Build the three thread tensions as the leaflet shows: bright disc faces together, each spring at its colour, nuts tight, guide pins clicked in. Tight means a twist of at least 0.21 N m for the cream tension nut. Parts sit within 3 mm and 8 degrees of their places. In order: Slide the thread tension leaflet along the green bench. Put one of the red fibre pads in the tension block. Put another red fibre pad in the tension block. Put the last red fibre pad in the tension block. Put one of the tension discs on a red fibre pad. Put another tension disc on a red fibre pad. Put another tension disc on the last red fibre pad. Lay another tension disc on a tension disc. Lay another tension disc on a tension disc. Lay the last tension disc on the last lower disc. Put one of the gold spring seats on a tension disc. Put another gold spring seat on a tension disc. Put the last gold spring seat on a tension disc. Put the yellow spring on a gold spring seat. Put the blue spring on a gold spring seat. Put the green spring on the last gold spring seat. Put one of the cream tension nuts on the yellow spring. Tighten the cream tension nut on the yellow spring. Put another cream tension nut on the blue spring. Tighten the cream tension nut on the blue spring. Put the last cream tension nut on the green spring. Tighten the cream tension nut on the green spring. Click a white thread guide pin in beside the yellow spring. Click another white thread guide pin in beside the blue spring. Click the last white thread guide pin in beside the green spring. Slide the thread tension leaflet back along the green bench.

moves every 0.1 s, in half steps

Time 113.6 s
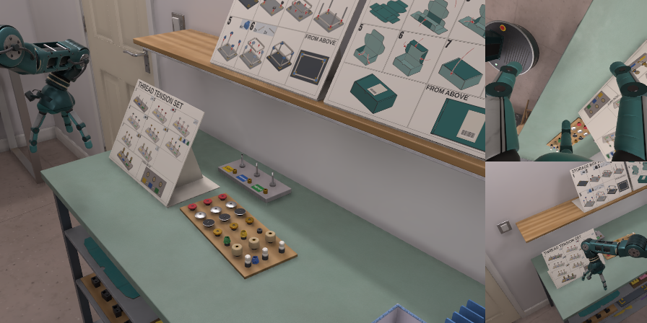C527 R375634558500600500579500561148t500416653i573542653m427542653e369556509

hold
R513510505509498505500t500506500i495497500m505497500
R534526513521492511500t500512500i490494500m510494500
R555538519534488517500i490494500m510494500
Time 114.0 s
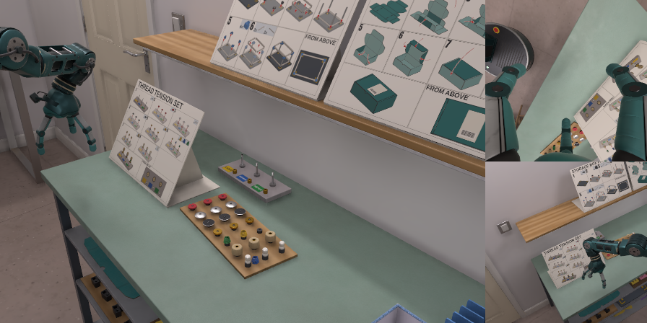C527 R379637560495599510577498564135t500424653i565538653m435538653e372557508

R567540518542486519500t500509500i491495500m509495500
R568538516543486517500t500506500i491495500m509495500e553564457
R556528508537488512500t500505500i491495500m509495500e535600453
R544520502532490507500t500505500i491495500m509495500e525598455
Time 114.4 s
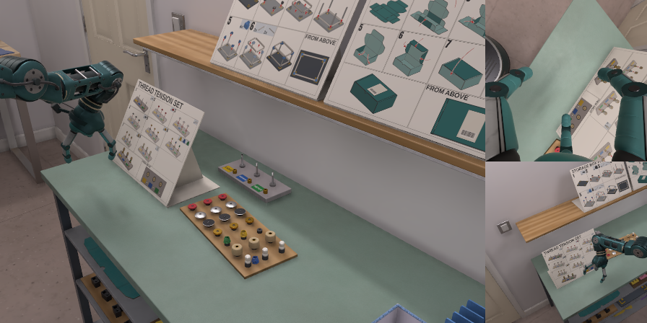C527 R392643563482592535571487569113t500433653i555532653m445532653e382571500

R538510501529492506500t500507500i491495500m509495500
R538512499527492505500t500508500i490495500m510495500
R550514494534488504500t500508500i490494500m510494500
R568514485548484502500t500508500i490494500m510494500
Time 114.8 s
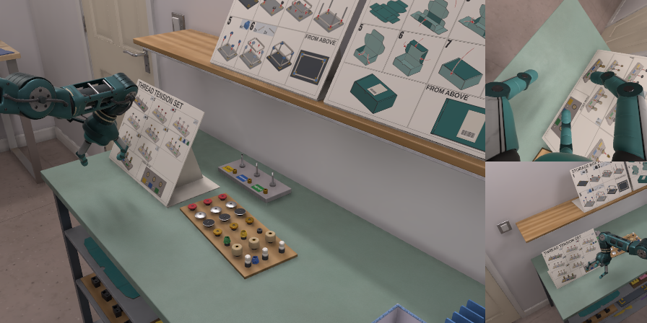C527 R401646563476581554566473570090t500442653i544525653m456525653e388579494

R582508472559482499500t500508500i490494500m510494500
R582500461562480493500t500508500i490494500m510494500
R577492449560480488500t500508500i489494500m511494500
R572486442559480485500t500511500i490494500m510494500
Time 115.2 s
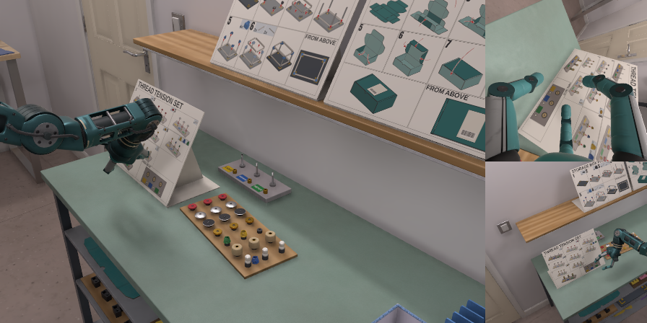C527 R417644555470553579555441560065t500452653i532519653m468519653e395592478

R567482433557480480500t500512500i495497500m505497500
R562478426556480474500t500512500i496498500m504498500
R558478417554480469500t500502499i497498499m503498499
R552476410551482465500t500509497i486492495m514492495
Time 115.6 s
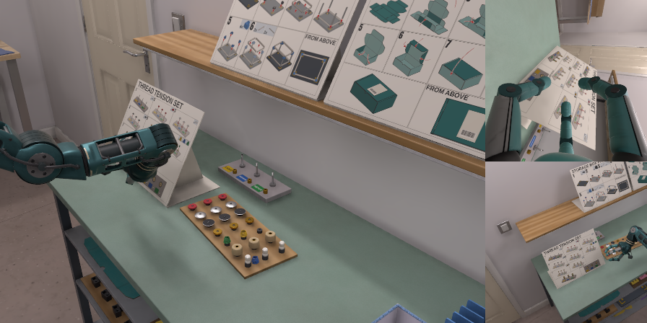C527 R430639540465526590533413538050t500462652i527515652m473515652e399600463

R548476405548482462500t500504500i499500500m500500499
R543476401543482459500m498501501
R538478398540484455500t500500501i505503502m495503502
R533480396537484454500t500501500i504502500m497502501
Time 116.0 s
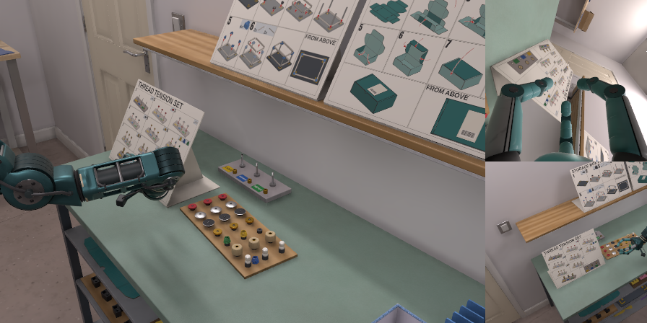C527 R438634519459509591501401511045t500467652i525515652m474515652e400606449

R530484396533484452500i502501500
R528486395531486448500
R523492393527486446500t500501500
R521494392524486445500
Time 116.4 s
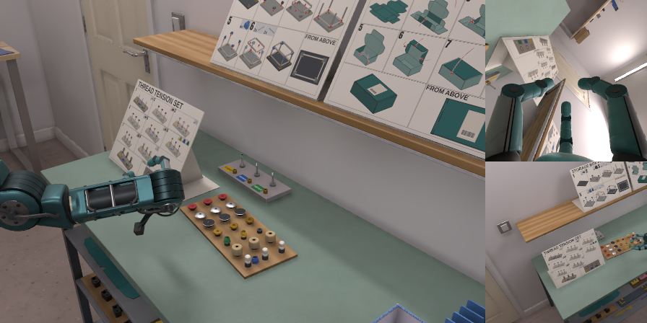C527 R444631496452508588465407489046t500468652i527516652m473515652e399610437

R521498392520488443500
R520502394515488443500
R518504393512490441500
R518506395509490442500
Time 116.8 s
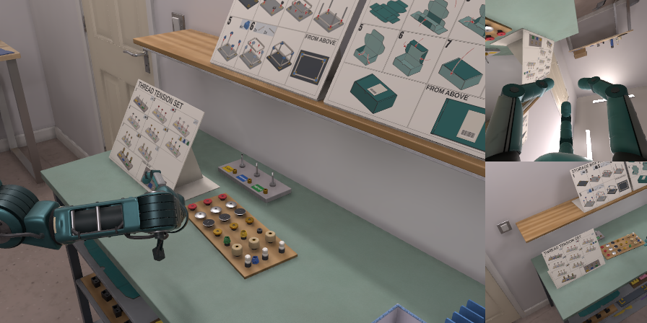C527 R448632474451519585431431476046t500469652i527516652m473515652e398611426

R514508406506492449500
R511508429502494461500
R506506461500498478500
R503502486500500491500
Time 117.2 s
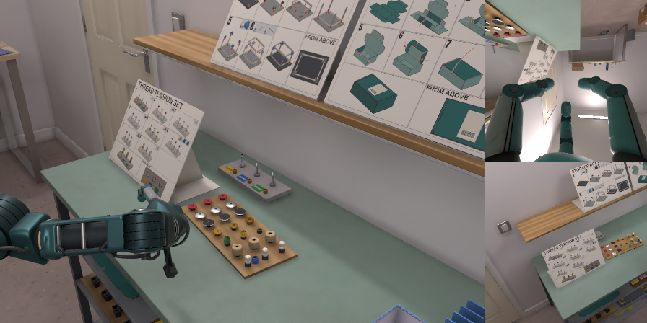C527 R450634461454529584418450473046t500469652i527516652m473515652e397612419

hold
R500500500
hold
B501500503
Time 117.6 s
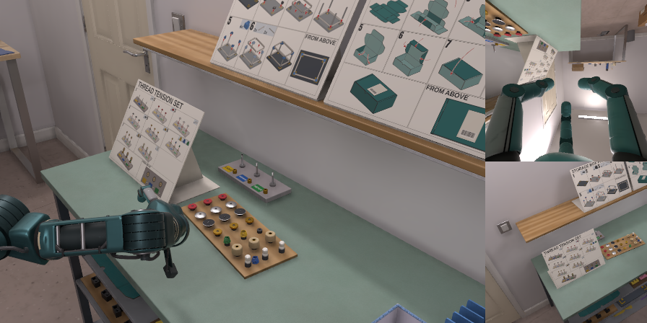C527 R450634461454529584418450473046t500469652i527516652m473515652e397612419

B503500511
B506500523
R500502504 B509500535
B512501546
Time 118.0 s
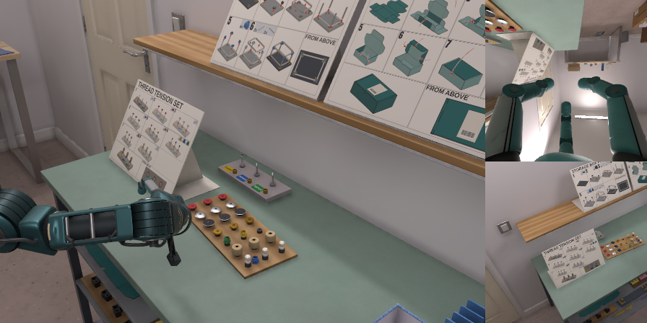C527 R448634472449529581420450467046t500469652i527516652m473515652e398612424

R500502504500498500500 B515501556
R500500504 B517501563
B519501570
B520501576
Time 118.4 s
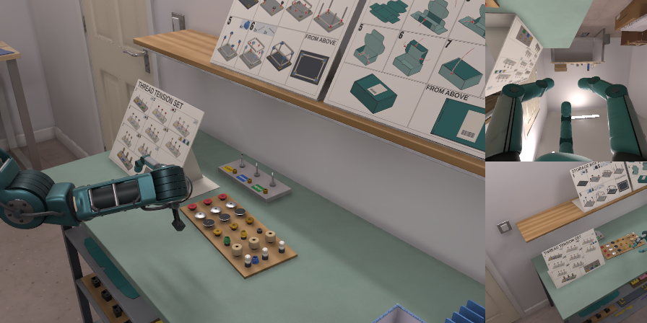C527 R441634499434529569428450452046t500469652i527516652m473515652e401612442

B521502580
B522502582
B523502582
B522502580
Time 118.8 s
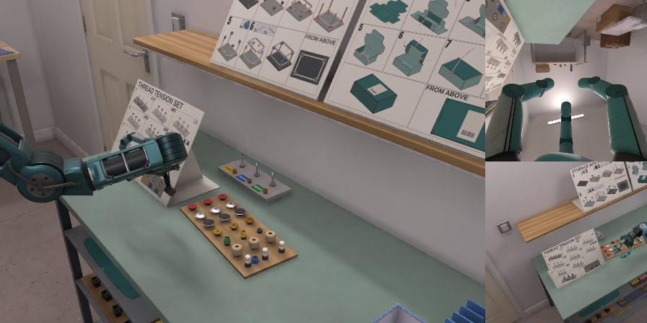C527 R425634530419529551441450436046t500469652i527516652m473515652e399612464

B521502578
B520501573
B518501567
B516501560
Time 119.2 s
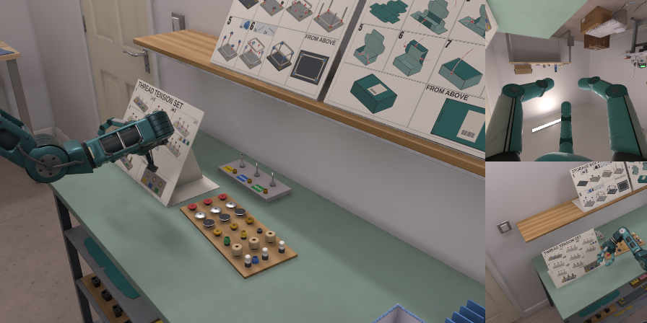C527 R405634553411529534456450426046t500469652i527516652m473515652e393612485

B514501552
B511501541
B508501530
R501498497 B505500518
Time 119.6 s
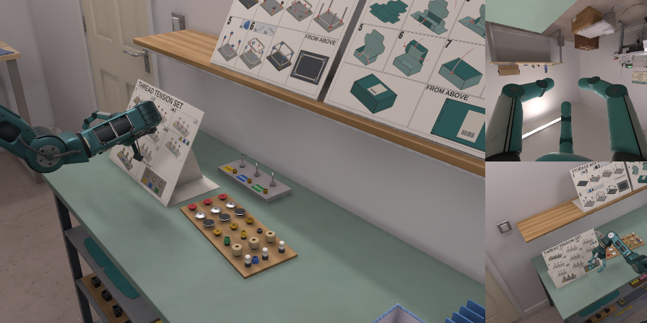C527 R392634564407529523464450421046t500469652i527516652m473515652e388612496

R503498497
B502500495
B504500483
B507500471
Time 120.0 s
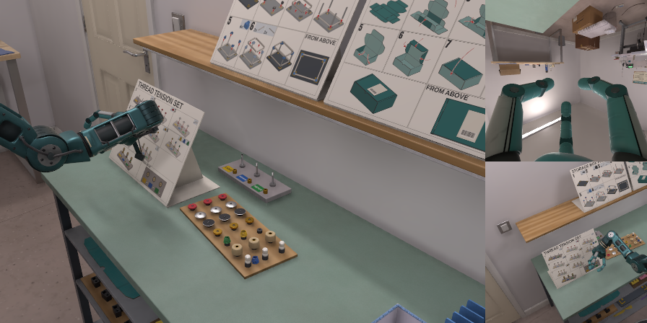C527 R396633563408529526462450422046t500469652i527516652m473515652e388612497

R502502501 B509500460
R502502499500502500500 B512500449
R504500499 B515500440
B517499432
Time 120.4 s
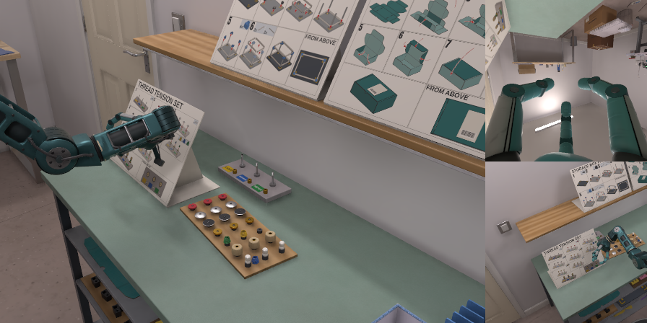C527 R414634559413529540451450429046t500469652i527516652m473515652e395612494

B518499425
B520499420
B521499418
B521499415
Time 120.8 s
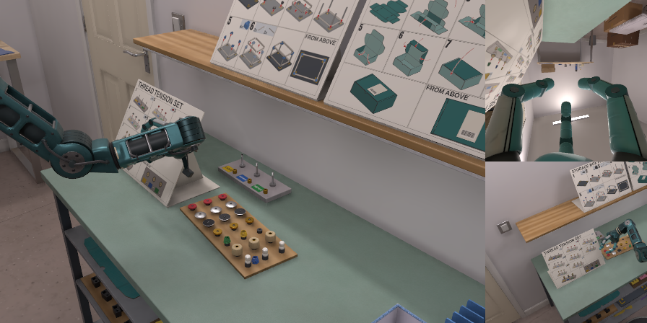C527 R440634548424529558436450442046t500469652i527516652m473515652e407612489

B520498415
R500500497 B520498416
B520499421
B519499427
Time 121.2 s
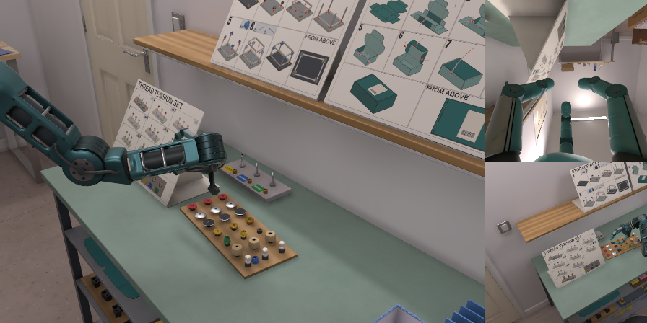C527 R463634531439529574424450458046t500469652i527516652m473515652e417612481

R499500502 B517499432
B514499440
B512499451
R497498501 B510499462
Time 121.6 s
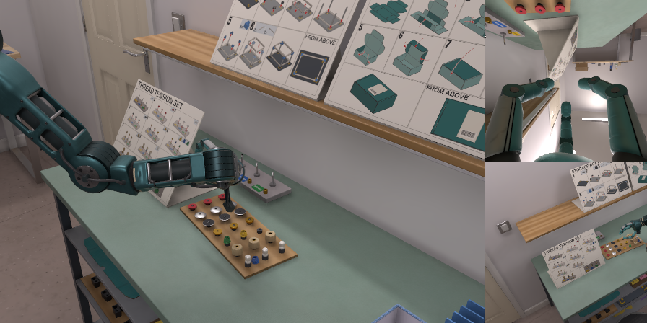C527 R476634516452529583418450471046t500469652i527516652m473515652e424612473

B507500474
B504500486
R498500504
hold
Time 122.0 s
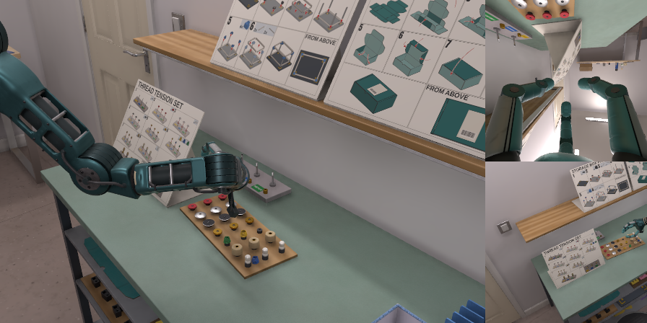C527 R479634513455529585417450474046t500469652i527516652m473515652e425612471

hold
hold
hold
hold
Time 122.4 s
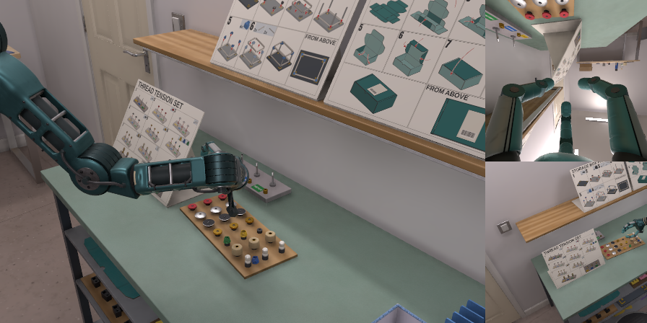C527 R479634513455529585417450474046t500469652i527516652m473515652e425612471

hold
hold
R500498500e500510500
Re502516501
Re503520499
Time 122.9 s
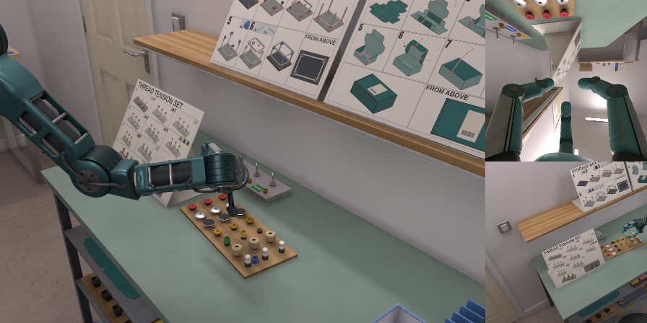C527 R479634513455529585417450474046t500469652i527516652m473515652e425614471

Re503520499
Re503524499
Re503526499
Re505528498
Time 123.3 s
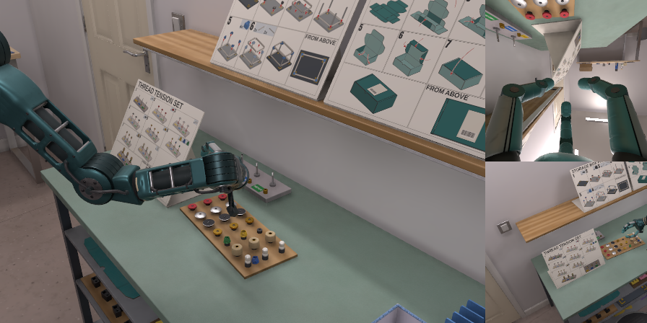C527 R479634513455530585417450474046t500469652i527516652m473515652e426618471

Re505530498
R500498500e508532497
Re510532498
Re510532498
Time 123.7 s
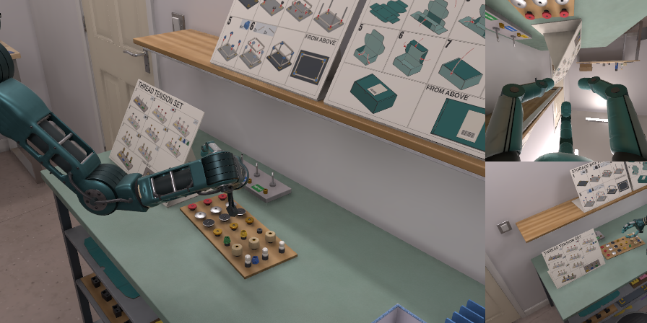C527 R479634513455530585417450474046t500469652i527516652m473515652e427625471

Re510532498
Re511532496
Re513532497
Re513532497
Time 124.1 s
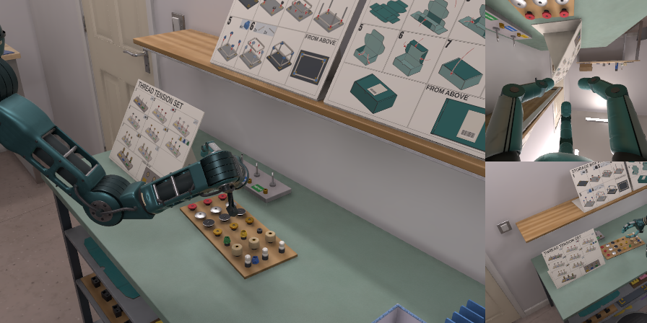C527 R479634513455530584417450474046t500469652i527516652m473515652e430632470

Re513530497
Re513528497
Re514526498
Re514526498
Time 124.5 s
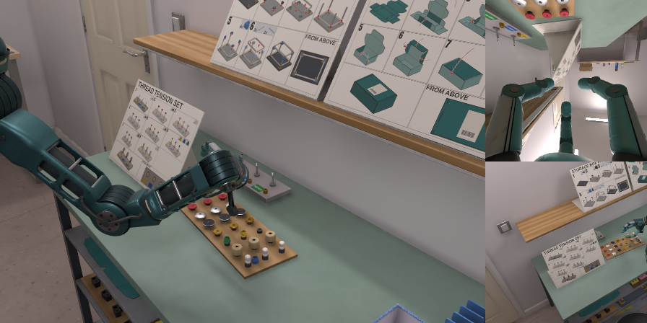C527 R479633513455530584417450474046t500469652i527516652m473515652e432638470

Re515526496
Re515526496
Re515526496
R500500500e515524496
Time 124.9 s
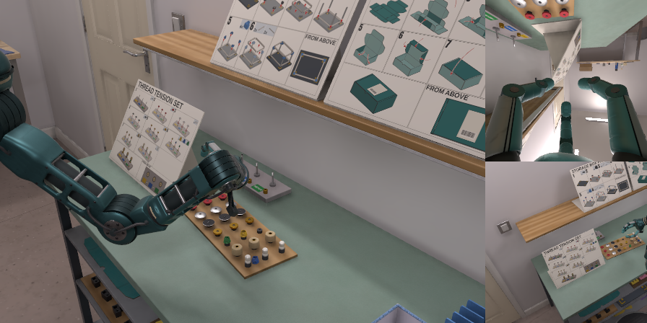C527 R479633513455530585417450474046t500469652i527516652m473515652e435643469

Re515524496
Re515524496
Re515520496
R500500500e513516497
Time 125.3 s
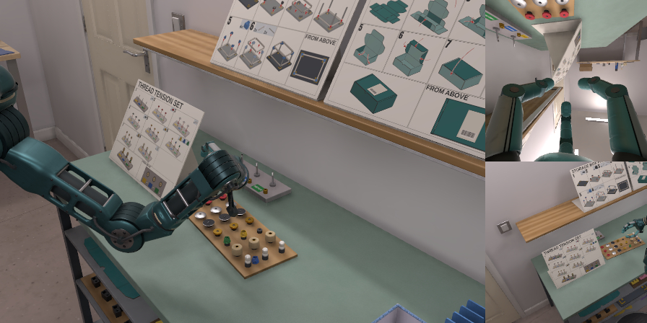C527 R479634513455530585417450474046t500469652i527516652m473515652e439648469

Re508510497
Re505508498
Re504506500
R500502500
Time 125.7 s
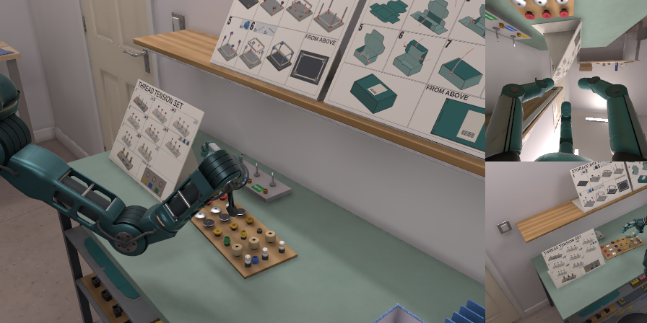C527 R479634513455529584417450474046t500469652i527516652m473515652e440650468

hold
hold
hold
R496502527501498498500
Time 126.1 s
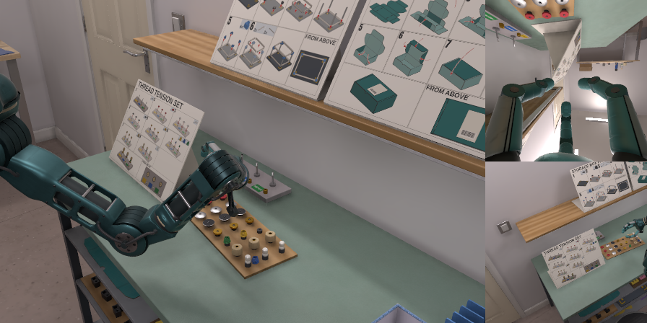C527 R479634513455529585417450474046t500469652i527516652m473515652e440650468

R493502555504496497500
R490500580504492497500
R488500592503488499500
R489500599500478500500
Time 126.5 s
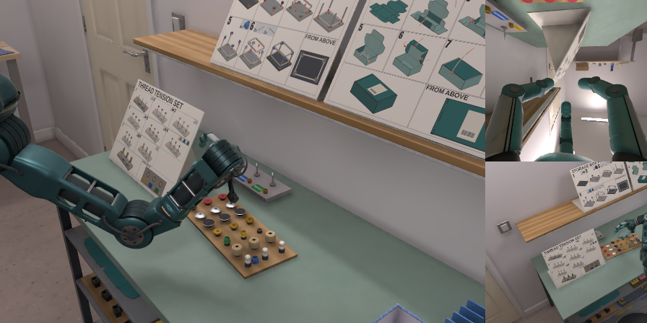C527 R477634530450528582419452467046t500469652i527516652m473515652e440651477

R491500600497470501500
R493498599497468501500
R491500596497470501500
R490500580497478501500
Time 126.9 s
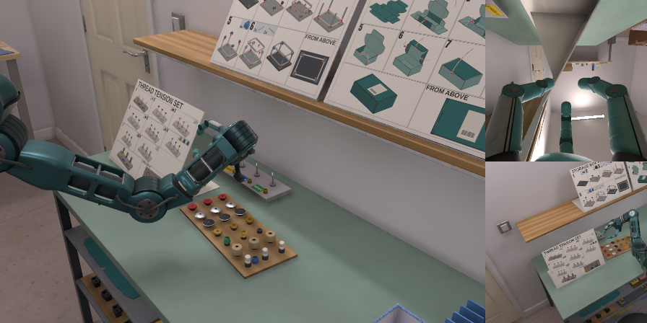C527 R474634549432529567429450450046t500469652i527516652m473515652e445643491

R491498558498488499500
R496498531
hold
hold
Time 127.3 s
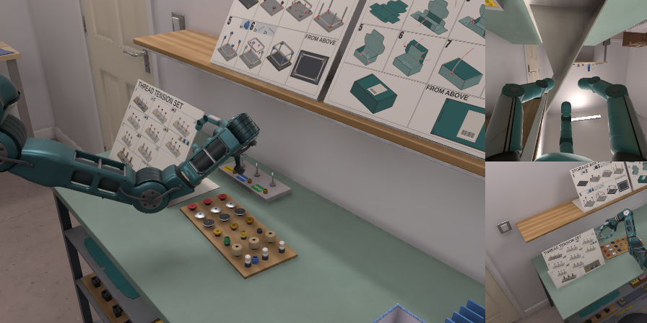C527 R473633555430530565430450448046t500469652i527516652m473515652e446640497

hold
hold
hold
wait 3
R484506514
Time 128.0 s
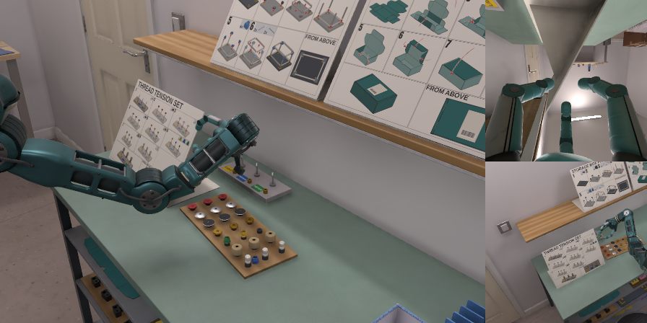C527 R473634555430530565430450448046t500469652i527516652m473515652e446641496

R467514531
R458518540
R458516540499500502500
R460516536
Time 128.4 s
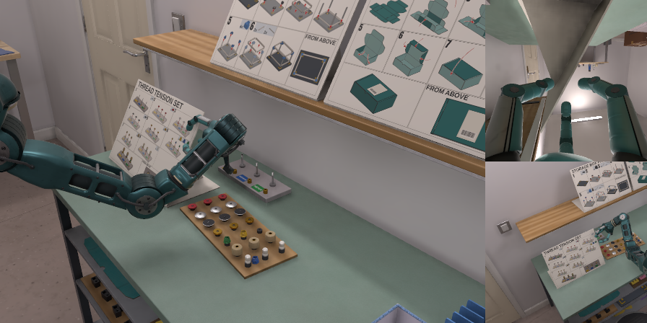C527 R465637563430530565431450448046t500469652i527516652m473515652e441647500

R466514532t500502500i498499500m502499500
R483510521t500508500i493496500m507496500
R496506512t500511500i490494500m510494500
R504504504t500511500i490494500m510494500
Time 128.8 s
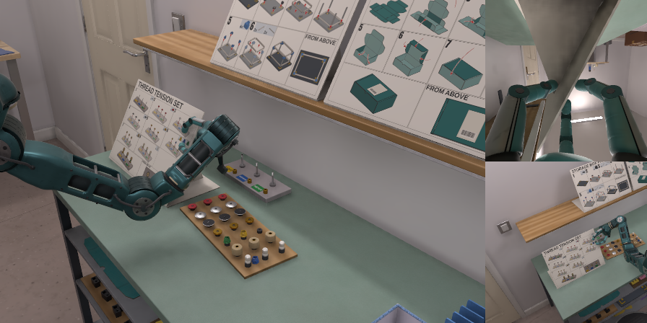C527 R462639567430529565431450448030t500477652i520512653m480512653e438650503

R505504503t500508500i493496500m507496500
Rt500506498i492495497m508495497
Rt500501500i498499500m502499500
R502500501t500502500i497498499m503498499
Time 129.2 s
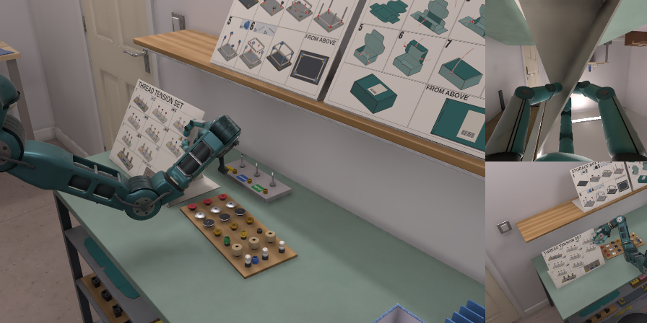C527 R462639567430529565431450448016t500483652i514508652m486508652e438649503

Rt500507498i491495496m509495496
Rt500515492i481489488m519489488
Rt500521488i474485481m526485481
Rt500518489i480488485m520488485
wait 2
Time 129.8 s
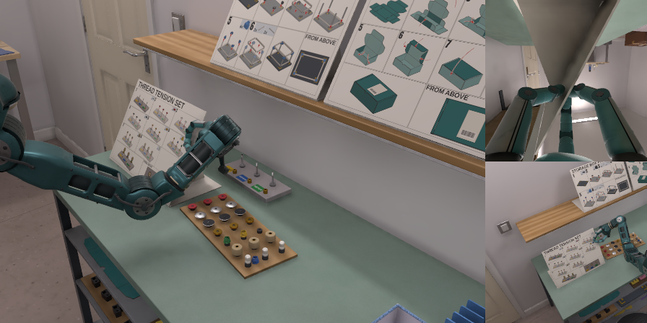C527 R463639567430529565431450448000t500489650i506503648m494503648e438649503

R494498508
R486498520
R474498534
R465498543
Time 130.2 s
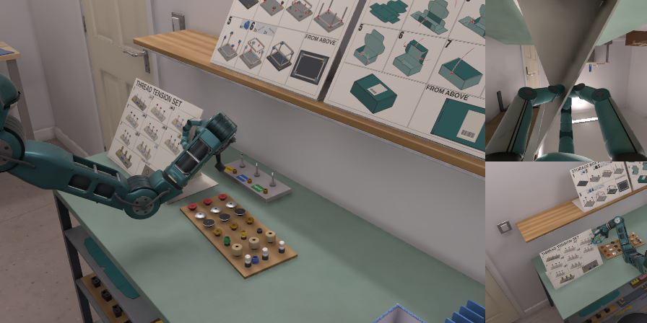C527 R459639572430530565431450449000t500489650i506503648m494503648e437650505

R463498548
R462498550
R462498550
R462500550
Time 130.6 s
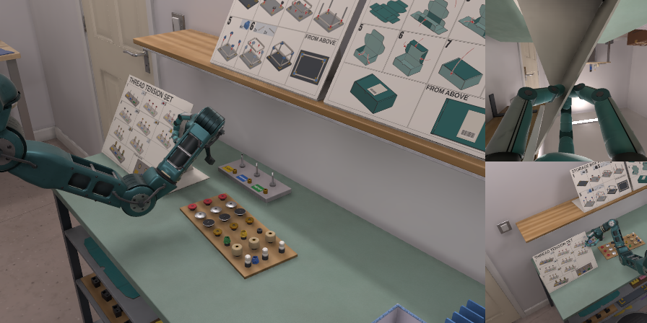C527 R451639583430530565431450448000t500489650i506503648m494503648e433652511

R463500548
R464500547
R471500537
R480500526
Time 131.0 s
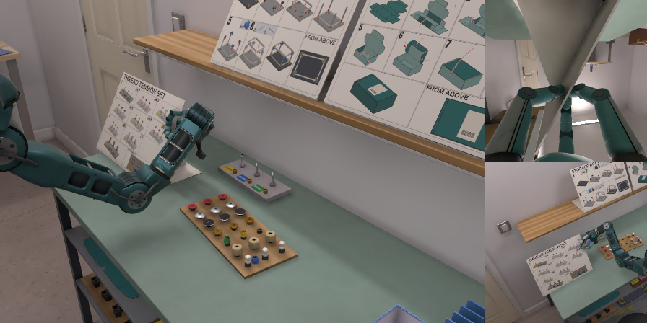C527 R445639591430530565431450448000t500489650i506503648m494503648e429653516

R491500513
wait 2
Rt500513493i486492490m515491490
Rt500505498i495497497m505497497
Rt500499500i501500500m499500500
Rt500499500
Rt500498500i501501500m499501500
Ri502501500m498501500
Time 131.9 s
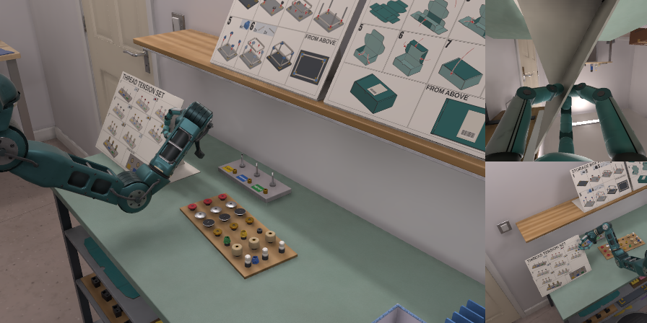C527 R444639592430529565431450448004t500487651i507504648m493504649e428653517

Rt500497500i502501500m497501500
Rt500497499i502501500
Rt500498499i502501500m498501500
Rt500498501i505503502m495503502
R502500496t500497502i507504503m494504503
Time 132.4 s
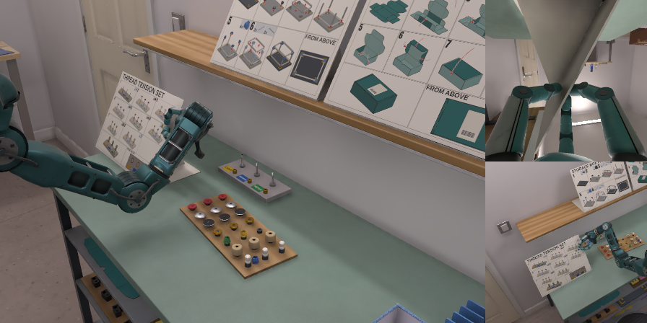C527 R444639592430529565431450448011t500483650i510506649m489506649e428653517

R518492482t500496502i507504503m493504503
R537484467i505503502
R552478454t500498501
R555482451499498497500t500496501i504502501m496502501
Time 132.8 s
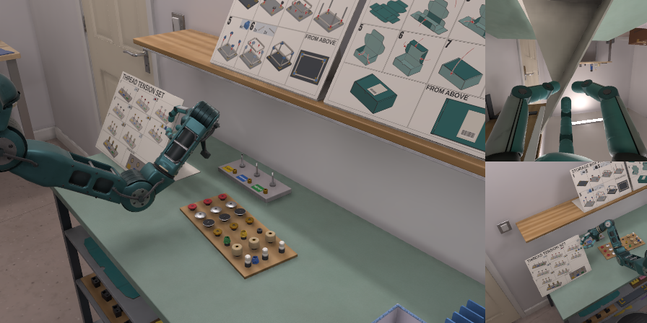C527 R450637586430529565431450448024t500479652i517510652m483510652e432651514

R564500456489496481500i504502501m496502501
R569524460476492463500t500497500i504502501
R570540454467492450500
R566546443461496447500t500499500
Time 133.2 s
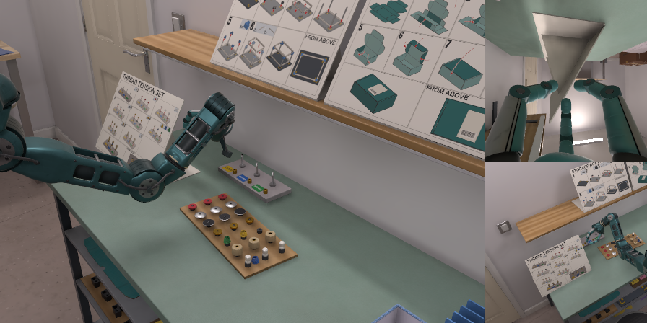C527 R464641577436553556423459452032t500476652i521512652m479512652e439642513

R559548431457504447500
R552548426456512449500
R545546422455520451500
R540540419454524453500
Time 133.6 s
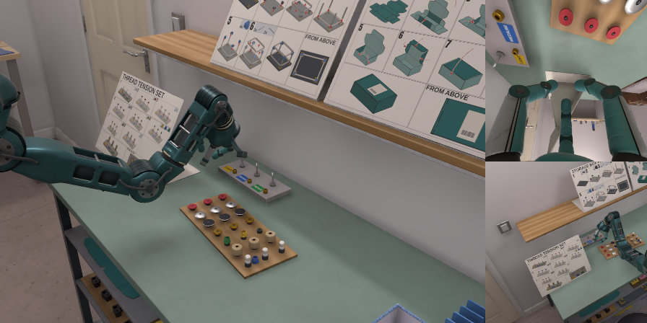C527 R477651561465585538408476468032t500475653i521512653m479512653e438644513

R530532412452522454500
R518524410449518459500
R503512421455514469500
R494504437463508480500
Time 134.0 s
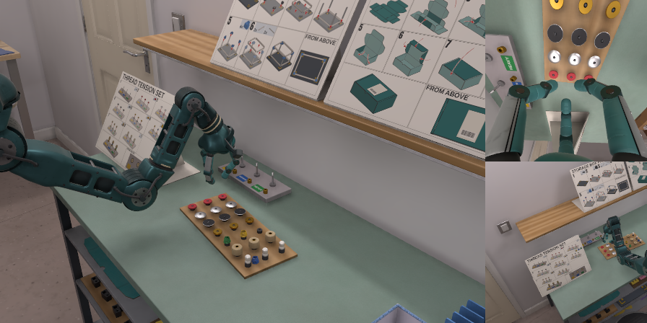C527 R482657543495599510401496485032t500475653i521512653m479512653e432651515

R494502463477504488500
hold
hold
hold
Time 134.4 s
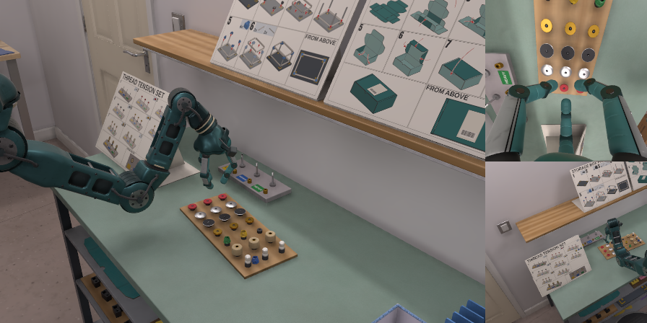C527 R481657538500600500401500487032t500475653i521512653m479512653e430652516

hold
hold
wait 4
R498506504500506500500
R493512510499514497500
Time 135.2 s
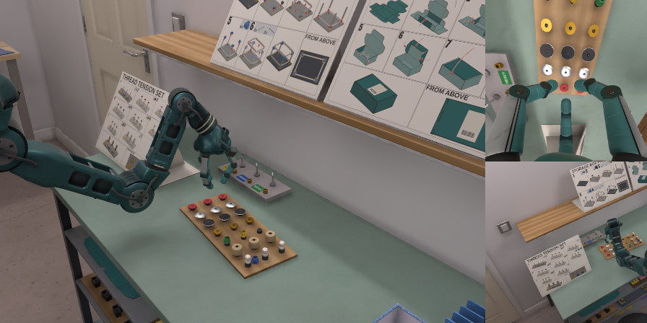C527 R481657538500600500401500488032t500475653i521512653m479512653e430652516

R489520517499524497500
R487524522500530496500
R487528522500534496500
R486528524498534495500
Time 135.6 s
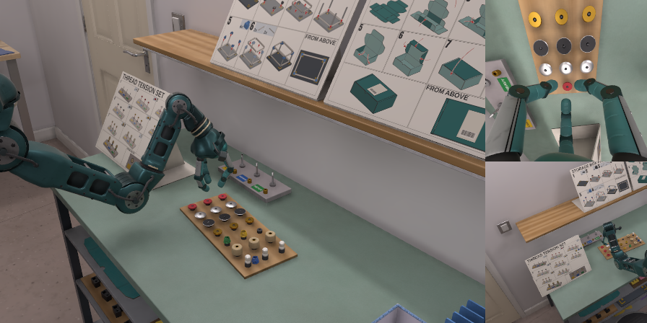C527 R479662542502600500400502509032t500475653i521512653m479512653e425655519

R486528524498536495500
R484528523500536496500
R485530522500536496500
R488528521500534496500
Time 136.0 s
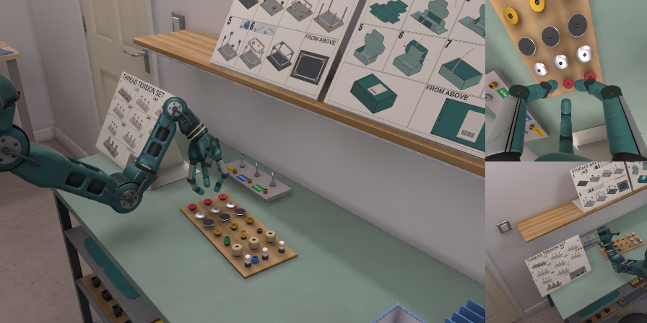C527 R476668547505600498406506534032t500475653i521512653m479512653e420657523

R493522514502534496500
R497514505501532498500
R499512502500520500500
R500514500500510500500
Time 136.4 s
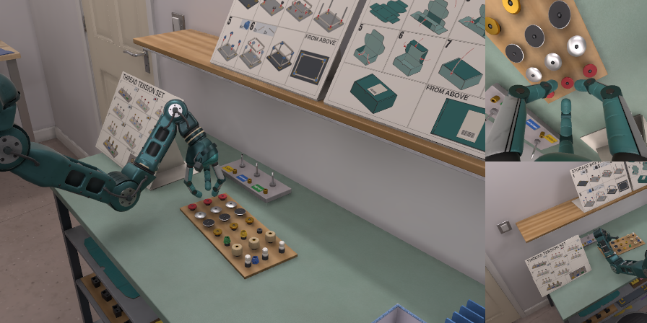C527 R475671549507600498415507552032t500475653i521512653m479512653e418657524

hold
R500504500
hold
hold
R500506500
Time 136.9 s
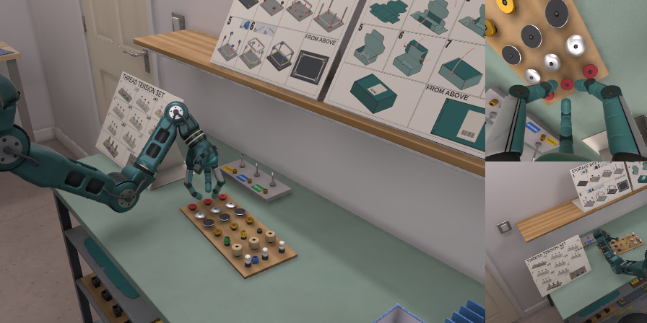C527 R475673549507600497416507554032t500475653i521512653m479512653e418658524

R500512500
R498522499
R498526499
R500524500
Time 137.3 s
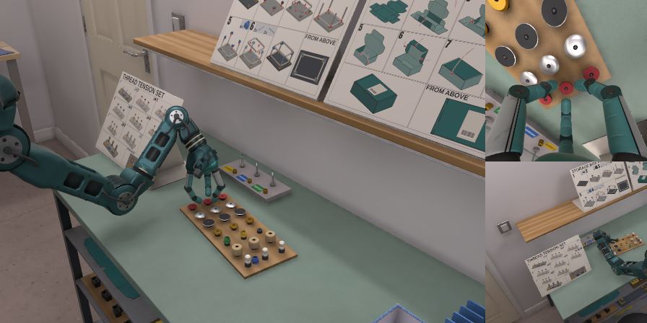C527 R475677548507600497416507554032t500475653i521512653m479512653e417659523

R502516501
R501510498
hold
hold
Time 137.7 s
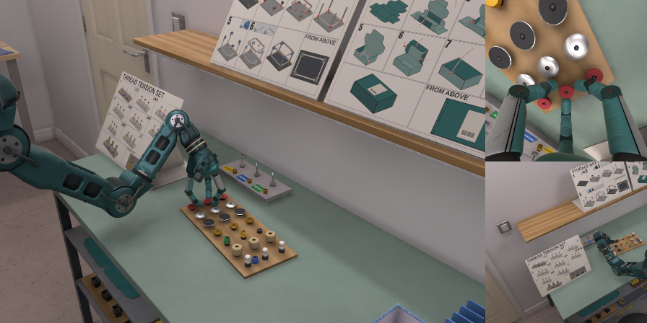C527 R475679548507600497416507554032t500475653i521512652m479512653e416660522

Rt500503500i498499500m503499500
Rt500505500i496498500m504497500
Rt500505500i496498500
Rt500505500i496497500m505497500
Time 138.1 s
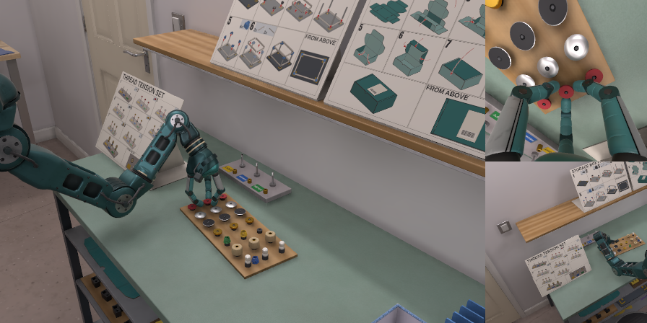C527 R475679548507600497416507554025t500479653i518511653m482510653e416660522

Rt500505500i496497500m505497500
Rt500503498i497498498m503498498
Rt500505497i493496496m507496496
Rt500505497i492496496
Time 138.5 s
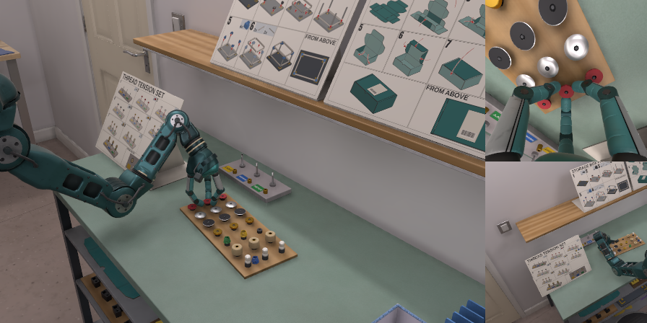C527 R475680548507600497416507554022t500481652i517510652m484509652e416660522

Ri493496497
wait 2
R500486500
R500472500502498501500
R500460500501488503500
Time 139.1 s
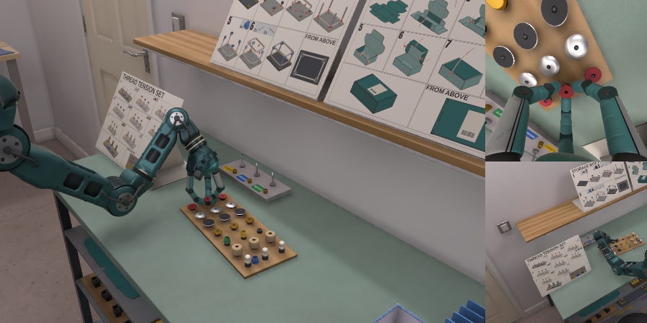C527 R475677548507600498416507554022t500481652i517510652m484509652e417659523

R500458500499478502500
R501456503498470504500
R504458506500464504500
R514456527502462505500
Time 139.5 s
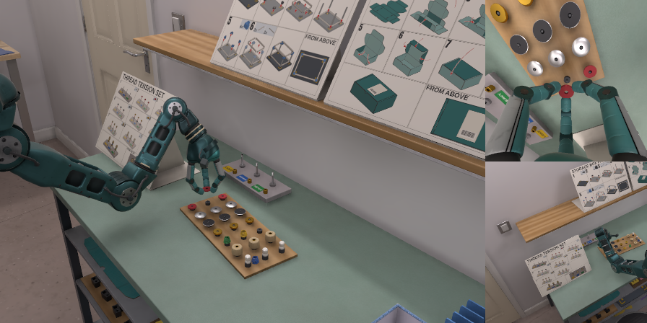C527 R475668549504600499407505536022t500481652i517510652m484509652e420656524

R525456548502462505500
R534470571501464503500
R539488584504464497500
R537498588506464492500
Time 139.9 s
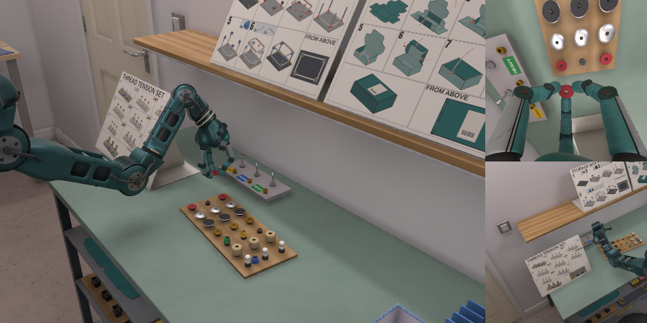C527 R481662562503600500401503510022t500481652i517510652m484509652e425647529

R537500583508464488500
R534502579508464488500
R535500578506464492500
R535500578503462495500
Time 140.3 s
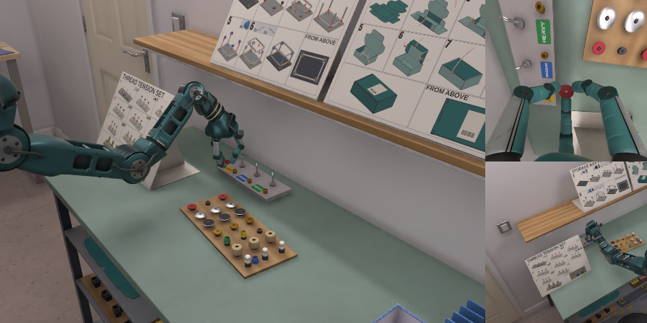C527 R489662579508600505402509484022t500481652i517510652m484509652e426640534

R537500579502462496500
R536502576501464498500
R533500572502464496500
R528500565504468491500
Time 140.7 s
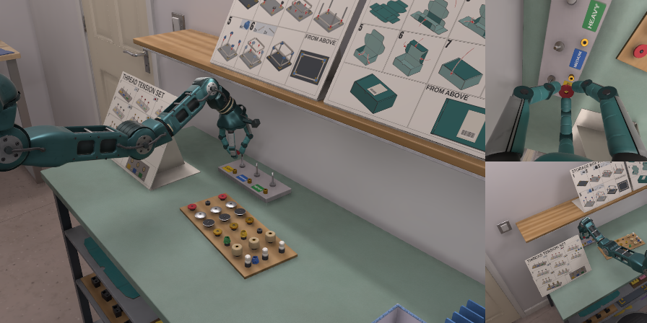C527 R496662594507600506409509459022t500481652i517510652m484509652e431623539

R525502557509472487500
R517506538508476488500
R509508518506482492500
R504508506
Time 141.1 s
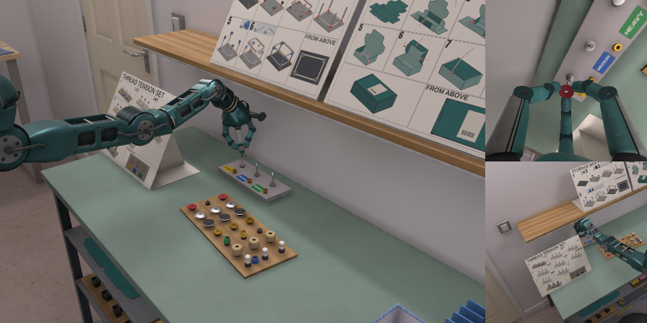C527 R500663602513598512419517444022t500481652i517510652m484509652e432617540

R502506501501496498500
R500502500
hold
hold
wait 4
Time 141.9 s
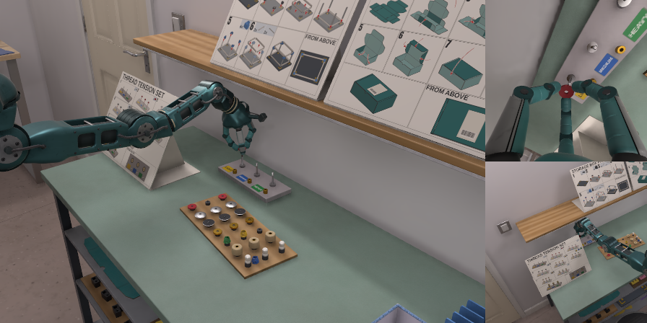C527 R500663603513598513420518443022t500481652i517510652m484509652e432618539

R500508500
R498514499
R498518499
R500516500
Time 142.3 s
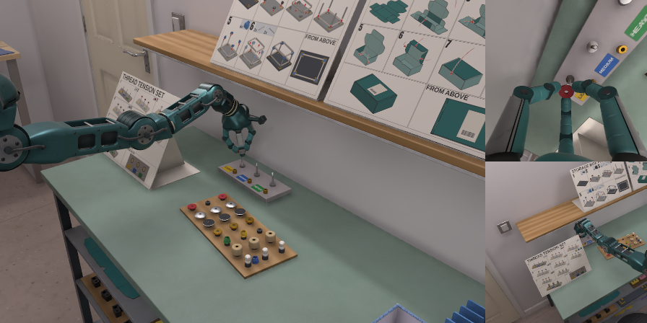C527 R500666603513598513420518443022t500481652i517510652m484509652e431620539

R500518500
R500518500
R500516500
R500512500
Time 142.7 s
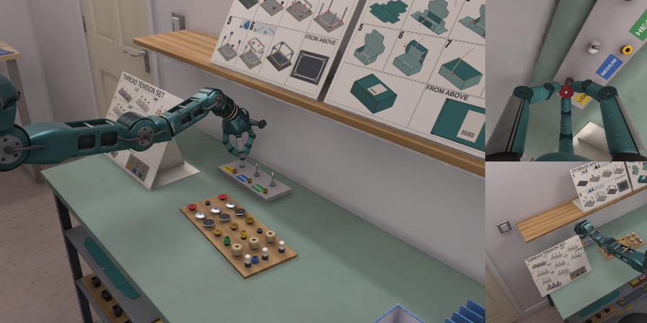C527 R500669603513598513420518443022t500481652i517510652m484509652e431620539

R498510499
R500508500
R500506500i494495497
Ri494495497
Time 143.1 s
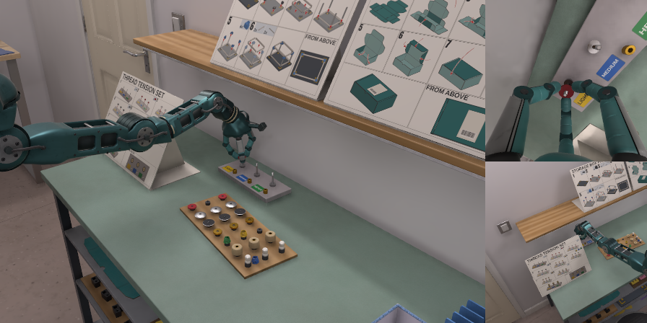C527 R500671603513598513420518443022t500481652i517510652m484509652e431621539

Ri494495497
Ri494495497
R500502500i494495497
R500510500i494495497
R500522500i494495497
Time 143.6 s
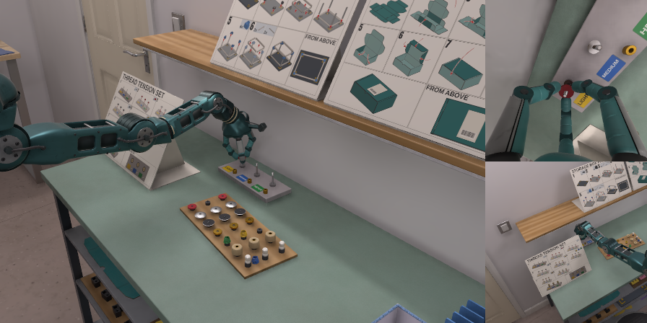C527 R500672603513598513420518443022t500481652i517510652m484509652e431621539

R500526500i494495497
R500522500t500504499i496496498m505497498
R498512499t500501499i498499499m502499499
Rt500499500i501500500m499500500
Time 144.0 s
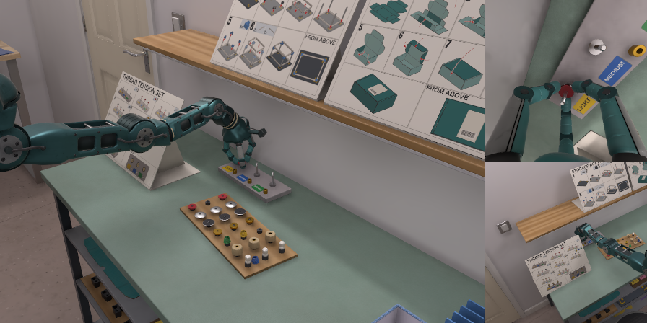C527 R500676602513598513420518443022t500481653i517510652m484509652e431622539

R500500500t500499500i501501500m499501500
Rt500499500i502501500m498501500
Rt500498500i502501500m498501500
Rt500496500i503502500m497502500
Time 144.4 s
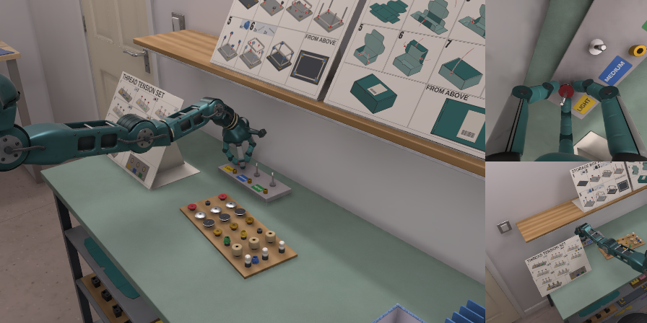C527 R500676602513598513420518443026t500478653i519511652m482510652e431622539

Rt500497500i502501500m497502500
hold
hold
hold
hold
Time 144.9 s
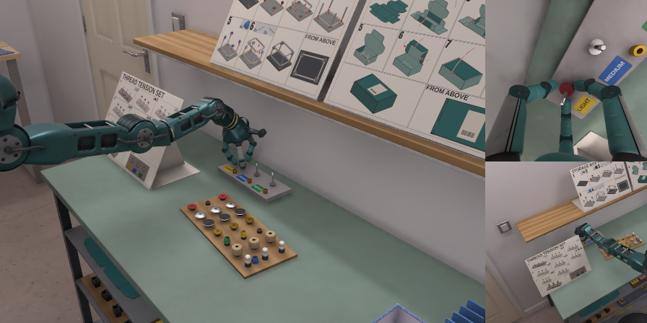C527 R500676602513598513420518443032t500475653i521512652m479512652e431622539

R500470500502506501500i501500500
R502442496501514503500
R512430481500520504500
R524438461497522505500
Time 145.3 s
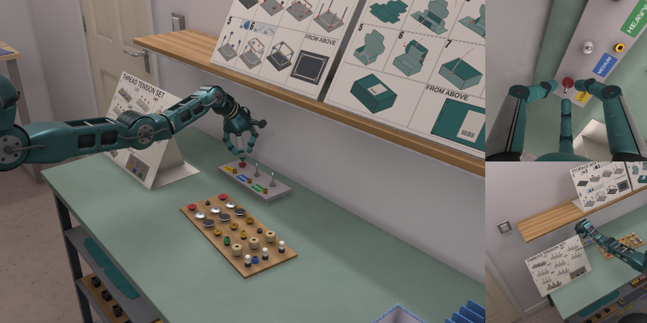C527 R502665600512599512414517452032t500476653i521512652m479512652e431619539

R542464434496524507500
R553490415496524507500
R560504405497524505500
R559504404496524504500
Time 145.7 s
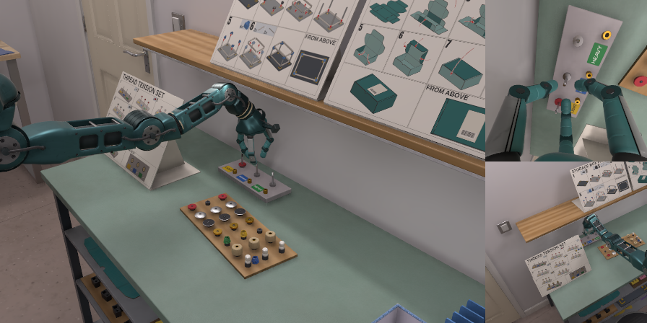C527 R511663585510599509407512465033t500476653i521512652m479512652e437617533

R552504401495524506500
R538504401494522508500
R510504413494518508500
R478504431495514506500
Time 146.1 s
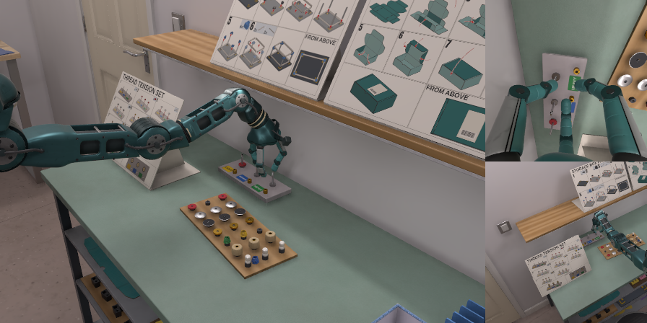C527 R518663564505600503402506481033t500475653i521512652m479512652e443619525

R451506445496514507500
R422504459498518504500
R399502474497522501500
R385504488497526501500
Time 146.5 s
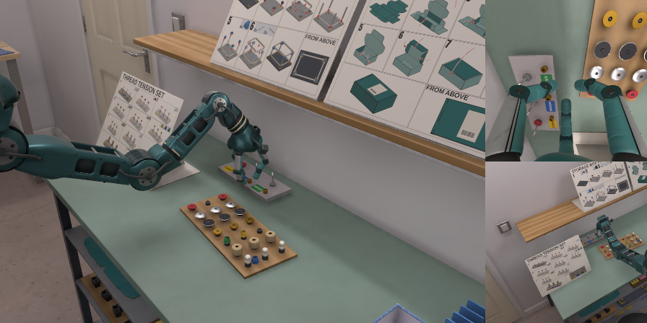C527 R501664556505600502400505495033t500475653i522512652m479512652e435640522

R393510496499528502500
R416532499500526500500
R443548498498520499500
R471544499498512499500
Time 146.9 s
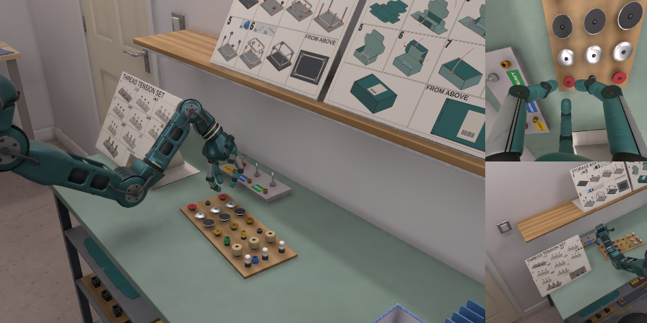C527 R487670555506600501401506510033t500475653i522512652m479512652e424653523

R491528500
hold
R499504502
hold
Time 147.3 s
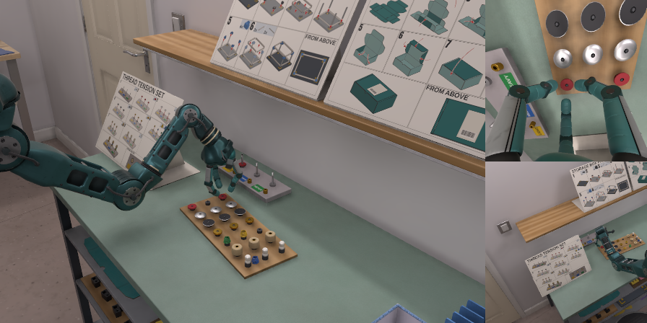C527 R485673555506600501401506512033t500475653i522512652m479512652e423655522

hold
R500504500
R500512500
R500522500
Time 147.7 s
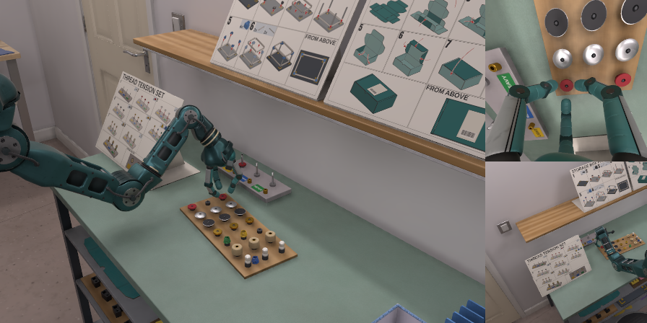C527 R485675555506600501401506512033t500475653i522512652m479512652e422655522

R499526502
R499524502
R500518500
hold
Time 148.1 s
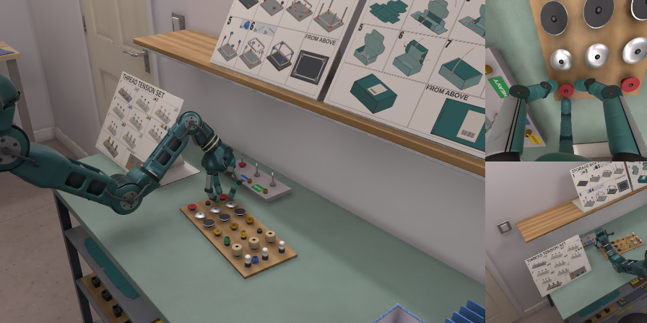C527 R485679555506600501401506512033t500475653i522512652m479512652e421657521

hold
R500500500
Rt500505500i496498500m504497500
hold
Rt500505500i496497500
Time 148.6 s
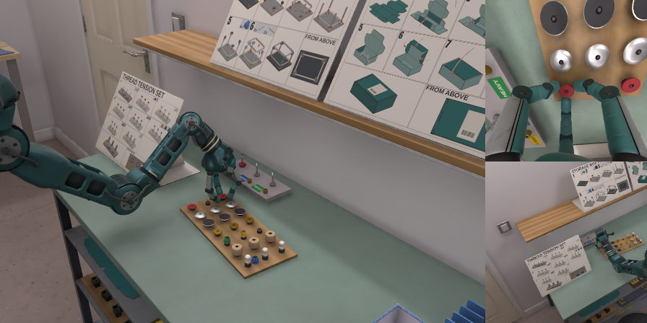C527 R485679555506600501401506512027t500479653i519511653m481511653e421657521

Rt500505500i495497500m505497500
Rt500501500i498499500
Rt500503499i497498499m503498499
Rt500506497i493496496m507496496
hold
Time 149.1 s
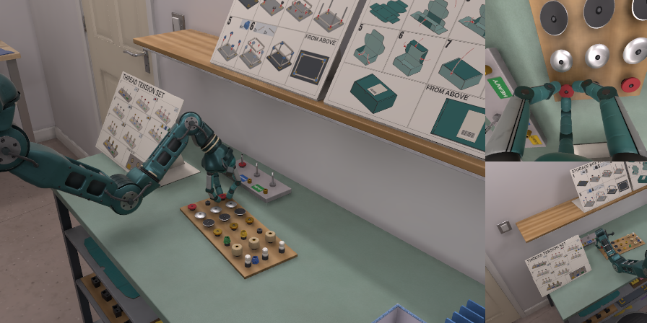C527 R485679555506600501401506512022t500481653i517510653m484509653e421657521

Ri493496496
hold
hold
R498488499
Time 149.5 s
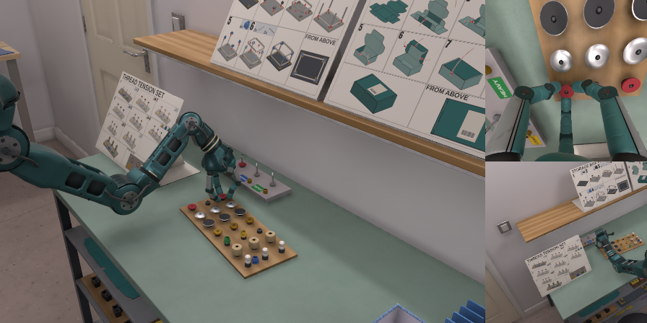C527 R485679555506600501401506512022t500481653i517510652m484509652e421657521

R500472500
R500448500499492502500
R503430504500484504500
R514428516501476503500
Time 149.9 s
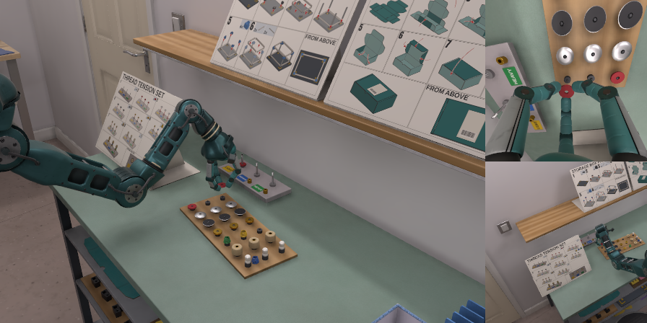C527 R486668556504600501400504505022t500481653i517510652m484509652e424653523

R529442532503472499500
R544466551504470493500
R555488565505470489500
R563500576504470491500
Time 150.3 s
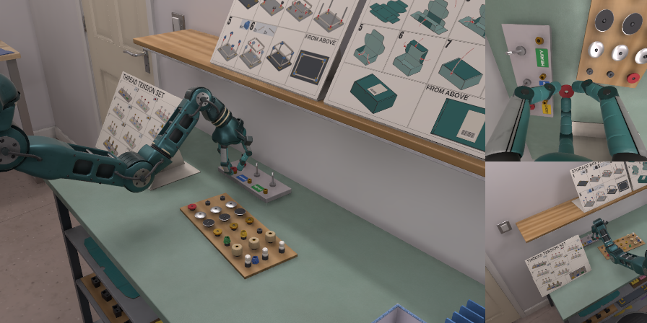C527 R495662567508600505402509483022t500481653i517510652m484509652e429644527

R565500577503470495500
R558500567501472498500
R549500558501476498500
R544500551501480498500
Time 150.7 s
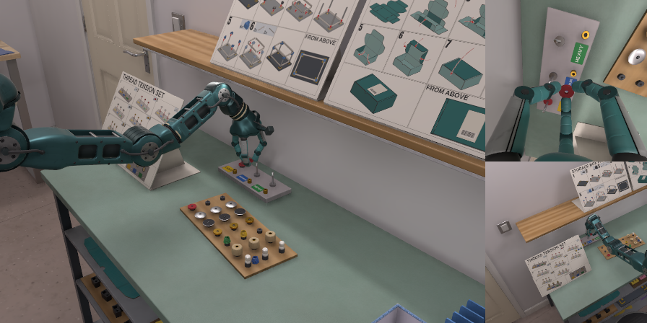C527 R507662580508600505407509465022t500481653i517510652m484509652e436627531

R535508542504482493500
R528518534507484490500
R518524522507486490500
R511518510504490493500
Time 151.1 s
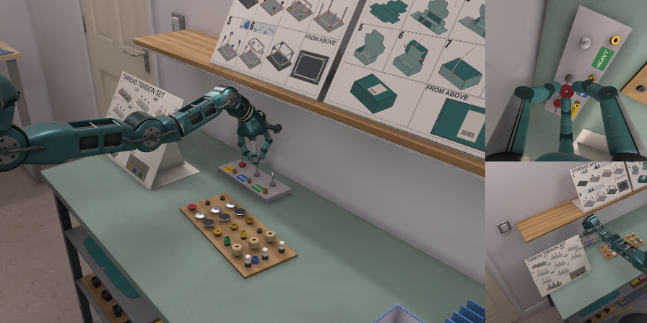C527 R512665586512599509412515455022t500481653i517510652m484509652e438618533

R504512502501494498500
R502504501
hold
R500502500501500498500
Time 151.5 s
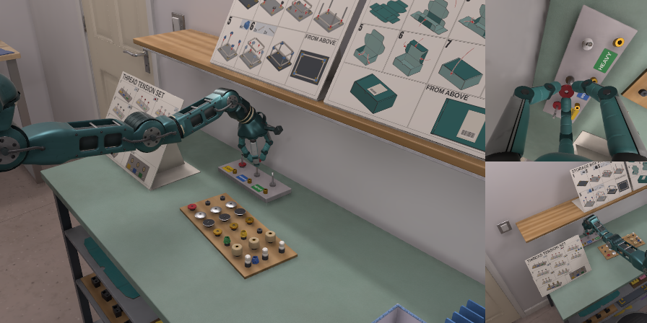C527 R512666586512599510413515454022t500481653i517510652m484509652e438618532

hold
hold
R498500499
R496502498
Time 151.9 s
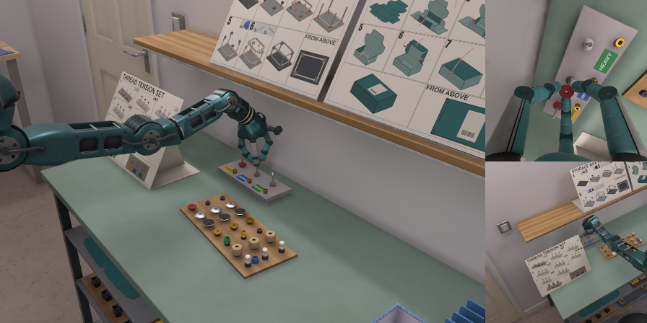C527 R512666586513599510413516454022t500481653i517510652m484509652e438620532

R496510498
R498514499
R500516500
R500512500
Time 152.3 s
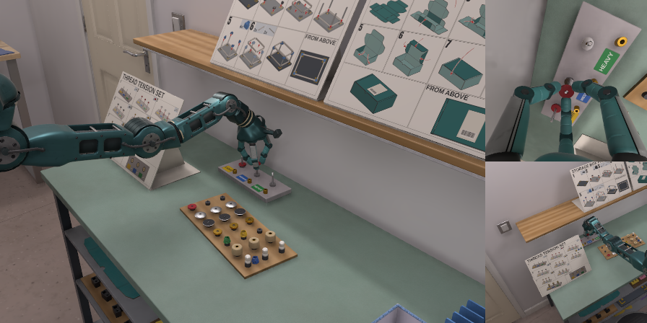C527 R512669586513599510413516454022t500481653i517510652m484509652e437622532

R500510500
R500508500
R500506500
Ri494496498
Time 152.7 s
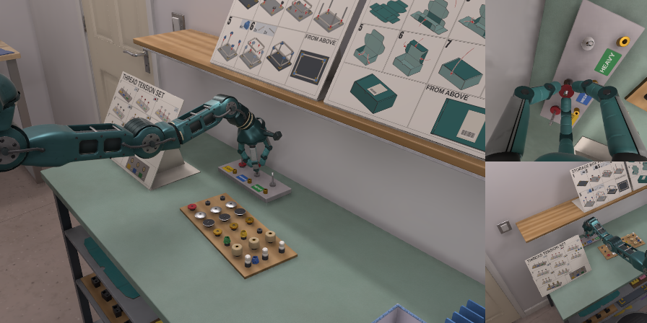C527 R512671586513599510413516454022t500481653i517510652m484509652e437622532

hold
hold
R500512500
R500524500
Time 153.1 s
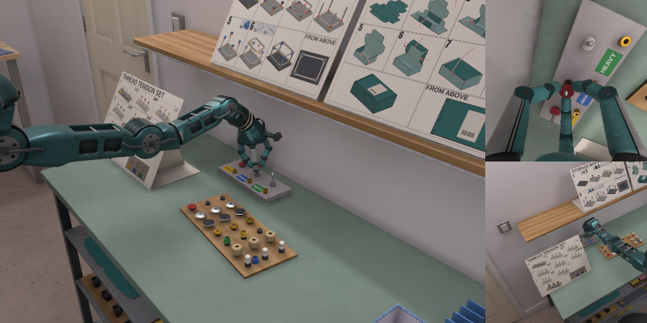C527 R512672586513599510413516454022t500481653i517510653m484509652e437622532

R500530500
R500524500t500504498i495496498m505497498
R500514500t500501499i498499499m502499499
Rt500499500i501500500m499500500
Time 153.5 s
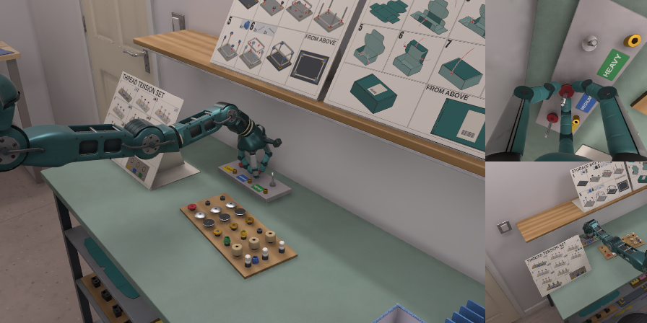C527 R512676586513599510413516454023t500481652i518510653m484509652e437622532

Rt500499500i501501500m499501500
Rt500498500i502501500m498501500
Rt500498500i502501500m498501500
Rt500496500i504502500m496502500
Ri502501500
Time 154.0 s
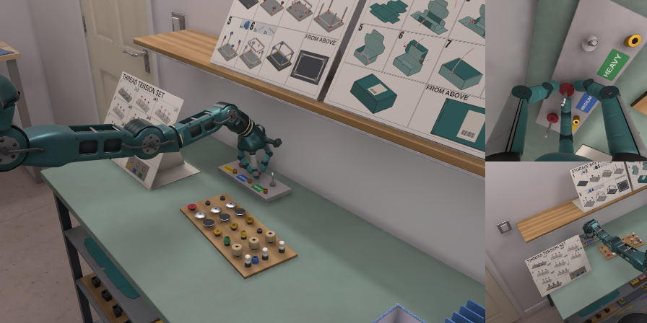C527 R512676586513599510413516454027t500478653i520511653m482511653e437622532

hold
hold
hold
hold
R500474500499508502500
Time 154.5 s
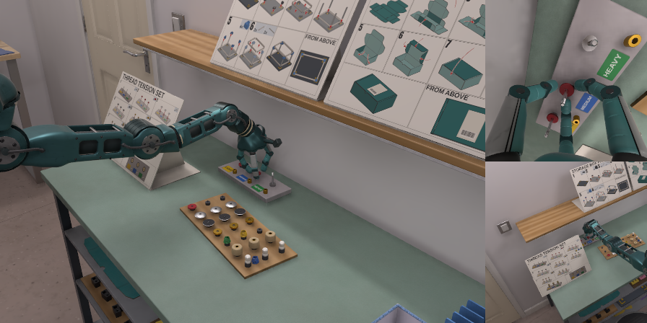C527 R512676586513599510412516454033t500476653i522512653m479512653e437622532

R498448499501514503500
R494426495500520504500
R485432486498522508500
R476452477497518505500
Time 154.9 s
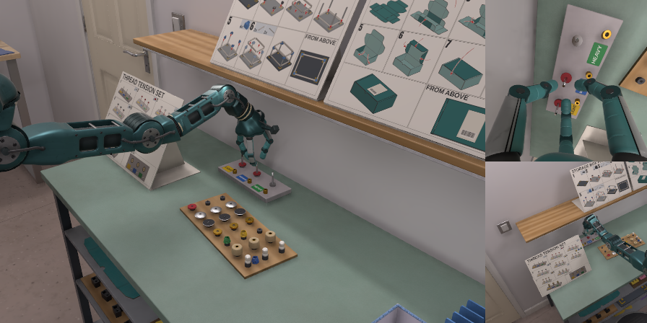C527 R510662584510599508406513467033t500475653i522512653m479512653e437619533

R465482467498514504500
R459500462501512503500
R461500465501514503500
R470502474501520503500
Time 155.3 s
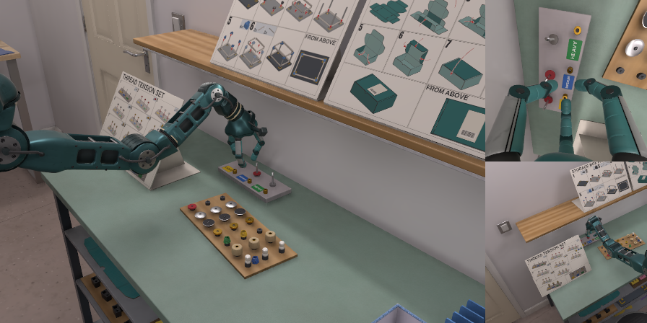C527 R502661577510599508403512477033t500475653i522512653m479512653e433633531

R481502484501524503500
R491502491501520503500
R497500496499512502500
R498500499499508502500
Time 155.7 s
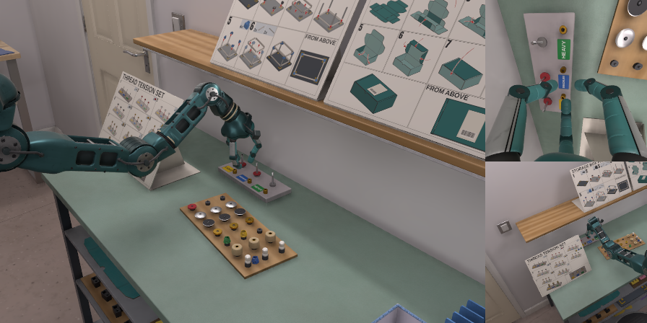C527 R501661576510599507401511489033t500475653i522512653m479512653e432635531

R498500499500508500500
R498500499502508501500
R497500496502508501500
R499500497500508500500
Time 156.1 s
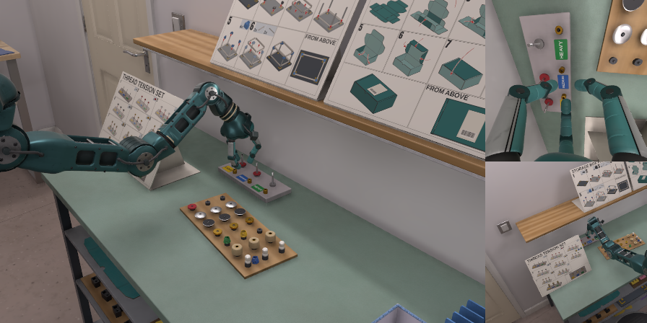C527 R500661575510599508401510495033t500475653i522512653m479512653e432635531

R498500499500508500500
hold
hold
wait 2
R500502500
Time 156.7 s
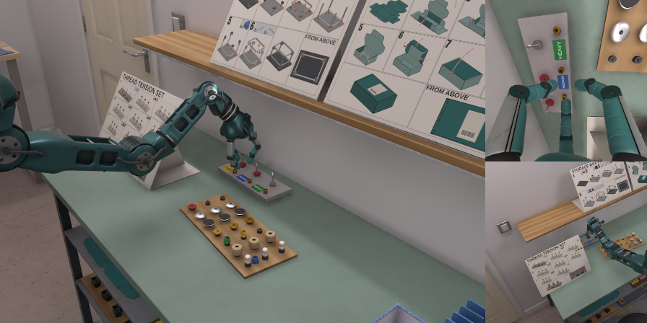C527 R500661575510599508401510498033t500475653i522512653m479512653e431635532

Re499496497
Re497490496
Re496484496
Re494482495
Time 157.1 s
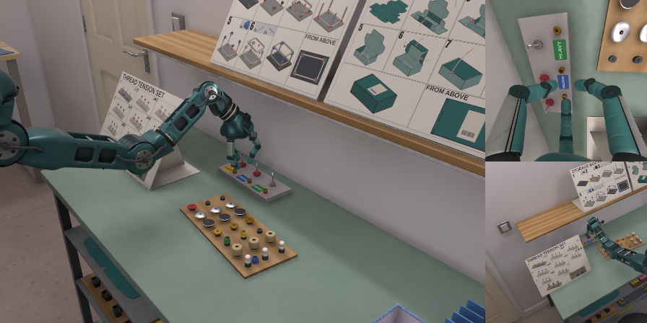C527 R500661575510599508401510498033t500475653i522512653m479512653e431633531

Re492480494
Re492478494
Re494478495
Re494478495
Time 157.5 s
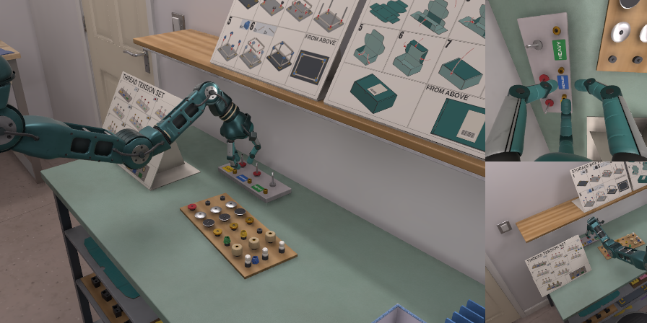C527 R500662575510599508401510498033t500475653i522512653m479512653e429628530

Re496480496
R501500498e496484496
Re497488496
R500498500
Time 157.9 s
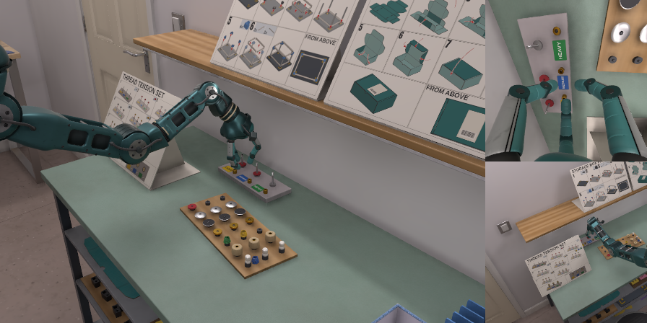C527 R500662575510599508401510498033t500475653i522512653m479512653e428624529

hold
hold
hold
R500498500500494500500
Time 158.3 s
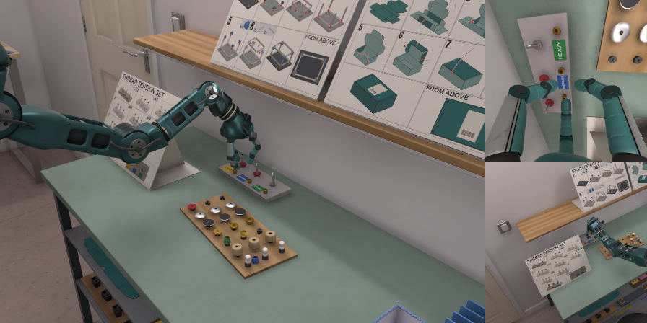C527 R500662575510599508401510498033t500475653i522512653m479512653e428624529

R500498500498488499500
R501500498498486499500
R500500500498486499500
R500500500498482499500
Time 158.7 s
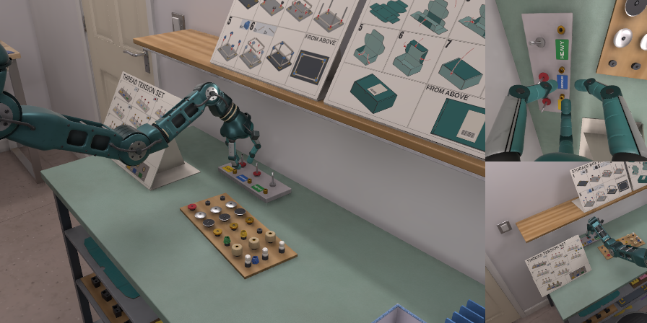C527 R500661575510599507401511488033t500475653i522512653m479512653e428625528

R496500496498478499500
R477500475498492499500
R452502454496510503500
R433504438493522510500
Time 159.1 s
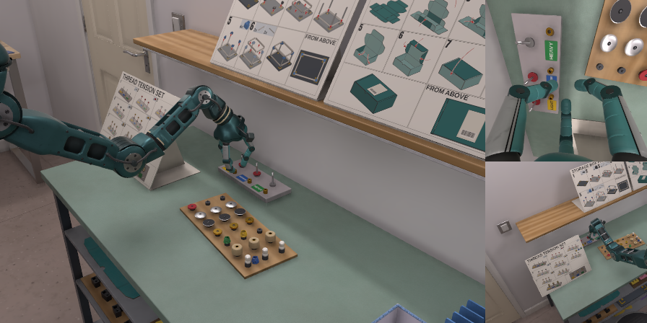C527 R493662569509599506402510485033t500475653i522512653m479512653e425632525

R425506431491526513500
R420508427492526512500
R419508424495524506500
R417506423496520503500
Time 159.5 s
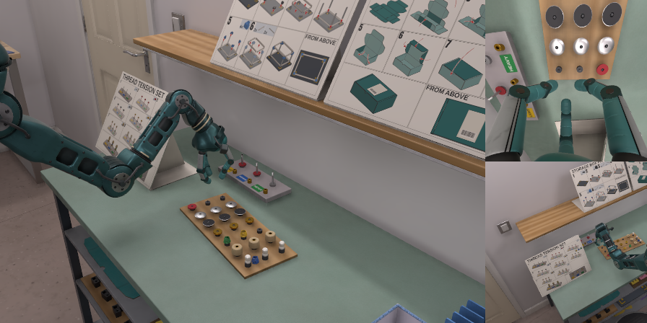C527 R477663554504600501400504502033t500475653i522512653m479512653e417643520

R417512423500518500500
R432530439501514498500
R452548456499510497500
R475546479
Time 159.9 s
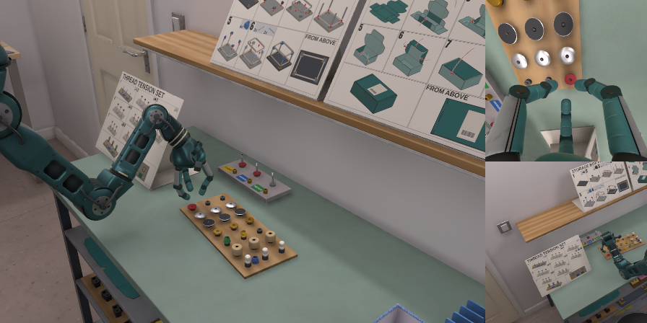C527 R464670542506600501401506511033t500475653i522512653m479512653e406654511

R493534492498502499500
R500516500
R500506500
hold
hold
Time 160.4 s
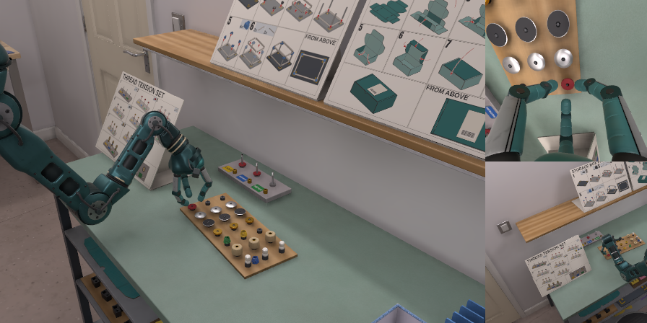C527 R464673542507600501401507511033t500475653i522512653m479512653e403656509

R500506500
R500514500
R498522499
R498526499502500501500
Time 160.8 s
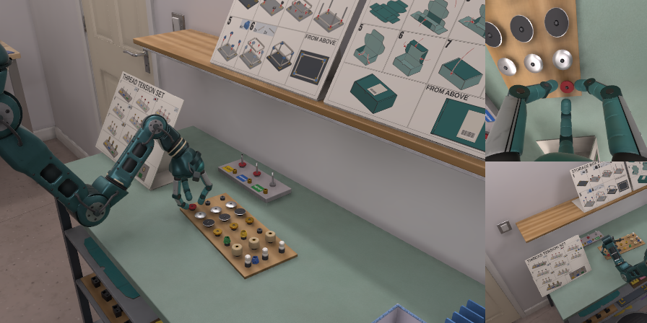C527 R464676542506600500401506511033t500475653i522512653m479512653e402657508

R500524500
R501518498
R500510500
hold
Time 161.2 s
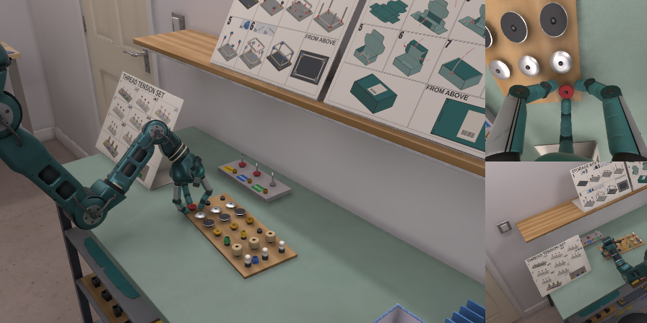C527 R464679542506600501401506511033t500475653i521512653m479512653e401658506

hold
Rt500503500i497498500m503498500
Rt500506500i495497500m505497500
hold
Rt500506500i495497500m505497500
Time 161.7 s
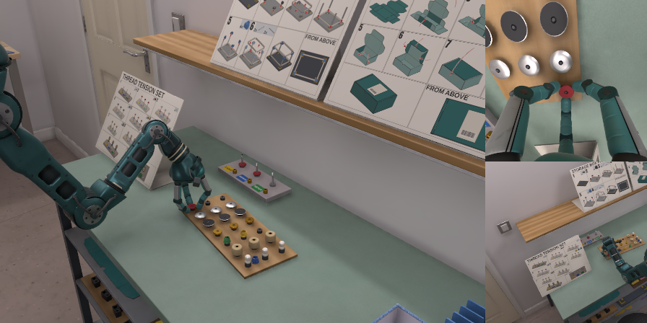C527 R464679542506600501401506511024t500480653i518510653m482510653e401658506

Rt500501500i499499500m502499500
Rt500504498i495497497m505497497
Rt500506497i492495496m508495496
hold
hold
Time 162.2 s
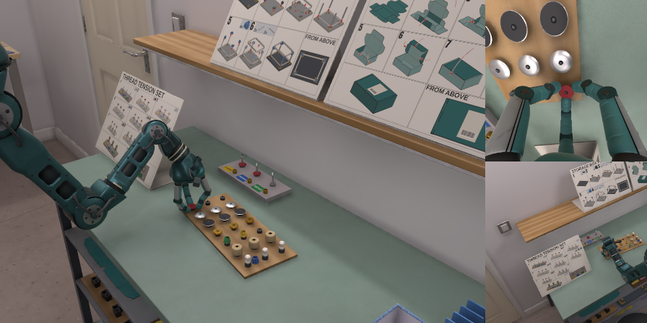C527 R464680542506600501401506511022t500481653i517510653m483510653e401658506

R501486498
R501468498
R500440500498494504500
R505420503497486505500
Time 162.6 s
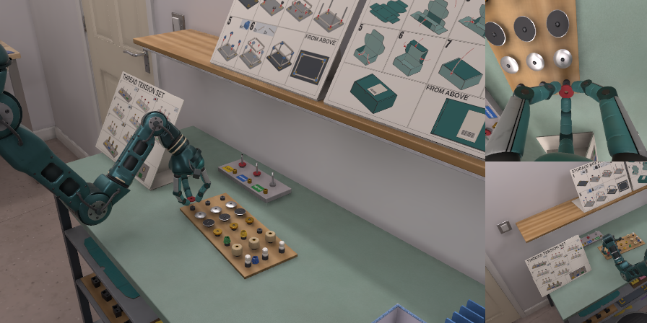C527 R464673542505600501401505510022t500481653i517510653m483510653e404656508

R532428516497480505500
R564450529499476506500
R587476541500474504500
R598492546499474502500
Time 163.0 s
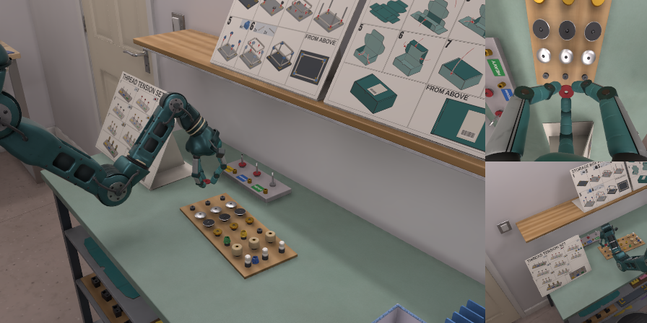C527 R475662547501600500400501494022t500481653i517510653m483510653e416647515

R601500548502474496500
R601500548506474492500
R601500548509474487500
R598500546509476482500
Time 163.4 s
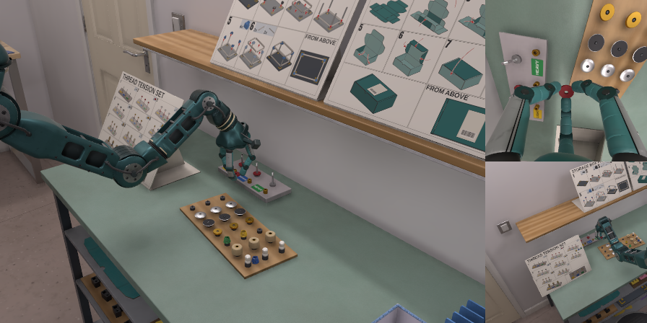C527 R499662558506600503404507473022t500481653i517510653m483510653e427635518

R582500538506480487500
R557500528504484493500
R532500516
hold
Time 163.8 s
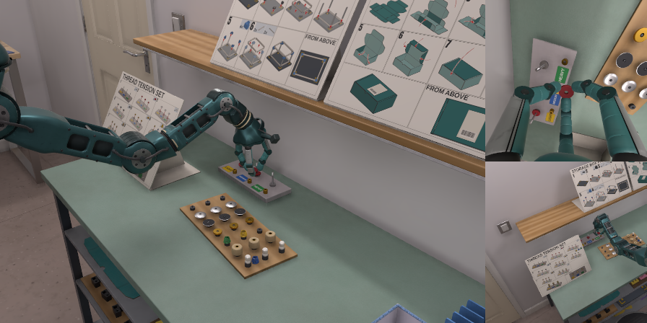C527 R509662563509599506407511465022t500481653i517510653m483510653e434626520

hold
hold
hold
R500500500
R500498500e504506502
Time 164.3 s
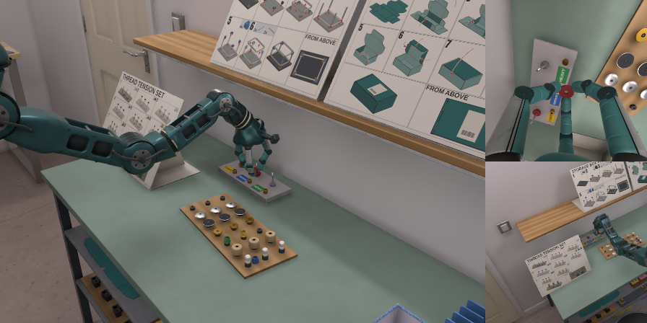C527 R509662563510599506407512465022t500481653i517510653m483510653e434627520

Re505514503
Re507518504
Re509520504
Re509522504
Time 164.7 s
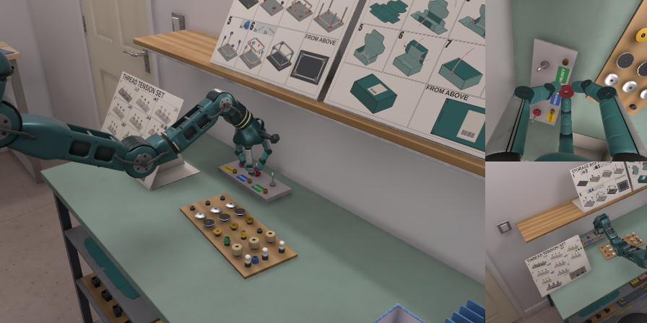C527 R509662563510599506407512465022t500481653i517510653m483510653e435630520

Re509522504
Re509520504
Re509520504
Re509518504
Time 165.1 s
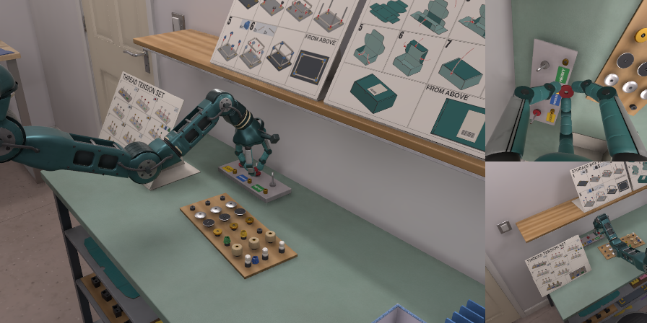C527 R509662563510599506407512465022t500481653i517510653m483510653e436635521

R500500500e507514504
Re505510503
R500502500
hold
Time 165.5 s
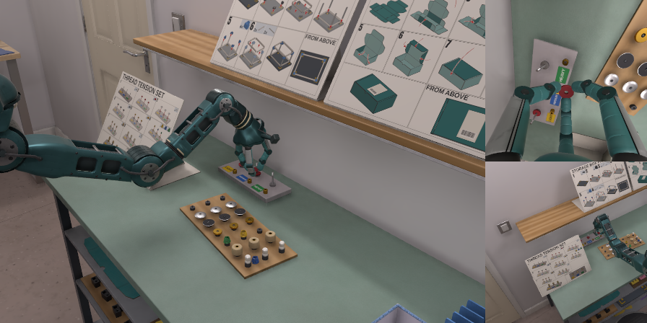C527 R509662563510599506407512465022t500481653i517510653m483510653e437637522

hold
R521500481500508500500
R544500461502516501500
R568500444501518503500
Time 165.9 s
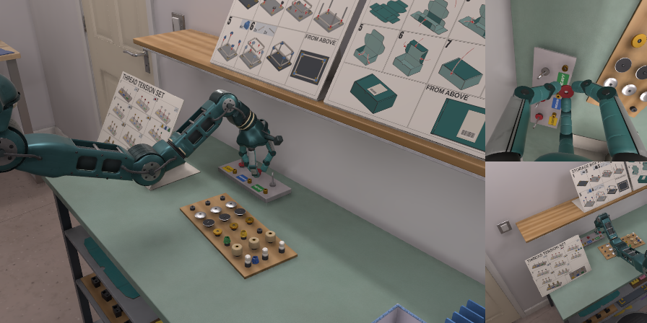C527 R513662559510599506405511470022t500481653i517510653m483510653e439635520

R578502447499514502500
R566500493499502497500
R540502546501492494500
R506504583504486493500
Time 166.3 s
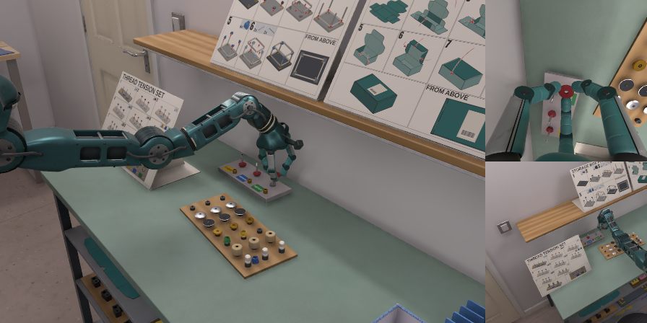C527 R526662557510599506404511473022t500481653i517510653m483510653e446620519

R485508589504486491500
R483518565504488493500
R491524531503490495500
R498518508
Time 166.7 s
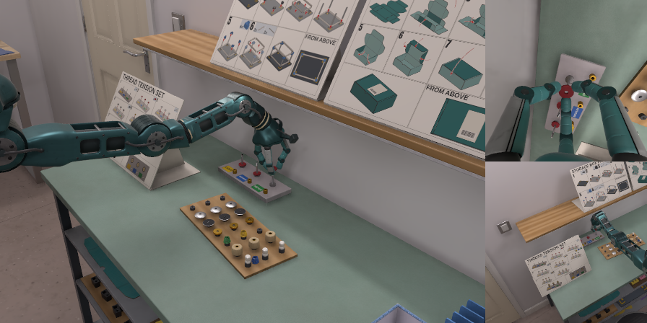C527 R524665570514599509408516465022t500481653i517510653m483510653e443618525

R501508503
hold
hold
R498502499
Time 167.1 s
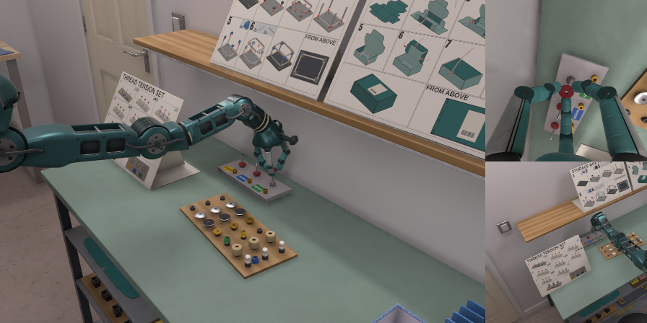C527 R524666570514599509408517464022t500481653i517510653m483510653e443619525

R497506496498500499500
R497510496
R498514499
R500516500
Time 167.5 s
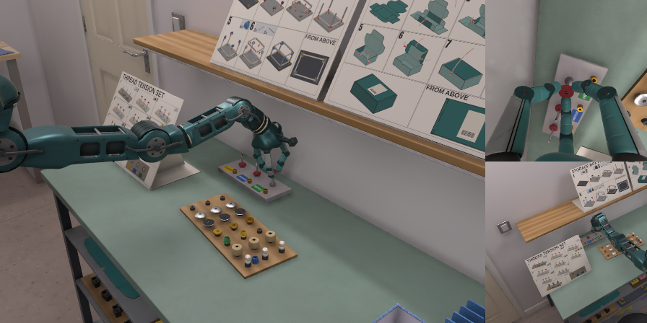C527 R523668570515599508408517464022t500481653i517510653m483510653e443621524

R500514500
R500510500
R500508500
hold
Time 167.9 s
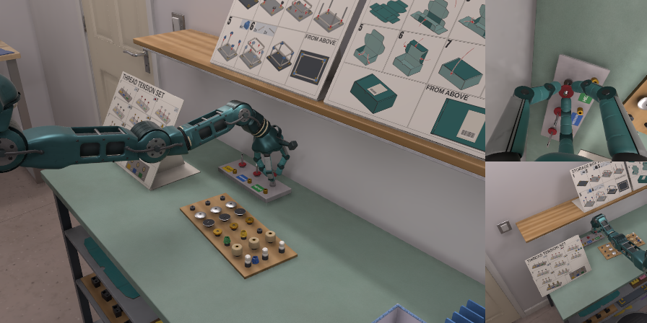C527 R524671570515599508408517464022t500481653i517510653m483510653e443621524

R500502500
hold
hold
R500512500
R500524500
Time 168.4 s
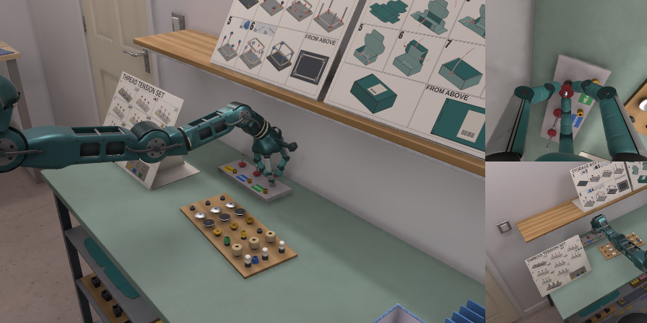C527 R524672570515599508408517464022t500481653i517510653m483510653e443621524

R500528500
R500524500t500504498i495497497m505497497
Rt500501499i498499499m502499499
R500504500t500499500i501500500m499500500
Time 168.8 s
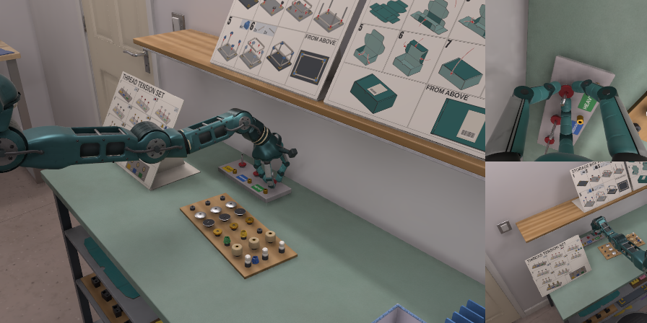C527 R524676570515599508408517464023t500481652i517510653m483510653e443622524

Rt500499500i501501500m499501500
Rt500498500i502501500m498501500
Rt500497500i502501500m498501500
Rt500496500i504502500m496502500
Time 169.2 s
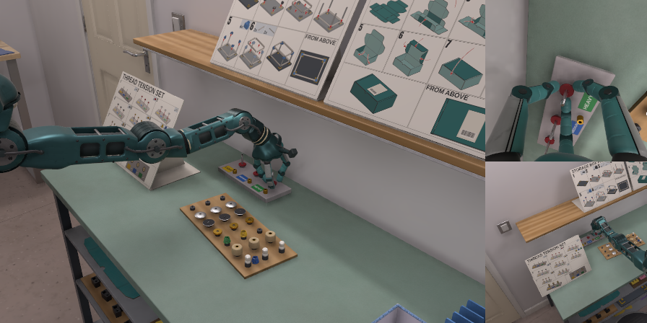C527 R524676570515599508408517464028t500478653i519511653m481511653e443621524

Ri503502500
Rt500498500i502501500m498501500
hold
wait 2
R500474500502504501500
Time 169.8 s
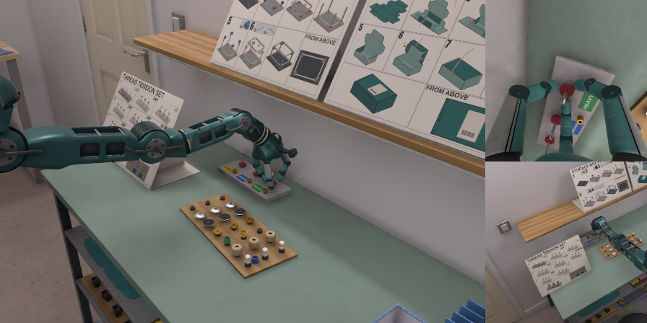C527 R524676570515599508408517464033t500475653i522512653m479512653e443621524

R501446498501506503500
R505430485501510503500
R512434466498512504500
R526458439498514504500
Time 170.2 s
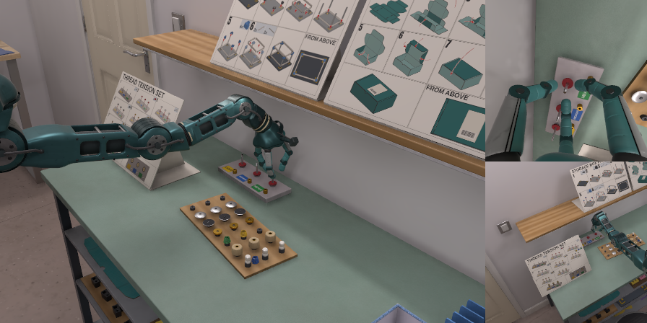C527 R525664567514599508406515470033t500475653i522512653m479512653e444618524

R535484415497514505500t500498500i502501500m498501500
R535502401497514505500t500496500i503502500m497502500
R529502401497514505500
R501504407496514507500t500498500
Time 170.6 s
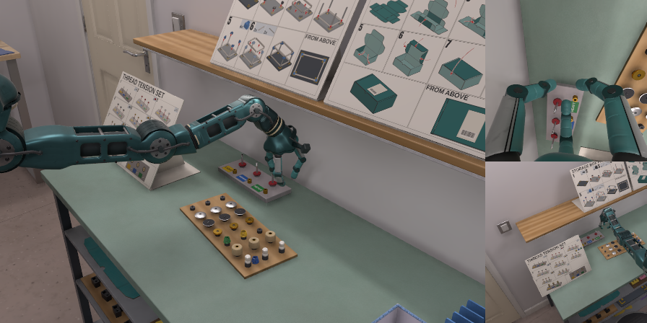C527 R531663548511599505403512480039t500472653i524514653m476514653e448618515

R471504419495516511500
R435506452496514509500
R411504487496514507500
R395506515498512508500
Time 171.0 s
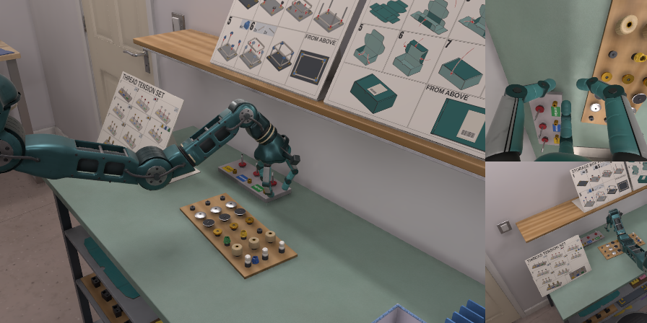C527 R520663537506600502401506490040t500472653i525514653m476514653e444635511

R395504526497512510500
R395504531496512509500
R401508529496514507500
R421526524497512505500
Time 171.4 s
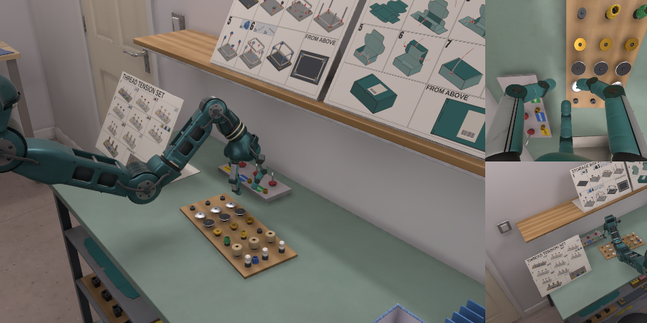C527 R499664542502600501400502499040t500472653i525514653m476514653e435647516

R447544516498510504500
R473542509
R491530505
R499514502
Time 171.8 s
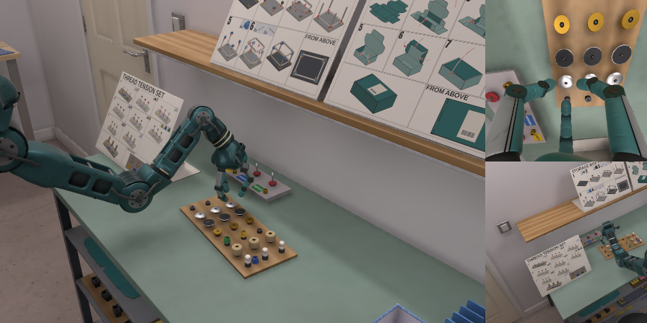C527 R492672544500600500400500504040t500472653i525514653m475514653e429653517

hold
hold
R499504502
R501512503
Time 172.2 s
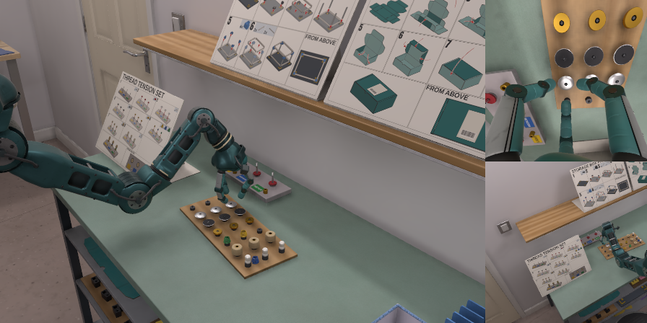C527 R492673544500600500400500503040t500472653i525514653m475514653e429653516

R499522502
R499526502500502500500
R500524500
R500516500
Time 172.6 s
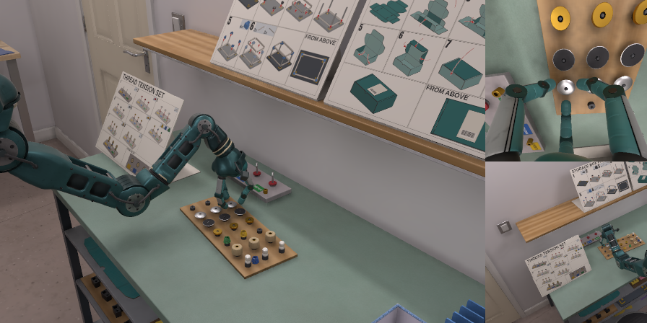C527 R492678545500600500400500504040t500472653i525514653m475514653e427655516

R500508500
hold
hold
Rt500503500i497498500m503498500
Rt500506500i495497500m505497500
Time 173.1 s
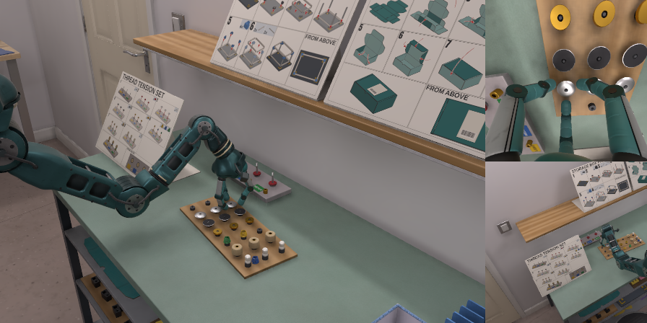C527 R492678545500600500400500504038t500473653i524514653m477514653e427656516

hold
Rt500506500i495497500m505497500
Rt500505500i495497500m505497500
Rt500505500i495497500m505497500
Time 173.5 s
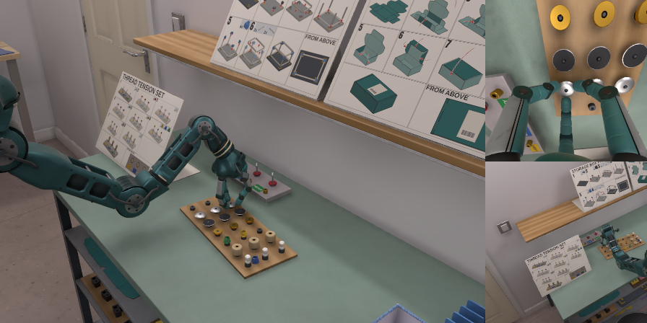C527 R492678545500600500400500504025t500480653i518511653m482510653e427656516

Rt500500499i499500500m505497500
Rt500502499i496498498m503498498
Rt500505497i492496496m507496496
Rt500504499i494497497m504497497
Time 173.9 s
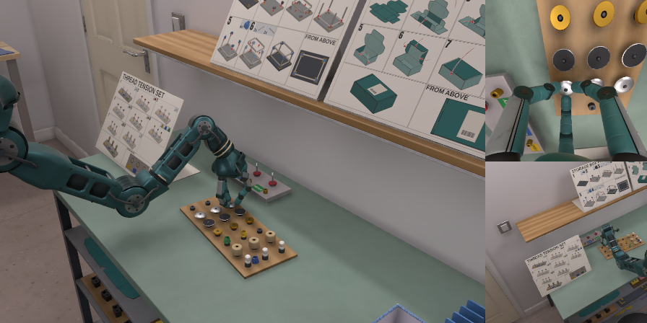C527 R492678545500600500400500504018t500483651i515509652m486508652e427656516

Rt500504499
Ri495497498m504498498
Rt500503499
Rm505497498
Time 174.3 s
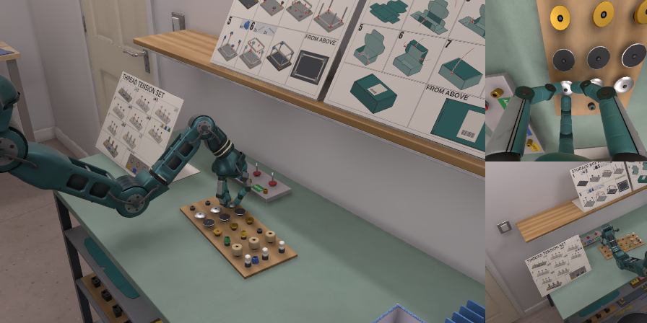C527 R492678545500600500400500504017t500484651i515509652m486508652e427656516

hold
R500500500
R500490500
R500476500500498500500t500502499m504498498
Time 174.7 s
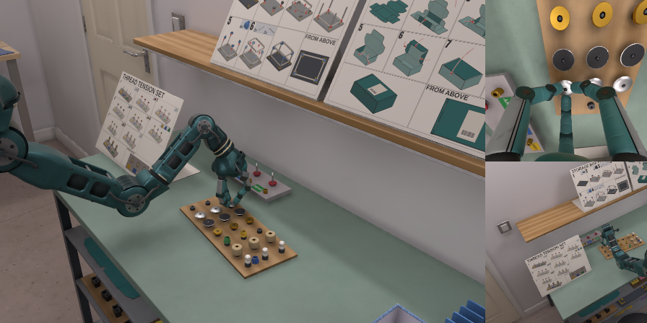C527 R492677545500600500400500504016t500485651i515509652m486508652e427656516

R501448503500492500500i497498498m502499498
R502430510500486500500t500499500
R506432537502480496500
R509448567504474493500
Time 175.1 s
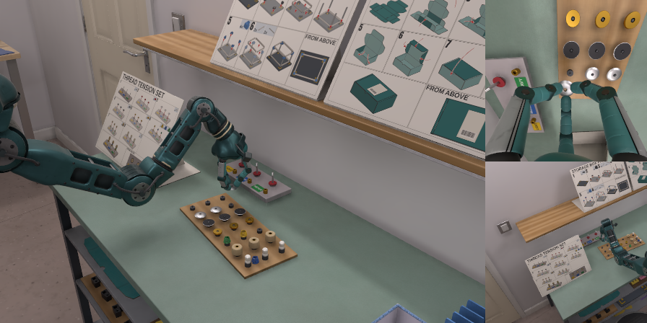C527 R493664550502600501400502493016t500484651i515509651m486508651e431649519

R513472591504470491500
R513490600507470490500i498499499m502499499
R514500603507470490500
R516500604504470491500
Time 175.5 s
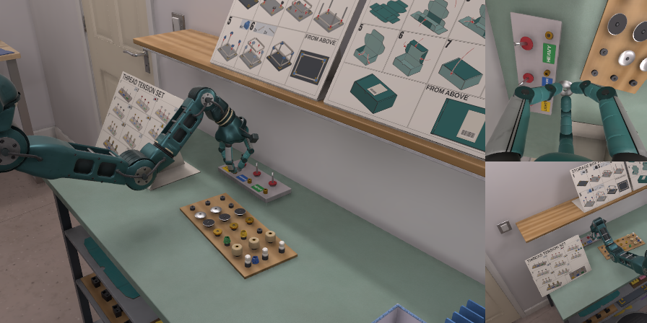C527 R496662570507600505404508472016t500484651i515508651m486508651e431642527

R515500605503472495500i497498499m503498499
R514500603501474498500t500501500
R513500591501476498500i496498498m504498498
R513500578502480496500t500502499i495497498m505497498
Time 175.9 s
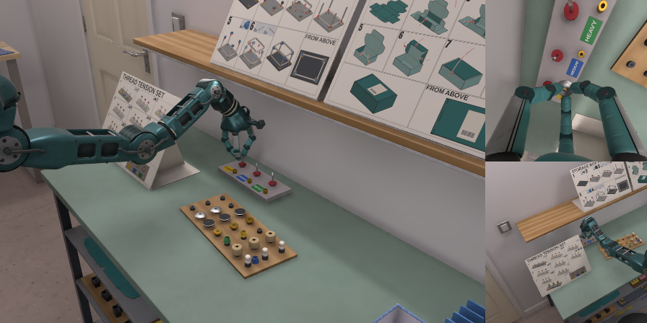C527 R499662590507600506411509455016t500484651i514508651m486508651e432628535

R511500568504482497500
R507504562506484492500
R507508553511484487500t500501500
R505514534508486488500
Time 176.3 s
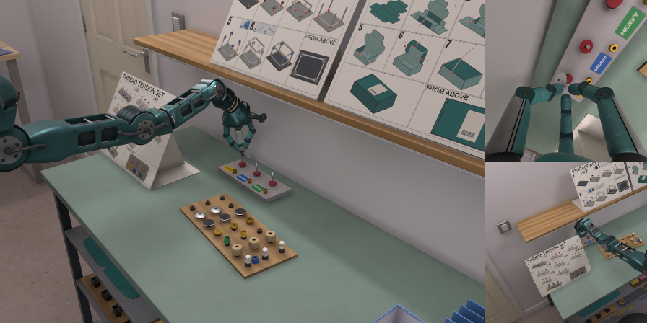C527 R500663602512599511418516445009t500486650i510506650m490506650e432616540

R505512513504488493500t500501500
Rt500502500m502499500
R503502499t500500502i501501503m499501503
R500500500t500500502
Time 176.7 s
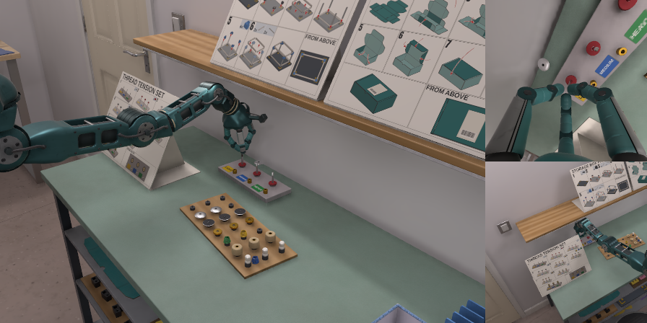C527 R501664603514598512421518442007t500487651i510506650m491505650e432618540

Rt500501502i500500502m500500502
Rt500503501i497498501m503498501
Rt500504500i496498500m504498500
Rt500505500i496498500m504498500
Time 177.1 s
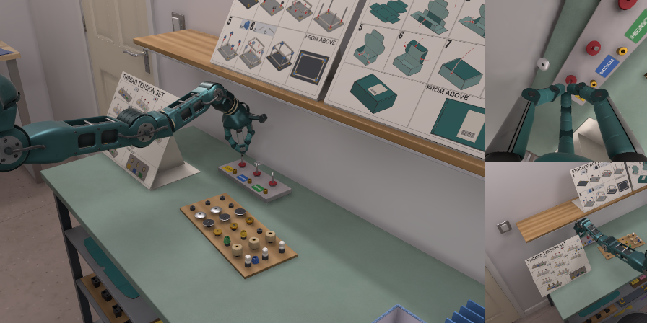C527 R501664603514598512420518442003t500490652i508505653m492505653e432618540

Rt500505500i495497500m505497500
R503500504504500497500t500505500
R506498510509500491500t500503498i495497497m505497497
R512498517515500483500t500506497i493496496m507496496
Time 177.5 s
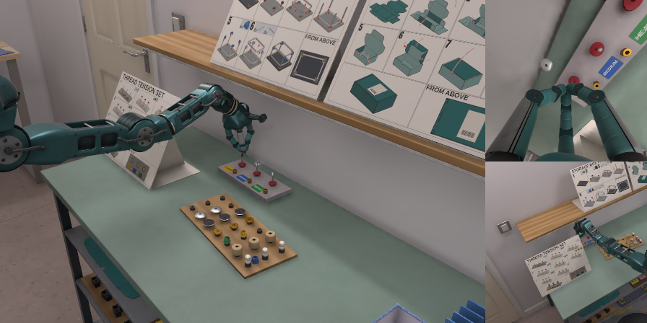C527 R502664604518597516421524443000t500492653i507504653m493504654e431621539

R512496517515500483500i493496496m507496496
R506498510509500491500
R501498503504500497500
hold
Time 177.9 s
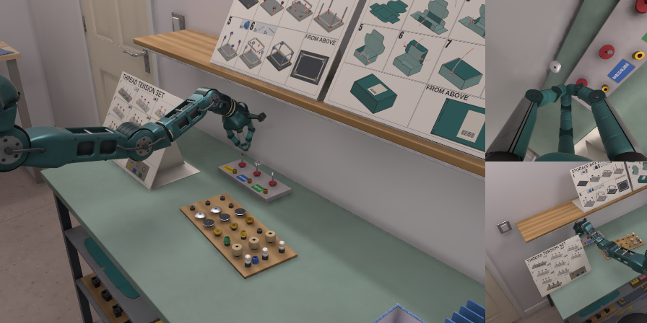C527 R503664606524595522423532445000t500492653i507504653m493504653e430627538

R501500498
hold
R500500500
R502500505505500494500
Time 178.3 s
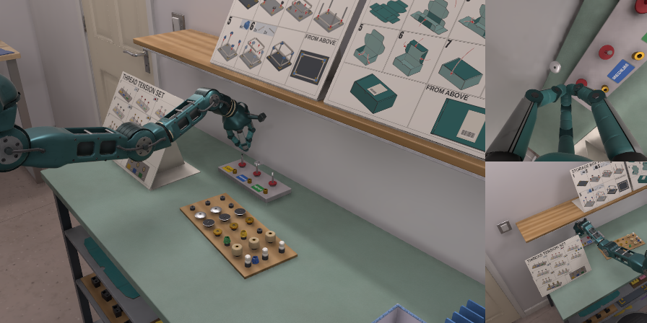C527 R503664606524595522423532445000t500492653i507504653m493504653e430627538

R507498512512500488500
R513498520518500482500
R517496524523500476500
R519496525526502475500t500505498
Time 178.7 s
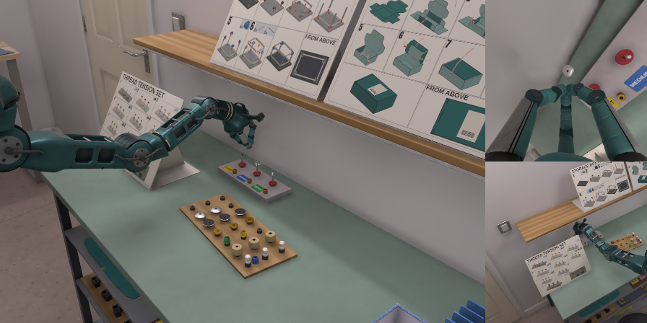C527 R506663611537586535429550451000t500492653i507504653m493504653e427634537

R519496525526502475500
R516496521521500479500
R511498514515500483500
R507498508510500489500
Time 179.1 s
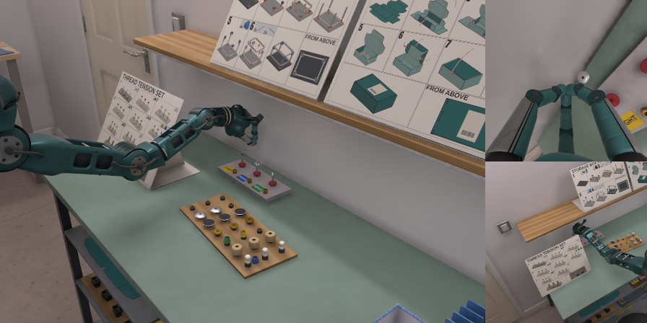C527 R510662615548575545437565459000t500492653i507504653m493504653e425640535

hold
Rm506497496
Rt500504497
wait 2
R500498500m506497497e502504501
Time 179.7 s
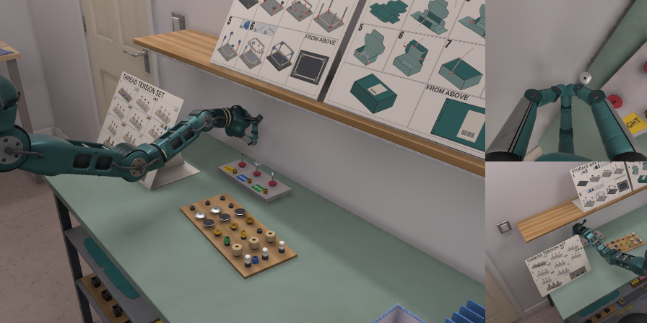C527 R510662615549574546437567459000t500492653i507504653m493504653e425641535

Ri494497497e502510501
Re503514504
Re503516504
Re503520504
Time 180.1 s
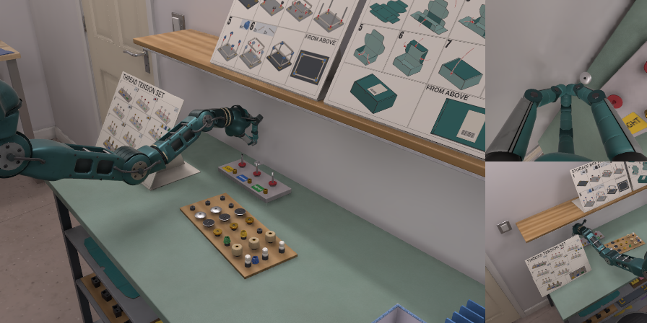C527 R510661615549574546437567459000t500492653i507504653m493504653e425643535

Re504522504
Re504524504
Re506524505
Re506524505
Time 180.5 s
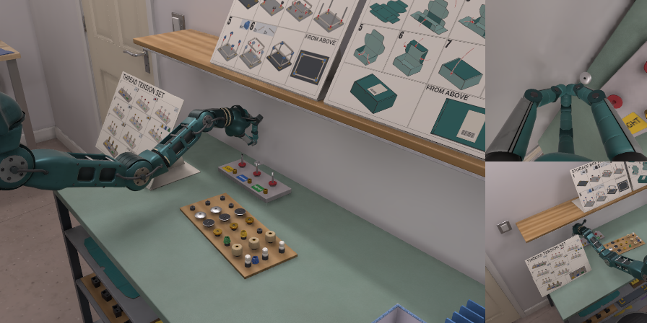C527 R510661615549574546437566459000t500492653i507504653m493504653e426648536

Re506522505
Re506522505
Re506522505
Rm505497497e506520505
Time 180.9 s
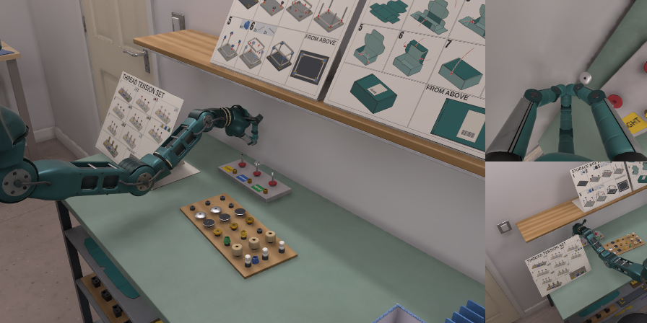C527 R510661615549574546437566459000t500492653i507504653m493504653e427653537

Re506520505
Re506520505
Re505520507
Ri495497497e505518507
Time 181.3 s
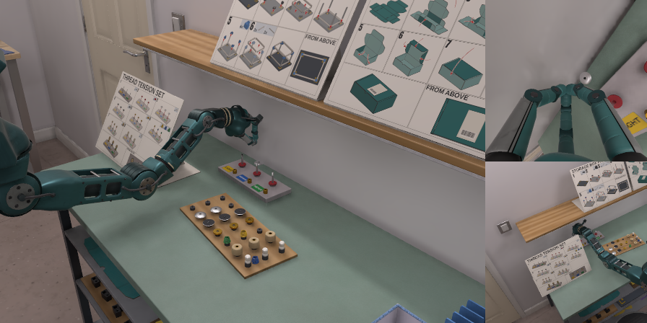C527 R510661615549574546437566459000t500492653i507504653m493504653e428657538

Re506516505
Re504512504
R500500500e503508504
Re502506501
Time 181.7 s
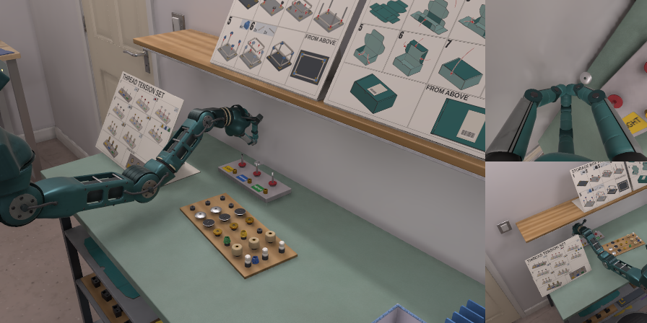C527 R510661615549574546437566459000t500492652i507504653m493504653e429660539

hold
hold
hold
hold
R504512502
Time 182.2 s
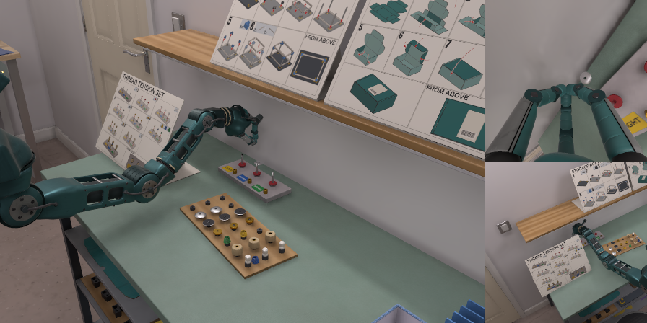C527 R510661615549574546437566459000t500492652i507504653m493504653e429660539

R508524506497500501500
R511534510497498501500
R510532512498498499500
R507534508498498499500
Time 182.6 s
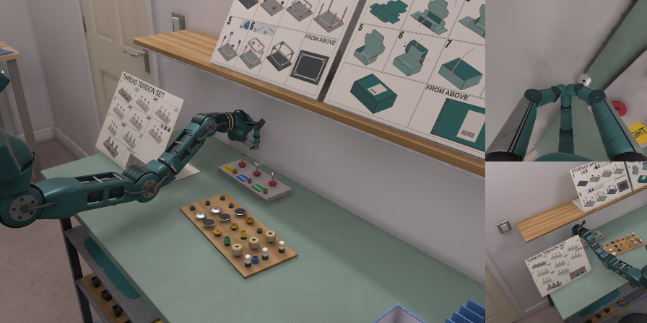C527 R512667617548575546437566458000t500492652i507504653m493504653e430660539

R506534505498498499500
R506536505
R504536504498498499500
R503530504
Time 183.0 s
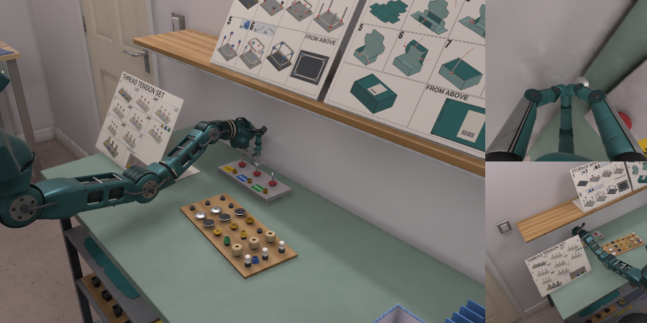C527 R513674618548575545438565456000t500492652i507504653m493504653e430660539

R502524501
R502514501
R500506500499498502500
hold
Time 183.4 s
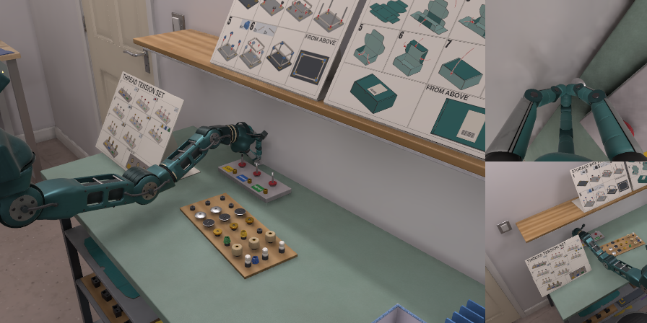C527 R513678618547576545439565455000t500492652i507504653m493504653e430661539

R501498498500500500500
hold
Ri496497497m504497497
hold
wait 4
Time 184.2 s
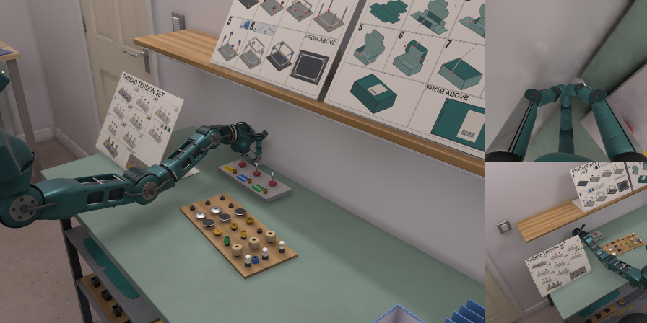C527 R513678618547576545439565455000t500492652i507504653m493504653e430661539

R501506498497500501500
R502510496496500503500
R503512499496500504500
R503510499
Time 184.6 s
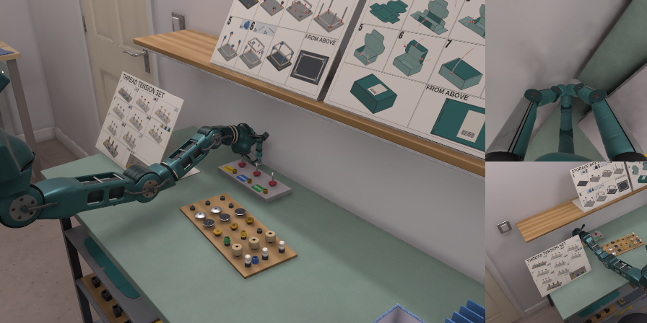C527 R514680618545578543437563454000t500492652i507504653m493504653e430659539

R500508500498500504500
R500508500
R500504500
R500506500
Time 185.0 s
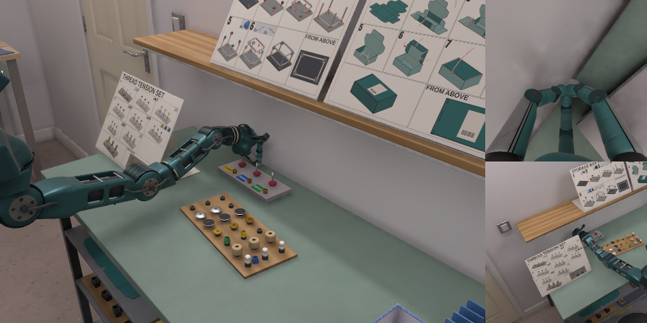C527 R513680618545578543437562454000t500492652i507504652m493504653e430658539

hold
hold
R497506501497500501500
R497504501496500503500t500503498
R496504500496500504500
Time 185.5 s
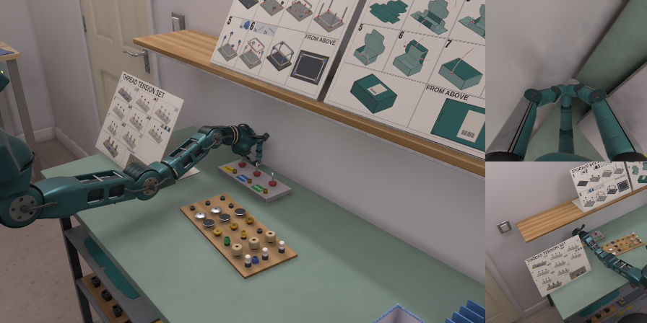C527 R513680618544579542436561453000t500492652i506504652m493504652e430658539

R496504500496500504500
R494504499493500505500
R493504501493500505500
R495504502496498504500
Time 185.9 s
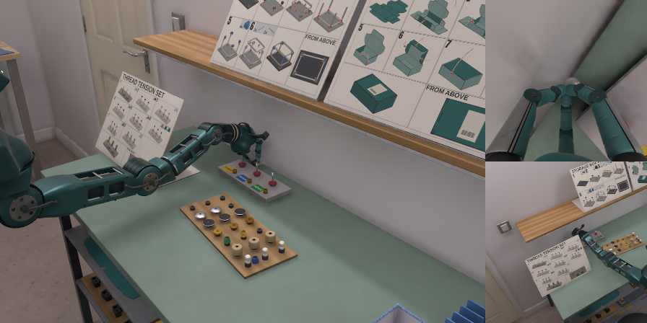C527 R512681618542582539434557451000t500492652i506504652m493504652e431655540

R496504503498498504500i497498498
R499504502498500504500
hold
hold
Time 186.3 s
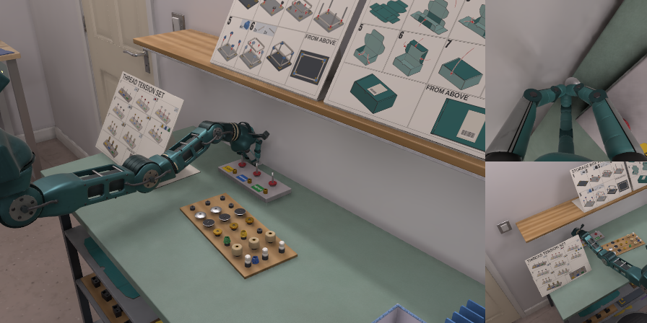C527 R512681618540583539434555450000t500492652i507504652m493504652e431653541

Rm504498498
hold
R497504501
R496504503499498502500
R496504504496498503500
R496504504
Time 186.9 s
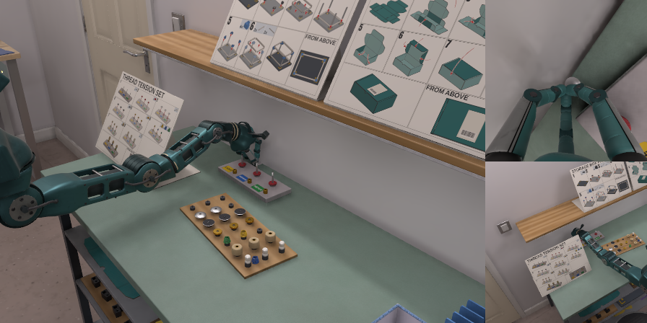C527 R511681618539584538434555449000t500492652i507504652m493504652e431652541

R495504506499498502500
R495504506499498502500
hold
R499504502
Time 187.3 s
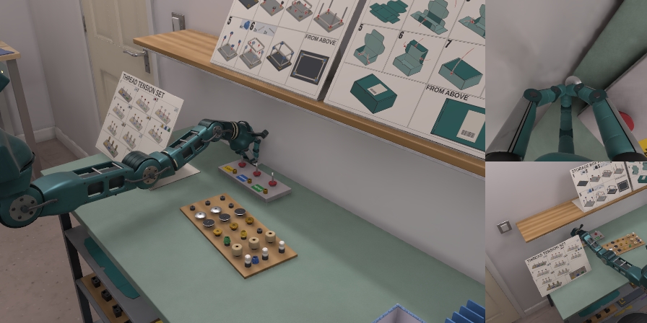C527 R510681619538584538434554448000t500492652i507504652m493504652e431650541

hold
hold
R504504497
R505504494502502501500
R508504493
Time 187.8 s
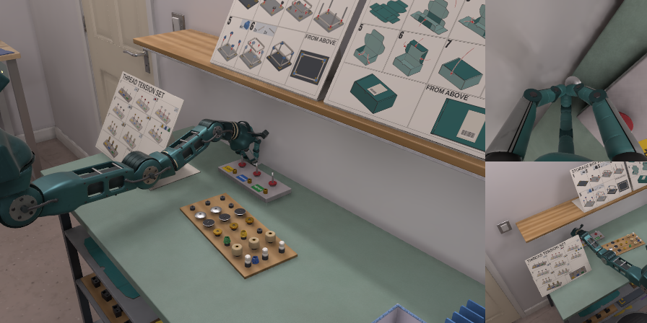C527 R511681619538584538433554448000t500492652i506504652m493504652e431651541

R508504493502504501500
R509504491
R509504491
R509504491501502503500
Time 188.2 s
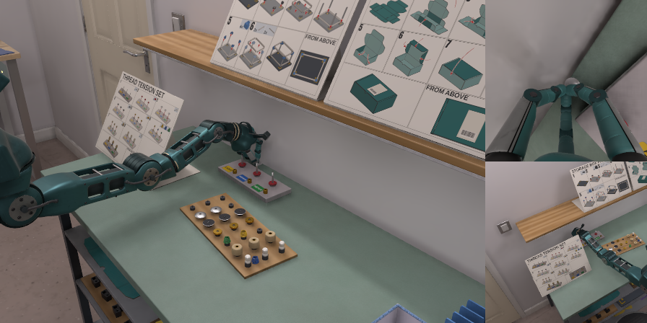C527 R512681618539584538432554450000t500492652i506504652m493504652e432651540

R509504491501504503500i497498498
R509504491
R508504493500502500500m503498497
hold
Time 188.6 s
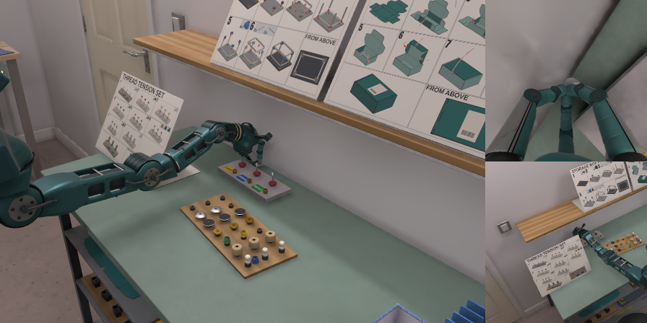C527 R513681616538584538431554452000t500492652i507504652m493504652e432651540

R504504497
Ri498499498m503498498
hold
Rt500498500i503502501m497502501
Rt500500501m499501501
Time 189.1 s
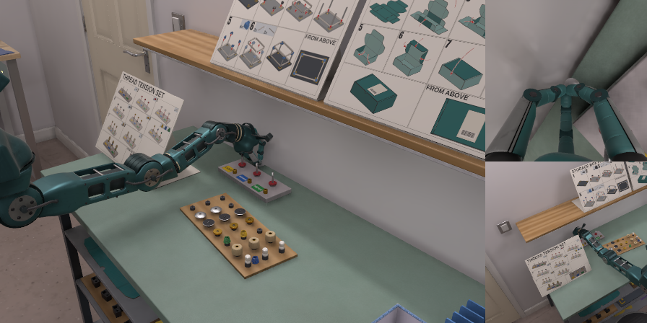C527 R514681615539584538431554452001t500491652i507504651m492505652e432651539

R502504496500502500500
R505504494t500501500
R507504490500502500500t500502499m502499500
R510504489
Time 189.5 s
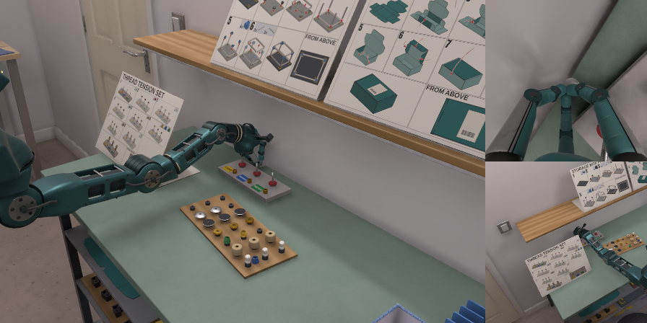C527 R515681614539584538430554453001t500492652i508504651m492505653e433652539

R510504489501502498500i505503501m503498500
R510504489t500500499i503502500m501499499
R510504489498502499500t500501498i500500499m503498497
R510504489
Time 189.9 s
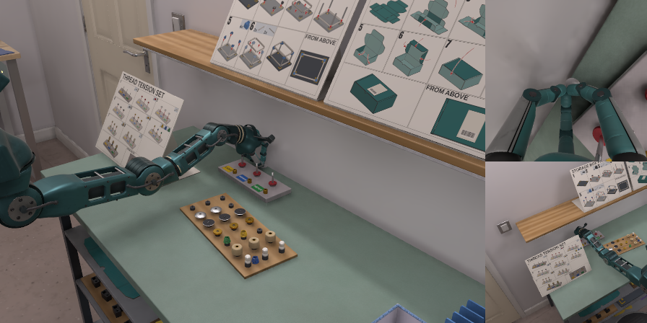C527 R516681612540583538430555453001t500492651i509505650m493504652e433653538

R507504490498502499500t500505497i494497497m507496495
R506504492t500502499i499499500m502499499
R504502496498502499500m502499499
R504502497
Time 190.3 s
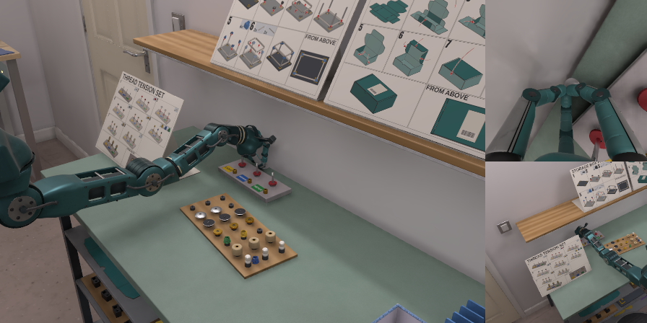C527 R517681611541584536430555454000t500492651i508504650m493504651e433654538

hold
hold
Ri499499500
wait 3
Rm503498499
Ri498499500
hold
hold
R504504497
R506504492497502501500t500503499
R511504487496504503500
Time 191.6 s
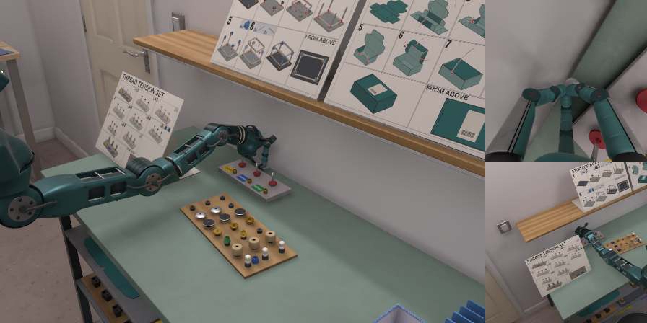C527 R518681610541584536430554454000t500492651i507504651m493504651e434653538

R512504486496504504500
R513504482496502504500t500503499
R513504482496500504500
R514504480496500504500
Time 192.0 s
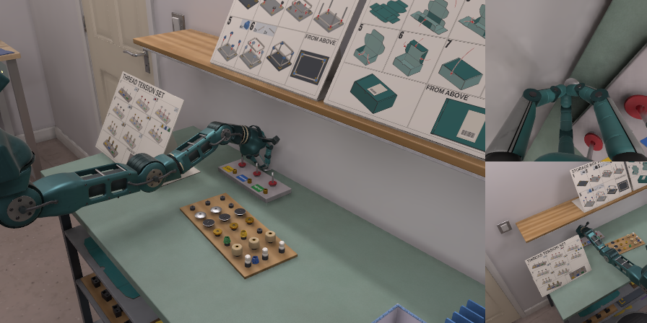C527 R520681607539586533428551454000t500492652i507504651m493504651e435649537

R514504480497502505500
R515504483
R515504483502504501500
R515504483503504499500
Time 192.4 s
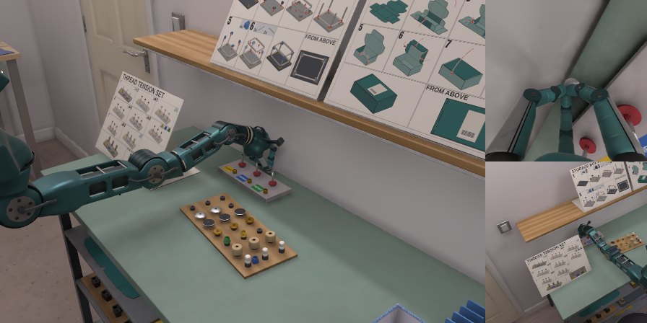C527 R522681604538587532426549454000t500492652i507504651m493504652e437647535

R515504483505504498500i498499499
R514504485506506496500
R512504484506506496500
R512504484504504497500
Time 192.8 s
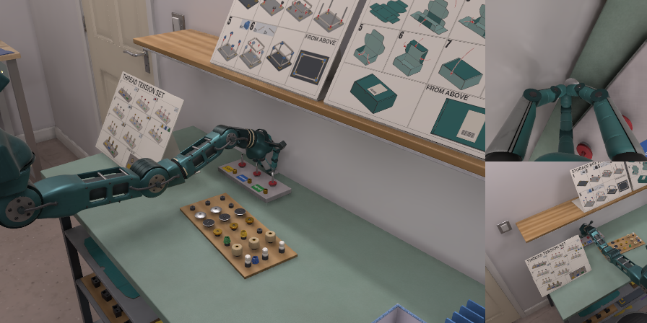C527 R525681601541585534425552459000t500492652i507504651m493504652e437653533

R515504483502502496500
R515504483499502497500
R515504483498502499500
R514504485498504499500
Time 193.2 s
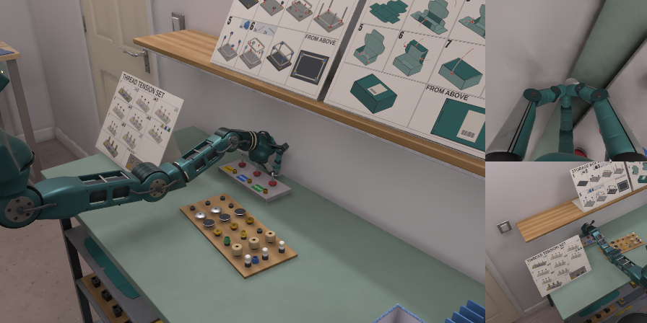C527 R528681597543584534426554460000t500492652i507504651m493504652e438654532

R511504487
hold
hold
R503504499
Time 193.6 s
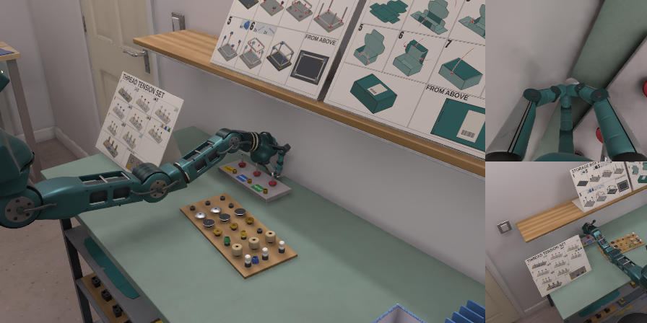C527 R529681596544584533426554461000t500492652i507504651m493504652e439655531

hold
hold
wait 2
R504504497
R505504494497502501500
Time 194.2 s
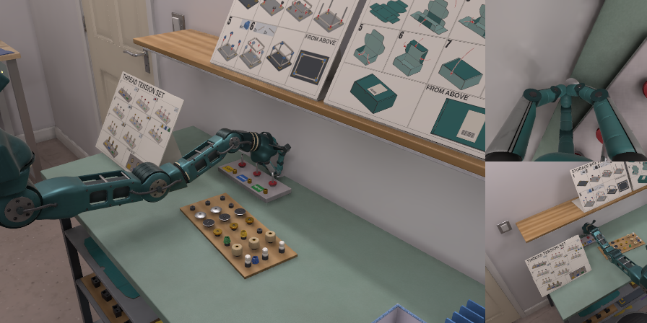C527 R529681596544584533426554461000t500492652i507504651m493504652e439654531

R510504489497504501500
R512504486497506501500
R514504480497506501500
R518504478495504502500
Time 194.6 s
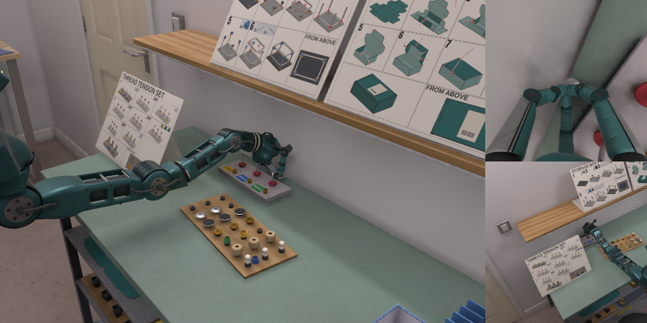C527 R531681594544584531424554463000t500492652i507504651m493504652e440652531

R519504476492500503500
R519504476494498504500
R519504476498500504500
R519504476503502504500
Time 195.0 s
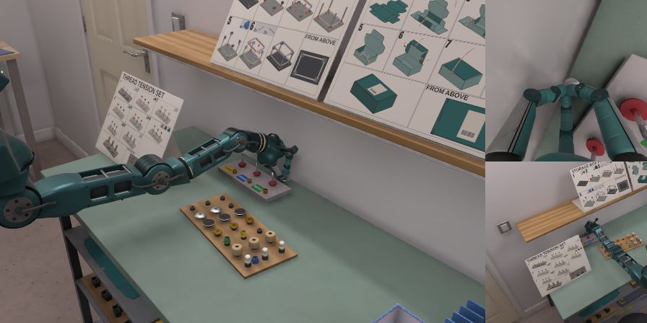C527 R534681588543586528423551461000t500492652i507504651m493504652e442647529

R518504478505504503500
R518504478506506501500
R518504478504506500500
R519504476504506497500
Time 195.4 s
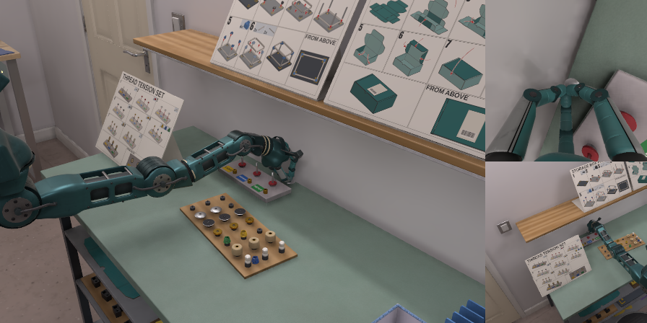C527 R538681584543585530421551466000t500492652i507504651m493504652e444648526

R518504478502506496500
R518504478499504497500
R519504476
R520504477501504498500
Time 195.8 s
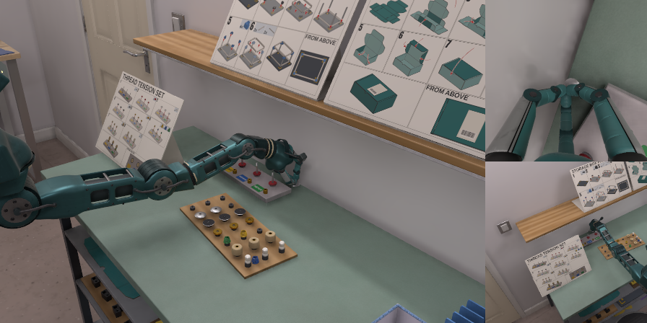C527 R541681580545584529421553468000t500492652i507504651m493504652e445648524

R520504477505504498500
R518504478507506499500
R517502479509508500500
R515502478509512500500
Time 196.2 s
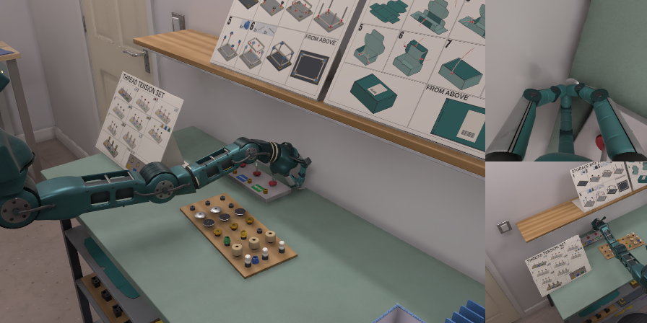C527 R545681575547583531421555474000t500492652i507504651m493504652e446649521

R515502478507514499500
R512502479506516496500
R512504481506518496500
R510502480505516498500
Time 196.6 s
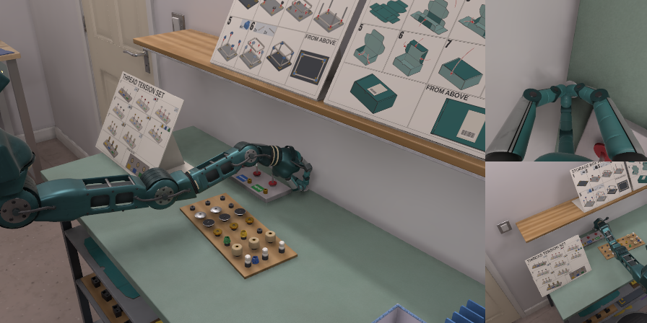C527 R547681571552580530419557486000t500492652i507504651m493504652e446653520

R510502480502514501500
R510502476499512502500t500503499
R506502474497510505500
R504502473498508508500
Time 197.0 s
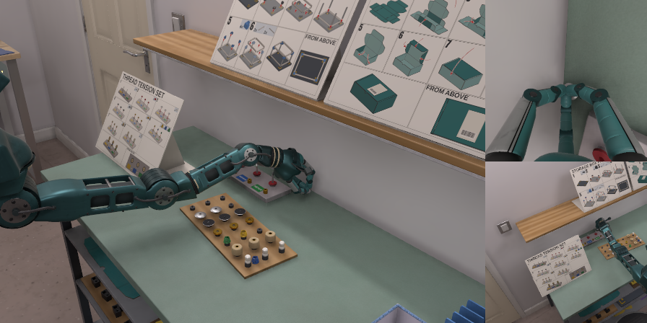C527 R549681566553581526417556493000t500492652i507504651m493504652e446653520

R502500474497506510500
R499500475497506510500
R498500481497504510500m504498498
R497502487498504508500
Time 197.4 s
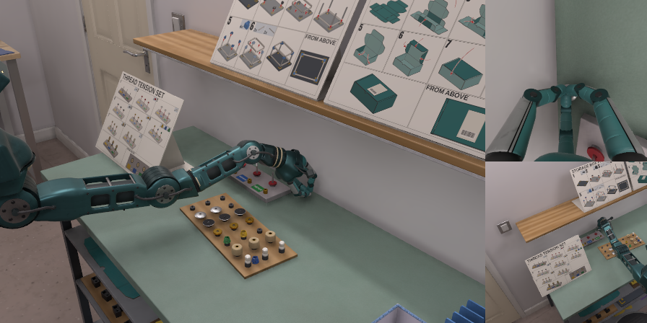C527 R549681561548585523414550496000t500492652i507504651m493504652e447650519

R497502492
R498502495499502502500
R497502496499502502500
hold
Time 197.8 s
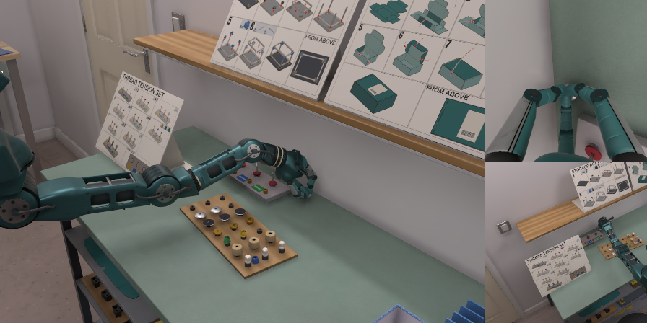C527 R548681560546586521412548497000t500492652i507504651m493504652e448650518

R498502499499500502500
hold
hold
hold
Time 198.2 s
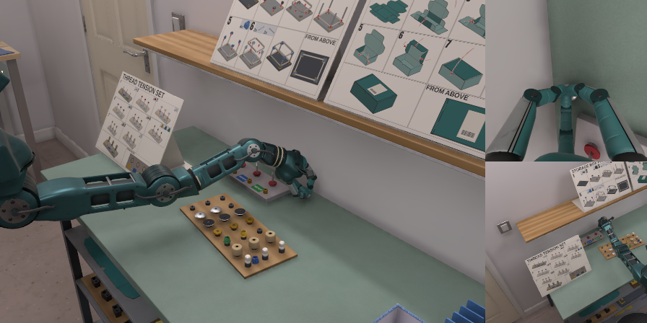C527 R548681560546586521412547497000t500492652i507504651m493504652e448650518

R502494501
R502488501
R501486503t500500499i500500501m502499499
R503492504497498496500t500496500i503502501m497502500
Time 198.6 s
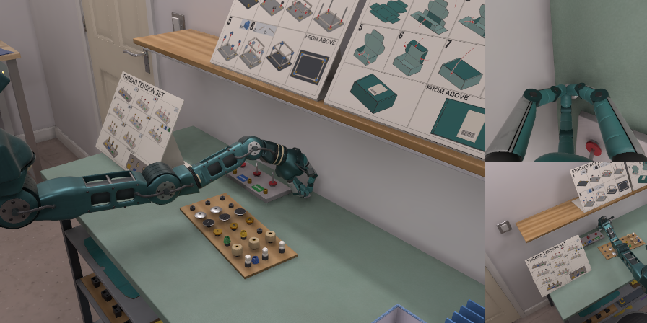C527 R548679560546587521412547497001t500491652i508505652m493504652e448648518

R505498507495494491500t500493500i505503501m495503500
R509500509493490488500i505503501m495503501
R513502511491488487500
R514500512488486483500
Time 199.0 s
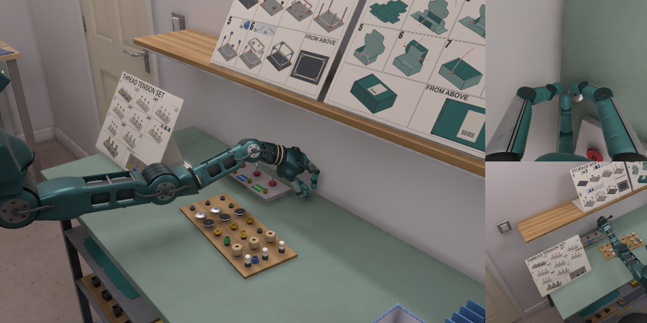C527 R551679562552584519417554487012t500485652i513507653m488507653e447649519

R513500511490488484500m499501500
R511502510491490487500
R510500507494492490500
R504500504496494494500
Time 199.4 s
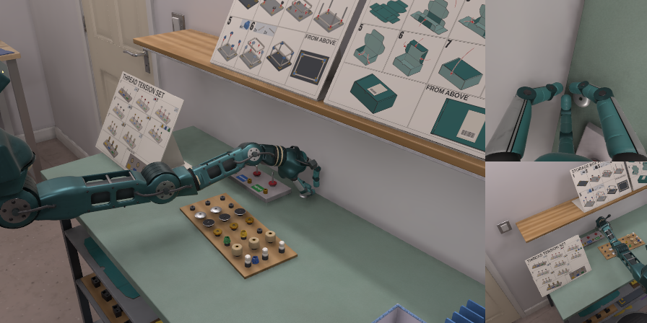C527 R553679563557580518423560478013t500485652i513507653m487507652e447648519

R502504501
R501510498
R501512498
R500510500
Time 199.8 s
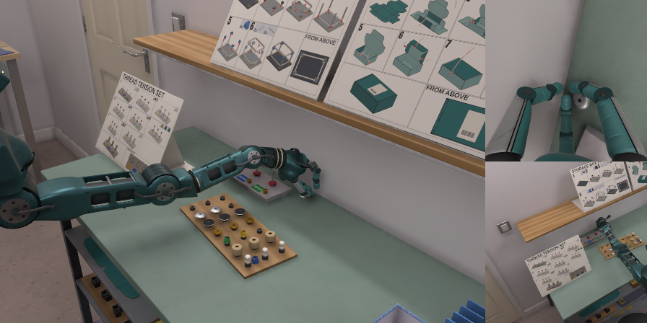C527 R553681563558580518424561478013t500485652i513507653m487507652e447649519

R500504500
R498502499499500502500
R497502496498500504500
R496502494499500506500i501501500
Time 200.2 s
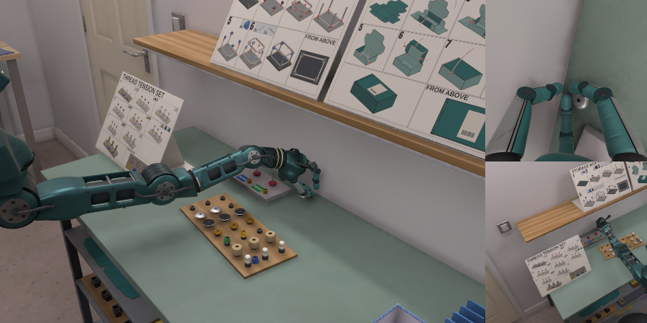C527 R553681563557580518423559477013t500485652i512507652m487507652e447649519

R494502490498502508500
R492500489497502510500i502501500
R490500488495500511500i502501501m499501501
R491500487496500512500i502501501
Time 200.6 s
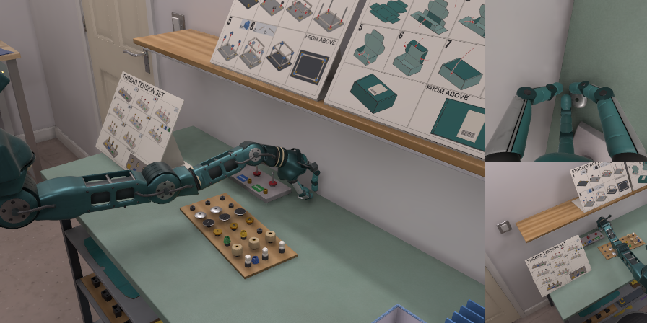C527 R551681561551585516419553476013t500485652i513507652m487507652e448648519

R489502486496502512500i502501501
R489502486497502510500
R489502486497502510500
R489502486497502510500
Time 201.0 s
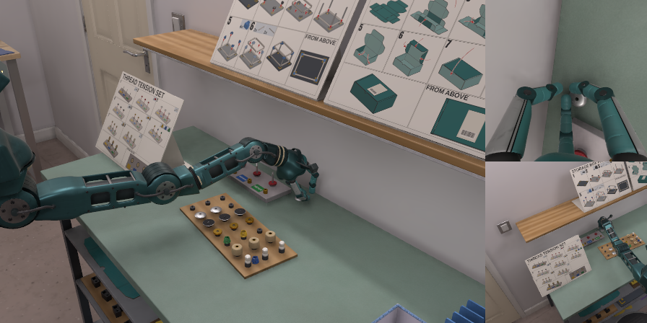C527 R548681558545588513415547477013t500485652i513508652m487507652e448648518

R489502486496500509500m498501500
R491502487496500507500i502501501
R494502490497502505500
R495502493500502504500
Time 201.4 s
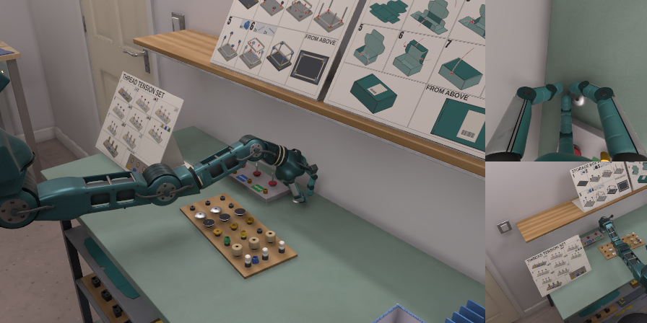C527 R546681555541590511413543477014t500485652i513508652m486508652e448648517

Rm499501501
hold
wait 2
R499502497499500502500
R497502496498500504500
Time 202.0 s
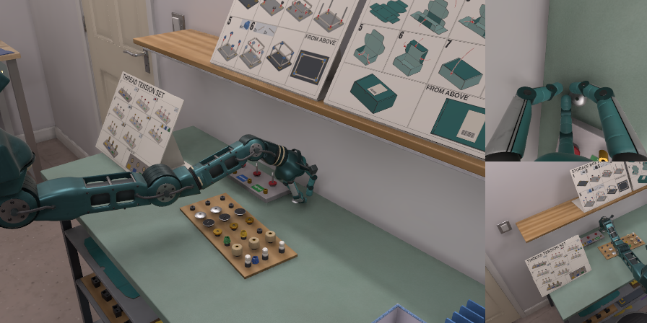C527 R546681555540591512412542477014t500485652i513508652m486508652e449648517

R493502492498502504500
R489502490499502506500i502501502
R485502486498504508500
R482502482497504510500
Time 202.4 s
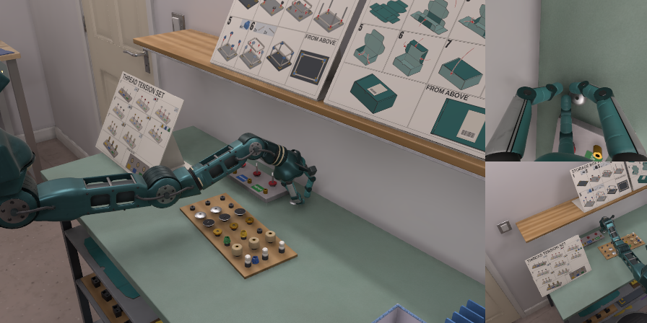C527 R544681553537593510410538478014t500485652i513507653m486508653e449650516

R479502479497506510500
R479502479496506512500i503502501m500500501
R478504480496504512500
R478502480496504512500
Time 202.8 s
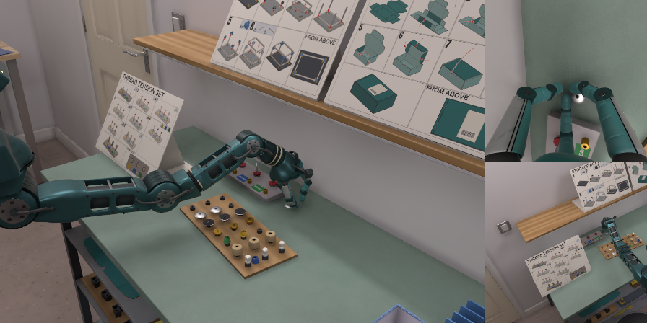C527 R539681549530595507407531480014t500485652i513508653m487508653e448653515

R477504480496504512500
R477504480497506510500
R477504480498506508500m499501500
R478504478498506508500
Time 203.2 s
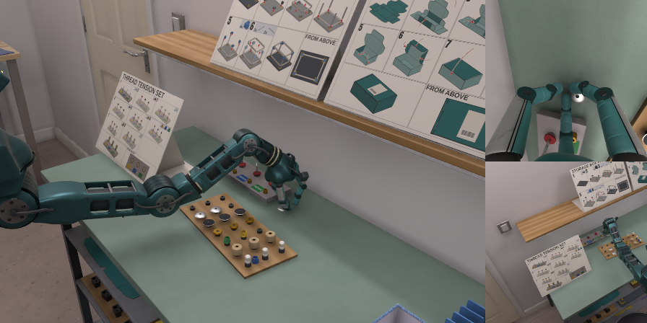C527 R534681544524597505404525484014t500485652i513508653m487507653e448656514

R479504479498504508500
R478502480498504508500
R481502484499504506500i503502501
R486502488498504504500
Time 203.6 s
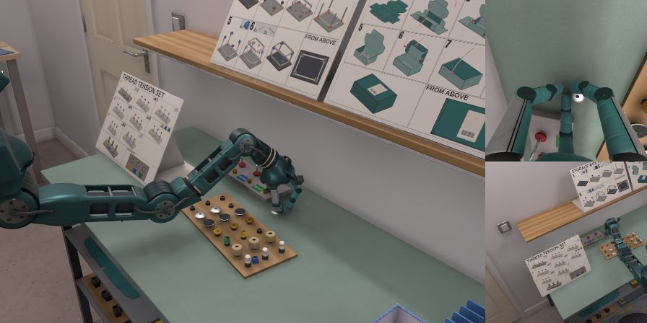C527 R530681540520598504403520486014t500485652i513508653m487508653e448659513

R492502494
hold
R500502500
hold
Rt500497501i505503501m496502500
R502494501t500491501i511506501m490506500
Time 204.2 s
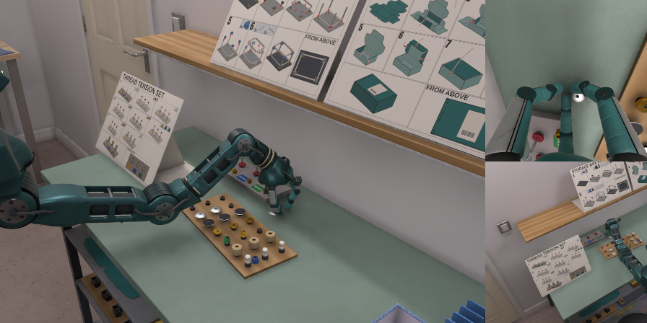C527 R529681540519598503403519487015t500485652i514508652m487508652e447660513

R500484500t500487500i516509500m485509499
R496478500501506507500m489507500
R489480499500514513500i504502499m495503500
R482480500499520520500i498499500m500500501
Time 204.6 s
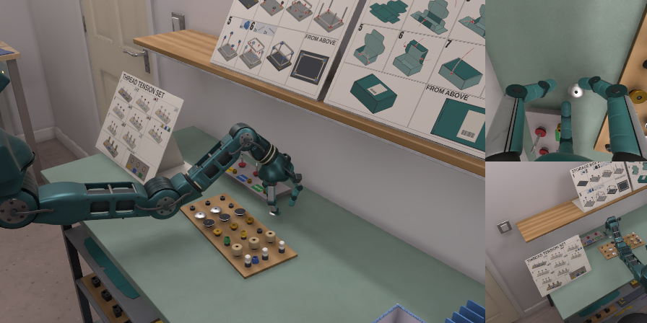C527 R528678539514599502401514492044t500472652i528516652m474515652e449655514

R480482499498522521500
R483484498497518519500
R487488498497512514500
R494492499499506506500
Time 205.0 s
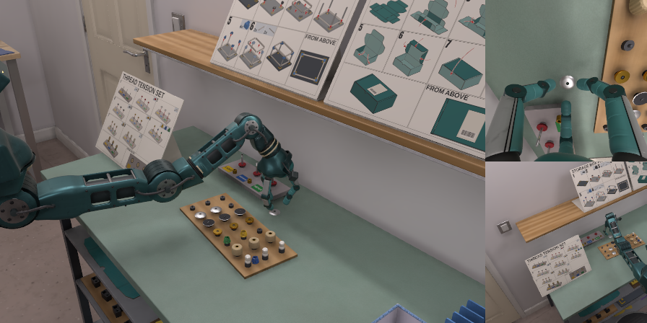C527 R524675539501600500400501504041t500472652i525514653m475515653e450643515

hold
hold
hold
R500502500
hold
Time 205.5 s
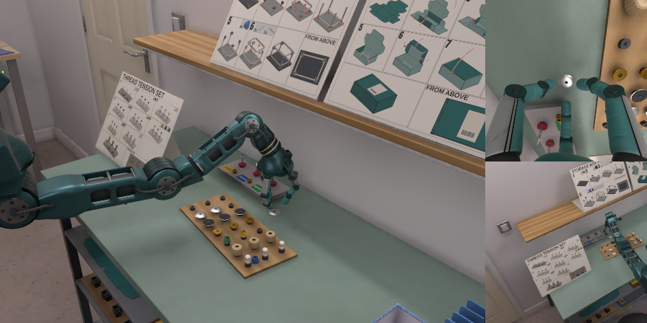C527 R523675539500600500400500505041t500472652i525514653m475514653e450643515

hold
Re498494499
Re500492500
Re499490497
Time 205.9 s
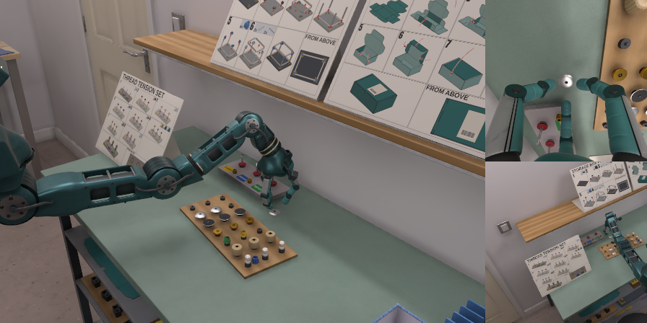C527 R523675539500600500400500505041t500472652i525514653m475514653e450642515

R500504500
Re496492498
Re496488498
Re497482496
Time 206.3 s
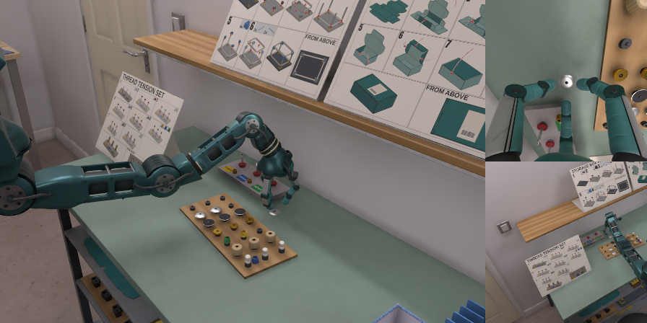C527 R523675539500600500400500505041t500472652i525514653m475514653e449640515

Re496484498
Re495482497
Re495480497
Re495478497
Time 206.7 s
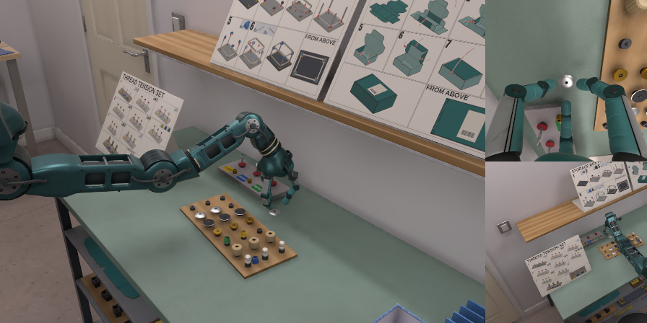C527 R524675539500600500400500505041t500472652i525514653m475514653e448636515

Re497480496
Re496480498
Re496480498
R500498500e496480498
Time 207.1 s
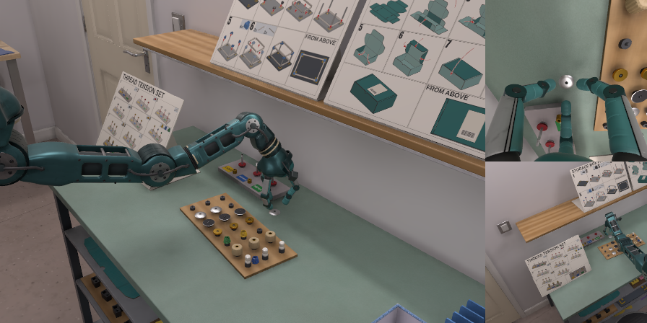C527 R523675539500600500400500505041t500472652i525514653m475514653e447632514

Re498482499
hold
Re498488499
hold
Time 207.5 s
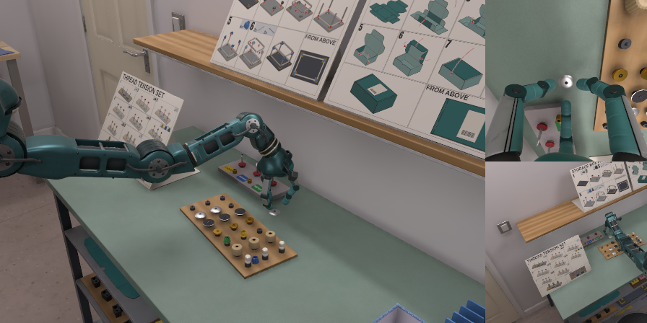C527 R523675539500600500400500505041t500472652i525514653m475514653e446629514

hold
hold
hold
hold
R498506499
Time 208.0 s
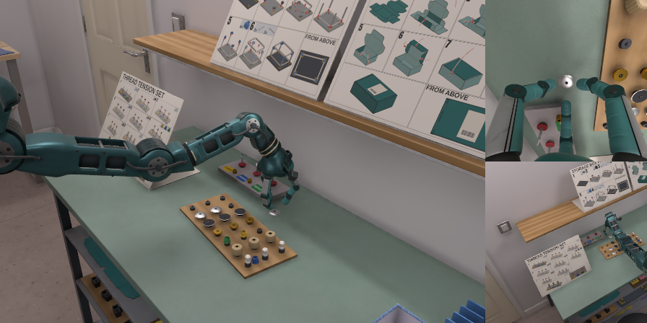C527 R523675539500600500400500505041t500472652i525514653m475514653e446629514

R497516501501502503500
R497526501
R500528500500500500500
R500526500
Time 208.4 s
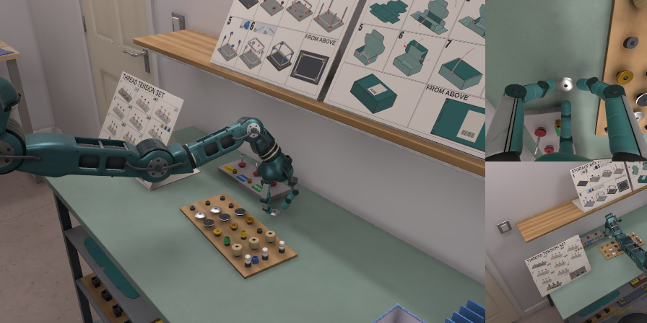C527 R523679539499600500400499506041t500472652i525514653m475514653e446629514

R500518500
hold
hold
Rt500502500i497498500m503498500
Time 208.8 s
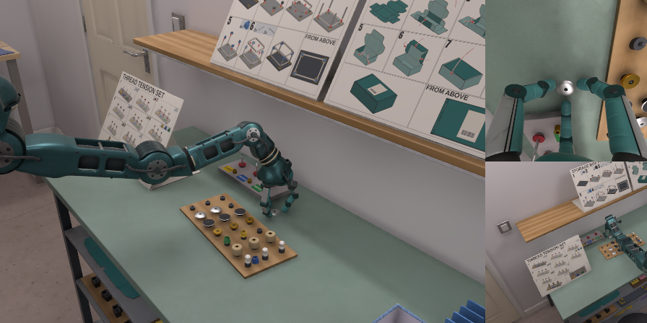C527 R523682539500600500400500506041t500472652i525514653m475514653e446630513

Rt500504500i495497500m505497500
hold
Rt500504501i495497500m505497500
Rt500504501i495497500m505497500
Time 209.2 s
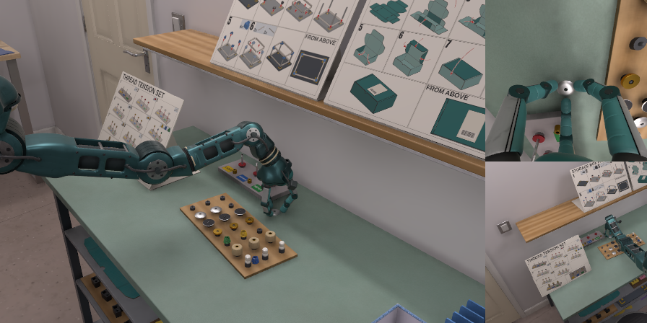C527 R523682539500600500400500506029t500476653i519511653m480511653e445630513

Rt500505500i495497500m505497500
Rt500506500i495497500m505497500
Rt500506500i495497500m505497500
Rt500505500i495497500m505497500
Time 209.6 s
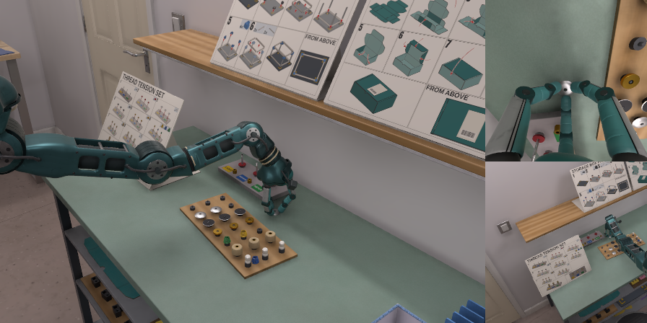C527 R523682539500600500400500506018t500483653i515508653m485509653e445630513

R500502500t500506499i499500499m501499499
Rt500506500
Rt500503499i495497498m505497498
Rt500505497i490494496m510494496
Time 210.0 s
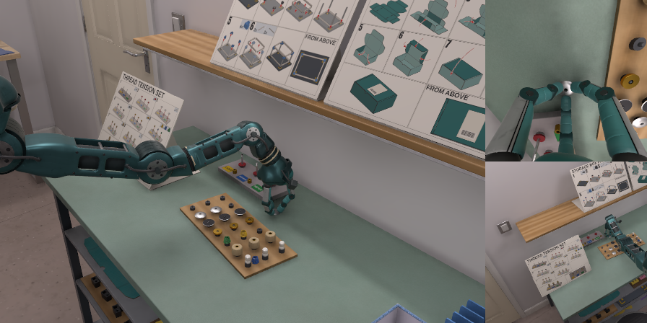C527 R523681539500600500400500506016t500485653i515509653m485509653e446630513

Rt500505496
Ri490494495
Rm510494495
hold
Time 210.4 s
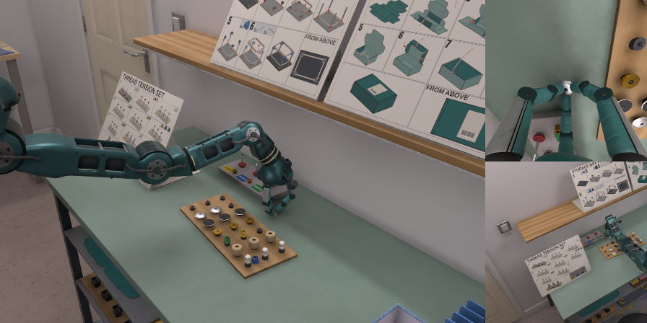C527 R523681539500600500400500506015t500487651i514508654m485508654e445630513

hold
R498498499
R498494499
R500488500
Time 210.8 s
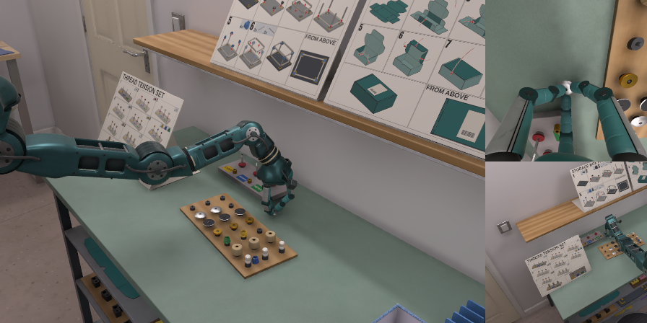C527 R523681539500600500400500506012t500490650i514508654m486508654e445631513

R502482501
R502476501
R500478500
R500486500
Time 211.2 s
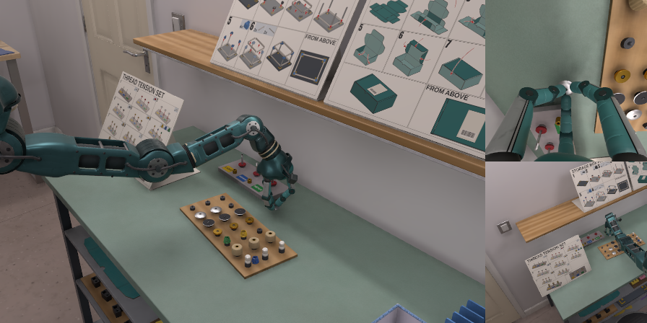C527 R523677539500600500400500506012t500490650i514508654m486508654e446629514

hold
hold
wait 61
R498488499
R497474496
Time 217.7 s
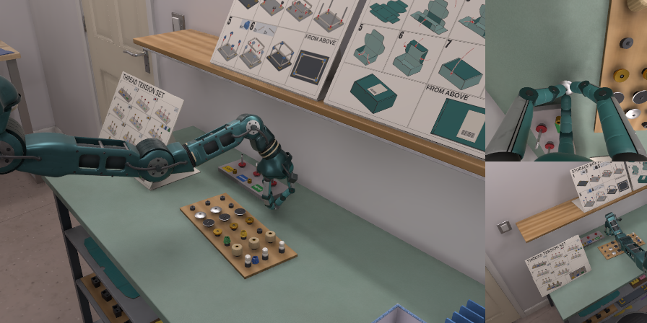C527 R523676539500600500400500506012t500490650i514508654m486508654e446629514

R493464483
R485464463
R473476437
R465490418
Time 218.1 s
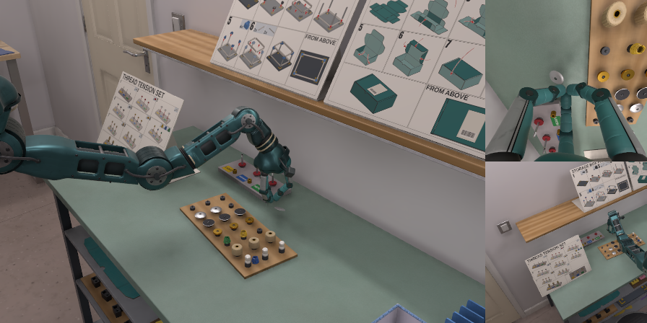C527 R520669532500600500400500506001t500490650i507504650m493504650e445635510

R459500408
R461504412t500497503i502501503m498501503
R470512434t500499503i500500503m500500503
R481522457t500501502m501499502
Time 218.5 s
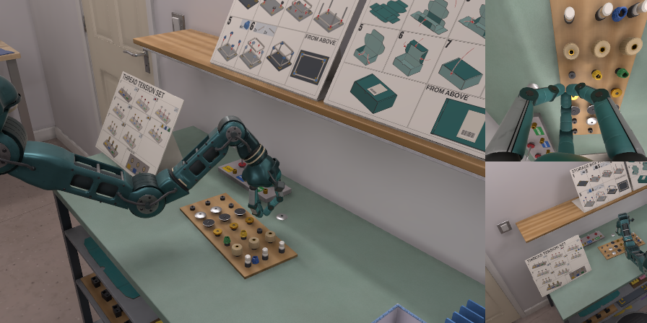C527 R513670515501600500400501506004t500488652i508505652m492505652e441648501

R492528480t500504500i496498500m504498500
R498526495t500505500i496498500m504498500
R500514500t500505500i496498499
Rt500502499i496498498m504498498
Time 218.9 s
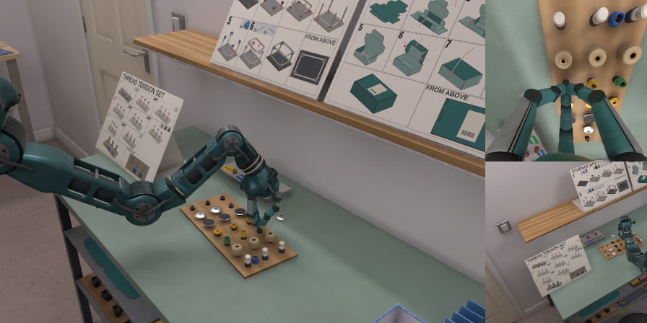C527 R511674512500600500400500505000t500491653i507504654m493504654e439651499

Rt500505498i492496496m508495496
R501496503t500505497
R510486512
R522476524
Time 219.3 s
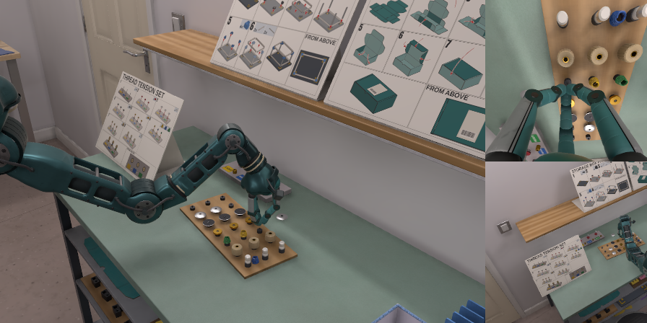C527 R513673514500600500400500506000t500492653i507504654m494504654e440650499

R538480545
R549494560500502500500
R554500567m507496496
R552502562501502498500
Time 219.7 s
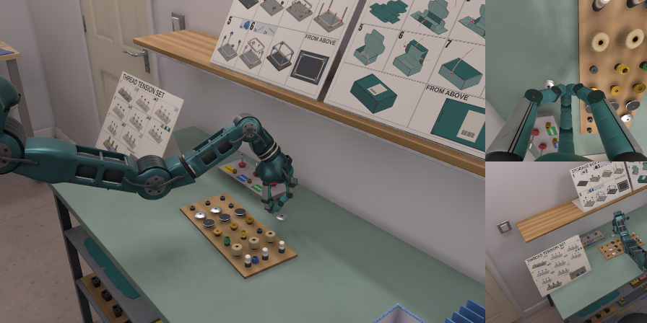C527 R523671526499600500400499507000t500492653i507504654m494504654e446637506

R541500547
R526500533
R514500516m506496496
R506500505i494496496
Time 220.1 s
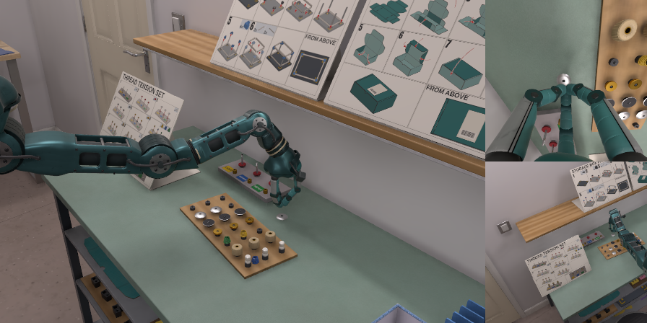C527 R527671531499600500400499507000t500492653i507504654m494504654e449624510

hold
hold
Rt500503499i495497497m505497497
Rt500490503i506504502m494504502
Rt500468507i529517507m472516507
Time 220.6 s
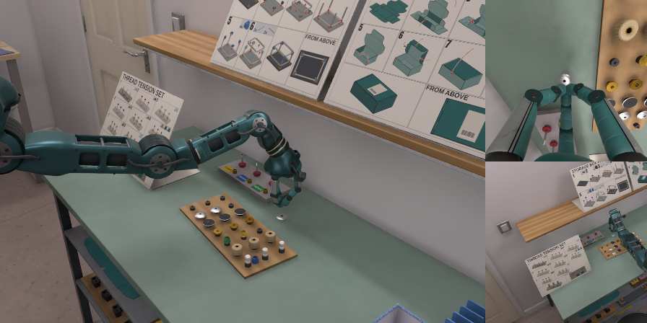C527 R528671531500600500400500507001t500491653i507504654m493504654e449624510

Rt500438504i551530504m447531504
Rt500439499i557533498m445532499
Rt500456493m460523494
Rt500479493i525514492m476514492
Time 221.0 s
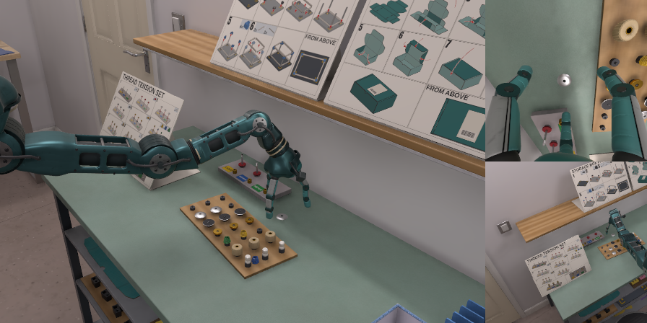C527 R528671531500600500400500507129t500425656i562536657m439535657e449624510

Rt500490496i511506496
Rt500496499
Rt500499500m498501499
Rt500499500
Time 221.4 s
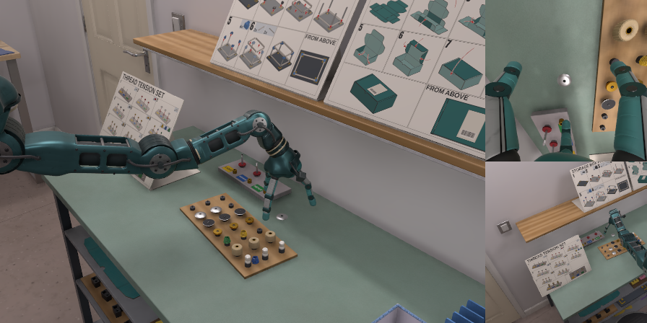C527 R528671531500600500400500507148t500415653i573542653m427542653e449624510

Rt500508500i497498500m503498500
Rt500513500i492495500m508496500
Ri490494500m510494500
Rt500508499i491495499m510494499
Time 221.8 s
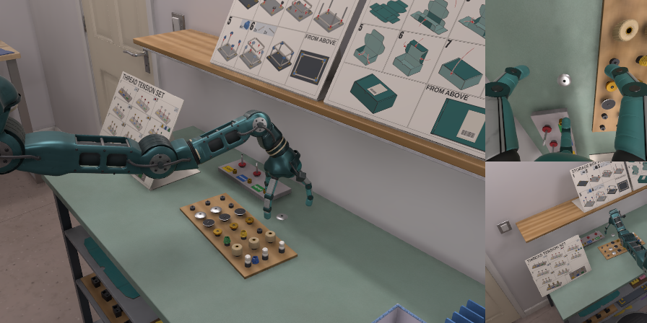C527 R528671531500600500400500507130t500428653i564537653m436537653e449624510

Rt500505499i491495499m509495499
Rt500505500i491495500m510494500
Rt500505500i490494500m511494500
Rt500506500i489494500m511493500
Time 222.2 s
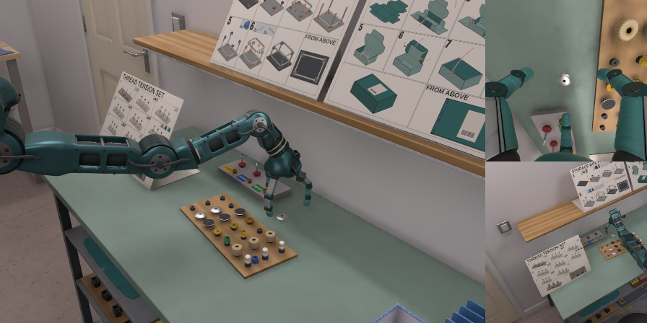C527 R528671531500600500400500507108t500434652i553531653m448530652e449624510

Rt500507500i490494500m511494500
Rt500508500i490494500m511494500
Rt500508500i490494499m511494497
Rt500508500i490494496m510494493
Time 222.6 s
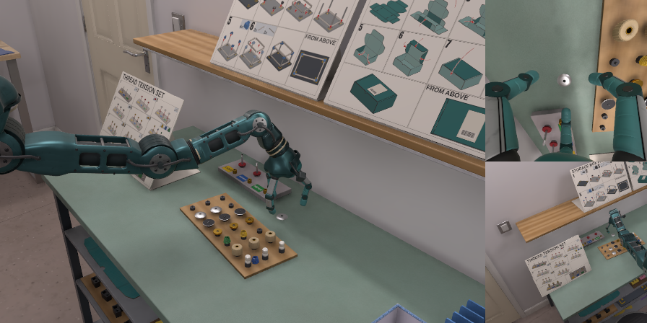C527 R528671531500600500400500507083t500444652i541524652m461522651e449624510

Rt500509500i490494491m510494489
Rt500509500i489494487m511494487
Rt500512496i490494488m504498494
Rt500512491i496498493m503498495
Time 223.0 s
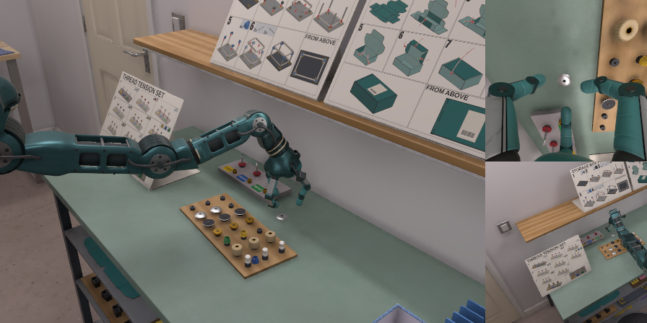C527 R528671531500600500400500507056t500456650i528516639m472516639e449624510

Rt500511488i497498497m502499498
Rt500511488
Rt500507497i498499498m502499498
Rt500501502i494497497m505497497
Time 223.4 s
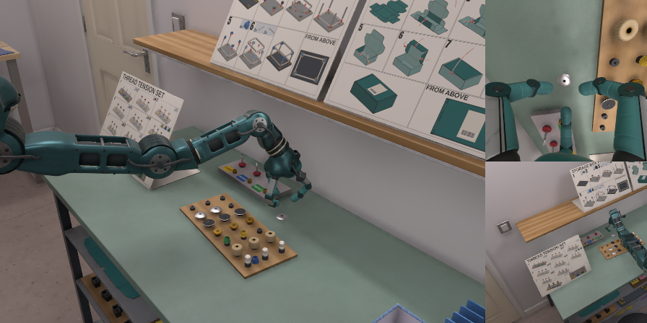C527 R528671531500600500400500507044t500469640i526515636m474515636e449624510

Rt500498501i499500500m501500500
Rt500501496
Rt500500497i501501501m499500501
Rt500502498i497498499m503498499
Rt500499499i501500500m499500500
Rt500502498i498499499m502499499
R499502502i502501501m498501501
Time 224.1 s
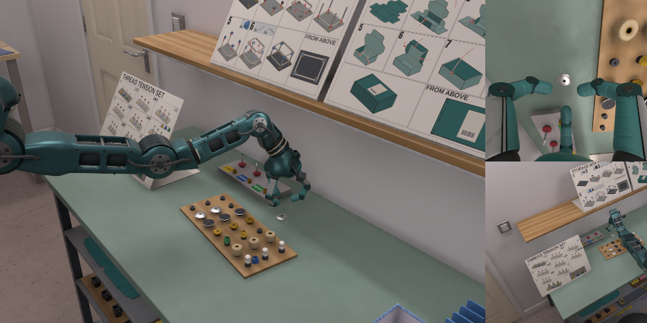C527 R528671531500600500400500507042t500468637i524514636m476514636e449624510

R501510503
R500518504t500501500i502501501m498501501
R500522504
R500524504
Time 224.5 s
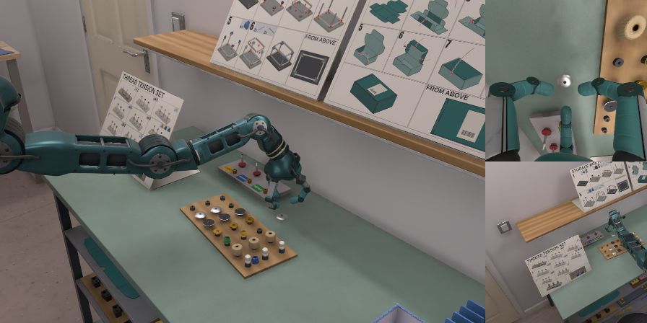C527 R528674532500600500400500507042t500470636i525514637m475515637e449625510

R502522505
R502518505
R501512503
hold
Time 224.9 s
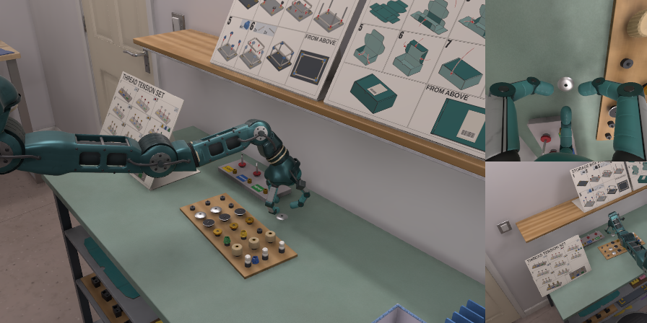C527 R528678533500600500400500507043t500470636i525515637m475515637e449624510

hold
hold
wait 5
R500510500
R502520501
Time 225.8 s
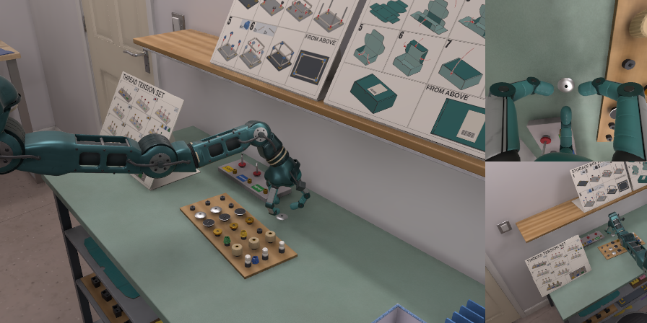C527 R528680533500600500400500507043t500470636i525515637m475515637e449624510

R500528500
R502524501
R500522500
R500518500
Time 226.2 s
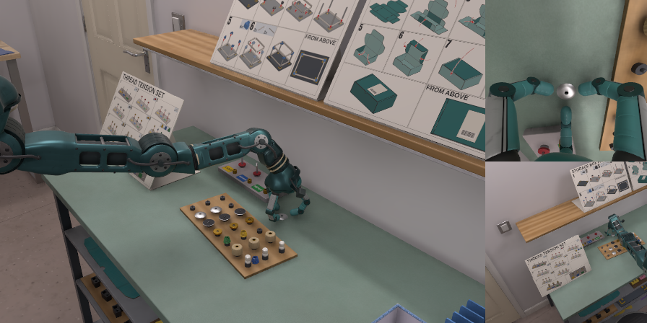C527 R528685533500600500400500507043t500470636i525515637m475515637e449624510

R500516500
R500510500
hold
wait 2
Rt500506500i496498500m504497500
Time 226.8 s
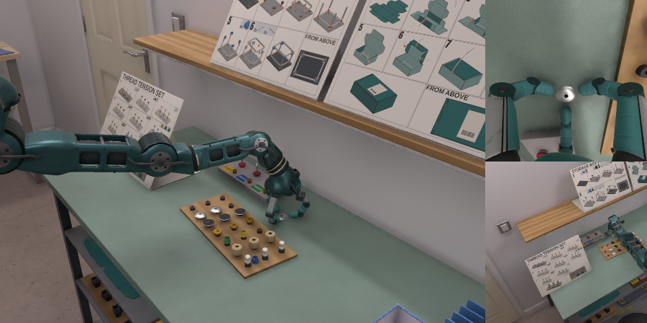C527 R528686533500600500400500507043t500470636i525515636m475515637e449623510

hold
Ri496498500
Rt500503500i496498500m504498500
Rt500502500i496498500m504498500
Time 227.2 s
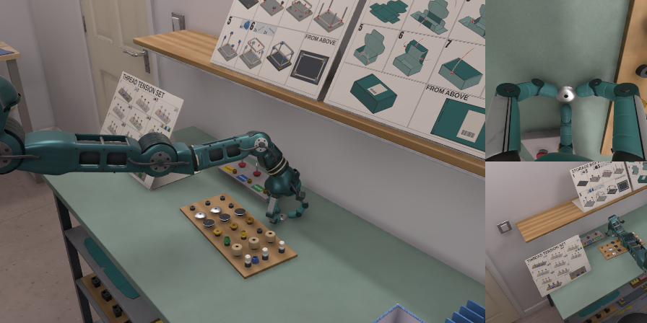C527 R528686533500600500400500507032t500476636i521512636m479512636e449623510

Rt500502500i496498500m504498500
Rt500503500i496498500m504498500
Rt500503500i499499500m502499500
Rt500500499i498499499m502499499
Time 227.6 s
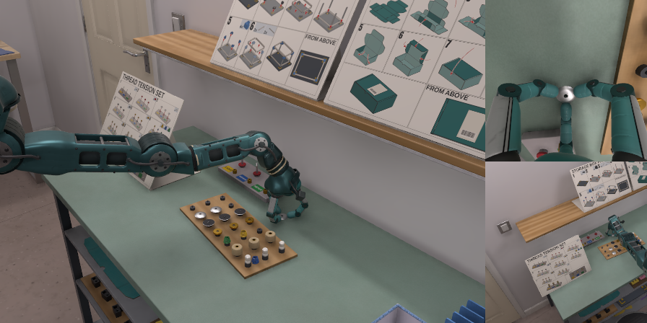C527 R528686533500600500400500507027t500478637i519511637m482511637e449623510

Rt500502498i495497497m505497497
hold
hold
R500498500
R500492500
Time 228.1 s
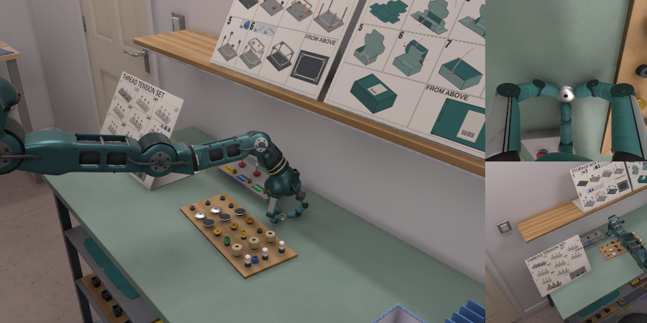C527 R528686533500600500400500507027t500477636i519511636m482511637e449624510

R502486501
R502480501
R500478500
R500480500
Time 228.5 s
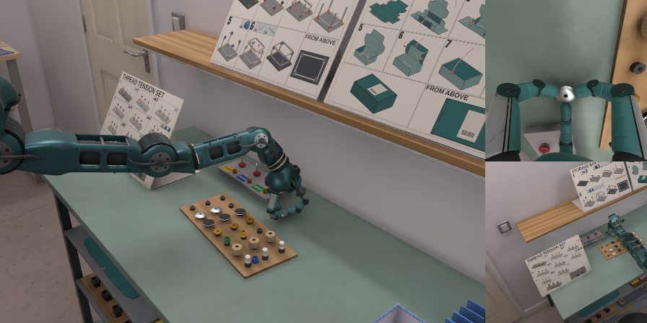C527 R528683533500600500400500507027t500477636i519511636m482511637e449624510

hold
R500496500
hold
hold
R500488500
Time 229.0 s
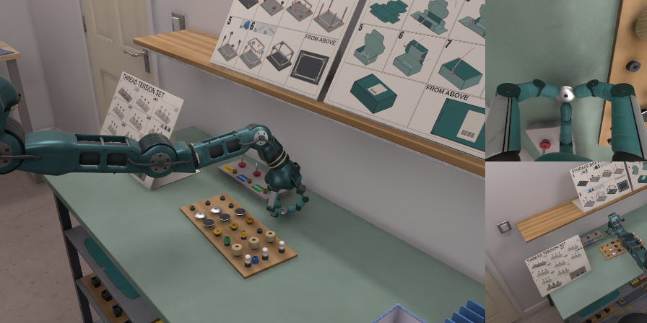C527 R528681533500600500400500507027t500477636i519511636m482511637e449624510

R500472500
R500444500500496500500
R501426503499490497500
R506424514502486492500
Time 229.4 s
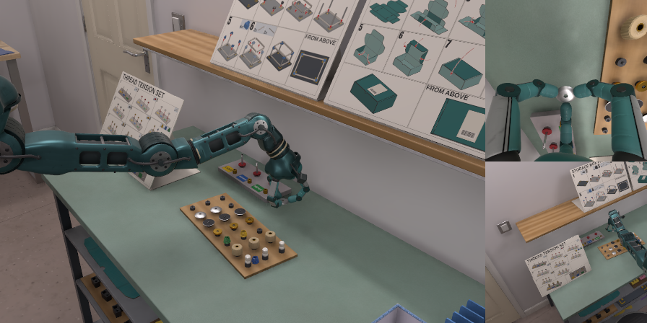C527 R528673533500600500400500505027t500477636i519511636m482511637e449623510

R513438529504484487500
R523462549504484487500
R529480568504482487500
R522492582505480485500
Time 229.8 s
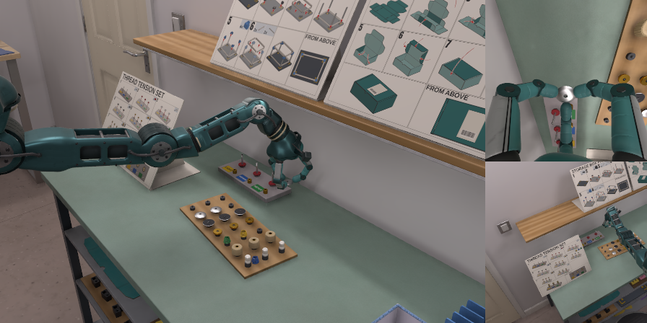C527 R533662542510599504401510492027t500477636i519511636m482511637e450616514

R509498594507478481500
R487502598505478485500
R465500597501480494500
R448500591499480502500
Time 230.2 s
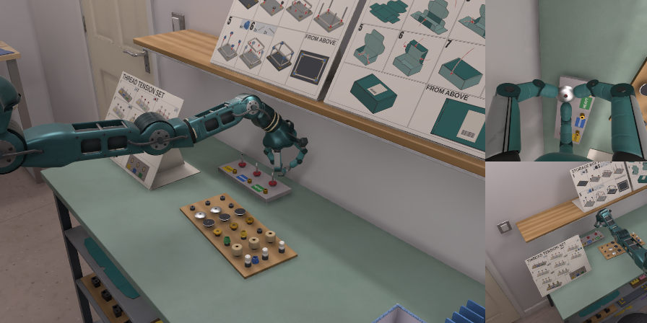C527 R531662562518598508404519478027t500477636i519511636m482510637e446613522

R439500586497480505500
R434502583497478505500
R433502581497478505500
R444512568498482504500
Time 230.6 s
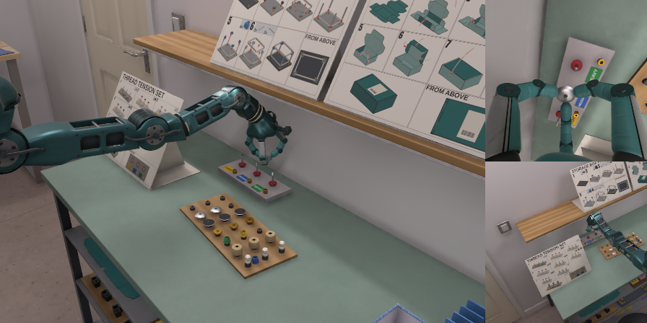C527 R518662580513599509408515463027t500477636i519511636m482510637e441615530

R460522549497486501500
R479530525497490501500
R491528509500492500500
R500518500
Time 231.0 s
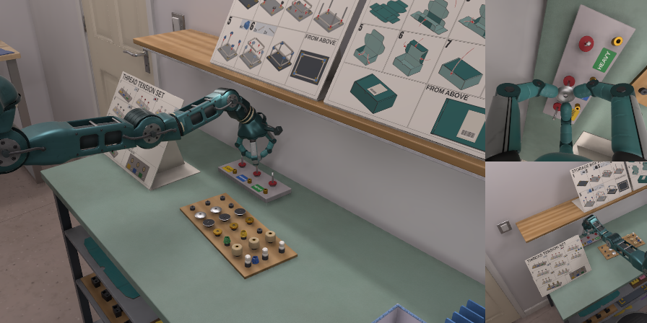C527 R512667587512599508412514455027t500477636i519511636m482510637e438617533

hold
hold
hold
R498502499
R498506499499500502500
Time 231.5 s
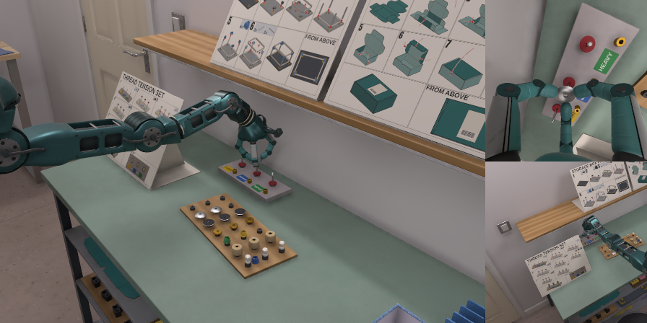C527 R512668586512599509412515455027t500477636i519511636m482510637e438618533

R498514499
R500514500
R500516500
R500512500
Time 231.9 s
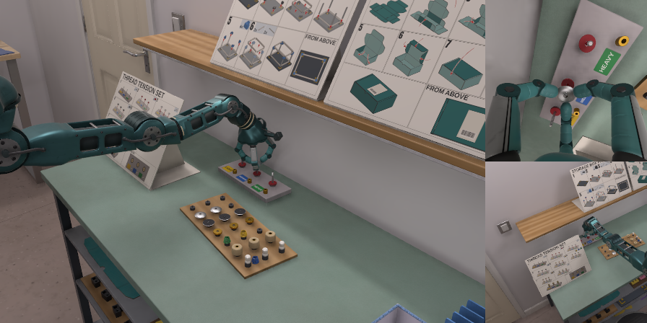C527 R512671586511599508412514455027t500477636i519511636m482510637e438617533

R500510500
R500510500
hold
hold
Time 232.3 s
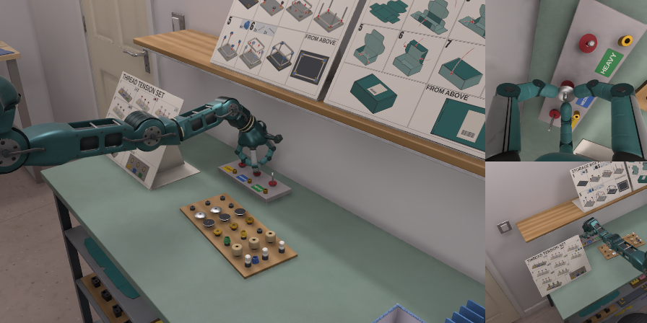C527 R512673586511599508412514455027t500477636i519511636m482510637e438617533

R500500500
hold
R500502500
R500512500501500498500i496496497m504497497
R500522500
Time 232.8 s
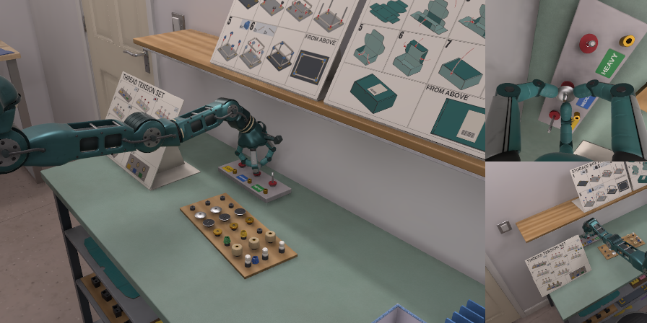C527 R512675586512599509412514455027t500477636i519511636m482510637e438618533

R498528499501500498500
R500524500t500502499i497497498m503498498
R500516500t500501499i499499499m501499499
R500504500t500499500i501500500m499500500
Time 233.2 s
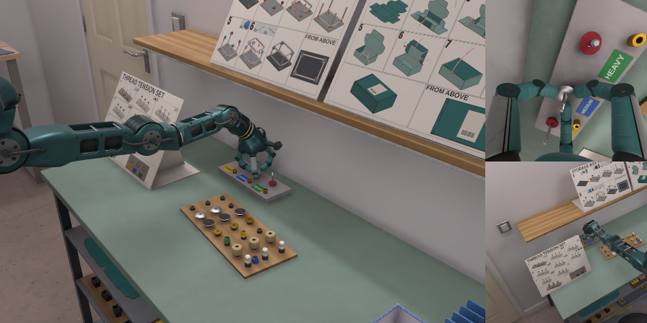C527 R512679586512599509412515455027t500477636i519511636m482510636e438620533

Ri501501500m499501500
Rt500497500i502501500m498501500
Rt500494500i506503500m494504500
Rt500496500
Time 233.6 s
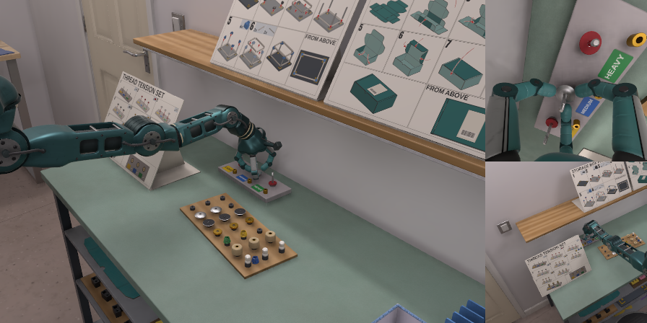C527 R512679586512599509412515455035t500473636i522513636m479512636e437621532

hold
hold
hold
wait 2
R500472500502506501500
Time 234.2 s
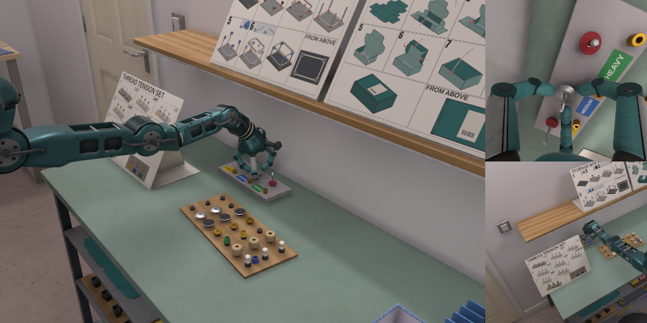C527 R512679586512599509412515455040t500472636i525514636m475514636e437621532

R501444498502514501500
R497420496501522503500
R493416492499524506500
R483440480499518506500
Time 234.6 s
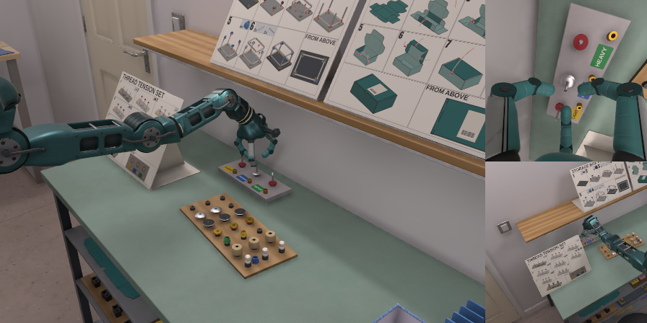C527 R512665585511599508407513467040t500472636i525514636m475514636e437617534

R474476467500512504500
R468502457499510502500
R469502458499510502500
R470502461499516502500
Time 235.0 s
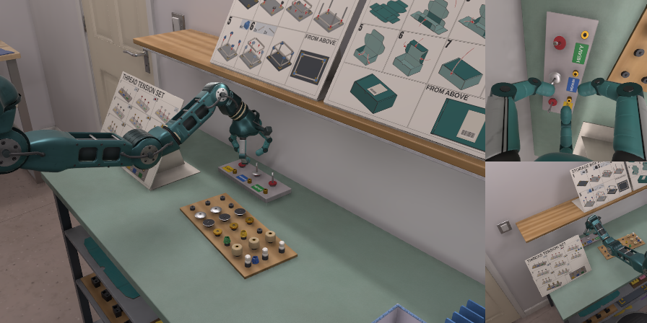C527 R506661578511599508404512475040t500472636i525514636m475514636e435631531

R475502465501524503500
R484502479501522503500
R493502492501516503500
R498500499501512503500
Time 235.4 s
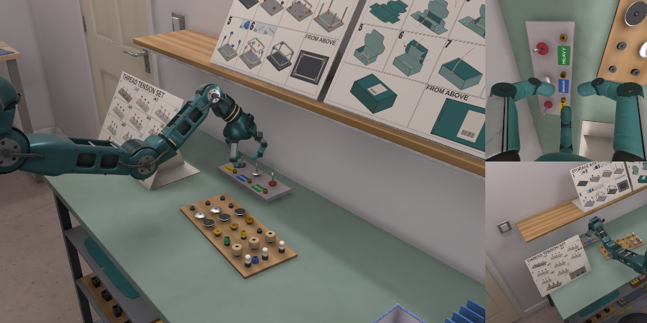C527 R502661573511599508401512488040t500472636i525514636m475514636e433636530

R499500497499510502500
R497500496500508500500
R496500498500508500500
R498500499500508500500
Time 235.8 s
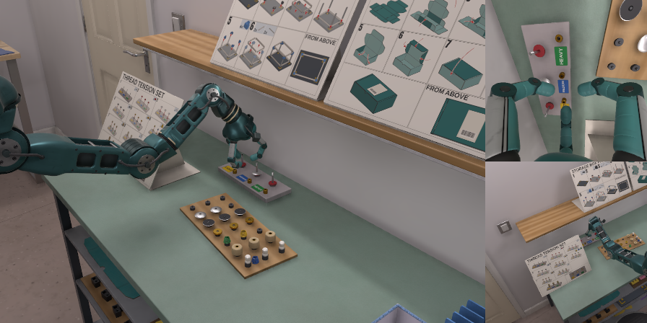C527 R502662573510599507401511496040t500472636i525514636m475514636e432636531

R500500500502508501500
hold
R499500497
hold
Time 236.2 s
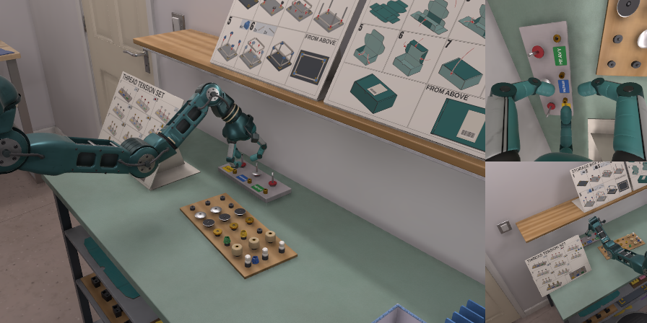C527 R502661573510599508401510500040t500472636i525514636m475514636e432636531

hold
hold
R500502500
Re498492499
Re495486497
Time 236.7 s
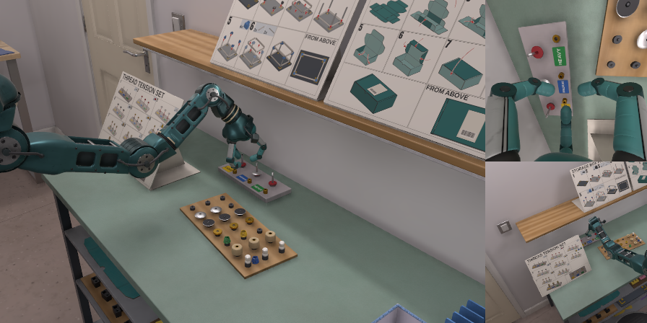C527 R502662573510599508401510500040t500472636i525514636m475514636e432635531

Re495482497
Re494484495
Re496482496
R502500501e495482497
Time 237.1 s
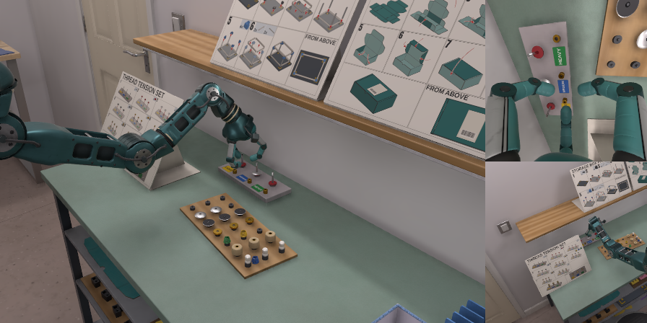C527 R502662573510599508401510500040t500472636i525514636m475514636e431631530

R500500500e496488498
hold
hold
hold
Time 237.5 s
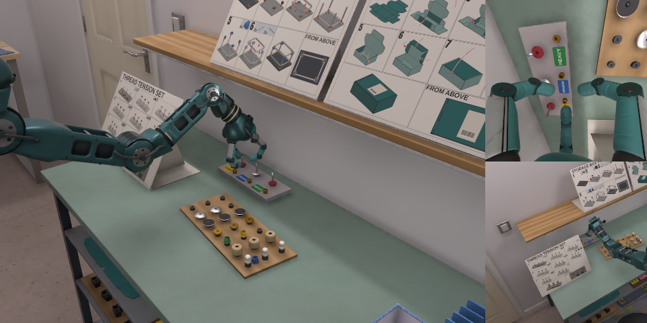C527 R502662573510599508401510500040t500472636i525514636m475514636e430630529

R500498500498496499500
R500498500498490499500
R500500500498486499500
R501500498498486499500
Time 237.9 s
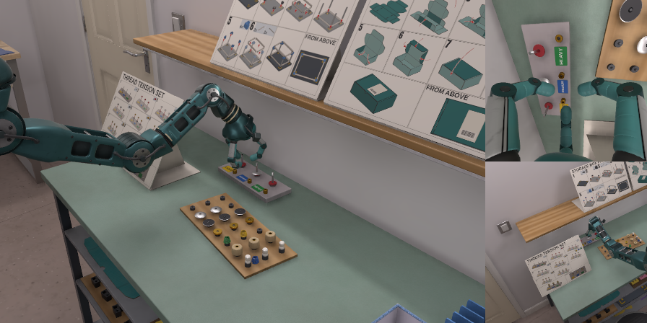C527 R502662573510599507401511492040t500472636i525514636m475514636e430631529

R500500500498482499500
R497500496498480499500
R484500479500492500500
R469500458498508504500
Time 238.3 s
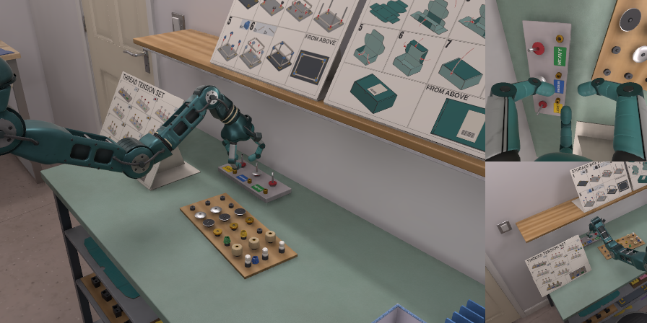C527 R500662570510599507402511484040t500472636i525514636m475514636e430633527

R457502443496522509500
R452504434493528514500
R447506427493532514500
R442506420491532513500
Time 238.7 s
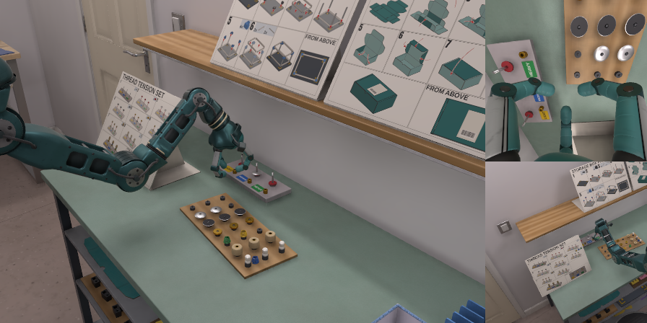C527 R489662556503600502400503504040t500472636i525514636m475514636e427641523

R436508417494530508500
R435508414497526505500
R433512413498524504500
R438520418499520502500
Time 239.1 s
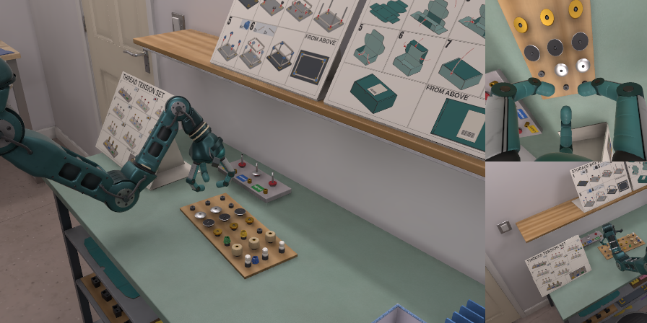C527 R476664538501600501402501521040t500472636i525514636m475514636e420652516

R454544439499518502500
R474562463499514502500
R488556483496510503500
R498534495
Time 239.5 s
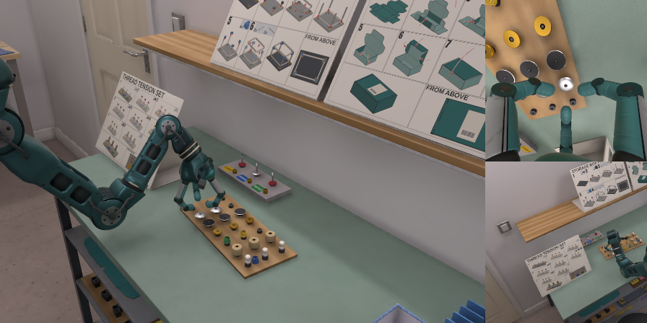C527 R470675531500600500405500530040t500472636i525514636m475514636e413660509

R502514501
R500506500500500500500
hold
hold
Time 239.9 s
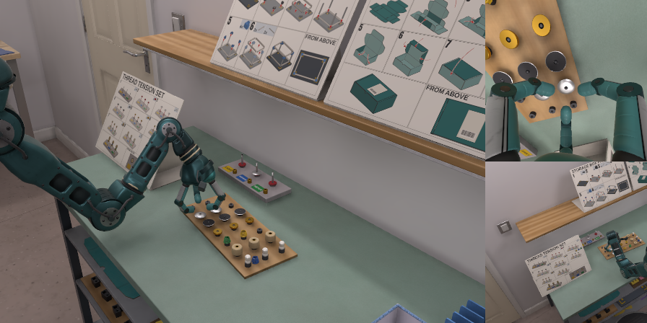C527 R471676531500600500405500530040t500472636i525514636m475514636e412661508

R500506500
R500512500
R500522500
R500526500
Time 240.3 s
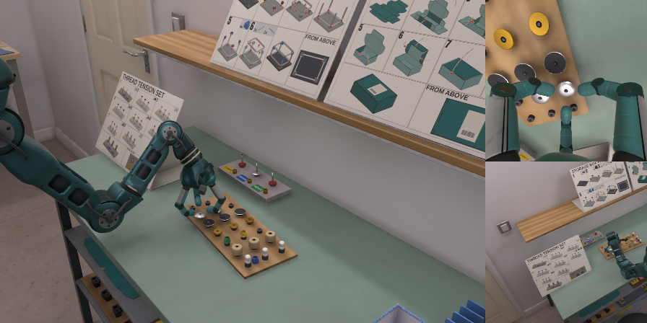C527 R471679531500600500405500530040t500472636i525514636m475514636e411662508

R500524500
R500518500
hold
hold
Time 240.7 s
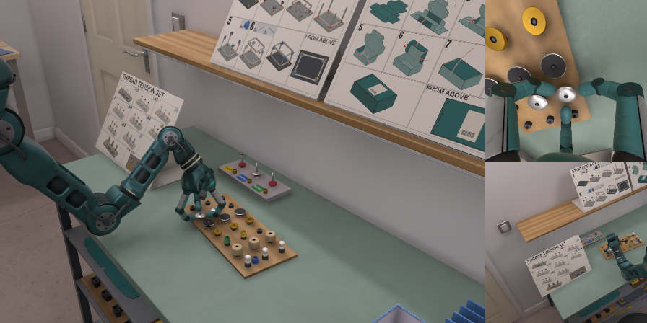C527 R471682531500600500405500530040t500472636i525514636m475514636e409663507

hold
Rt500506500i496498500m504498500
hold
Ri496498500m504498500
Rt500503500i496498500m504498500
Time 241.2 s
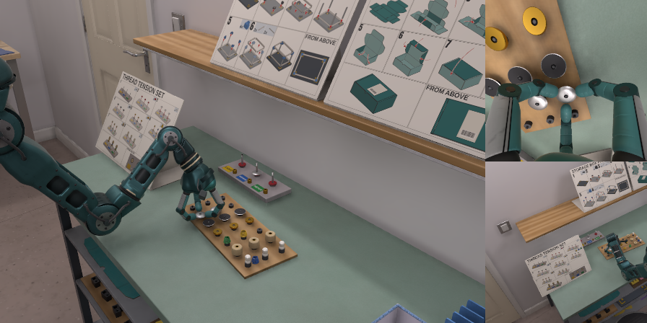C527 R471682531500600500405500530031t500477636i521512636m479512636e409663507

Rt500502500i496498500m504498500
Rt500502500i496498500m504498500
Rt500503500i496498500m504498500
Rt500499500i499500500m501500500
Rt500501499i497498498m503498498
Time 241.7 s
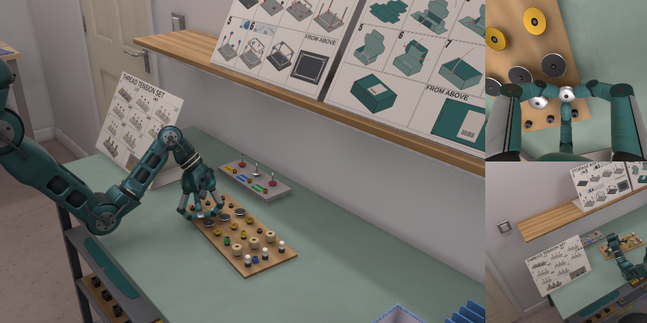C527 R471682531500600500405500530025t500479637i518510637m482510637e409663507

Rt500502497i495497496m505497496
Rt500502498
hold
hold
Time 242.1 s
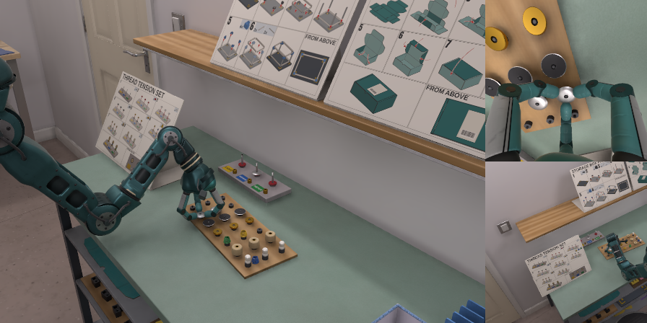C527 R471682531500600500405500530025t500479636i518510636m482510636e409663507

R500488500i496498498
R500472500502498501500
R500446500502492501500
R501428503500482500500
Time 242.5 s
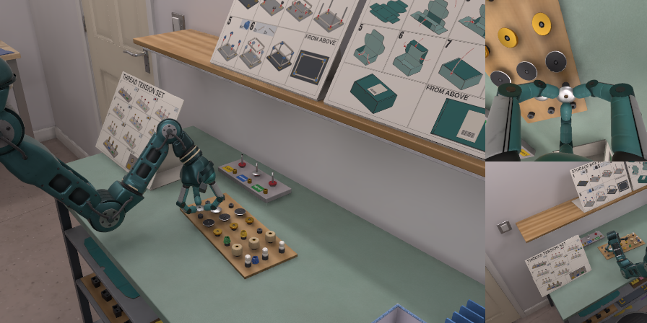C527 R471675531500600500403500526025t500479636i518510636m482510636e412661508

R508418520500474500500
R517424542500468500500
R529452568500464500500
R537480588500464500500
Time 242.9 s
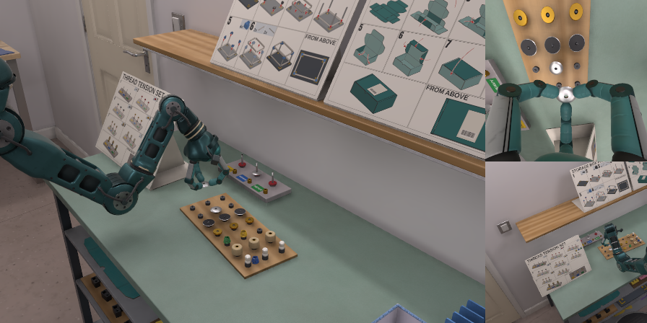C527 R474662539500600500400500506025t500479636i518510636m482510636e420653515

R540496596500464500500
R541498598501464498500
R538500595504466496500
R537500592507468490500
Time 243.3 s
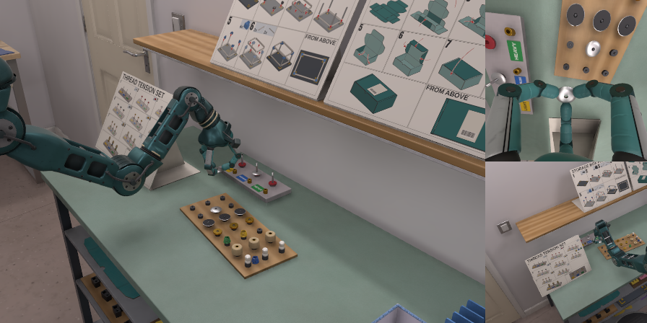C527 R483662561501600500402501478025t500479636i518510636m482510636e424644523

R535500591511468487500
R534500588512468486500
R534500584508470488500
R532502576504472491500
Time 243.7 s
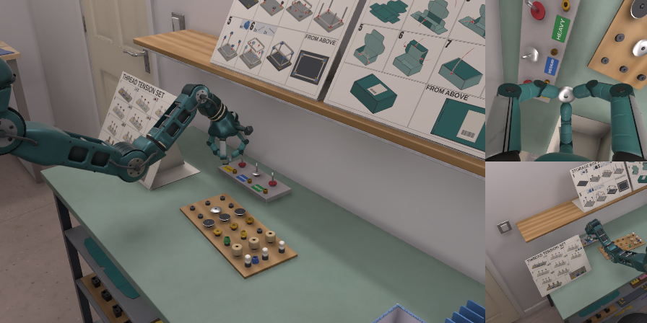C527 R491661579508600506410510457025t500479636i518510636m482510636e426637528

R523502554503480495500
R513502529502486496500
R505500512
hold
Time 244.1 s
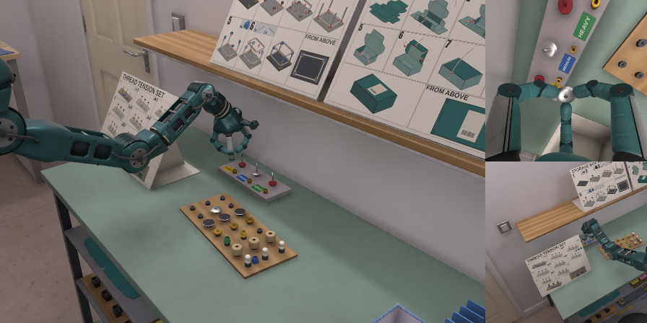C527 R493661585509599507414511450025t500479636i518510636m482510636e427632531

hold
hold
hold
Re502502501
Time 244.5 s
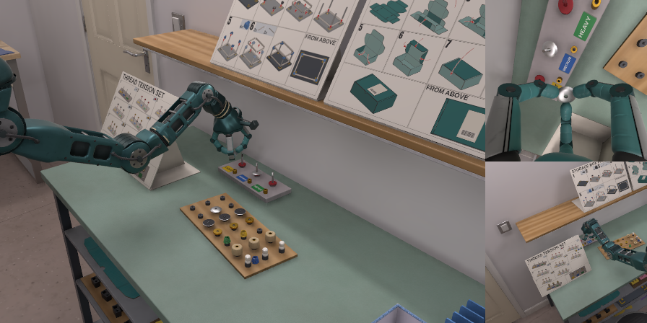C527 R493662585509599508414512450025t500479636i518510636m482510636e427632531

R500498500t500502499i496497497m504497497e504506502
Re506512505
Re508516506
Re508518506
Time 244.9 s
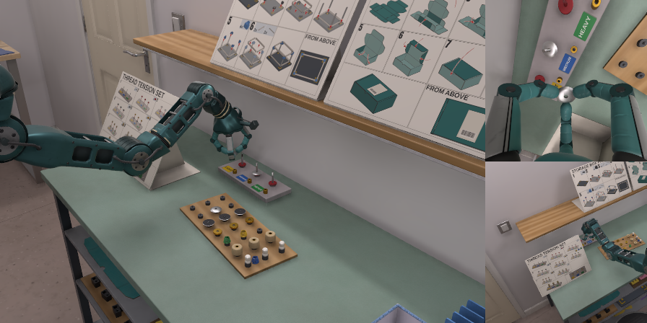C527 R493662585509599508414512450025t500479636i518510636m482510636e428635532

R500500500e508516506
Ri496497497m503497497e506512505
Ri496497497m503497497
Ri496497497m503497497
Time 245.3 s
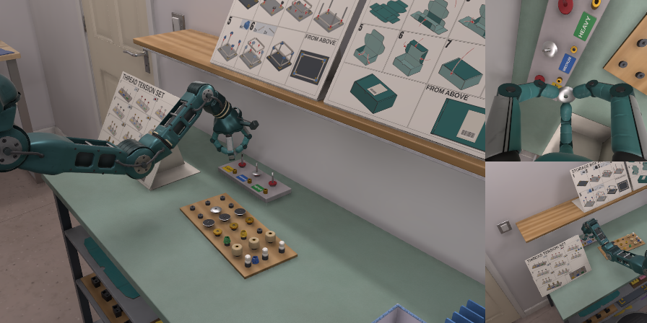C527 R493661585509599508414512450025t500479636i518510636m482510636e429637533

Ri496497497m503497498
Ri496497497m503497498
Ri496497497m503497498
Ri496497497m503497498
R502500505i496497497m503497498
R509500522502502501500i496497497m503497498
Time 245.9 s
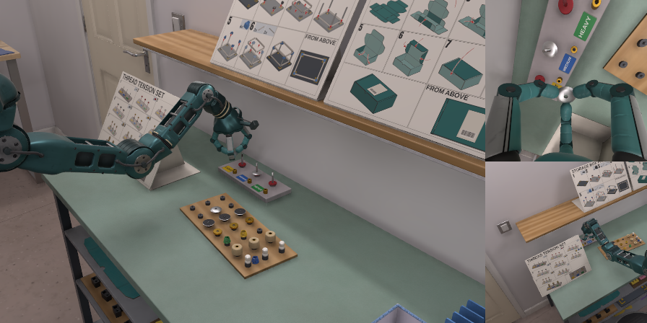C527 R493662585509599508414512450025t500479636i518510636m482510636e429637533

R517500542i496497498m503497498
R521502548500500500500i497497498m503497498
R519502547500496500500i497497498m503497498
R517502546500494500500i497497497m503496498
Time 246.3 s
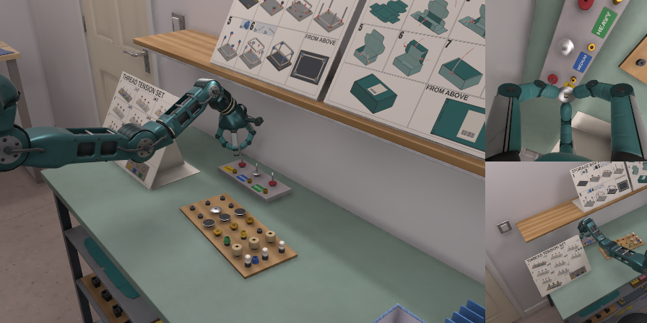C527 R497662594508599508414511450025t500479636i518510636m482510636e431625537

R516506544501494498500i497497497m503496498
R515516537505494494500i497496498m503496498
R511528528509494491500i497497498m503496498
R505532516505494494500i497497498m503496498
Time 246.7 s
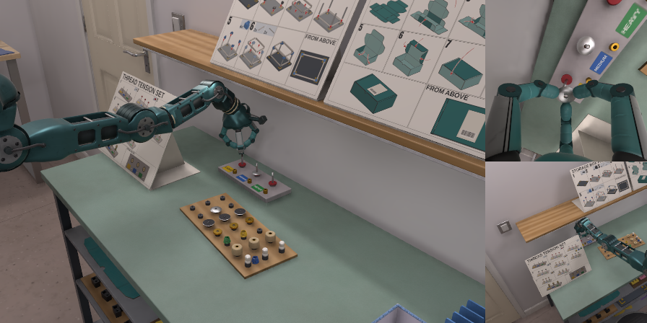C527 R500665601511599510417515446025t500479636i518510636m482510636e432615540

R503524508i497497498m503496498
R501512503i497496498m503496498
Ri497496498m503496498
Ri497496498m503496498
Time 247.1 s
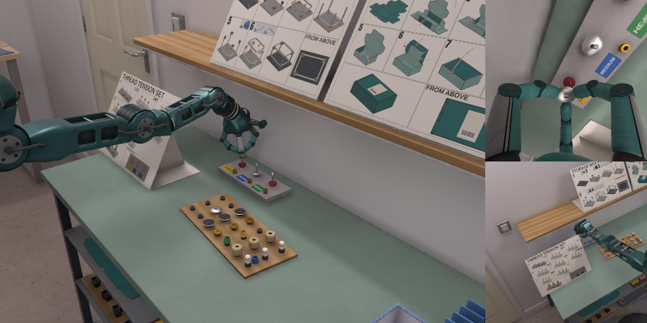C527 R500668603512599511418516445025t500479636i518510636m482510636e432615540

Ri497496498m503496498
R500502500i497496498m503496498
R503504499501500498500i497496498m503496498
R503508499i497496498m503496498
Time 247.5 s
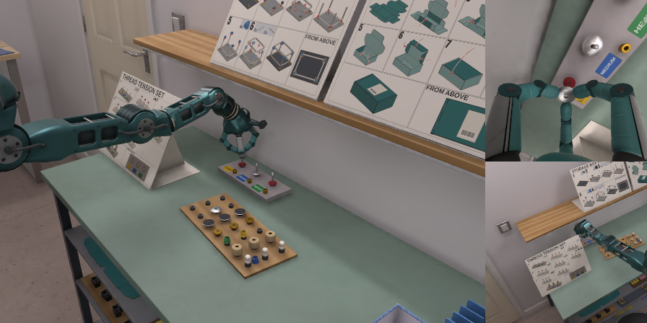C527 R500669603512599512418517445025t500479636i518510636m482510636e432616540

R501516498i497496498m503496498
R500516500i497496497m503496497
R500514500i497496497m503496497
R500512500i497496497m503496497
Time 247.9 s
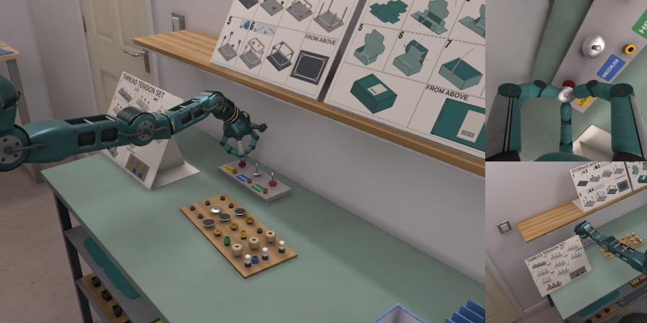C527 R501672603513599512418517445025t500479636i518510636m482510636e432617540

R500510500i497496498m503496498
R500508500i497496498m503496498
Ri497496498m503496498
Ri497496498m503496498
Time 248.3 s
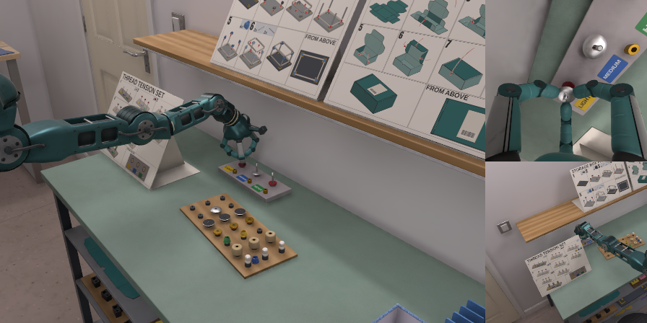C527 R501674603513599512418517445025t500479636i518510636m482510636e432616540

Ri497496497m503496497
Ri497496497m503496497
R500504500i497496497m503496497
R500514500i497496498m503496498
R500522500i497496498m503496498e497514496
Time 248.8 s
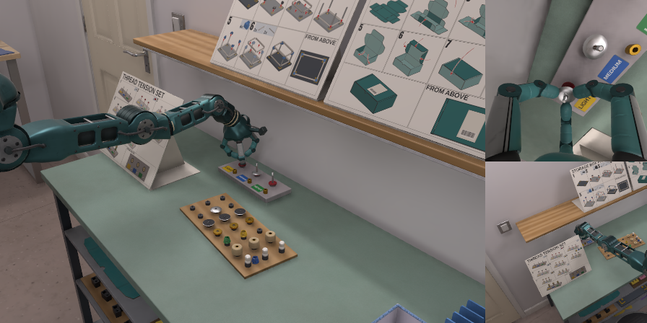C527 R501675603513599512418517445025t500479636i518510636m482510636e432615540

R500526500503500499500i497496498m503496498e497524496
R500522500t500501500i498498499m502497499e496520494
R500510500t500501500i500499500m500499500
Rt500499500i501500500m499500500
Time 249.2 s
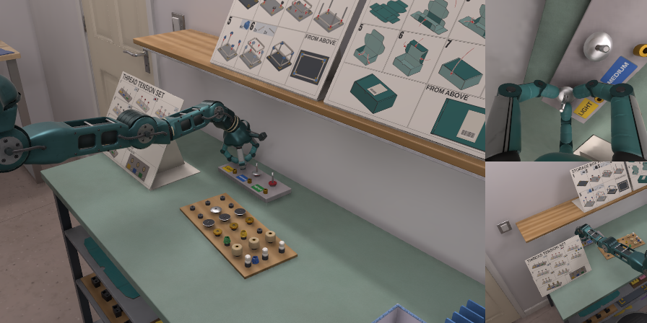C527 R501679603513598513418518446025t500479636i518510636m482510636e432619540

R500500500t500498500i502501500m498501500
Rt500497500
Rt500497500i503502500m497502500
Rt500495500i505503500m495503500
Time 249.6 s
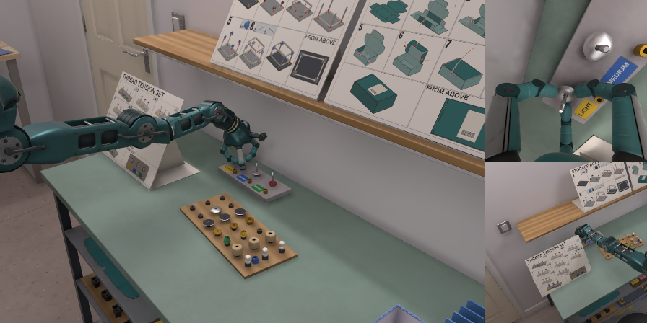C527 R501679603513598513418518446030t500476636i520511636m480511636e432618540

hold
Rt500497500
Rm498501500
Rt500499500
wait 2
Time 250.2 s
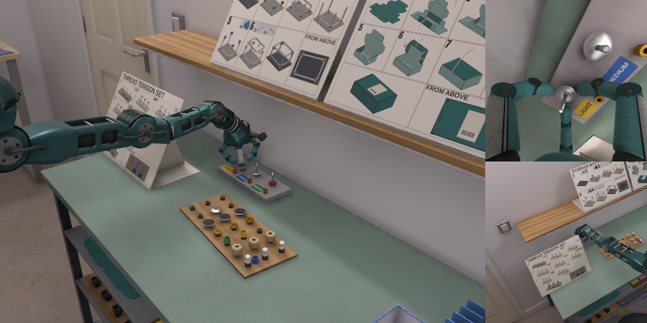C527 R501679603513598513418518446040t500472636i524514636m476514636e432618540

hold
R500470500500504500500
R501440498501510503500
R497420492500520504500
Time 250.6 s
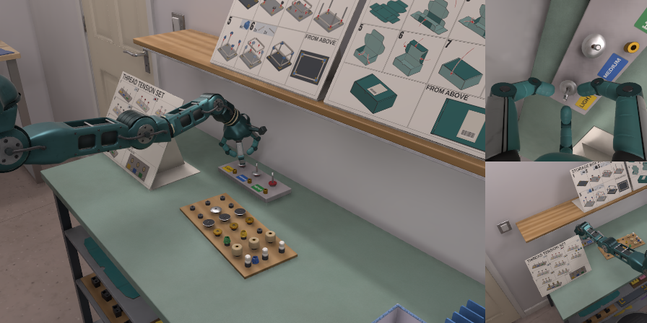C527 R501671602513598513415517450040t500472636i524514636m475514636e431619540

R494420481498526508500
R488448456495526511500
R483482431492524512500
R476504410490522511500
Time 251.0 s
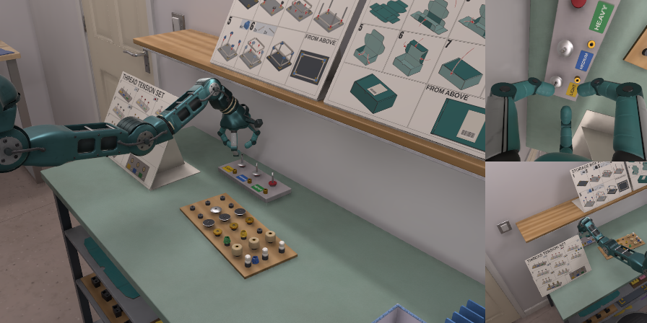C527 R498662592508599508407510466040t500472636i524514636m475514636e431623538

R472506399494522508500
R469506395496528507500
R470506403496532507500
R474506409494534508500
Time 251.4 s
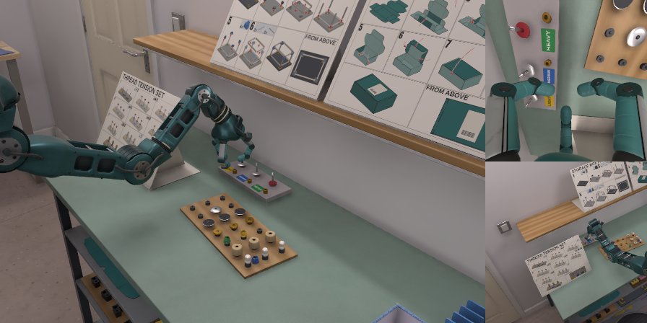C527 R491663572505600505401506485040t500472636i524514636m475514636e429640531

R475506412493536510500
R474506409493536510500
R475506403494538508500
R472510399496538504500
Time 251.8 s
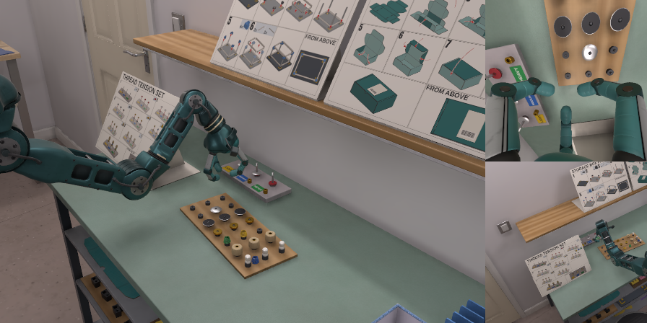C527 R486664552501600501401500512040t500472636i524514636m475514636e428648525

R472516399496536503500
R477538420497532501500
R487560449499528502500
R494560477499520502500
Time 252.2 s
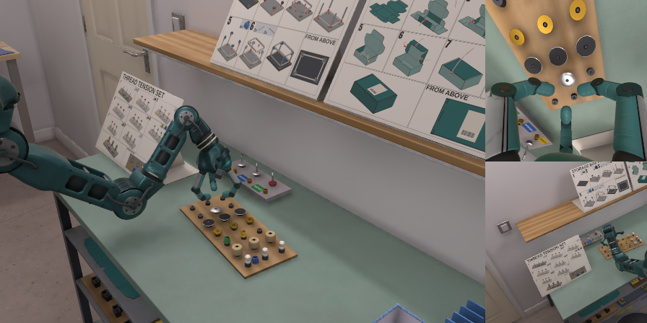C527 R482673538500600501406500533040t500472636i524514636m475514636e425658517

R497542492
R499520497
R500506500
hold
hold
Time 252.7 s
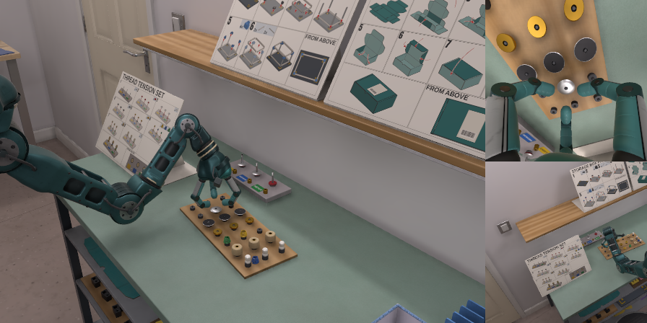C527 R481676538500600501406500535040t500472636i524514636m475514636e423661515

R500506500
R501512498
R501520498
R500526500
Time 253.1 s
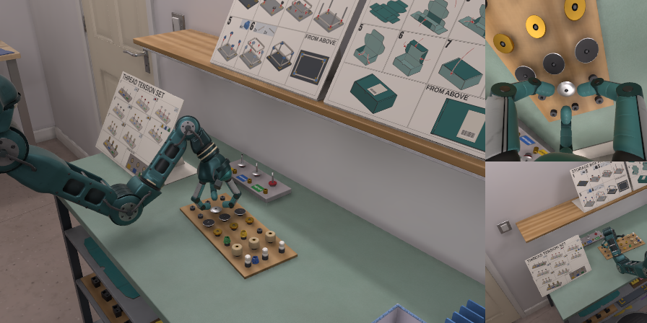C527 R481679538500600501406500535040t500472636i524514636m475514636e422662514

R500524500
R500518500
hold
hold
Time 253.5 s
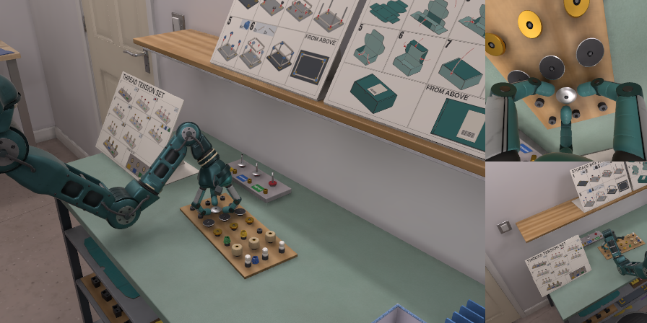C527 R481683538500600501406500535040t500472636i524514636m475514636e420663514

hold
Rt500506500i496498500m504498500
hold
Ri496498500m504498500
Rt500503500i496498500m504498500
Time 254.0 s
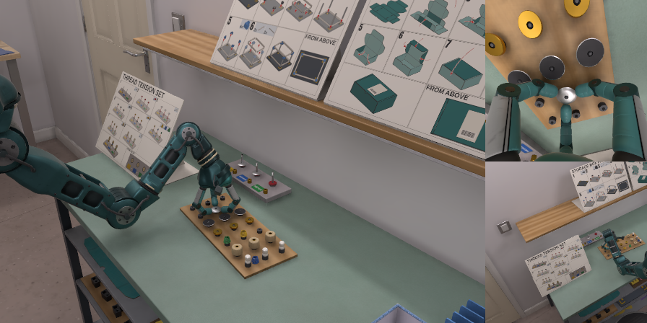C527 R481682538500600501406500535032t500477636i521512636m478513636e420663514

Rt500502500i496498500m504498500
Rt500502500i496498500m504498500
Rt500503500i500500501m501500500
Rt500499500i499500500
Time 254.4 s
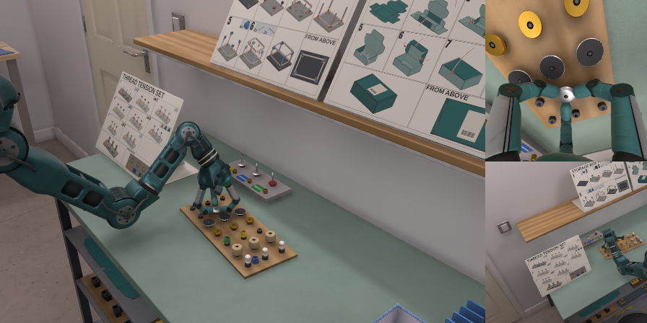C527 R481682538500600501406500535026t500479637i518510637m481511637e420663514

Rt500501499i497498498m503498498
Rt500502498i495497497m505497497
hold
hold
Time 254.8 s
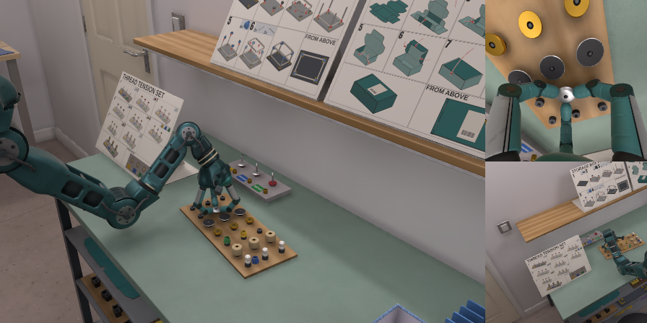C527 R481682538500600501406500535025t500479636i518510636m482511636e420663514

R500490500
R500474500
R502446501498494499500
R503426504498486499500
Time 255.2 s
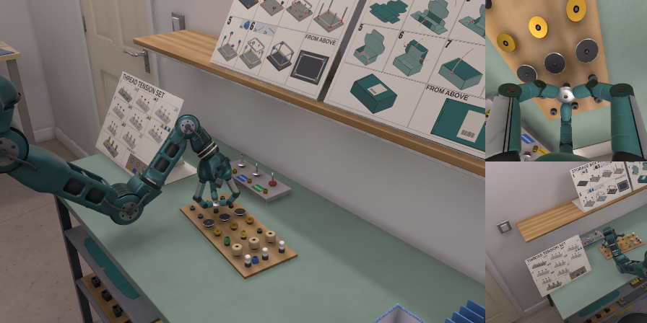C527 R482675538500600500405500532025t500479636i518510636m482511636e422661515

R510418521500478500500
R521424539500472500500
R533452563499470502500
R545480580501468498500
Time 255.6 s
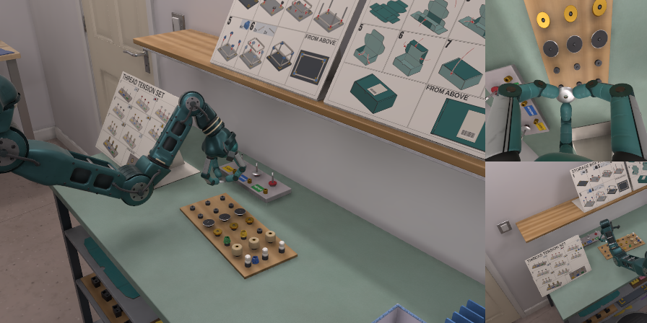C527 R487662547500600499401500513025t500479636i518510636m482511636e429650521

R547496586505468494500
R545500580508470488500
R549500573509470487500
R557500566507468486500
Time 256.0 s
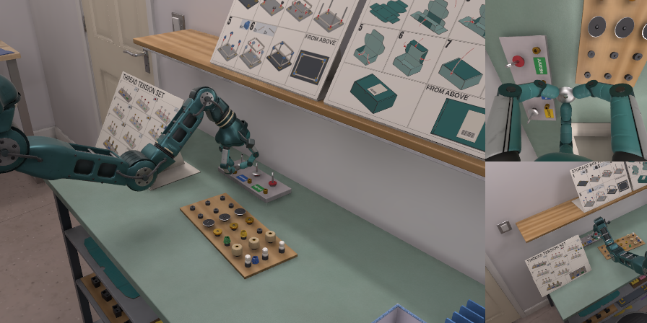C527 R497662563506600504401506491025t500479636i517510636m482511636e432642526

R572500553504472491500
R584502542503476495500
R578500523502484496500
R564502510499488497500
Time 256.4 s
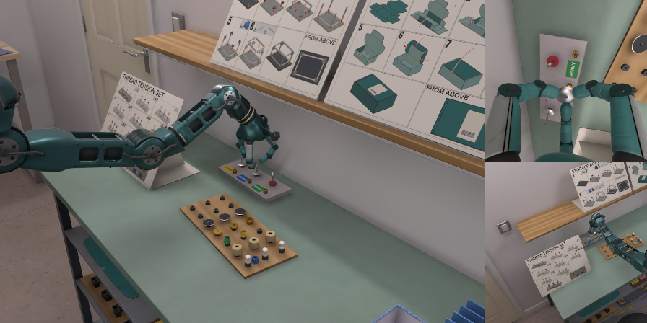C527 R512662571508600505403509476025t500479636i517510636m482510636e438628528

R555500501499492497500
R553504497502492496500
R545518495504490491500
R536530495505488489500
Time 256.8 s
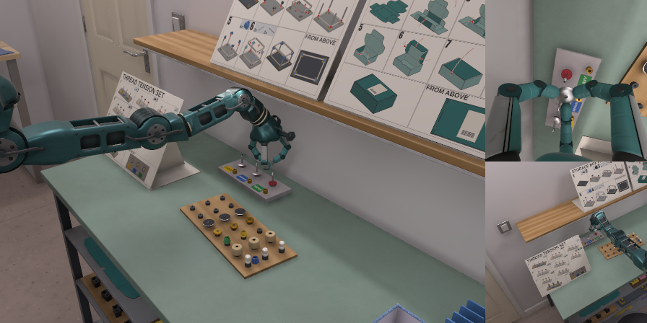C527 R521663571510599506405511470025t500479636i517510636m482510636e443613526

R521534497504490493500
R509524500502494496500
R502514501
R500506500501500498500
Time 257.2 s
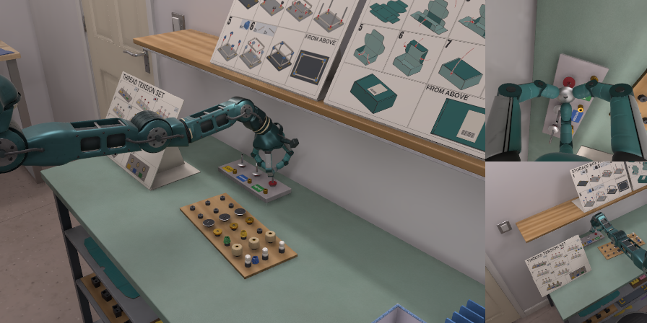C527 R524669570513599508407515465025t500479636i517510636m482510636e444615525

hold
hold
hold
R498504499
R499508497
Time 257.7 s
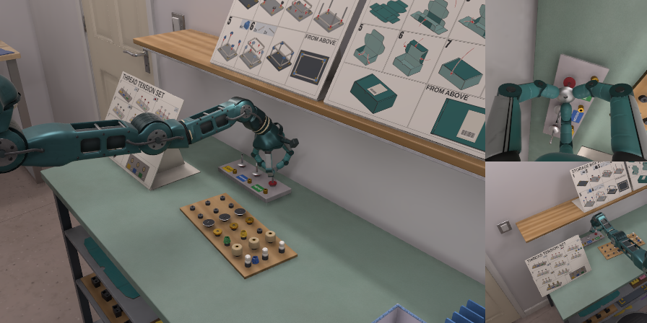C527 R524669570513599508407515465025t500479636i517510636m482510636e444616525

R499514497
R500516500
R500516500
R500512500
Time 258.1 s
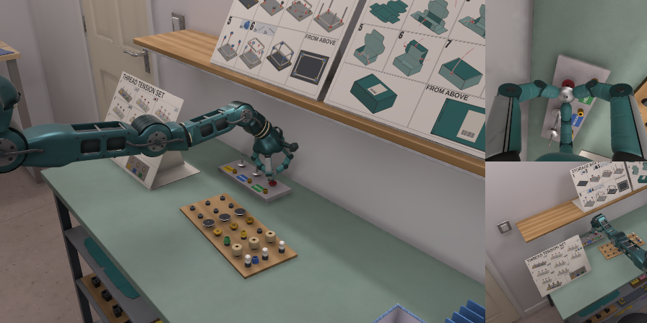C527 R524672570513599508407515465025t500479636i517510636m482510636e444617525

R500510500
R500508500
R500504500
hold
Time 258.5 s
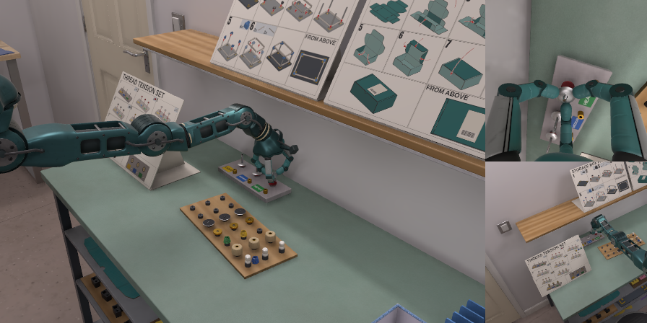C527 R524673570513599508407515465025t500479636i517510636m482510636e444617525

hold
R500512500
R500524500501500498500
R500526500
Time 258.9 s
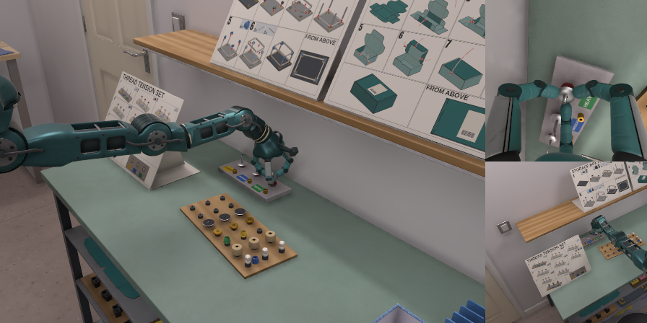C527 R524675570513599508407515465025t500479636i517510636m482510636e443617525

R500524500t500502499i497498498m503497498
Rt500501500i499499500m501499500
Rt500499500i501500500m499500500
R500500500t500498500i501501500m499501500
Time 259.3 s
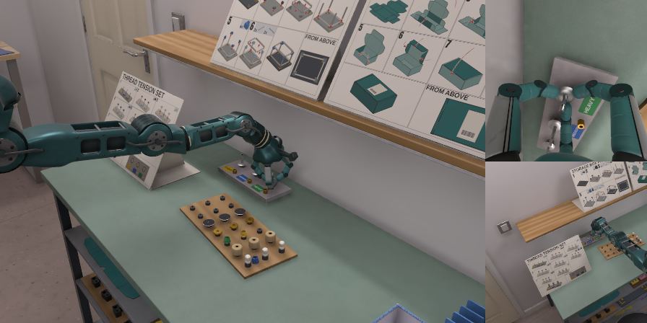C527 R524679570514599508408516465025t500479636i517510636m482510636e444617525

Rt500497500i502501500m498501500
R500500500t500497500i503502500m497502500
Rt500494500i506503500m495503500
hold
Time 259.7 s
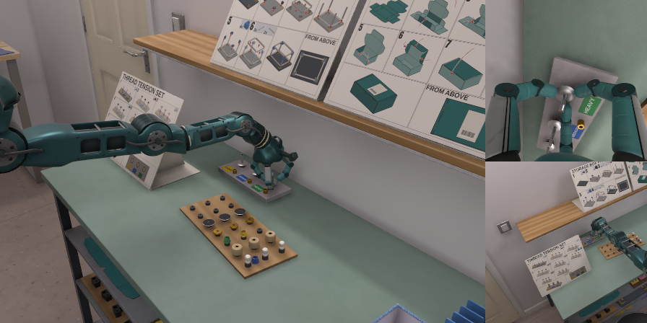C527 R524679570514599508408516465032t500475636i520512636m479512636e444616525

hold
Rt500499500i502501500m498501500
hold
hold
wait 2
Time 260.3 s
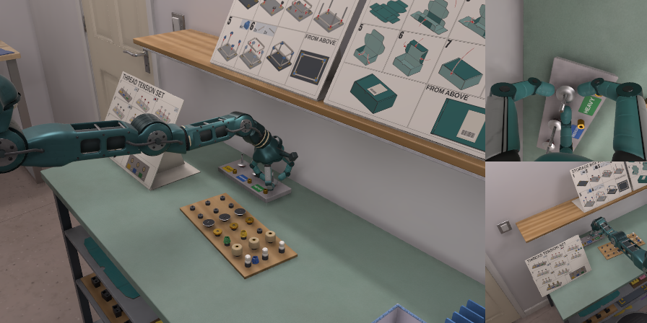C527 R524679570514599508408516465040t500472636i524514636m475514637e444616525

R500470500500502500500
R501438498500504500500
R508418488501508498500
R518422473501510498500
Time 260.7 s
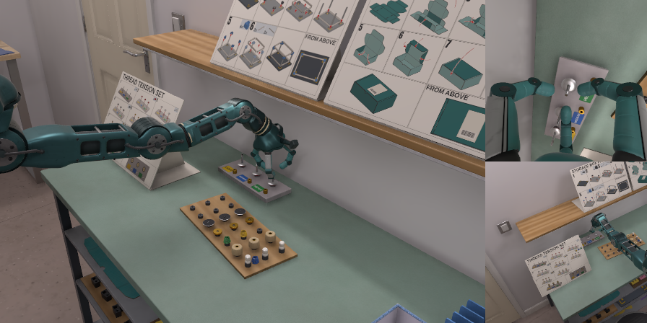C527 R525667569515598508406517469040t500472636i524514636m475514637e443619524

R538450445502510496500
R557482421503512495500
R563502404504514493500
R557502403503514495500
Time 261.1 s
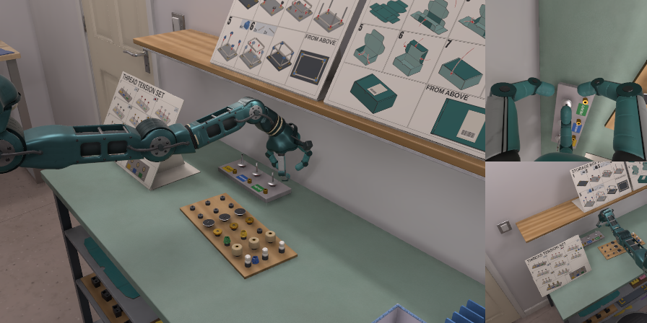C527 R536663552520598509405521478040t500472636i524514636m475514637e448617517

R525504405497514505500
R491502415493514519500
R452506438491512522500
R429502463492508521500
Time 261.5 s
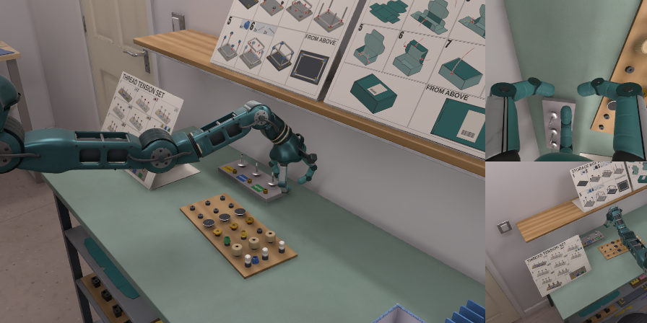C527 R532663536509600504401510486040t500472636i524514636m475514637e450621510

R409506482494506517500
R399504492496504513500
R388508496496504509500
R386510495496504507500
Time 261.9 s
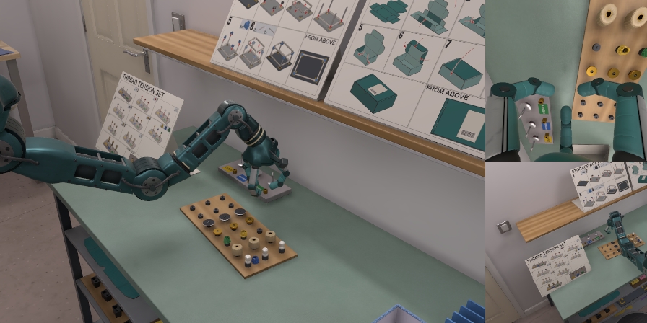C527 R511664534503600501401503489040t500472636i524514636m475514637e442640510

R403530497497504505500
R431556499497504505500
R462560499
R486544502
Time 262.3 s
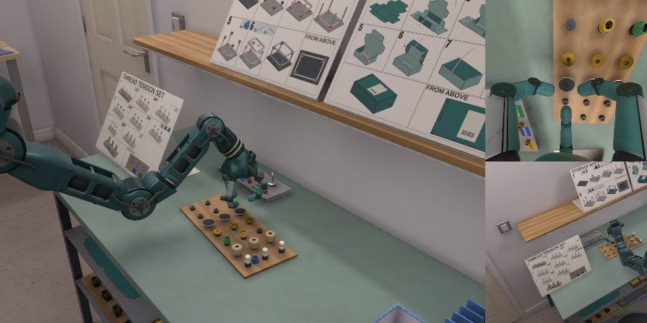C527 R499674534500600500400500492040t500472636i524514636m475514637e433654509

R497522501
hold
hold
hold
R500506500
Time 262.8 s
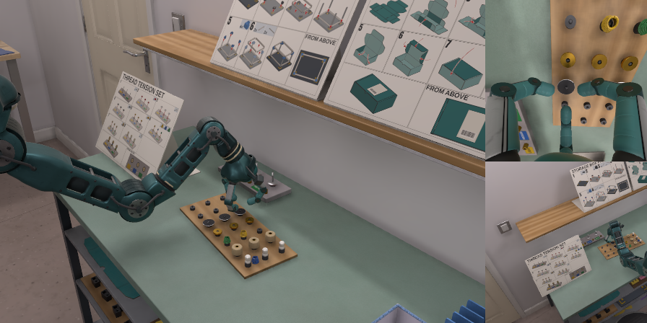C527 R498676534500600500400500492040t500472636i524514636m475514637e432655509

R500512500
R498522499
R498526499
R500524500
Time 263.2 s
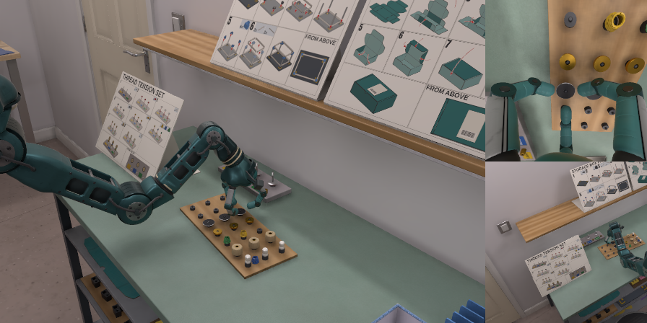C527 R498680534500600500400500492040t500472636i524514636m475514637e430657509

R500518500
hold
hold
hold
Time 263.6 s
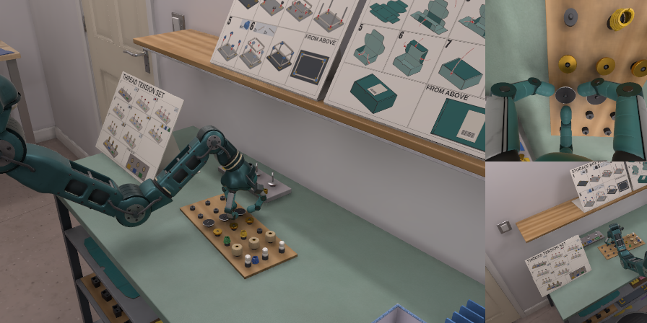C527 R498682534500600500400500492040t500472636i524514636m475514637e429658508

Rt500506500i496498500m504497500
hold
Ri496498500
Rt500503500i496498500m504497500
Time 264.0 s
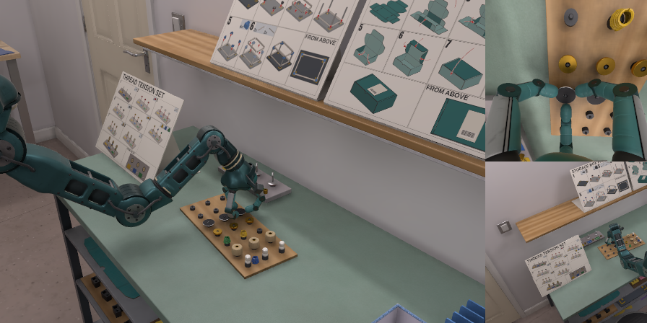C527 R498682534500600500400500492030t500477636i521512636m479512636e429658508

Rt500502500i496498500m504497500
Rt500502500i496498500m504497500
Rt500498500i496498500m501500500
Rt500500499i498499498m502499498
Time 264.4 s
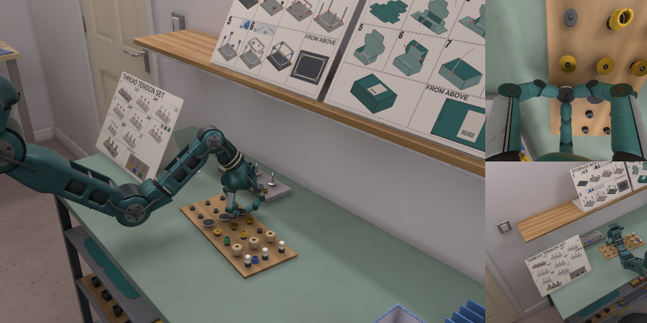C527 R498682534500600500400500492026t500478636i518510637m482511637e430658508

Rt500502498i496498497m504498497
hold
Rt500502499i498499498m503498498
Ri498499499
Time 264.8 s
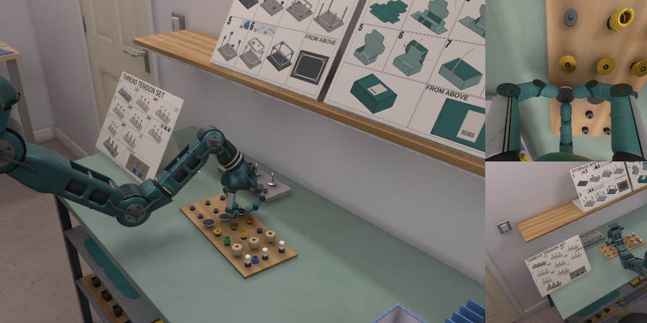C527 R498682534500600500400500492026t500478636i517510636m482510636e429658508

hold
hold
R500488500
R500472500
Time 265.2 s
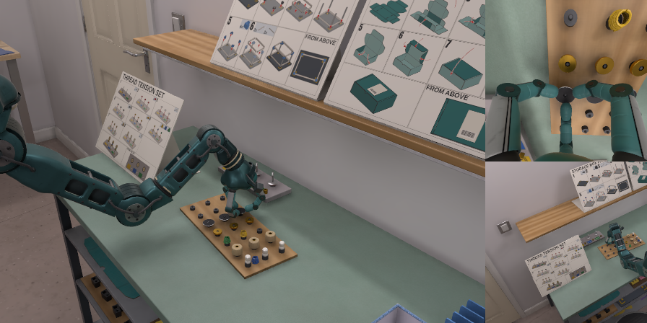C527 R498680534500600500400500492026t500478636i517510636m482510636e430658508

R502444501501498498500
R500424504500494500500
R500418527500490500500
R501430556501486498500
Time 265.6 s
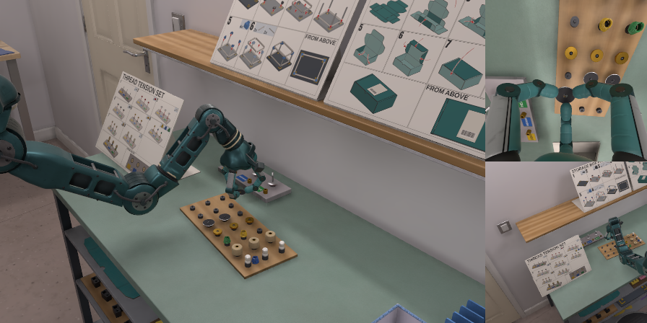C527 R498666537501600500401501487026t500478636i517510636m482510636e434651511

R501458583503482495500m504498498
R501482601505480489500
R500498607508478488500i497498499
R500500607507478490500t500503498i497498498
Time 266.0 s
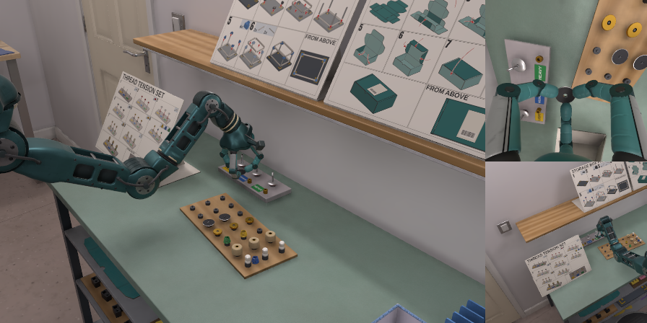C527 R499662558507600504404507472026t500478636i517510636m482510636e434645520

R503500606505478494500
R504500609503480495500
R504500609502480496500
R503500606501480498500
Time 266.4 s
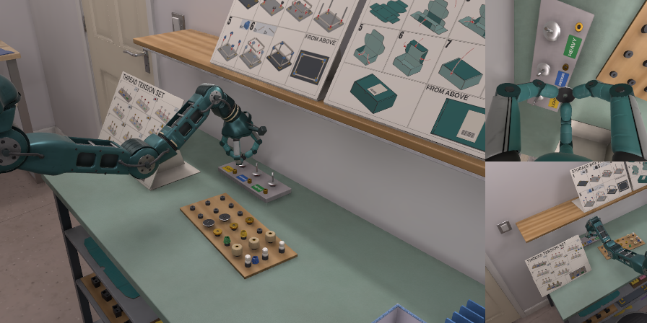C527 R500662580508599506410510459026t500478636i517510636m482510636e433636530

R503500593501484498500
R503498580501486498500
R503500571503488499500
R502510563507488495500
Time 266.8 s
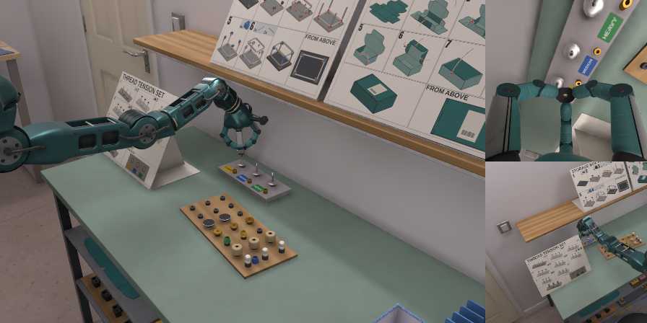C527 R500662597508599507414510450026t500478636i517510636m482510636e433618538

R500522554510488489500
R502530532507492490500
R502528514504494496500
R501520503
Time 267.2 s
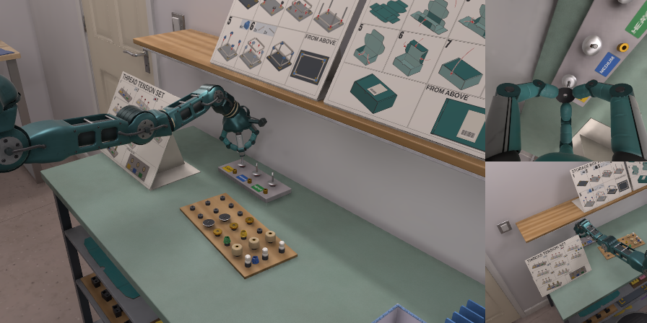C527 R500668603512599512418516445026t500478636i517510636m482510636e432616540

hold
hold
hold
R501502498
R501506498
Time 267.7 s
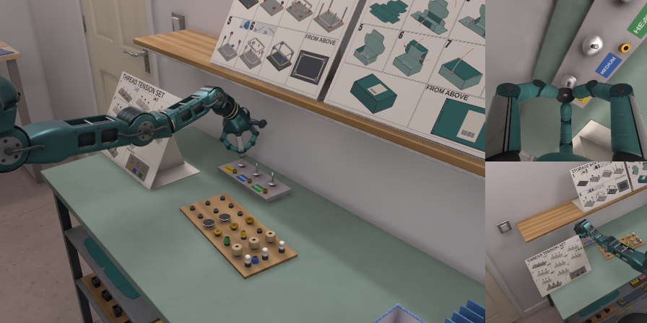C527 R500668603512599512418517445026t500478636i517510636m482510636e432617540

R501512498
R500516500
R500516500
R500512500
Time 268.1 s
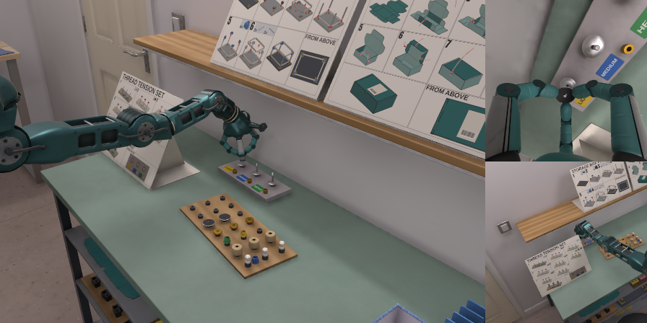C527 R500671602512599512418516445026t500478636i517510636m482510636e432618540

R500510500
R500508500
R500506500
hold
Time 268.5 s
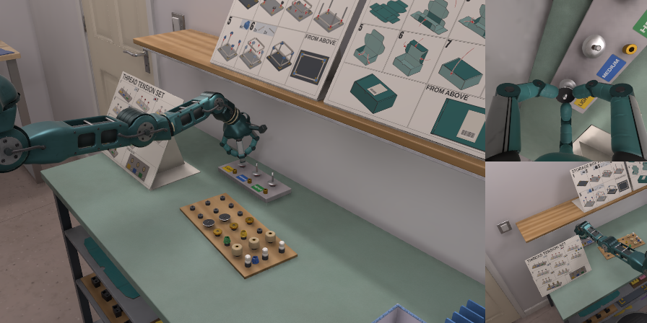C527 R500672602512598512418517445026t500478636i517510636m482510636e432617540

hold
R500500500
R498498499
hold
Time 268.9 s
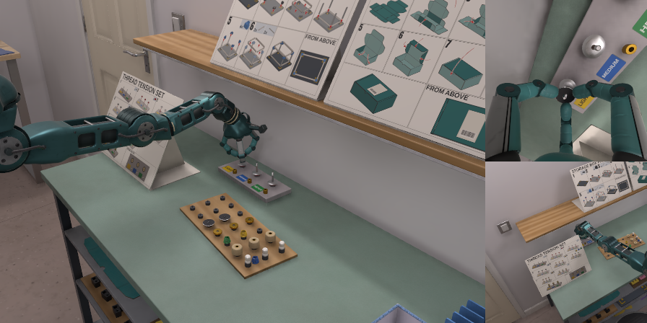C527 R500672602512599512418517445026t500478636i517510636m482510636e432618540

hold
R500502500
R500504500
R500504500
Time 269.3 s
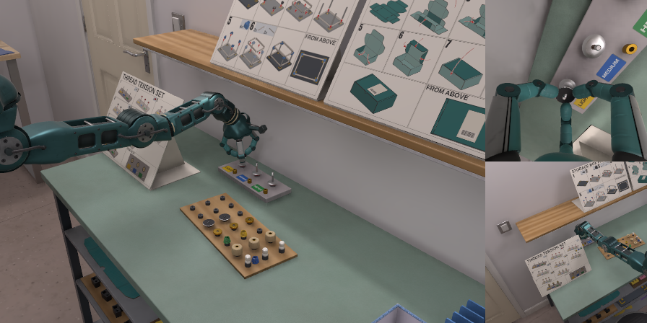C527 R500673602512599512418517445026t500478636i517510636m482510636e432618540

Ri497499499m505498497
hold
hold
R500510500
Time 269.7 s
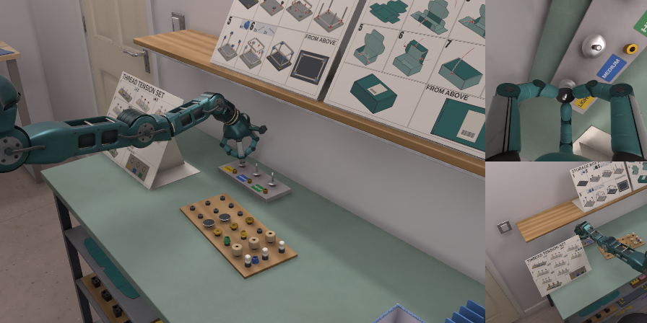C527 R500673602512599512418517445026t500478636i517510636m482510636e432618540

R500520500501500498500
R500522500
R500518500501500498500t500502499i498499499m504499498
R500510500t500501500i499500500m501500500
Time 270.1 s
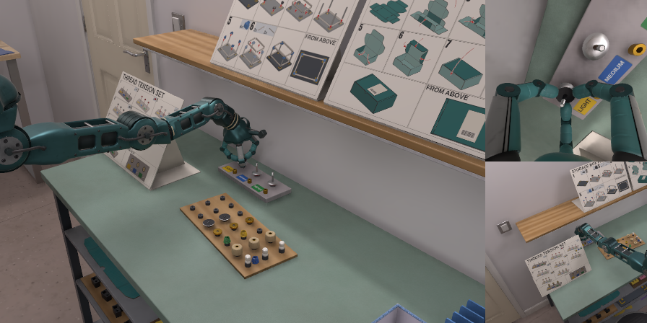C527 R500677602513598512418517445026t500478636i517510636m482510636e431620539

Rt500499500i501500500m499500500
Rt500498500i501501500m499501500
Rt500497500i502501500m498501500
Rt500496500i505503500m496503500
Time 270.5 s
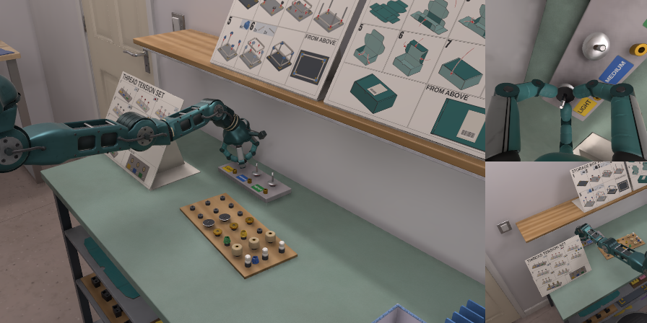C527 R500677602513598513418518445028t500476636i518511636m481511636e431620539

Rt500496500i506504500m495503500
hold
hold
hold
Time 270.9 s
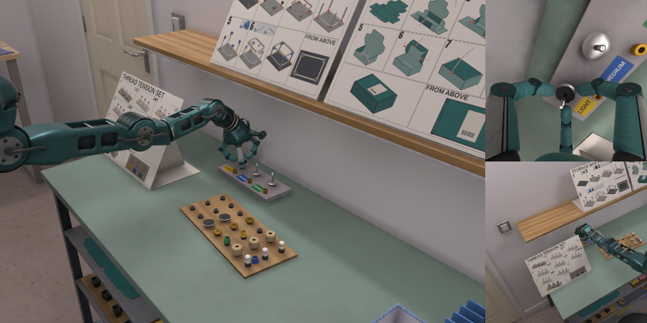C527 R500677602513598513418518445039t500472636i524514636m476514636e431620539

hold
hold
R500472500500508500500
R499442497501516503500
R495422493499522506500
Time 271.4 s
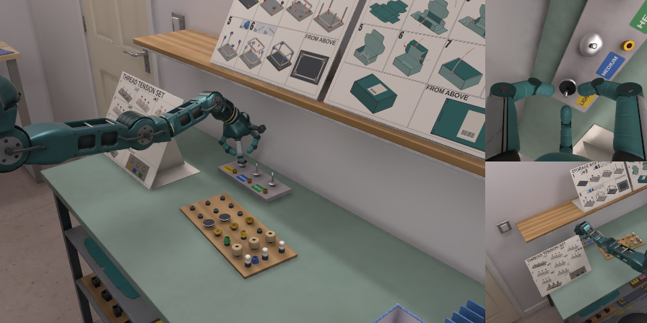C527 R500670602513598512414517452040t500472636i524514636m476514636e431620540

R490426484497524510500
R483450471496522507500
R477482460497516505500
R472502453498512504500
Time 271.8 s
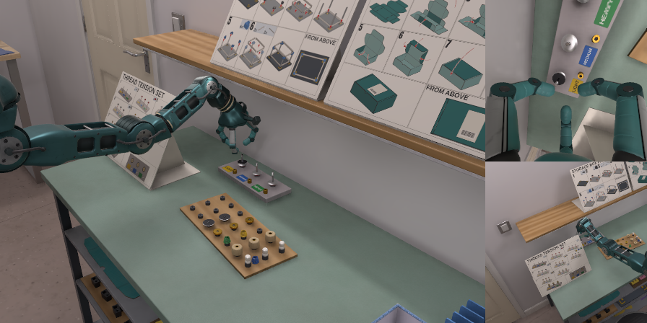C527 R496661596510599509408513464040t500472636i524514636m476514636e430623540

R476502450498512504500
R485502439499518502500
R498500432501524503500
R505502449501526503500
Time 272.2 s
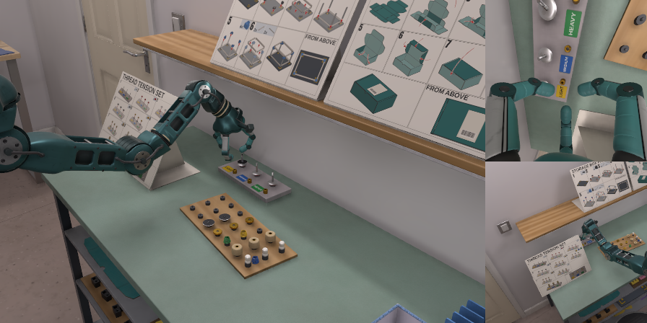C527 R494661584510599509403512477040t500472636i524514636m476514636e428636535

R504502478501524503500
R502502496499520502500
R500500500499514502500
R501500498500510500500
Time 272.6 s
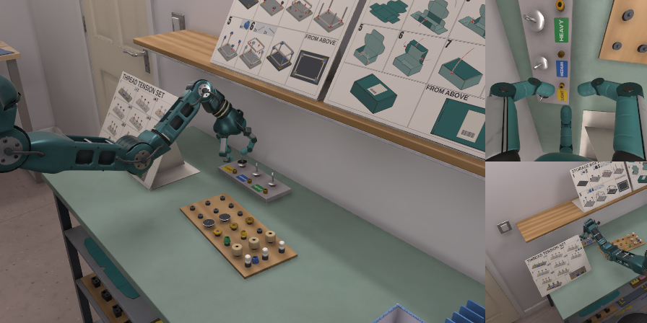C527 R495661582510599508401511489040t500472636i524514636m476514636e428635535

R501500498502508501500
R500500500502508501500
R500500500500508500500
R500500500500508500500
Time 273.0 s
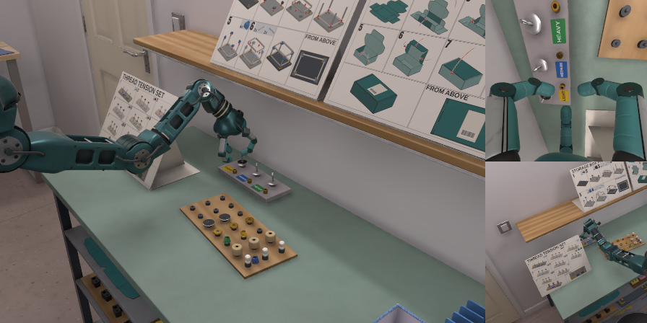C527 R495661582510599508401511496040t500472636i524514636m476514636e428635535

R500500500499508502500
R501500498499506502500
hold
hold
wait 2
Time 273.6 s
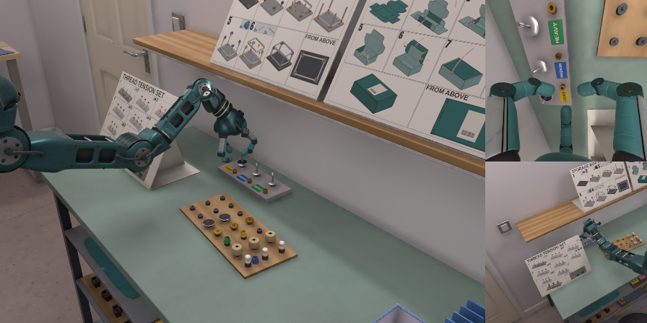C527 R495661582510599508400510500040t500472636i524514636m476514636e429634536

R500502500e497500496
Re496494496
Re494488495
Re494484495
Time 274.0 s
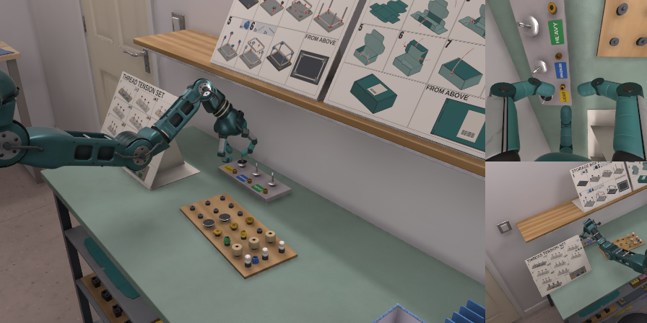C527 R495662582510599508400510499040t500472636i524514636m476514636e428632535

Re492482494
R500500500e494484495
R498500499e496488496
Re497494496
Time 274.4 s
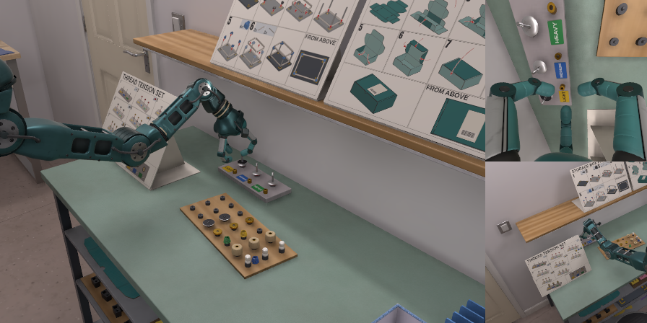C527 R495662582510599508400510499040t500472636i524514636m476514636e427629534

hold
hold
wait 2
R500498500501494498500
R500498500501490498500
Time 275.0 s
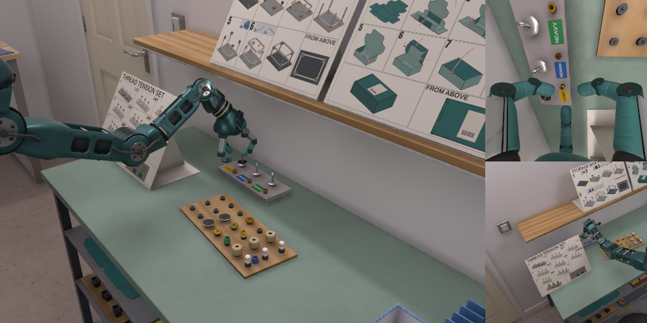C527 R495661582510599508401510498040t500472636i524514636m476514636e427629534

R500500500498486499500
R502498501498486499500
R502500501498484499500
R499500497498482499500
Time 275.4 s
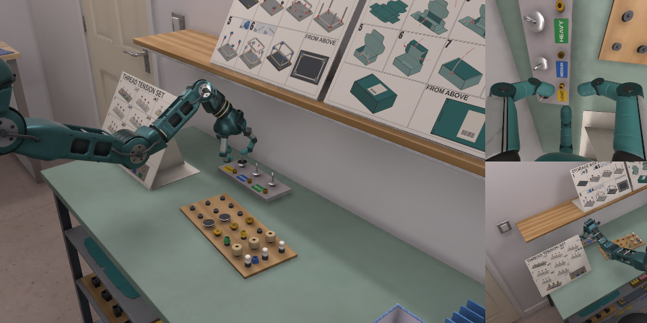C527 R495661582510599508401511488040t500472636i524514636m476514636e427630533

R496500485500484500500
R491500469500492500500
R484502443498508504500
R478504422496524509500
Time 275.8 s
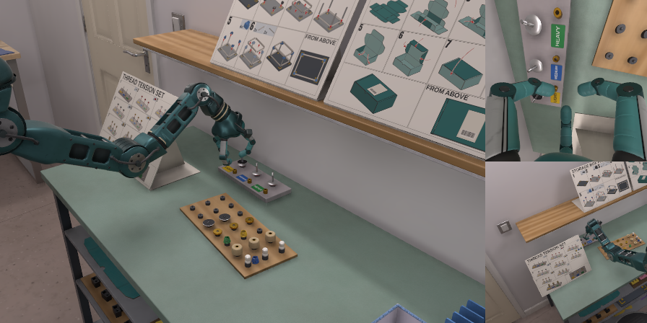C527 R493661578510599508402511481040t500472636i524514636m476514636e426636529

R475506405494532513500
R473506397490532515500
R470506394492528512500
R471506392494524508500
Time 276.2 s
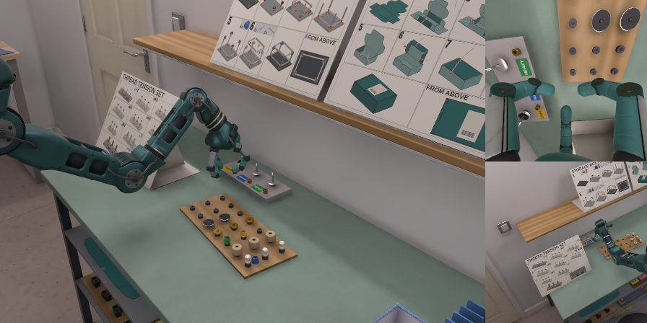C527 R488663558502600502400502501040t500472636i524514636m476514636e425643522

R469506391496520504500
R469506391498518504500
R469510391499516502500
R471518396499514502500
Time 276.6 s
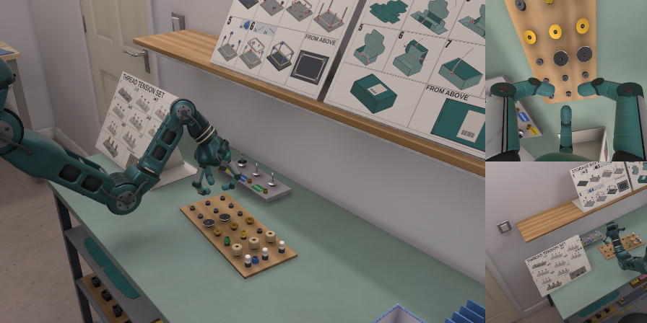C527 R481664533501600501401501517040t500472636i524514636m476514636e422653511

R479540420499512502500
R487560449497510501500
R494554477497506501500
R496536494
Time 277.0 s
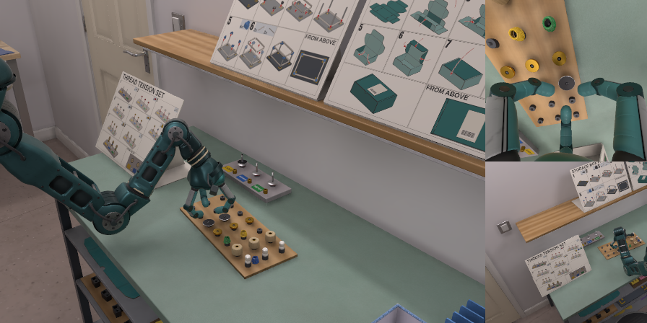C527 R477674521500600501403500523040t500472636i524514636m476514636e416660503

R500516500
hold
hold
hold
R500504500
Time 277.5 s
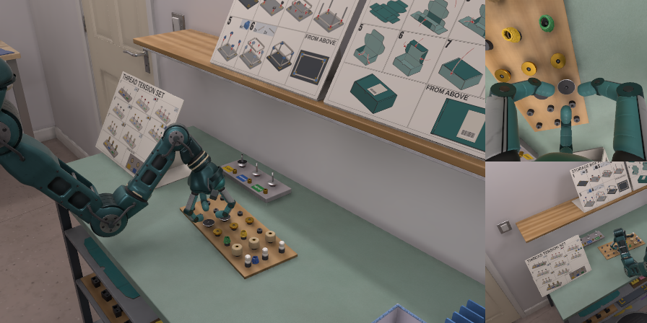C527 R477676521500600500403500523040t500472636i524514636m476514636e415661502

R500510500
R501520498
R501526498
R500524500
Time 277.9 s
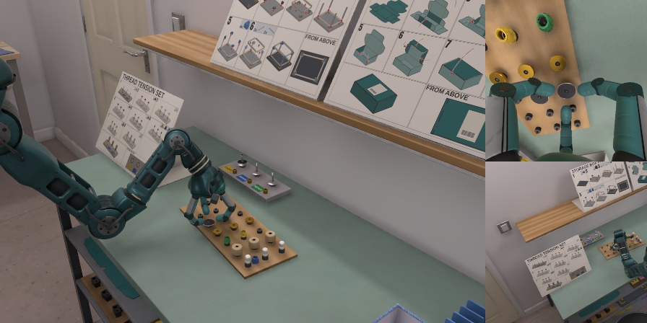C527 R477679521500600500403500523040t500472636i524514636m476514636e413662501

R500516500
R500508500
hold
hold
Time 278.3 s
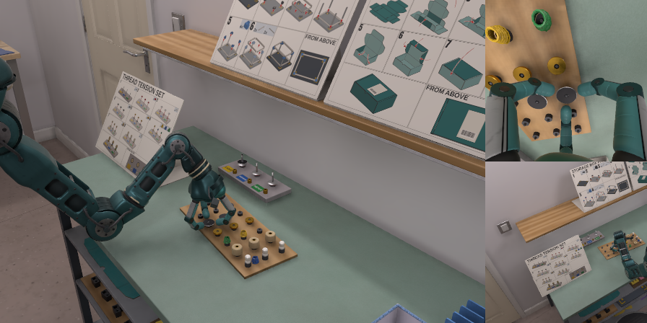C527 R477682521500600500403500523040t500472636i524514636m476514636e412663501

Rt500504500i498499500m502499500
Rt500506500i496498500m504498500
hold
Rt500504500i496498500m504498500
Ri496498500m504498500
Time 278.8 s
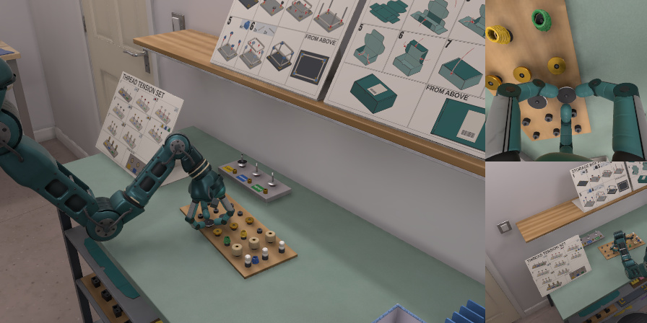C527 R477682521500600500403500523030t500478636i521512636m480512636e412663501

Rt500502500i496498500m504498500
Rt500503500i496498500m504498500
Rt500498500i499500500m501500500
Rt500500499i497498498m503498498
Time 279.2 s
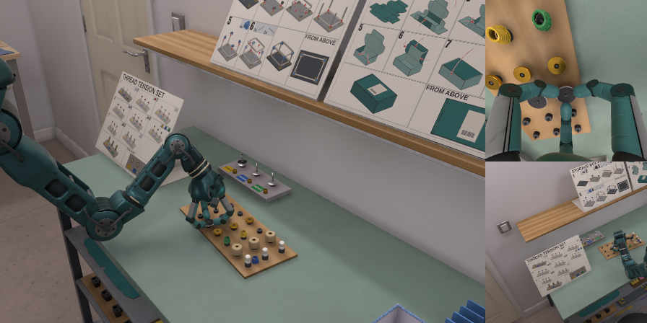C527 R477682521500600501403500523026t500479637i519511637m482510637e412663501

Rt500502498i495497497m505497497
hold
Ri496498497m504498497
hold
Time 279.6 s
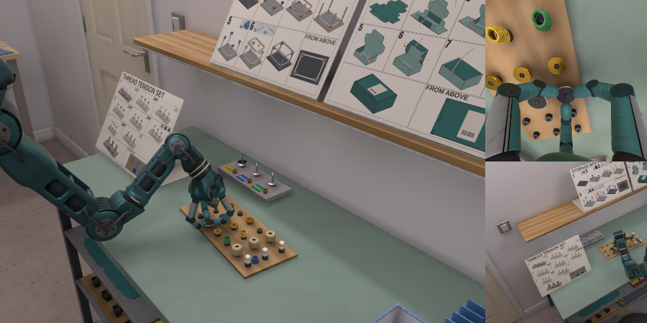C527 R477682521500600500403500523026t500478636i518510636m482510636e412663501

hold
R500486500
R500468500500498500500
R502440501500492500500
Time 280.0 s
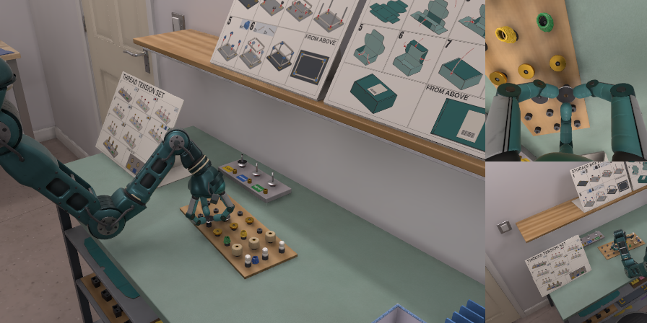C527 R477677521500600500403500522026t500478636i518511636m482510636e414662502

R502422505499484502500
R514418529500476500500
R530434557500470500500
R542462581500468500500
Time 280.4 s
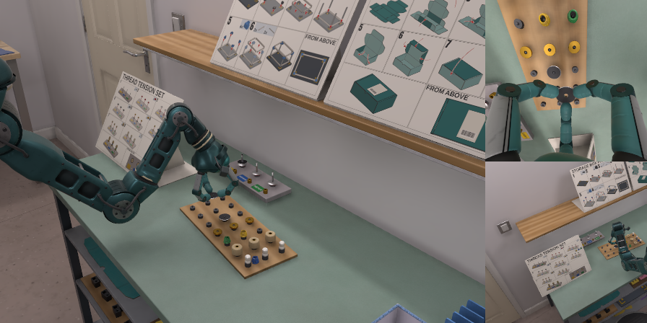C527 R480664526500600500400500507026t500478636i518511636m482510636e423654507

R550484594500468500500
R553498600500470500500
R552500602502470496500
R551500599507470490500
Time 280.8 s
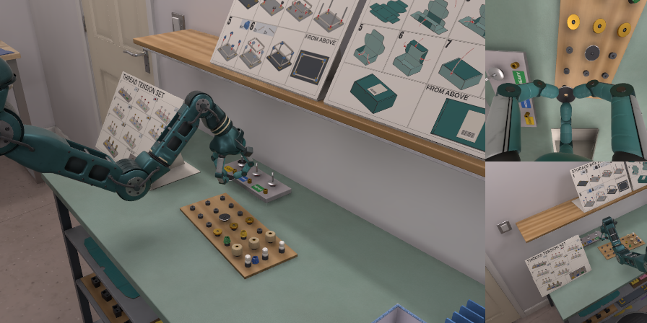C527 R492662549500600500402500482026t500478636i518511636m482510636e429644516

R550500598511470483500
R550500594511472483500
R544500587506474487500
R531500560504480493500
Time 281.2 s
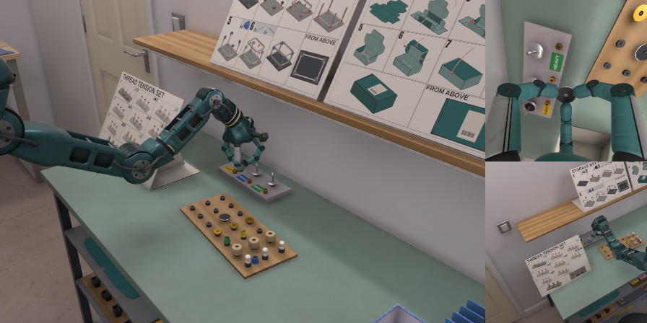C527 R502661567508599505407510464026t500478636i518511636m482510636e432635523

R517500533502486496500
R507502512
hold
hold
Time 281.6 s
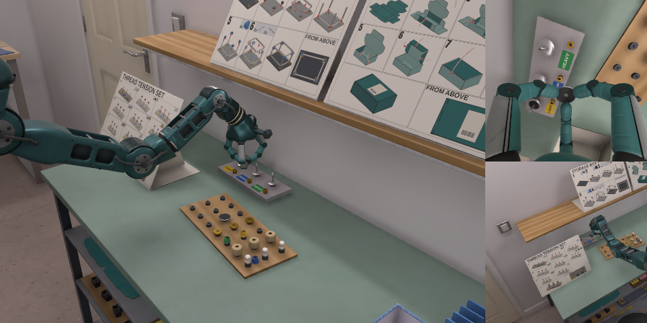C527 R503662570509599506409511460026t500478636i518511636m482510636e433632524

R500500500501500498500
hold
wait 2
R501498498
Re504508502
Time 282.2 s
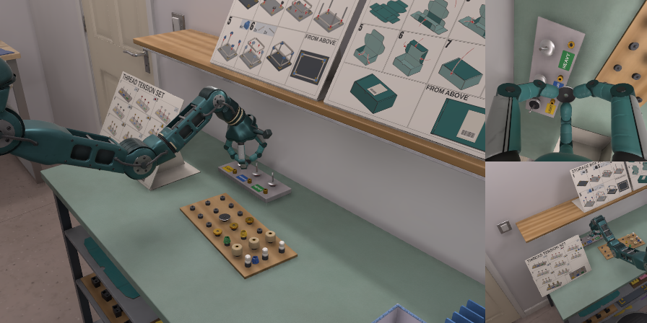C527 R503661570510599507409512460026t500478636i518511636m482510636e432633524

R500498500e507514504
Re508518506
Re508516506
R500500500e507516504
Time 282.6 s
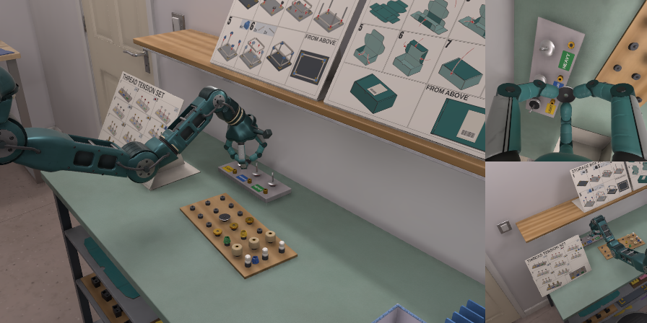C527 R503661570510599507409512460026t500478636i518511636m482510636e434636525

R500500500e507512504
Re504508502
hold
hold
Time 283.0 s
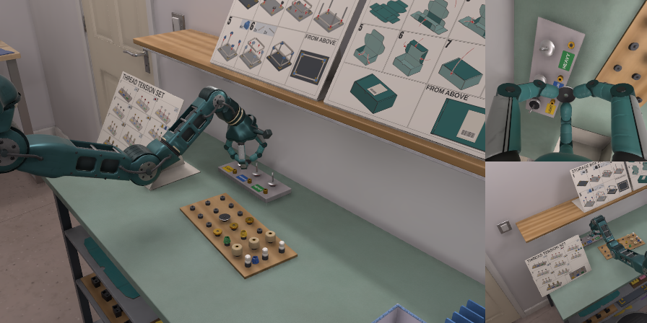C527 R504662570510599507409512460026t500478636i518511636m482510636e435638526

hold
hold
R520502510502504501500
R539502520503506499500
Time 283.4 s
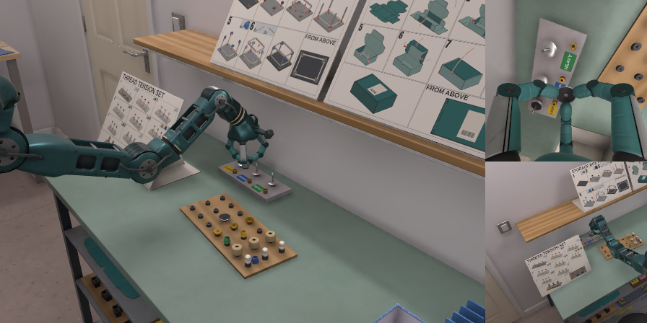C527 R506662571510599507408512462026t500478636i518511636m482510636e435637526

R546500529
R539502533501498498500
R535500537499494497500
R530502539499492497500
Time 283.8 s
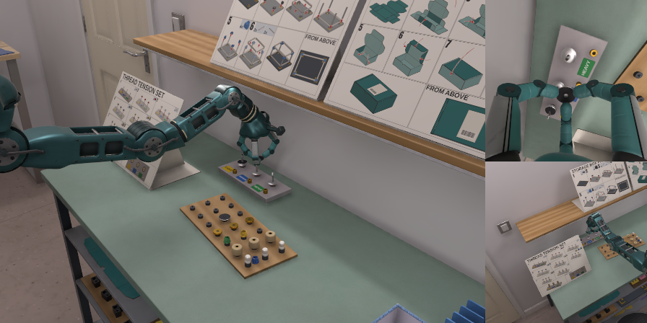C527 R514662578510599507409512460026t500478636i518511636m482510636e439623529

R506510546502492496500
R484520550504492497500
R480530537502492496500
R491528518501494498500
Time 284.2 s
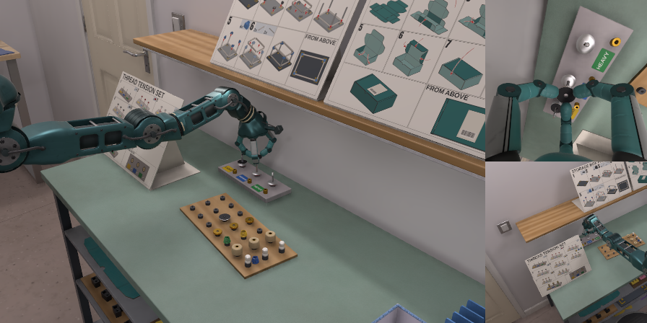C527 R512666586511599508412514455026t500478636i518511636m482510636e438616533

R498520504
hold
hold
hold
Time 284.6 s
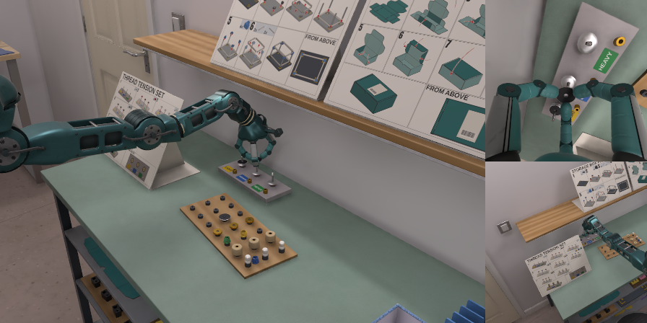C527 R512668586511599509412514455026t500478636i518511636m482510636e438616533

R500506500
R500510500
R499514497t500503498i496498499m504498499
R498516499
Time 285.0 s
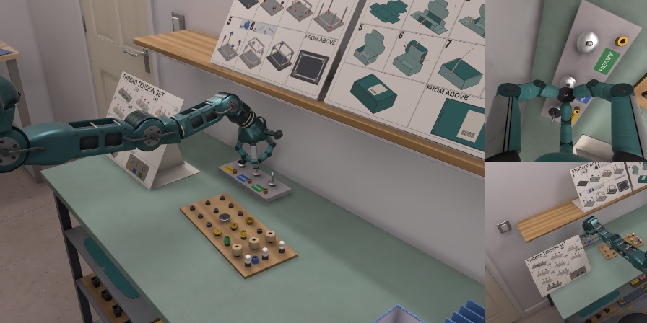C527 R512670586511599509412514455026t500478636i518511636m482510637e438617533

R500516500
R500512500
R500508500
R500508500
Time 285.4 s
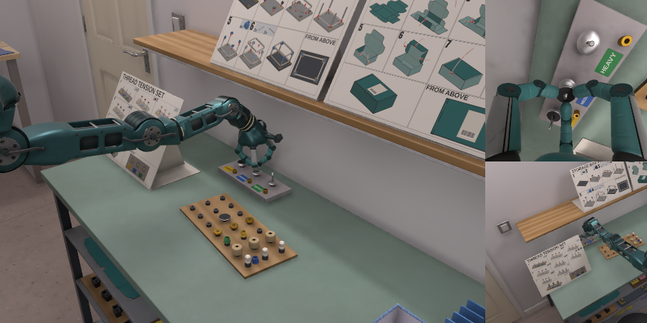C527 R512673586511599509412514455025t500478636i518510637m482510637e438617533

R500506500
hold
hold
hold
R500514500501500498500
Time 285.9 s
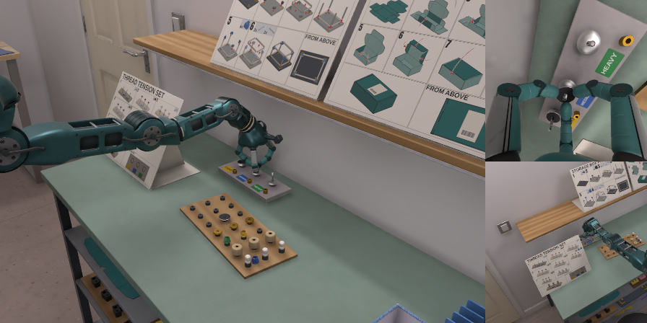C527 R512673586511599509412514455025t500478636i518510637m482510637e438617533

R498528499502500496500t500502499i497499498m503499498
R498524499t500501499i499500499m501500499
Rt500499500i501500500m499500500
Rt500499500i501501500m499501500
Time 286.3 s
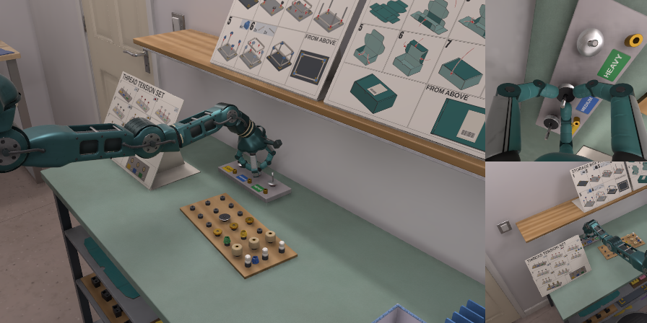C527 R512677586512599510412515455026t500478636i518510637m482510637e437622532

R500500500t500498500i502501500m498501500
Rt500497500i503502500m497502500
Rt500494500i506503500m494504500
Rt500496500
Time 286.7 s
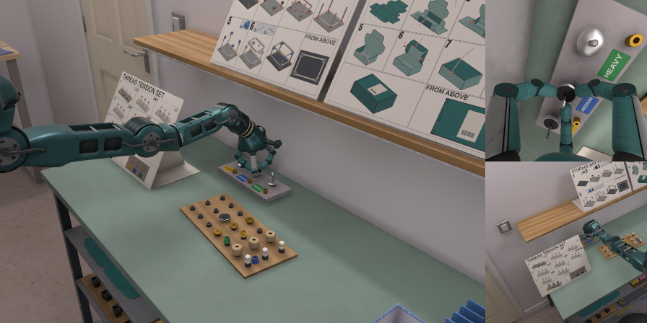C527 R512677586512599510412515455031t500475636i520512637m480511637e437621532

hold
hold
hold
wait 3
R500470500500506500500
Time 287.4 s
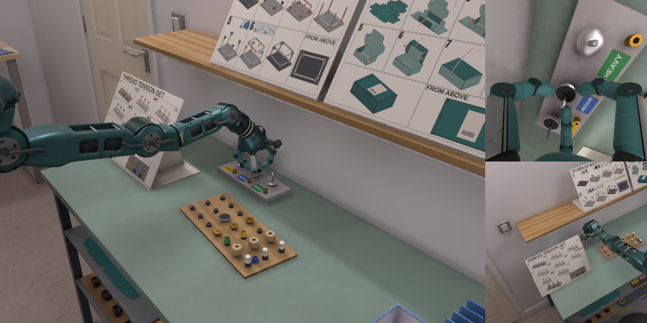C527 R512677586512599510412515455040t500472636i525514637m475514637e437621532

R501440498501512503500
R510424485501518503500
R519432462500522504500
R536460435498524504500
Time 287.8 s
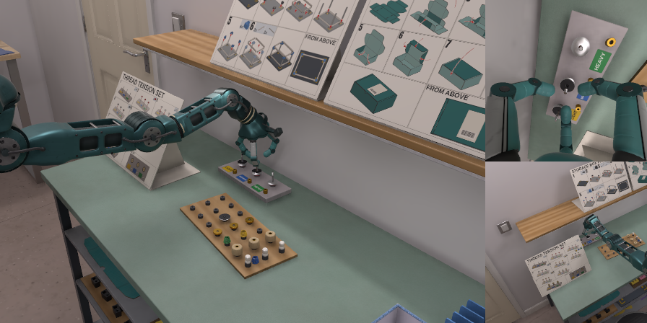C527 R514664583512599509407514465040t500472636i525514637m475514637e439617532

R549486415498522504500
R555502402498522504500
R553504401499522502500
R545502400498522504500
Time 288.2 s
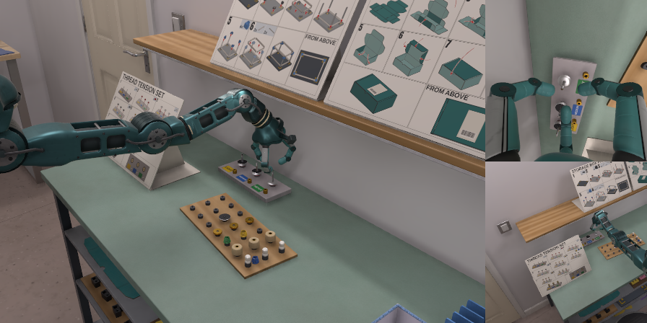C527 R524663564511599506403512481040t500472636i525514637m475514637e444615524

R531504397496520507500
R507502405496516509500
R481504417496510509500
R457504430496512507500
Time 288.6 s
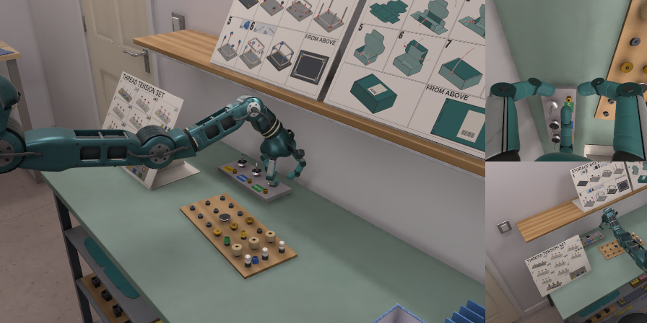C527 R527663544506600503400506492040t500472636i525514637m475514637e447623515

R429504440496516507500
R409504450496522507500
R395504459496528507500
R392504466496530507500
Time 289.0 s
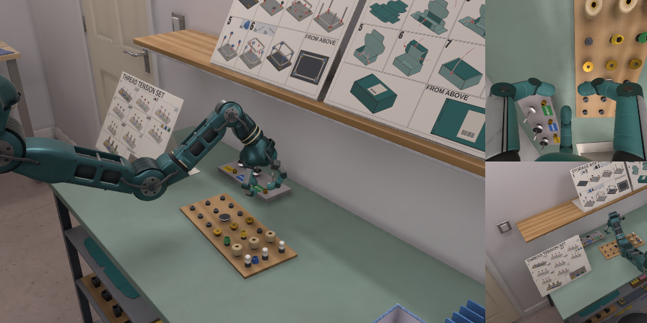C527 R512664534503600501400503504040t500472636i525514637m475514637e440643511

R392508471499530506500
R401522475500528504500
R428546482498524504500
R456558489498518504500
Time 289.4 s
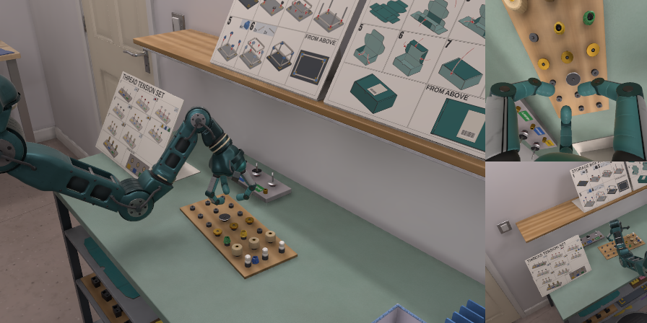C527 R491667528501600501403501525040t500472636i525514637m475514637e430657510

R482548496498510504500
R496530500
hold
hold
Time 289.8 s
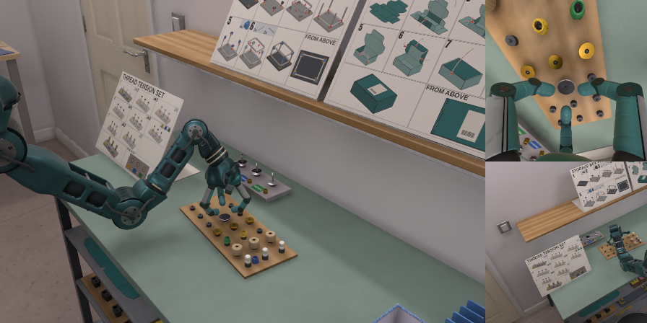C527 R488676527500600500405500531040t500472636i525514637m475514637e426660509

R500500500
hold
R500502500
R500506500
R500514500
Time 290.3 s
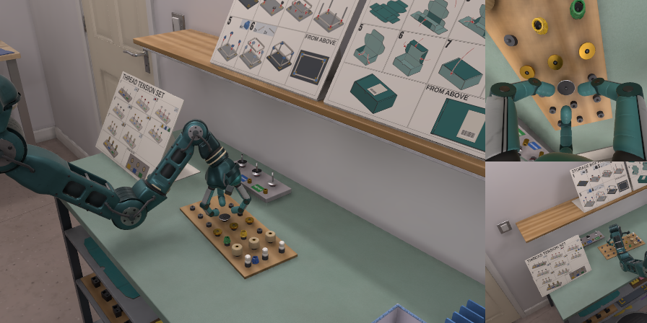C527 R488677527500600500405500531040t500472636i525514637m475514637e426661509

R500522500
R500526500
R500522500
R500516500
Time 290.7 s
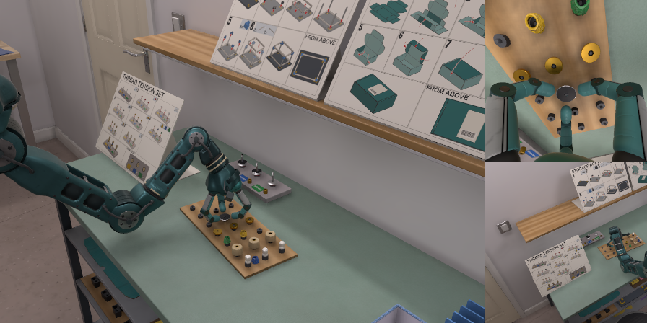C527 R488681527500600500405500531040t500472636i525514637m475514637e424663508

hold
hold
Rt500503500i498499499m502499499
Rt500507500i495497499m505497499
Ri495497500
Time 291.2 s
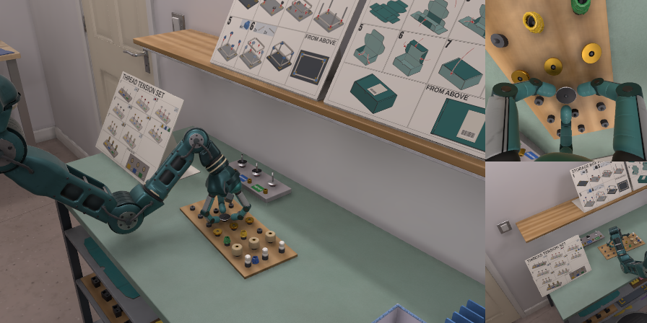C527 R488682527500600500405500531036t500475636i523513636m477513636e424663508

Rt500504500m504497500
Rt500502500i496498500m504498500
Rt500502500i496497500m504498500
Rt500498500i499499499m501500499
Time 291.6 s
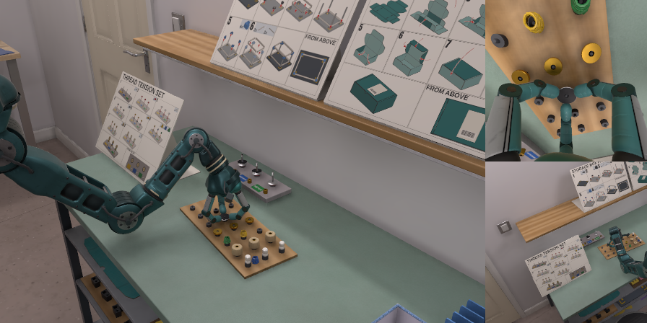C527 R488682527500600500405500531027t500479636i519511637m481511637e424663508

Rt500500499i497498498m503498498
Rt500501498i497498497m504498497
Rt500503499i496497498m505497498
hold
hold
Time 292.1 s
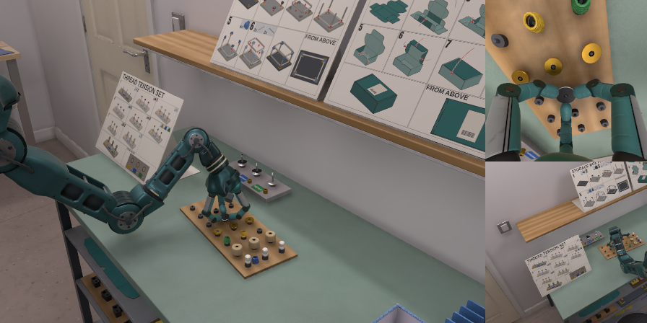C527 R488682527500600500405500531026t500478636i518510636m482511636e424663508

R500488500
R500470500
R502440501500496500500
R506420501498488499500
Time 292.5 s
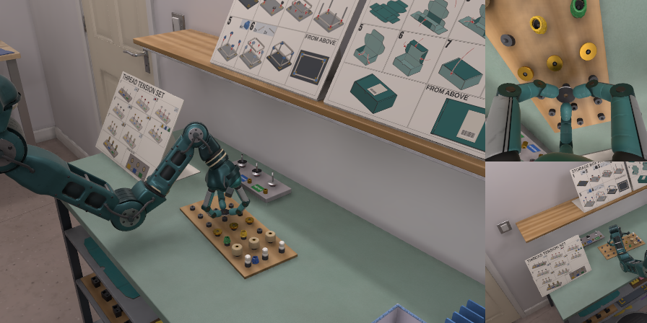C527 R488676527500600500405499530026t500478636i518510636m482510637e426660509

R532418503500482500500
R563432504500480500500
R591460505501478498500
R606486508502478496500
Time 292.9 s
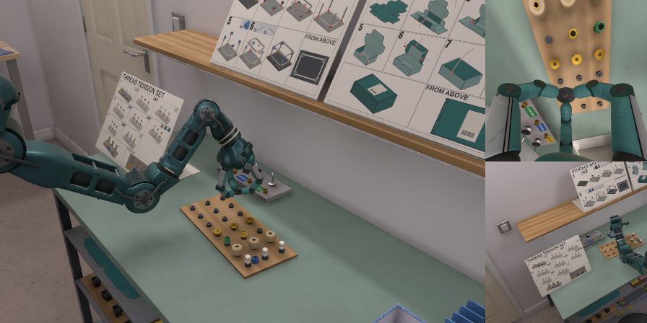C527 R499662528500600500401500517026t500478636i518510636m482510637e437648510

R609500509503478490500
R611500510505478485500
R607500517504478484500
R604500525503480486500
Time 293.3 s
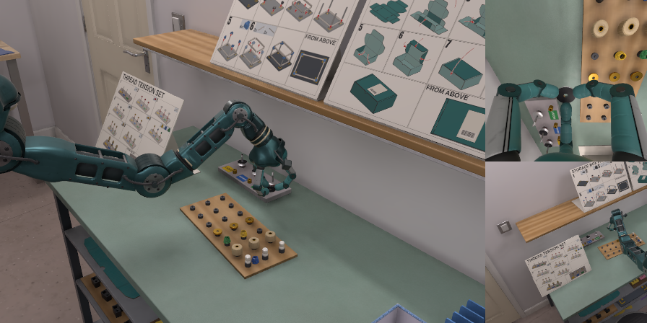C527 R522662530506600502400506501026t500478636i518510636m482510636e445635509

R578502541504482488500
R551502554504484491500
R533500563502484492500
R510498579502484492500
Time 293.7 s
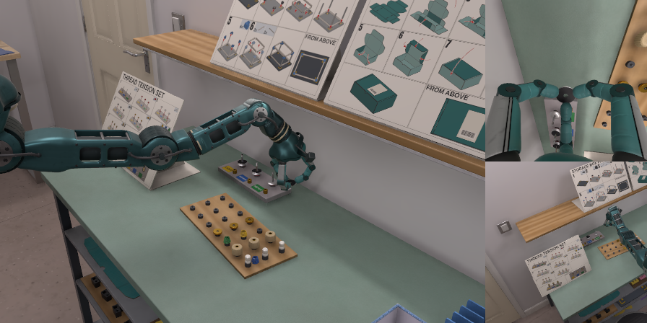C527 R535662540511599504401511489025t500478636i518510636m482510636e450617512

R484500595502480492500
R465504607503478495500
R455504605501478498500
R457510588501480498500
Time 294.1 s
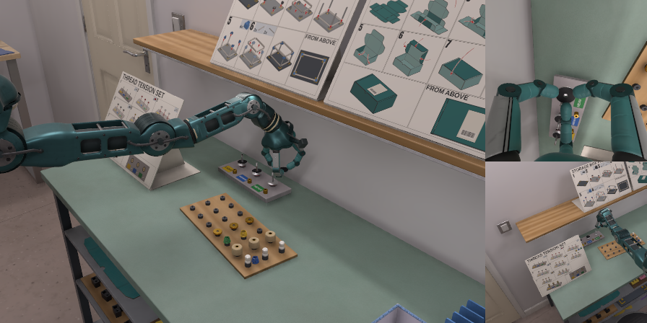C527 R529662560513599507404515475025t500478636i518510636m482510636e446614521

R464518569501484498500
R478528540500488500500
R491528518500492500500
R500522504
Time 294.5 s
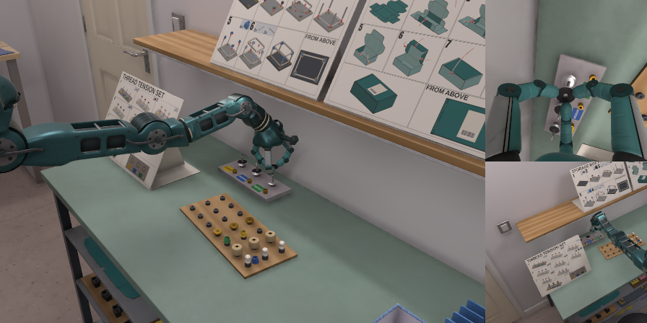C527 R524667570513599507407515466025t500478636i518510636m482510636e444616525

hold
hold
R498498499500498500500
hold
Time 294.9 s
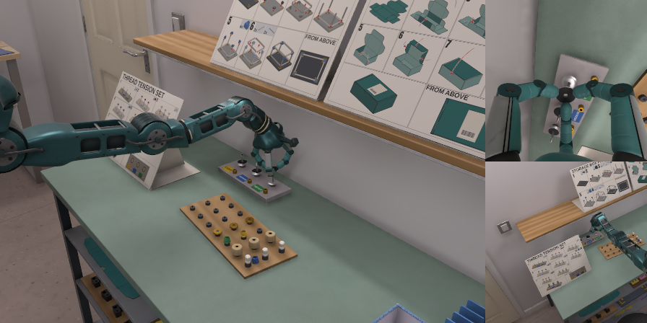C527 R524668570513599508408515465025t500478636i518510636m482510636e444616525

hold
R501504498
R500508500
R498514499
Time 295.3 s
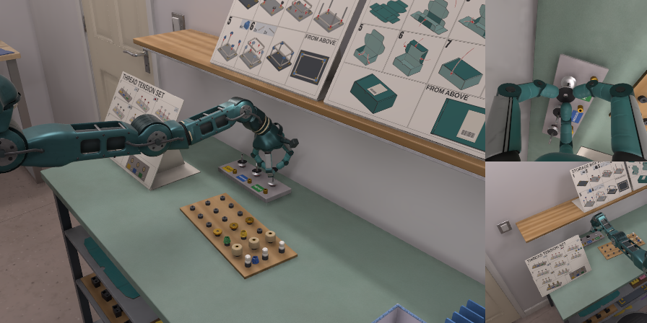C527 R524669570513599508408515465025t500478636i518510636m482510636e444617525

R500516500
R500516500
R500512500
R500510500
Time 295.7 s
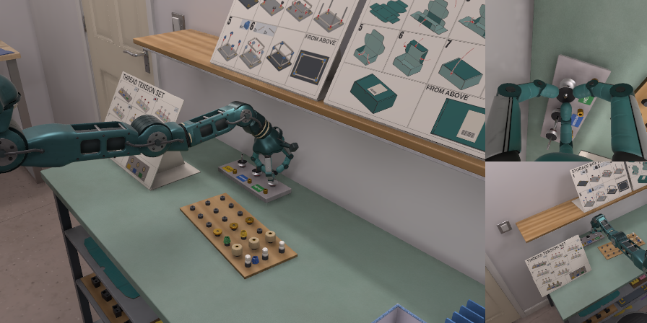C527 R524672570513599508408515465025t500478636i518510636m482510636e443618525

R500508500
R500504500
hold
hold
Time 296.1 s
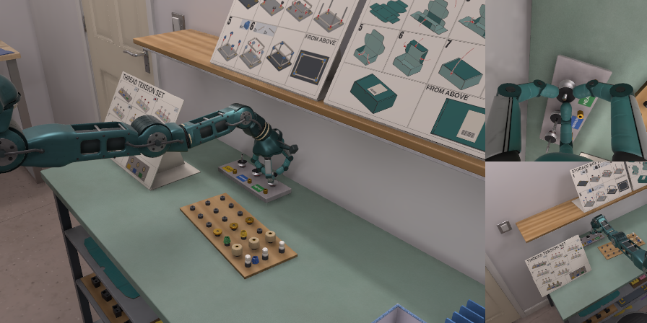C527 R524673570513599508408515465025t500478636i518510636m482510636e443618525

R500516500501500498500
R500530500t500502499i497498499m504498498
R498526499501500498500t500501499i499499499m501499499
R500508500t500499500i501500500m499500500
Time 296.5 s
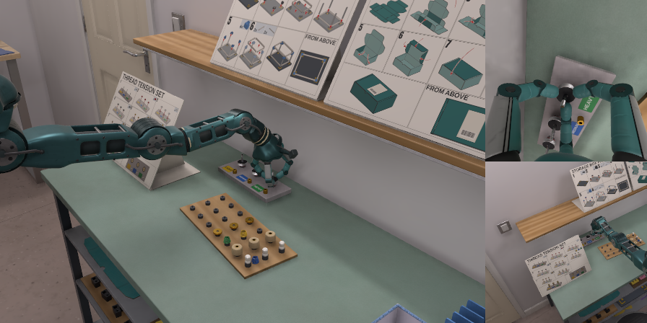C527 R524677570514599508408516465025t500478636i518510637m482510637e443620524

Rt500498500i501501500m499501500
Rt500497500i502501500m498501500
Rt500497500i504502500m496502500
Rt500495500i506503500m494503500
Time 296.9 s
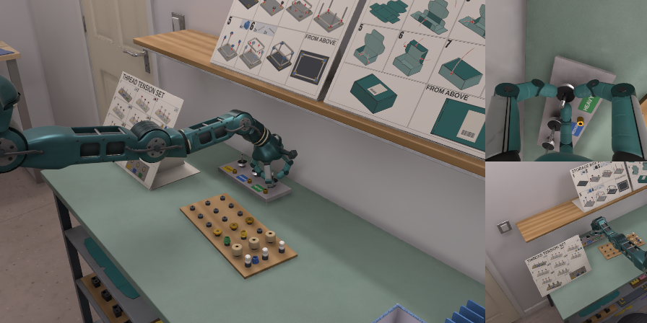C527 R524677570514599509408517465030t500476636i520511636m480511636e443621524

hold
hold
hold
hold
hold
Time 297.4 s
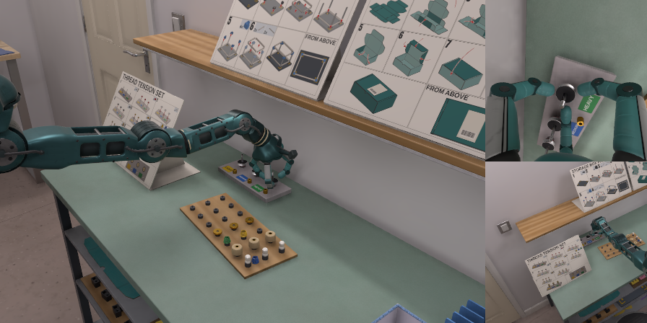C527 R524677570515599509408517465040t500472636i524514636m475514637e443621524

R500472500502506501500
R501442498502514501500
R511424487502518501500
R521430470502522501500
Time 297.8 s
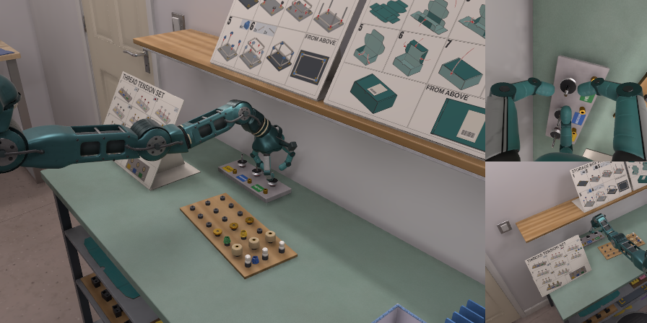C527 R524670570515599509406517471040t500472636i524514636m475514637e443619525

R543454441504522497500
R558484419505522494500
R562500406504522493500
R556502405503522495500
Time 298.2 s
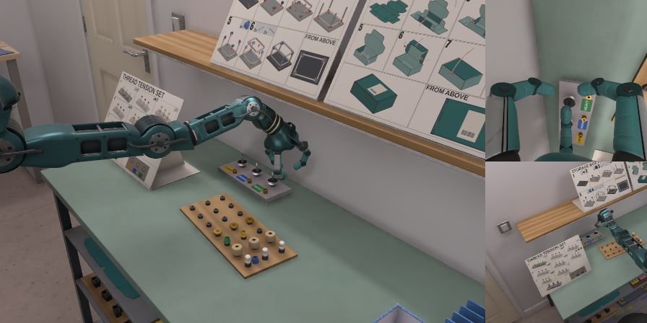C527 R535662554519598509403520488040t500472636i524514636m475514637e448615518

R535500401499520502500
R511500401497516510500
R478502413494512517500
R451502431492510521500
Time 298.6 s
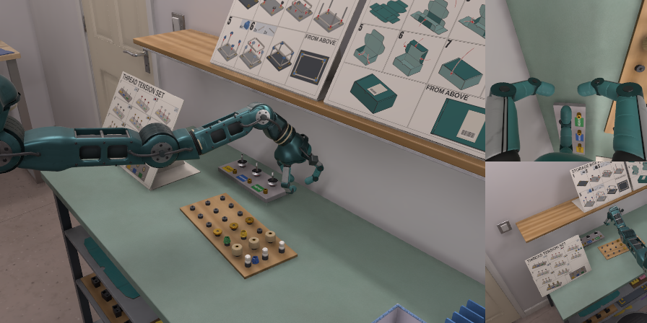C527 R538662534515599505401515500040t500472636i524514636m475514637e451619509

R426502450494514517500
R410502460496522512500
R401504466498528513500
R397502469496532516500
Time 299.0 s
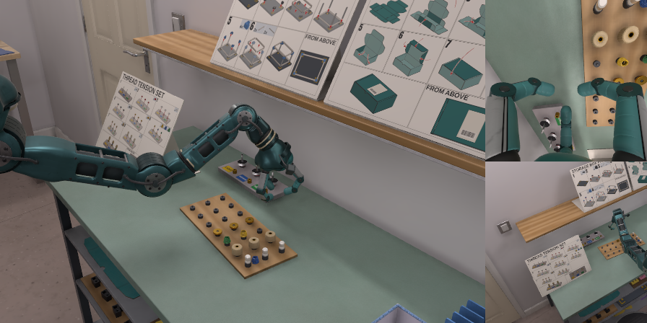C527 R521663525506600502401506514040t500472636i524514636m475514637e445637507

R395502468497532514500
R393502467498532508500
R407506472498526504500
R427512480498520504500
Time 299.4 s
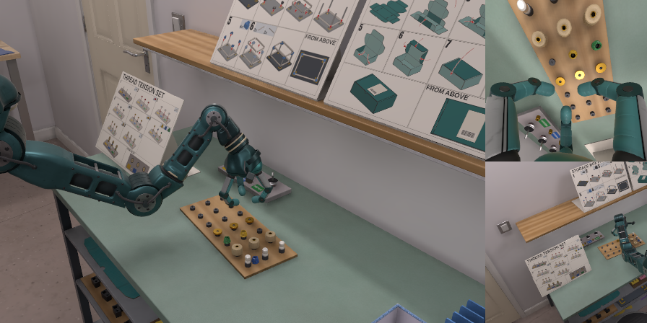C527 R500663518502600501406501535040t500472636i524514636m475514637e437650506

R457510488498512504500
hold
R497502501499502502500
hold
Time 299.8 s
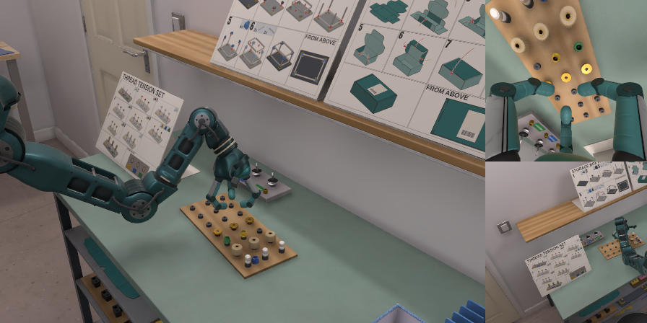C527 R494665516500600500409500540040t500472636i524514636m475514637e434653506

hold
Rt500497503i503502503m497502503
Rt500483513i515509513m485509513
Rt500467516i533519517m467519517
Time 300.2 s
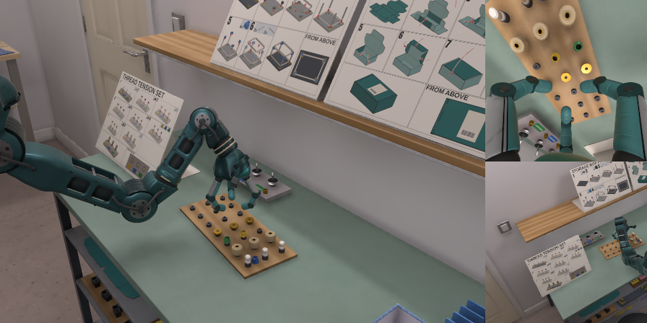C527 R494665517500600500409500541059t500462645i532519645m467519645e434653506

Rt500456513i539522513m462522513
Rt500460504i534519504m467519504
Ri520512499m480512499
hold
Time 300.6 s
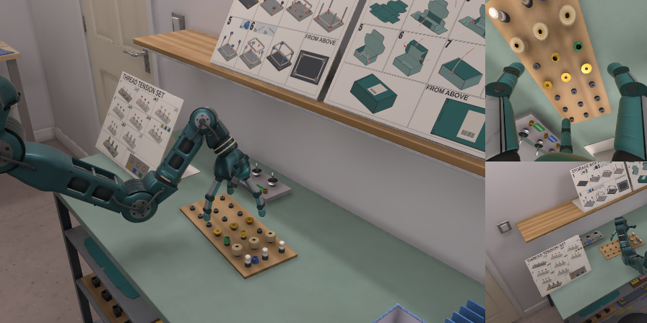C527 R494665517500600500409500541148t500417653i571541653m429541653e434653506

Rm496502499
Rt500501500i500500499m500500499
Rt500512500i494497500m506497500
Rt500514500i490494500m510494500
Ri490494500m510494500
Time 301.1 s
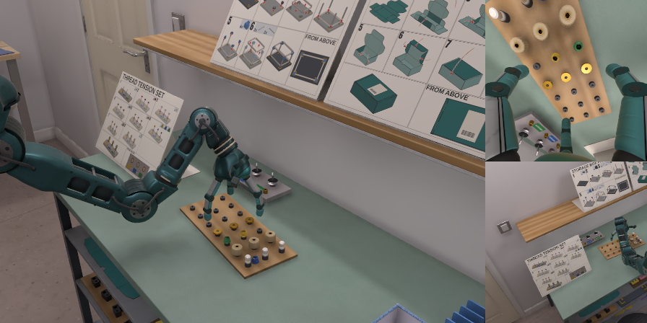C527 R494665517500600500409500541136t500426653i567539653m433539653e434653506

Rt500506500i491495500m509495500
Rt500504500i491495500m509495500
Rt500504500i490494500m510495500
Rt500505500i490495500m509495500
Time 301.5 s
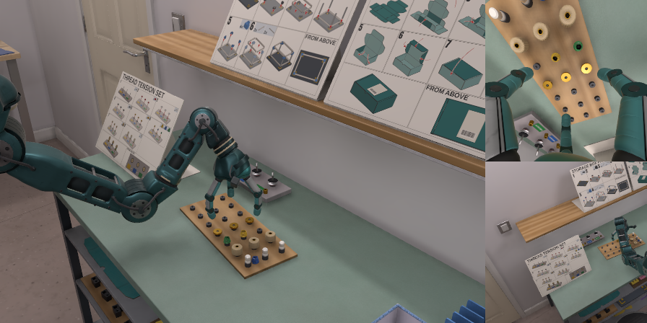C527 R494665517500600500409500541111t500434653i554531653m446531653e434653506

Rt500506500i491495500m509495500
Rt500507500i490494500m510494500
Rt500508500i490494500m510494500
Rt500508500i490494500m510494500
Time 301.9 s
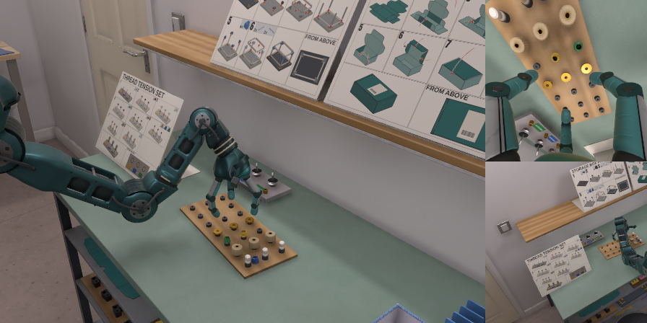C527 R494665517500600500409500541088t500442653i543525653m457525653e434653506

Rt500508500i490494500m510494500
Rt500508500i489494500m511494500
Rt500509500i489494500m511494500
Rt500512500i489494500m511494500
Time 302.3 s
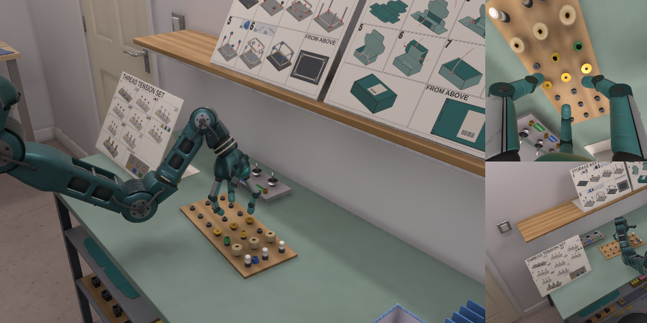C527 R494665517500600500409500541066t500451653i532519653m467519653e434653506

Rt500512500i489494500m511494500
Rt500513500i495497500m505497500
Rt500513499i495497499m505497499
Rt500513499m504498499
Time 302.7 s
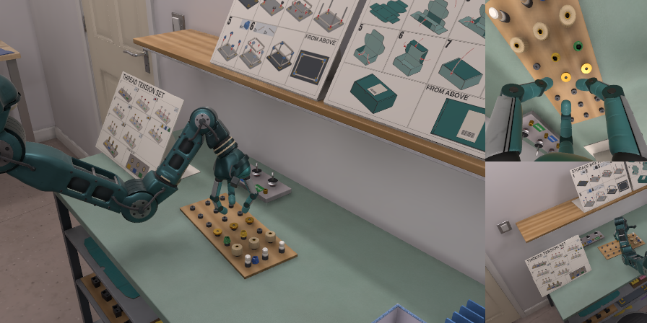C527 R494665517500600500409500541040t500469653i523513653m477513653e434653506

Rt500502499i494496498m506496498
Rt500499500i499500500m501500500
Rt500503500i499500500m500500501
Rt500505499i498499499m502499499
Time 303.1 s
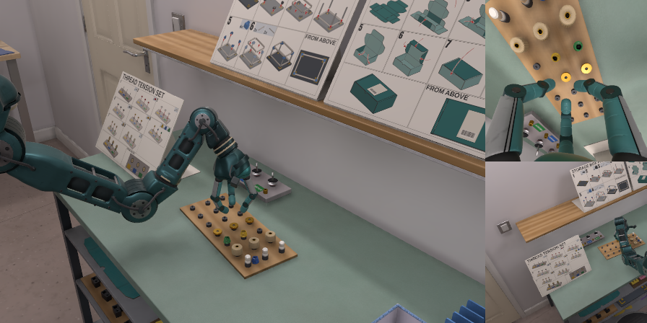C527 R494665517500600500409500541034t500473652i520512652m479512652e434653506

Rt500500501i501500500m500500501
Rt500502500
Rt500502500i498499500m503498499
Rt500501500i501501501m499500500
Rt500501500
R500508500499500497500i501501501
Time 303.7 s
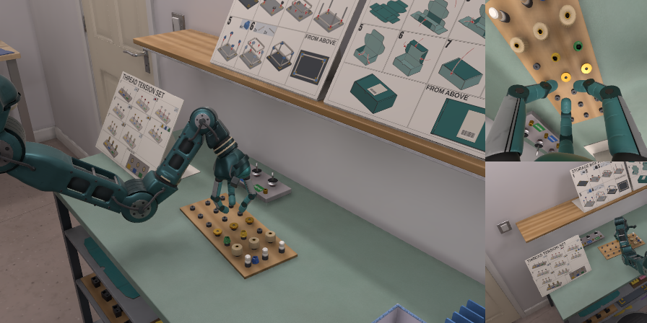C527 R494665517500600500409500541031t500475652i520512652m480511652e434653506

R500518500500500496500
R500526500498500495500
R500528500498500495500
R497528501499500493500
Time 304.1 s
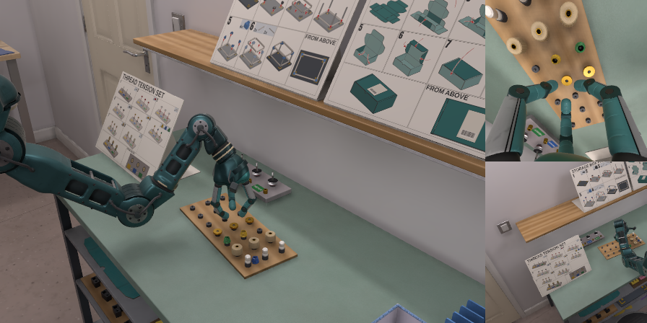C527 R494669516504600499409504541032t500476652i521512653m479512652e431657506

R497526501499500493500
R500518500
R500508500
R500502500
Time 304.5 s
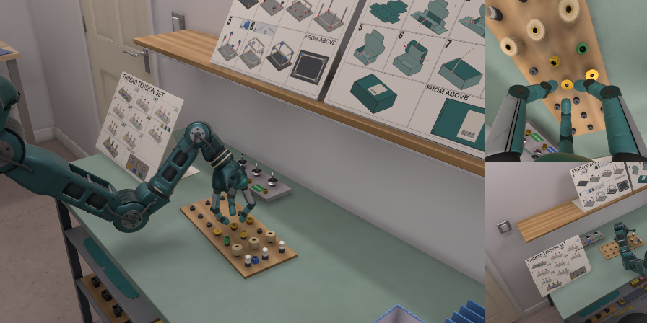C527 R494673516507600499409507541032t500476652i521512653m479512652e429660505

hold
hold
R500504500
R503510499
R503520499
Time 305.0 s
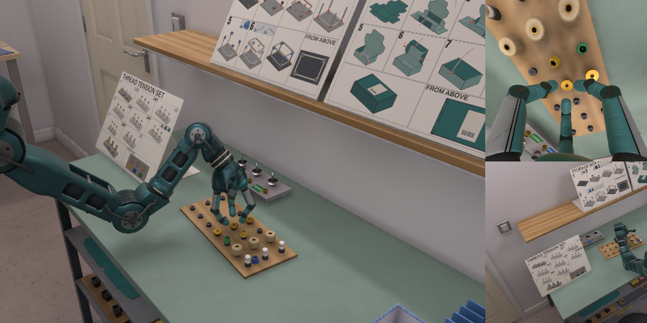C527 R494674516507600499409507541032t500476652i521512653m479512652e428660505

R500526500
R498526499
R500518500
R500510500
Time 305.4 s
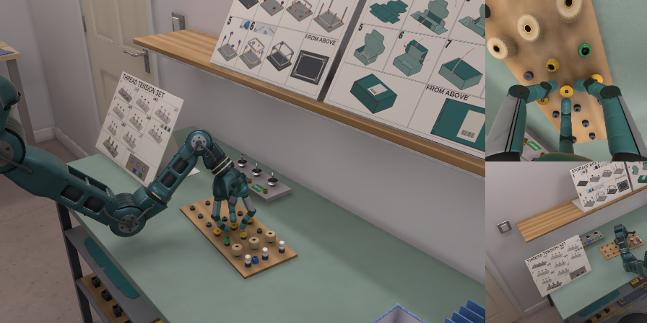C527 R495679516507600499409507541032t500476652i521512653m479512652e426663504

hold
hold
Rt500503500i496498500m503498500
Rt500504500i495497500m504497500
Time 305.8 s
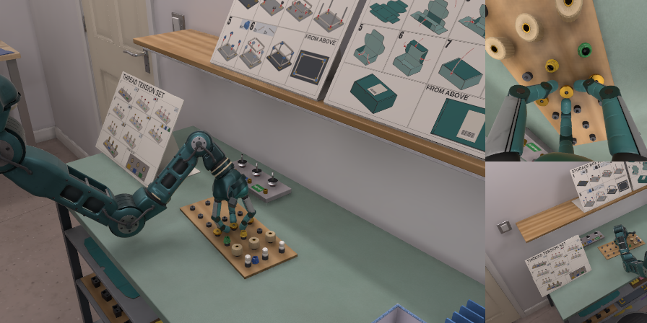C527 R494679516507600499409507541029t500477652i519511653m480511653e426663504

Rt500504500
Rt500504500i495497500m505497500
Rt500504500i495497500m505497500
Rt500505500i499500499m500500499
Rt500502499i496497498m504498498
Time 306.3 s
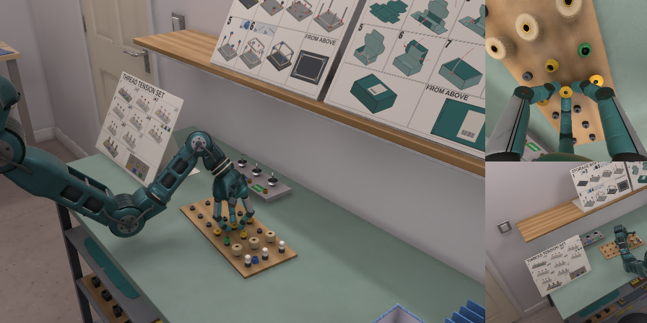C527 R494679516507600499409507541021t500481653i516509654m483510654e426663504

R500502500t500505497i491495495m508495495
Rm509495496
hold
hold
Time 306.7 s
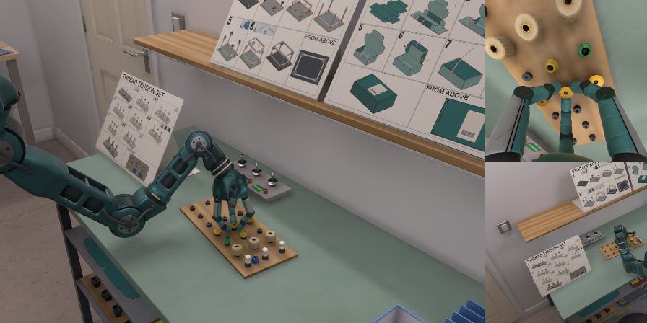C527 R494679516507600499409507541020t500482652i515509653m484509652e426663504

R500488500i492496496
R500472500500498500500
R501446503501492503500
R498426508502486505500
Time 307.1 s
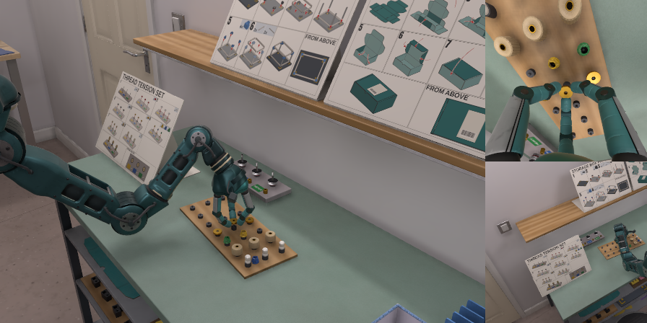C527 R494674517506600499408506538020t500482652i515509653m484509652e428660505

R490428533499478506500
R481446564499470506500
R474470590500468504500
R471488599500468504500
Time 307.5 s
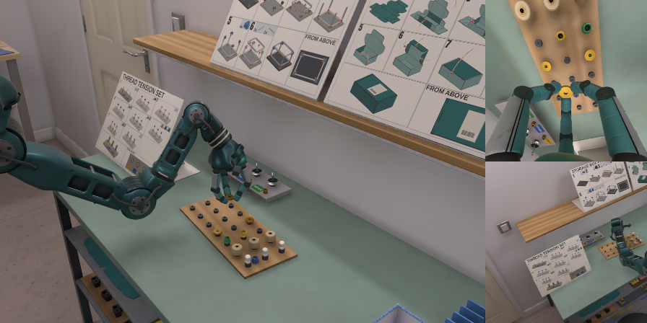C527 R491662528502600500402502520020t500482652i515509653m484509652e432653511

R472498602499468502500
R476500602499468502500
R482500603502468501500
R492500606503468499500
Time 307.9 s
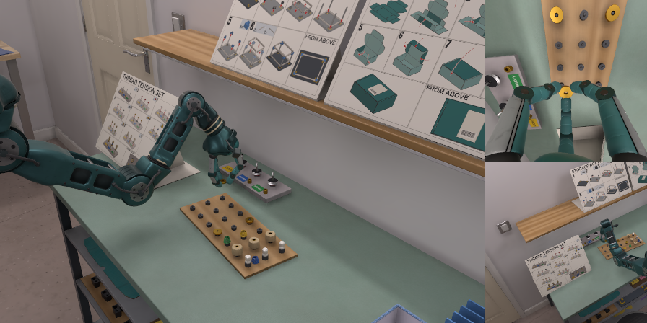C527 R486662547501600499400501500020t500482652i515509653m484509652e429650522

R499500605504470496500
R508500605509470491500
R518500603510470489500
R526500600508470488500
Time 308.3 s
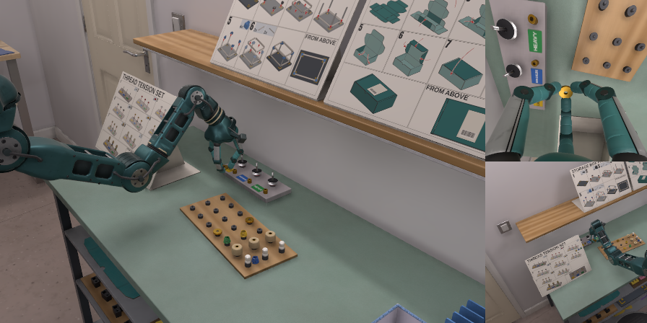C527 R487662569504600503403505478020t500482652i515509653m484509652e427644530

R535498600506470492500
R540498596503470495500
R538498581502476496500
R532498565502480496500
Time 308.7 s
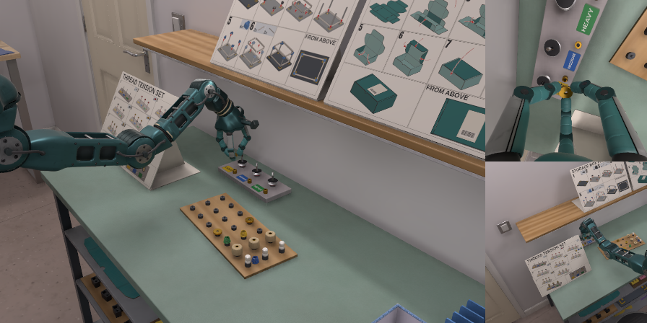C527 R495662591507600506410509457020t500482652i515509653m484509652e430629537

R529498554503484495500
R525504548506484492500
R520516541510484489500
R515522528508486488500
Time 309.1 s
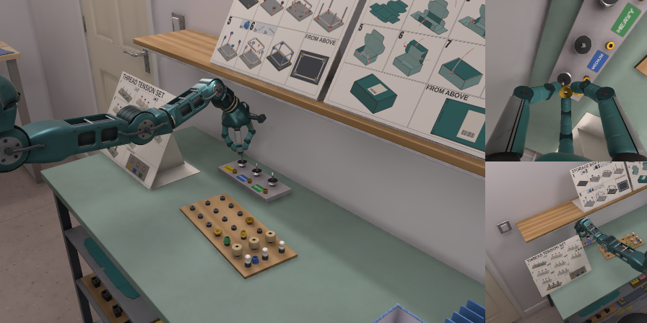C527 R500663601511599510417514446020t500482652i515509653m484509652e432616540

R510520512504488491500
R505512503502492496500
hold
hold
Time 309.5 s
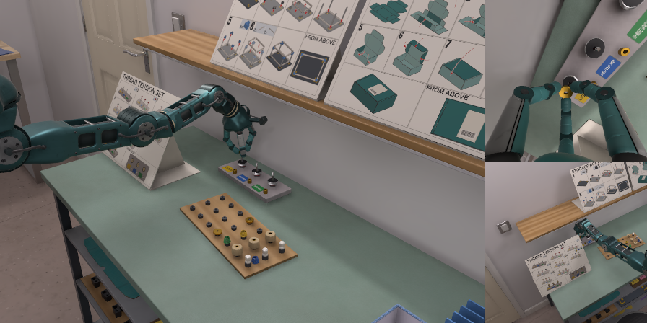C527 R501666603513598512421518442020t500482652i515509653m484509652e432617540

hold
R497502496
R496504494
R496512494
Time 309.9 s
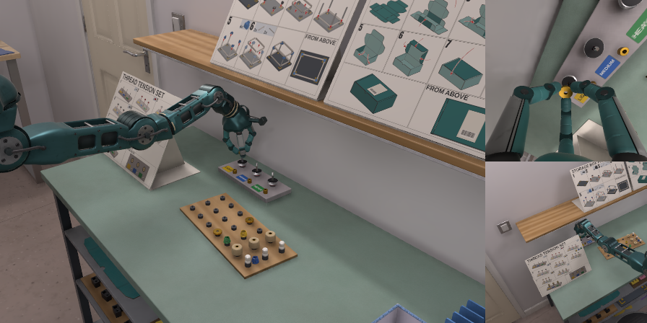C527 R500667602513598512421518442020t500482652i515509653m484509652e432620539

R499514497
R500516500
R500514500
R500510500
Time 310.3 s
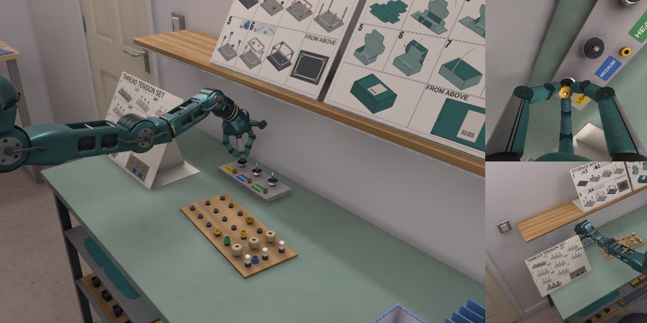C527 R500669602513598512421518442020t500482652i515509652m484509652e431621539

R500508500
hold
hold
hold
R500506500
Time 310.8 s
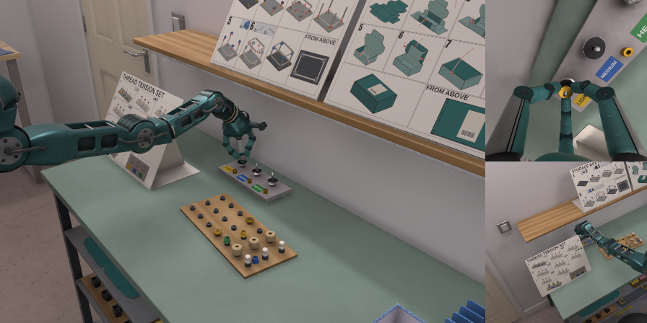C527 R500670602513598512421518442020t500482652i515509652m484509652e431622539

R500510500t500504499i494498498m505497498
Rt500501499i498499499m502499499
Rt500499500i501500500m499500500
Rt500499500i501501500m499501500
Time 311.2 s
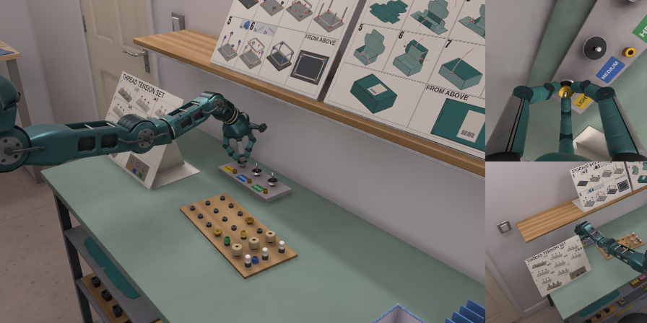C527 R500672602513598512421518442021t500481652i515509653m483510653e431622539

Rt500498500i502501500m498501500
Rt500497500i502501500m498501500
Rt500497500i503502500m497501500
Ri504502500
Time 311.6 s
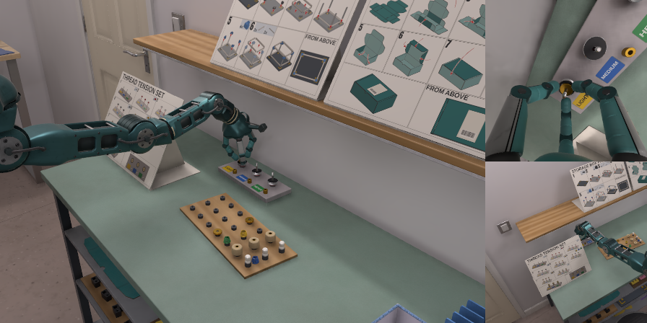C527 R500672602513598512421518442026t500478652i517510653m481511653e431622539

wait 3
Rt500499500
hold
hold
R500472500502506501500
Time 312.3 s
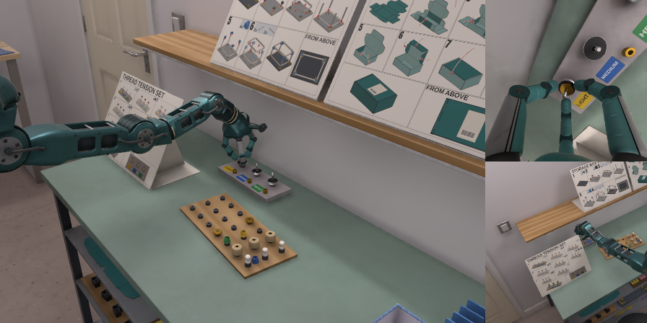C527 R500672602513598512421518442031t500476652i521512653m480512653e431622539

R504448496501510503500
R526446475502514501500
R552468450501516498500
R573488434503516495500
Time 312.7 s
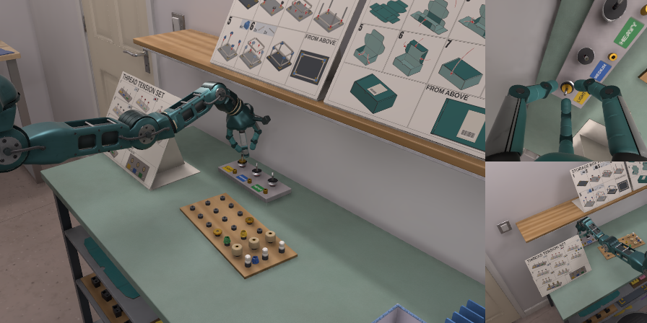C527 R505663597514598512416519450031t500476652i521512653m480512653e434618537

R579498430505514494500
R583502427507516490500
R581502426507516490500
R574502423506516492500
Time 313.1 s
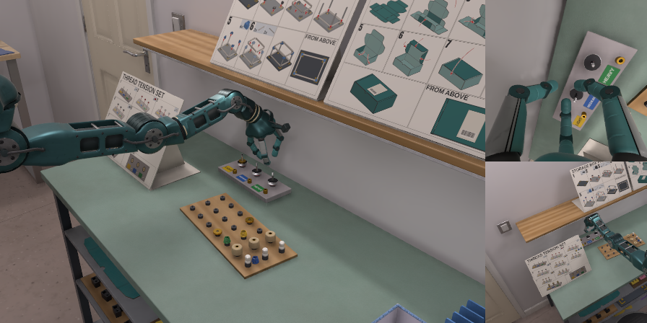C527 R522663582521597514412525460031t500476652i521512653m480512653e441617529

R568502417504516493500
R548504408499518502500
R527504400495518511500
R500502402490516520500
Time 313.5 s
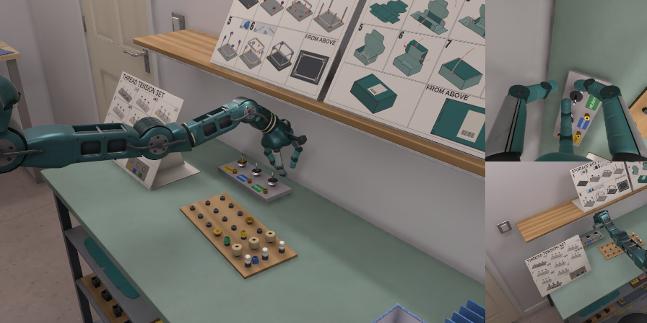C527 R532663566523596513408526470031t500476652i521512653m480512653e446618520

R478502409488516525500
R459502417488516525500
R445502421490516520500
R434504422494516513500
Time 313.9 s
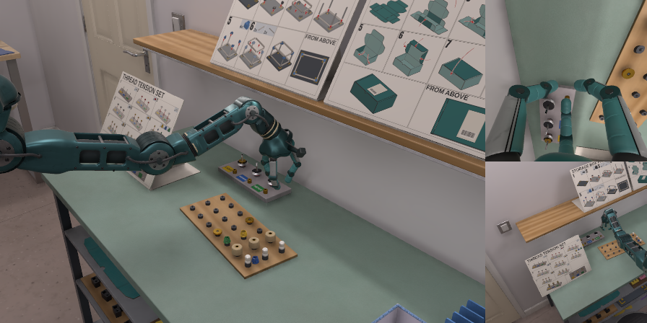C527 R525664545507600503402508481031t500476652i521512653m480512653e446627514

R429502422496514507500
R425504421497514505500
R427506422498514504500
R440526437499514502500
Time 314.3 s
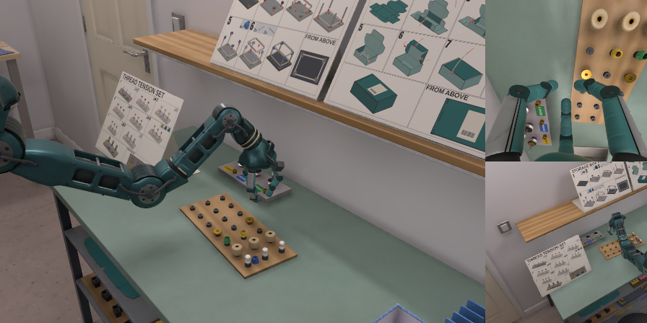C527 R511664529505600502400505492031t500476652i521512653m480512653e440646507

R458544455500512500500
R476546477500508500500
R491532491
R498516499
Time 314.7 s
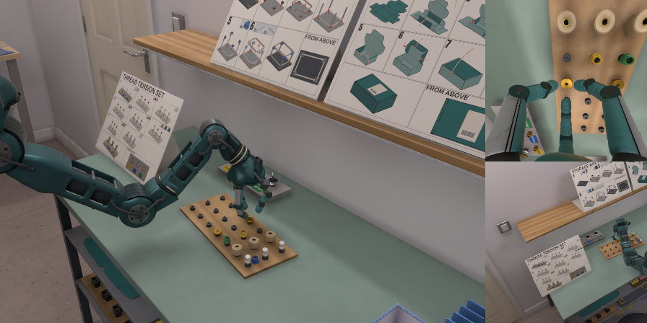C527 R505672523506600502400506498031t500476652i521512653m480512653e434655503

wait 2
R500500500
hold
R502506501
R501512503
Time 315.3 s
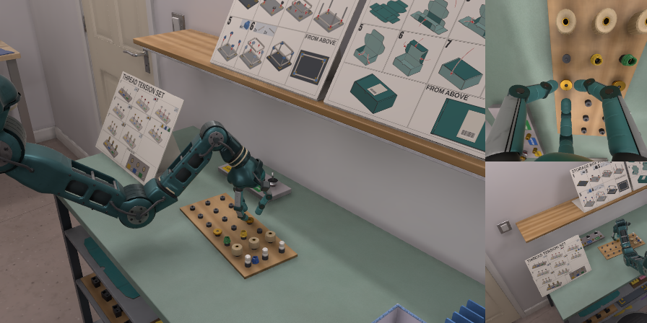C527 R505673523506600502400506498031t500476652i521512653m480512653e434656503

R501520503
R502526501
R500524500
R498518499
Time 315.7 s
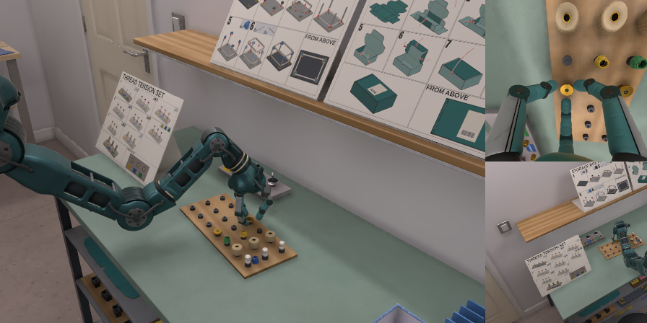C527 R505678523506600502400506498031t500476652i521512653m480512653e432657503

R500510500
hold
hold
Rt500502500i497498500m503499500
Rt500505500i495497500m505497500
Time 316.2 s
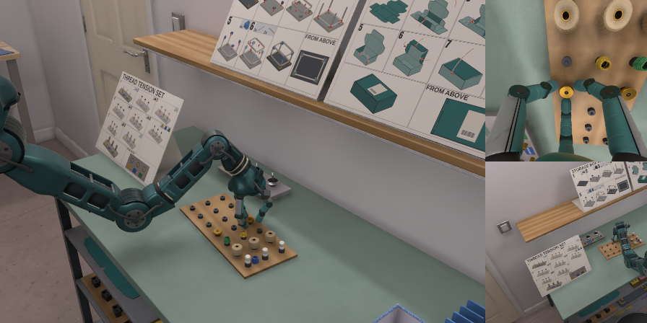C527 R505679523506600502400506498031t500476652i521512653m480512653e432658503

hold
Rt500505500i495497499m505497499
Rt500505500i495497499m505497499
Rt500501500i497498499m503498499
Rt500504498i493496497m507496497
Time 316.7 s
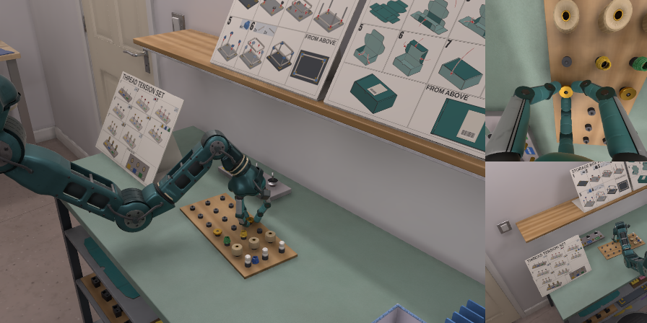C527 R505679523506600502400506498021t500481653i516509653m484509653e432658503

Rt500505497i492495496m508495496
hold
hold
R500486500
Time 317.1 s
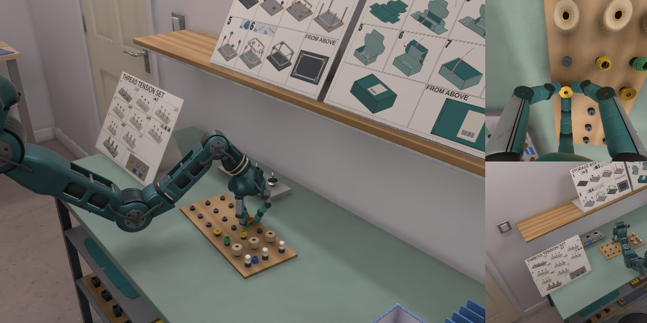C527 R505679523506600502400506498020t500482652i516509653m484509653e432658503

R500470500
R503440504499496502500
R506422510497492505500
R524426537499490502500
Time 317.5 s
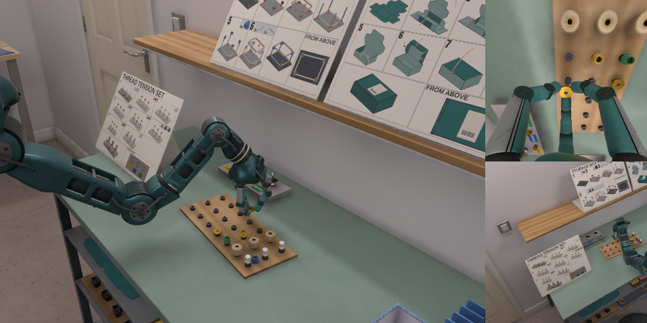C527 R506669524504600501400504495020t500482652i516509653m484509653e436652504

R541450565502488496500
R552476584503486490500
R557492593504484487500
R556500595504482491500
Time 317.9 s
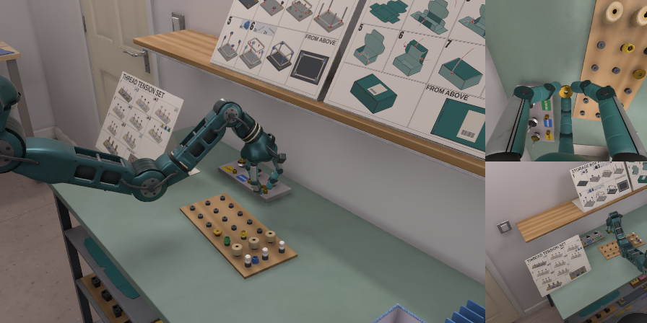C527 R516662539509600503401509485020t500482652i515509653m484509653e441640512

R551500595503482495500
R539500593502482496500
R524500590502484496500
R508500593503482495500
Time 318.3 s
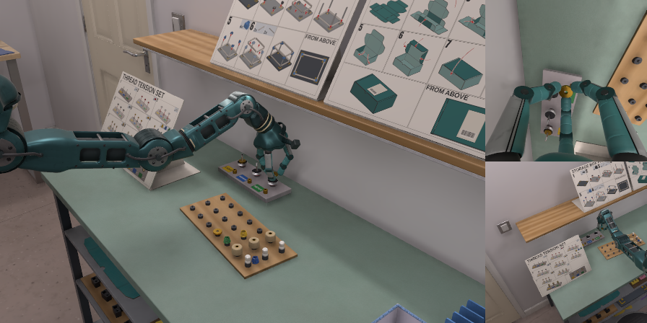C527 R524662558510599505404511473020t500482652i515509653m484509653e445622520

R489500599505482489500
R469500603505482489500
R451502599503482495500
R447506581501484498500
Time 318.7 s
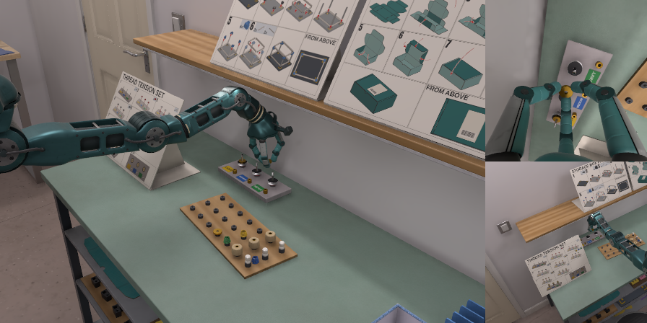C527 R519662579514599508409516461020t500482652i516509653m484509653e441616529

R457518555502488501500
R474524530499490502500
R489518513499490502500
R498508504500492500500
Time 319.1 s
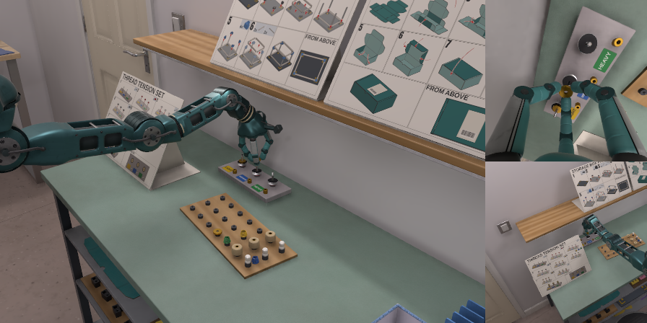C527 R512666587512599509413515454020t500482652i515509653m484509653e438618533

hold
R501500498
hold
hold
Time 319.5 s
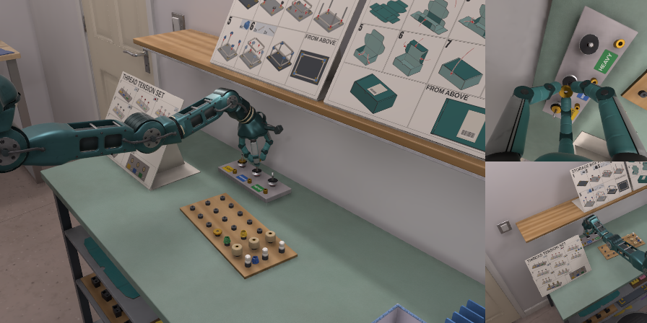C527 R512666587513599510413516453020t500482652i516509653m484509653e438618532

R496502498
R496506496
R496512496
R499514497
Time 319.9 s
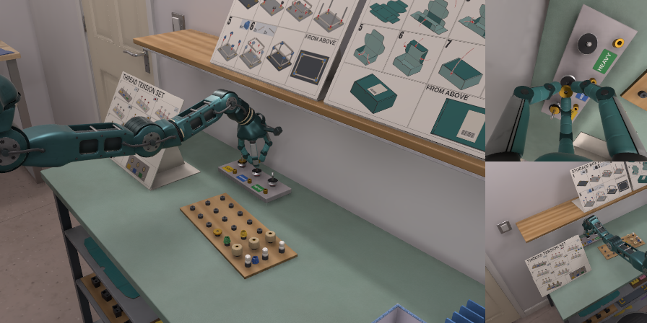C527 R512667586513599510413516453020t500482652i516509653m484509653e437621532

R500516500
R500514500
R500510500
R500508500
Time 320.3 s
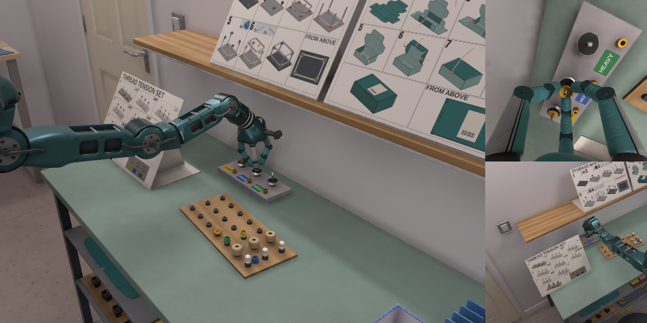C527 R512670586512599510413516453020t500481652i515509653m484509653e437622532

hold
hold
R500500500
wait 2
R500504500
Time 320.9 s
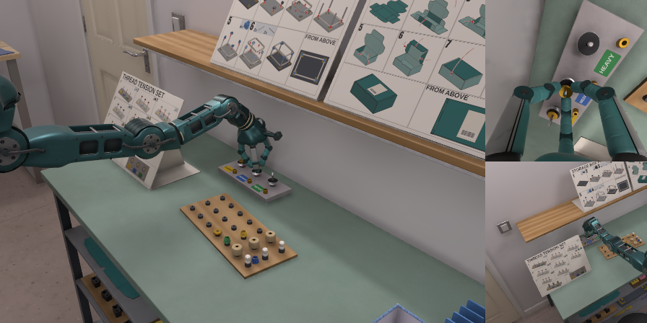C527 R512671586512599510413516453020t500481652i515509653m484509653e437622532

R500508500t500504498i495497497m505496497
Rt500501499i498499499m502499499
Rt500499500i501500500m499500500
Rt500499500i501501500m499501500
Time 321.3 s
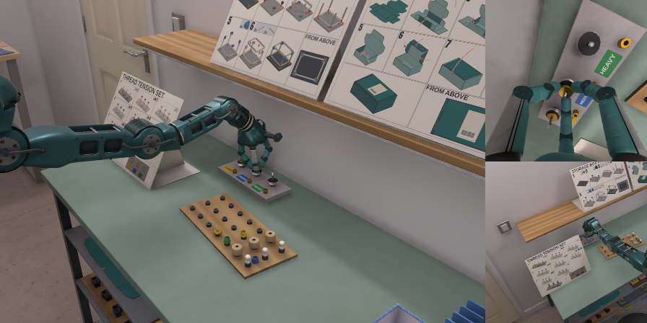C527 R512672586512599510413516453021t500480652i516509653m484509653e437622532

Rt500498500i502501500m498501500
Rt500497500i502501500m498501500
Rt500496500i503502500m497502500
Rt500498500i503502500m497502500
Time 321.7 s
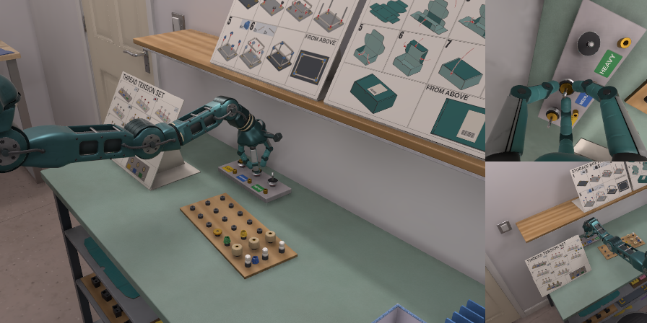C527 R512672586512599510413516453027t500477652i518511653m482511653e437622532

hold
hold
hold
hold
R500472500499510502500
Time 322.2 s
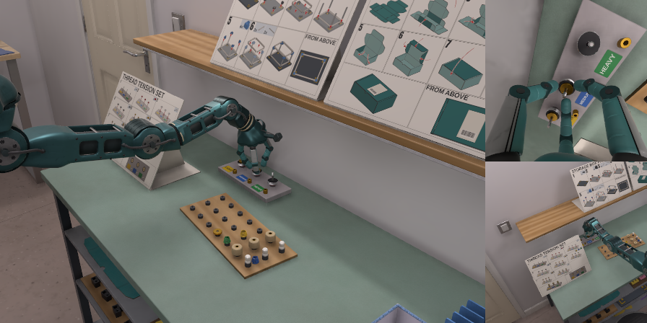C527 R512672586512599509413515453031t500476652i520512653m479512653e437622532

R498446495501520503500
R489444472500526504500
R477466442499530506500
R472484421499532506500
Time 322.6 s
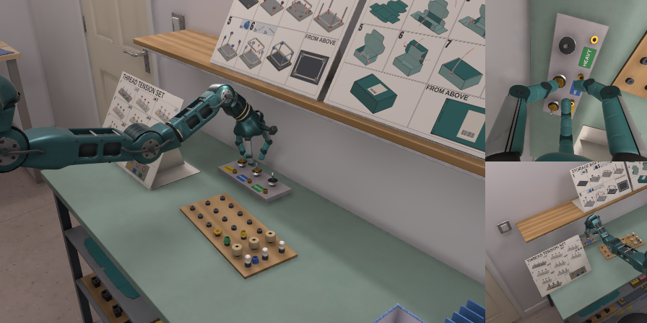C527 R509662578511599508405513471031t500476652i520512653m479512653e436625531

R470494416503534504500
R478500440503532504500
R488502470501530503500
R496500489501522503500
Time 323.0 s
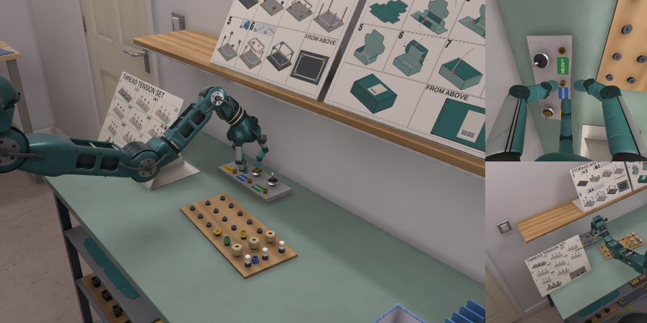C527 R505661568511599508401512493031t500476652i521512653m479512653e434637527

R497502496499514502500
R499500497499510502500
R498500499499510502500
R499500497502510501500
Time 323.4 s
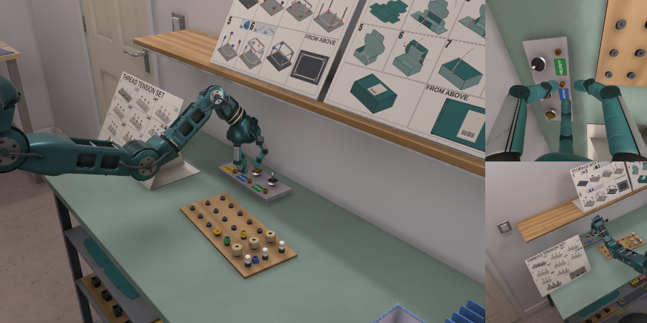C527 R505662567511599507401511501031t500476652i521512653m479512653e434636528

R498500499502510501500
R499500497500510500500
R499500497500508500500
hold
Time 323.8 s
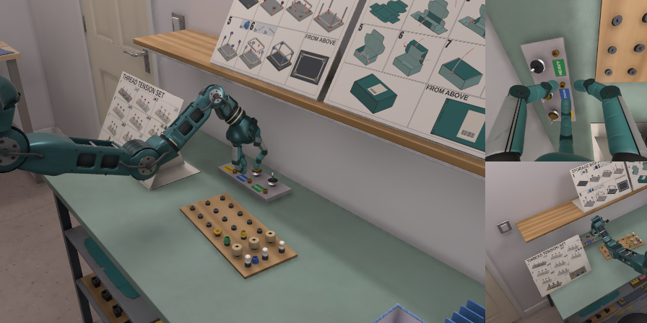C527 R505662567511599507401510507031t500476652i521512653m479512653e434636528

R500500500500502500500
hold
hold
R500500500
R500502500e499496497
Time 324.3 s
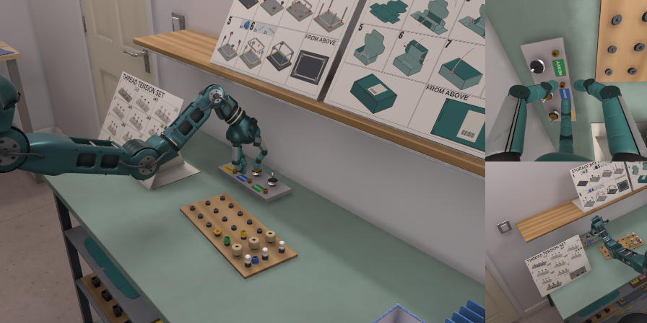C527 R505662567511599507401510507031t500476652i521512653m479512653e434636528

Re497490496
Re496486496
Re494484495
R500500500e494484495
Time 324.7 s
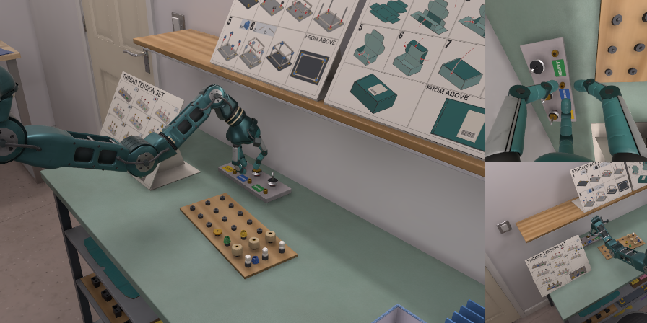C527 R505662567511599507401510507031t500476652i521512653m479512653e433633528

R500498500e496484496
Re497488496
hold
hold
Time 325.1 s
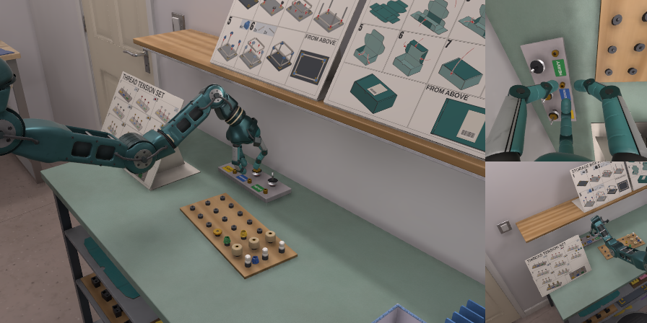C527 R505662567511599507401510507031t500476652i521512653m479512653e432630527

hold
hold
R500498500500494500500
R500498500500490500500
R500500500498488499500
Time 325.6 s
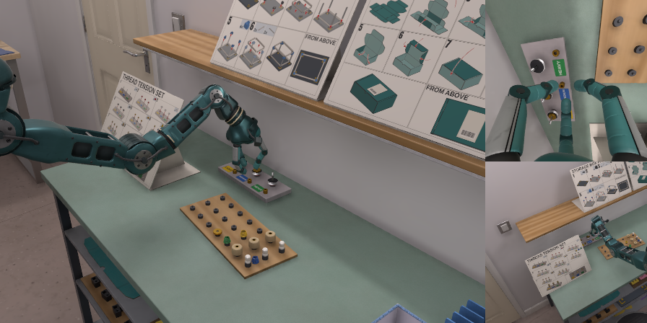C527 R505662567511599507401510504031t500476652i521512653m479512653e432631527

R500500500498486499500
R500500500498478499500
R500498496498474499500
R491500478497486501500
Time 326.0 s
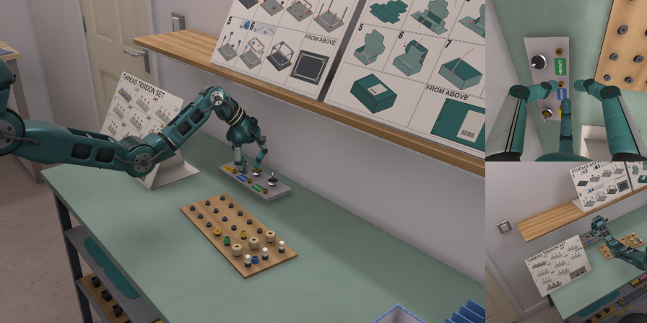C527 R505662567510599507401511492031t500476652i521512653m479512653e432632525

R484500456499504502500
R478502440497520505500
R476504430496530509500
R473504424494534513500
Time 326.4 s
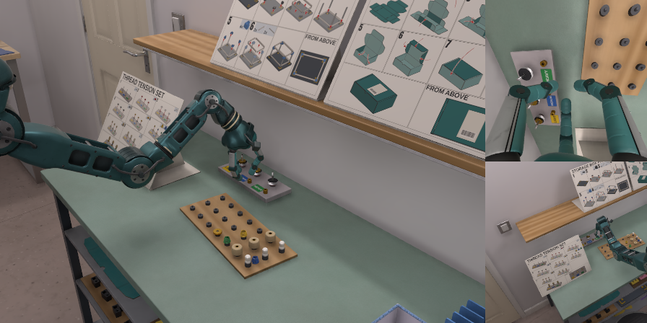C527 R500662556508600504400508500031t500476652i521512653m479512653e431638521

R470504416494534513500
R467504408496532509500
R466506403496530504500
R463506399497526501500
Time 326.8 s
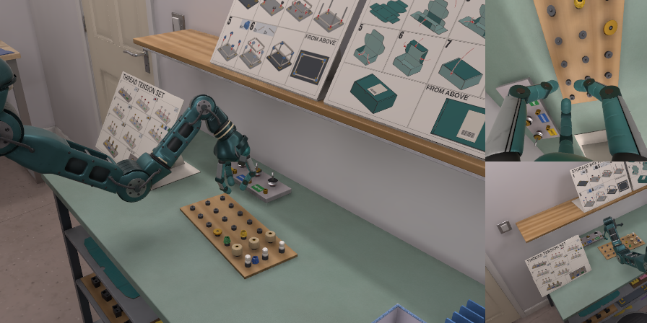C527 R494663537503600500403503522031t500476652i521512653m479512653e429645514

R463506399498524499500
R463506399498522499500
R465512404498520499500
R472530426499516497500
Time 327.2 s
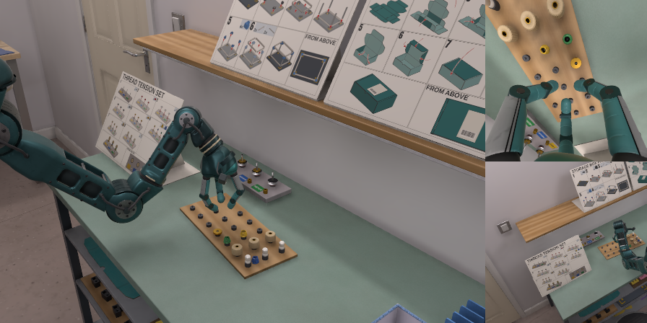C527 R486664517504600500407504537031t500476652i521512653m479512653e424654504

R482546451499514497500
R491544478
R496530494
R500514500
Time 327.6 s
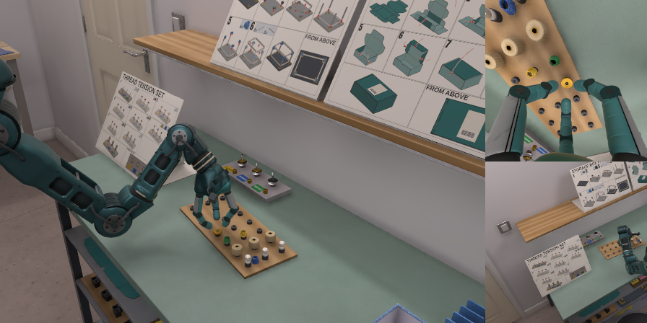C527 R484672510506600499410505543031t500476652i521512653m479512653e419660500

hold
R500500500
hold
hold
R500506500
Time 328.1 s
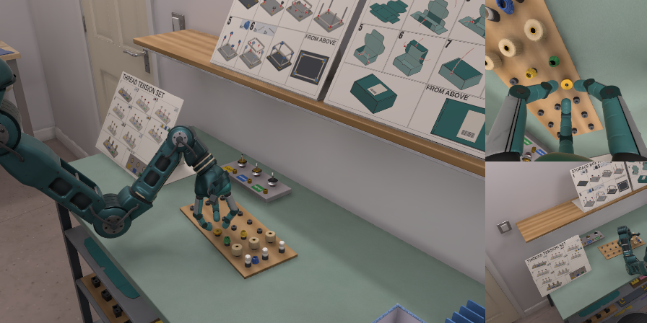C527 R484673510506600499410505543031t500476652i521512653m479512653e418660500

R501512498499502497500
R501522498
R500526500
R500524500
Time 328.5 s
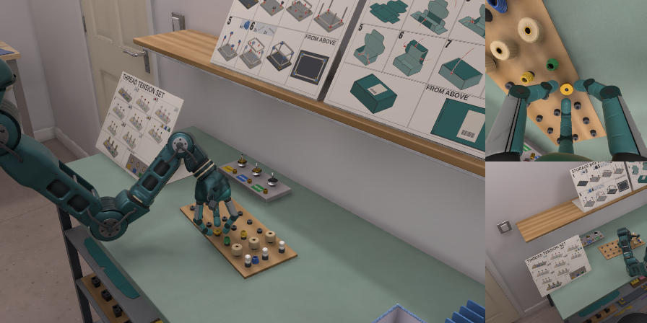C527 R484678510507600499410507543031t500476652i521512653m479512653e416662499

R500518500
hold
hold
hold
Rt500504501i495497500m505497500
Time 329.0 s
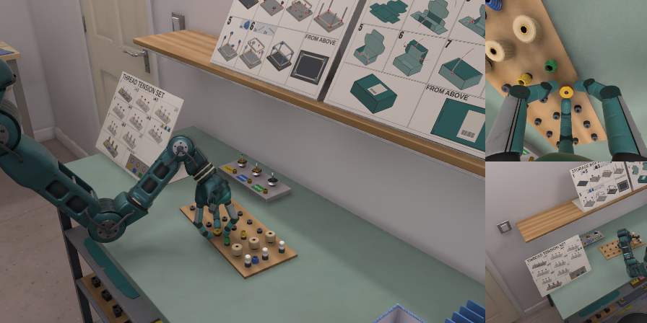C527 R484679510507600499410507543031t500477652i520512653m479512653e415663499

hold
Rt500505500i495497500m505497500
Rt500506499i495497499m506497499
Rt500506499i499499499m502499499
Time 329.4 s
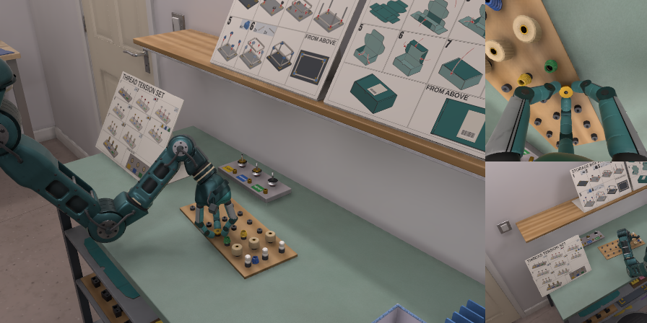C527 R484679510507600499410507543021t500482653i516509653m484509653e415663499

Rt500504498i495497497m505497497
Rt500505497i491495495m509495495
Ri491495496
hold
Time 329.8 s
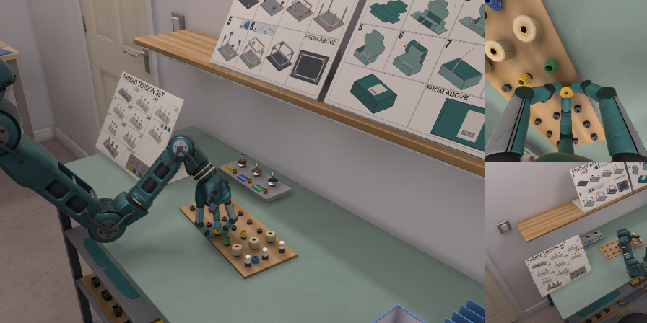C527 R484679510507600499410507543020t500482652i516509652m484509652e415663499

Ri492496497
hold
hold
R500486500
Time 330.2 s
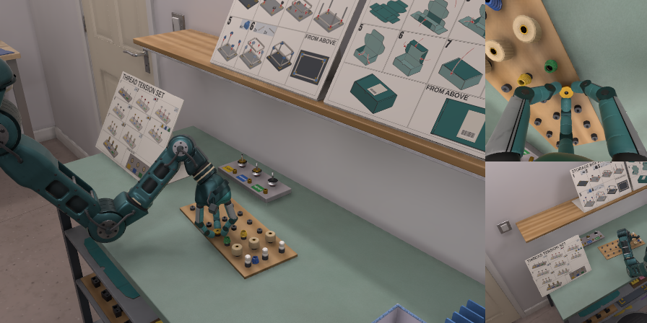C527 R484679510507600499410507543020t500482652i516509653m484509652e415663499

R500470500502498501500
R503444504500490504500
R507426508499480506500
R524428532499472506500
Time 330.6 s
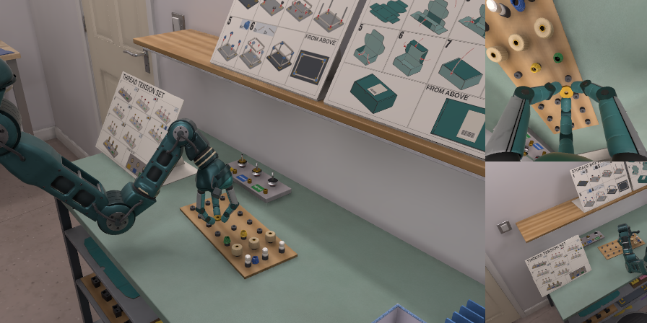C527 R485667511504600499406504535020t500482652i516509653m484509652e421658500

R540446558500466504500
R553470582500464504500i492496496m508496496
R558490591501462503500
R561500593500462500500
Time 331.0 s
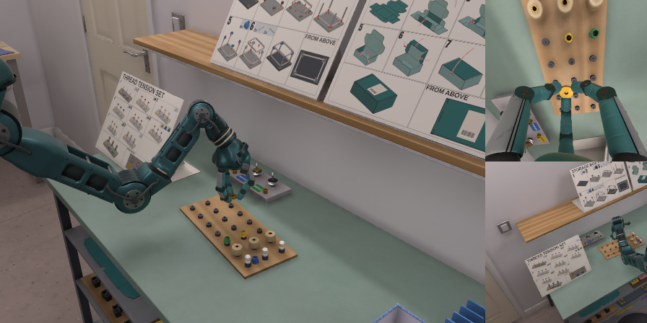C527 R496662528501600499400501509020t500482652i516509652m484509652e430647507

R560500590502464496500i492496496m508497496
R557498588505466489500i492496496m508497496
R554500585508468484500i492496497m508497497
R552500579508468484500i492496496m508497497
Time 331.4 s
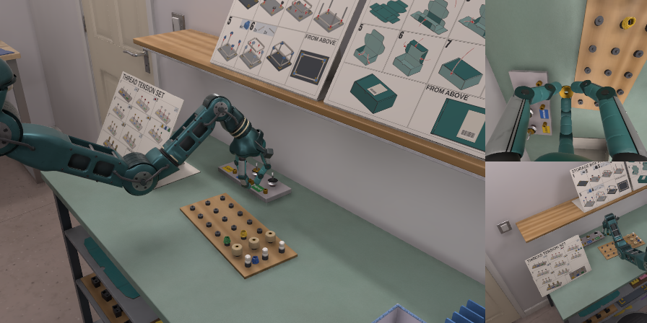C527 R508662546507600502401507485020t500482652i516509653m484509652e435638514

R549500573505470489500i492497496m508497497
R534500553504478493500i491496496m509497496
R519500529502486496500i492497496m509497496
R506502510502492496500i492497497m509497497
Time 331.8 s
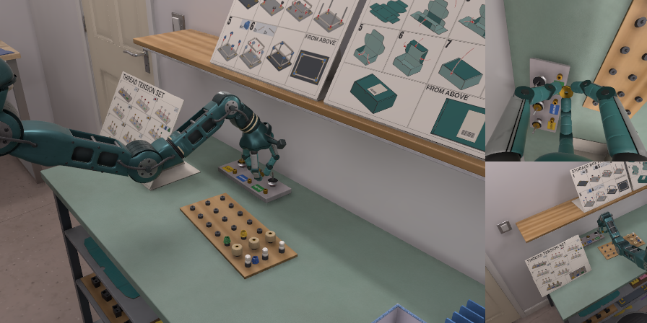C527 R514662555510599505405511472020t500482652i516509652m484509652e438631517

R502500501i492497497m509497497
Ri491497497m509497497
Ri491497496m509497496
Ri491497496m509497496
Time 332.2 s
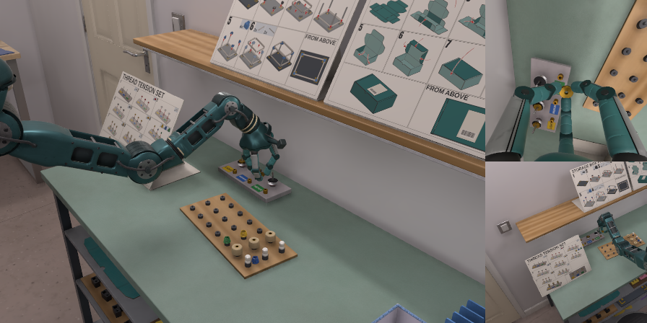C527 R514662555511599506405512470020t500482652i516509653m484509653e438632517

Ri491497496m509497496
R500498500i491497496m509497496e504506502
Ri491497496m509497496e507512504
Ri491497496m509497496e509516504
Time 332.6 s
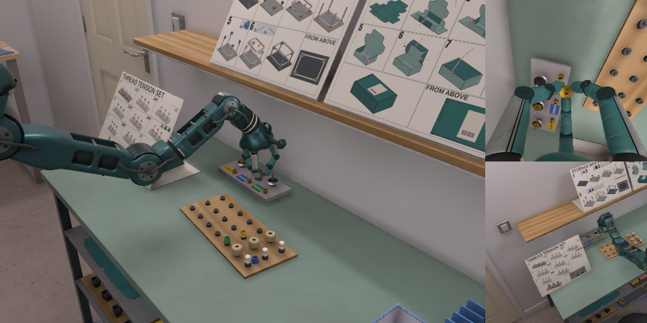C527 R514662555511599506405512470019t500482652i516509653m484509653e438633517

Ri491497496m509497496e509516504
Ri491497496m509497496e509514504
R500500500t500504499i491497496m509497496e507512504
Ri491497496m509497496e505506503
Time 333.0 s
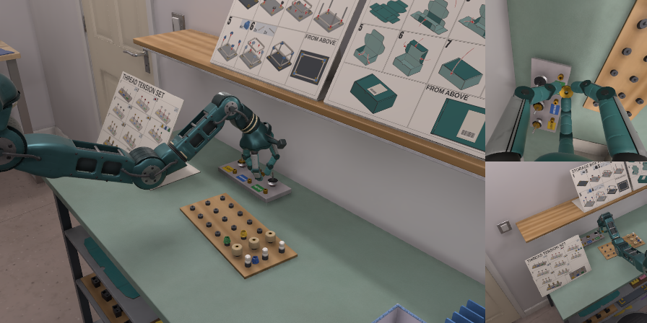C527 R514662555511599506405512470020t500482652i516509653m484509653e440637518

Ri491497496m509497496
Ri491497496m509497496
Ri491497496m509497496
Ri491497496m509497496
Ri491497496m509497496
R506502505500502500500i491497496m509497496
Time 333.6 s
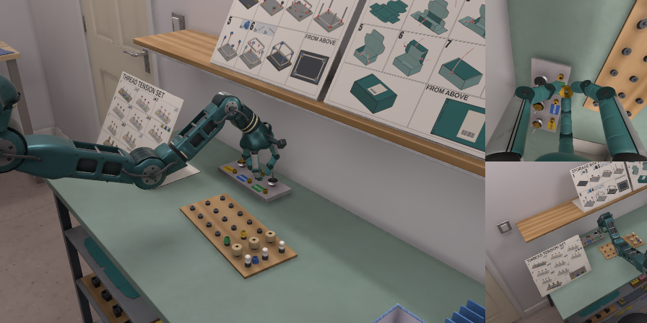C527 R514662555511599506405512470020t500482653i516509652m484509653e440637518

R519502516500504500500i491497496m509497496
R533500528i491497496m509497496
R539500535501498498500i491497496m509497496
R538500541501494498500i491497496m509497496
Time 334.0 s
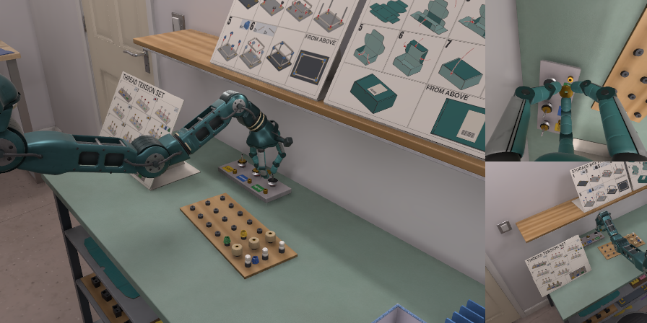C527 R520662560511599505405512472020t500482653i516509652m484509653e442628521

R532502543502492496500i491497496m509497496
R517508546503492495500i491497496m509497496
R503518544504490493500i491497496m509497496
R497520530503490495500i491497496m509497496
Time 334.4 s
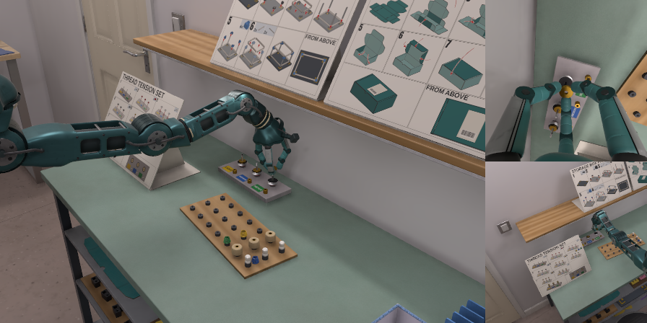C527 R524664569513599507407514466020t500482653i516509652m484509653e444616525

R498518513502492496500i491497496m509497496
R501510503i491497496m509497496
Ri491497496m509497496
Ri491497496m509498496
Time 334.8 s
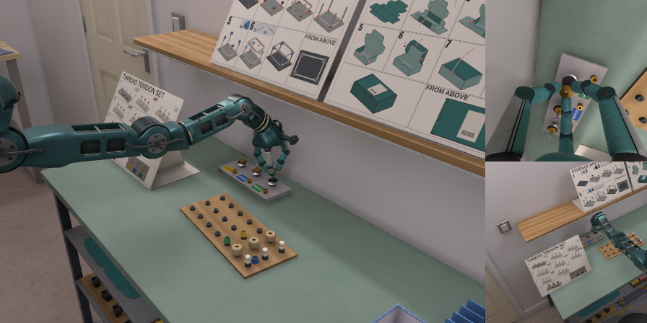C527 R524666570514599508409516463020t500482653i516509652m484509653e443618525

Ri491497496m509498496
Ri491497496m509498496
R498502499i491497496m509498496
R498506499i491497496m509498497
R498512499i491497496m509498497
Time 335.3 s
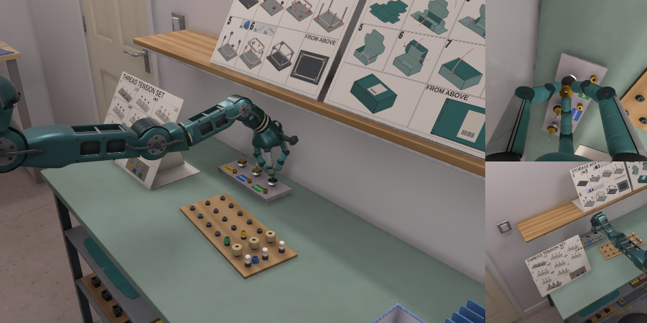C527 R523667570514599508409516463020t500482653i516509652m484509652e443619524

R500514500i491497496m509498497
R500514500i491497496m509497496
R500512500i491497496m509497496
R500510500i491497496m509498496
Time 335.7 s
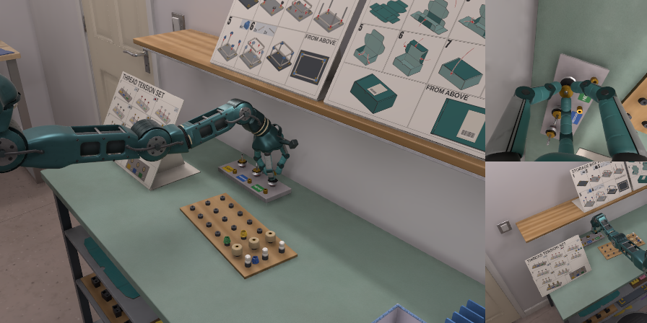C527 R524670570514599508409516463020t500482653i516509652m484509653e443620524

R500508500i491497496m509498496
Ri491497496m509498496
Ri491497496m509498496
Ri491497496m509498497
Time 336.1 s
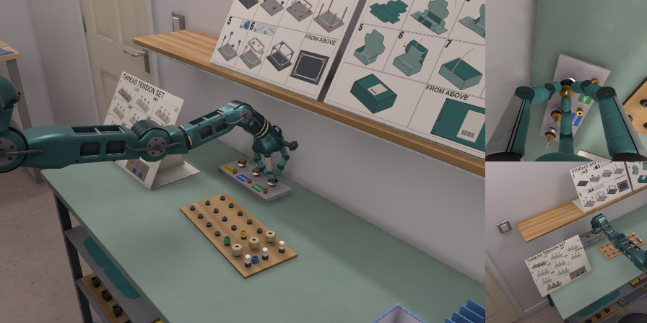C527 R524671570514599508409516463020t500482653i516509652m484509652e443620524

Ri491497496m509498497
R500502500i491497496m509498497
R500506500i491497496m509498496
R498508499t500503498i494498497m507498497
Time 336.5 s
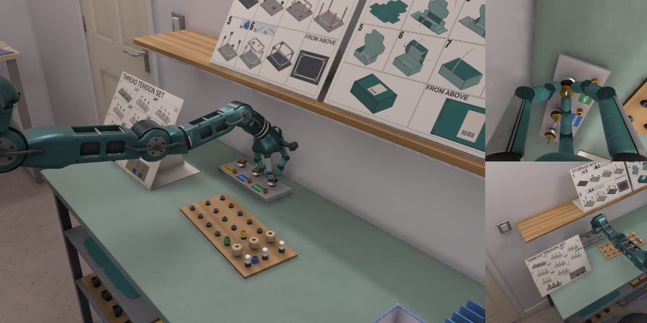C527 R524671570514599508409516463020t500482653i516509652m484509653e443620524

Rt500501499i498499499m502500499
Rt500499500i501500500m499500500
Rt500499500i501501500m498501500
Rt500498500i502501500m498501500
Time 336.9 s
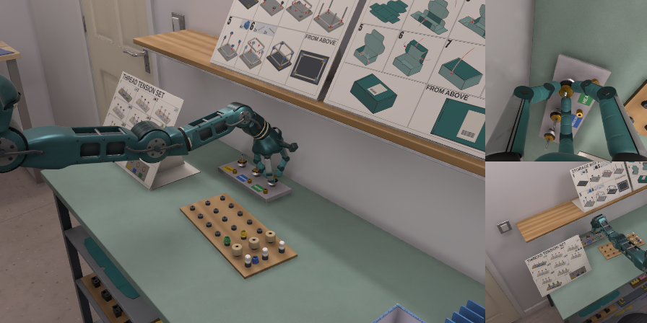C527 R523672570514599508409516463023t500480653i517510653m483510653e443621524

Rt500498500i502501500m498501500
Rt500496500i504502500m496502500
hold
Ri502501500m498501500
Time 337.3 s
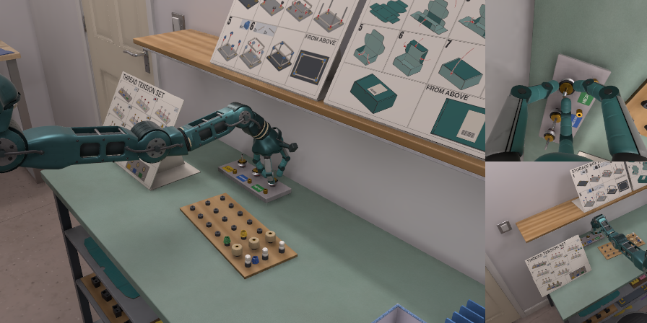C527 R523672570514599508409516463030t500477653i520511653m480512653e443621524

hold
hold
hold
R502470501502506501500
R504444496502514501500
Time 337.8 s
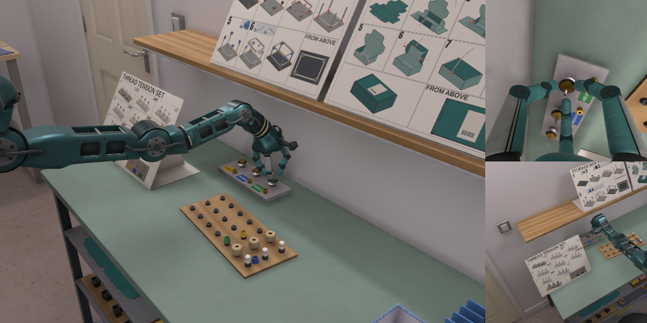C527 R524668570514599509407516466031t500476653i520512653m479512653e443620524

R520444468502520501500
R536468435502524501500
R551488411503526499500
R556498405504526497500t500501500i499500500m501499500
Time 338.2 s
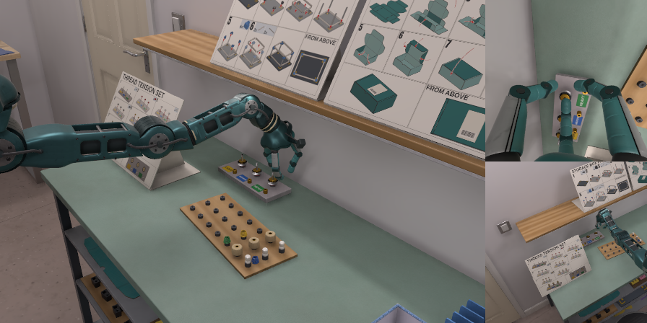C527 R531662556516598508403517482031t500476653i520512653m479512653e446616520

R555502402503526495500t500505498i495497498m505497498
R551500401503524495500t500502500i499499500m502499500
R537502398500522500500t500503499i496498498m504498498
R521502394496518507500t500499501i501501501m499501501
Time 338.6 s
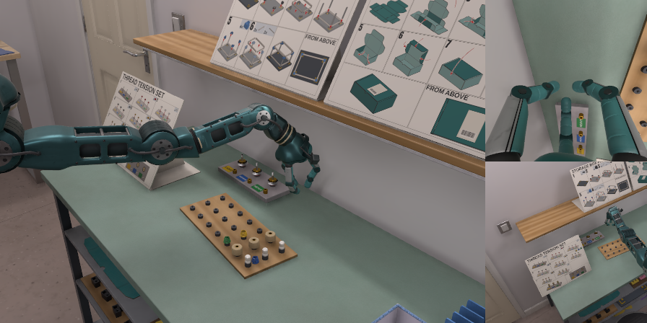C527 R541663535518598506402518499024t500479652i517510651m483510652e451616511

R491502402495514515500
R461502412494512521500
R438504431495516520500
R426502448497524514500
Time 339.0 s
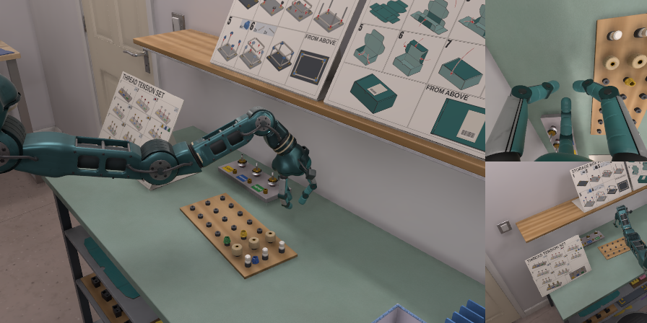C527 R532663518506600502401506510027t500478653i519511653m481511653e451625503

R413502459498530513500
R407502463496534512500
R401502465498536508500
R397504465499536506500
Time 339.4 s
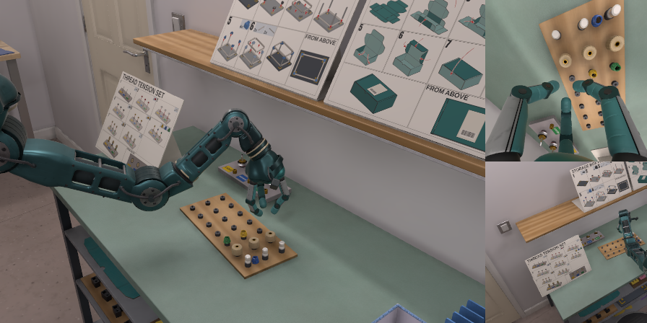C527 R513663510502600501406501533027t500478653i519511653m481511653e444642501

R410520469498532504500
R434538476498528504500
R463542489498518504500
R486534497
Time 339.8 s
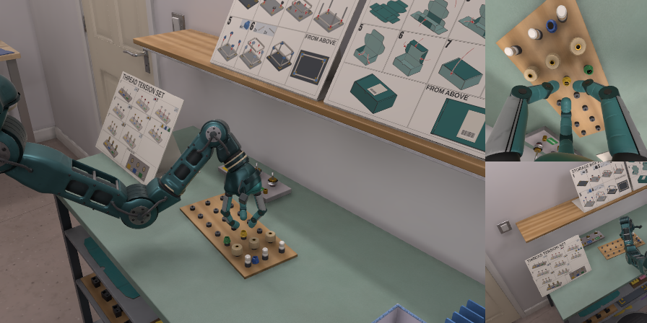C527 R501670506500600500413500549027t500478653i519511653m481511653e436653500

R497518501
R500508500
hold
hold
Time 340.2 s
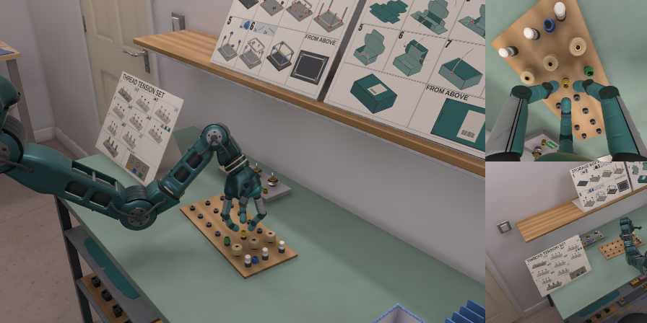C527 R501672506500600500413500548027t500478653i519511653m481511653e436655500

R500504500
R500510500
R499520502
R500526500
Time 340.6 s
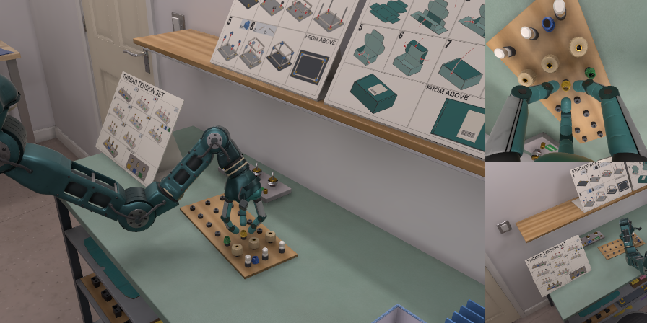C527 R501675506500600500412500548027t500478653i519511653m481511653e435655500

R500524500
R500516500
R500510500
hold
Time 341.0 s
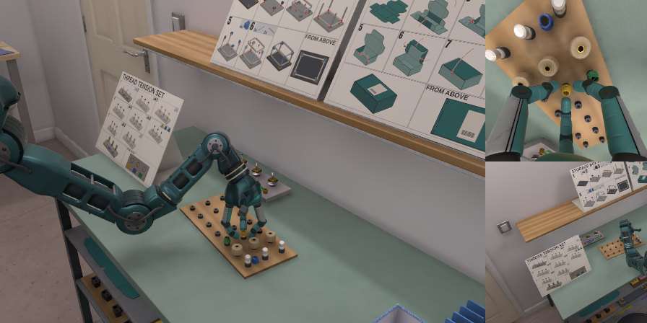C527 R501678506500600500413500548027t500478653i519511653m481511653e433657499

R500500500
Rt500503500i497499500m503498500
Rt500506500i496497500m505497500
hold
Rt500506500i495497500m505497500
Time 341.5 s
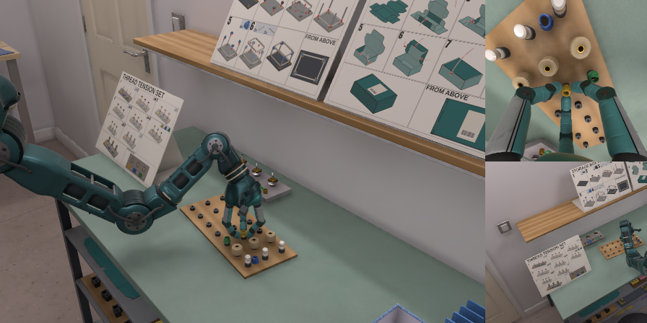C527 R501678506500600500413500548019t500483653i516509653m485509653e433657499

Rt500506500i495497500m505497500
Rt500506500i495497500m505497500
Rt500502498i497498498m503498498
Rt500505496i493496495m507496495
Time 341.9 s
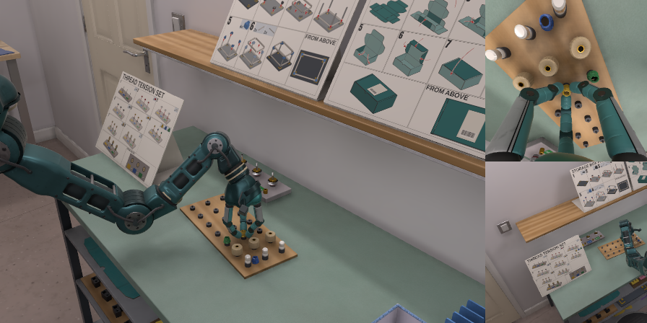C527 R501677506500600500413500548013t500486653i513508653m487507654e433657499

Rt500507496i491495494m510495494
Rm509495495
hold
hold
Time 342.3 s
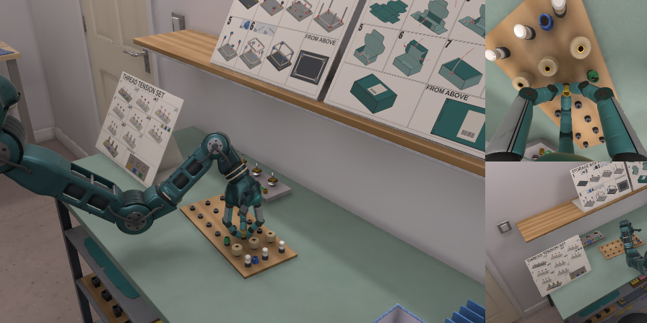C527 R501678506500600500413500548012t500486653i513507652m488507652e433657499

R500486500
R502470501
R504444504500492500500
R509428513500484500500
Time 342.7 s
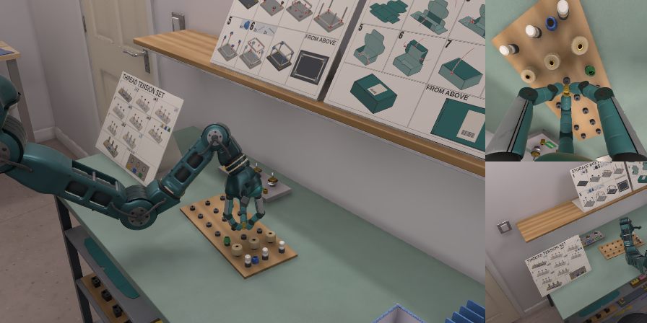C527 R502670507500600500411500545012t500486653i513507652m488507652e436654500

R531434537500476500500
R551458563500470500500
R562480578502466496500
R563494580502466492500
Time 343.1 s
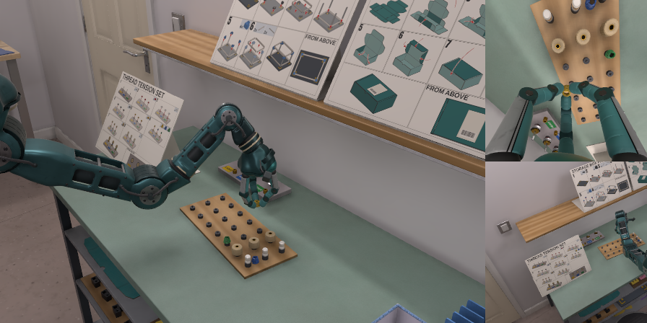C527 R512662519501600500403501525012t500486653i513507652m488507652e442643505

R558500576504466488500
R554500571505466485500
R555500570504468487500
R558500573503470490500
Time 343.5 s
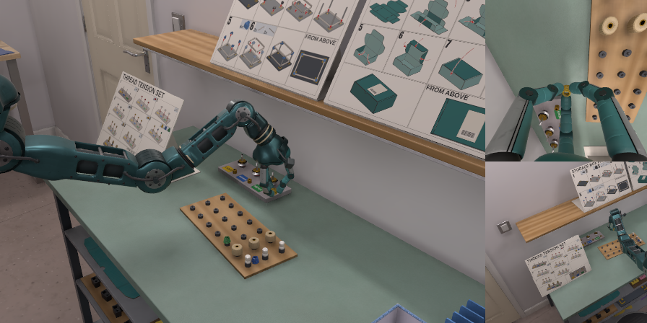C527 R524662534508600503400508502012t500486653i513507652m488507652e445634510

R549502571502478492500
R537502565501486494500
R530500562503492495500
R519498574504490491500
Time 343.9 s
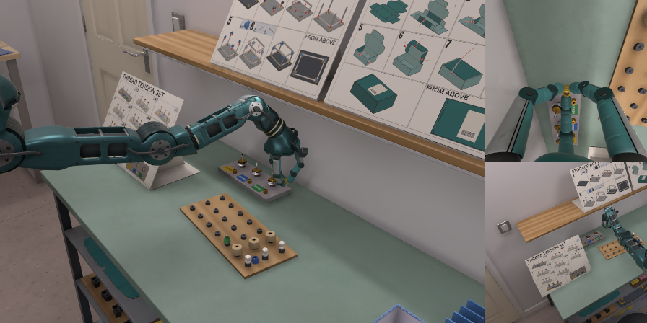C527 R531662546510599504401510493012t500486653i513507652m488507652e448618515

R507500593508486484500
R490502606508480484500
R471502604504476488500
R454502598500476496500
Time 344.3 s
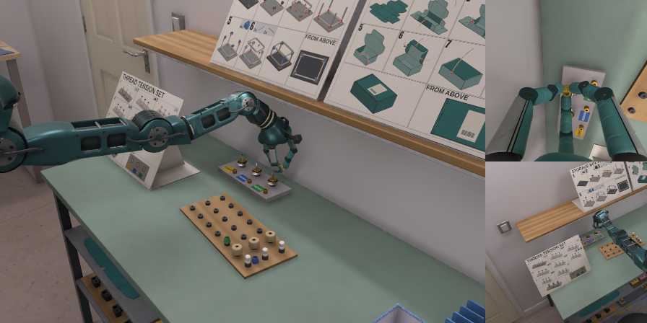C527 R528662568518598510404520478012t500486653i513507652m488507652e445613524

R440502591497474501500
R432498587498474504500
R431500584498474504500
R431500584497474501500
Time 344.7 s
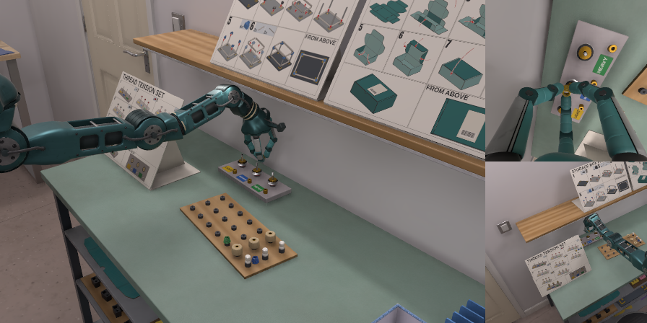C527 R514662586515598511410518461012t500486653i513507652m488507652e439616532

R430500583497474501500
R433504576500476500500
R443506566500478500500
R463512542500482500500
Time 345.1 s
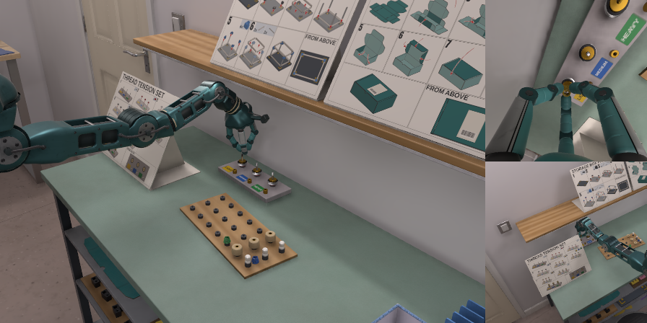C527 R501663602513598512418518446012t500486653i513507652m488507652e433617539

R485510522501486498500
R498510504
R500504500500496500500
hold
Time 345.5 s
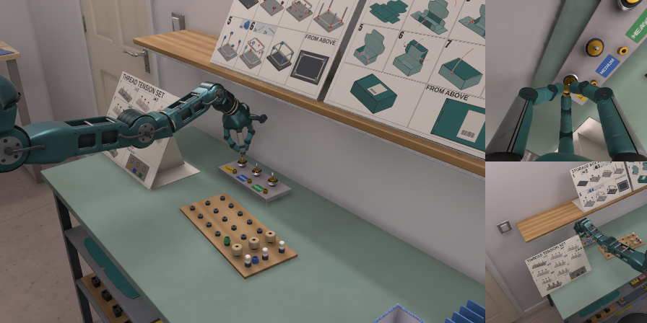C527 R500664603513598513421518442012t500486653i513507652m488507652e432618539

hold
R499502497
R498504495
R498510495
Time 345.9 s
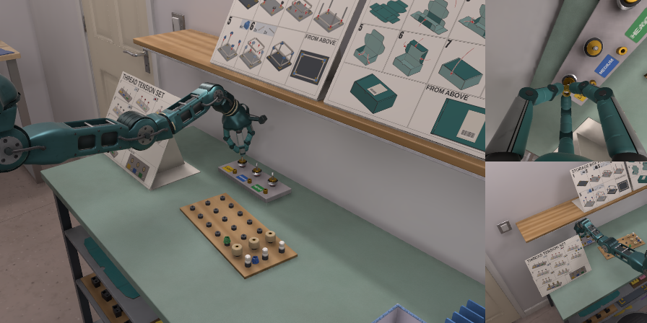C527 R500665602513598513421518442012t500486653i513507652m488507652e432620539

R499514497
R500516500
R500516500
R500516500
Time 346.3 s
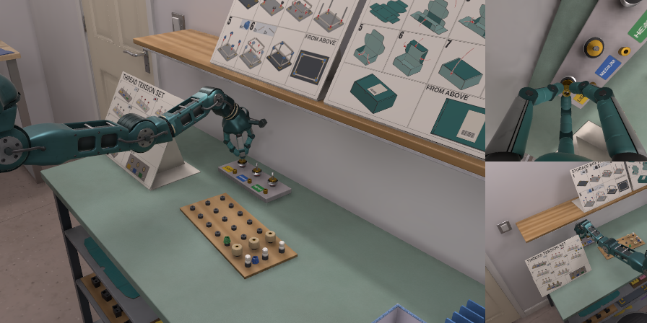C527 R500668602513598513421518442012t500486653i513507652m488507652e431621539

R498518499
R498516499
R498514499
Rt500507496i493496497m508496496
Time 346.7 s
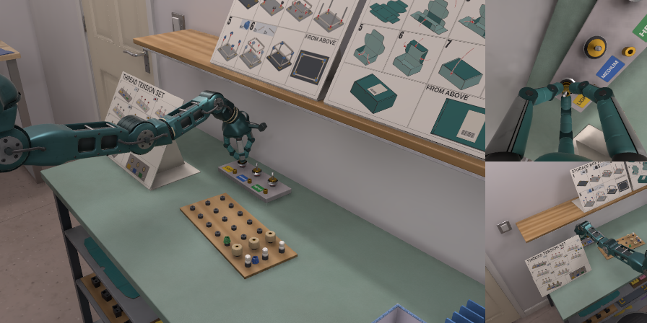C527 R500671602513598513421518442012t500486653i513507652m488507652e431622539

hold
hold
hold
Rt500504498i496498498m504498498
Rt500500501i499500500m500500501
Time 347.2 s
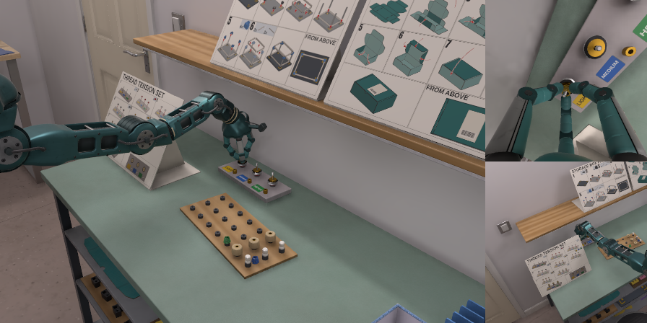C527 R500671602513598513421518442012t500485653i513507652m488507652e431622539

Rt500499500i501500500m499501500
Rt500499500i502501500m498501500
Rt500498499i502501500m498501499
R502500501t500498500i503502500m498501500
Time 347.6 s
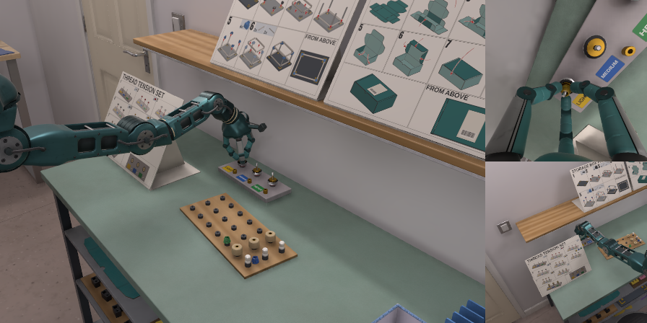C527 R500672602513598513421518442017t500483653i515508652m486508652e431623539

Rt500494499i505503500m495503500
Rt500495500i504502500
hold
Rt500499500
hold
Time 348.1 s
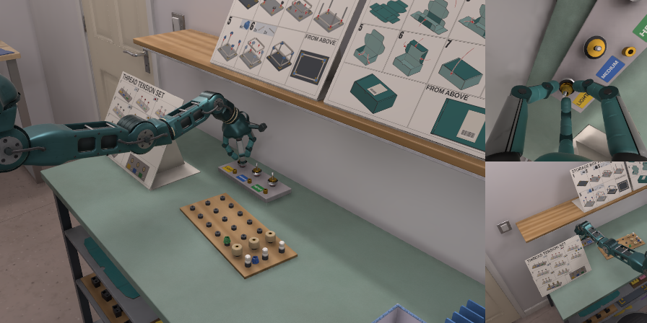C527 R500671602513598513421518442027t500478653i519511652m482511653e431622539

hold
R500472500499510502500
R503446495500518504500
R524446469500526504500
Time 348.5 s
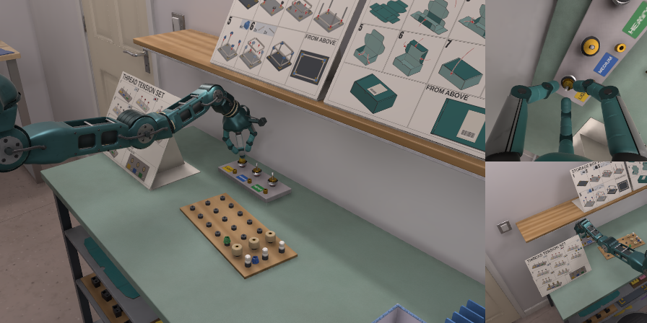C527 R501665601512599512416517448027t500478652i519511652m481511653e432619540

R547470436500532504500
R564488416500532504500
R569498409501530503500t500499500i501501500m499501500
R570502408500528500500
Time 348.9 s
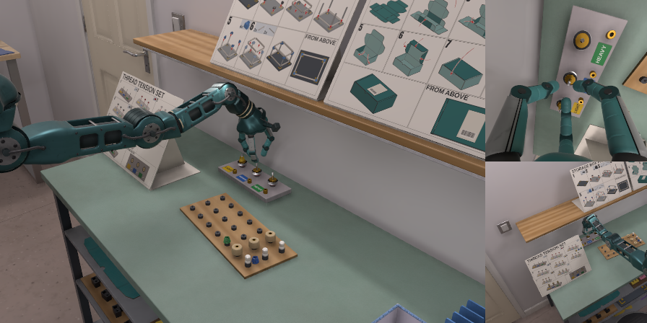C527 R512662587512599510407515466027t500478652i519511652m481511653e437616534

R569502409501528498500
R569502409502524496500
R569502407503522495500
R565502405504520493500
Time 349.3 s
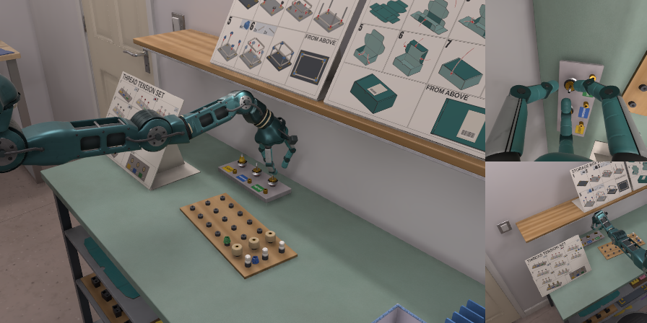C527 R528663565516598509403517485029t500477652i520511652m480511653e444614525

R559502404503520495500
R546502398500518500500
R531502393496518507500
R512502390493516514500
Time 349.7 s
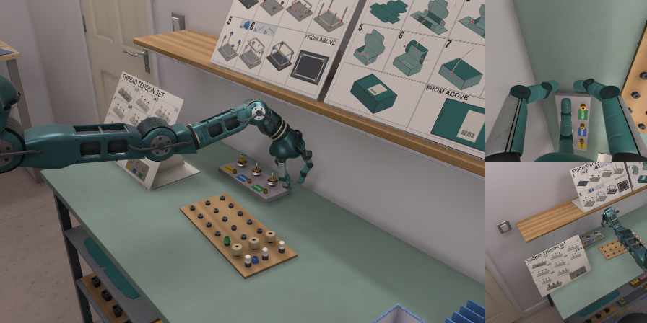C527 R536663543515599506401515498029t500477652i520511652m480511653e449615515

R494502390492514521500
R476502399493512519500
R465502409496514513500
R463502426497522510500
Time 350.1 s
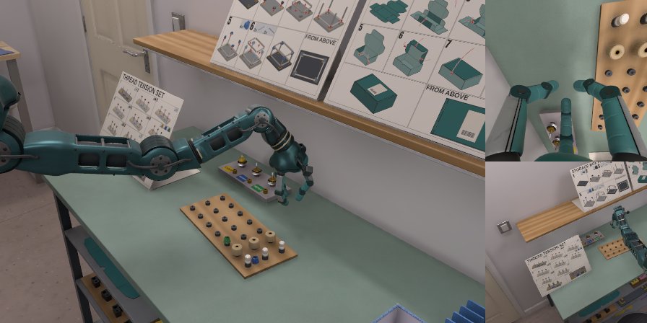C527 R532664525505600502400505506029t500477652i520512652m480511653e451623506

R468500444499532506500
R471500454497536505500
R473502455497538505500
R474502454500538504500
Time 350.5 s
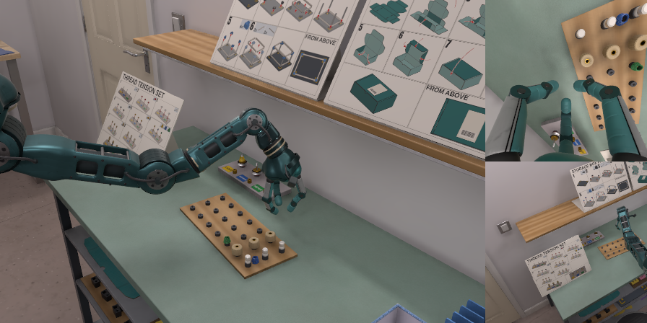C527 R525664513501600500406501534029t500477652i520512653m480511653e449631502

R472502453500538504500
R469502449498538504500
R470500447499538502500
R467502441499540502500
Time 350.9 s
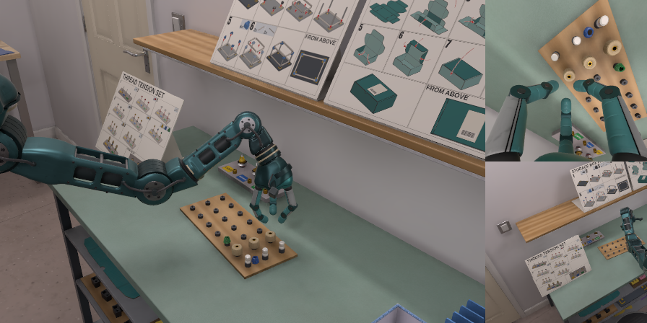C527 R519664502501600501419500558029t500477652i520512653m480511653e448636499

R464500438499540502500
R460502431499538502500
R457504425499538502500
R461520434499536502500
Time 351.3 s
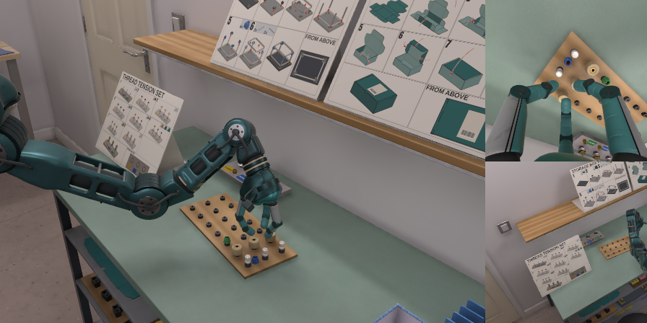C527 R512665489500600500435500576029t500477652i520512653m480511653e445643493

R471542450499532502500
R485548472499522502500
R495536488
R498520499498502499500
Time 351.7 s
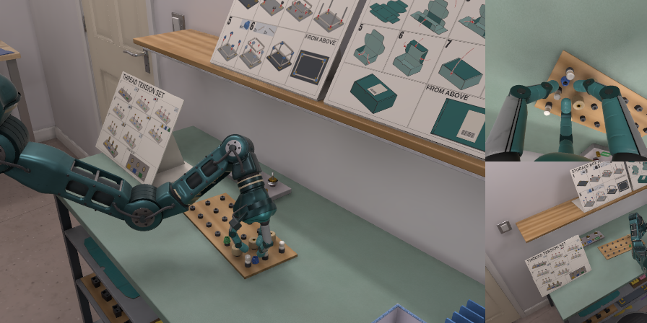C527 R508673482500600500449500586029t500477652i520512653m480511653e442648490

hold
R499500502500500500500
hold
hold
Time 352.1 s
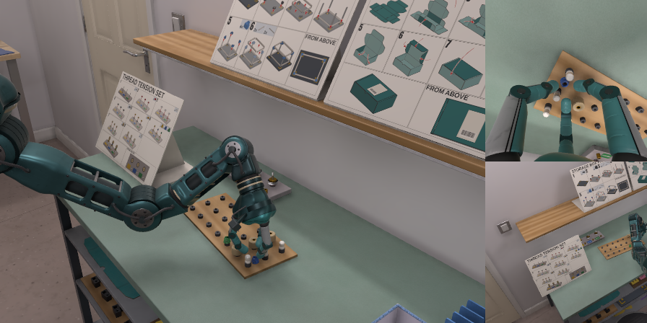C527 R508673482500600500449500586029t500477652i520512653m480511653e442649490

hold
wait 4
R503506499
R503514499
R500522500
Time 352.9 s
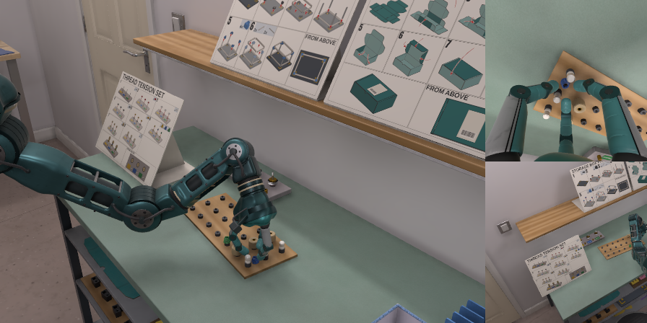C527 R508675482500600500449500586029t500477652i520512653m480511653e442649490

R500526500
R500524500
R500518500
hold
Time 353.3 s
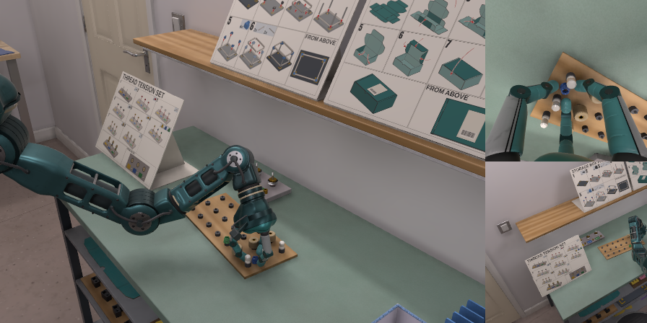C527 R508680482500600500449500586029t500477652i520512653m480511653e440651490

R500502500
hold
Rt500505500i496497500m505497500
hold
Rt500505500i496497500
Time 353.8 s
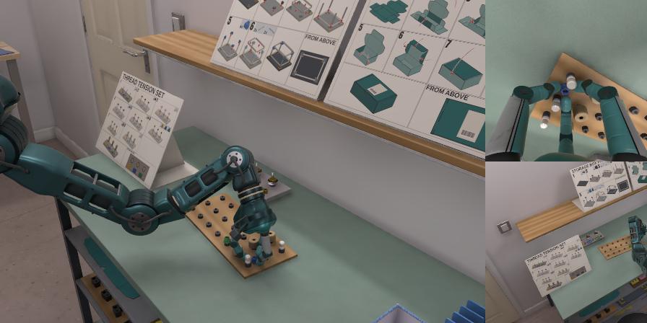C527 R508680482500600500449500586022t500481652i517510653m484509653e440651490

Rt500505500i495497500m505497500
Rt500505500i495497500m505497500
Rt500505500i495497500m505497500
Rt500501500i499499500m501499500
Rt500503498i495497497m505497497
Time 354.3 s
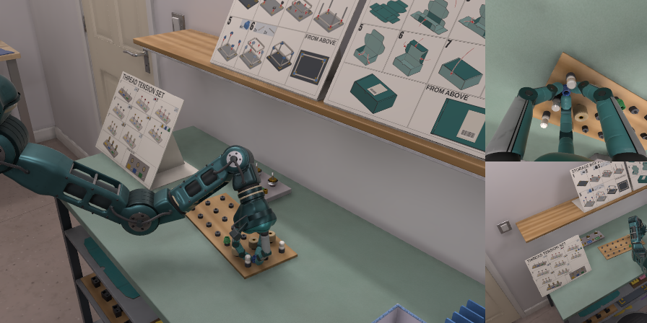C527 R508679482500600500449500586014t500485653i513508654m487507654e440651490

Rt500507496i491495494m509495494
hold
Rt500506497
hold
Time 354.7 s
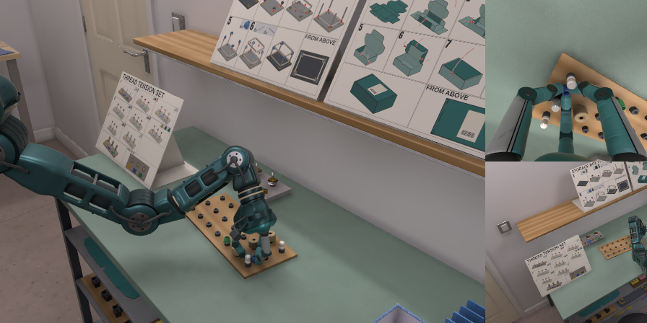C527 R508680482500600500449500586012t500486652i513507652m488507652e440651490

hold
R500486500i492495496
R500470500
R502442501500496500500
R504424506500488500500
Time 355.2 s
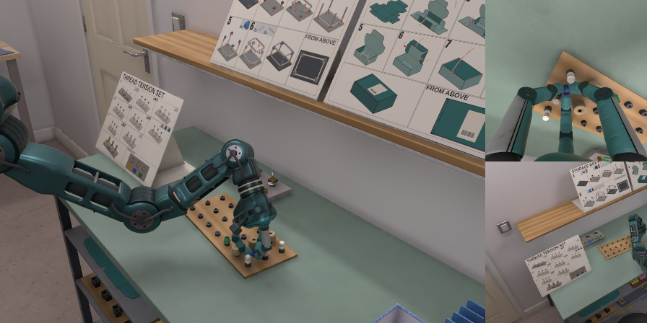C527 R508674482500600500448500586012t500486652i513507652m488507652e442649490

R521426526500476500500
R538446545500468500500
R549472560500464500500
R551490563500462500500
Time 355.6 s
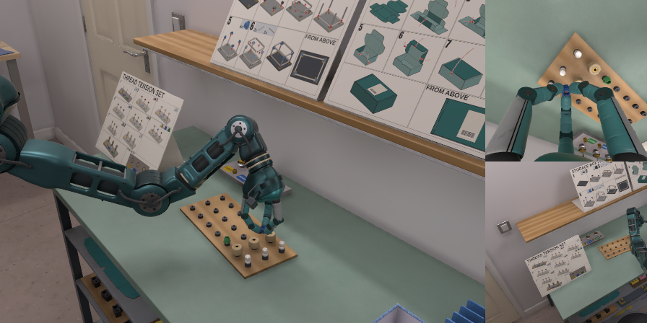C527 R514662490500600500432500573012t500486652i513507652m488507652e447639494

R552498562500460500500
R548500557501462498500
R543500553502462496500
R540500549501462494500
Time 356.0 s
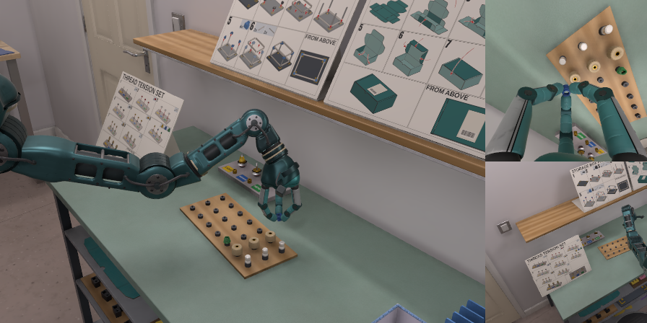C527 R523662501499600500416500555012t500486652i513507652m488507652e450630498

R538500545501464489500
R534502544502464487500
R533502541502464487500
R533500541501464489500
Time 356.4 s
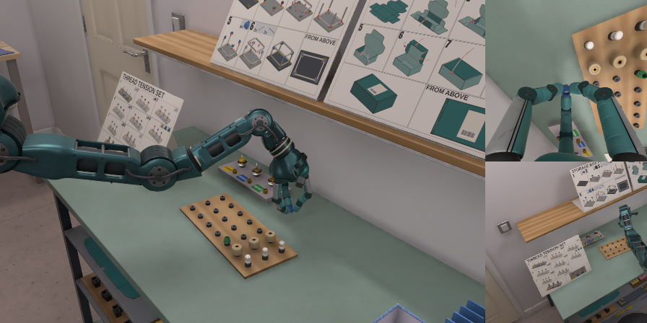C527 R532662511506600501404506528012t500486652i513507652m488507652e451627500

R535500546500464491500
R535500555499466493500
R535498573502474487500
R532500594506484483500
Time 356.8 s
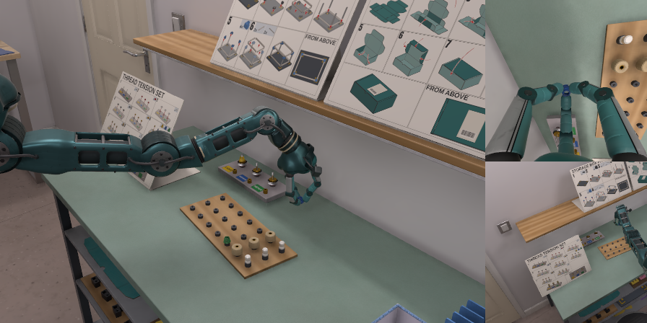C527 R539662523512599503401512505012t500486652i513507652m488507652e452618504

R516500608506486483500
R496500612505486485500
R475500608504484493500
R458500602500482500500
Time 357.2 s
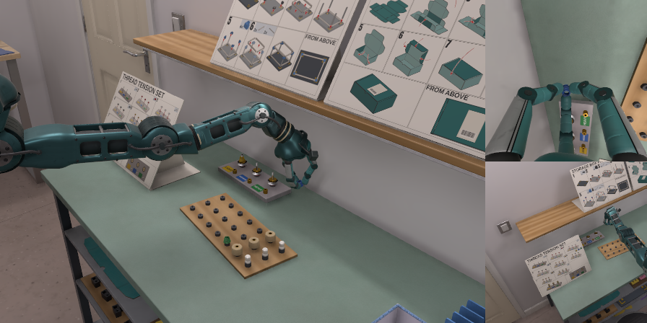C527 R540662545520598508402521495012t500486652i513507652m488507652e450613514

R447498599497480505500
R437502596496478507500
R436500593497476505500
R435502591496474504500
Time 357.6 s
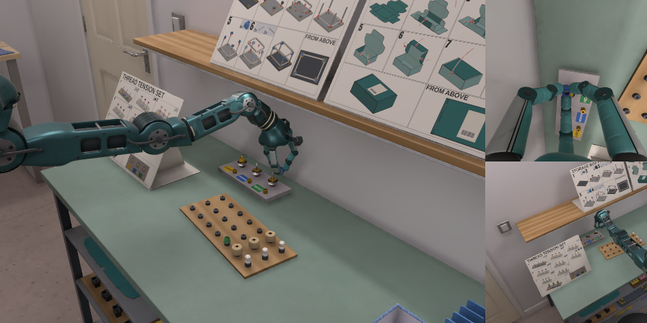C527 R529662563516598508403517481012t500486652i513507652m488507652e445615523

R437498591496472503500
R438500590497470501500
R448508573499474502500
R462514550500480500500
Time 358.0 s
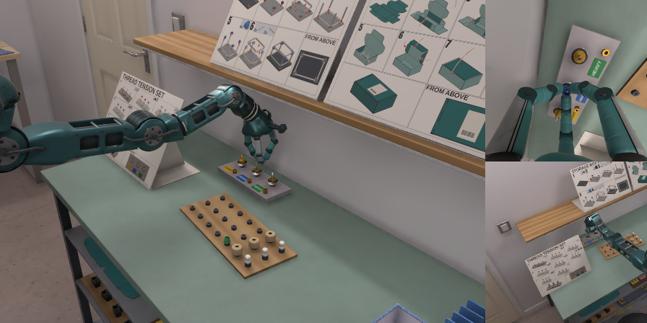C527 R515663583513599509410515460012t500486652i513507652m488507652e439616531

R480512526500486500500
R493510510500488500500
R502502501
R501502498500498500500
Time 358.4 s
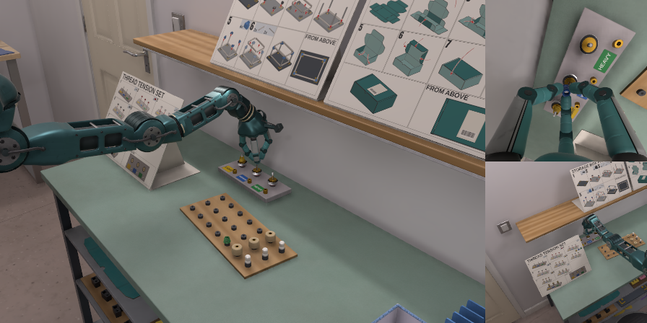C527 R512665586512599510413515453012t500486652i513507652m488507652e438618532

hold
hold
R498502499
R495504497
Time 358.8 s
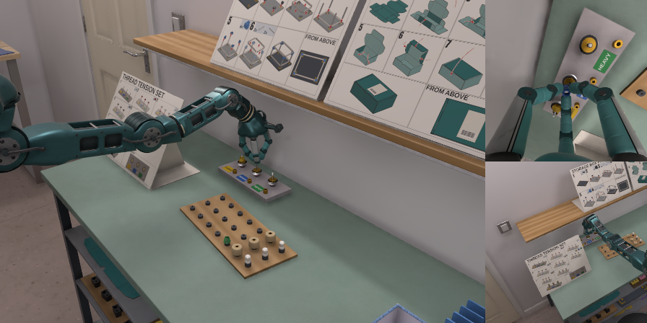C527 R512665586512599509413515453012t500486652i513507652m488507652e438618532

R495510497
R497514501
R500516500
R500516500
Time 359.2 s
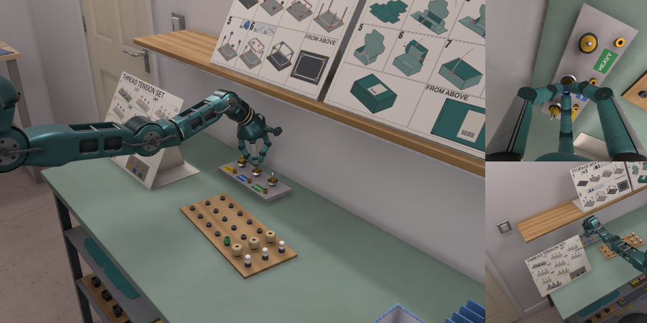C527 R512668586512599509413515452012t500486652i513507652m488507652e437621532

R500518500
R500518500
R500516500
R500512500
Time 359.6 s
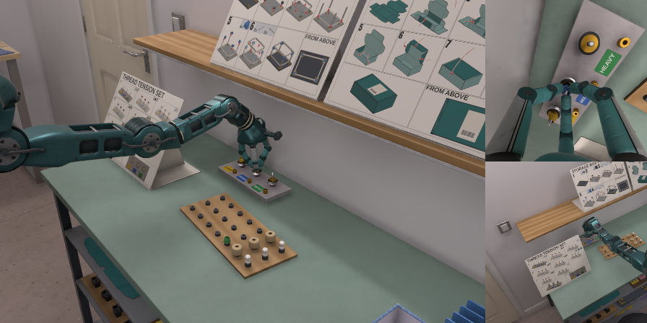C527 R512671586512599509413515453012t500486652i513507652m488507652e437621532

hold
hold
hold
R500502500t500505498i494496497m505496497
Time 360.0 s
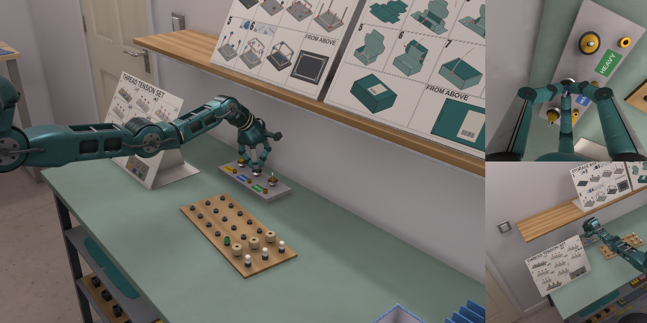C527 R512671586512599509413515453012t500486652i513507652m488507652e437621532

Rt500502499i498499499m502499499
Rt500499500i501500500m499500500
Rt500498500i501501500
Rt500498500i502501500m498501500
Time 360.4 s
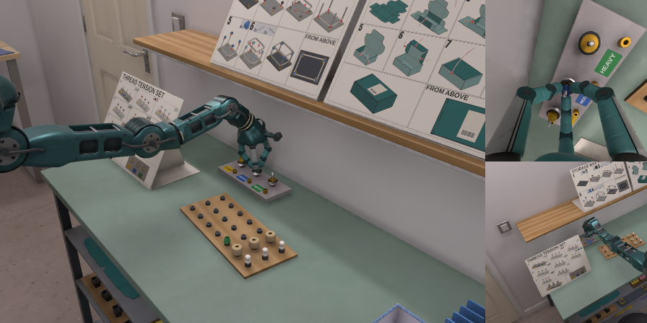C527 R512672586512599509413515453015t500484652i514508652m487508652e437622532

Rt500498500i502501500m498501500
Rt500495500i505503500m495503500
Ri504502500
hold
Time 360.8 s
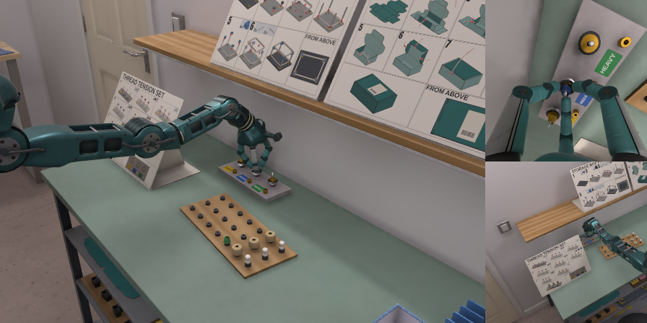C527 R512672586512599509413515453025t500479652i518510652m483510652e437622532

Rm498501500
hold
hold
R500470500500508500500
R504442493501516503500
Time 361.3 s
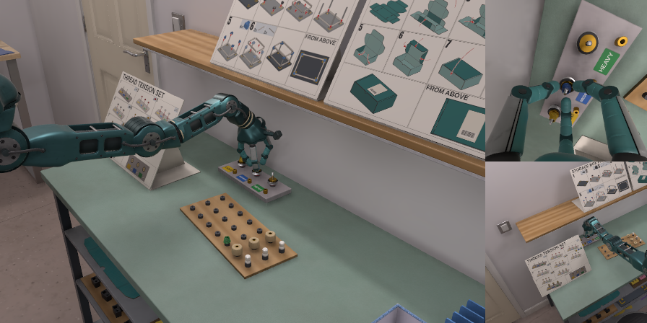C527 R512668586513599509412515456026t500479652i519511652m481511652e437621532

R520444463500524504500
R538470427497528505500
R552490405497530505500
R556498401500530504500
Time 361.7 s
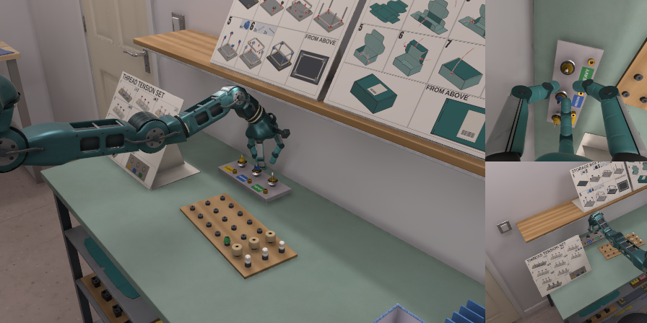C527 R518662574511599506405512471026t500479652i519511652m481511652e441616528

R555502398500528504500
R551502396499526502500
R547500396499524502500
R540502393499522502500
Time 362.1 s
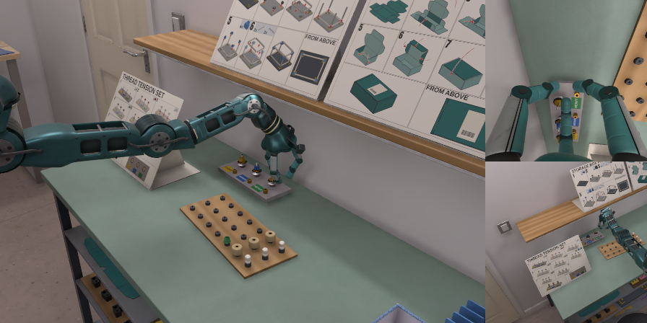C527 R530663550509599505401509492026t500479652i519511652m481511652e447615519

R521500390498518504500
R497502389496516504500
R470502398496520507500
R449502410498524508500
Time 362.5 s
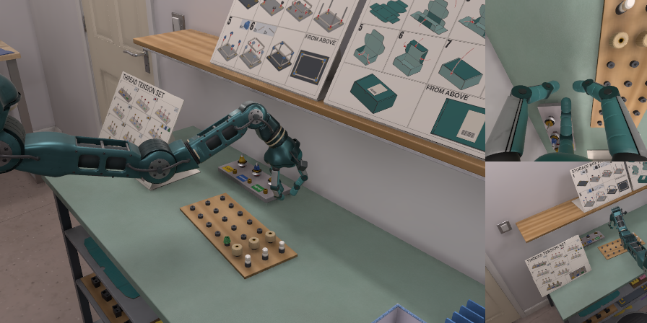C527 R528663528506600502400506506027t500478652i519511652m481511652e449627508

R432502426497530510500
R423504435496534512500
R415502438497534510500
R409502437499532506500
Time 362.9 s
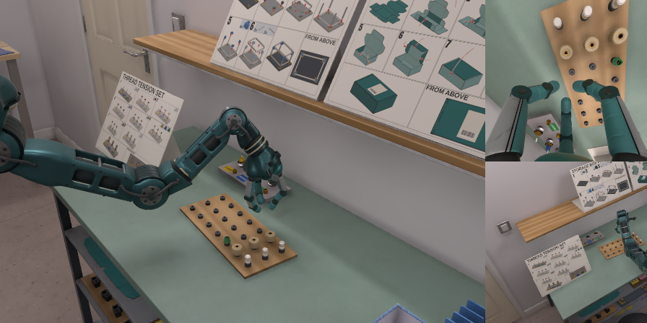C527 R512663513501600501404501529027t500478652i519511652m481511652e443642503

R402502436498526504500
R404504437498522504500
R418516446498522504500
R436528457498524504500
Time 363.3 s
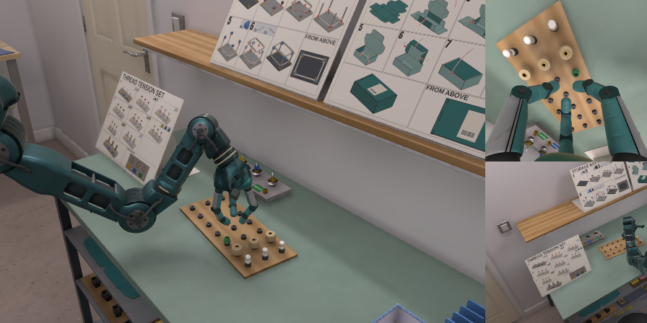C527 R494665501501600500410501544027t500478652i519511652m481511652e435655498

R462532477498528504500
R484528492499530502500
R497522501499522502500
R502518501499512502500
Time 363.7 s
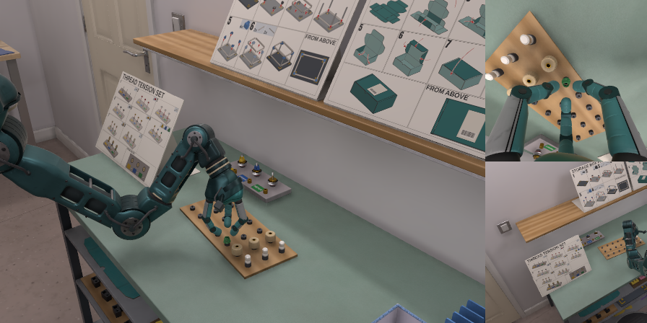C527 R490671499500600500420500559027t500478652i519511652m481511652e431660497

R502510501
hold
hold
R499506502
R499514502
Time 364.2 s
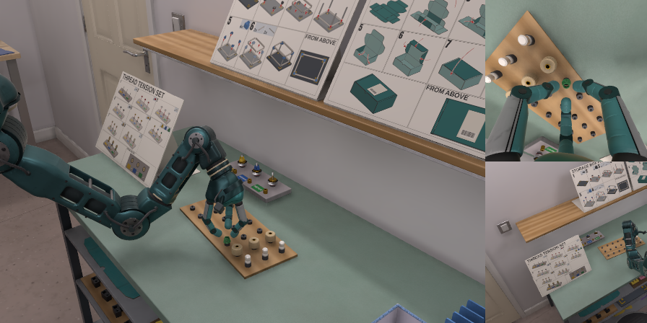C527 R490671499500600500420500560027t500478652i519511652m481511652e431660497

R499522502
R500526500
R500524500
R500518500
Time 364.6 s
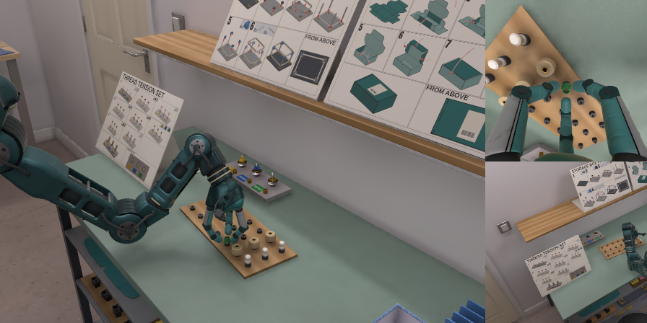C527 R490676499500600500420500560027t500478652i519511652m481511652e429662497

hold
hold
hold
Rt500505500i496498500m504498500
hold
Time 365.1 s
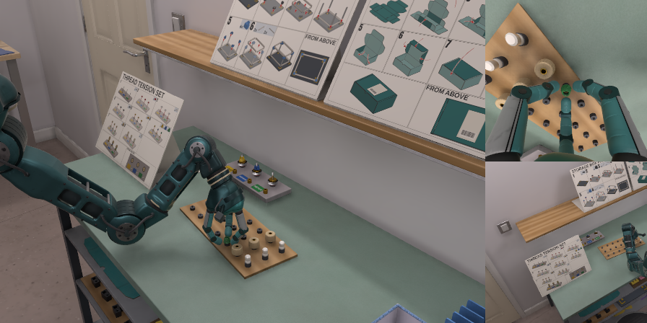C527 R490678499500600500420500560025t500479652i518510652m482511652e428663497

Rt500505500i496498500m504498500
Rt500505500i496498500m504498500
Rt500505500i496498500m504498500
Rt500505500i496498500m504498500
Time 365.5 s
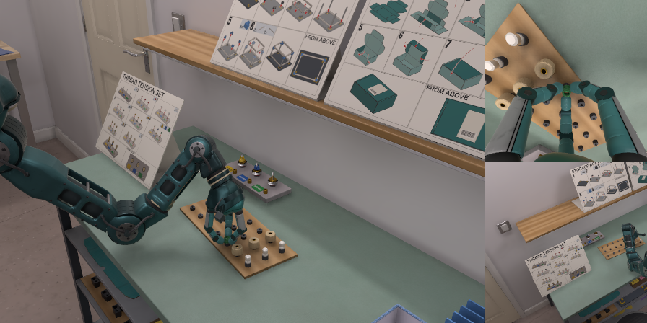C527 R490678499500600500420500560015t500486653i514508653m486508653e428663497

Rt500501499i498499499m501499499
Rt500504498i494497497m505497497
Rt500507496i491495495m509495495
hold
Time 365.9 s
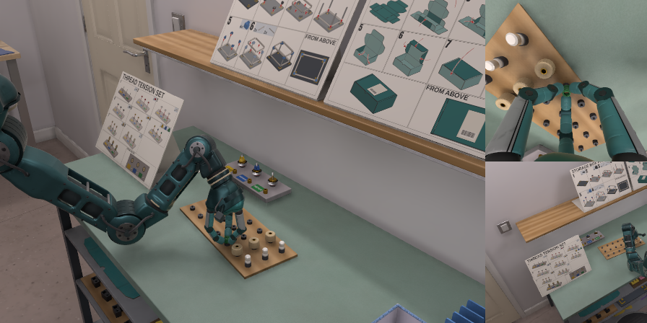C527 R490678499500600500420500560012t500486652i513507652m487508652e428663497

Rt500506497
hold
hold
R500488500
R500474500
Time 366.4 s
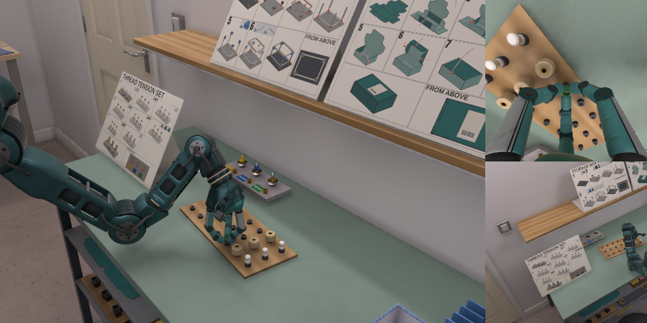C527 R490677499500600500420500560012t500487652i513507652m487507652e428663497

R500460500500492500500
R500456500500482500500
R503456504500472500500
R505460512500468500500
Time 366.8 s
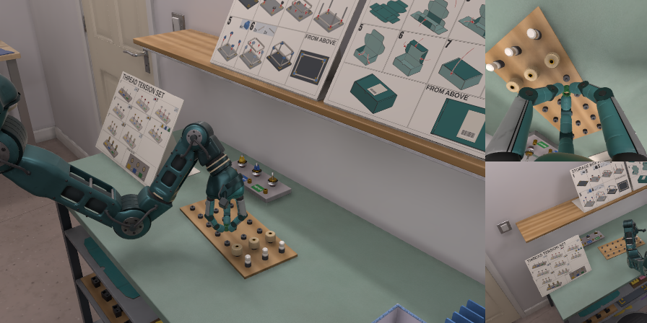C527 R491667500500600500412500548012t500487652i513507652m487507652e432659497

R516462535500468500500
R527468558500472500500
R538480581500476500500
R543492593500478500500
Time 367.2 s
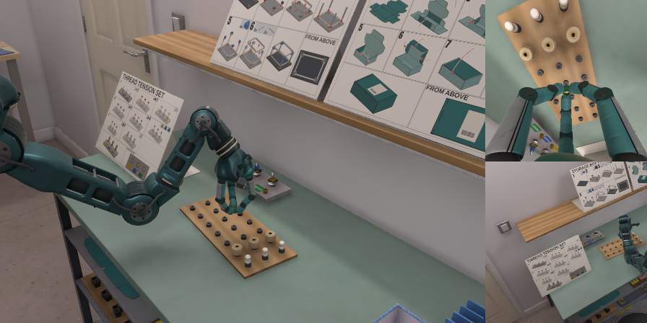C527 R497662513500600500405500530012t500487652i513507652m487507652e436653502

R545498598501476498500
R545500598501474498500
R544500596504472493500
R542500595506470487500
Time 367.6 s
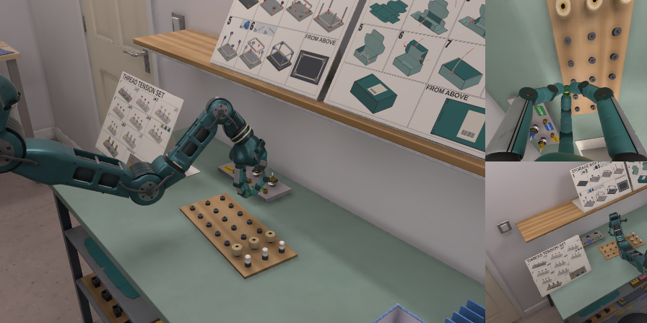C527 R506662533502600500401502511012t500487652i513507652m487507652e439644511

R543500593507468486500
R543500593505468485500
R545500594504468488500
R545500594501468494500
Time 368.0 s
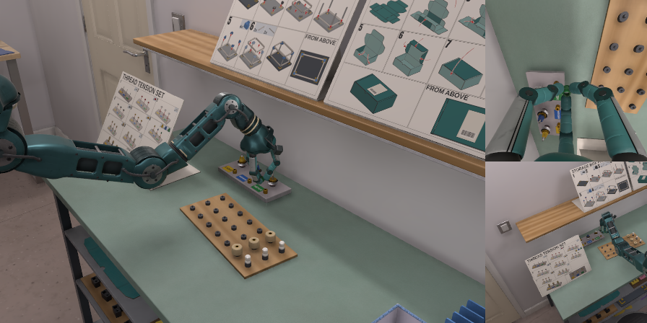C527 R515662552509600504401509488012t500487652i513507652m487507652e440636518

R540500582502470496500
R532500570502476496500
R529502559503480495500
R523506549504482491500
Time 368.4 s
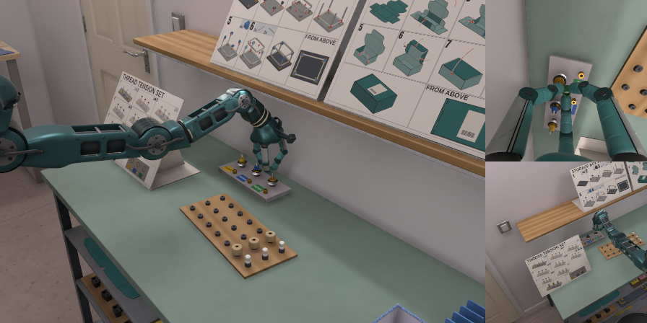C527 R521662565509599505404510473012t500487652i513507652m487507652e443619524

R518512536505484489500
R512514521503488490500
R507510508501490494500
R502506501501492498500
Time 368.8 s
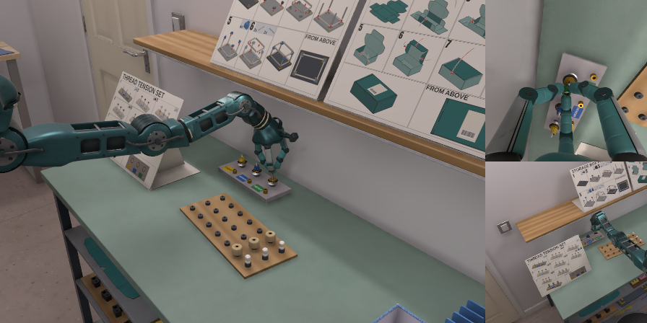C527 R524665570514599508408516463012t500487652i513507652m487507652e443617525

hold
hold
hold
R498502499
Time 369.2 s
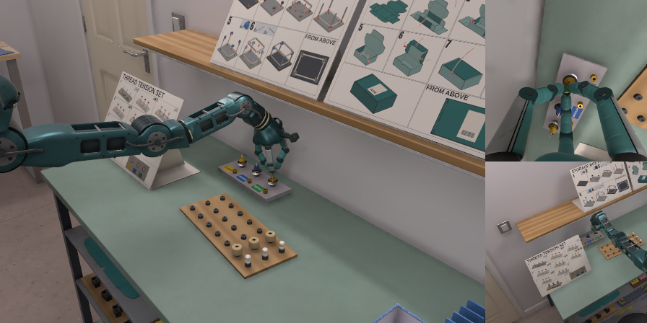C527 R524665570514599509409516462012t500487652i513507652m487507652e444617525

R499506497
R499510497
R499514497
R498518499
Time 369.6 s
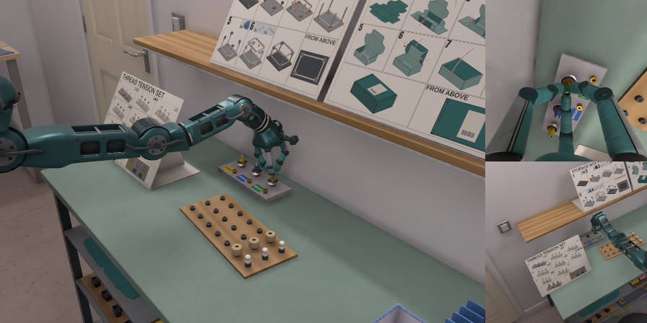C527 R524667570514599509409516462012t500487652i513507652m487507652e443619524

R500518500
R500516500
R500516500
R500514500
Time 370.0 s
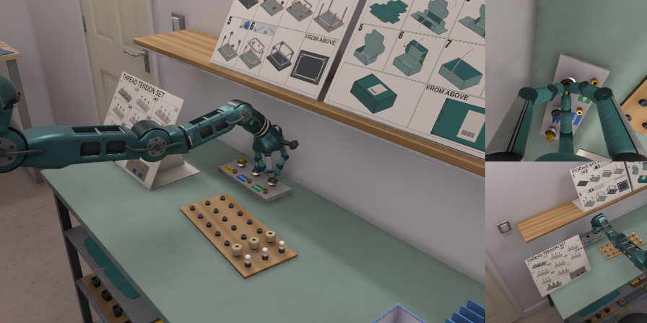C527 R524670570514599509409516462012t500487652i513507652m487507652e443620524

R500512500
R500506500
hold
hold
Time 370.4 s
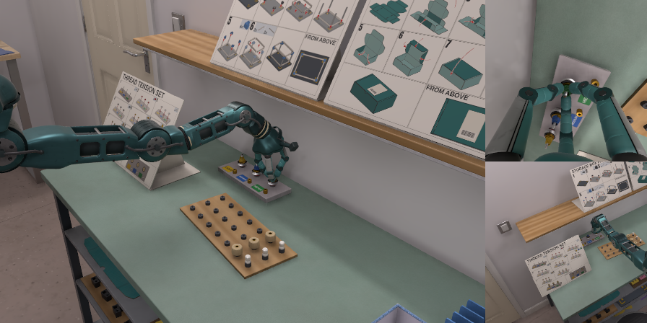C527 R524671570514599509409516462012t500487652i512507652m487507652e443620524

hold
Rt500504498i494496497m505497497
Rt500502499i498499499m502499499
Rt500499500i501500500m499500500
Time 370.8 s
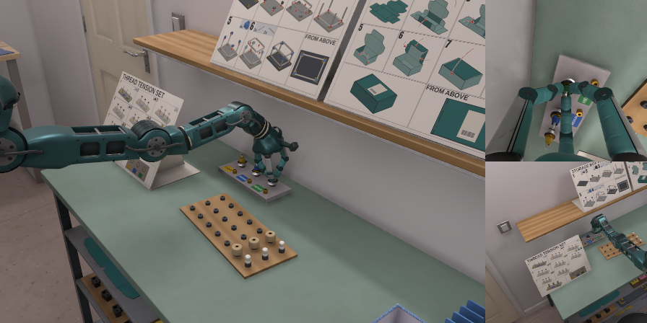C527 R524671570514599509409516462013t500486652i513507652m487508652e443620524

Rt500499500i501501500m499501500
Rt500498500i502501500m498501500
Rt500498500i502501500m498501500
Rt500494500i505503500m495503500
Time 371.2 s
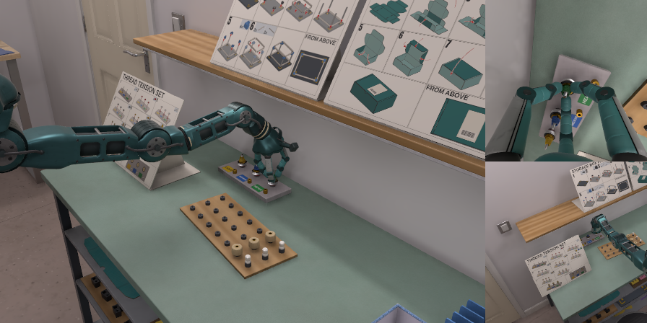C527 R524672570514599509409516462018t500483653i515509652m485509652e443620524

Rm496502500
hold
hold
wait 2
R500480500503510499500
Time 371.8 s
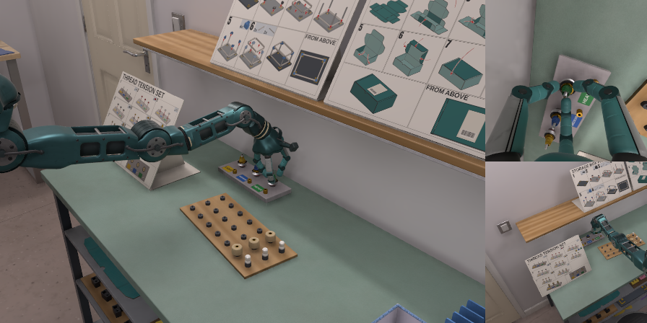C527 R524672570514599509409516462027t500478653i519511652m481511652e443620524

R501460498504518497500
R512452484506526496500
R528460467507530495500
R545476446509534495500
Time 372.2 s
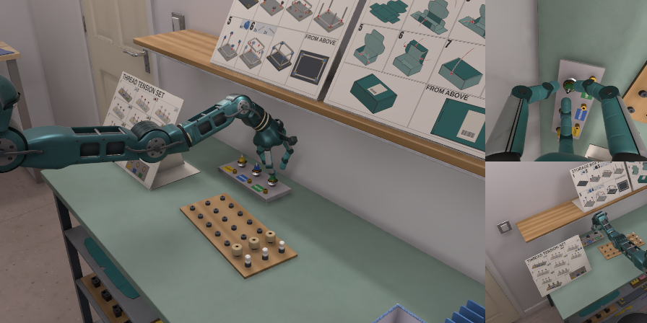C527 R526663567518598510404520479027t500478653i519511652m481511652e443621524

R551492429508534497500t500497500i502501500m498501500
R548500412504532500500t500496500i503502500m496502500
R539502403499528502500
R519502398495520506500
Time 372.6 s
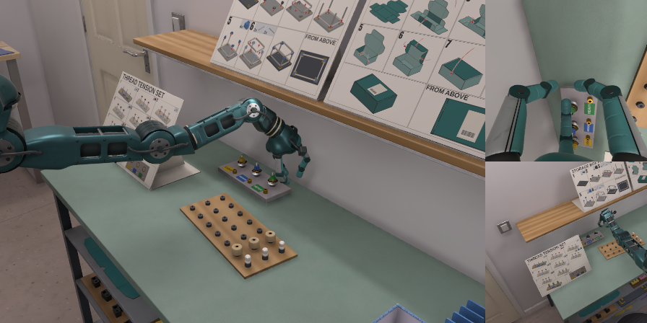C527 R536662550521597509402521502033t500475653i521512652m479512652e447618517

R501500398490510511500
R483502400487504513500
R470502407488504514500
R467502428493516510500
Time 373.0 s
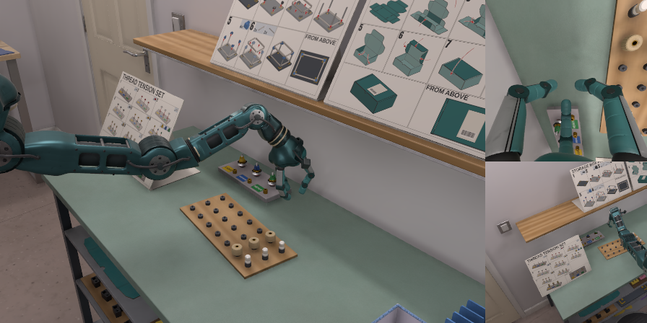C527 R533663529513599501401513506035t500474653i522513652m478513652e449626508

R473500451498528504500
R478500464499536502500
R479502465499536502500
R479502465499536502500
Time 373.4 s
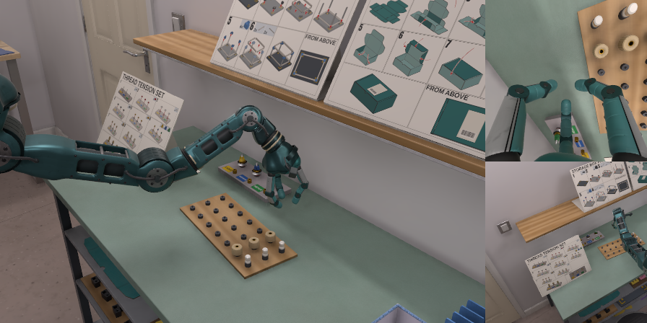C527 R528663520511599498405511528035t500474653i522513652m478513652e447632506

R478502463501536503500
R478500463500536504500
R478500463498536504500
R477500462499536502500
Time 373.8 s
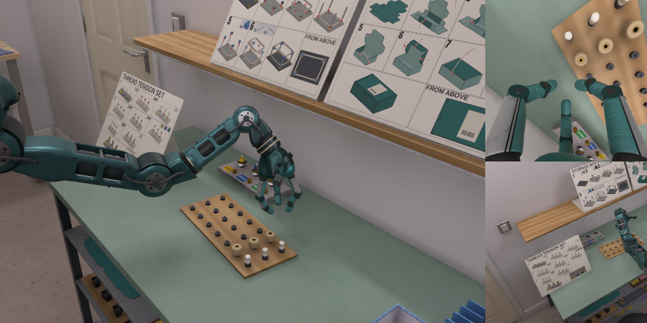C527 R524663512508600496415510552035t500474653i522513652m478513652e447634505

R477502460500536500500
R477508460499536497500
R478516464498534495500
R483526476499532493500
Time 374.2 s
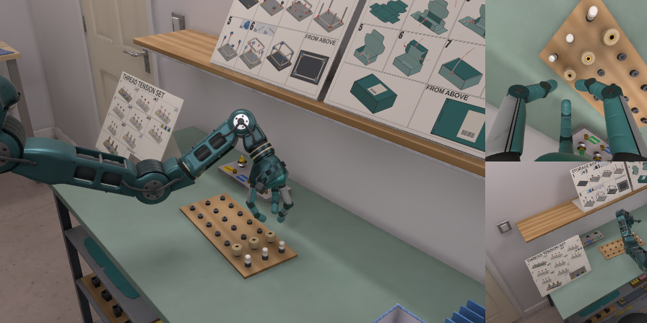C527 R519665504509599493431511572035t500474653i522513652m478513652e445639503

R491532487499526493500
R497532496497516496500
R500526500
R500512500500502500500
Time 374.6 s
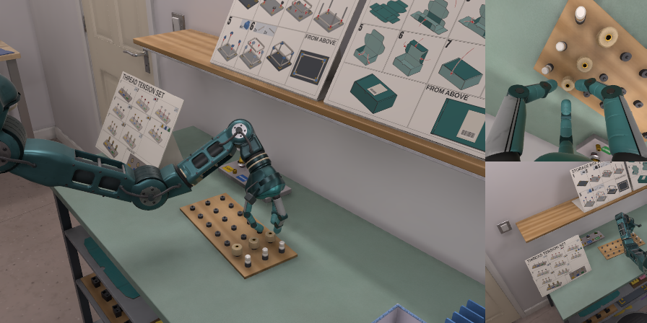C527 R518671502512599491442514580035t500474653i522513652m478513652e443642503

hold
R500500500
hold
hold
R500504500
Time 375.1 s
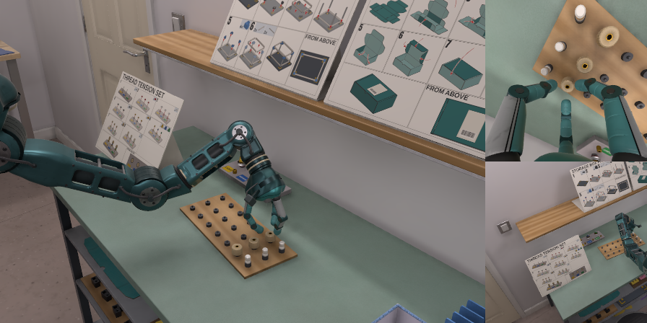C527 R518671502512599491442514580035t500474653i522513652m478513652e443643503

R500510500
R500520500
R500526500
R500524500
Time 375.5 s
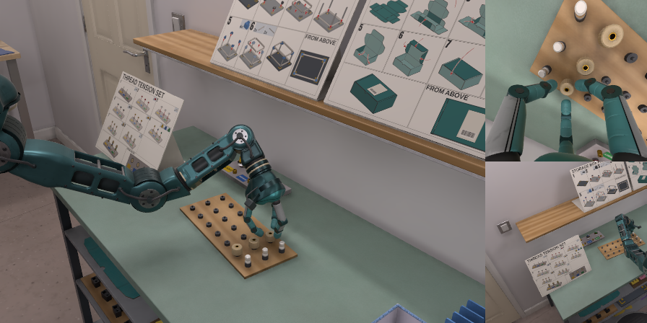C527 R518675502512599491442514580035t500474653i522513652m478513652e442644503

R500516500
R500508500
hold
hold
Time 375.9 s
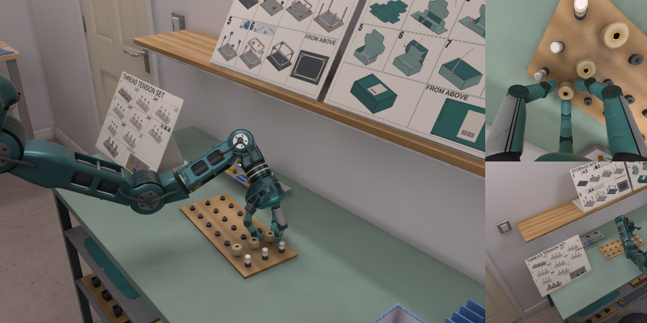C527 R518677502512599491442514580035t500474653i522513652m478513652e442645503

Rt500503500i498499500m502499500
Rt500506500i496498500m504498500
hold
Rt500506500i496497500m504498500
Rt500506500i495497500m504498500
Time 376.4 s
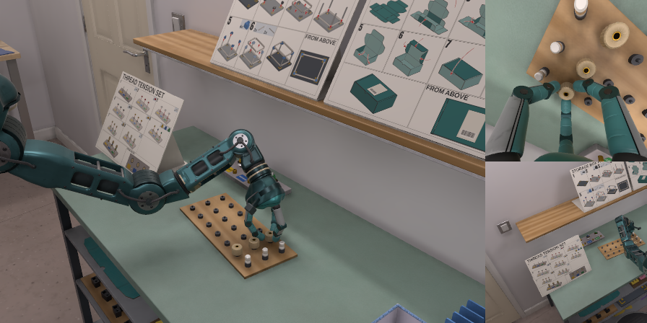C527 R518677502512599491442514580026t500480653i519511653m481511652e442645503

Rt500501500i499500500m504498500
Rt500504498i496498498m503498498
Rt500508496i490494495m508495496
Rt500511495i487492493m512493494
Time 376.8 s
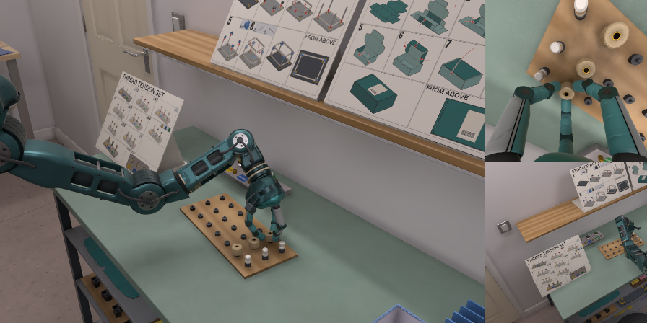C527 R518677502512599491442514580024t500481653i518511653m482510652e442645503

Rt500509496i489494495m509495496
hold
hold
R500486500
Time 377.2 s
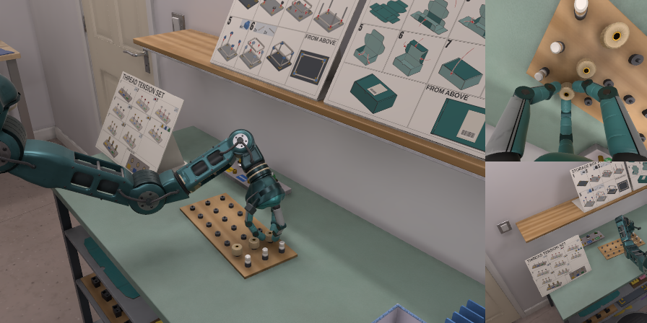C527 R518677502512599491442514580023t500482653i518510653m482510652e442645503

R500472500500498500500
R500456500501492503500
R502450501503484508500
R508450506505474512500
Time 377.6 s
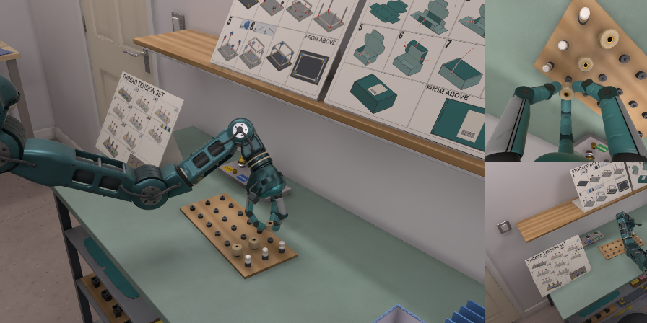C527 R518668502509599493435511576023t500482653i518510653m482510652e444642502

R515454514505468512500
R523468525503464508500
R529480532500464504500
R531492536500464500500
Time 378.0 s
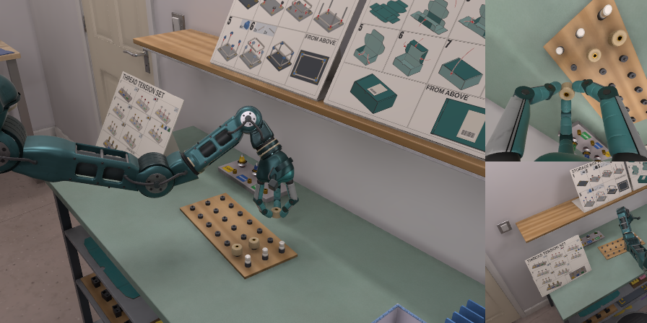C527 R523662507504600496418506557023t500482653i518510653m482510652e448633503

R531496536503464495500t500509496i488493494m511494495
R531498533502462492500m511494494
R529500532500462491500t500510495i486492493m513493493
R529500532500464491500t500511495m513493493
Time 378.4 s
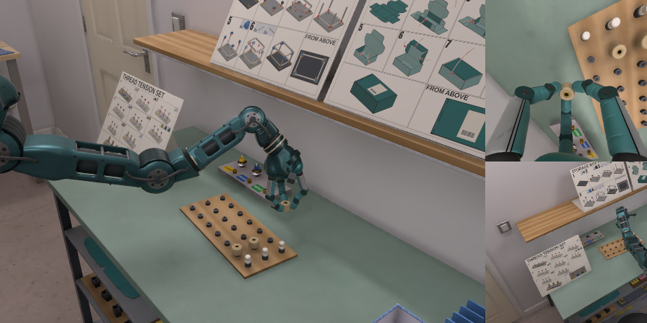C527 R530662514510600499406510533022t500482652i518510652m483510652e449631504

R529500532502464492500
R530500530500464496500t500510496i487493493m512494494
R532500534500464496500t500508496i488493494m510495495
R540500551503474490500t500509496i487493493m512494494
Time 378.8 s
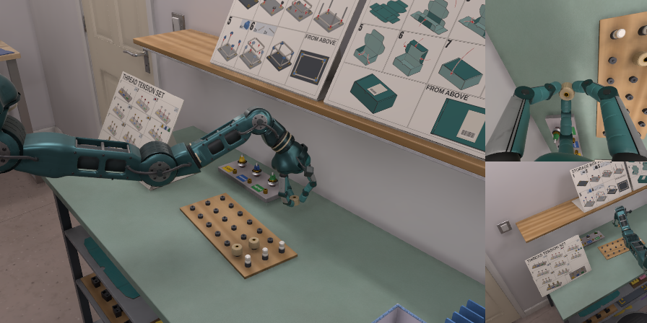C527 R535662520512599501401512511022t500482652i518510652m483510652e450626504

R545500571507484481500t500511495i486492492m513493493
R539498593510490476500
R524500605512492477500i486492493
R500500609509490487500
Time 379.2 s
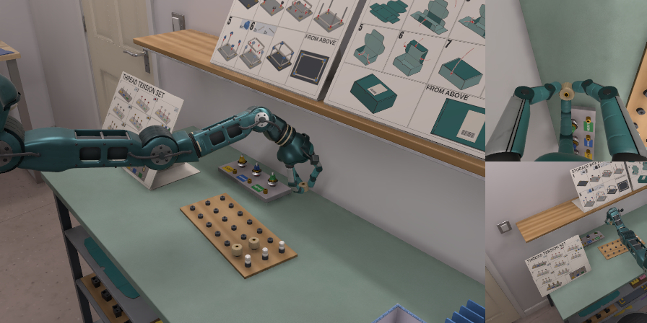C527 R543662541527596509404526502022t500482652i517510652m483510652e450619511

R478500607504486496500
R459498600500486500500
R444500595498486504500
R434500588497484505500
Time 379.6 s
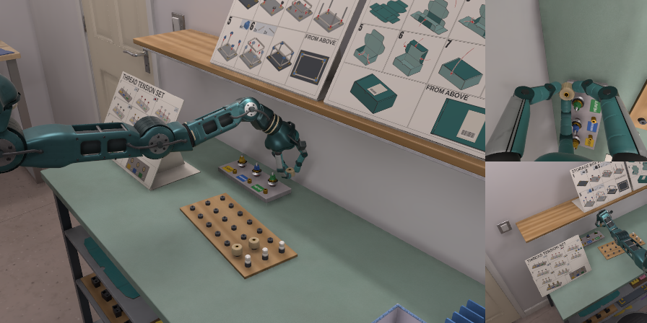C527 R534662562525596512404526492022t500482652i518510652m483510652e446617520

R431500586496480507500
R431500586496478507500
R431498586495474506500
R431500586496472504500
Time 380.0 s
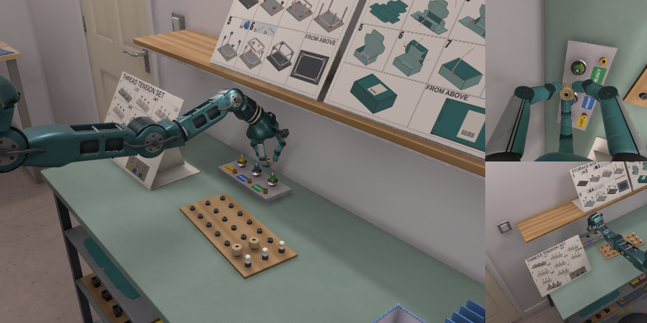C527 R519662580518598512406521475022t500482652i518510652m483510652e440620529

R431500586496470503500
R431500586497468501500
R431500584498468499500
R442504572499472497500
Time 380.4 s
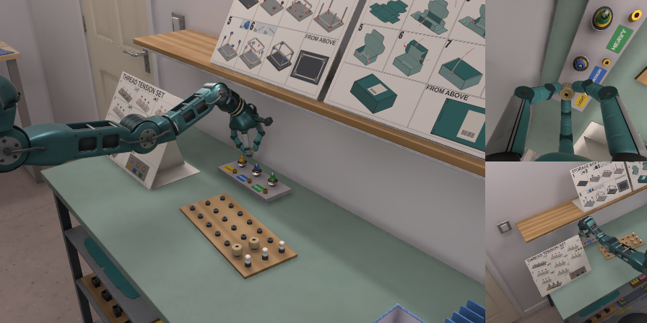C527 R505662597516598514414520454022t500482652i518510652m483510652e434621537

R455508554499476497500
R476510530499482497500
R492508512498488499500
R500504500500494500500
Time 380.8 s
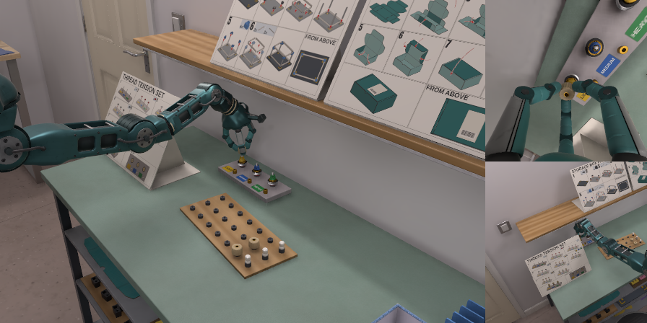C527 R501664603516598514420521444022t500482652i518510652m483510652e431622539

R501500498
hold
hold
R498502499
R497504496
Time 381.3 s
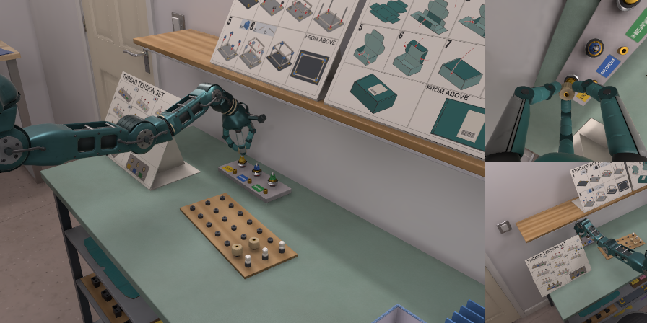C527 R501664603516598515420521444022t500482652i518510652m483510652e431622539

R497506496
R500508500
R500510500
R502508501
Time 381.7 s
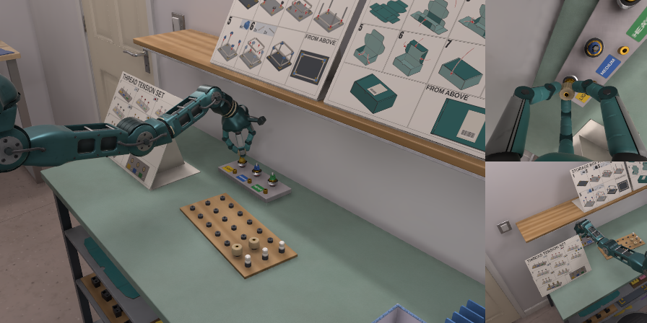C527 R500666602516598515420521444022t500482652i518510652m483510652e431624539

R500506500
hold
Rm513494494
Rm513494494
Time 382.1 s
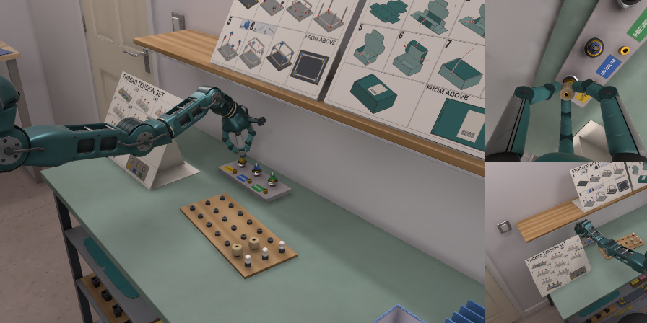C527 R500666602516598515420521444022t500482652i518510652m483510652e431624539

R500504500501506503500t500508497i489494495m510495496
R500504500505536507500t500503499i496498499m504498499
R500504500510570512500t500499500i500500501m499500500
R500504500509564509500i501501500
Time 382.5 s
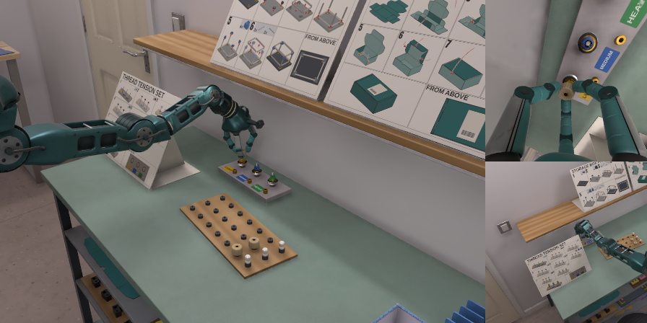C527 R500666602514598515408519466024t500480653i518510653m482510652e430619541

R500508500t500499499i501501499m499501499
R499508502497480496500t500499499i502501499m498501499
R500506500491442491500t500494500i505503500m495503500
R503500499492444489500t500491500i507504500m494503501
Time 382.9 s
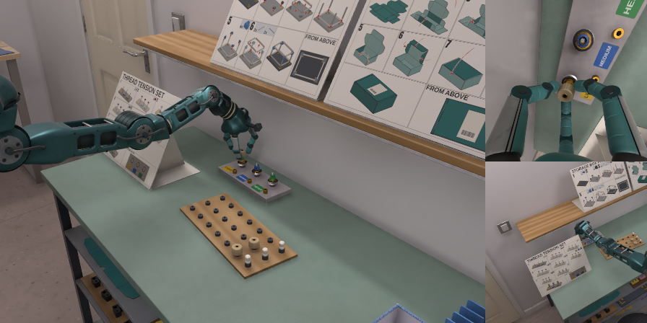C527 R500668602515598514410519460030t500478652i521512652m480512651e430622540

R502496501496472494500i504503500m496502501
Rt500497500
hold
hold
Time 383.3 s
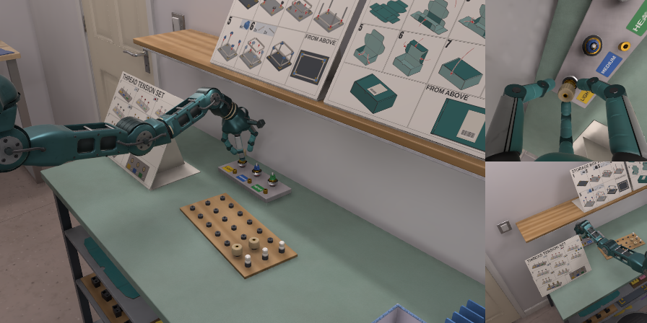C527 R500667603516598515416521449040t500471653i525514652m476514652e430624539

Rt500501500
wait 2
R500500500
Rt500501500
Rt500505500i496498500m504498500
Rt500505500
Rt500505500
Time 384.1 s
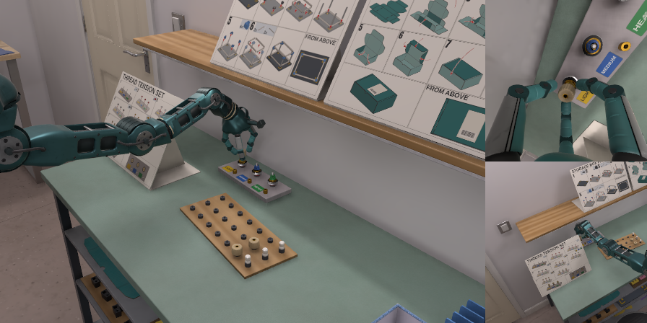C527 R501667603516598515416521450034t500476653i523513652m478512652e430624539

Rt500505500i496498500m504498500
Ri496498500
Rm503498500
Rt500502499i498499499m502499499
Rt500505497i494497497m506496497
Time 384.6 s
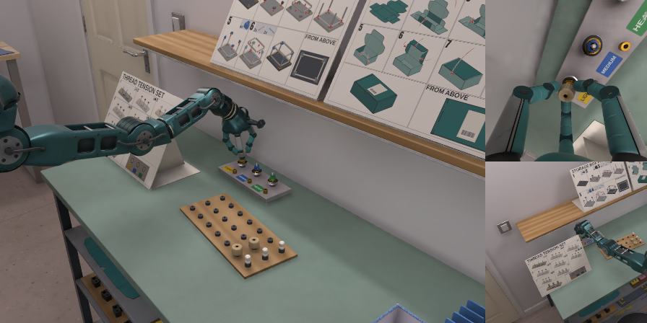C527 R500667603516598515416521450026t500480652i519511652m481511652e430624539

Rt500508496i491495495m509495495
Rm509495496
Ri491495496m510494496
R500494500t500508497
hold
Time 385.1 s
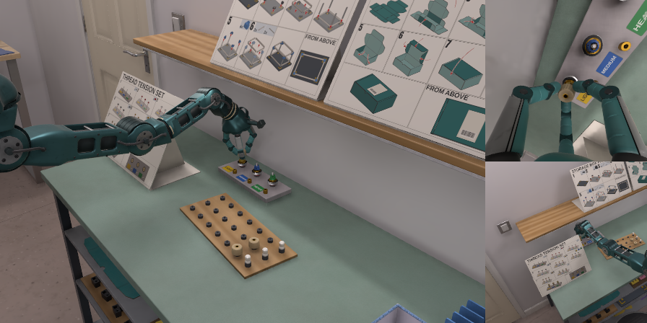C527 R501667603515598514416521450024t500481652i518511651m482510652e430623539

Ri491495496m510494495
Rt500509496i489494495m512493494
hold
Ri488493494
hold
Ri489493495
R498496499t500504498i495497497m506497497
R498500499t500499500i501500500m500500501
R505500503504502497500m499501500
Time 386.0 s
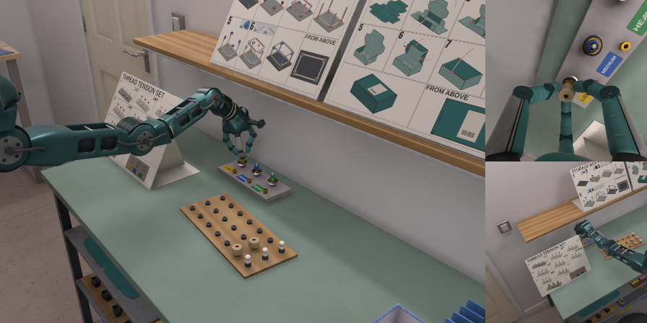C527 R501667603516598515416521450025t500481652i519511652m482510652e430624539

R514498507507506495500t500498500i501501500m498501500
R516498517508506493500t500498500i501501500m498501499
R513502529508504493500t500496500i502501499m498501499
R501502525t500493500i504502499m496502499
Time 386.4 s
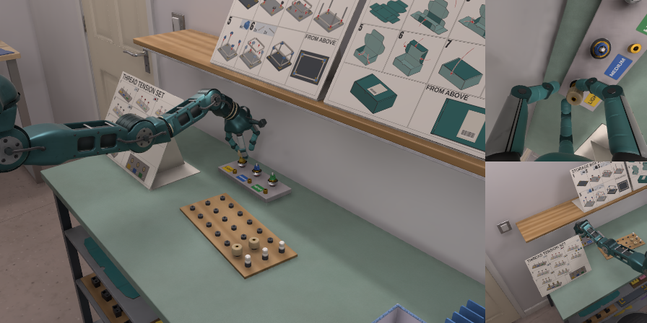C527 R503667605520596518416526453031t500479652i523513653m480512652e430621540

R486502511502500501500i502501499m496502500
R477502502498500504500
R470502501495500506500
R468502506495500506500
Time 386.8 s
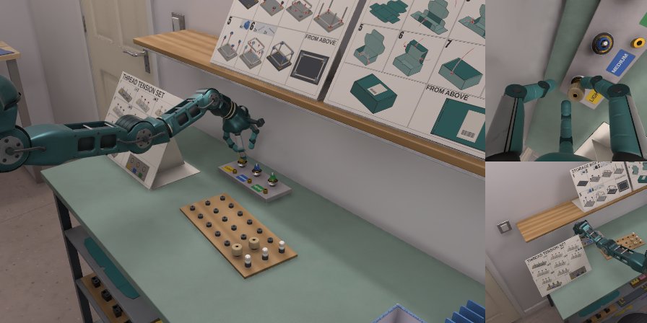C527 R501667606519596518415526454044t500472652i531518653m476514652e429623540

R469502514496500507500i495497499
R470502501493500510500t500499501i493496499
R473500478488500514500i491495499
R486500466487500513500i492496499
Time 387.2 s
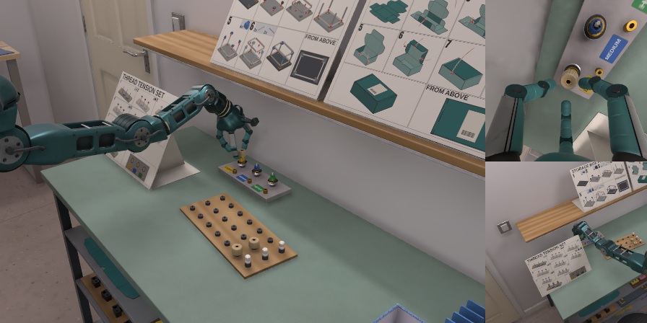C527 R495667606513598513414518452041t500472653i527515652m476514652e428623542

R503500472i498499500
R515500478
R518502473t500503499
R515502465496502503500t500505498
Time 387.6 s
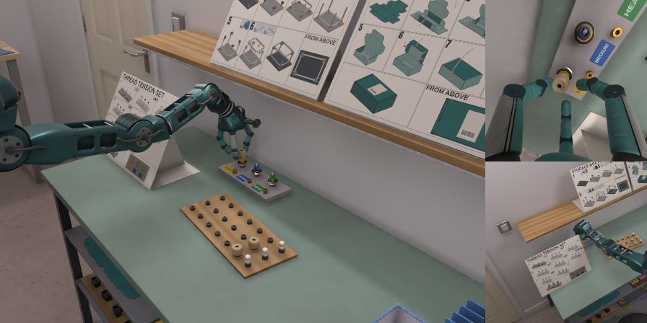C527 R496667602510599510414514451043t500466654i524514652m476514652e430622540

R509502464493502505500t500507498
R515502474497502501500t500510497
R531500491506500492500t500510497
R534502503511498487500
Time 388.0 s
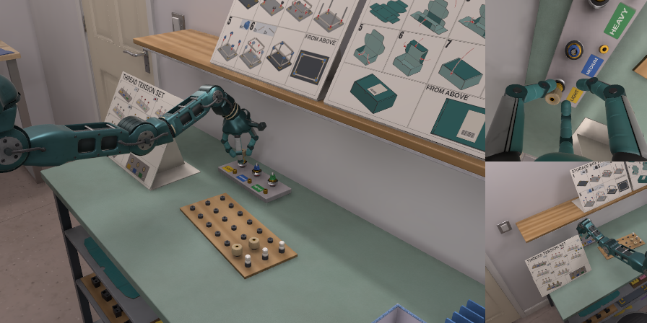C527 R501667596511599510413514452038t500474652i524514652m476514652e432623538

R520502514509500491500t500499500
R512500521509500491500t500497501
R514502525507502490500t500496501m504498500
R519504521507502490500t500498501m506496499
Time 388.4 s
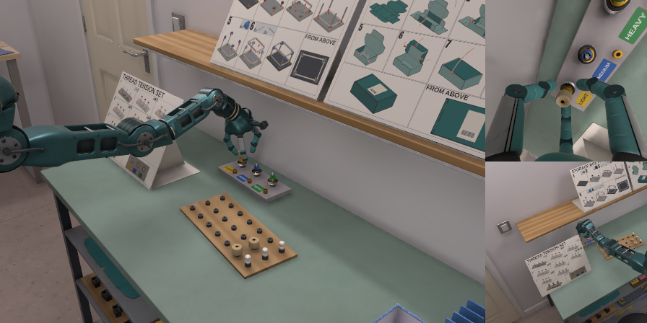C527 R503667600517597516415522452044t500473652i524514652m470517653e431624538

R522502513507502490500m508495499
R511502519506500492500m509495498
R492500534504500496500m509495498
R477500533502500501500m508495498
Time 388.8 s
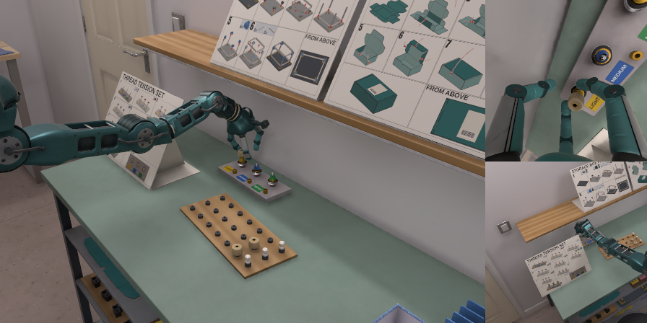C527 R505667605521596520416528454039t500472652i524514652m477513652e431620539

R475500514498500504500m501500500
R474502498497500505500m497501500
R469502500496500507500
R464502509496500507500i496497499
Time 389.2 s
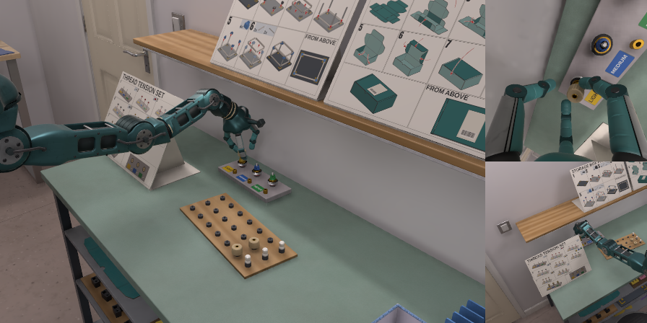C527 R501667606519597518415525453042t500472652i529517653m477513652e429623540

R467500517497500505500i494496499
R469502505494500508500i491495498
R472500480488500516500i489494497
R487500467487500513500i490494497
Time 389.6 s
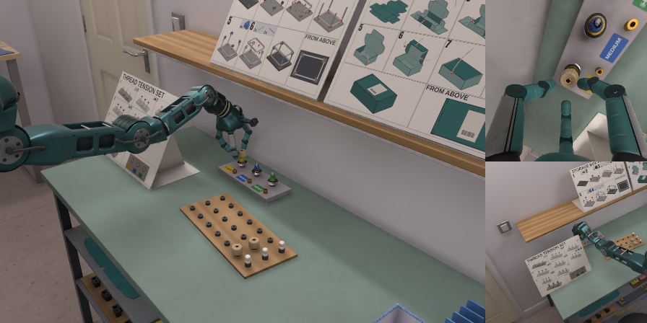C527 R495667606513598513414517452039t500472652i524514652m476514652e428623542

R508500470i499499499
R516502477i502501501
R518500473497502501500i504502501
R514502467496502504500
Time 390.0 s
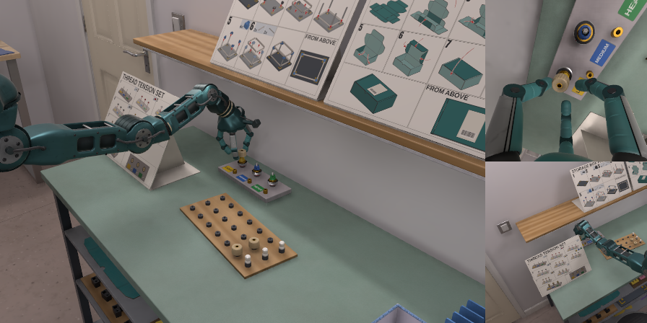C527 R496667602510599510414514451042t500466654i523513652m476514652e430623540

R509502464493502505500t500507498
R516502472497502501500t500510497
R532500489506500492500t500510497
R535500506511500487500
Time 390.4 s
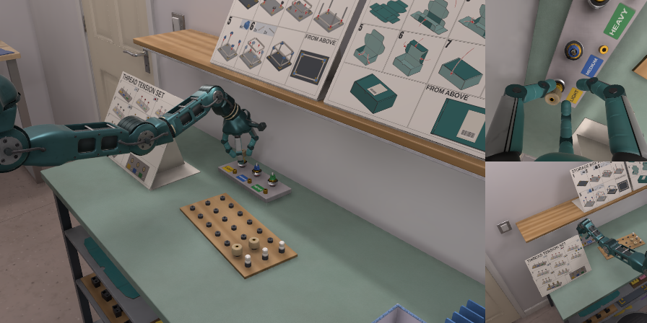C527 R501667596511599509414514452038t500474651i524514652m476514652e432623538

R522502515510500489500t500499500
R512500521509500491500t500497501m501499500
R514502525509500491500
R519504521507502490500m506496499
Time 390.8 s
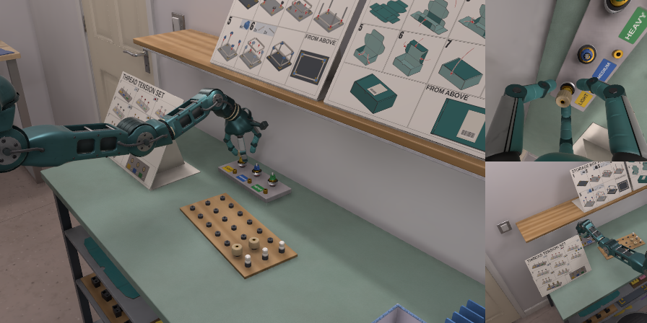C527 R503667600517597516415522452044t500472652i524514652m470517653e432624538

R522502513507502490500m508495499
R511500519506502492500m509495498
R492498534506500496500m509495498
R477500533502500501500m508495498
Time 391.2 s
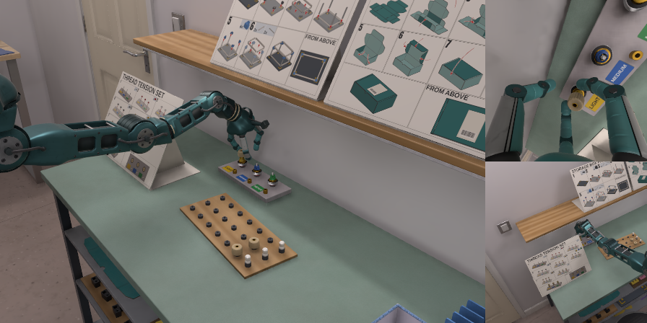C527 R505667605521596520416528454039t500472652i524514652m477513652e431621539

R475500514498500504500m501500500
R473502500497500505500m497501501
R469502500496500507500
R466502510496500507500i495497499
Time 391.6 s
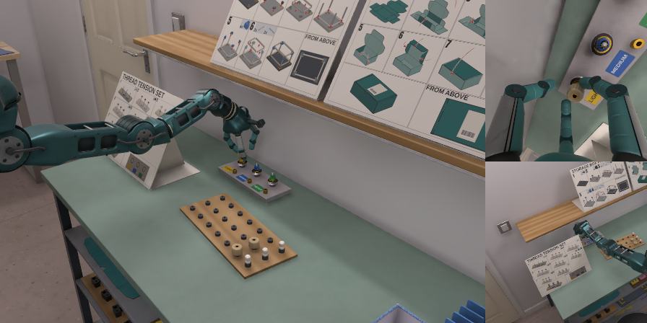C527 R501667606519597518415525453042t500472652i529517653m477513652e429623540

R467500517497500505500
R469500505494500508500i491495498
R472500480487500513500i489493498
R488500465487500513500i490494498
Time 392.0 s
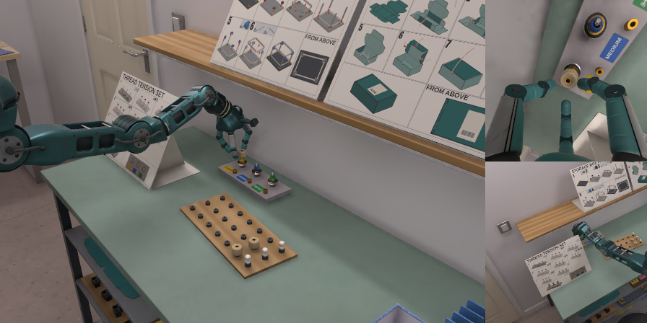C527 R495667607515598514414520452040t500472652i526515653m476514653e428623542

R508500470i499499500
R518500478i502501500
R521500472497502501500t500502500i504502501
R514500467495502502500
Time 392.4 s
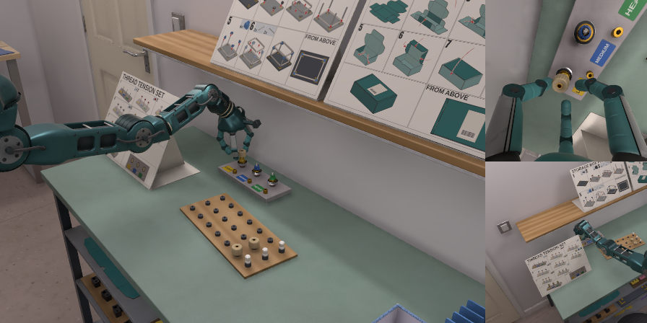C527 R496667602510599510414514451042t500466654i523513652m476514653e430622540

R508500466493502505500t500507499
R499502475t500509498
R494500490t500510498
Rt500508498
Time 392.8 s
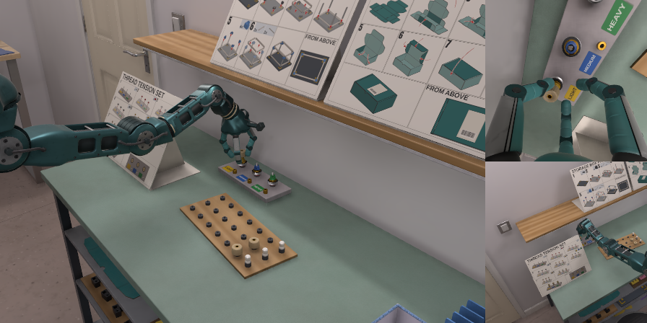C527 R498667596508599507413510452041t500469654i524514653m476514653e431623538

R496500504499498502500t500508497
R493500505
hold
R506500505504498496500
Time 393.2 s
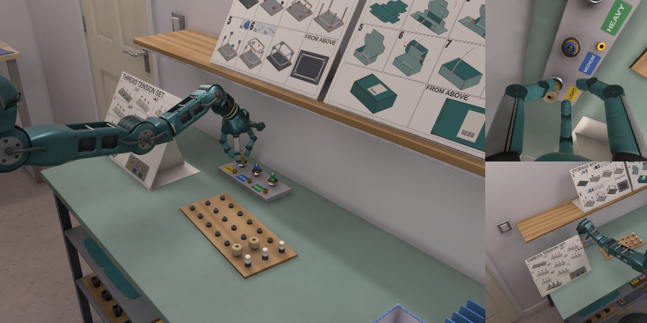C527 R498667596507600507413510452039t500472653i524514653m476514653e431622539

R530502503510498489500
R534500508511500487500
R522500513510500489500t500499501
R513500520509500491500t500496502
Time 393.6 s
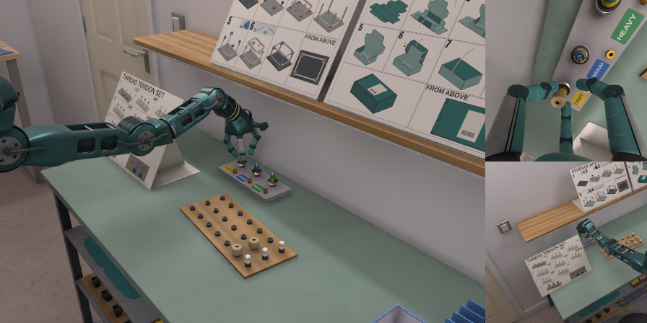C527 R502667598514598513414518452039t500477651i524514653m472516654e432623538

R515502523509500491500t500495502
R520502519507502490500m506497498
R523500512507502490500t500498500m507496498
R513500518506502492500m508495497
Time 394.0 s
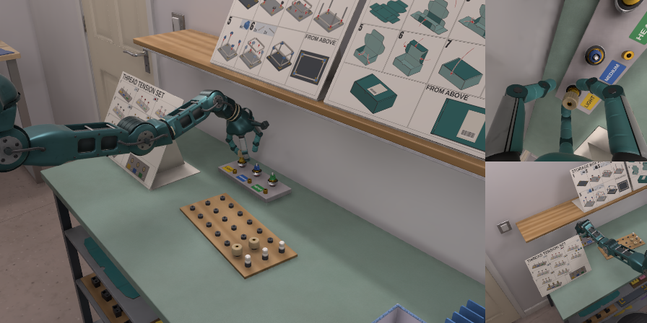C527 R505668602520596518416526453043t500472653i524514653m471517654e432623538

R493500532506500496500m509495497
R477500533503500499500m509495497
R472500515499500502500m501499500
R474500503497500505500m498501501
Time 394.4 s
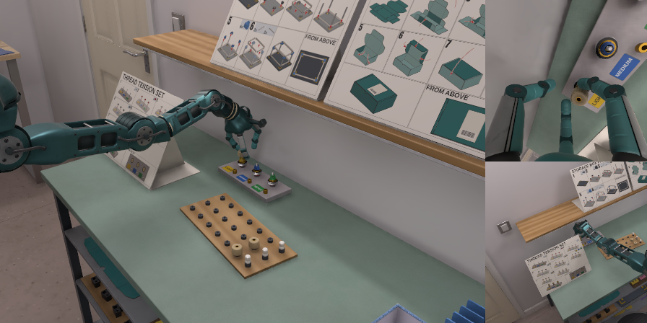C527 R504667606521596520416528454039t500472652i527516654m479512651e430621540

R470502501496500509500i497498498m496502501
R466500510496500507500m497502501
R467500517497500505500i493496498
R469500505494498508500i491495497
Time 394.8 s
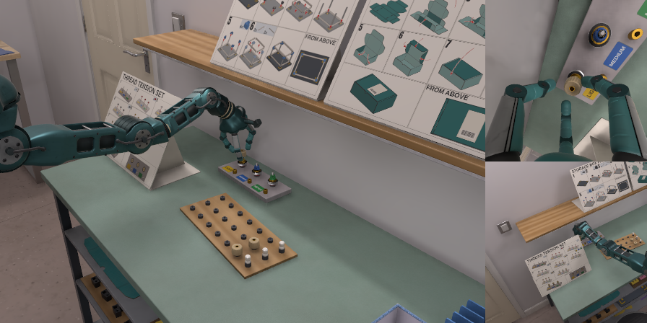C527 R498668607517597517415523453046t500472652i532518654m476514652e428623541

R472500480487500513500i489493497
R488500465487500513500i490494497
R508500470i499499500
R518500478i502501501
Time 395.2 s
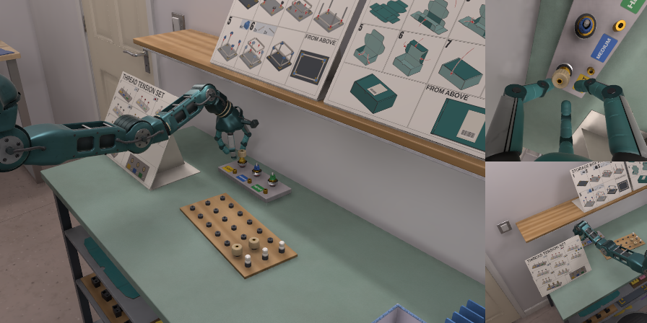C527 R494668604510599511414514451038t500470653i521512651m476514652e429623541

R521500472497502501500i504502501
R514500467495502502500t500504499
R508500466494502504500t500507498
R515502474497502501500t500510498
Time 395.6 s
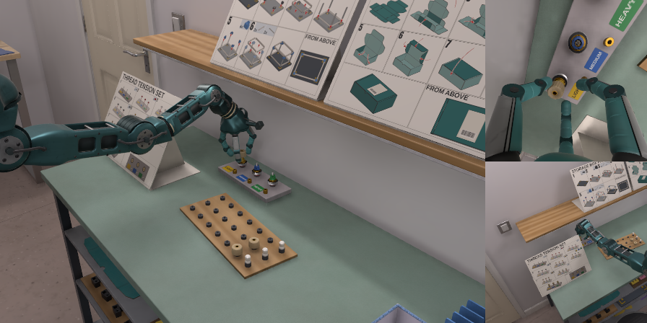C527 R498667598509599508413512451044t500466654i524514652m476514652e431623539

R532502489506500492500t500510497
R536500504511500487500
R520502514509500491500t500499500
R511500523509500491500t500497501
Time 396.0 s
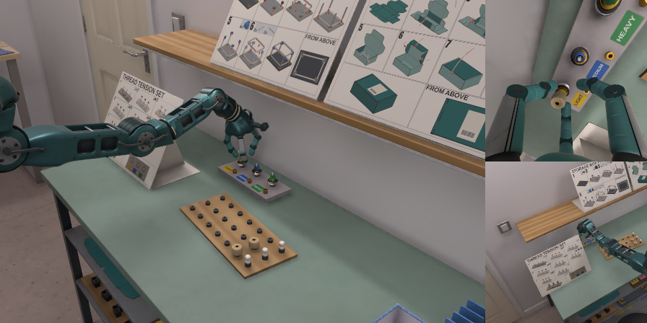C527 R503667597514598513414518452041t500475651i524514652m471517653e432623537

R514502525509500491500m505497499
R519502521507502490500m507496499
R522500513507502490500m508495498
R511500519506502492500m509495498
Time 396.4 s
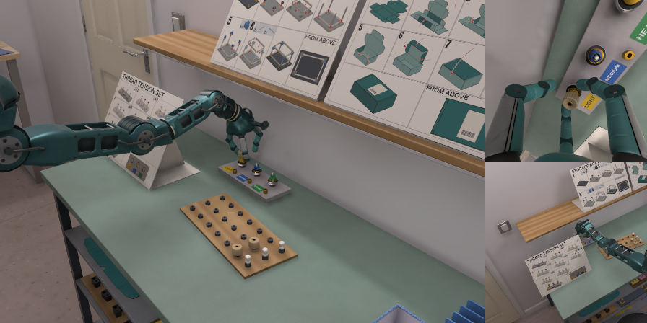C527 R505668603520596518416526453043t500472652i524514652m471517654e432623538

R492500534506500496500m509495497
R477500533503500499500m508495497
R475500514499500502500m500500499
R473502500497500505500i498499500m497502501
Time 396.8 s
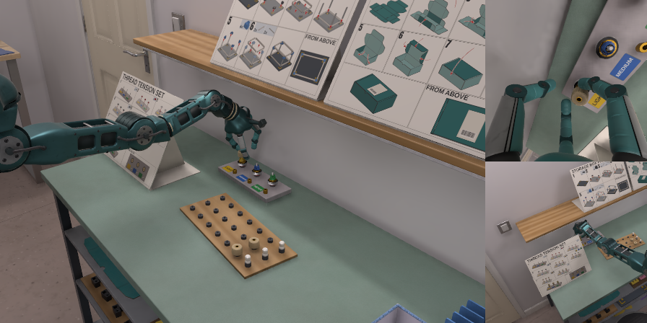C527 R504667607521596520416528454039t500472652i527516653m480512651e430621540

R469502500496500509500
R466500510496500509500i495497499
R467500517497500505500i493496499
R471500506494500508500i491495497
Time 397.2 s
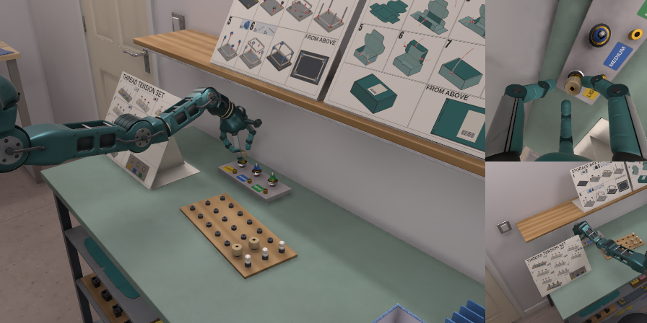C527 R498668607517597517415523453045t500472652i532518654m476514652e428623541

R472500480487500513500i488493497
R488498465487500513500i490494497
R506500470i499499500
R516500477i503502501
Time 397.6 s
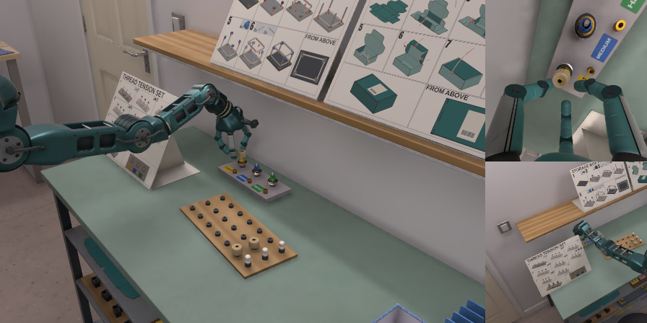C527 R494668604510599510414514451037t500470653i520512651m476514652e429622541

R521502470
R517502466495502502500t500504499
R509500464493502505500t500507498
R515500474497502501500t500509498
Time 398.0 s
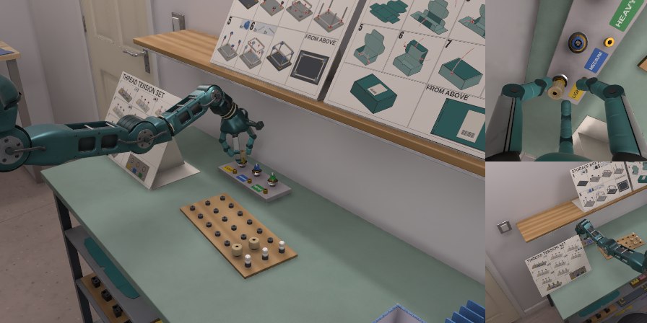C527 R498668598508599508413511451043t500466654i524514652m476514652e431622539

R532502489506500492500t500510497
R533502505511500487500t500505499
R520500514510500489500t500499500
R511500523509500491500t500497501
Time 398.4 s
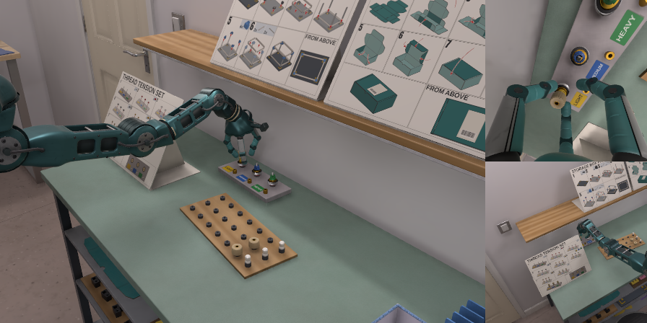C527 R502668597514598513414518452040t500475651i524514652m472516653e432624537

R515502528509500491500
R521502521507502490500m506497499
R522500513507502490500m507496498
R512500517506502492500m508495498
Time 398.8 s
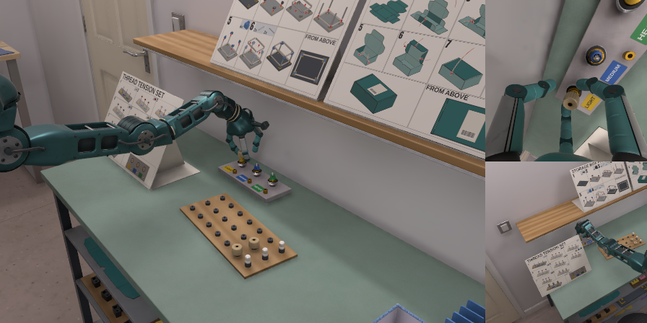C527 R505668603520596518416526453043t500472652i524514652m471517654e432623538

R492500534506500496500m509495498
R477498533502500501500m508496498
R473498514m501500500
R473500500497500505500m497501500
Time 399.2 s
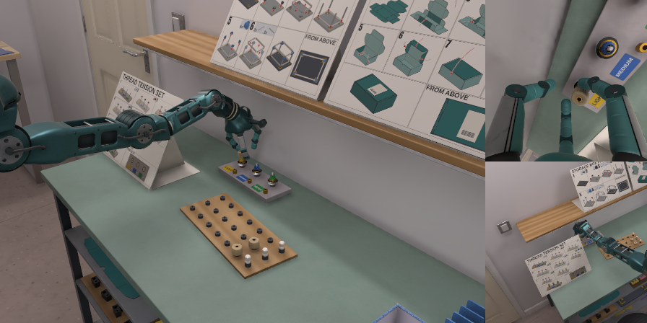C527 R504668607521596519416528454039t500472652i527516653m479512651e430621540

R469502500496500507500m496502501
R466500510496500507500i495497498
R467502517497500505500i493496498
R471500506493500510500i491495497
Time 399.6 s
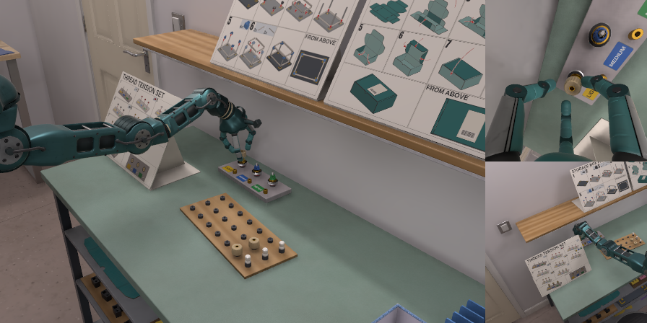C527 R498668607517597517415523453045t500472652i532518654m476514652e428623541

R474500480487500513500i488493497
R488498465487500513500i490494497
R506500470i499499500
R516498477i503502501
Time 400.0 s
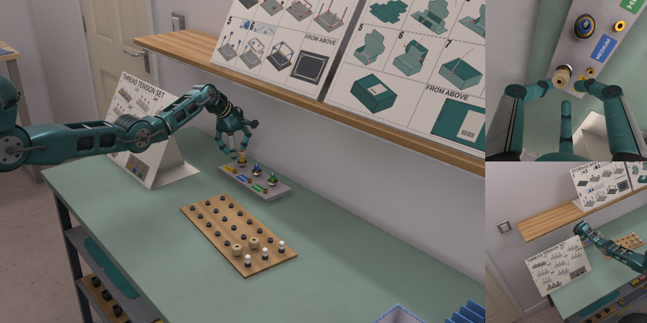C527 R494668603510599510414513451038t500470653i520512651m476514652e429622541

R519500476
R516502468495502502500t500504499
R509502464493502505500t500507498
R500500473t500509498
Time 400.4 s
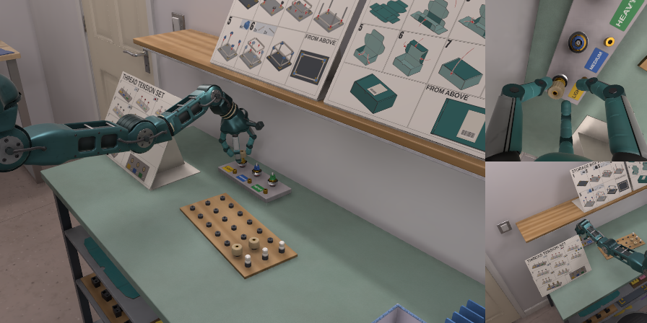C527 R498668598508599508413511451044t500466654i524514652m476514652e431622539

R494500490t500510497
Rt500508498
Rt500507498
R493500505
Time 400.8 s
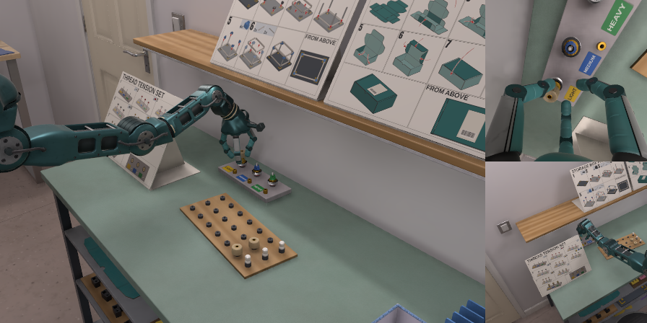C527 R498668596508599507413510452040t500471653i524514652m476514652e431623538

R507500504504498497500
R530502503509498491500
R534500508511498487500
R522500513510500489500t500498500
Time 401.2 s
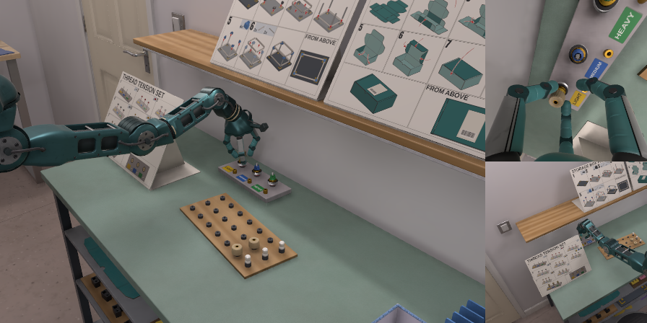C527 R502668597512599511414516452038t500477651i524514652m474515653e432623537

R513500520509500491500t500496501
R513502524507502490500t500495501m505497499
R519502521507502490500t500497501
R522500513509500491500m508496498
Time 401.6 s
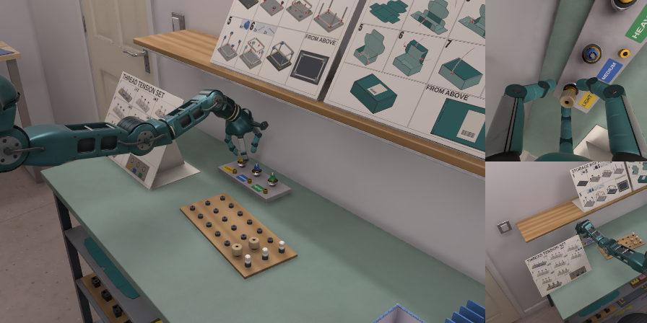C527 R504668602518597517415524453043t500472652i524514652m471517654e431623538

R513500518508500493500m508495498
R493500532m509495497
R477500533
R472500515499500502500m501500500
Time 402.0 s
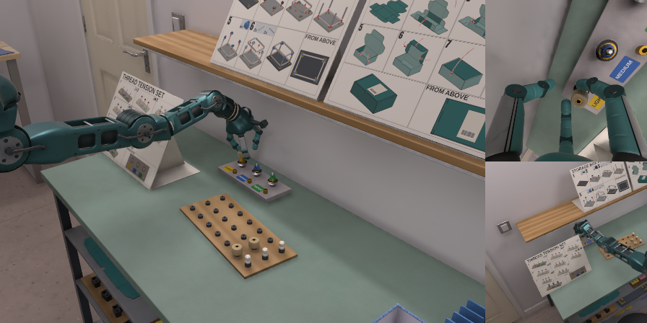C527 R505668606521596520416528454038t500472652i524514652m478513651e431619540

R473502500497500505500m497502501
R469502500496500507500
R466502510496500507500i496498499
R467502517497500505500i494497499
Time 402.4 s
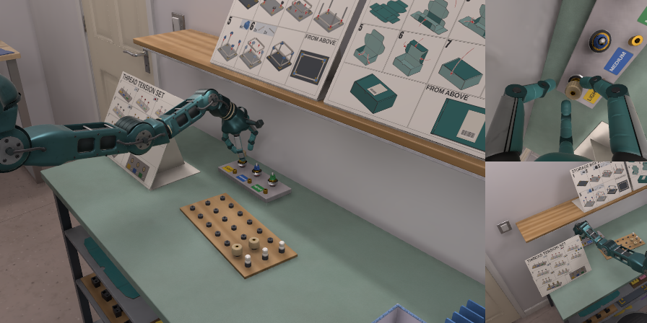C527 R500668606518597517415524453044t500472652i531518654m476514652e429623541

R469500505494500508500i491495498
R469500480488500516500i488493497
R487500467487500513500i490494497
R508500470i499499499
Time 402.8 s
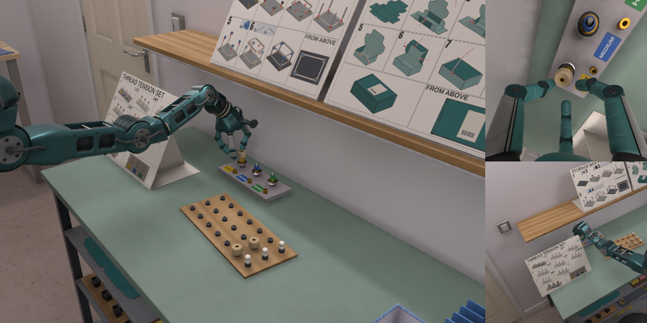C527 R494668604511599511414515452038t500471652i522513652m476514652e428623541

R516500477i502501501
R519502471497502501500i504502501
R517502466496502503500t500504499
R512502462493502505500
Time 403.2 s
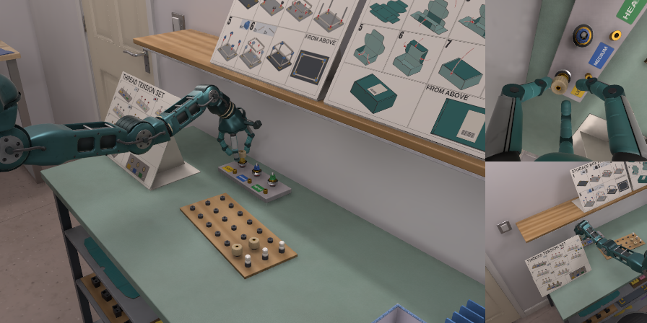C527 R497668600510599510414513451044t500465654i524514652m476514652e430623539

R509500478496502503500t500510498
R513500506505502494500t500509497
R514500527510500489500t500507498
R506504532510500489500
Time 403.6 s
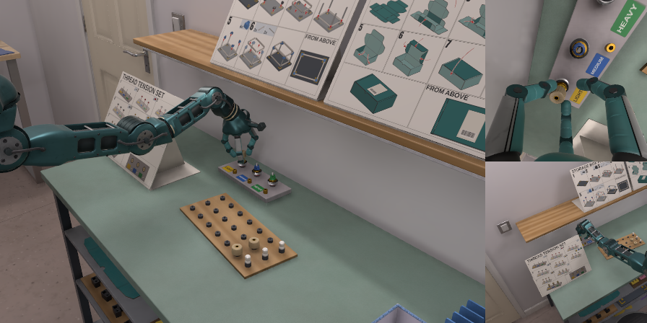C527 R500668599512599511414516452038t500474651i525514652m476514652e431623539

R502502523506492492500t500500501i499500500
R499502511501482494500t500505499i490494497m509495497
R504498502500482496500t500511496i482490492m518490492
Rt500503501i497498501m503498501
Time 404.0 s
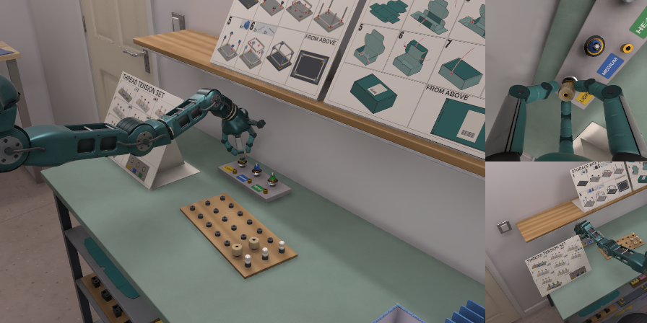C527 R500668603516598514419521445025t500480651i519511651m483510650e430624539

Rt500497501i502501501m496502502
R500500500499502502500t500506498i490494496m508495497
R500502500502526505500t500516492i478488487m520488488
R500500500509560509500t500521489i473484482m526485483
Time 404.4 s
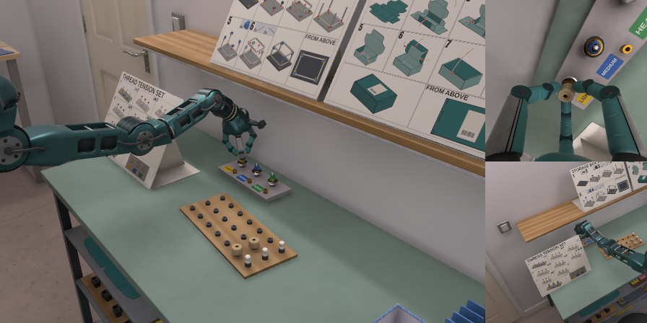C527 R501668603515598514416520450023t500481651i518510651m483510651e430623539

R500498500512568508500t500511495i485491492m515492492
R500498500506540505500t500501500i498499500m502499500
R499498502500500500500t500498501i502501501m498501501
R499500502494460495500t500498500
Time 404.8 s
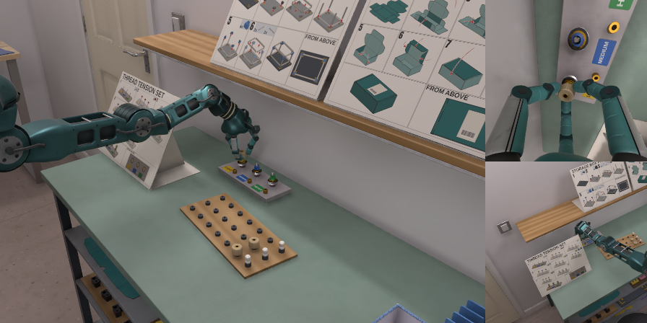C527 R501668603515598514405518475025t500480651i519511651m482510651e430616542

R500502500489434490500t500498501i501501501m499501501
R500500500491444491500t500506498i491495497m509495497
Rt500515494i482489491m519489490
R501500498t500521489i474485483m526485483
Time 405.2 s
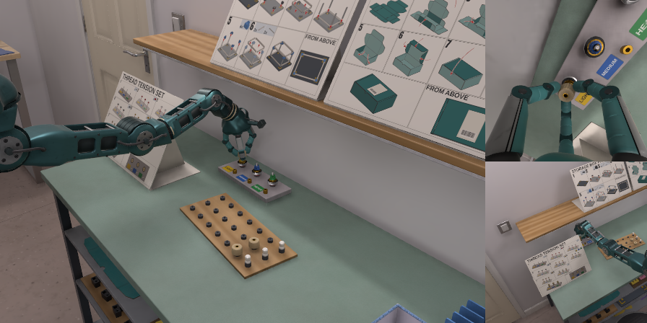C527 R500668603515598514420520444024t500481651i518511652m483510652e431623539

R501500498502502501500t500518490i476486485m523487485
R501500498504528504500
R500498500511562510500t500518490m523487485
R500498500511568510500t500510495i486492493m514492493
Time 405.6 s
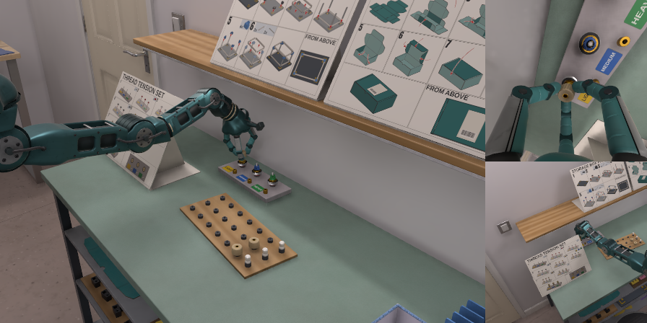C527 R500669603515598514413520455022t500481651i517510651m484509651e430620541

Rt500501500i499499500m502499500
R500498500499496497500t500499500i501500500m499500500
R500500500495456493500t500499500i502501500
R500502500489432490500i499500500m502499499
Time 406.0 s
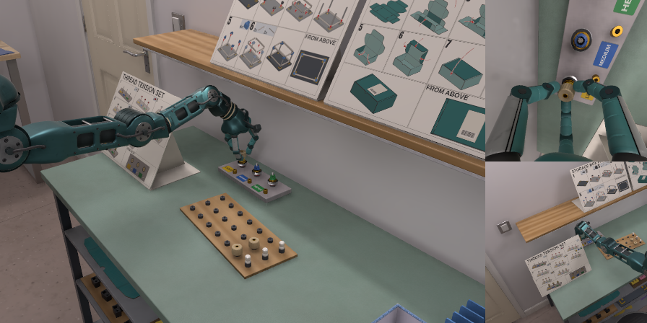C527 R500668603515598514408519465026t500479651i519511651m482511652e430620541

R500500500493446492500t500509497i488493495m514492494
Rt500518492i477486487m524486486
R501500498500498500500t500523488i470483480m530483479
R500500500500506500500
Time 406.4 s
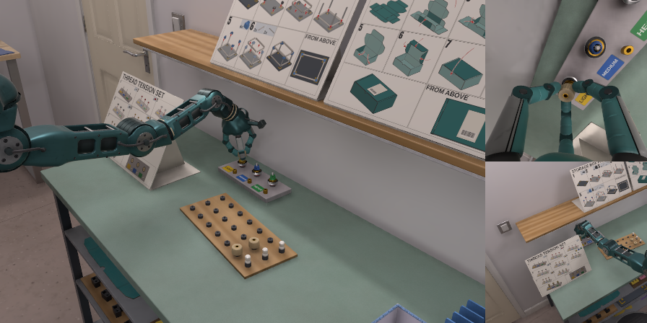C527 R500668603515598514420521444022t500482651i517510651m483510652e431624539

R500498500504532504500i472484481m529483480
R500498500511564510500t500520489i473484482m528484481
R500498500511564510500t500511495i485492493m515491492
Rt500499500i500500501m501500500
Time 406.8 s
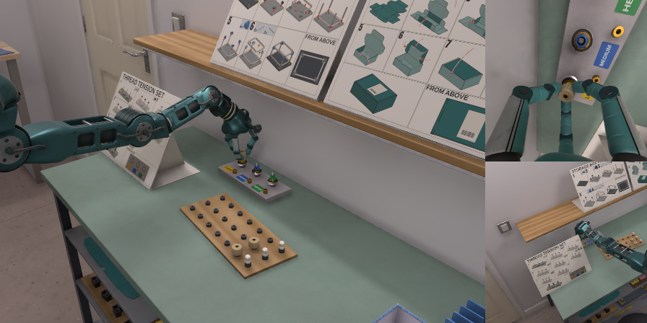C527 R501669603515598514405518474022t500482651i517510651m483510652e430617542

R500498500499492497500i501500500m499500500
R500500500493454492500t500498500i501501500
R500502500489432490500t500501500i497498499m504498498
R500500500493450492500t500511496i485491493m516491492
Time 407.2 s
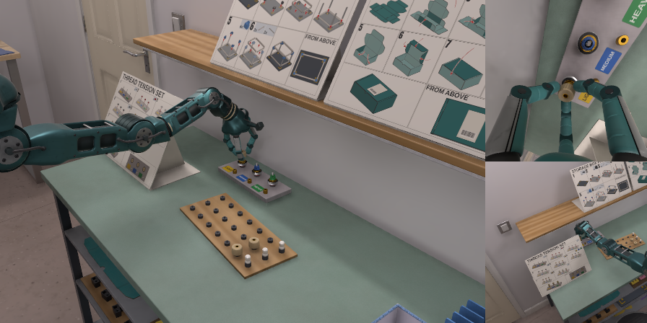C527 R500668603515598514415520452026t500479652i519511652m482511652e430623540

Rt500520490i474485485m526485484
Rt500523487i470483480m530482479
R500500500501506503500t500521488i472484481m529483480
R500498500506534505500t500520489i473484482m528484481
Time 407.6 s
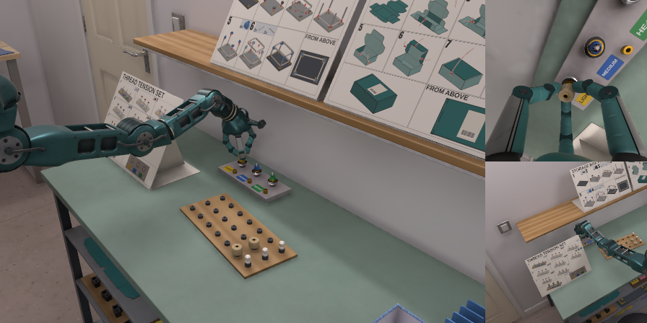C527 R500669603515598514419520446022t500482651i517510651m484510651e431623539

R500498500511568510500i474485483m527484482
R500498500512564508500
R500498500505534503500t500519490m526485483
Ri474485484
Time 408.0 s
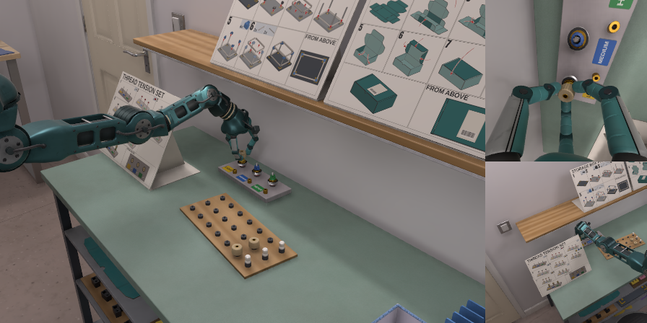C527 R500669603515598514404518478022t500482651i517510651m484509652e429616542

Ri475485484
Rt500518490i476486485m524486484
Rt500509496i488493494m512493494
Rt500499500i499500500m501500500
Ri501500500m499500500
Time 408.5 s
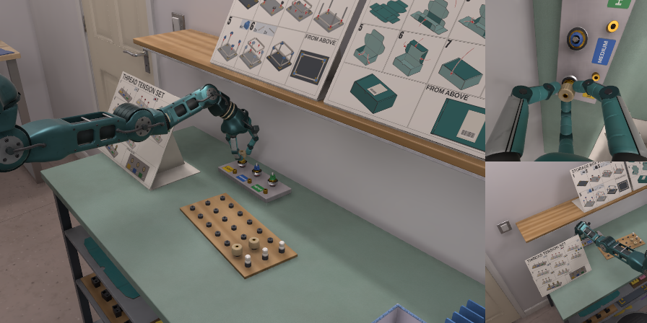C527 R500668603516598514404518479025t500480651i519511652m483510652e429615543

Rt500499500i501501500m499501500
Rt500499499m499501499
Rt500498499i501501499
hold
Rt500499500
hold
Ri499500500
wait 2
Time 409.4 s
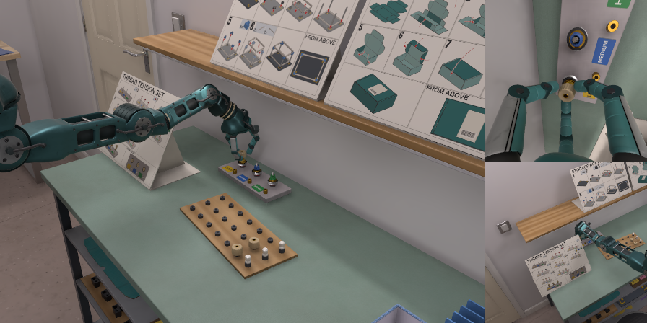C527 R501668603516598514404518480029t500478651i520512651m481511652e429615543

R500500500496464496500
R500500500489428490500t500497502i503502502m499501501
R501502498489432490500t500501502m503498501
R502498501496466496500t500502501
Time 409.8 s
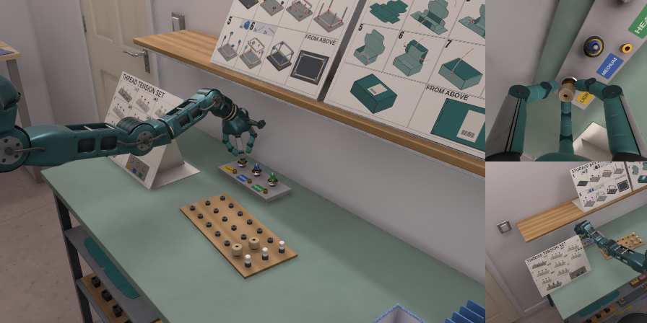C527 R501668603516598514419521445031t500477653i522513652m481511653e430624539

Rt500505500
Rt500503499i496498499m504498498
Rt500509495i485492493m514492492
Rt500516492i477487488m522487486
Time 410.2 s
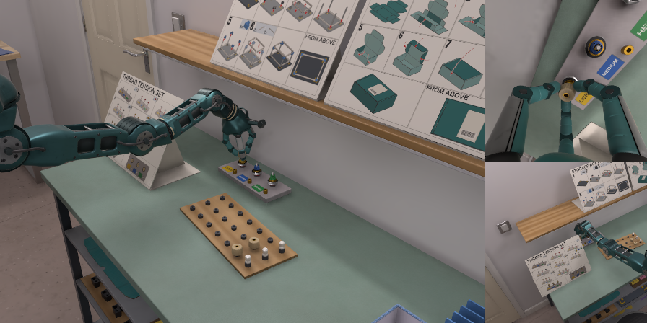C527 R500668603515598514420521444024t500481651i519511651m483510652e431623539

R501500498504524502500t500509496i488493494m514492492
R501500498509560509500t500511495i486492493m517490491
R501498498511572510500t500514493i482489490m521488487
R500498500508546506500t500517491i479488488m524486485
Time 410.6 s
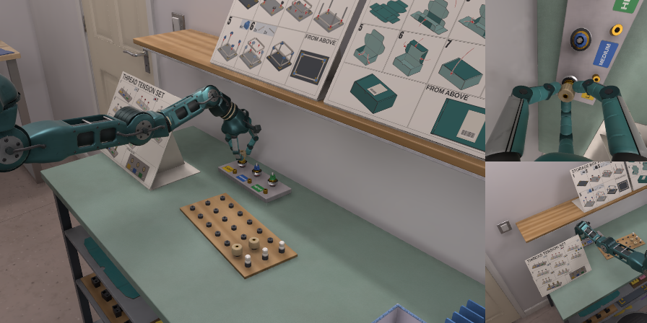C527 R500669603515598514404518477022t500481651i518510651m484509652e430617542

Rt500519490i477486486m527484482
Rt500522488i474485483m528483480
R501498498
Rm527483480
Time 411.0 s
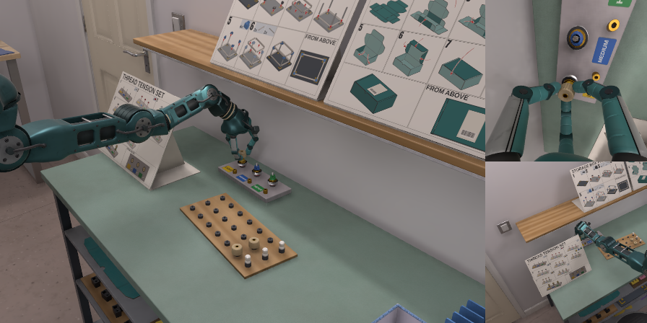C527 R500669603515598515404518479022t500481651i518510650m485509651e429616542

Rm527483480
hold
Rt500514493i484490491m517489489
Rt500502499i497498499m503498499
Rt500499500i501500500m499500500
Rt500499500i501501500m499501500
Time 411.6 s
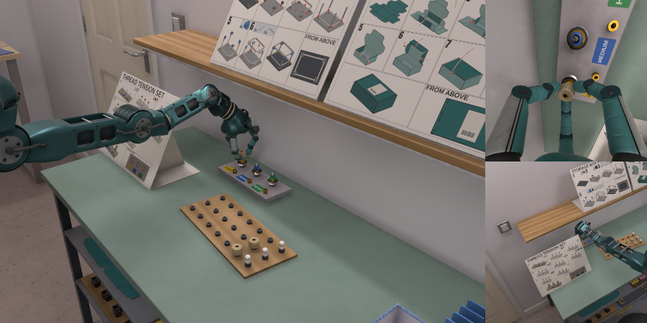C527 R500668603515598515404518479025t500479652i519511651m482510652e429616542

Rt500498500i501501500
Rm500500499
hold
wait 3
R500500500494464495500
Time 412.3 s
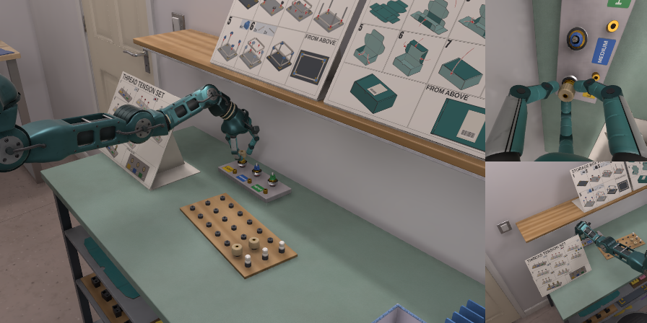C527 R500668603515598515404518478028t500478652i520512651m481511652e429616542

R500500500487428489500t500499501i502501502m499501501
R502500501490432488500t500503501i498499502
R502498501496466494500i498499501
R500500500t500504500i496497500
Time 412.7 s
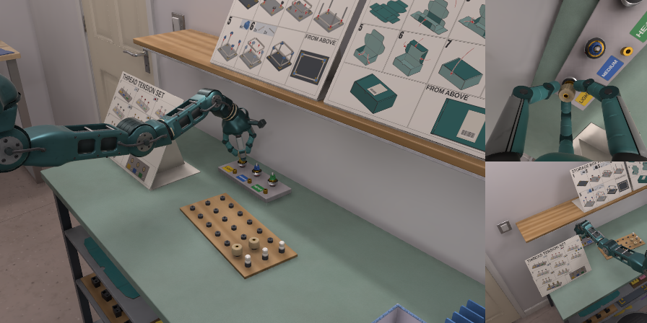C527 R501668603516598514420521444027t500480653i520511653m480511653e431624539

Rt500502499i496498498m504498498
Rt500512494i485491492m516491492
Rt500519490i476486485m525486485
R500500500504524504500t500516492i479488488m521488489
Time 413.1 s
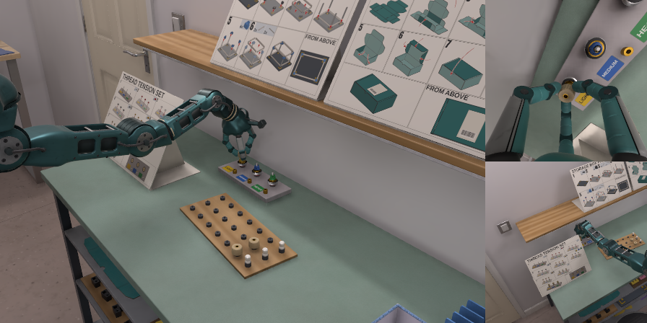C527 R501668603515598514419521445022t500482652i517510652m482510651e431624538

R498500499509560509500t500516492i479488488m520488488
R498498499511572510500t500518490i477486485m523486485
R499498502508546506500t500521488i475485483m526485483
R499498502504518502500t500523487i472484481m529483480
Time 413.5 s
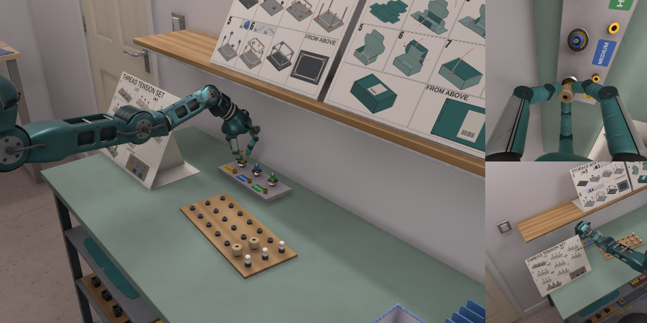C527 R501669602515598514404518479022t500483651i517510651m482510651e430617542

hold
hold
Rt500514493i482490490m519489490
Rt500502499i497498499m503498499
Rt500499500i501500500m499500500
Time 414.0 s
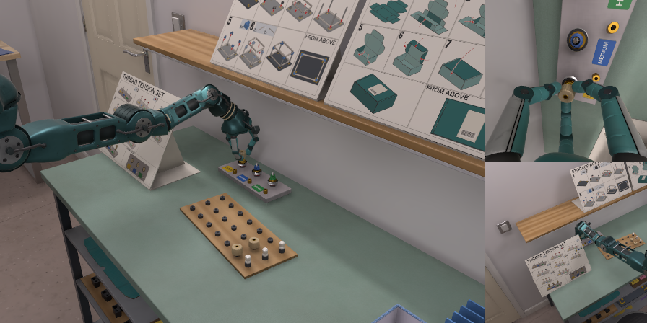C527 R501668602516598514404518479023t500482652i518510652m482511652e430616542

Rt500498500m499501500
Rt500498500i501500500m499501500
Rt500498499i501501499m498501499
hold
Rt500499500m499500500
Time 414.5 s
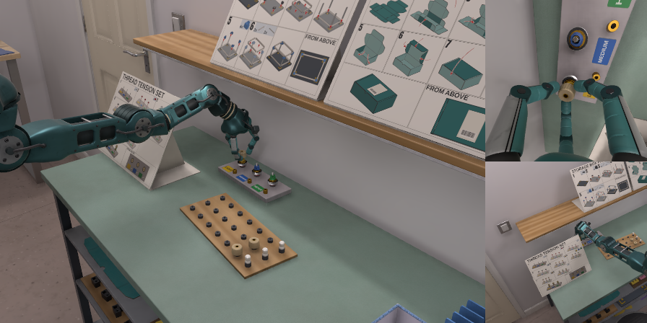C527 R501668603516598515404518480029t500479651i520512651m480512651e429616542

hold
hold
R500500500494464495500
R500500500489428490500t500498501i502501502m499500501
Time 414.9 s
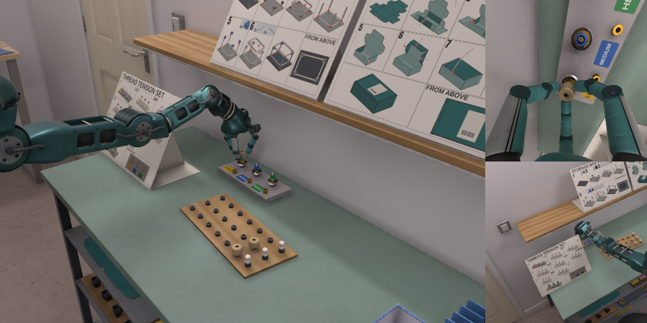C527 R500668603515598514409520464030t500478652i521512651m479512652e429618542

R501500498489432490500t500503501m503498501
R503498499496466494500i502501501
Rt500504500m505497500
Rt500505498i491495497m508496497
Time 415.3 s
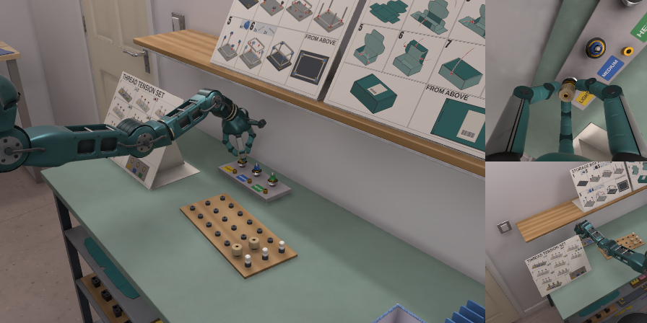C527 R501668603516598515420522444028t500480653i522513652m482511653e431625538

Rt500512494i482490492m517490491
Ri484491493m515492492
R500500500502524505500i486492493m515491491
R498500499508560511500t500513493i484491491m518489489
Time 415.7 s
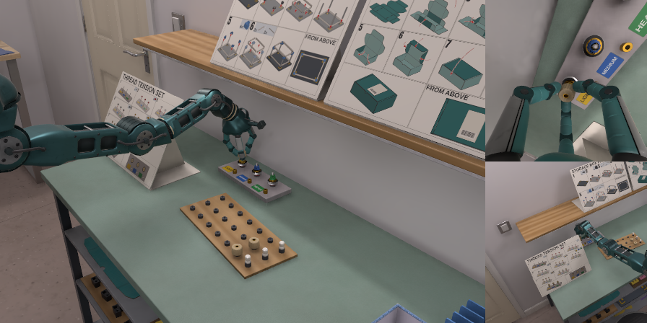C527 R500668603515598514414520453023t500482652i518511651m483510652e430623539

R498500499511572510500t500517491i479488488m522487486
R501500498507546504500t500520489i476486485m524486484
Rt500522487i474485483m527484481
R500498500502504501500t500523487i473484482m528483480
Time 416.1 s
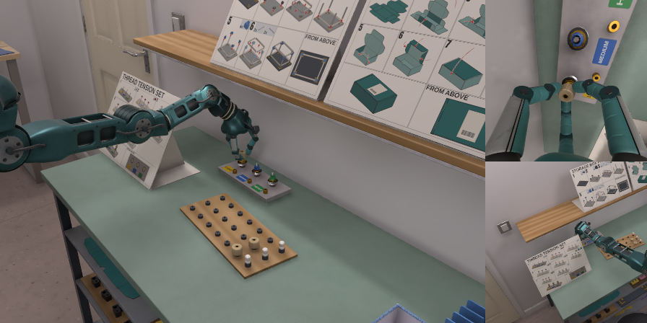C527 R501669603516598514404518479022t500482651i518510651m484509652e429616542

Ri473484482m528483480
R498498499500502500500i473484482m528483480
Ri473484482m528483480
hold
Rt500514493i483490491m518489490
Rt500502499i497498499m503498499
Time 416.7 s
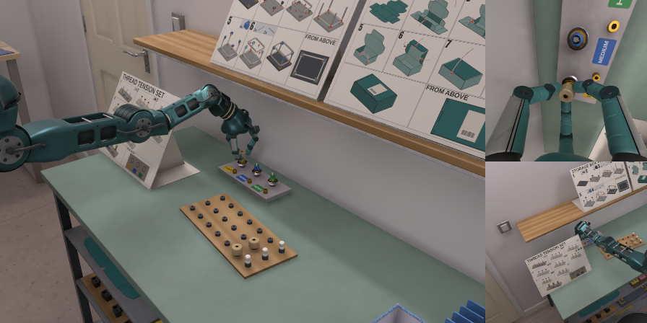C527 R501668603515598514404518479022t500482651i518510651m484509652e429616542

Rt500499500i501500500m499500500
Rt500499500i501501500m499501500
R500500500t500499500i501501500m499501500
Rt500499499i502501499m499501499
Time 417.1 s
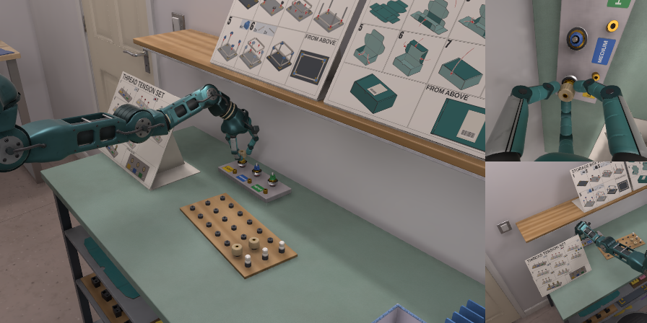C527 R500668603515598514404518480027t500480652i520511651m481511652e429616542

Rt500499499
Rt500499499
Ri500500501
Rt500499501i498499501m499501501
Rt500498501i499500501m498501501
Rt500497501i500500501
hold
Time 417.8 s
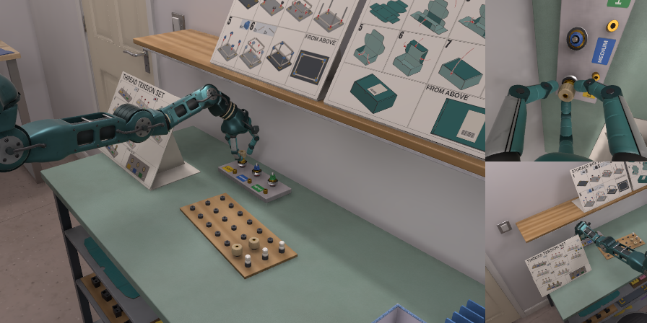C527 R500668603516598514404518480031t500476652i521512652m479512652e429616542

R500500500498486499500
R500500500492454494500i501500500m499501500
R501502498489428490500
R502500501493442492500
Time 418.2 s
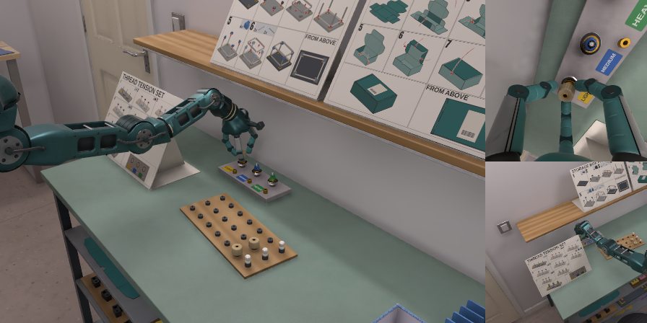C527 R500669603515598514417520448033t500475652i521512652m478512652e430622540

hold
hold
R498500499501500498500t500501500i499499500m501499500
Rt500504500i497498500m504498500
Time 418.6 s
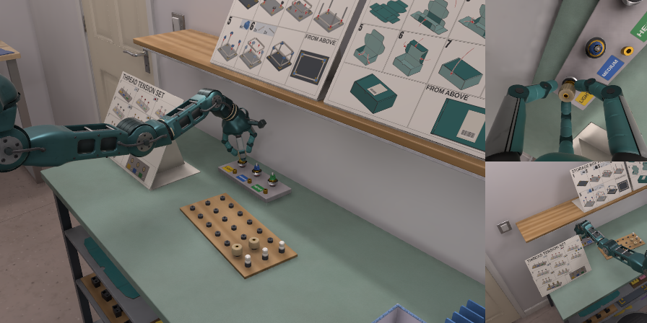C527 R501668603516598515420521444032t500476652i521512652m479512652e431624538

R500500500500500500500
Rt500504500i497498500m504498500
Rt500504500i496498500m504498500
Rt500504498i494496497m507496497
Rt500512494i483490491m517490490
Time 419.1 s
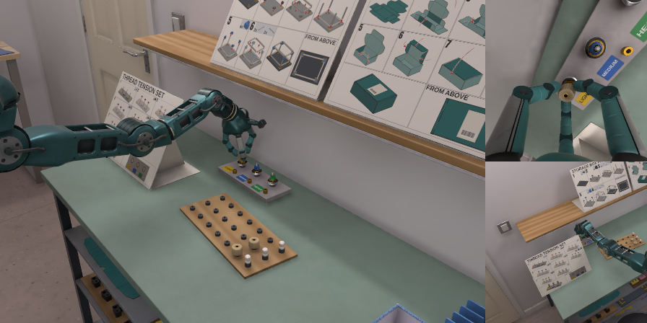C527 R501668603515598515420521444025t500481652i519511653m482511653e431624538

Rt500520489i473484482m527484482
R500500500500504500500t500521488i471483480m529483480
R498500499504534504500t500521488m529484480
R498500499510570512500
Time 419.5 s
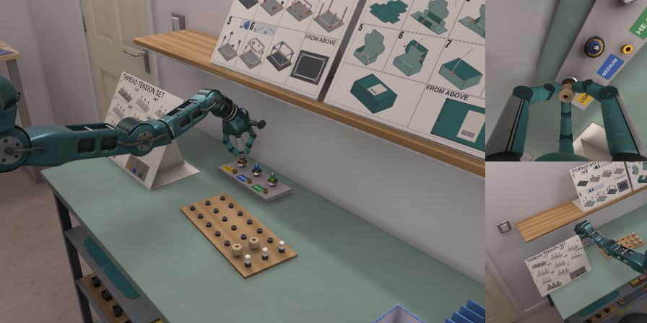C527 R501669603515598514415521451022t500482651i517510651m483510652e430623539

R498498499511568510500
R498498499507536504500
hold
hold
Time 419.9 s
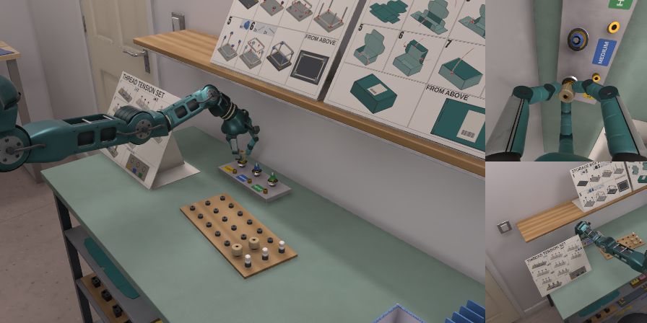C527 R501669602516598514404518479022t500482651i517510651m483510652e429617542

Rt500515493i479488488m521488487
Rt500504498i493496497m507496497
Rt500499500i501500500m499500500
Rt500499500
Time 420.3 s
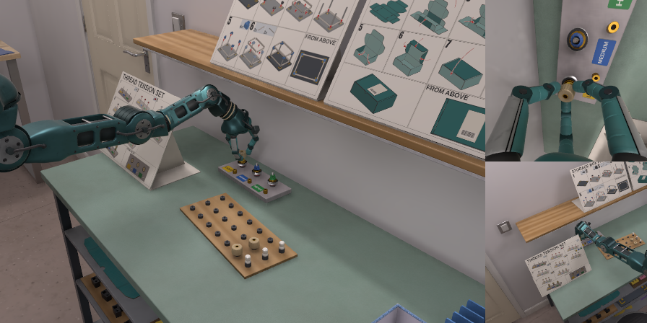C527 R501668602516598515404518479025t500480651i519511652m482511652e429617542

Rt500499500i501501500m499501500
Rt500499500i501501500m499501500
Rt500499499
R500500500
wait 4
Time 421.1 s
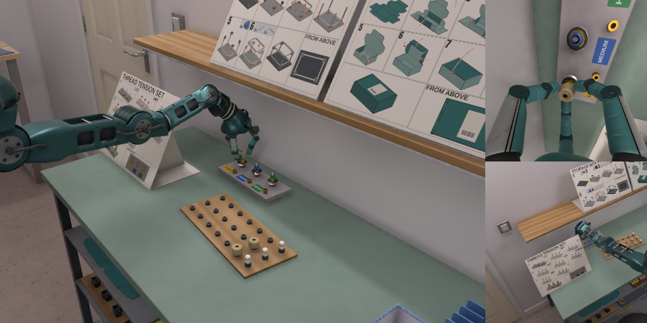C527 R500668603516598515404518480029t500478651i520512652m480511652e429617542

R500500500494464495500
R500500500487428489500t500497502i501500501
R503502499489432490500t500501502m504498500
R502498501496466496500
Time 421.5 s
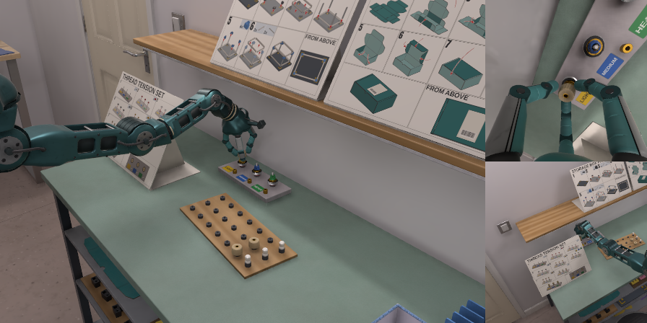C527 R501668603516598514418521447030t500477652i521512653m481511652e430624539

Rt500504500
Rt500505498i492496497m507496497
Rt500513493i480489490m518489489
Rt500516491i477487486m522487485
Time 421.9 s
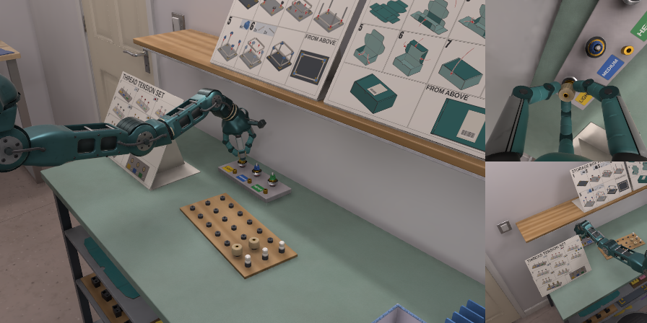C527 R500668603515598514420521444023t500481651i519511652m483510652e431624539

R501500498503524504500i479488488m521488487
R501498498509558509500
R501498498511572510500t500515492i479488488m521488487
R500498500509548504500t500518491i477486486m524486484
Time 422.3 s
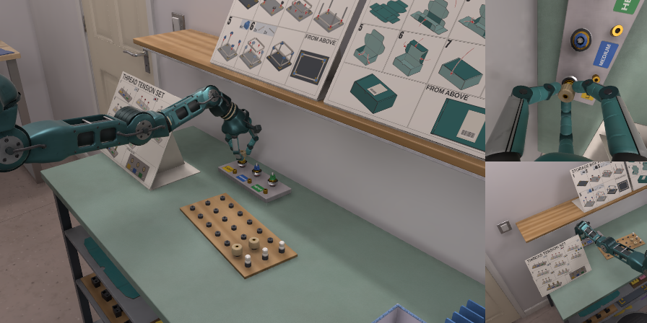C527 R501669603515598514405518476022t500482651i518510651m483510652e430617542

Rt500520489i474485483m527484481
R500498500t500521488i472484481m529483479
R500498500500502500500
Rm528483480
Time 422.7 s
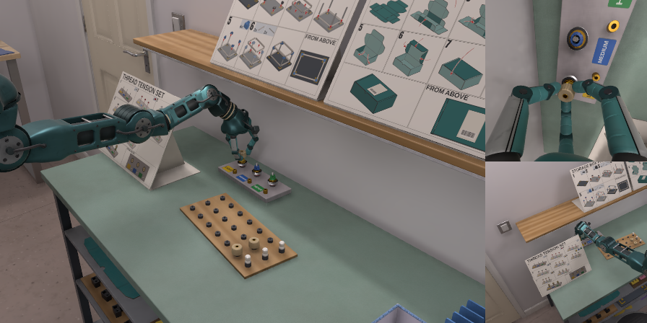C527 R500669603515598514404518479022t500482651i518510651m484509651e429616542

Ri473484482m528483480
Rt500515493i481489490m519488489
Rt500504499i495497498m505497498
Rt500499500i501500500m499500500
Rt500499500m499501500
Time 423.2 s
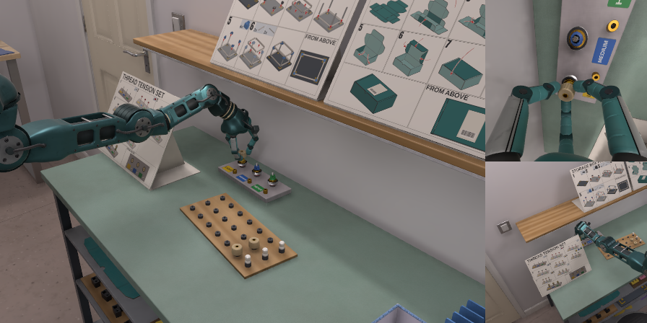C527 R500668603516598514404518479025t500480652i519511652m483510652e429616543

Rt500498499i501501499m499501499
hold
hold
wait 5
R501472498499502502500
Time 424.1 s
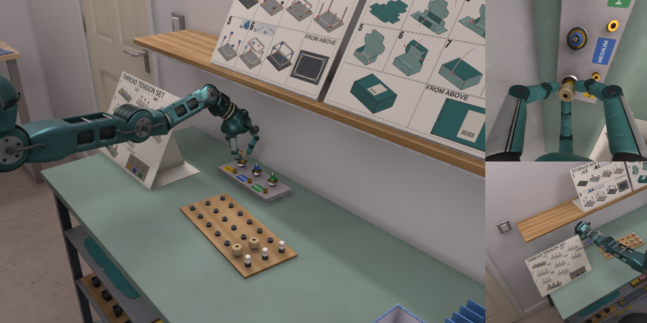C527 R500668603515598514404518480028t500478651i520512651m482511651e429616543

R509446491499504502500
R534452463500510500500i499500500
R557482430500514500500t500499501i500500501m497501501
R572500413500516500500t500497501i501501501m497502501
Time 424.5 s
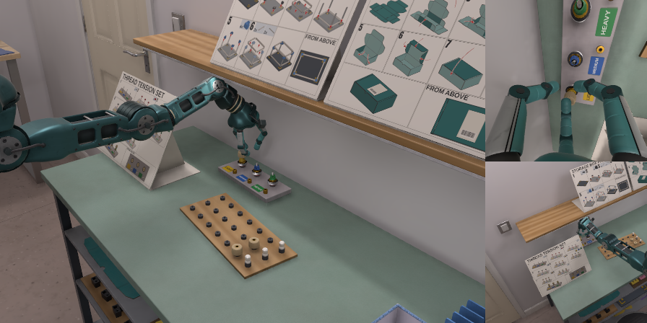C527 R509661593516598513402518487029t500478651i520512651m481511652e433613540

R575502412501516498500i502501501
R572504413502516496500i502501501m498501501
R572502413503516495500t500498501
R573502411504516493500
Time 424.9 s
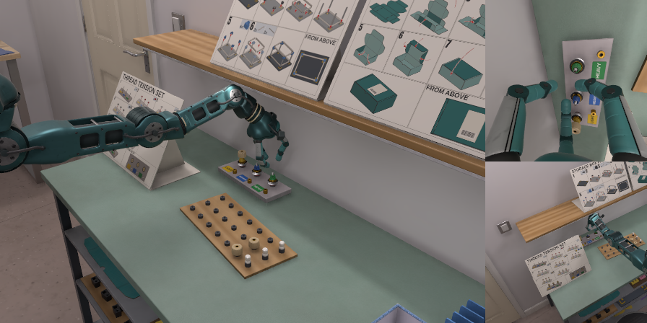C527 R524661575520597513402520499034t500475652i522513652m478512653e440614531

R569502409504516493500
R560504405500514496500
R548502399497512501500
R527500395492506507500
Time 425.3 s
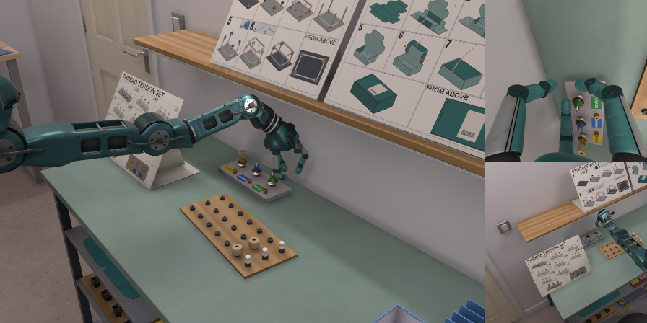C527 R535662557523597511403522507035t500474653i522513652m478513653e446614521

R508502390488502512500
R484502392486494515500
R467504396487494518500
R461502416492508512500
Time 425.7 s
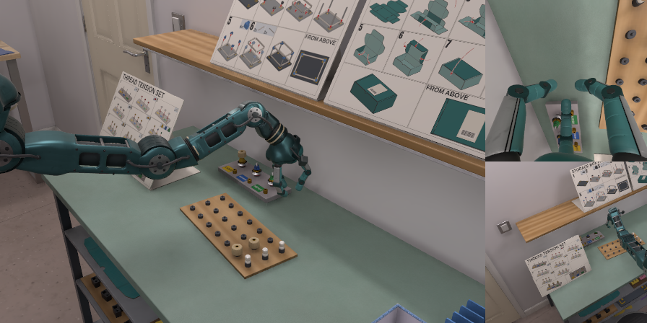C527 R532662535513599503401513504035t500474653i522513652m478513653e448625511

R464502438497524505500
R467502455498534504500
R469500458500538504500
R473500460499540506500
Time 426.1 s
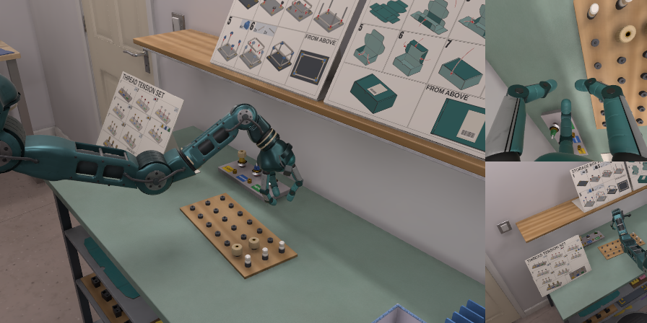C527 R525662522510599499404510528035t500474653i522513652m478513653e446634508

R472502457499540506500
R471500454499538506500
R468500453497538505500
R465502449498538504500
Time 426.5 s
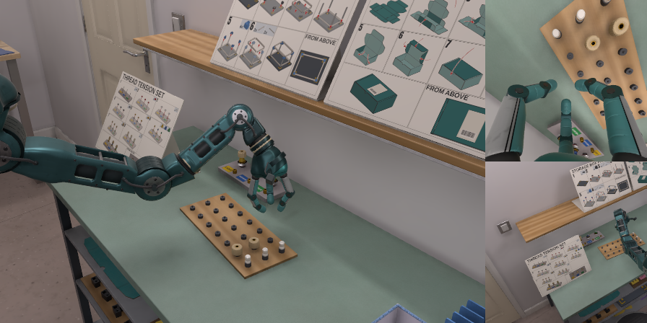C527 R518663513506600496416507553035t500474653i522513652m478513653e445637506

R463502444500538500500
R459502435499538497500
R458506432497538496500
R461524443498534495500
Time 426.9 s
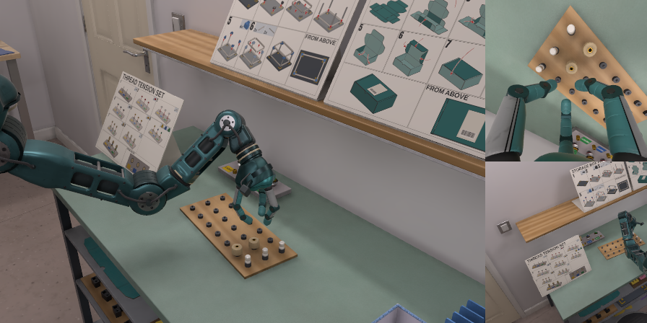C527 R510664499508600495433509574035t500474653i522513652m478513653e442645501

R471540459497528492500
R484542479496518494500
R496528494
R500514500
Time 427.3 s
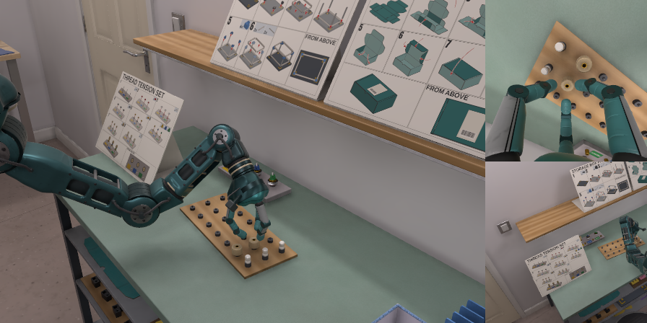C527 R507670495511599492442512581035t500474653i522513652m478513653e438652499

R500506500499500502500
hold
hold
R502504501
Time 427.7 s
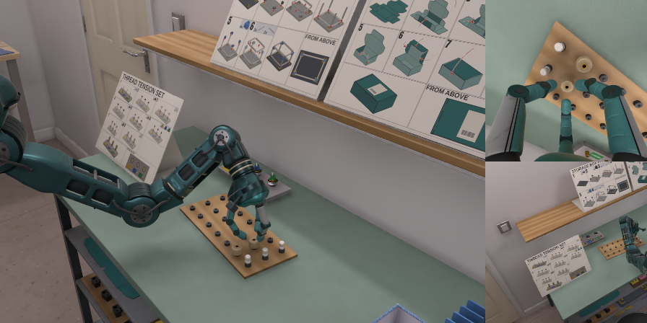C527 R507671495510599492442512581035t500474653i522513652m478513653e438652499

R502512501
R500522500
R500526500
R500524500
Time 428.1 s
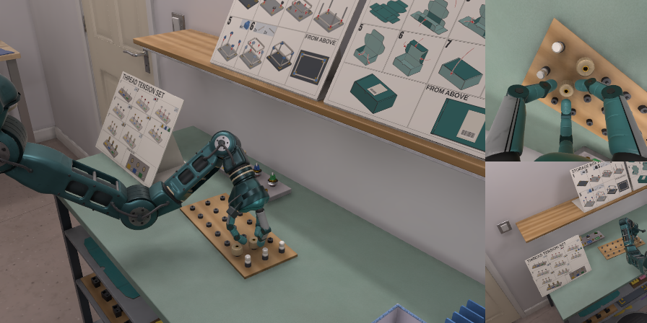C527 R507676495510599492442512581035t500474653i522513652m478513653e437654499

R500516500
R500510500
hold
hold
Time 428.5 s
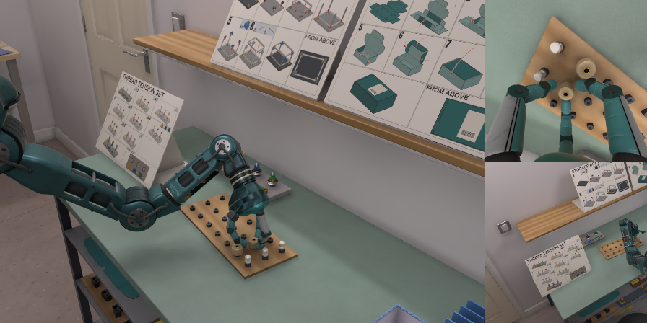C527 R507678495510599492442512580035t500474653i522513652m478513653e436655499

Rt500503500i498499500m503498500
Rt500506500i496498500m505497500
hold
Rt500506500i496498500m505497500
Rt500506500i496498500m505497500
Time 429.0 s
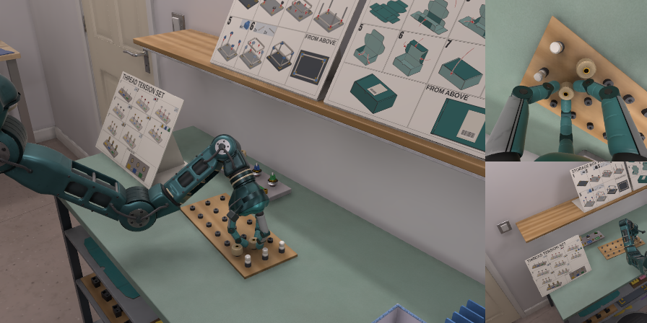C527 R507677495510599492442512580026t500479653i519511653m482510653e436655499

Rt500503499i497498499m504498498
Rt500507496i491495495m509495494
Rt500511494i486492492m514492491
Rm514492492
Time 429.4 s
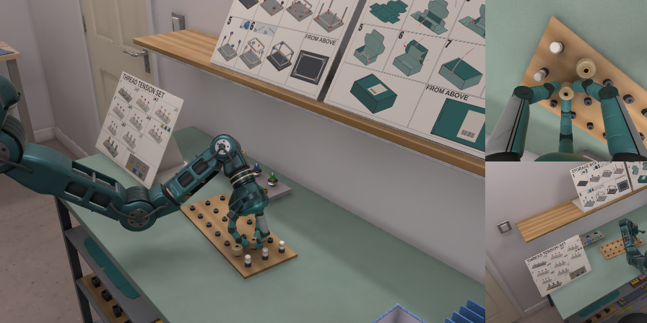C527 R507677495510599492442512580023t500481652i518510652m484509652e436655499

hold
hold
R500484500
R500468500500498500500
R504448502504492504500
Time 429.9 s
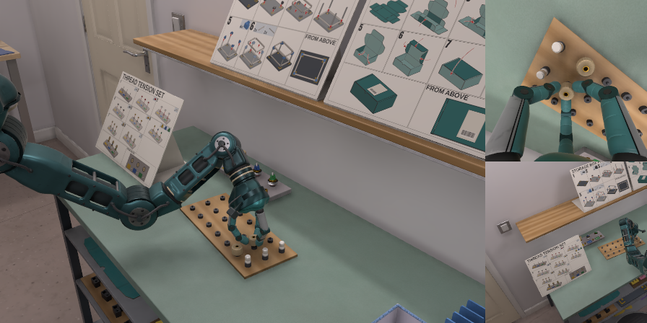C527 R507676495510599492442512580022t500481652i518510652m484509652e437653499

R508438506506484510500
R523438520505474512500
R537454538504466511500
R547472550502462505500
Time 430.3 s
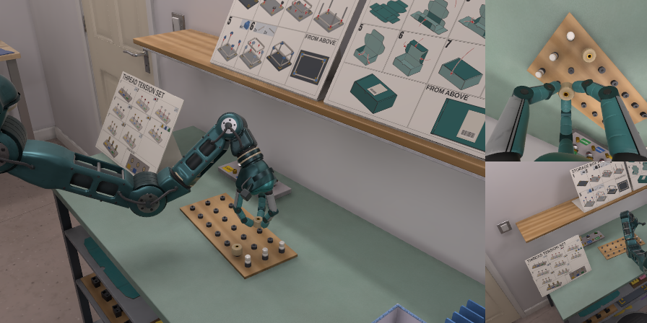C527 R512663499504600497428505569022t500481652i518510652m484509652e444643500

R551490554501462503500
R550498552501462498500
R548498548502462496500
R542500545502462492500
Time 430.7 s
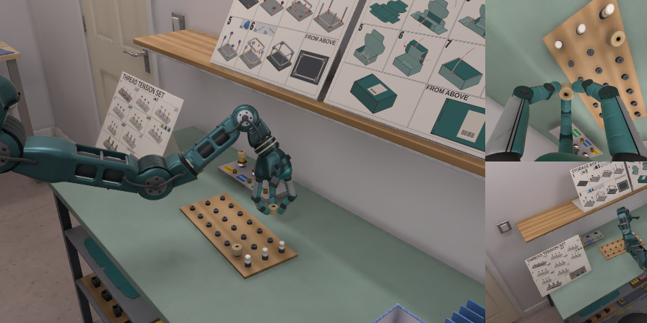C527 R522662510503600498412504547022t500481652i518510652m484509652e447634503

R540500542502464487500
R538500541503464486500
R537498538502464487500
R537500538500462491500
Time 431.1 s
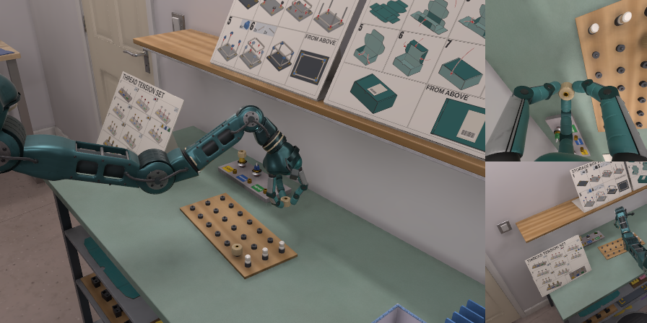C527 R530661518511599501403511523022t500481652i518510652m484509652e448631504

R538500541499464493500m513493494
R542498559503476490500
R546498579507488486500
R533500596511496483500
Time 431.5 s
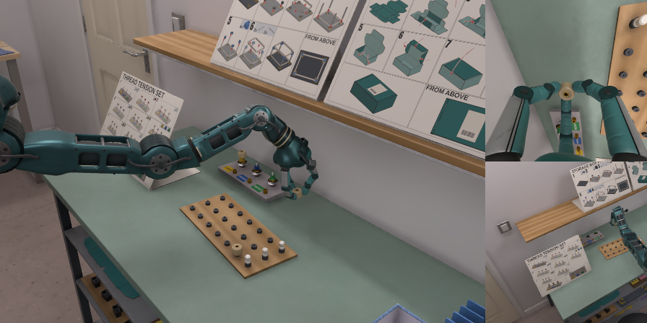C527 R539661530517598504402517505022t500481652i518510652m484509652e450621508

R514498607511496483500
R488498610506490487500
R466496608503484495500
R448500599499476502500
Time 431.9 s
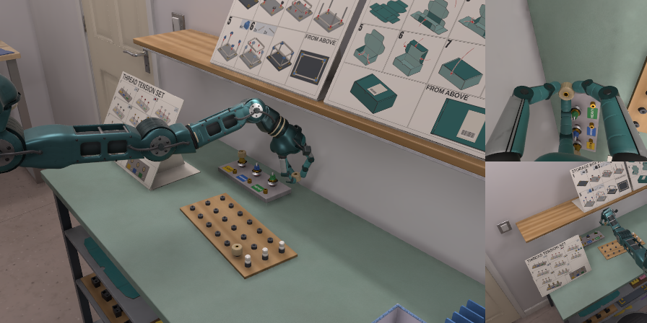C527 R538661552524597510403524499022t500481652i518510652m484509652e447616518

R438500594496470504500
R433500590493468505500
R431498591493466505500
R429498590493466505500
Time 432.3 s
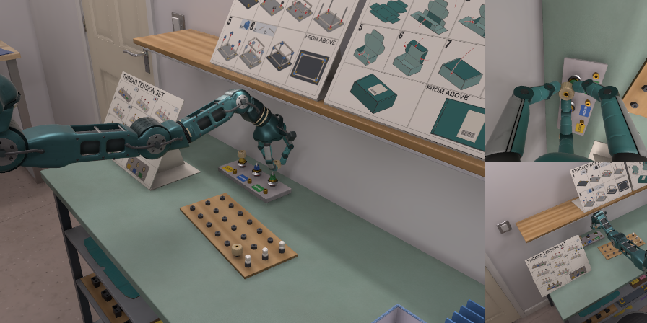C527 R524661572518598511405521477022t500481652i518510652m484509652e442619526

R431500584496468504500
R449508566497472501500
R468520542497478501500
R484520519498484499500
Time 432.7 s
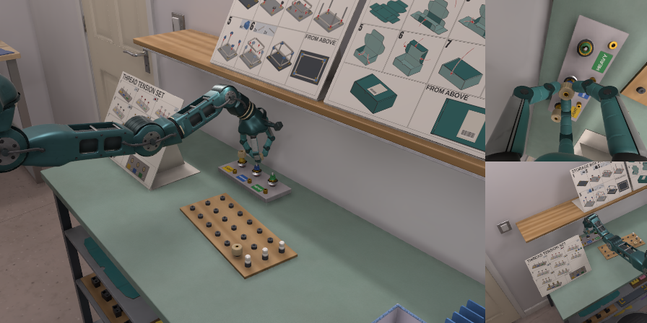C527 R513663586515598511411518457022t500481652i518510652m484509652e437620532

R495512506500488500500
hold
hold
hold
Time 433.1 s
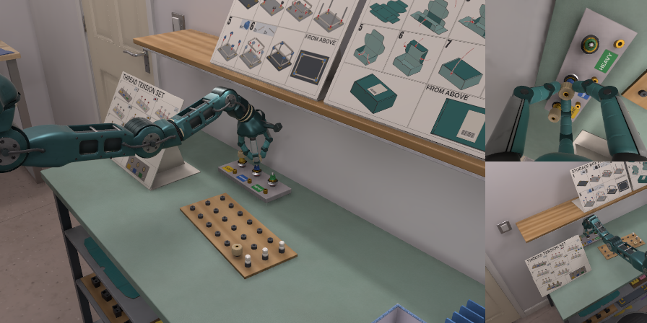C527 R512664587514598511414518453022t500481652i518510652m484509652e437622532

R499502497
R498506495
R497508496
R498508499
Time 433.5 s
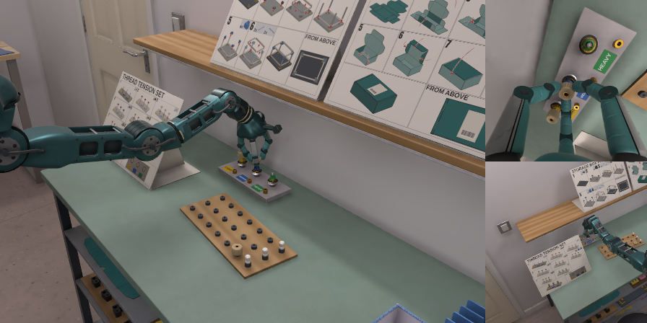C527 R512665586514598511414518453022t500481652i518510652m484509652e437623531

R500510500
R500510500
hold
hold
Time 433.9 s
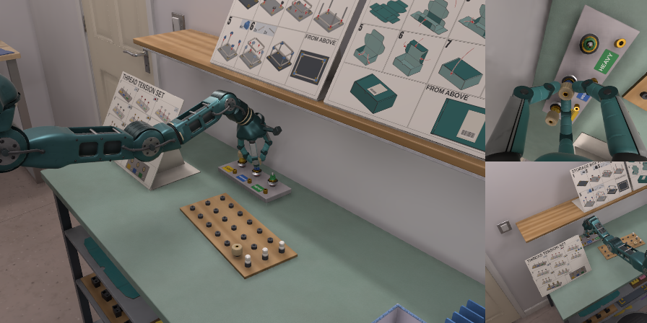C527 R512667586514598511414518453022t500481653i517510652m484509652e437624531

R501502498504540504500t500509496i491494496m510495496
R501502498510576507500t500503499i497498499m503498499
R500504500508564506500t500499500i501500500m499500500
R500506500504524502500t500499500i501501500
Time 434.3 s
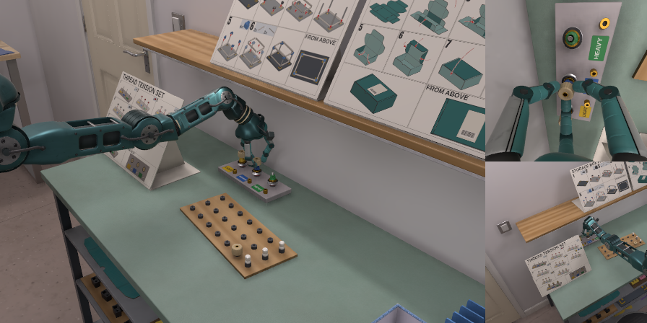C527 R512667586514598511402516489025t500479653i518511652m483510653e436617535

R500506500497474496500t500498500i502501500m499501500
R502504501490436493500t500498500i502501500m498501500
R503500499490440493500t500494499i505503500m494503499
Rt500494499i505503500m493504499
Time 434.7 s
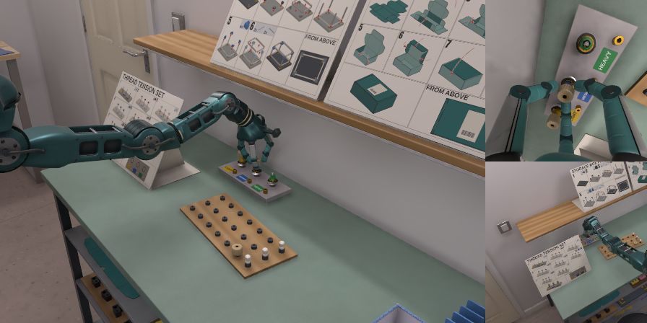C527 R512668586515598510411517459031t500476653i520512652m480512653e437623532

R500498500501492498500i504502501
Rt500498500m497502500
hold
Rm500500501
R507498504504502497500
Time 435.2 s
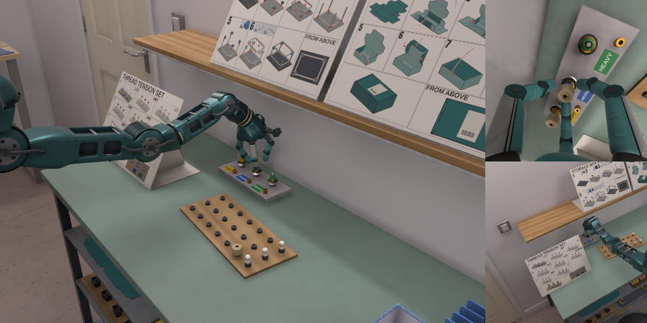C527 R512668586515598511412518455041t500471652i524514653m475515652e437624532

R515498510506500492500
R519498520508500488500
R513500529510500489500
R498500521
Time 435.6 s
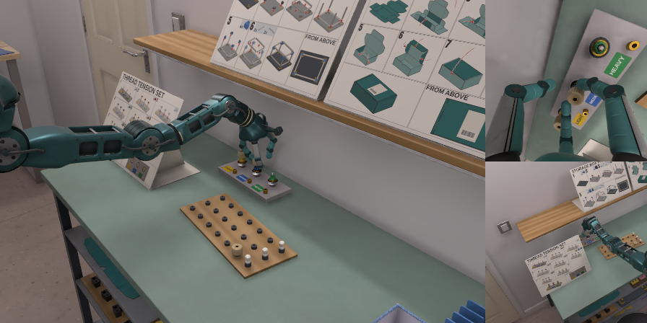C527 R516667590521596516414526457042t500471652i526515653m475514653e437623532

R486500506499500502500
R477500502494500508500
R471500505493500510500i496498498
R470500512496500509500i494497498
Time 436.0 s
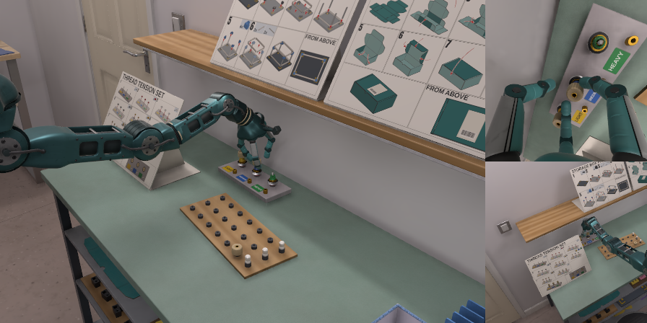C527 R513667590518597513413523456045t500471652i530517654m475514653e436624533

R471500514i492496497
R471500499495500511500i490494497
R471500477488500516500i489494497
R488498470488500514500i493496498
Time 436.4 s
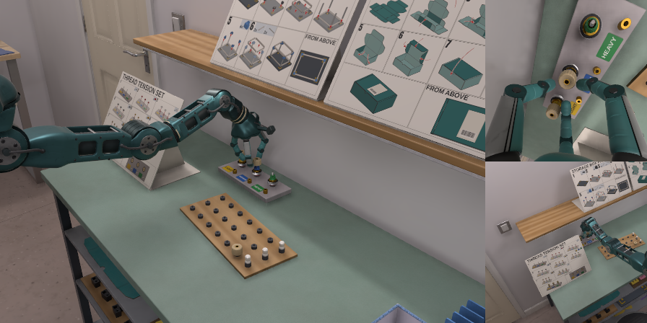C527 R507667589511599509412514455039t500471652i523513651m475514653e435624534

R506500474496500504500i501500500
R514500476i503502501
R518502469497502501500t500503500
R513502464496502504500t500506499
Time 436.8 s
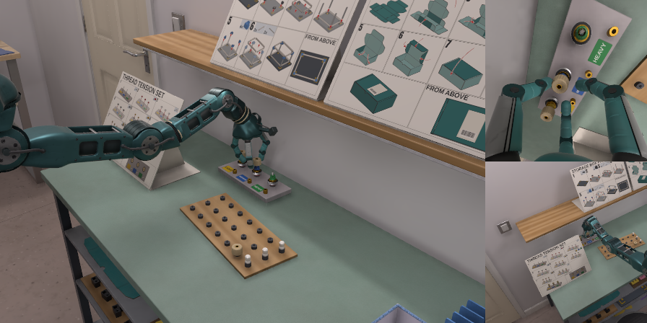C527 R508667585509599507412512455044t500466654i523513652m475514653e436623532

R506502465495502506500t500508498
R516502477501502498500t500510498
R532500494508500488500t500509498
R532500507509500487500t500503499
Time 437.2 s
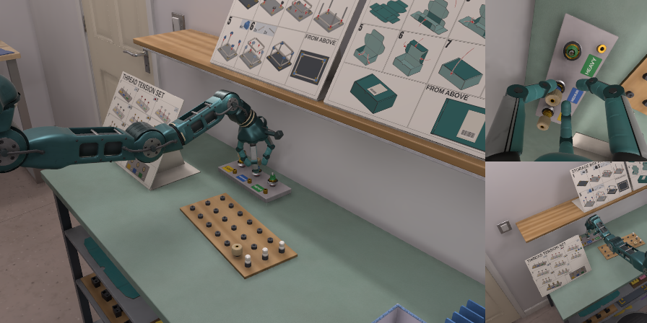C527 R512667580510599507411512456039t500473652i524514652m475514653e438624529

R519502516507500490500t500498500
R514500522507500490500m503498499
R515504523507500490500t500497501
R520502519507500490500m508495498
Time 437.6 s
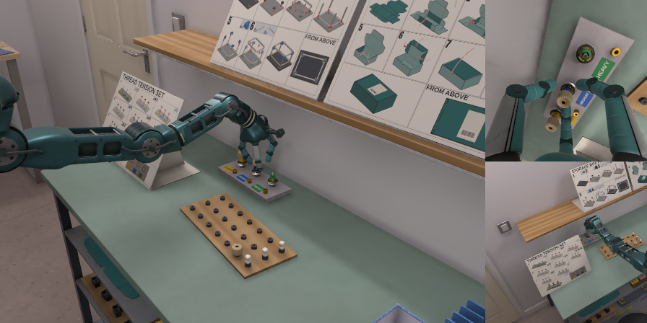C527 R515667584517598513413521456044t500473652i524514652m469518654e438624530

R522502513507502490500m509495497
R510500521507502490500m510494498
R489500535m510494497
R476500530500500500500m508495498
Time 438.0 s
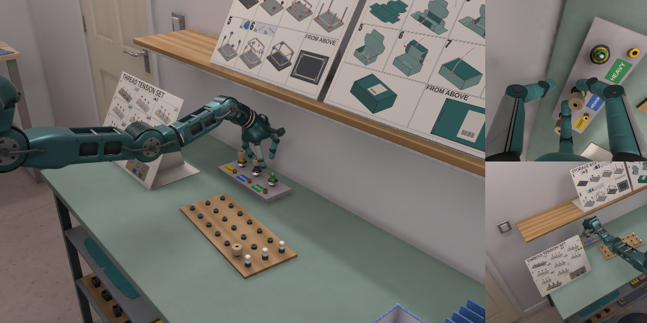C527 R517667589522596517414528457038t500472653i524514652m478513652e437624532

R474498512497500505500m499500500
R473502500496500509500m496502501
R470502503495500511500
R469500514496500509500i496497499
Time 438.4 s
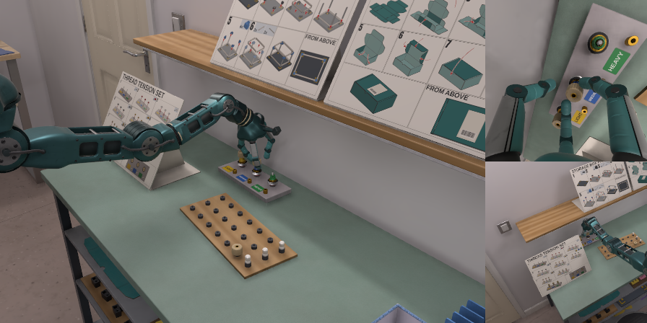C527 R513667589518597514413523457042t500472653i529517653m477513652e436624533

R471500519497500505500i494496499
R470500501495500511500i491495498
R471500477489500517500i489494498
R490498466489500513500i492496498
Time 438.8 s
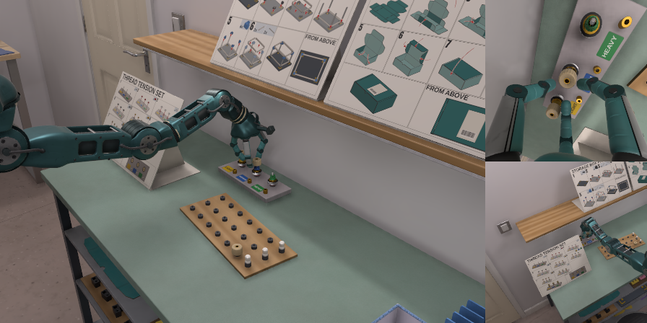C527 R506667589511599509412514456039t500472653i523514652m476514652e435624534

R508500470i500500499
R517500475i503501500
R518502469497502501500t500502499
R513502464496502503500t500505498
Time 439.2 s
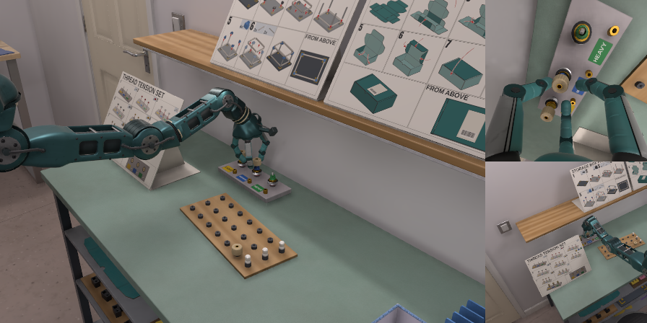C527 R508667585509599507412511455043t500466654i523513652m476514652e436623532

R507502463496502504500t500508498
R517500475500502500500t500510497
R533500492507500490500t500509497
R532500507509500487500t500503499
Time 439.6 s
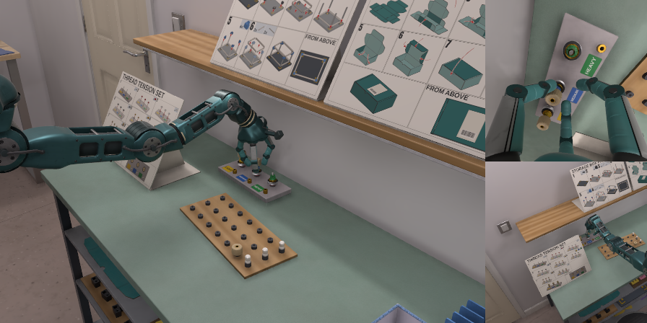C527 R513667580511599508411513456038t500474651i524514652m476514652e438624530

R519502516507500490500t500498501
R513502524507500490500
R516504526508500488500t500497501
R522504520508502488500m507496499
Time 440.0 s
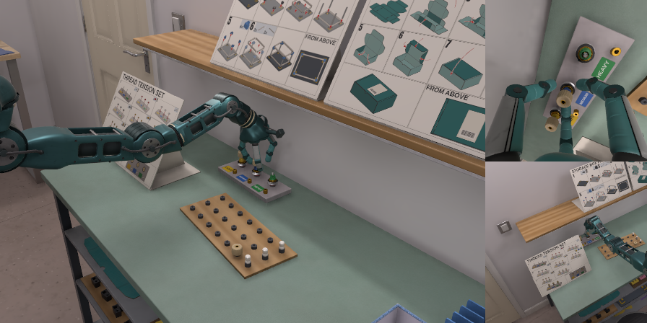C527 R515667584517598513413521456043t500473652i524514652m470517653e438625530

R523502512507502490500
R508498520506502492500m509495498
R489498535505500494500m509495498
R476500530500500500500m508496498
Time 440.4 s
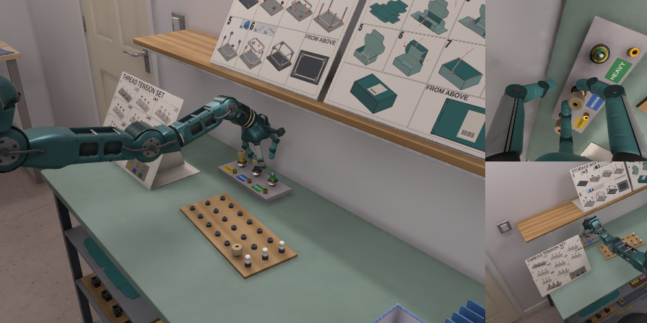C527 R517667589522596517414528458039t500472652i524514652m477513652e437624532

R477500511496500504500m499500500
R472502502496500509500
R470502503495500511500m496502501
R467500513496500509500i495497499
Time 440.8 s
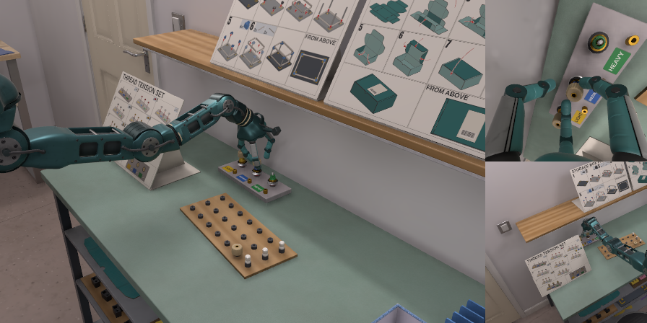C527 R513668589518597514413523457043t500472652i529517653m477513652e436624533

R471498519497500505500
R472500502495500511500i491495498
R474500476488500516500i489494497
R490500466489500513500
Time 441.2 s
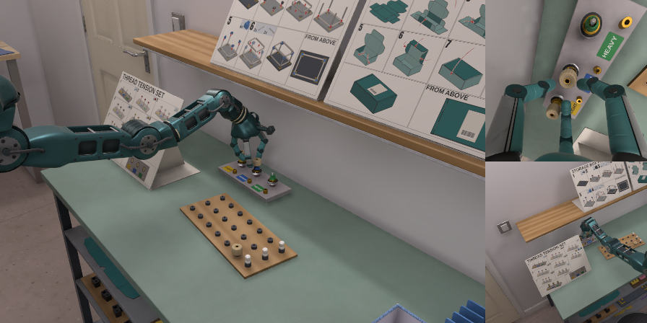C527 R506667589511599509412514455039t500472652i523513652m476514653e435624534

R507500472i499500500
R515500474i503502501
R518502469497502501500
R513502464496502504500t500505499
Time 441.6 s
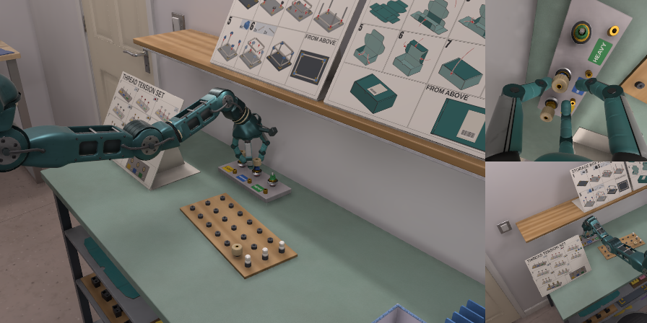C527 R508667585509599507412512455043t500466654i523513652m476514653e436624532

R504502464495502506500t500508498
R498500477t500510497
R494500495t500510497
hold
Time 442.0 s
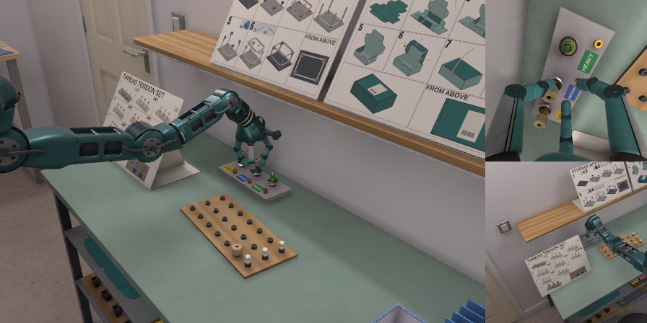C527 R509667580507600505411508456040t500471652i524514652m476514653e438624530

hold
R518500504505498494500
R536502504509498487500
R531500509510500485500t500502500
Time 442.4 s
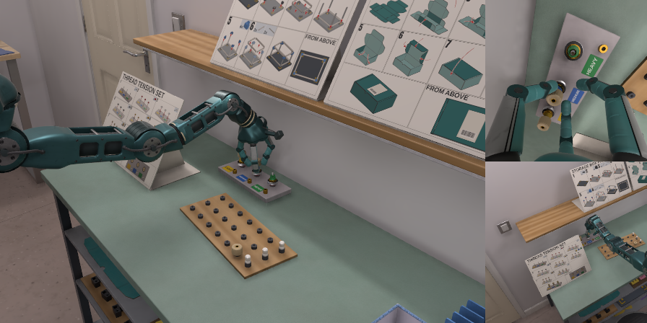C527 R513667581511599508412513455037t500476651i524514652m476514653e438623530

R517500515507500490500t500497501
R513500522507500490500t500496501
R518502522507500490500t500496501m505497499
R522504515508502488500m507496498
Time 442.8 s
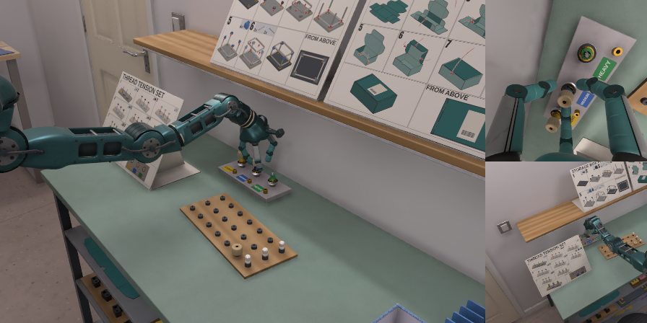C527 R515668585517598513413521456043t500473652i524514652m470517654e438624530

R521500512507502490500m508495497
R505500525506500492500m509495497
R487500536504500496500m510494497
R475502528501500503500m505497499
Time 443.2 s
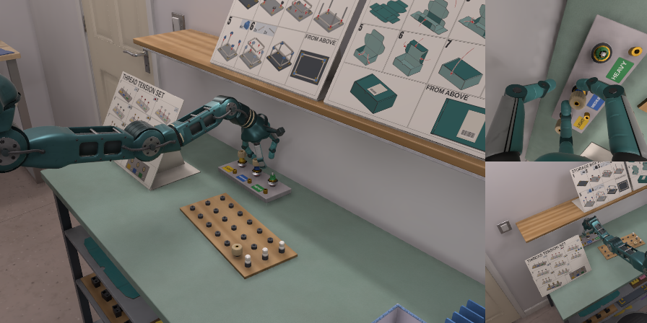C527 R517668590522596517414528457038t500472652i524514652m478513651e437624532

R476500508495500506500m499501501
R472500502496500509500m497502501
R469500505496500509500m496502501
R469500514496500507500i494497498
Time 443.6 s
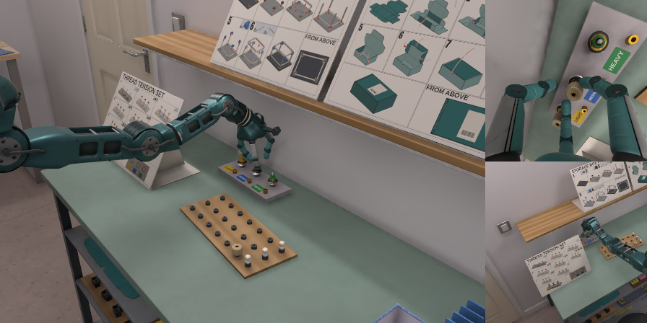C527 R512668589518597514413522456043t500472652i530517654m477513652e436624533

R470500516496500507500i493496498
R472500497492500512500i491495497
R476500472488500516500i489494497
R495498466i495497499
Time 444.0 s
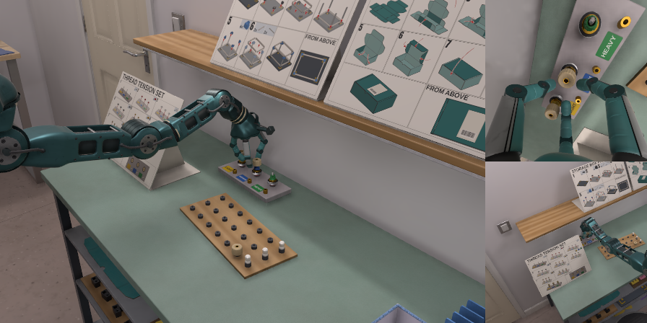C527 R507668590512599509412515455040t500472652i524514652m476514652e435624534

R509500473i501500501
R518500473i503502501
R519500467497502501500
R512502462496502504500t500505498
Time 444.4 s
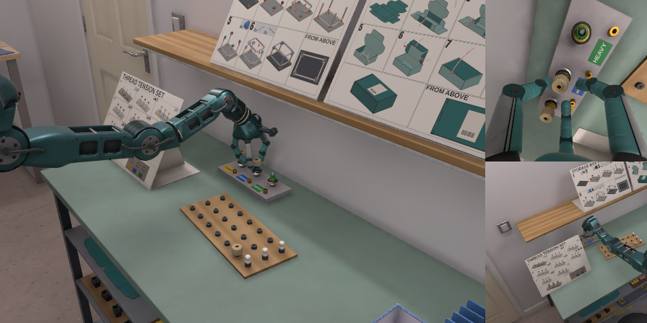C527 R508667585509599507412511454044t500465654i524514652m476514652e436624532

R508502466496502504500t500508498
R520500478502502496500t500510497
R536500495508500488500t500508498
R531500509509500487500t500502499
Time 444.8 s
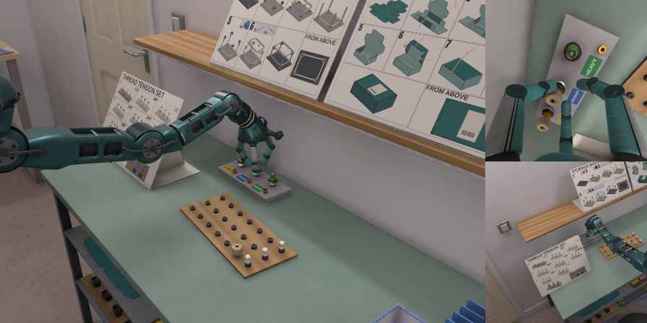C527 R513668580511599508412514455038t500474651i524514652m476514652e438624529

R516500517507500490500t500498501
R513500524507500490500m503498500
R517502524507502490500m506497499
R522502518508502488500m508496498
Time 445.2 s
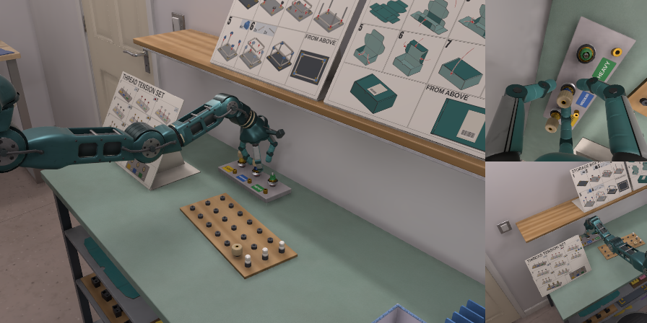C527 R515668584517598513413521456044t500473652i524514652m469518654e438624530

R522502515508502488500t500499500m509495498
R504502524506500492500m510494498
R485500535m510494497
R475500528499500502500m505497498
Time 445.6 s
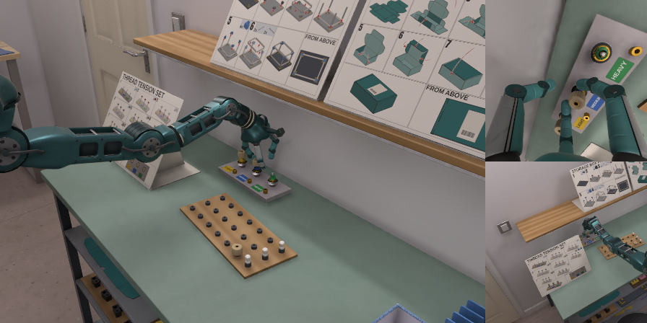C527 R516668590522596517414528457038t500472652i524514652m478513652e437624532

R476498508496500507500m499501500
R472500502496500509500m496502501
R471500504496500509500i496497499
R469500514496500507500i494497499
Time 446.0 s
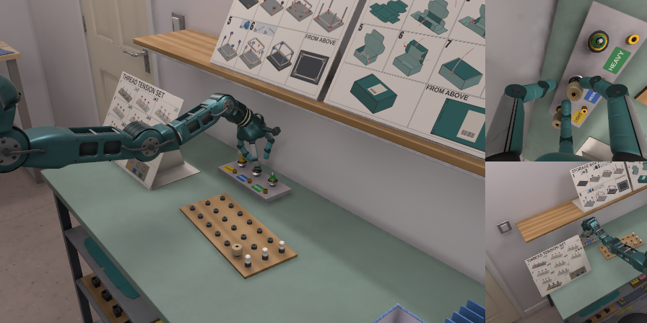C527 R512668589518597514413522456043t500472652i530517653m477513652e436624533

R470500516496500507500i492496498
R470500497492500512500i490494497
R475500474488500516500i489494497
R495500466i495497499
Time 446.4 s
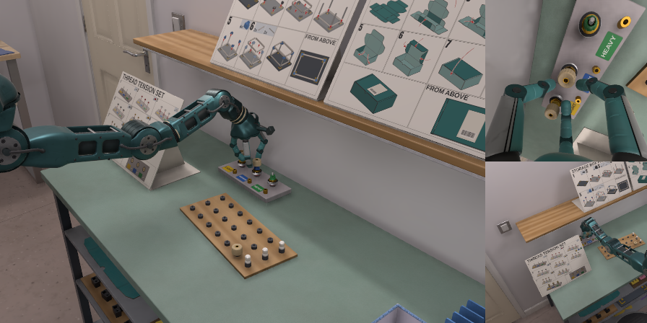C527 R506668589511599508412513455038t500472652i522513652m476514652e435624534

R512500472i501501500
R518500473i503502501
R518500469497502501500t500503500
R511502465496502504500t500506499i502501501
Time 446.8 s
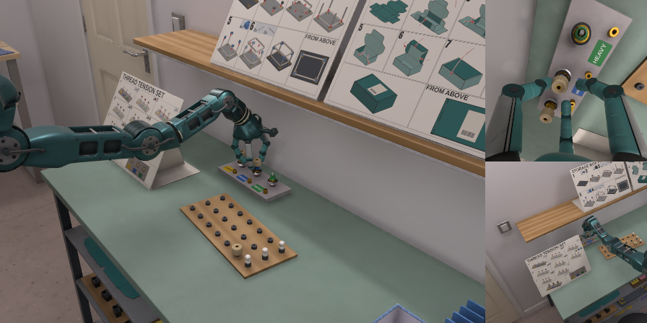C527 R508668585509599507412511454043t500465654i523513652m476514652e436624532

R507502468496502504500t500509498
R521502477502502496500t500510497
R534500494508500488500t500509497
R530500508509500487500t500502499
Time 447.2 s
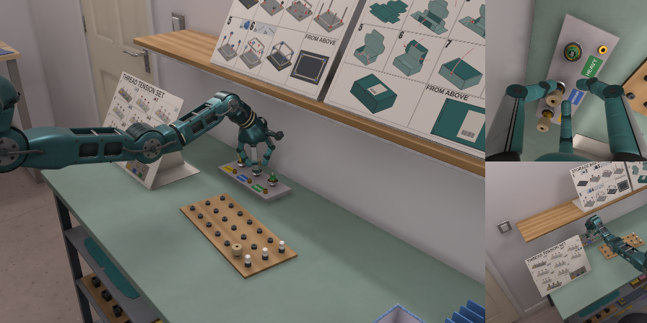C527 R513668580511599508412514455037t500475651i524514653m476514652e438624529

R516500517507500490500t500498501
R513500524507500490500t500496501
R519502525507502490500t500497501
R522502518507502490500m507496499
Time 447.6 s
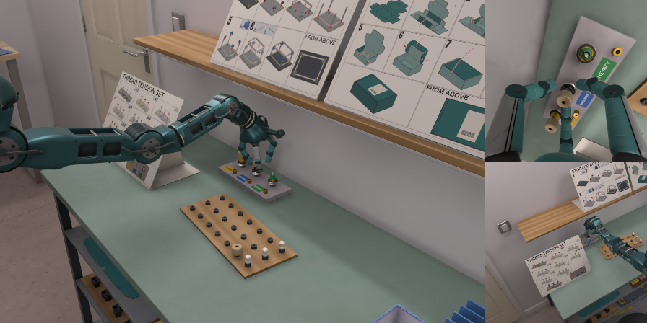C527 R515668584516598512413520455043t500473652i524514653m470517653e438624530

R522500513508502488500m508495499
R504500524m509495498
R484502537504500496500m509495498
R477500529502500501500
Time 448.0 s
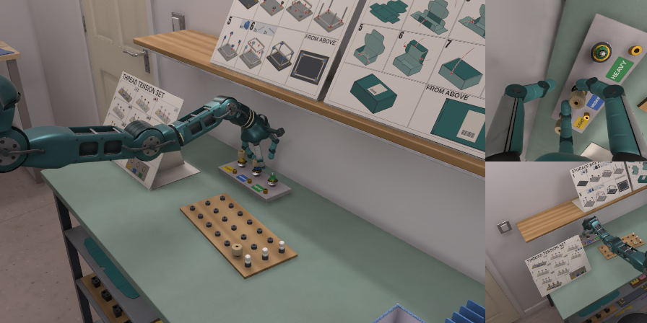C527 R516668590522596517414527457038t500472652i524514653m477513652e437624532

R477502506496500504500m499500500
R472502502495500511500m497502500
R469502505495500511500i497498499
R468500515496500507500
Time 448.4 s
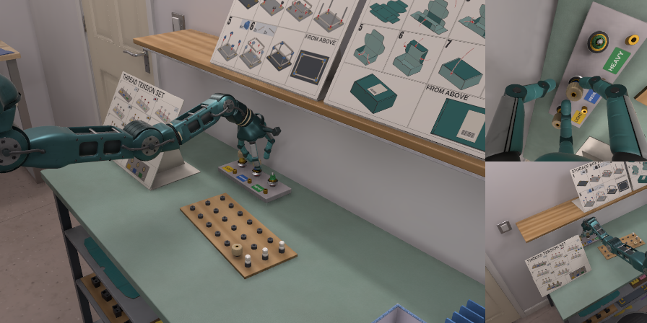C527 R513668589518597514413522457043t500472652i529517654m477514652e436624533

R470502516496500507500i493496498m499501501
R470500497494500513500i491495497
R475500474488500516500i489494497
R493500465i495497498
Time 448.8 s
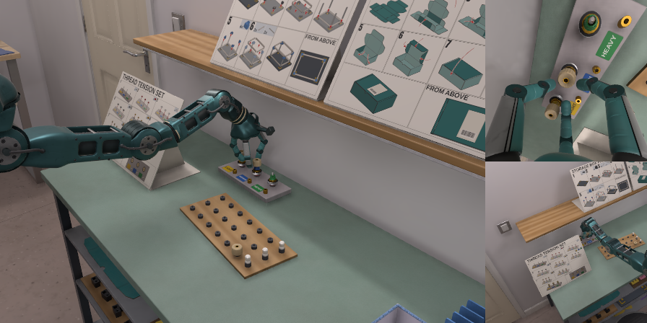C527 R507668590512599510412515456040t500472652i524514652m475514653e435624534

R511498474i501500501
R518500473
R519500467497502501500t500503499i503502501
R512502463496502504500
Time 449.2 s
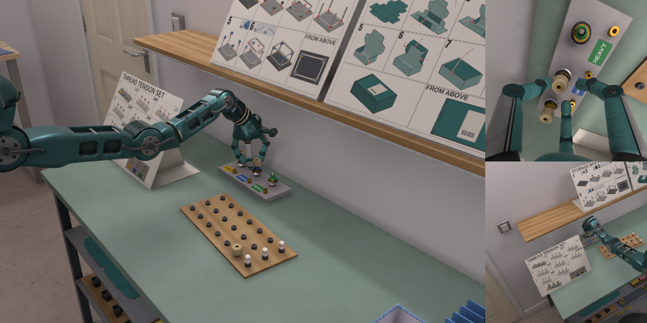C527 R508668585509599507412511455044t500465654i523514652m475514653e436624532

R504502466495502506500t500509498
Rt500510497
R493500496t500510497
Rt500507498
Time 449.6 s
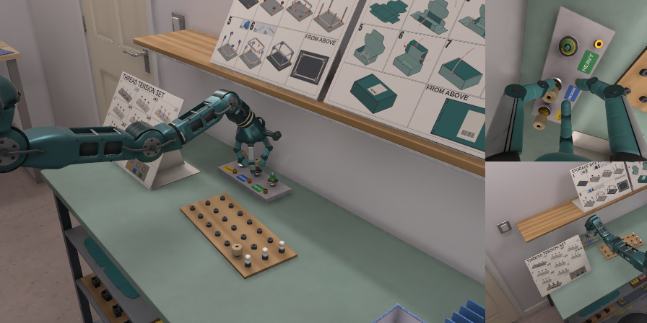C527 R509668580507600505411508456041t500471652i525514652m475514653e438624530

hold
R497500505
R516500503505498494500
R536500504510498485500
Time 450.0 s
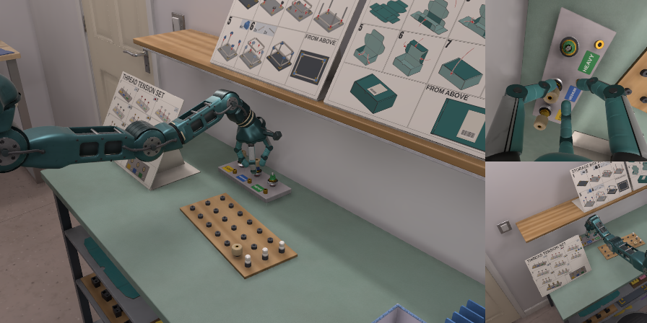C527 R511668580508600506411510456038t500475652i525514652m475514653e438624530

R531500509510498485500
R517502515507500490500t500497501
R513502522508502493500t500496501m503498499
R518502522507502490500t500496501
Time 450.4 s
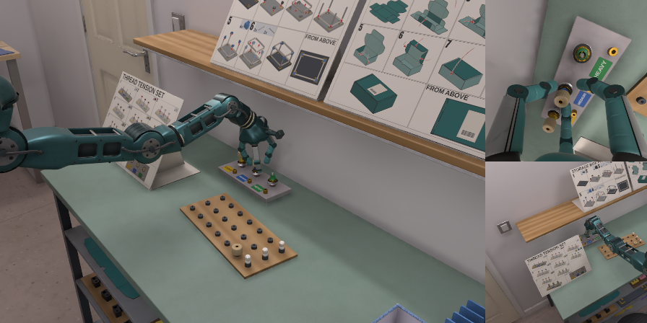C527 R514668583515598511412518455041t500475651i525514652m471517654e438624530

R522502518508500488500m507496498
R521502512507500490500
R505500522506502492500m509495497
R485498535504500496500m509495497
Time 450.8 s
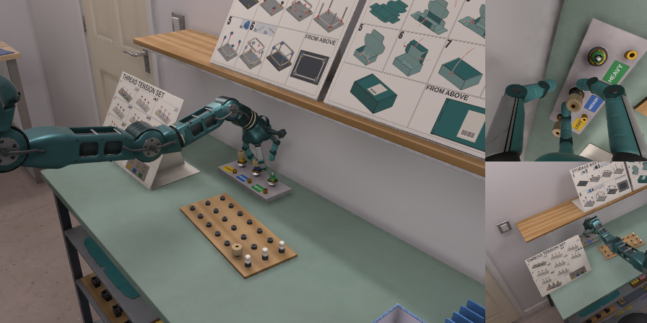C527 R518668587522596516414527457041t500472652i525514652m474515653e437624531

R474500530499500502500
R476500508495500506500m499501500
R472502502496500509500m497502501
R469502505496500509500i496498499
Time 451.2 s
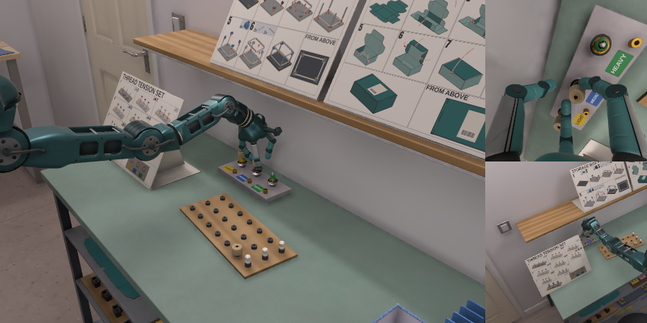C527 R514668590520597514413524457041t500472652i529516653m478513651e436624533

R469500514496500507500i495497499m498501501
R471498517496500507500i492496498
R472498497494500513500i490494498
R475498474489500517500i489494497
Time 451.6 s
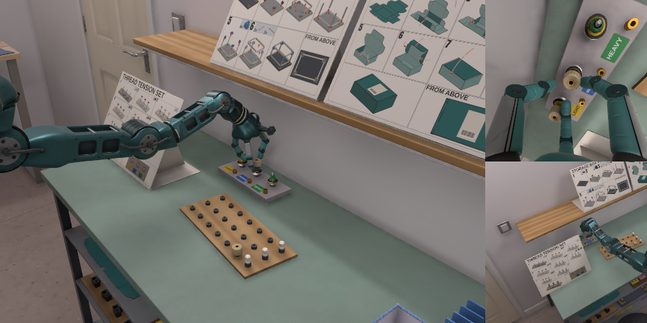C527 R508668591514598511412517456041t500472652i526515653m476514652e434624534

R493500465
R509500473i501500500
R518502473497502501500i503502501
R520500465t500501500
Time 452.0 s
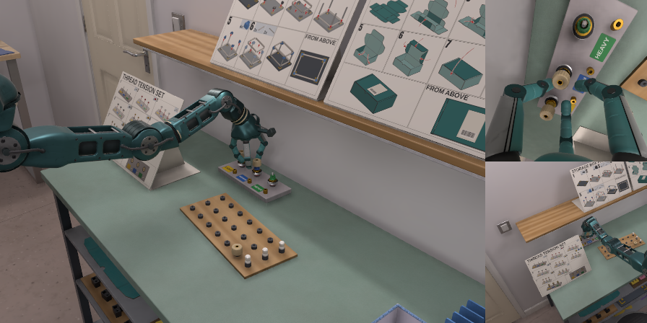C527 R507668587509599508412511454040t500469653i522513652m476514652e436624533

R516502459494502504500
R511502461t500507498
R512500486501502498500t500510497
R514500516507500490500t500508498
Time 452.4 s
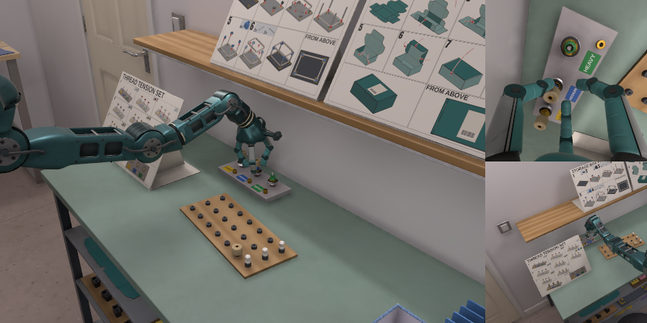C527 R510668580508599506411510455039t500471652i524514652m476514652e438624530

R512500530508500488500t500505499
R506504529507500490500t500500501i498499500m502499500
R501504521504496496500t500501500i496498499m503498499
R501500507502492496500t500508497i487493495m512493495
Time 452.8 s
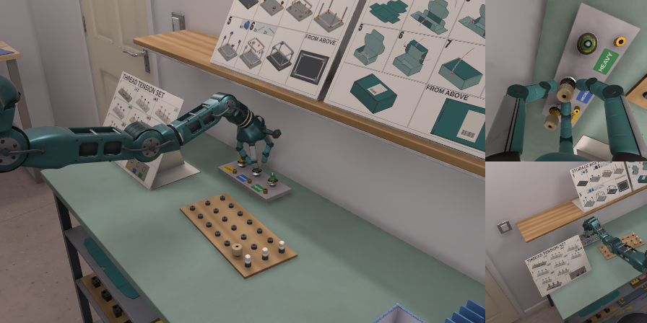C527 R512669586514598511412517455035t500474652i523513652m477513652e437624532

R503496499501496498500t500517493i478488489m521488489
Rt500502501i502501501m501499501
R500498500500502500500t500501500i497498499m501499500
R500500500500510500500t500510496i485491493m513493494
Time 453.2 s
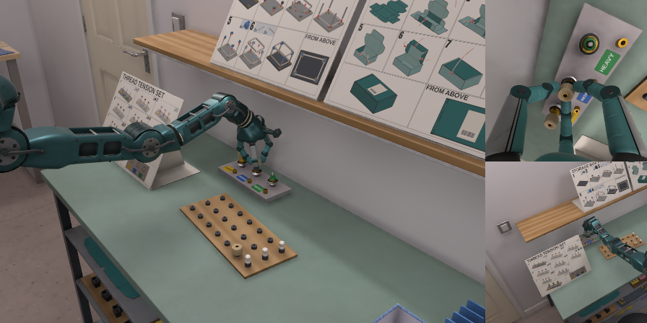C527 R512668586515598511413518454026t500479652i519511651m482510651e437625531

R500502500506542505500t500520489i473484483m525486484
R500500500511572510500t500517491i478487486m521488487
R500500500508558506500t500506497i492495496m508496496
R500500500502520501500t500498501i502501501m498501501
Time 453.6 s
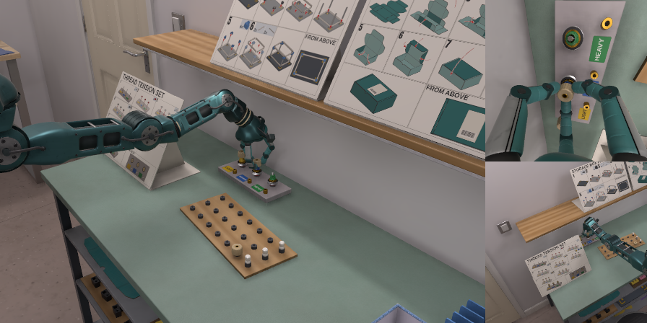C527 R512669586514598511402516487022t500480651i517510650m484509650e436617535

R500500500496470496500
R500500500490430493500t500497501i502501501m497502501
R500502500492436494500t500508497i489493495m510494496
R502500501497470496500t500518492i478487487m522487488
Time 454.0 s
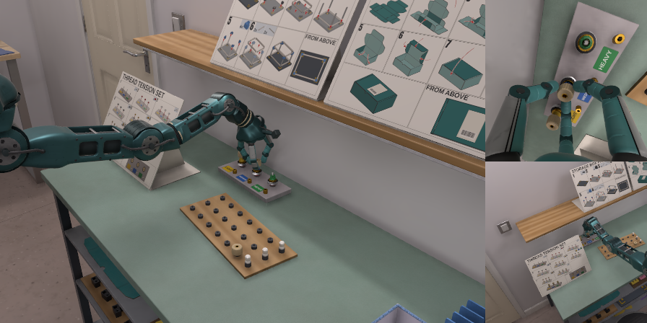C527 R512669586514598511412518456026t500478651i518510651m482510651e437624532

Rt500523488i472484481m528484482
R500498500500502500500t500518491i476486485m523487486
R500498500505530503500
R500498500510568507500i477487486
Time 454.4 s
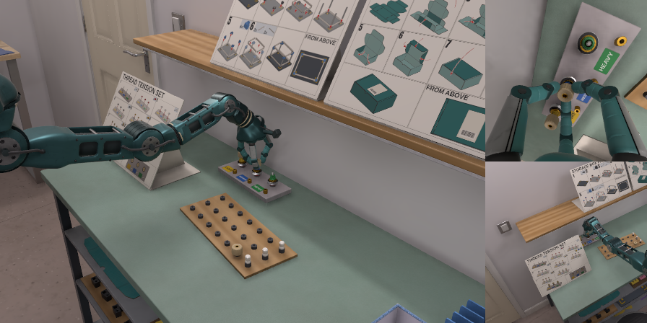C527 R512669586514598511410517460022t500480651i516509650m484509650e436624532

R500498500510568507500t500509496i489493494m511494494
Rt500499500i501500500m501500500
R499498502499484497500i501501500m500500499
R499500502492440494500t500499500m500500499
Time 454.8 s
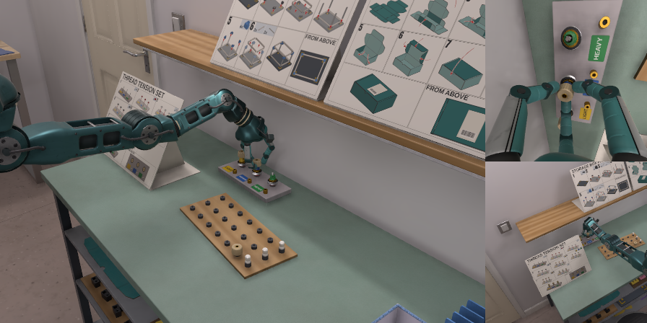C527 R512668586514598511403516484025t500478651i518510651m483510651e436619535

R500500500490430493500t500506498i492495497m507496497
R503500499494460495500t500516493i480489489m517490491
Rt500524488i471483481m528484482
hold
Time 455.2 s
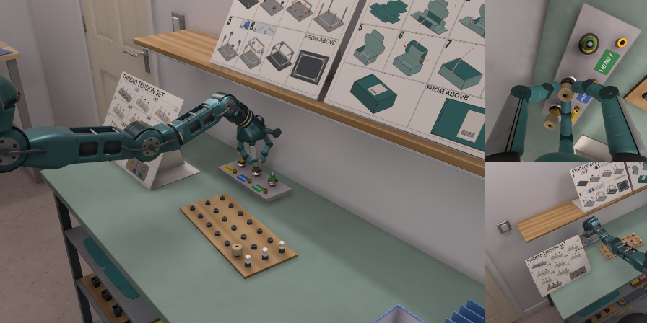C527 R512668586515598511413518454023t500480651i517510651m484509650e437624532

R500500500504520502500
R500500500510558507500
R500500500512572508500t500513493i483490490m517490490
R500500500507544504500t500502499i497498499m503498499
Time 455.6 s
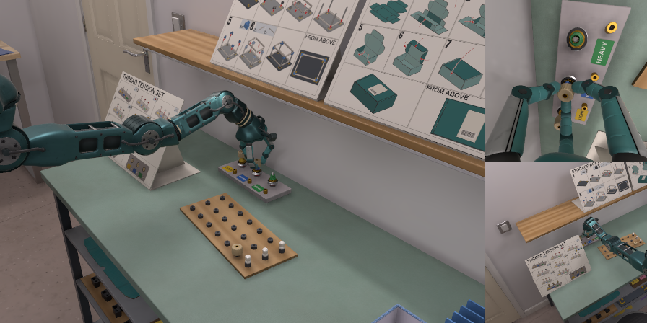C527 R512668586514598511403516483022t500481651i517510650m484509651e436619535

R500500500500500500500t500499500i501500500m499500500
R500500500491452496500t500498500
R500502500488428492500t500502499i497498499m504498499
R500500500495448493500t500513495i484491493m516491492
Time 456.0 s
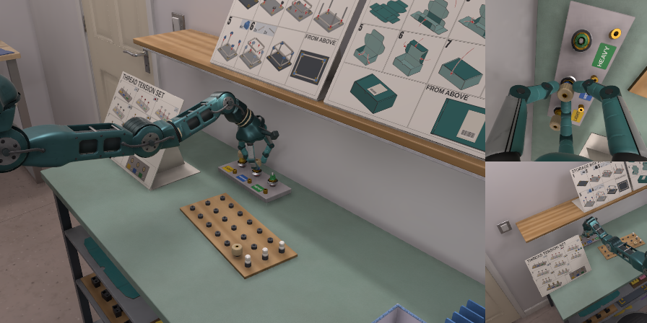C527 R512669586514598510410517461026t500478651i518510651m482510651e436623532

R502500501499482497500t500522489i475485484m526485483
Rt500523488i472484481m528484481
R500498500502512501500
R500498500506546505500
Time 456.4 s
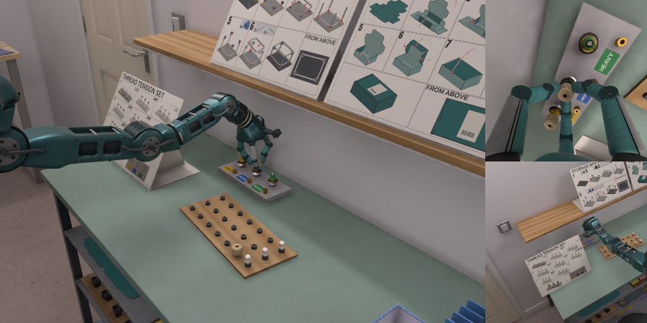C527 R512669586515598511412518456021t500480651i517510650m484509650e436624532

R500498500512572508500m526485482
R500498500509558504500
hold
hold
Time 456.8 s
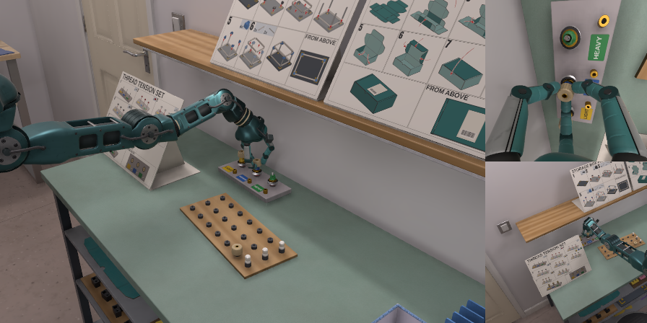C527 R512669586515598511402516490021t500480651i516509650m484509651e436617535

hold
Rt500512494i486491492m514492492
Rt500499500i499500500m501500500
Ri501500500m499500500
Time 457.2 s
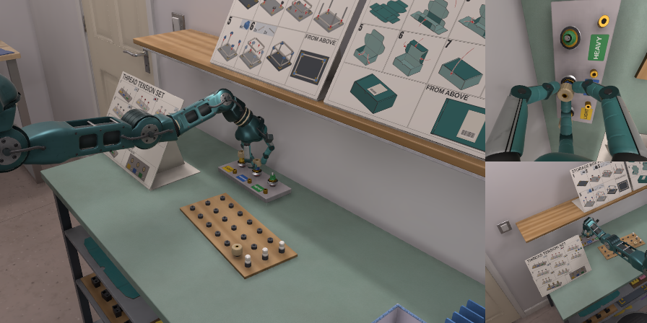C527 R512668586515598510402516490024t500479651i518510651m483510651e436617536

Rt500499500i501501500m499501500
Rt500499500
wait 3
Rm501500499
hold
hold
R500500500495460497500
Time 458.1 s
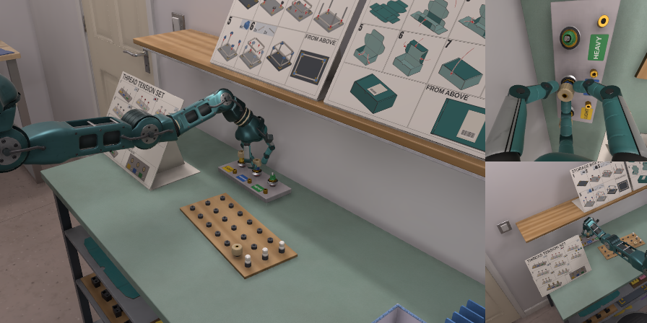C527 R512668586515598511402516491027t500477652i519511651m482510651e436617536

R500500500488424492500t500500501i503502501m497501501
R503502499491434491500t500503501
R503500499497470496500m497502502
R500500500
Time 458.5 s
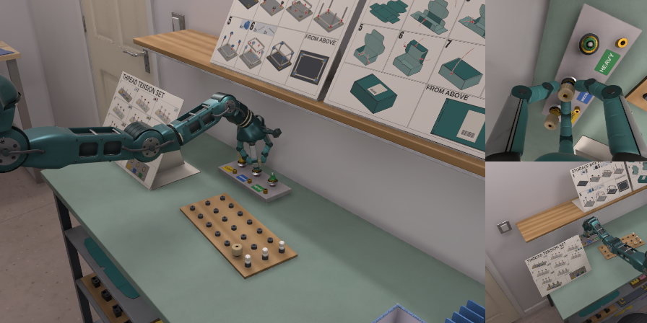C527 R512669586515598511414518453030t500479653i521512652m480512652e437624532

Rt500507496i490494496m510494496
Rt500516491i479488489m522487488
Rt500524486i470483481m530483479
Ri473485483m526485482
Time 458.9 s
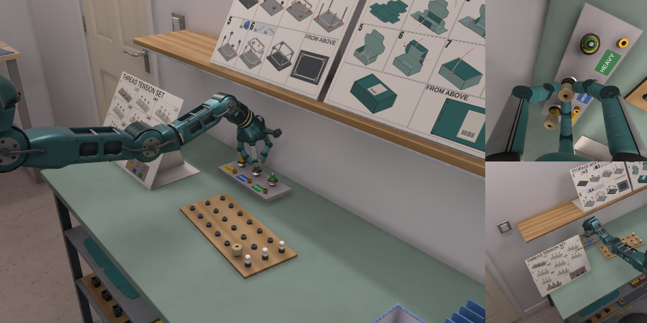C527 R512669586514598511414518453022t500481651i517510650m484509650e437624531

R500498500500502500500
R500498500505532503500
R498498499510570507500
R498498499510570507500i475485483
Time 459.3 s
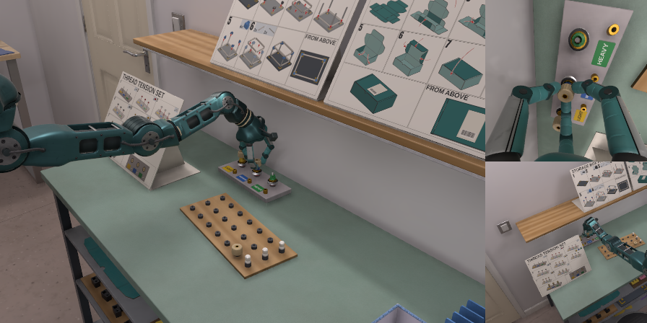C527 R512669586514598511405517474021t500481651i516510650m484509650e436621534

R500498500505538503500
hold
hold
hold
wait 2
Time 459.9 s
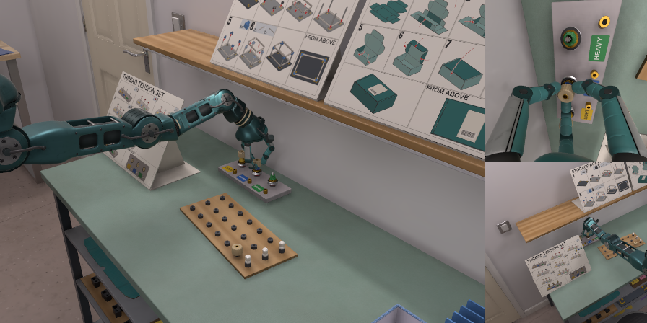C527 R512669586515598511402516490021t500482651i517510650m483510651e436616535

R497496501
hold
R497496501502502501500m526484482
hold
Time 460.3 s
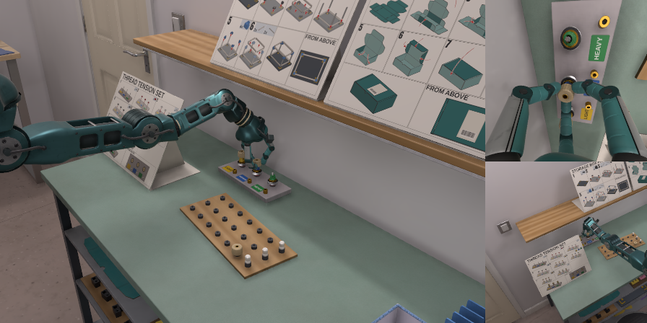C527 R512669586514598511402516490021t500482651i517510650m483510651e436617535

hold
Rt500516492i482489489m519488488
Rt500505498i494497497m506496497
Rt500499500i501500500m499500500
Rt500499500
Rt500499500i501500500m499501500
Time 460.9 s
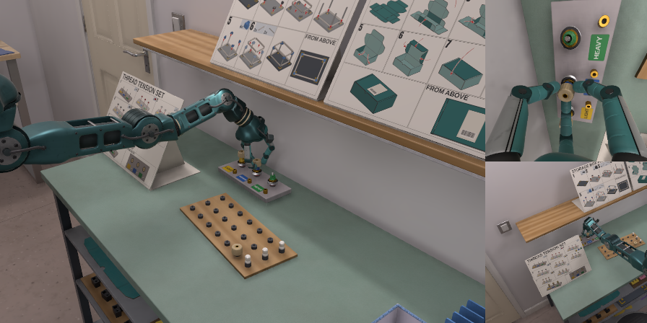C527 R512668586514598511402516490025t500480652i518511650m482510651e436617535

hold
Rt500500499
hold
Rt500501499
hold
Ri499499499
hold
Rt500502499
R500500500498492499500
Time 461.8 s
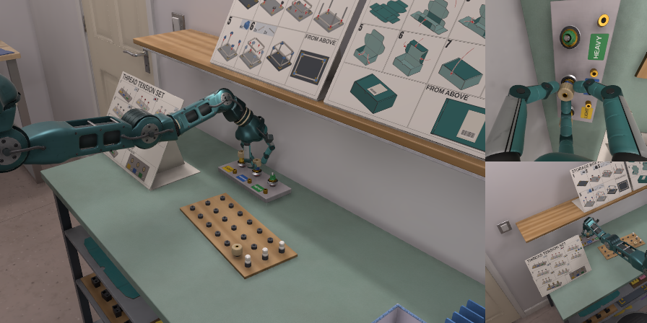C527 R512668586514598511402516490027t500478651i519511650m481511651e436617535

R500500500494462495500
R500500500490432493500
R500500500490436493500
R500498500496466496500
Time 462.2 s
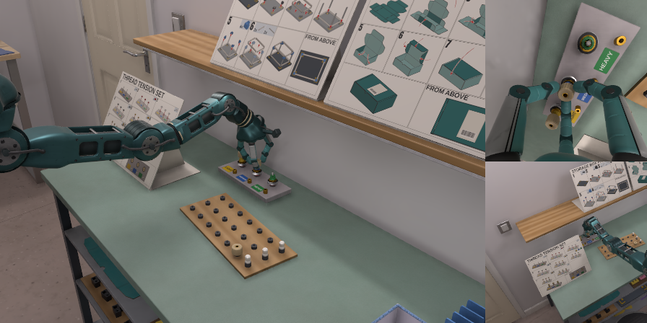C527 R512668586515598510413518454027t500479651i519511650m481511651e436624532

R500500500
Rt500498501i503502502m498501501
Rt500497501i504502502m502499501
hold
Rt500498501i503501501
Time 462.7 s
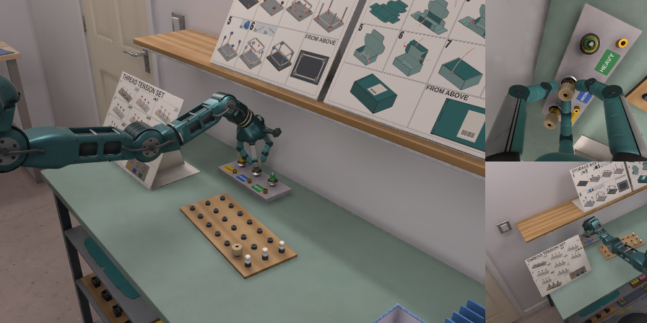C527 R512668586515598511414518453030t500476652i522513652m482511652e437624532

Rt500504499i494497498m505497497
Rt500514494i482490491m517490490
Rt500523489i472484483m527485482
Rt500519491i477487486m524486484
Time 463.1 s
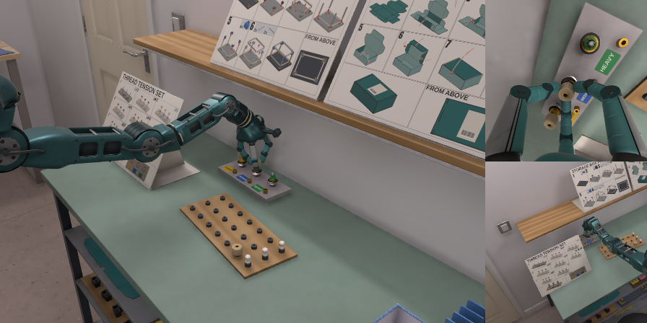C527 R512669587515598511414518453022t500481650i518510650m485509651e437624532

Rt500513494i483490491m519489489
R499498497505526503500
R499498497510564507500
R500498500510572507500t500514493i481489490m520488488
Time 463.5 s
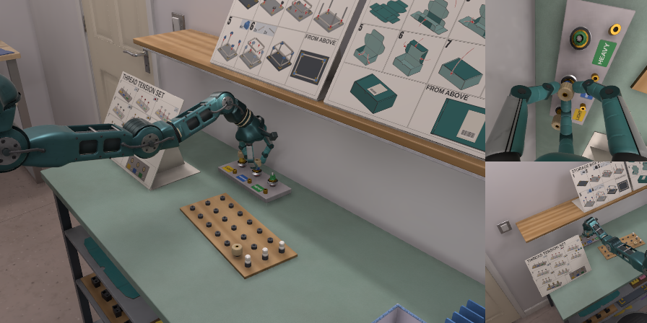C527 R512668587514598511404516478022t500480651i518510650m486508650e436623533

R501498498505544503500t500518491i479488488m522487486
Rt500520489i476486485m524486483
Rt500521488i474485483m525486482
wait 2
Rt500512494i485491492m514492491
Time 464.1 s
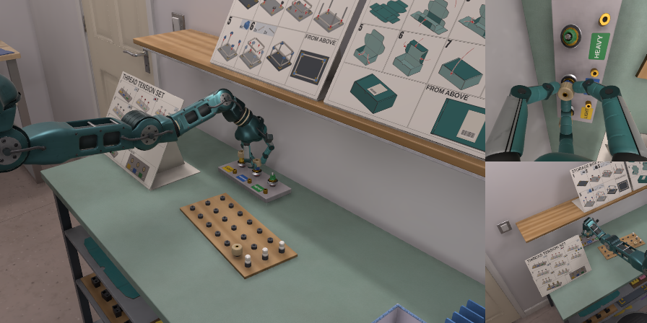C527 R512668587515598511402516490021t500480651i518510650m486508650e435618536

Rt500501500i498499500m502499500
Rt500499500i501500500m499500500
Rt500499500i501501500m499500500
hold
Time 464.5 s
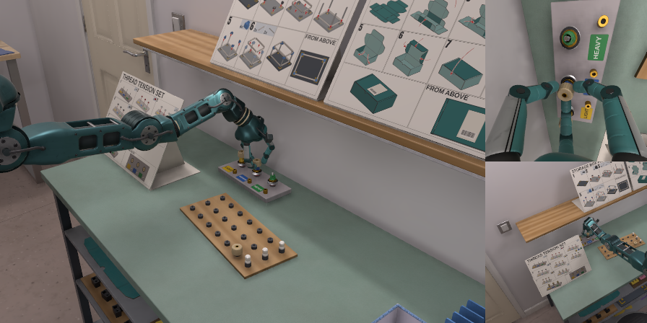C527 R512668586515598511402516491027t500478651i519511650m482510652e436618535

hold
hold
R500500500495462497500m503498499
R500500500487424494500t500499501i503502502m499501500
R501500498490432493500t500498501i500500502m498501501
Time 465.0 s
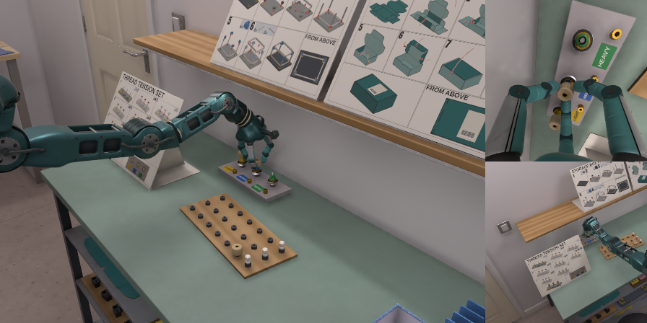C527 R512668586514598510410517459028t500477652i520512651m482510652e436623533

hold
R500500500i497498501m499501501
Ri496498500
Rt500503499i497498498m504498498
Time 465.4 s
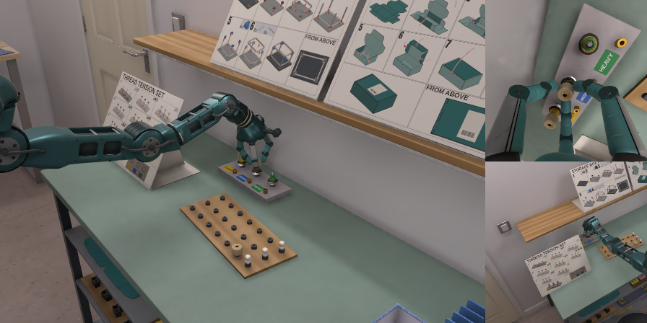C527 R512668586515598511413518453029t500476652i518511653m480511653e437624532

Rt500516493i481489489m520488489
Rt500527486i468482477m533481477
Rt500529483i465480471m536479471
Rt500522488i472484480m529483480
Rt500520490i475485483m526485483
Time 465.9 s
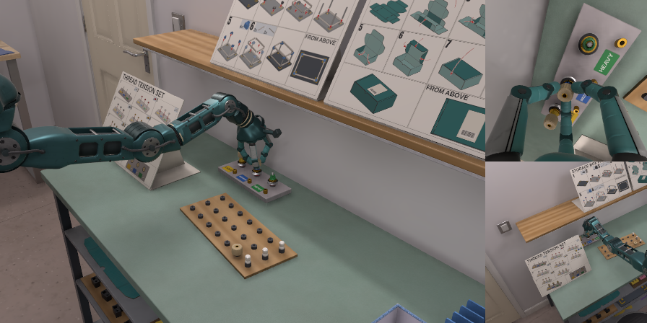C527 R512668586514598511413518453021t500480651i516509651m484509651e437624531

R499498502505530503500t500520489i474485482m527485482
R499498502510570507500t500521489m528484481
R499498502510570507500t500523487i471483479m530483478
R499498502505538503500t500525485i468482475m533481474
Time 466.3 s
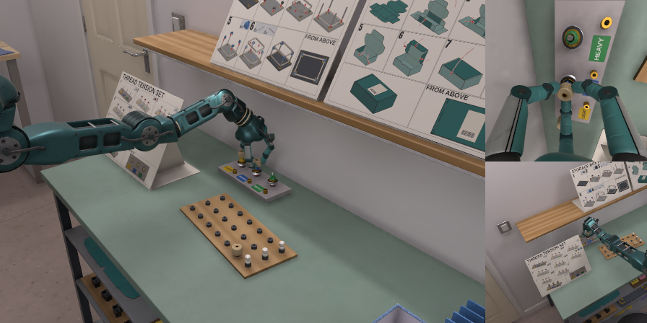C527 R512668586514598511402515488021t500480651i516509651m485509651e436618535

Rt500529482i464480471m534480471
hold
Rm534481472
hold
Rt500527483i466480473m532482474
Rt500514494i482489490m517490490
Rt500499500i499500500m501500500
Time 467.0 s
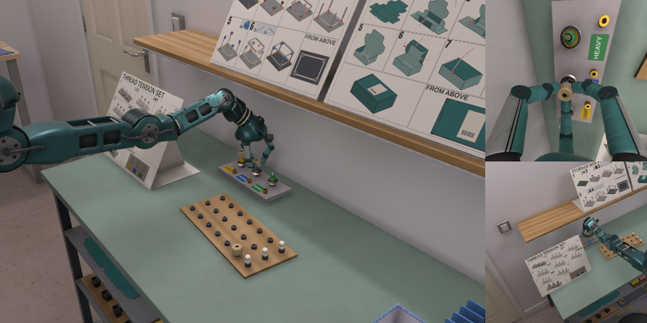C527 R512668586514598511402516489021t500480651i516509651m485509651e436617535

Ri501500500m499500500
Rt500499500i501500500m499501500
Rt500499499
R500502500500502500500i500500499m500500499
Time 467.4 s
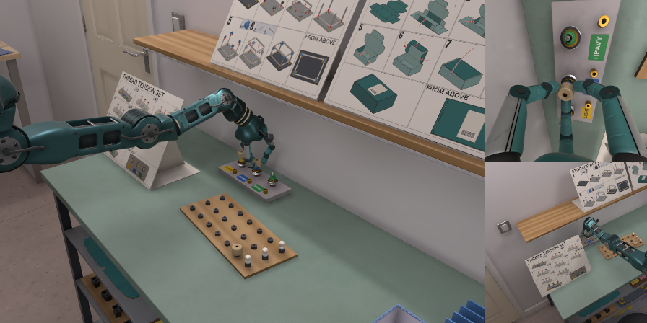C527 R512668586515598511402516490026t500478651i519511652m482510652e436617535

hold
hold
R500500500
Rt500501500m501499499
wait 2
Ri499499500
Rt500501500m502499500
R500502500
hold
Rt500501500
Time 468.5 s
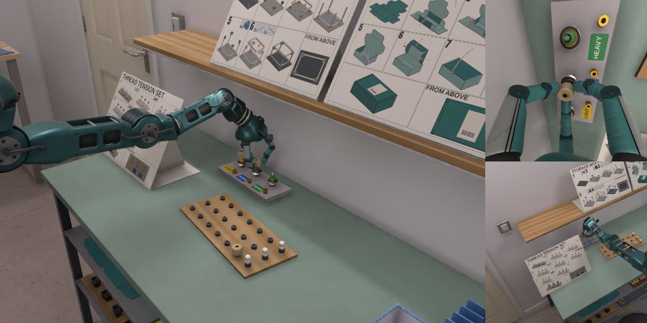C527 R512668586515598511402516491026t500478651i519511651m483510651e436616536

hold
Rt500502500
hold
R500484500499498502500
R499458497499494502500m502499499
R495452487497492501500
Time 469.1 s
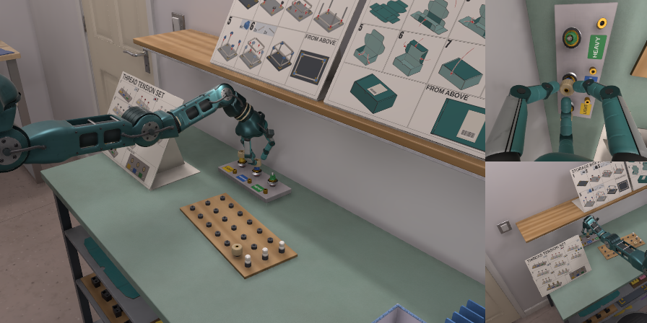C527 R512663586514598511402515488024t500479651i518511651m484509651e436615535

R485472468497490501500
R477494455497490501500t500498501i502501501m496502501
R477500453497492501500t500496501i503502501m495503502
R475500447496498503500t500495501i504502501m494503502
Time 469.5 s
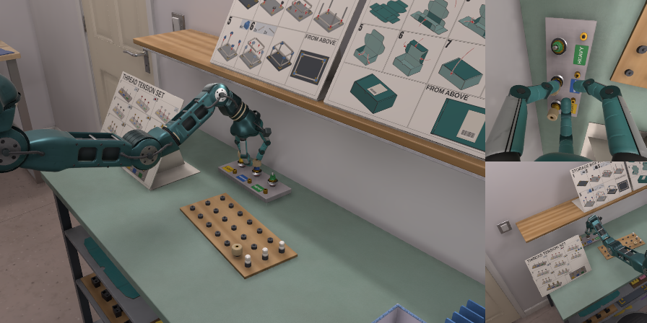C527 R507661577513599510403515482029t500477652i520511652m481511652e435630531

R469502431496508503500
R470502425500520504500
R476502432502530505500
R483502440499534506500
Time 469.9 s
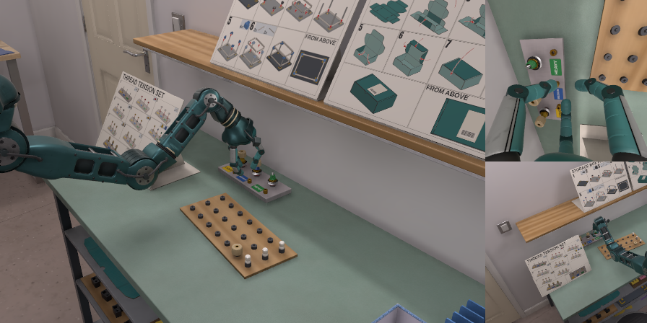C527 R502661563512599508401512497034t500474652i522513652m478512652e432641526

R484504443496536509500
R487502440495536511500
R487502436494536513500
R489502428492536512500
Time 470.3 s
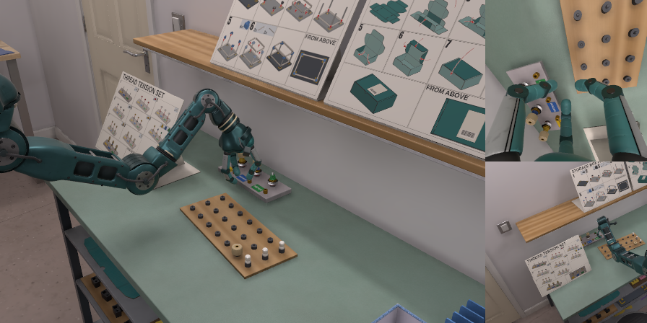C527 R498662550506600503403505522034t500474652i522513652m478513652e433643523

R490502421493536510500
R493502411495536506500
R495502402495536502500
R499502394496534498500
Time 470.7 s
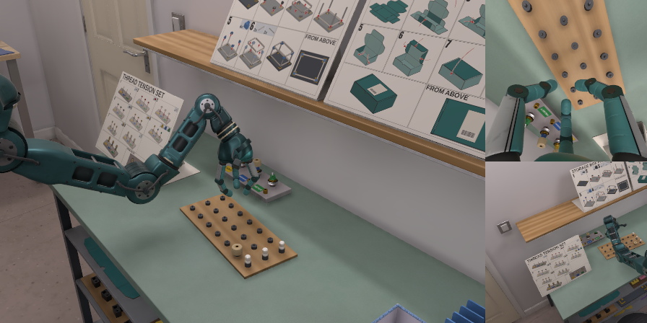C527 R497662531503600498411504546034t500474652i522513652m478513652e435646517

R498504392497532496500
R498504392497532496500
R499504390497530496500
R499504390497530496500
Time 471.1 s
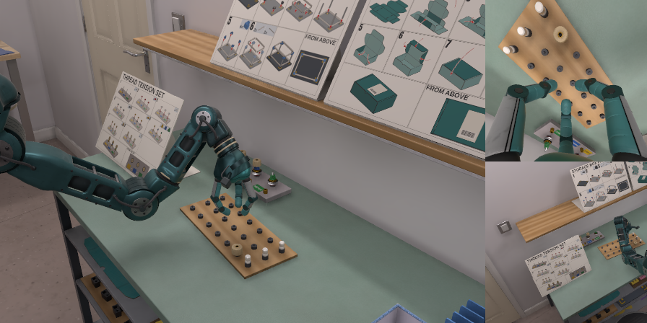C527 R497663508506600496424507565034t500474652i522513652m478513652e435652506

R499502390497528496500
R499514403496528494500
R498534428495524491500
R498544459495518493500
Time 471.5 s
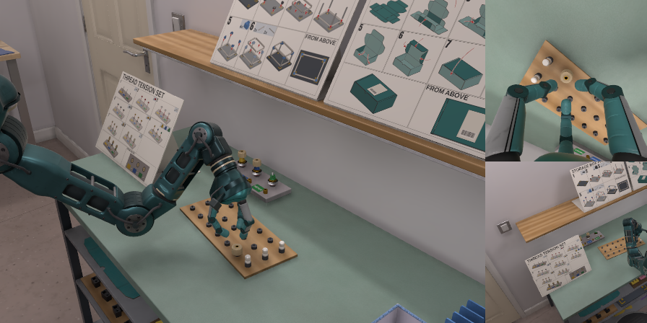C527 R496668490510599493438512577034t500474652i522513652m478513652e434657497

R500536482
R500522496499504497500
hold
hold
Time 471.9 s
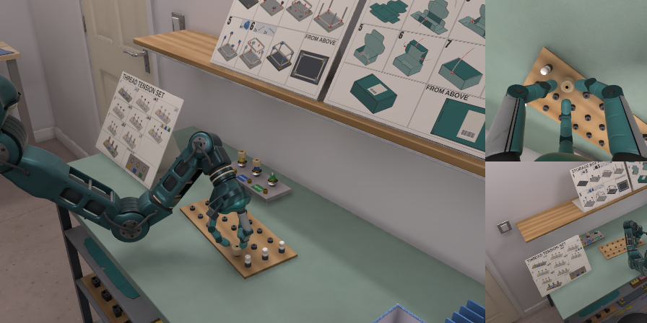C527 R496672489511599492440513579034t500474652i522513652m478513652e431660495

hold
R502504501
R502510501
R502520501
R500526500
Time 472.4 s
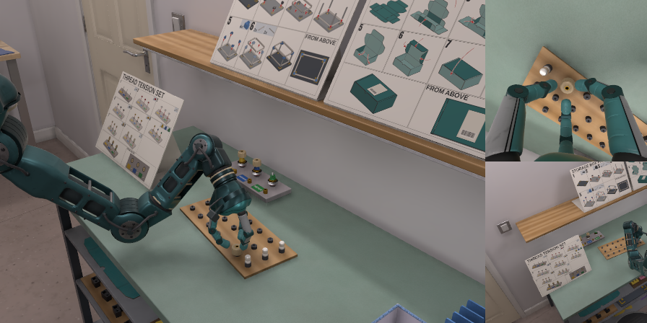C527 R497674489511599492440513579034t500474652i522513652m478513652e431661495

R500526500500498500500
R500518500
hold
R500502500
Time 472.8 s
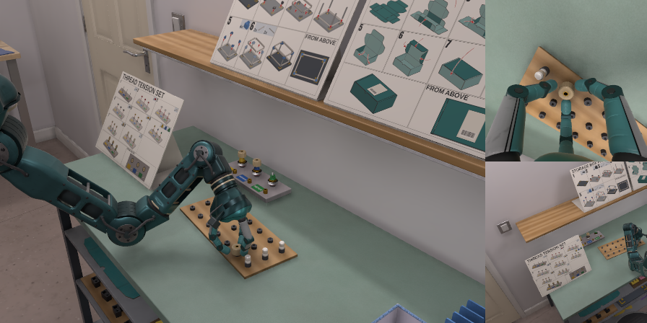C527 R497677489511599492440513579034t500474652i522513652m478513652e429663495

Rt500502500i498499500m502499500
Rt500504500i496498500m504498500
R500500500
Rt500504500i496498500m504498500
Rt500504500i496498500m504498500
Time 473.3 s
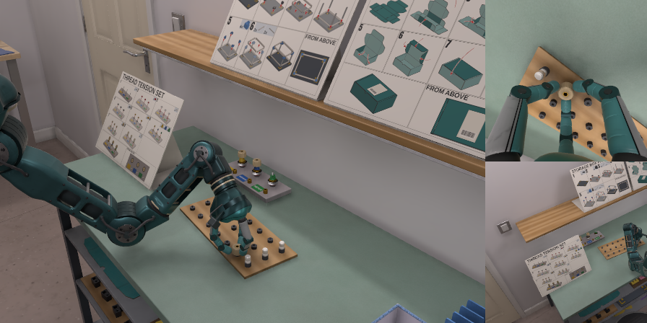C527 R497677489511599492440513579026t500479652i518511653m482510653e429663495

Rt500504500i501500500m504498500
Rt500503499i496498498m505497498
Rt500506497i490494495m510494495
Rt500506496
Rm509495495
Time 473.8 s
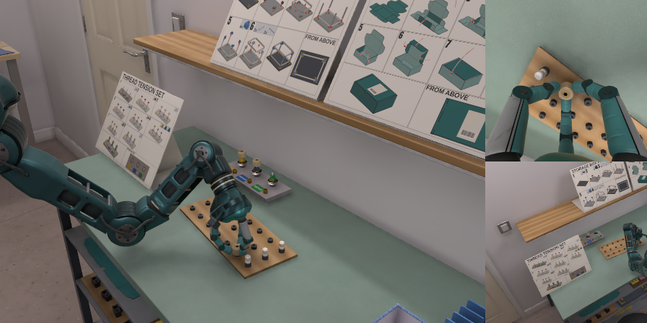C527 R497678489511599492440513579023t500480652i517510652m483510652e429663495

Rt500506497i491495496
hold
hold
R500486500
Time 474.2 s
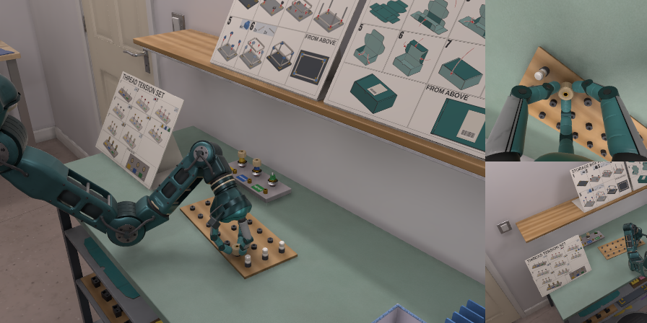C527 R497678489511599492440513579023t500480651i517510652m484510652e429663495

R500470500
R504448502504494506500
R510436507505484512500
R530438526505474513500
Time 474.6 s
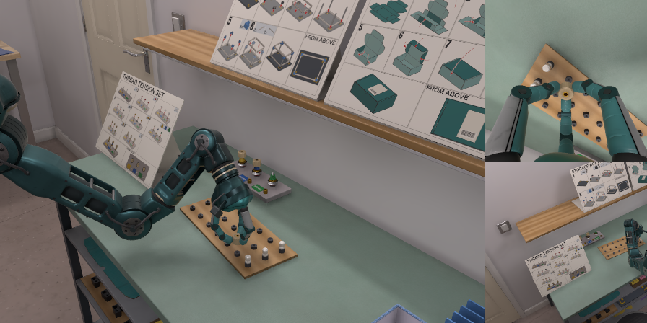C527 R498668490508600495435509576023t500480651i517510652m484510652e434657495

R548452546504468511500
R560472563504464506500
R566490569501464503500t500508498i489493495m510494495
R568498570501462503500t500509497i488493494m512493494
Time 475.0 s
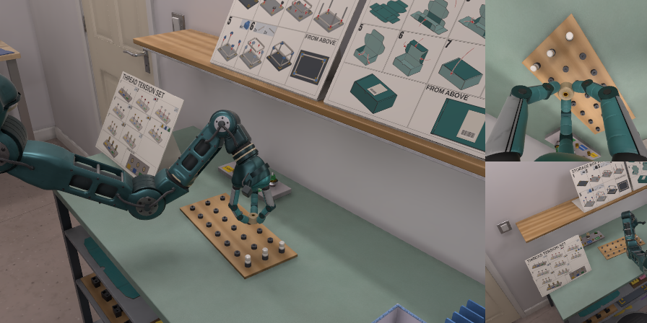C527 R507662499503600497420504560023t500480651i517510652m484510652e443645500

R566500566502462501500t500509496i487492493m512493493
R561498561503462495500
R554500558503464490500
R549500553503464486500i488492494
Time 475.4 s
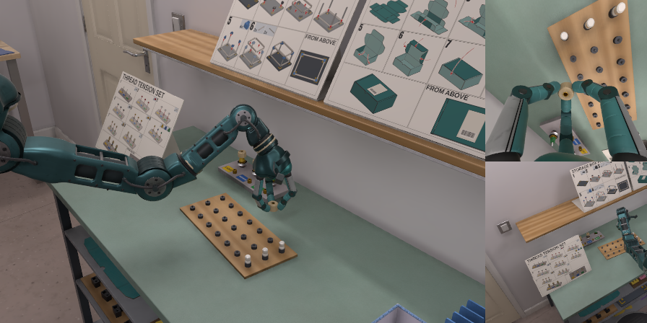C527 R521661514504600499406504534023t500480652i517510652m484509652e447635504

R547500550504464484500
R545500549504464484500
R542500554504466488500
R541500567502470492500
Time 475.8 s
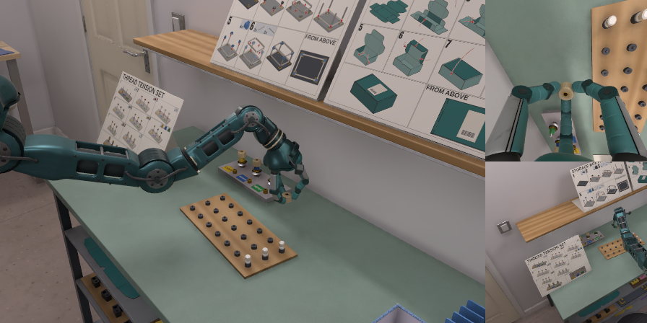C527 R531661524512599502401512510023t500480652i517510652m484509652e448631506

R537498579501474494500
R525498595502476492500
R508498606506480487500
R486500609505480489500
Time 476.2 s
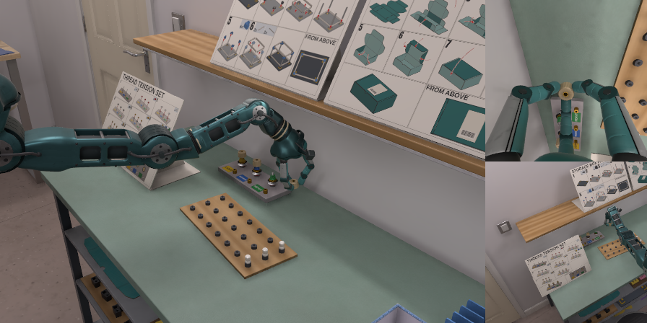C527 R536661540515599505401515494023t500480652i517510652m484509652e449619513

R467500607504476493500
R454500602499472497500
R448502595497472501500
R458508575497476501500
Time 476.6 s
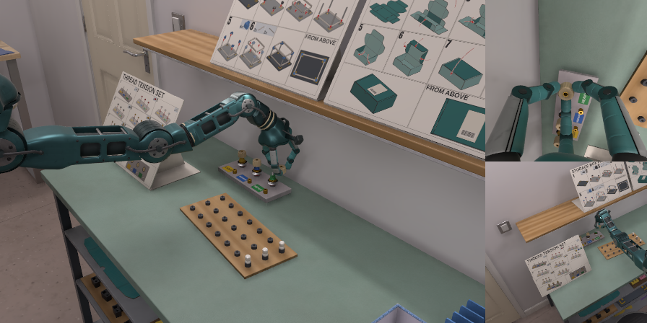C527 R528661564517598509405519475023t500480652i517510652m484509652e444619522

R472518548498482499500
R487520522500486500500
R496512507500488500500i488492493m512494494
R501506498500492500500
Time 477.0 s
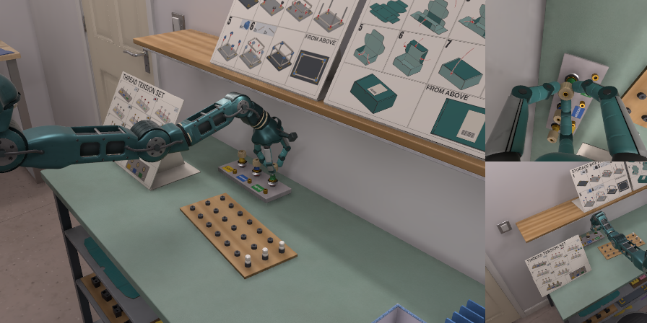C527 R524664571517598510409519464023t500480652i517510652m484509652e443621525

hold
R500500500
hold
Ri488492493
R496502498i488492493
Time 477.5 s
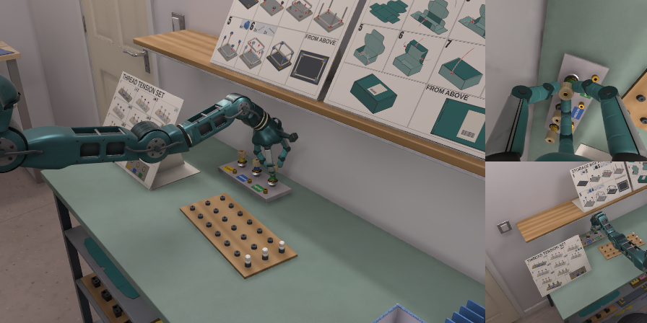C527 R524664571517598510409519463022t500480652i517510652m484509652e443621524

R494504495i488492493
R496506496i488492494
R498508499i488492494
R500510500i488492494
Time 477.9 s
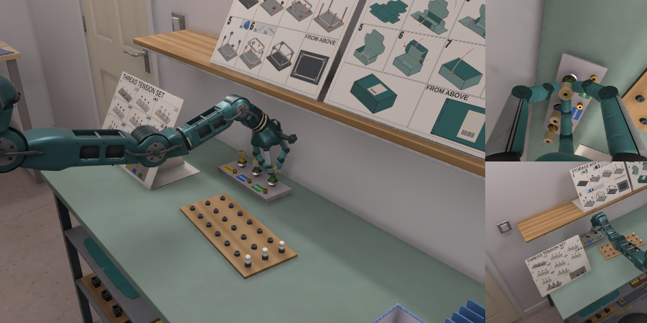C527 R523665570517598510409519463022t500480652i517510651m484509652e442624524

R500510500i488491493
Ri488491493
R500502500t500510496i488492494
Ri489492495
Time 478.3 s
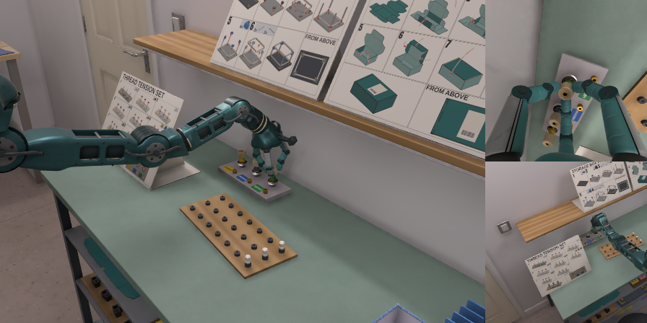C527 R523667570516598510409519463023t500480652i517510651m484509651e442624524

Ri489492495m511494495
R500502500500504500500i489491494
R500502500505536503500i489491494
R500502500513572506500t500509496i490492495m510494495
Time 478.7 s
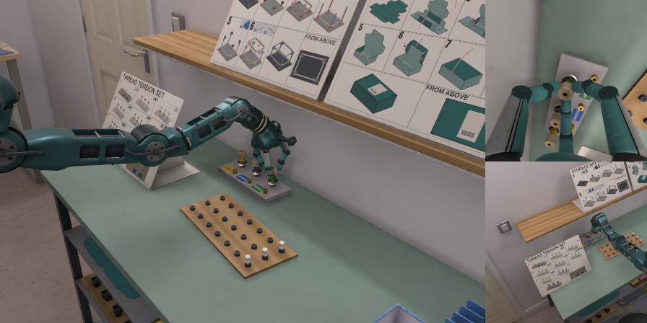C527 R523667570516598510406519472023t500480652i517510651m484509652e442623525

R500504500511566505500t500504498i495496498m505497498
R500506500t500499500i500500501m500500499
R500506500498496499500i501501500m499500500
R502506501496480498500t500498500i502501500m499501500
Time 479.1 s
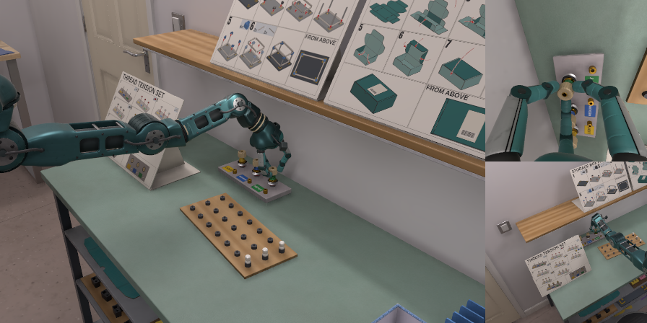C527 R523667570517598510401517500025t500478652i518510652m483510652e441618528

R502504501496480498500t500498500i502501500m498501500
Rt500496500i503502500m497502500
Rt500495500i505503500m494504500
hold
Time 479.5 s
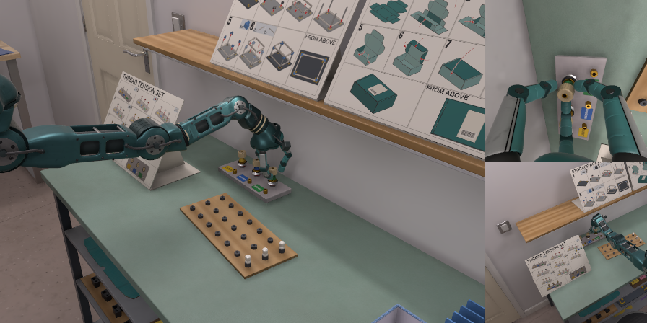C527 R523668570517598510402518490033t500474652i521512652m479512652e441620527

hold
R509498500502500496500i502501501
R519498503506500492500
R524498510508500488500
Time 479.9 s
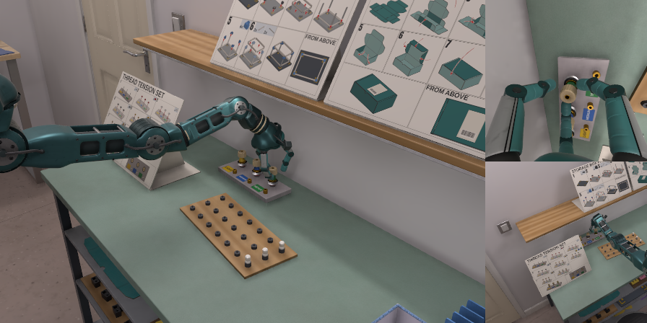C527 R525667570519598510402520490040t500472652i524514652m476514652e442620526

R522500522508500488500
R509500522m500500501
R491498513500500500500
R478500509497500505500i495497498
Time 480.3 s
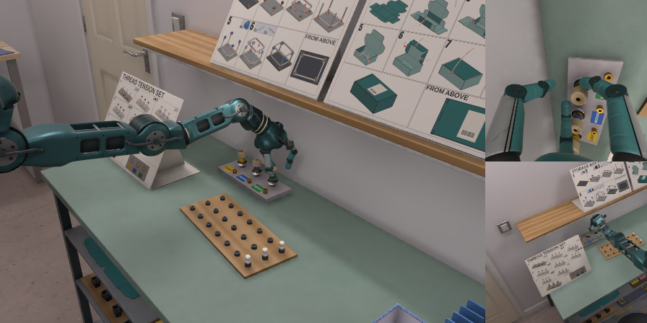C527 R528667573524596514404525491043t500472652i529517654m475514653e442618527

R473500514498500508500i494496498
R472500520i492496498
R476498526501500503500i491495497
R472498515496500509500i489494497
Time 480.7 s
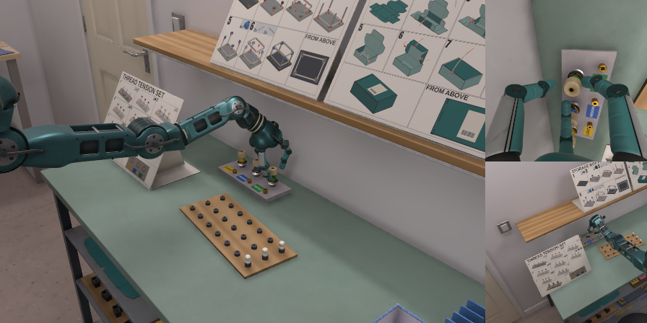C527 R523668575521597512403522490045t500472652i531518654m476514653e440620529

R466496492489500517500i487493496
R473500478489498517500i488493496
R493504474i498499499m497502500
R504502473t500501500i504502502m498501500
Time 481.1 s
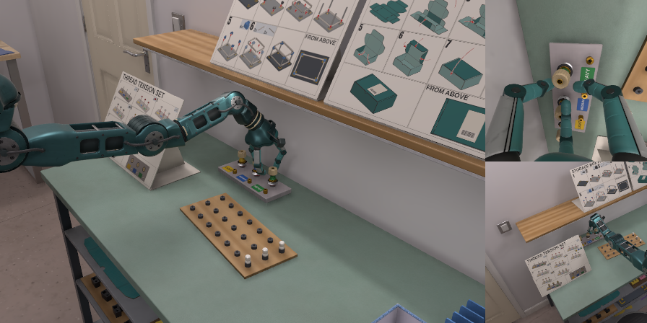C527 R519667573512599508402513488037t500470653i519511650m476514653e440619529

R505502467496502504500
R502502461495504506500t500504499i504502502
R496502462494502508500t500508498
R506502470498502504500t500510498
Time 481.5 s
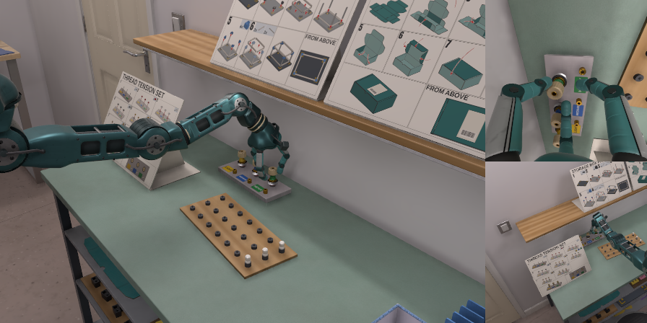C527 R520667567509599505401509489044t500466654i524514653m475514653e442620526

R528500480504500493500t500510498
R535500493506500487500
R523502507505500489500t500499500
R519500516505500489500m502499500
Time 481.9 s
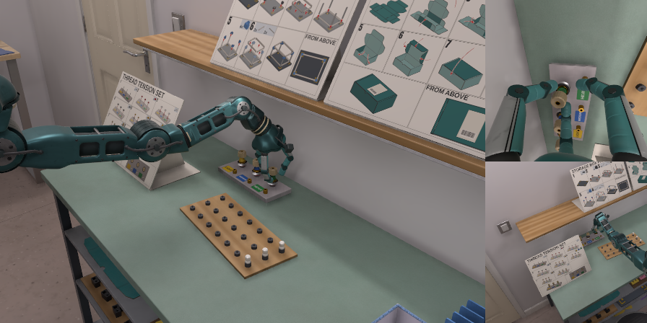C527 R524667565514599508402515489041t500475652i524514653m471517653e443620524

R522502515505502489500t500497501m505497499
R524500510506502487500m507496499
R525500503506500487500t500499500m508495498
R517500515505500489500m509495498
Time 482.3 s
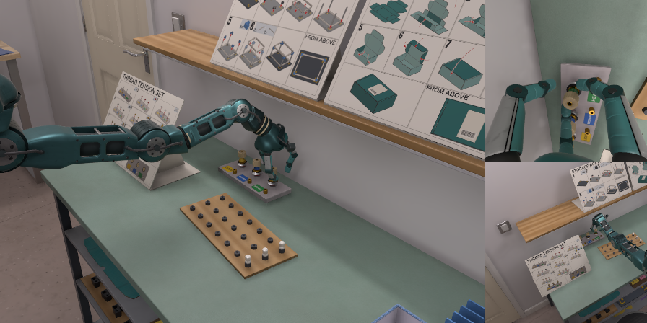C527 R528667568522597512403523490043t500472653i524514653m471517654e443621525

R505500536506502492500m509495497
R490500538504500497500m508496498
R481500520499500502500m500500499
R474500512497500505500m497502501
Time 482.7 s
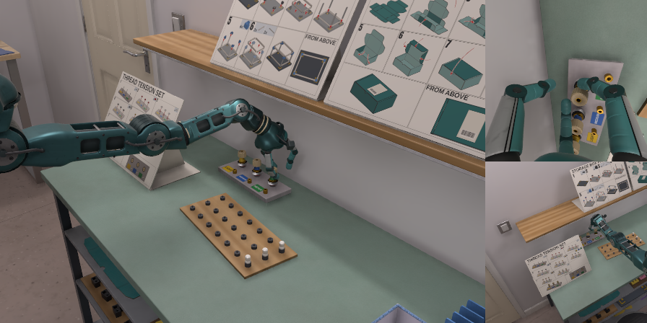C527 R528667572524596514404526491038t500472652i527515653m480512651e442618527

R471502514498500508500
R471500523i496498498
R475500528500500504500i493496497
R473498514496500509500i491495497
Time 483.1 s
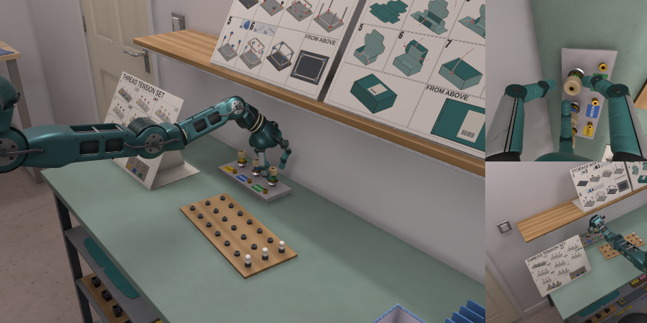C527 R523668575521597512403522490044t500472652i532518654m477513652e440620529

R467496490491500518500i489493496
R474500476489500517500i490494497m496502501
R493504474i498499500m495503501
R506502474i502501502m498501501
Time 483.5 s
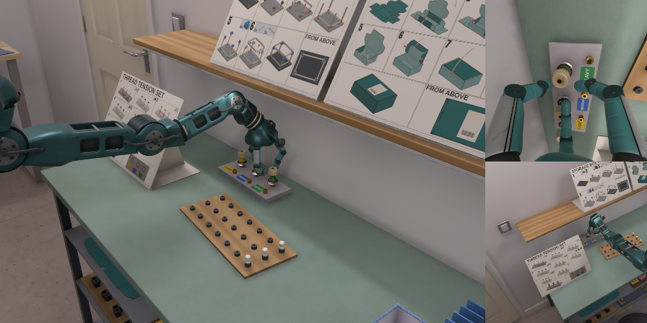C527 R518667573512599508401513489038t500470653i521512651m476514652e440619529

R508504466496500503500
R503502459495502506500t500504499i503502501m501500500
R496502462493502510500t500507498
R506502470498502504500t500510498
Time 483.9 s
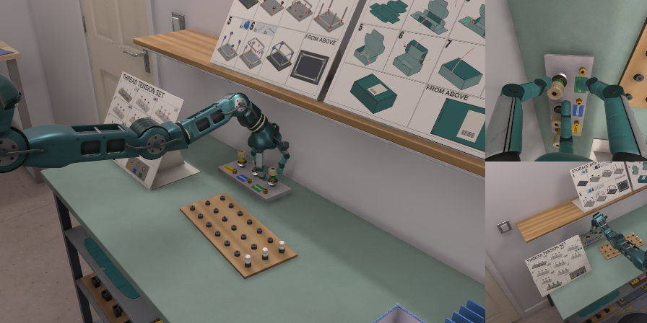C527 R520667567508600505401509489044t500466654i524514653m475514653e442619526

R527500478504500493500t500510498
R534500490506500487500
R525500508505500489500t500499500
R519500516506500487500
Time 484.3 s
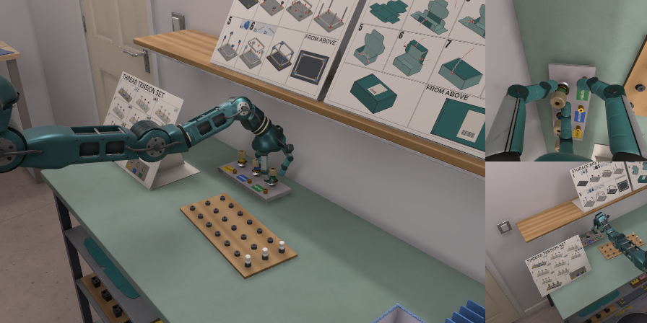C527 R524667565514599508402515489041t500475652i525514653m472516653e443620524

R523500516506502487500t500497501m505497499
R526502511506502487500
R527500504505502489500t500499500m508496498
R515502514504500491500m509495498
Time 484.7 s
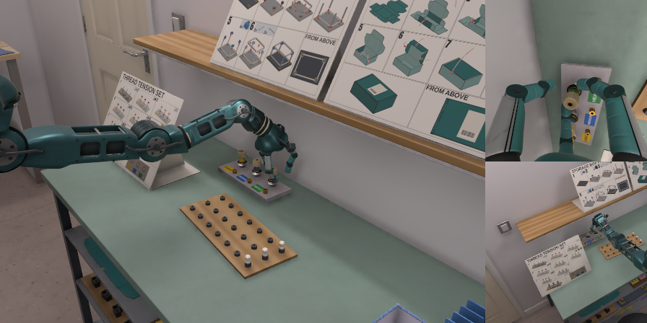C527 R528668568521597512403523490044t500472653i525514653m471517654e443620525

R503500535506500492500m509495497
R490500538m507496498
R481498520499500502500m500500499
R475500510496500507500i498499499m497502501
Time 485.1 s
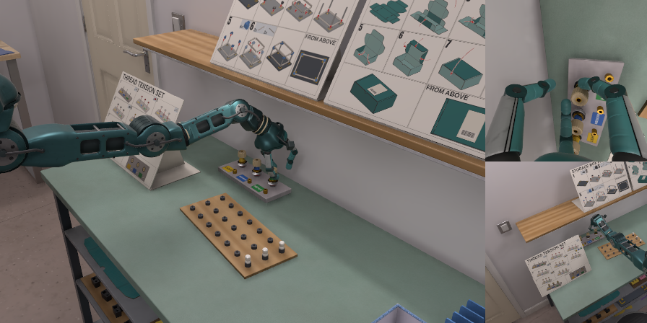C527 R528667572524596514404526491039t500472652i528516653m479512651e442619527

R471500514498500508500i496498499
R473500523499500506500
R475500528i492496498
R473498514496500507500i490494497
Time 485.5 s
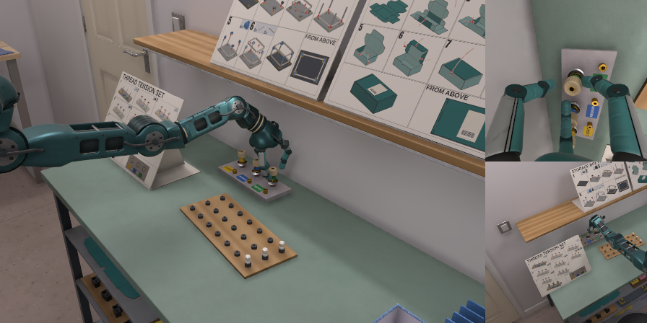C527 R523668575520597512403522490045t500472652i532518654m477513652e440619529

R465498489491500518500i488493496
R474502476491500518500i489494497m496502501
R493504474i499499500m495503502
R506502474496500503500i503502502m498501501
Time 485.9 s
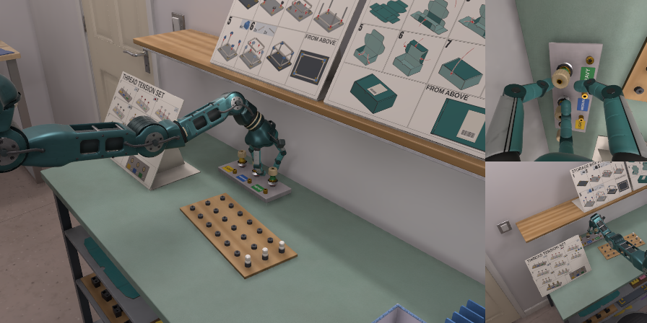C527 R518667573512599509401513489038t500470653i520512651m476514652e440620529

R508502466494500504500
R502502461494502508500t500504499i503502501
R495502462493502510500t500508498
R491502478t500510498
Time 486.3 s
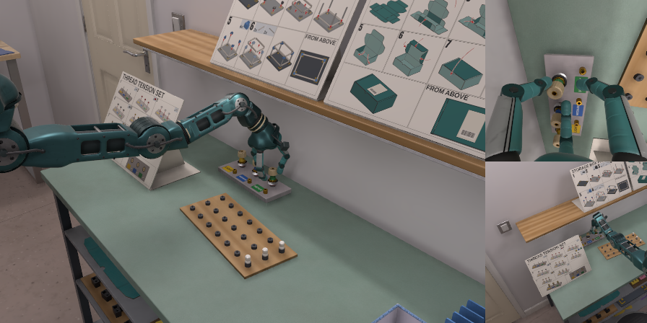C527 R520667567508600505401509489044t500465654i524514653m475514653e442619526

R491500496t500511498
R494500504499500502500t500509498
hold
R493500505t500509498
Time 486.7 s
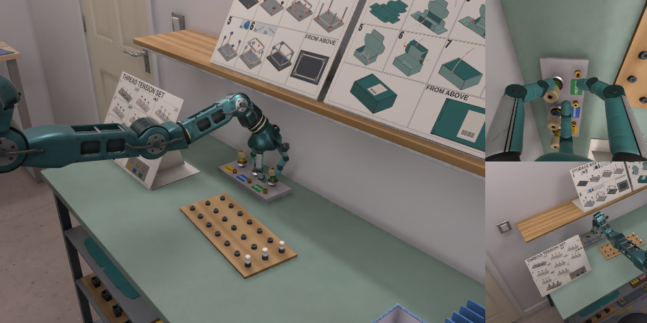C527 R519667565507600504401508489041t500470653i524514653m475514653e442619526

Rt500508497
Rt500508497
hold
hold
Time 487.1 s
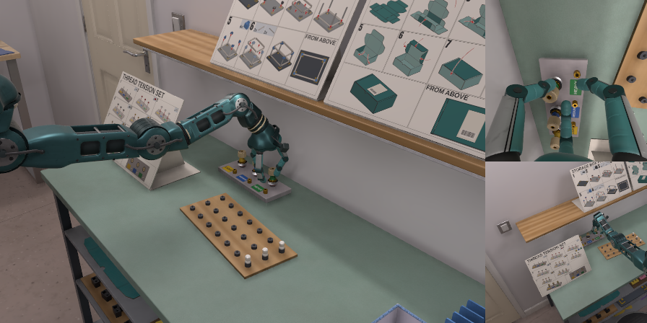C527 R519668565507600504401507490040t500472653i524514653m475514653e442620526

hold
R516500499505498494500
R536500491508498488500
R535500497507498486500
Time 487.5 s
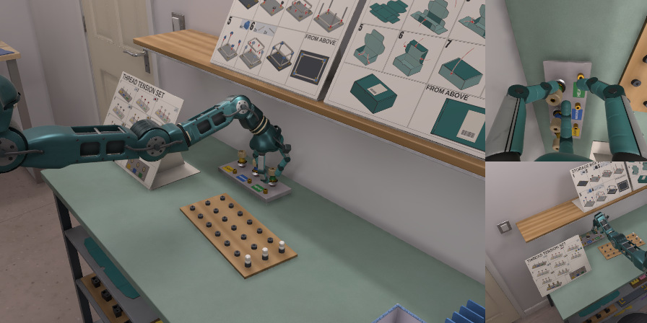C527 R522668565511599506401511489036t500478651i524514653m475514653e443620525

R522500509505500489500t500496501
R519500516505500489500t500494502m503498499
R523500512506500487500t500494502
R527502504506502487500m506497498
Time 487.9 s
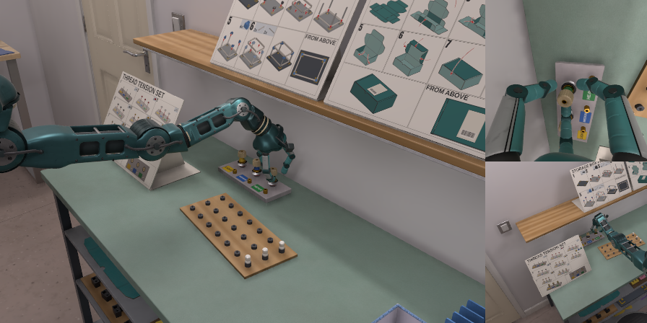C527 R526668568518598511402519489043t500473652i524514653m471517654e443621525

R526502502505502489500m507496498
R514500521506500492500m508495497
R499500538505500494500m509495497
R484498537503500499500
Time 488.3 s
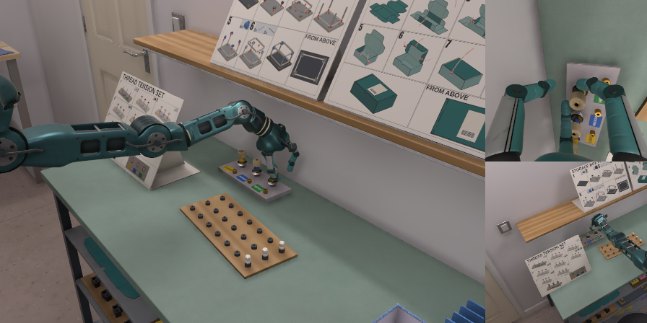C527 R529668571524596515404525491038t500472652i524514653m477513651e443617526

R478500518498500504500m499500501
R474500512497500505500m497502501
R471500517499500506500i496498498
R472500524499500506500i494496498
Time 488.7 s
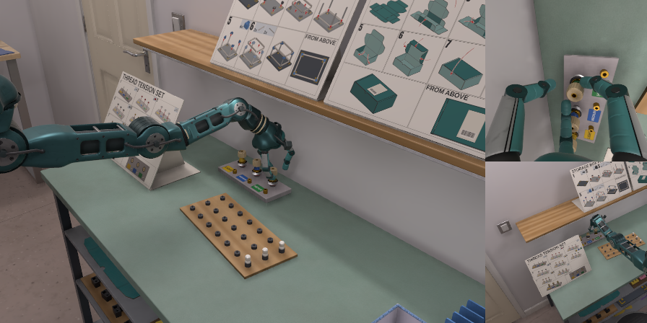C527 R525668573521597513403523490044t500472652i531518654m476514652e441619528

R475500523i491495498
R473498505495500511500i489494497
R464498487488500519500i487493496m497502501
R477502475i490494497m494503502
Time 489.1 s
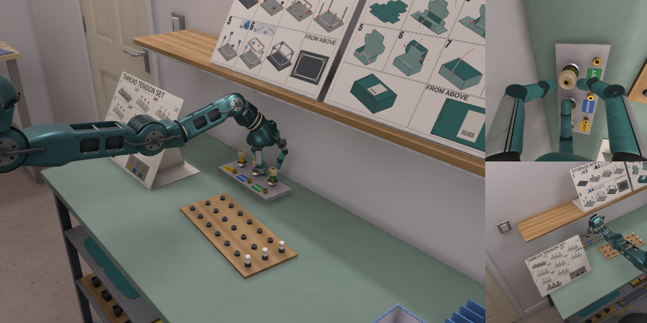C527 R519667574514599509402515490036t500472652i523513652m478512651e440618529

R497504474495500506500i500500501m495503502
R508504470i504502501
R506502465496500504500t500503499
R502504461494502508500t500505499i503502501m501500500
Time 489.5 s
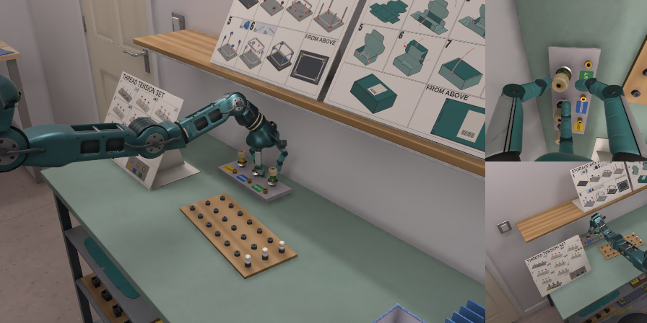C527 R519667571511599507401512488045t500465654i523513652m474515653e441620528

R498502463494502508500t500509498
R512500470500502500500t500511497
R530500479504500491500t500510497
R534500494506500487500t500505499
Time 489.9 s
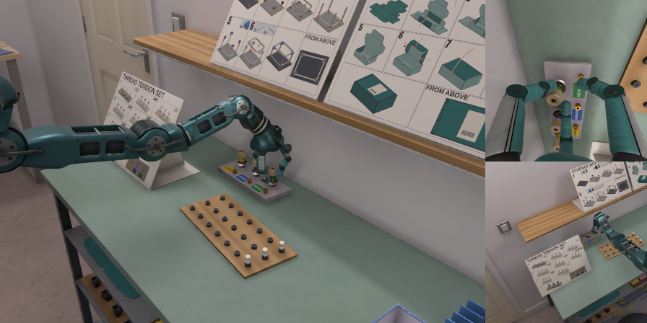C527 R522668564511599506401512489039t500475652i525514653m475515653e443620524

R522502511505500489500t500498501
R521500517506502487500t500496501m503498499
R522502515505502489500m506497499
R525502508505502489500m507496498
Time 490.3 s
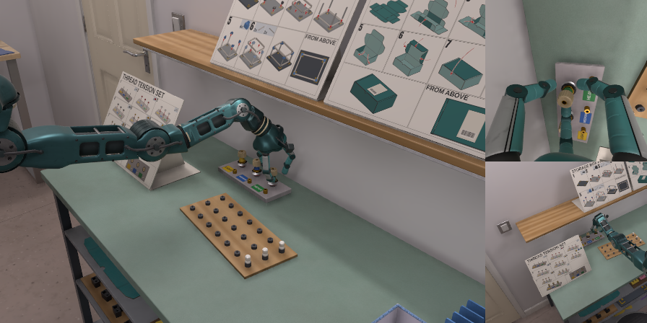C527 R526668567518598510402519490044t500472652i525514653m470517654e443620525

R525500504505500489500m508495498
R514498521507500490500m509495497
R499498538506500492500m509495497
R488498534504500497500m505497498
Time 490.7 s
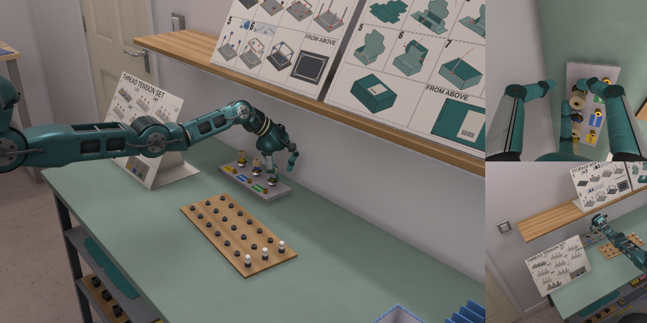C527 R529668572524596515404526491038t500472652i525514653m478513651e442618526

R479500514498500504500m499501501
R474502512496500507500i498499499m497502501
R471502517498500508500i496498498m496502501
R472502524i494497498
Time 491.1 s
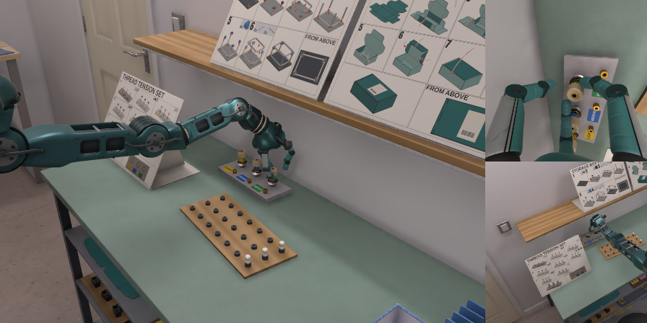C527 R526668573521597512403522490043t500472652i530518654m477513652e441619528

R474502525500500504500i492495497
R472500506495500511500i489494497
R464500487488500519500i488493497m497502501
R477504475490500515500m495503502
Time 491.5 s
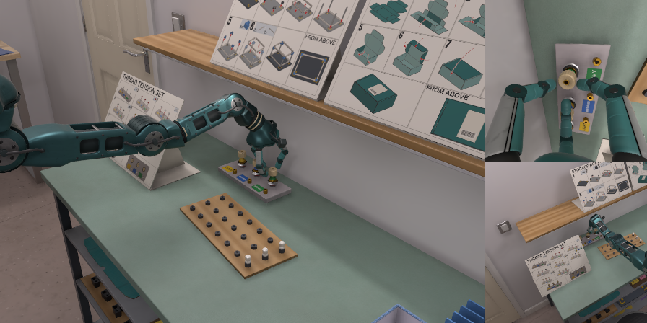C527 R519667574514599509402515490036t500472652i523513651m478512651e440619529

R496504476i500500501m495503502
R507504472496500503500i503502501
R506504465496502504500
R500504460494502508500t500505499m501500500
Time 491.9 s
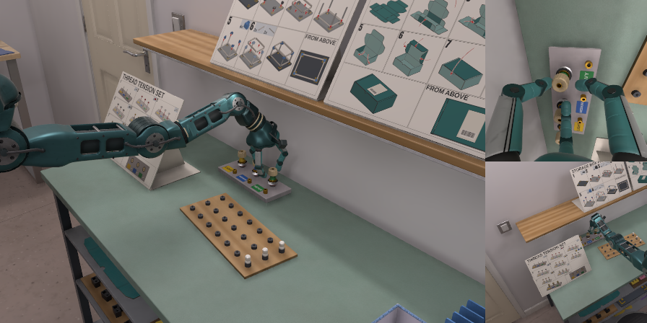C527 R520667571511599507401512488044t500465654i523513652m474515653e441620528

R496504462494502508500t500509498
R512502470500502500500t500510498
R531500482504500491500t500510498
R531500495505500489500t500504499i501500500
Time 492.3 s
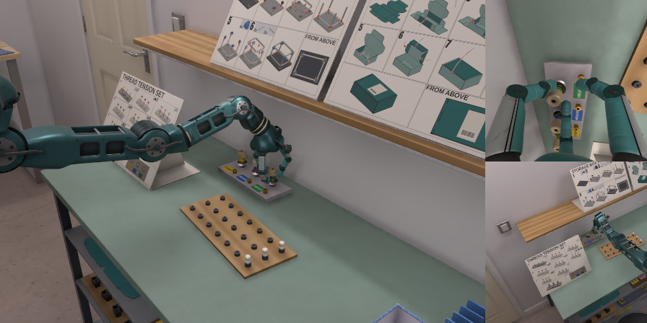C527 R523668564511599507401512489038t500474652i524514652m475515653e443620524

R520500510505500489500t500498500
R519500516506500487500m503498499
R523502516506500487500m506497498
R525502508505502489500m507496498
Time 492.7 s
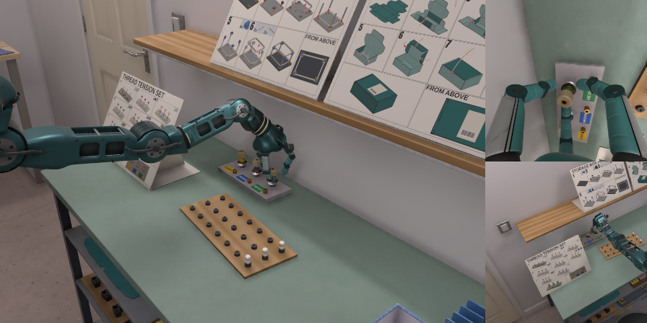C527 R526668567518598511403520489043t500473652i524514652m470517654e442621525

R525500504505502489500t500499500m508495497
R513500520504502491500m509495497
R499500538505500494500
R487498536503500499500
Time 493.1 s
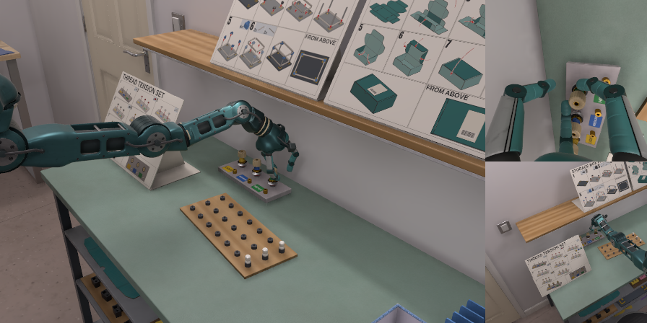C527 R529668572524596514404525491038t500472652i525514652m478513651e442617526

R479500514498500504500m499501501
R474502512497500505500m497502502
R470502516499500506500i496497499
R472502524499500506500i494497499
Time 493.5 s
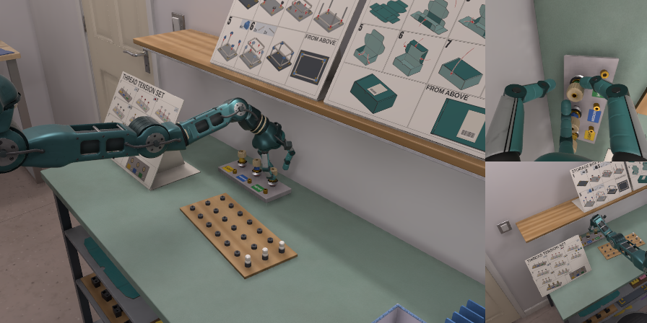C527 R525668573522597512403523490044t500472652i530518654m477514652e441620528

R476502526499500506500i492495498
R472498506495500511500i490494498
R464498487491500518500i488493497
R476502477491498513500i490494497m493504501
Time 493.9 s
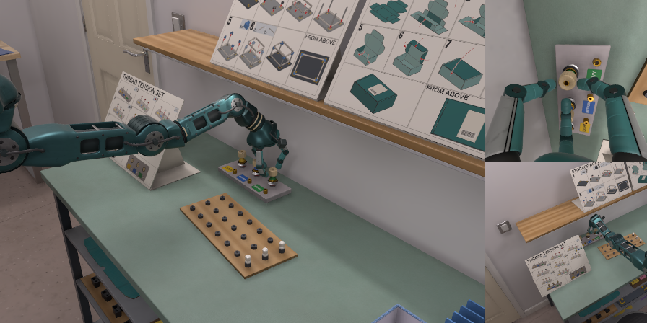C527 R520667574514599509402515490036t500472652i523513652m480512651e440619529

R496504476495500506500i499500500
R507504472496500504500i503502501m495503501
R505504467495502506500t500504500
R499504462494502508500t500506499m500500501
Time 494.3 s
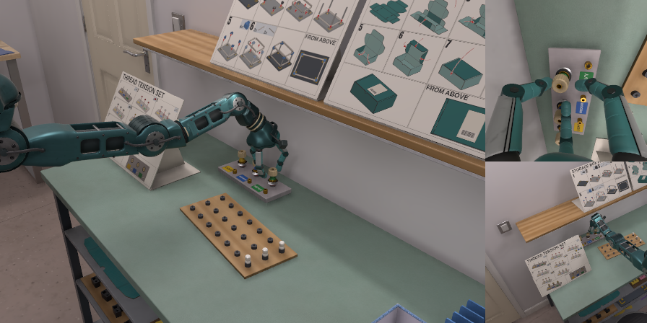C527 R520668571511599507401512488044t500466654i523513652m473515653e441619528

R492504467496502509500t500509498i502501500m502499499
R489502481496500507500t500510497m502499499
R490500497t500510497
R494500504t500509498
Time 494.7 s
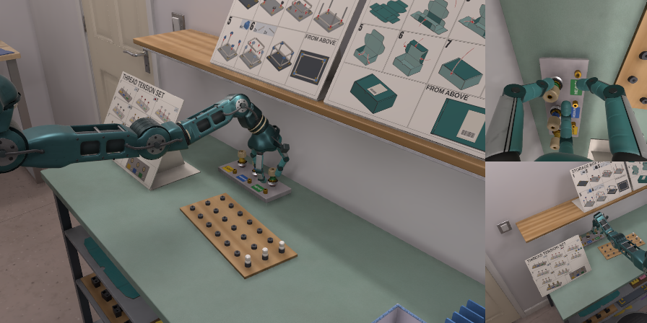C527 R519668565507600504401507489042t500469653i524514652m475514652e442619526

Rt500509498
hold
R493500505t500508497
hold
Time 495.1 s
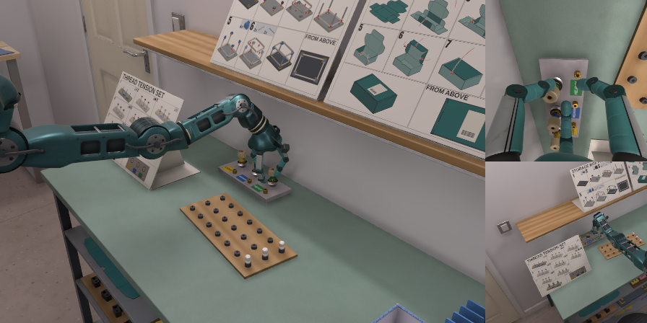C527 R519668565507600504401507489040t500472653i524514652m475514652e442619526

hold
R516500499504498493500
R534500490506498487500
R536498495507500486500
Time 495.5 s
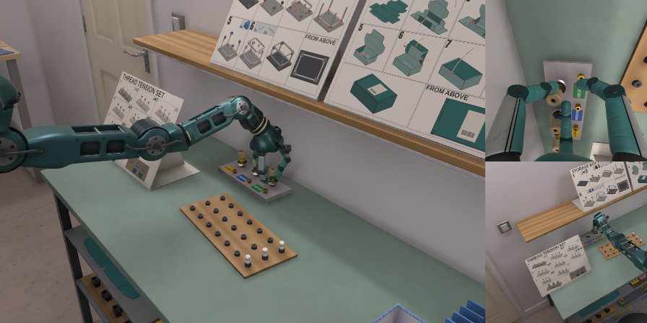C527 R522668565511599506401512489036t500478650i525514652m475514652e443620525

R521500508507500490500t500497501
R519500516507500490500t500494502m503498500
R522500513506500487500t500494502m505497499
R527500504506502487500m506496499
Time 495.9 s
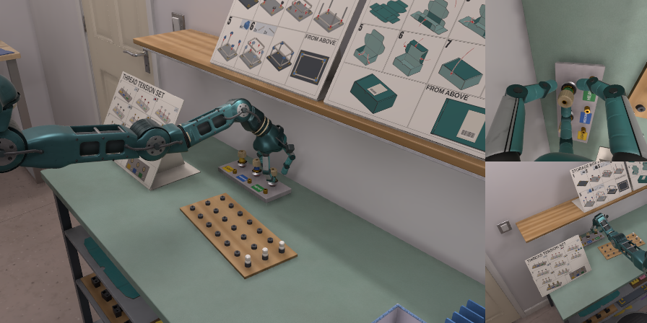C527 R526668567518598511402519489043t500473652i525514652m470517654e443620525

R525500504505502489500m508495498
R513500520504500491500m509495498
R499500538504500493500m509495498
R485500535503500499500
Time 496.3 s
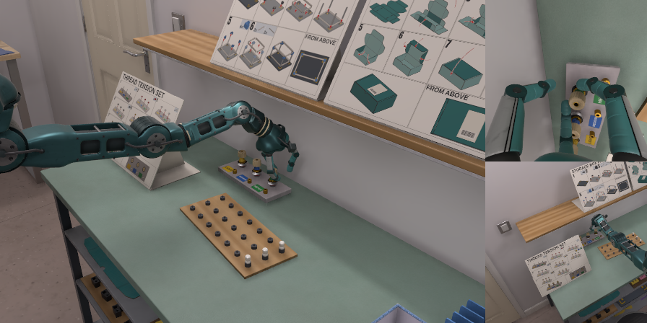C527 R529668571524596514404526491038t500472652i525514652m478513652e443617526

R478500518500500504500m499500500
R472502511499500506500m497502500
R471500517499500506500i496498499
R472502524i494497499
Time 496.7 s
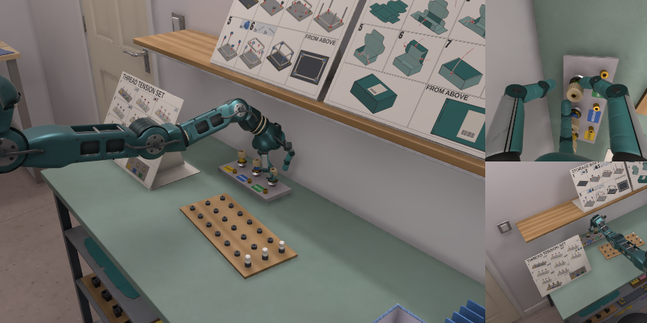C527 R525668573522597513403523491043t500472652i530517654m477513652e441620527

R476500526499500506500i492495498
R471498506494500513500i489494497
R464498487488498519500i488493497m496502502
R475502479491498513500i490494497m493504502
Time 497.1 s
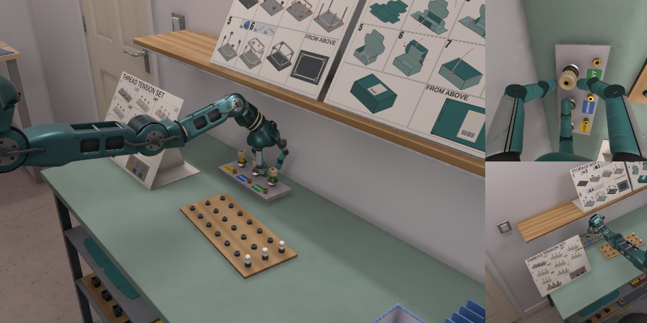C527 R520668574514599509402515490035t500472652i523513652m480512651e440619529

R496504476495500506500i499500500m493504503
R505506471496502504500i503502501m495503502
R504506466495502506500
R500504460494502508500t500505499i503502501m499500500
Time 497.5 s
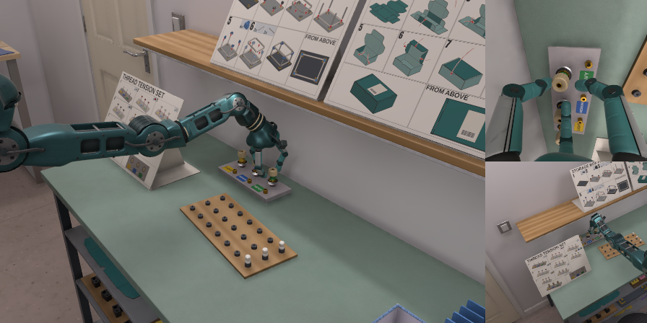C527 R519668571511599507401512488045t500466654i523513652m473515654e441619528

R496504462494502508500t500508498m502499499
R504502482500502500500t500511497
R518500504505500489500t500510497
R522502520507500486500t500507498
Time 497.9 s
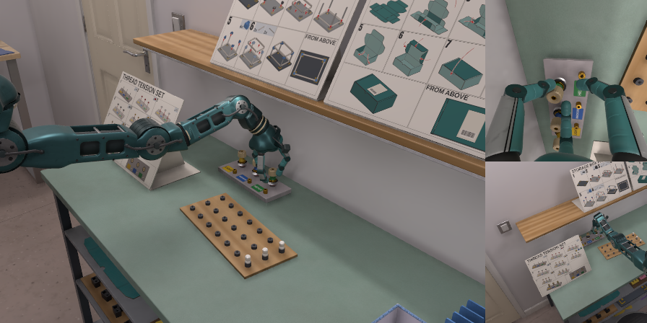C527 R521668566511599507401512489039t500473652i524514652m475515653e442620526

R514502525506494487500t500501500i498499500m503498500
R505502516500470491500t500501500i496498498m505497498
R502502505493448492500t500507497i486492494m514492494
R503500499494458495500t500516493i477487488m523487488
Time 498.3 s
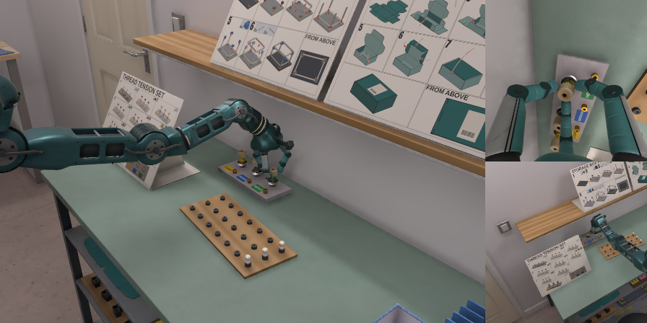C527 R523669570517598509406519471029t500477651i520511651m480511651e442624525

R501500498t500498502i502501502m499501502
Rt500501500i498499500m502499500
R500498500502508501500t500511495i485491492m514492492
R500502500506540505500t500522488i473484481m527485481
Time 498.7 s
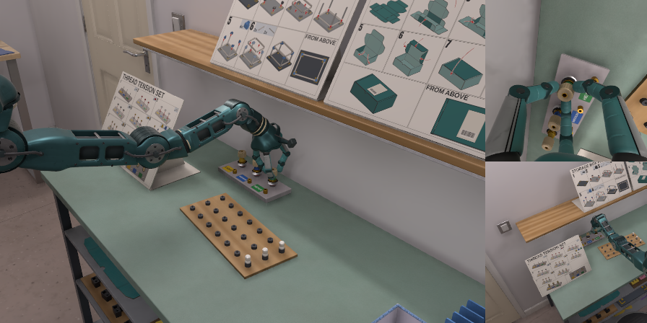C527 R523669570517598510408519465024t500479651i517510650m483510650e442625524

R500500500512572508500t500520490i476486484m524486484
R500498500511560505500t500507497i490494495m510494495
R500498500504524500500t500499501i502501501m499501501
R500498500495474497500
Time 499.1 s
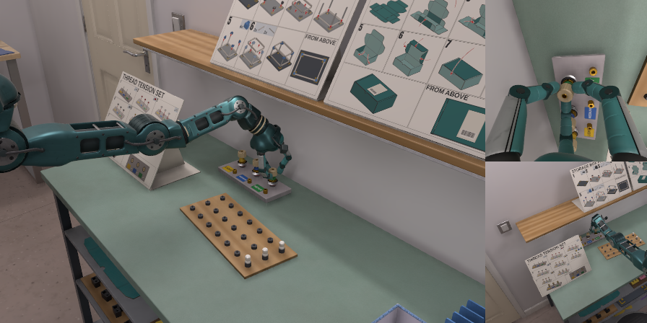C527 R523669570517598510401517500024t500479651i517510650m483510650e442618528

R500500500489434495500
R500502500490434493500t500506498i491495497m509495497
R503500499496464496500t500517492i479488488m521488488
R500500500498492499500t500520489i474485484m526485483
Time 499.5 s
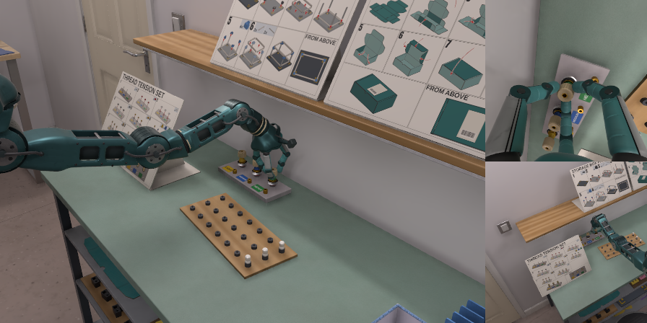C527 R523669570517598510409519464023t500479651i517510650m484509651e442625524

hold
R500500500504522502500t500521488i473485481m528484480
R500500500511558505500t500522488i472484481m529484480
R500498500513570506500t500514494i482490490m518489490
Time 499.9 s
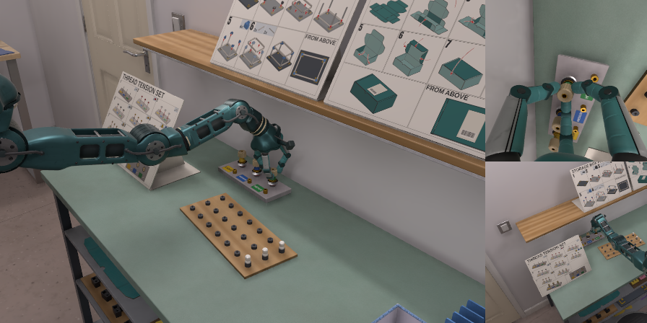C527 R523669570516598510405518474022t500480650i516509650m484509650e442622526

R500498500507544504500t500502499i497498499m503498499
R500498500500500500500t500499500i501500500m499500500
R500500500493454496500
R502500501488428492500t500501500i498499500m504498499
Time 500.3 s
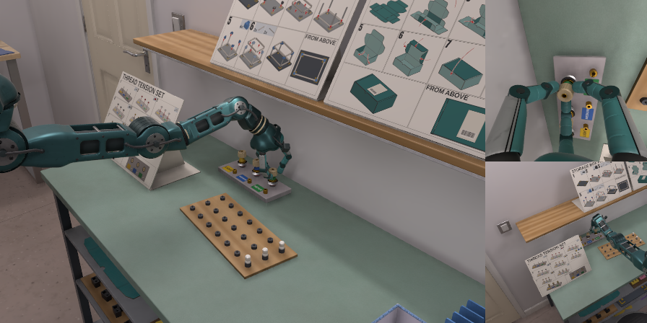C527 R523669570516598510402517486026t500478651i518510650m482510651e442621526

R502500501492448494500t500512495i485491493m517490491
R500500500497480496500t500522489i473485483m528484482
R500500500500498500500t500524487i469482478m531482477
R500500500502508501500m530483478
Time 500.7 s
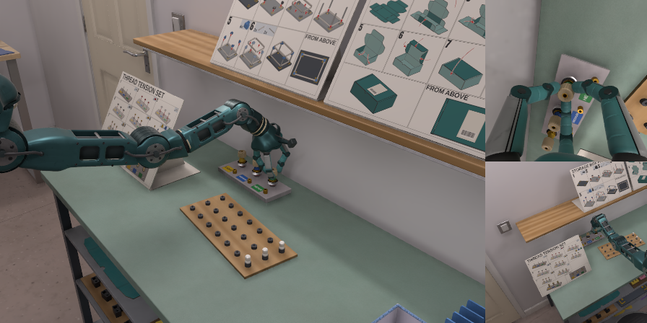C527 R524669570517598510409519464022t500481650i517510651m484509651e442624524

R500500500507540504500t500522488
R498500499513570506500t500519490i474485483m526485482
R500500500511560505500t500508496i488493494m512493494
R500500500504524502500t500500499i500500501m499500500
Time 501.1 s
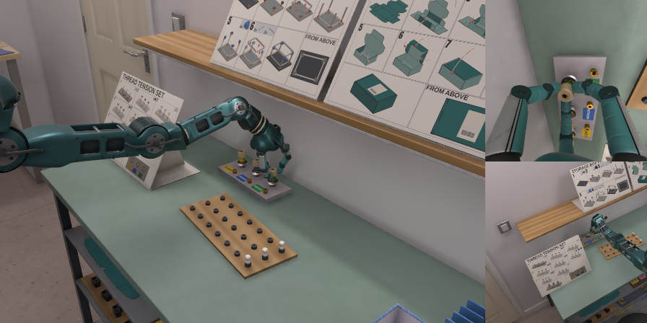C527 R524669570517598510401517498022t500480651i517510651m484509651e442618527

R500500500496476498500t500499500i501500500
R500502500489436495500m499500500
R500502500490434493500t500507498i490494496m511494495
R500500500496464496500t500517492i478487487m523487486
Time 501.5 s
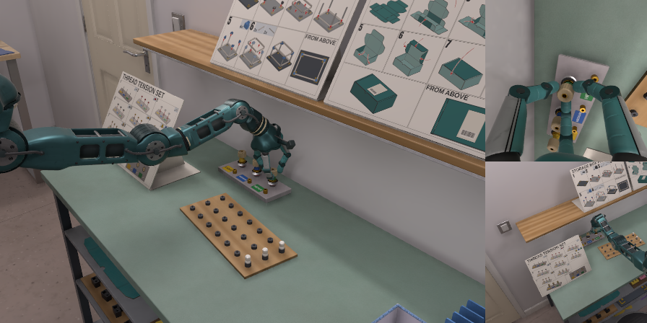C527 R523669570517598510407519467025t500479651i518510651m483510652e442624524

Rt500525487i469482479m532482477
R500498500500502500500t500524487
R502498501504524502500m530483479
R500498500511558505500i471483479
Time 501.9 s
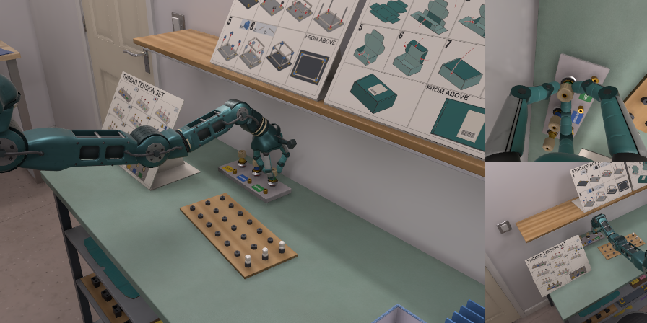C527 R523669570516598509407519469021t500480651i516509651m485509651e442624524

R500498500513570506500
R500498500507546504500
R500498500
hold
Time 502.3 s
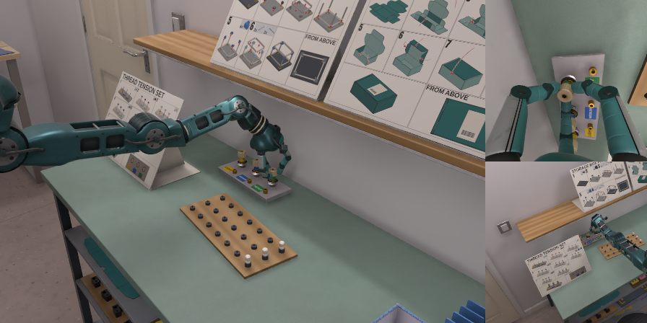C527 R523669570517598509401517501021t500480651i516509650m484509651e442617528

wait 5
Rt500515493i482489489m519489488
Rt500503499i497498499m504498499
Rt500499500i501500500m499500500
R500498500t500498500m499501500
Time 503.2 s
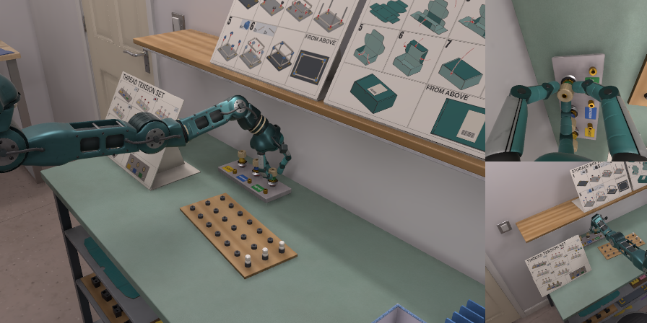C527 R523669570517598509401517501024t500479651i518510651m483510652e442617528

Ri501500499
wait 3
Ri499500500
hold
Rm501500499
hold
hold
R500500500495468497500
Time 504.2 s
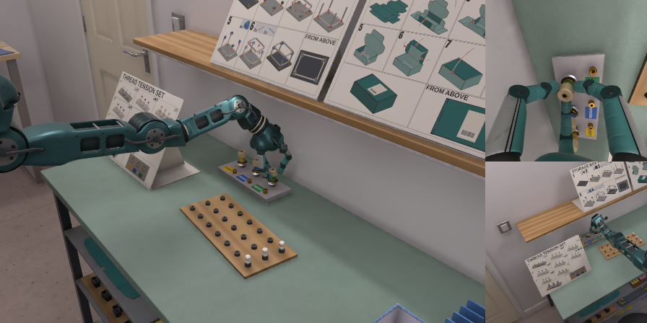C527 R523668570517598510401517502027t500477651i519511651m482510652e442617528

R500500500489436495500
R503500499490432493500i499499500
R503498499496460496500
hold
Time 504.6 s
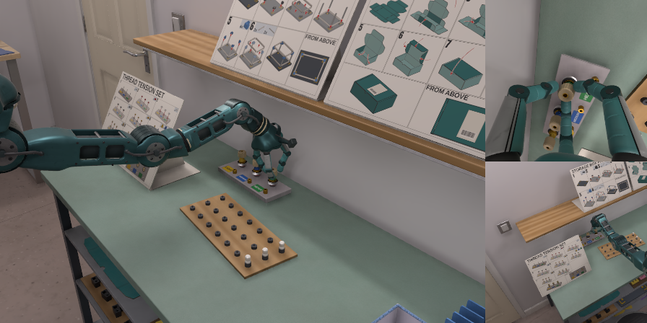C527 R524668570517598510409519463027t500477651i519511651m482511652e442624524

Rt500501500i498499500
Rt500502501i503501501m498501501
hold
Rt500503501
Rt500501499i498499499m503498499
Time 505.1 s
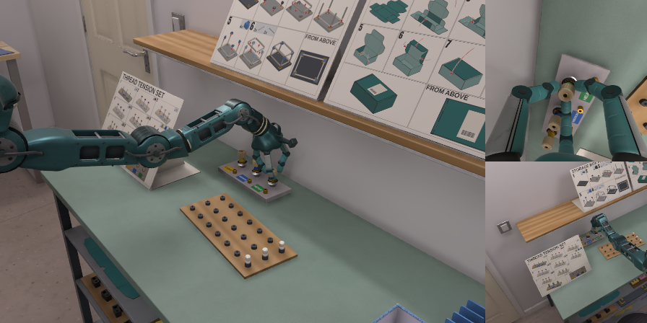C527 R524668570517598510409519463029t500479652i521512652m480511652e442624524

Rt500512494i484491492m517490491
Rt500522488i472484483m528484482
Rt500522488i474485483m527484481
Rm526485482
R500498500502514501500t500520489i477487486m524486484
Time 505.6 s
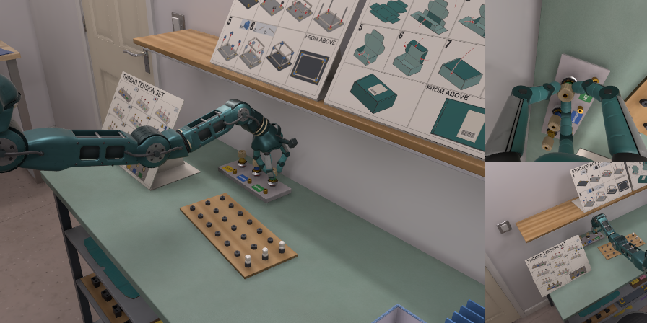C527 R524669570516598510409519463022t500481651i517510650m484509651e442624524

R500500500507550504500t500517491i480488489m521488487
R498498499513574506500t500518490i479487487m523486485
R498498499509556504500t500521489i476486485m526485483
R500498500504524502500t500523487i473484481m529483479
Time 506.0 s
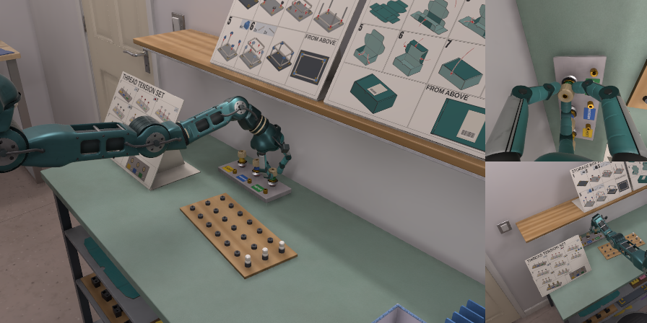C527 R524669570517598510401517499022t500481651i517510650m483510651e442618527

Rt500524486i471483480m530482477
Rm530482477
Rm530482477
hold
Rt500518490i478487486m524486484
Rt500506497i492495496m509495496
Rt500499500i500500501m499500500
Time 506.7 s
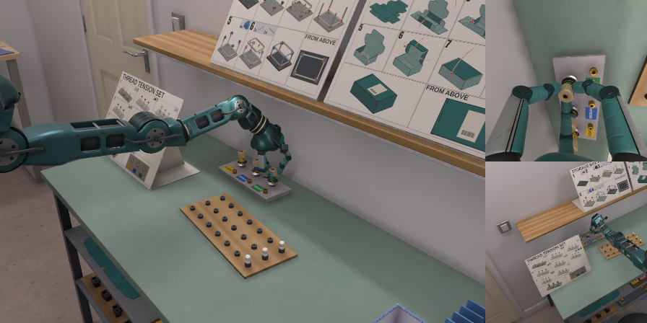C527 R524668570517598509401517501022t500481651i517510650m483510651e442616528

Rt500499500i501500500
Rt500499500i501501500m499501500
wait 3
Rt500500499
hold
Ri499500499
hold
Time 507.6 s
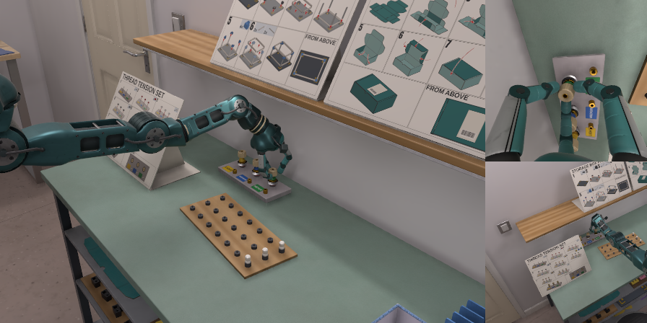C527 R524668570517598510401517502027t500479650i519511650m481511652e442616528

Rt500501500
R500500500500494500500
R500500500495462497500
R498500499487428494500
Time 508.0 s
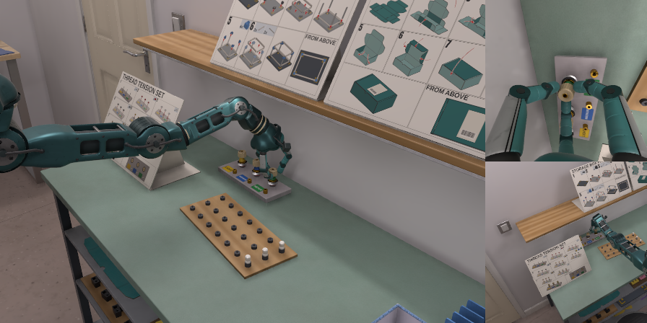C527 R524668570516598510403518484027t500479651i519511650m481511652e442619527

R500500500488436492500
R500500500496468496500
R500500500
Rt500497502i505503503m499500501
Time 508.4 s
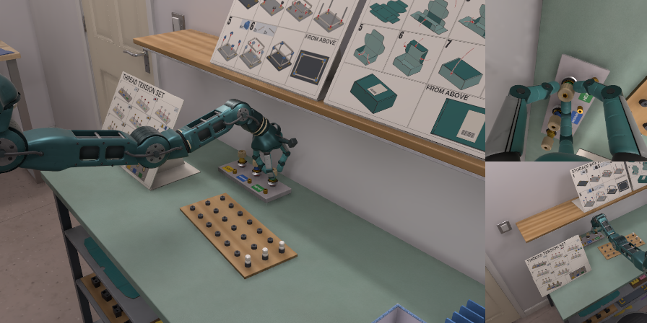C527 R524668570517598510409519462027t500479651i519511650m481511652e442625524

Rm503499501
Rt500497501
Rt500501500i499499500m501499500
Rt500513495i484490493m515492492
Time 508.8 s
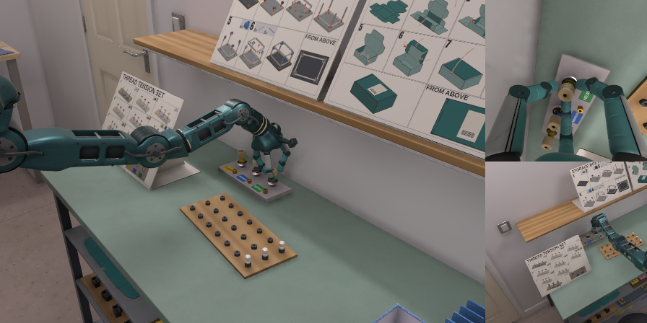C527 R524668570517598510409519463030t500477652i522513652m482510653e442624524

Rt500524489i471483483m526485482
Rt500527485i468481477m532481475
Rt500521488i475485483m527484480
R500498500500502500500t500516492i480489489m522487486
R498498499505528503500
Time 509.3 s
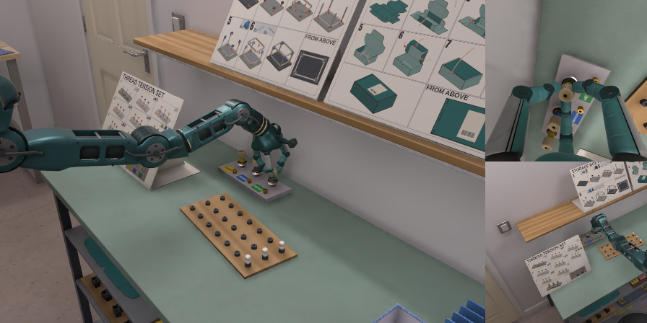C527 R524669570517598510409519463022t500481651i517510650m484509651e442624524

R498498499510564507500i480489488
R501498498513570506500t500519489i477487485m525486483
R501498498507542504500t500522487i474485482m527484480
R499498497502516501500t500524485i471483479m529483477
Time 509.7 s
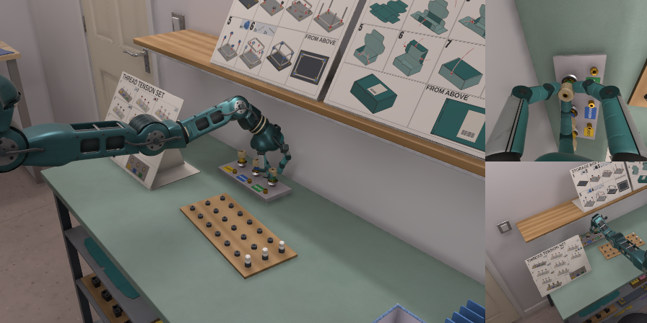C527 R524669570517598510401517499022t500481651i518510650m485509651e442617528

hold
Rm529483478
Rt500524486
hold
Rt500514493i483490491m517490490
Rt500501499i498499499m502499499
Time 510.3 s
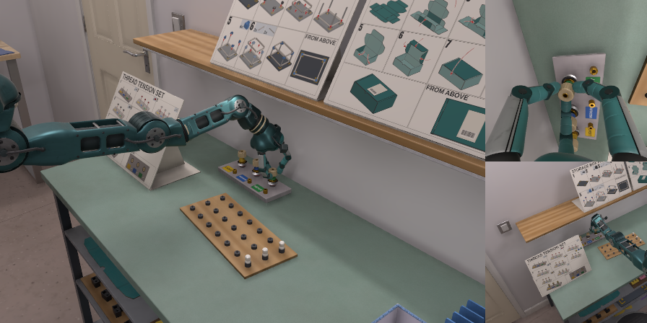C527 R524669570517598510401517501022t500481651i518510650m485509651e442616528

Rt500499500i501500500m499500500
Rt500499500i501501500m499501500
hold
Rt500500499
hold
Ri499499500m502499499
hold
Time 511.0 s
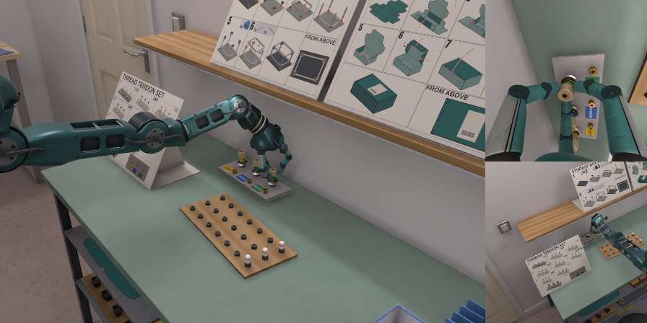C527 R524668570517598510401517502026t500478651i519511651m482510651e442616528

Rt500501500m502499498
hold
Rm502499498
hold
R500488500m503498499
R501462498500502500500
R512450484500506500500
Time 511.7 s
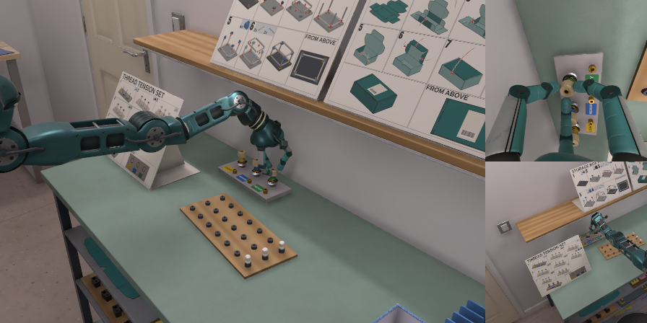C527 R524664570517598510401517503025t500478651i518511651m483510650e442616528

R537464453502506496500i499499499
R556488427503506495500t500501502i499499502m500500502
R565502414503506490500
R565502414502506487500t500502501
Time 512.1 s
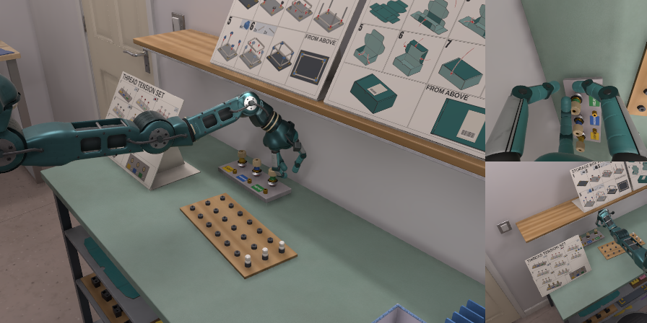C527 R534661557521597510402520507024t500479652i518510652m484509652e446613521

R560504414501504489500t500502499i498499499m502499499
R554500413500504491500t500509496i490494495m510494495
R544500406499508493500t500502499i497498498m502499499
R527502400497510501500t500505498i492496497m506496497
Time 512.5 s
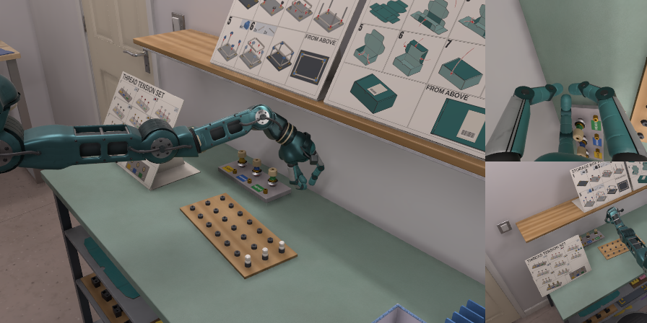C527 R546661536528596509404527512011t500485650i512507650m489506649e451615511

R509502397496510509500t500496502i505503503m494503503
R489502396494508517500
R470504403492508525500t500496502
R460500413494512526500
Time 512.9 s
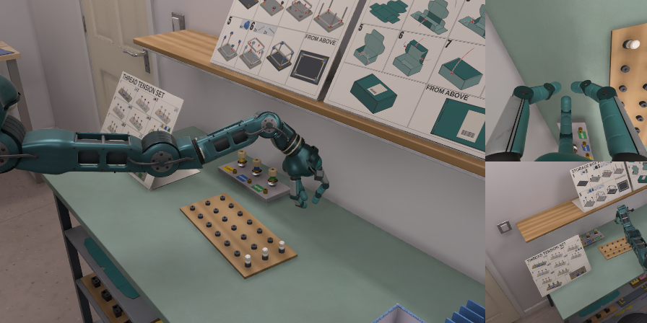C527 R542662515515599503403514517020t500481652i516509652m485509652e453619502

R458500428496522521500
R457502438499530515500
R459500444499532515500
R459500444497534514500
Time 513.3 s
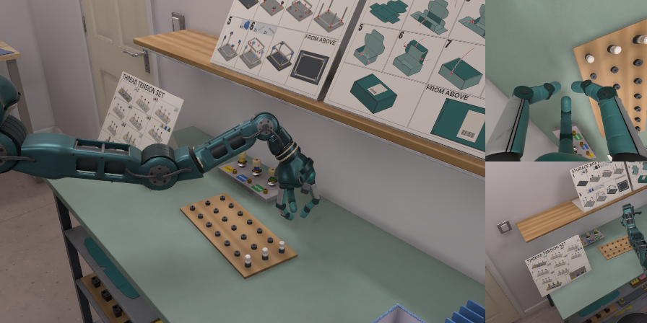C527 R534662504505600501406505534021t500481652i516510652m484509652e452625497

R456502440498534513500
R459514444498532508500
R468532457498530504500
R479542474499524502500
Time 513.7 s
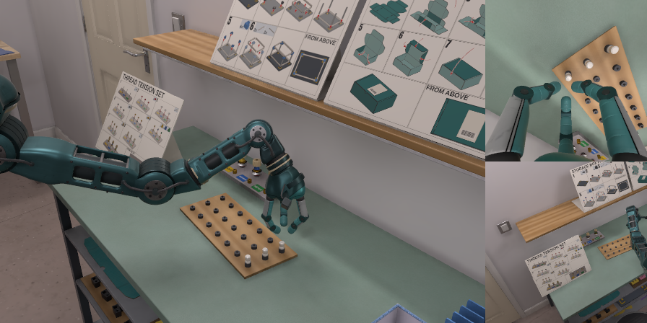C527 R525666492500600500417500556021t500481652i516510652m484509652e450632493

R491536491
R499522497500504500500
hold
hold
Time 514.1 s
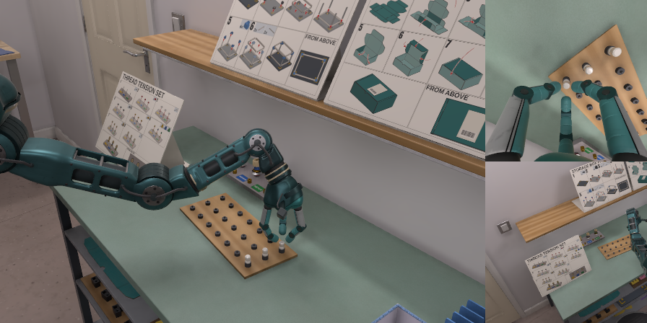C527 R525670491500600500420500559021t500481652i516510652m484509652e449635492

hold
R499504502
R500512500
R500522500
R500526500
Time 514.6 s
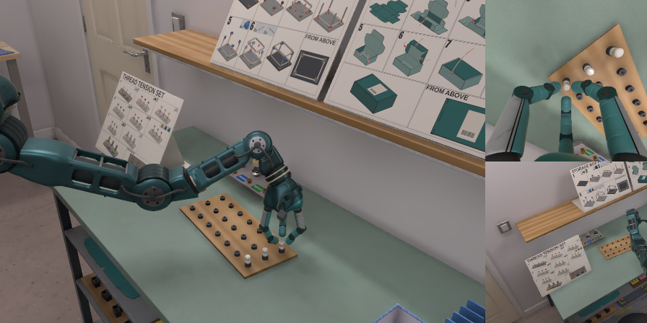C527 R525672491500600500419500559021t500481652i516510652m484509652e449636492

R500524500
R500518500
hold
R500502500
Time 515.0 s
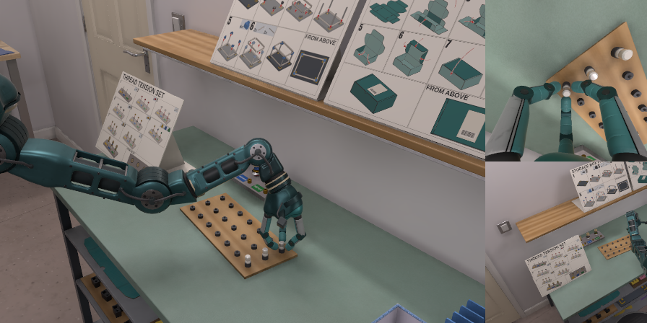C527 R525676491500600500419500559021t500481652i516510652m484509652e448638492

hold
Rt500504500i496498500m503498500
hold
Rt500504500i496497500m504498500
Rt500504500i495497500m504498500
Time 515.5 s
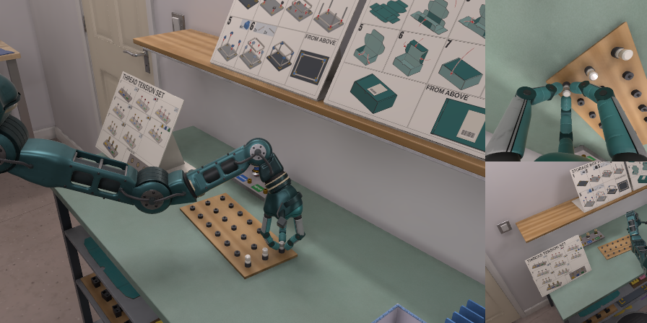C527 R525676491500600500419500559014t500485652i513508653m487508652e448638492

Rt500504500m504498500
Rt500504500i499500500m502499500
Rt500503499i495497497m504497498
Rt500508495i487493492m512493493
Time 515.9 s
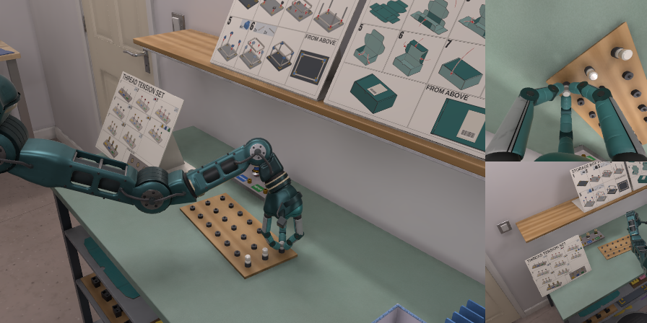C527 R525676491500600500419500559011t500487653i512507653m488507653e448638492

Rt500513492i481489487m518490488
Rt500514492i481489488m518489488
hold
Rt500513493
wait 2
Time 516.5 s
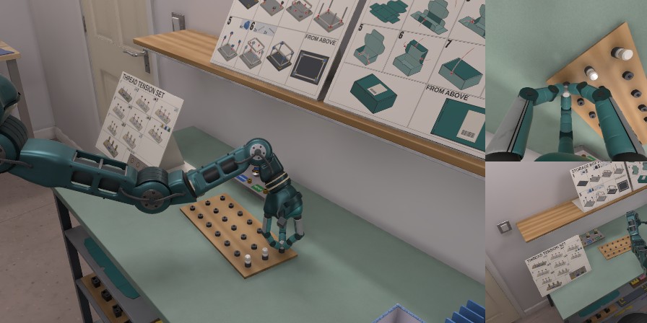C527 R525676491500600500419500559008t500488652i510506652m489506652e448638492

R500488500
R500476500
R500458500500498500500
R496446507500494500500
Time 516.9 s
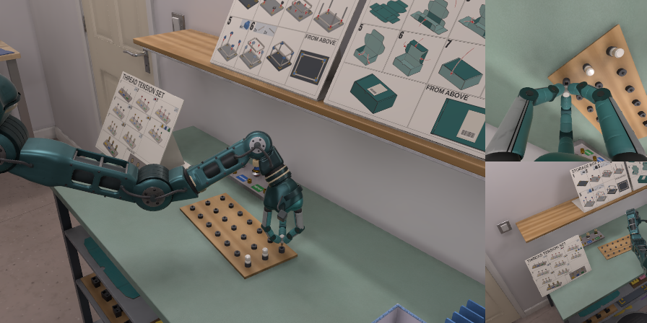C527 R525670491500600500419500558008t500488652i510506652m489506652e449636492

R490442533500484500500
R481448564500474500500
R473466587499470502500
R468486600500470500500
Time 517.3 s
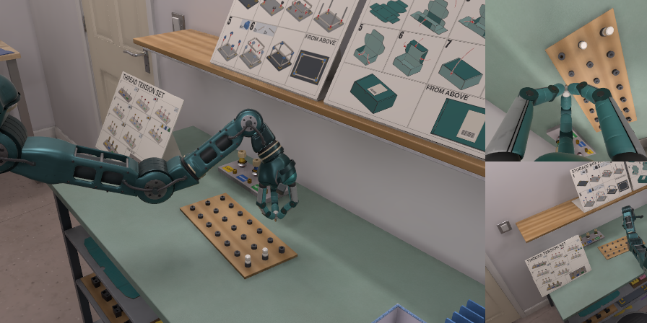C527 R521661505500600500410500543008t500488652i510506652m489506652e449634498

R467496607501470498500
R467496607503470495500
R466496604503468490500
R466496604504468488500
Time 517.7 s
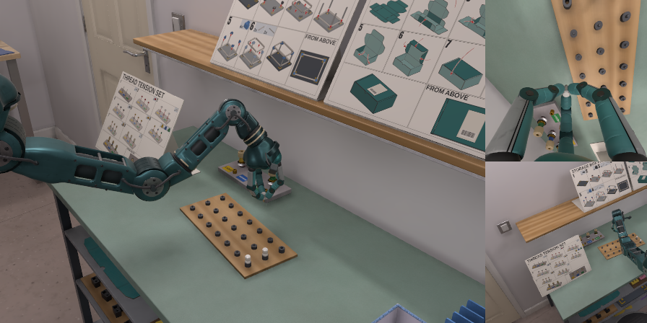C527 R514660527505600501403505522008t500488652i510506652m489506652e443639508

R466496604504470487500
R466496604505470485500
R466498604505470485500
R466496604507470486500
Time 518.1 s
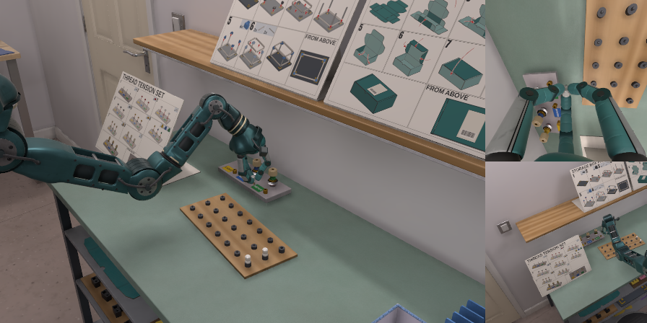C527 R507660549515599507401515501008t500488652i510506652m489506652e436644517

R466496604506470487500
R468496605504470491500
R468496605503470495500
R468494605503470495500
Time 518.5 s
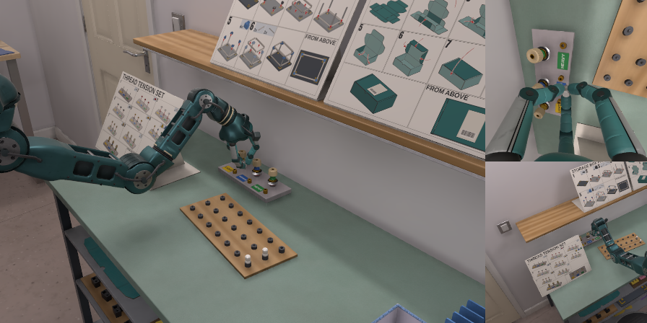C527 R502659568518598512404520482008t500488652i510506652m489506652e431644525

R468494605501468494500
R470498601499470497500
R478508581492478507500
R486520556488486516500
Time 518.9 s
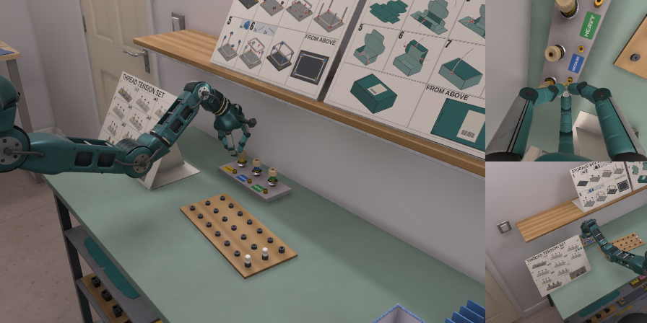C527 R495660590514598512409518462008t500488652i510506652m489506652e428637534

R495524529483494521500
R501526512480498522500
R501526503486500515500
R498526499493500510500
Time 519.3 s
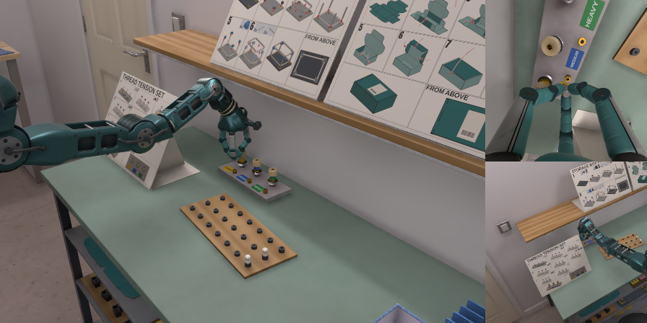C527 R494665592501600501409501459008t500488652i510506652m489506652e431622539

R498528499
R503526499
R501518498
hold
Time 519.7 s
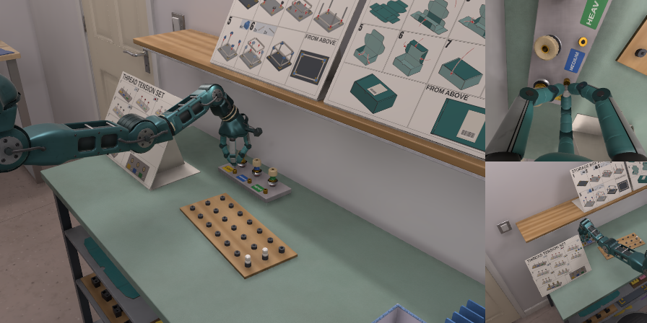C527 R495669592500600501409500459008t500488652i510506652m489506652e431621539

hold
R500500500
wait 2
R500504500
R498508499
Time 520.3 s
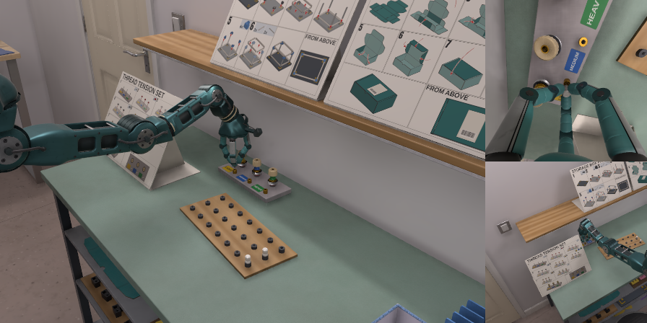C527 R495670592500600501409500459008t500488652i510506652m489506652e431622539

R499512497
R500512500
R500514500i483490489m518490488
R498516499
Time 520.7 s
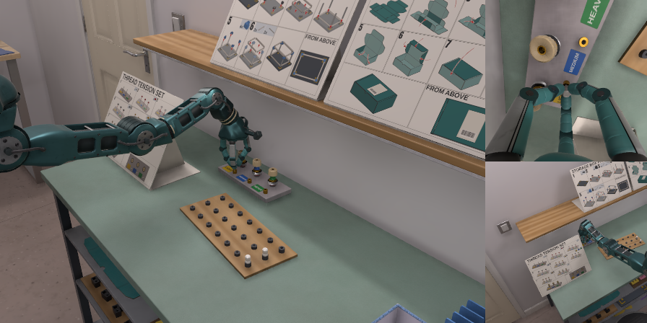C527 R494672591500600501409501459008t500488652i510506652m490506652e431623538

R498520499
R498524499
R498524499
R498524499
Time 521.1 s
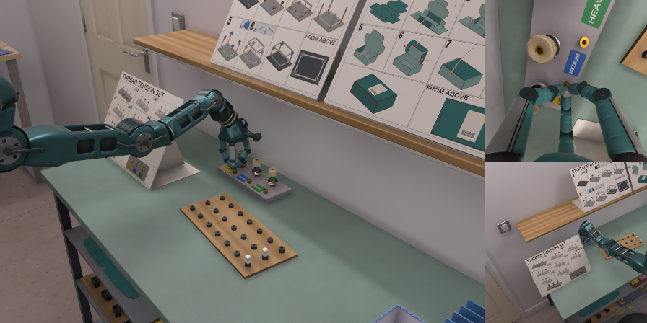C527 R494673591501600501409502459007t500488651i510506652m490506651e431624538

R500514500
R500504500
R500496500
R500494500
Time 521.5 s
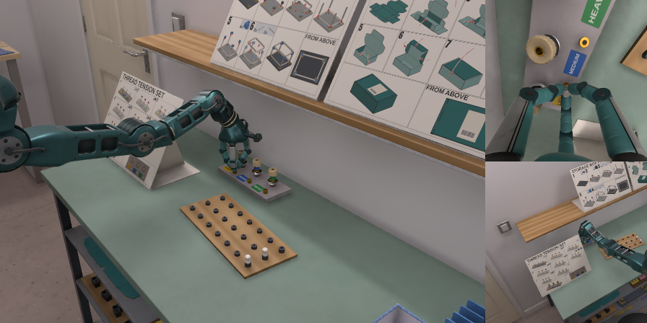C527 R494674591500600501409500459008t500488652i510506652m490506651e431624538

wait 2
R500496500t500518490i477487485m523487484
R500500500t500519489i476487483m524486482
R498506499i475486483
R496514498
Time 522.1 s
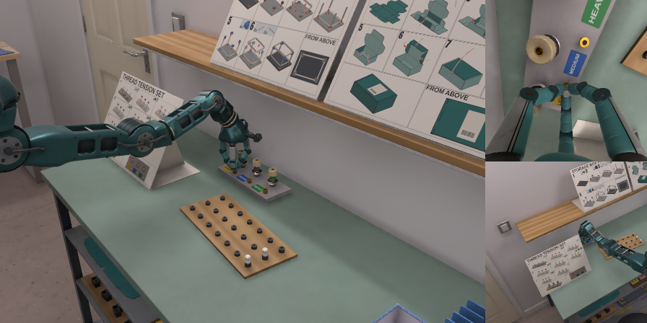C527 R494674591501600501409501459007t500488651i510506652m490506651e431624538

R496520498
R498522499
R500510500
R500498500
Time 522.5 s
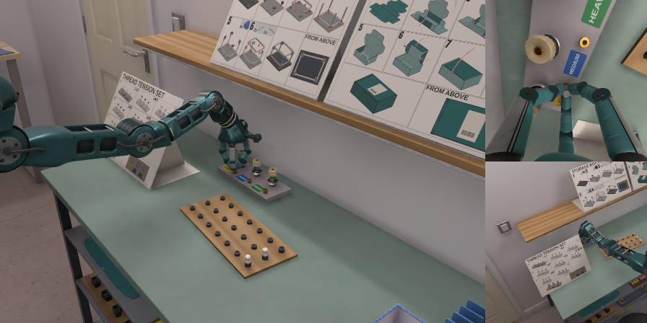C527 R494674591501600501409501459007t500488651i510506652m490506651e431624538

R502494501
R502492501
R500492500
hold
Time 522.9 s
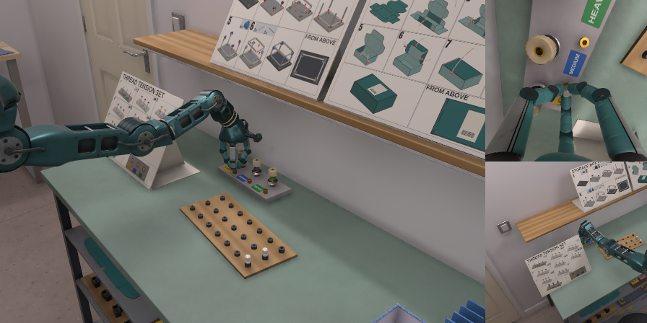C527 R494674591500600500409500459007t500488651i510506652m490506651e431624538

hold
R500496500
R500498500t500514492i481489488m519489488
Rt500505498i493496497m507496497
Rt500499500i501500500m499500500
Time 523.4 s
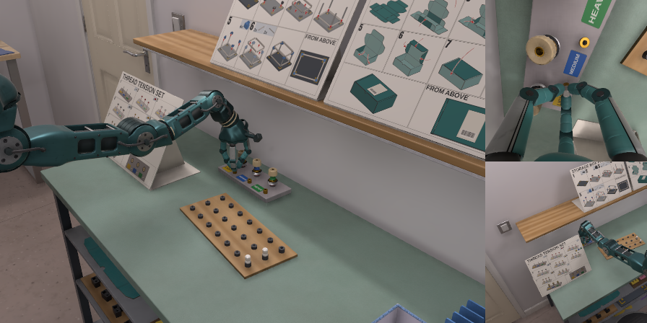C527 R495674591500600501409500459008t500488652i511506652m489506652e431624538

Rt500499500
Rt500498499i501501499m499501499
Rt500498499i501501499m499501499
Rt500497499i502501499m497501499
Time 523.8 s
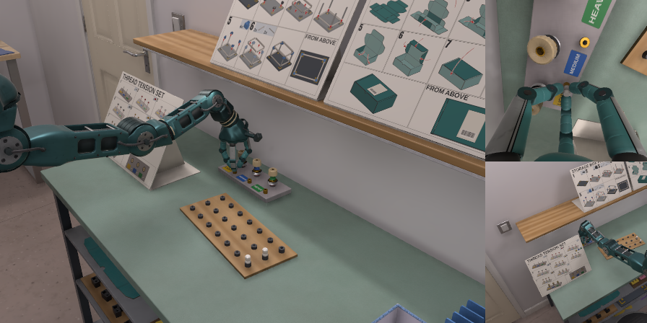C527 R495674591500600501409500459012t500486652i513507653m487507652e431624538

R500502500t500498500i502501500
Ri502501500m499501500
Rt500499501i502501500m499501501
Rt500498501
Rm499501501
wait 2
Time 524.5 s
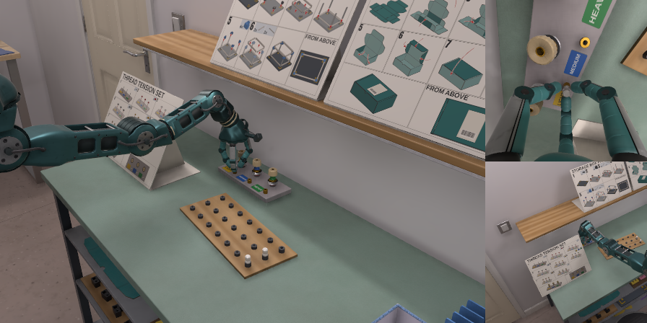C527 R495674591500600501409500459020t500482652i516509652m484509652e431623538

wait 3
R498502499
hold
R500500500
hold
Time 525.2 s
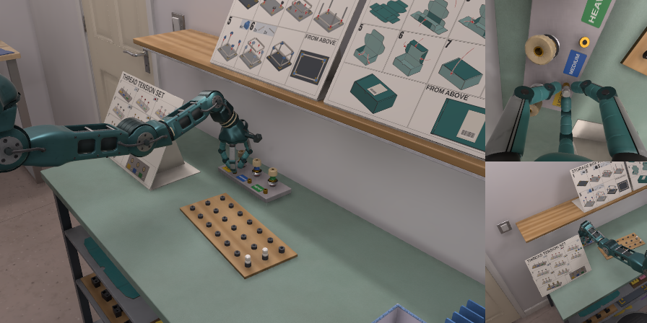C527 R494674591500600501409500459020t500482652i516509652m484509652e431624538

R500484500
R500456500
R500438500504500496500
R498442499512500486500
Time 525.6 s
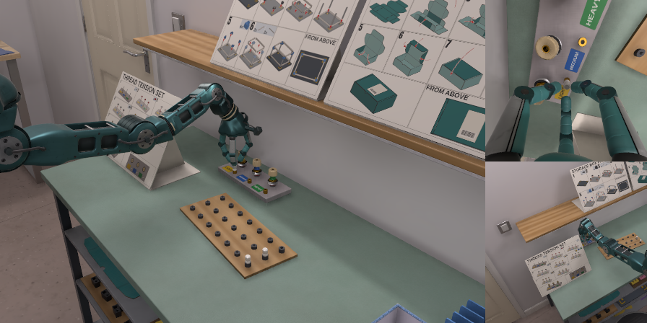C527 R495666592501600502409502459020t500482652i516509652m484509652e431623538

R501462480515506483500
R506478447513516487500
R515490416508524493500
R519498398503528499500
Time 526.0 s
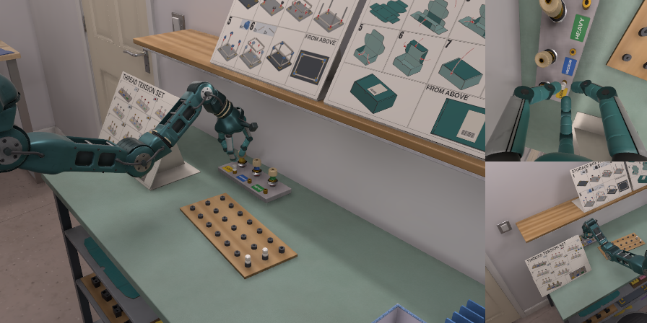C527 R496661583512599510406515469020t500482652i516509652m484509652e429638532

R521502390501530503500
R522504388497532505500
R521504390496532509500
R521502390494532513500
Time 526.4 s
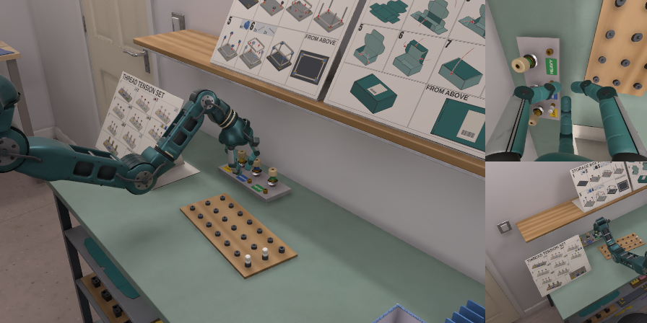C527 R500661560511599507401512490020t500482652i516509652m484509652e432644523

R522502388493532514500
R524500389493532514500
R523500391494530513500
R521502390495530511500
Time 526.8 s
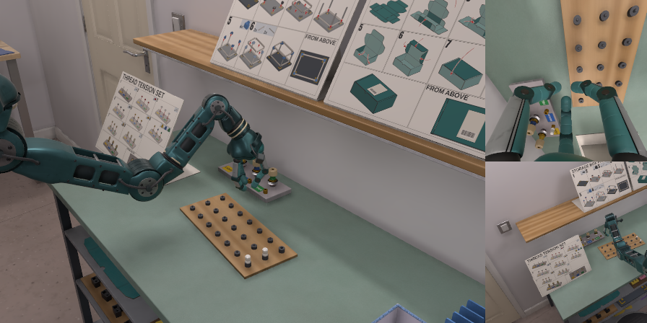C527 R504661539504600503401503510020t500482652i516509652m484509652e438643514

R521502390496532507500
R522502388496532503500
R520502387497532501500
R519502389500532500500
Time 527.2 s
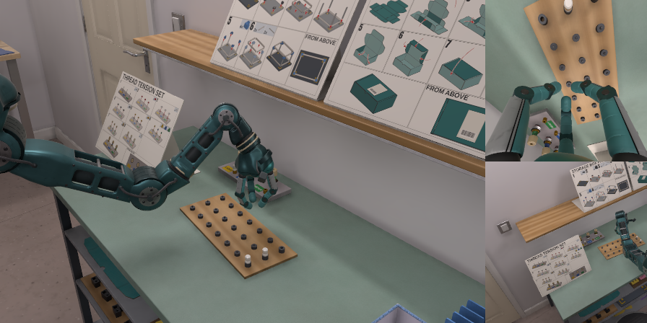C527 R509662513500600500406500535020t500482652i516509652m484509652e442644503

R521500390500530500500
R521500390498530499500
R518510400498530499500
R513532424500528500500
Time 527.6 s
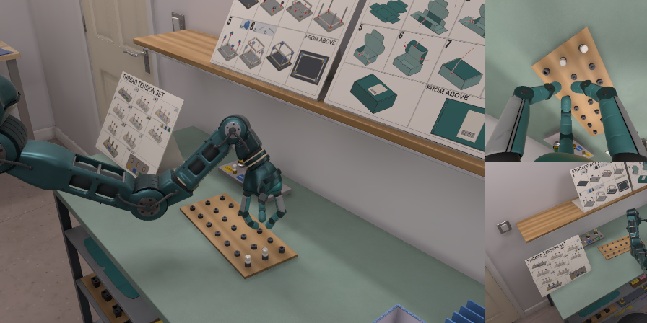C527 R513663491500600500416500554020t500482652i516509652m484509652e445643492

R509544451500522500500
R504538478
R501522494
R499510502498500499500
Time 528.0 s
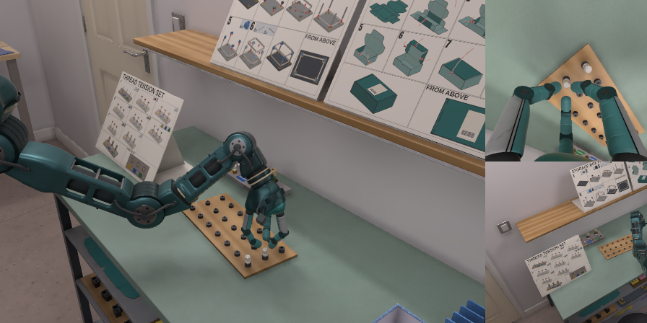C527 R514670484500600501422499562020t500482652i516509652m484509652e444646489

hold
hold
hold
R500504500
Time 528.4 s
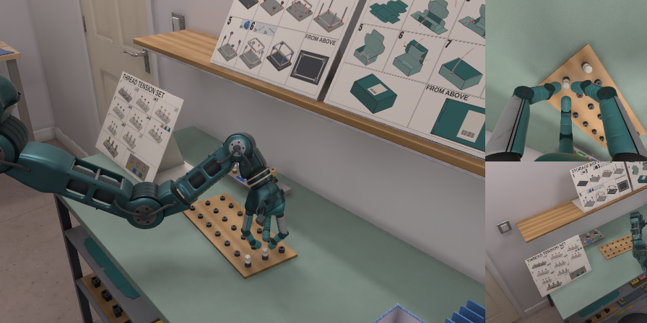C527 R514670484500600500422500562020t500482652i516509652m484509652e444646489

R500510500
R500520500
R500526500
R500524500
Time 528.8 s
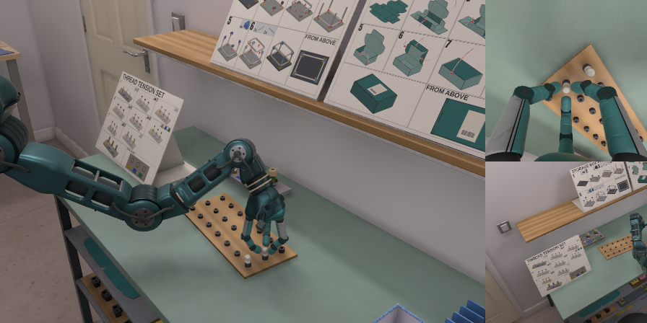C527 R514674484500600500422500562020t500482652i516509652m484509652e443648489

R500518500
hold
hold
R500500500
Rt500504500i496498500m504498500
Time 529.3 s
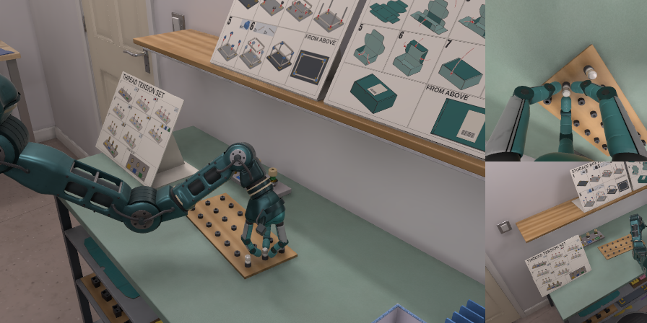C527 R514676484500600500422500562020t500482652i516509652m484509652e442649489

hold
Rt500504500
Rt500504500i496498500m504498500
Rt500504500i496498500m504498500
Rt500501500i499500500m501500500
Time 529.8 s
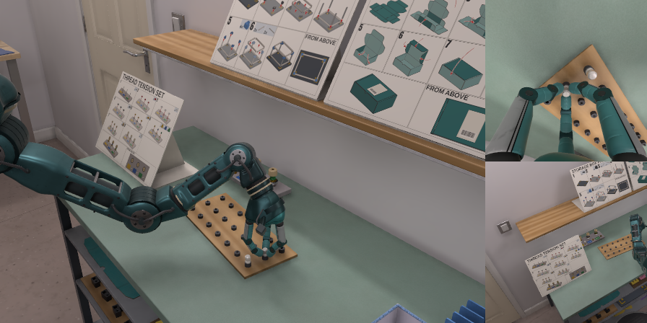C527 R514676484500600500422500562011t500487653i512507653m488507653e442649489

Rt500505497i493496495m508496495
Rt500511493i486492490m515492490
Rt500515491i482489487m519489487
Rt500514492i483490489m517490488
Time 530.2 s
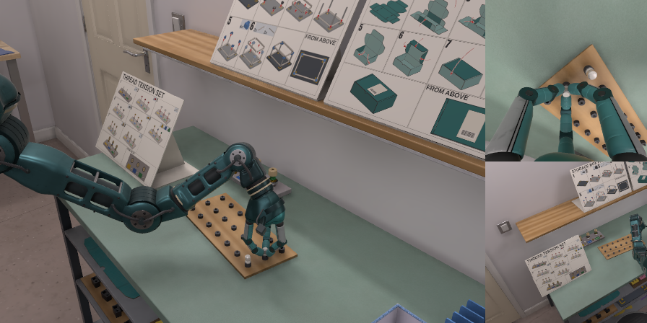C527 R514676484500600500422500562008t500488651i511506651m490506652e442649489

Rt500513493m517490489
hold
hold
R500488500
R499474502
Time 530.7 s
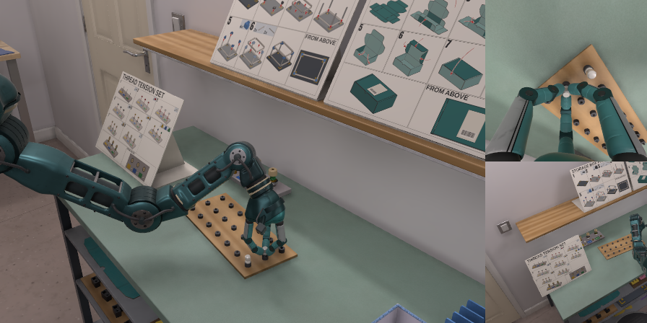C527 R514675484500600500422500562008t500488651i511506651m490506651e442649489

R499456502500498500500
R499446506500492500500
R497442534500482500500
R494448566499470502500
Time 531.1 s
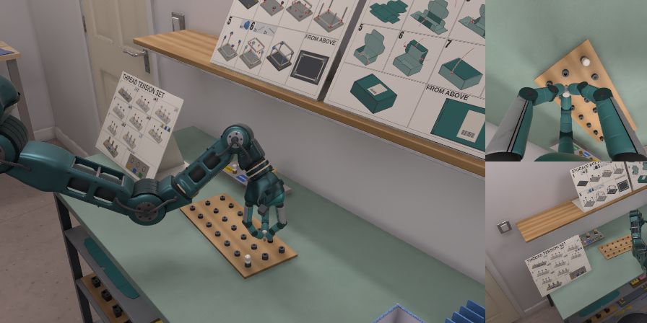C527 R514666487500600500418500558008t500488651i511506651m490506651e445645490

R491466594499466502500
R491484607500464500500
R489494613502464501500
R490496611502464501500
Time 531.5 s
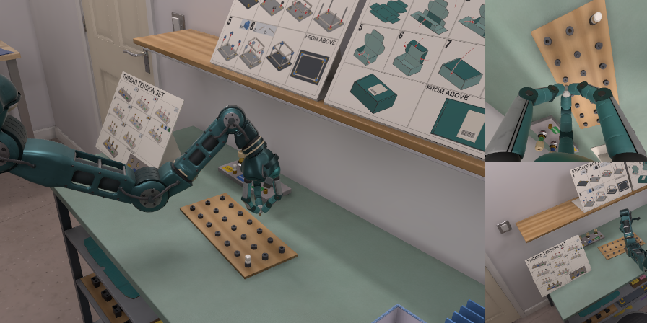C527 R512661511499600500405500532008t500488651i511506651m490506651e444642500

R491496609502466496500
R490496606502466492500
R490496602504468487500
R489496599506468483500
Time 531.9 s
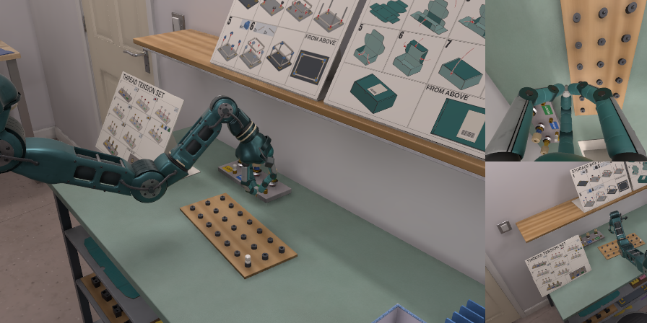C527 R510660530505600501401504511008t500488651i511506651m490506651e441642511

R489496595508470479500
R490496593511470478500
R489496595509470482500
R489496599505468485500
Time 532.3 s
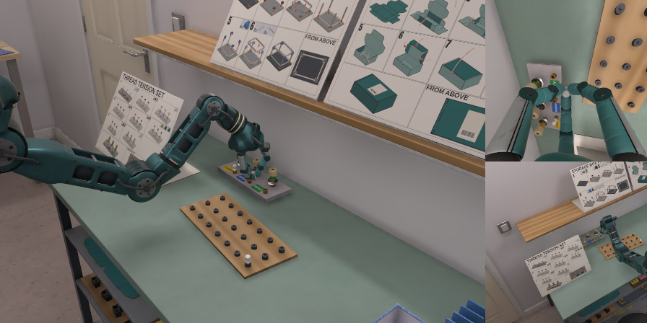C527 R508659553518598510403520487008t500488651i511506651m490506651e435645517

R491496605503468490500
R491498605500468496500
R495504587493474505500
R496518563488482514500
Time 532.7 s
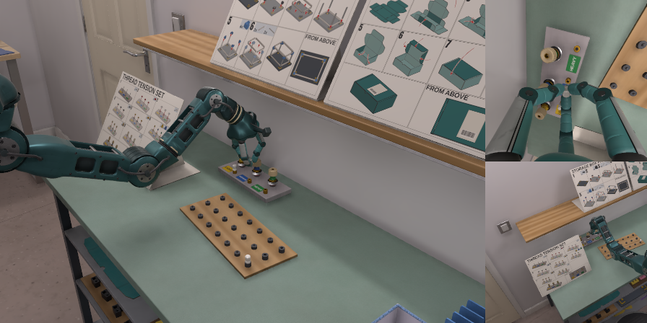C527 R506659571518598511407520469008t500488651i511506651m490506651e434639526

R501524534485492522500
R503528513483498525500
R501526503488500519500
R500526500495500511500
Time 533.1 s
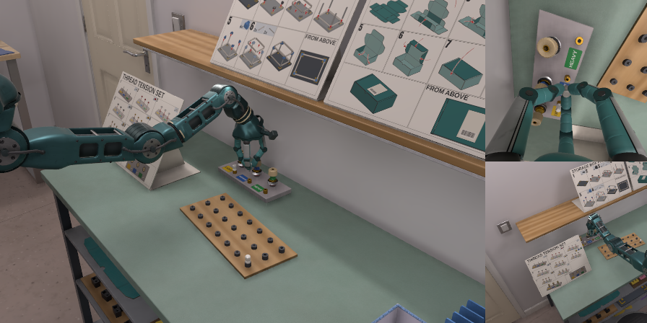C527 R506665575501600501407501464008t500488651i511506651m490506651e438625530

R500528500497500505500
R501526498
R501516498
hold
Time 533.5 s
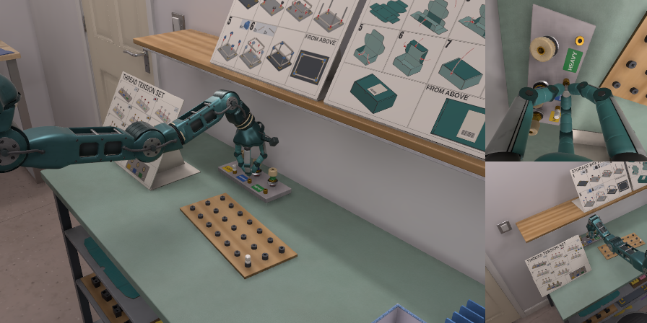C527 R506670575499600500407499464008t500488651i511506651m490506651e438624530

R500500500
hold
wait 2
R500504500
R500508500
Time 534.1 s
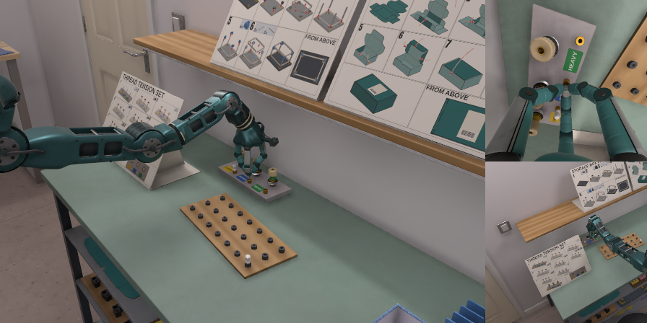C527 R506670575499600500407500464008t500488651i511506651m490506651e438624530

R500512500
R500514500
R498516499
R498516499
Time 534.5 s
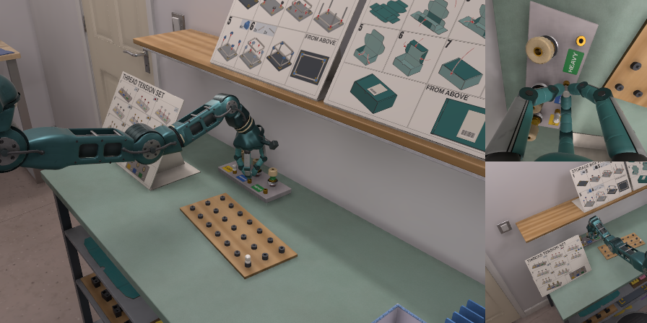C527 R506672575500600500407500464008t500488651i511506651m490506651e438625530

R496520498
R496524498
R496524498
R498524499i484490490
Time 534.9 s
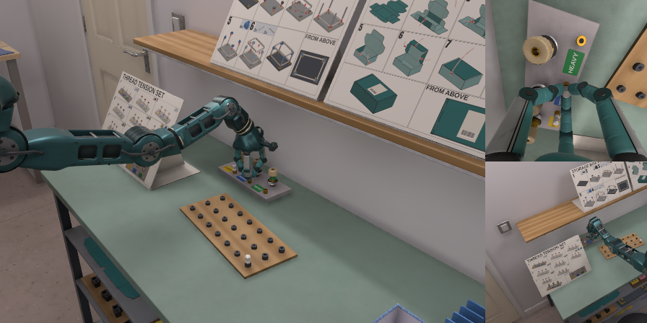C527 R506674575501600501407501464007t500488651i510506651m490506651e437627530

R498514499
R500502500
R500494500
R500492500
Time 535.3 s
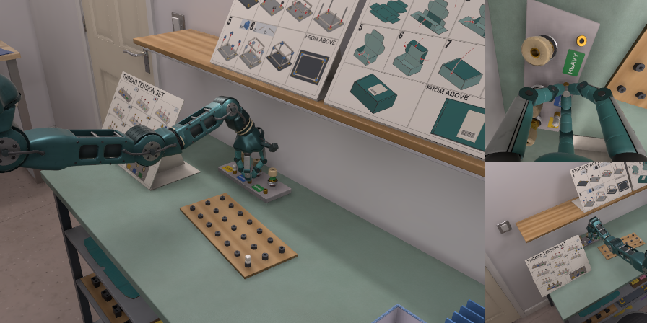C527 R506674575499600500407499464008t500488651i511506651m490506651e437626530

hold
hold
R500496500
R500500500t500510495i488492493m513492492
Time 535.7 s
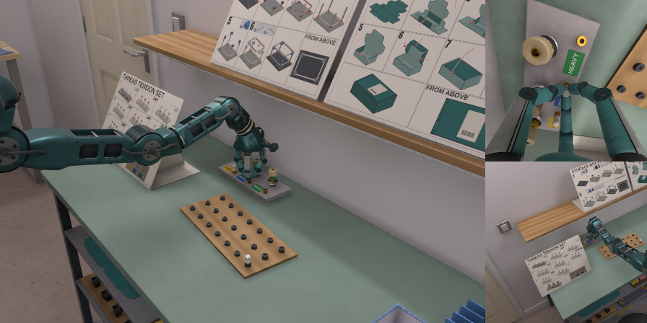C527 R506674575499600500407499464008t500488651i511506651m490506651e437626530

Rt500503499i496497498m505497498
Rt500499500i501500500m499500500
Rt500499500m499501500
Rt500498499i501501499m499501499
Rt500498499i502501499m498501499
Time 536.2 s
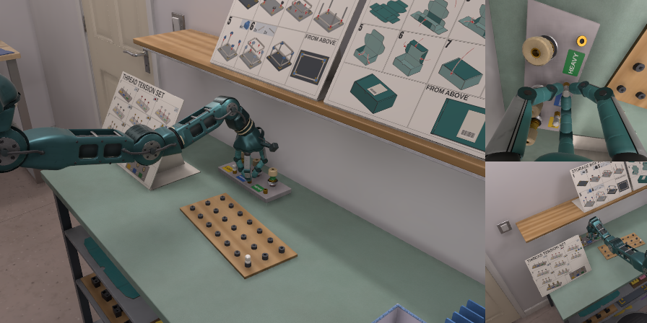C527 R506674575500600500407500464012t500486651i513507651m488507652e437626530

Rt500498500
Ri502501500
Rt500498501i502501501m498501501
Rm498501501
Rt500498501m498501501
Ri501501501
hold
R500494500t500499500
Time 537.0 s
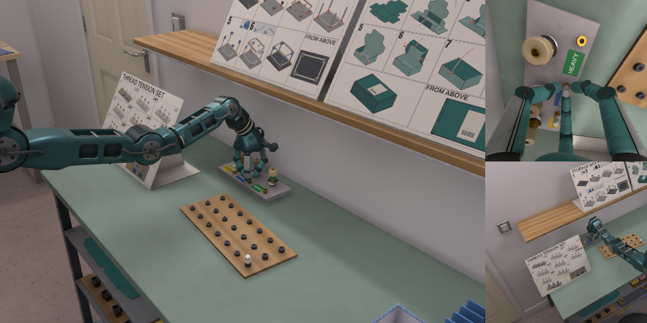C527 R506674575500600500407500464019t500482653i516509652m485509652e437626530

R500470500
R500444500502500496500
R500436500508500488500
R497448492514502480500
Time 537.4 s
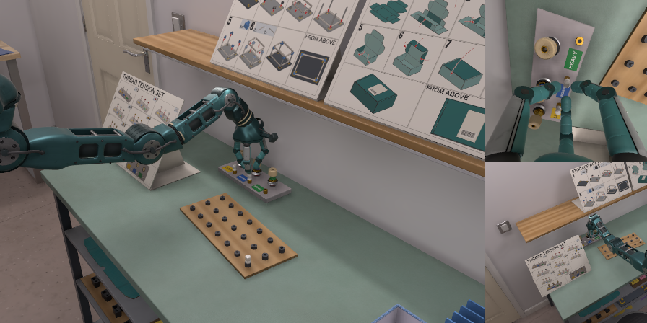C527 R506665575503600502407504464020t500481652i516509652m485509652e437627530

R495470460513512482500
R497486425508522488500
R498496401504530497500
R499500390501534503500
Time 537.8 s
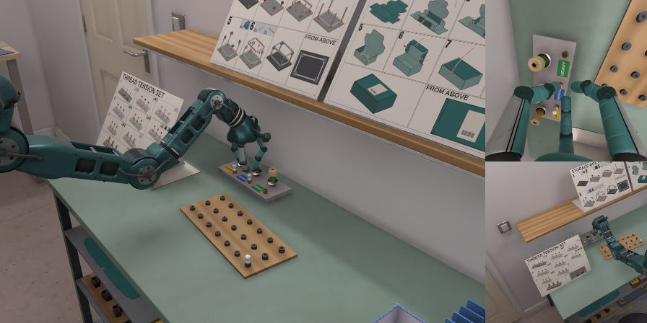C527 R506660563514599508404515477020t500481652i516509652m485509652e434641523

R498504387496536512500
R499504390494534517500
R500502391492534521500
R500502391491534518500
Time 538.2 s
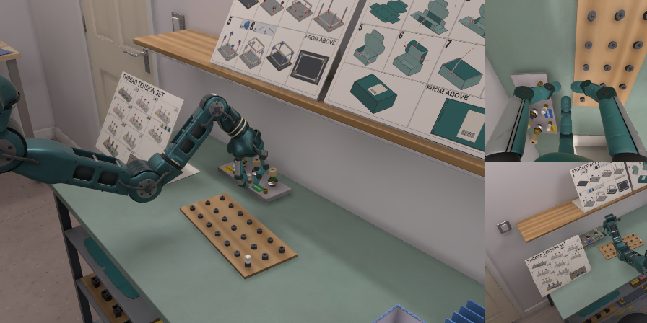C527 R505661540505600503400505501020t500481652i516509652m485509652e437644514

R500502388494536513500
R498502387496536507500
R497502385498536504500
R497502385499534502500
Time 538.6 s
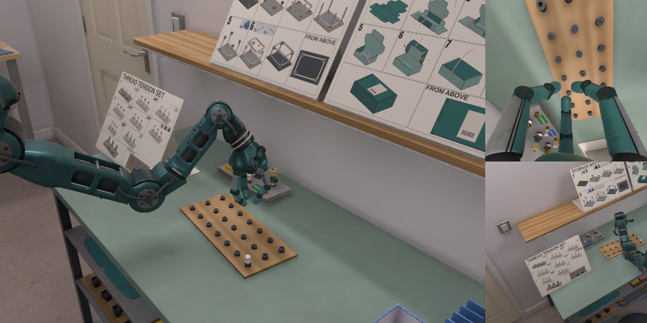C527 R504661517500600500404500526020t500481652i516509652m485509652e440646505

R497504385500534500500
R497502385498536499500
R498502387497536501500
R497504389499536502500
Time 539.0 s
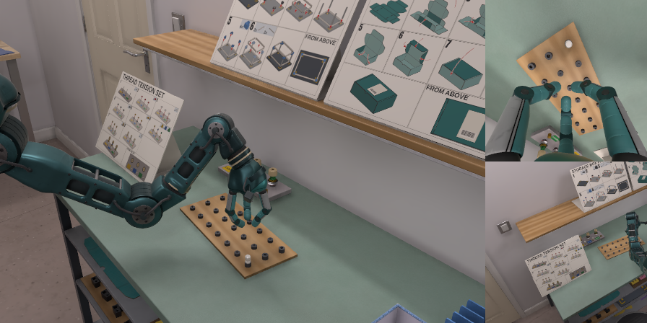C527 R504662493500600500413500550020t500481652i516509652m485509652e441649493

R498522410499532502500
R497540434498526499500
R499542466498516499500
R501530489
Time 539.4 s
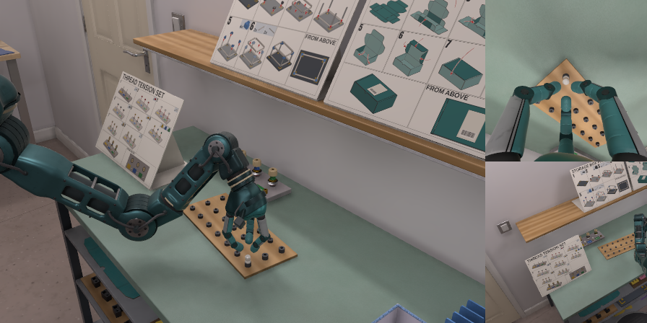C527 R503668478500600500424500565020t500481652i516509652m485509652e439653486

R500516500
hold
hold
hold
R500504500500502500500
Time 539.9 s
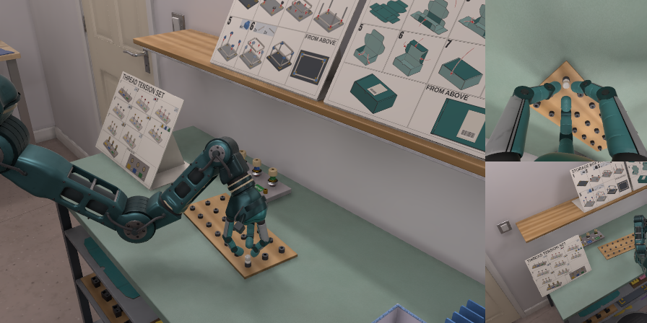C527 R503670478500600500424500566020t500481652i516509652m485509652e439654486

R500510500
R498520499
R500526500
R500526500
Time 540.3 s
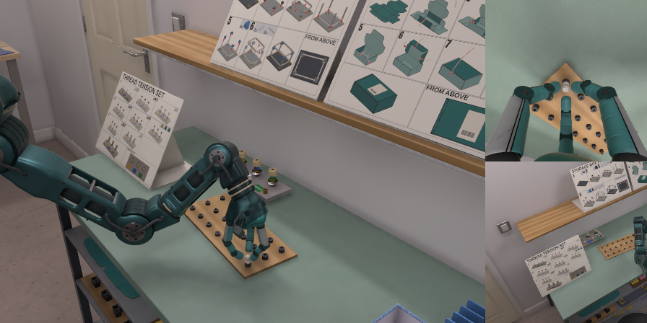C527 R503674478500600500425500566020t500481652i516509652m485509652e437656486

R500518500
hold
hold
R500500500
Rt500505500i496498500m504498500
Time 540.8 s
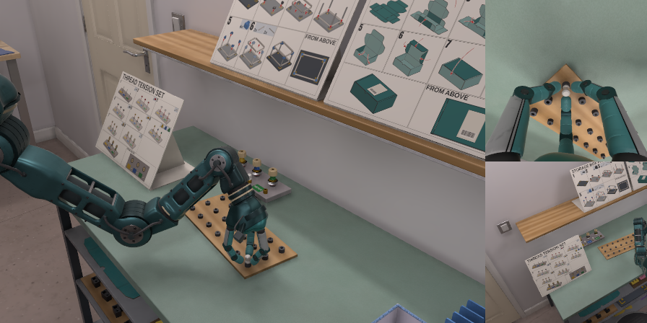C527 R503676478500600500425500566020t500481652i516509652m485509652e436657486

hold
Rt500505500i496497500
Rt500505500i495497500m504498500
Rt500505500i495497500m504498500
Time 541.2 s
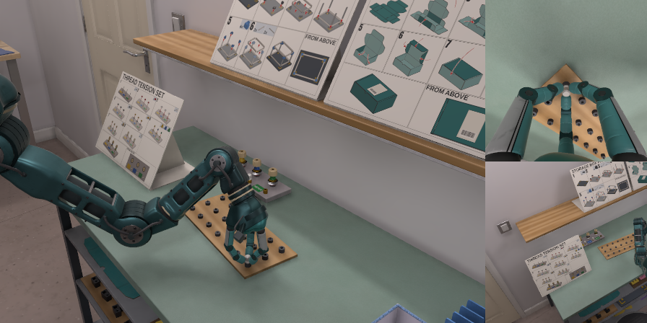C527 R503676478500600500425500566011t500486653i512507653m488507653e436657486

Rt500503499i497498498m503498499
Rt500508495i490494493m510494494
Rt500513492i483490488m517490489
Rt500515491i481489487m518489487
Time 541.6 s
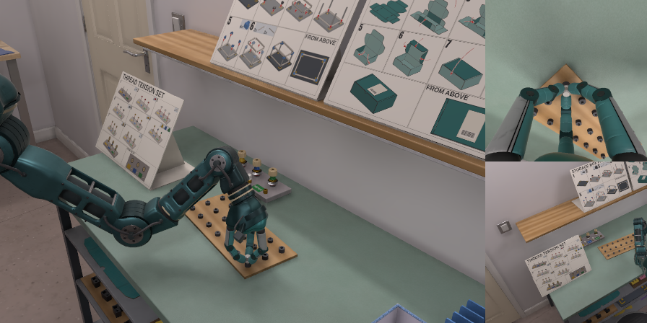C527 R503676478500600500425500566008t500488652i511506652m489506652e436657486

hold
Ri482490488
hold
Rm517490489
R500494500
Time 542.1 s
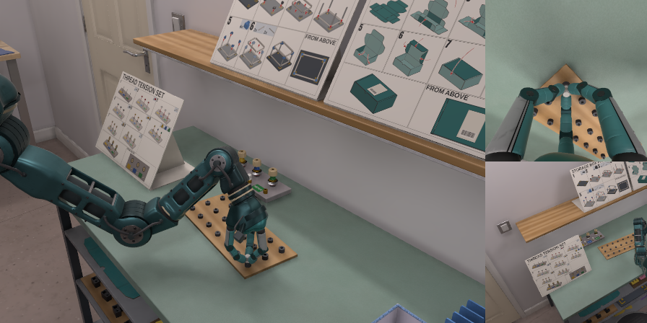C527 R503676478500600500425500566007t500488652i511506652m490506652e436657486

R500484500
R500468500500498500500
R500454500500496500500
R504444515500488500500
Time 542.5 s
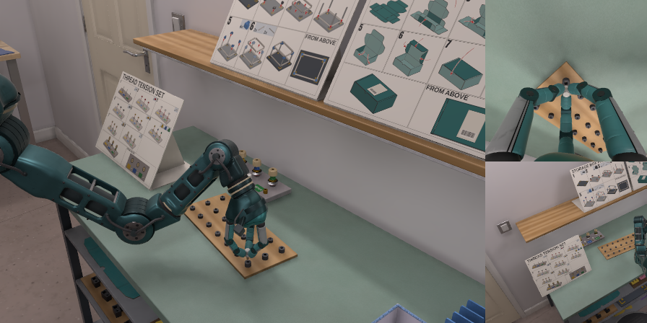C527 R503670478500600500424500565007t500488652i511506652m490506652e438654486

R507442544500478500500
R512452575500468500500
R517474596499466502500
R519490605499464502500
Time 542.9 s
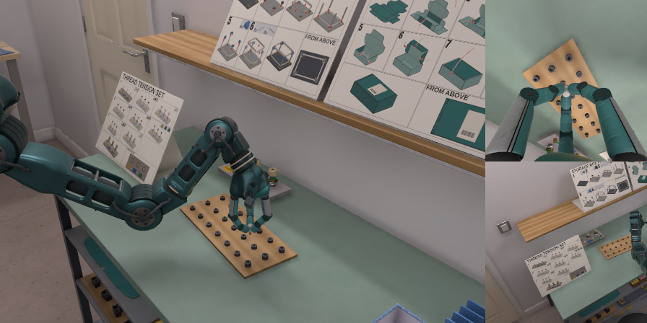C527 R506661491500600500413500549007t500488652i511506652m490506652e442648492

R518494607500464500500
R518494607501466498500
R516496606503466499500
R516494602502466496500
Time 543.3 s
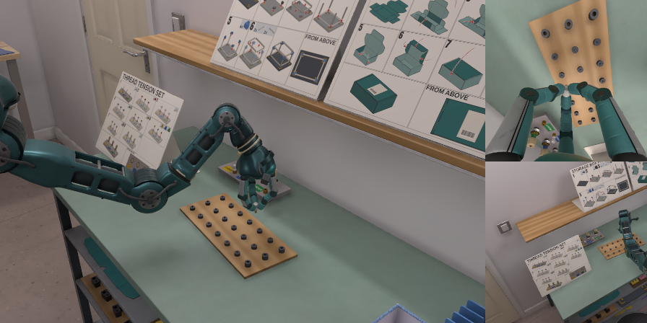C527 R510660513500600500403500526007t500488652i511506652m490506652e443643503

R516496595503468490500
R515496588506472483500
R513496582509474478500
R510496579508474475500
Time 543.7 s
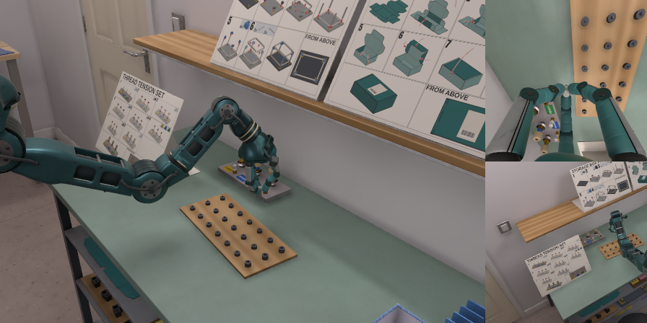C527 R513659530507600502401507507007t500488652i511506652m490506652e441642510

R511496577508474475500
R513496582507472481500
R516496593504470488500
R516502588497472501500
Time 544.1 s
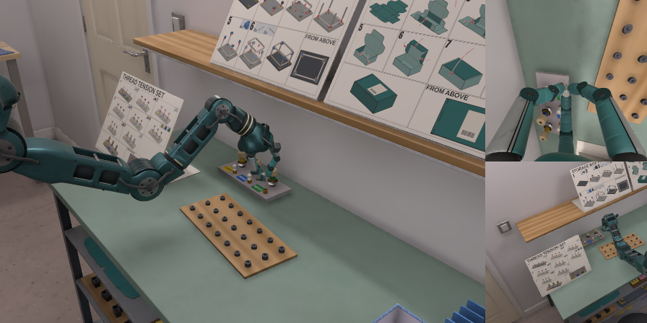C527 R516658550521597510404522485007t500488652i511506652m490506652e438642516

R513516564491482513500
R509524536487492522500
R506526514487498527500
R503524504489500522500
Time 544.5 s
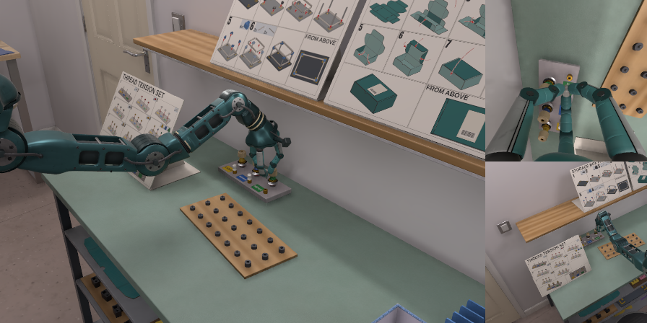C527 R518663559507600503403507476007t500488652i511506652m490506652e443626522

R501526498494500513500
R498526499
R500526500
R500522500
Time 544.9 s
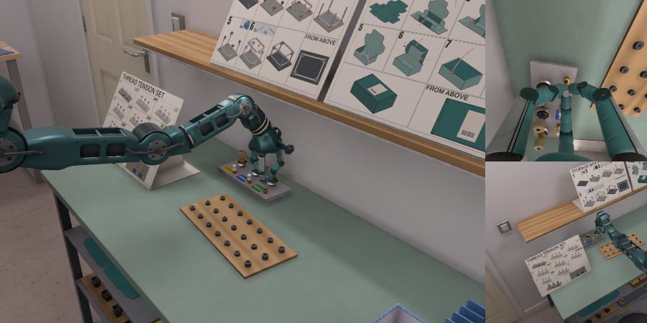C527 R518668559501600500403501476007t500488652i511506652m490506652e444622522

hold
hold
hold
hold
R500504500
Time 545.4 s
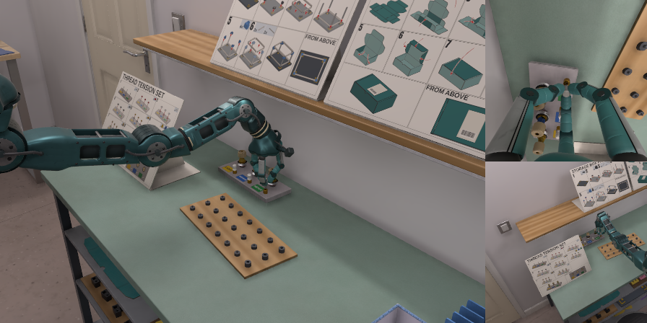C527 R518669559501600501403501476007t500488652i511506652m490506652e444623522

R498508499
R498512499
R500514500
R500516500
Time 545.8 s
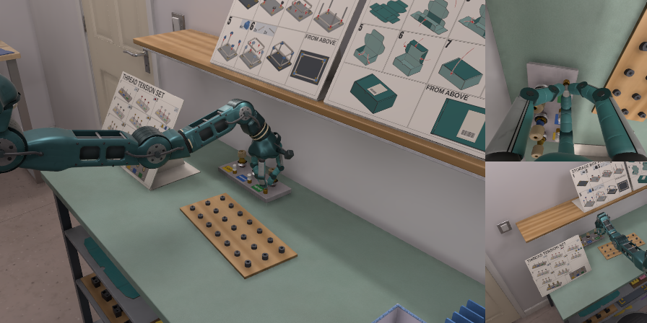C527 R518672559501600501403501476007t500488652i511506652m490506652e443624522

R498516499
R496520498
R498524499
R498526499
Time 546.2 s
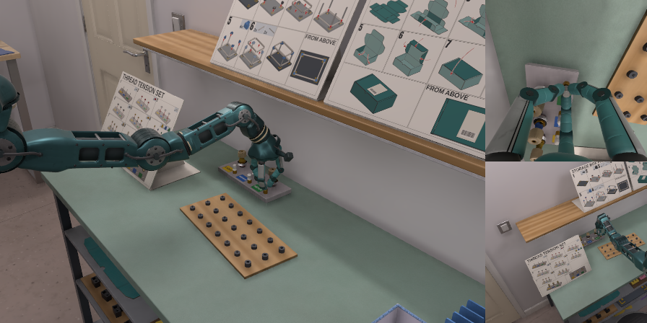C527 R518673559502600501403502476007t500488652i510506651m490506652e443625522

R498524499t500513493i483490490m518490488
R498514499
R500500500
R500496500
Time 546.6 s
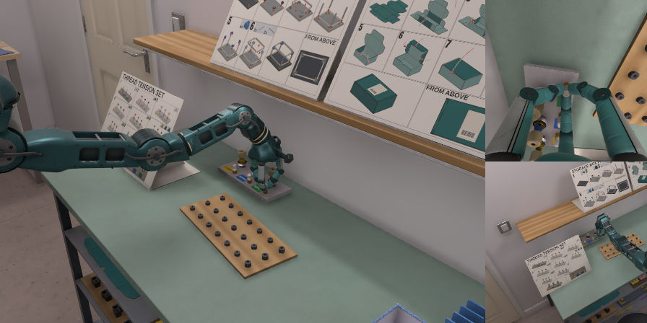C527 R518674559502600501403502476007t500488652i511506652m490506651e443625522

R500494500
Rt500509496i488493494m512493493
R500494500t500510495i487493492m513493492
Rt500512494i485492491m515492491
Rt500513493i483490489m517491489
Rt500514492m518490488
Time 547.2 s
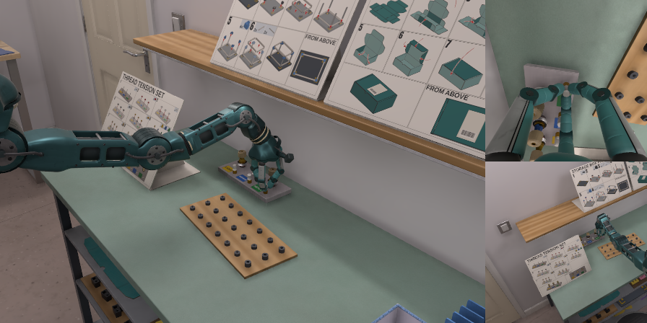C527 R518674559501600500403501476008t500488652i511506652m490506652e443625522

R500498500i482490489
R500500500t500511495i486492492m514492492
Rt500503499i495497498m505497498
Rt500499500i501500500m499500500
Rt500499500i501501500m499501500
Rt500498499i502501499m499501499
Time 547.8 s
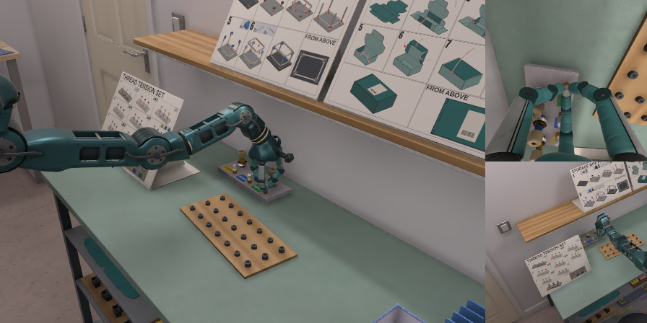C527 R518674559501600501403501476011t500486652i512507653m488507652e443625522

Rt500498499m498501499
Rt500496500i503502500m497502500
hold
hold
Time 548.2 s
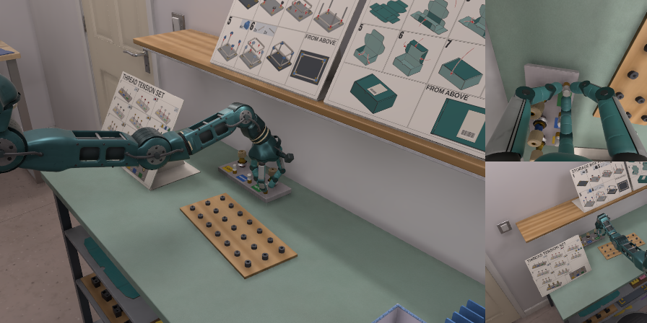C527 R518674559501600501403501476018t500483652i515509652m485509652e443625522

hold
R500482500t500499500
R500464500m499501500
R500448500502500496500
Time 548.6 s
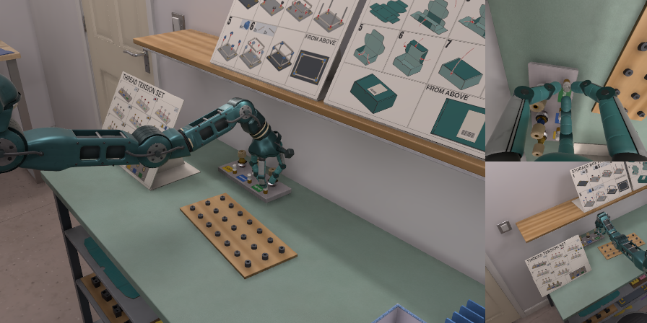C527 R518669559501600501403501476020t500482652i516509652m484509652e443623522

R498450499503500495500
R498464499504500491500
R495480502509500491500t500497500i503502500m497502500
R471492513524500501500t500491500i508505500m492504500
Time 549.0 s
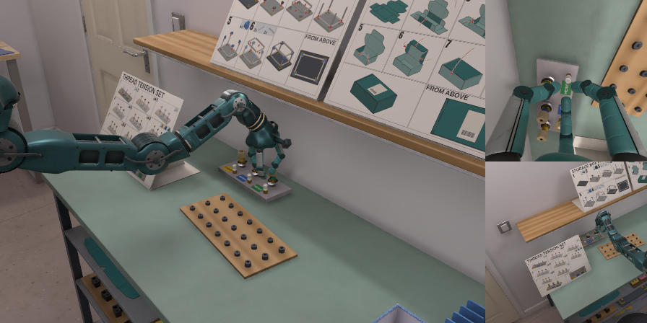C527 R517663559507600505403508476021t500481652i516509652m483510652e442628521

R445494522539500512500t500488500i511506500m489506500
R420488523548496519500
R404476522552492526500
R401464520552490530500
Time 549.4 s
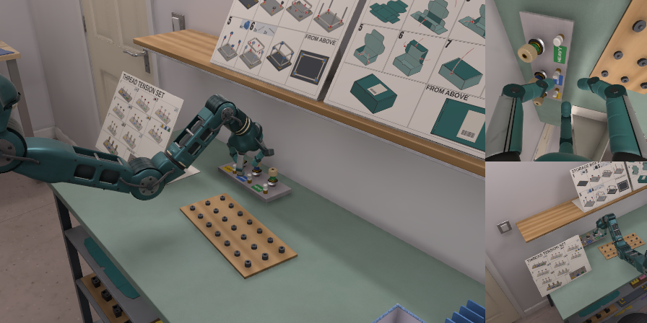C527 R499659565493592539403503475045t500469652i526515653m473515652e438642515

R403454519548490535500
R408448519544490542500
R411444518540490549500
R412444524537488556500
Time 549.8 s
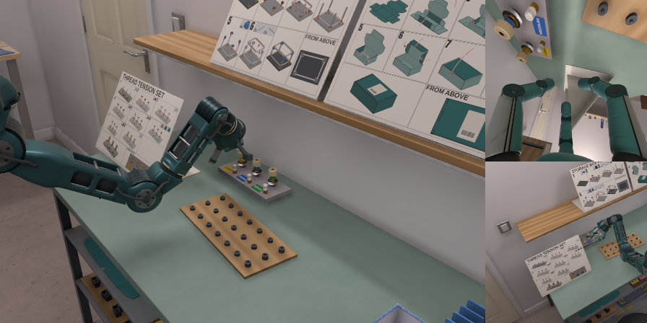C527 R482649570470573561406488468046t500469652i527515653m473516652e437648509

R412448528532486561500
R412450534530486562500
R415452536527488558500
R429458532523490552500
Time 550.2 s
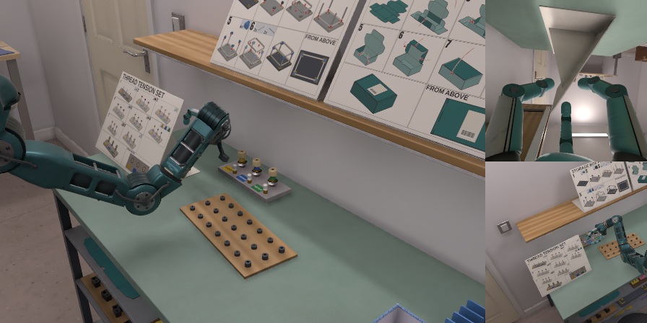C527 R461636577438536570422457453046t500469652i527515653m473516652e437649508

R447466525518492540500
R472482515510494525500
hold
R500498500
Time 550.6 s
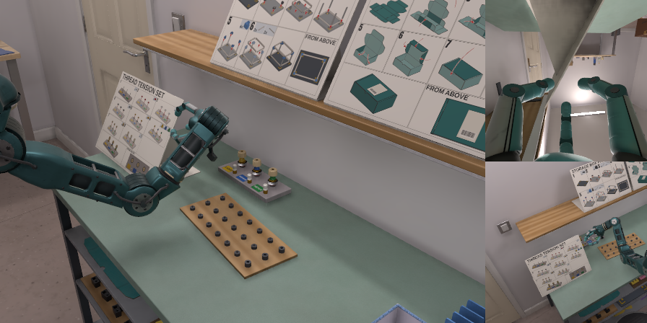C527 R456633580431522569431450448046t500469652i527515653m473516652e435651509

hold
hold
hold
R485506517
R470512534
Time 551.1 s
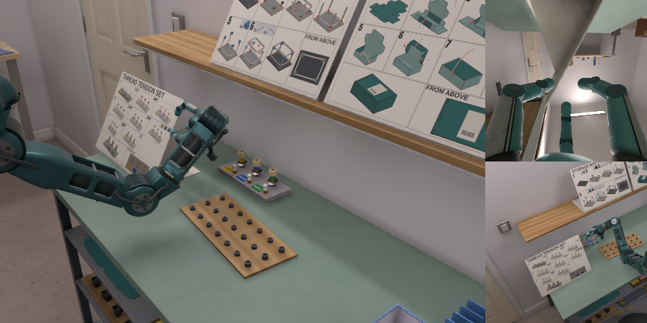C527 R455633581432522570431450448046t500469652i527515653m473516652e435651510

R460514545
R462512546
R463512542
R469512536t500502500i497499500m502499500
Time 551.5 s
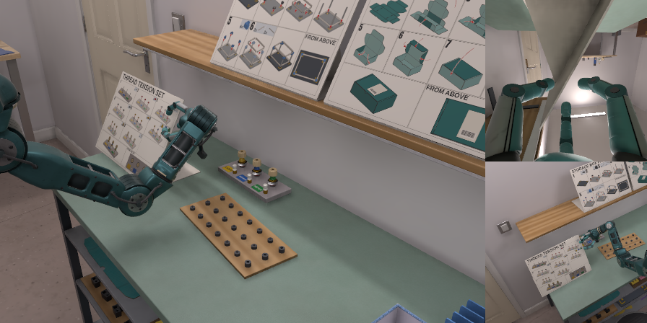C527 R447635590431522569431450448046t500469652i527515653m473516652e429654514

R484508523t500508500i493496500m507496500
R499506511t500511500i490494500m510494500
R506504505t500511500i489494500m510494500
R505504503t500510500i493496500m510494500
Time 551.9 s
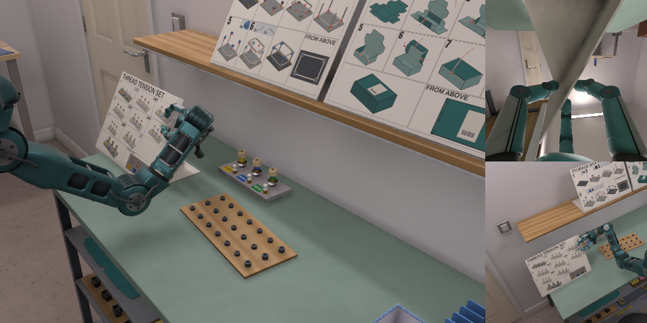C527 R445637593431522569431450448026t500479652i518511653m481511652e428655516

R504502502t500505498i492495496m507496497
Rt500501500i498499500m501499500
Rt500501500i498499499m502499499
Rt500508498i491495496m510494496
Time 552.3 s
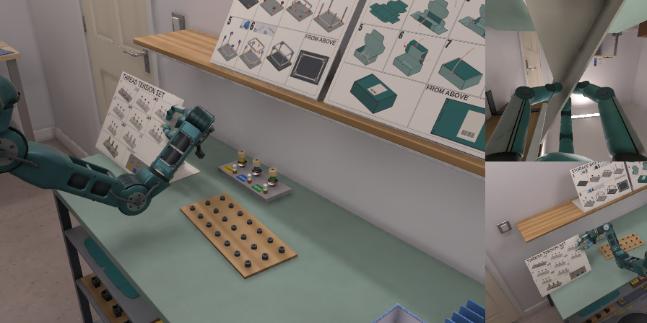C527 R446637594431522569431450448015t500484652i513508652m486508652e428655516

Rt500515493i482490489m519489489
Rt500521488i475485482m525485482
Ri480488485m520488485
Rt500519488i481489486
Rt500518489i480489485m520489485
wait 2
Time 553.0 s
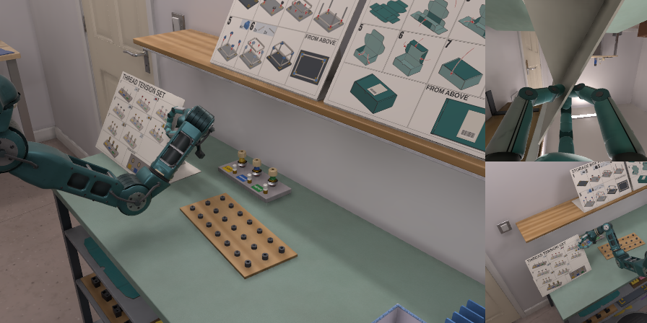C527 R446637594431522569431450448000t500489650i506503648m494503648e428655516

R507500490
R516498481
R525498468
R533498456
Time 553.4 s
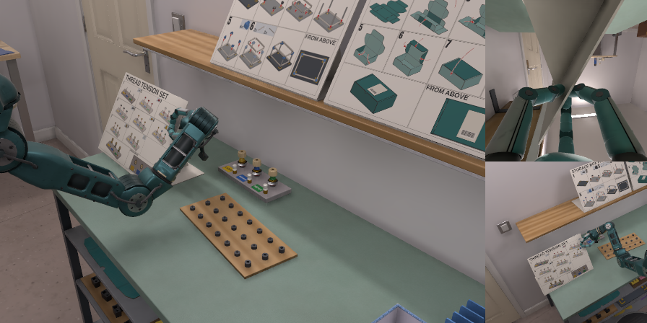C527 R449637589432522570431450448000t500489650i506503648m494503648e430654514

R536498449
R539498448
R538498450
R538498450
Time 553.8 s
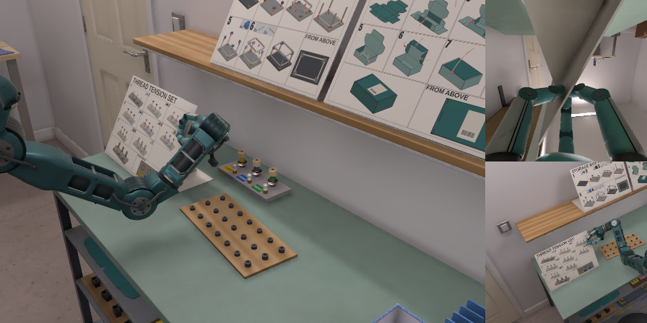C527 R456637580432522570431450448000t500489650i506503648m494503648e434653508

R536500451
R535500452
R528500462
R520502474
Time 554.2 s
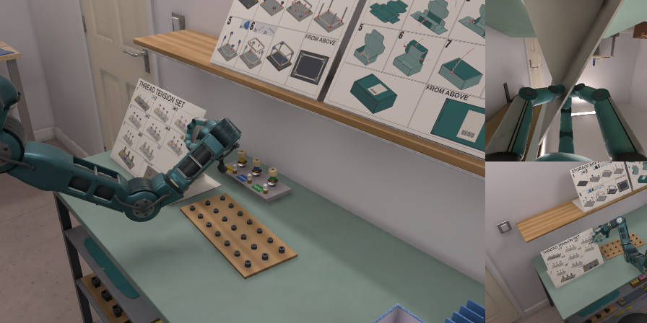C527 R464637570432522570431450448000t500489650i506503648m494503648e438651503

R509502487
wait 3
Rt500510495i490494493m510494493
Rt500499500i499500500m501500500
Ri501500500m499500500
Rt500498500i501501500m499501500
Ri502501499m499501499
Rt500498500i502501500m498501500
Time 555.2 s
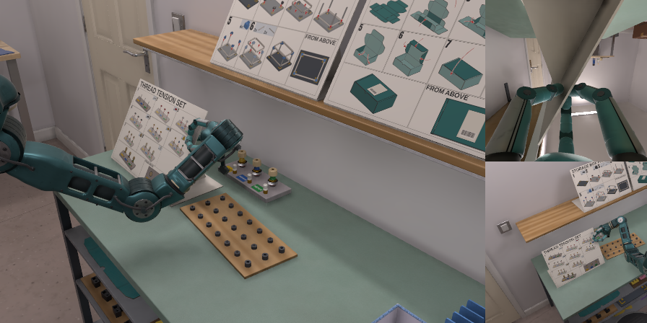C527 R464637568432522569431450448005t500486651i508505648m492505649e438650502

Rt500494501i507504502m493504502
Rt500493501i510506503m490506503
Rt500495501i509505503m491505503
hold
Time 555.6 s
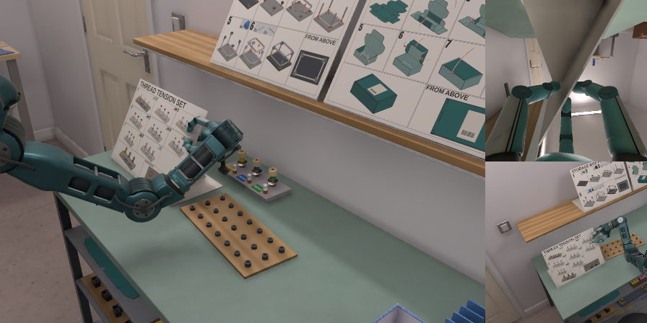C527 R464637568432522569431450448023t500480652i517510651m483510651e438650502

R510496489
R528490471t500499501
R544484457i501500501
R553482448
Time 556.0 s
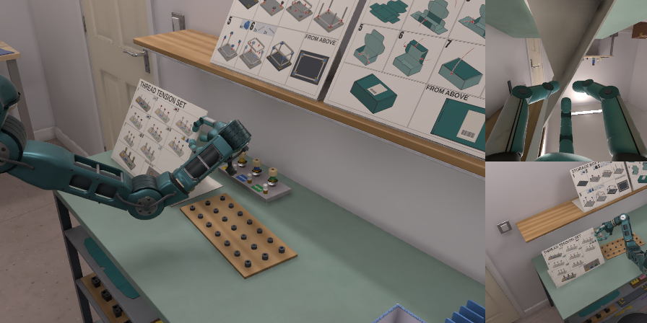C527 R471635562431522569431450448026t500479653i518511652m482510652e441647499

R545486444t500494500i506503501m494503501
R530490439t500488500i510506500m489506501
R519494434t500484500i514508500m486508501
R517494430m489506500
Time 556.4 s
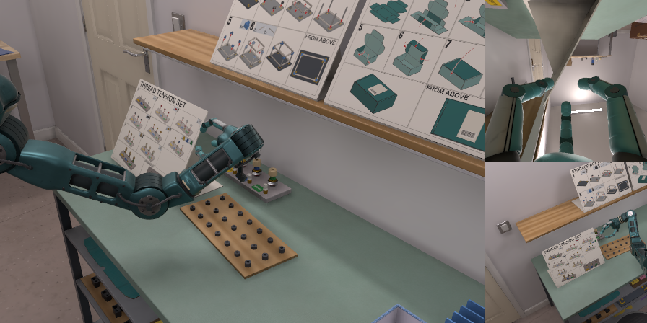C527 R477633549432522570431450448051t500466653i529517653m471517653e446642493

R517496435
R515498447
R508498466
R503498486
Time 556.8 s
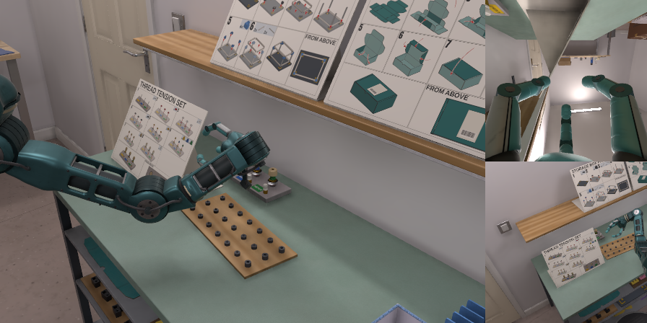C527 R479633539432522570431450448060t500462653i533519653m467519653e447640486

hold
hold
hold
hold
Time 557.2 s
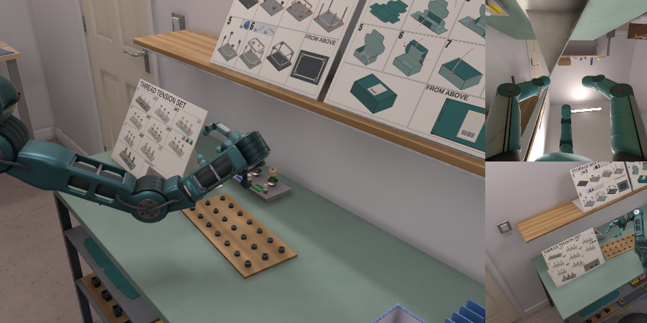C527 R479633539432522569431450448060t500462653i533519653m467519653e448640486

hold
hold
hold
hold
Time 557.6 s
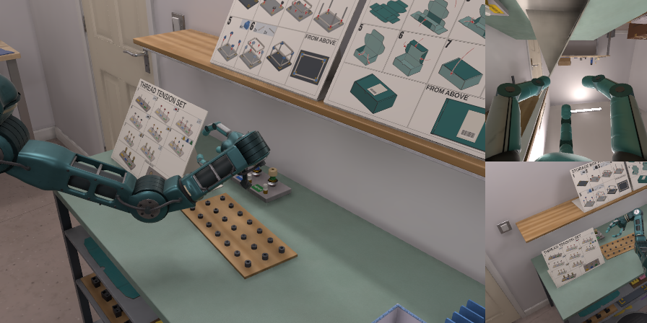C527 R479633540432522569431450448060t500462653i533519653m467519653e448640486

done
